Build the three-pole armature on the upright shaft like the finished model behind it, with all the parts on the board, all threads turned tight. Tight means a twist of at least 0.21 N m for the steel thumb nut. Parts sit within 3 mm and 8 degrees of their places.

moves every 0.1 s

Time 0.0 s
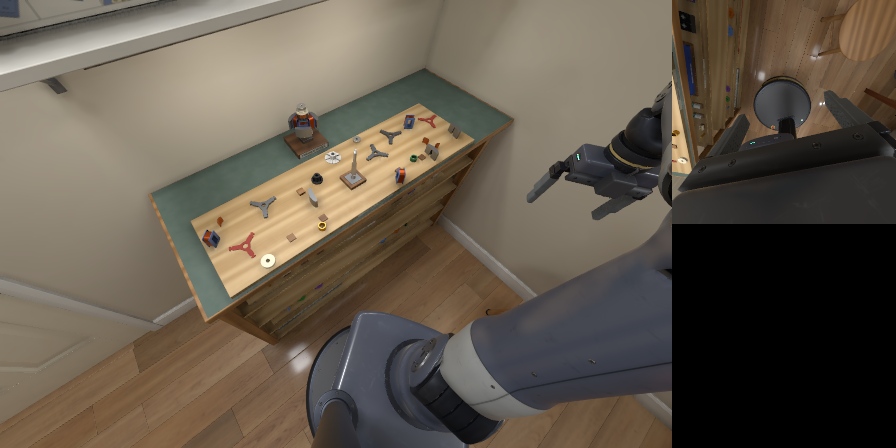C558 R614599324500600500594500466110e560520263

hold
B501499503
B504497510
R500500500 B508494519
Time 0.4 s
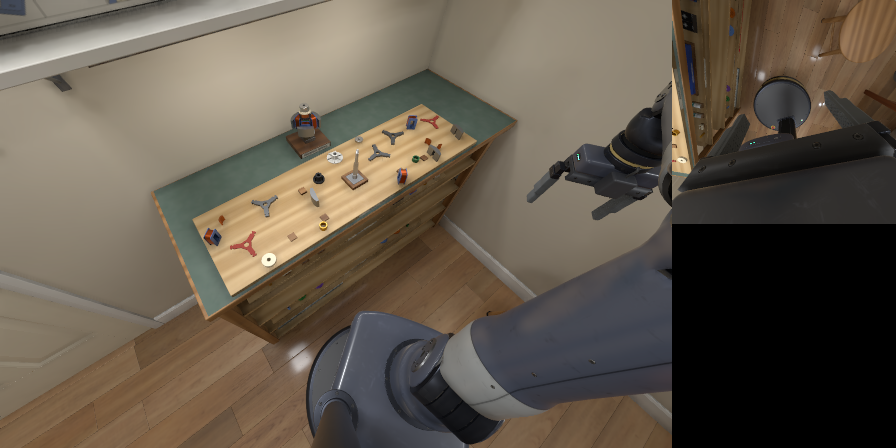C558 R614599324500600500594500466110e560520263

B512492529
B516489538
B520487546
B523485554
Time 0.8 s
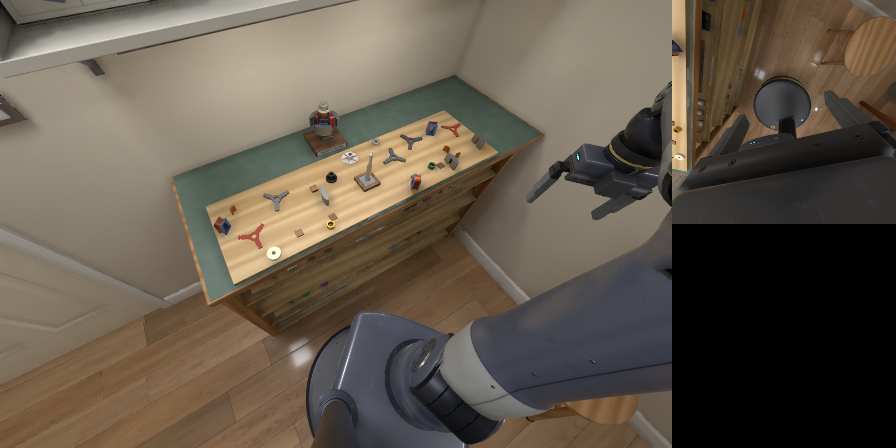C558 R614599324500600500594500466110e559520262

B526483562
B529482567
B531481573
B533480577
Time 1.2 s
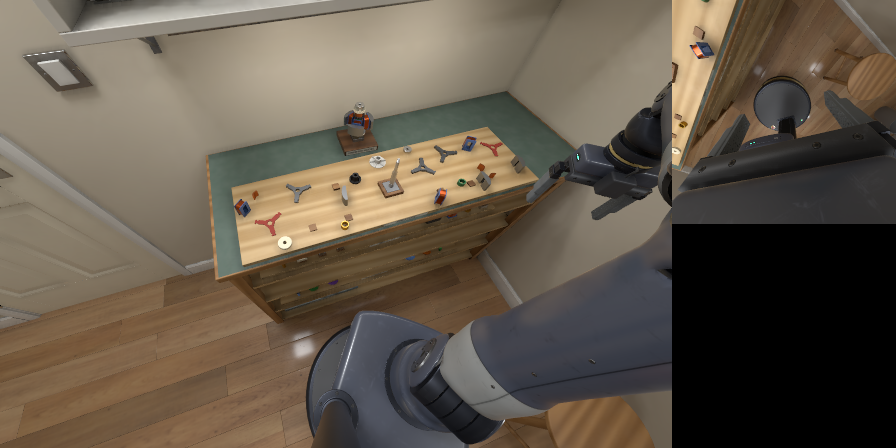C558 R614599324500600500594500466110e559520261

B534479579
B535478581
B535478581
B534479580
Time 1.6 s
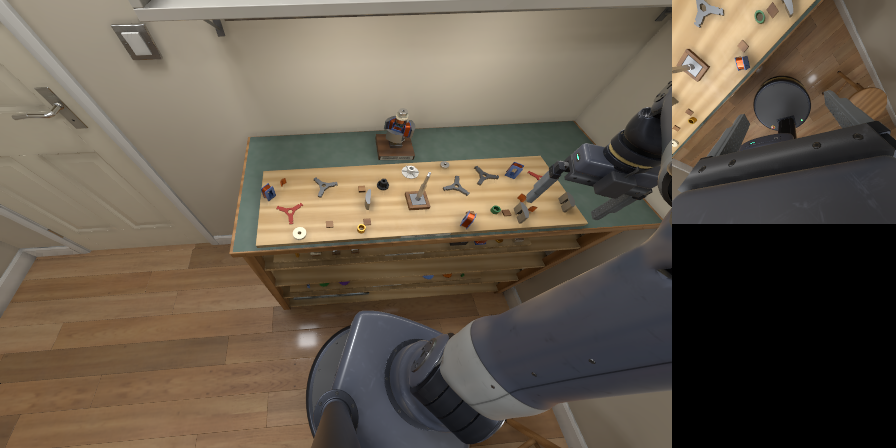C558 R614599324500600500594500466110e559520261

B533479578
B532480574
B530481571
B528483565
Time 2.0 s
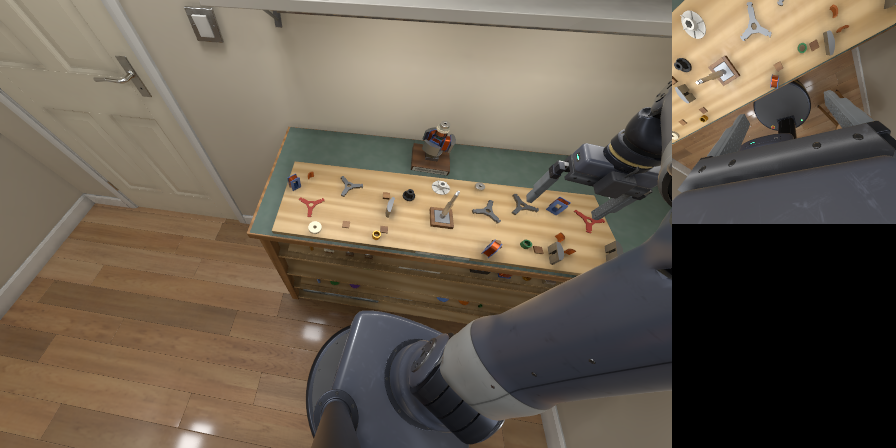C558 R614599324500600500594500466110e559520262

B524485557
B521486550
B517488542
B514490534
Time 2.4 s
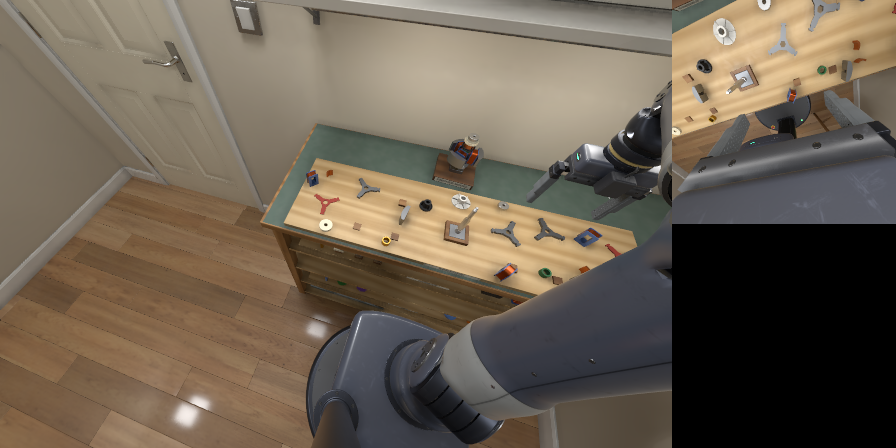C558 R614599324500600500594500466110e559520262

B510493525
B506496515
hold
hold
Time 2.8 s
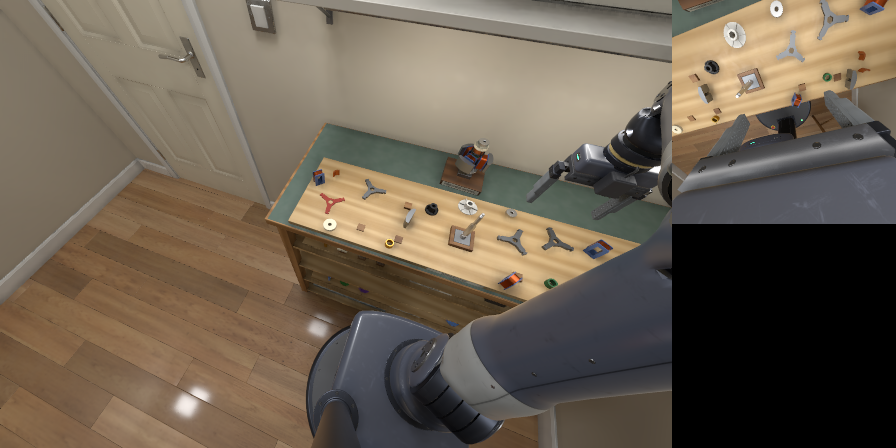C558 R614599324500600500594500466110e560520263

R498500499500501500500 B500500500
R492504500499504500500
R483510501497508501460
R472516502496513502460
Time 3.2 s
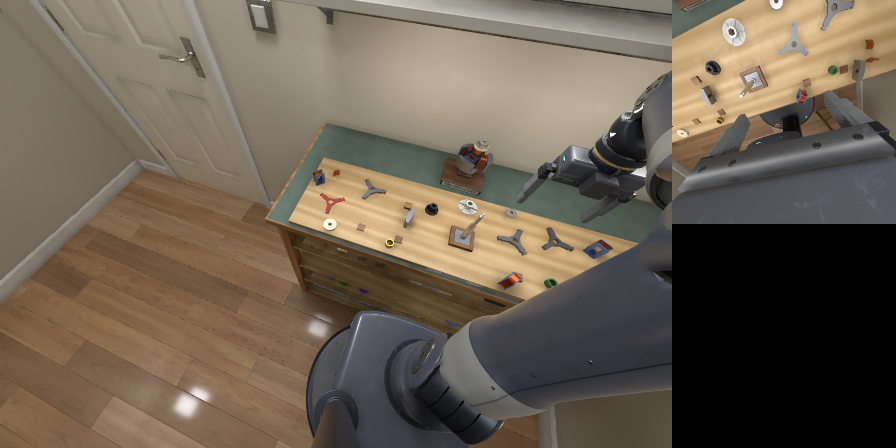C558 R609602325499600497591500458104e559520263

R463522503495518503460
R458525504494521504460
R456526504494521505460
R456526504495521505460
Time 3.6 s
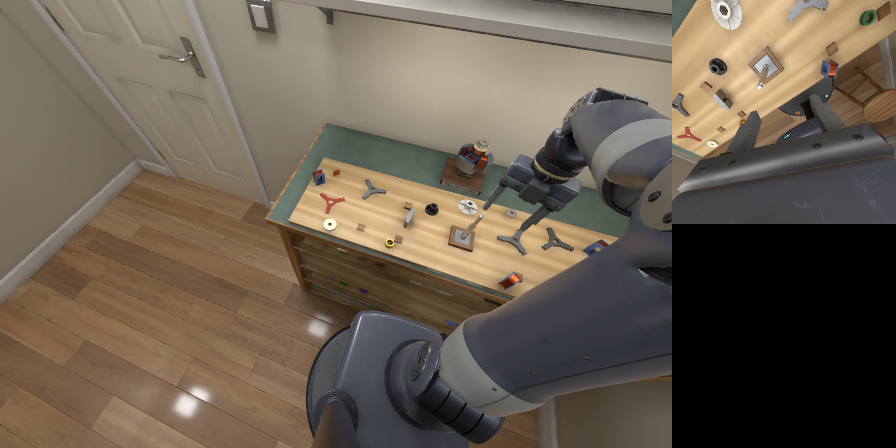C558 R591613327491599490573500432068e557520266

R455526504495522505465
R455525504496522506500
R456525504497522507500
R455526504497522507500
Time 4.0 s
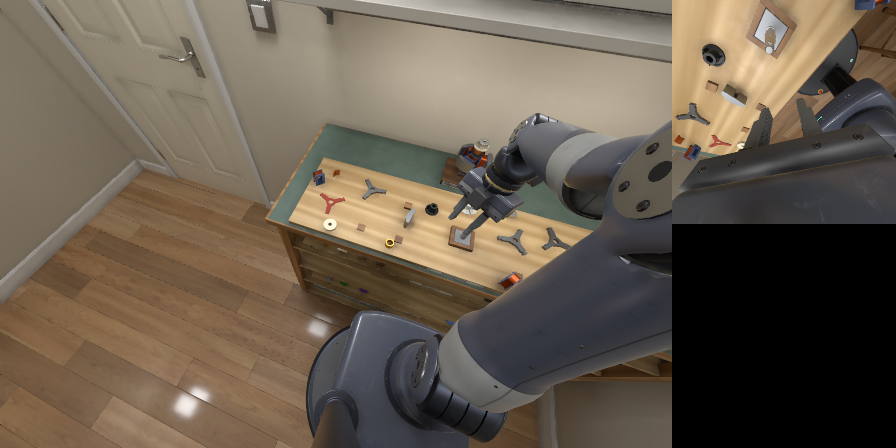C558 R571625329479597489547500412038e556521270

R455527504497522507500
R455527504498522507500
R456526504499522507500
R456525504499522508500
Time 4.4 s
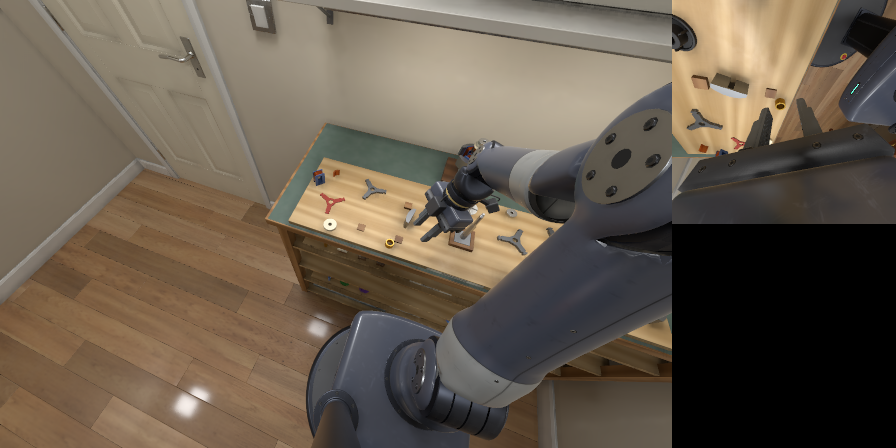C558 R552636330467594494517500401038e555523275

R457525504500521508500
R465523503500518506500
R474519502501514505500
R486513502501508503500
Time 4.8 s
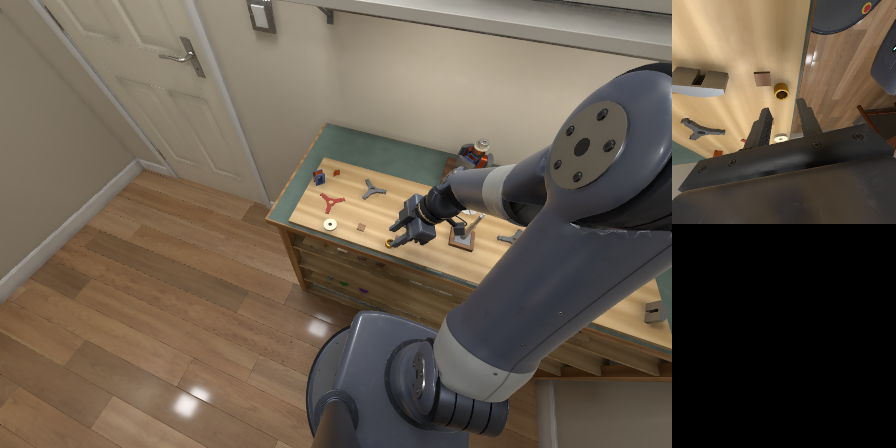C558 R538646332458591503492500400038e553524281

R496508500
R500504500
hold
hold
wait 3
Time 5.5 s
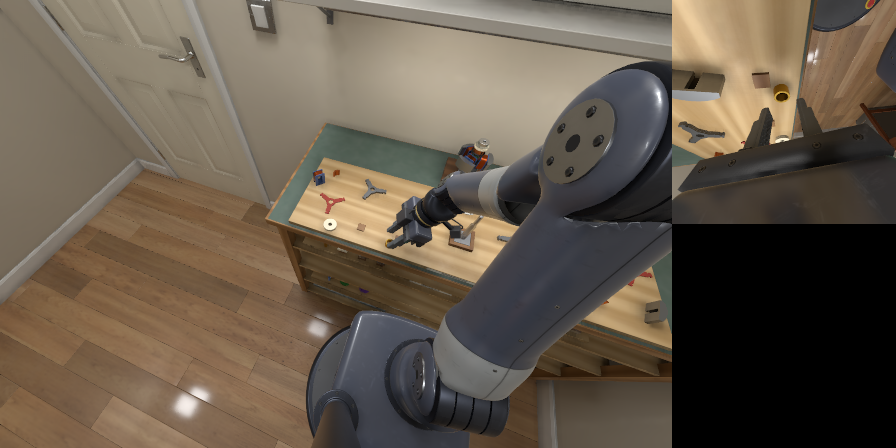C558 R537647332458591503492500400038e553525283

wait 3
R501499499
hold
hold
R500500499
hold
R500501499
R501505499500501500500
R502511499
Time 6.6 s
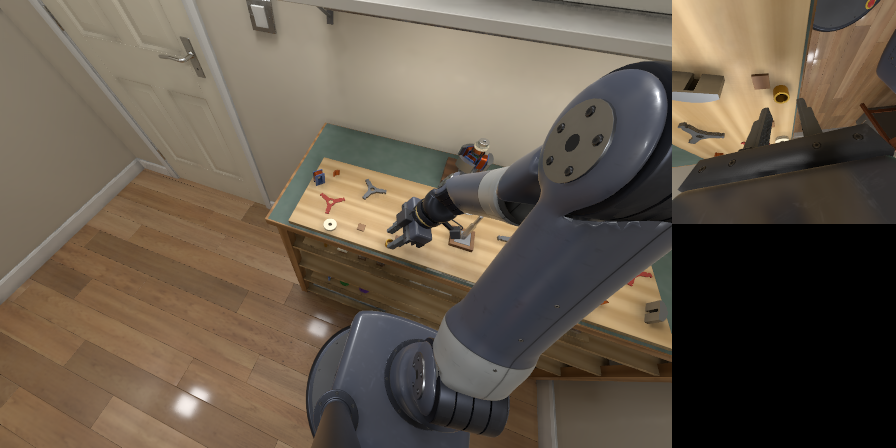C558 R537648332458591504492500400038e554525283

R502514499501501501500
R501514499501500501494
R500510499500500500500
R500506499
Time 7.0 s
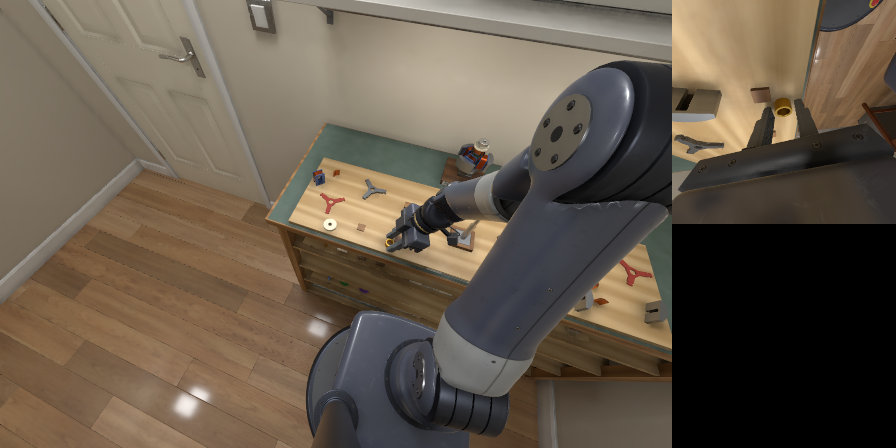C558 R538654331457590504491500400032e555528288

hold
hold
R500499500500500500468
hold
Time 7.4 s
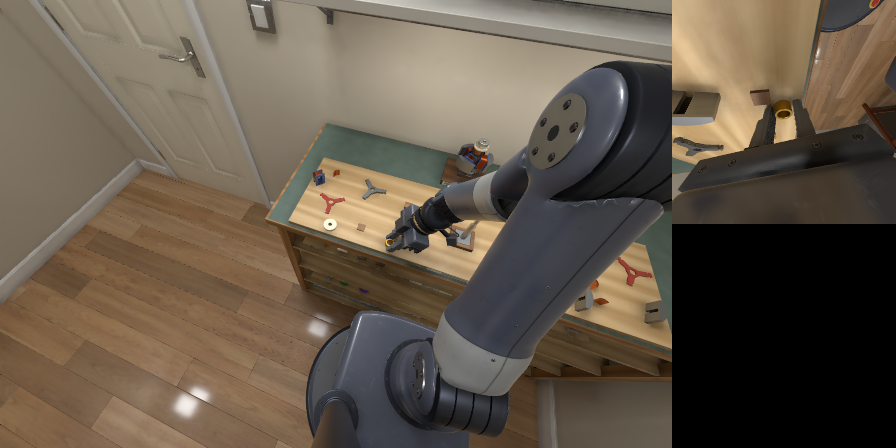C558 R538655332458590504490500400024e555528289

hold
hold
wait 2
R502490499
R505479500500502500500
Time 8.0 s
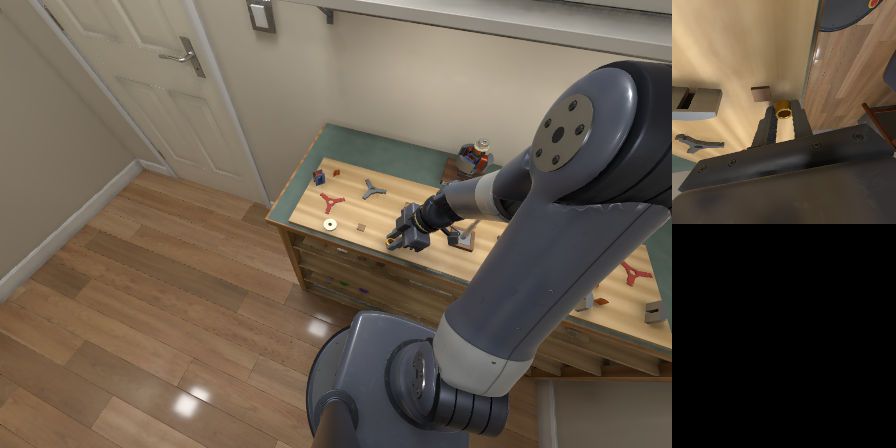C558 R538652332458590504490500400023e555527287

R518472501500508500500
R531470502500513500500
R540469503500517500500
R543471504500518500500
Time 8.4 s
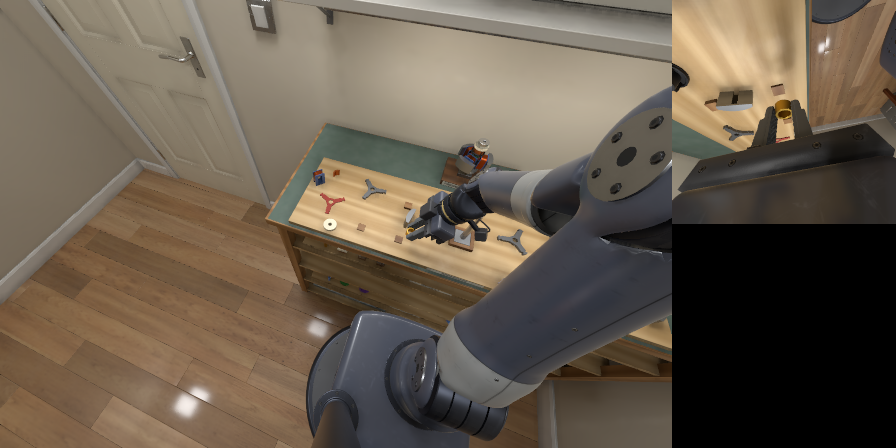C558 R552639333459590513470500405023e556523275

R545472505500519500500
R545472504500519500500
R544472504500519499500
R544472504499519499500
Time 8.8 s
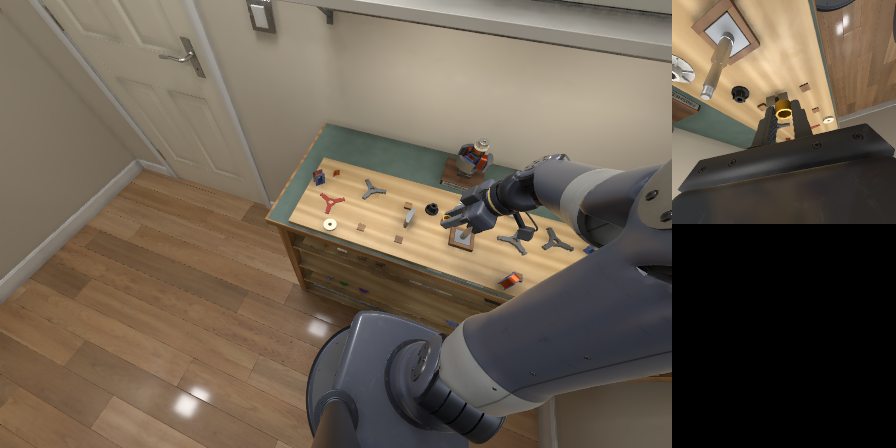C558 R571627335465590524444500417023e557521266

R544472505499519500500
R543474505500518500500
R536483503500515500500
R528492502500512500500
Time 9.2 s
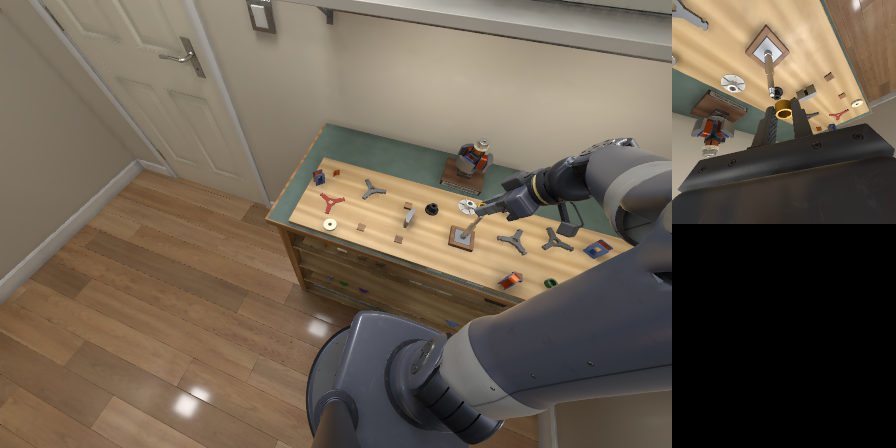C558 R587618337471590531427500432023e559520263

R515501501
R505506501500502499500
hold
hold
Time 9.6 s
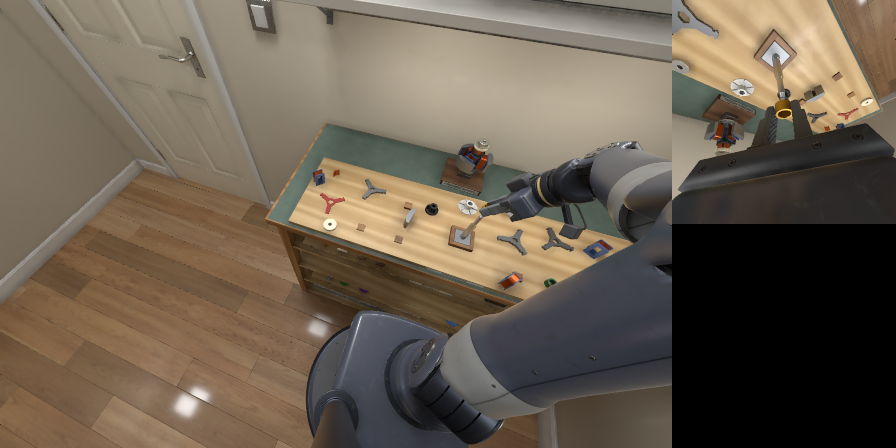C558 R591619337473591533423500436023e560521264

hold
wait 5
R500507498501500500500
R500516497502500500500
R500524498
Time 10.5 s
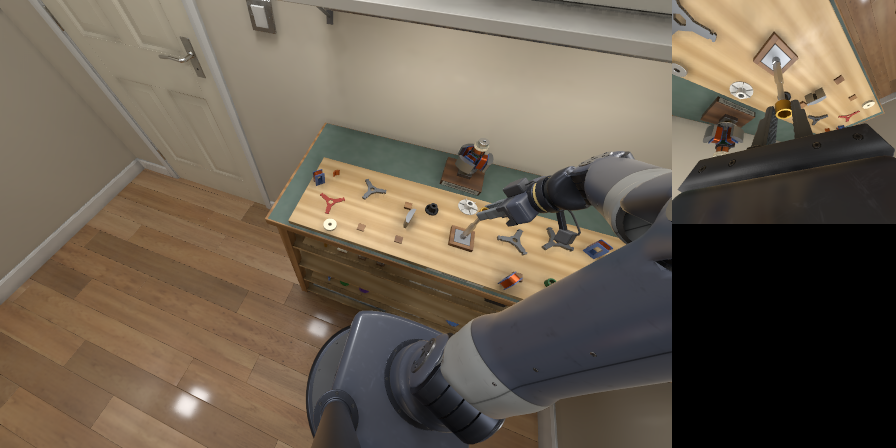C558 R590622337473590534423501436023e561521265

R500529499
R500528500
R500523500
R500522499
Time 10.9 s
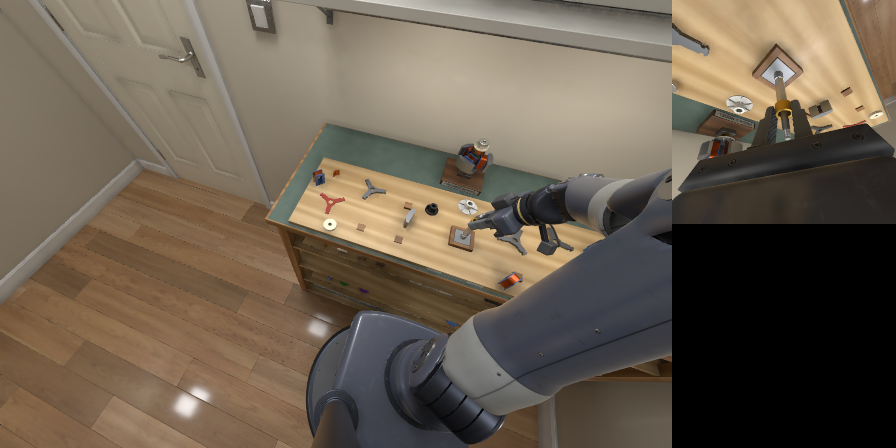C558 R590635337473590534423501436023e566523271

R500524499
R500526499
R500526499
R500522499
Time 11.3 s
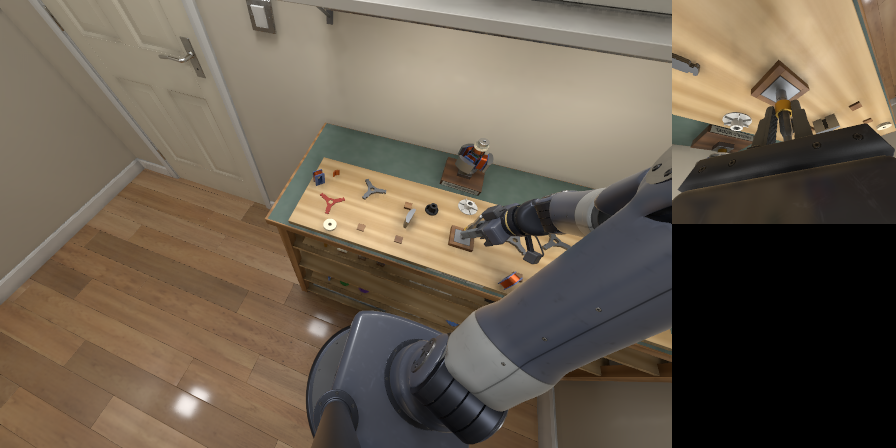C558 R590646337473590534423501436023e572527277

R500517500
R500512500
R500508499
R500504499
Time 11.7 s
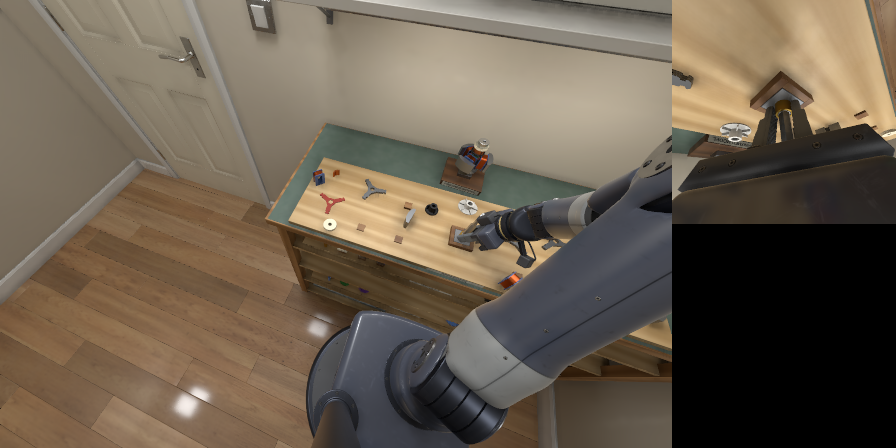C558 R591651337473590534423501436023e575529281

hold
hold
R500500500
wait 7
R500500499500500500510
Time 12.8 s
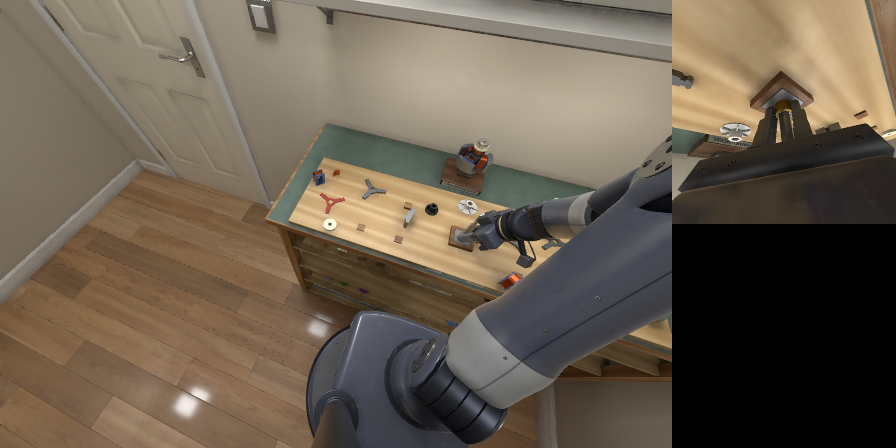C558 R591651337473590534423501436023e575529281

R500500499500500500508
hold
R500499500
R500497500
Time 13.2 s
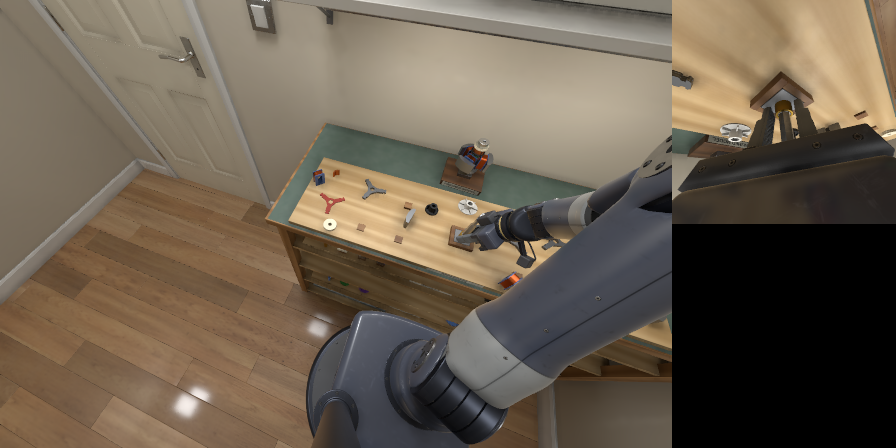C558 R591651337473590534423501436031e575529281

R500490500
R500480499
R500468499
R500458500
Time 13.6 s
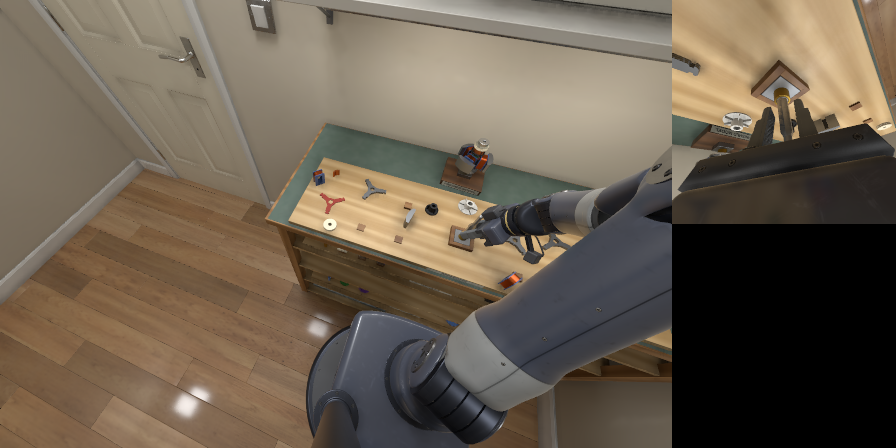C558 R591643337473590534423501436031e571526276

R500452500
R501452502
R505457512500502500500
R510469523500504500506
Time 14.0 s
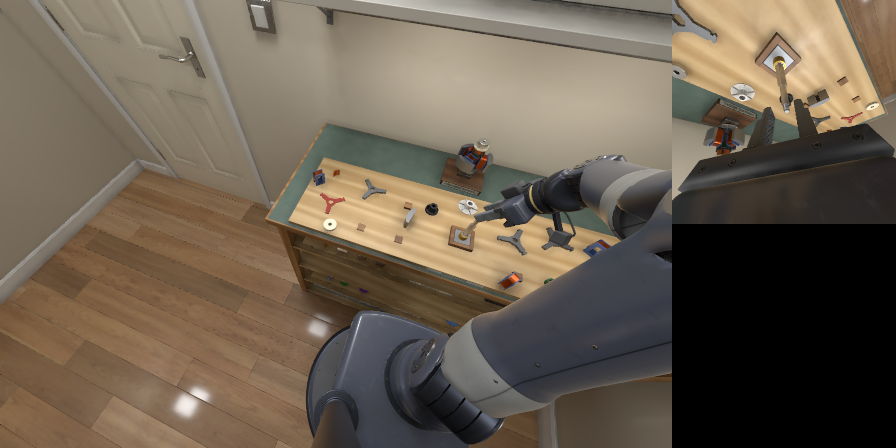C558 R592623339474590534422501437031e562521267

R515492533500506501500
R518512539499507501500
R518522541499508500500
R517526538500507499500
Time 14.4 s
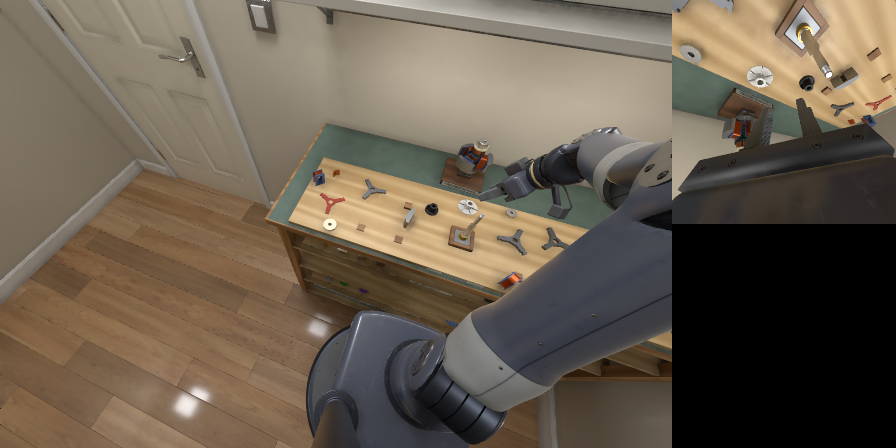C558 R598625355477591535416500445037e569526278

R514533531500506500500
R511538523500505500500
R506536513
R502529504
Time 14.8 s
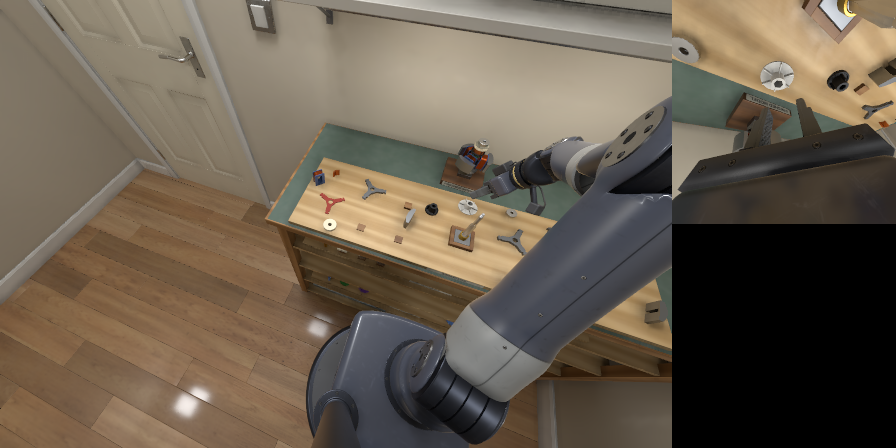C558 R603640365479591536413499451037e577534290

R501518499
R500509498
hold
R500501499
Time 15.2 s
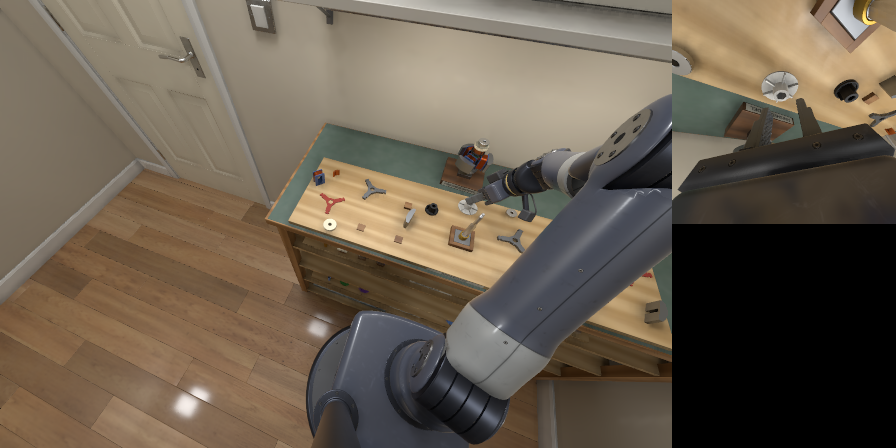C558 R603645365479591537413500451037e579536292

hold
hold
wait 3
R499505499
R499511499
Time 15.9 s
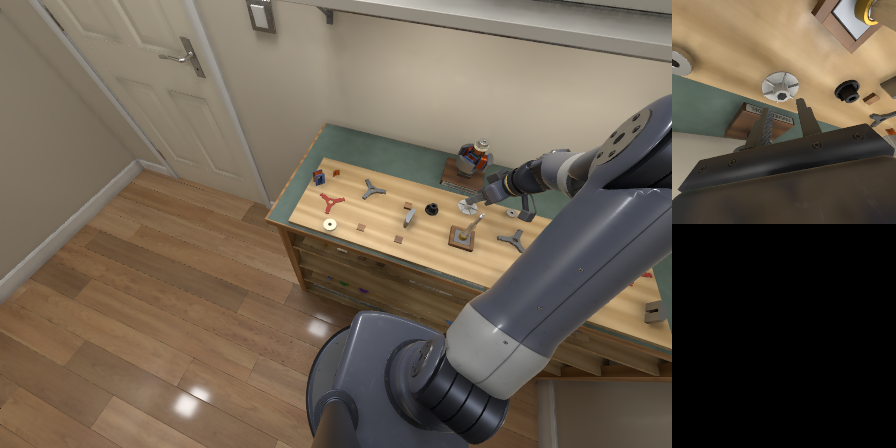C558 R603646365479591537413500451037e579537293

R500514499
R500514500501501500494
R500510500
R500505499
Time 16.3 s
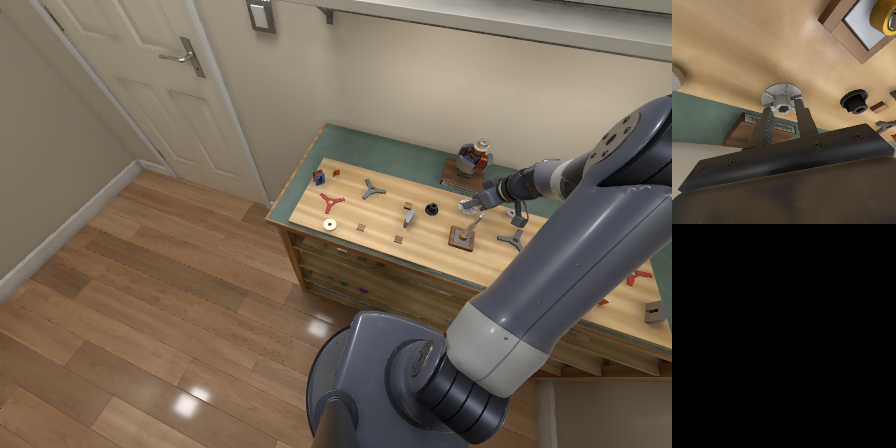C558 R603652366480590538412500452031e581539295

hold
hold
R499500499500500500469
hold
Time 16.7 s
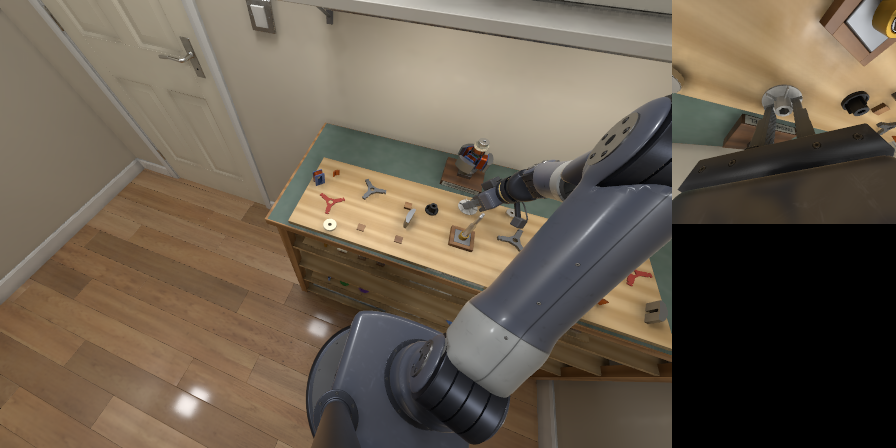C558 R603653366480590538412500452022e581539295

hold
R500499499
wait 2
R500490499
R499480498
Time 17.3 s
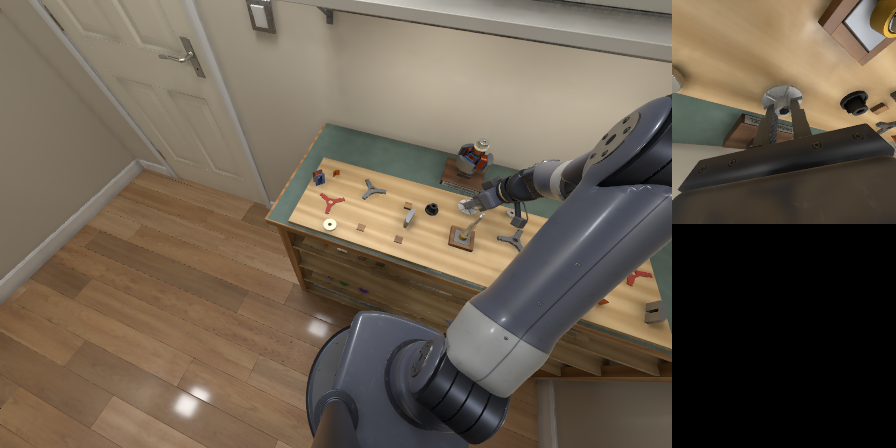C558 R603651365479590537412500452021e580539295

R497469492500498500500
R494461487500497500500
R492456482500497500500
R491456479500496500500
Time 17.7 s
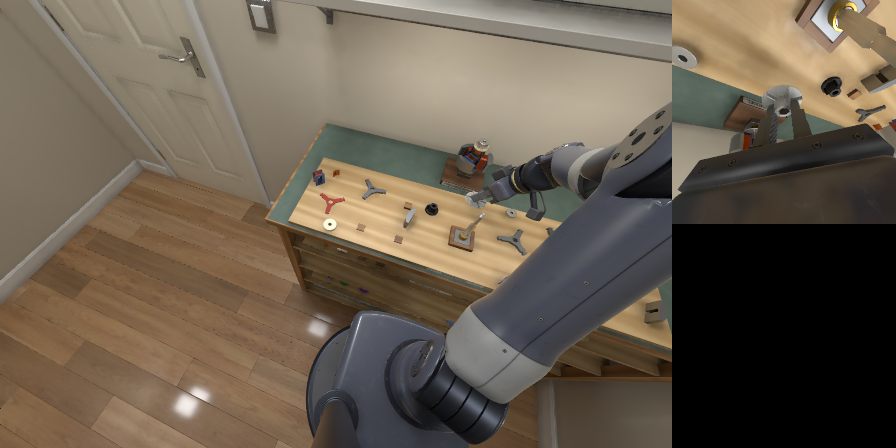C558 R601636361479590537414501449021e574531285

R489457475500495500500
R487460472500495501500
R486468468500494501500
R485476465500493500500
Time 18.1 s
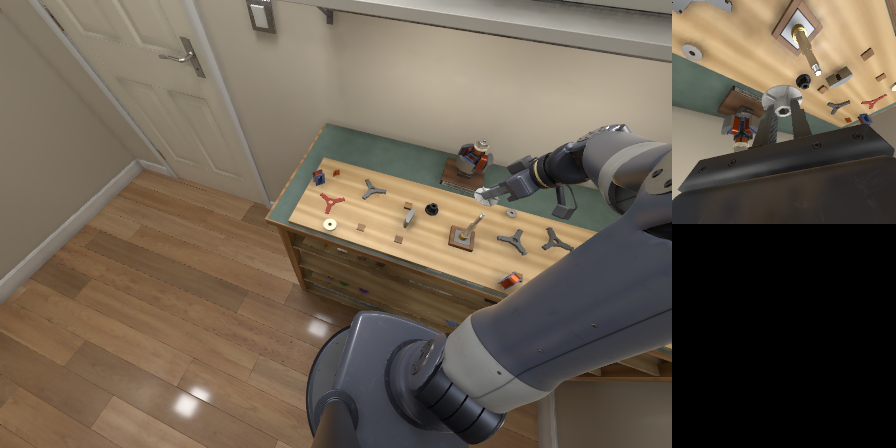C558 R596619349476590536418501443021e565523271

R486486469500494500500
R489493475500496501500
R493499484500497501500
R496502490500498500500
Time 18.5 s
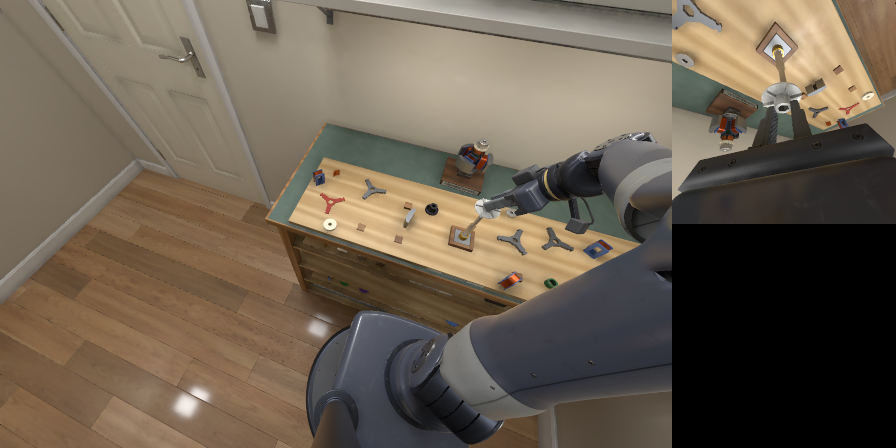C558 R591615338473590534422501437021e559520263

R498504495
R499504498
R500503500
R500502500
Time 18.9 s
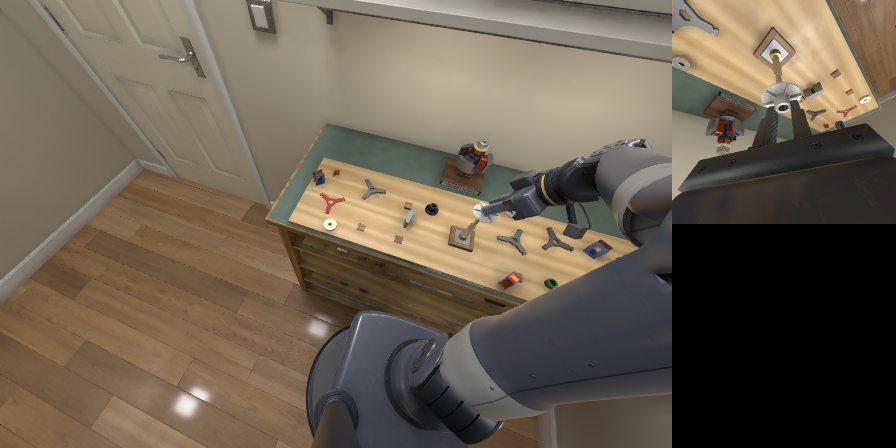C558 R590617337473590534423501437021e559520263

hold
hold
hold
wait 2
R501509499502500502500
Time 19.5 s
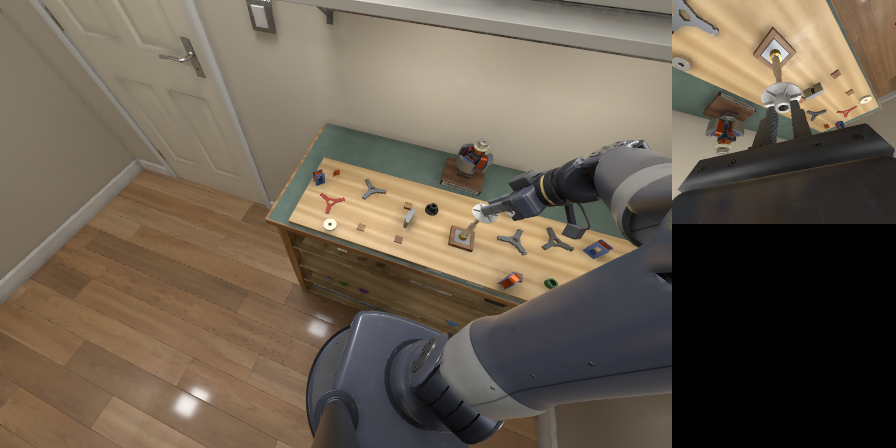C558 R590617337473590534423501437021e559520263

R501519500504499503500
R500526500
R499527500
R500522499500500500500
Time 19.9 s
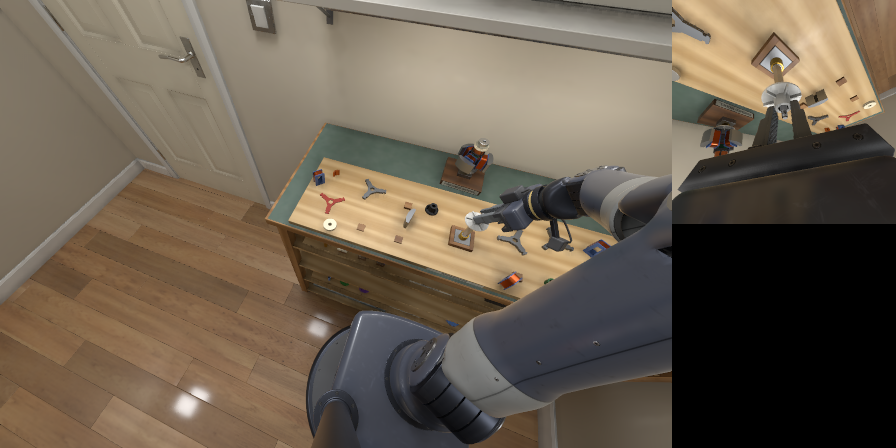C558 R590628337470588537423501436021e564522267

R500517499
R500513499
R500514499
R500515500
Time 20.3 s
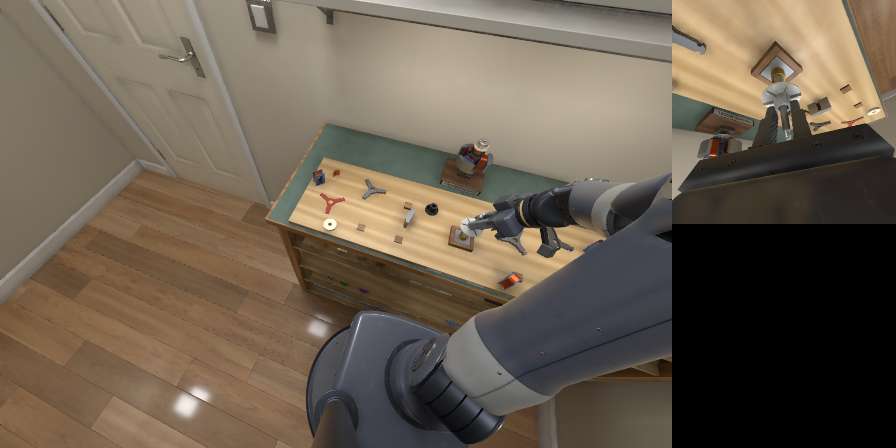C558 R590635337470588537423501436021e567523271

R500517500
R500518499
R500517499
R500513499
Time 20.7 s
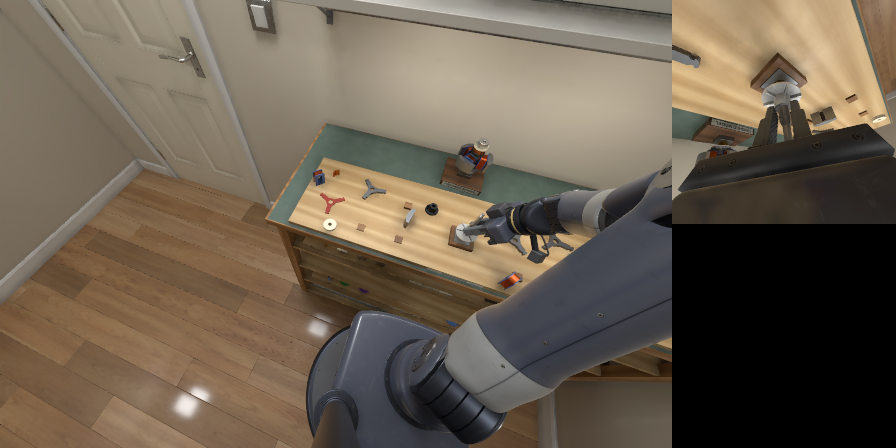C558 R590642337470588537423501436021e571526275

R500509499
R500504500
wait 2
R500500500
hold
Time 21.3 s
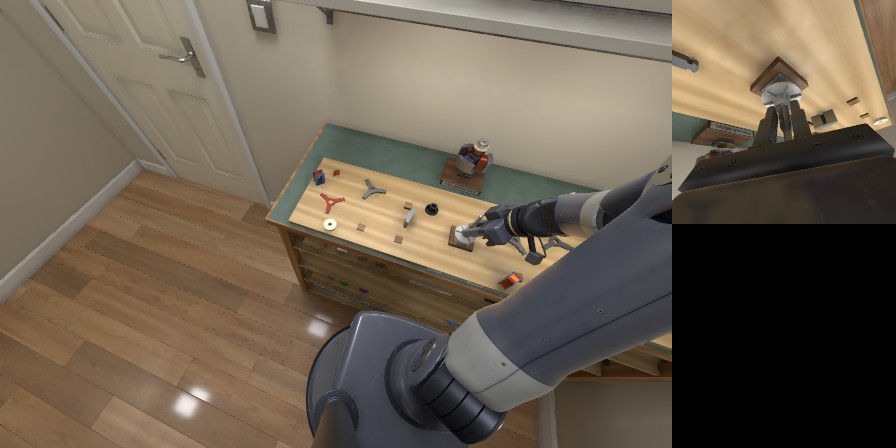C558 R590644337470588537423501436021e573526276

hold
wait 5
R500500499500500500510
R500500499500500500508
hold
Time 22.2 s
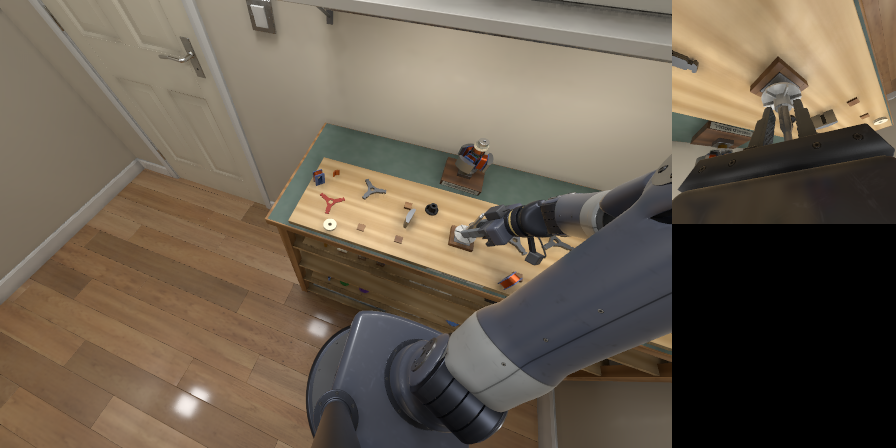C558 R590644337470588537423501436029e573527276

R500499500
R500497500
R500489500
R500479499
R500465499
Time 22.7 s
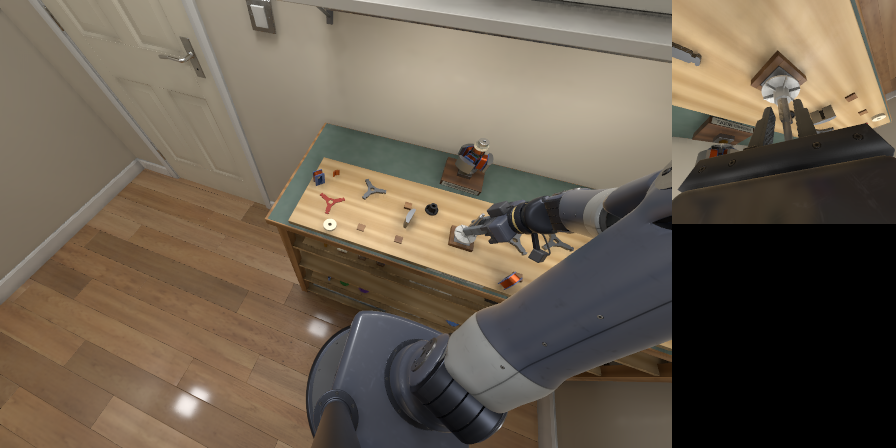C558 R590641337470588537423501436029e570525274

R502455499
R508452498
R518457495498499499540
R533478491496498497540
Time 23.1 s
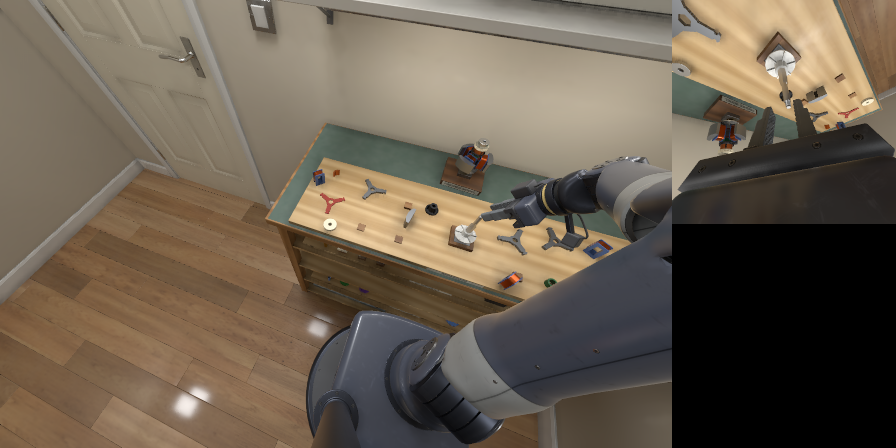C558 R594620336471589536424501436030e563521265

R544498489495498496540
R549509487495498496535
R550513486495498496500
R549515486495497496500
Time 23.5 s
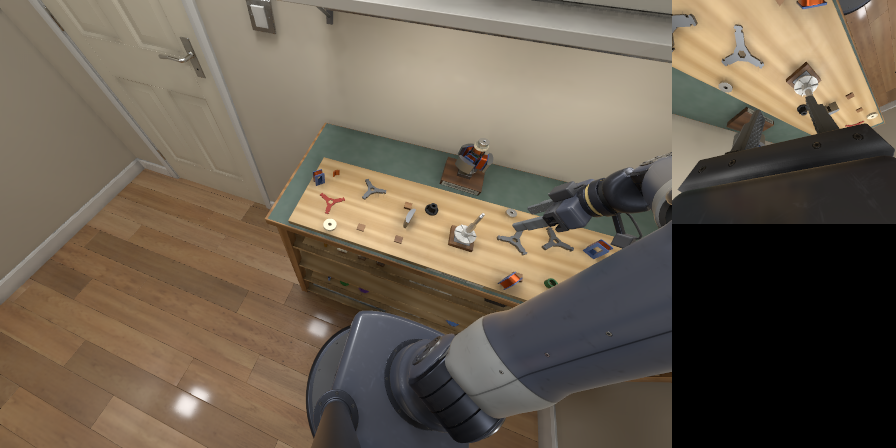C558 R614621331475593528426500433067e572524269

R550516487495497495500
R550515487495498495500
R549514487495498495500
R549515486495498495500
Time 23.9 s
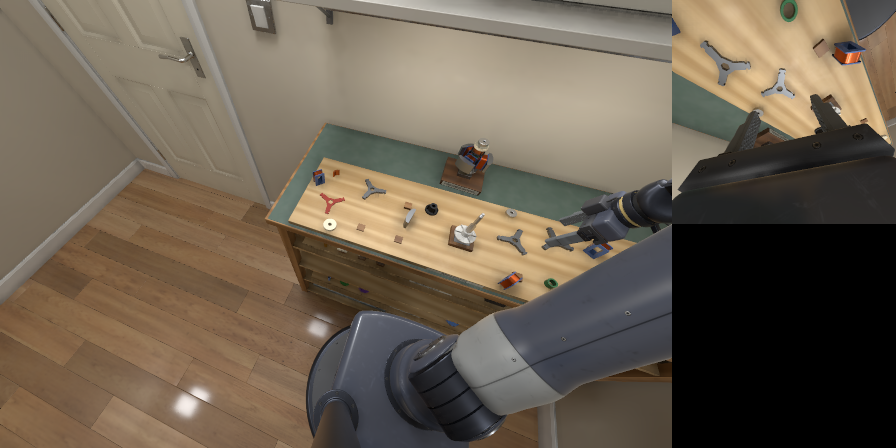C558 R636628325480596520428500430075e586531273

R549515486496498495500
R548514487496498495500
R549514487495497495500
R549515486495497494500
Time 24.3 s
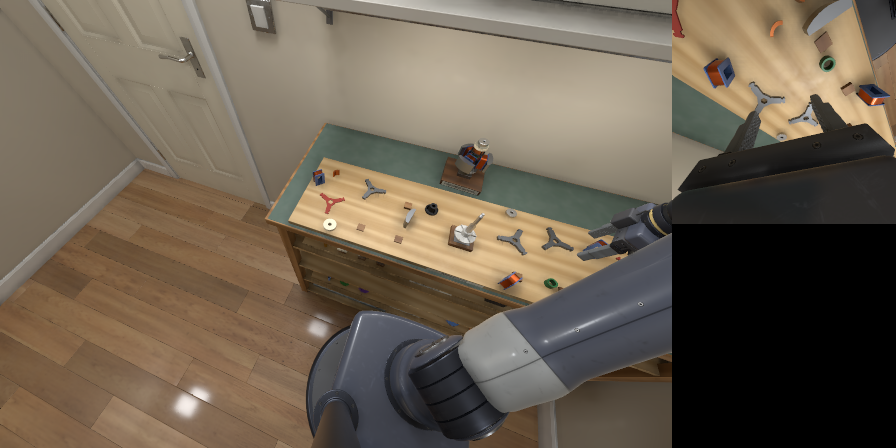C558 R657634319486598513431500428075e599540276

R549515486496498494500
R548514487496498495500
R549514487495498495500
R548514487495498495500
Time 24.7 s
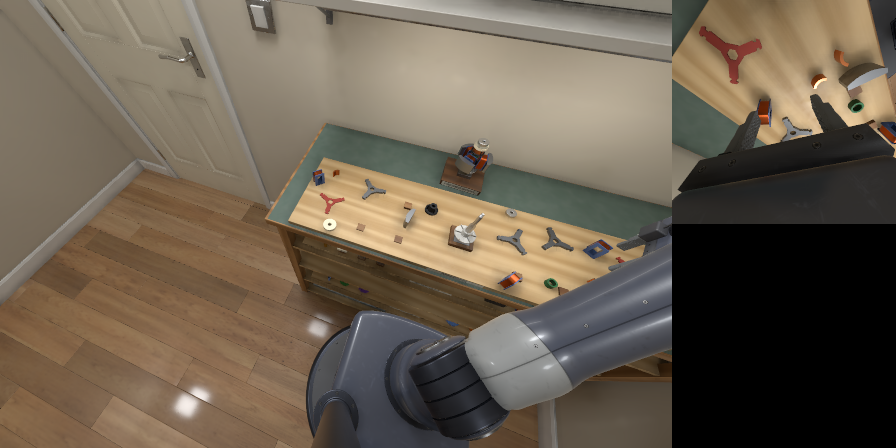C558 R679641314493600506433500426075e611553278

R546514487496498494500
R539513489497498495500
R529511492498498496500
R516510496
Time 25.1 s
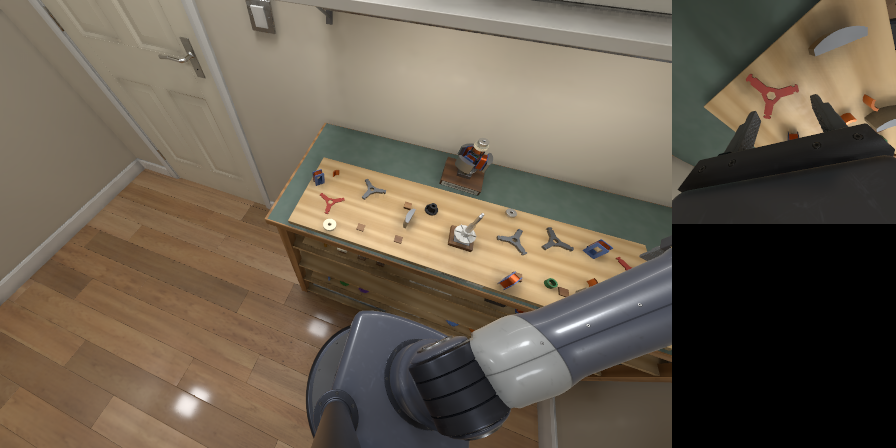C558 R696647309499600501436500424075e621567278

R504506498499500499500
R499503499
R499500500
hold
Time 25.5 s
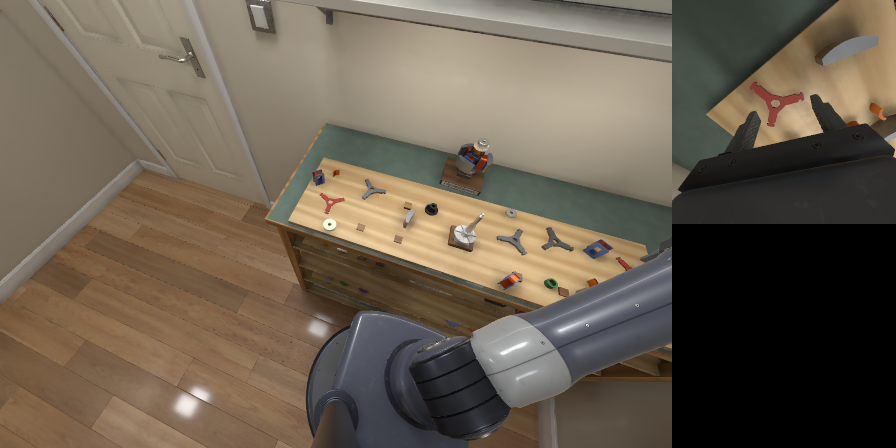C558 R698649309500600500436500424075e622569278

R499499500
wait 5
R498499500
hold
hold
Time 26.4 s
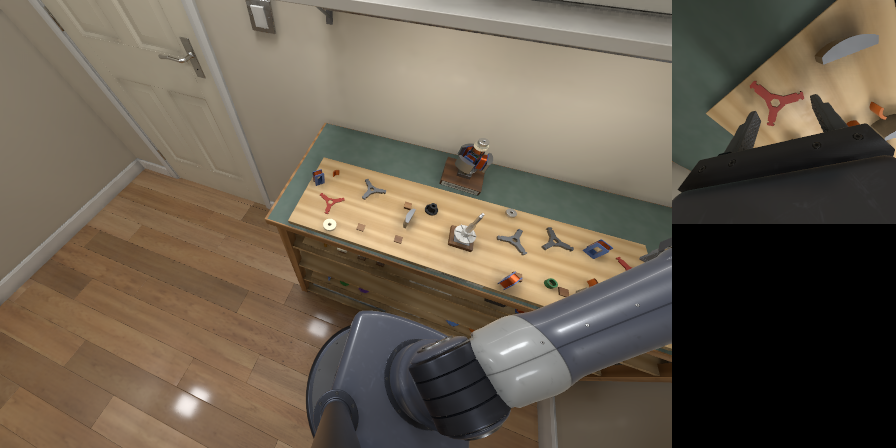C558 R697649309500600500436500424075e622568278

R499501499
R498508498
R497516497501501499494
R498516498
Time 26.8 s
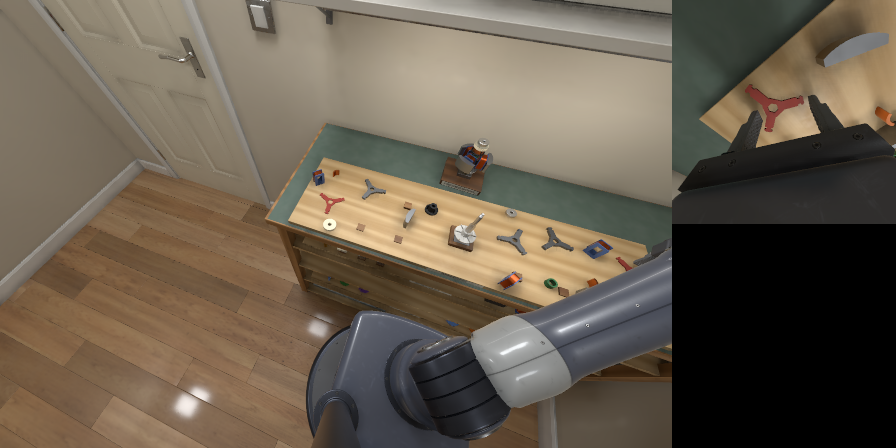C558 R697654308500600501435501424069e622569278

R499510499
R499504500
hold
hold
R499499500500500500478
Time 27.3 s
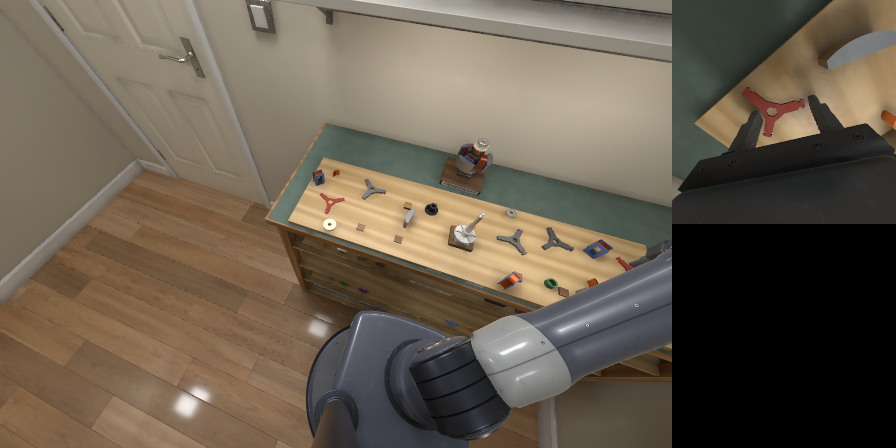C558 R697656308501600501435501424069e623569278

hold
hold
hold
hold
hold
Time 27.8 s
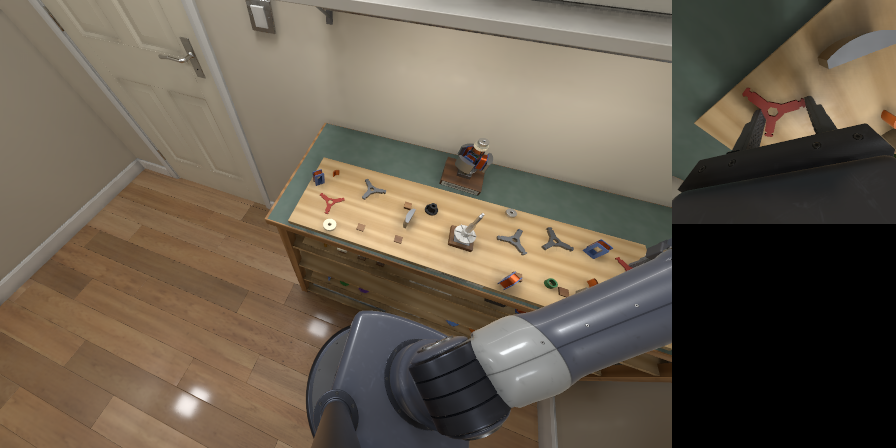C558 R697656308501600501435501424059e623569278

R499489499
R497479500
R487469502
R475466505500501500500
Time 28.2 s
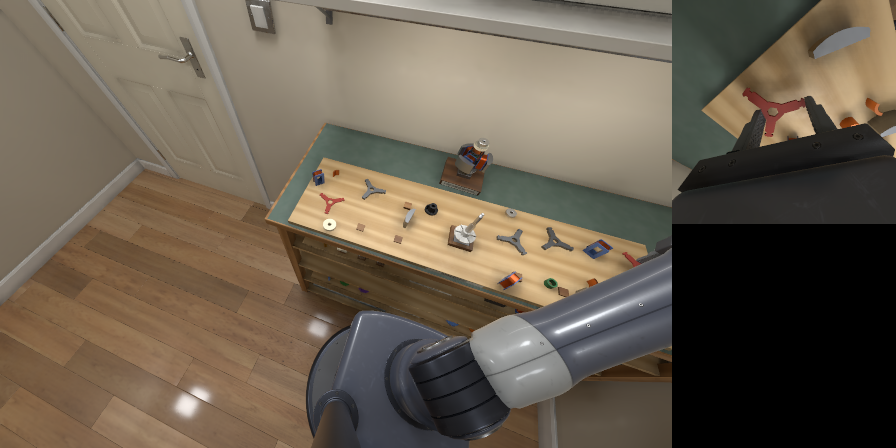C558 R695648309501600501435501424059e620564278

R463470508500502500500
R454480510
R450486512500502501500
R449488512500503501500
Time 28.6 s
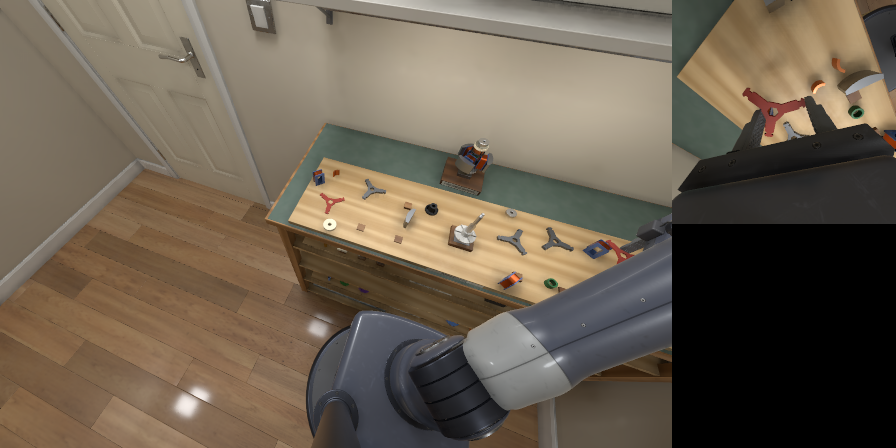C558 R674638314501600501432501426059e607548278

R449488511
R450487511500502500500
R451488511500503500500
R450488511
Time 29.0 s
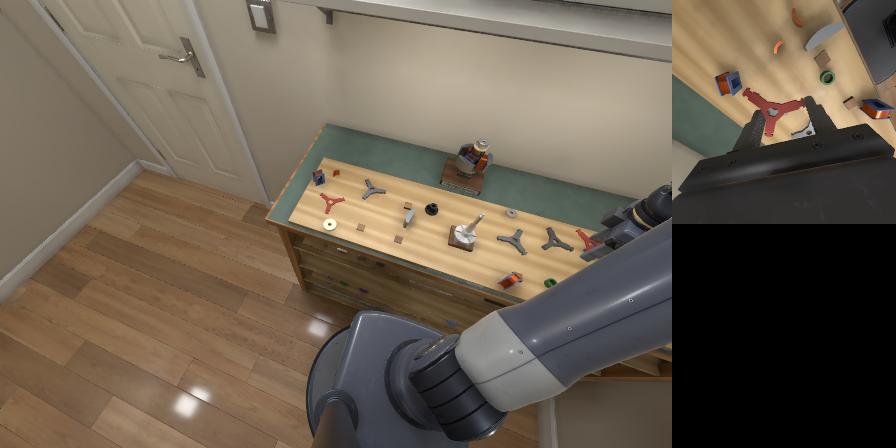C558 R653633319501600501430501429059e592536277

R449488511500502501500
R450488511500502501500
R451488511500502500500
R451488511500503500500
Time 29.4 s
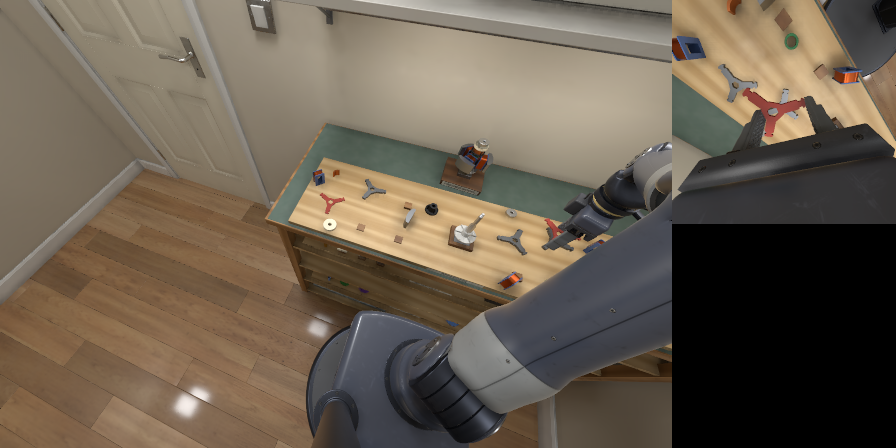C558 R631628324501600500428501431059e578528275

R450488511
R451488511501502501500
R451488511501503501500
R452488511
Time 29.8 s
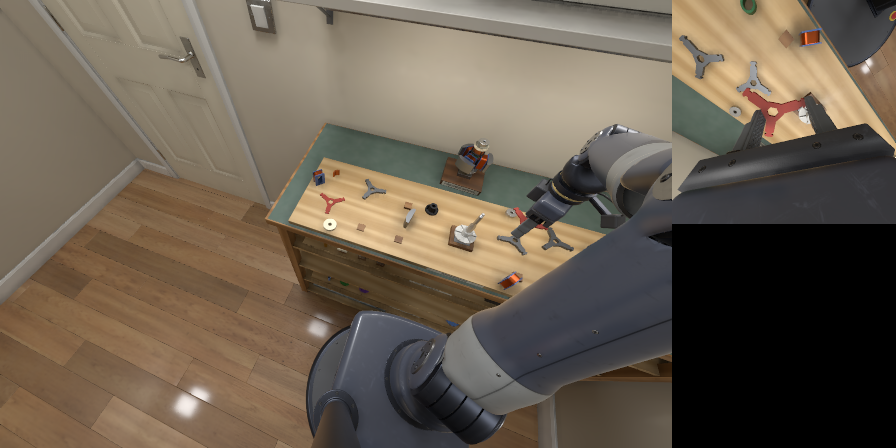C558 R610623328501600501425501434059e565523271

R451488512500502500500
R452489511500502500500
R460492509500502501500
R469494507500502501500
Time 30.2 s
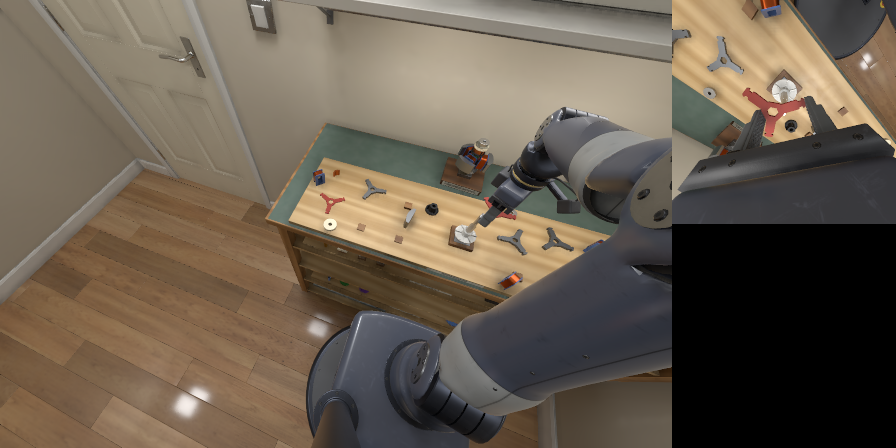C558 R591619333501600501423501436059e557521267

R482499504
R493503501
R499504500
hold
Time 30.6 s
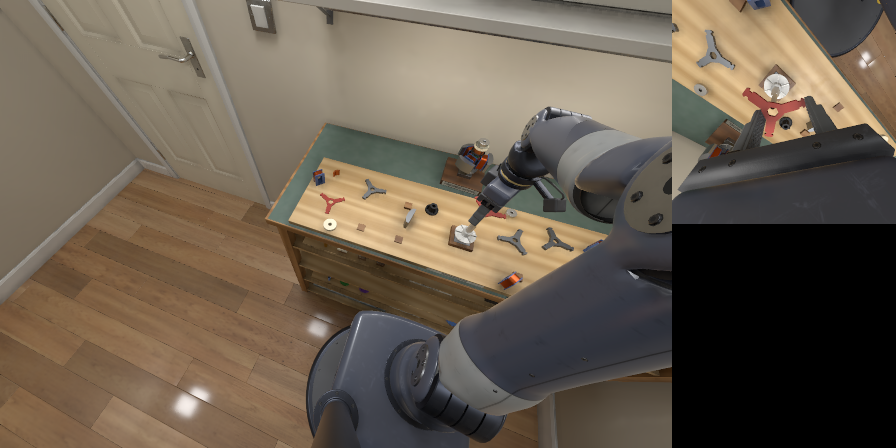C558 R587620334501600501423501437059e555520267

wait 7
R501500500
hold
R501500499
hold
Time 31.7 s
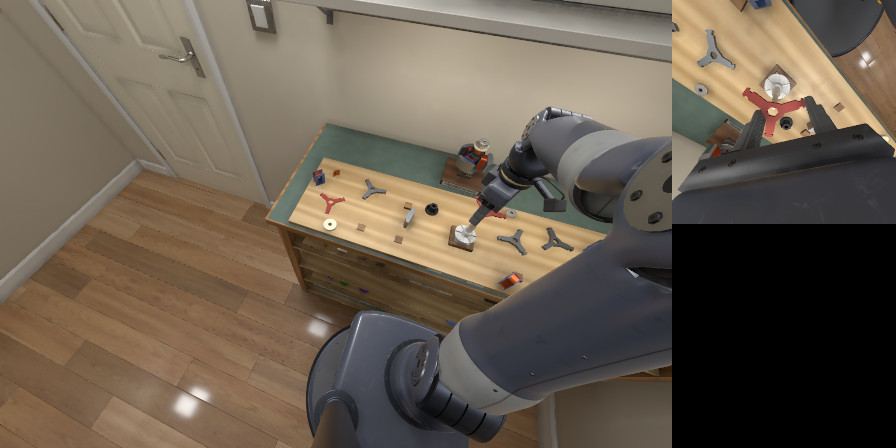C558 R588620334501600501423501437059e556521267

hold
R500507500500501500500
R500516501500502500500
R500524501
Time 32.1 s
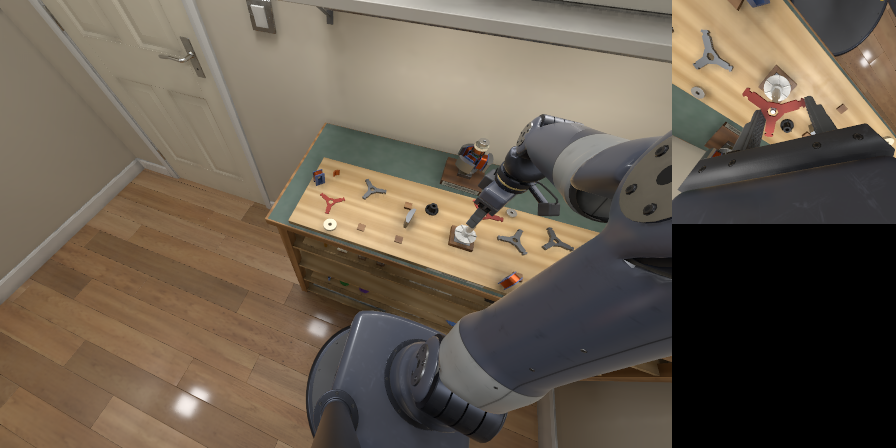C558 R588625334501600501422501438059e557521269

R500528500500501500500
R500525499
R500520499
R500516499
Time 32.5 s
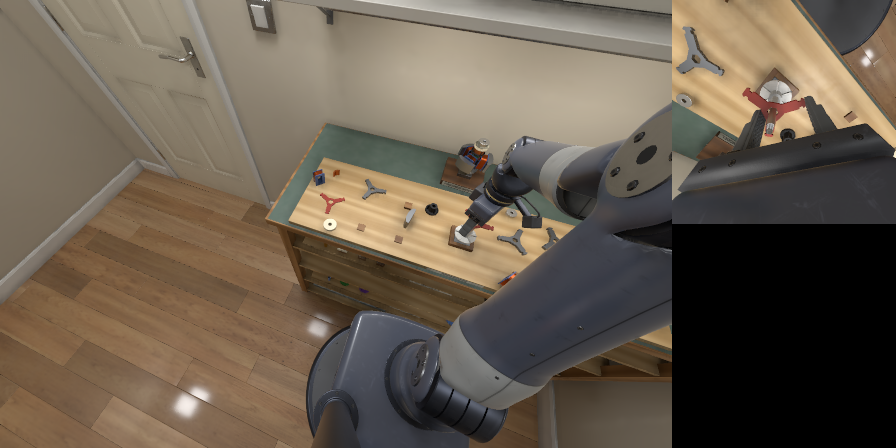C558 R588635334501600501421501439059e559523274

R500514499
R500515499
R500516499
R500513500
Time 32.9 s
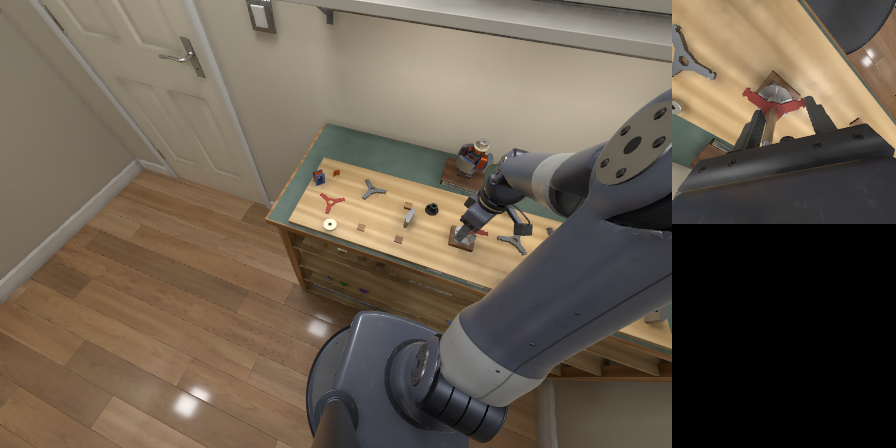C558 R588642334501600501421501439059e561525278

R500509500
R500504499
R500501499
hold
hold
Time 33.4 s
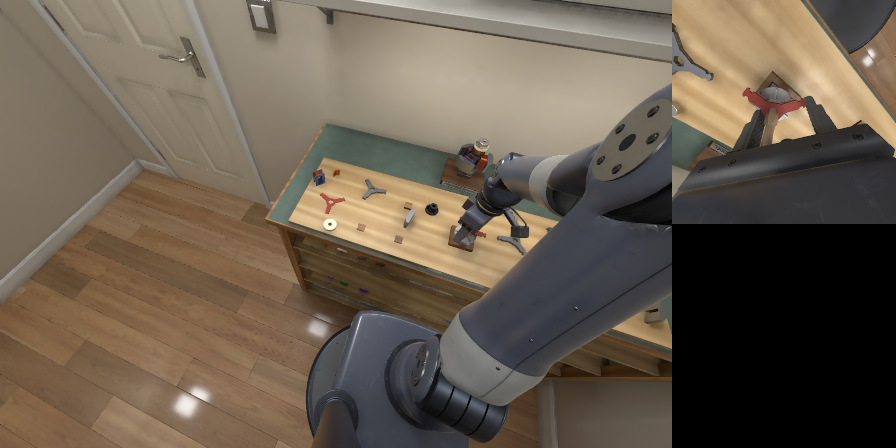C558 R588644334501600501421501439059e562525280

R500501499500500500510
R500501499500500500508
hold
hold
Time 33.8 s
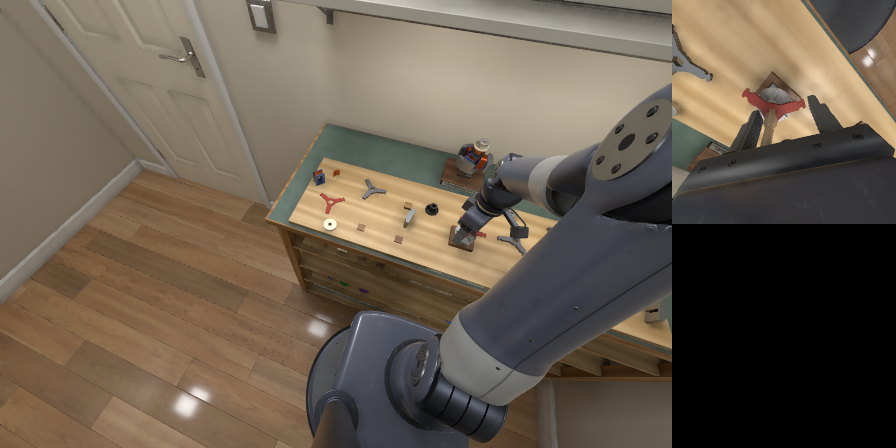C558 R587644334501600501421501439067e562525280

R502494500
R504484500
R516483499500501500507
R534492498500503501500
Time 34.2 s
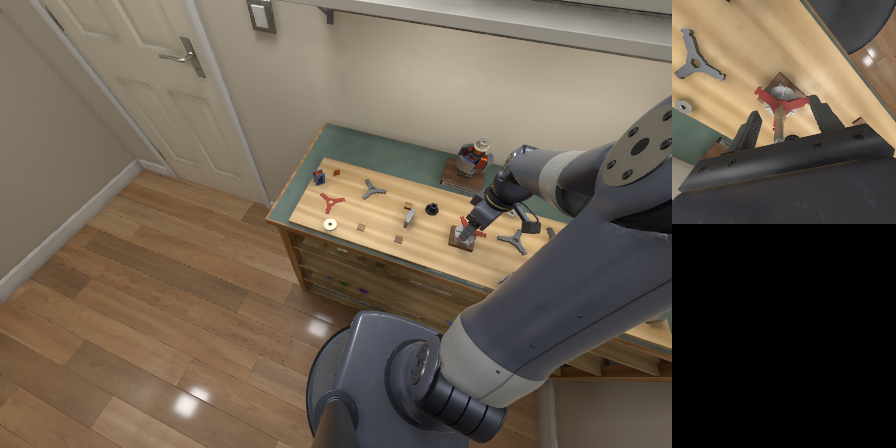C558 R593639334501600501420501439074e562524278

R548501498499504501500
R552505498499504500500
R554506498500505499500
R554507497500505500500
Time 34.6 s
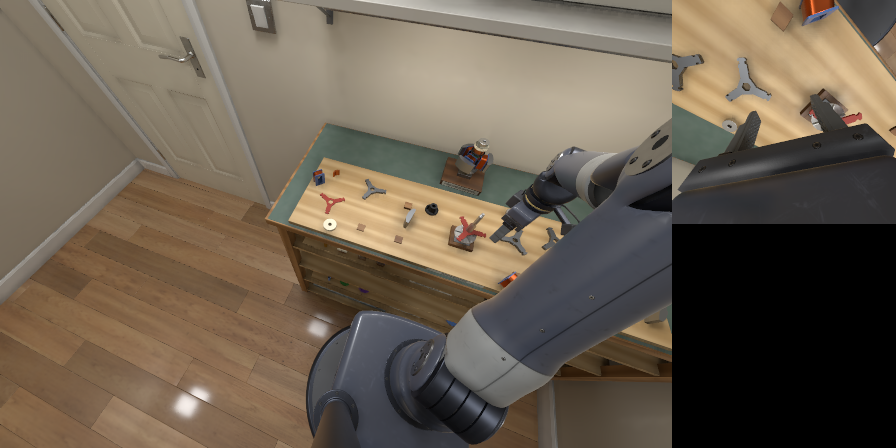C558 R615641333500600500416500445074e572528282

R554507497500504500500
R554507498500504499500
R554507498500505499500
R553507498500505500500
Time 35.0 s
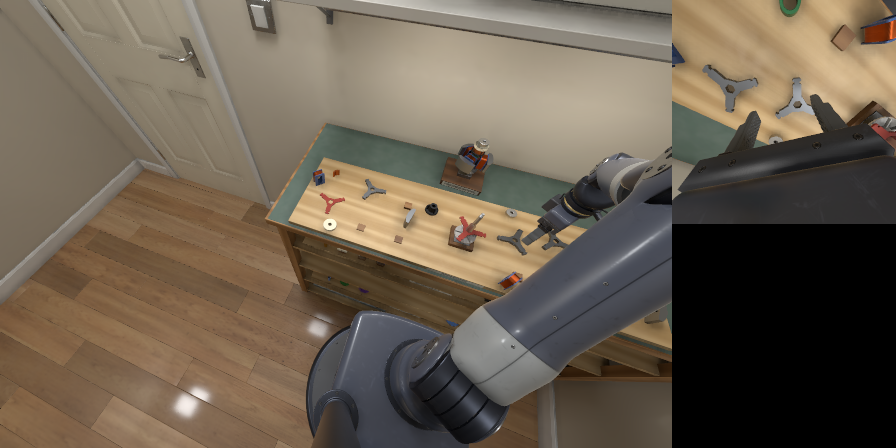C558 R639644333499600500413499451074e586536285

R549507498500504500500
R541507498500503499500
R527507499500502499500
R513507499
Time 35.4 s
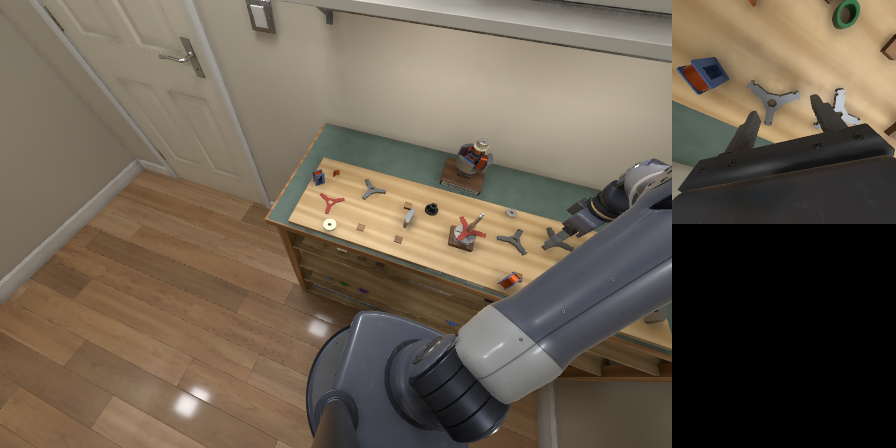C558 R654647332499600500411499455074e597545288

R503505500
hold
hold
hold
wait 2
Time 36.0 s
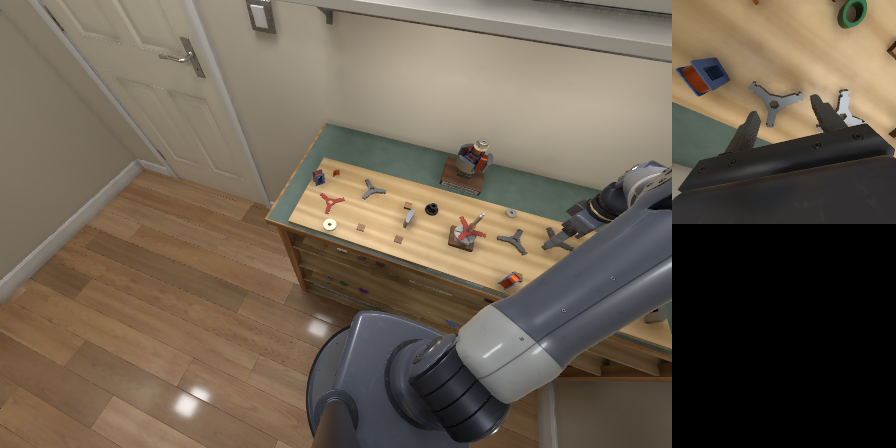C558 R654649332500600500411500454074e598545288

R500500499
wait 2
R499499499
hold
R499502499
R499508499
R499513499501501500500
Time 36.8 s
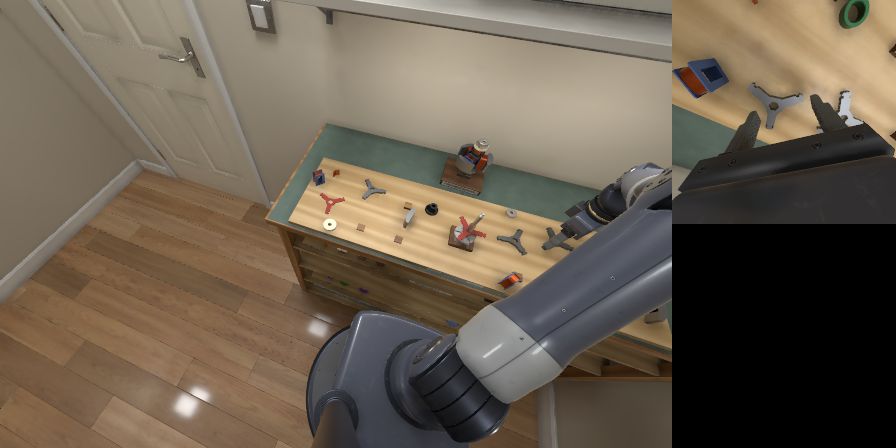C558 R654650332500600500411500454074e598546289

R500514500
R500512499501500499494
R499507499
R499502499
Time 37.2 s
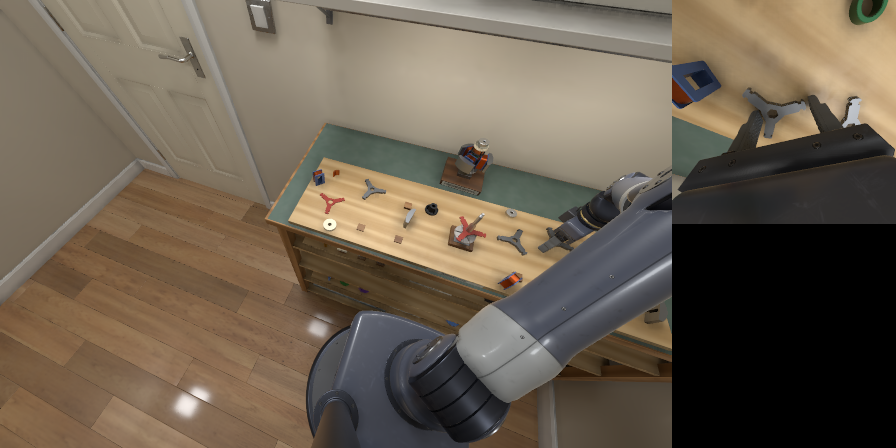C558 R654655332501600501411501455068e600548289

hold
R500500500500500500478
hold
hold
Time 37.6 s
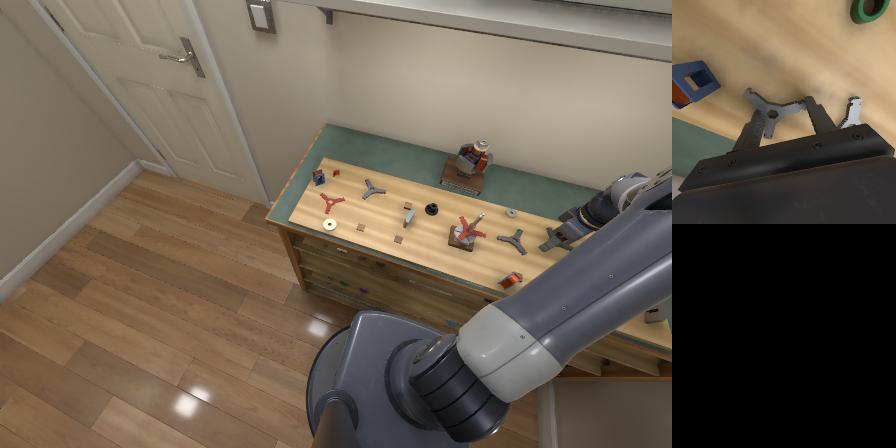C558 R654656332501600501411501455060e600548289

hold
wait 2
R498490499
R495479499
R483472500500498500500
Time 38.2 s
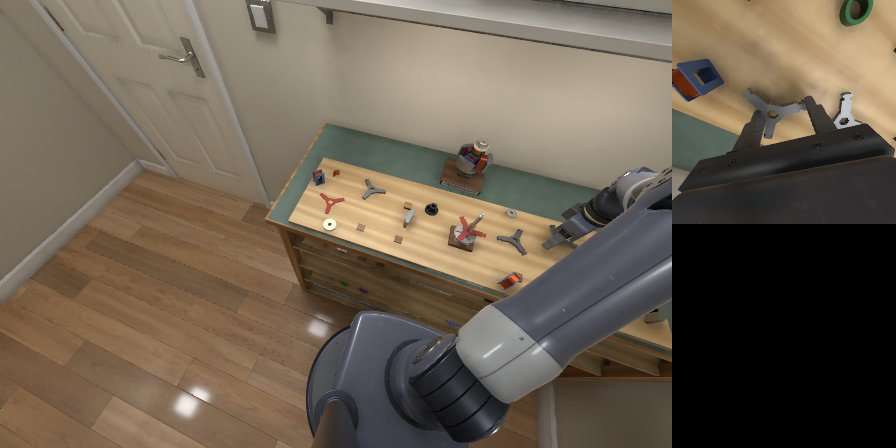C558 R652650332501600501411501455059e598546288

R470469500500497500500
R460468500500496500500
R457470500500496500500
R456471501500496500500
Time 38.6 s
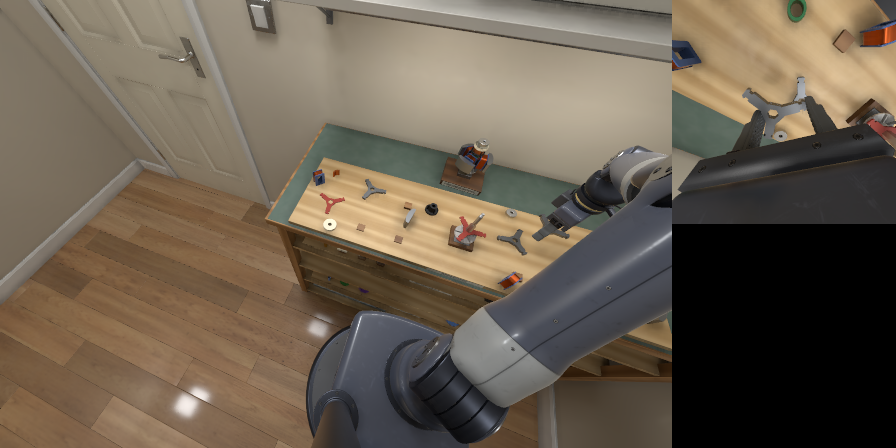C558 R635637332501600501414502449059e585535284

R456472501500496501500
R456472501500496501500
R455472500500496500500
R454474500500495500500
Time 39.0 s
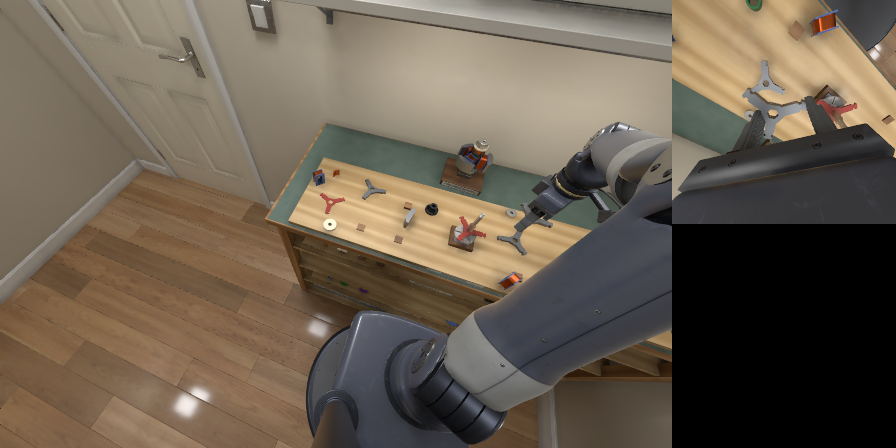C558 R616625333501600501417502444059e571526276

R453477501499495501500
R452482501499495501500
R452487501500496500500
R460492500500496500500
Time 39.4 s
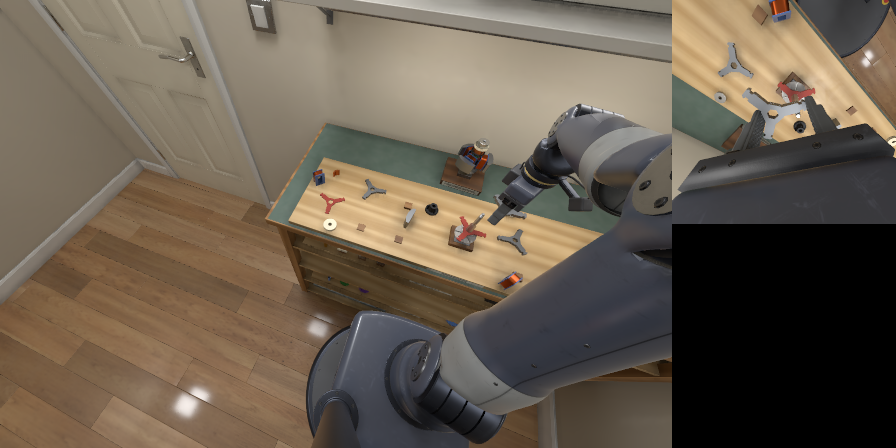C558 R596619333501600500421501438059e559521269

R470496500500497501500
R481499500500498501500
R489501500
R495503500
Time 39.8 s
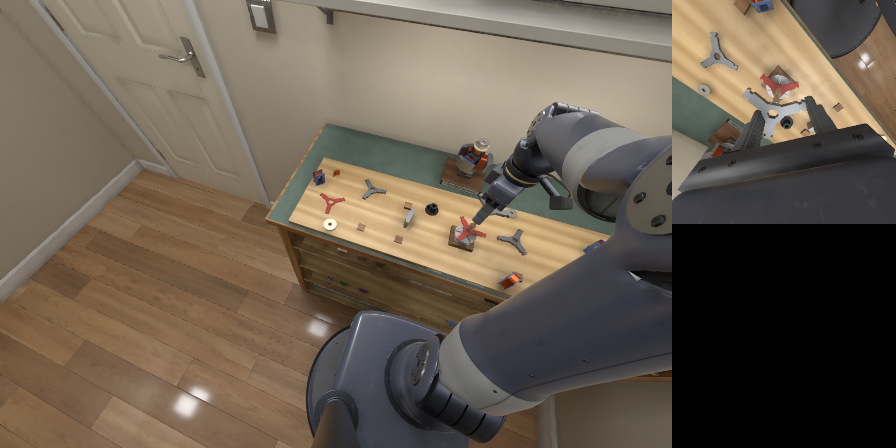C558 R588619333500600500423501436059e556520266

R498505500
hold
R500501500
hold
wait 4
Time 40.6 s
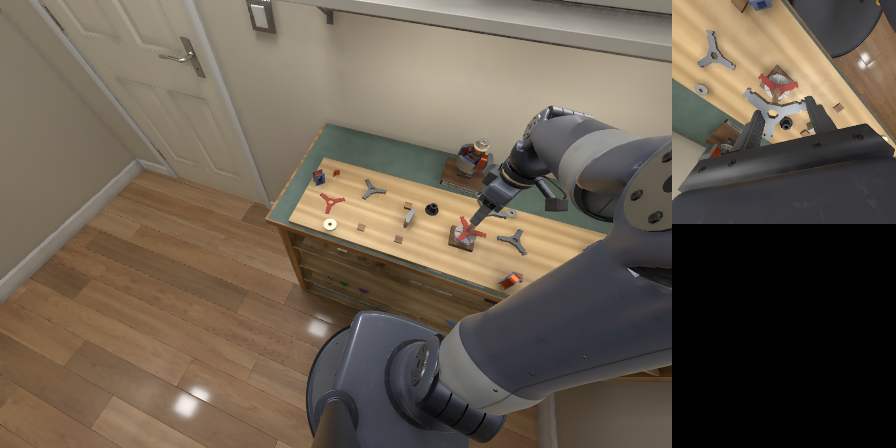C558 R588620334500600500423500436059e556521267

R500507499501500500500
R500515499
R500522500
R500526500
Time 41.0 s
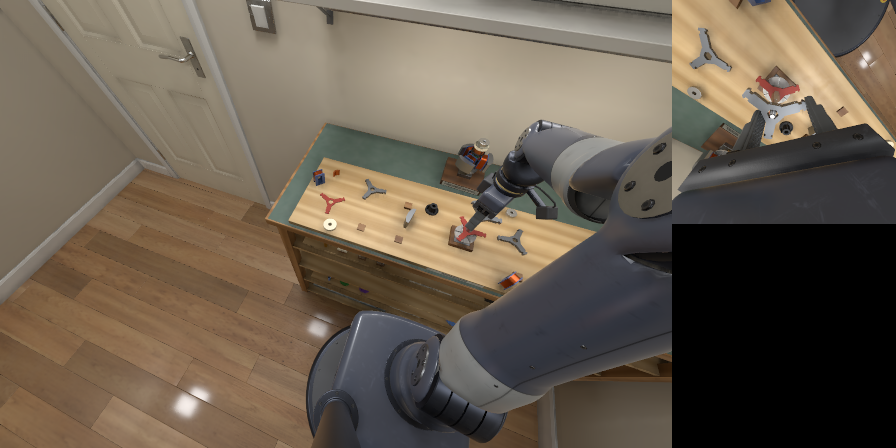C558 R588627334500600501423501436059e557521270

R500525499
R500521499
R500516499
R500513499
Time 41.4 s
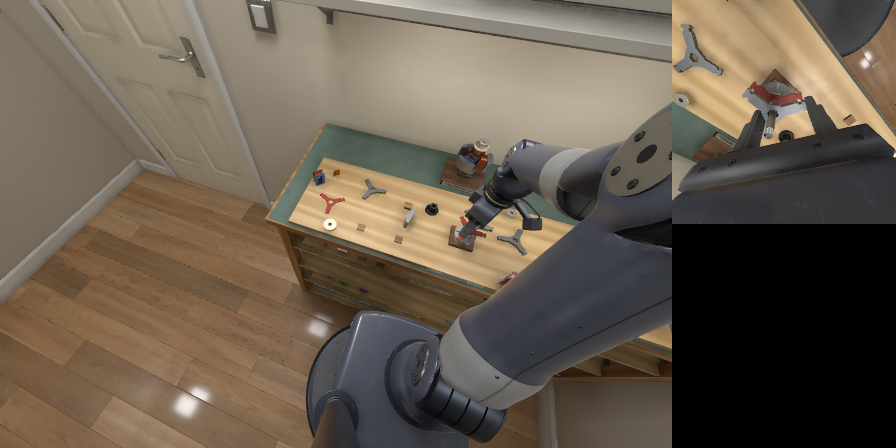C558 R588636334500600501423501436059e560523275

R500513499
R500515499500499500500
R500513499
R500509499500500500500
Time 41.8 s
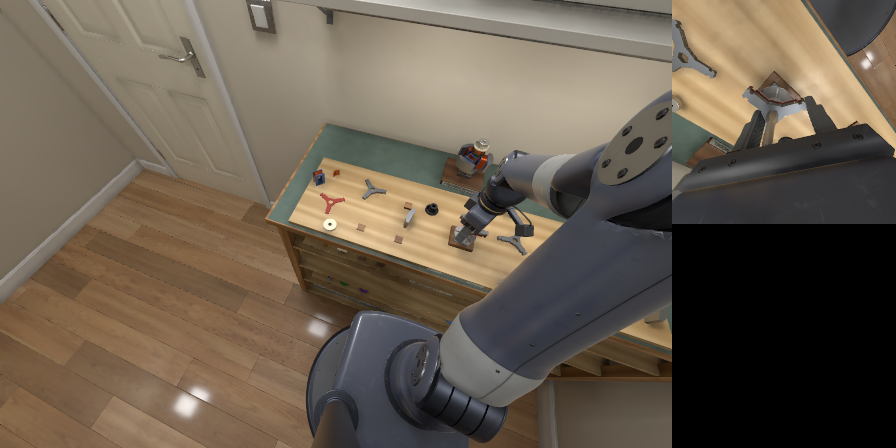C558 R588642334500600501423501436059e561524278

R500504499
hold
hold
R500501499500500500510
R500501499500500500508
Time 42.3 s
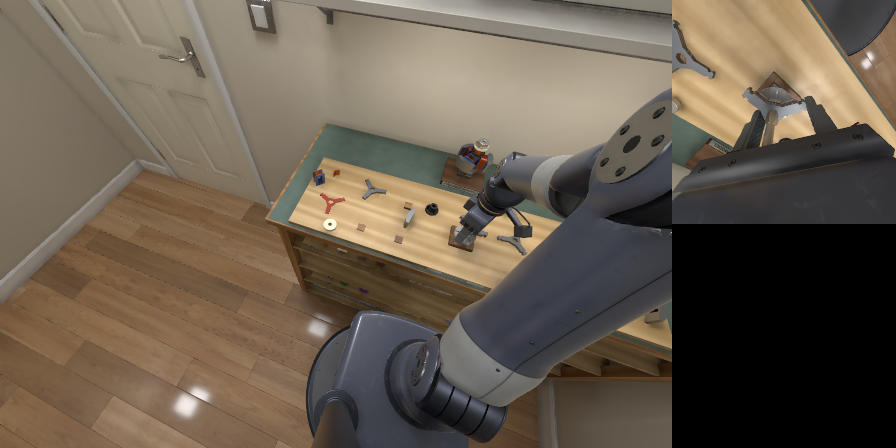C558 R588643334501600501423501436064e562525279

hold
hold
R501494500
R502486500
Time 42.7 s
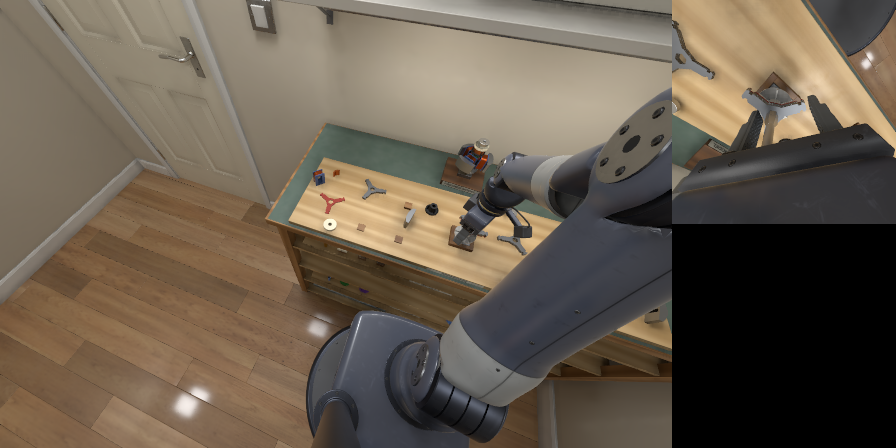C558 R588642334501600501423501436067e561525279

R512484500500499500507
R529489502500497500500
R543495504500496500500
R548500504499496500500
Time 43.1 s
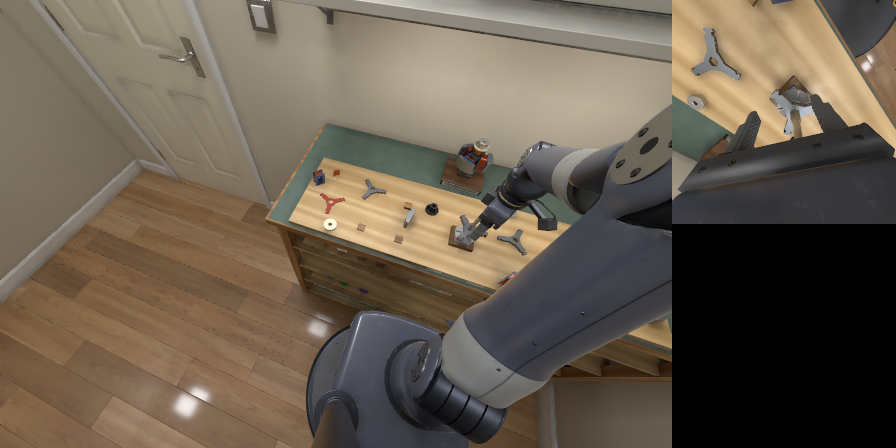C558 R599637335500600501426501433074e565525278

R549503504499495500500
R550504504500495500500
R550505504500496500500
R548507503500496500500
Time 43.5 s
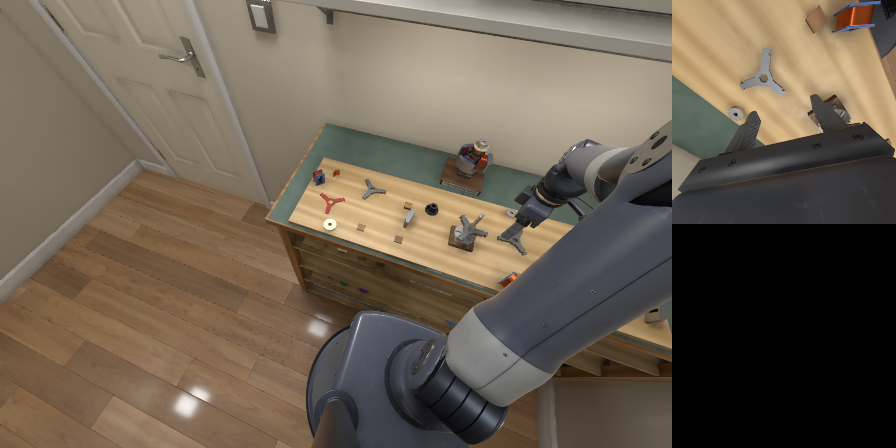C558 R621639337500600500430500428074e577531284

R537514502500496500500
R522521501
R509521501500499499500
R502513500
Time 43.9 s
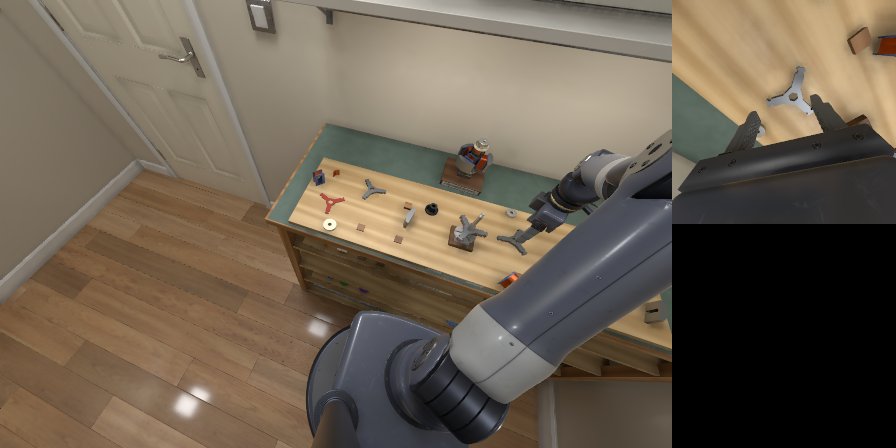C558 R632647338499600500433500426074e586538289

R499506499
hold
R499500499
hold
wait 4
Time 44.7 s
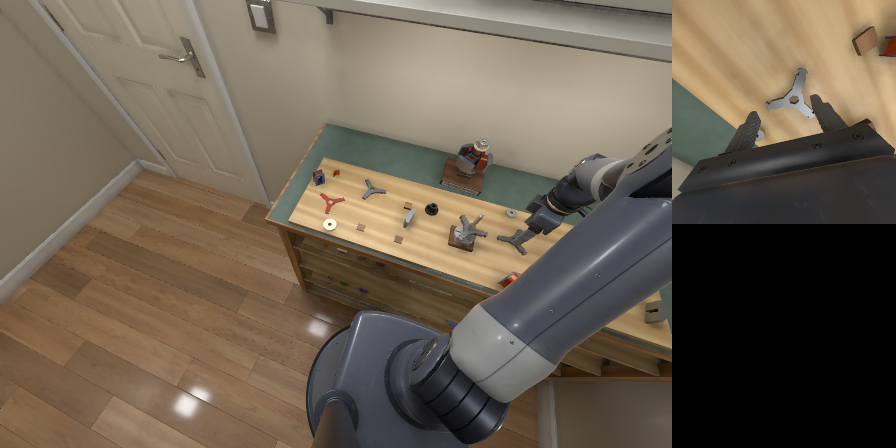C558 R632649338500600500433500425074e586538289

R499506500
R499512500
R499514500
R500513499500501500494
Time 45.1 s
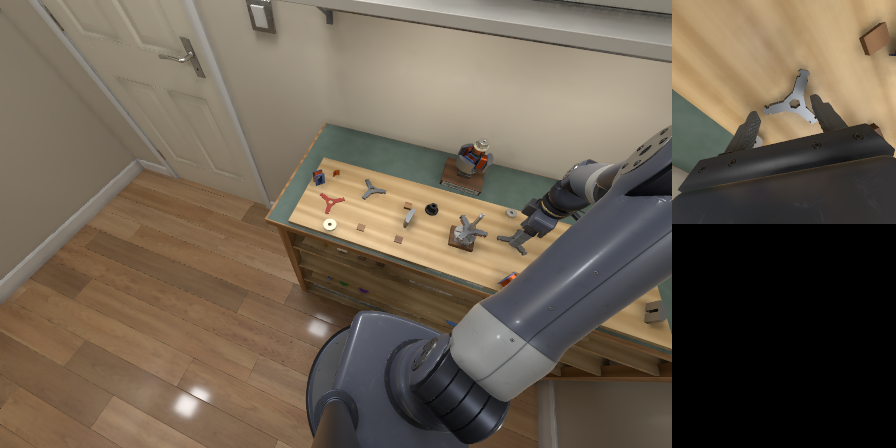C558 R631653338500600500433500426074e587540291

R500510499
R500506499
hold
hold
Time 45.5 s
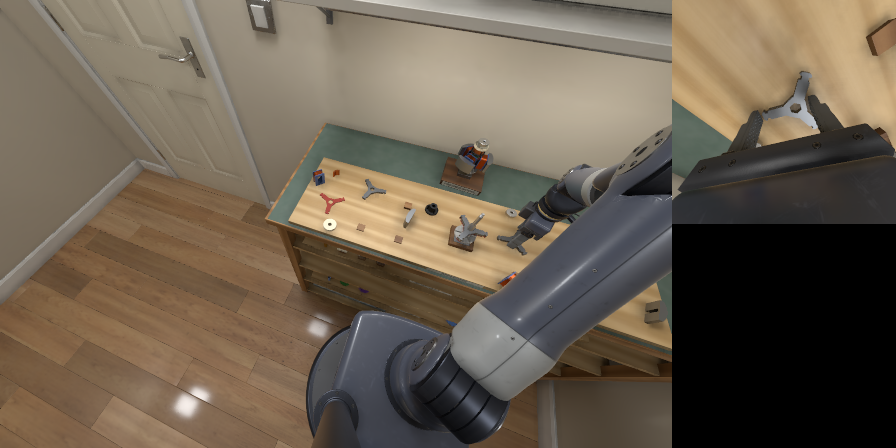C558 R631656338500600500433500426068e588541292

R500499499500500499478
hold
hold
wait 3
R498489500501499500500
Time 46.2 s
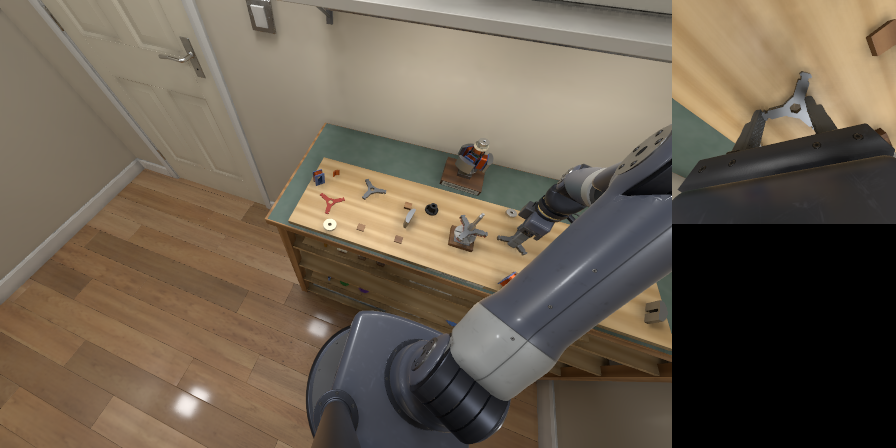C558 R632656338501600500433500426059e588541292

R496477500501497500500
R486465500500492500500
R476458500499486500500
R470455501499481500500
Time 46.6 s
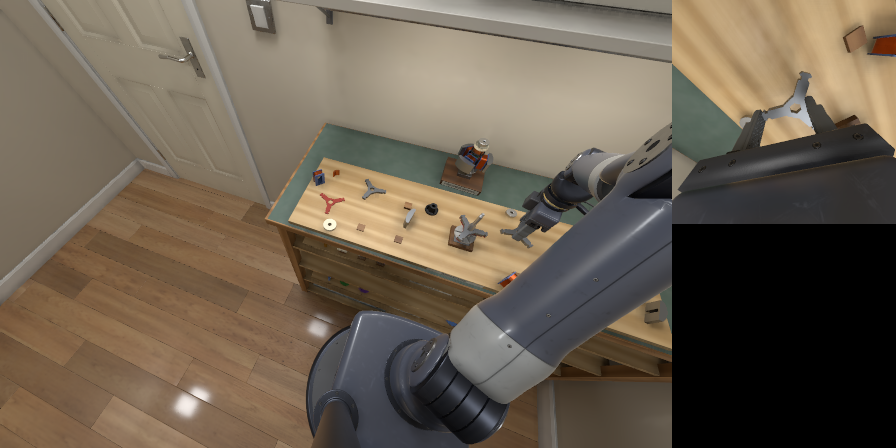C558 R627645338501600501439501421059e581534287

R467456501500479501500
R464459501500478501500
R460462502500476500500
R456470502499472500500
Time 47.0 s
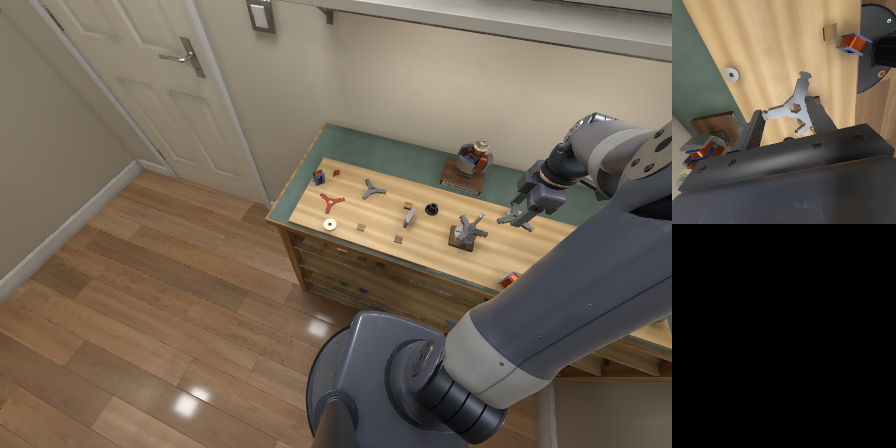C558 R610625339501600501472501404059e568526278

R453477502499470500500
R457487502500473501500
R465495502500478501500
R480502501500488500500
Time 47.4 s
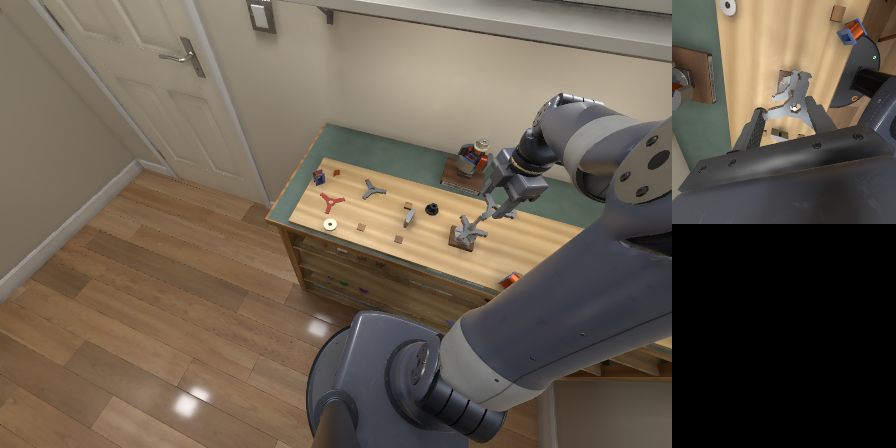C558 R592618340501600500512500401059e559522272

R493505500500496500500
R499504499
hold
R500500499500500500500
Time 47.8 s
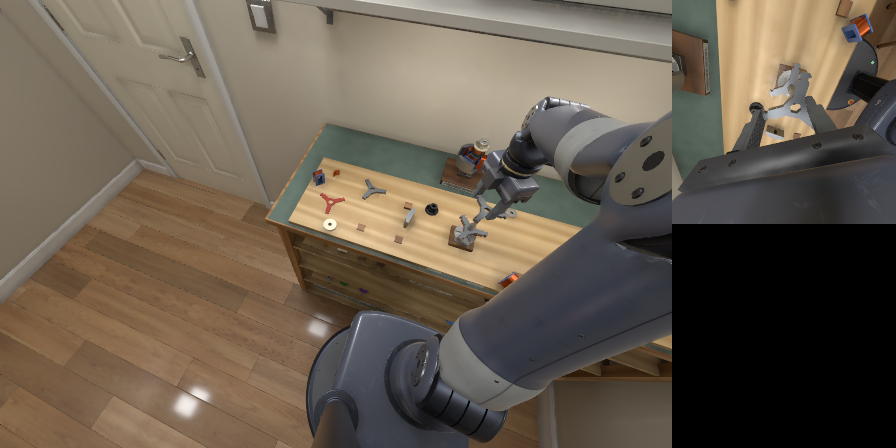C558 R590620340501600500516500401059e558522272

hold
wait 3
R500505500500499500500
R500512500
R500520500
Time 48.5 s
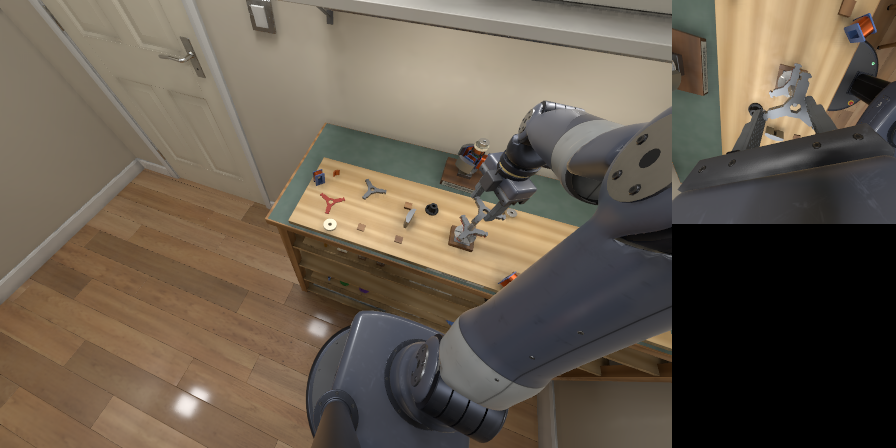C558 R590623340501600500517500401059e559523274

R501524499
R500524499
R500521499
R500516500
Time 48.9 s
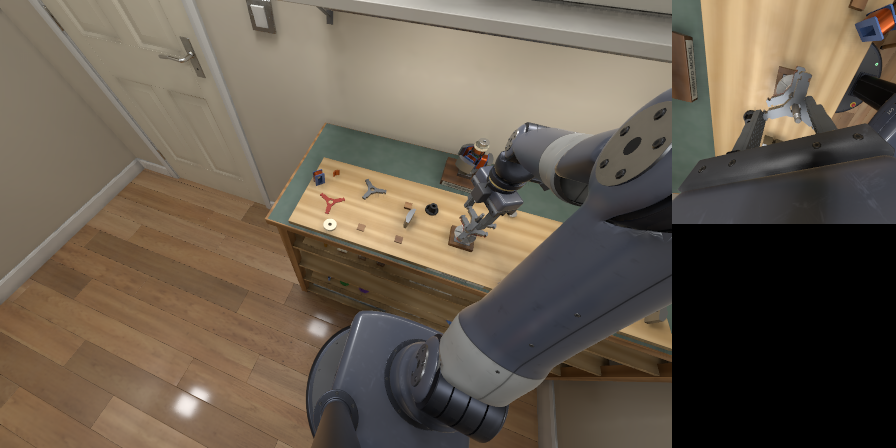C558 R590633340501600500517500401059e561525279

R500512499
R500512499
R500513500
R500510500
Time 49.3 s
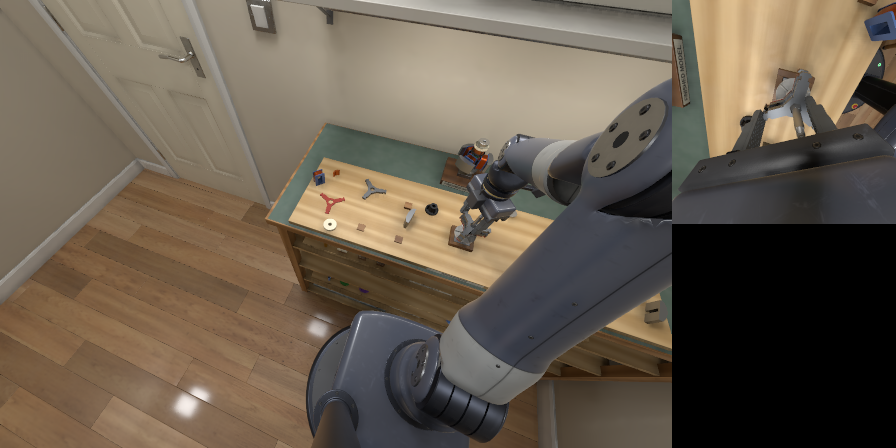C558 R590639340501600500517500401059e563526282

R500506500
R500503499
hold
hold
R500499500
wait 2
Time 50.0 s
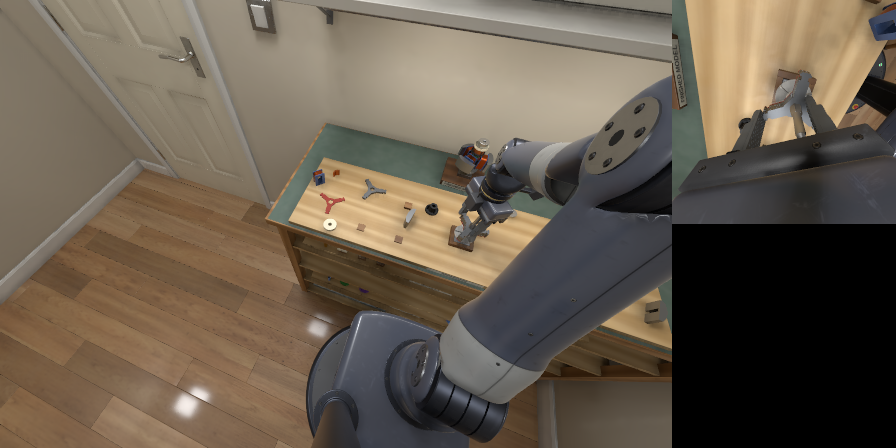C558 R590641340501600500517500401059e563527283

hold
R500500499500500500510
R500500499500500500508
hold
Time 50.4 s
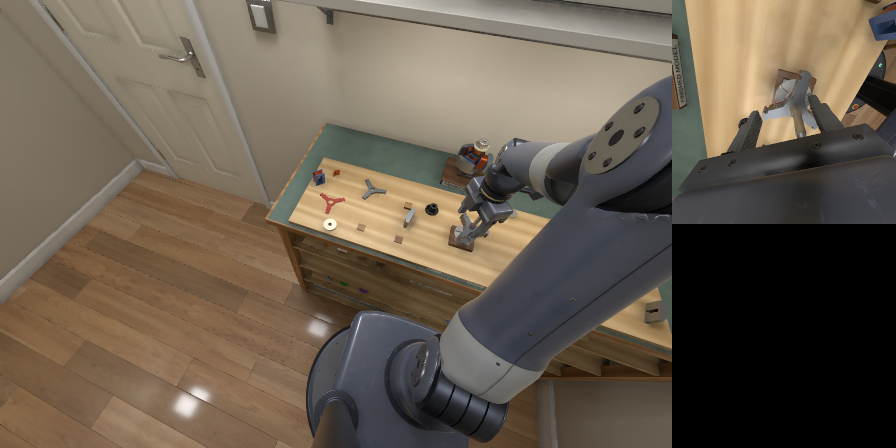C558 R590641340501600500517500401067e563527283

hold
R500496499
R500486500
R500474500
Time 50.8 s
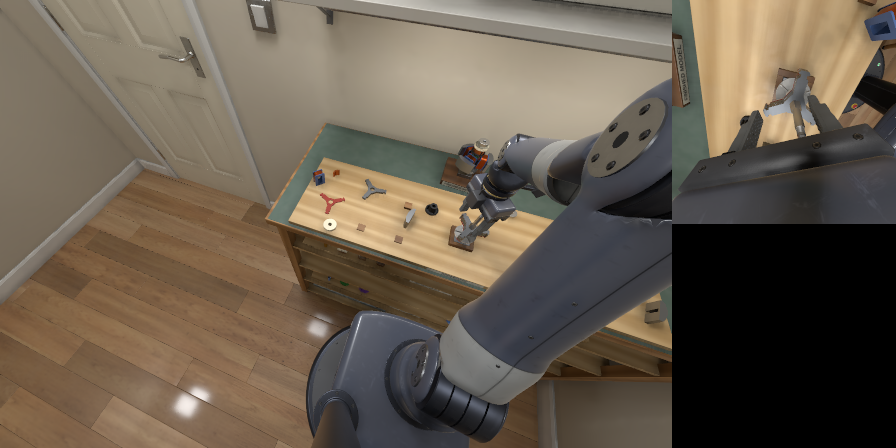C558 R590637340501600500517500401067e562526281

R499460501501499500500
R496455503
R489461508
R485474510499499500507
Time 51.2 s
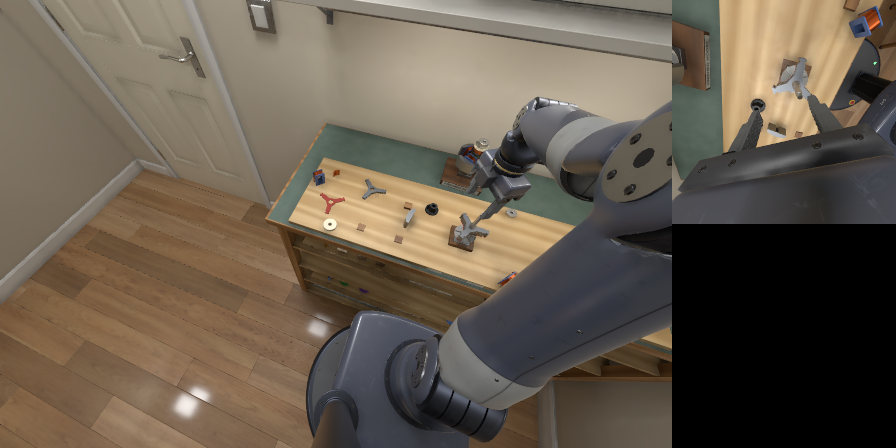C558 R587620343501600501518500402067e558522274

R487488509
R488497508500499501500
R483502512
R475506518500498500500
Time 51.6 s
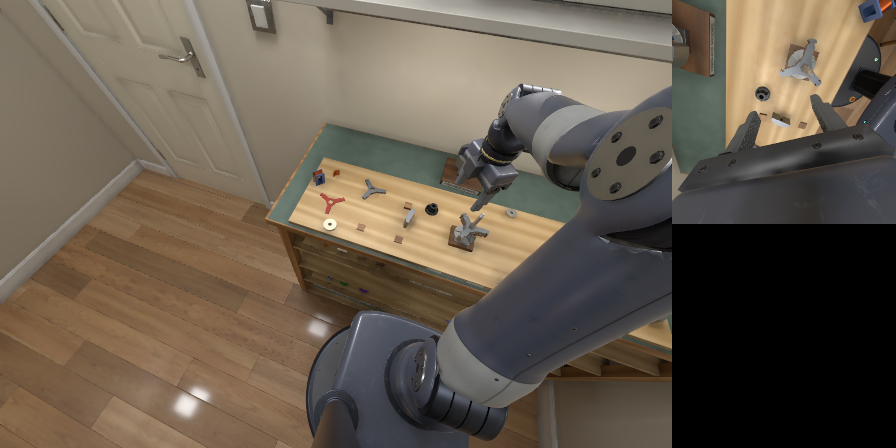C558 R580619348500600500519500402074e556523275

R466511524500497500500
R461515528501497500500
R459519529501497500500
R460521529500497501500
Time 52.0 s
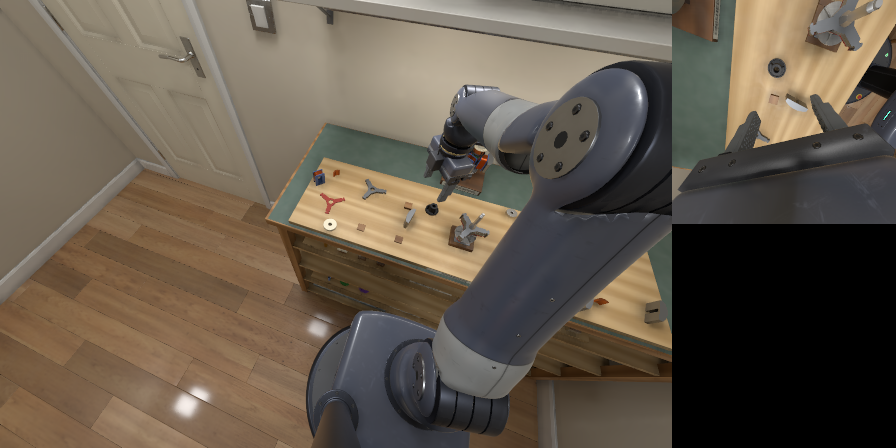C558 R563626360501600500524500403074e553526285

R459523529500497501500
R460523529500497500500
R460523528501496500500
R461522528501496501500
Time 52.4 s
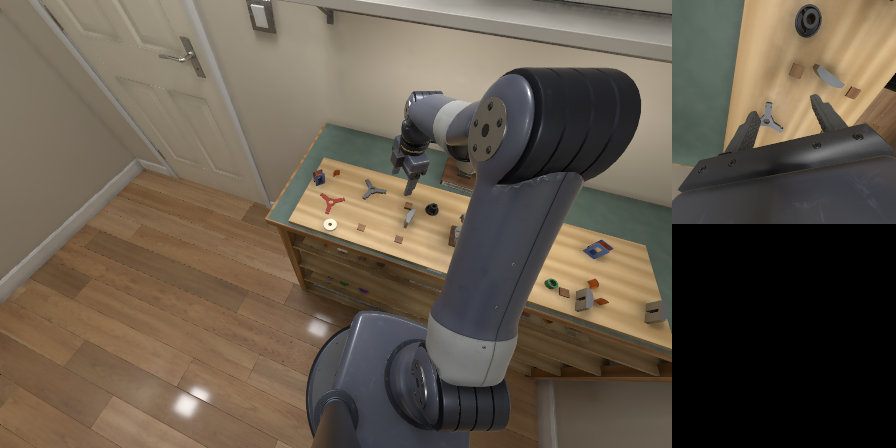C558 R545636373501600500529500404074e547533299

R461522528501497501500
R463522526500498501500
R468520522500498501500
R477516516501498500500
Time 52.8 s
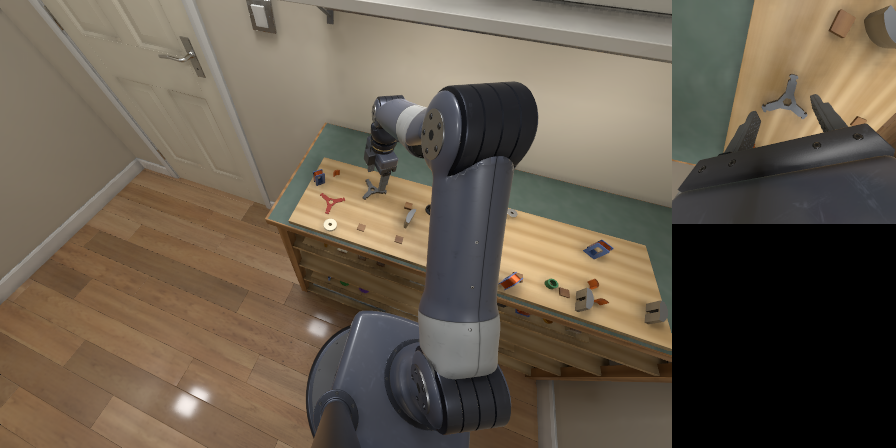C558 R530646383500600499532499405074e540543311

R489511507
R497507501
hold
R501500499
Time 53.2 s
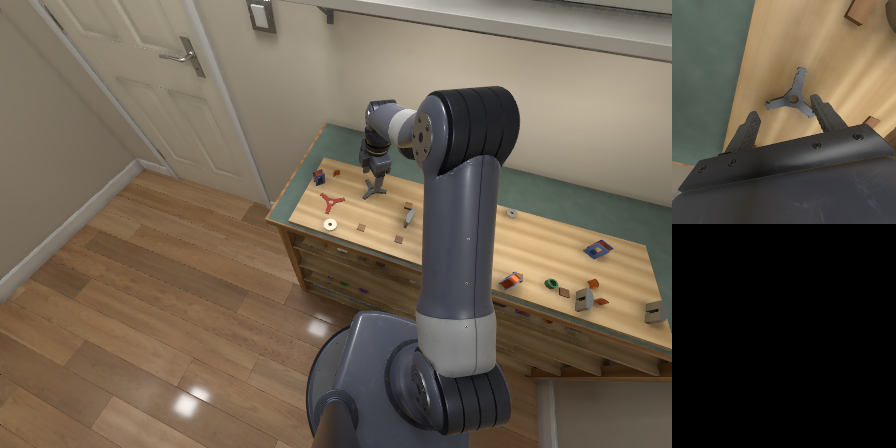C558 R528649385500600500533500406074e538546313

hold
hold
R501499499
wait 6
R501505498
R501511498500500501500
R501514499
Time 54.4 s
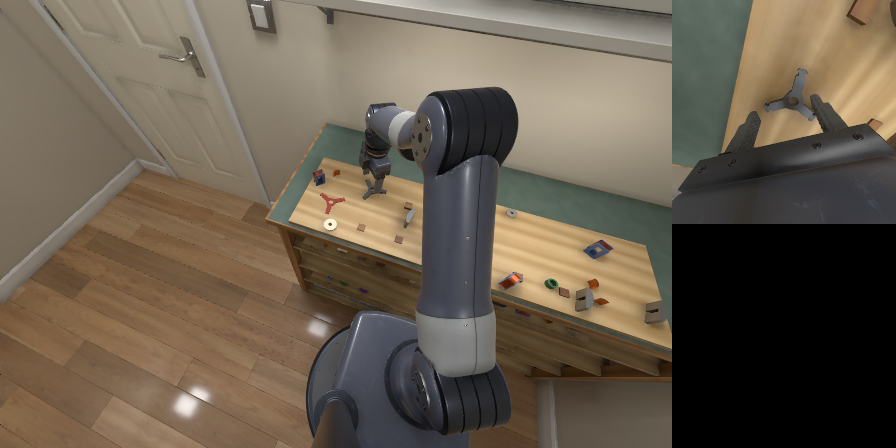C558 R528651385500600500533500406074e538547314

R501513499500500500494
R501509499500500500500
R501504499
R501501499
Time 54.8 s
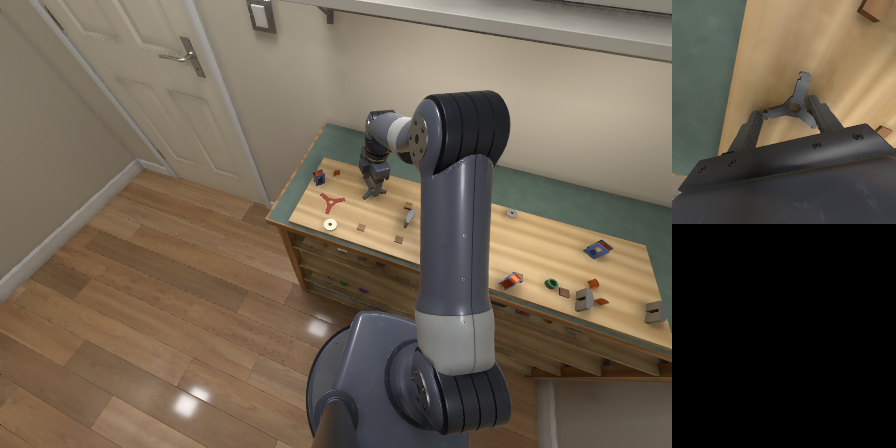C558 R528655385500600500533500406068e538549316

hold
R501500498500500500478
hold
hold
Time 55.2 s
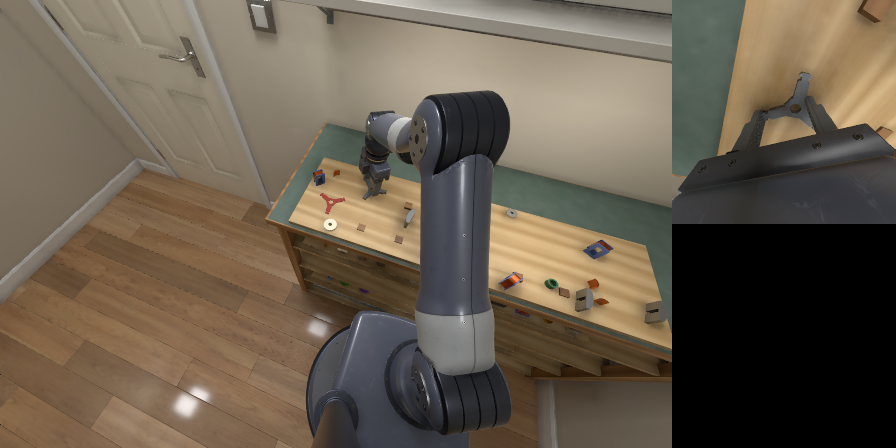C558 R529656385500600500533500406060e538549316

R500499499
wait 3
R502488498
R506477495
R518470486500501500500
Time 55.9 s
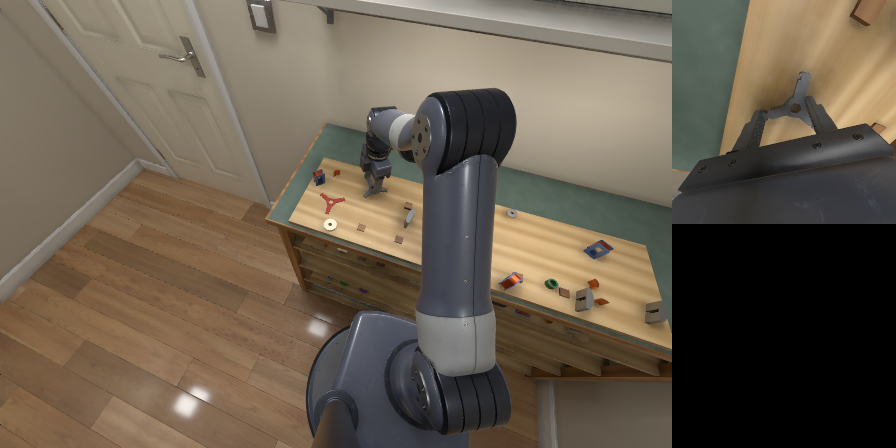C558 R529651384500600500533500406060e539546314

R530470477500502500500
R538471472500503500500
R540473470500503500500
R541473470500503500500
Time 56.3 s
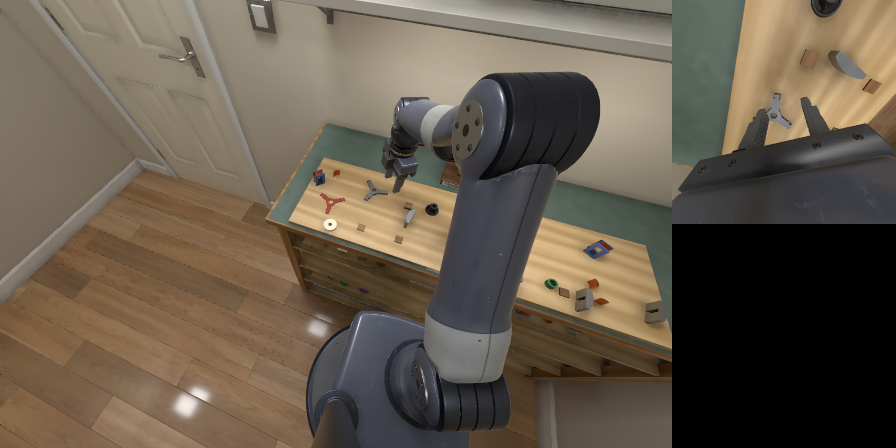C558 R544639373499600501529501404046e546535301

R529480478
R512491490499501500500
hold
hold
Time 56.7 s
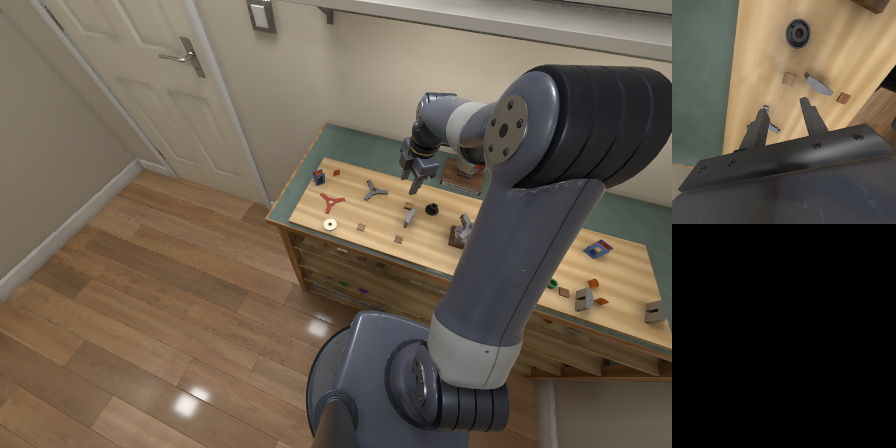C558 R552634368499600500527500404046e549531296

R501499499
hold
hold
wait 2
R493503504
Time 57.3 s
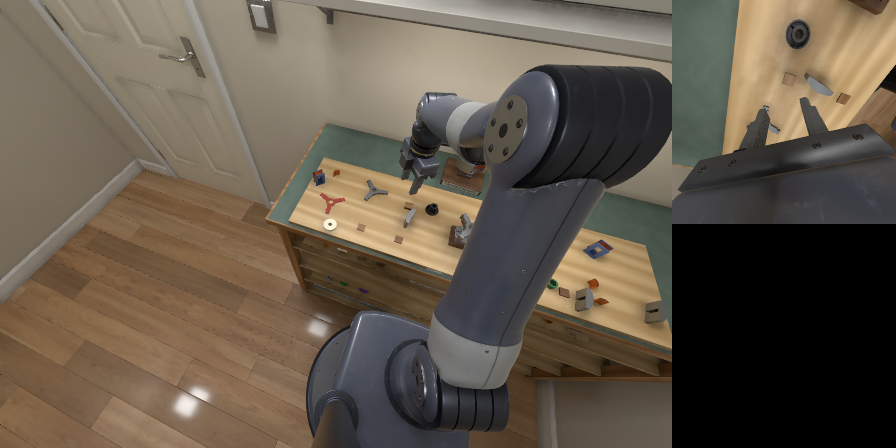C558 R552634368499600500527500404046e549531296

R486507510500499500528
R477513516500498500500
R471516521500497500500
R466519524501497500500
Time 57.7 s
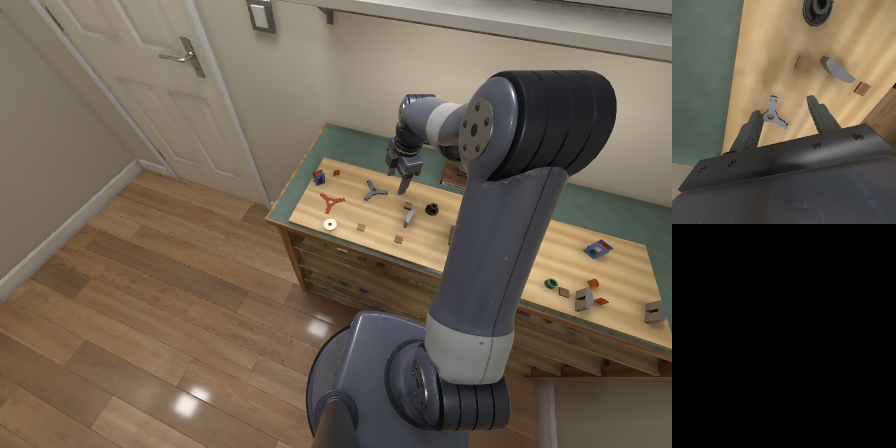C558 R542639375500600499530500405070e545536303

R467518523501497500500
R473517519500498500500
R481515514500498500500
R490510507
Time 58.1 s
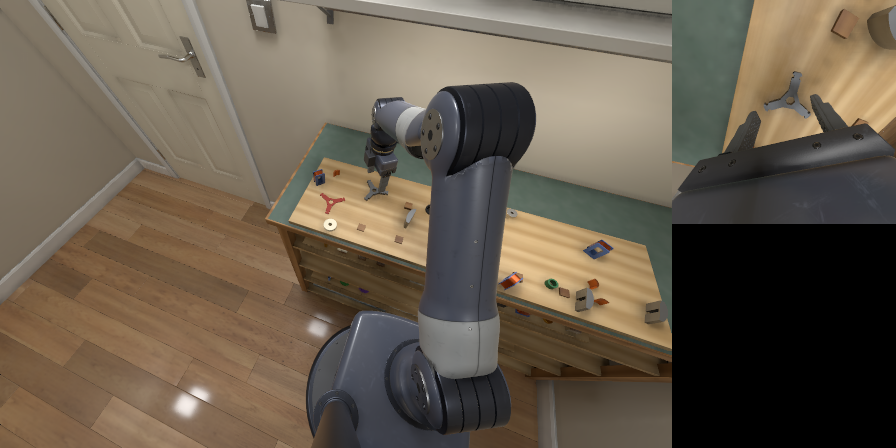C558 R531647383500600499533499406074e540544312

R497505502
R501502499
R501501499
hold
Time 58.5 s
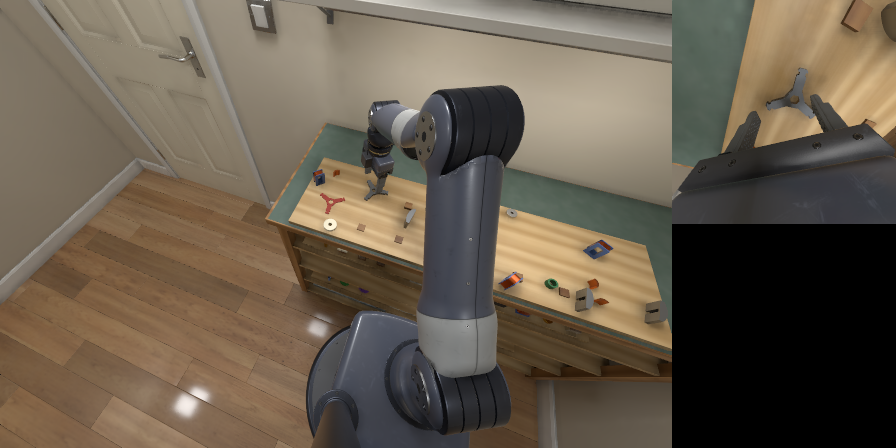C558 R530649384500600500534500406074e539546313

hold
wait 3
R501509498
R501517497501500500494
R501516497
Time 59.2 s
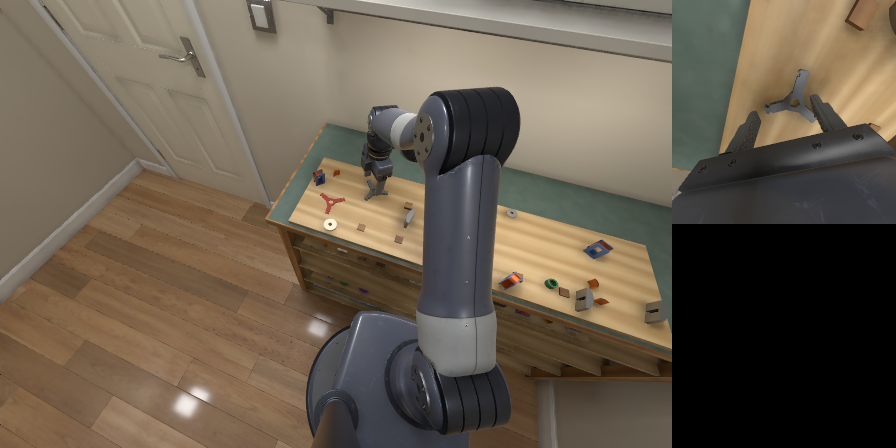C558 R530653384500600500534500406069e539547314

R501510498
R501505499
hold
hold
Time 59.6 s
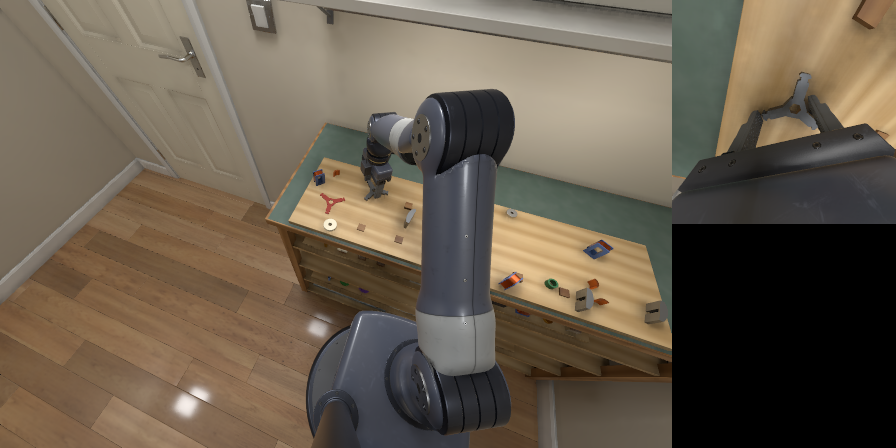C558 R530656384500600501534501406068e539548315

R500499499500501500478
hold
hold
hold
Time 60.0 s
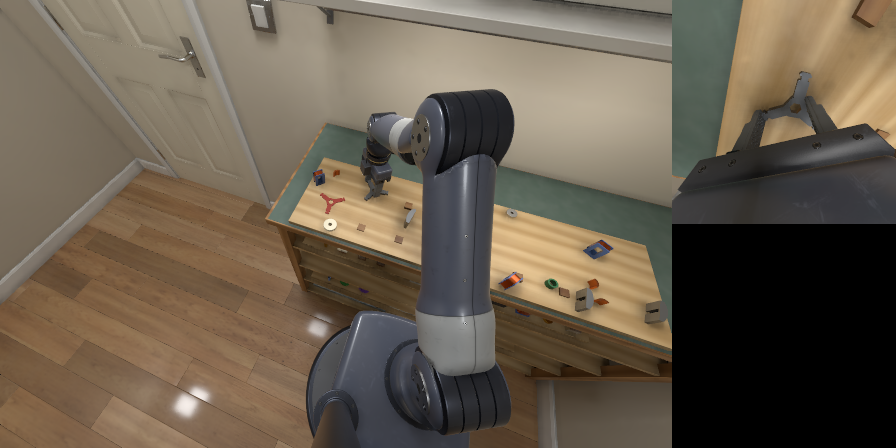C558 R530656384500600500533500406059e539548315

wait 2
R502488498
R506477495
R517470487500501500500
R529471478500502500500
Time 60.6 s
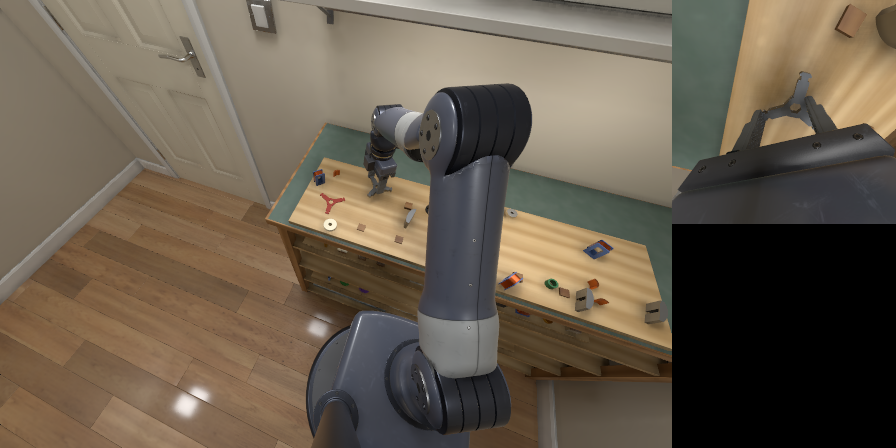C558 R533648381500600500532500405059e541543311

R537470473500503500500
R539472471500503500500
R539473471500503500500
R540473470500503500500
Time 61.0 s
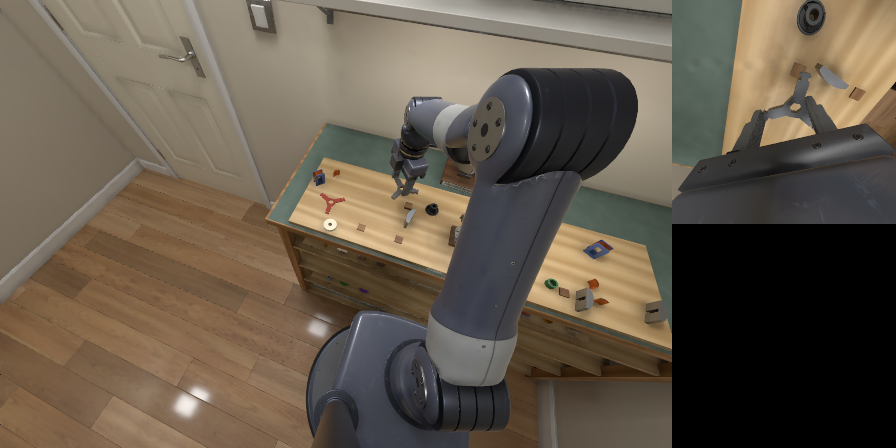C558 R549636370500600501528501404059e548533297

R540473470499503500500
R540473470499504499500
R540476471500504499500
R542477470500503500500
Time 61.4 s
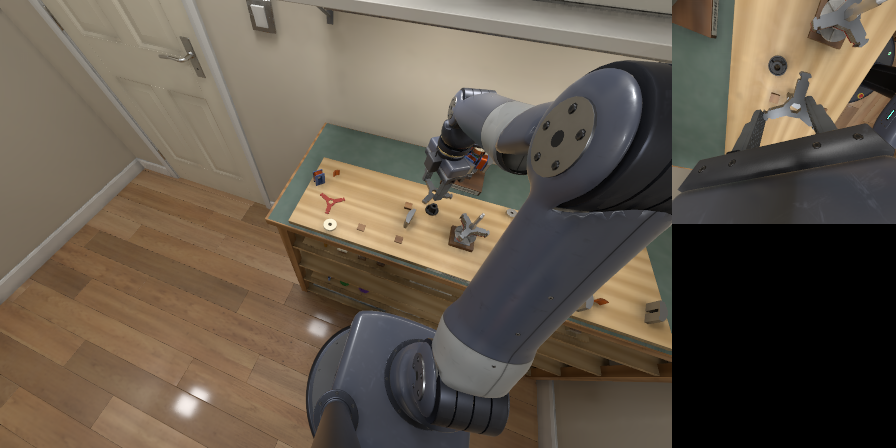C558 R566625357500600501523501403059e553526284

R542481469500503500500
R542486469499504499500
R537491473499503499500
R530495478500502500500
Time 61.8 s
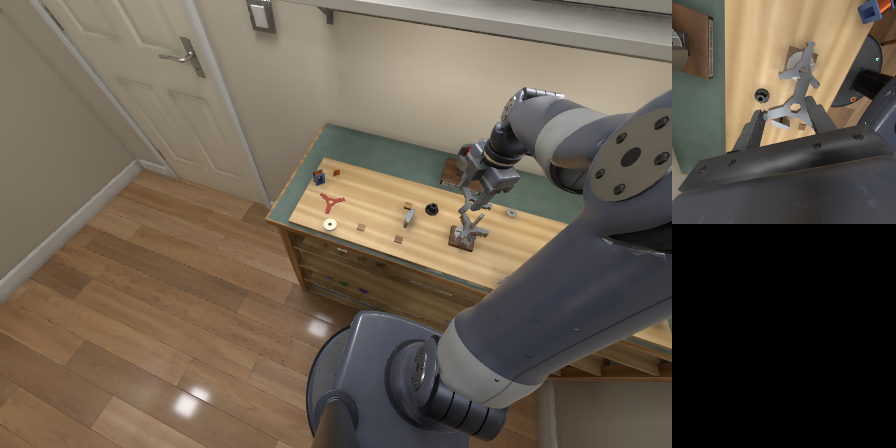C558 R584619345500600501518501402059e557522274

R519498485500502500500
R511500491
R505503496
R503505499
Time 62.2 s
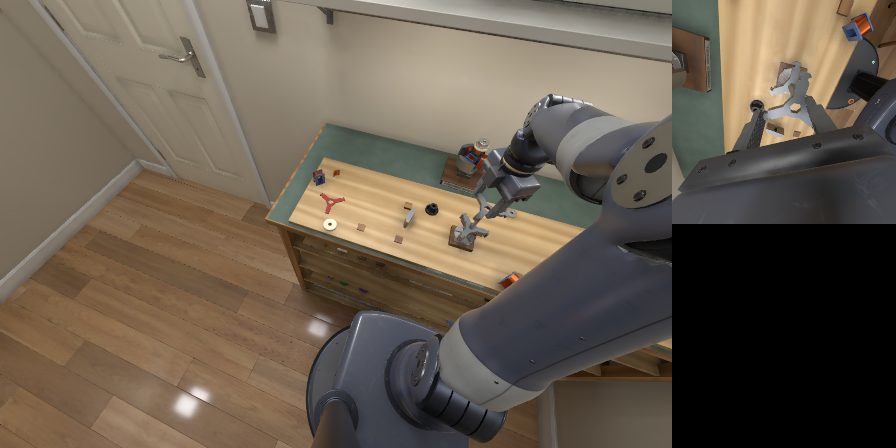C558 R590619340500600501517501401059e558522272

R501504500
hold
R500500499
hold
hold
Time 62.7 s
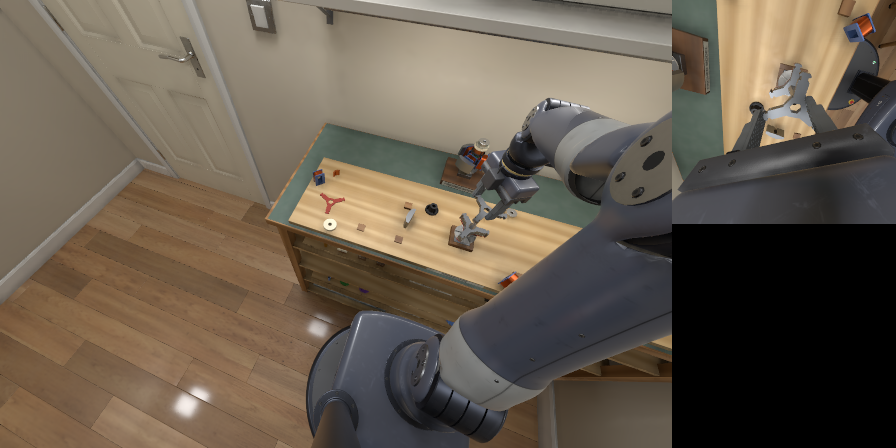C558 R590621340500600501517501401059e558522272

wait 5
R499500500
hold
hold
hold
R501499499
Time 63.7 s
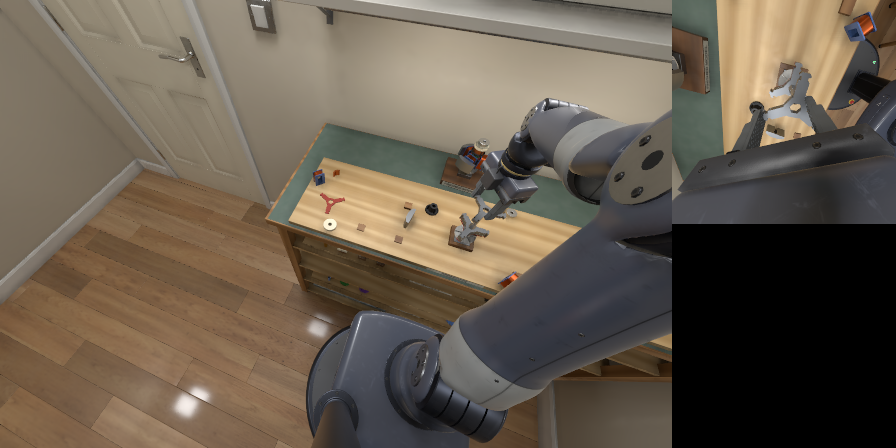C558 R590621340500600501517501401059e558522273

hold
hold
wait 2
R500507499
R500515498500500499500
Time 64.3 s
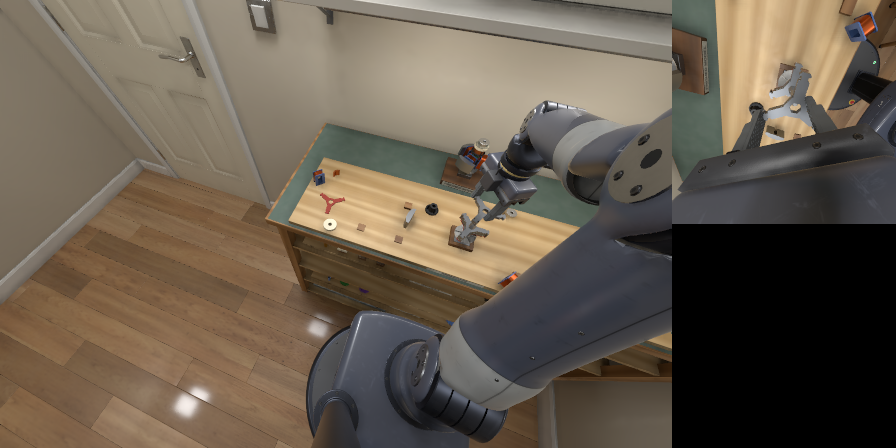C558 R590623340500600501516501401059e559522273

R500523498
R500526499
R501524499
R501519499
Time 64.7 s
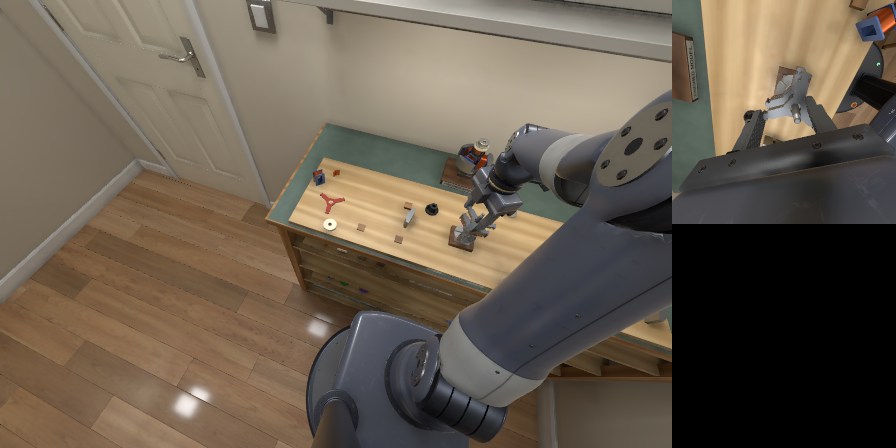C558 R590633340501600501516500401059e561524278

R500514499
R500512499
R500509499
R500507499
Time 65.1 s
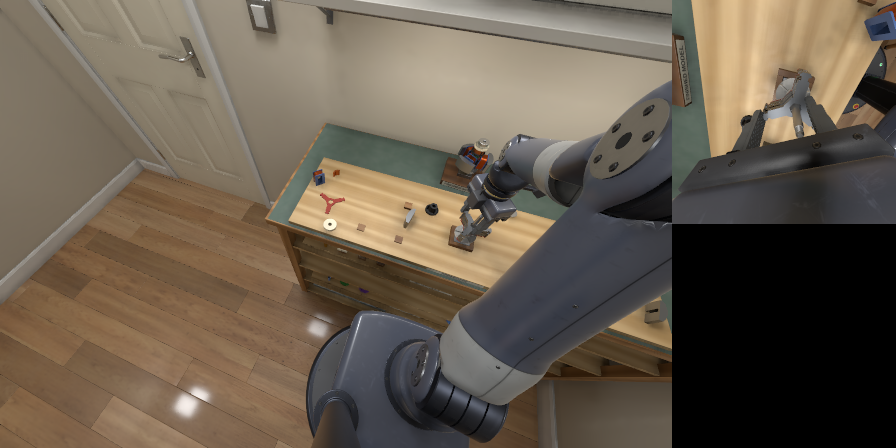C558 R590638340501600501517501401059e562526281

hold
R500501499
hold
hold
R500499499
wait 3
R500500499500500500510
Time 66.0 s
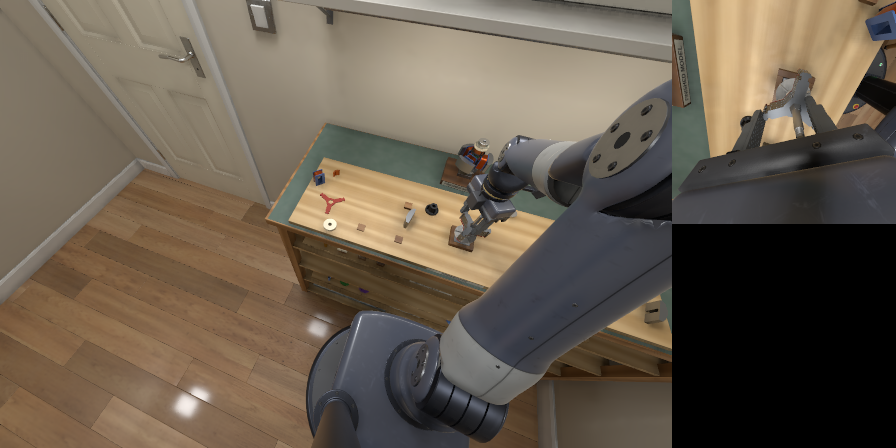C558 R590639340501600501517501401059e562526281

R500500499500500500508
hold
hold
R500495500
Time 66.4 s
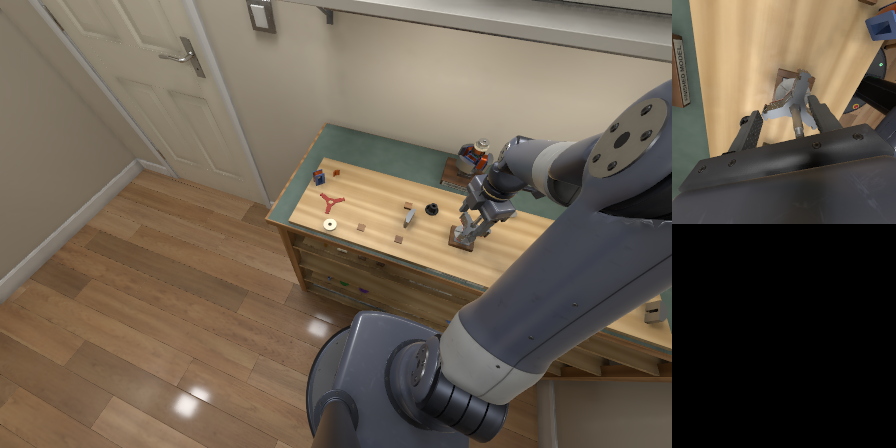C558 R590639340501600501517500401067e562526281

R498486500
R495481501500501500500
R489483502
R485488503500502500505
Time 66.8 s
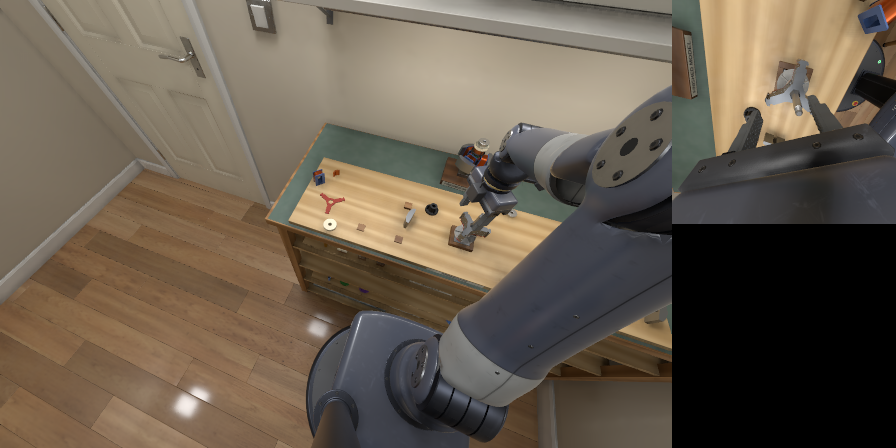C558 R587632341501600501515500401068e560524278

R484495504500502500500
R481499505500503501500
R469502508500504501500
R457503511500505500500
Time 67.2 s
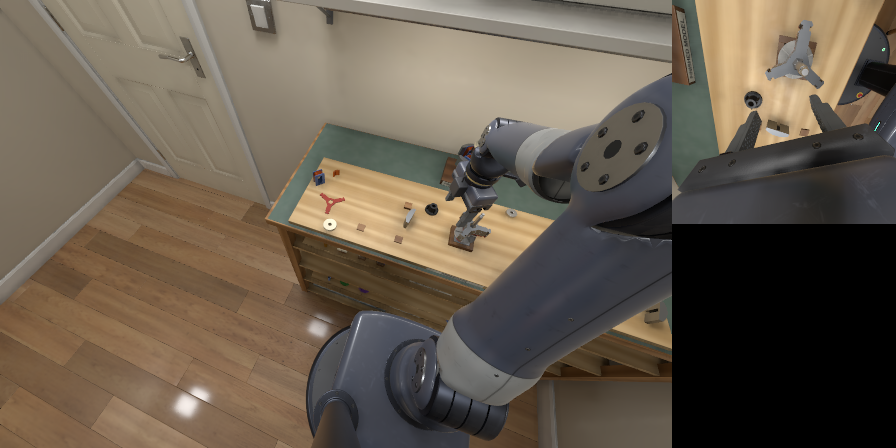C558 R575632344501600500510500401072e556524278

R449505513500506500500
R447507514500507500500
R447509514500507501500
R448510514500507501500
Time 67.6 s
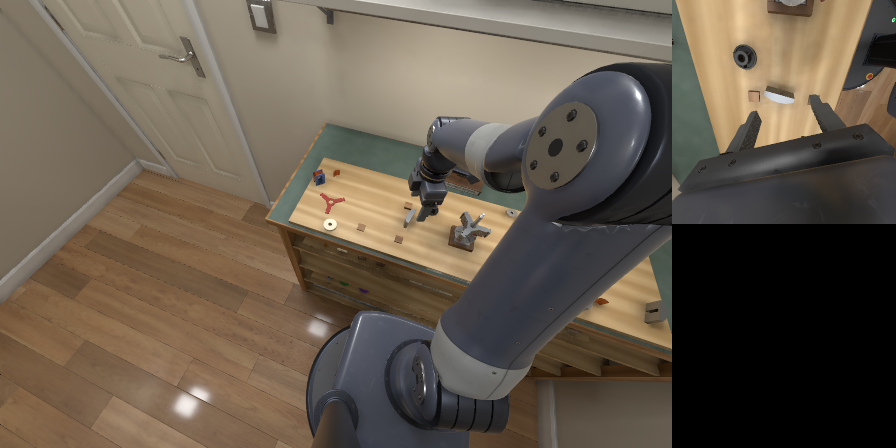C558 R553635350501600500500500400072e550525282

R447510514500507501500
R447510514501507501500
R448510514501507501500
R447510514500507500500
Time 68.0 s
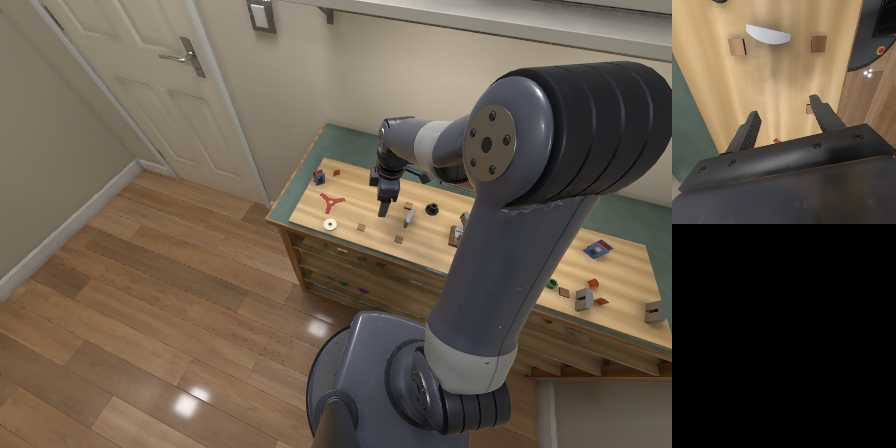C558 R529640356501600500489500401072e541528290

R447510514500507500500
R447510514500507501500
R448510513501506501500
R451510513501506501500
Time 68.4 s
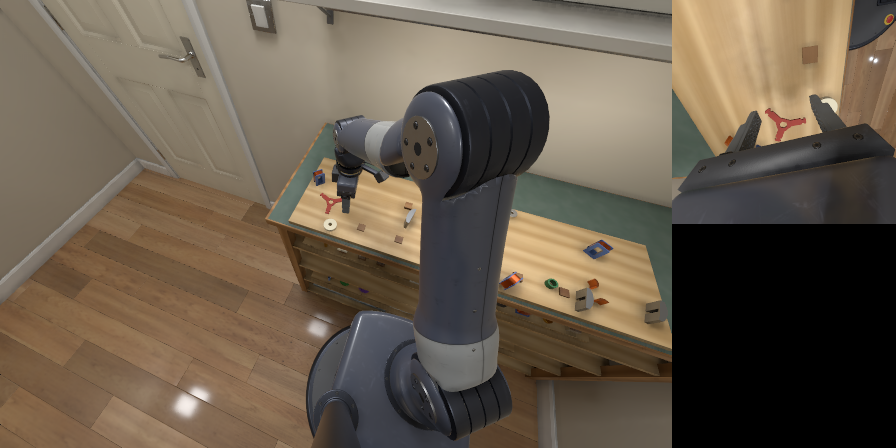C558 R506644362501600500479500402072e530535298

R457510511500506501500
R469509508500504501500
R484508504
R495506501
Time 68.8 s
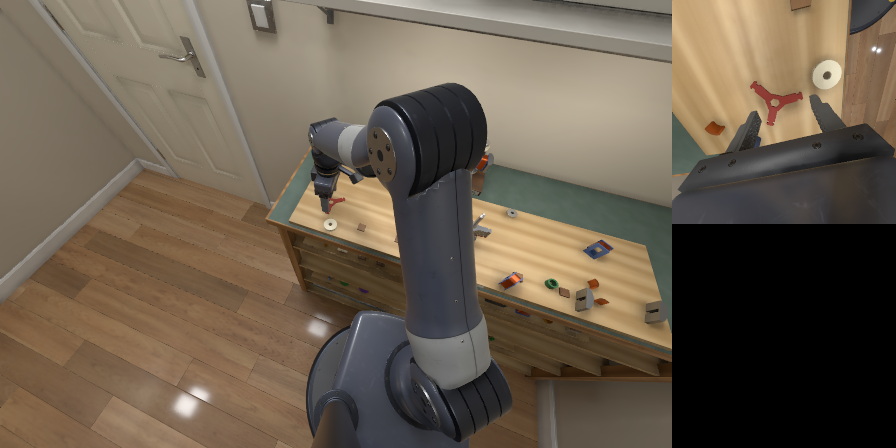C558 R495648365500600500475500403072e523540303

hold
R501501499500501500500
R501500499
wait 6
R501499499
hold
hold
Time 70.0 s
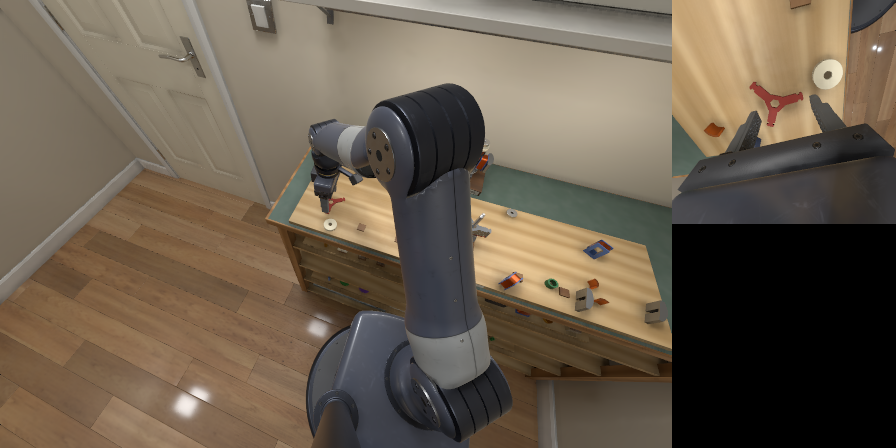C558 R495649365500600500474500403072e523541303

R501505499
R501511498
R501514498
R501513499501499501496
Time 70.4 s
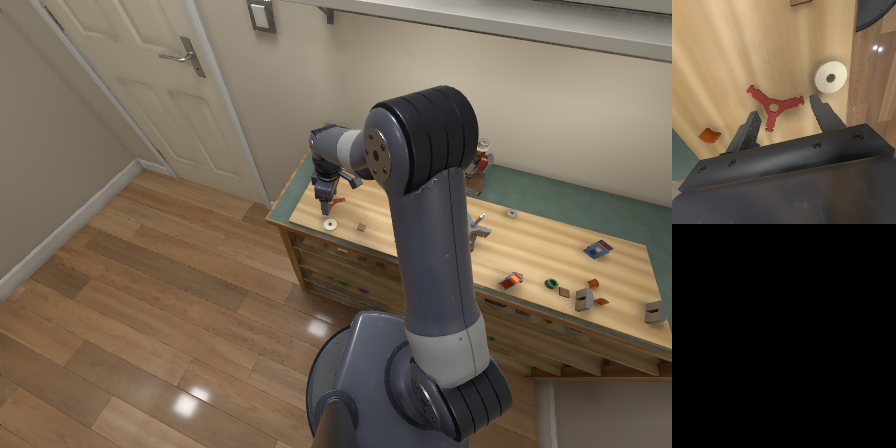C558 R495653365500600500474500403072e522542305

R501509499
R501504499
R501501499
hold
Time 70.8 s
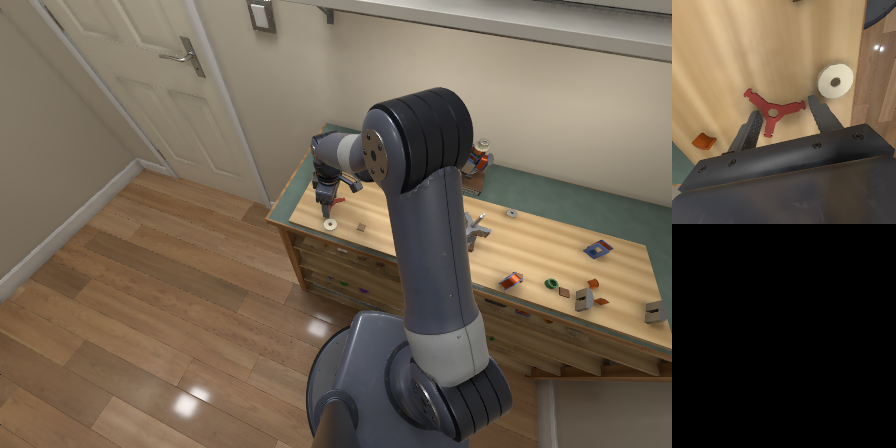C558 R495656365499600500475500403068e522543306

R500499499500500500478
R500499499
hold
hold
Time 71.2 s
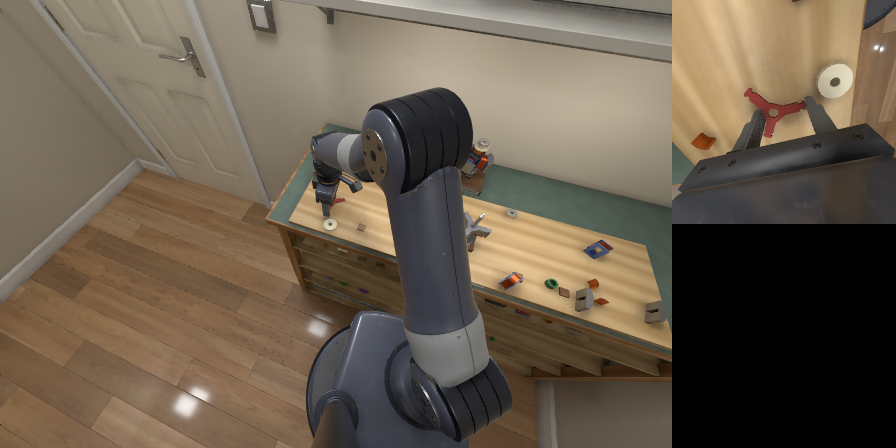C558 R495656365499600500475500403059e522543306

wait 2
R503489499500501500500
R507479497
R521474492500504500500
R535475487500507500500
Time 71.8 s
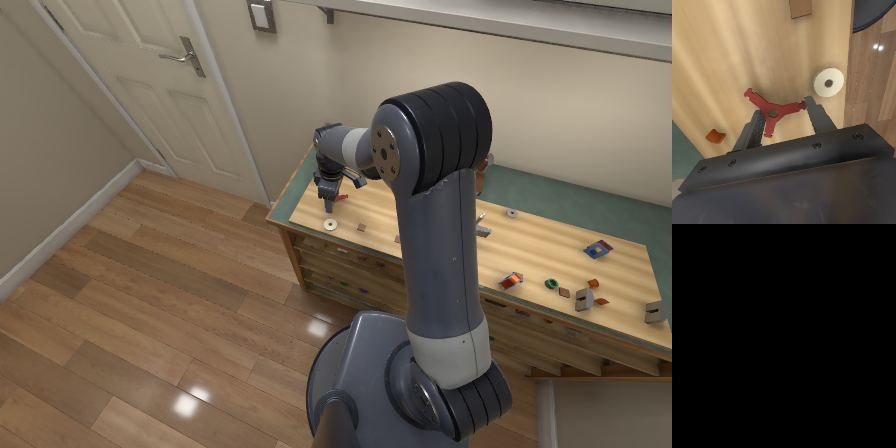C558 R499649364500600500472500404059e525539302

R545477484500508500500
R548479483500509500500
R548480483500509499500
R549480483500509499500
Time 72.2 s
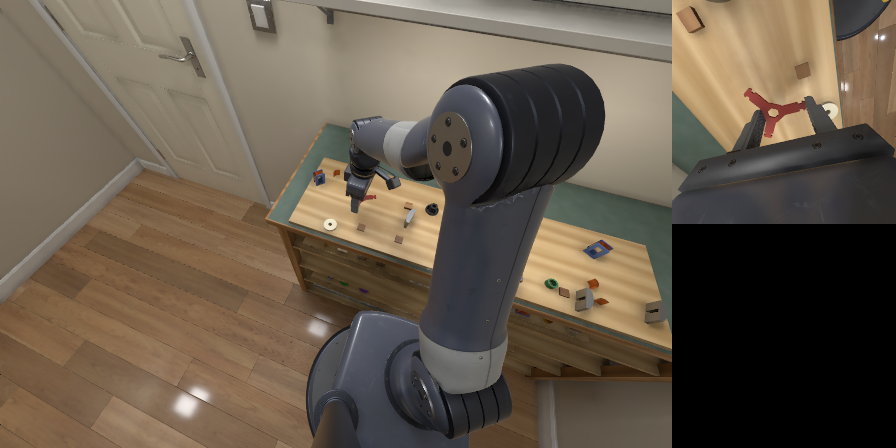C558 R519640357499600501459501409059e536530292

R548481483500509500500
R549480482500509500500
R549480482499509499500
R548480483499509499500
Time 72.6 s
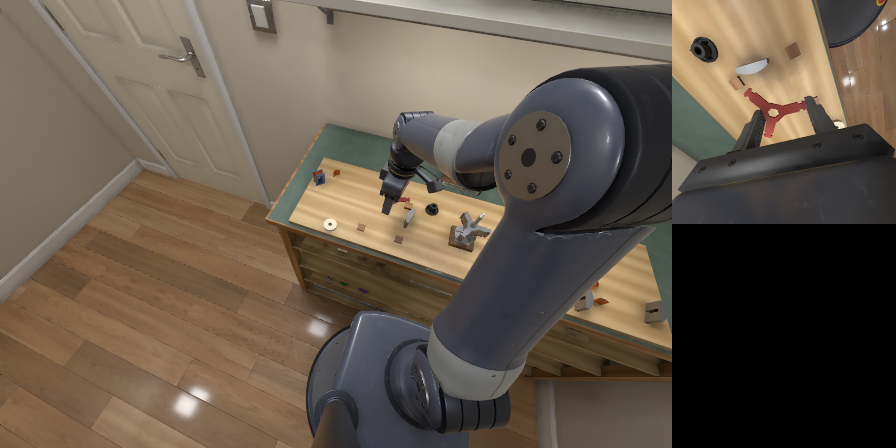C558 R540631350499600501447500415059e545524281

R548480483500509500500
R548481483500509500500
R549482483500509499500
R550484483500509499500
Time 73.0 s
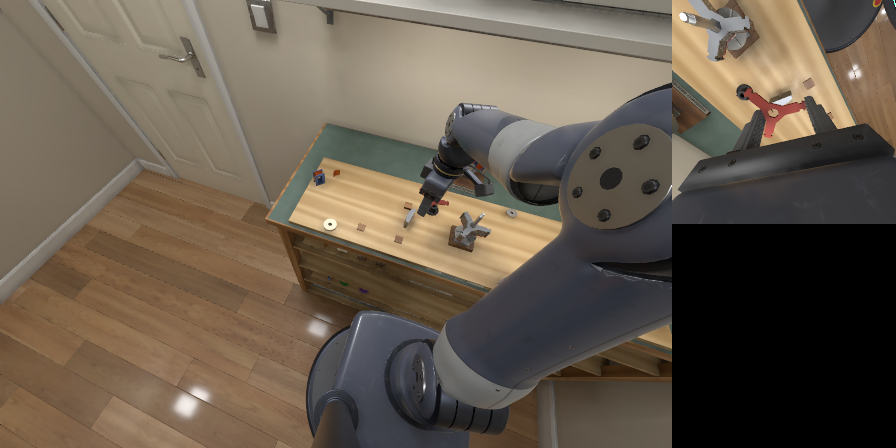C558 R561623343499600501436500423059e550521271

R550487483500509499500
R549490483499509499500
R542494485499508500500
R534497488500507500500
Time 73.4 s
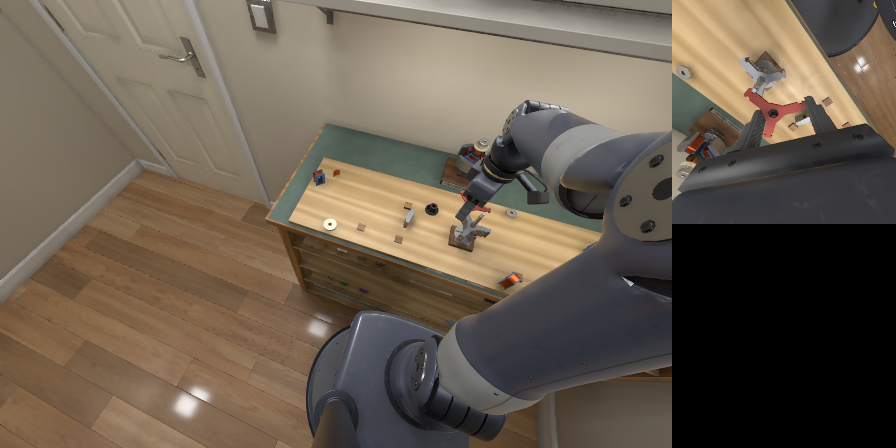C558 R581619336499600501426500432059e554520266

R522500493500504499500
R512501496500502499500
R506504498
R503505499
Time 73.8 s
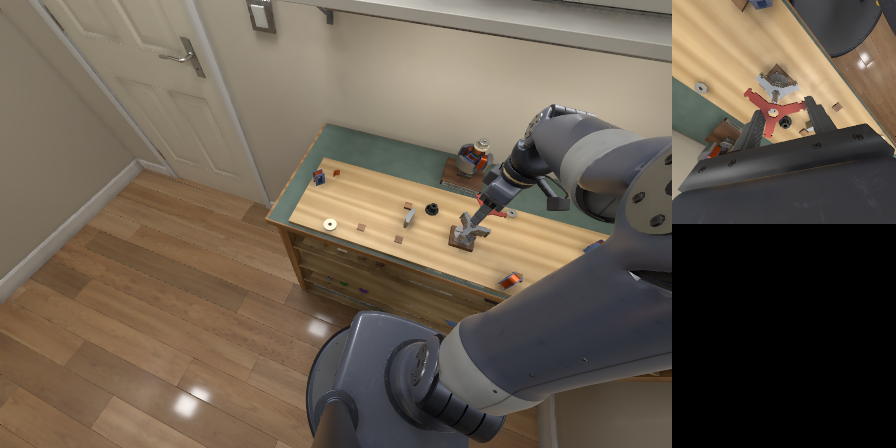C558 R588620334500600501424500436059e556520267

R501504500
hold
R500500499
hold
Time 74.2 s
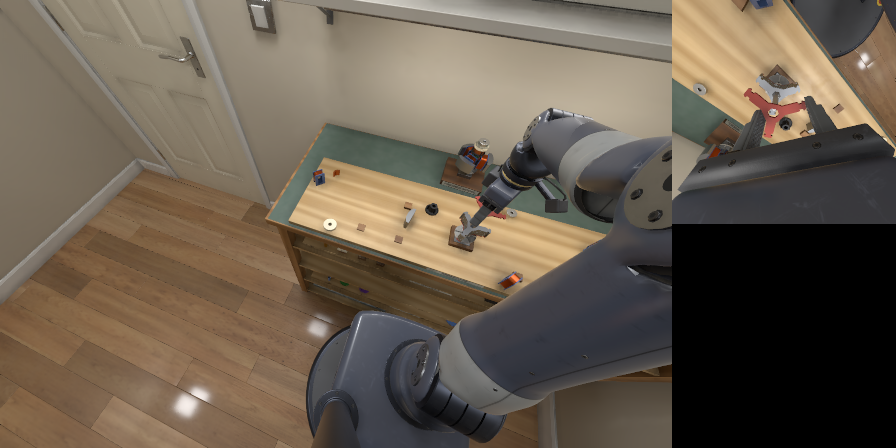C558 R588621334500600501424500435059e556521267

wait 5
R500500500
hold
hold
hold
R500506499
R500512499
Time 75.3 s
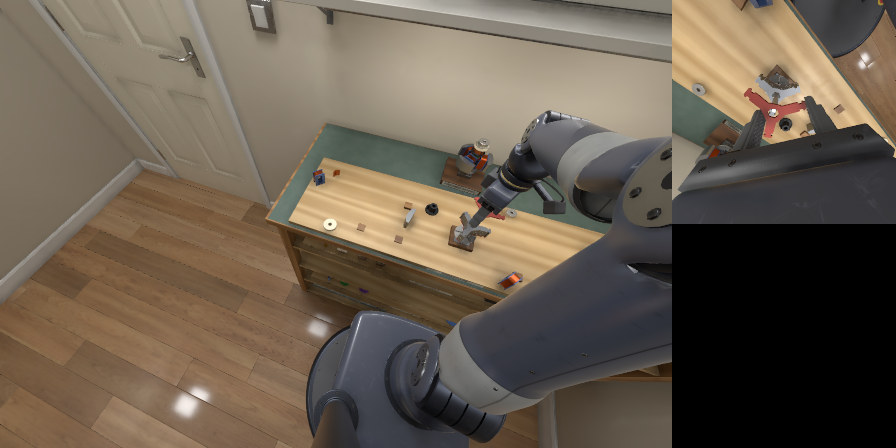C558 R588623334500600501424501435059e556521268

R500519499
R500523499
R500523500
R500521500
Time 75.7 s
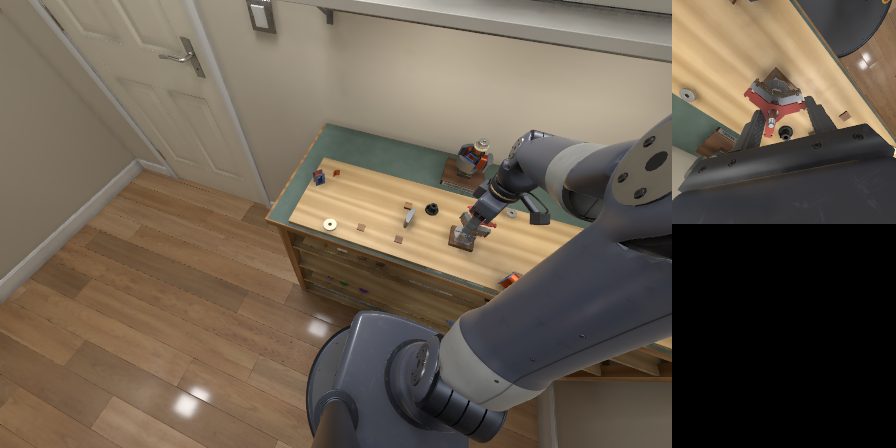C558 R588632334500600501424500435059e558522272

R500516499
R500511499
R500507499
R500505500
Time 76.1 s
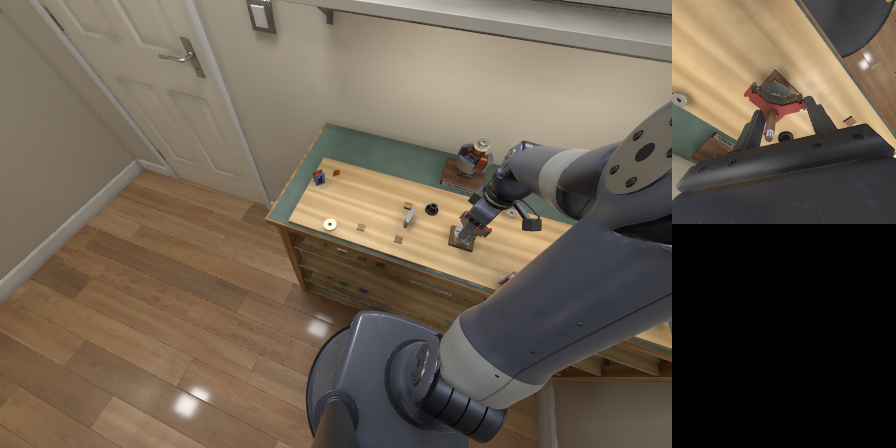C558 R588637334500600501424501435059e560523275

hold
hold
R500501500500500500510
R500501500500500500508
hold
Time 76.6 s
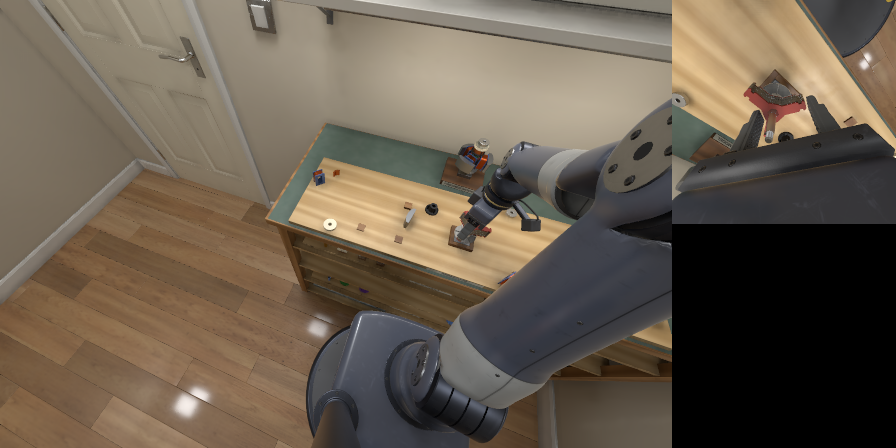C558 R588637334500600501424501436067e560523276

hold
R500498499
R500490499
R500479499
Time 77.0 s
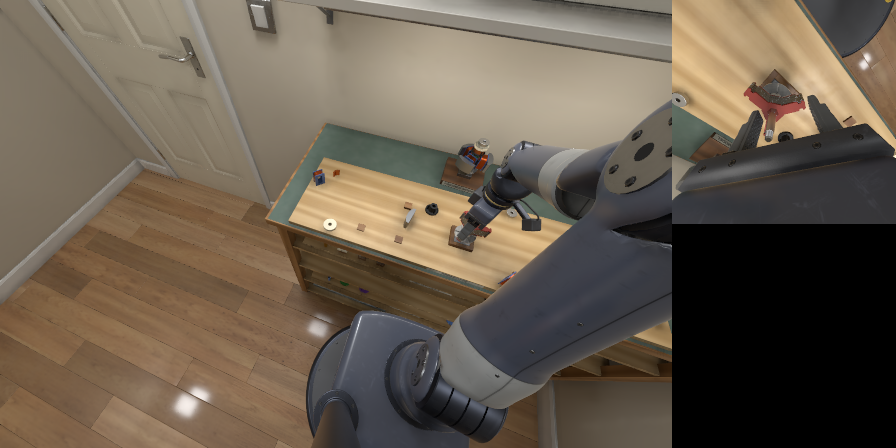C558 R588636334500600501424500436067e560523275

R500466499
R503458498500499500472
R512460493500496500500
R523472487499494500500
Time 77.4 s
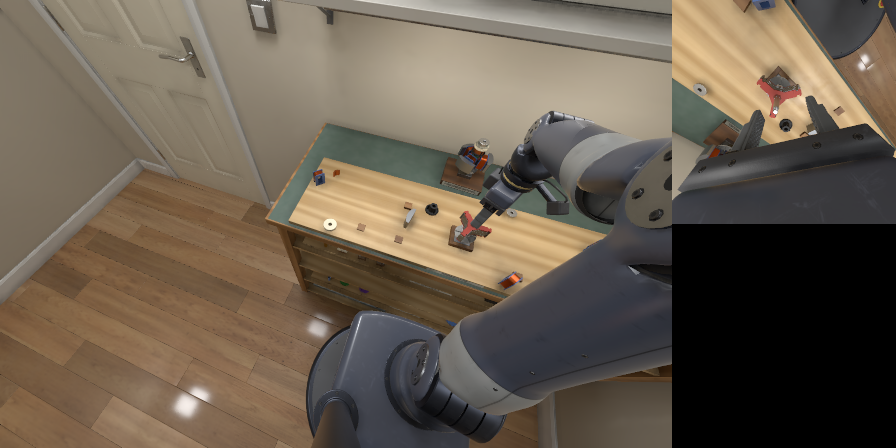C558 R590620332500600501425501433058e556520266

R533493481499492500500
R538514478500490500500
R539524477500489500500
R538525477500489500500
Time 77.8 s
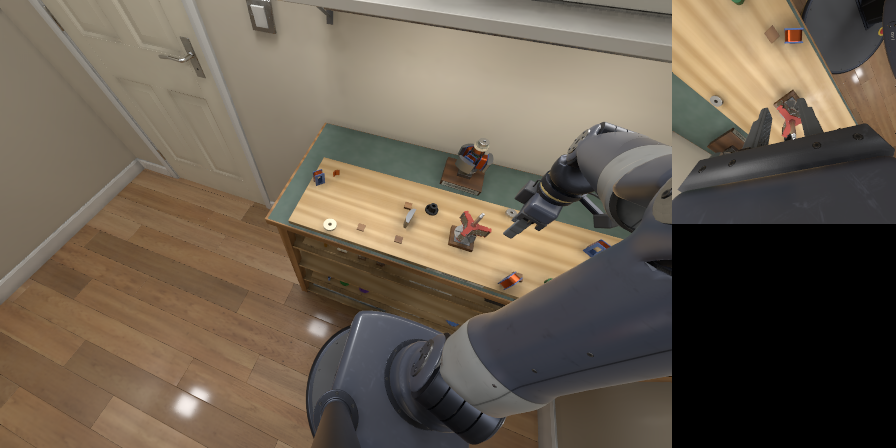C558 R605622324500600501435500424039e561521266

R539526477500489500500
R538526477500489500500
R539526477500489499500
R538525478500490499500
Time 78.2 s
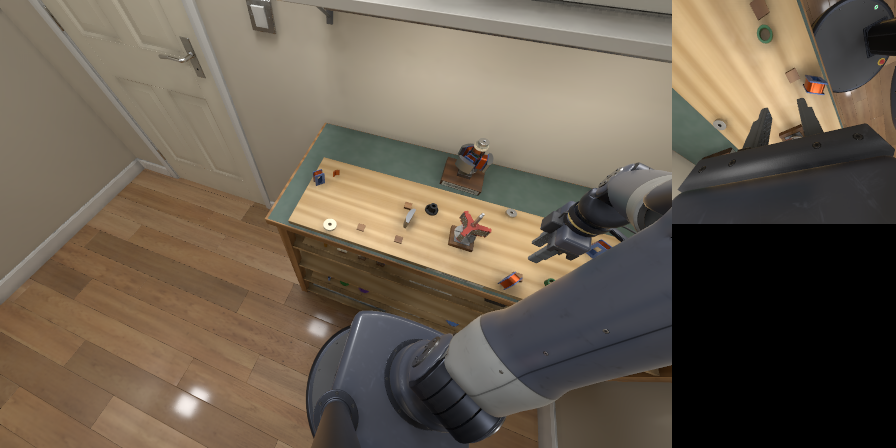C558 R622634314499600501449500414039e572524270

R538525477499490499500
R537524478499490499500
R531522482500491500500
R523519486500493500500
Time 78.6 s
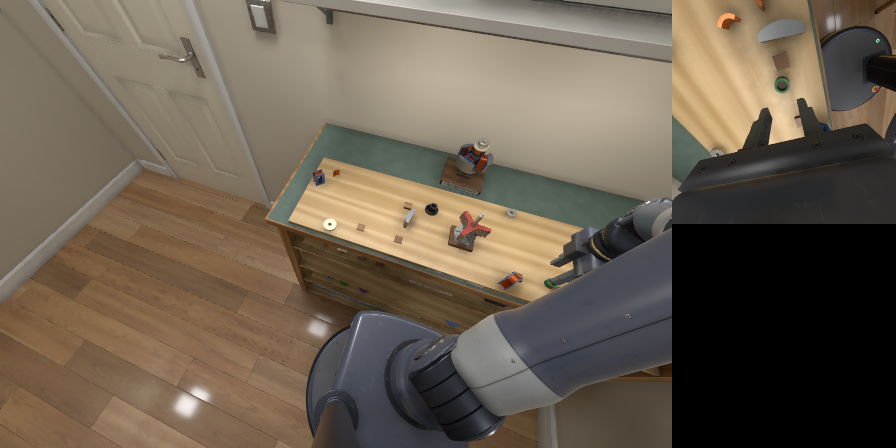C558 R637644305499600500462500407039e584530272

R512513492
R503507498
R499503500
R499501500
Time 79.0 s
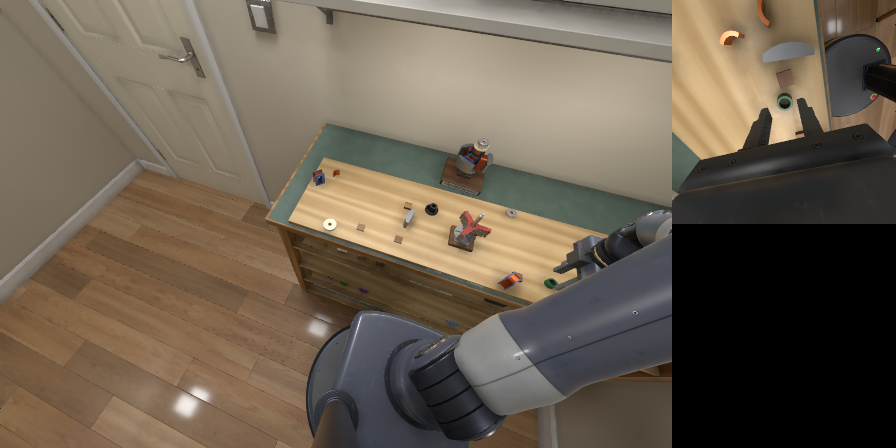C558 R641649303500600500465500406039e588532272

hold
hold
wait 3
R499509499500500501500
R498517498500500501494
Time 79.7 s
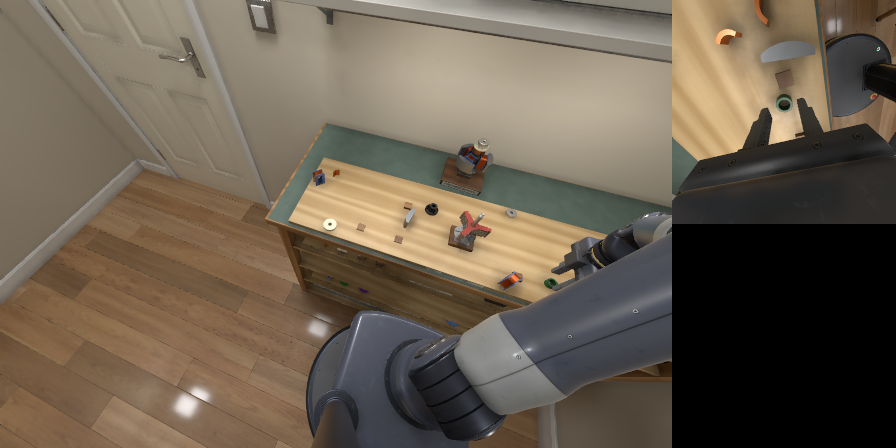C558 R641651303499600500465499406038e589533273

R499517499500500501500
R500510499
R500504500
hold
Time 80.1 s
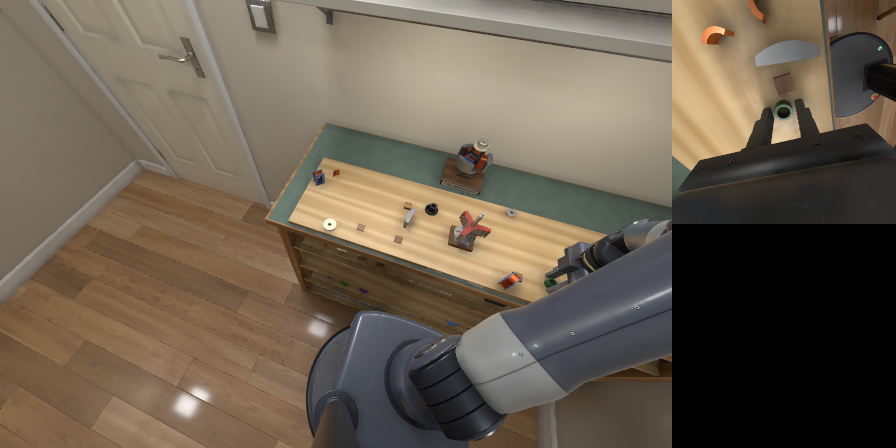C558 R640655303498600500465499406033e592535274

hold
R500500499500500500467
hold
hold
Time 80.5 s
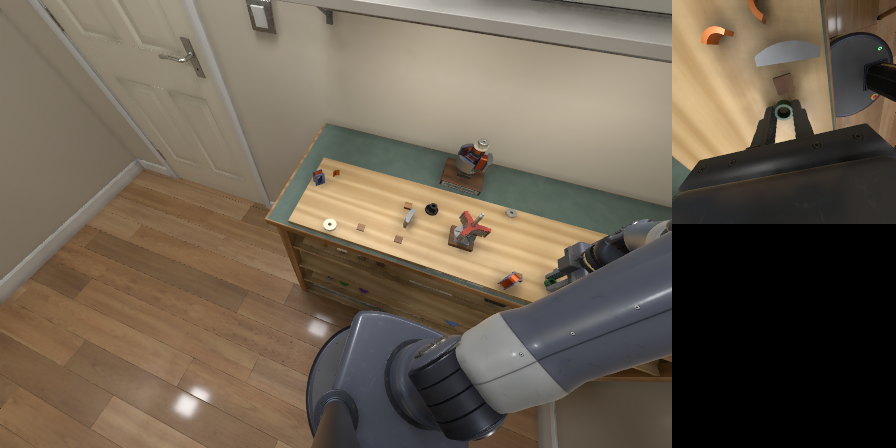C558 R640655303498600500465499406024e592535274

hold
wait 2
R498489501
R495478503500499500500
R485470510500497500500
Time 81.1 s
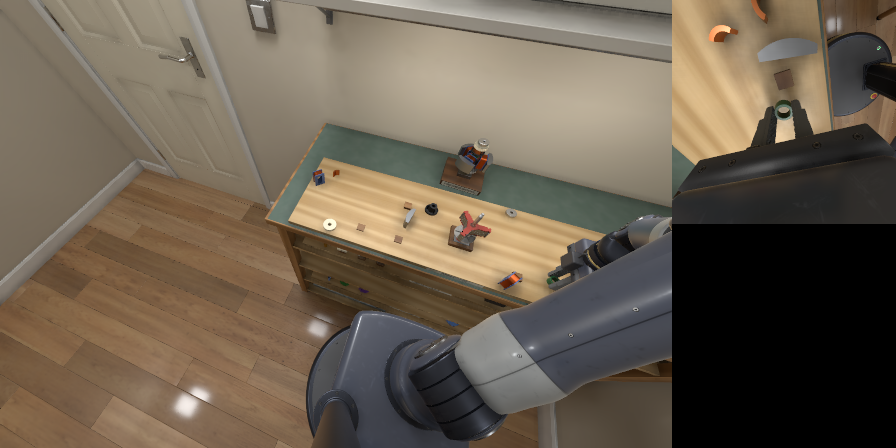C558 R640651304498600500465499406024e589533273

R474466517500496500500
R466466522500495499500
R463467524500495500500
R462468525500495500500
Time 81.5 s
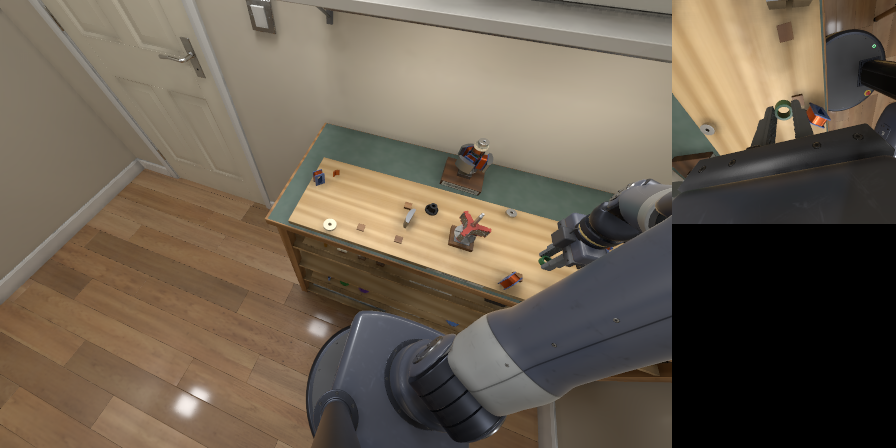C558 R626636313499600499472499404024e575526271

R464469525501494500500
R462470526501494500500
R461472526500494500500
R459478527500494500500
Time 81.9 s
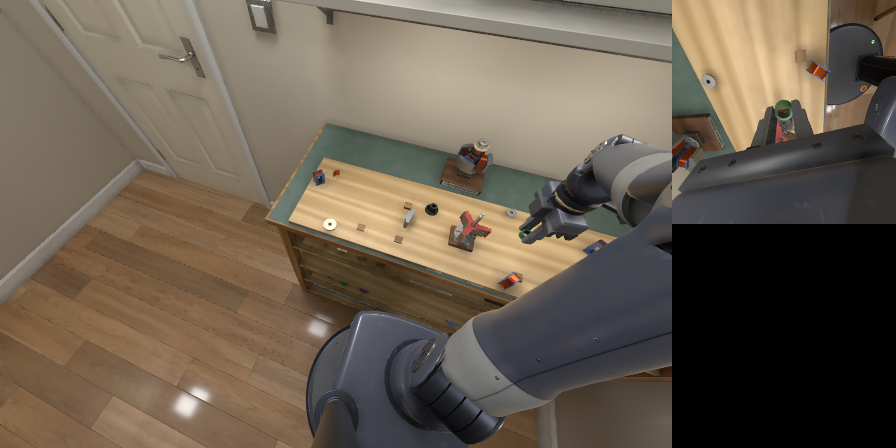C558 R610624324500600500481500402024e563522268

R459483528501493500500
R463489525501494501500
R471494520500496501500
R481499514500497500500
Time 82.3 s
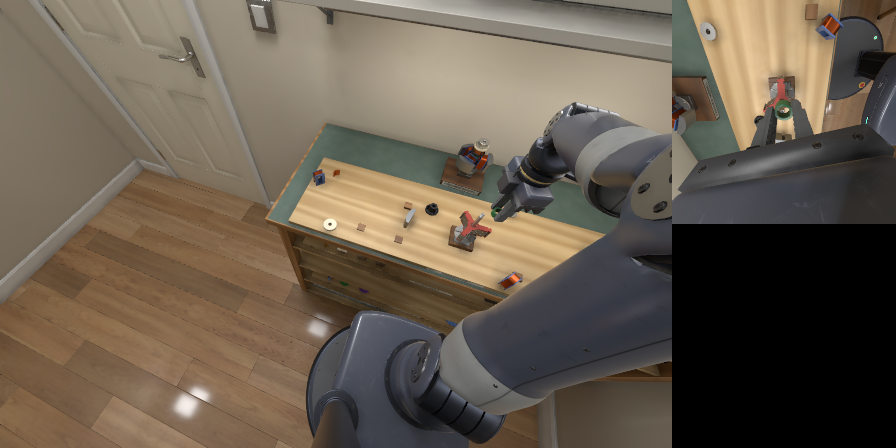C558 R594618334500600500489500401024e558521269

R489501508
R495503502
R498505500
R500504500
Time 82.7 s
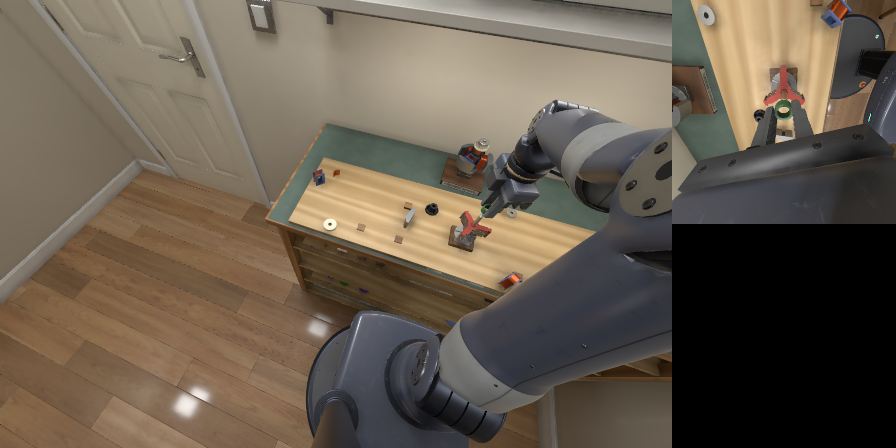C558 R591620336501600500490500400024e557521270

hold
hold
R500500499
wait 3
R500507499500499501500
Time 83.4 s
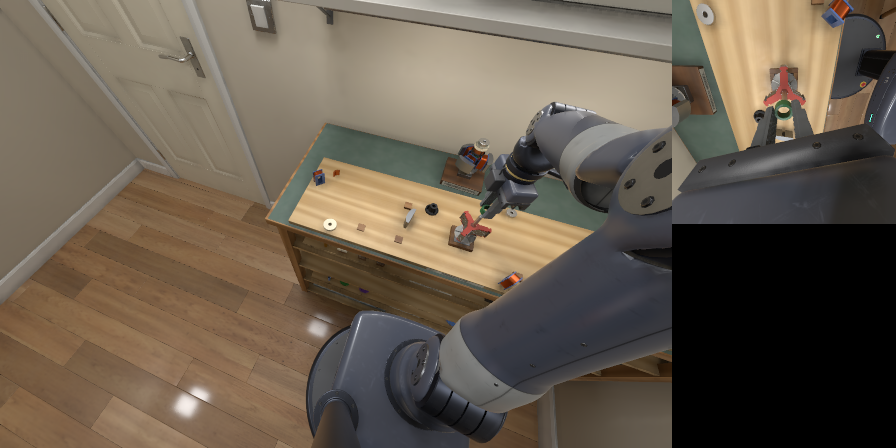C558 R591620337500600500490500400024e558521270

R500515499499499502500
R500522499499500502500
R500525499
R500524499
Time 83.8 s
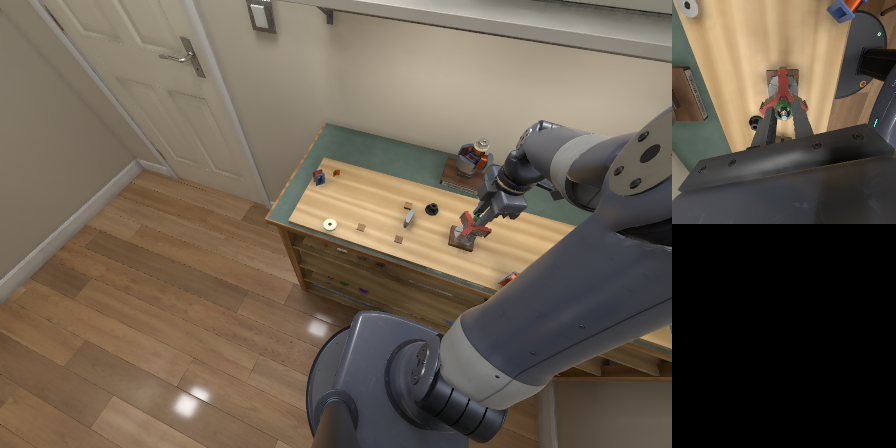C558 R591629336498600499491499400024e560523275

R500520499
R500514499
R501508499
hold
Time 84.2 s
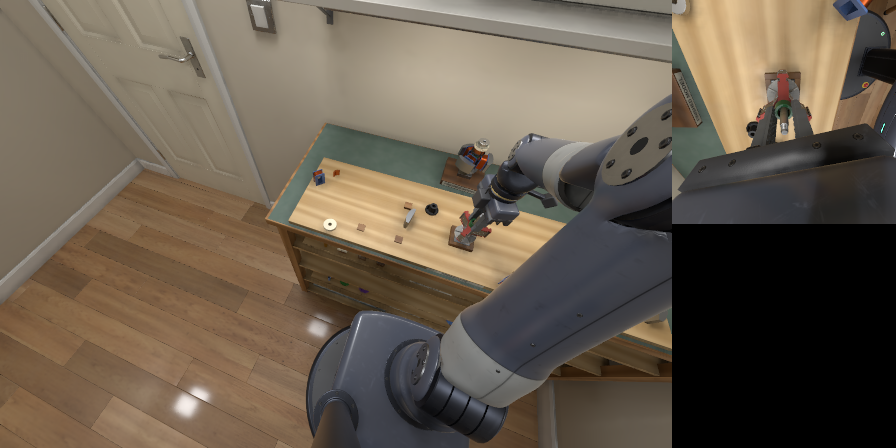C558 R591636336498600499491499400024e562524278

R500501499
hold
hold
R500500500
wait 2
R500500499
R500500499500500500510
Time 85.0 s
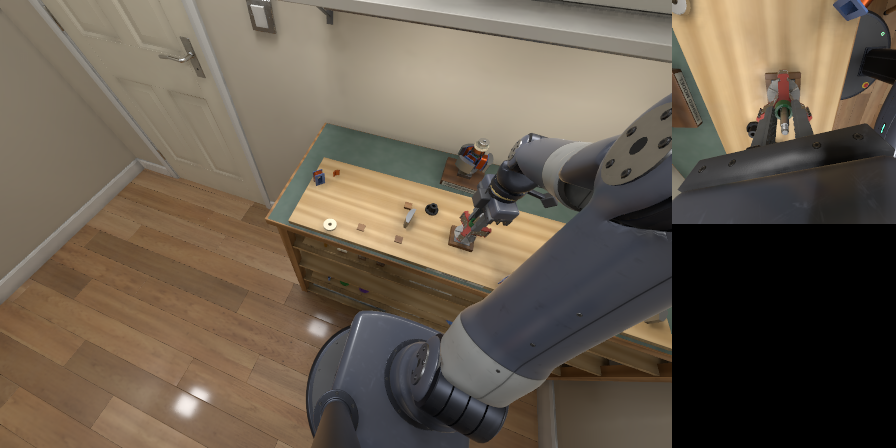C558 R591635336498600499491499400024e562524278

R500500499500500500508
hold
hold
R501496499
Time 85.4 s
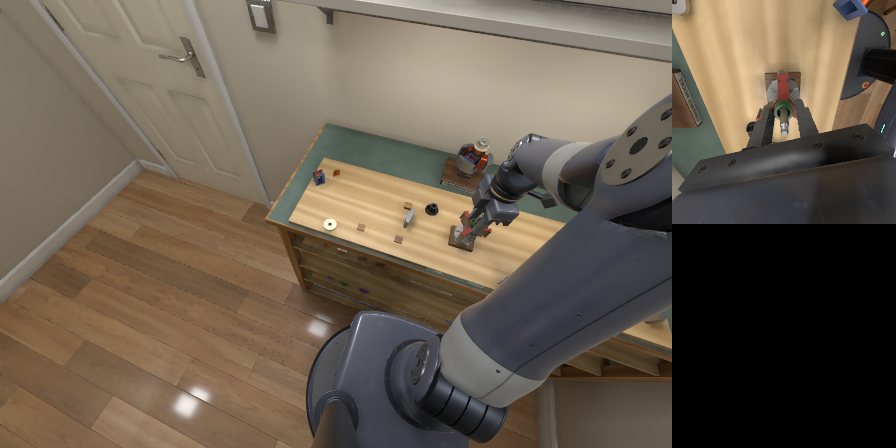C558 R591636336498600499491499400032e562524278

R503487499
R512483498500498500515
R530489496500493500500
R545497494500490500500
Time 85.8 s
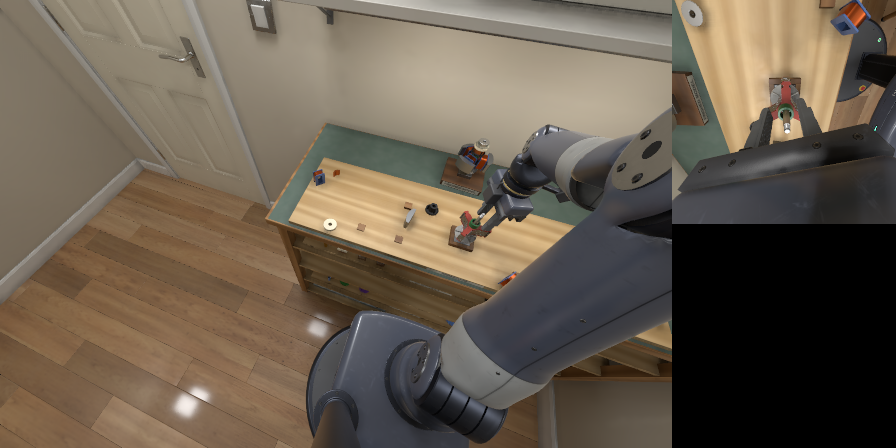C558 R594631336498600499493499400037e563524276

R552502493500489500500
R553504494501489500500
R552505494501489499500
R553505493500489499500
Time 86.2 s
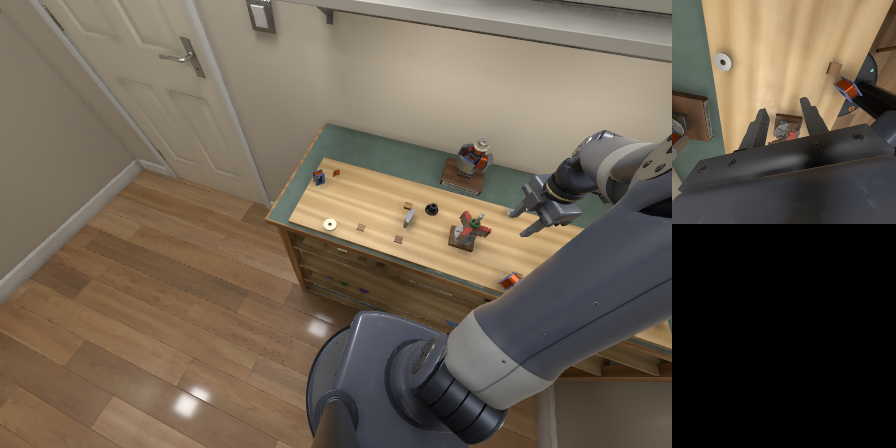C558 R619632333498600500512500401047e574528279

R553505492500489499500
R553506493500489499500
R553505493500489499500
R552505493500489499500
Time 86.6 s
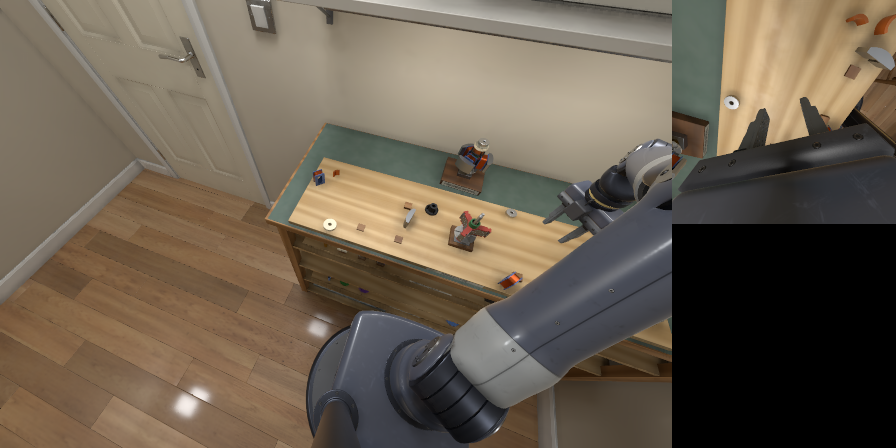C558 R643634330499600499529500404047e587535283

R552505493501489500500
R552505494501489500500
R553505493500489499500
R550505493500489499500
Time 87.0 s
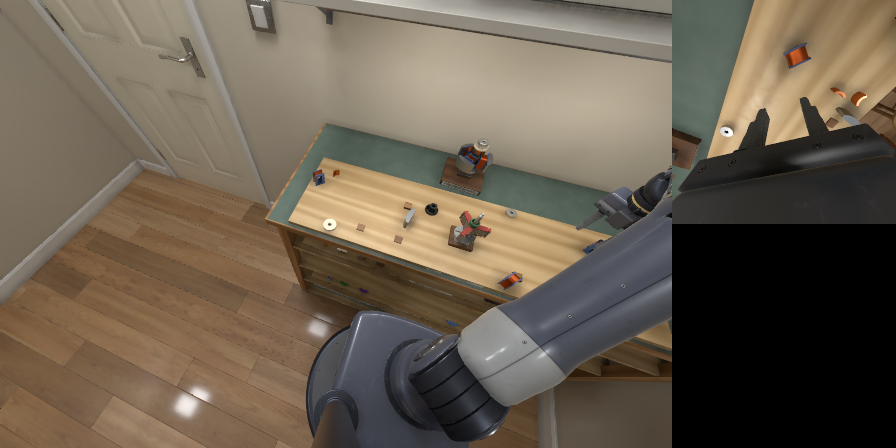C558 R666637327499600500544500410047e601546284

R542506494501491499500
R530506496501494499500
R514506498500497499500
R504505499
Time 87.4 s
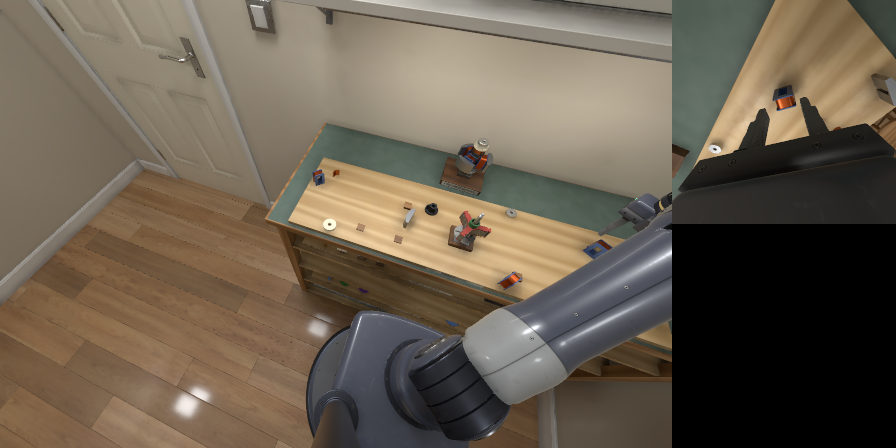C558 R679640326499600500553500415047e610555285

R500502500
R499501500
hold
hold
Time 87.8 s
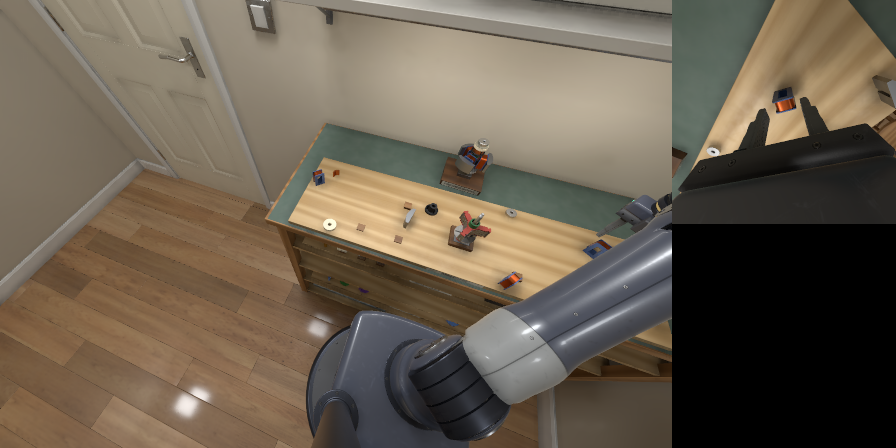C558 R679641326500600500553500415047e610556285

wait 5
R498499499
hold
hold
hold
R499506499
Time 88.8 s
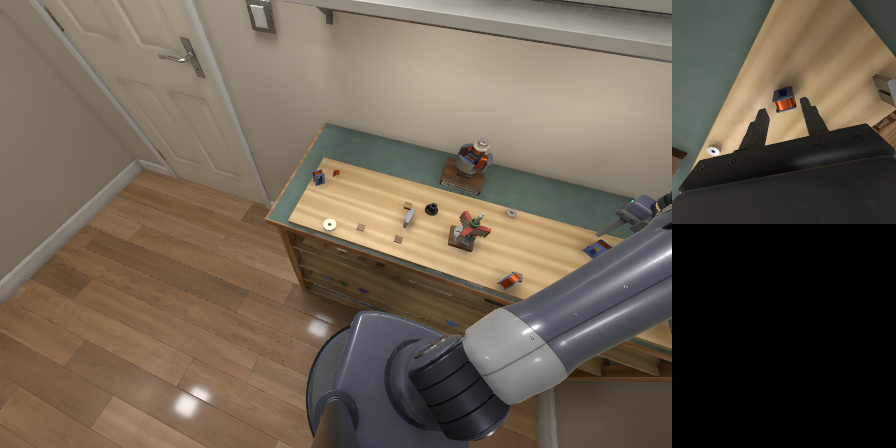C558 R679641326500600500553500415047e610555285

R499514499
R499519499
R499518499501500500494
R499512499
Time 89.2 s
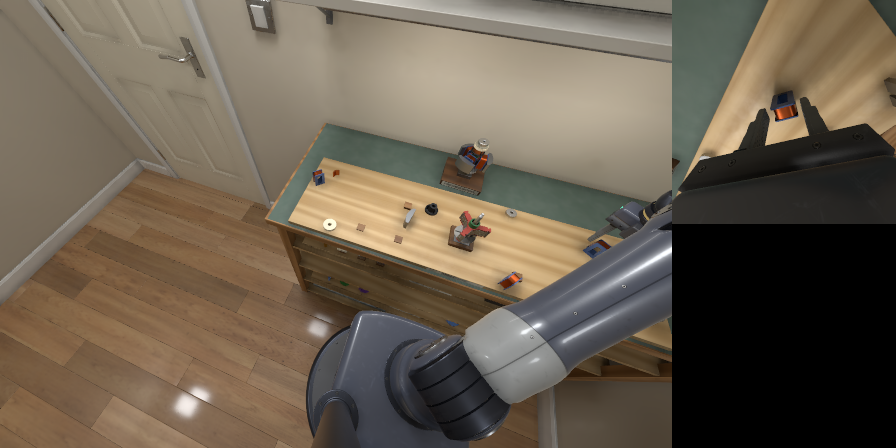C558 R679648326500600500553500415046e611558286

R499507499
hold
hold
R499499499500500500460
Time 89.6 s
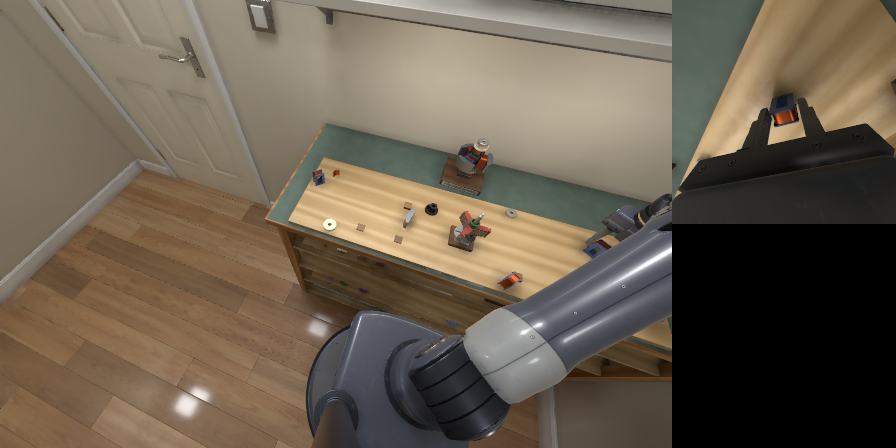C558 R679650326500600501553501415041e612558286

hold
hold
hold
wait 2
R498489499
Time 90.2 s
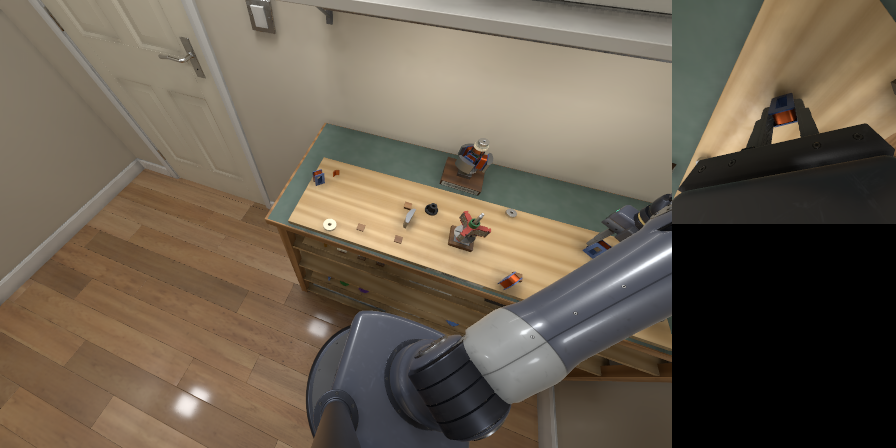C558 R679650325500600501553501415032e612558286

R493480500
R478477500499499501500
R462478500499498502500
R452481499498498502500
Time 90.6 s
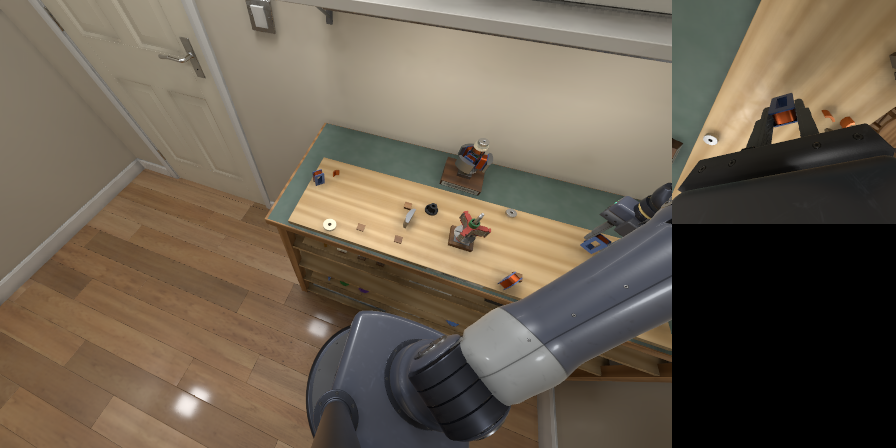C558 R668641326498600500554501416032e605550285

R449484500498498502500
R447486500498498503500
R447486500499499503500
R448486500499499503500
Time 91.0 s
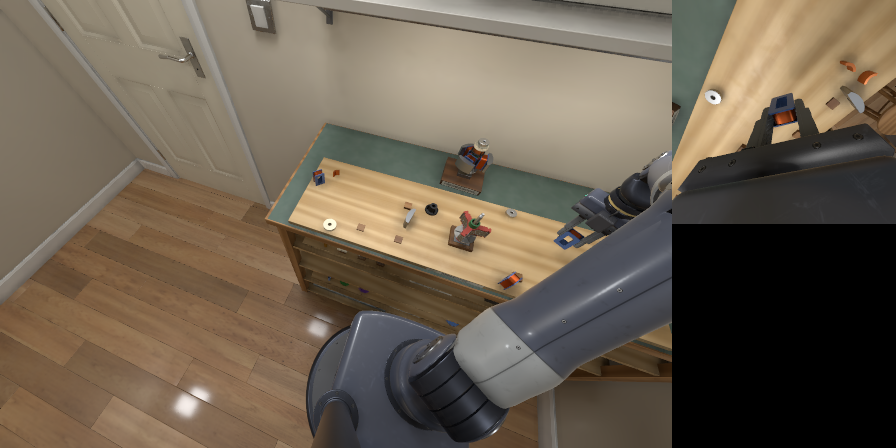C558 R645635326495600497556500417032e591537282

R449486499498498503500
R448486499498498503500
R449487500498498503500
R448486500498498503500
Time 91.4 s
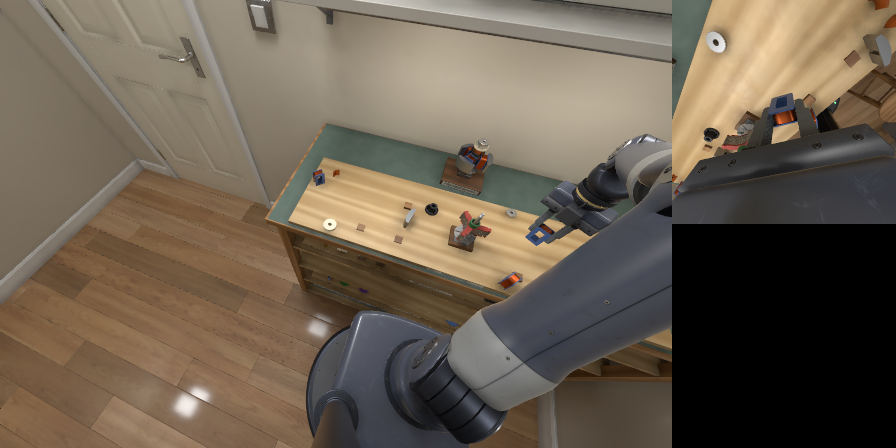C558 R623629326492599494559500419032e578529278

R448486500
R448487500499499503500
R448488500498498503500
R449490500498498503500
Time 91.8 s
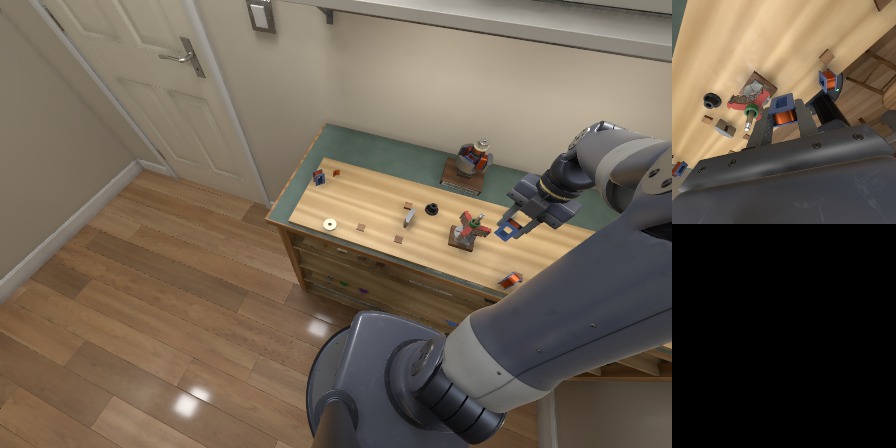C558 R603625326489599492560500420032e566524273

R452492500499498503500
R461494500499499502500
R473497500499499502500
R482499500
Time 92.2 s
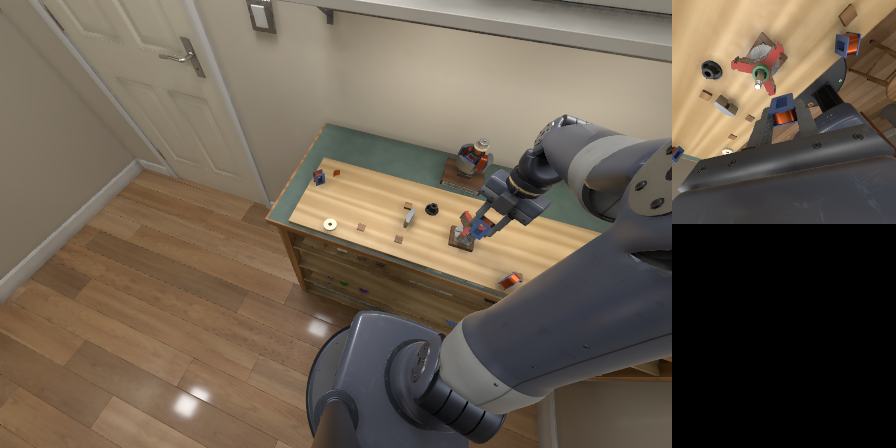C558 R585622326486598489562500422032e559521269

R487502500
R485513500499500501500
R483525499
R488531499
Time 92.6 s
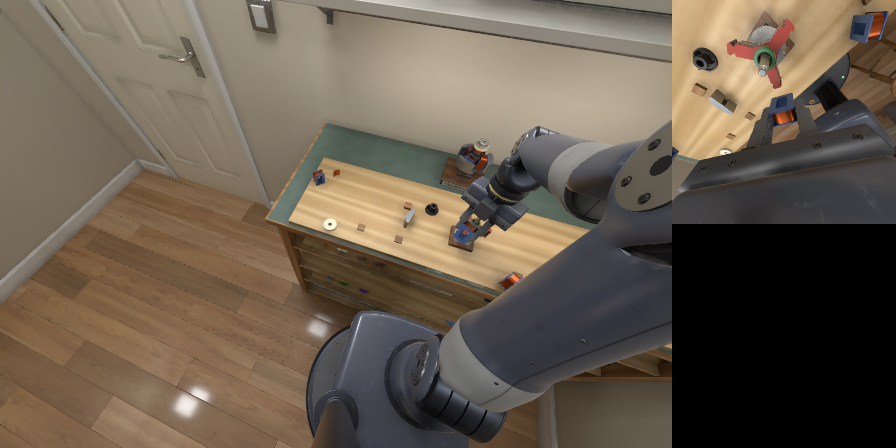C558 R578630326485598488562500422032e558522271

R494531499
R498521500
R500511500
hold
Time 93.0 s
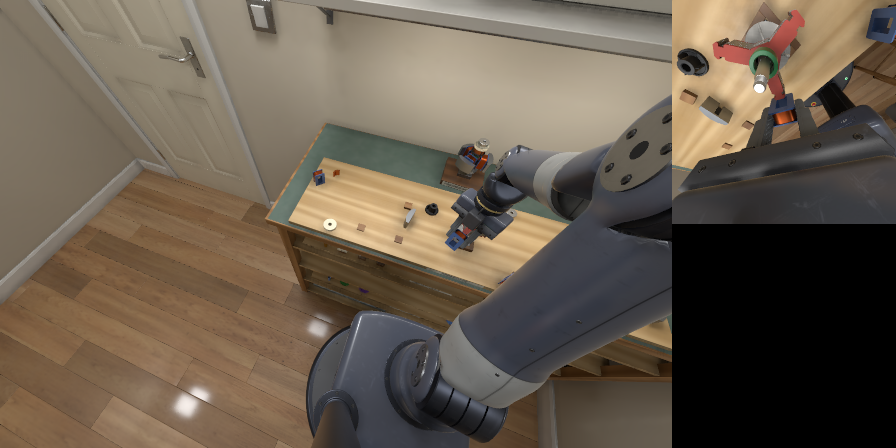C558 R577638326485598488562500422032e560524276

R500501499
hold
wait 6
R502500499
hold
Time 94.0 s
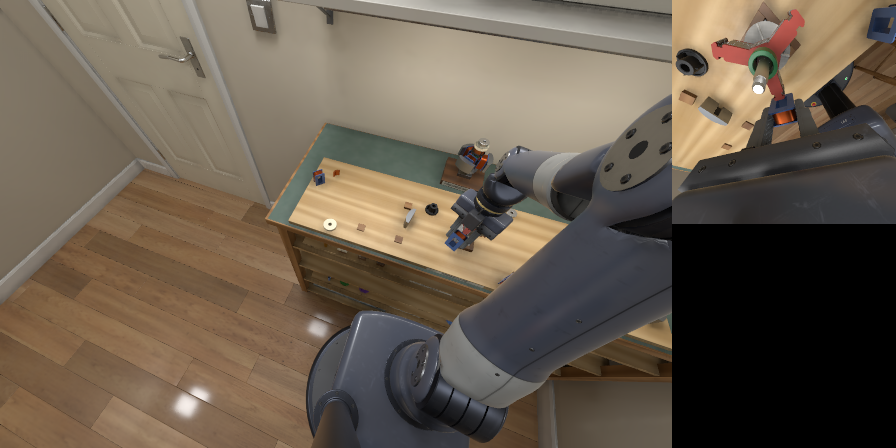C558 R578638326485598488562500422032e560524277

hold
hold
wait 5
R500499500500499500500
R501500501500498500500
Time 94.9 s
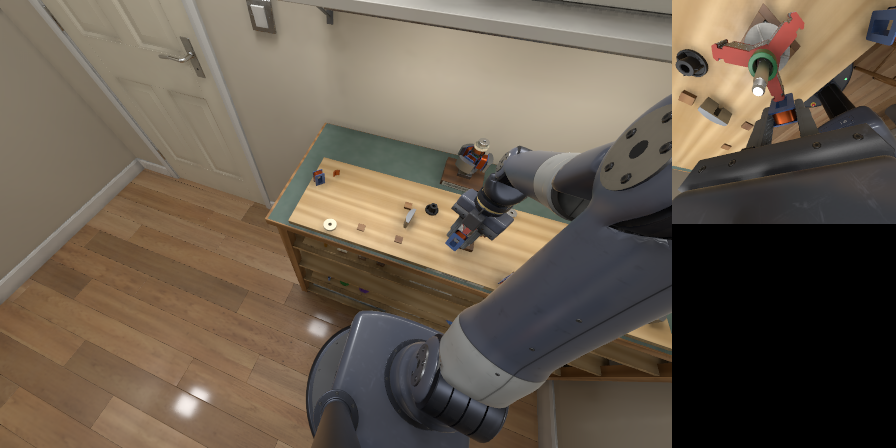C558 R578638326485598488563500422032e560524277

R503502502501498500500
R504501502
R504500502
R503501502
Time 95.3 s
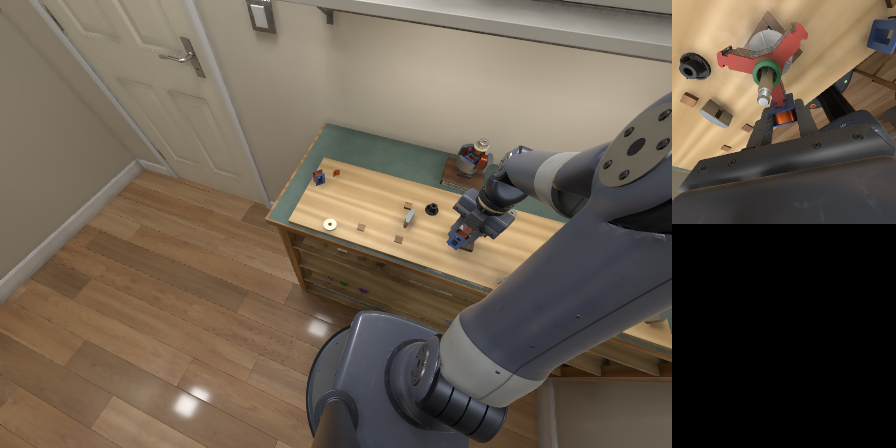C558 R579639327485598489564501423032e561524278

R502501501501499498500
R502501501504499495500
R502501501506500493500
R503501501507500492500
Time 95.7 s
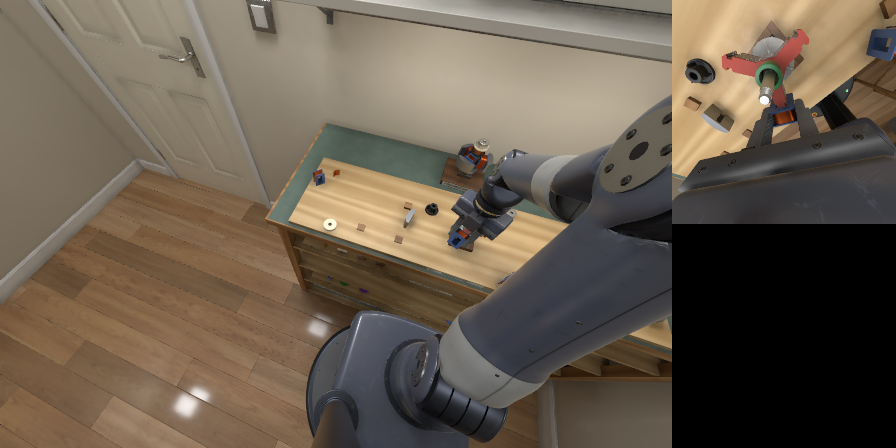C558 R580640328493600495565501424032e560523276

R504500502508500492500
R504500503505500494500
R504500503
R505500503
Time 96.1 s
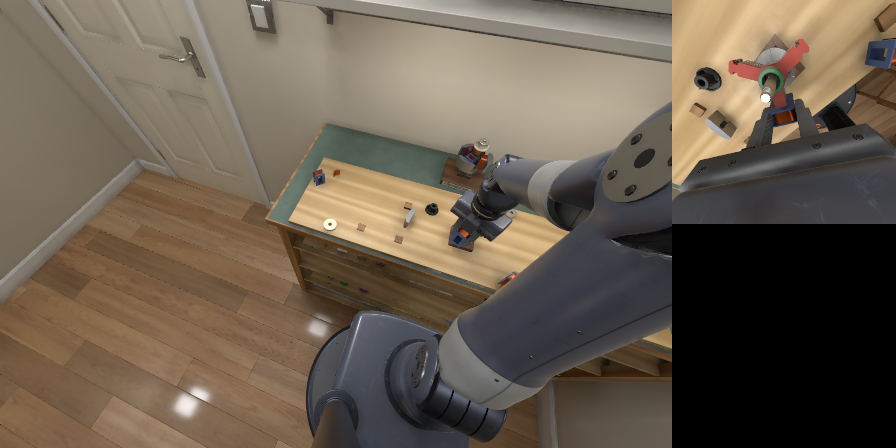C558 R582640329500600501565500424032e558522274

R505499503
R504499503
R504499503
R505499503
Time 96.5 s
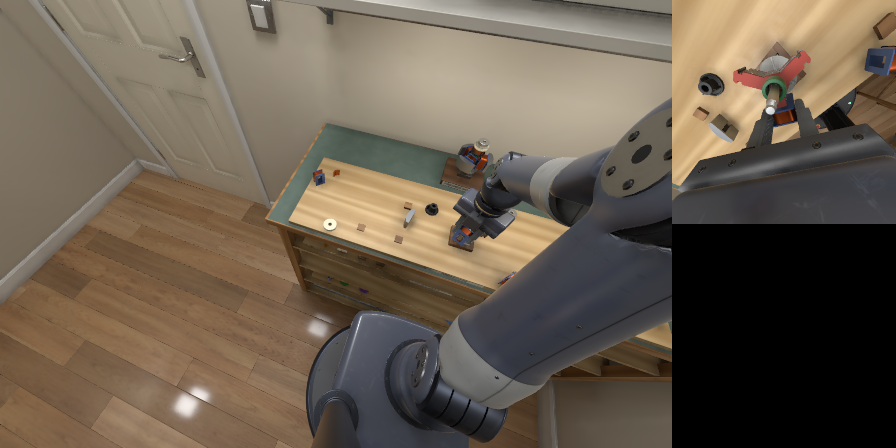C558 R584640331500600500565500424032e559523275

R505499504
R505500503
R504500502
hold
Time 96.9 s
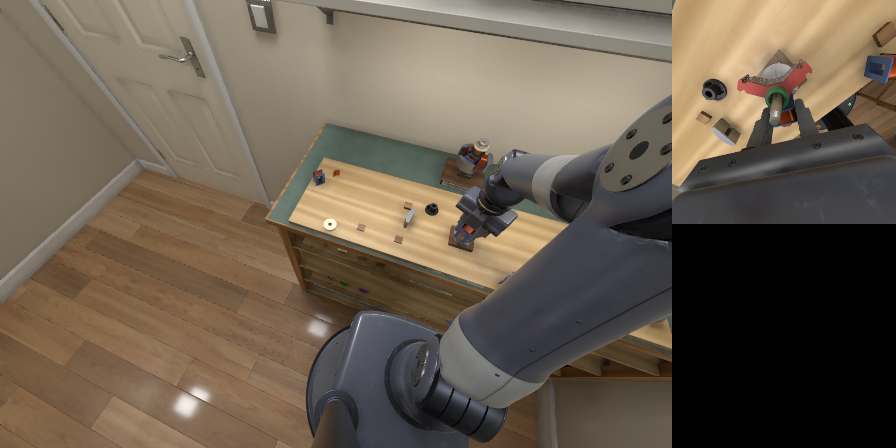C558 R586640332500600501565501424032e560524276

hold
R500499500500500500510
R500499500500500500508
hold
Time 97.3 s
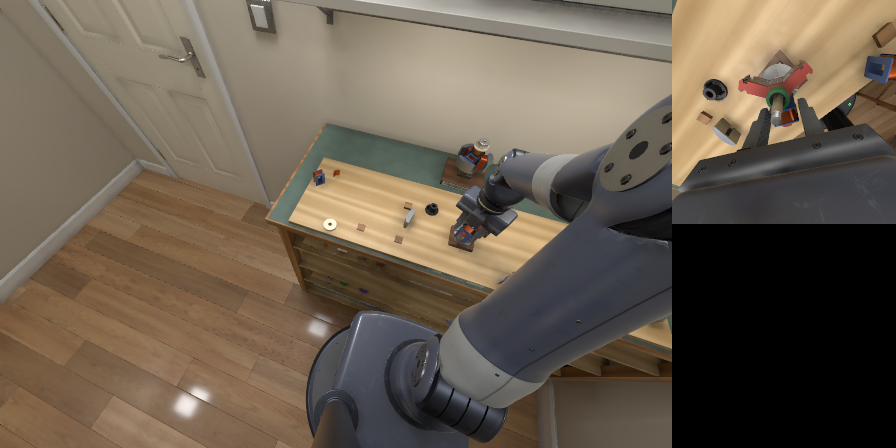C558 R586640332500600501565500424041e560524276

R500492499
R500481500
R495469503500498500500
R487462507500495500507
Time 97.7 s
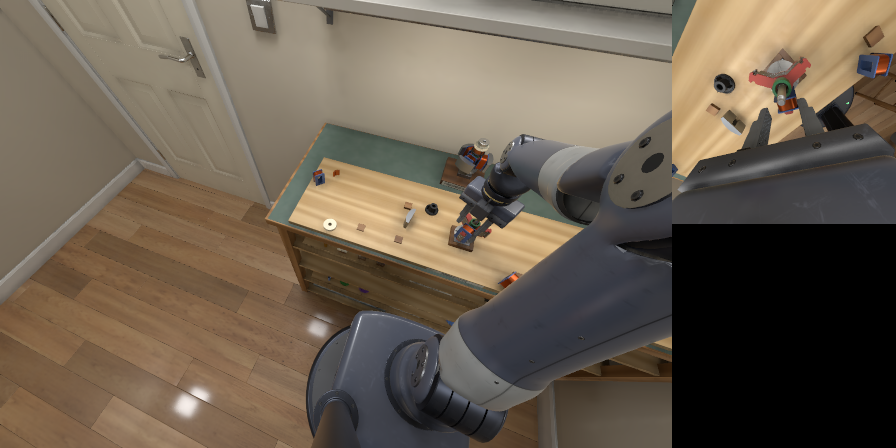C558 R584630333500600501566500425040e557522272

R474470515500490500500
R462487521500486500500
R456500525500484500500
R455505526500483501500
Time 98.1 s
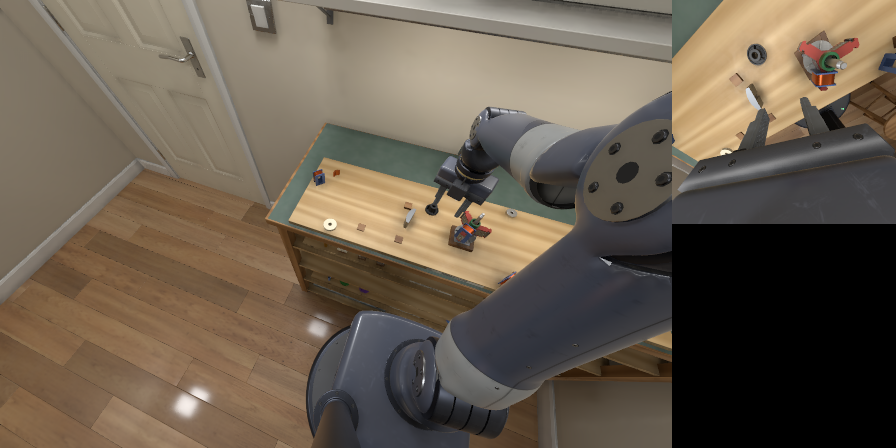C558 R567625343500600500581500441047e553521272

R455507526500483501500
R455507527500483501500
R454507527500483500500
R454507526500483500500
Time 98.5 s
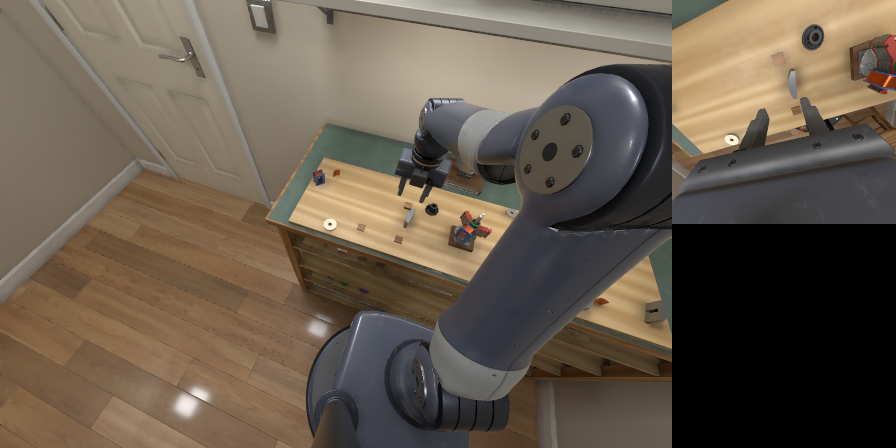C558 R547628354501600500593499463047e548524282

R455507526501483501500
R456507526501483501500
R455507526500482501500
R455507526500483501500
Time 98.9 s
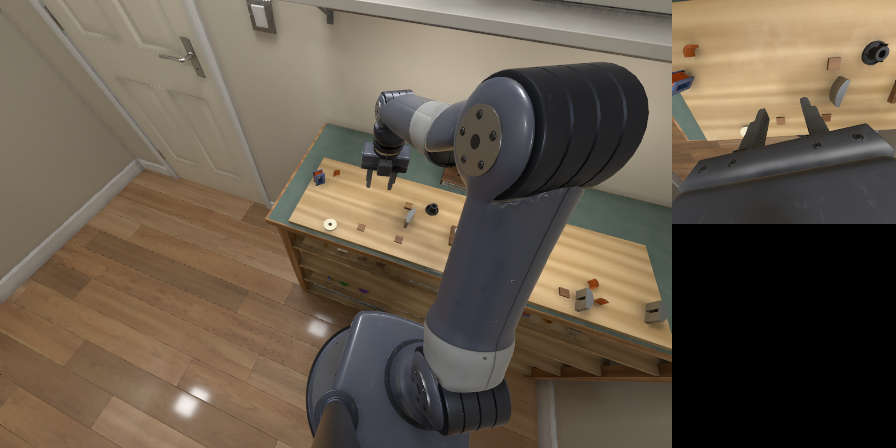C558 R528631366500600500599500489047e541530292

R455507526500483500500
R455507526501483500500
R455506526501483501500
R456506525500483501500
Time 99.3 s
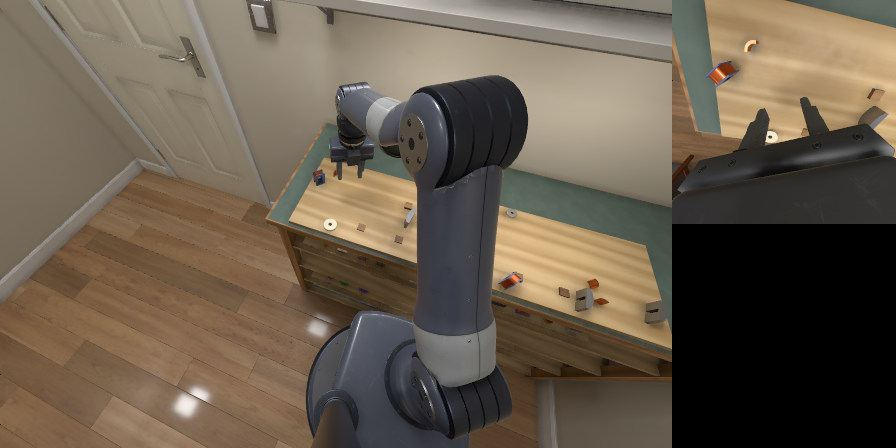C558 R507634378500600500599500515047e531538303

R455507526500483500500
R456507525501483500500
R462507522501485501500
R470507517500489501500
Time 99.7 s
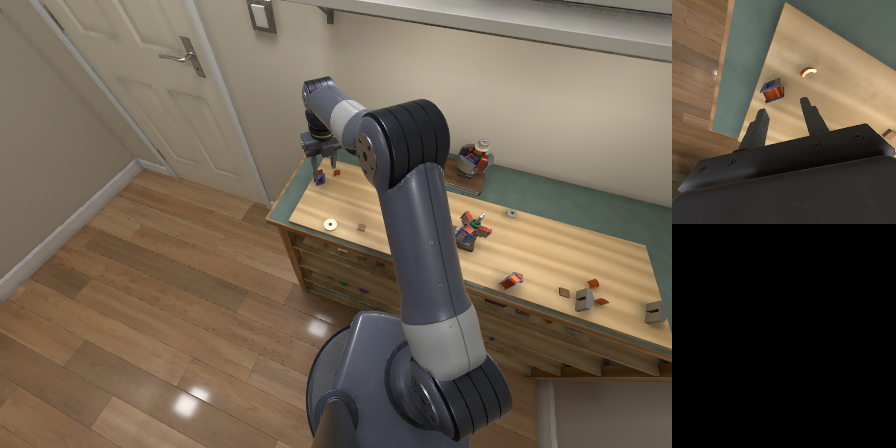C558 R489638388500600500593500538047e521551313

R482506510500493500500
R493506503
R499503500
R501502499
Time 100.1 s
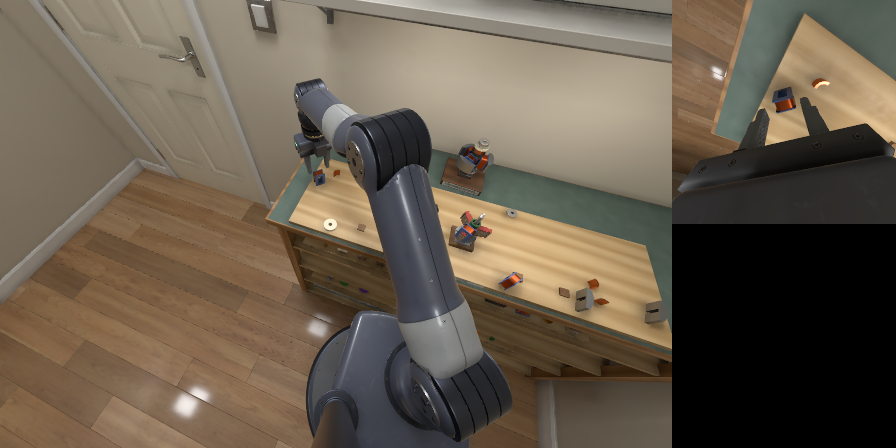C558 R486640390500600500591500542047e518556316

hold
hold
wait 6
R501498498
hold
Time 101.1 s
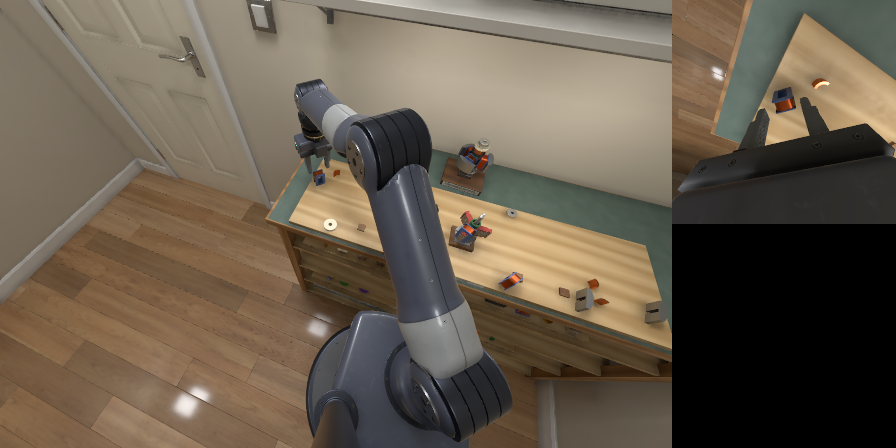C558 R486640390500600500591500542047e518556316

R501499499
hold
hold
R501505499
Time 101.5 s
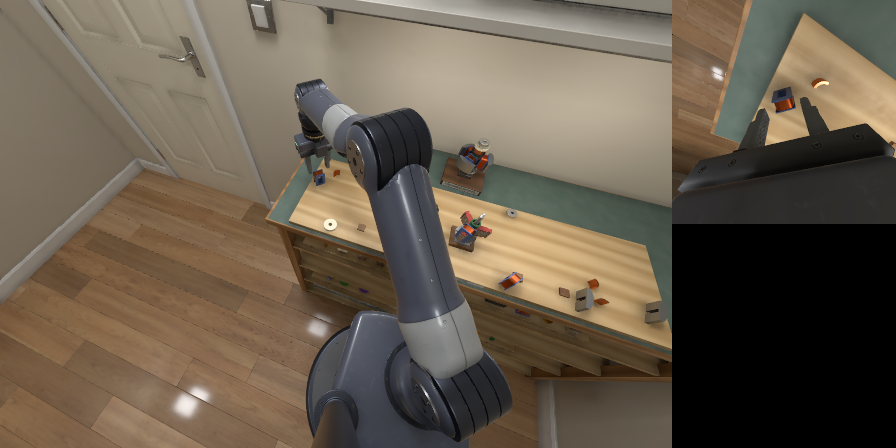C558 R486640390500600500591500542047e518556316

R501513499
R501519498500500501500
R501520498501500501494
R501514498
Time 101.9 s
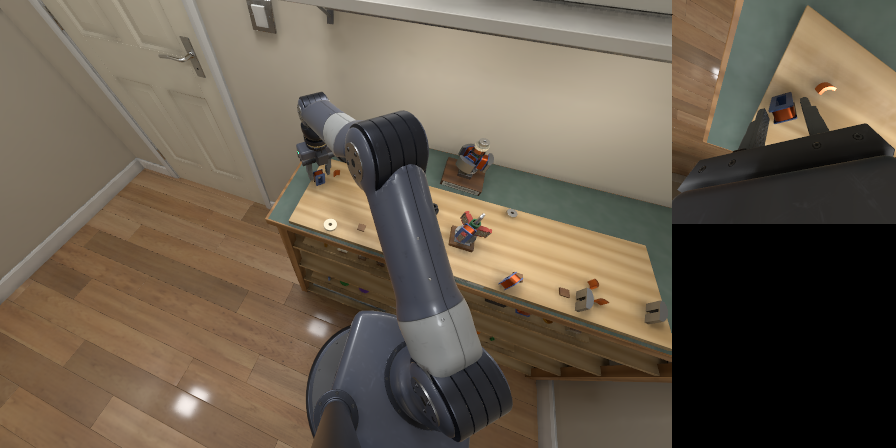C558 R486648390499600500591500542047e518558317

R500508499
R500503499
hold
R501499499500500500460
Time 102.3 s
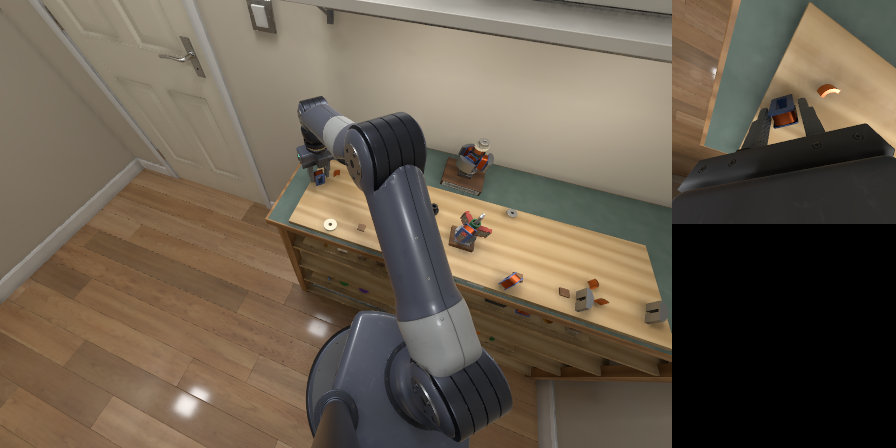C558 R486650390500600500591500542037e517559318

hold
hold
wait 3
R502490498
R506481496
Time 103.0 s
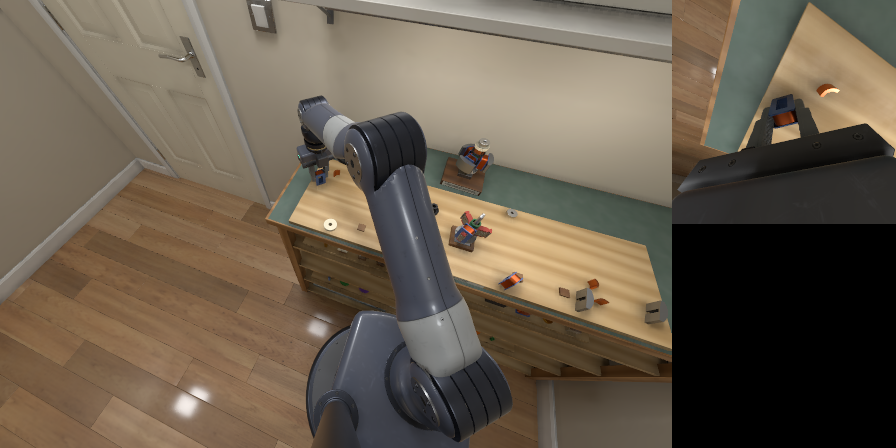C558 R487649389500600500591500542033e518558317

R521480491501501501500
R536485486502503501500
R546490483502504501500
R548493482502503501500
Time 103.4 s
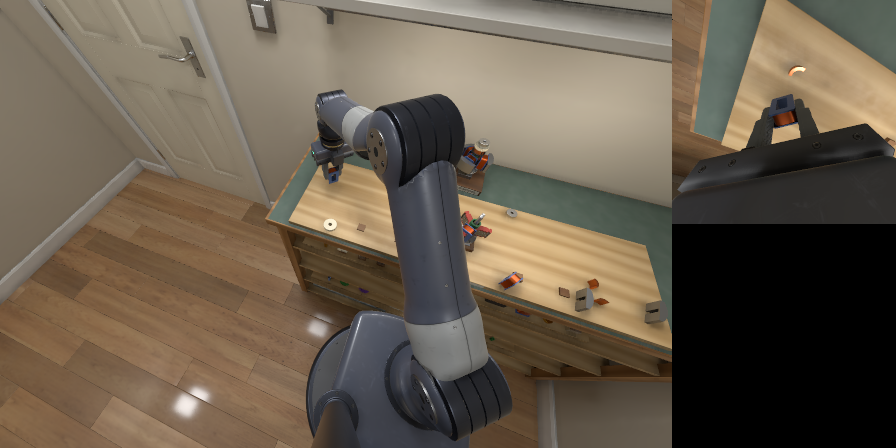C558 R500643385498600503592501538033e526547311

R550495481502503501500
R550495481503504500500
R549495481503504500500
R549495480502503500500
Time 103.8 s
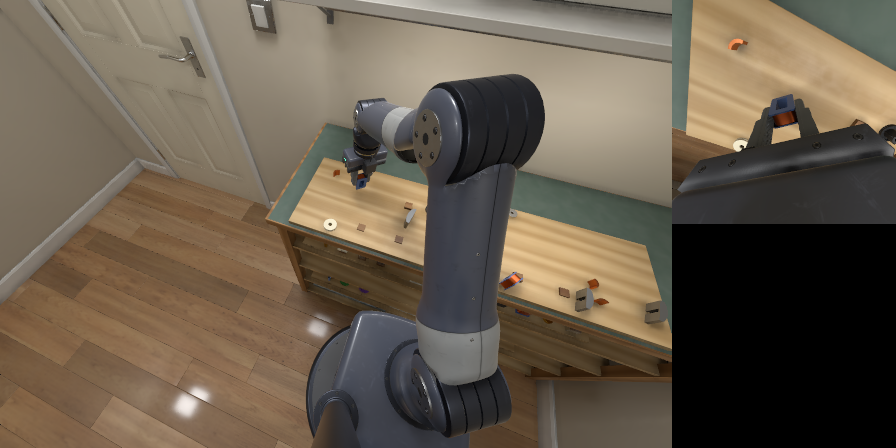C558 R518641378497600506594500534033e537537303

R549495481502503501500
R549495481503504501500
R550495481503504500500
R549496481502504500500
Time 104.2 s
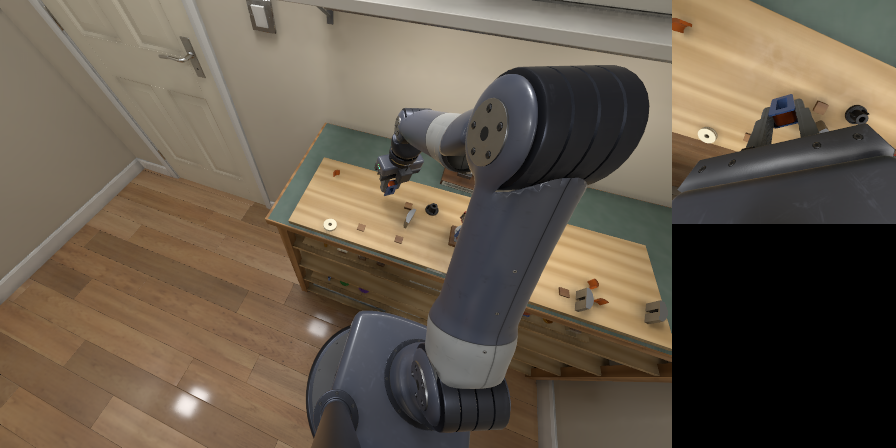C558 R542639369496599511596500528033e546531295

R549496481502504500500
R549495482503503500500
R549495481503503500500
R549496481502504500500
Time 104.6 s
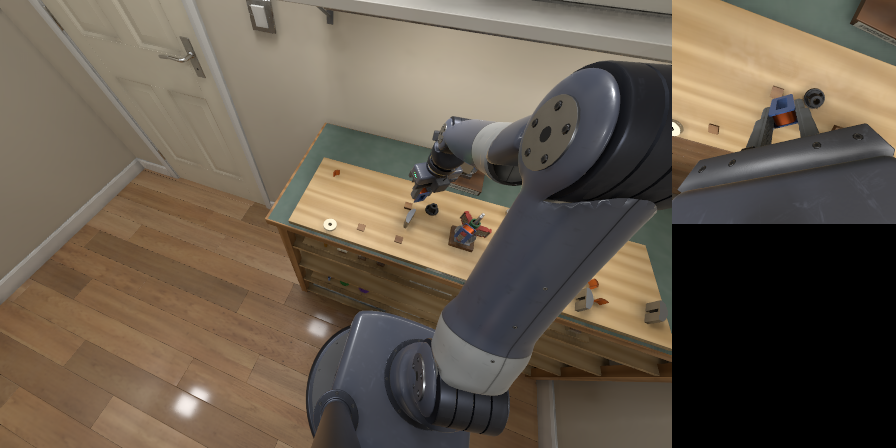C558 R563638362496599515597500524033e554527288

R549496481502504500500
R548496482502503501500
R541497484502503500500
R531499488502503500500
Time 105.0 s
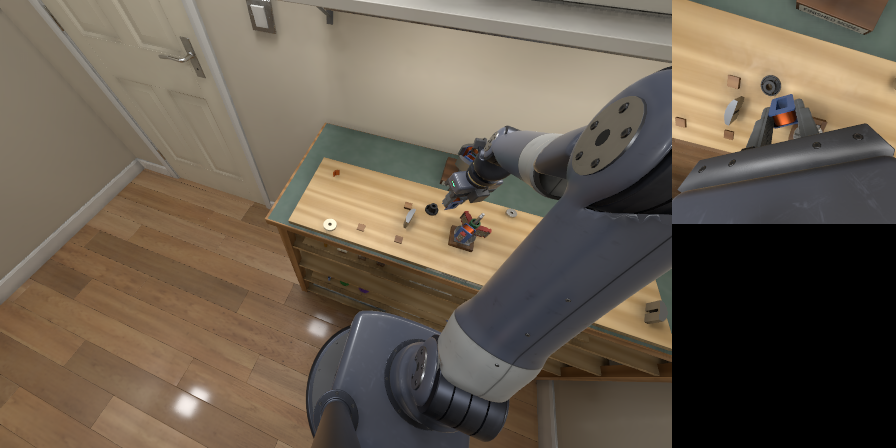C558 R583637355496598518598500519033e561526283

R518501493
R507504497
hold
R500501499
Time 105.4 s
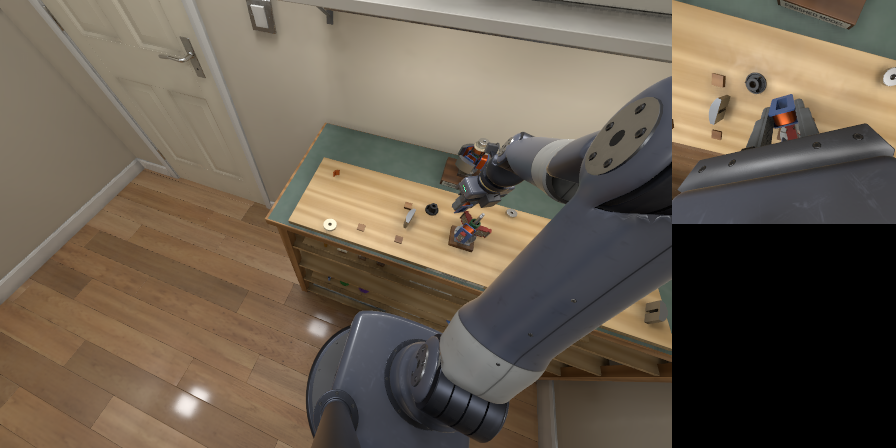C558 R588638353496598519599500517033e563526283

hold
R500500500
hold
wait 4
R499500499
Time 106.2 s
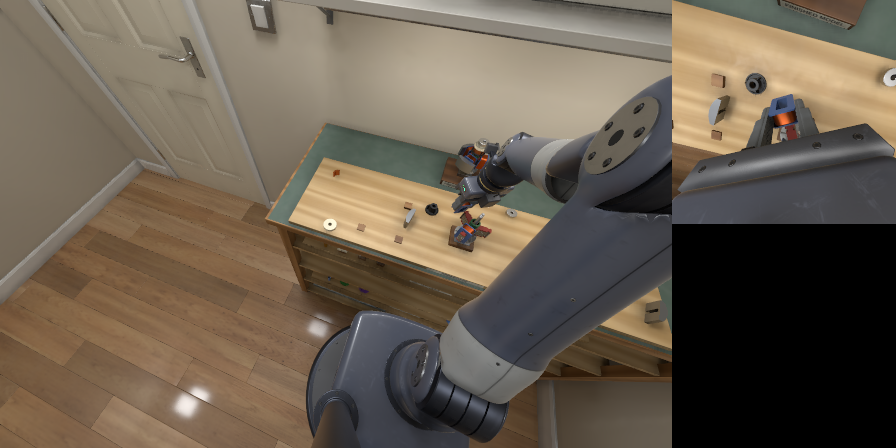C558 R588638353496598519599500517032e563527283

hold
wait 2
R501499499500501500500
R502499499501503500500
R502500498501503500500
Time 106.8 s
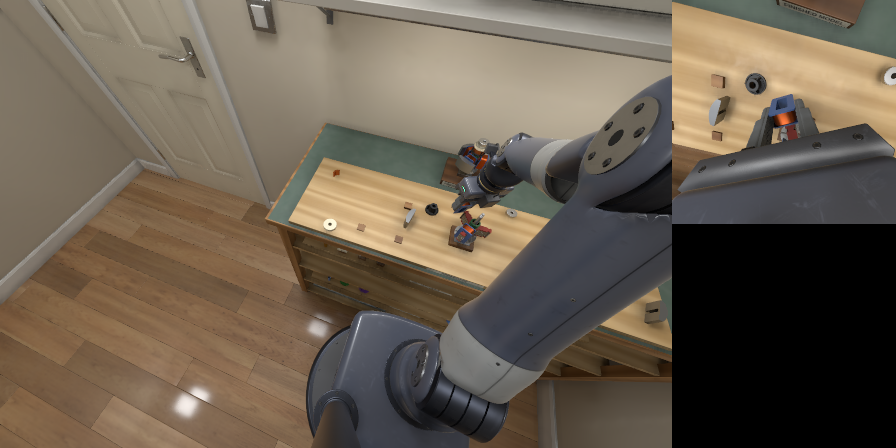C558 R588638353497598520599500515032e563526283

R501502496
R501503495
R501502494
R501500495
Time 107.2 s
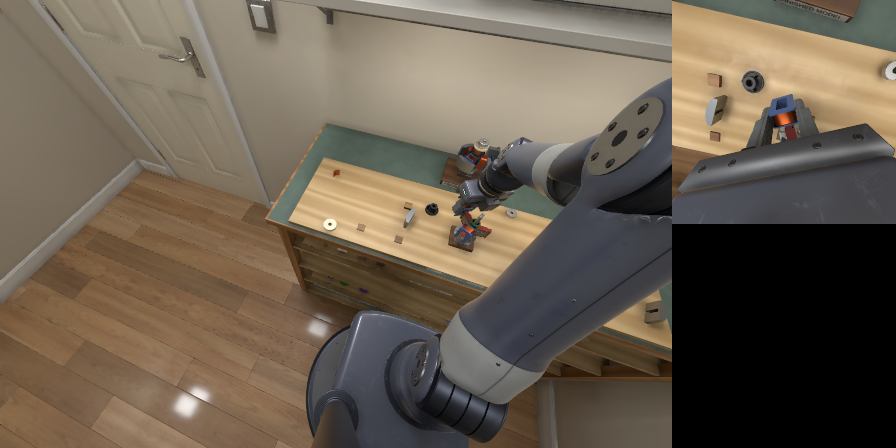C558 R589639351497598520599500514032e563526282

R500500496499500499500
R500501497497500499500
R500501497493500499500
R501501496490500499500
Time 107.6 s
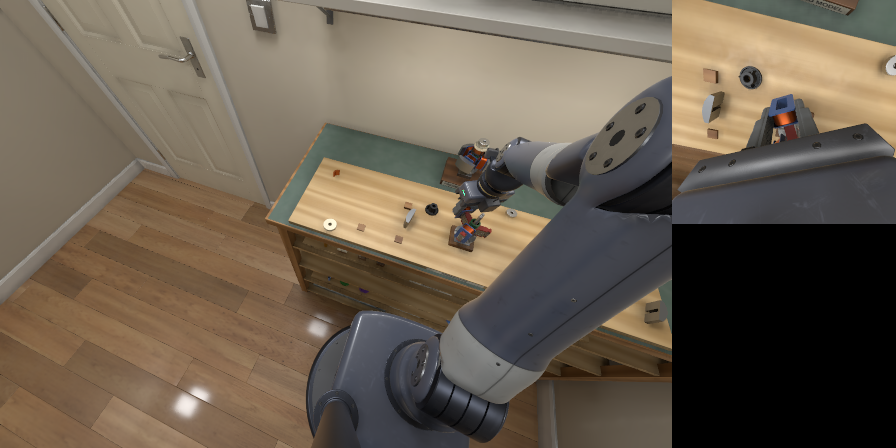C558 R589640350498599515599500514032e563527283

R501501495489500498500
R501501495490500498500
R501500495494500499500
R501500494
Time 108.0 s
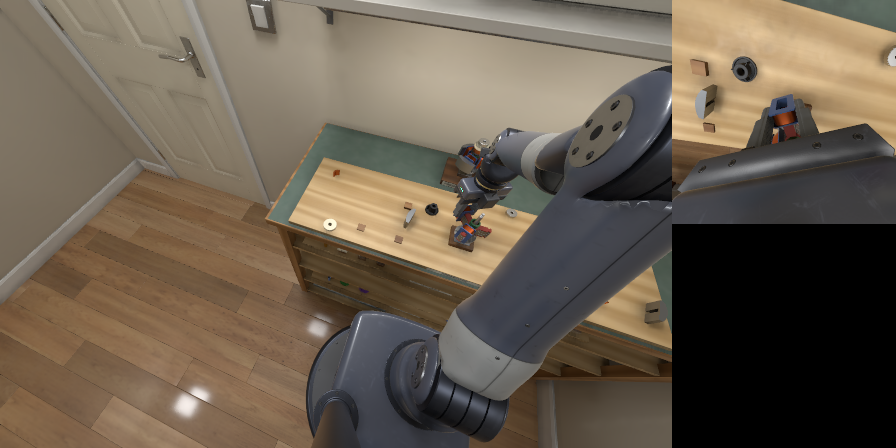C558 R589640348501600501599499514032e563529287

R501499493
R501499493
R501499494
R501500494
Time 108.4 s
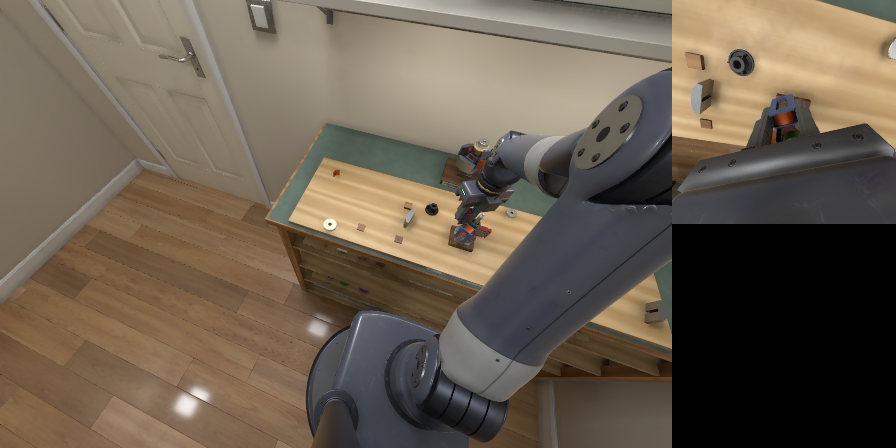C558 R589640346501600501599499514032e563528285

R500500493
R500499493
R501499494
R501499495
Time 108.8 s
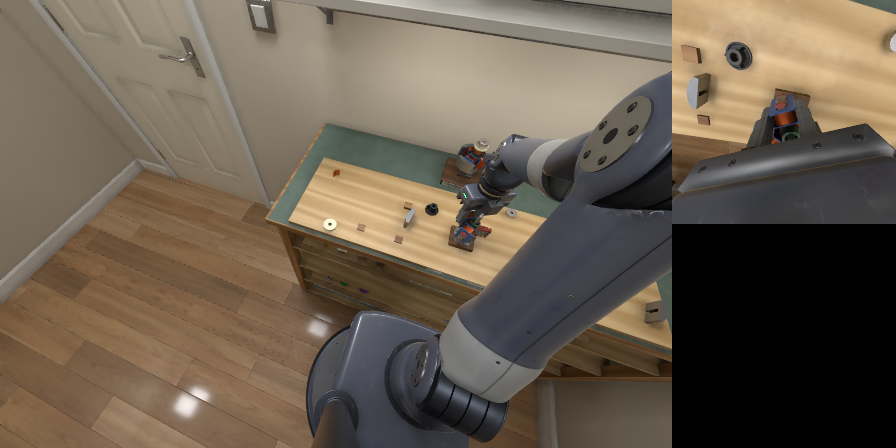C558 R590640343501600501599499514032e563527284

hold
hold
R500500499
hold
R500500499500500500510
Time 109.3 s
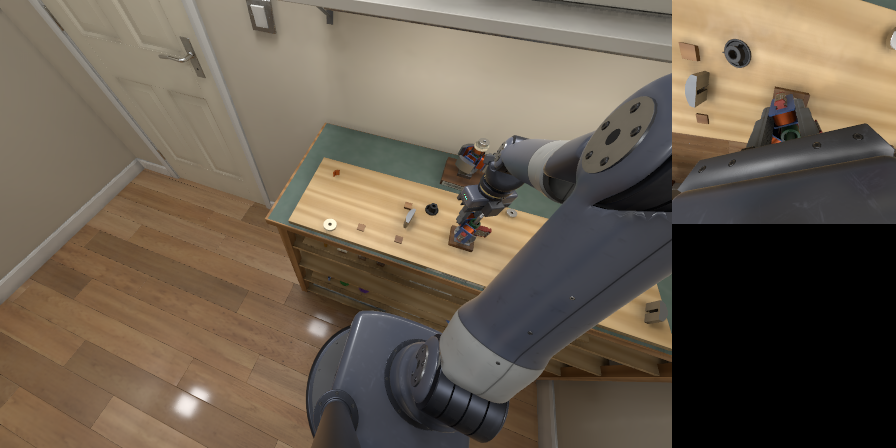C558 R590640342501600501599499514033e563527283

R500500499500500500508
hold
hold
R500494500
R500485500
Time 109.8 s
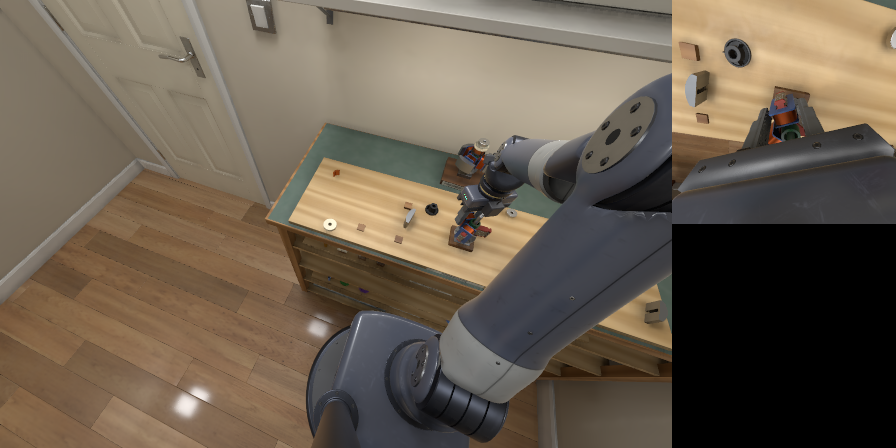C558 R590640342501600501599499514040e563527283

R501473499
R501462498
R504458494500499500500
R507463487499496500500
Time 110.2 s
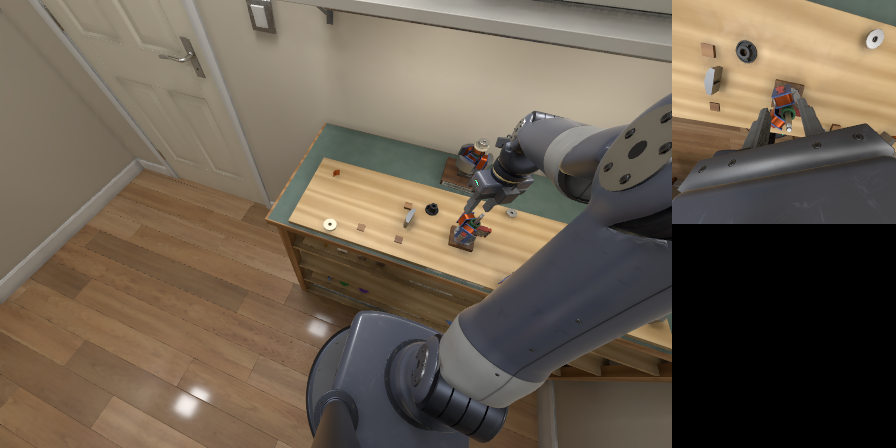C558 R590625341501600502599499515040e559523275

R509476484499495501507
R507489486500496501500
R507497487500496500500
R508501485500495500500
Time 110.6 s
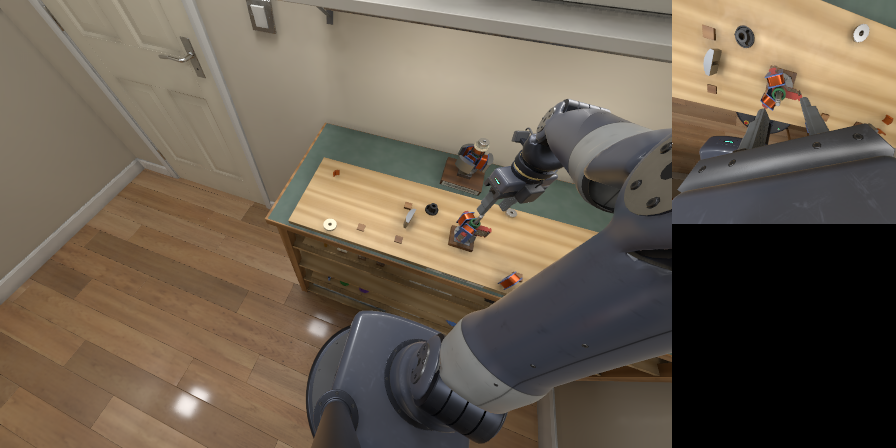C558 R594619335500600501598500521047e558521269

R512505478500493500500
R517510469500490500500
R520516463499489500500
R521522462499488500500
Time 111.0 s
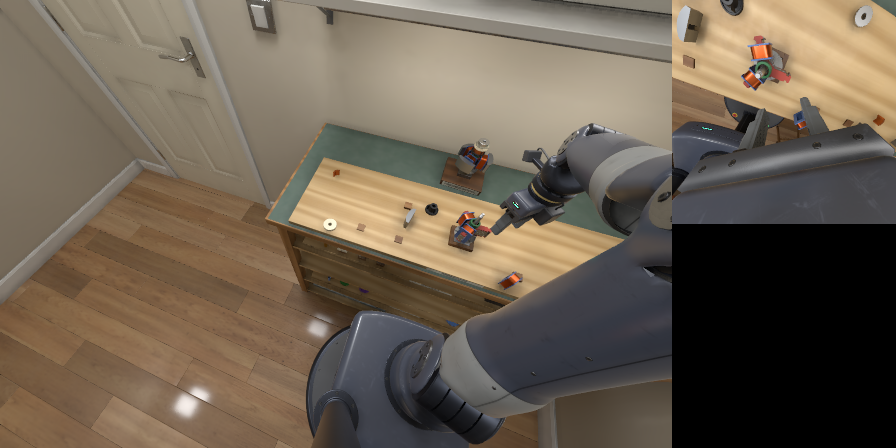C558 R600623323499600501594500534047e559520265

R520526462500488499500
R519527463500488499500
R517526467499489500500
R514524473499492500500
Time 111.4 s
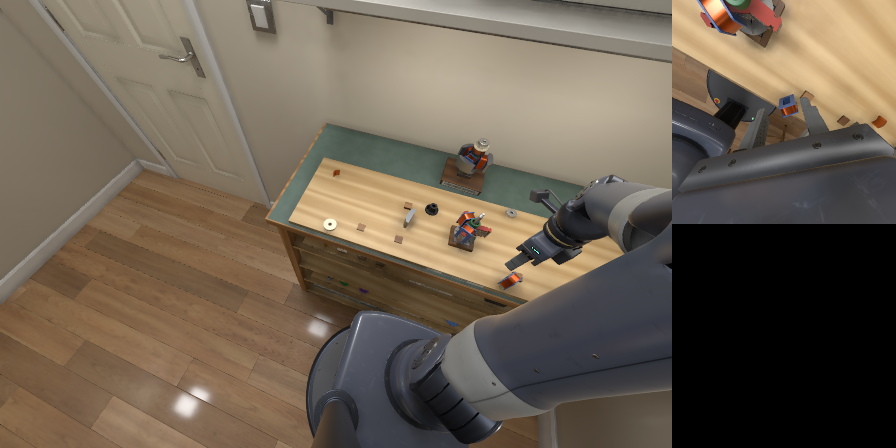C558 R609635308499600500586500550047e563521264

R509518483500495500500
R504511492
R501505498
R500502500
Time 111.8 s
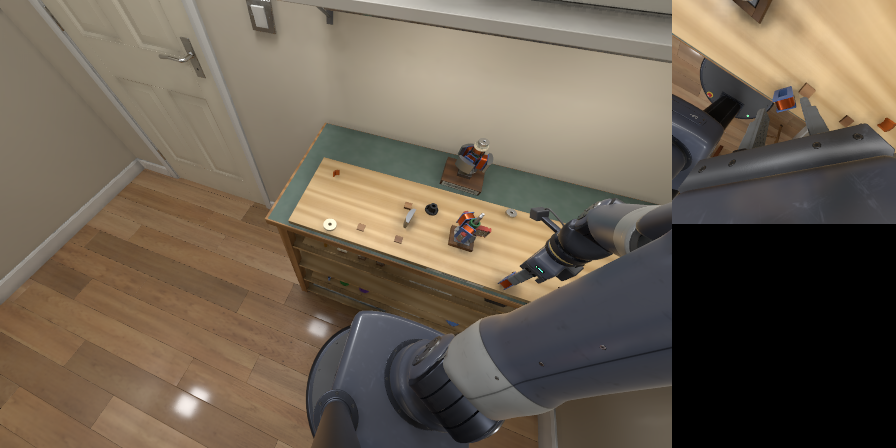C558 R611640303499600500584500554047e566522265

hold
R500500500
hold
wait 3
R500507500
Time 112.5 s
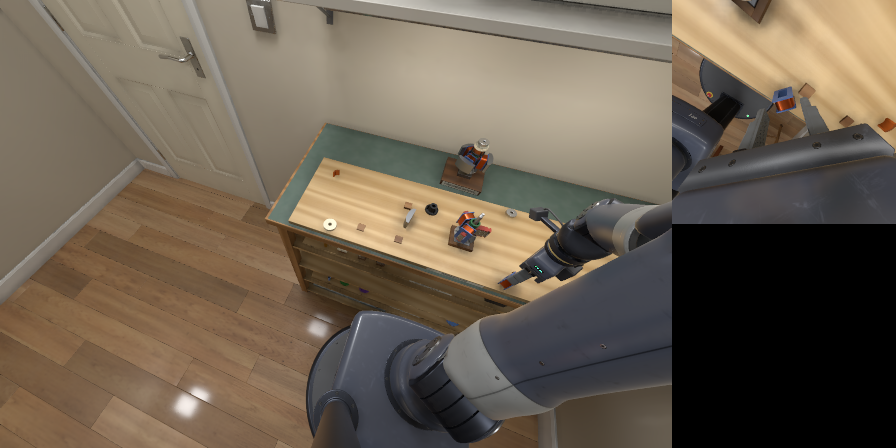C558 R611641304500600500584500554047e567522265

R500515499500499499500
R501520499
R500520499500500500494
R500514500500500500500
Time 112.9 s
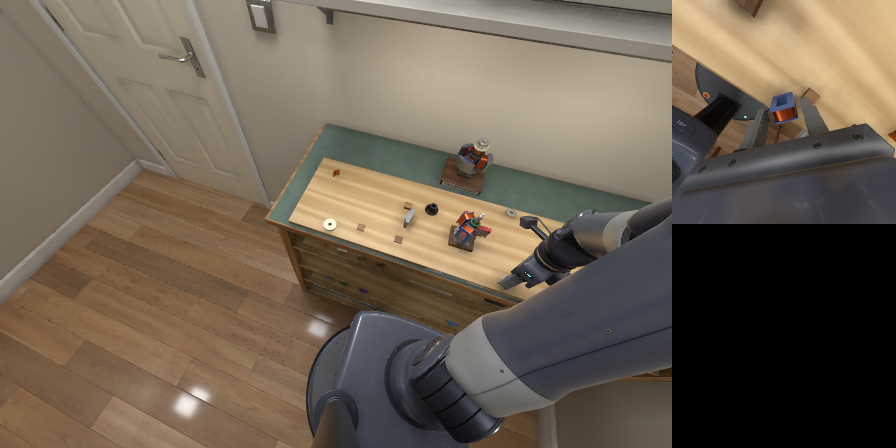C558 R611649303500600500584500555043e571524269

R500507500
hold
R500501499
R500500500500500500460
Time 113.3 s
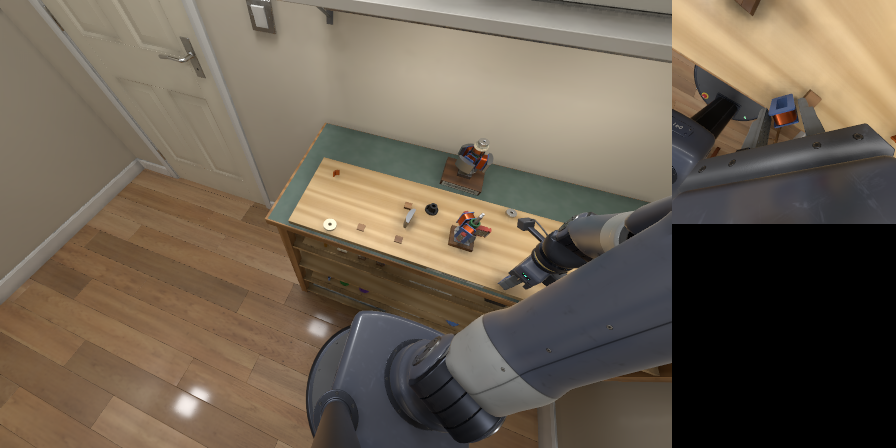C558 R611650303500600500584500555037e572525270

hold
hold
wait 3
R500490501500499500500
R499480505499496499500
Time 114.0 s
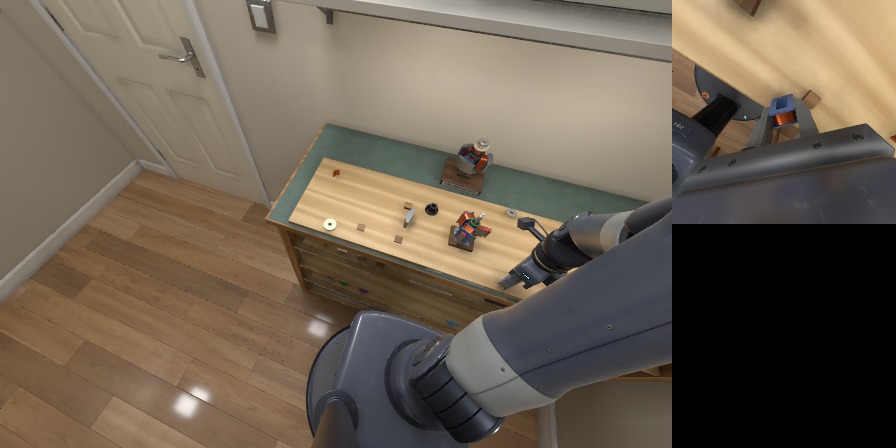C558 R611649304500600500583500555032e571524269

R496477519497488497500
R493480534495478495500
R491484543494472494500
R491486546494470493500
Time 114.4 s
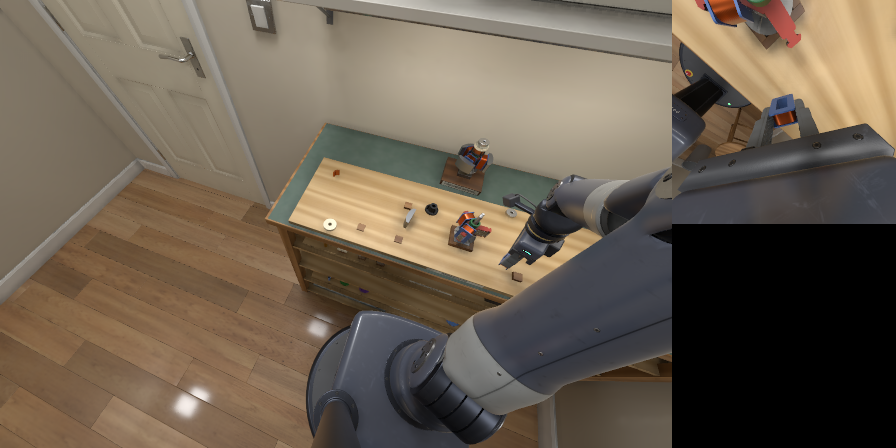C558 R609640317508600494564499577032e566524272

R492490539495475494500
R493493530497480495500
R496499517499488497500
R499503506
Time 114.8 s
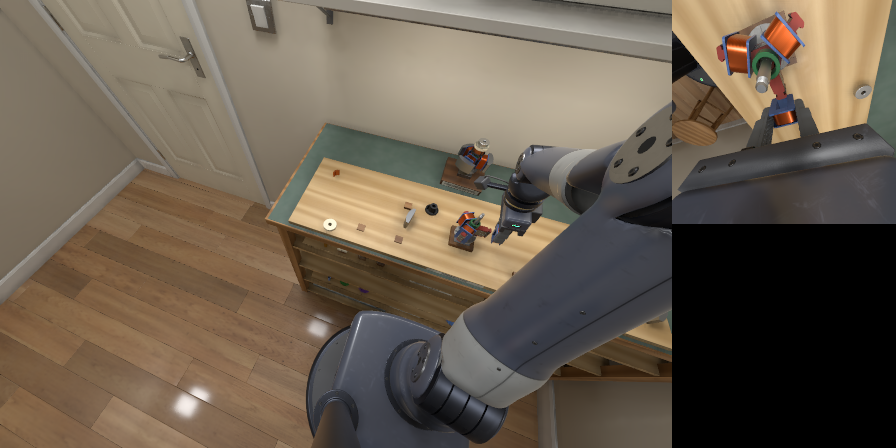C558 R606637330518598492538500592032e564525278

R501503500
hold
R500500499
hold
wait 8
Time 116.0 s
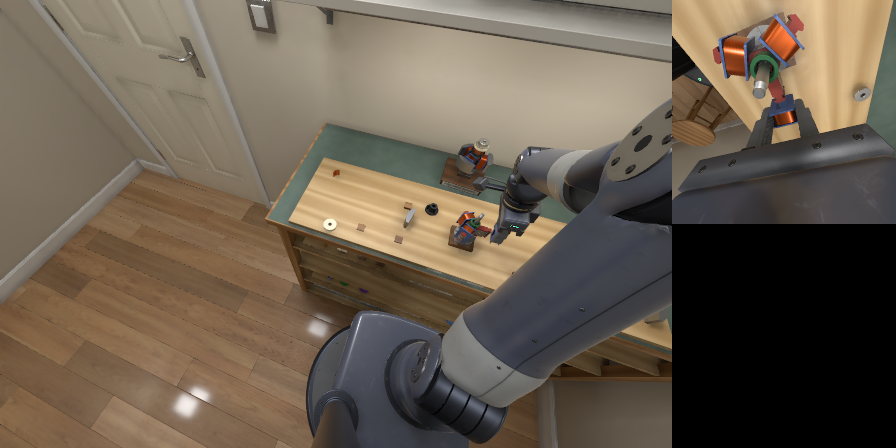C558 R606638330518598493538500593032e564525279

R499501500500499500500
R498502501500498499500
R497502502500498499500
R496501502
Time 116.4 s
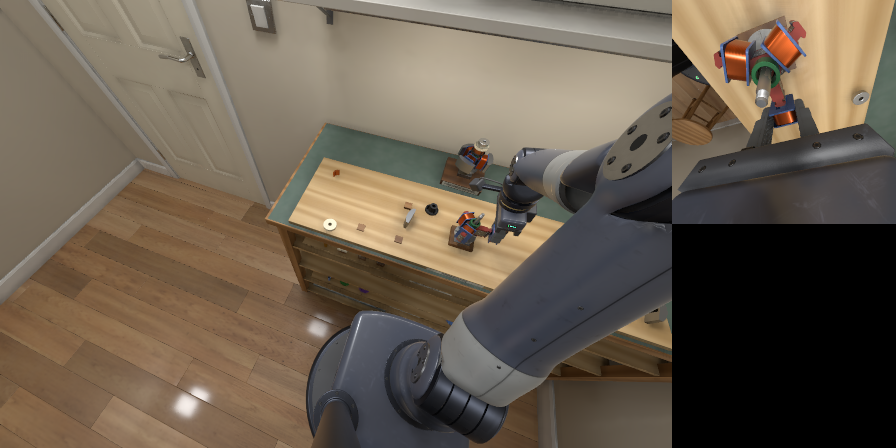C558 R605639331519598493536500593032e564526280

R496500501500500501500
R497500500501500502500
R498501500502500504500
R498501500503500507500
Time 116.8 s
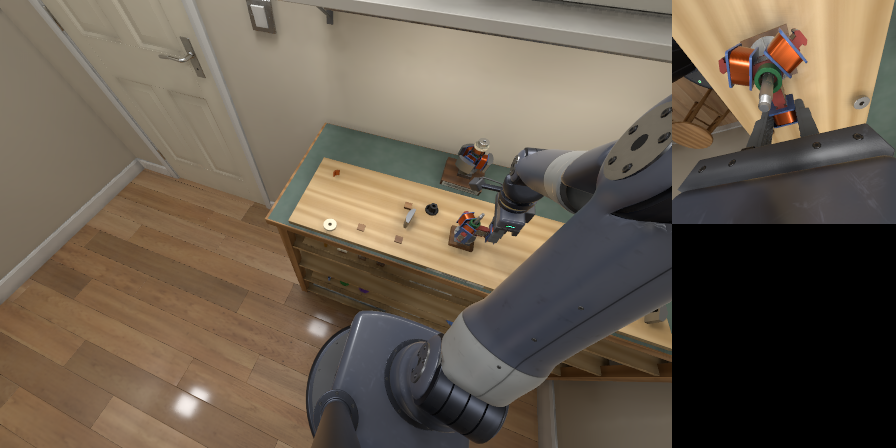C558 R604640331514599495536500593032e564526280

R497501501504500510500
R497501501504500511500
R496501501504500509500
R495500501
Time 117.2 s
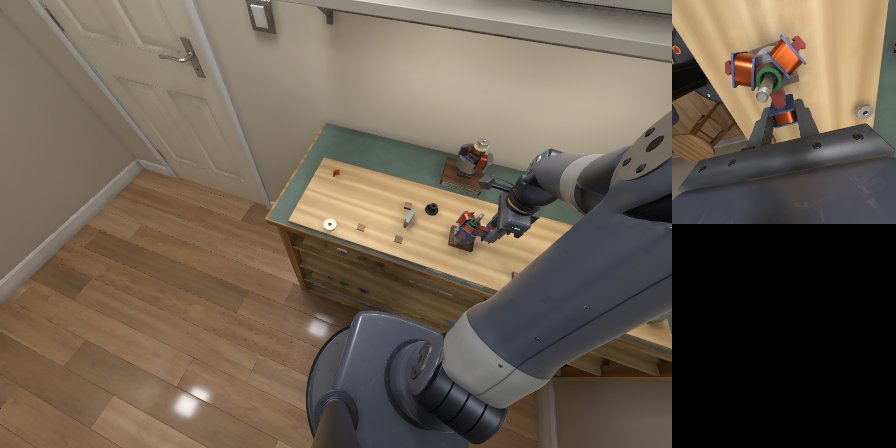C558 R602640332501600501536499593032e567526279

R494500501
R494500502
R495500502
R495499502
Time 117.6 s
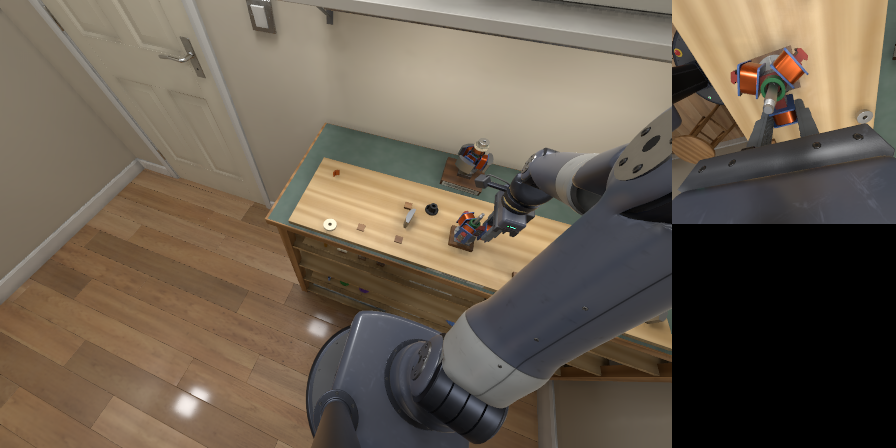C558 R600640333501600501536499593032e566526279

R495499501
R495500501
R495500502
R494499502
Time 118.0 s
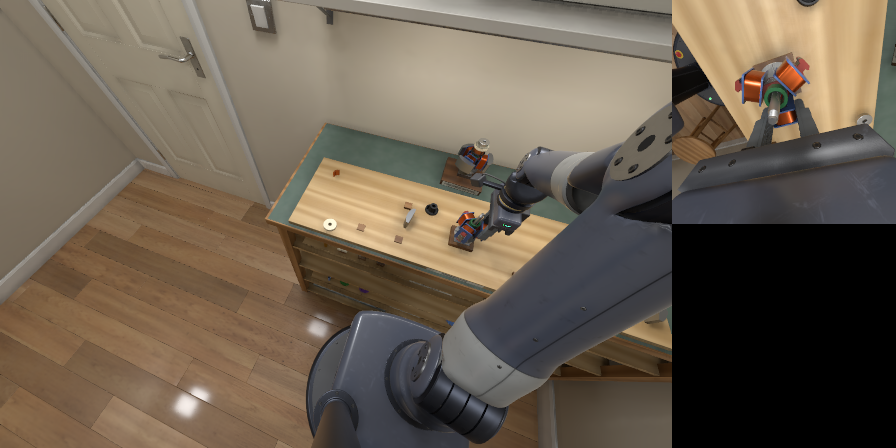C558 R597640334501600501536499593032e565526279

hold
hold
R500500499
hold
R500500499500500500510
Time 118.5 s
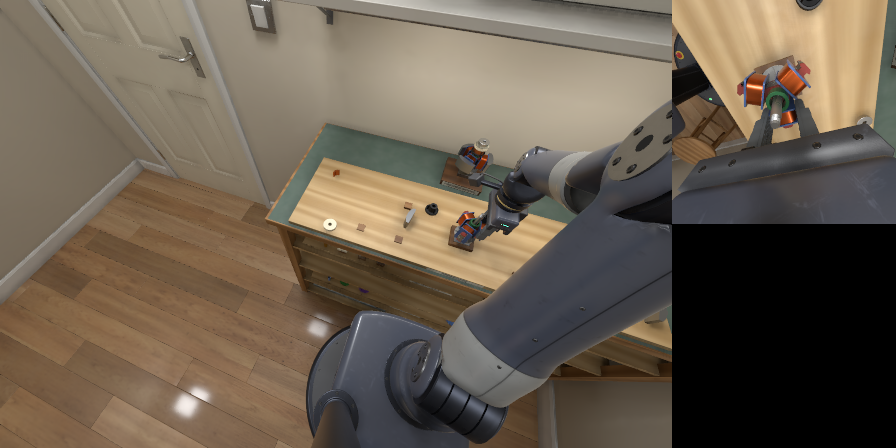C558 R597640334501600501536499593032e565526279

R500500499500500500508
hold
hold
R500499500
R501491500
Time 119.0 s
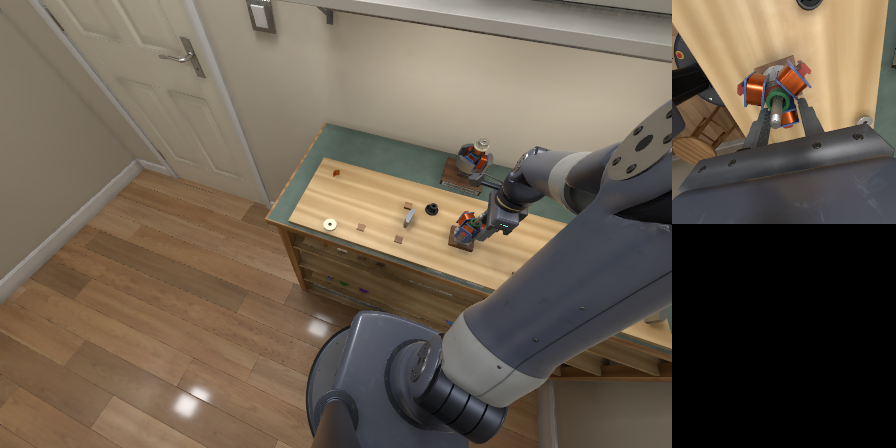C558 R597640334501600501536499593040e565526279

R501481499
R505472495
R511467492500501500530
R513475490
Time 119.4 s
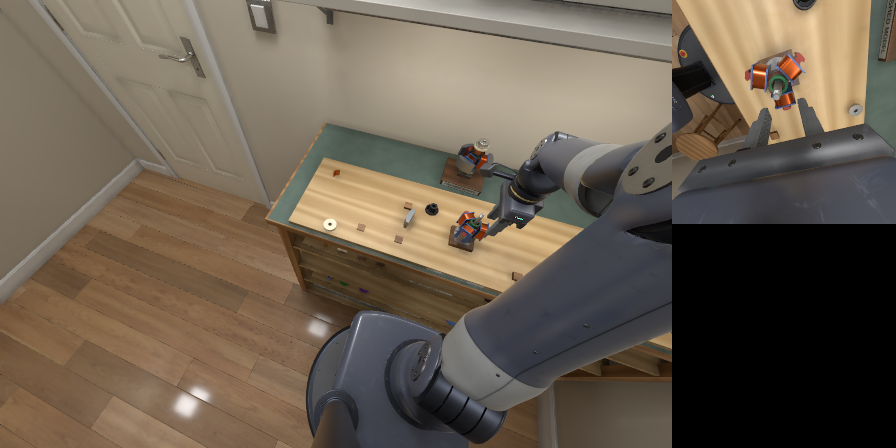C558 R599629332501600501536499593042e562523273

R513488490
R513496490499501500500
R513499490
R520502484500502500500
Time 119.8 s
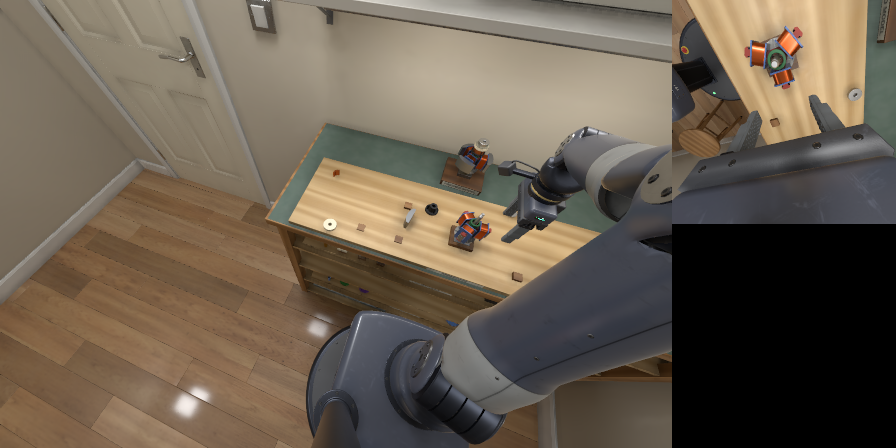C558 R605626328501600500537500593070e563522271

R529505477500503500500
R537508472500503500500
R540511470500503500500
R540512469500503500500
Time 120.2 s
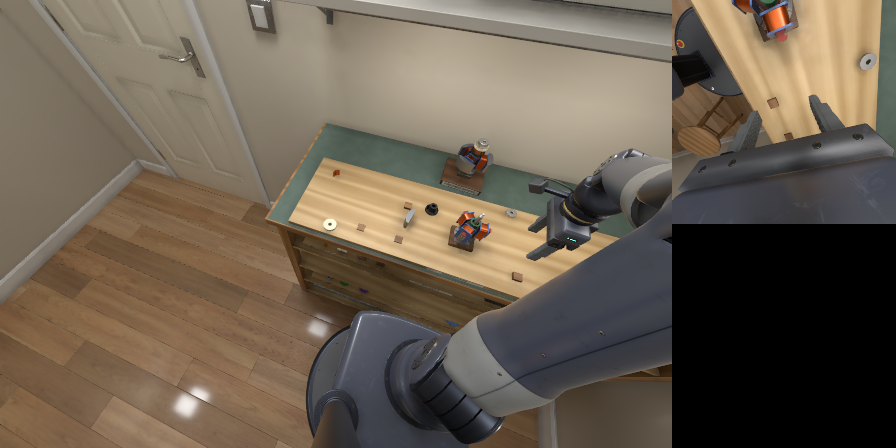C558 R619630317500600500541500591070e569523269

R540513470500503500500
R541514470500503500500
R541515469500503500500
R540514469499503499500
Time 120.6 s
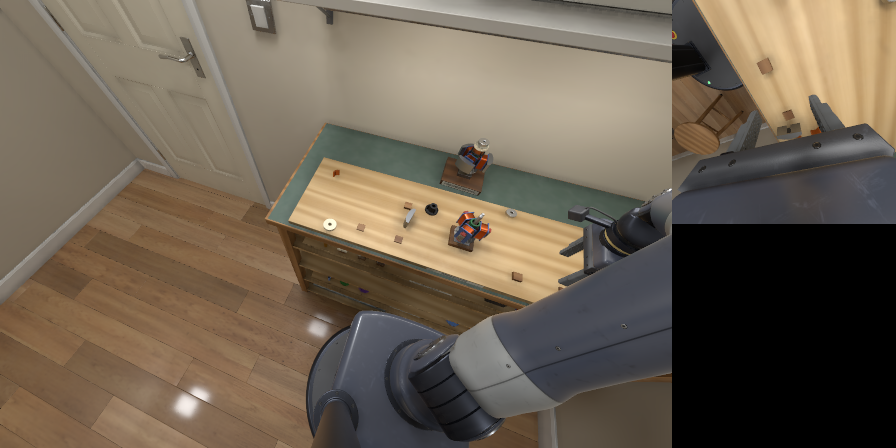C558 R637636304499600501545500589070e580527268

R539514470499503499500
R534514474500503500500
R527513480500502500500
R516510488
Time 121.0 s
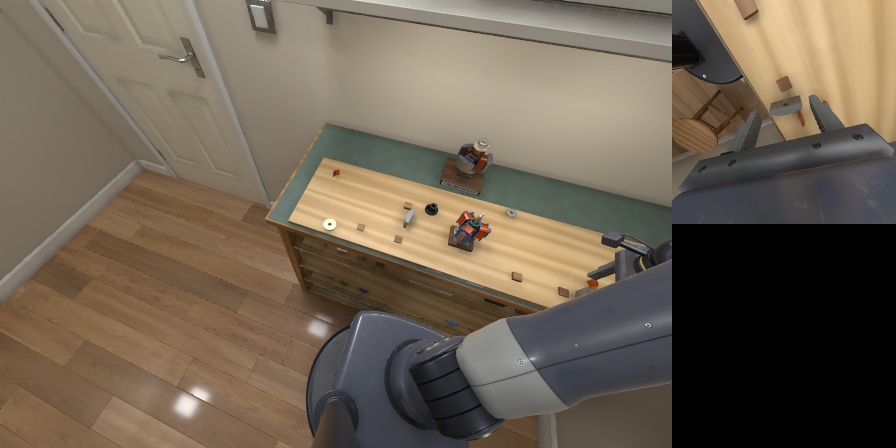C558 R652642293499600500549500587070e591532267

R506507495500501499500
R501504499
hold
hold
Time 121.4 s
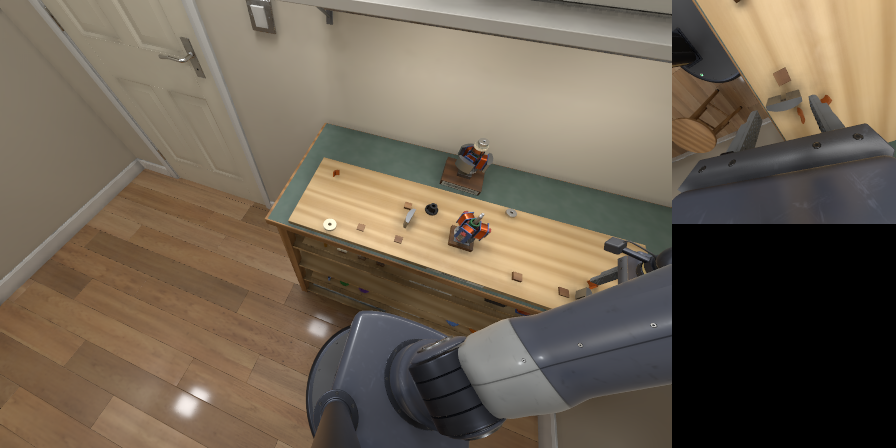C558 R654644292500600500550500587070e593533267

hold
hold
R499500500
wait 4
R500506500
R500514499
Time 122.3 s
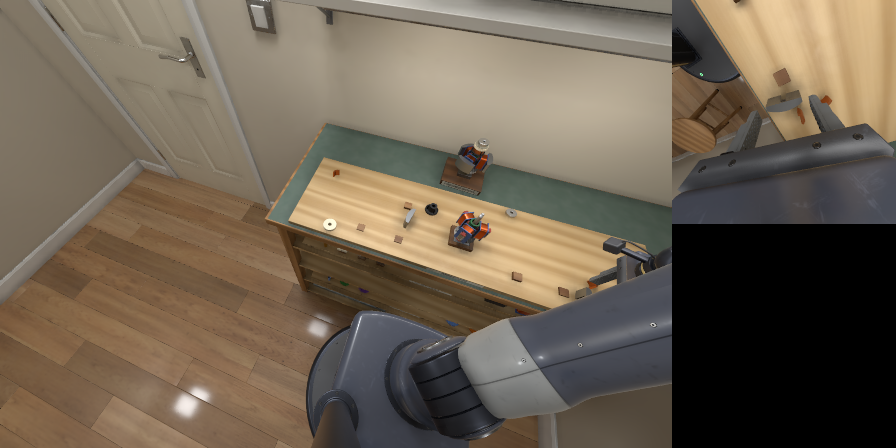C558 R654645292500600500550500587070e593533267

R500518499
R500518499500499500494
R500513500
R500507500
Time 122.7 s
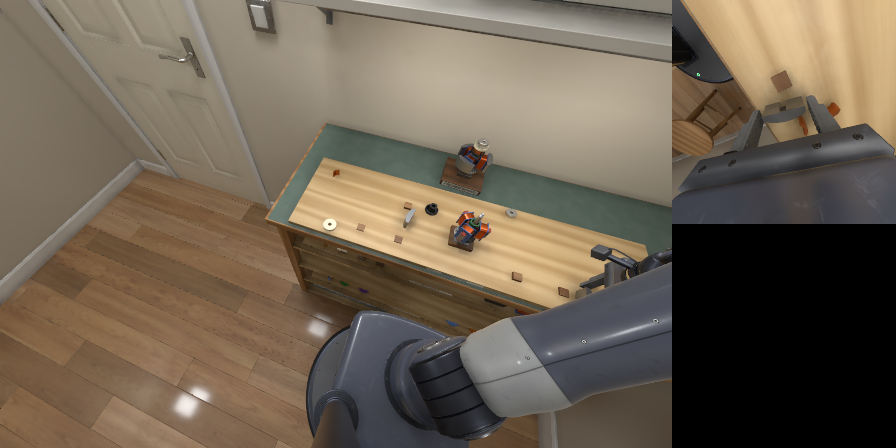C558 R654653292500600500549500587064e597536269

R499502500
hold
hold
R500499500500500500460
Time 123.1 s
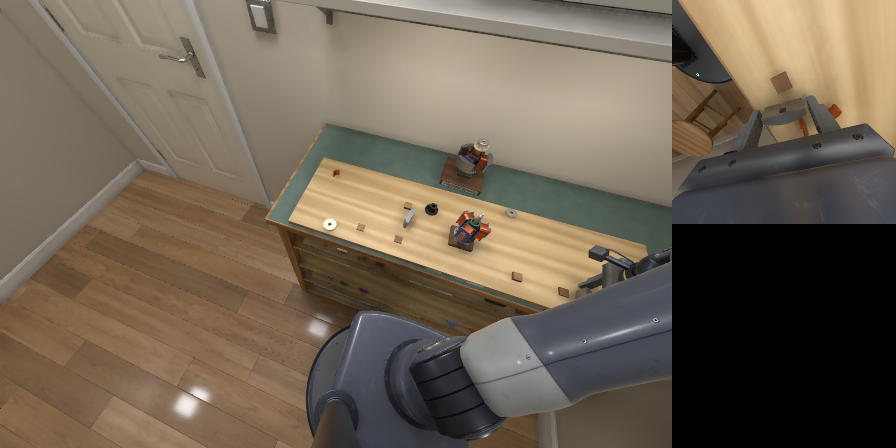C558 R654653292500600500549500587064e597537269

R500499500500500500460
R500499499500500500460
R499499499500500500490
R499499500500500500490
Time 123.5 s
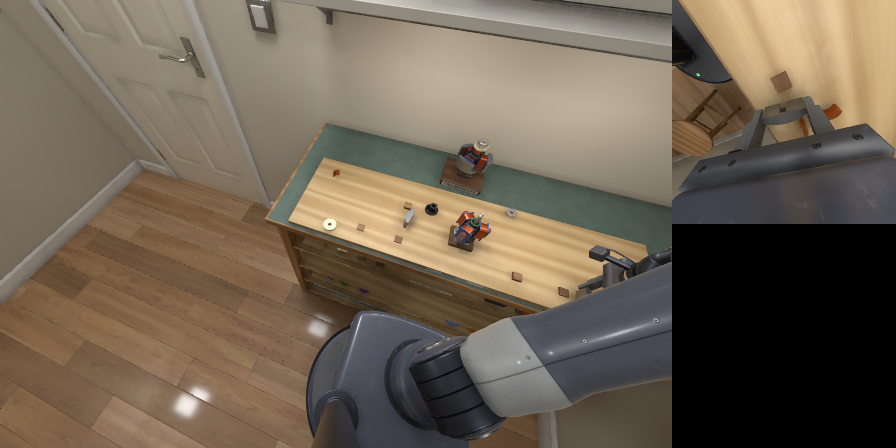C558 R654653292500600500549500587056e597537269

R499499500500500499490
hold
R500500500500500500500
hold
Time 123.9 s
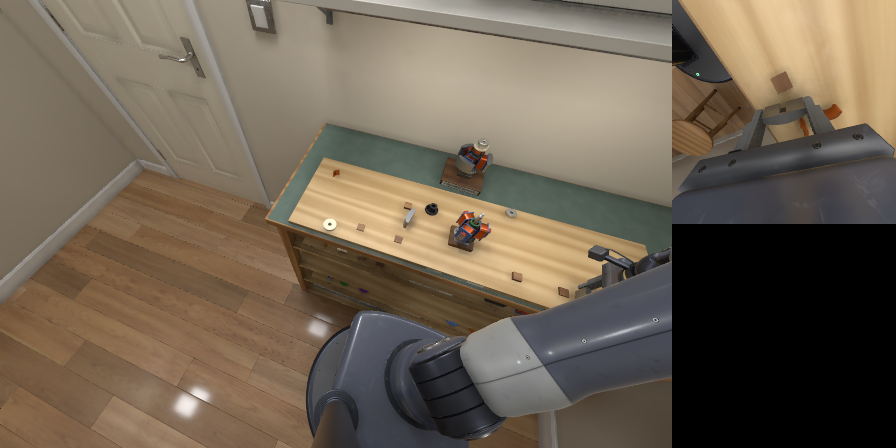C558 R654653292500600500549500587056e597536269

hold
hold
R498489501
R494478504
R481474514500499500500
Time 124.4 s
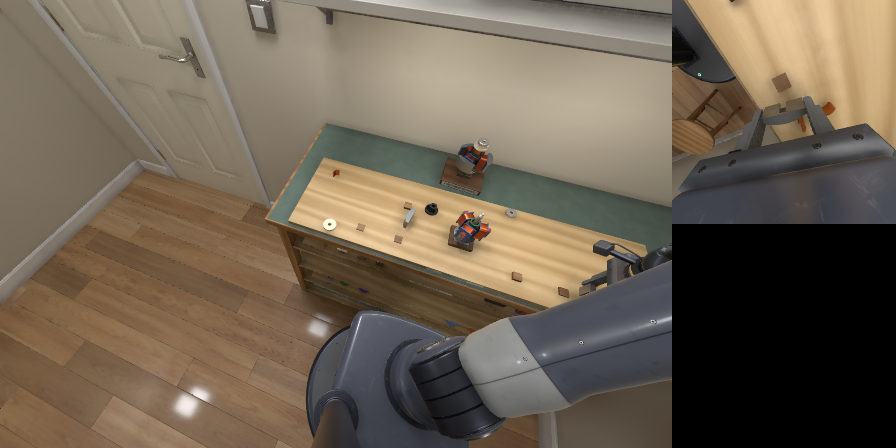C558 R652647293500600500549500587056e594534268

R467477524500497500500
R460479530500496500500
R458481531500497500500
R458482532500497501500
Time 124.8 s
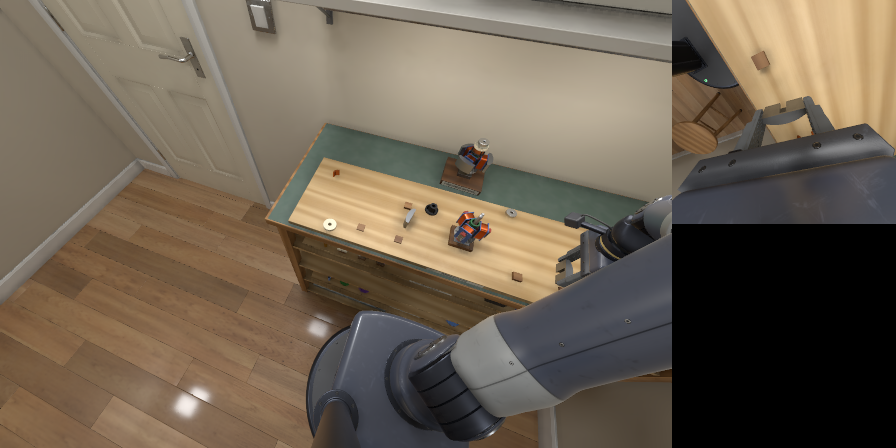C558 R635639306501600500544500590056e581528270

R457482532500497501500
R458483532501496501500
R457482533501496500500
R457482533500497500500
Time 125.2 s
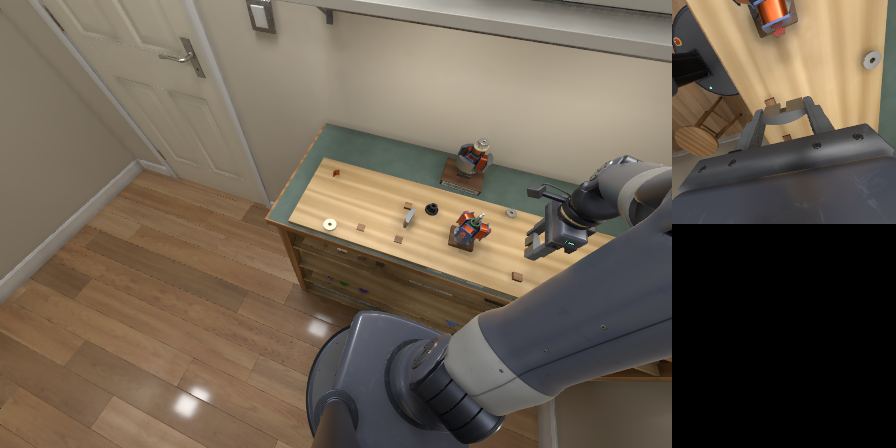C558 R616631321501600500540500592056e570524271

R458483532500497501500
R463485528500497501500
R470488523500497501500
R482495514
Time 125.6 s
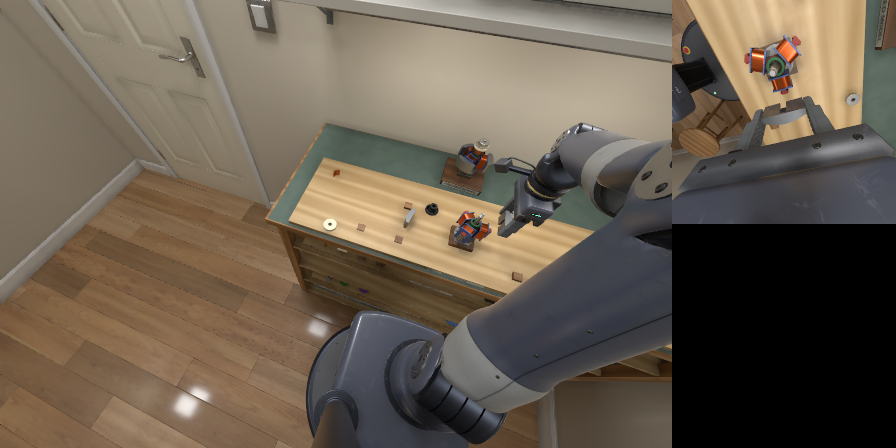C558 R602626332500600499535501593056e563523272

R493502506
R499504501
hold
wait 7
R500500499
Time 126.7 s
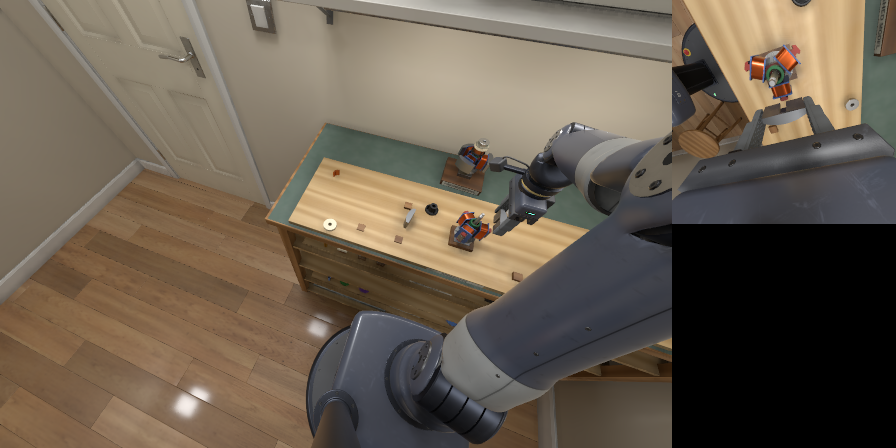C558 R601627332499600500536501593056e563523273

R500503499
R500505499501500499500
R500505500
R500504500
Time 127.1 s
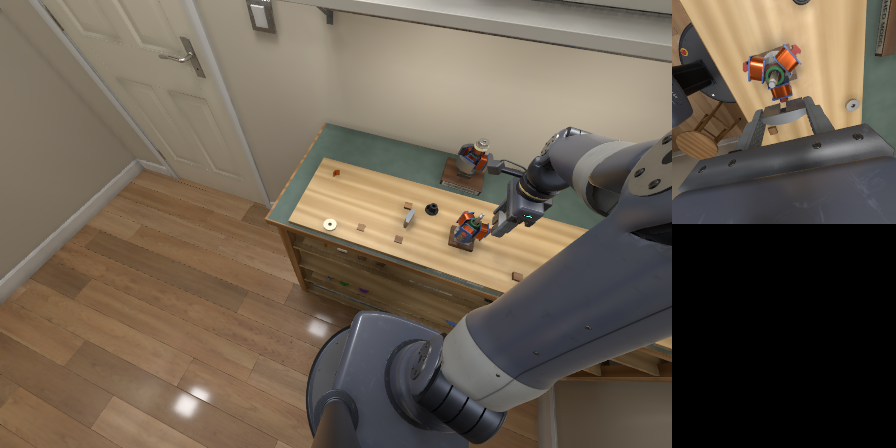C558 R601629333500600501536499593056e563523273

R500505499500499500500
R500505499
R500505499
R500505499
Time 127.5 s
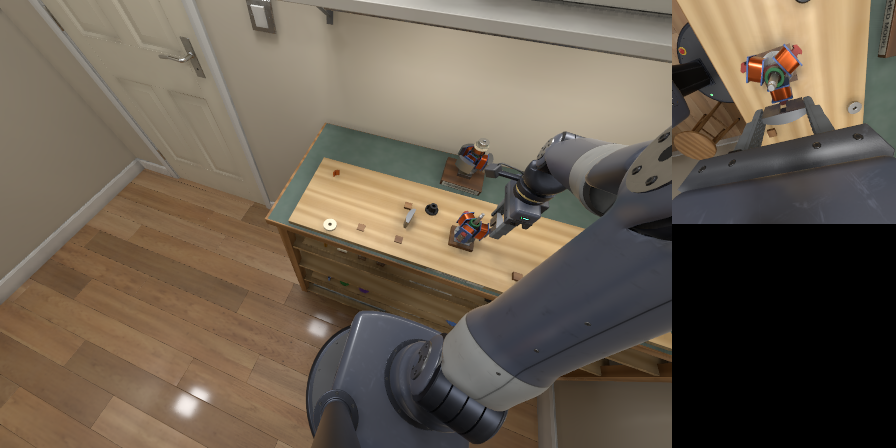C558 R601631332500600500535499594056e564524275

R500504499
R500503500
R500503500
R500502500
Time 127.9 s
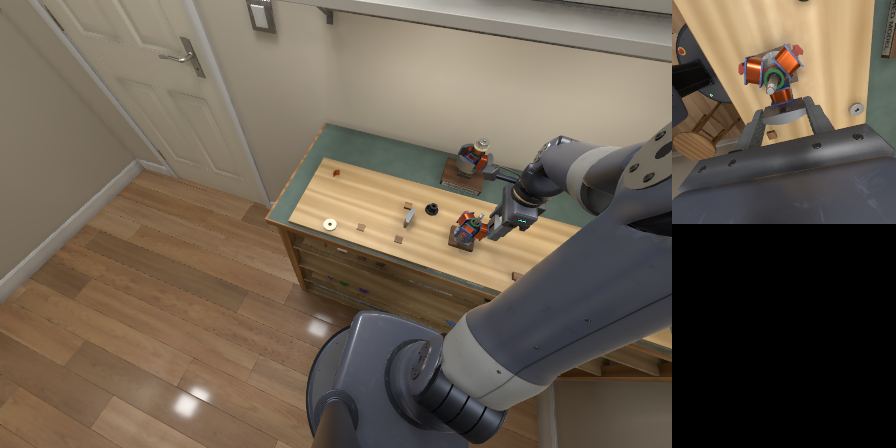C558 R601634332500600500535499594056e564524276

R500502499
R500504499
R500505499
R500505499
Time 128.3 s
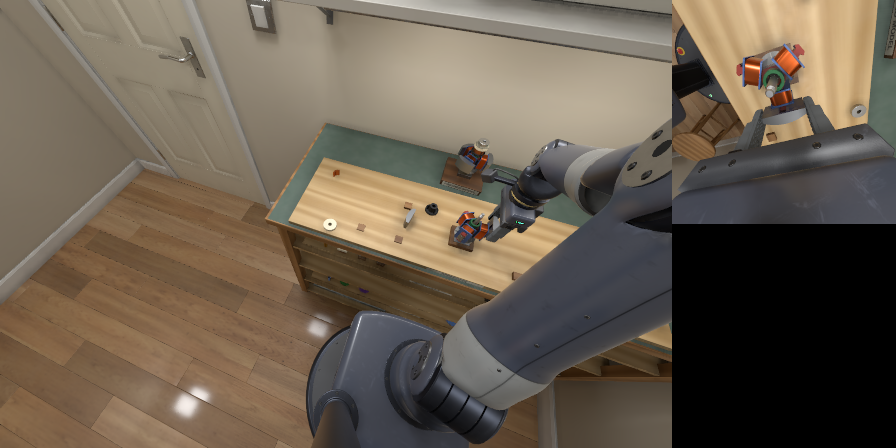C558 R601635332500600500535500594056e565525276

R500505499
R500505499
R500504499
R500504500
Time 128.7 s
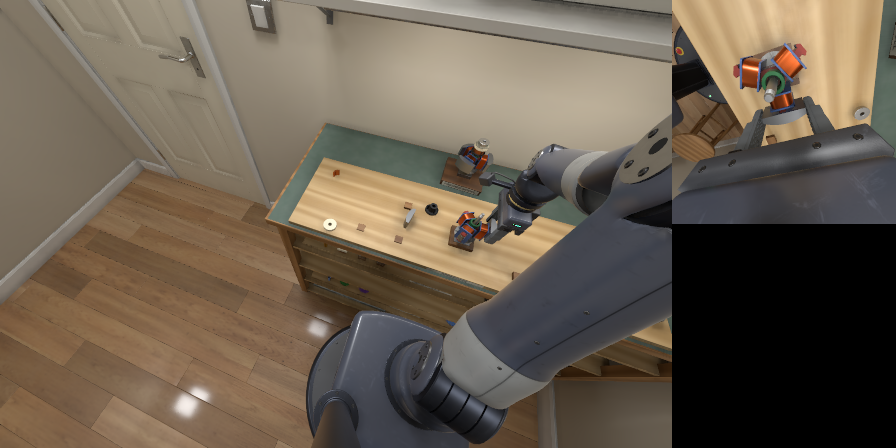C558 R601638332500600500535500594056e566525278

R500505500
R500505500
R500504499
R500502499
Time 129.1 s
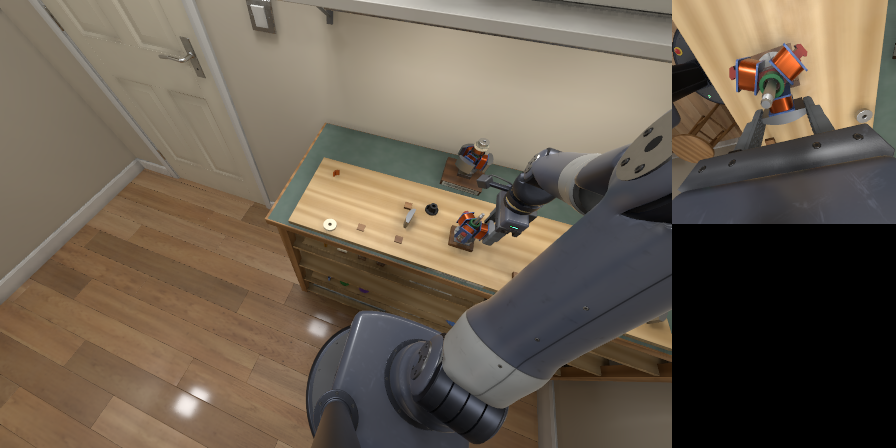C558 R601640332500600500535500594056e567526279

R500501499
R500501500
hold
hold
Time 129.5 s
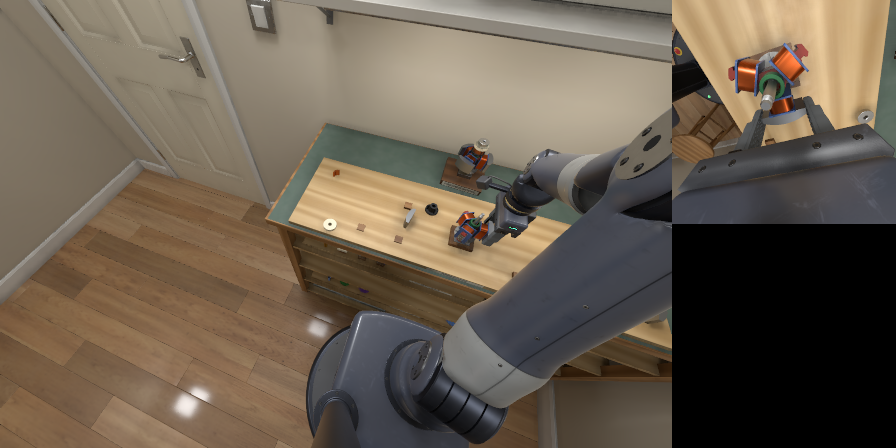C558 R601641333500600500535500594056e567526279

R500500499500500500510
R500500499500500500508
hold
hold
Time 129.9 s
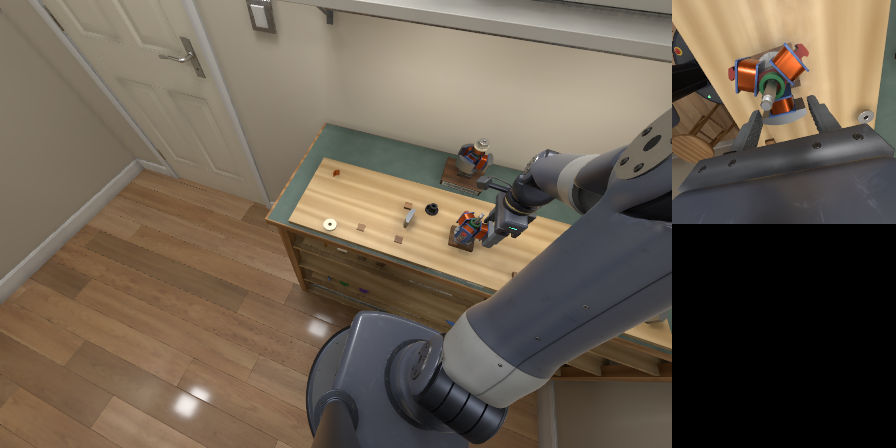C558 R601641332500600500535500594066e567526279

hold
R499492500
R498481501500501500506
R487473505500502500500
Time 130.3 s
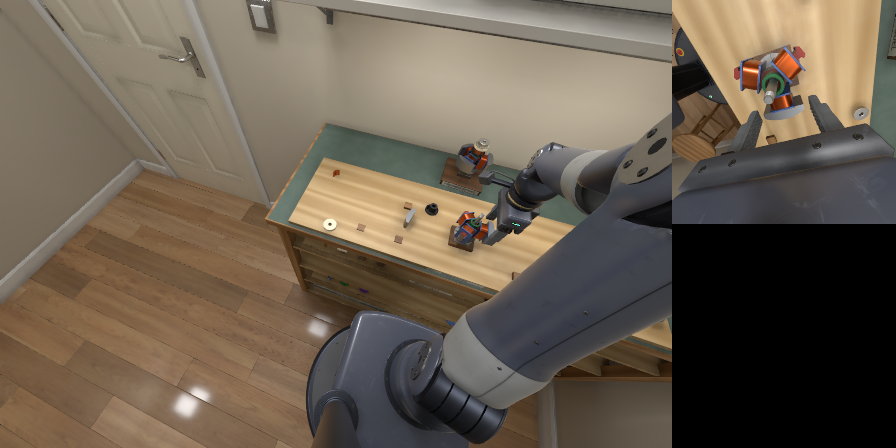C558 R600636333500600500536500593070e565525278

R473471511500504500500
R461479516500505500500
R453489519500506500500
R451500520500507501500
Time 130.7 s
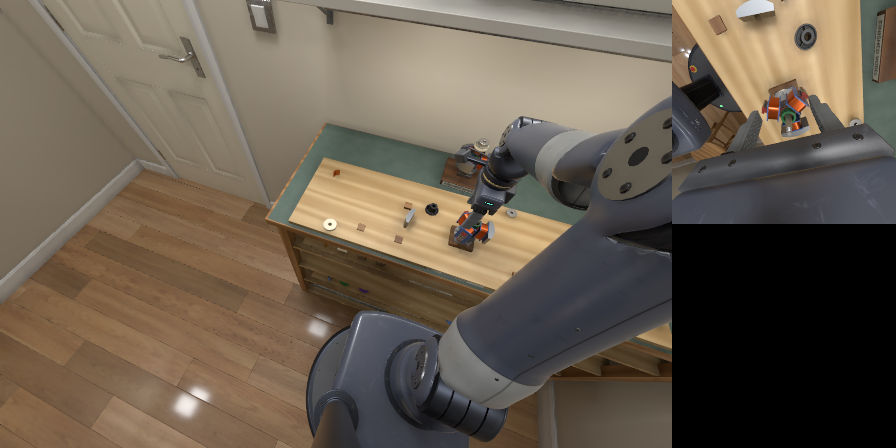C558 R585628339501600500542499591070e558523274

R451509521500507501500
R452518520500506501500
R456525518500506500500
R461527516500505500500
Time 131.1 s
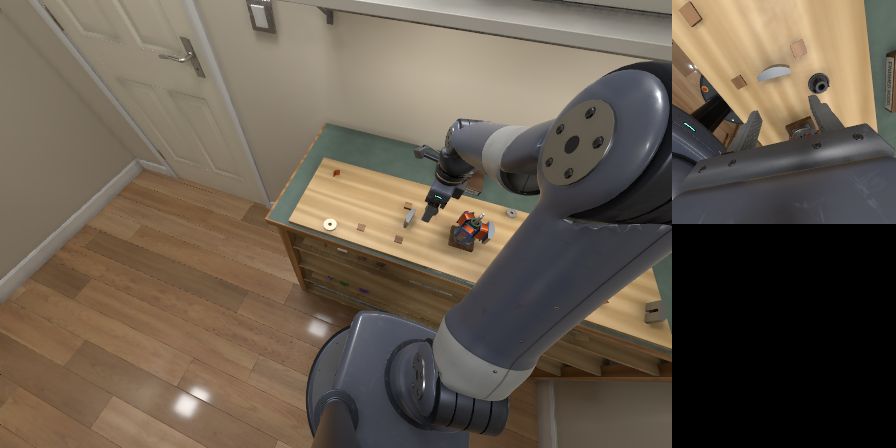C558 R562637349501600500552500586070e553525282

R468525513500504501500
R481519507
R492513503501501501500
R499506500
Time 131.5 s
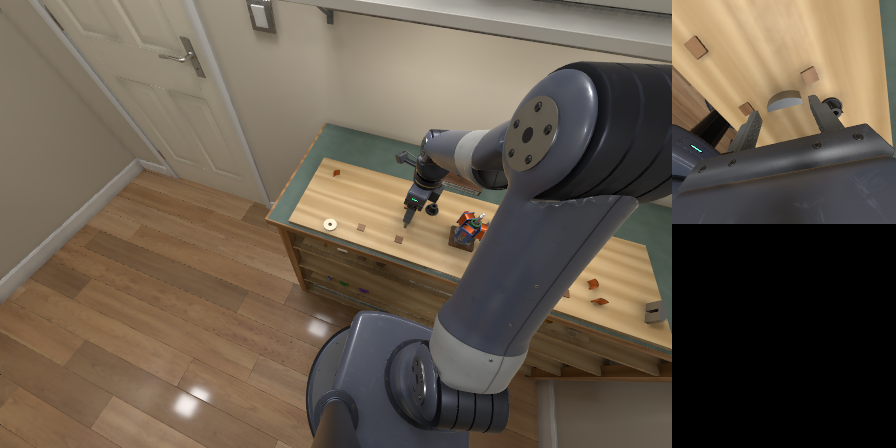C558 R555644352500600500554500584070e550528290

hold
R501500499500500500500
hold
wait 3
R500506499
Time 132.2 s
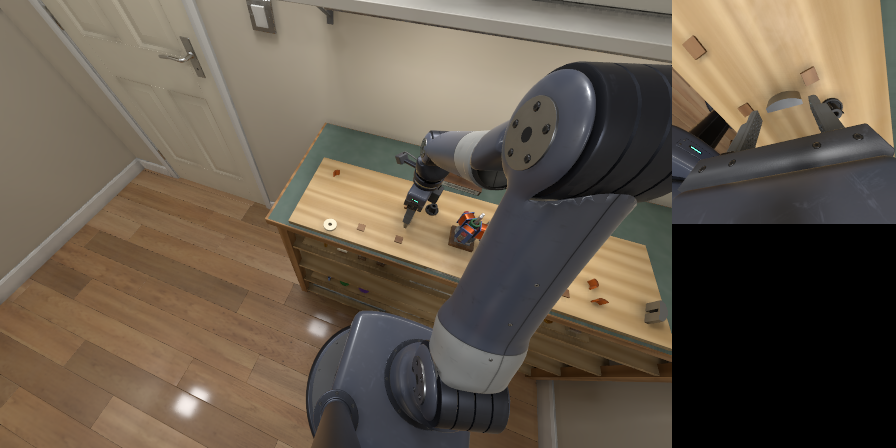C558 R555644352500600500554500584070e550528290

R501513499
R501518498
R501517498500500500494
R500512499
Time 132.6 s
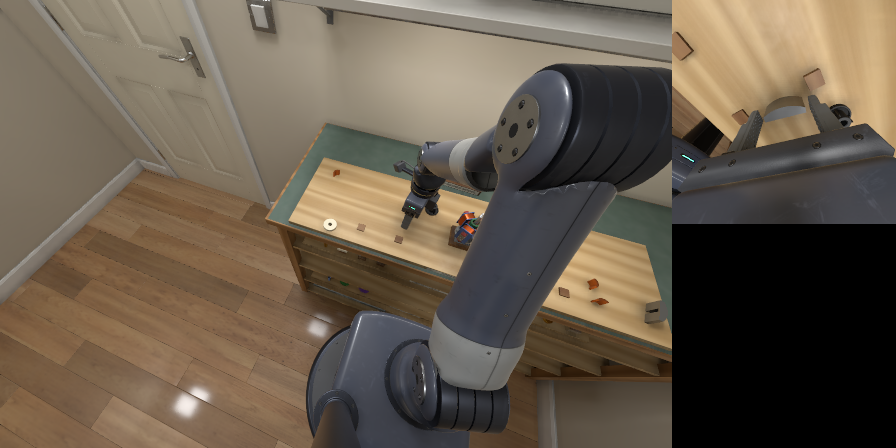C558 R555652352500600500554500584064e551531294

R500506499
R501502499
R501500499
hold
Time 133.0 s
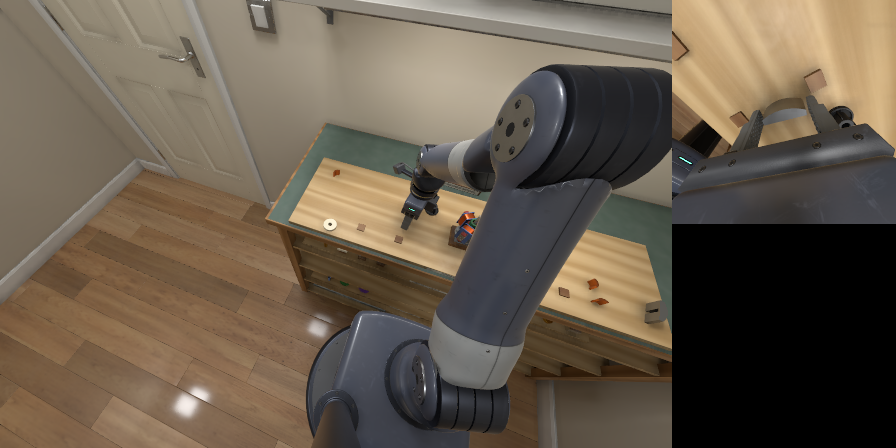C558 R555653352500600500554500584064e551532296

R500500499500500500460
R500500499500500500460
R500499499500500500460
R500499499500500500490
R501499500501500500490
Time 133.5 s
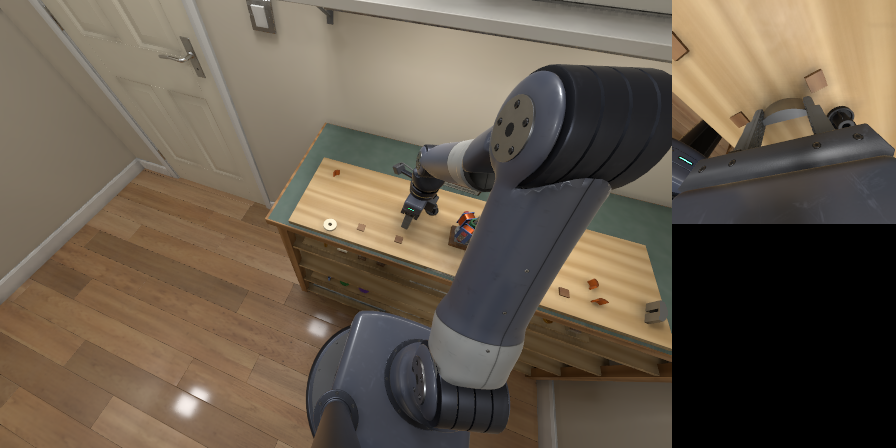C558 R555653352500600500554500584056e551532296

R501499500501500500490
hold
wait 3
R501489499500501501500
R503477499500502501500
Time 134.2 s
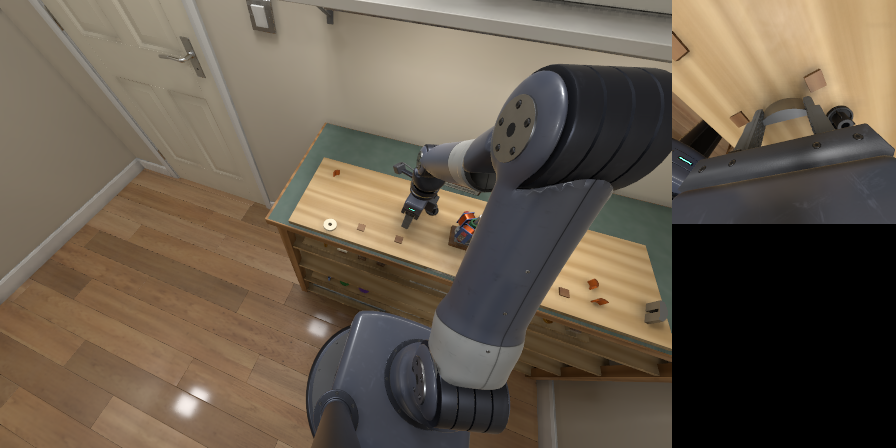C558 R555652352500600500554500584056e551531294

R512466498500508500500
R522461496500515499500
R535465494500524500500
R545473492500531500500
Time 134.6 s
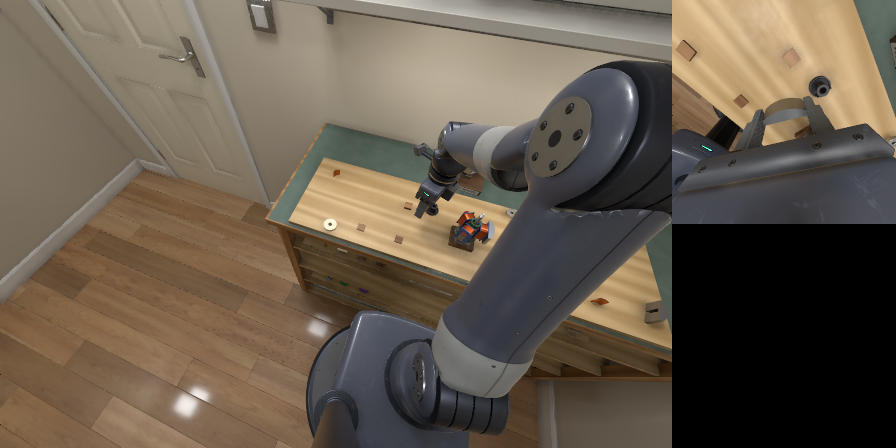C558 R564637350500600501572500570056e553526285

R549479493500534500500
R548481493500534499500
R542484493500530499500
R532489494500522499500
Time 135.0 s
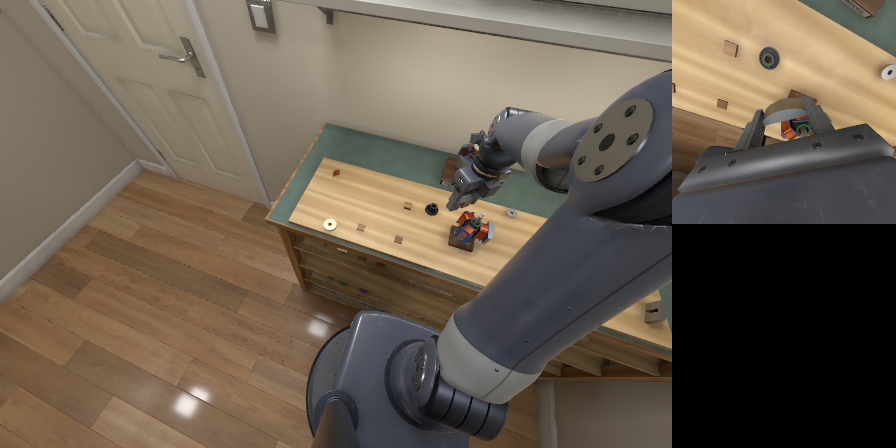C558 R584629347500600501596500528056e559525280

R519496497500513499500
R507503499500505500500
hold
R500501499500500500500
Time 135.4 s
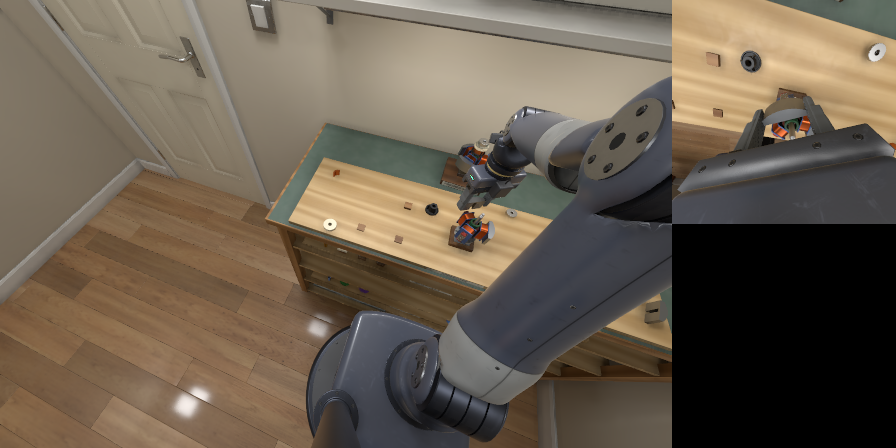C558 R589629347500600501599500516056e561525281

hold
hold
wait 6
R501501499
R501504499499499501500
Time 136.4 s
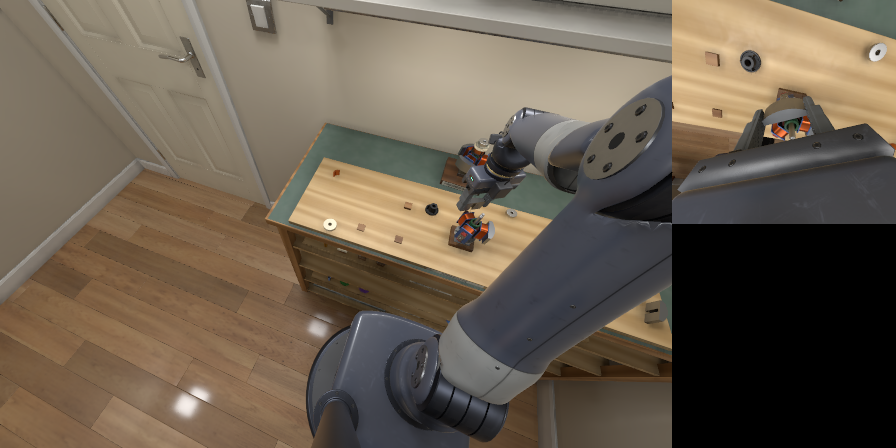C558 R589629347500600500599500516056e561525281

R501505499
R500505499
R500504499
R500504499
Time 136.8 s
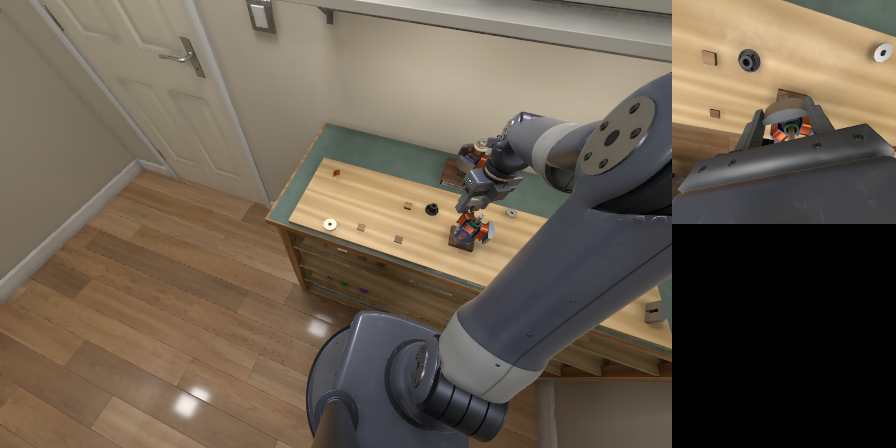C558 R589632347500600500599500517056e562526283

R500504499
R500503499
R500503499
R500503499
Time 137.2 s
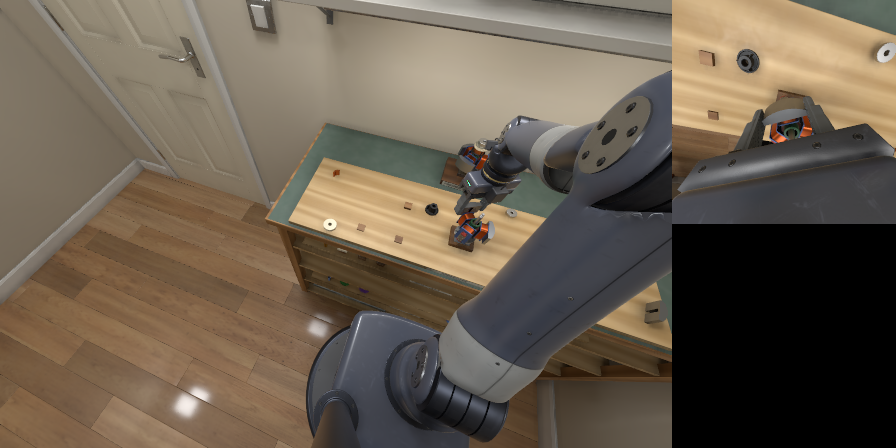C558 R589634347500600500599500517056e562527283

R500503499
R500504499
R500504499
R500504500
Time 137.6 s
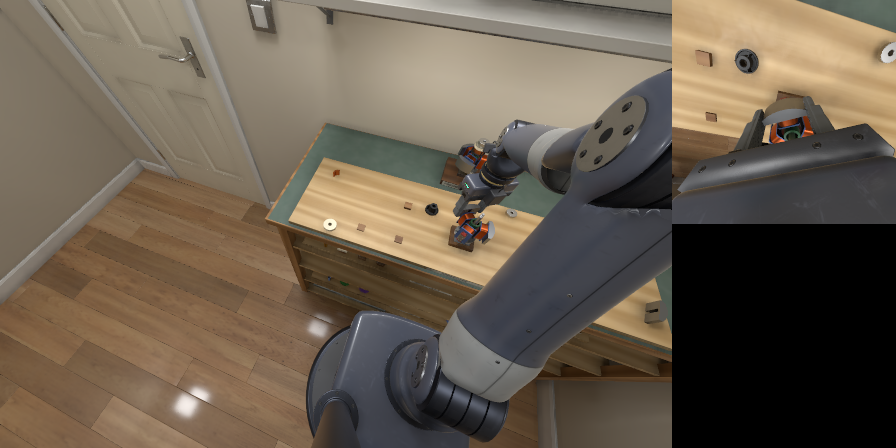C558 R589636347500600500599500517056e563527284

R500505500
R500505499
R500504499
R500504499
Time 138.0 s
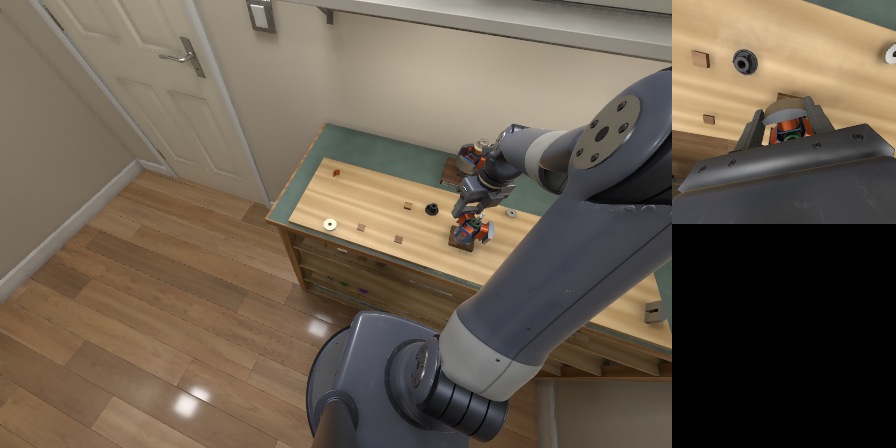C558 R589638347500600500599500517056e563528286

R500505499
R500505499
R500503499
R500502499
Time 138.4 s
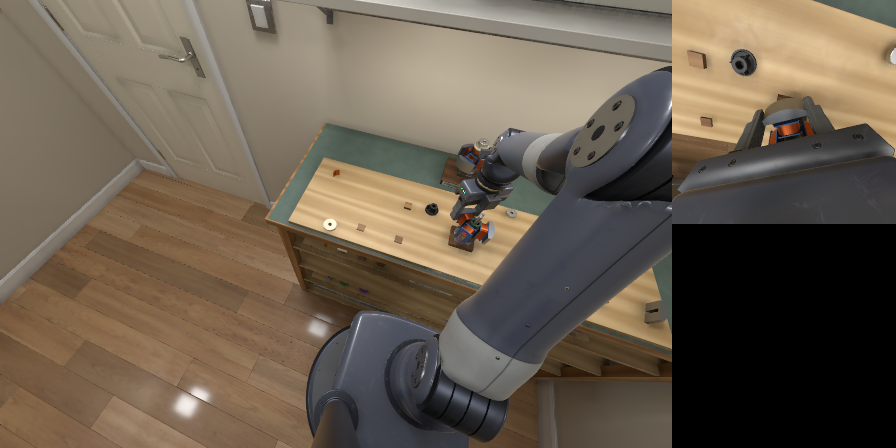C558 R589640347500600500599500517056e564528287

R500501499
hold
R500500499
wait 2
R501500499500500500510
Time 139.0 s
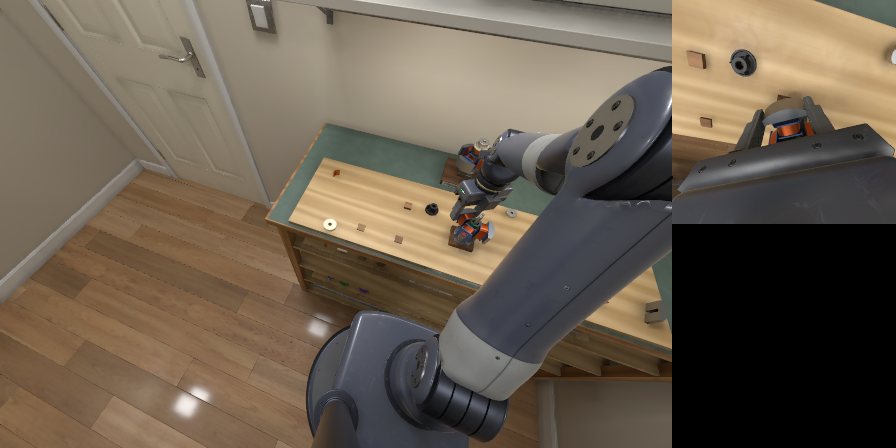C558 R589641347500600500599500517056e564529287

R501500499500500500508
hold
hold
R500494500
R500485500
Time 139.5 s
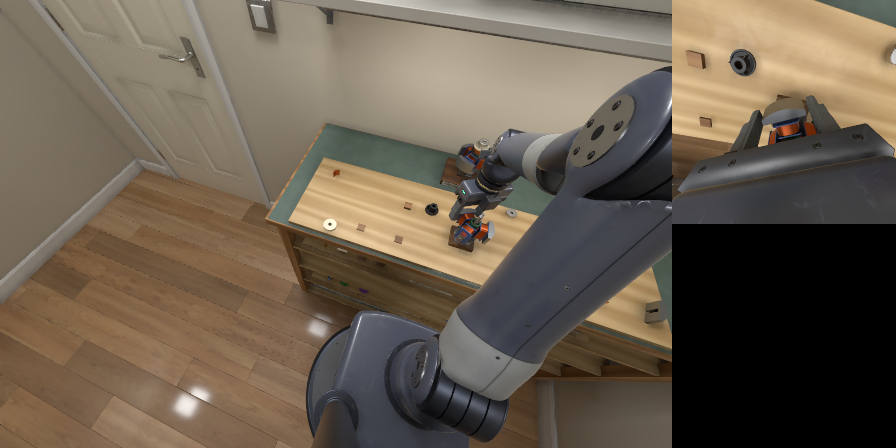C558 R589640347500600499599501517064e564528287

R500472499
R501459498
R507457496500499500500
R514464491500497500500
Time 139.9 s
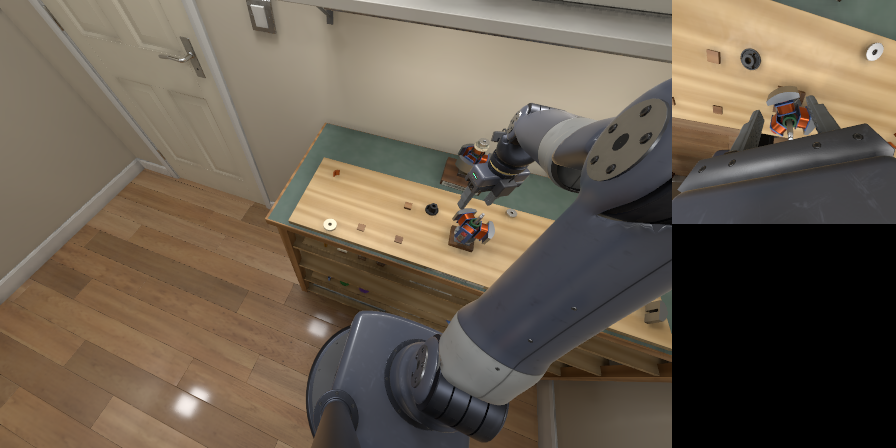C558 R590625346500600500598500518064e561525279

R516476490500497500506
R513489492500497500500
R512497492500497500500
R517501489500497500500
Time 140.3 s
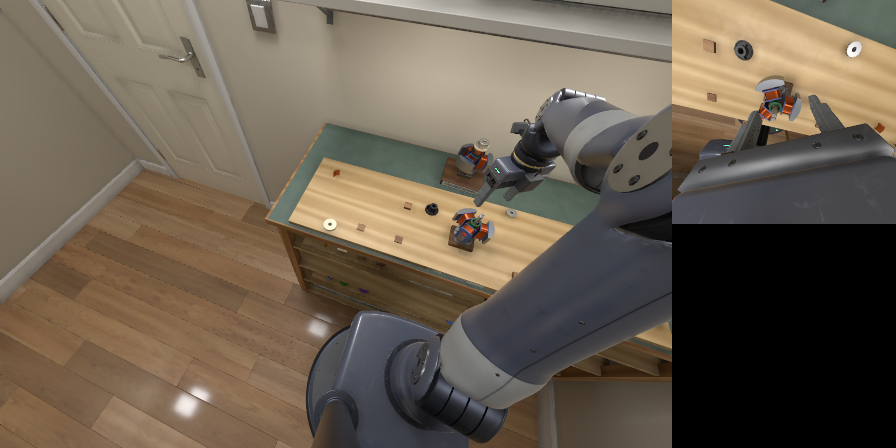C558 R596619342500600500597500522070e561523275

R526503484500495500500
R536505478500492500500
R541507474500491500500
R544509473500491500500
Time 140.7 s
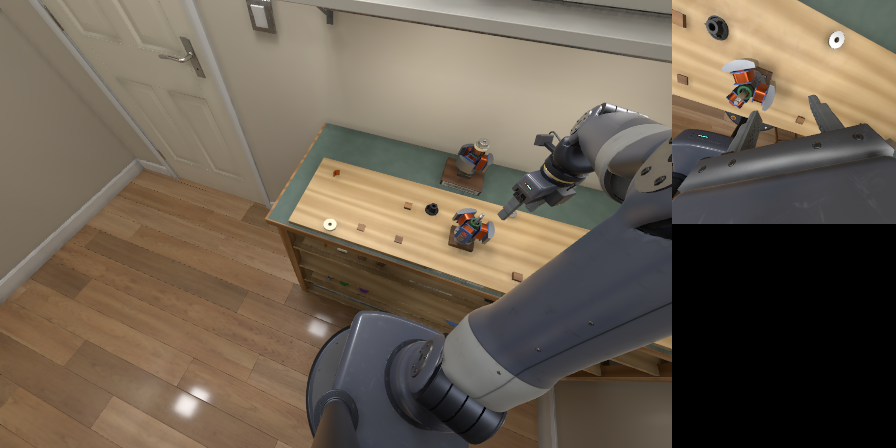C558 R611621334499600500595501532070e566524274

R544510473500491500500
R545511472500490499500
R544510473500490499500
R543511473500491499500
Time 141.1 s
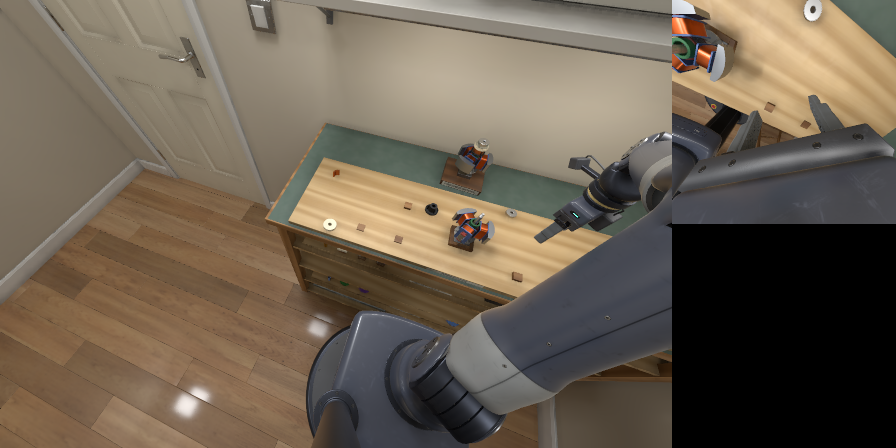C558 R628625324499600500590500544070e575526273

R544511473500491500500
R544511473500491500500
R544512473500491499500
R544511473500491499500
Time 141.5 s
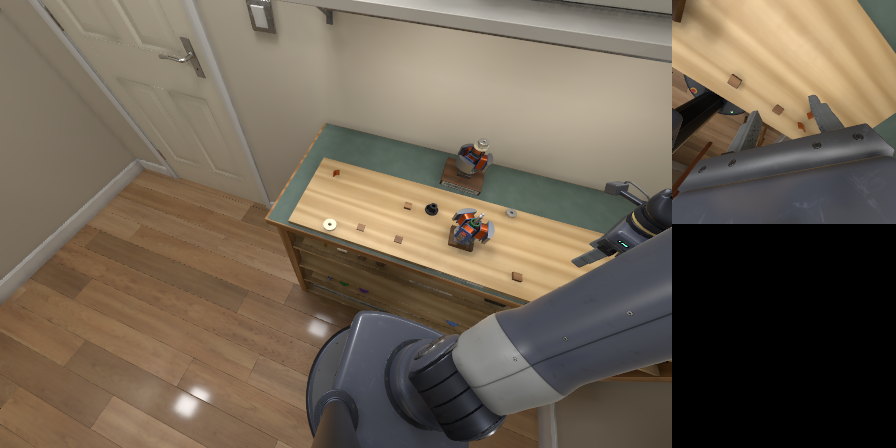C558 R649631311499600500582500557070e587531272

R544511473500490499500
R543511473500490500500
R544511473500491500500
R545512473500491499500
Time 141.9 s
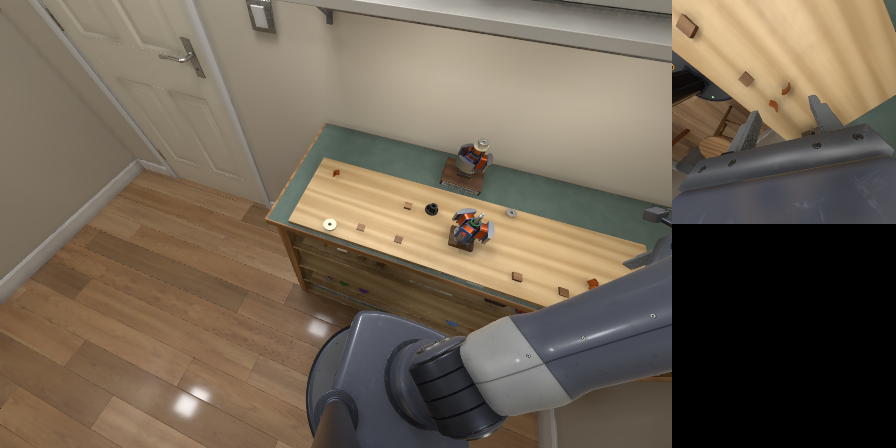C558 R669636299499600501573500569070e600539270

R543511474500491499500
R543511474500491499500
R538511476500491499500
R532511480499493499500
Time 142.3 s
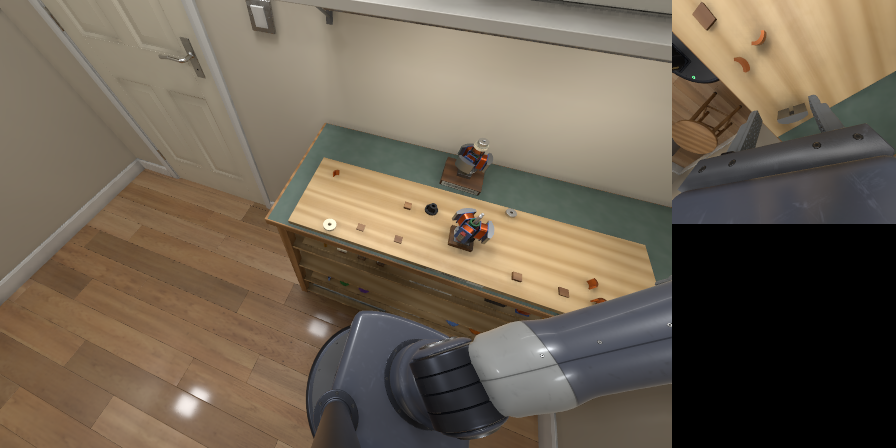C558 R687641288499600501562500578070e613549267

R522509486499496500500
R510508493500498500500
R501505498
hold
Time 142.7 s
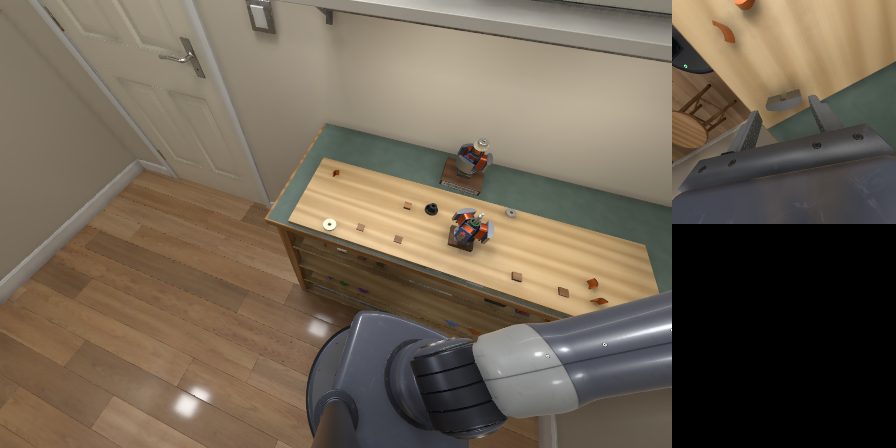C558 R693644284499600500559500581070e617555266

R499500501
hold
hold
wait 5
R498499500
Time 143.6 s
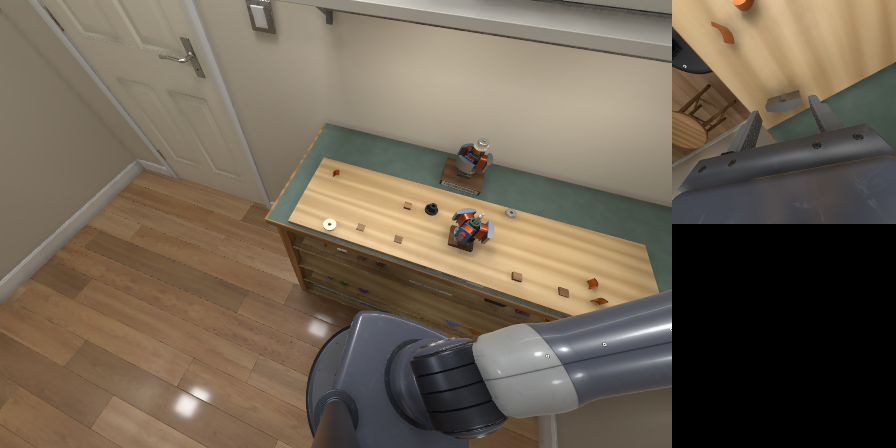C558 R693645285500600500559500581070e617555266

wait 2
R499499500
hold
R499500500
R500506499
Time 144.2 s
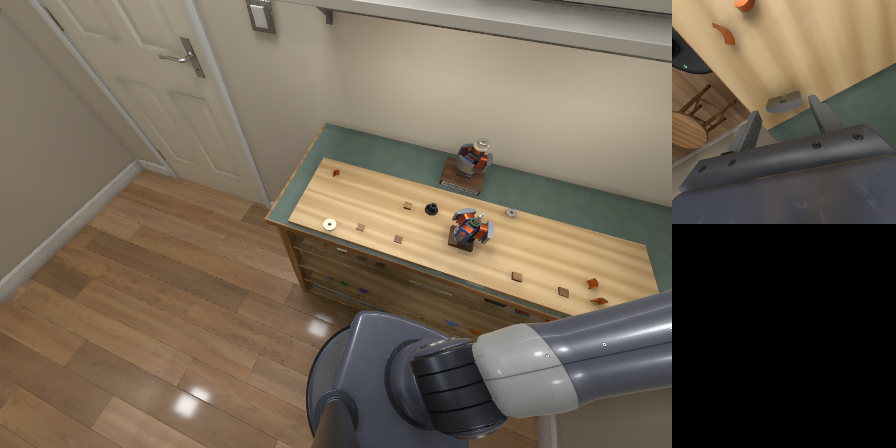C558 R693645285500600500559500581070e617555266

R500512499500499499500
R500516499
R499516500500500500494
R499512500
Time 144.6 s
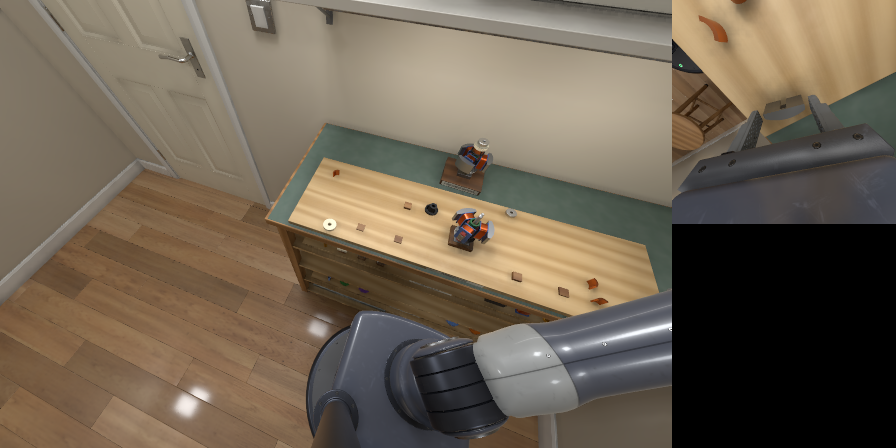C558 R693651285500600500559500581065e619557266

R499506500
hold
hold
R499499500500500500460
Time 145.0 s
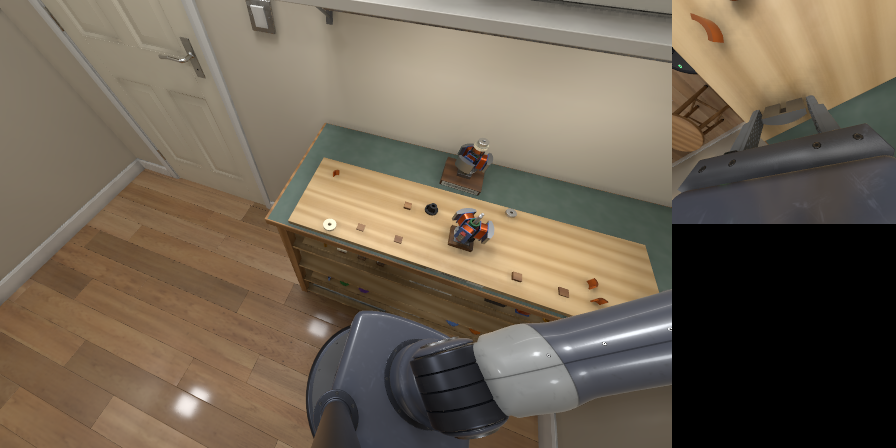C558 R693653285500600500559500581064e619558266

R499499500500500500460
R500499500500500499460
R500499500500500499490
R499499500500500500490
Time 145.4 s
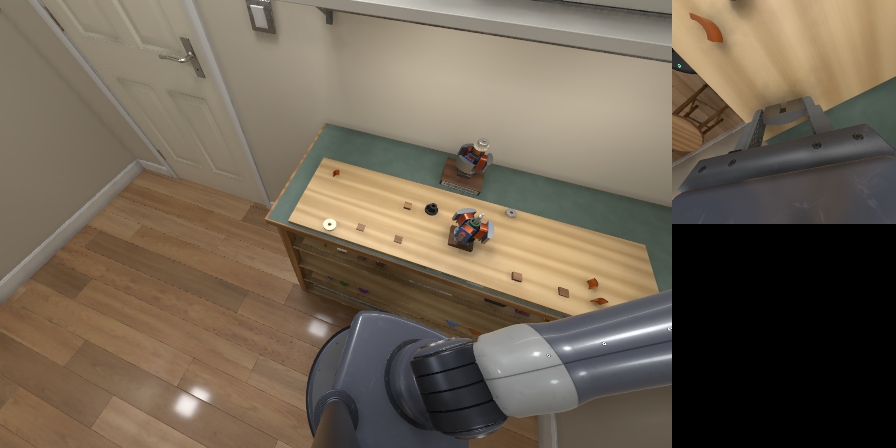C558 R693653285500600500559500581056e619558266

R499499500500500500490
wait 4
R498490500500501500500
R494480502500503500500
R479478508500509500500
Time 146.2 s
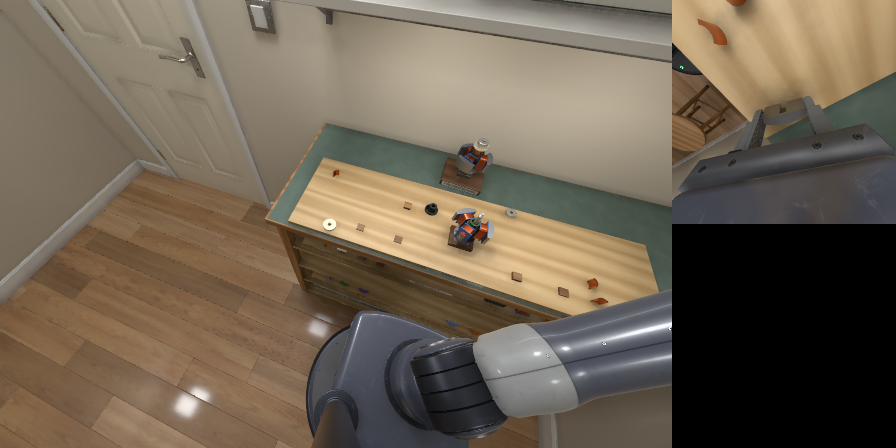C558 R692649285500600500560500580056e618556266

R464481514500516500500
R455485517500520500500
R452488519500522500500
R451489520500523500500
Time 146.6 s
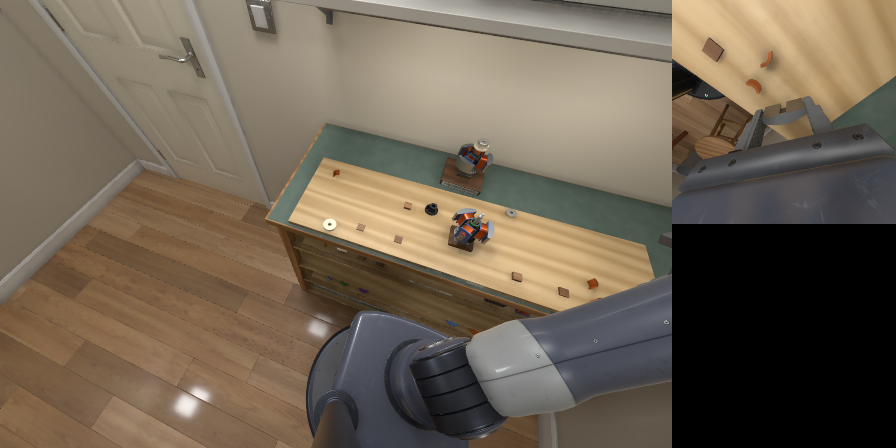C558 R678643291501600500577500563056e605543268

R451489520500523501500
R452490519500522501500
R452490519500522501500
R451489519500523500500
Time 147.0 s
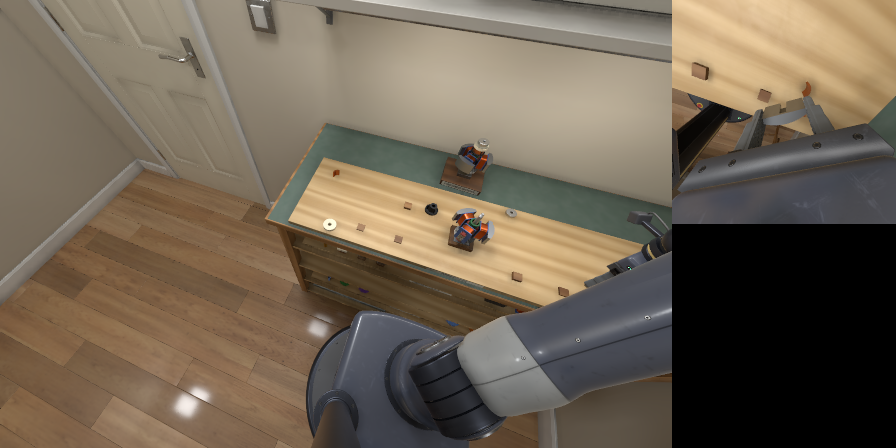C558 R654639301500600500595500530056e591533270

R451489519500523500500
R452490520500523501500
R451490520500523501500
R451490519500523500500
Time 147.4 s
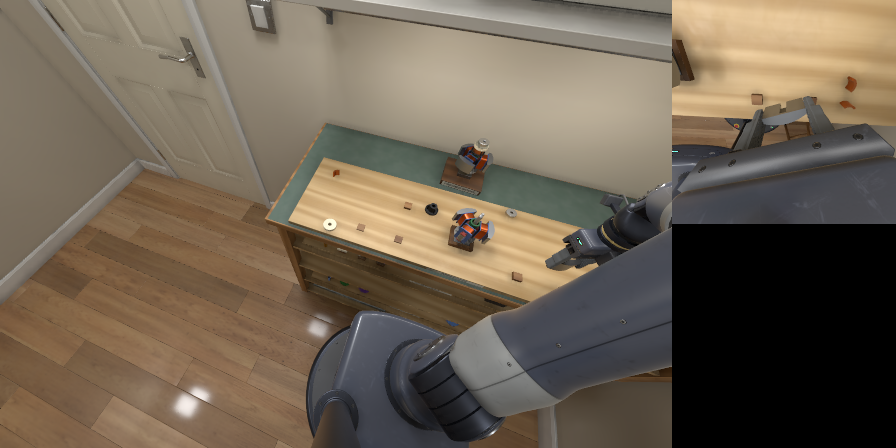C558 R633635309500600499600500495056e577526270

R452490519501523500500
R453490520501523501500
R452490520500523501500
R452490519500522501500
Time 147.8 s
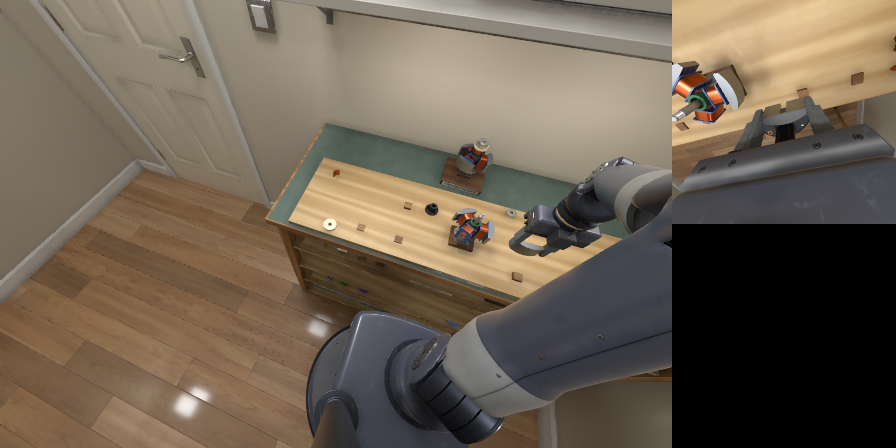C558 R612631318500600500592500462056e565522268

R452490519500523500500
R453490520500523500500
R454490519501522501500
R460492517501519501500
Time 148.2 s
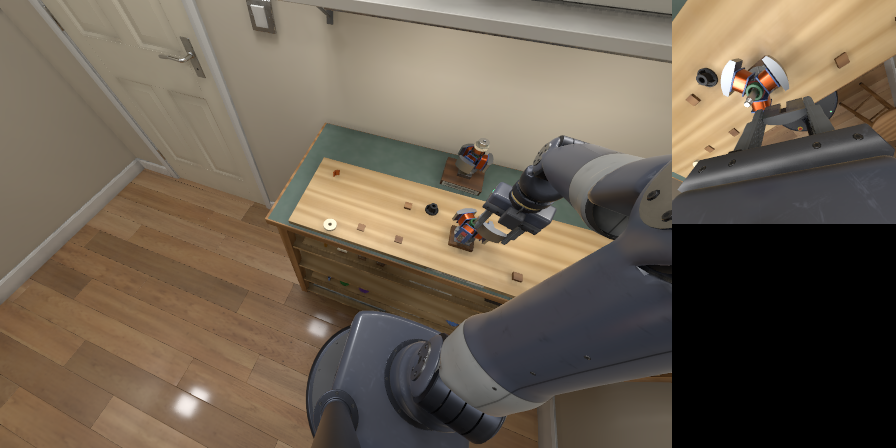C558 R591627326500600500575500433056e557520266

R469495513500515501500
R483500508500508501500
R494503503501503500500
R499503500500501500500
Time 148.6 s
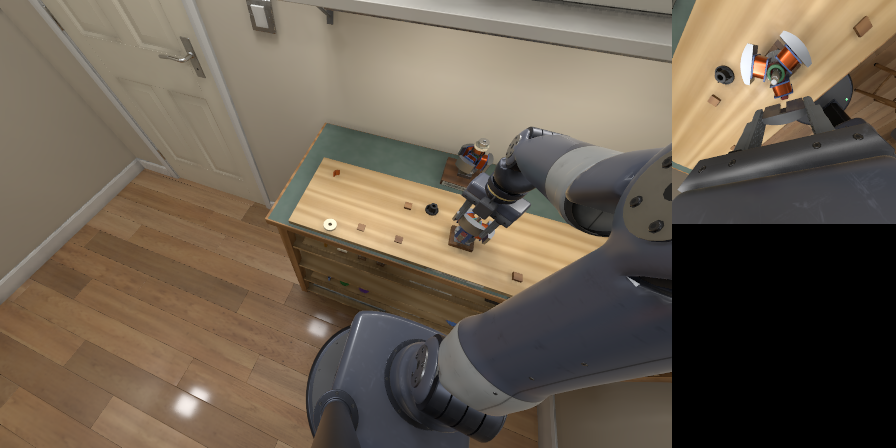C558 R582627330500600501564501423056e555520266

R501501500
hold
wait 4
R501500499
hold
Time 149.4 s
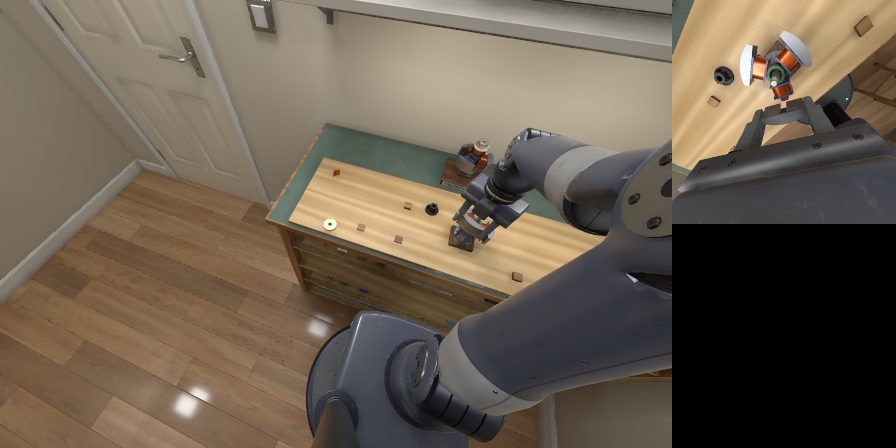C558 R583627330500600500564500423056e555520266

hold
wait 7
R500502499
R500505499501500500500
R501506499
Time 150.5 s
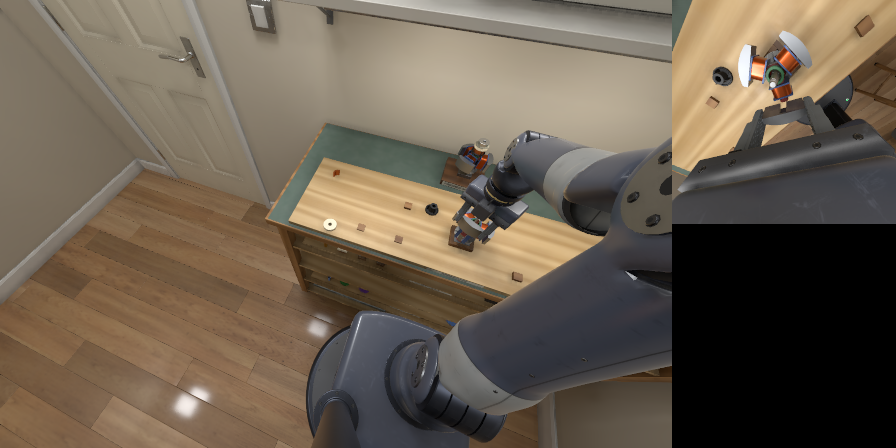C558 R583629330500600501564501423056e555520267

R501505499
R500504500
R500504500
R500505499
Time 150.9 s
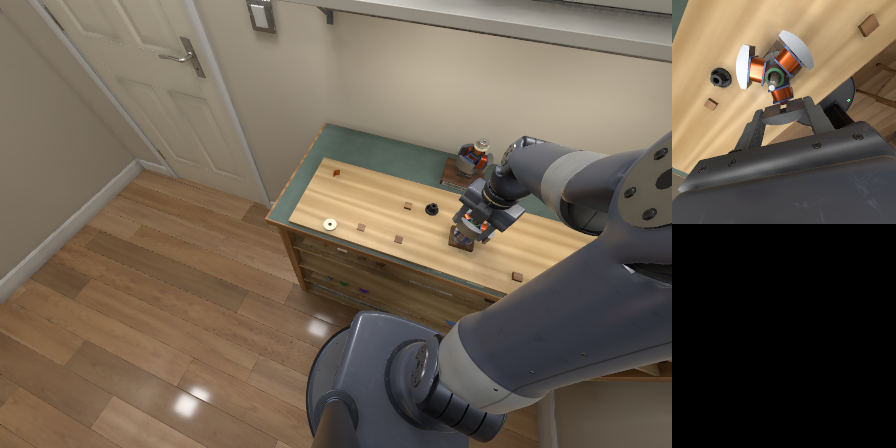C558 R583631330500600501564501423056e556521268

R500505499
R500504499
R500503500
R500503500
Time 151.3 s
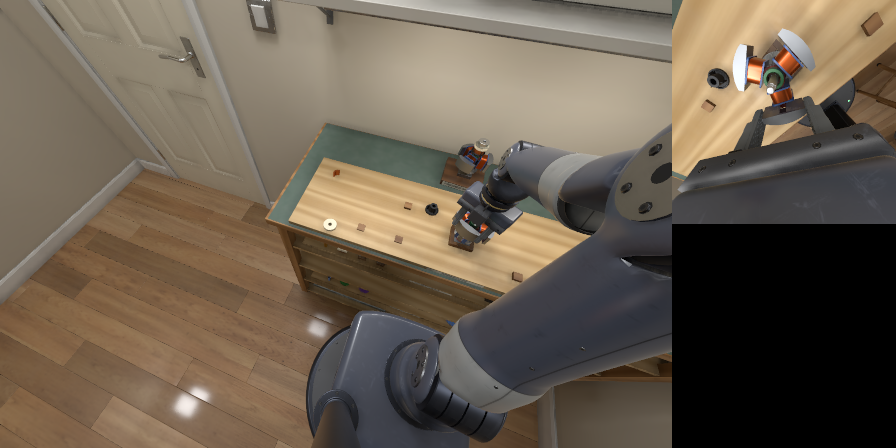C558 R583633330500600501564501423056e556521269

R500503499
R501503499
R501504500
R500504500
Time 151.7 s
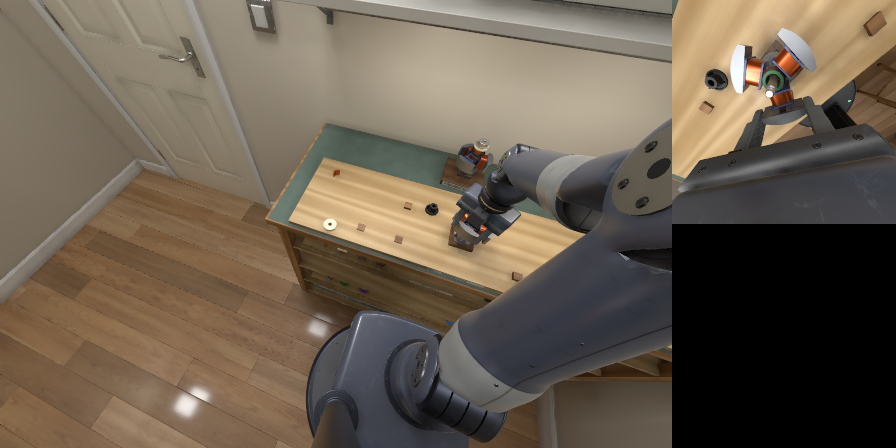C558 R583635330500600501564501423056e557522271

R500505499
R500505499
R500505499
R500505500
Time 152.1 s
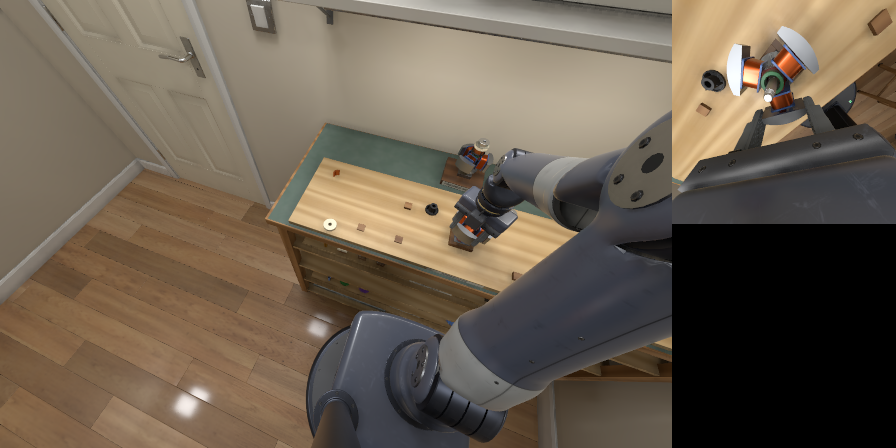C558 R583637330500600501564501423056e558522272

R500505499
R500504499
R500504499
R501503500
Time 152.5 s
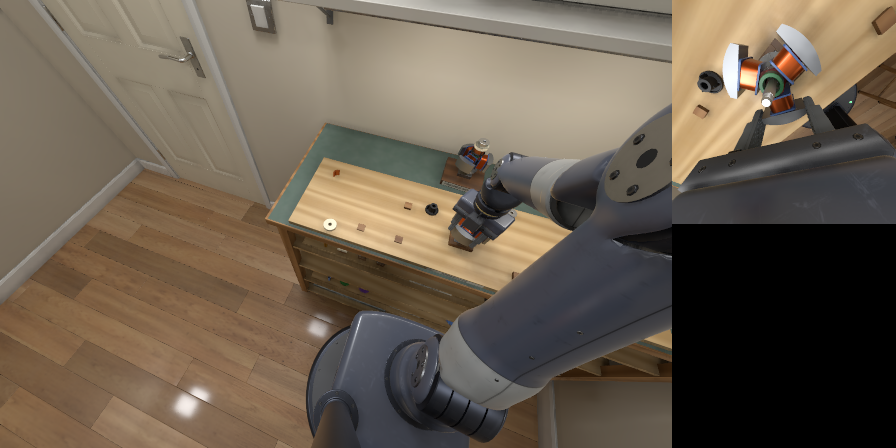C558 R583640330500600501564501423056e558523274

R501503500
hold
R500500499
hold
hold
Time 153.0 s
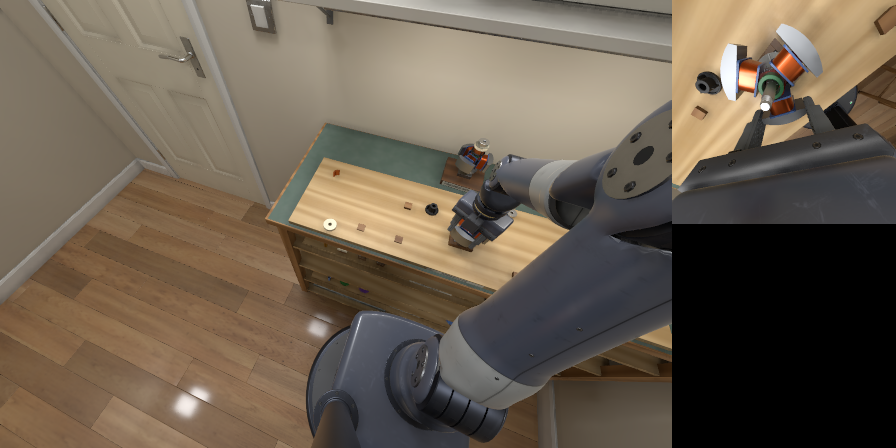C558 R583641330500600501564501423056e559523274

R500500499500500500510
R500500499500500500508
hold
R500500500
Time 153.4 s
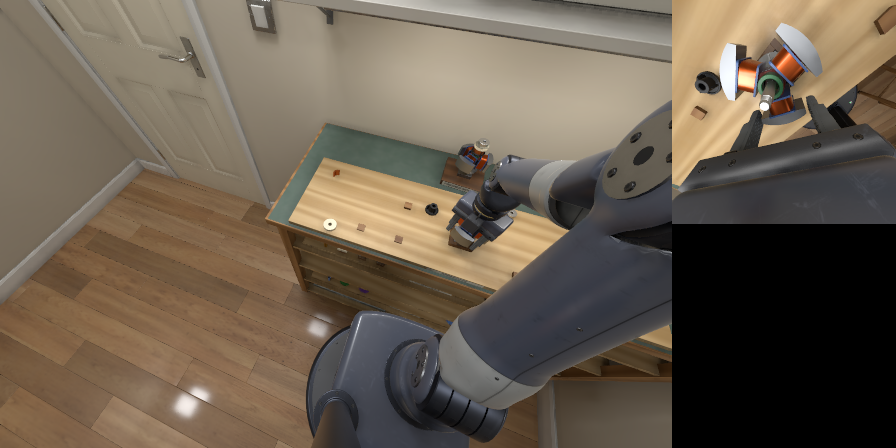C558 R583641330500600501564501423064e559523274

hold
R500493500
R500482500
R499471504500501500500
R498462510500502500490
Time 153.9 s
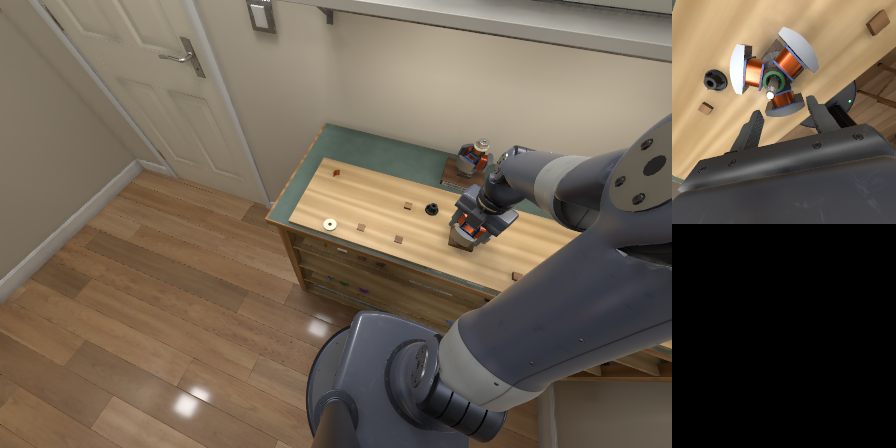C558 R582634330500600501564501423064e557521270

R497467514500502500500
R497479514500502500500
R497490514500503500500
R496494515
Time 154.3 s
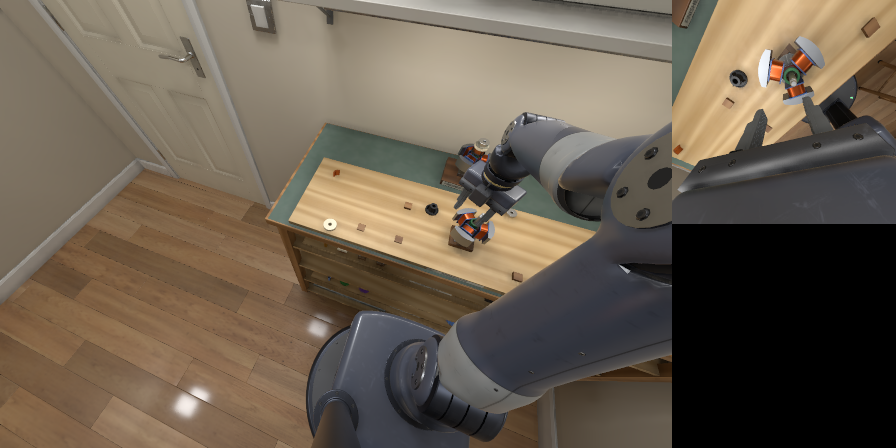C558 R581623337500600501561501421054e555521269

R494500523500503500500
R492506534500505500500
R491513538499506500500
R491519534500506500500
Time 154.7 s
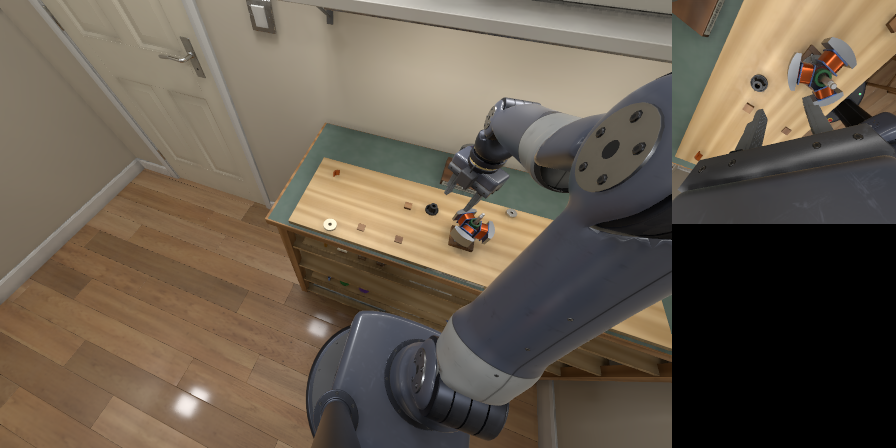C558 R578626350500600500555500417054e557524280

R493518524500504500500
R496512514500502501500
R498511510501502501500
R498517512501502500500
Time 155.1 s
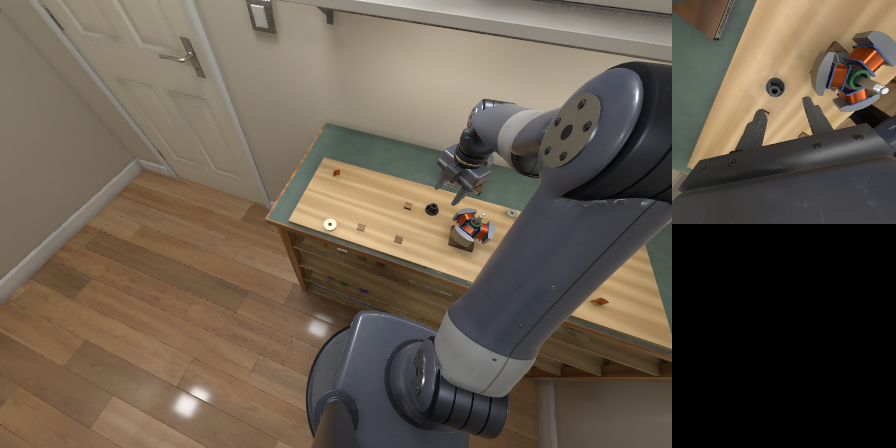C558 R575632358500600500551500414054e558529289

R497526511
R498532508500501500500
R499527503
R500515500
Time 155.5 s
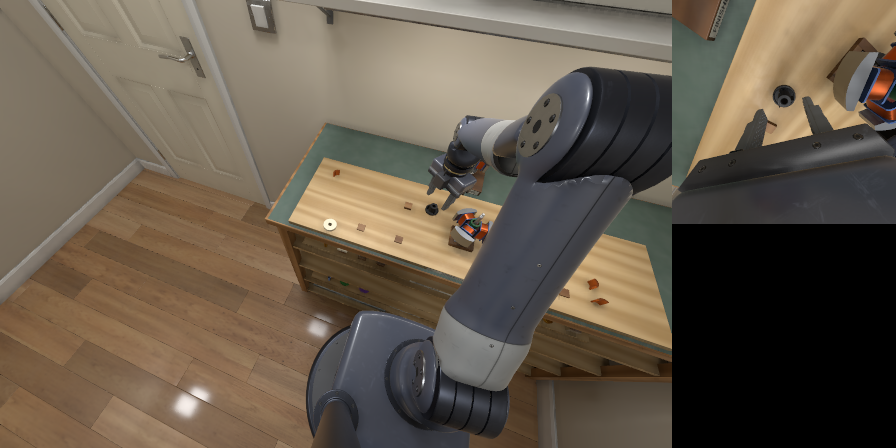C558 R574645362500600500550500413054e559534297

R500506499
hold
R500500499
hold
hold
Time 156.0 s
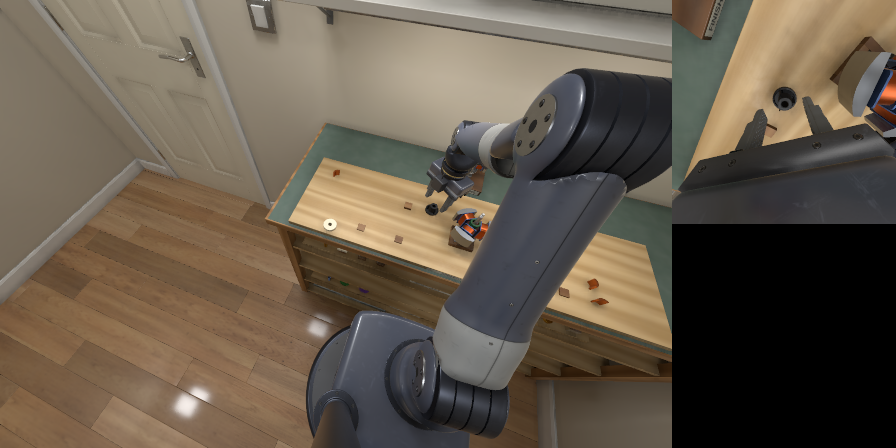C558 R574646362500600500550500413054e559534299

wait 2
R501507498501503500500
R501514498501506500500
R501518498500505500500
R500519499500502500494
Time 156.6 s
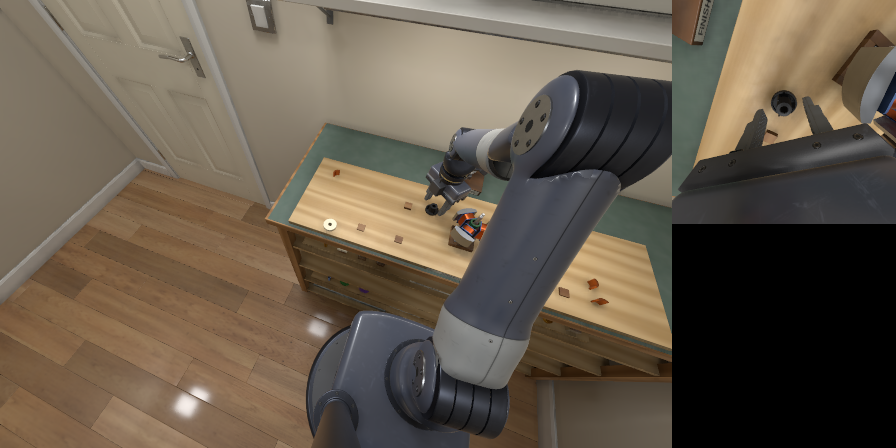C558 R575651362500600500545500411054e560536301

R500514499
R500507499
R501503499
hold
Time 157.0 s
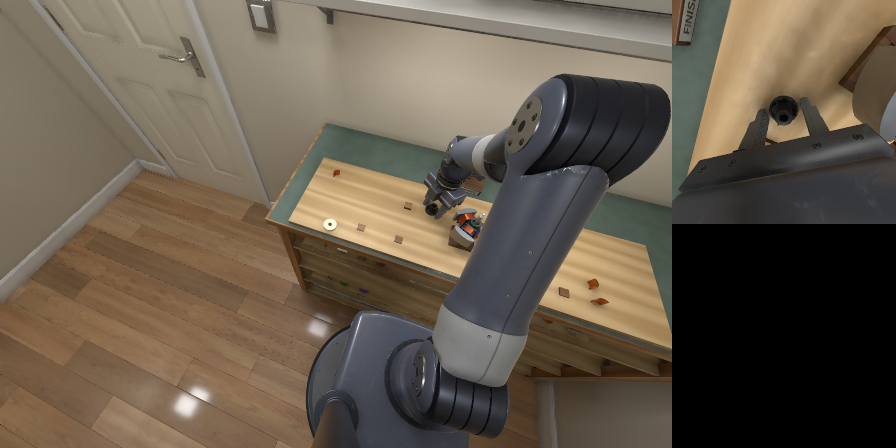C558 R575656362500600500544500410048e561538303

R500499499
R500499499500500500460
R500499499500500500460
R500499499500500500460
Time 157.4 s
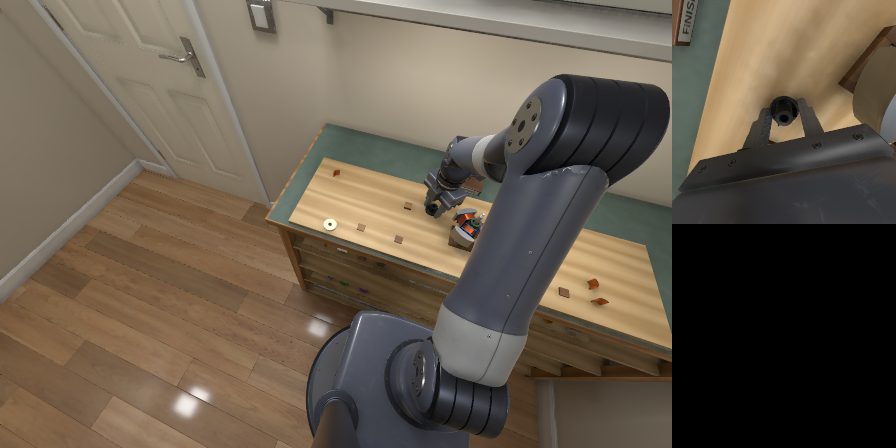C558 R575656361500600500544500410040e561538303

R500499499500500500460
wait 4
R500490499
R501480499
R503468496
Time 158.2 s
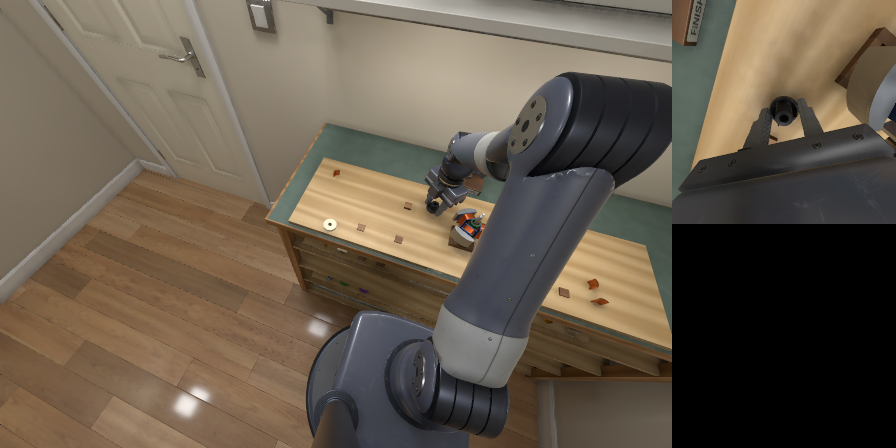C558 R575652361500600500544500410039e560536301

R505460492
R508455486500501500500
R511456482
R514458477500501500500
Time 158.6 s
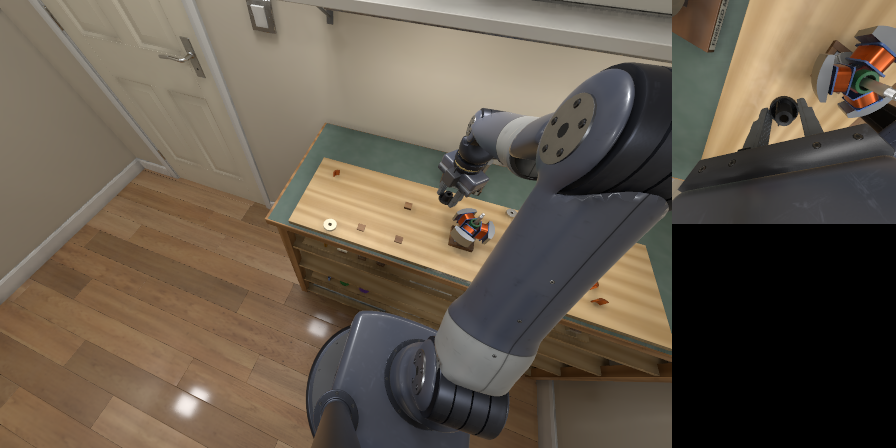C558 R578634356500600501544501410039e559528288

R517463473
R520469468500501500500
R521477467499502500500
R518486471
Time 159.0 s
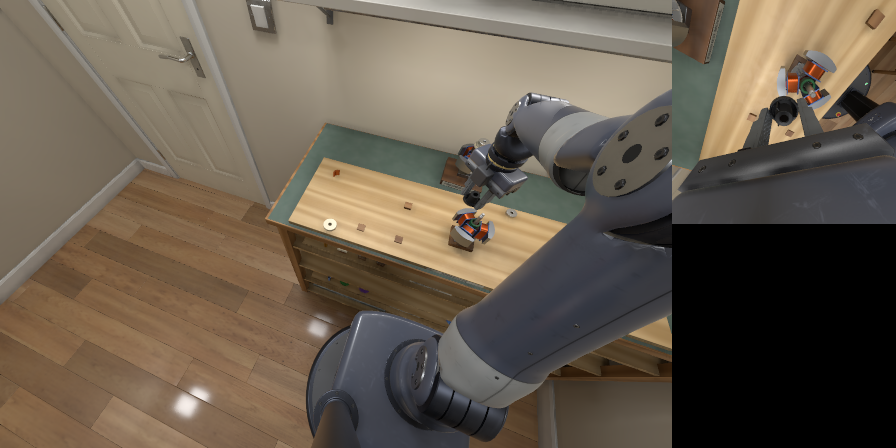C558 R586620344500600501542501409039e558523274

R514494477
R509499485
R505502492500501500500
R503504496
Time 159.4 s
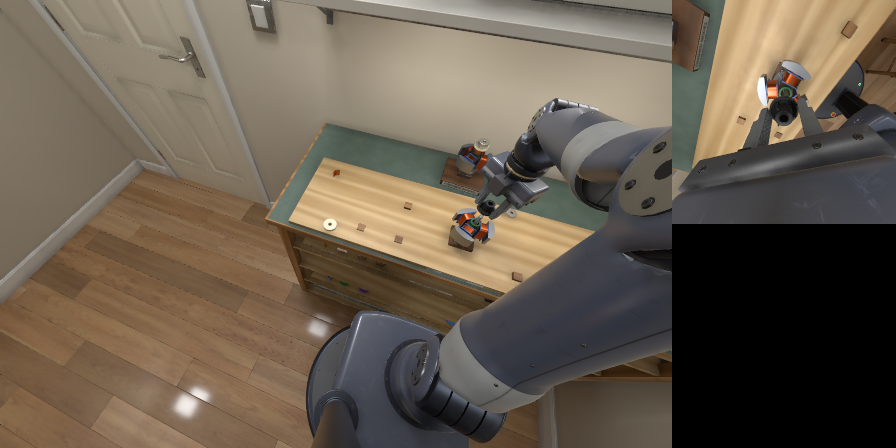C558 R590619337500600500541500409039e557521270

R502504498
R500503499
hold
hold
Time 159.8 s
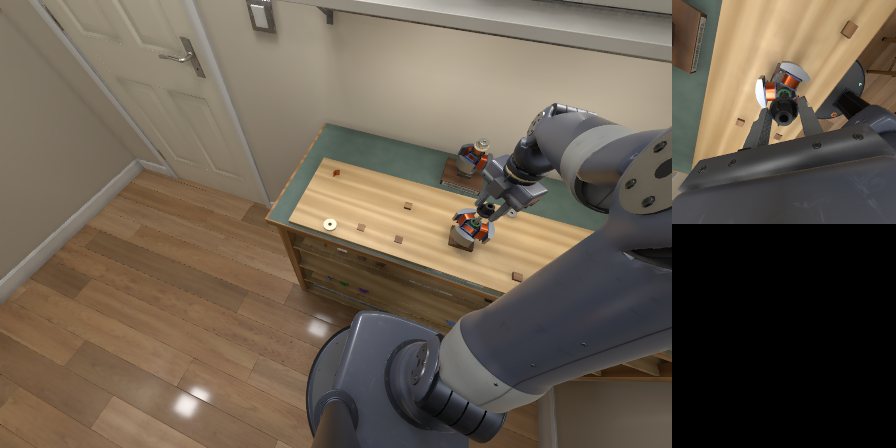C558 R591621336500600500541500409039e558521270

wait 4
R501504499500499500500
R501509499
R501511499
R500510499
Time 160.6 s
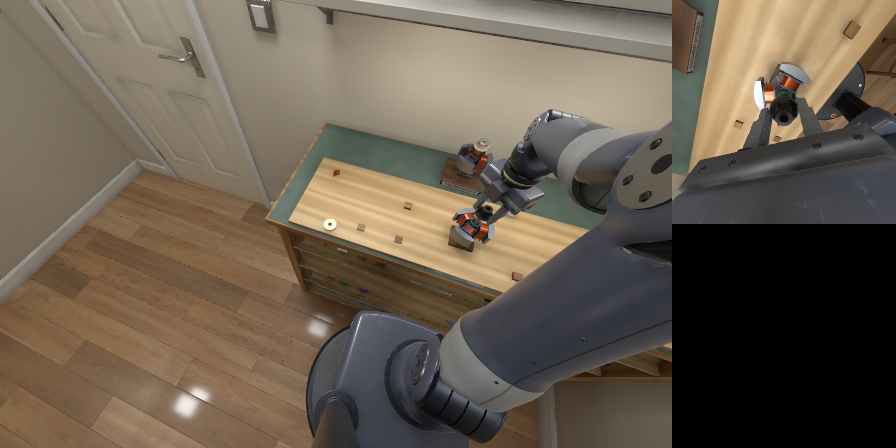C558 R591624336500600500542500409039e559522271

R500510500
R500512500
R500513499
R500514499
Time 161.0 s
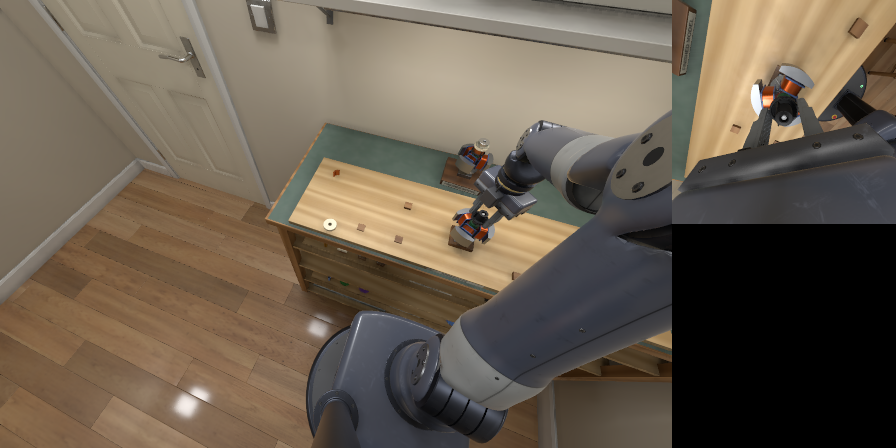C558 R591629336500600500542500409039e560523274

R500511500
R500508500
R500504499
hold
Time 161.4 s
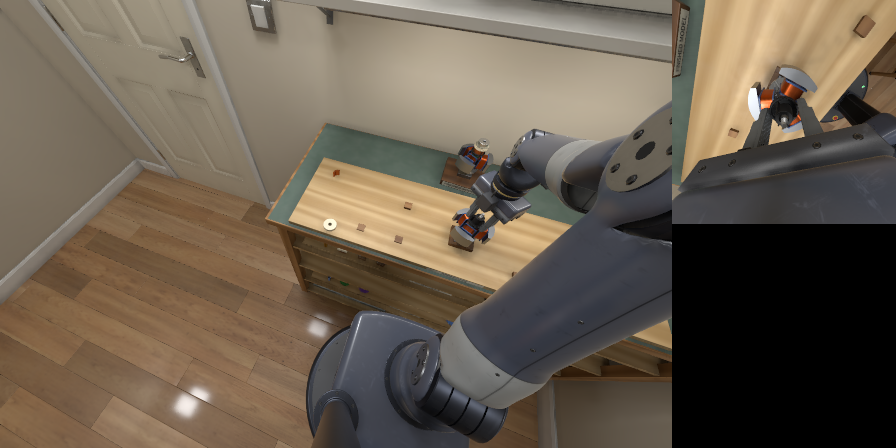C558 R591633336500600500542500409039e561524276

hold
R500501499500500500510
R500501499500500500508
hold
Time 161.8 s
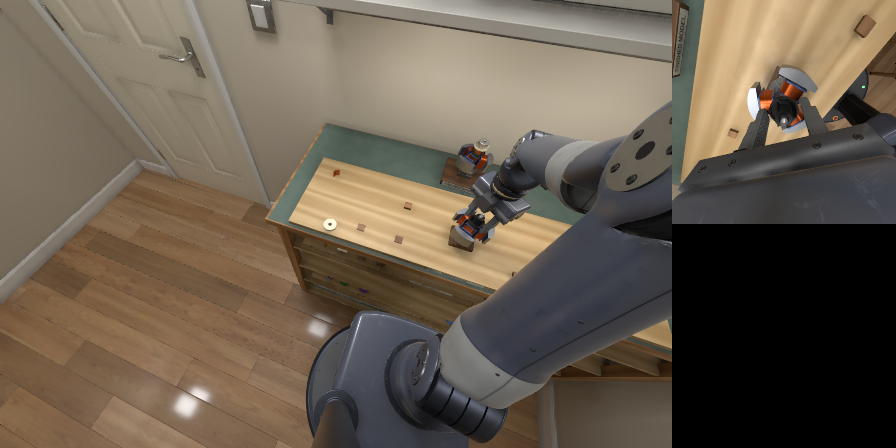C558 R591633336500600500542500409047e561524276

hold
R501493499
R501484499
R505474498500501500500
R511466495500503500500
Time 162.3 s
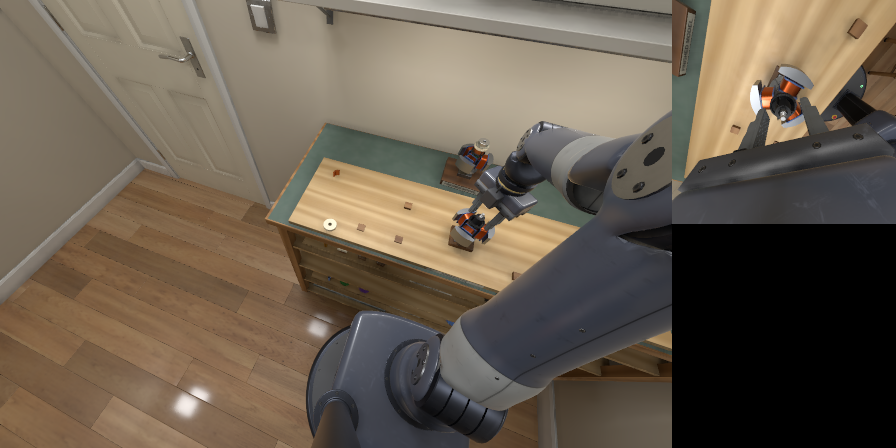C558 R592627336500600500541500409047e559522273

R515471493500504500492
R515484493500504500500
R515495493500504500500
R516499493500504500500
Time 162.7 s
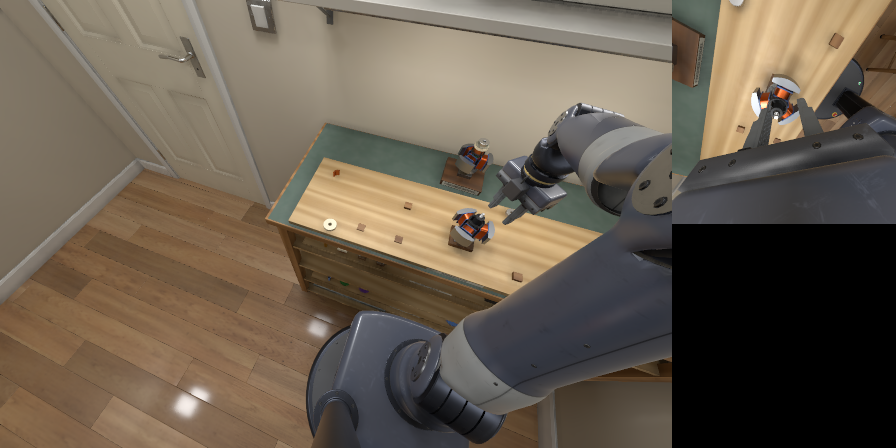C558 R598619333500600501535501406039e559521269

R522502489500506500500
R534506484500509500500
R542510481500511500500
R545513479500512500500
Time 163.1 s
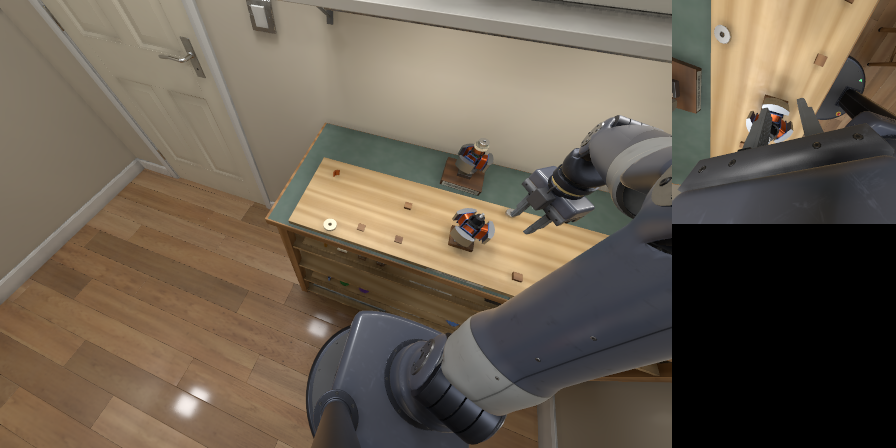C558 R612621327499600501524501403039e565523270

R547515478500512500500
R548517478499512499500
R546518479499512499500
R546518479500512499500
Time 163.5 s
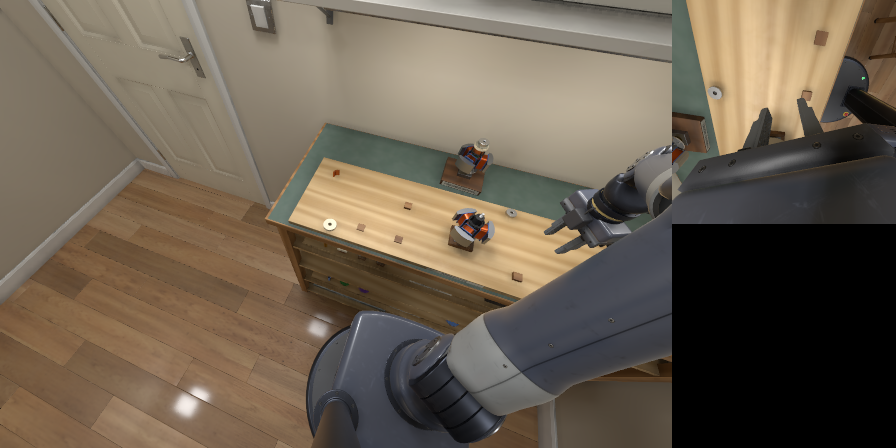C558 R632628318499600500505500400039e576527272

R546518479500512499500
R546518479500512500500
R546518479500513500500
R545517479500512499500
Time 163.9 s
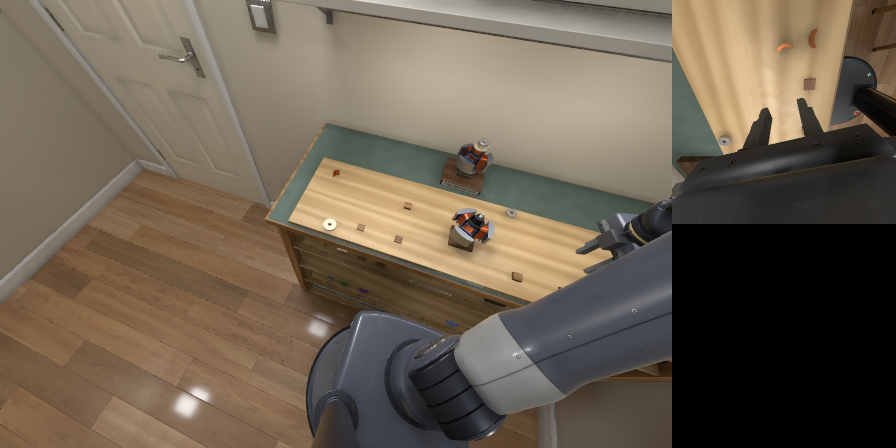C558 R652637309499600501487500401039e591534273

R542517481499511499500
R536516484499510499500
R523513489500506499500
R510509495
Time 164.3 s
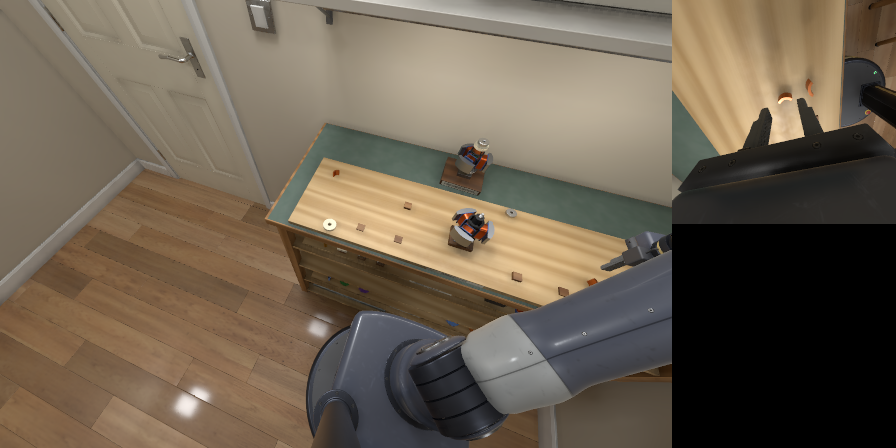C558 R667643302500600500473500404039e602541273

R501505499500501500500
R499502500
hold
hold
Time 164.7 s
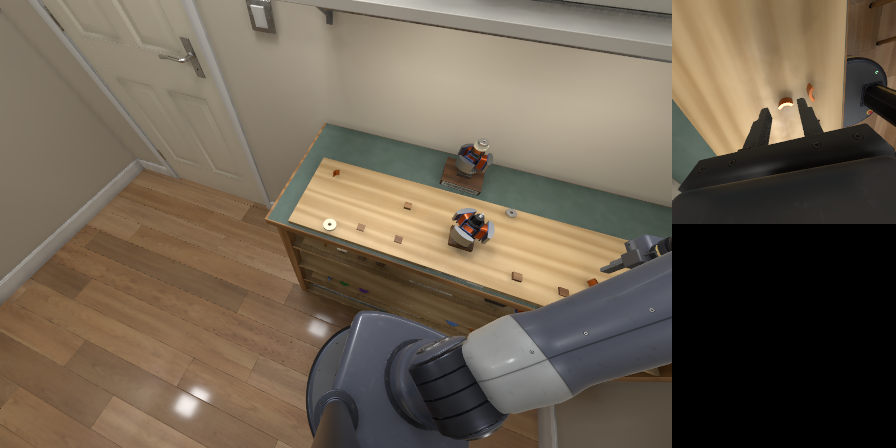C558 R668645302499600500472500404039e603542273

hold
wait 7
R499509499500499499500
R499517499501498499494
R499516499
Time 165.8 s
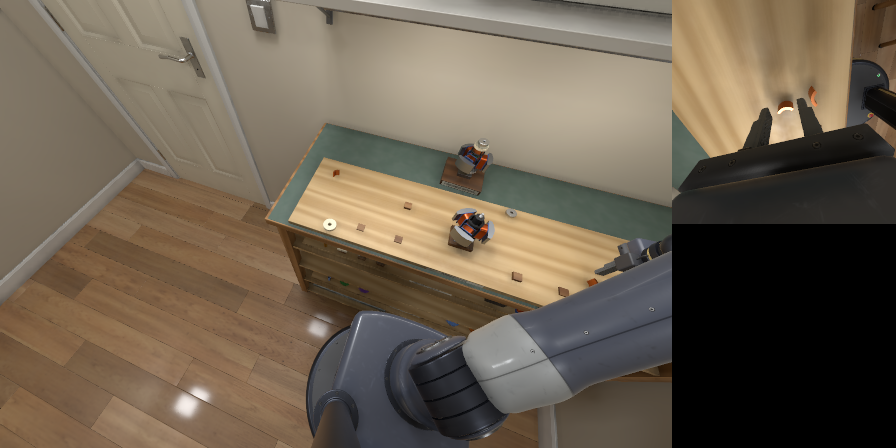C558 R668650302500600501474501403034e604543273

R499510499
hold
R499501500
R499500500500500500488
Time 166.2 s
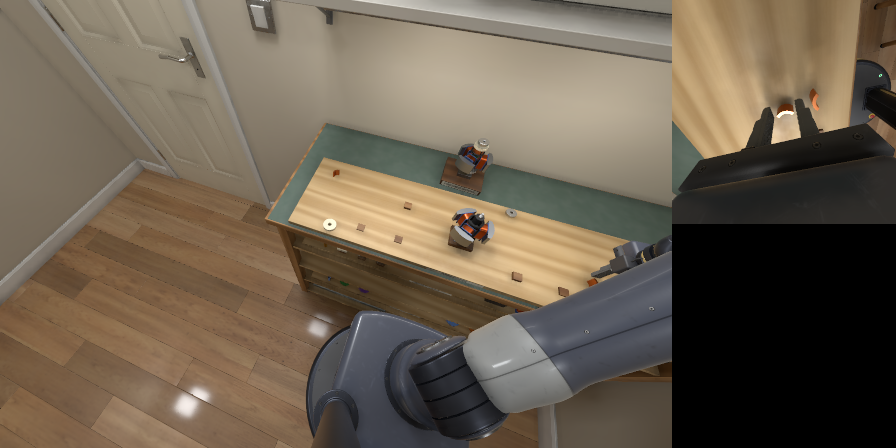C558 R668652302500600501474501403029e605544274

hold
hold
R500499499
hold
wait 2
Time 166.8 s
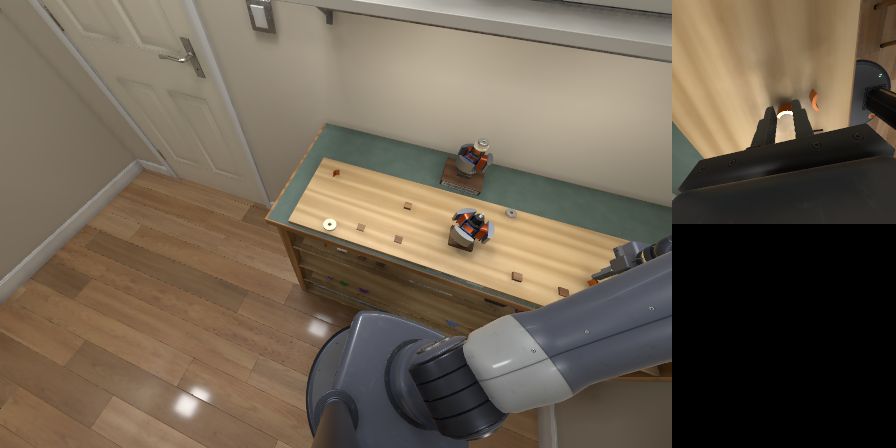C558 R668652302500600501474501403024e605544274

R498490500
R494480502
R482476508
R468477514500501500500
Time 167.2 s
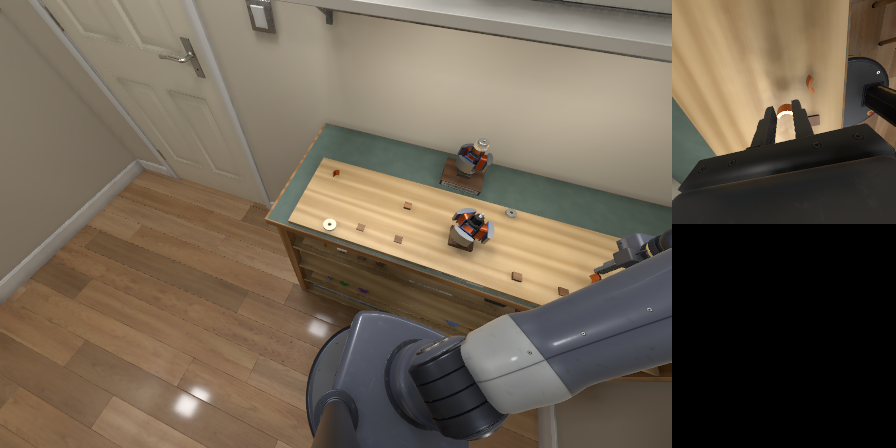C558 R663644304500600501474501404024e600540273

R459479518
R456481519500502500500
R455483520
R455483520500502501500
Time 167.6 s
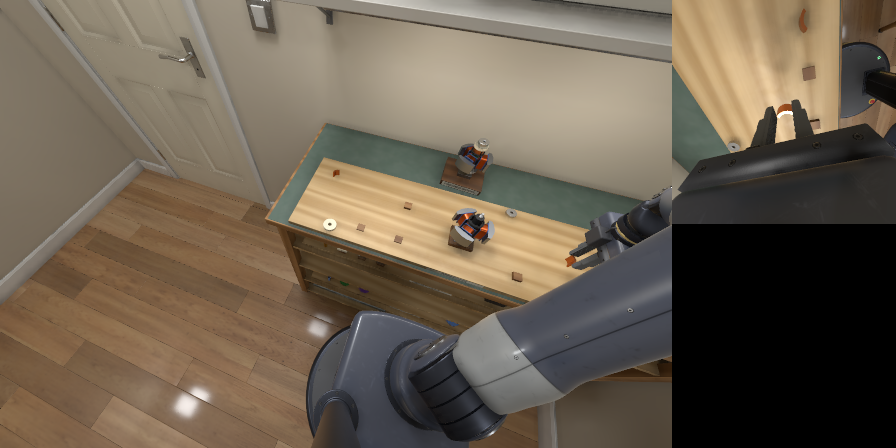C558 R644636313501600501471501404024e587532274

R455483520500502501500
R455483520500502501500
R455483520
R456483520500502500500
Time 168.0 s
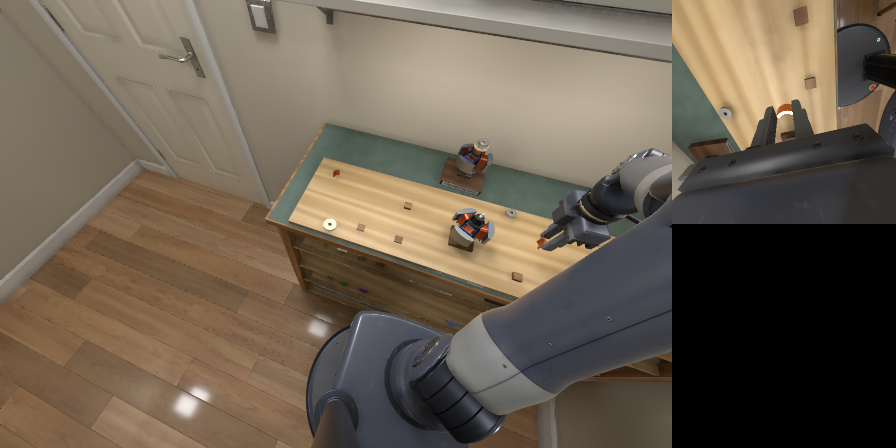C558 R624629321500600500469500405024e574526273

R455483520
R456483519501502501500
R456483520501502501500
R458484519500502501500
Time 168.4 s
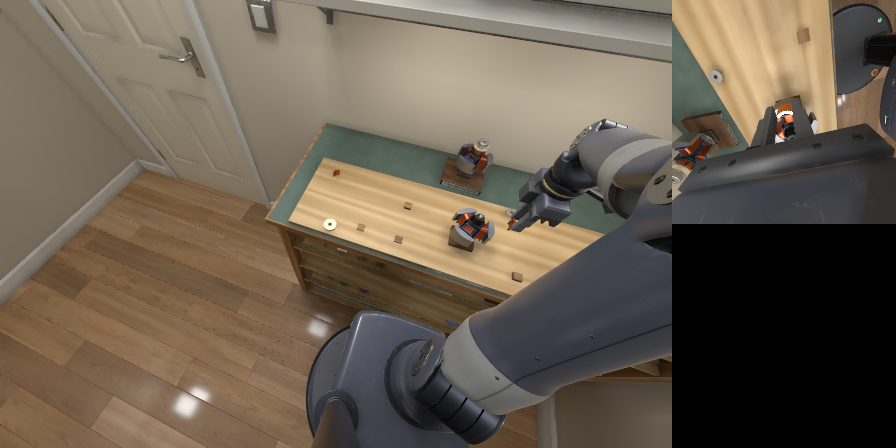C558 R605622330500600501466501406024e563522270

R463487516
R471491513
R484498507500501500500
R494503503
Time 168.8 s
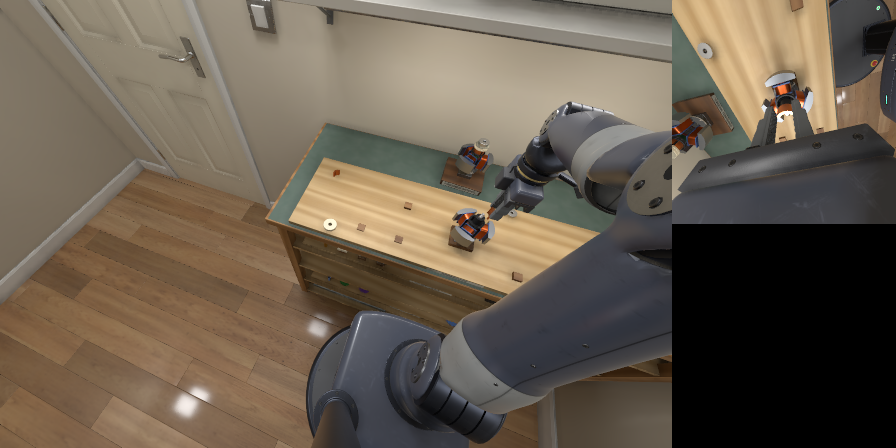C558 R595619335500600500465500406024e559521269

hold
hold
R501500499
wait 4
R501500499
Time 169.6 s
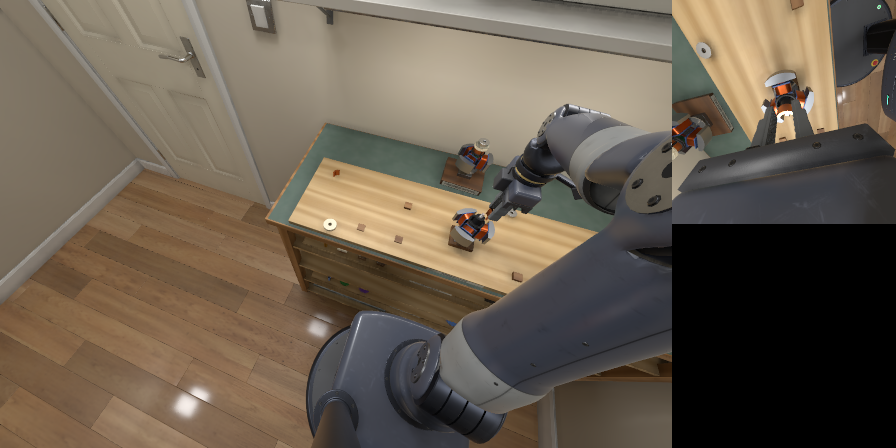C558 R595620335500600500464500407024e559522270

hold
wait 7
R500500499
R500503499501500500500
R500505500
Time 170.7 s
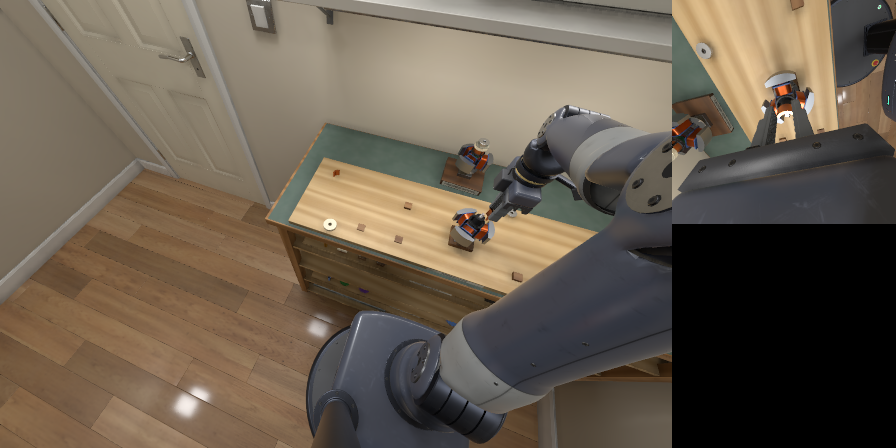C558 R595621335500600501464501407024e559522270

R501505500
R500506500
R500506499
R499505499
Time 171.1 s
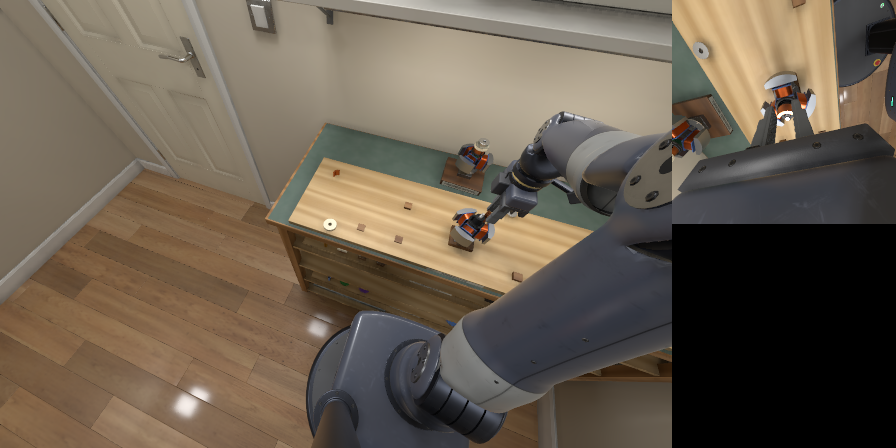C558 R595623335500600501464501407024e559522271

R500505499
R500505500
R500504500
R499504500
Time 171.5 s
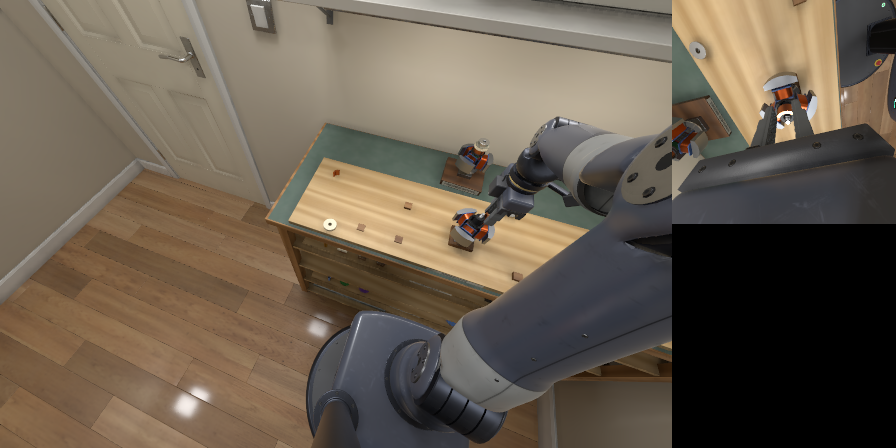C558 R595626335500600501464501407024e560522272

R500503499
R500502499
R500501499
R500501499
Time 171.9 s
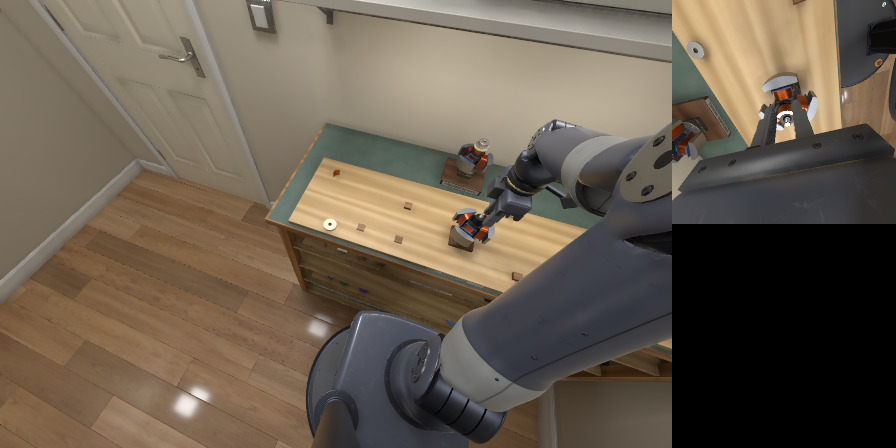C558 R594627335500600501464501407024e560522272

hold
hold
R500500500500499500510
R500500500500499500506
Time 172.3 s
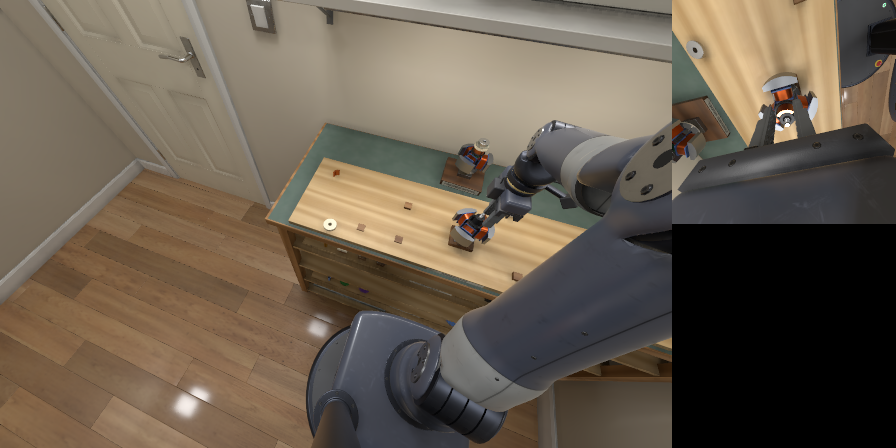C558 R595627335500600501465501406032e560522272

hold
R501493498
R504484497500498500509
R515486491500491500500
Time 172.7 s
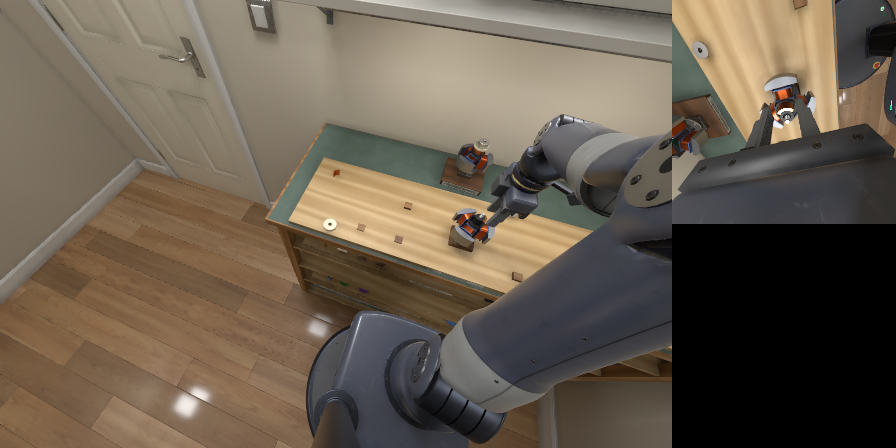C558 R596623334500600501468501405039e560522271

R529496483500482500500
R538507477500476500500
R542512474500473500500
R543513473500472500500
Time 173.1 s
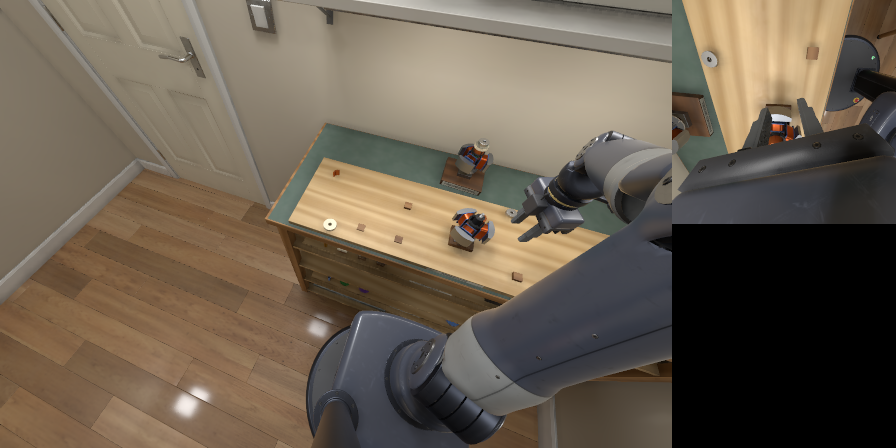C558 R613626324500600501504501400039e565523270

R544513473500471500500
R543513474500472500500
R543514474499472499500
R543513474499472499500
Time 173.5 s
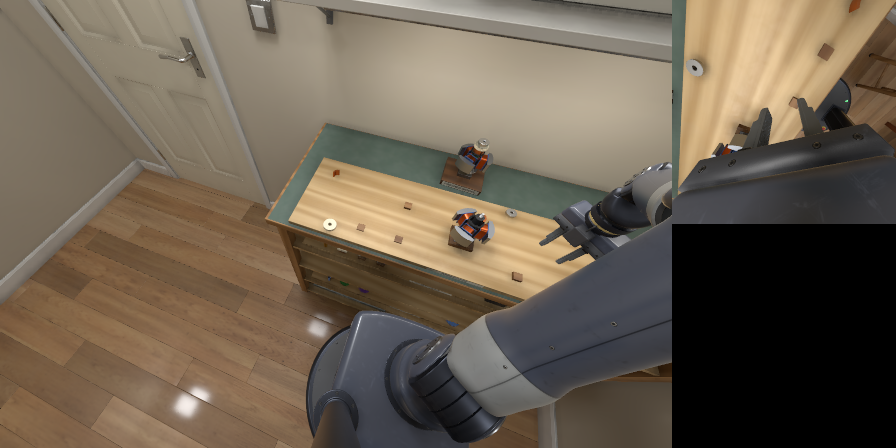C558 R631632313499600501545501410039e575526271

R543513474500471499500
R542513474500472500500
R543513474500472499500
R543513474500472499500
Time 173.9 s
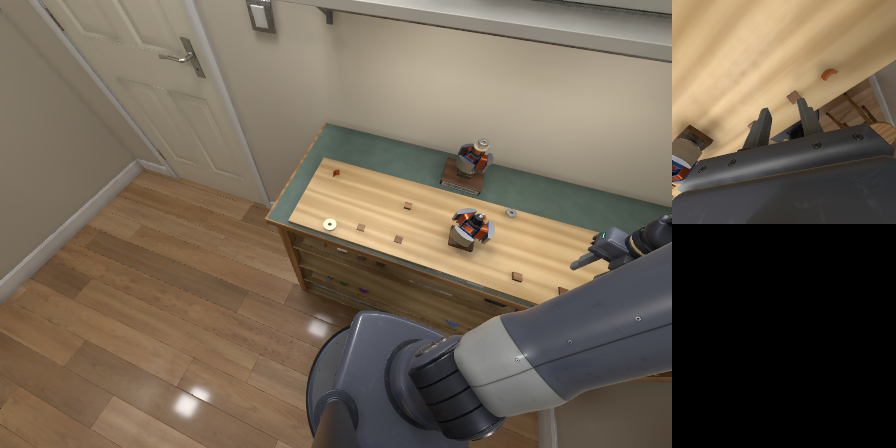C558 R650638302499600501577501436039e587531270

R542513474500472499500
R536513478499476499500
R529512482499481499500
R517510489500488500500
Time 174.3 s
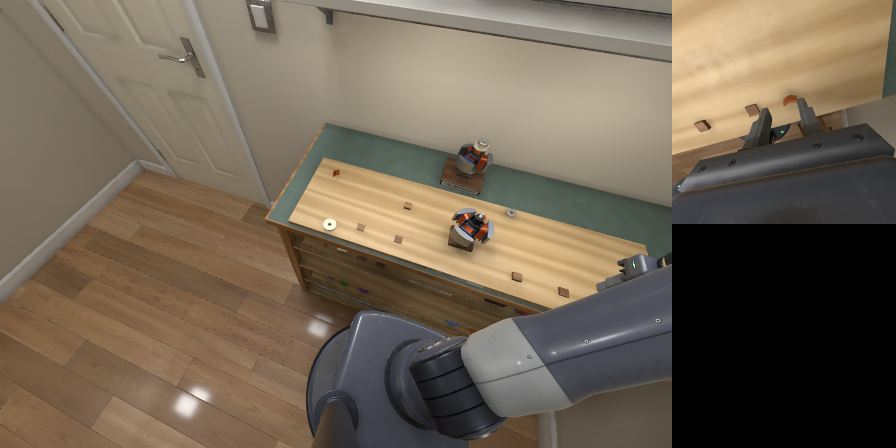C558 R665644293499600500593500464039e599537269

R506507496500495500500
R500504500
hold
hold
hold
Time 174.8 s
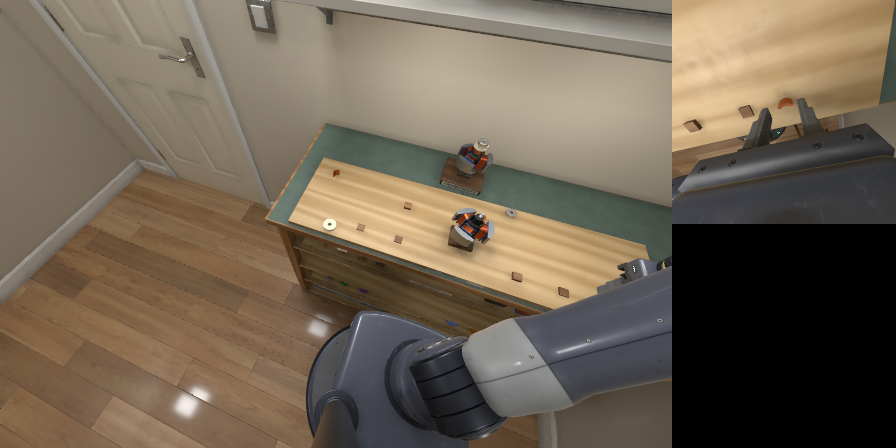C558 R665645293499600500594500467039e601539269

hold
R500500499
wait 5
R498499500
hold
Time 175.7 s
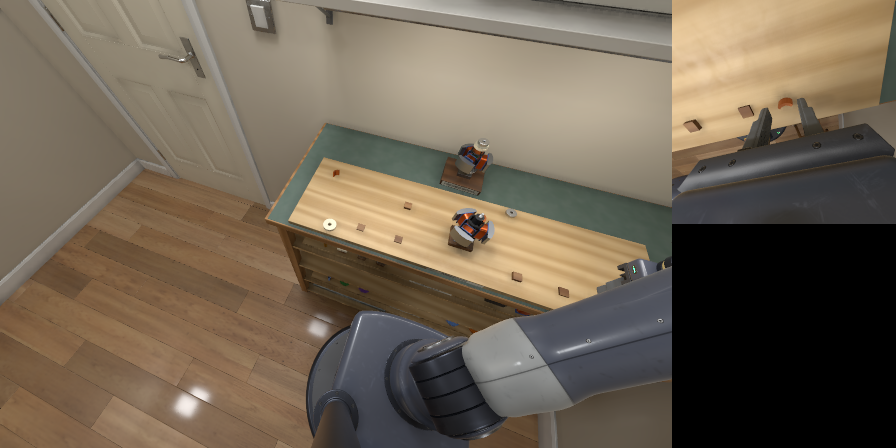C558 R665645293499600500594500466039e601539268

hold
hold
R499509500500501499500
R499517500501502499494
R499516501
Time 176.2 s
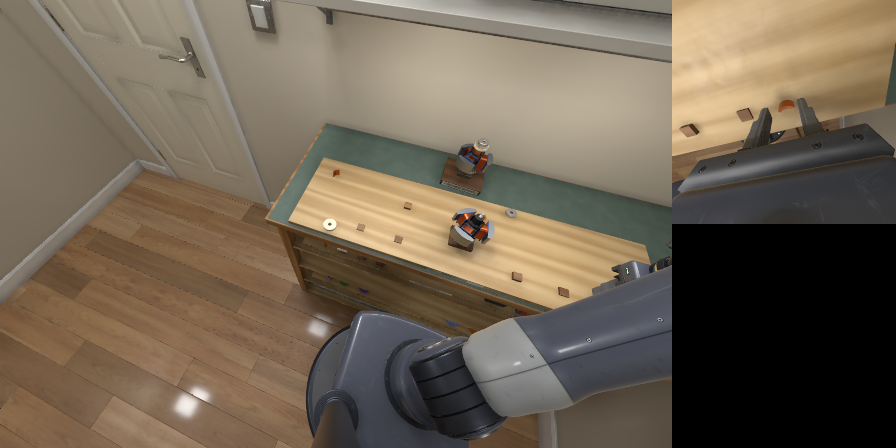C558 R665649293500600500594500465037e602540269

R500509500500501499500
R499504500
R499501500500501500500
hold
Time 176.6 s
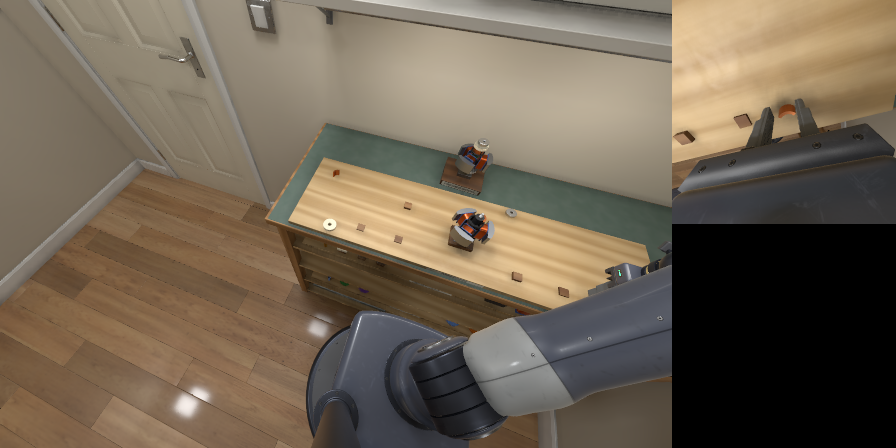C558 R665652293501600500593499464033e603541269

R500499499500500500488
hold
hold
hold
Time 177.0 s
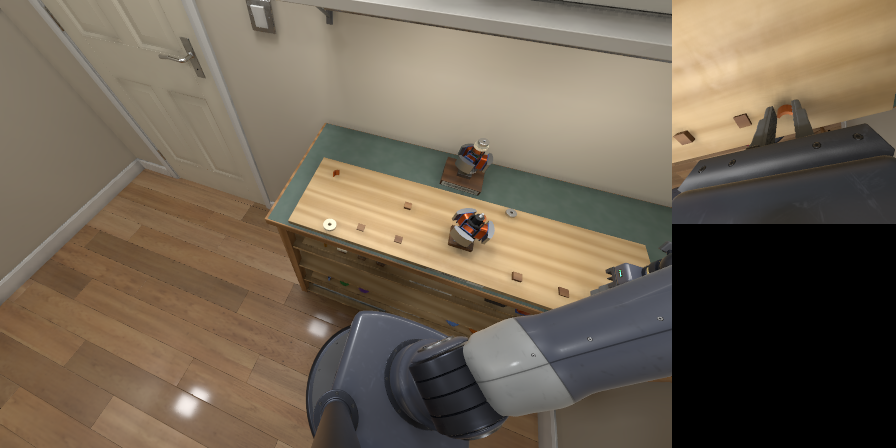C558 R665652293501600500593499464024e603541269

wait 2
R498490501
R494479503500499500500
R482474511500496500500
R469474519500494500500
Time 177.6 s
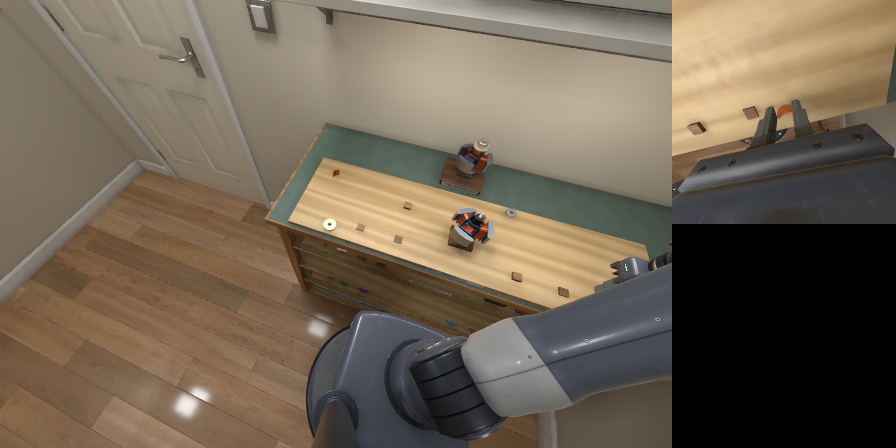C558 R662645295501600500594500466024e598537269

R462476524500492500500
R458477526500491500500
R458478526500492500500
R458478526500492501500
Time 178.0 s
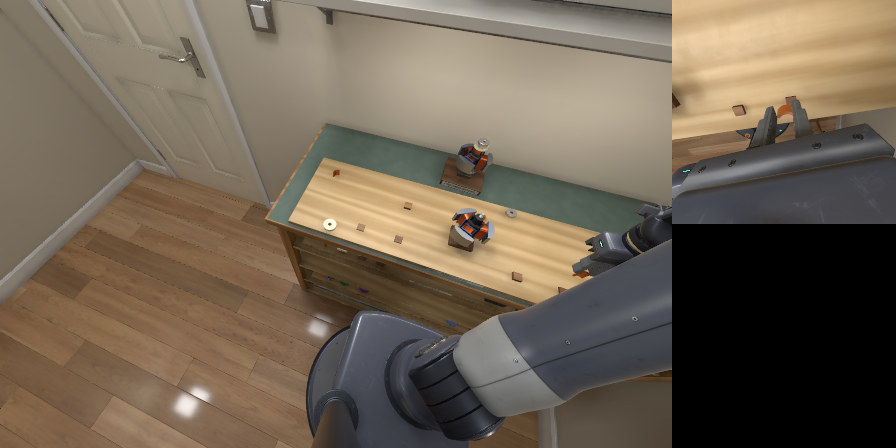C558 R645635306501600500597499478024e584529270

R458479527500491501500
R458479527500491501500
R458479526501492500500
R457478526501492500500
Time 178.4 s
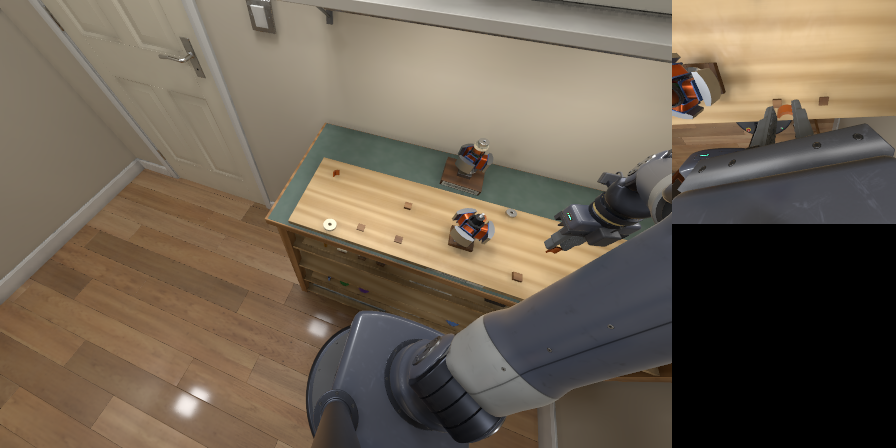C558 R626626318501600500600499491024e571524270

R458479526500491501500
R458481526500491501500
R458484527500491500500
R457487527500491500500
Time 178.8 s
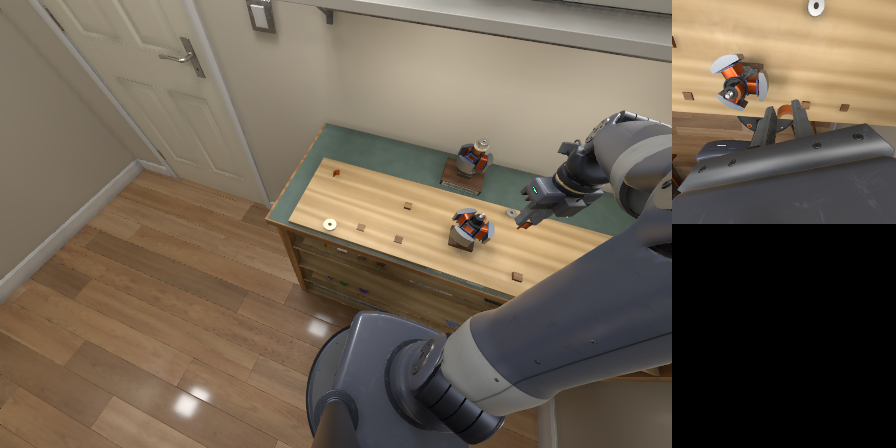C558 R608618329501600500600499504024e562522269

R461491525500492501500
R467494521501493501500
R478497514
R487500508500498501500
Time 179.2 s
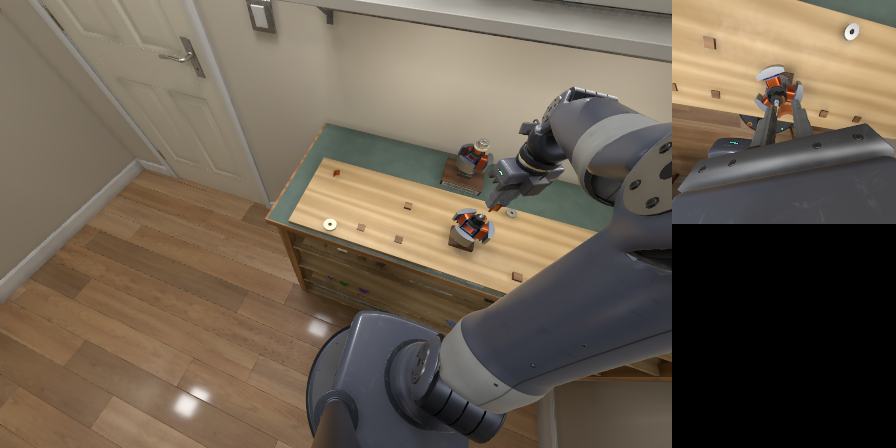C558 R594615338501600501599499514024e558521270

R490506506500498501500
R491512506500498500500
R494512503
R498509500
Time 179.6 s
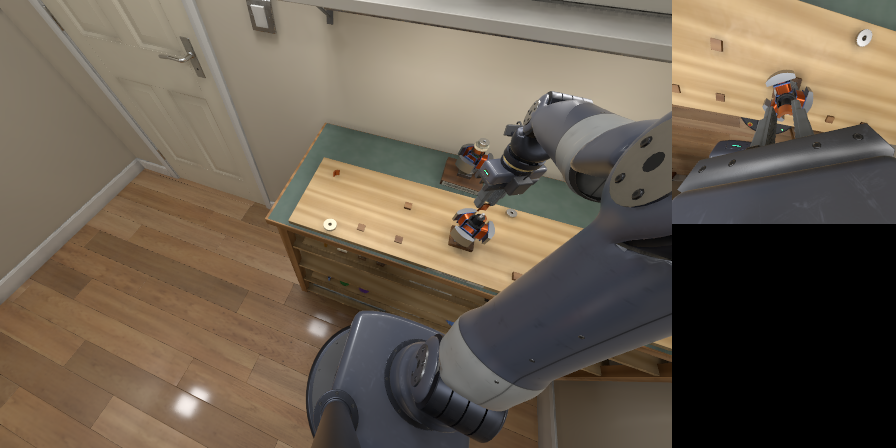C558 R590619341500600500599499516024e558522272

hold
R501501499
hold
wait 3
R501499500
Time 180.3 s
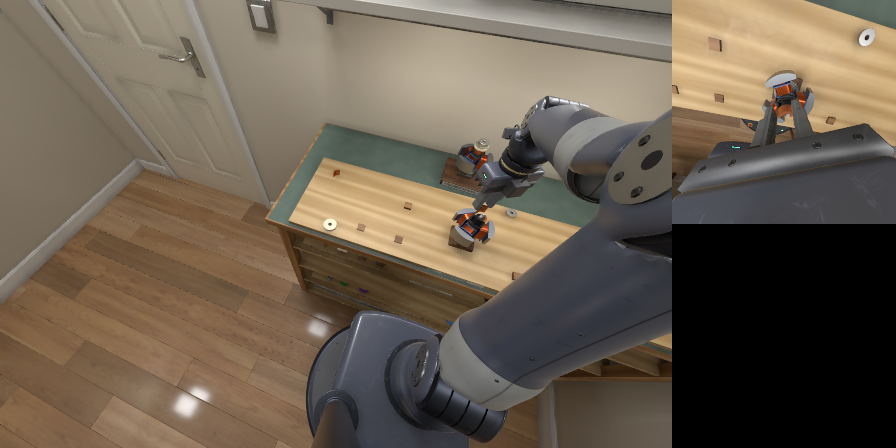C558 R590620341500600500599500516024e558522273

hold
R501500499
hold
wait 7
R500500500501499500500
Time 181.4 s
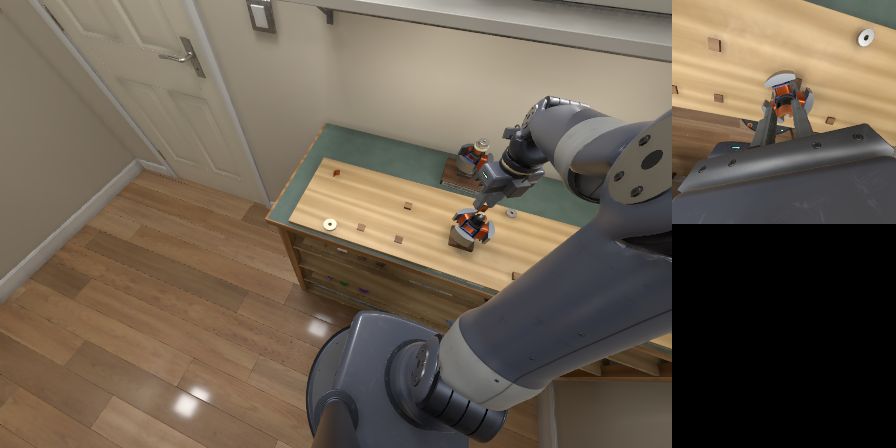C558 R590620341500600500599500516024e558522273

R500503500501497500500
R500505500500496500500
R500505500500498500500
R500505499
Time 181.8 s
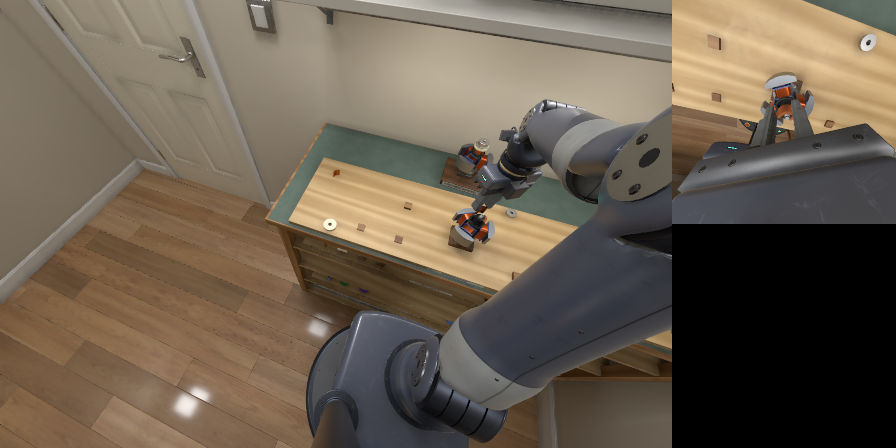C558 R590622341500600501598499520024e559523273

R500505499
R500505499
R500506498
R500505498
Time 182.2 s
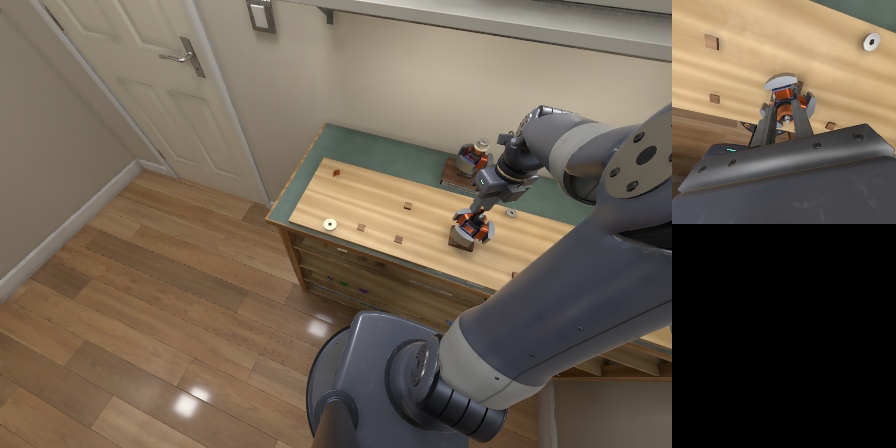C558 R590624341500600501598499520024e559523274

R500504499
R500504500
R500503500
R500502499
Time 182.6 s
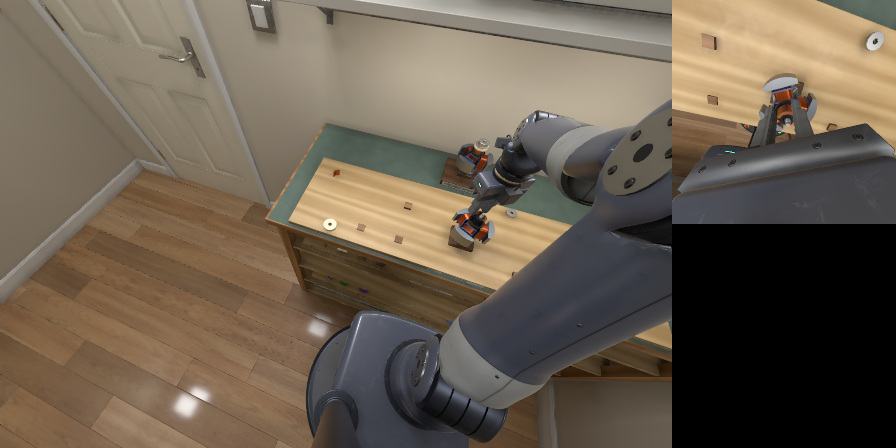C558 R590626341500600501598499520024e559523275

R500502499
hold
hold
hold
R500499499500500500506
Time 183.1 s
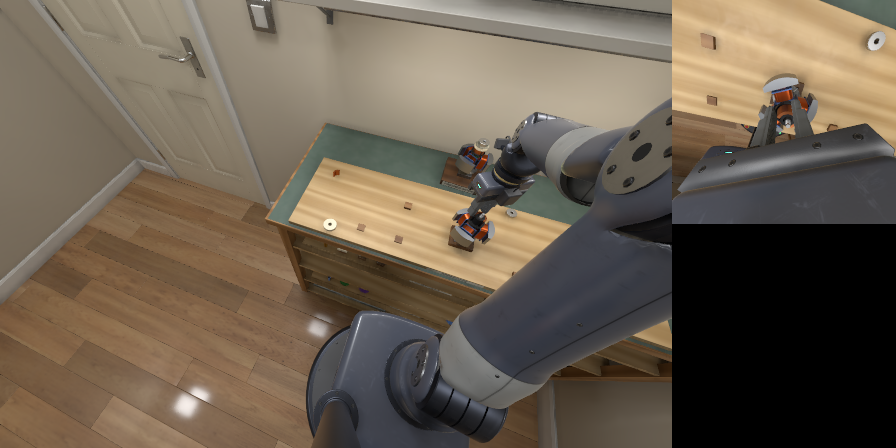C558 R590627341500600501598499520024e560523275

hold
hold
hold
R500496500
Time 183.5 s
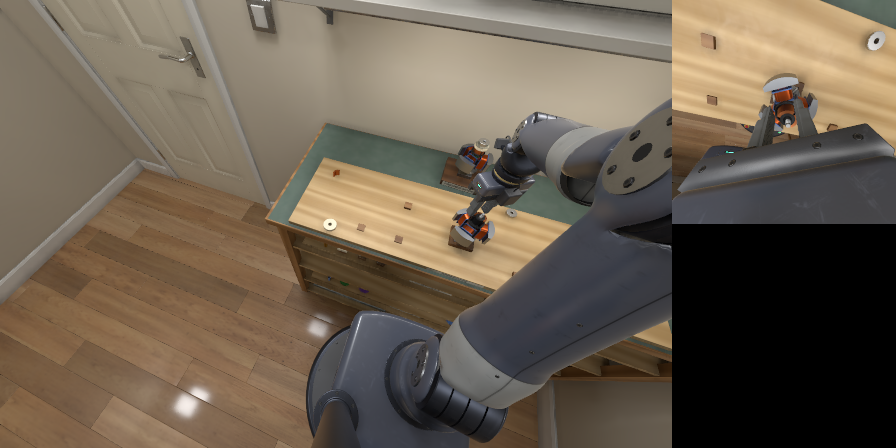C558 R590627340500600501598499520030e560523275

R498488501
R491484506500499500509
R477491515500498500500
R464501523500497500500
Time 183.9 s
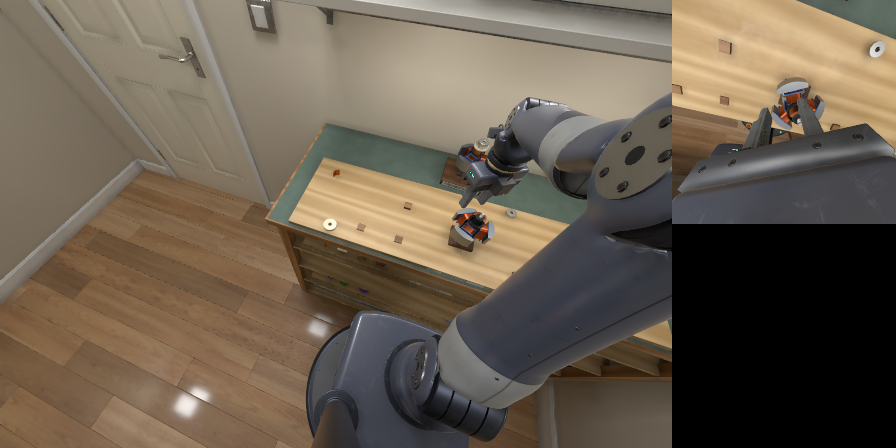C558 R583623345501600501598499522039e557523275

R458507527500496500500
R458509527500496500500
R458510527500496501500
R457510528500497501500
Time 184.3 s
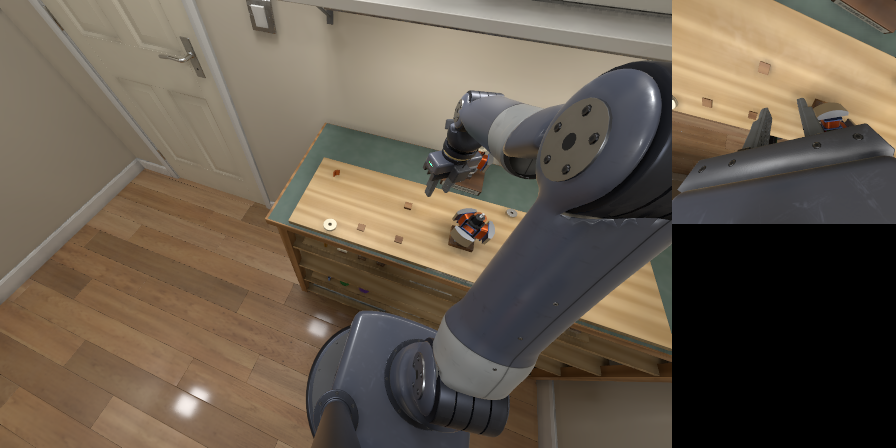C558 R564627357500600500596500527039e553525283

R457510528500497500500
R457510528501496500500
R457510528501496501500
R458510527500496501500
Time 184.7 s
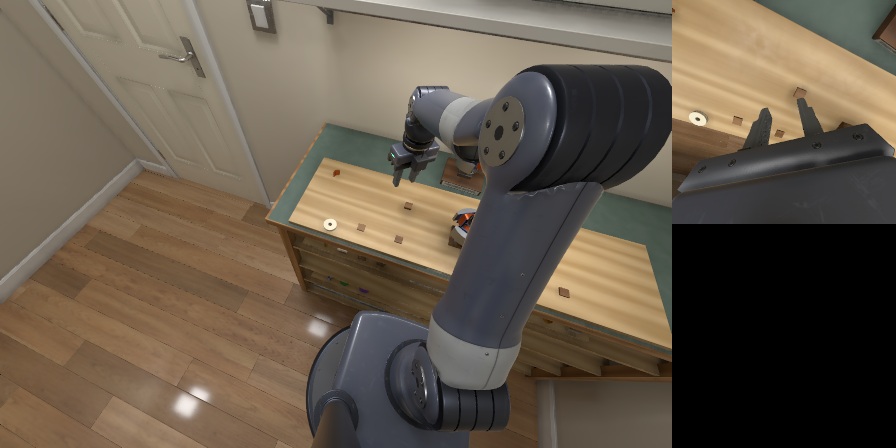C558 R545631370500600500595500533039e547531294

R458510527500496501500
R458510527501497501500
R458510527501497500500
R458510527500496500500
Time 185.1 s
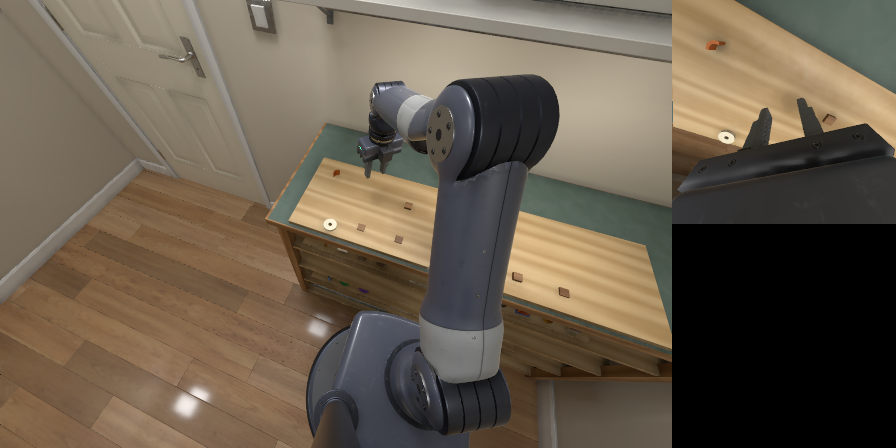C558 R527636382501600500593499538039e539539305

R458509527500496501500
R458509527500497501500
R457510527500496500500
R461510525501496500500
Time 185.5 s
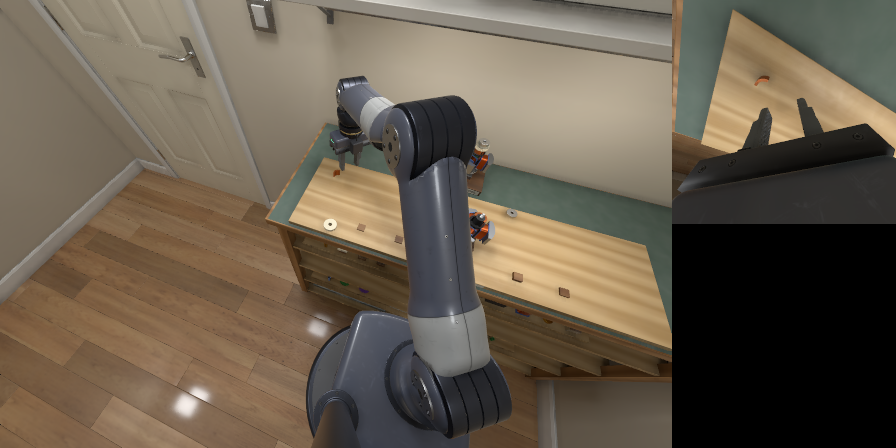C558 R508640394501600499590500543039e530551316

R467510521501497501500
R478508515
R489507507
R497505501
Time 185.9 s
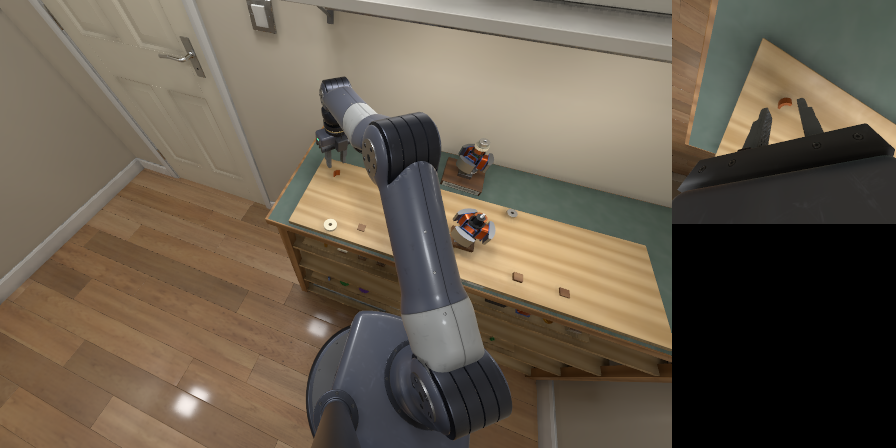C558 R500644399500600500590500544039e524561322

hold
R501500499
hold
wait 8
R500508497
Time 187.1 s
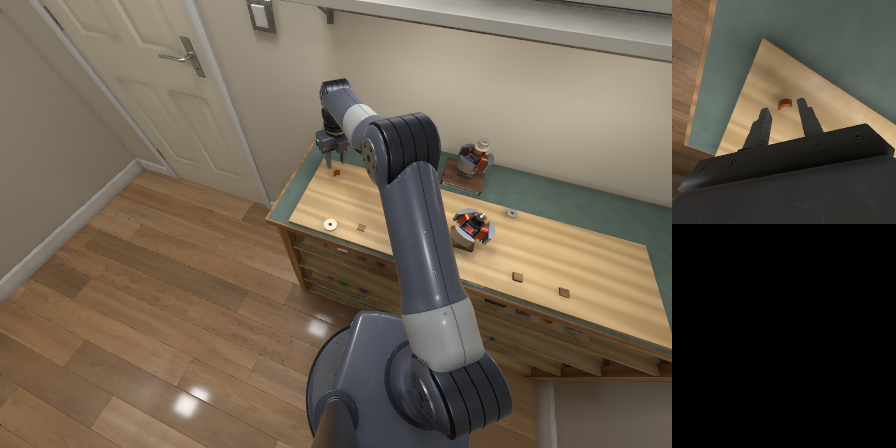C558 R500645399500600500590500544039e524561322

R500517497500500500494
R500516497
R501510498
hold
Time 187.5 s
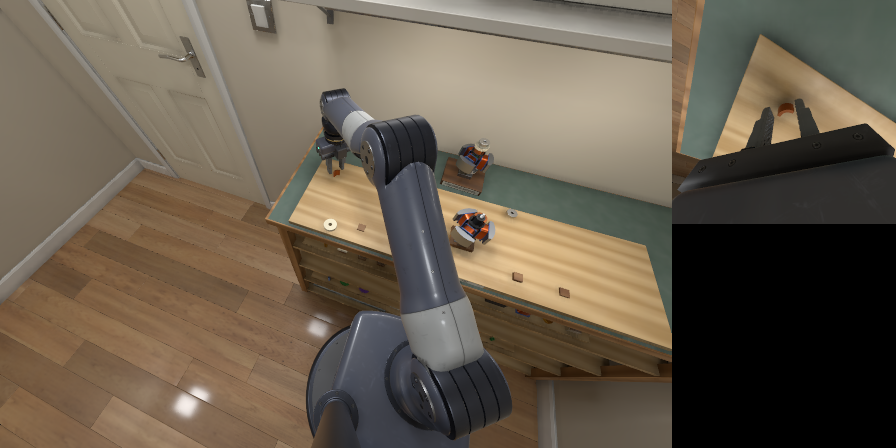C558 R500651399500600500590500544033e524563323

R501501499
hold
R500499499500500500488
hold
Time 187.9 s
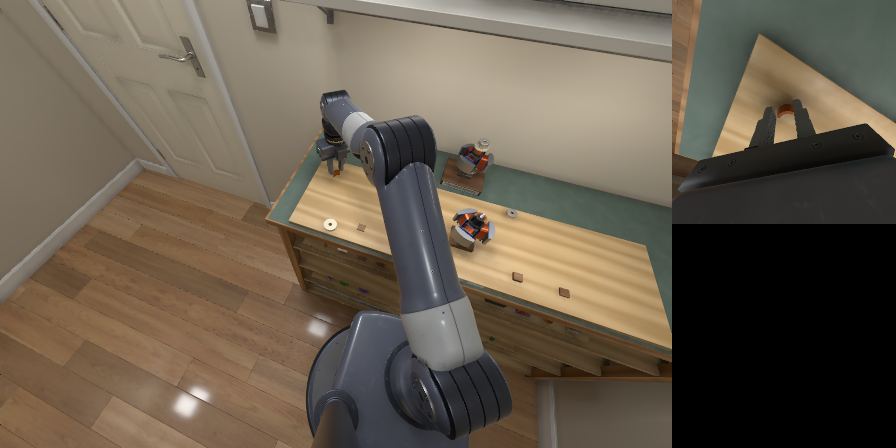C558 R500652399500600500590500544025e524563323

hold
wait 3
R502488498500499500500
R506478495500497500500
R519476485500490500500
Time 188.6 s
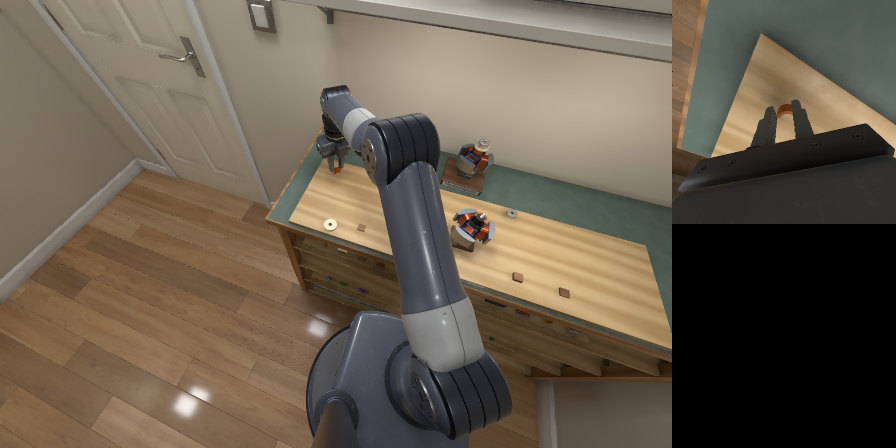C558 R501647398500600500589500546024e525561322

R532479475500482500500
R540481470500477500500
R542483468500475500500
R543484467500475500500
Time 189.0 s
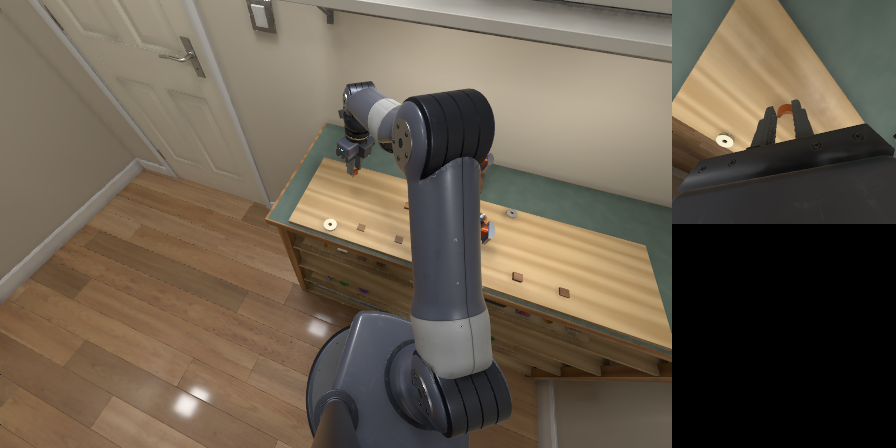C558 R516639386500600500570500572024e533545312

R543484467500475500500
R542485468500475500500
R542485468499475499500
R543484467499475499500
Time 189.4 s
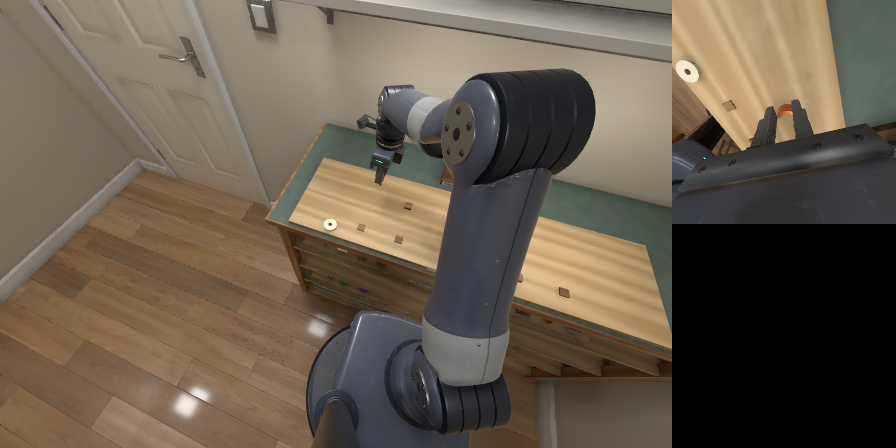C558 R535633373500600500538500592024e542534299

R543484467500475500500
R544484467500475500500
R543485468500475499500
R542485468499475499500
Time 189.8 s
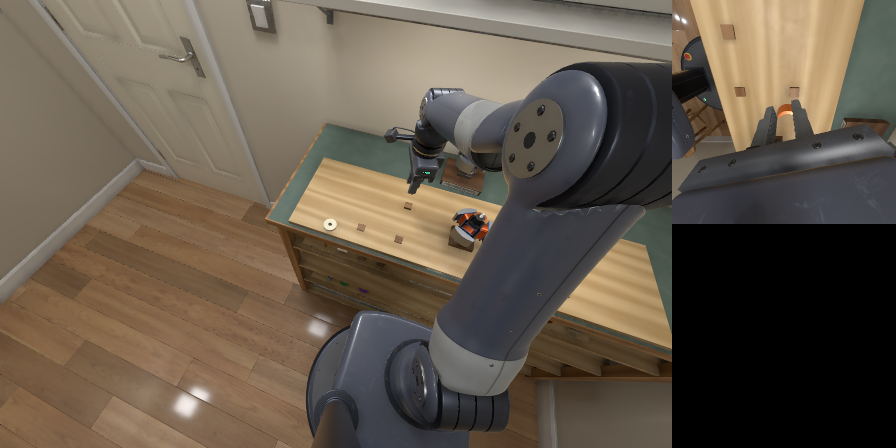C558 R551627361500600500506500600024e549526286

R543485468499475500500
R543485468500475500500
R543484467500474500500
R542484467500474499500
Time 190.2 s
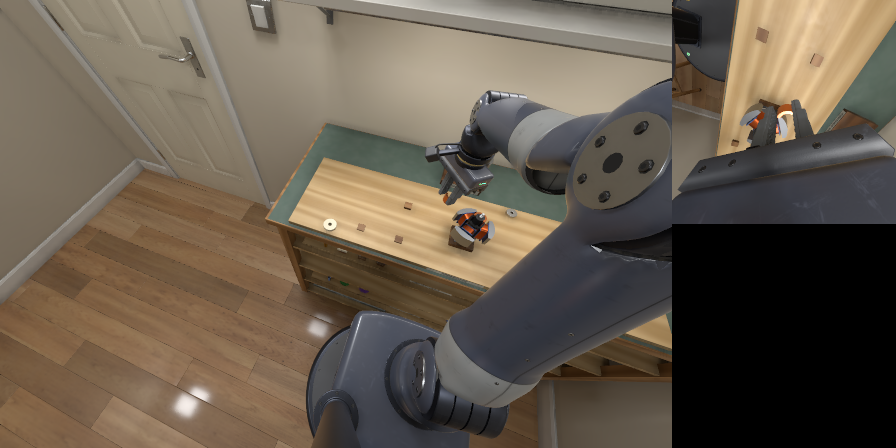C558 R572620345500600501464499593024e553522273

R542487469499475499500
R534494475499480499500
R525503481500485500500
R514507489500492500500
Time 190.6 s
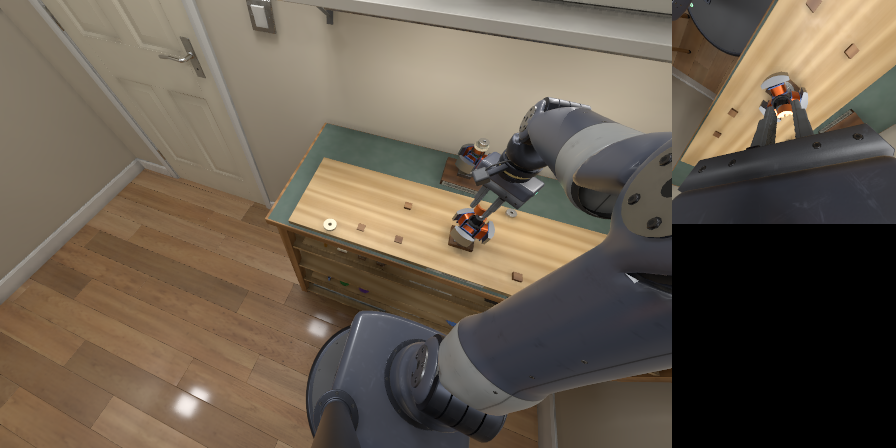C558 R586618334500600500438500578024e555520266

R505508497
R500505500
hold
hold
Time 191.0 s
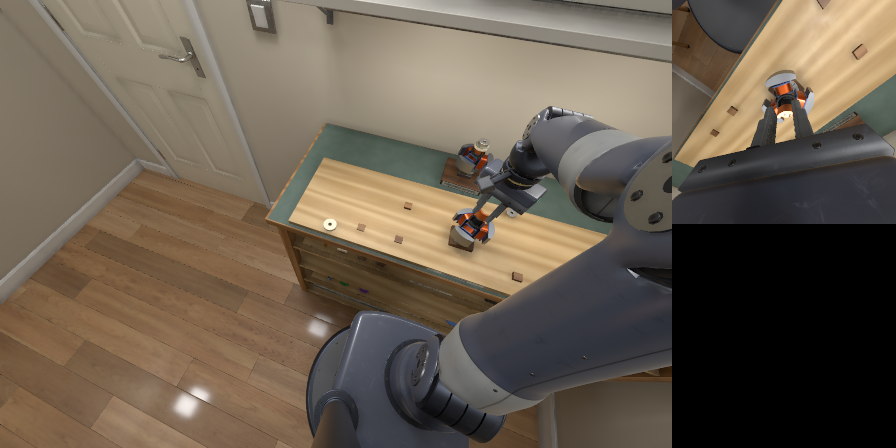C558 R588620333500600500436500577024e556521267

hold
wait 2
R500500501
hold
R500500500500499500500
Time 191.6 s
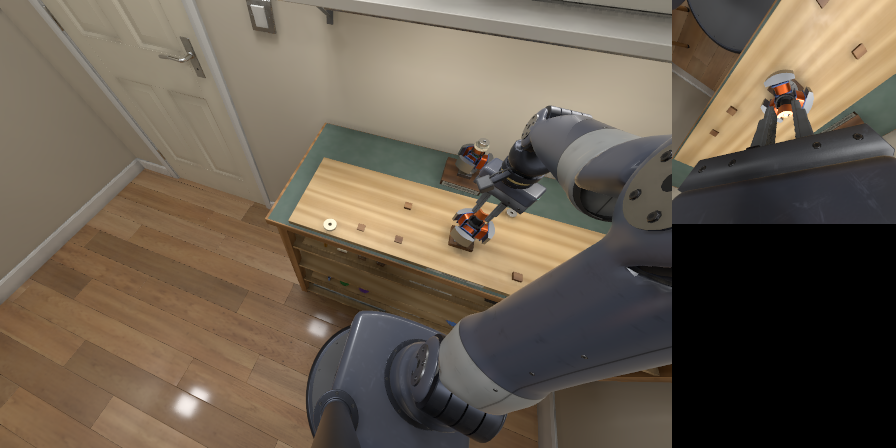C558 R588620334500600500436500577024e556521267

hold
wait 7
R500501499
R500504498
R500505498
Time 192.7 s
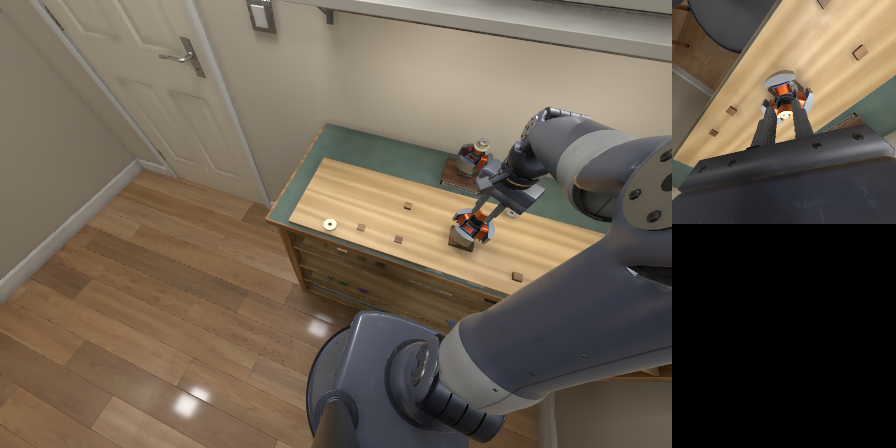C558 R587621334500600500436500577024e556521267

R500505499
R500505499
R500506499
R500506499
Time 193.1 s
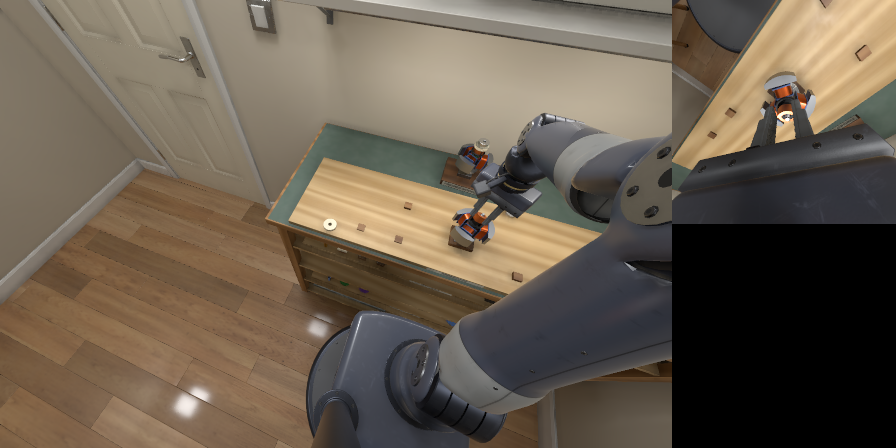C558 R587623333500600500436500577024e556521268

R501505500
R501505500
R501505500
R500504500
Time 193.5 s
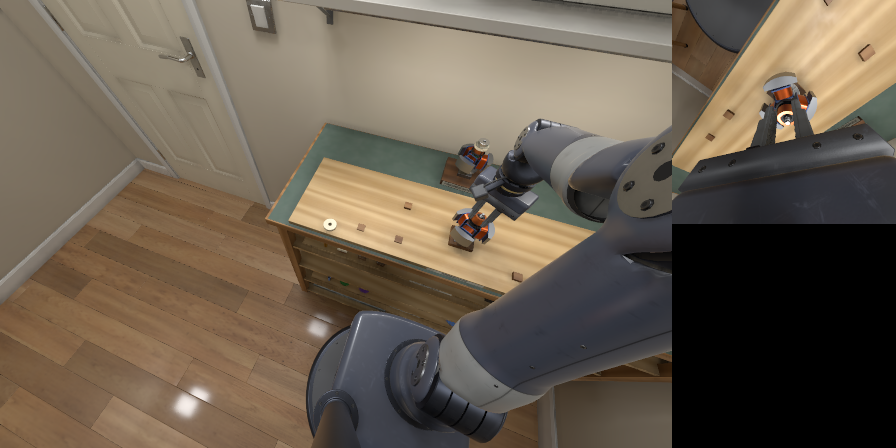C558 R588626334500600500436500577024e557521270

R500502500
R500502499
hold
hold
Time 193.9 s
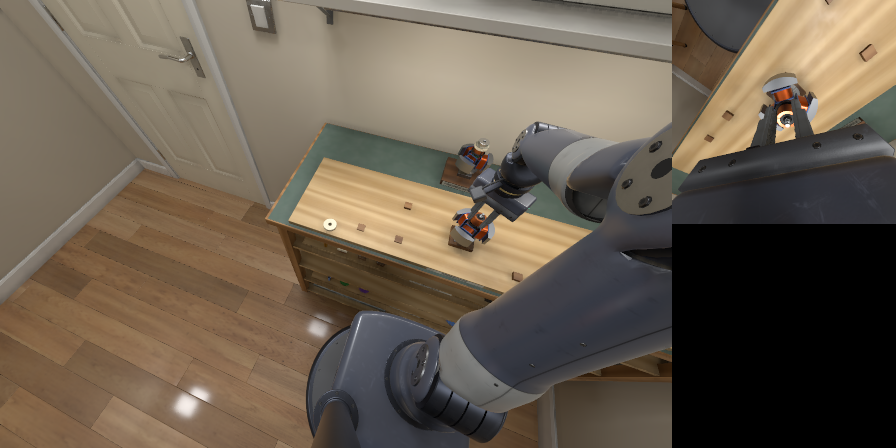C558 R588627334500600500436500577024e557521270

hold
R500500500500500500506
hold
hold
hold
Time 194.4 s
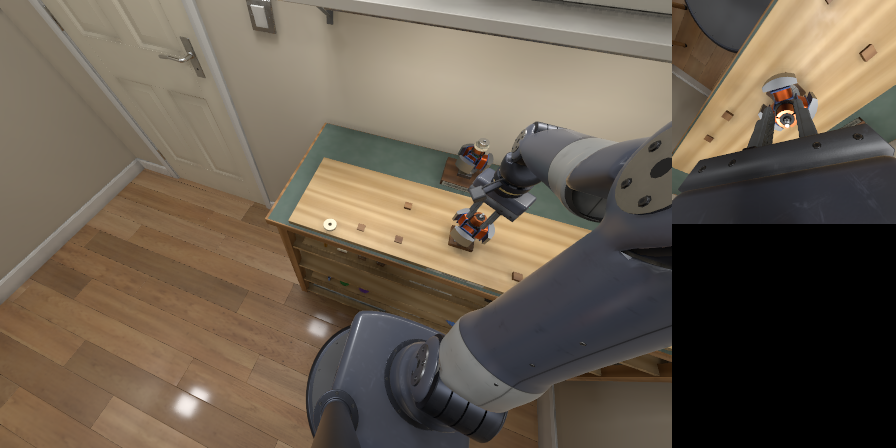C558 R588627334501600500436500577030e557522270

R499494499
R498486499
R487486502500501500524
R470495505500503500500
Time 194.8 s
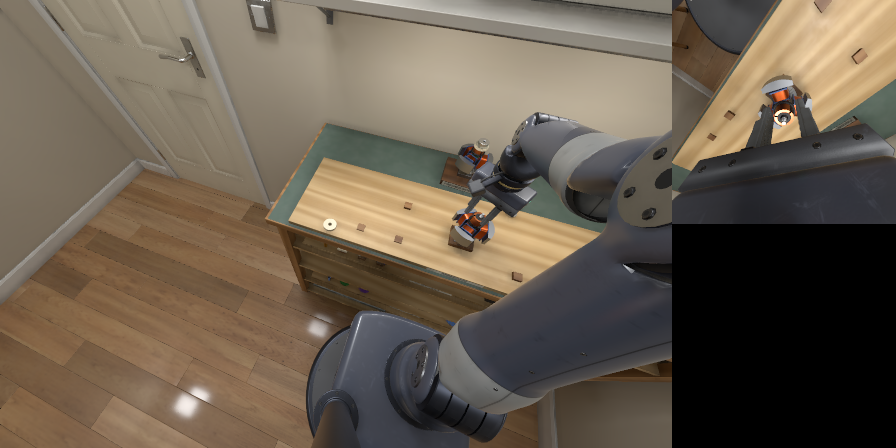C558 R583623334501600500437500577038e556521268

R457505506500504500500
R452510507500504500500
R451513507500504500500
R452514507500504501500
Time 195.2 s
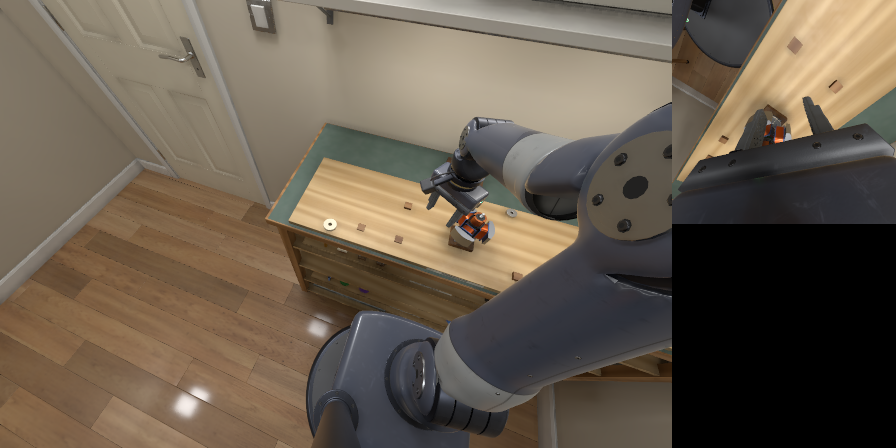C558 R563627337501600500442501581054e551521269

R451514507500504501500
R451513507501504501500
R451514507501504501500
R451514507500504501500
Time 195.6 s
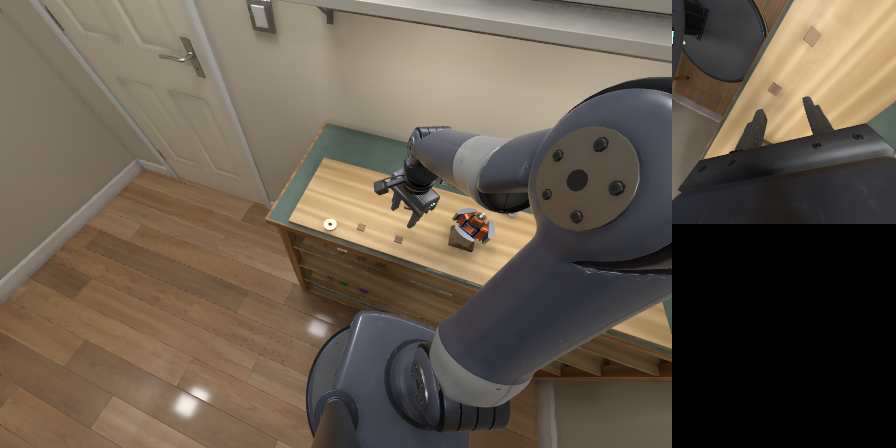C558 R541634341501600500447500585054e546522274

R452513508500504501500
R452513508500504501500
R451514507500504500500
R452513507500504500500
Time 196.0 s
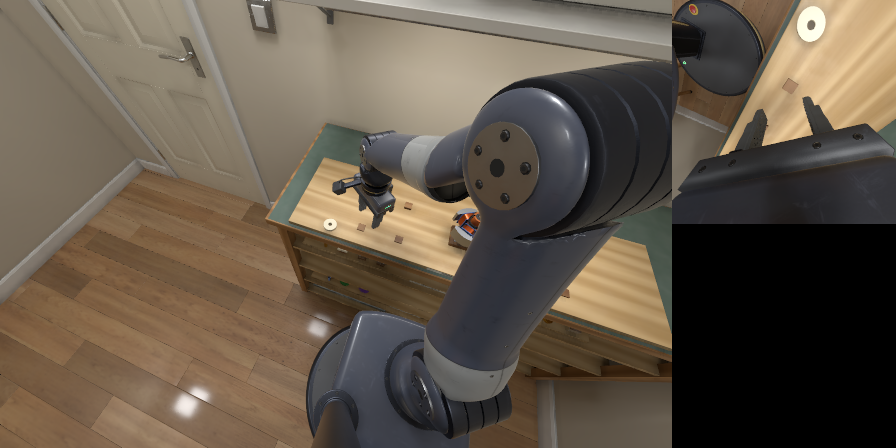C558 R520640344501600500452501588054e538525282

R452513507501504501500
R453513508501504501500
R457513507500504501500
R465513505500503501500
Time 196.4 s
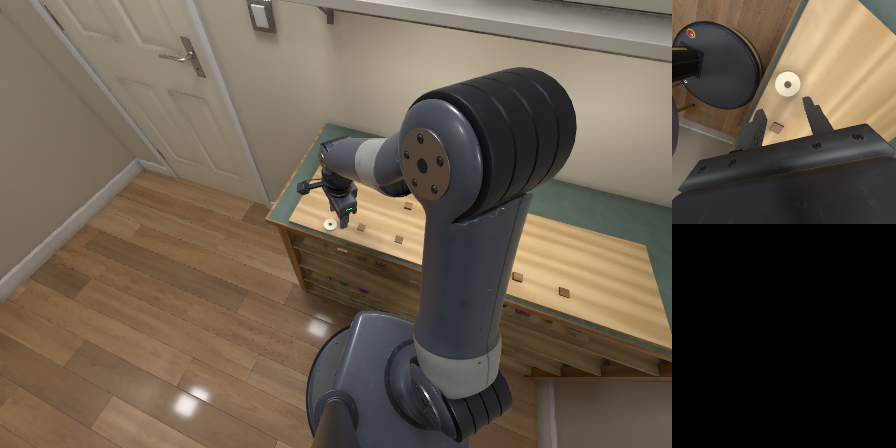C558 R500645347501600500457500590054e528530290

R478510503500502501500
R490507501
R498505500
hold
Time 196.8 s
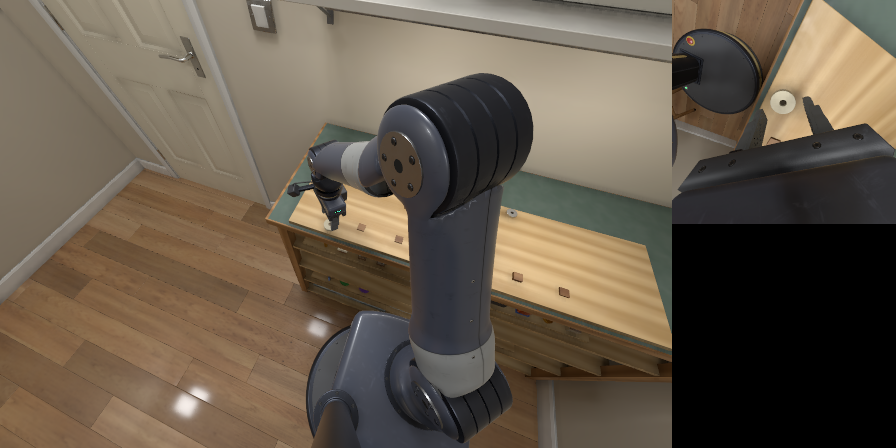C558 R495649348500600500458500591054e524533293

hold
R501500499
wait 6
R501499499
hold
hold
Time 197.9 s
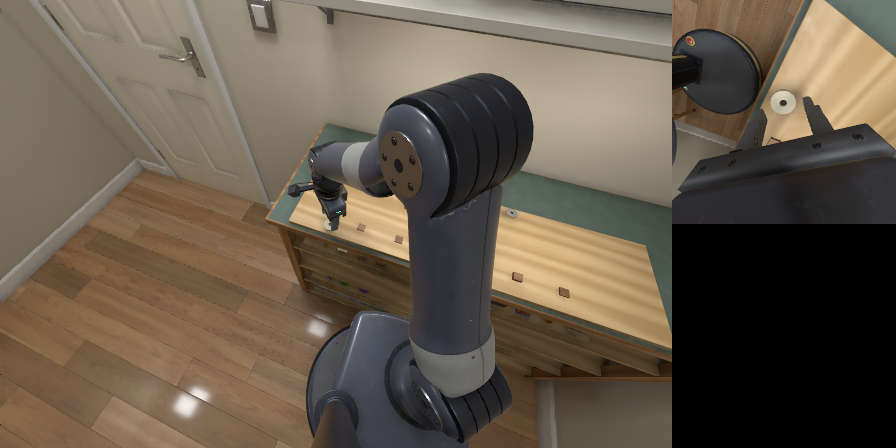C558 R496649348500600500458500591054e524533293

R502509499
R502517498501500500494
R501517498
R500510499
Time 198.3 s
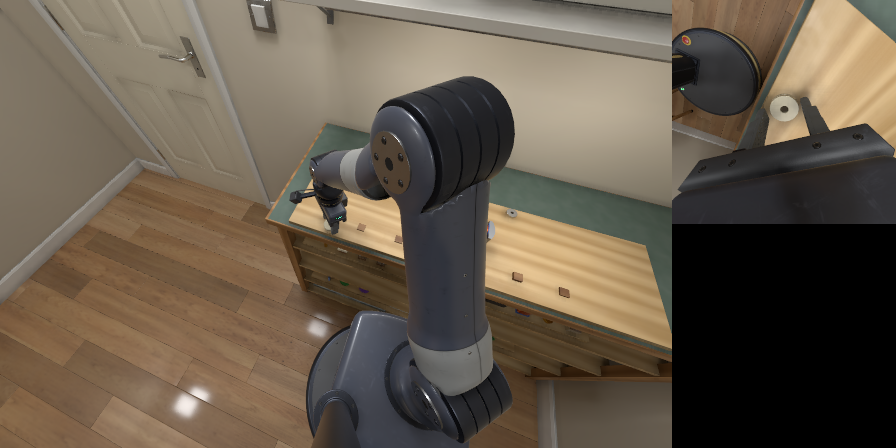C558 R496655347500600501458499591048e523535295

R501504499
R501501499
hold
R500500500500500501460
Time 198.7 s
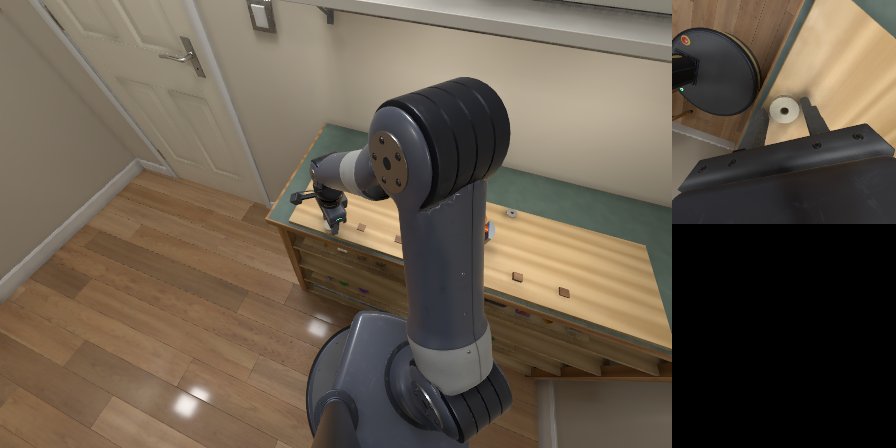C558 R496656347500600501458499591048e523535296

R500499500500500501460
R501499499500500500460
R501499499500500500460
hold
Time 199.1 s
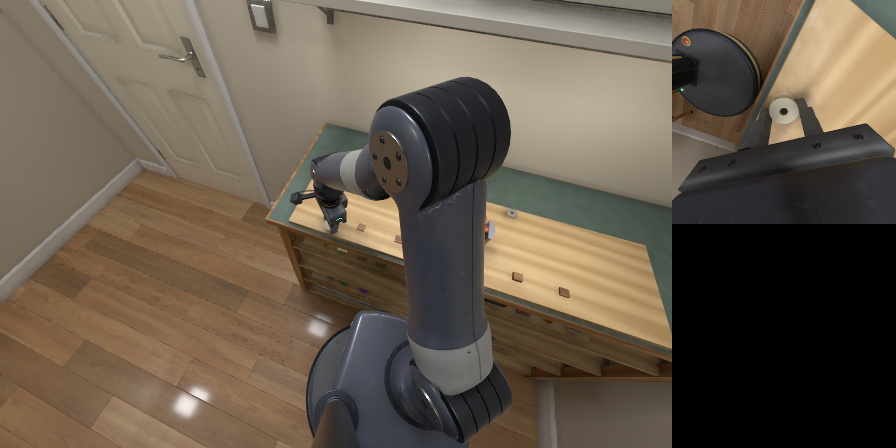C558 R496656347499600500458499591039e523535296

hold
R502489499
R506479499
R519473497500502500500
R533473495500503500500
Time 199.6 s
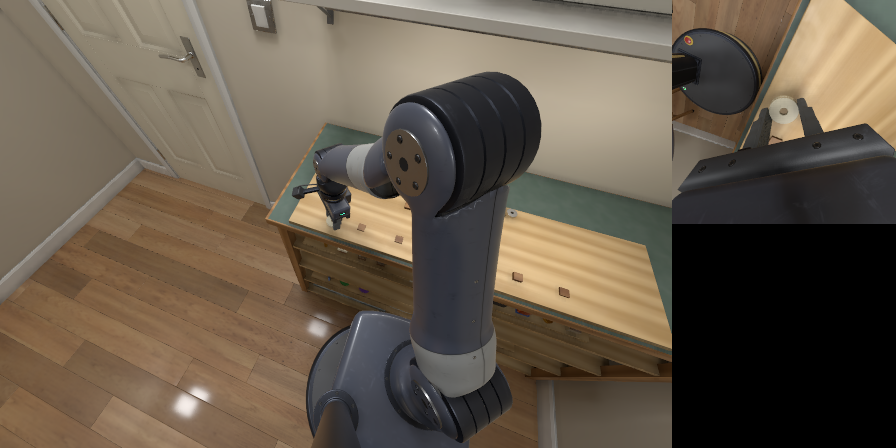C558 R500648347499600501459499591039e527532291

R544477494500503500500
R550482494500504499500
R552484493500504499500
R552484493500504499500
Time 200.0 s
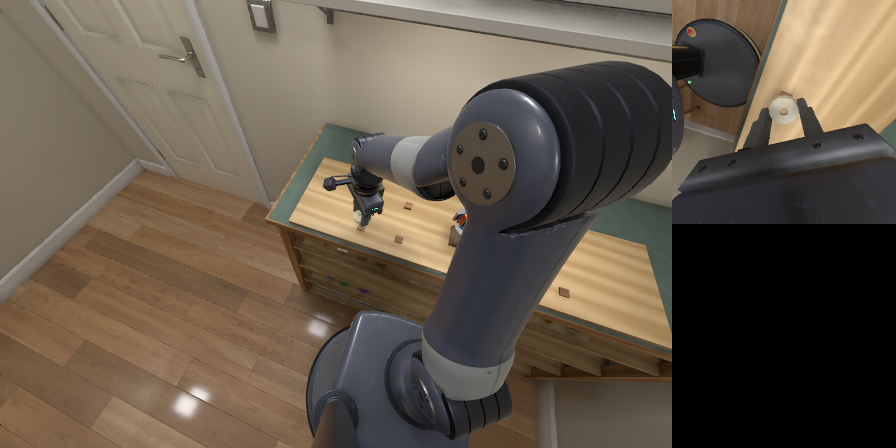C558 R520640345499600501465499594039e537526283

R552484493500504500500
R552484493500504500500
R552484494500504499500
R552484494499504499500
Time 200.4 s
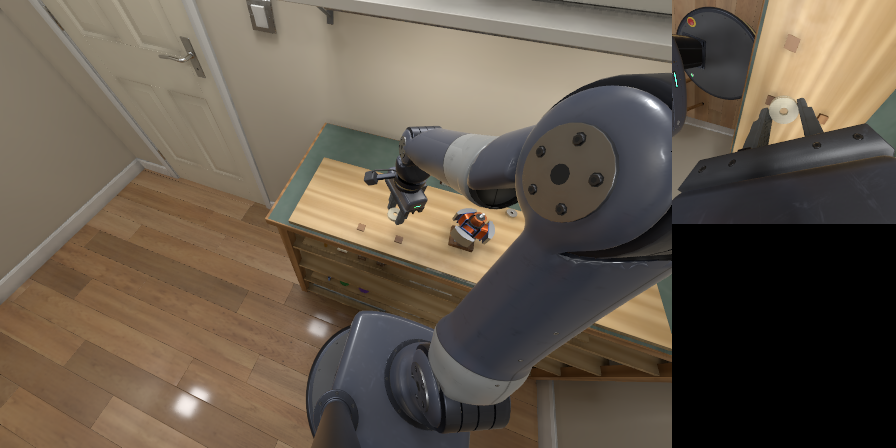C558 R542633342499600501470499596039e546522275

R552484493499504499500
R551485493500504499500
R551485494500504499500
R552484494500504499500
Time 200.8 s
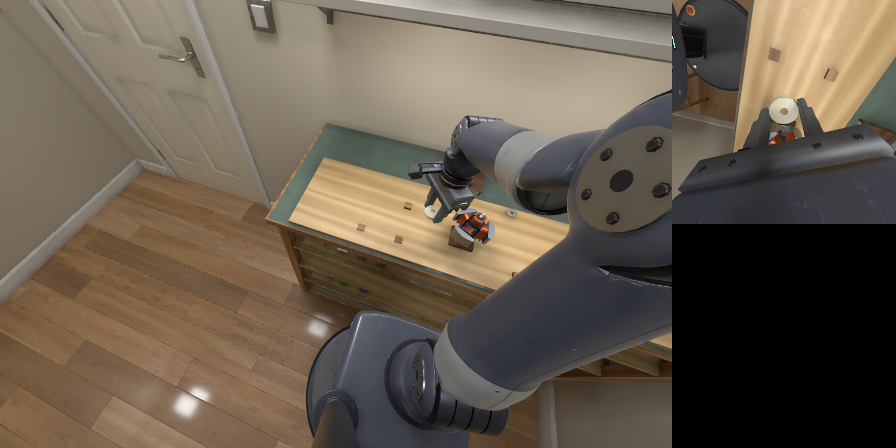C558 R564627339499600500476499597039e551521270

R553484494500504500500
R551485494500504500500
R545487495500503499500
R535491496500502499500
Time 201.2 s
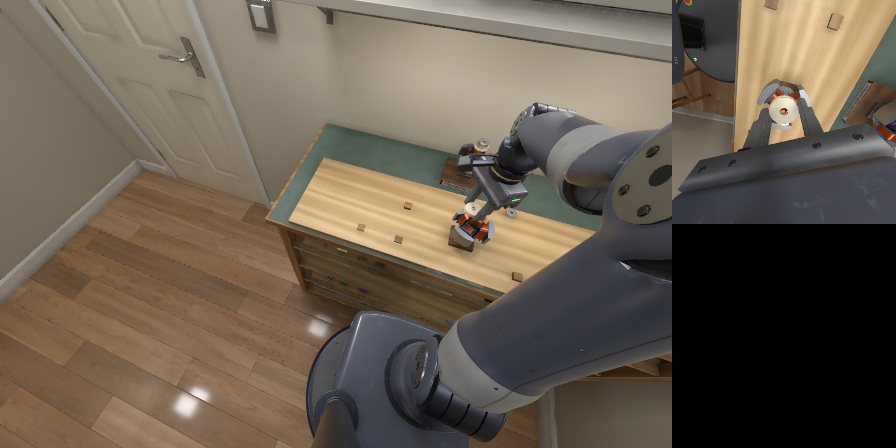C558 R585620337499600501482499598039e556521269

R521498497
R508503499
R501503500
hold
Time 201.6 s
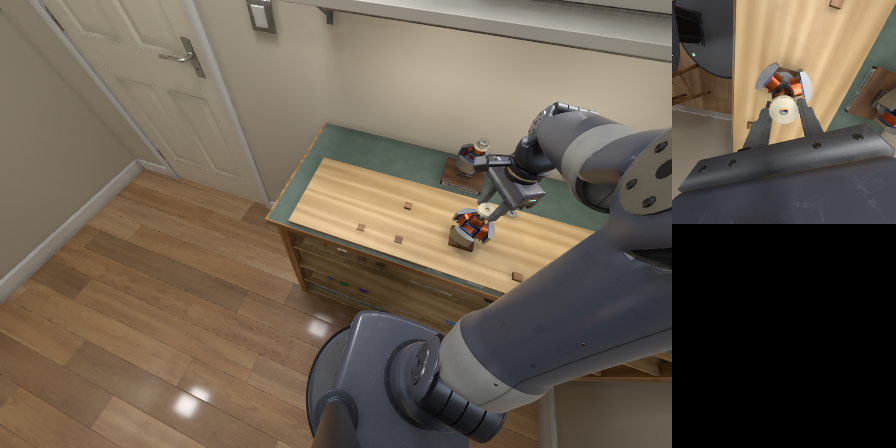C558 R591620336500600501482499598039e558521270

R500500499
R500500499500501500500
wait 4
R500500500
hold
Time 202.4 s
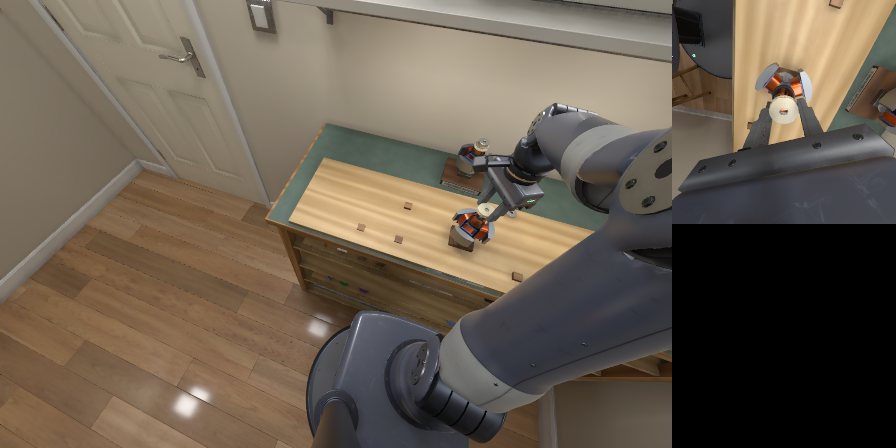C558 R591621336500600501483499599039e558521270

hold
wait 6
R500504499
R500508498
R500510499
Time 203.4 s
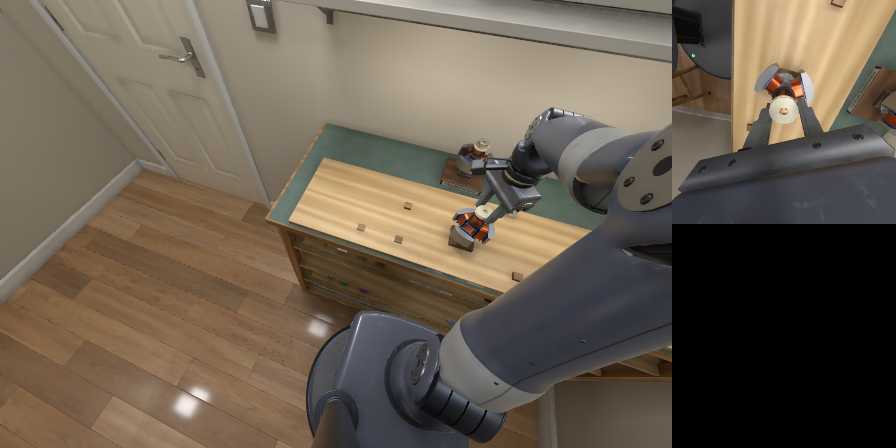C558 R591623336500600501483499599039e558522271

R500510499
R500509500
R500507500
R500505499
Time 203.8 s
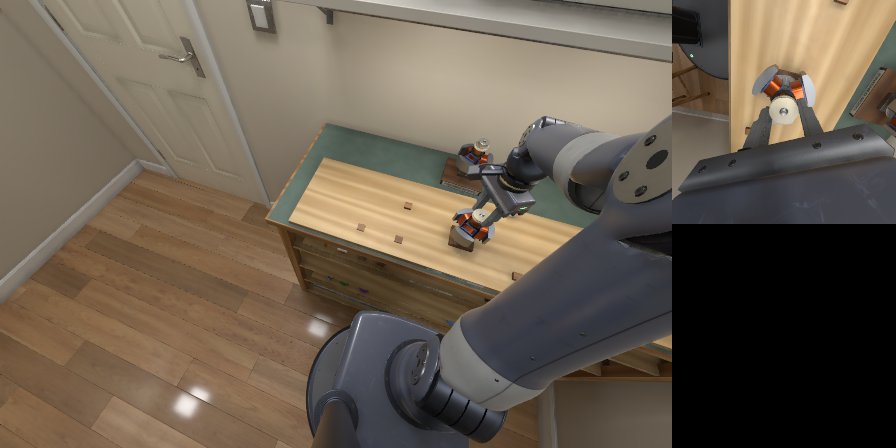C558 R591627336500600500483500599039e559522273

R500504499
hold
hold
R500500499500500500510
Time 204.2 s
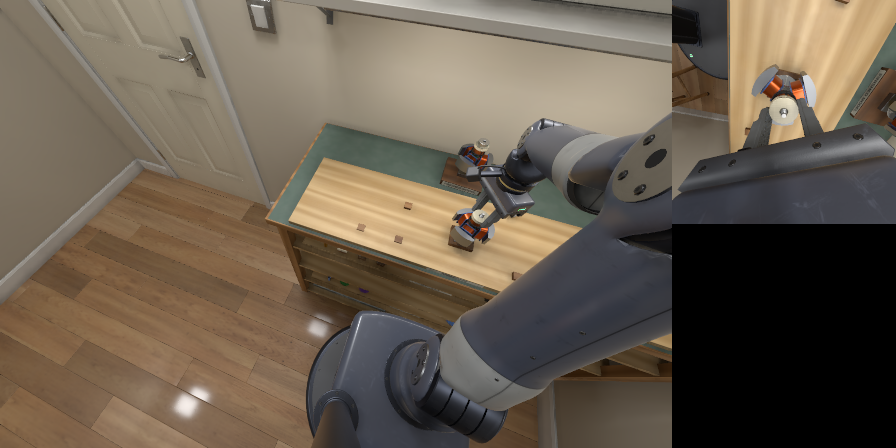C558 R591627336500600501483499599039e559522273

R500500499500500500508
hold
hold
R501498500
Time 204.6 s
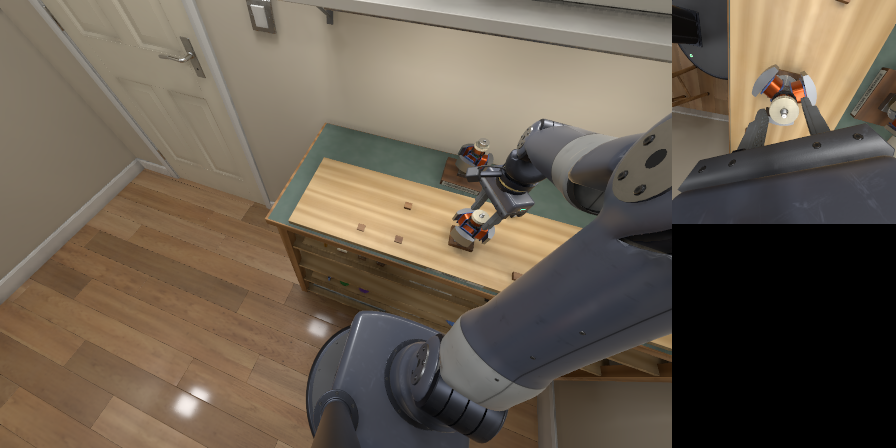C558 R591627336500600501483499599049e559522273

R502491500
R503483501
R507484503
R511489505
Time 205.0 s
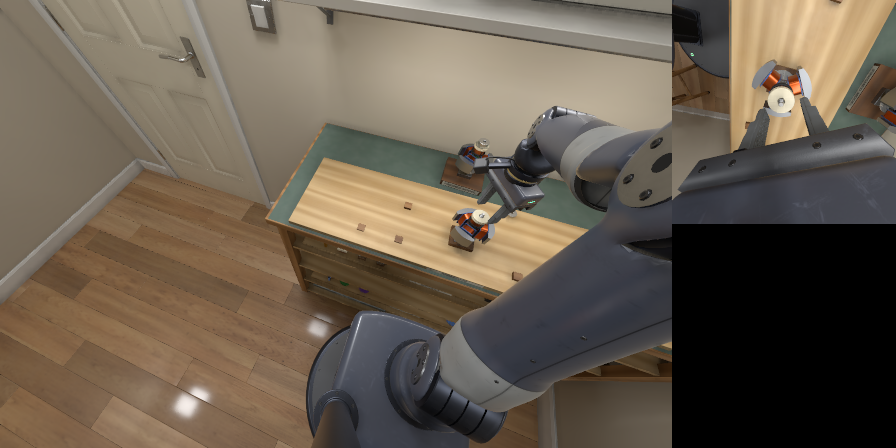C558 R593622337500600501483499599047e559522272

R513495506
R515499507
R523504511
R532509515500500500497
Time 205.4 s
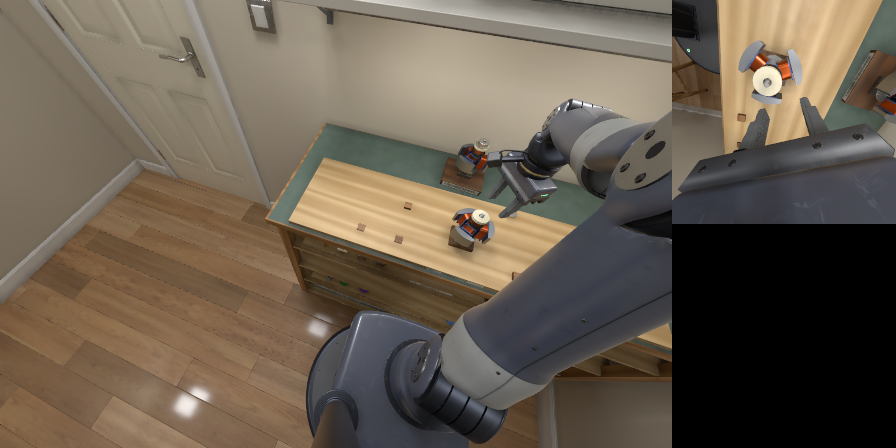C558 R602622342500600500483500599047e563524276

R538515518
R540521519
R539526519
R538529519
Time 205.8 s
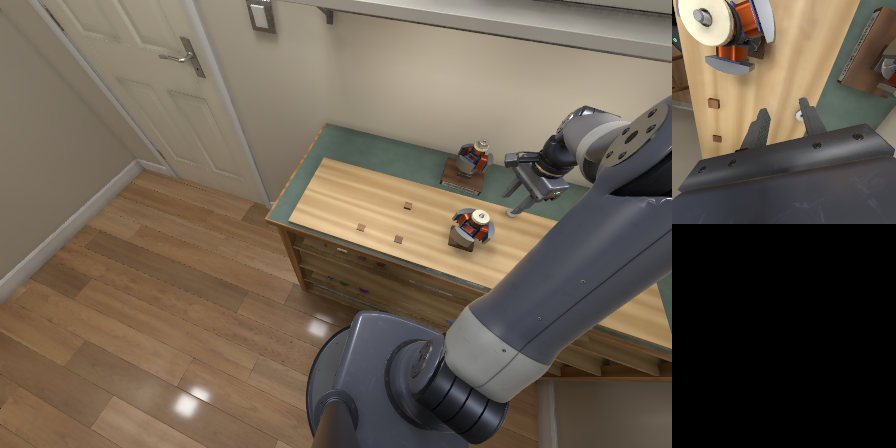C558 R618632350500600500483500599044e574532288

R536531518
R534530516
R529527513500500500500
R522522510
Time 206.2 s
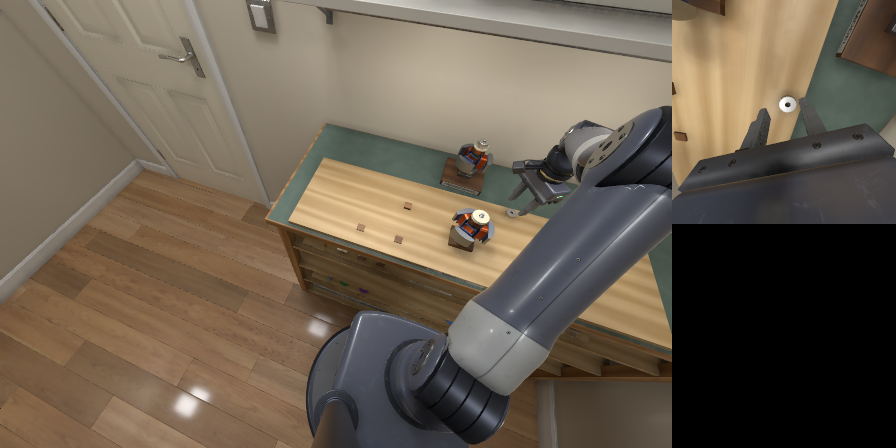C558 R632645357499600500483500599044e586544298

R511515505
R503508501
R500503499
hold
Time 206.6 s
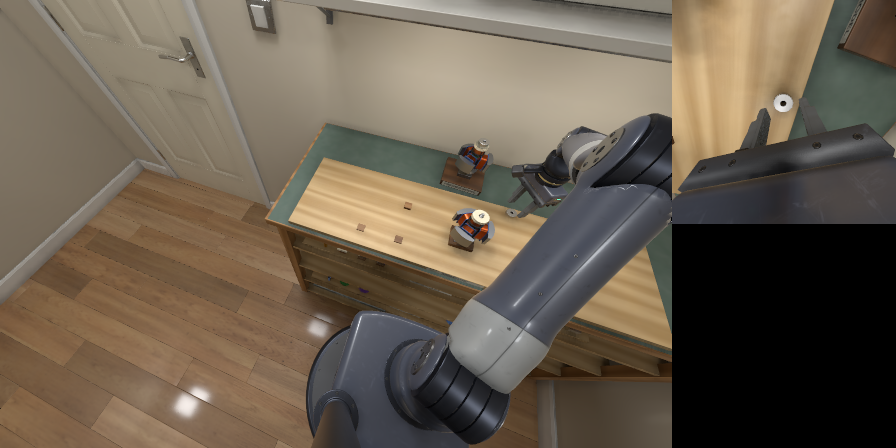C558 R634648358499600500483500599044e589548301

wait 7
R499499499
hold
hold
hold
R500509499
R500517498500500500494
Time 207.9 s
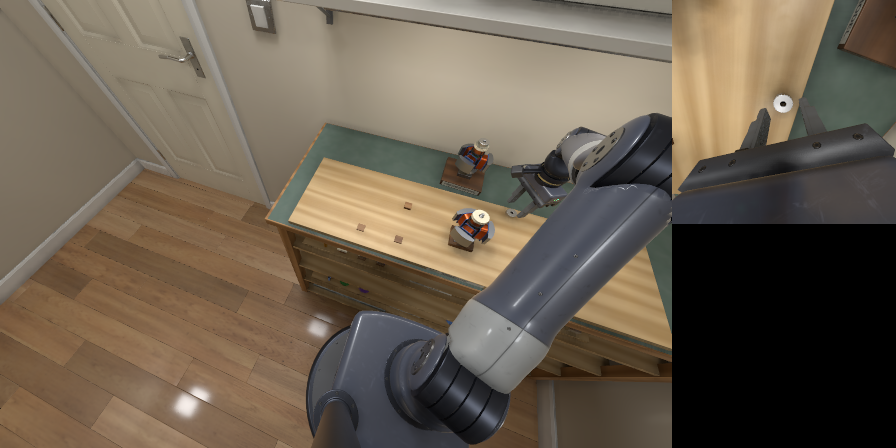C558 R634649358500600500483500599044e589548301

R499517498
R499510499
R499504499
hold
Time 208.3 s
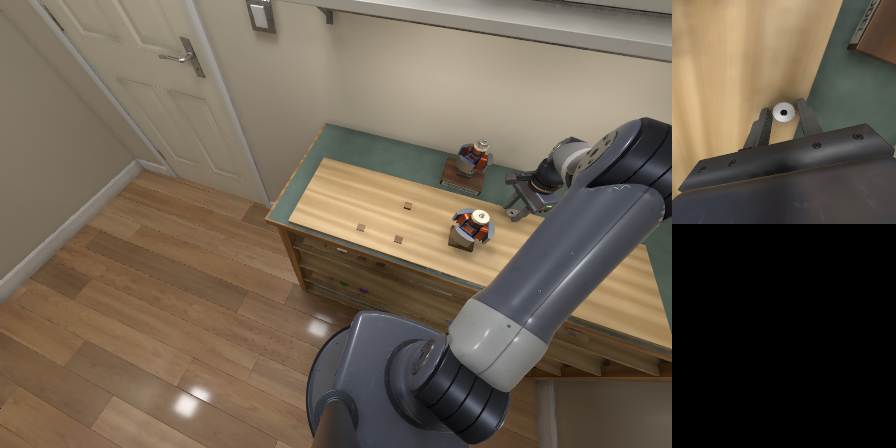C558 R634655358499600500483500599038e590550302

R500499499
R500499499500500499462
hold
hold
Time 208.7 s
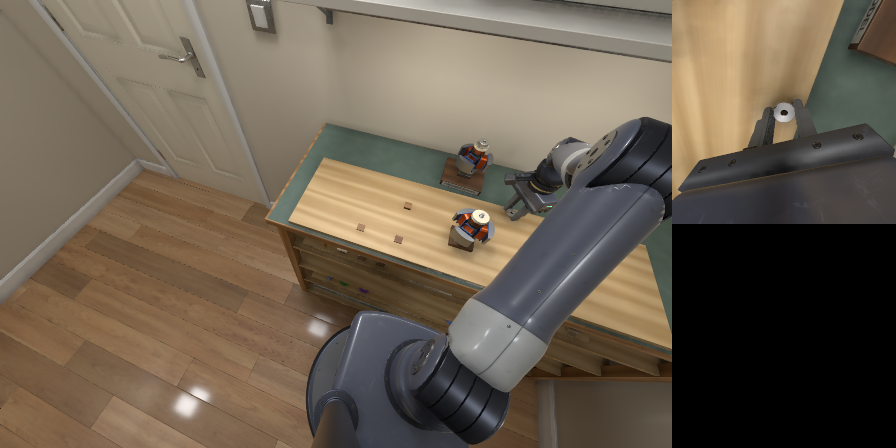C558 R634655358500600500483500599029e590550302

hold
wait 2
R499490499
R496480498
R486472493
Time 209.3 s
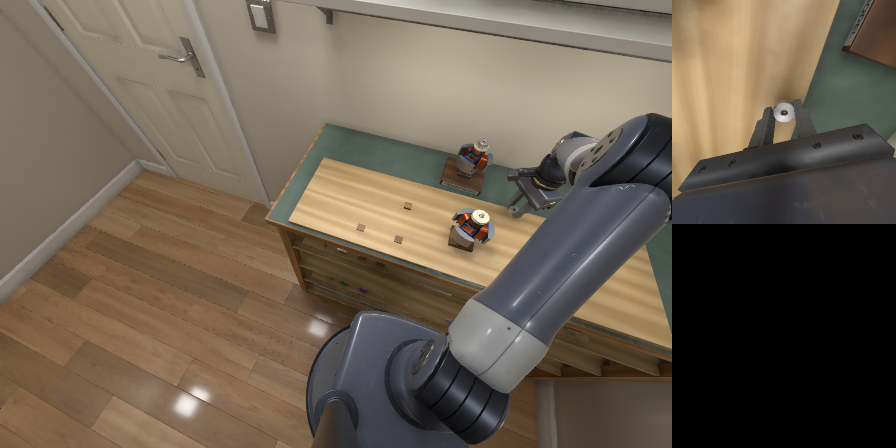C558 R633650357500600500483500599029e589548301

R475469487
R467468483
R464469481
R462470480
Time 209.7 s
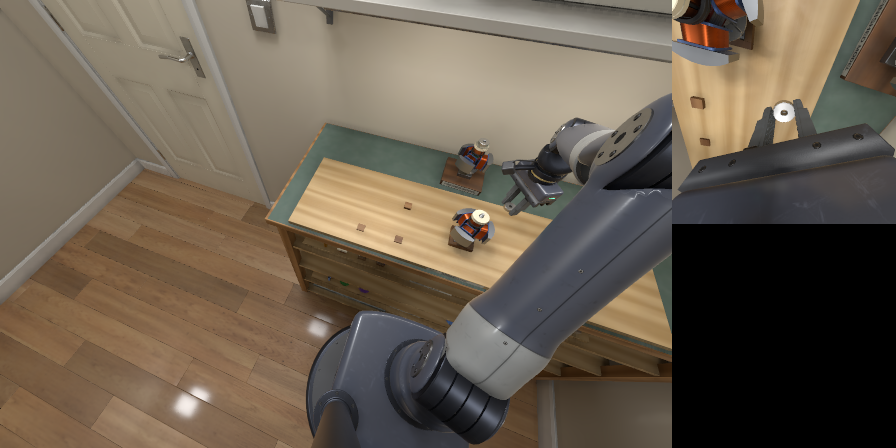C558 R618636350501600500483500599029e578536292

R463471480500500501500
R463471481
R463471481
R462471481
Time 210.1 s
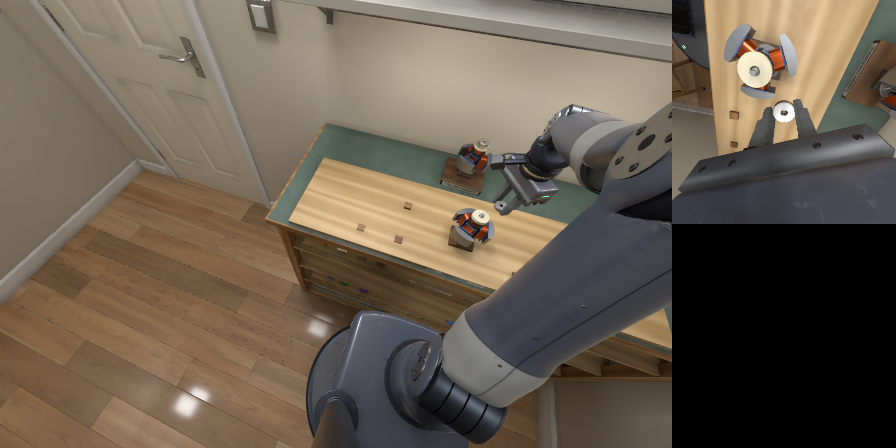C558 R602624342500600500483500599029e566526280

R464473482
R471483485
R479495489
R489503494
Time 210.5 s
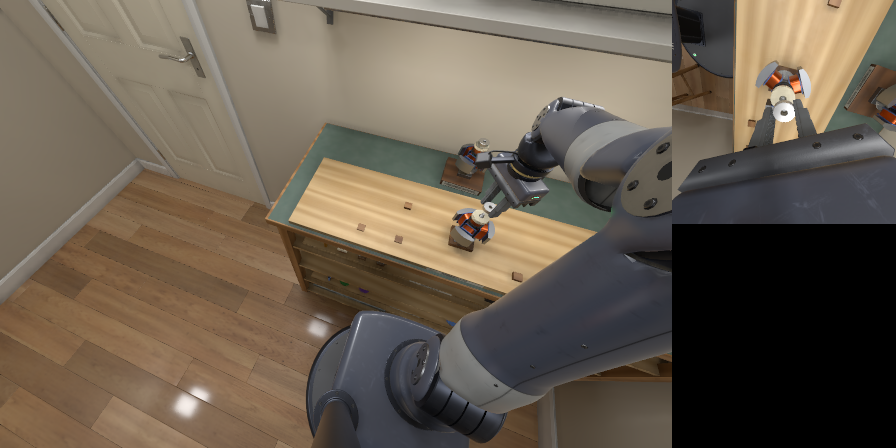C558 R591618336500600500483500599029e558521270

R496505498
R500503500
hold
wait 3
R501500500
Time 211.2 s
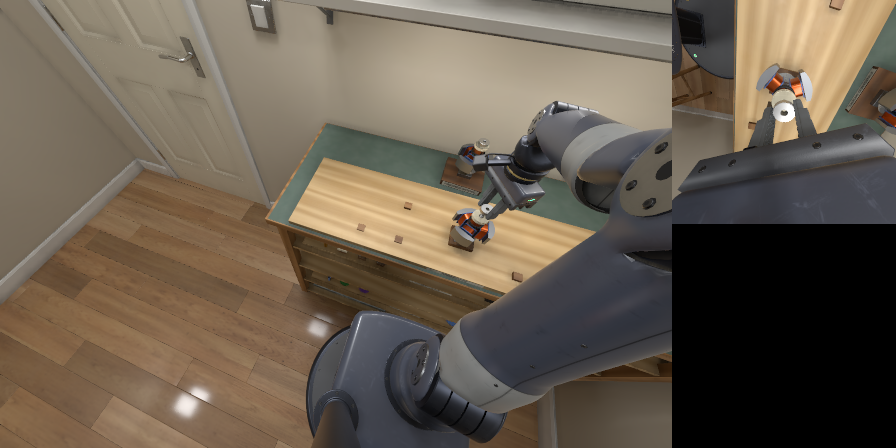C558 R590620336500600500483500599029e557521270

hold
hold
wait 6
R500501499
R500503499
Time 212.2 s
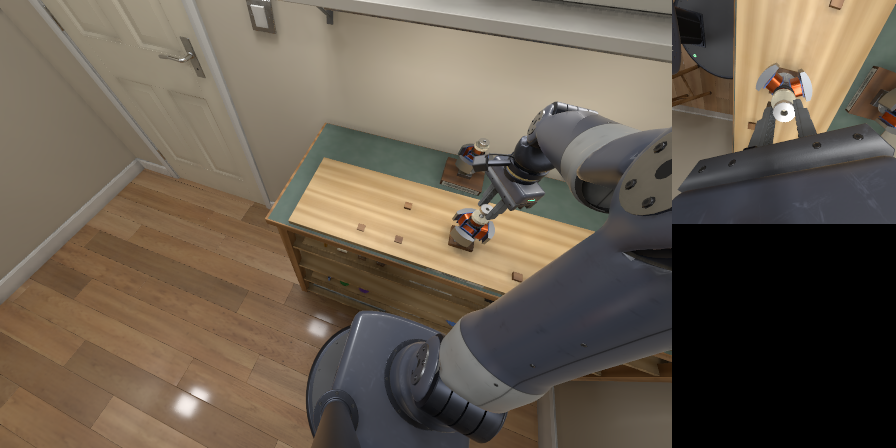C558 R591620336500600500483500599029e558521270

R500505499500500499500
R500505499
R500504499
R500503499
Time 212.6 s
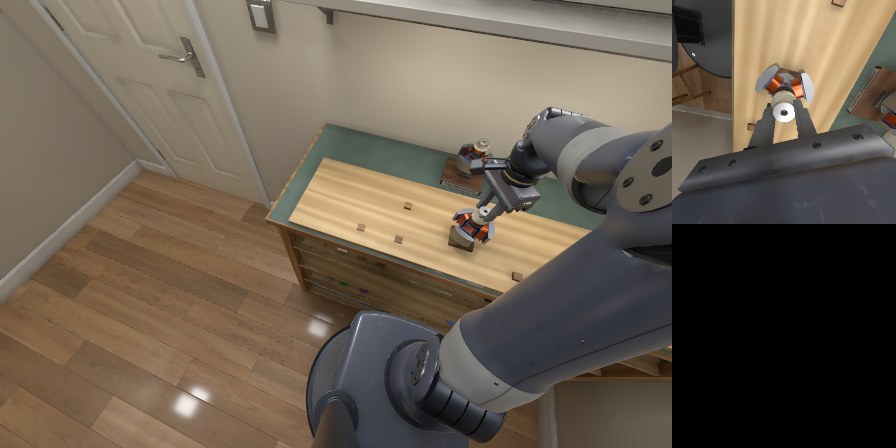C558 R591622336501600500483500599029e558522271

R500502499
R500502499
hold
R500502499
hold
R500500499
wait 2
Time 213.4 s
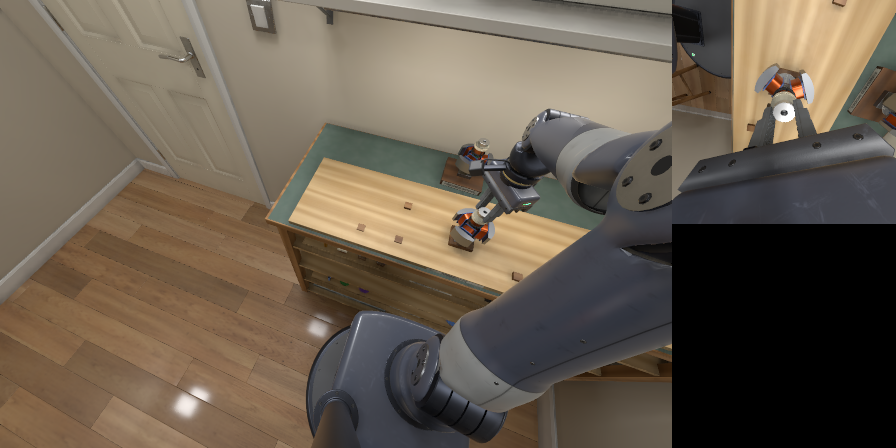C558 R591623336501600500483500599029e558522271

hold
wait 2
R500500499500523500500
R500500499500546500500
R500500499500555500500
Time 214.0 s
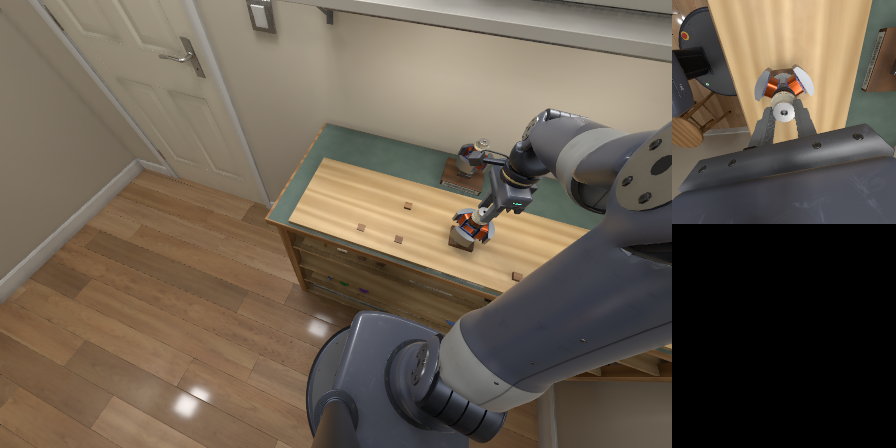C558 R591623336501600500526500596029e558522271

R500500499500555500500
R500500499501556499500
R500500499501556499500
R500500499500556500500
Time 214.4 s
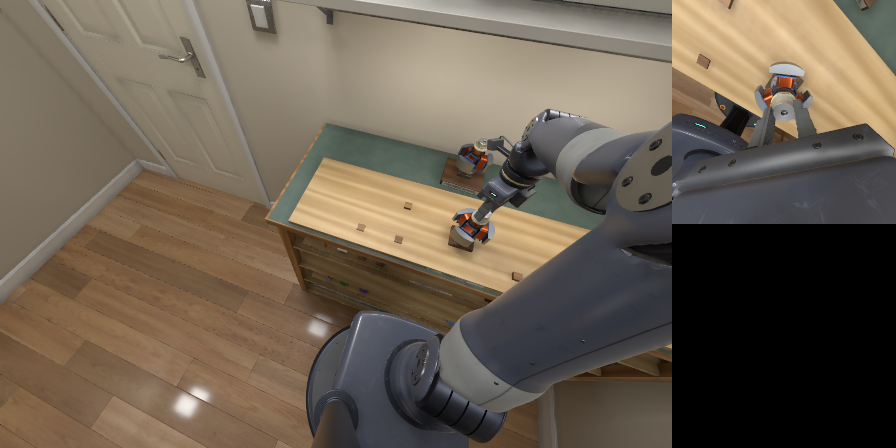C558 R591623336501600500589499546029e558522271

R500500499500556500500
R500500499501556499500
R499500499501555499500
R499500499500556500500
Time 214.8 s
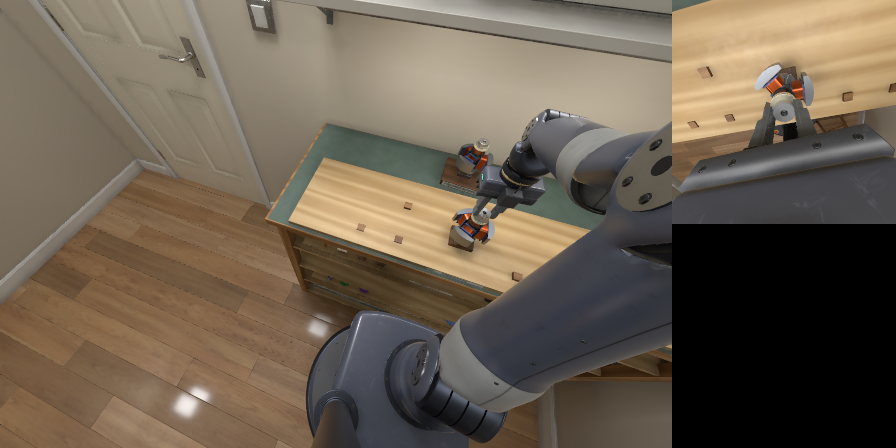C558 R590623336501600500594499465029e558522271

R500500499500555500500
R500500499500556500500
R500500499501555500500
R499500499501556499500
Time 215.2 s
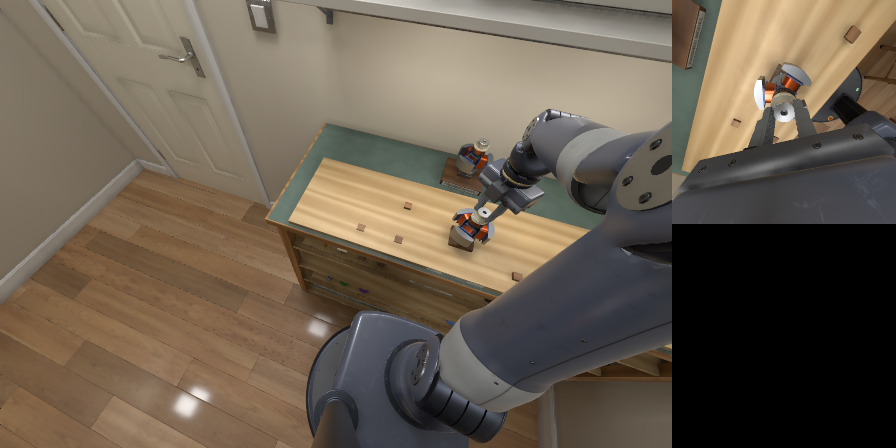C558 R591623336501600500537500407029e558522271

R499500499500556500500
R499500499500556500500
R499500499501555500500
R499500499501556500500
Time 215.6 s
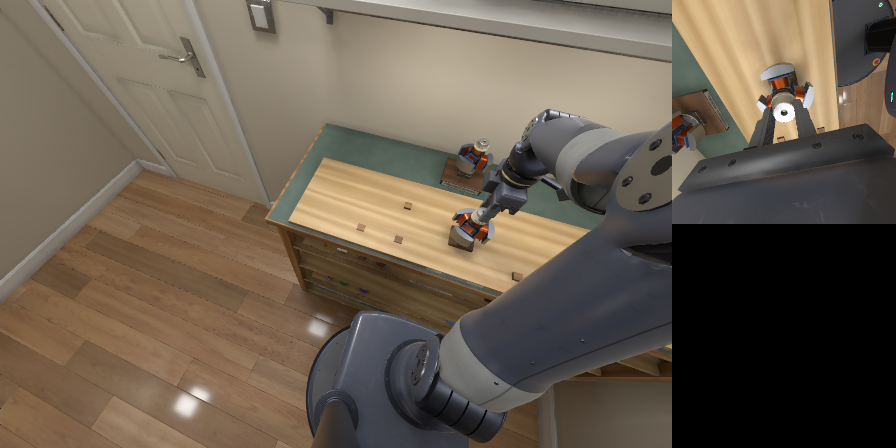C558 R591623336501600500456501410029e558522271

R499500499500555500500
R499500500500556500500
R499500500501556500500
R500500500501555500500
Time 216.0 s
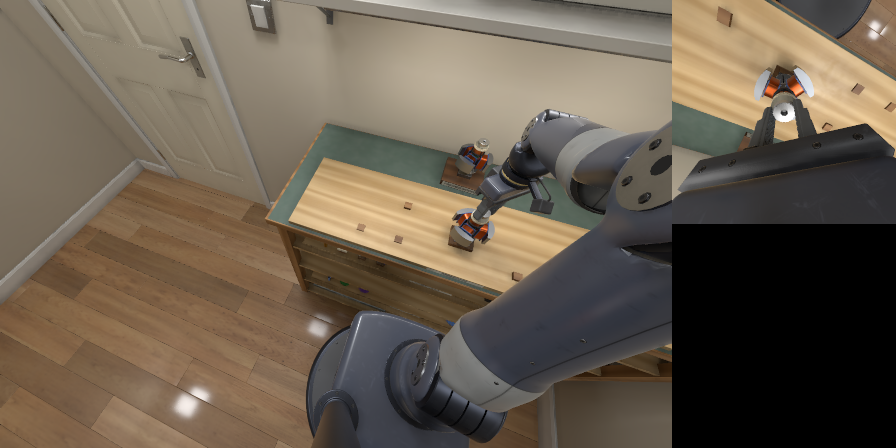C558 R591623336501600500404501473029e558522271

R500500500501552500500
R500500500500536500500
R500500500500518500500
hold
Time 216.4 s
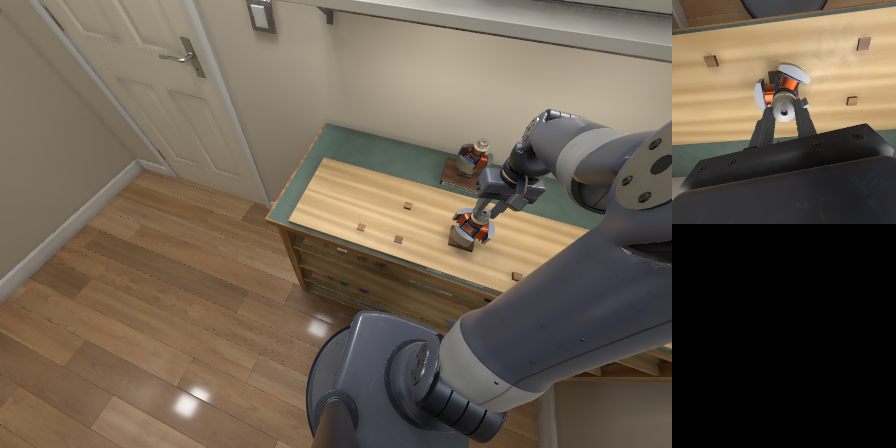C558 R591623336500600500401500517029e558522271

R500500500500501499500
hold
hold
R500500500500500500510
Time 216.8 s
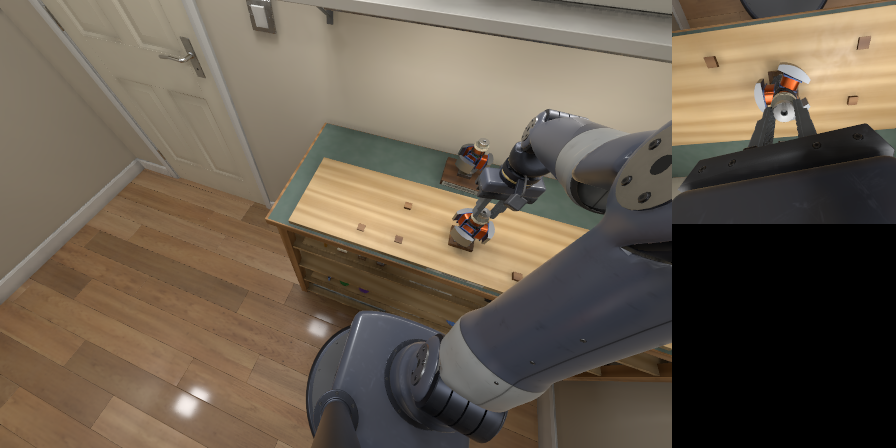C558 R591623336501600500402501517029e558522271

R500500500500500500507
hold
hold
R500499499500496500500
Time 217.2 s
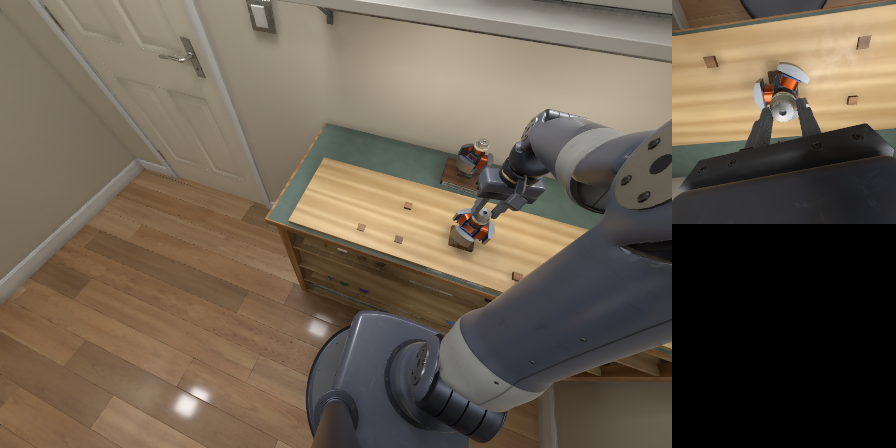C558 R590623336501600500401501517036e558522271

R500499499500477500500
R500500499500457500500
R500500499500448500500
R500500500500446500500
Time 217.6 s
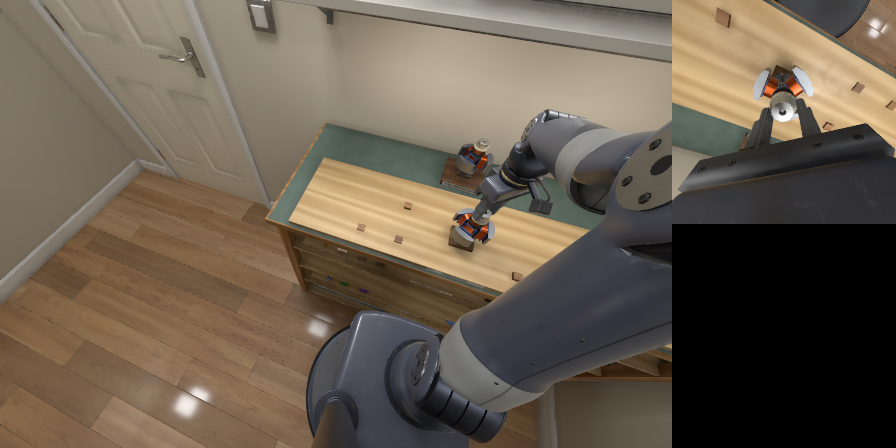C558 R590623336501600500410501456036e558522271

R500499500500446500500
R500500499499445500500
R501500499499445500500
R501500499499446501500
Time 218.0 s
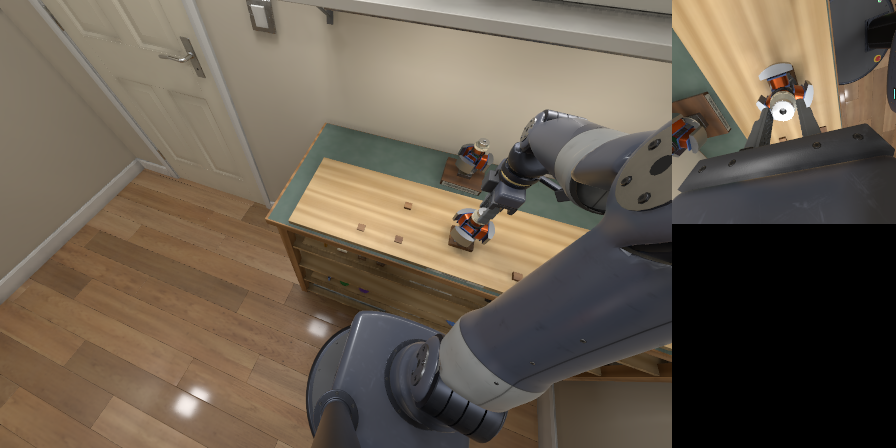C558 R591623336501600500471500404036e558522271

R500499499500445501500
R500499500500445500500
R500500500500447500500
R500500500499446500500
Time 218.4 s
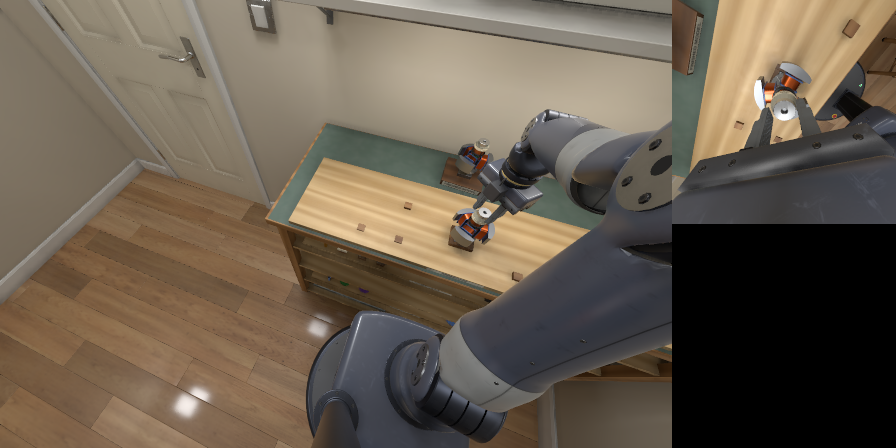C558 R590623336501600500550500413036e558522271

R500500499499445500500
R500499499499445500500
R501499499500445500500
R501500499500445501500
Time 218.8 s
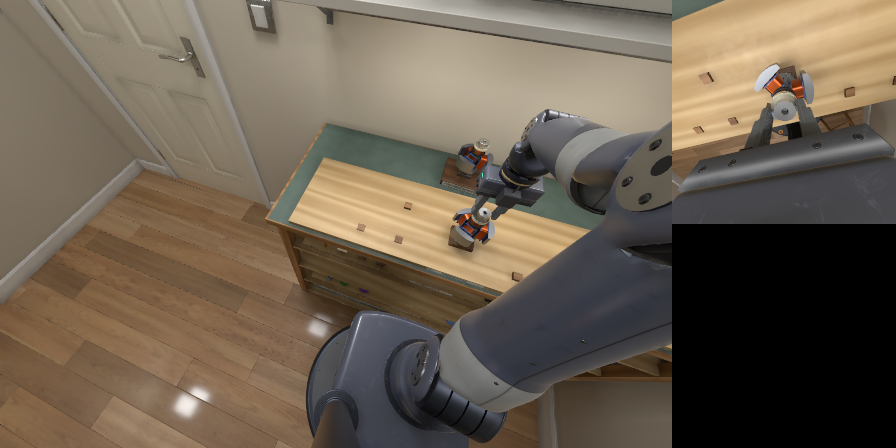C558 R591623336501600500597499477036e558522271

R500500499499445501500
R500500500499446500500
R500499500500445500500
R500500499500446500500
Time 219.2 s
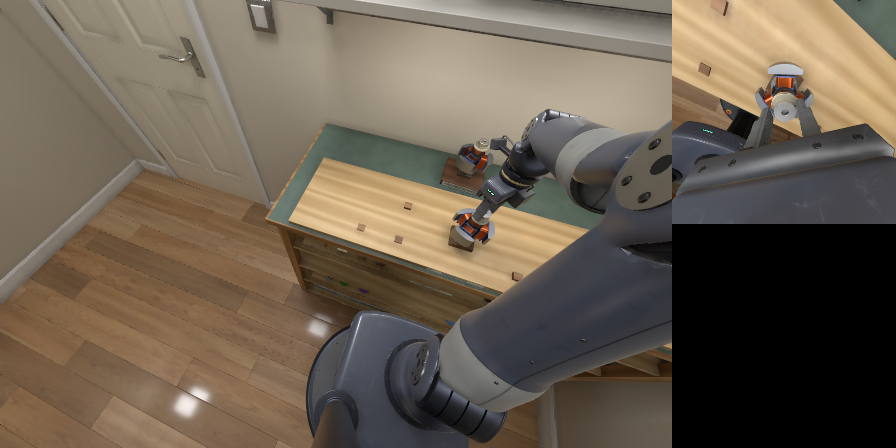C558 R590623336501600500583499555036e558522271

R500500499500445500500
R500500499499445500500
R500499500499446500500
R500499500500446500500
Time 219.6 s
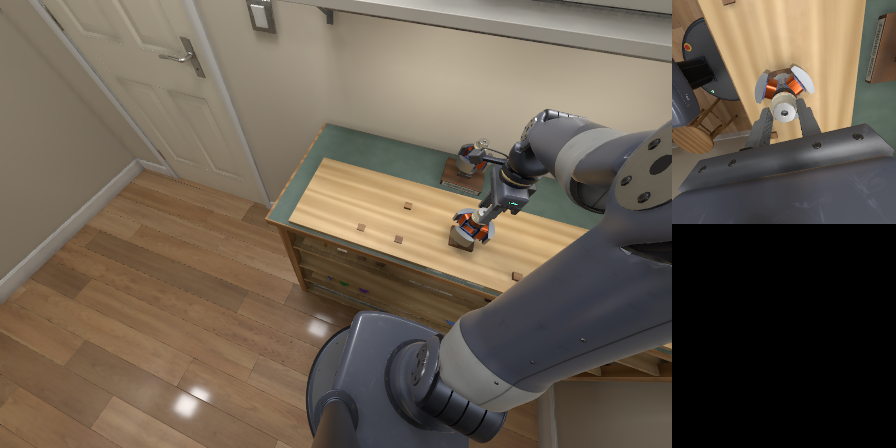C558 R590623336501600500517500599036e558522271

R500500499500445500500
R500500499500445500500
R501500500499445500500
R501499499499449500500
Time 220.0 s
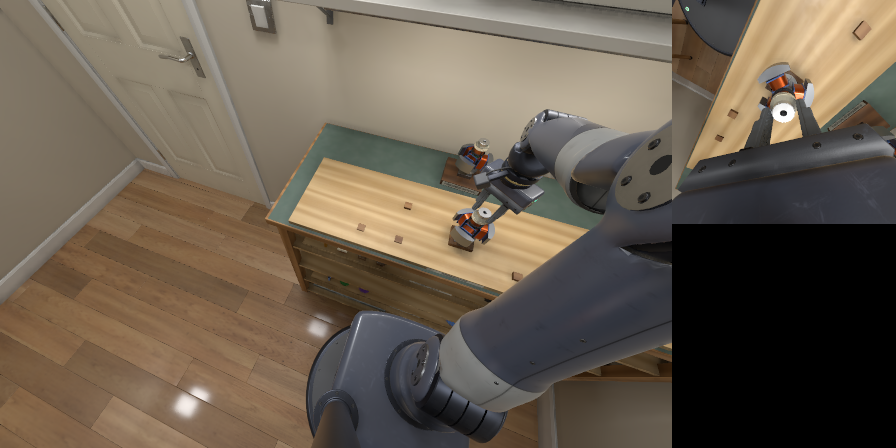C558 R591623336501600500440501580036e558522271

R500499499500469501500
hold
R500500500500499500500
R500500500500500500464
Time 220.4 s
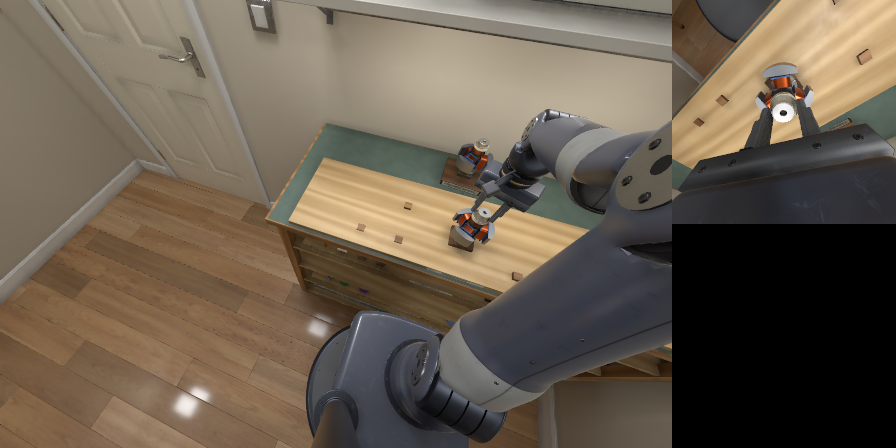C558 R590623336501600500426501567035e558522271

hold
hold
hold
R500500500500504500500
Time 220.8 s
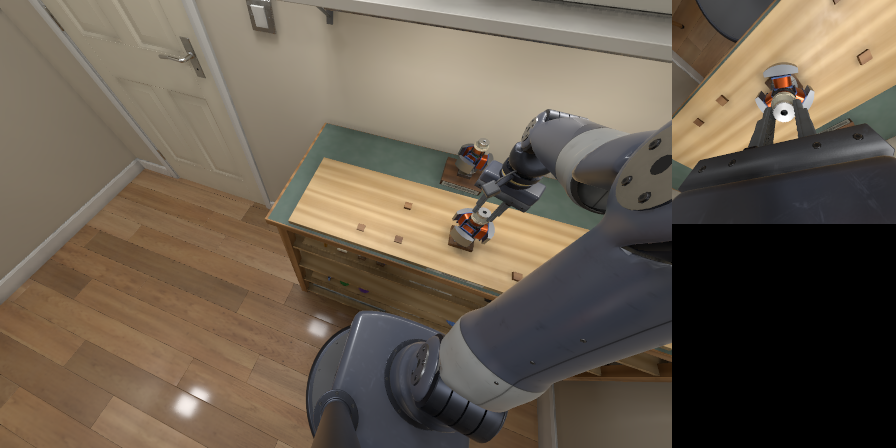C558 R590623336501600500426500568028e558522271

R500500500500523499500
R500500500500544499500
R500500499501553499500
R500500499501556500500
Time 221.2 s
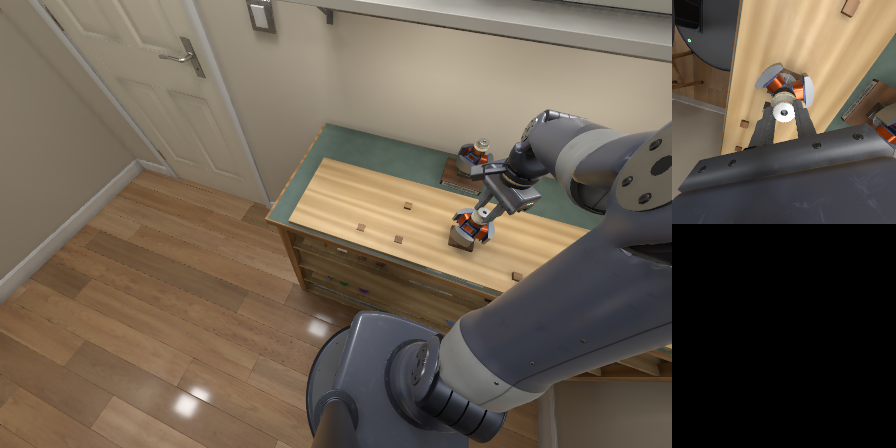C558 R590623336501600501481500598028e558522271

R500500499500557500500
R500500499500555500500
R500500499500555500500
R500500499500555500500
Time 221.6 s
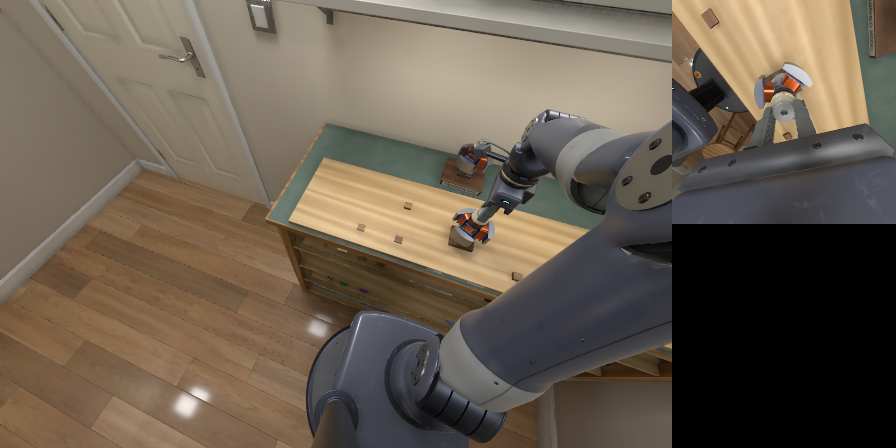C558 R591623336501600500560500580028e558522271

R500500499500556500500
R499500499501555500500
R499500499501555500500
R499500499500556500500
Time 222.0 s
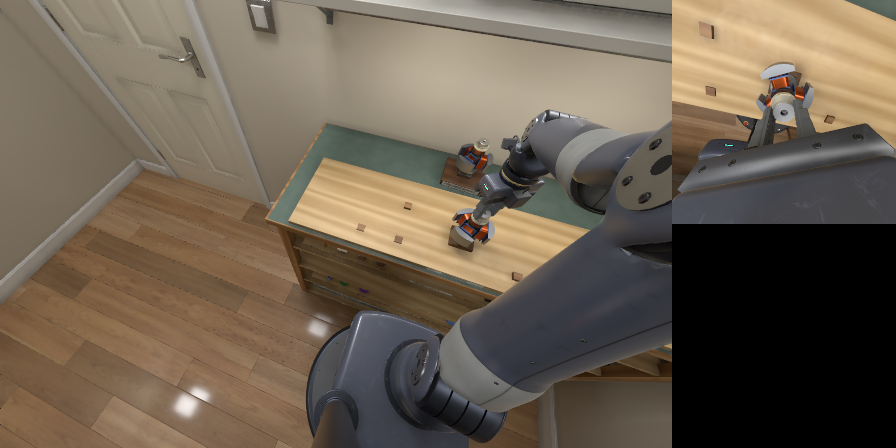C558 R591623336501600500600499510028e558522271

R500500499500557500500
R500500499500556500500
R499500499501555499500
R499500499500555499500
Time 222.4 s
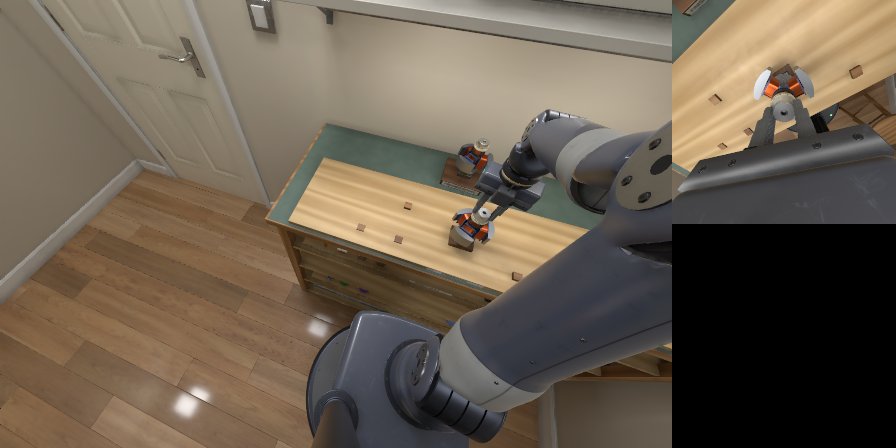C558 R591623336501600500574499432028e558522271

R499500499500557500500
R500500499500556500500
R499500499501555500500
R499500499501556500500
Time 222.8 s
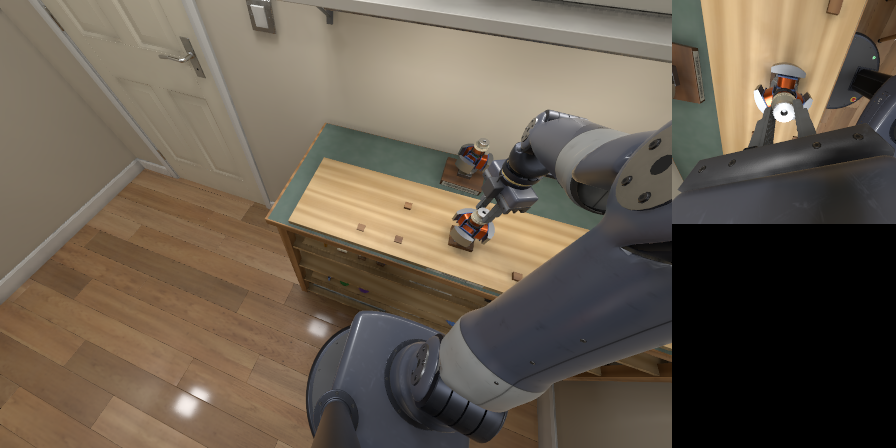C558 R591623336501600500500500400028e558522271

R499500499500556500500
R499500499500556500500
R499500499500555500500
R499500499501555500500
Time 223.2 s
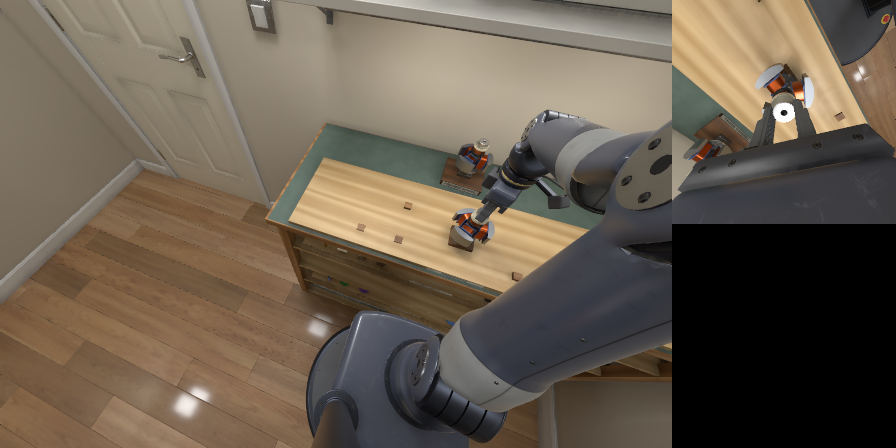C558 R591623336501600500426501433028e558522271

R499500499501556500500
R500500500500555500500
R500500500500550500500
R500500500500541500500
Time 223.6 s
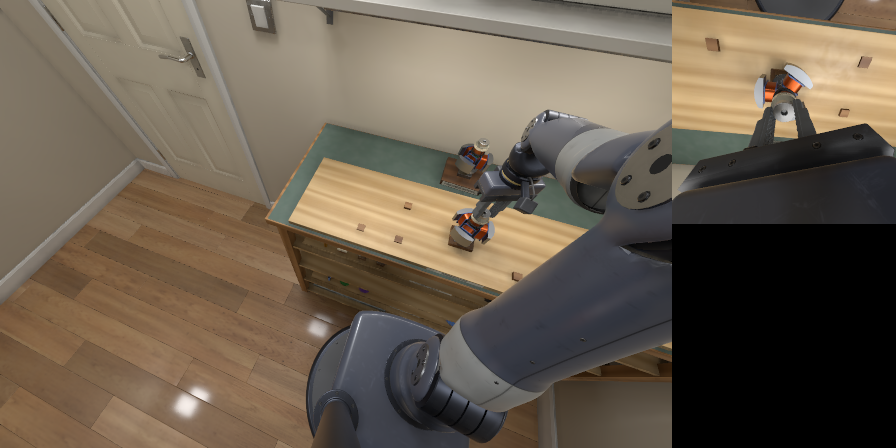C558 R591623336501600500400501504028e558522271

R499500500501524500500
hold
R500500500500501500500
R500500500500500500500
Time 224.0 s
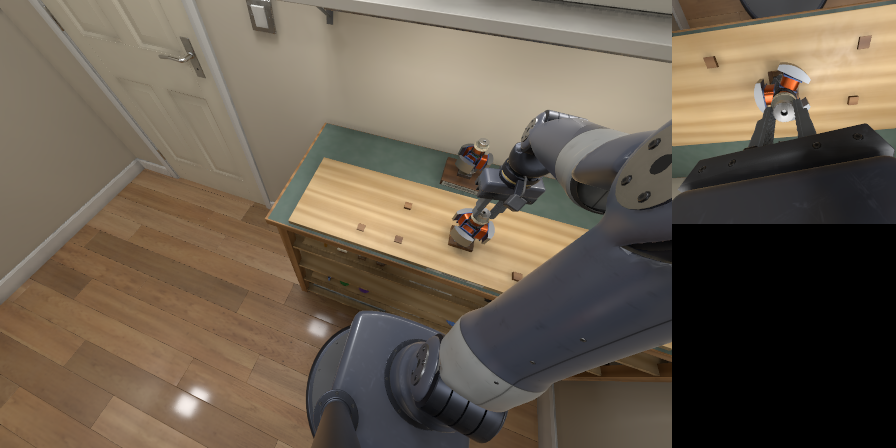C558 R591623336501600500402501518028e558522271

hold
R499500500500500500510
R500500500500500500508
hold
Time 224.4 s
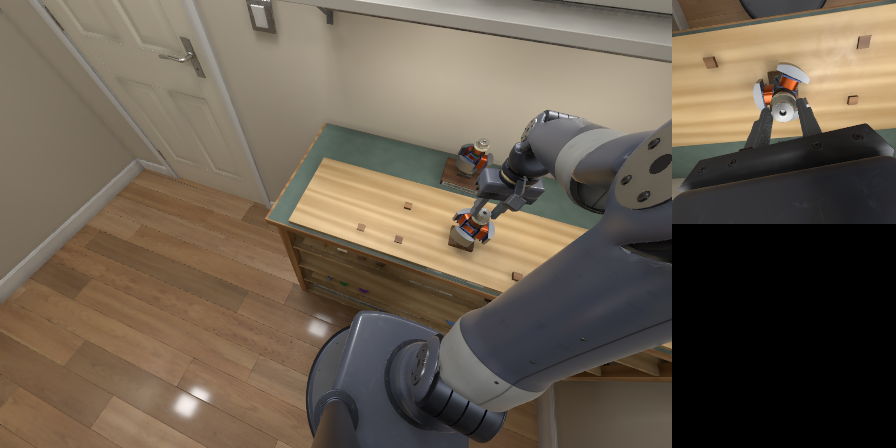C558 R591624336501600500402501518036e558522271

R500499499
R500499499500496500500
R500499499500477500500
R500500500500457500500
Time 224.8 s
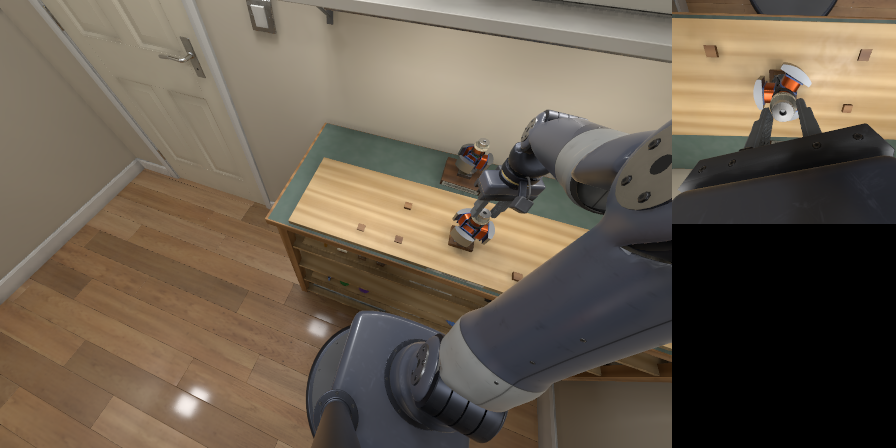C558 R590623336501600500400501495036e558522271

R500500500500447500500
R500500499500446500500
R501499499499445500500
R501499499499445500500
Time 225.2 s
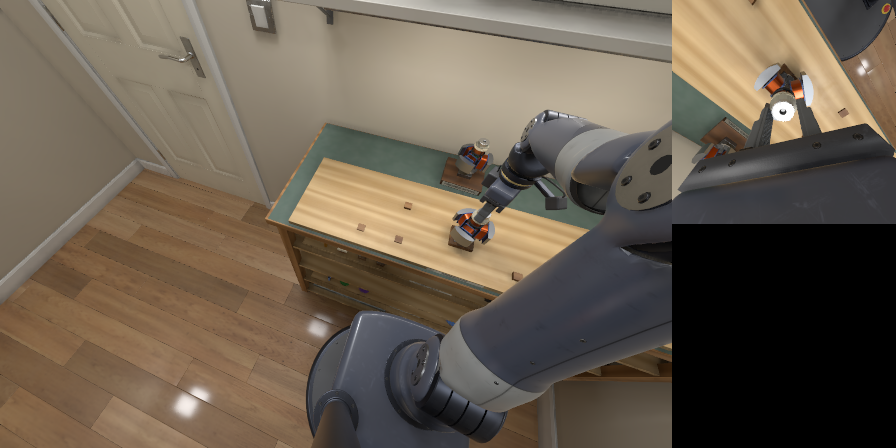C558 R591623336501600500435501424036e558522271

R500500500500445500500
R500500499500445501500
R500500499499446501500
R500500500499446500500
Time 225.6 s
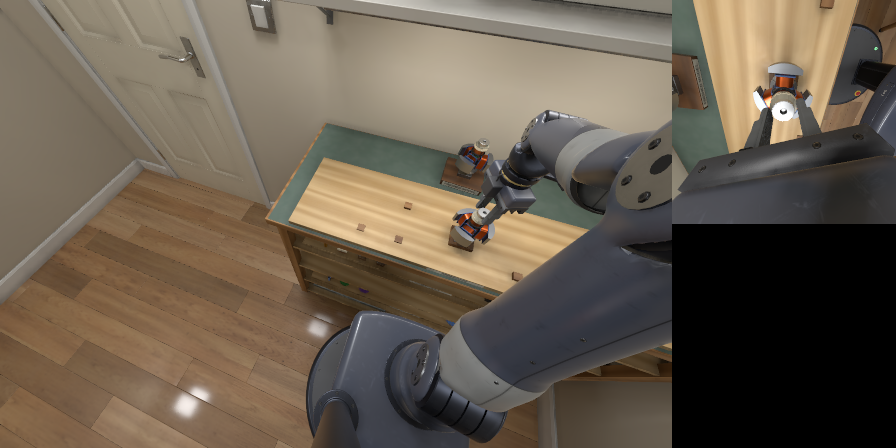C558 R590624336501600500511500401036e558522271

R500499500500446500500
R500499499500445500500
R500500499499446500500
R500500499499446500500
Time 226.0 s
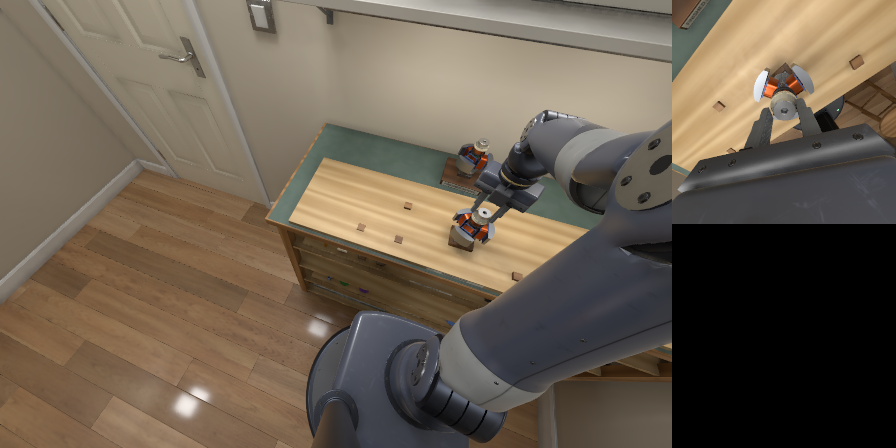C558 R590623336501600500580499440036e558522271

R501500500500445501500
R501499499500446501500
R500500499499445500500
R500500499499445500500
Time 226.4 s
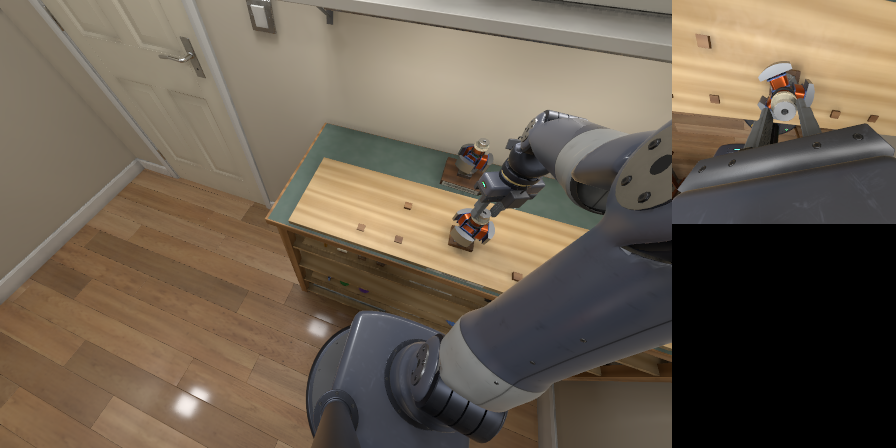C558 R590624336501600500598499517036e558522271

R500500500500446500500
R500499500500445500500
R500499499500446500500
R500500499499446500500
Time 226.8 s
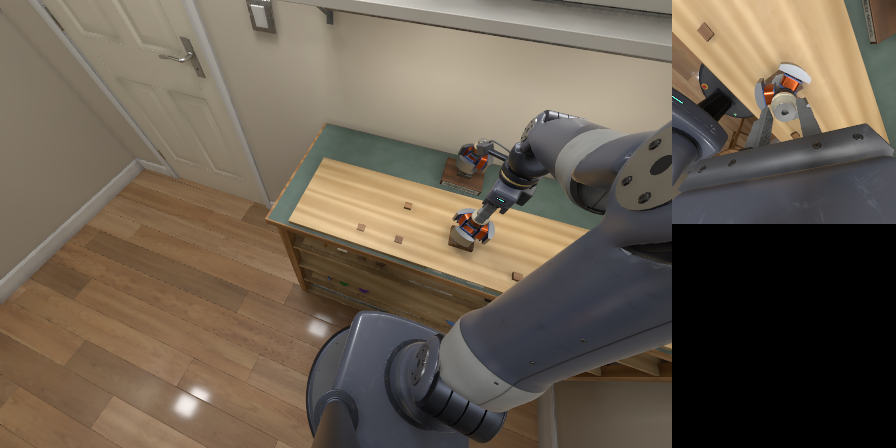C558 R590623336501600500554499584036e558522271

R500500499499445500500
R500500500500446500500
R501499500500445501500
R501499499499445500500
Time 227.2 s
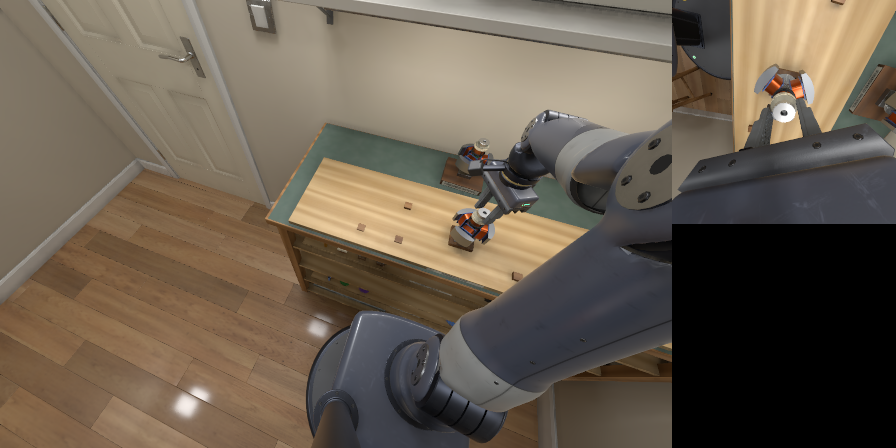C558 R591623336501600500476500597036e558522271

R500500499500446500500
R499500499500449500500
R500499499500468500500
hold
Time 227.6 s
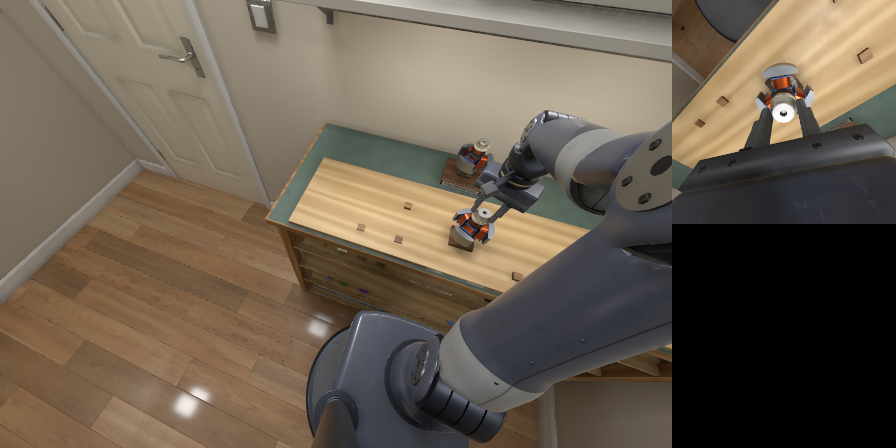C558 R590623336501600500426501567036e558522271

R501500500
R500500500500500500464
hold
hold
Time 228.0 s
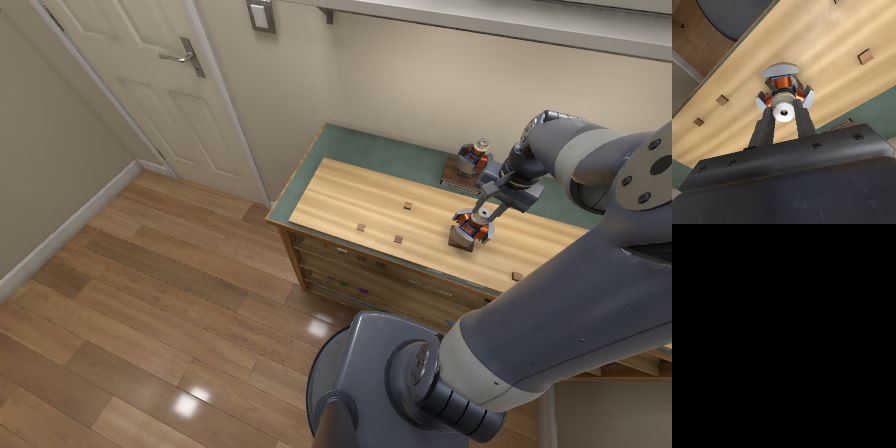C558 R590623336501600500426501567029e558522271

hold
R500500500500504500500
R500500500500523500500
R500500500500544500500
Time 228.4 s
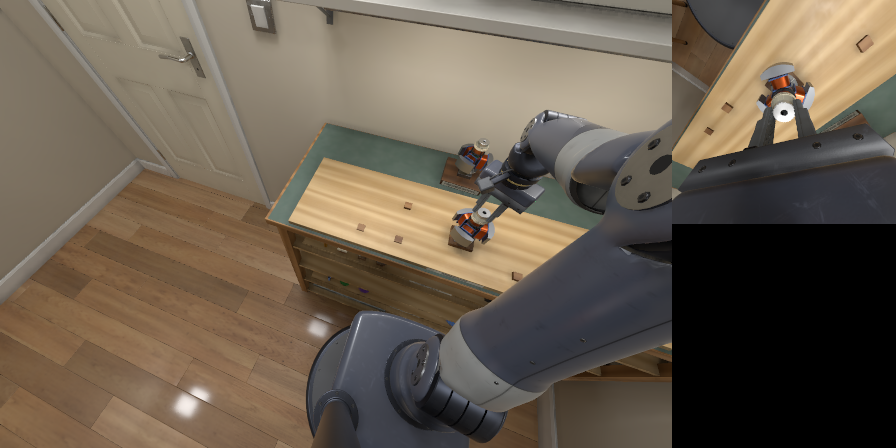C558 R590623336501600500443501582029e558522271

R500500500501554500500
R500500499501556500500
R500500499500556500500
R500500499500556500500
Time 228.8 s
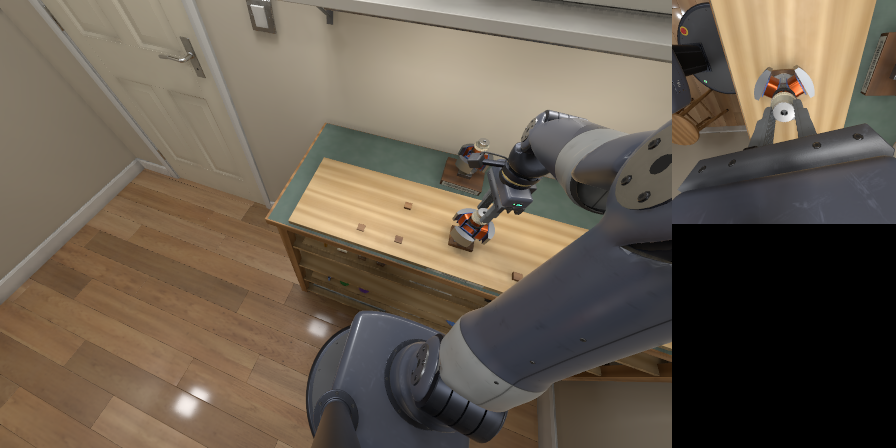C558 R591624336501600500523500597029e558522271

R500500499501556499500
R500500499501556499500
R500500499501555500500
R500500499501555500500
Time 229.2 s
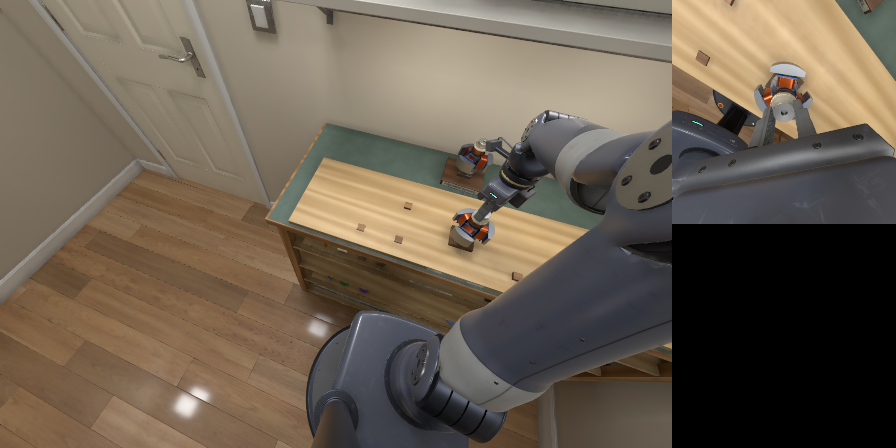C558 R591624336501600500582499557029e558522271

R500500499500556500500
R500500500500557500500
R500500499500555499500
R499500499501555499500
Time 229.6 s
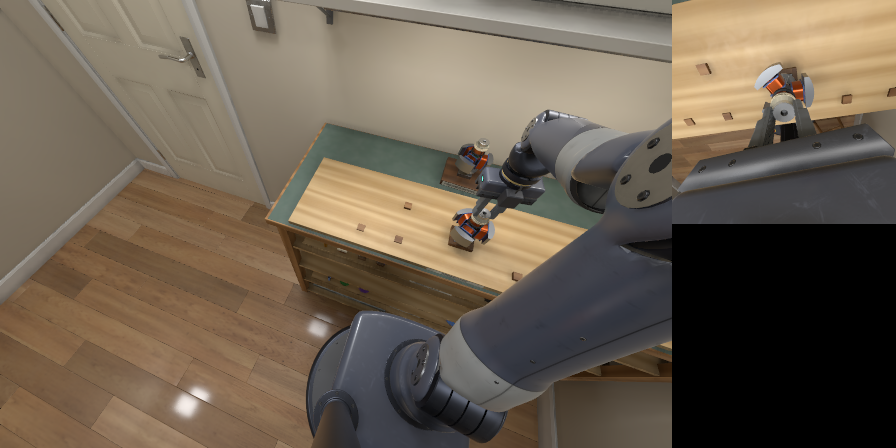C558 R591624336501600500595499468029e558522271

R499500499501556499500
R499500499500556500500
R499500499500555500500
R499500499501555500500
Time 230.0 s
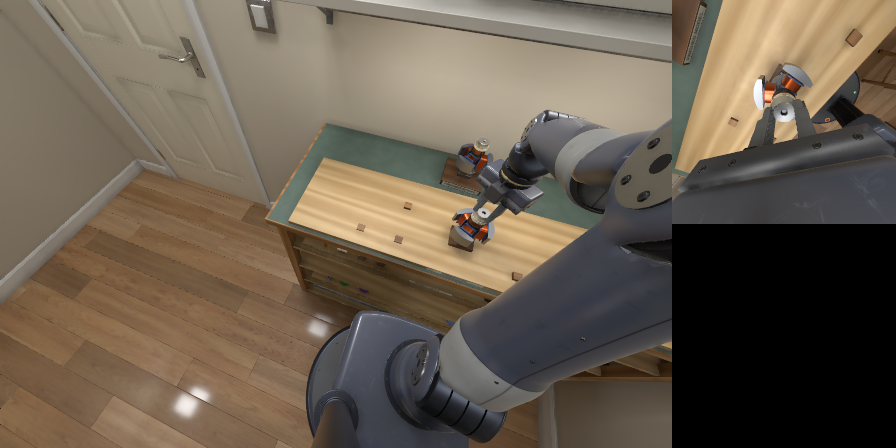C558 R591624336501600500539499408029e558522271

R499500499501556500500
R499500499501555500500
R499500499500556500500
R499500499500555500500
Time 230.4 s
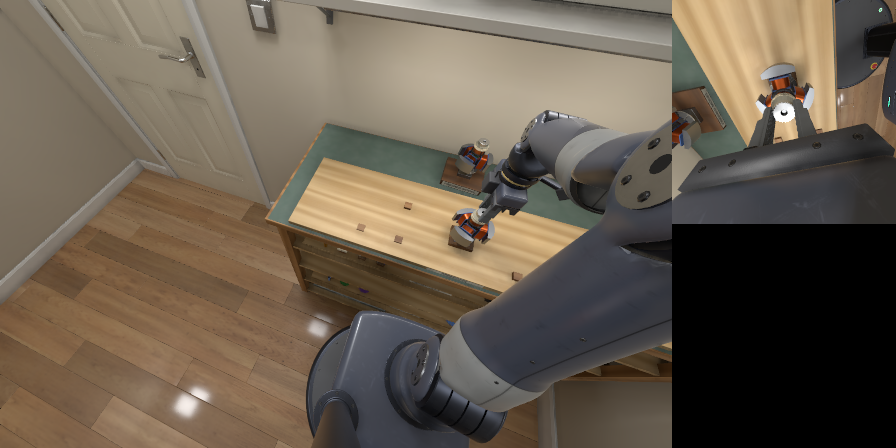C558 R591624336501600500459500409029e558522271

R499500499501556500500
R500500499501556499500
R500500500500556500500
R500500500500555500500
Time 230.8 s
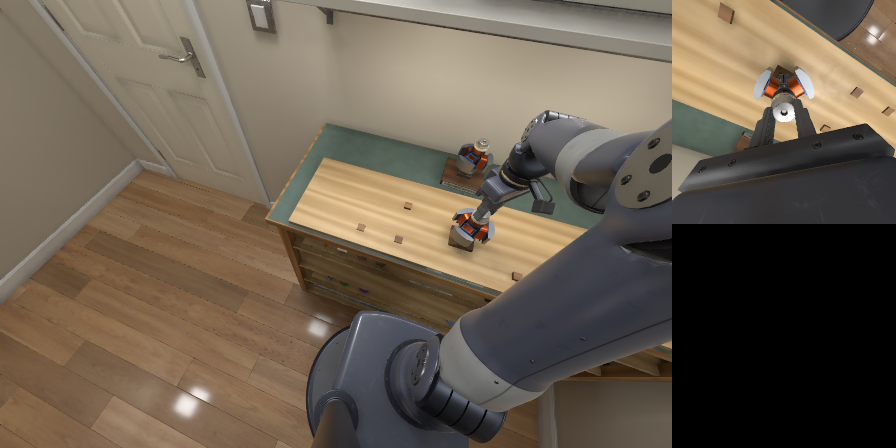C558 R591624336500600500405500469029e558522271

R499500500501550499500
R499500500501541499500
R500500500500524500500
R500500500500509500500
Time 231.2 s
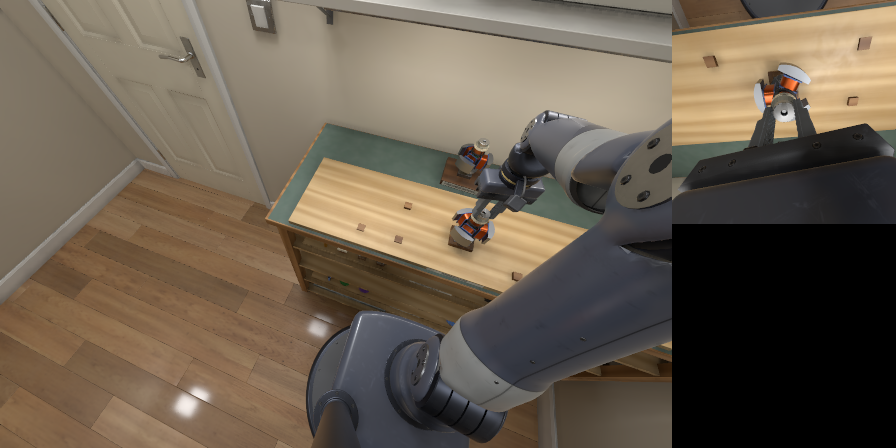C558 R591624336500600500402501518029e558522271

hold
hold
R500500500500500500510
R500500500500500500507
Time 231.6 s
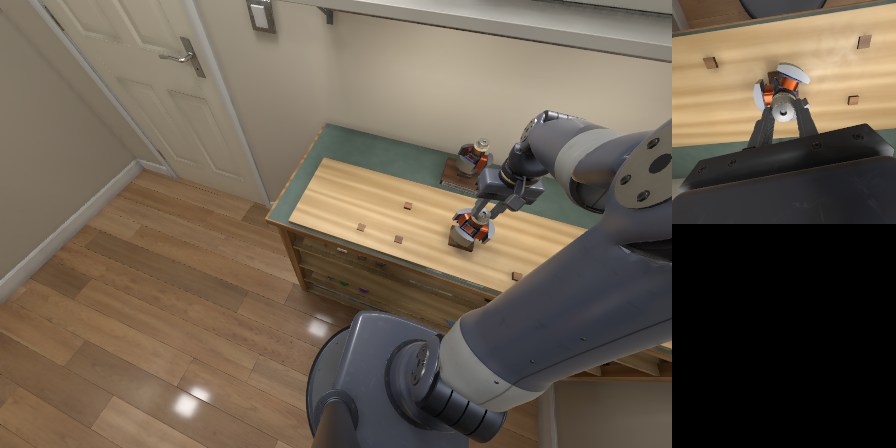C558 R590624336501600500402501518035e558522272

hold
R500499499
R500499499500496500500
R500499499500477500500
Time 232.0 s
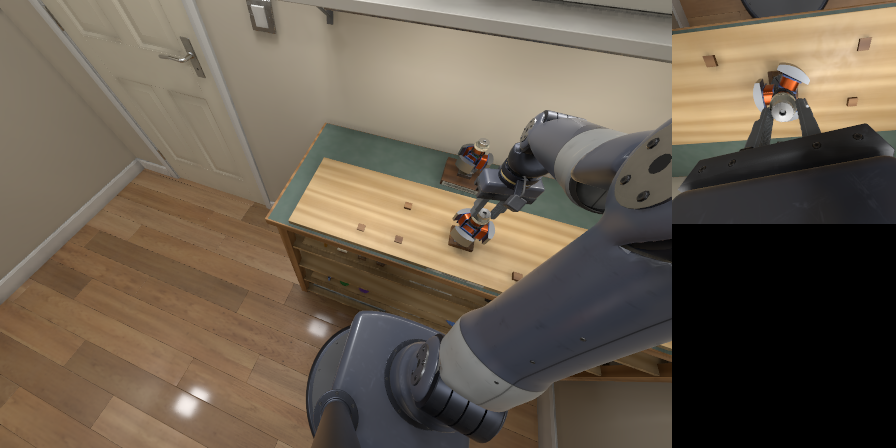C558 R590624336501600500401501512036e558522271

R501500499500457500500
R501500499500447500500
R500500500500445500500
R500499500500446500500
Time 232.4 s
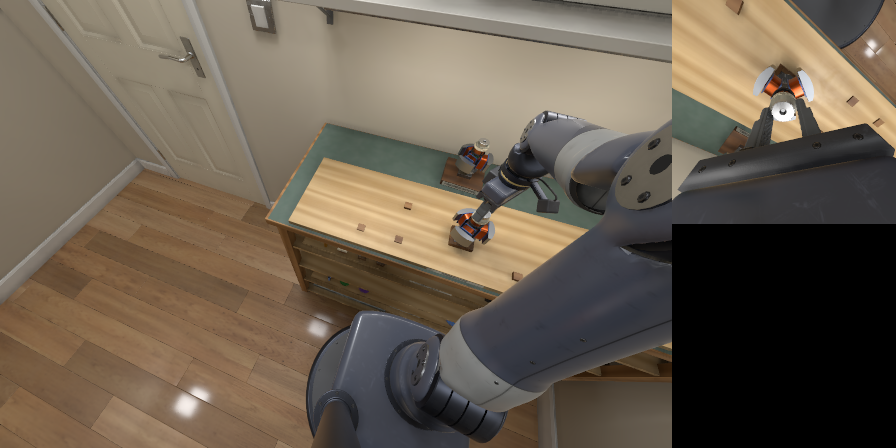C558 R590624336501600500421501439036e558522271

R500499499499445500500
R500500499499445500500
R500500500499445501500
R500500499499445501500
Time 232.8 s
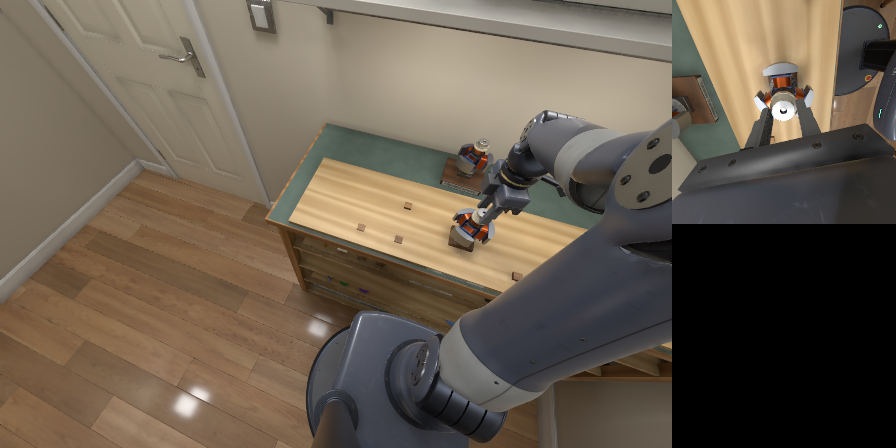C558 R590624336501600500491500400036e558522271

R501500499500446500500
R500499499500445500500
R500499499499446500500
R500500500499445500500
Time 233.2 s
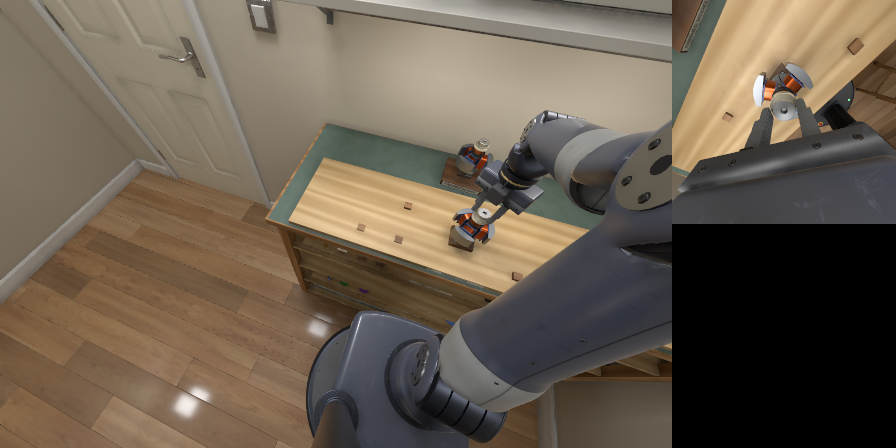C558 R590624336501600500567499426036e558522271

R500500500499445501500
R500500500500446501500
R501500499500445500500
R500499499500446500500
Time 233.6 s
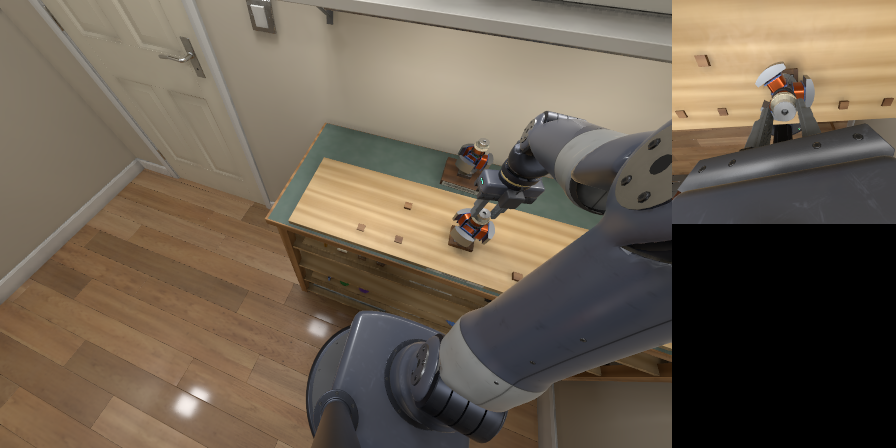C558 R591624336501600500600499498036e558522271

R500499499499445500500
R500500499499446500500
R500500500499446500500
R500500500500446500500
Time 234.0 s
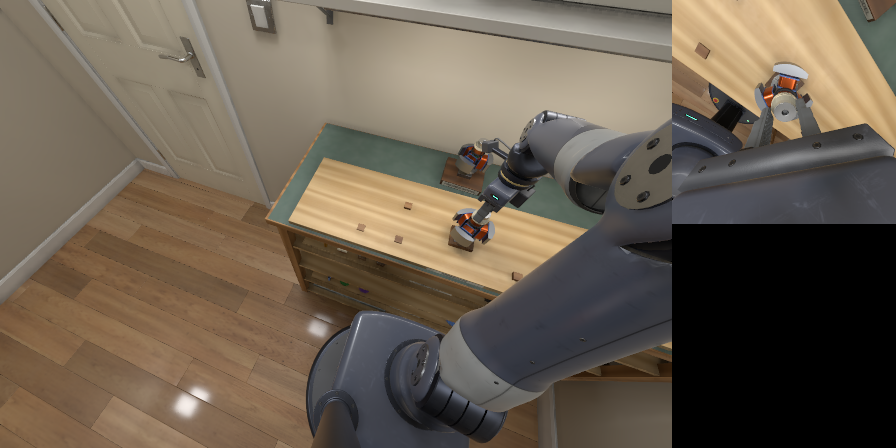C558 R590624336501600500570499571036e558522271

R501500499500445501500
R501499499499445500500
R500499500499445500500
R500500500500446500500
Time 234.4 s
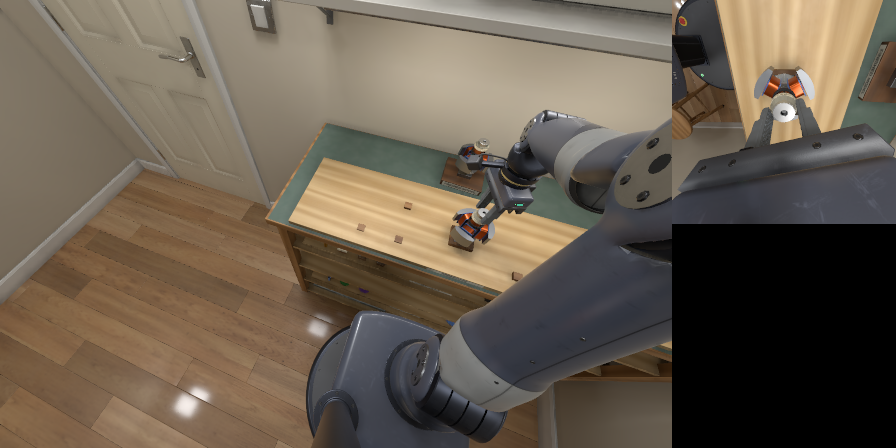C558 R590624336501600500496500600036e558522271

R500500499500446501500
R500499499500445500500
R500499499500448500500
R500500499500468500500
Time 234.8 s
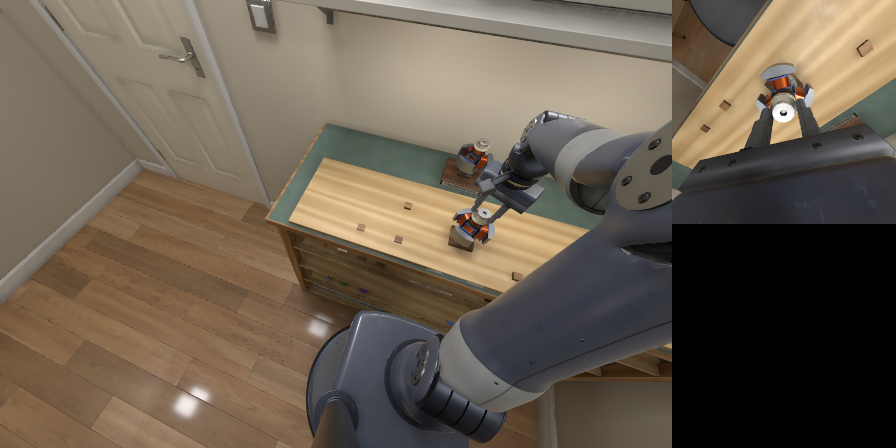C558 R590624336501600500428501570036e558522271

R500500499500489500500
hold
R500500500500500500464
hold
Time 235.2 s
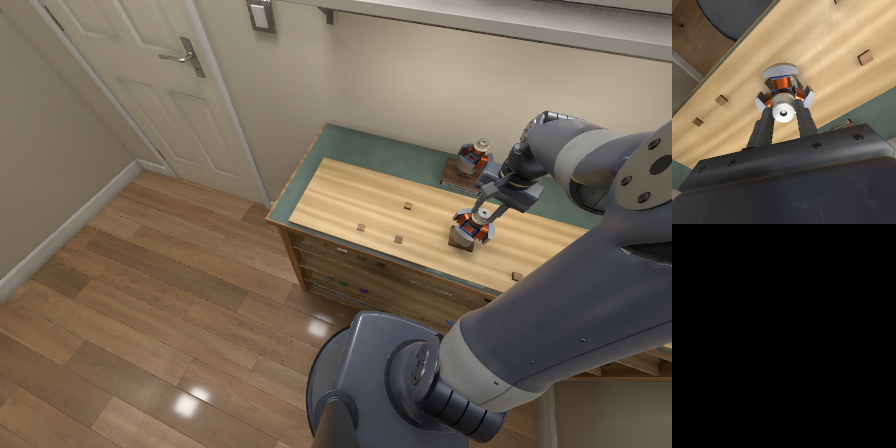C558 R590624336501600500425501566030e558522271

hold
hold
R500499500500504500500
R500499500500523500500
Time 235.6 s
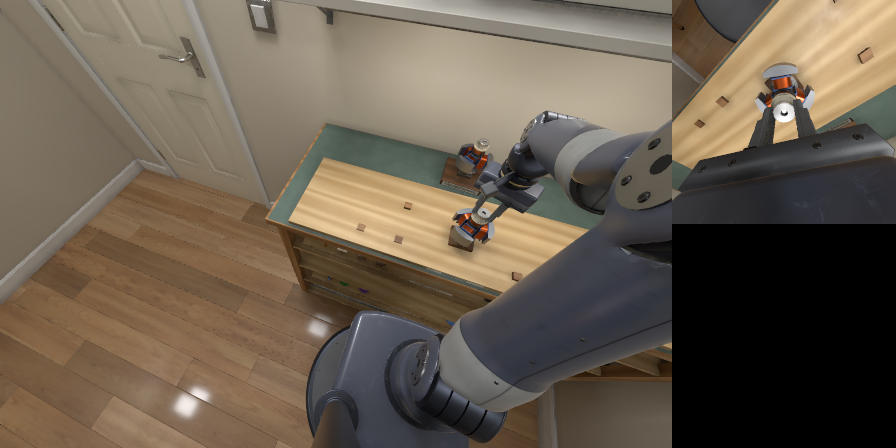C558 R590624336501600500430501571029e558522271

R500500500500544500500
R500500500500554500500
R500499500500555500500
R500499499500555499500
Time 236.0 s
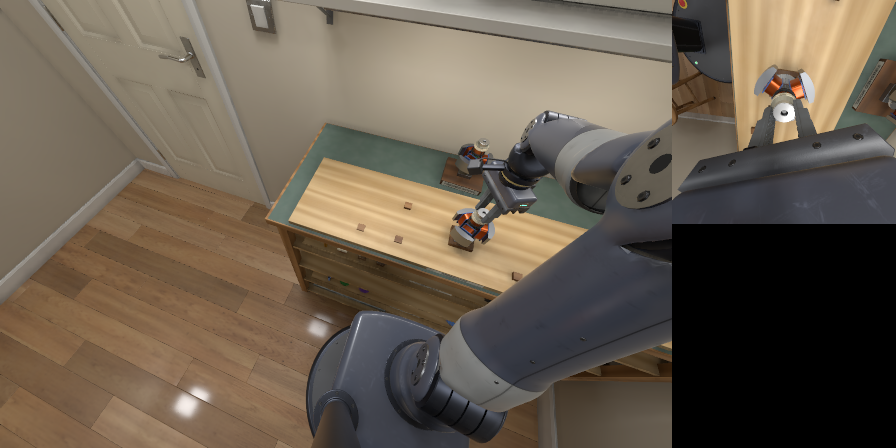C558 R590624336500600500501500600029e558522271

R500499499500556499500
R500499499500556500500
R500499499501556500500
R500499499501556499500
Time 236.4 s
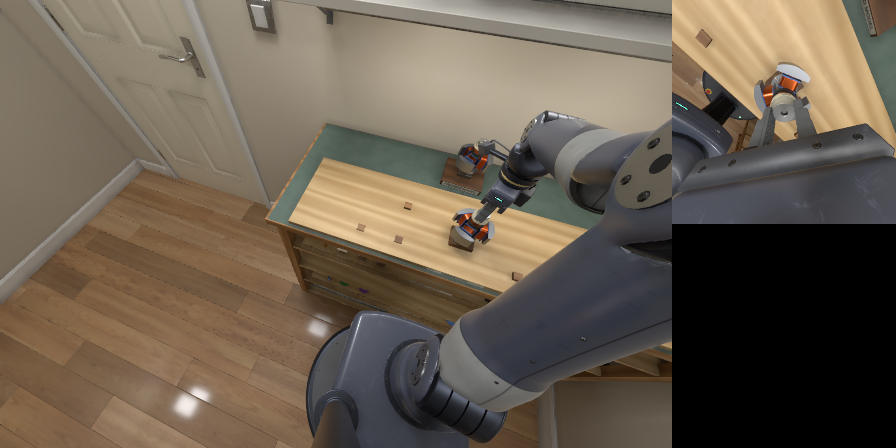C558 R590624336501600500575499566029e558522271

R500499499501555499500
R500500499501556500500
R500500499501556500500
R500500499500556500500
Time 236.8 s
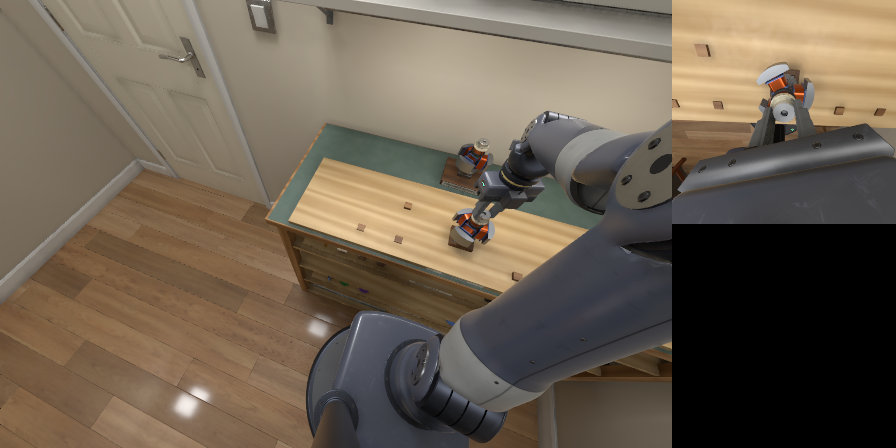C558 R591624336501600500599500489029e558522271

R500500499500555499500
R499500499500556499500
R499500499500556499500
R499500499501556500500
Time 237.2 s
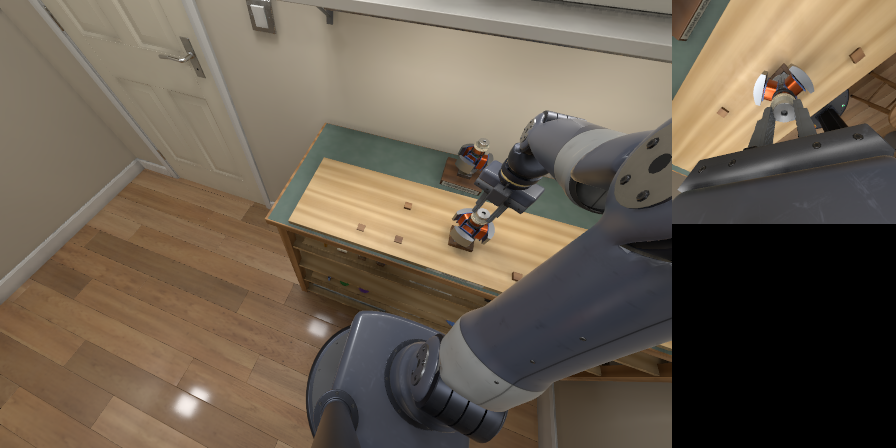C558 R591624336501600500559499419029e558522271

R500500499501556500500
R499500499501556500500
R499500499500555500500
R499500499500555500500
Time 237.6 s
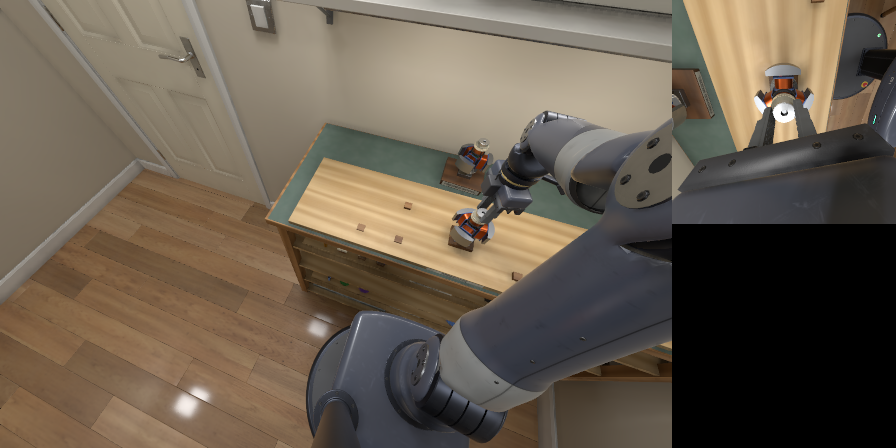C558 R591624336501600500479500402029e558522271

R499500499501555500500
R499500499501555500500
R499500500501555500500
R499500500501556500500
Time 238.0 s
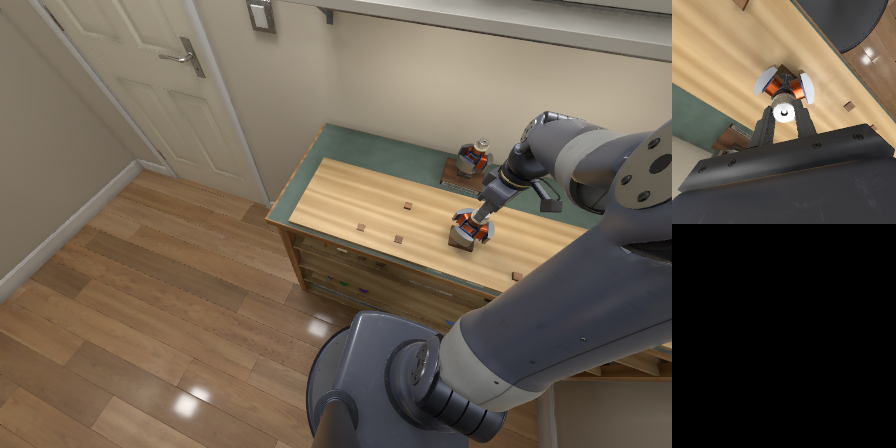C558 R591624336501600500414501450029e558522271

R500500500500555500500
R500500500500550500500
R500500500501541499500
R500499500501524499500
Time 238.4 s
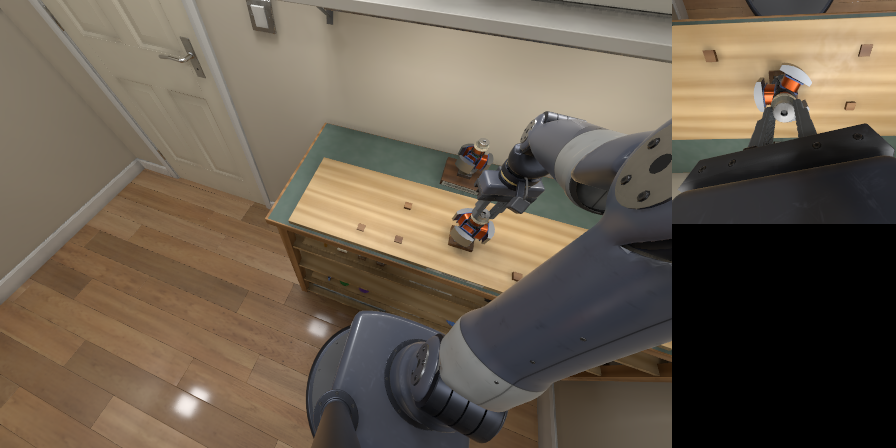C558 R591624336501600500401501514029e558522271

hold
hold
hold
R500499500500500500510
R500499500500500500507
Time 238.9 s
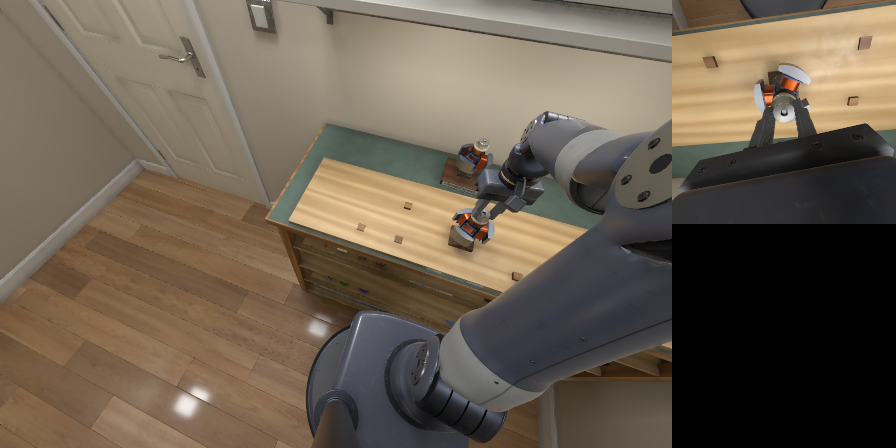C558 R591624336501600500401501517029e558522272

hold
hold
R500500499500488500500
R500500499500467500500
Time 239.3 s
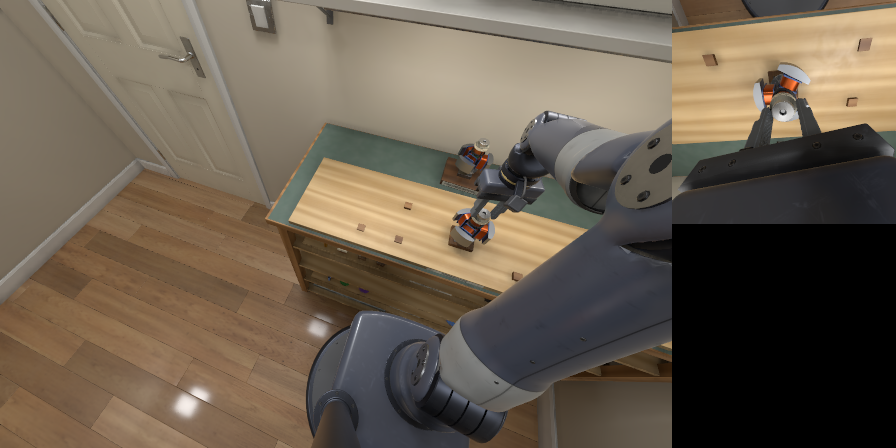C558 R590624336501600500401501510036e558522271

R500500499500452500500
R500500500500447500500
R500500500499447500500
R500500499499447500500
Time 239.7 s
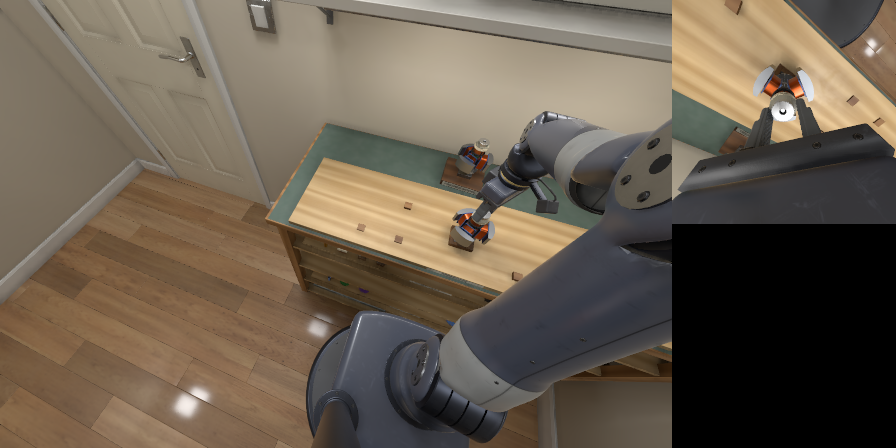C558 R590624336501600500420501440036e558522272

R500499499500447500500
R501499499500446501500
R501500499499447501500
R500500500499447500500
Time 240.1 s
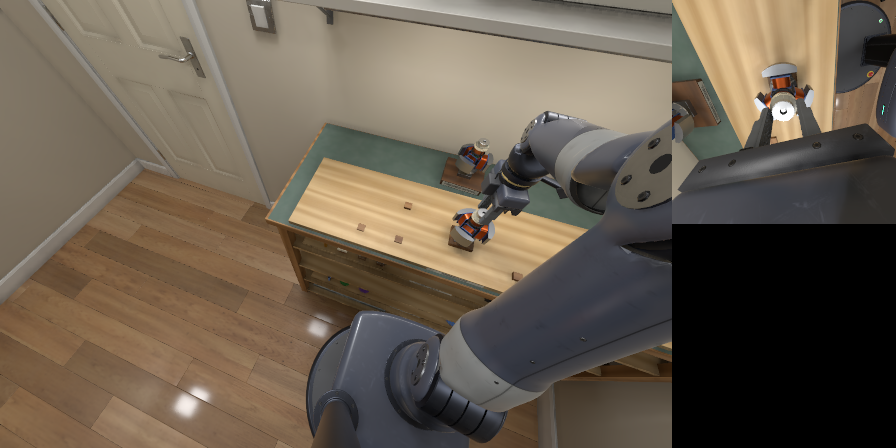C558 R591624336501600500487500401036e558522271

R500500500500446500500
R500499499500447500500
R500499499500447500500
R500500499499448500500
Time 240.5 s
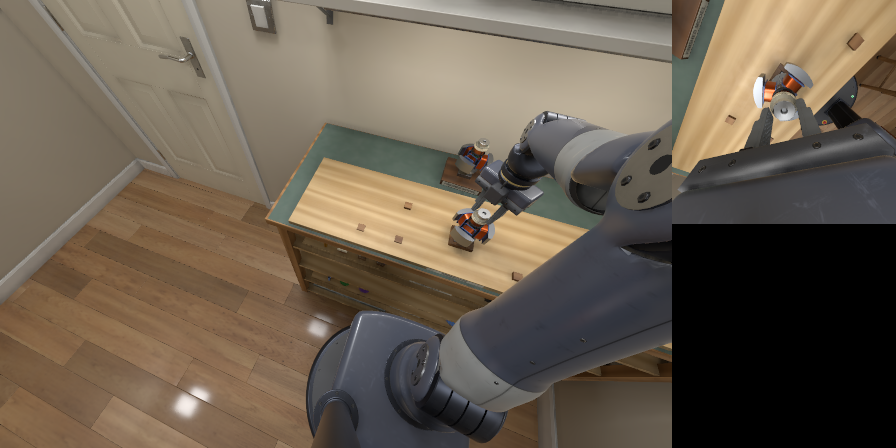C558 R590624336501600500562500421036e558522271

R500500499499447500500
R500500500499447501500
R500500500500447501500
R501500500500447500500
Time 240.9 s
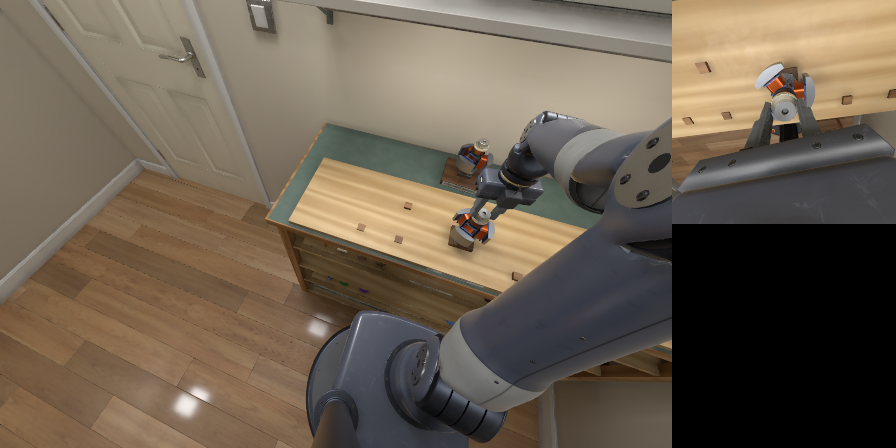C558 R590624336500600500599499489036e558522272

R500499499500446500500
R500499499499446500500
R500500499499447500500
R500500500500447500500
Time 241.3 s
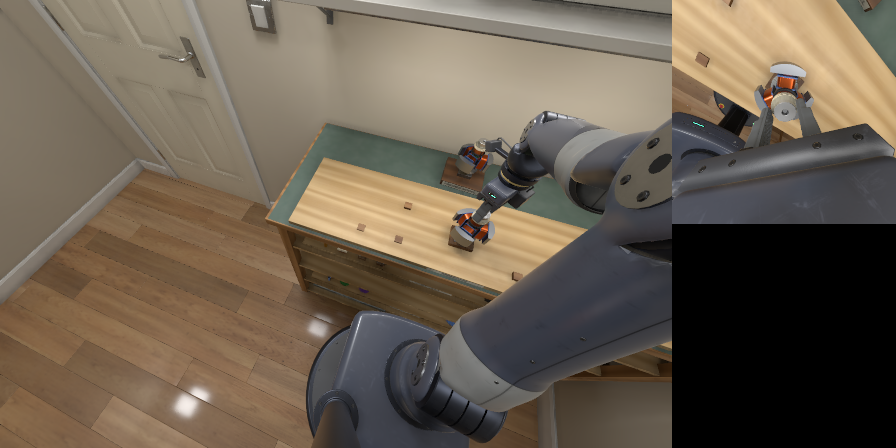C558 R590624336501600500577500564036e558522271

R500499499500447500500
R501499499500447500500
R501500499499447500500
R500500500499448500500
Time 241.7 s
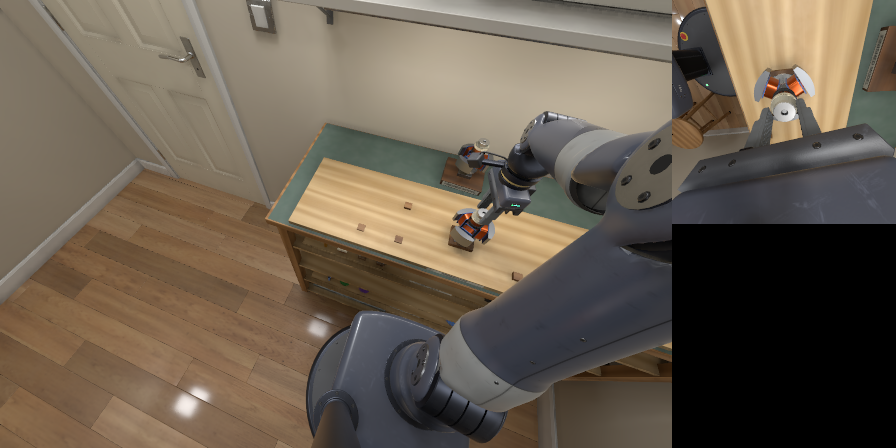C558 R591624336501600500508500600036e558522271

R500500500500460500500
R500500499500480500500
R500499499
hold
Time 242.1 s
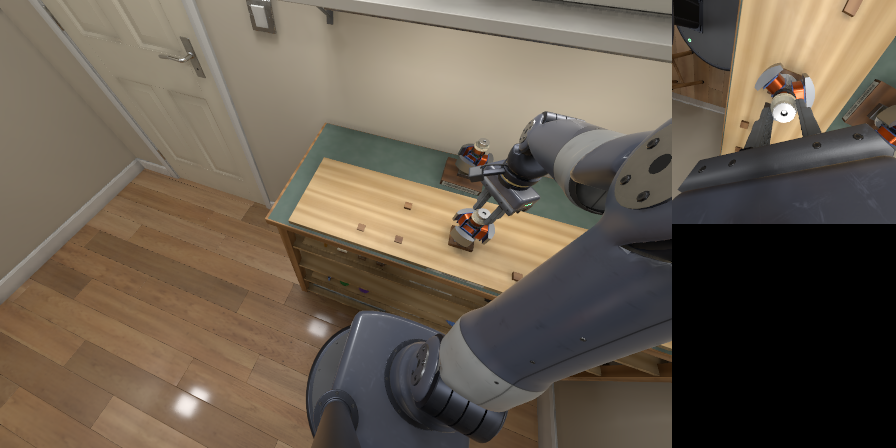C558 R590624336501600500471501596036e558522271

R500499500500501500464
R500500499
hold
hold
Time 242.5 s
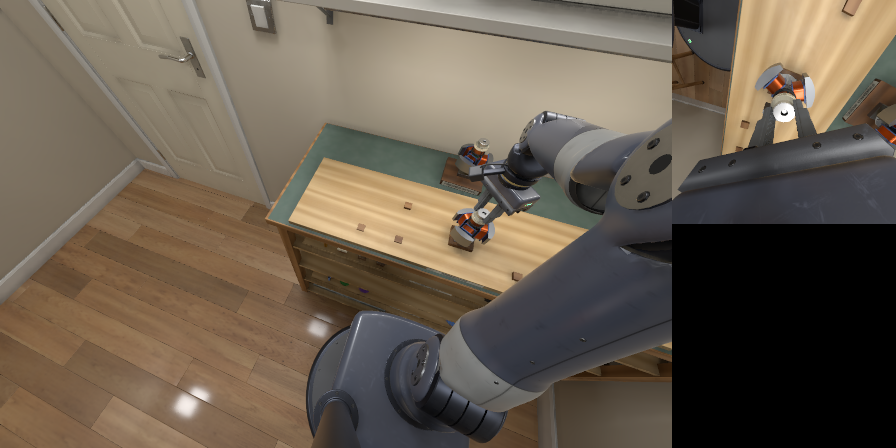C558 R590624336501600500471501596029e558522271

R500500500500512500500
R500500500501534500500
R500500500501550500500
R500500500501555500500
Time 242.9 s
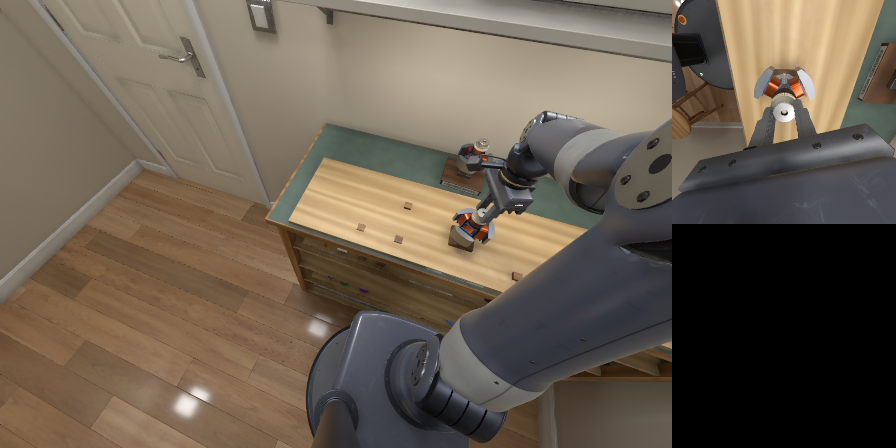C558 R590624336501600500515500599029e558522271

R500500499501555500500
R500500499501556500500
R500500499501557500500
R500500499501555499500
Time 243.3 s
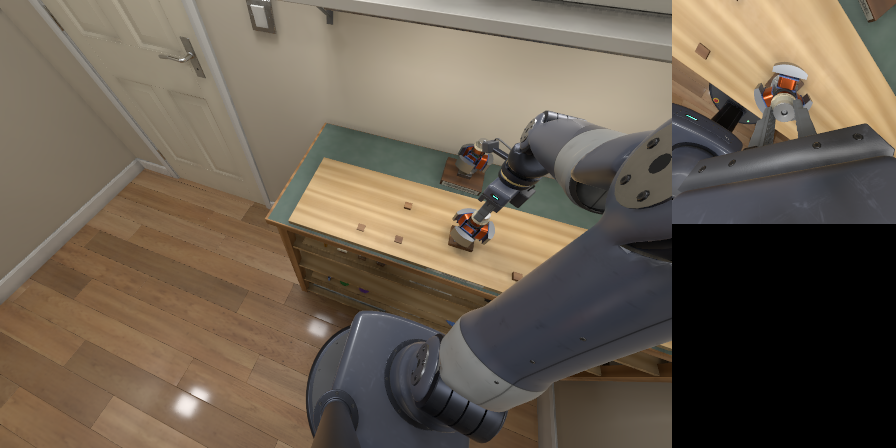C558 R590624336501600500583500555029e558522271

R500500499501555499500
R500500499500555500500
R500500499500551500500
R500500499500542499500
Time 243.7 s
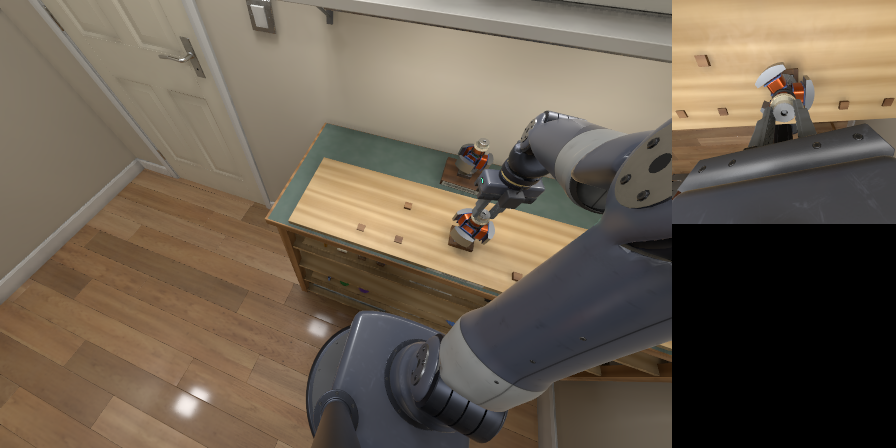C558 R591624336500600500598500479029e558522271

R500500499500535499500
R499500499500533500500
R499500499500533500500
R499500499500533500500
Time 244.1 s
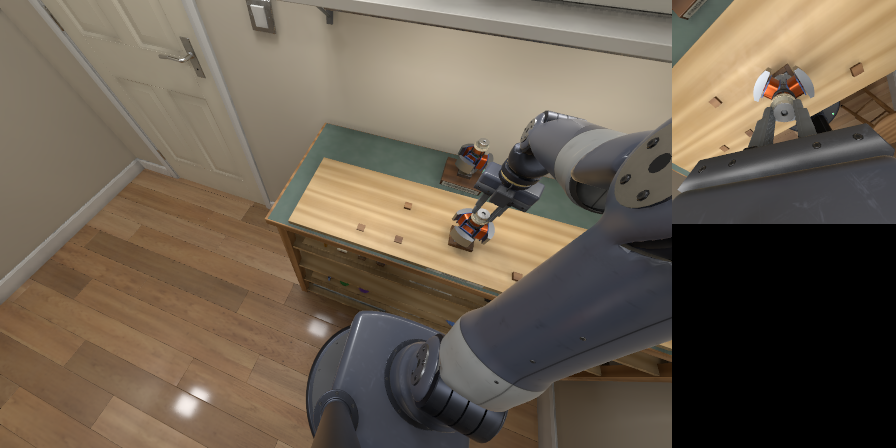C558 R591624336501600500575499434029e558522272

R499500499500532500500
R499500499500532500500
R499500499500528500500
R499500499501520500500
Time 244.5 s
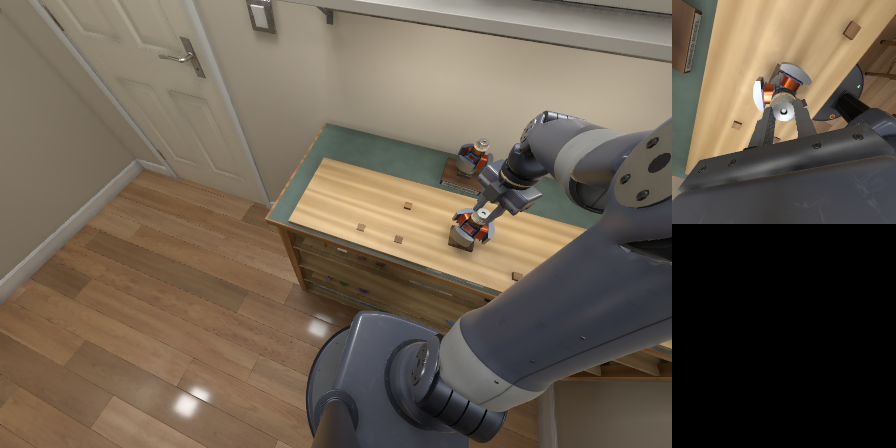C558 R590624336501600500539499408029e558522272

R500500499501514500500
R500500500500512500500
R500500499500500500500
hold
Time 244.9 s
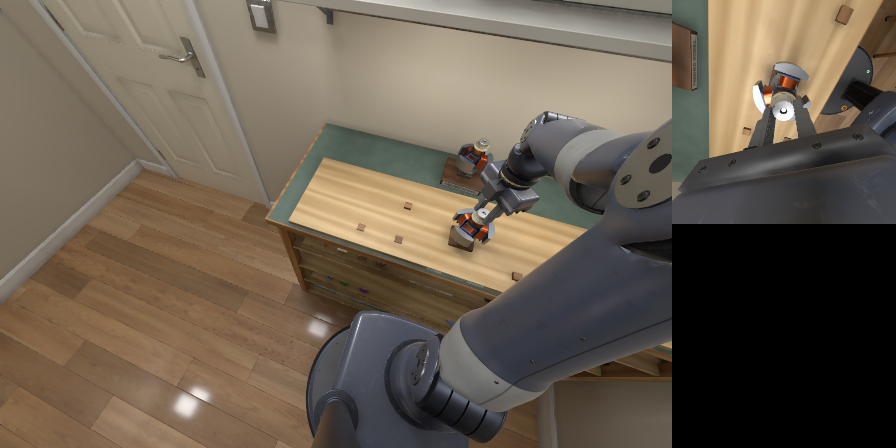C558 R590624336501600500527500404029e558522271

hold
hold
hold
R500500499500499500515
hold
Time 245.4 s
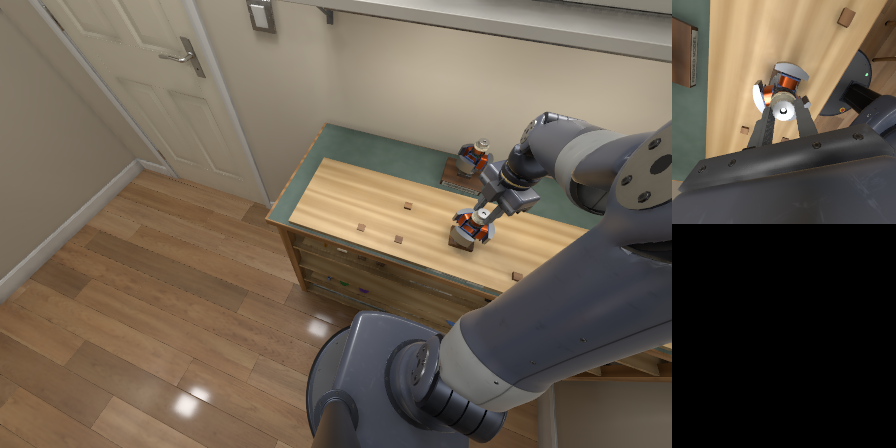C558 R590624336501600500528500404035e558522271

hold
R500499500
R500499500500499500536
R501492499
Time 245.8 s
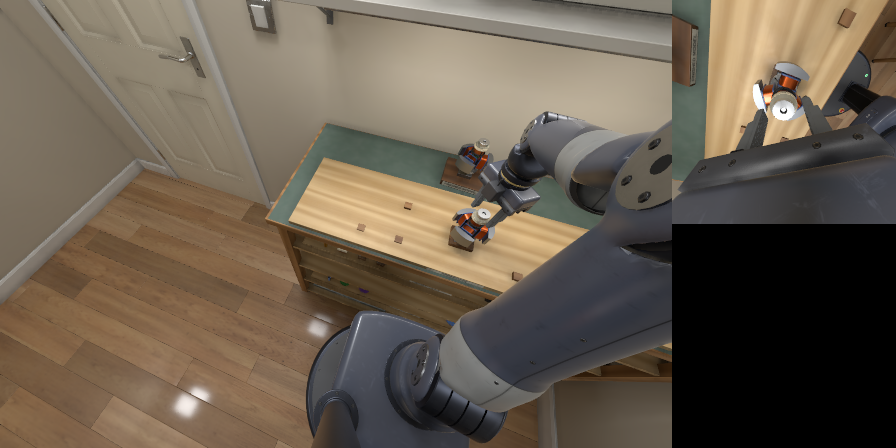C558 R590624336501600500530500404057e558522271

R501483498
R506479488
R513481473
R519486460
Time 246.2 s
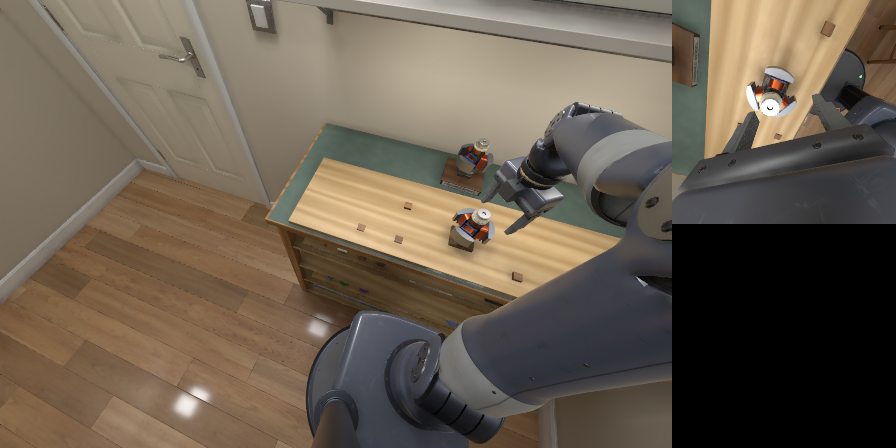C558 R594616328501600501530500404080e556520265

R521491455
R521494456
R519496460
R515497469
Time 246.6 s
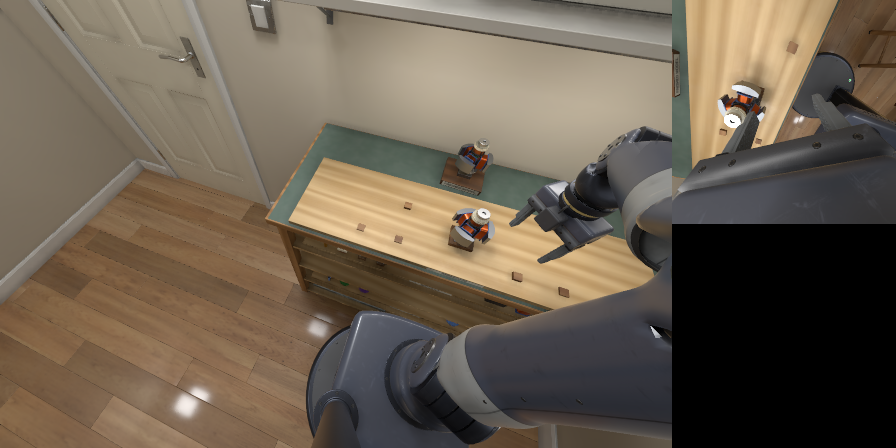C558 R603613311501600501530501404080e552519255

R510498480
R506499489
R503499494
hold
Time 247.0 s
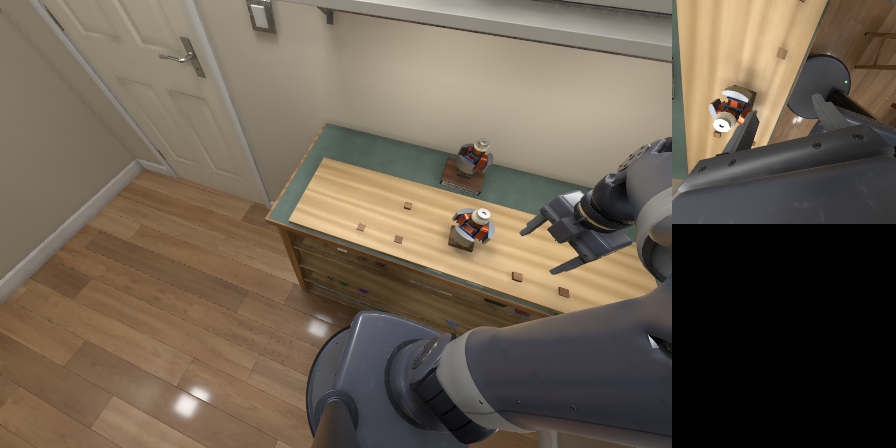C558 R605613306501600500530500404080e551518252

hold
hold
R501500499
hold
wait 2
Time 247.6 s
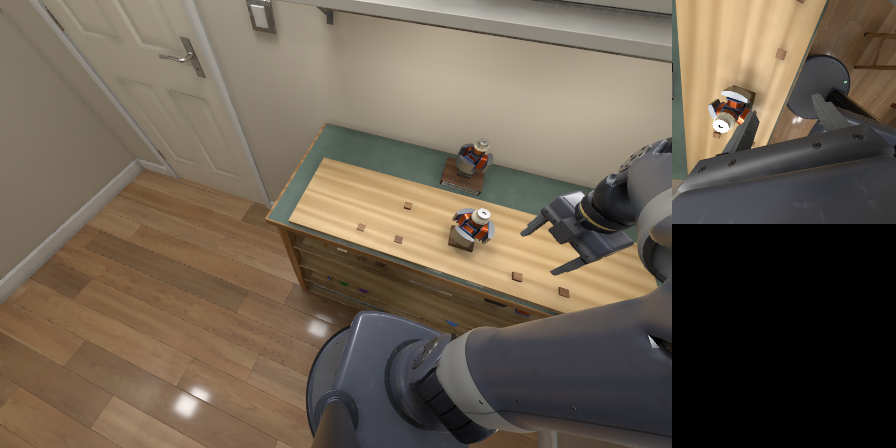C558 R605613306501600500530500404080e551518252

hold
hold
hold
hold
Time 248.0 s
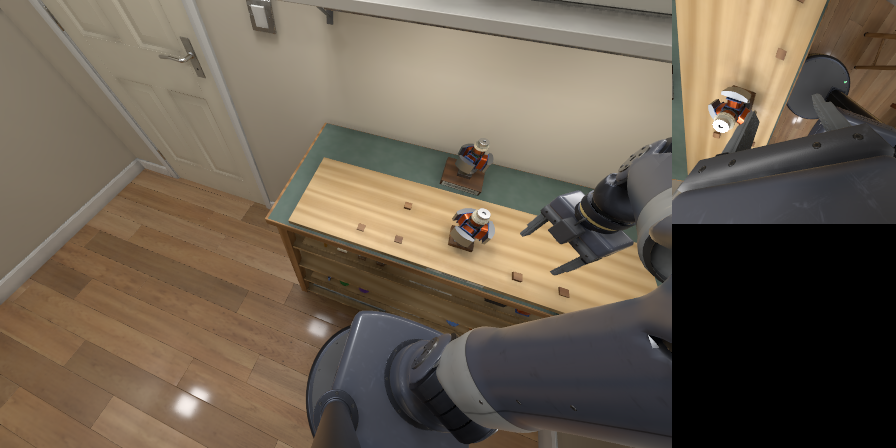C558 R605613306501600500530500404080e551518252

hold
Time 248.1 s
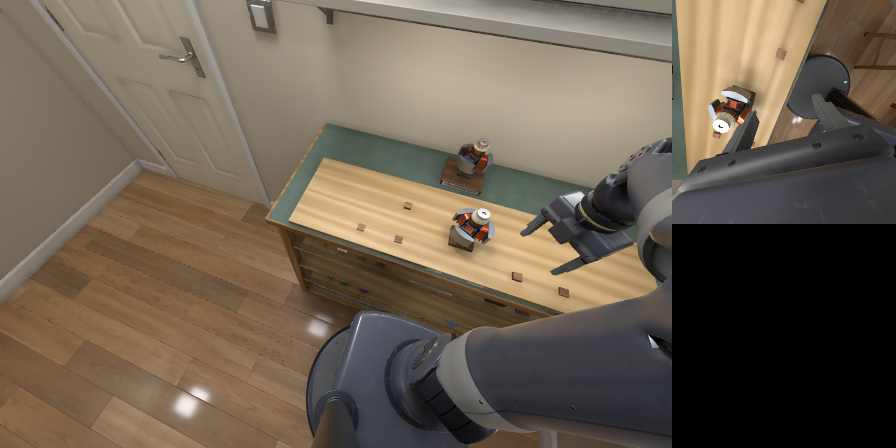C558 R605613306501600500530500404080e551518252

hold
hold
hold
hold
hold
hold
hold
hold
hold
hold
hold
hold
R500500500
done
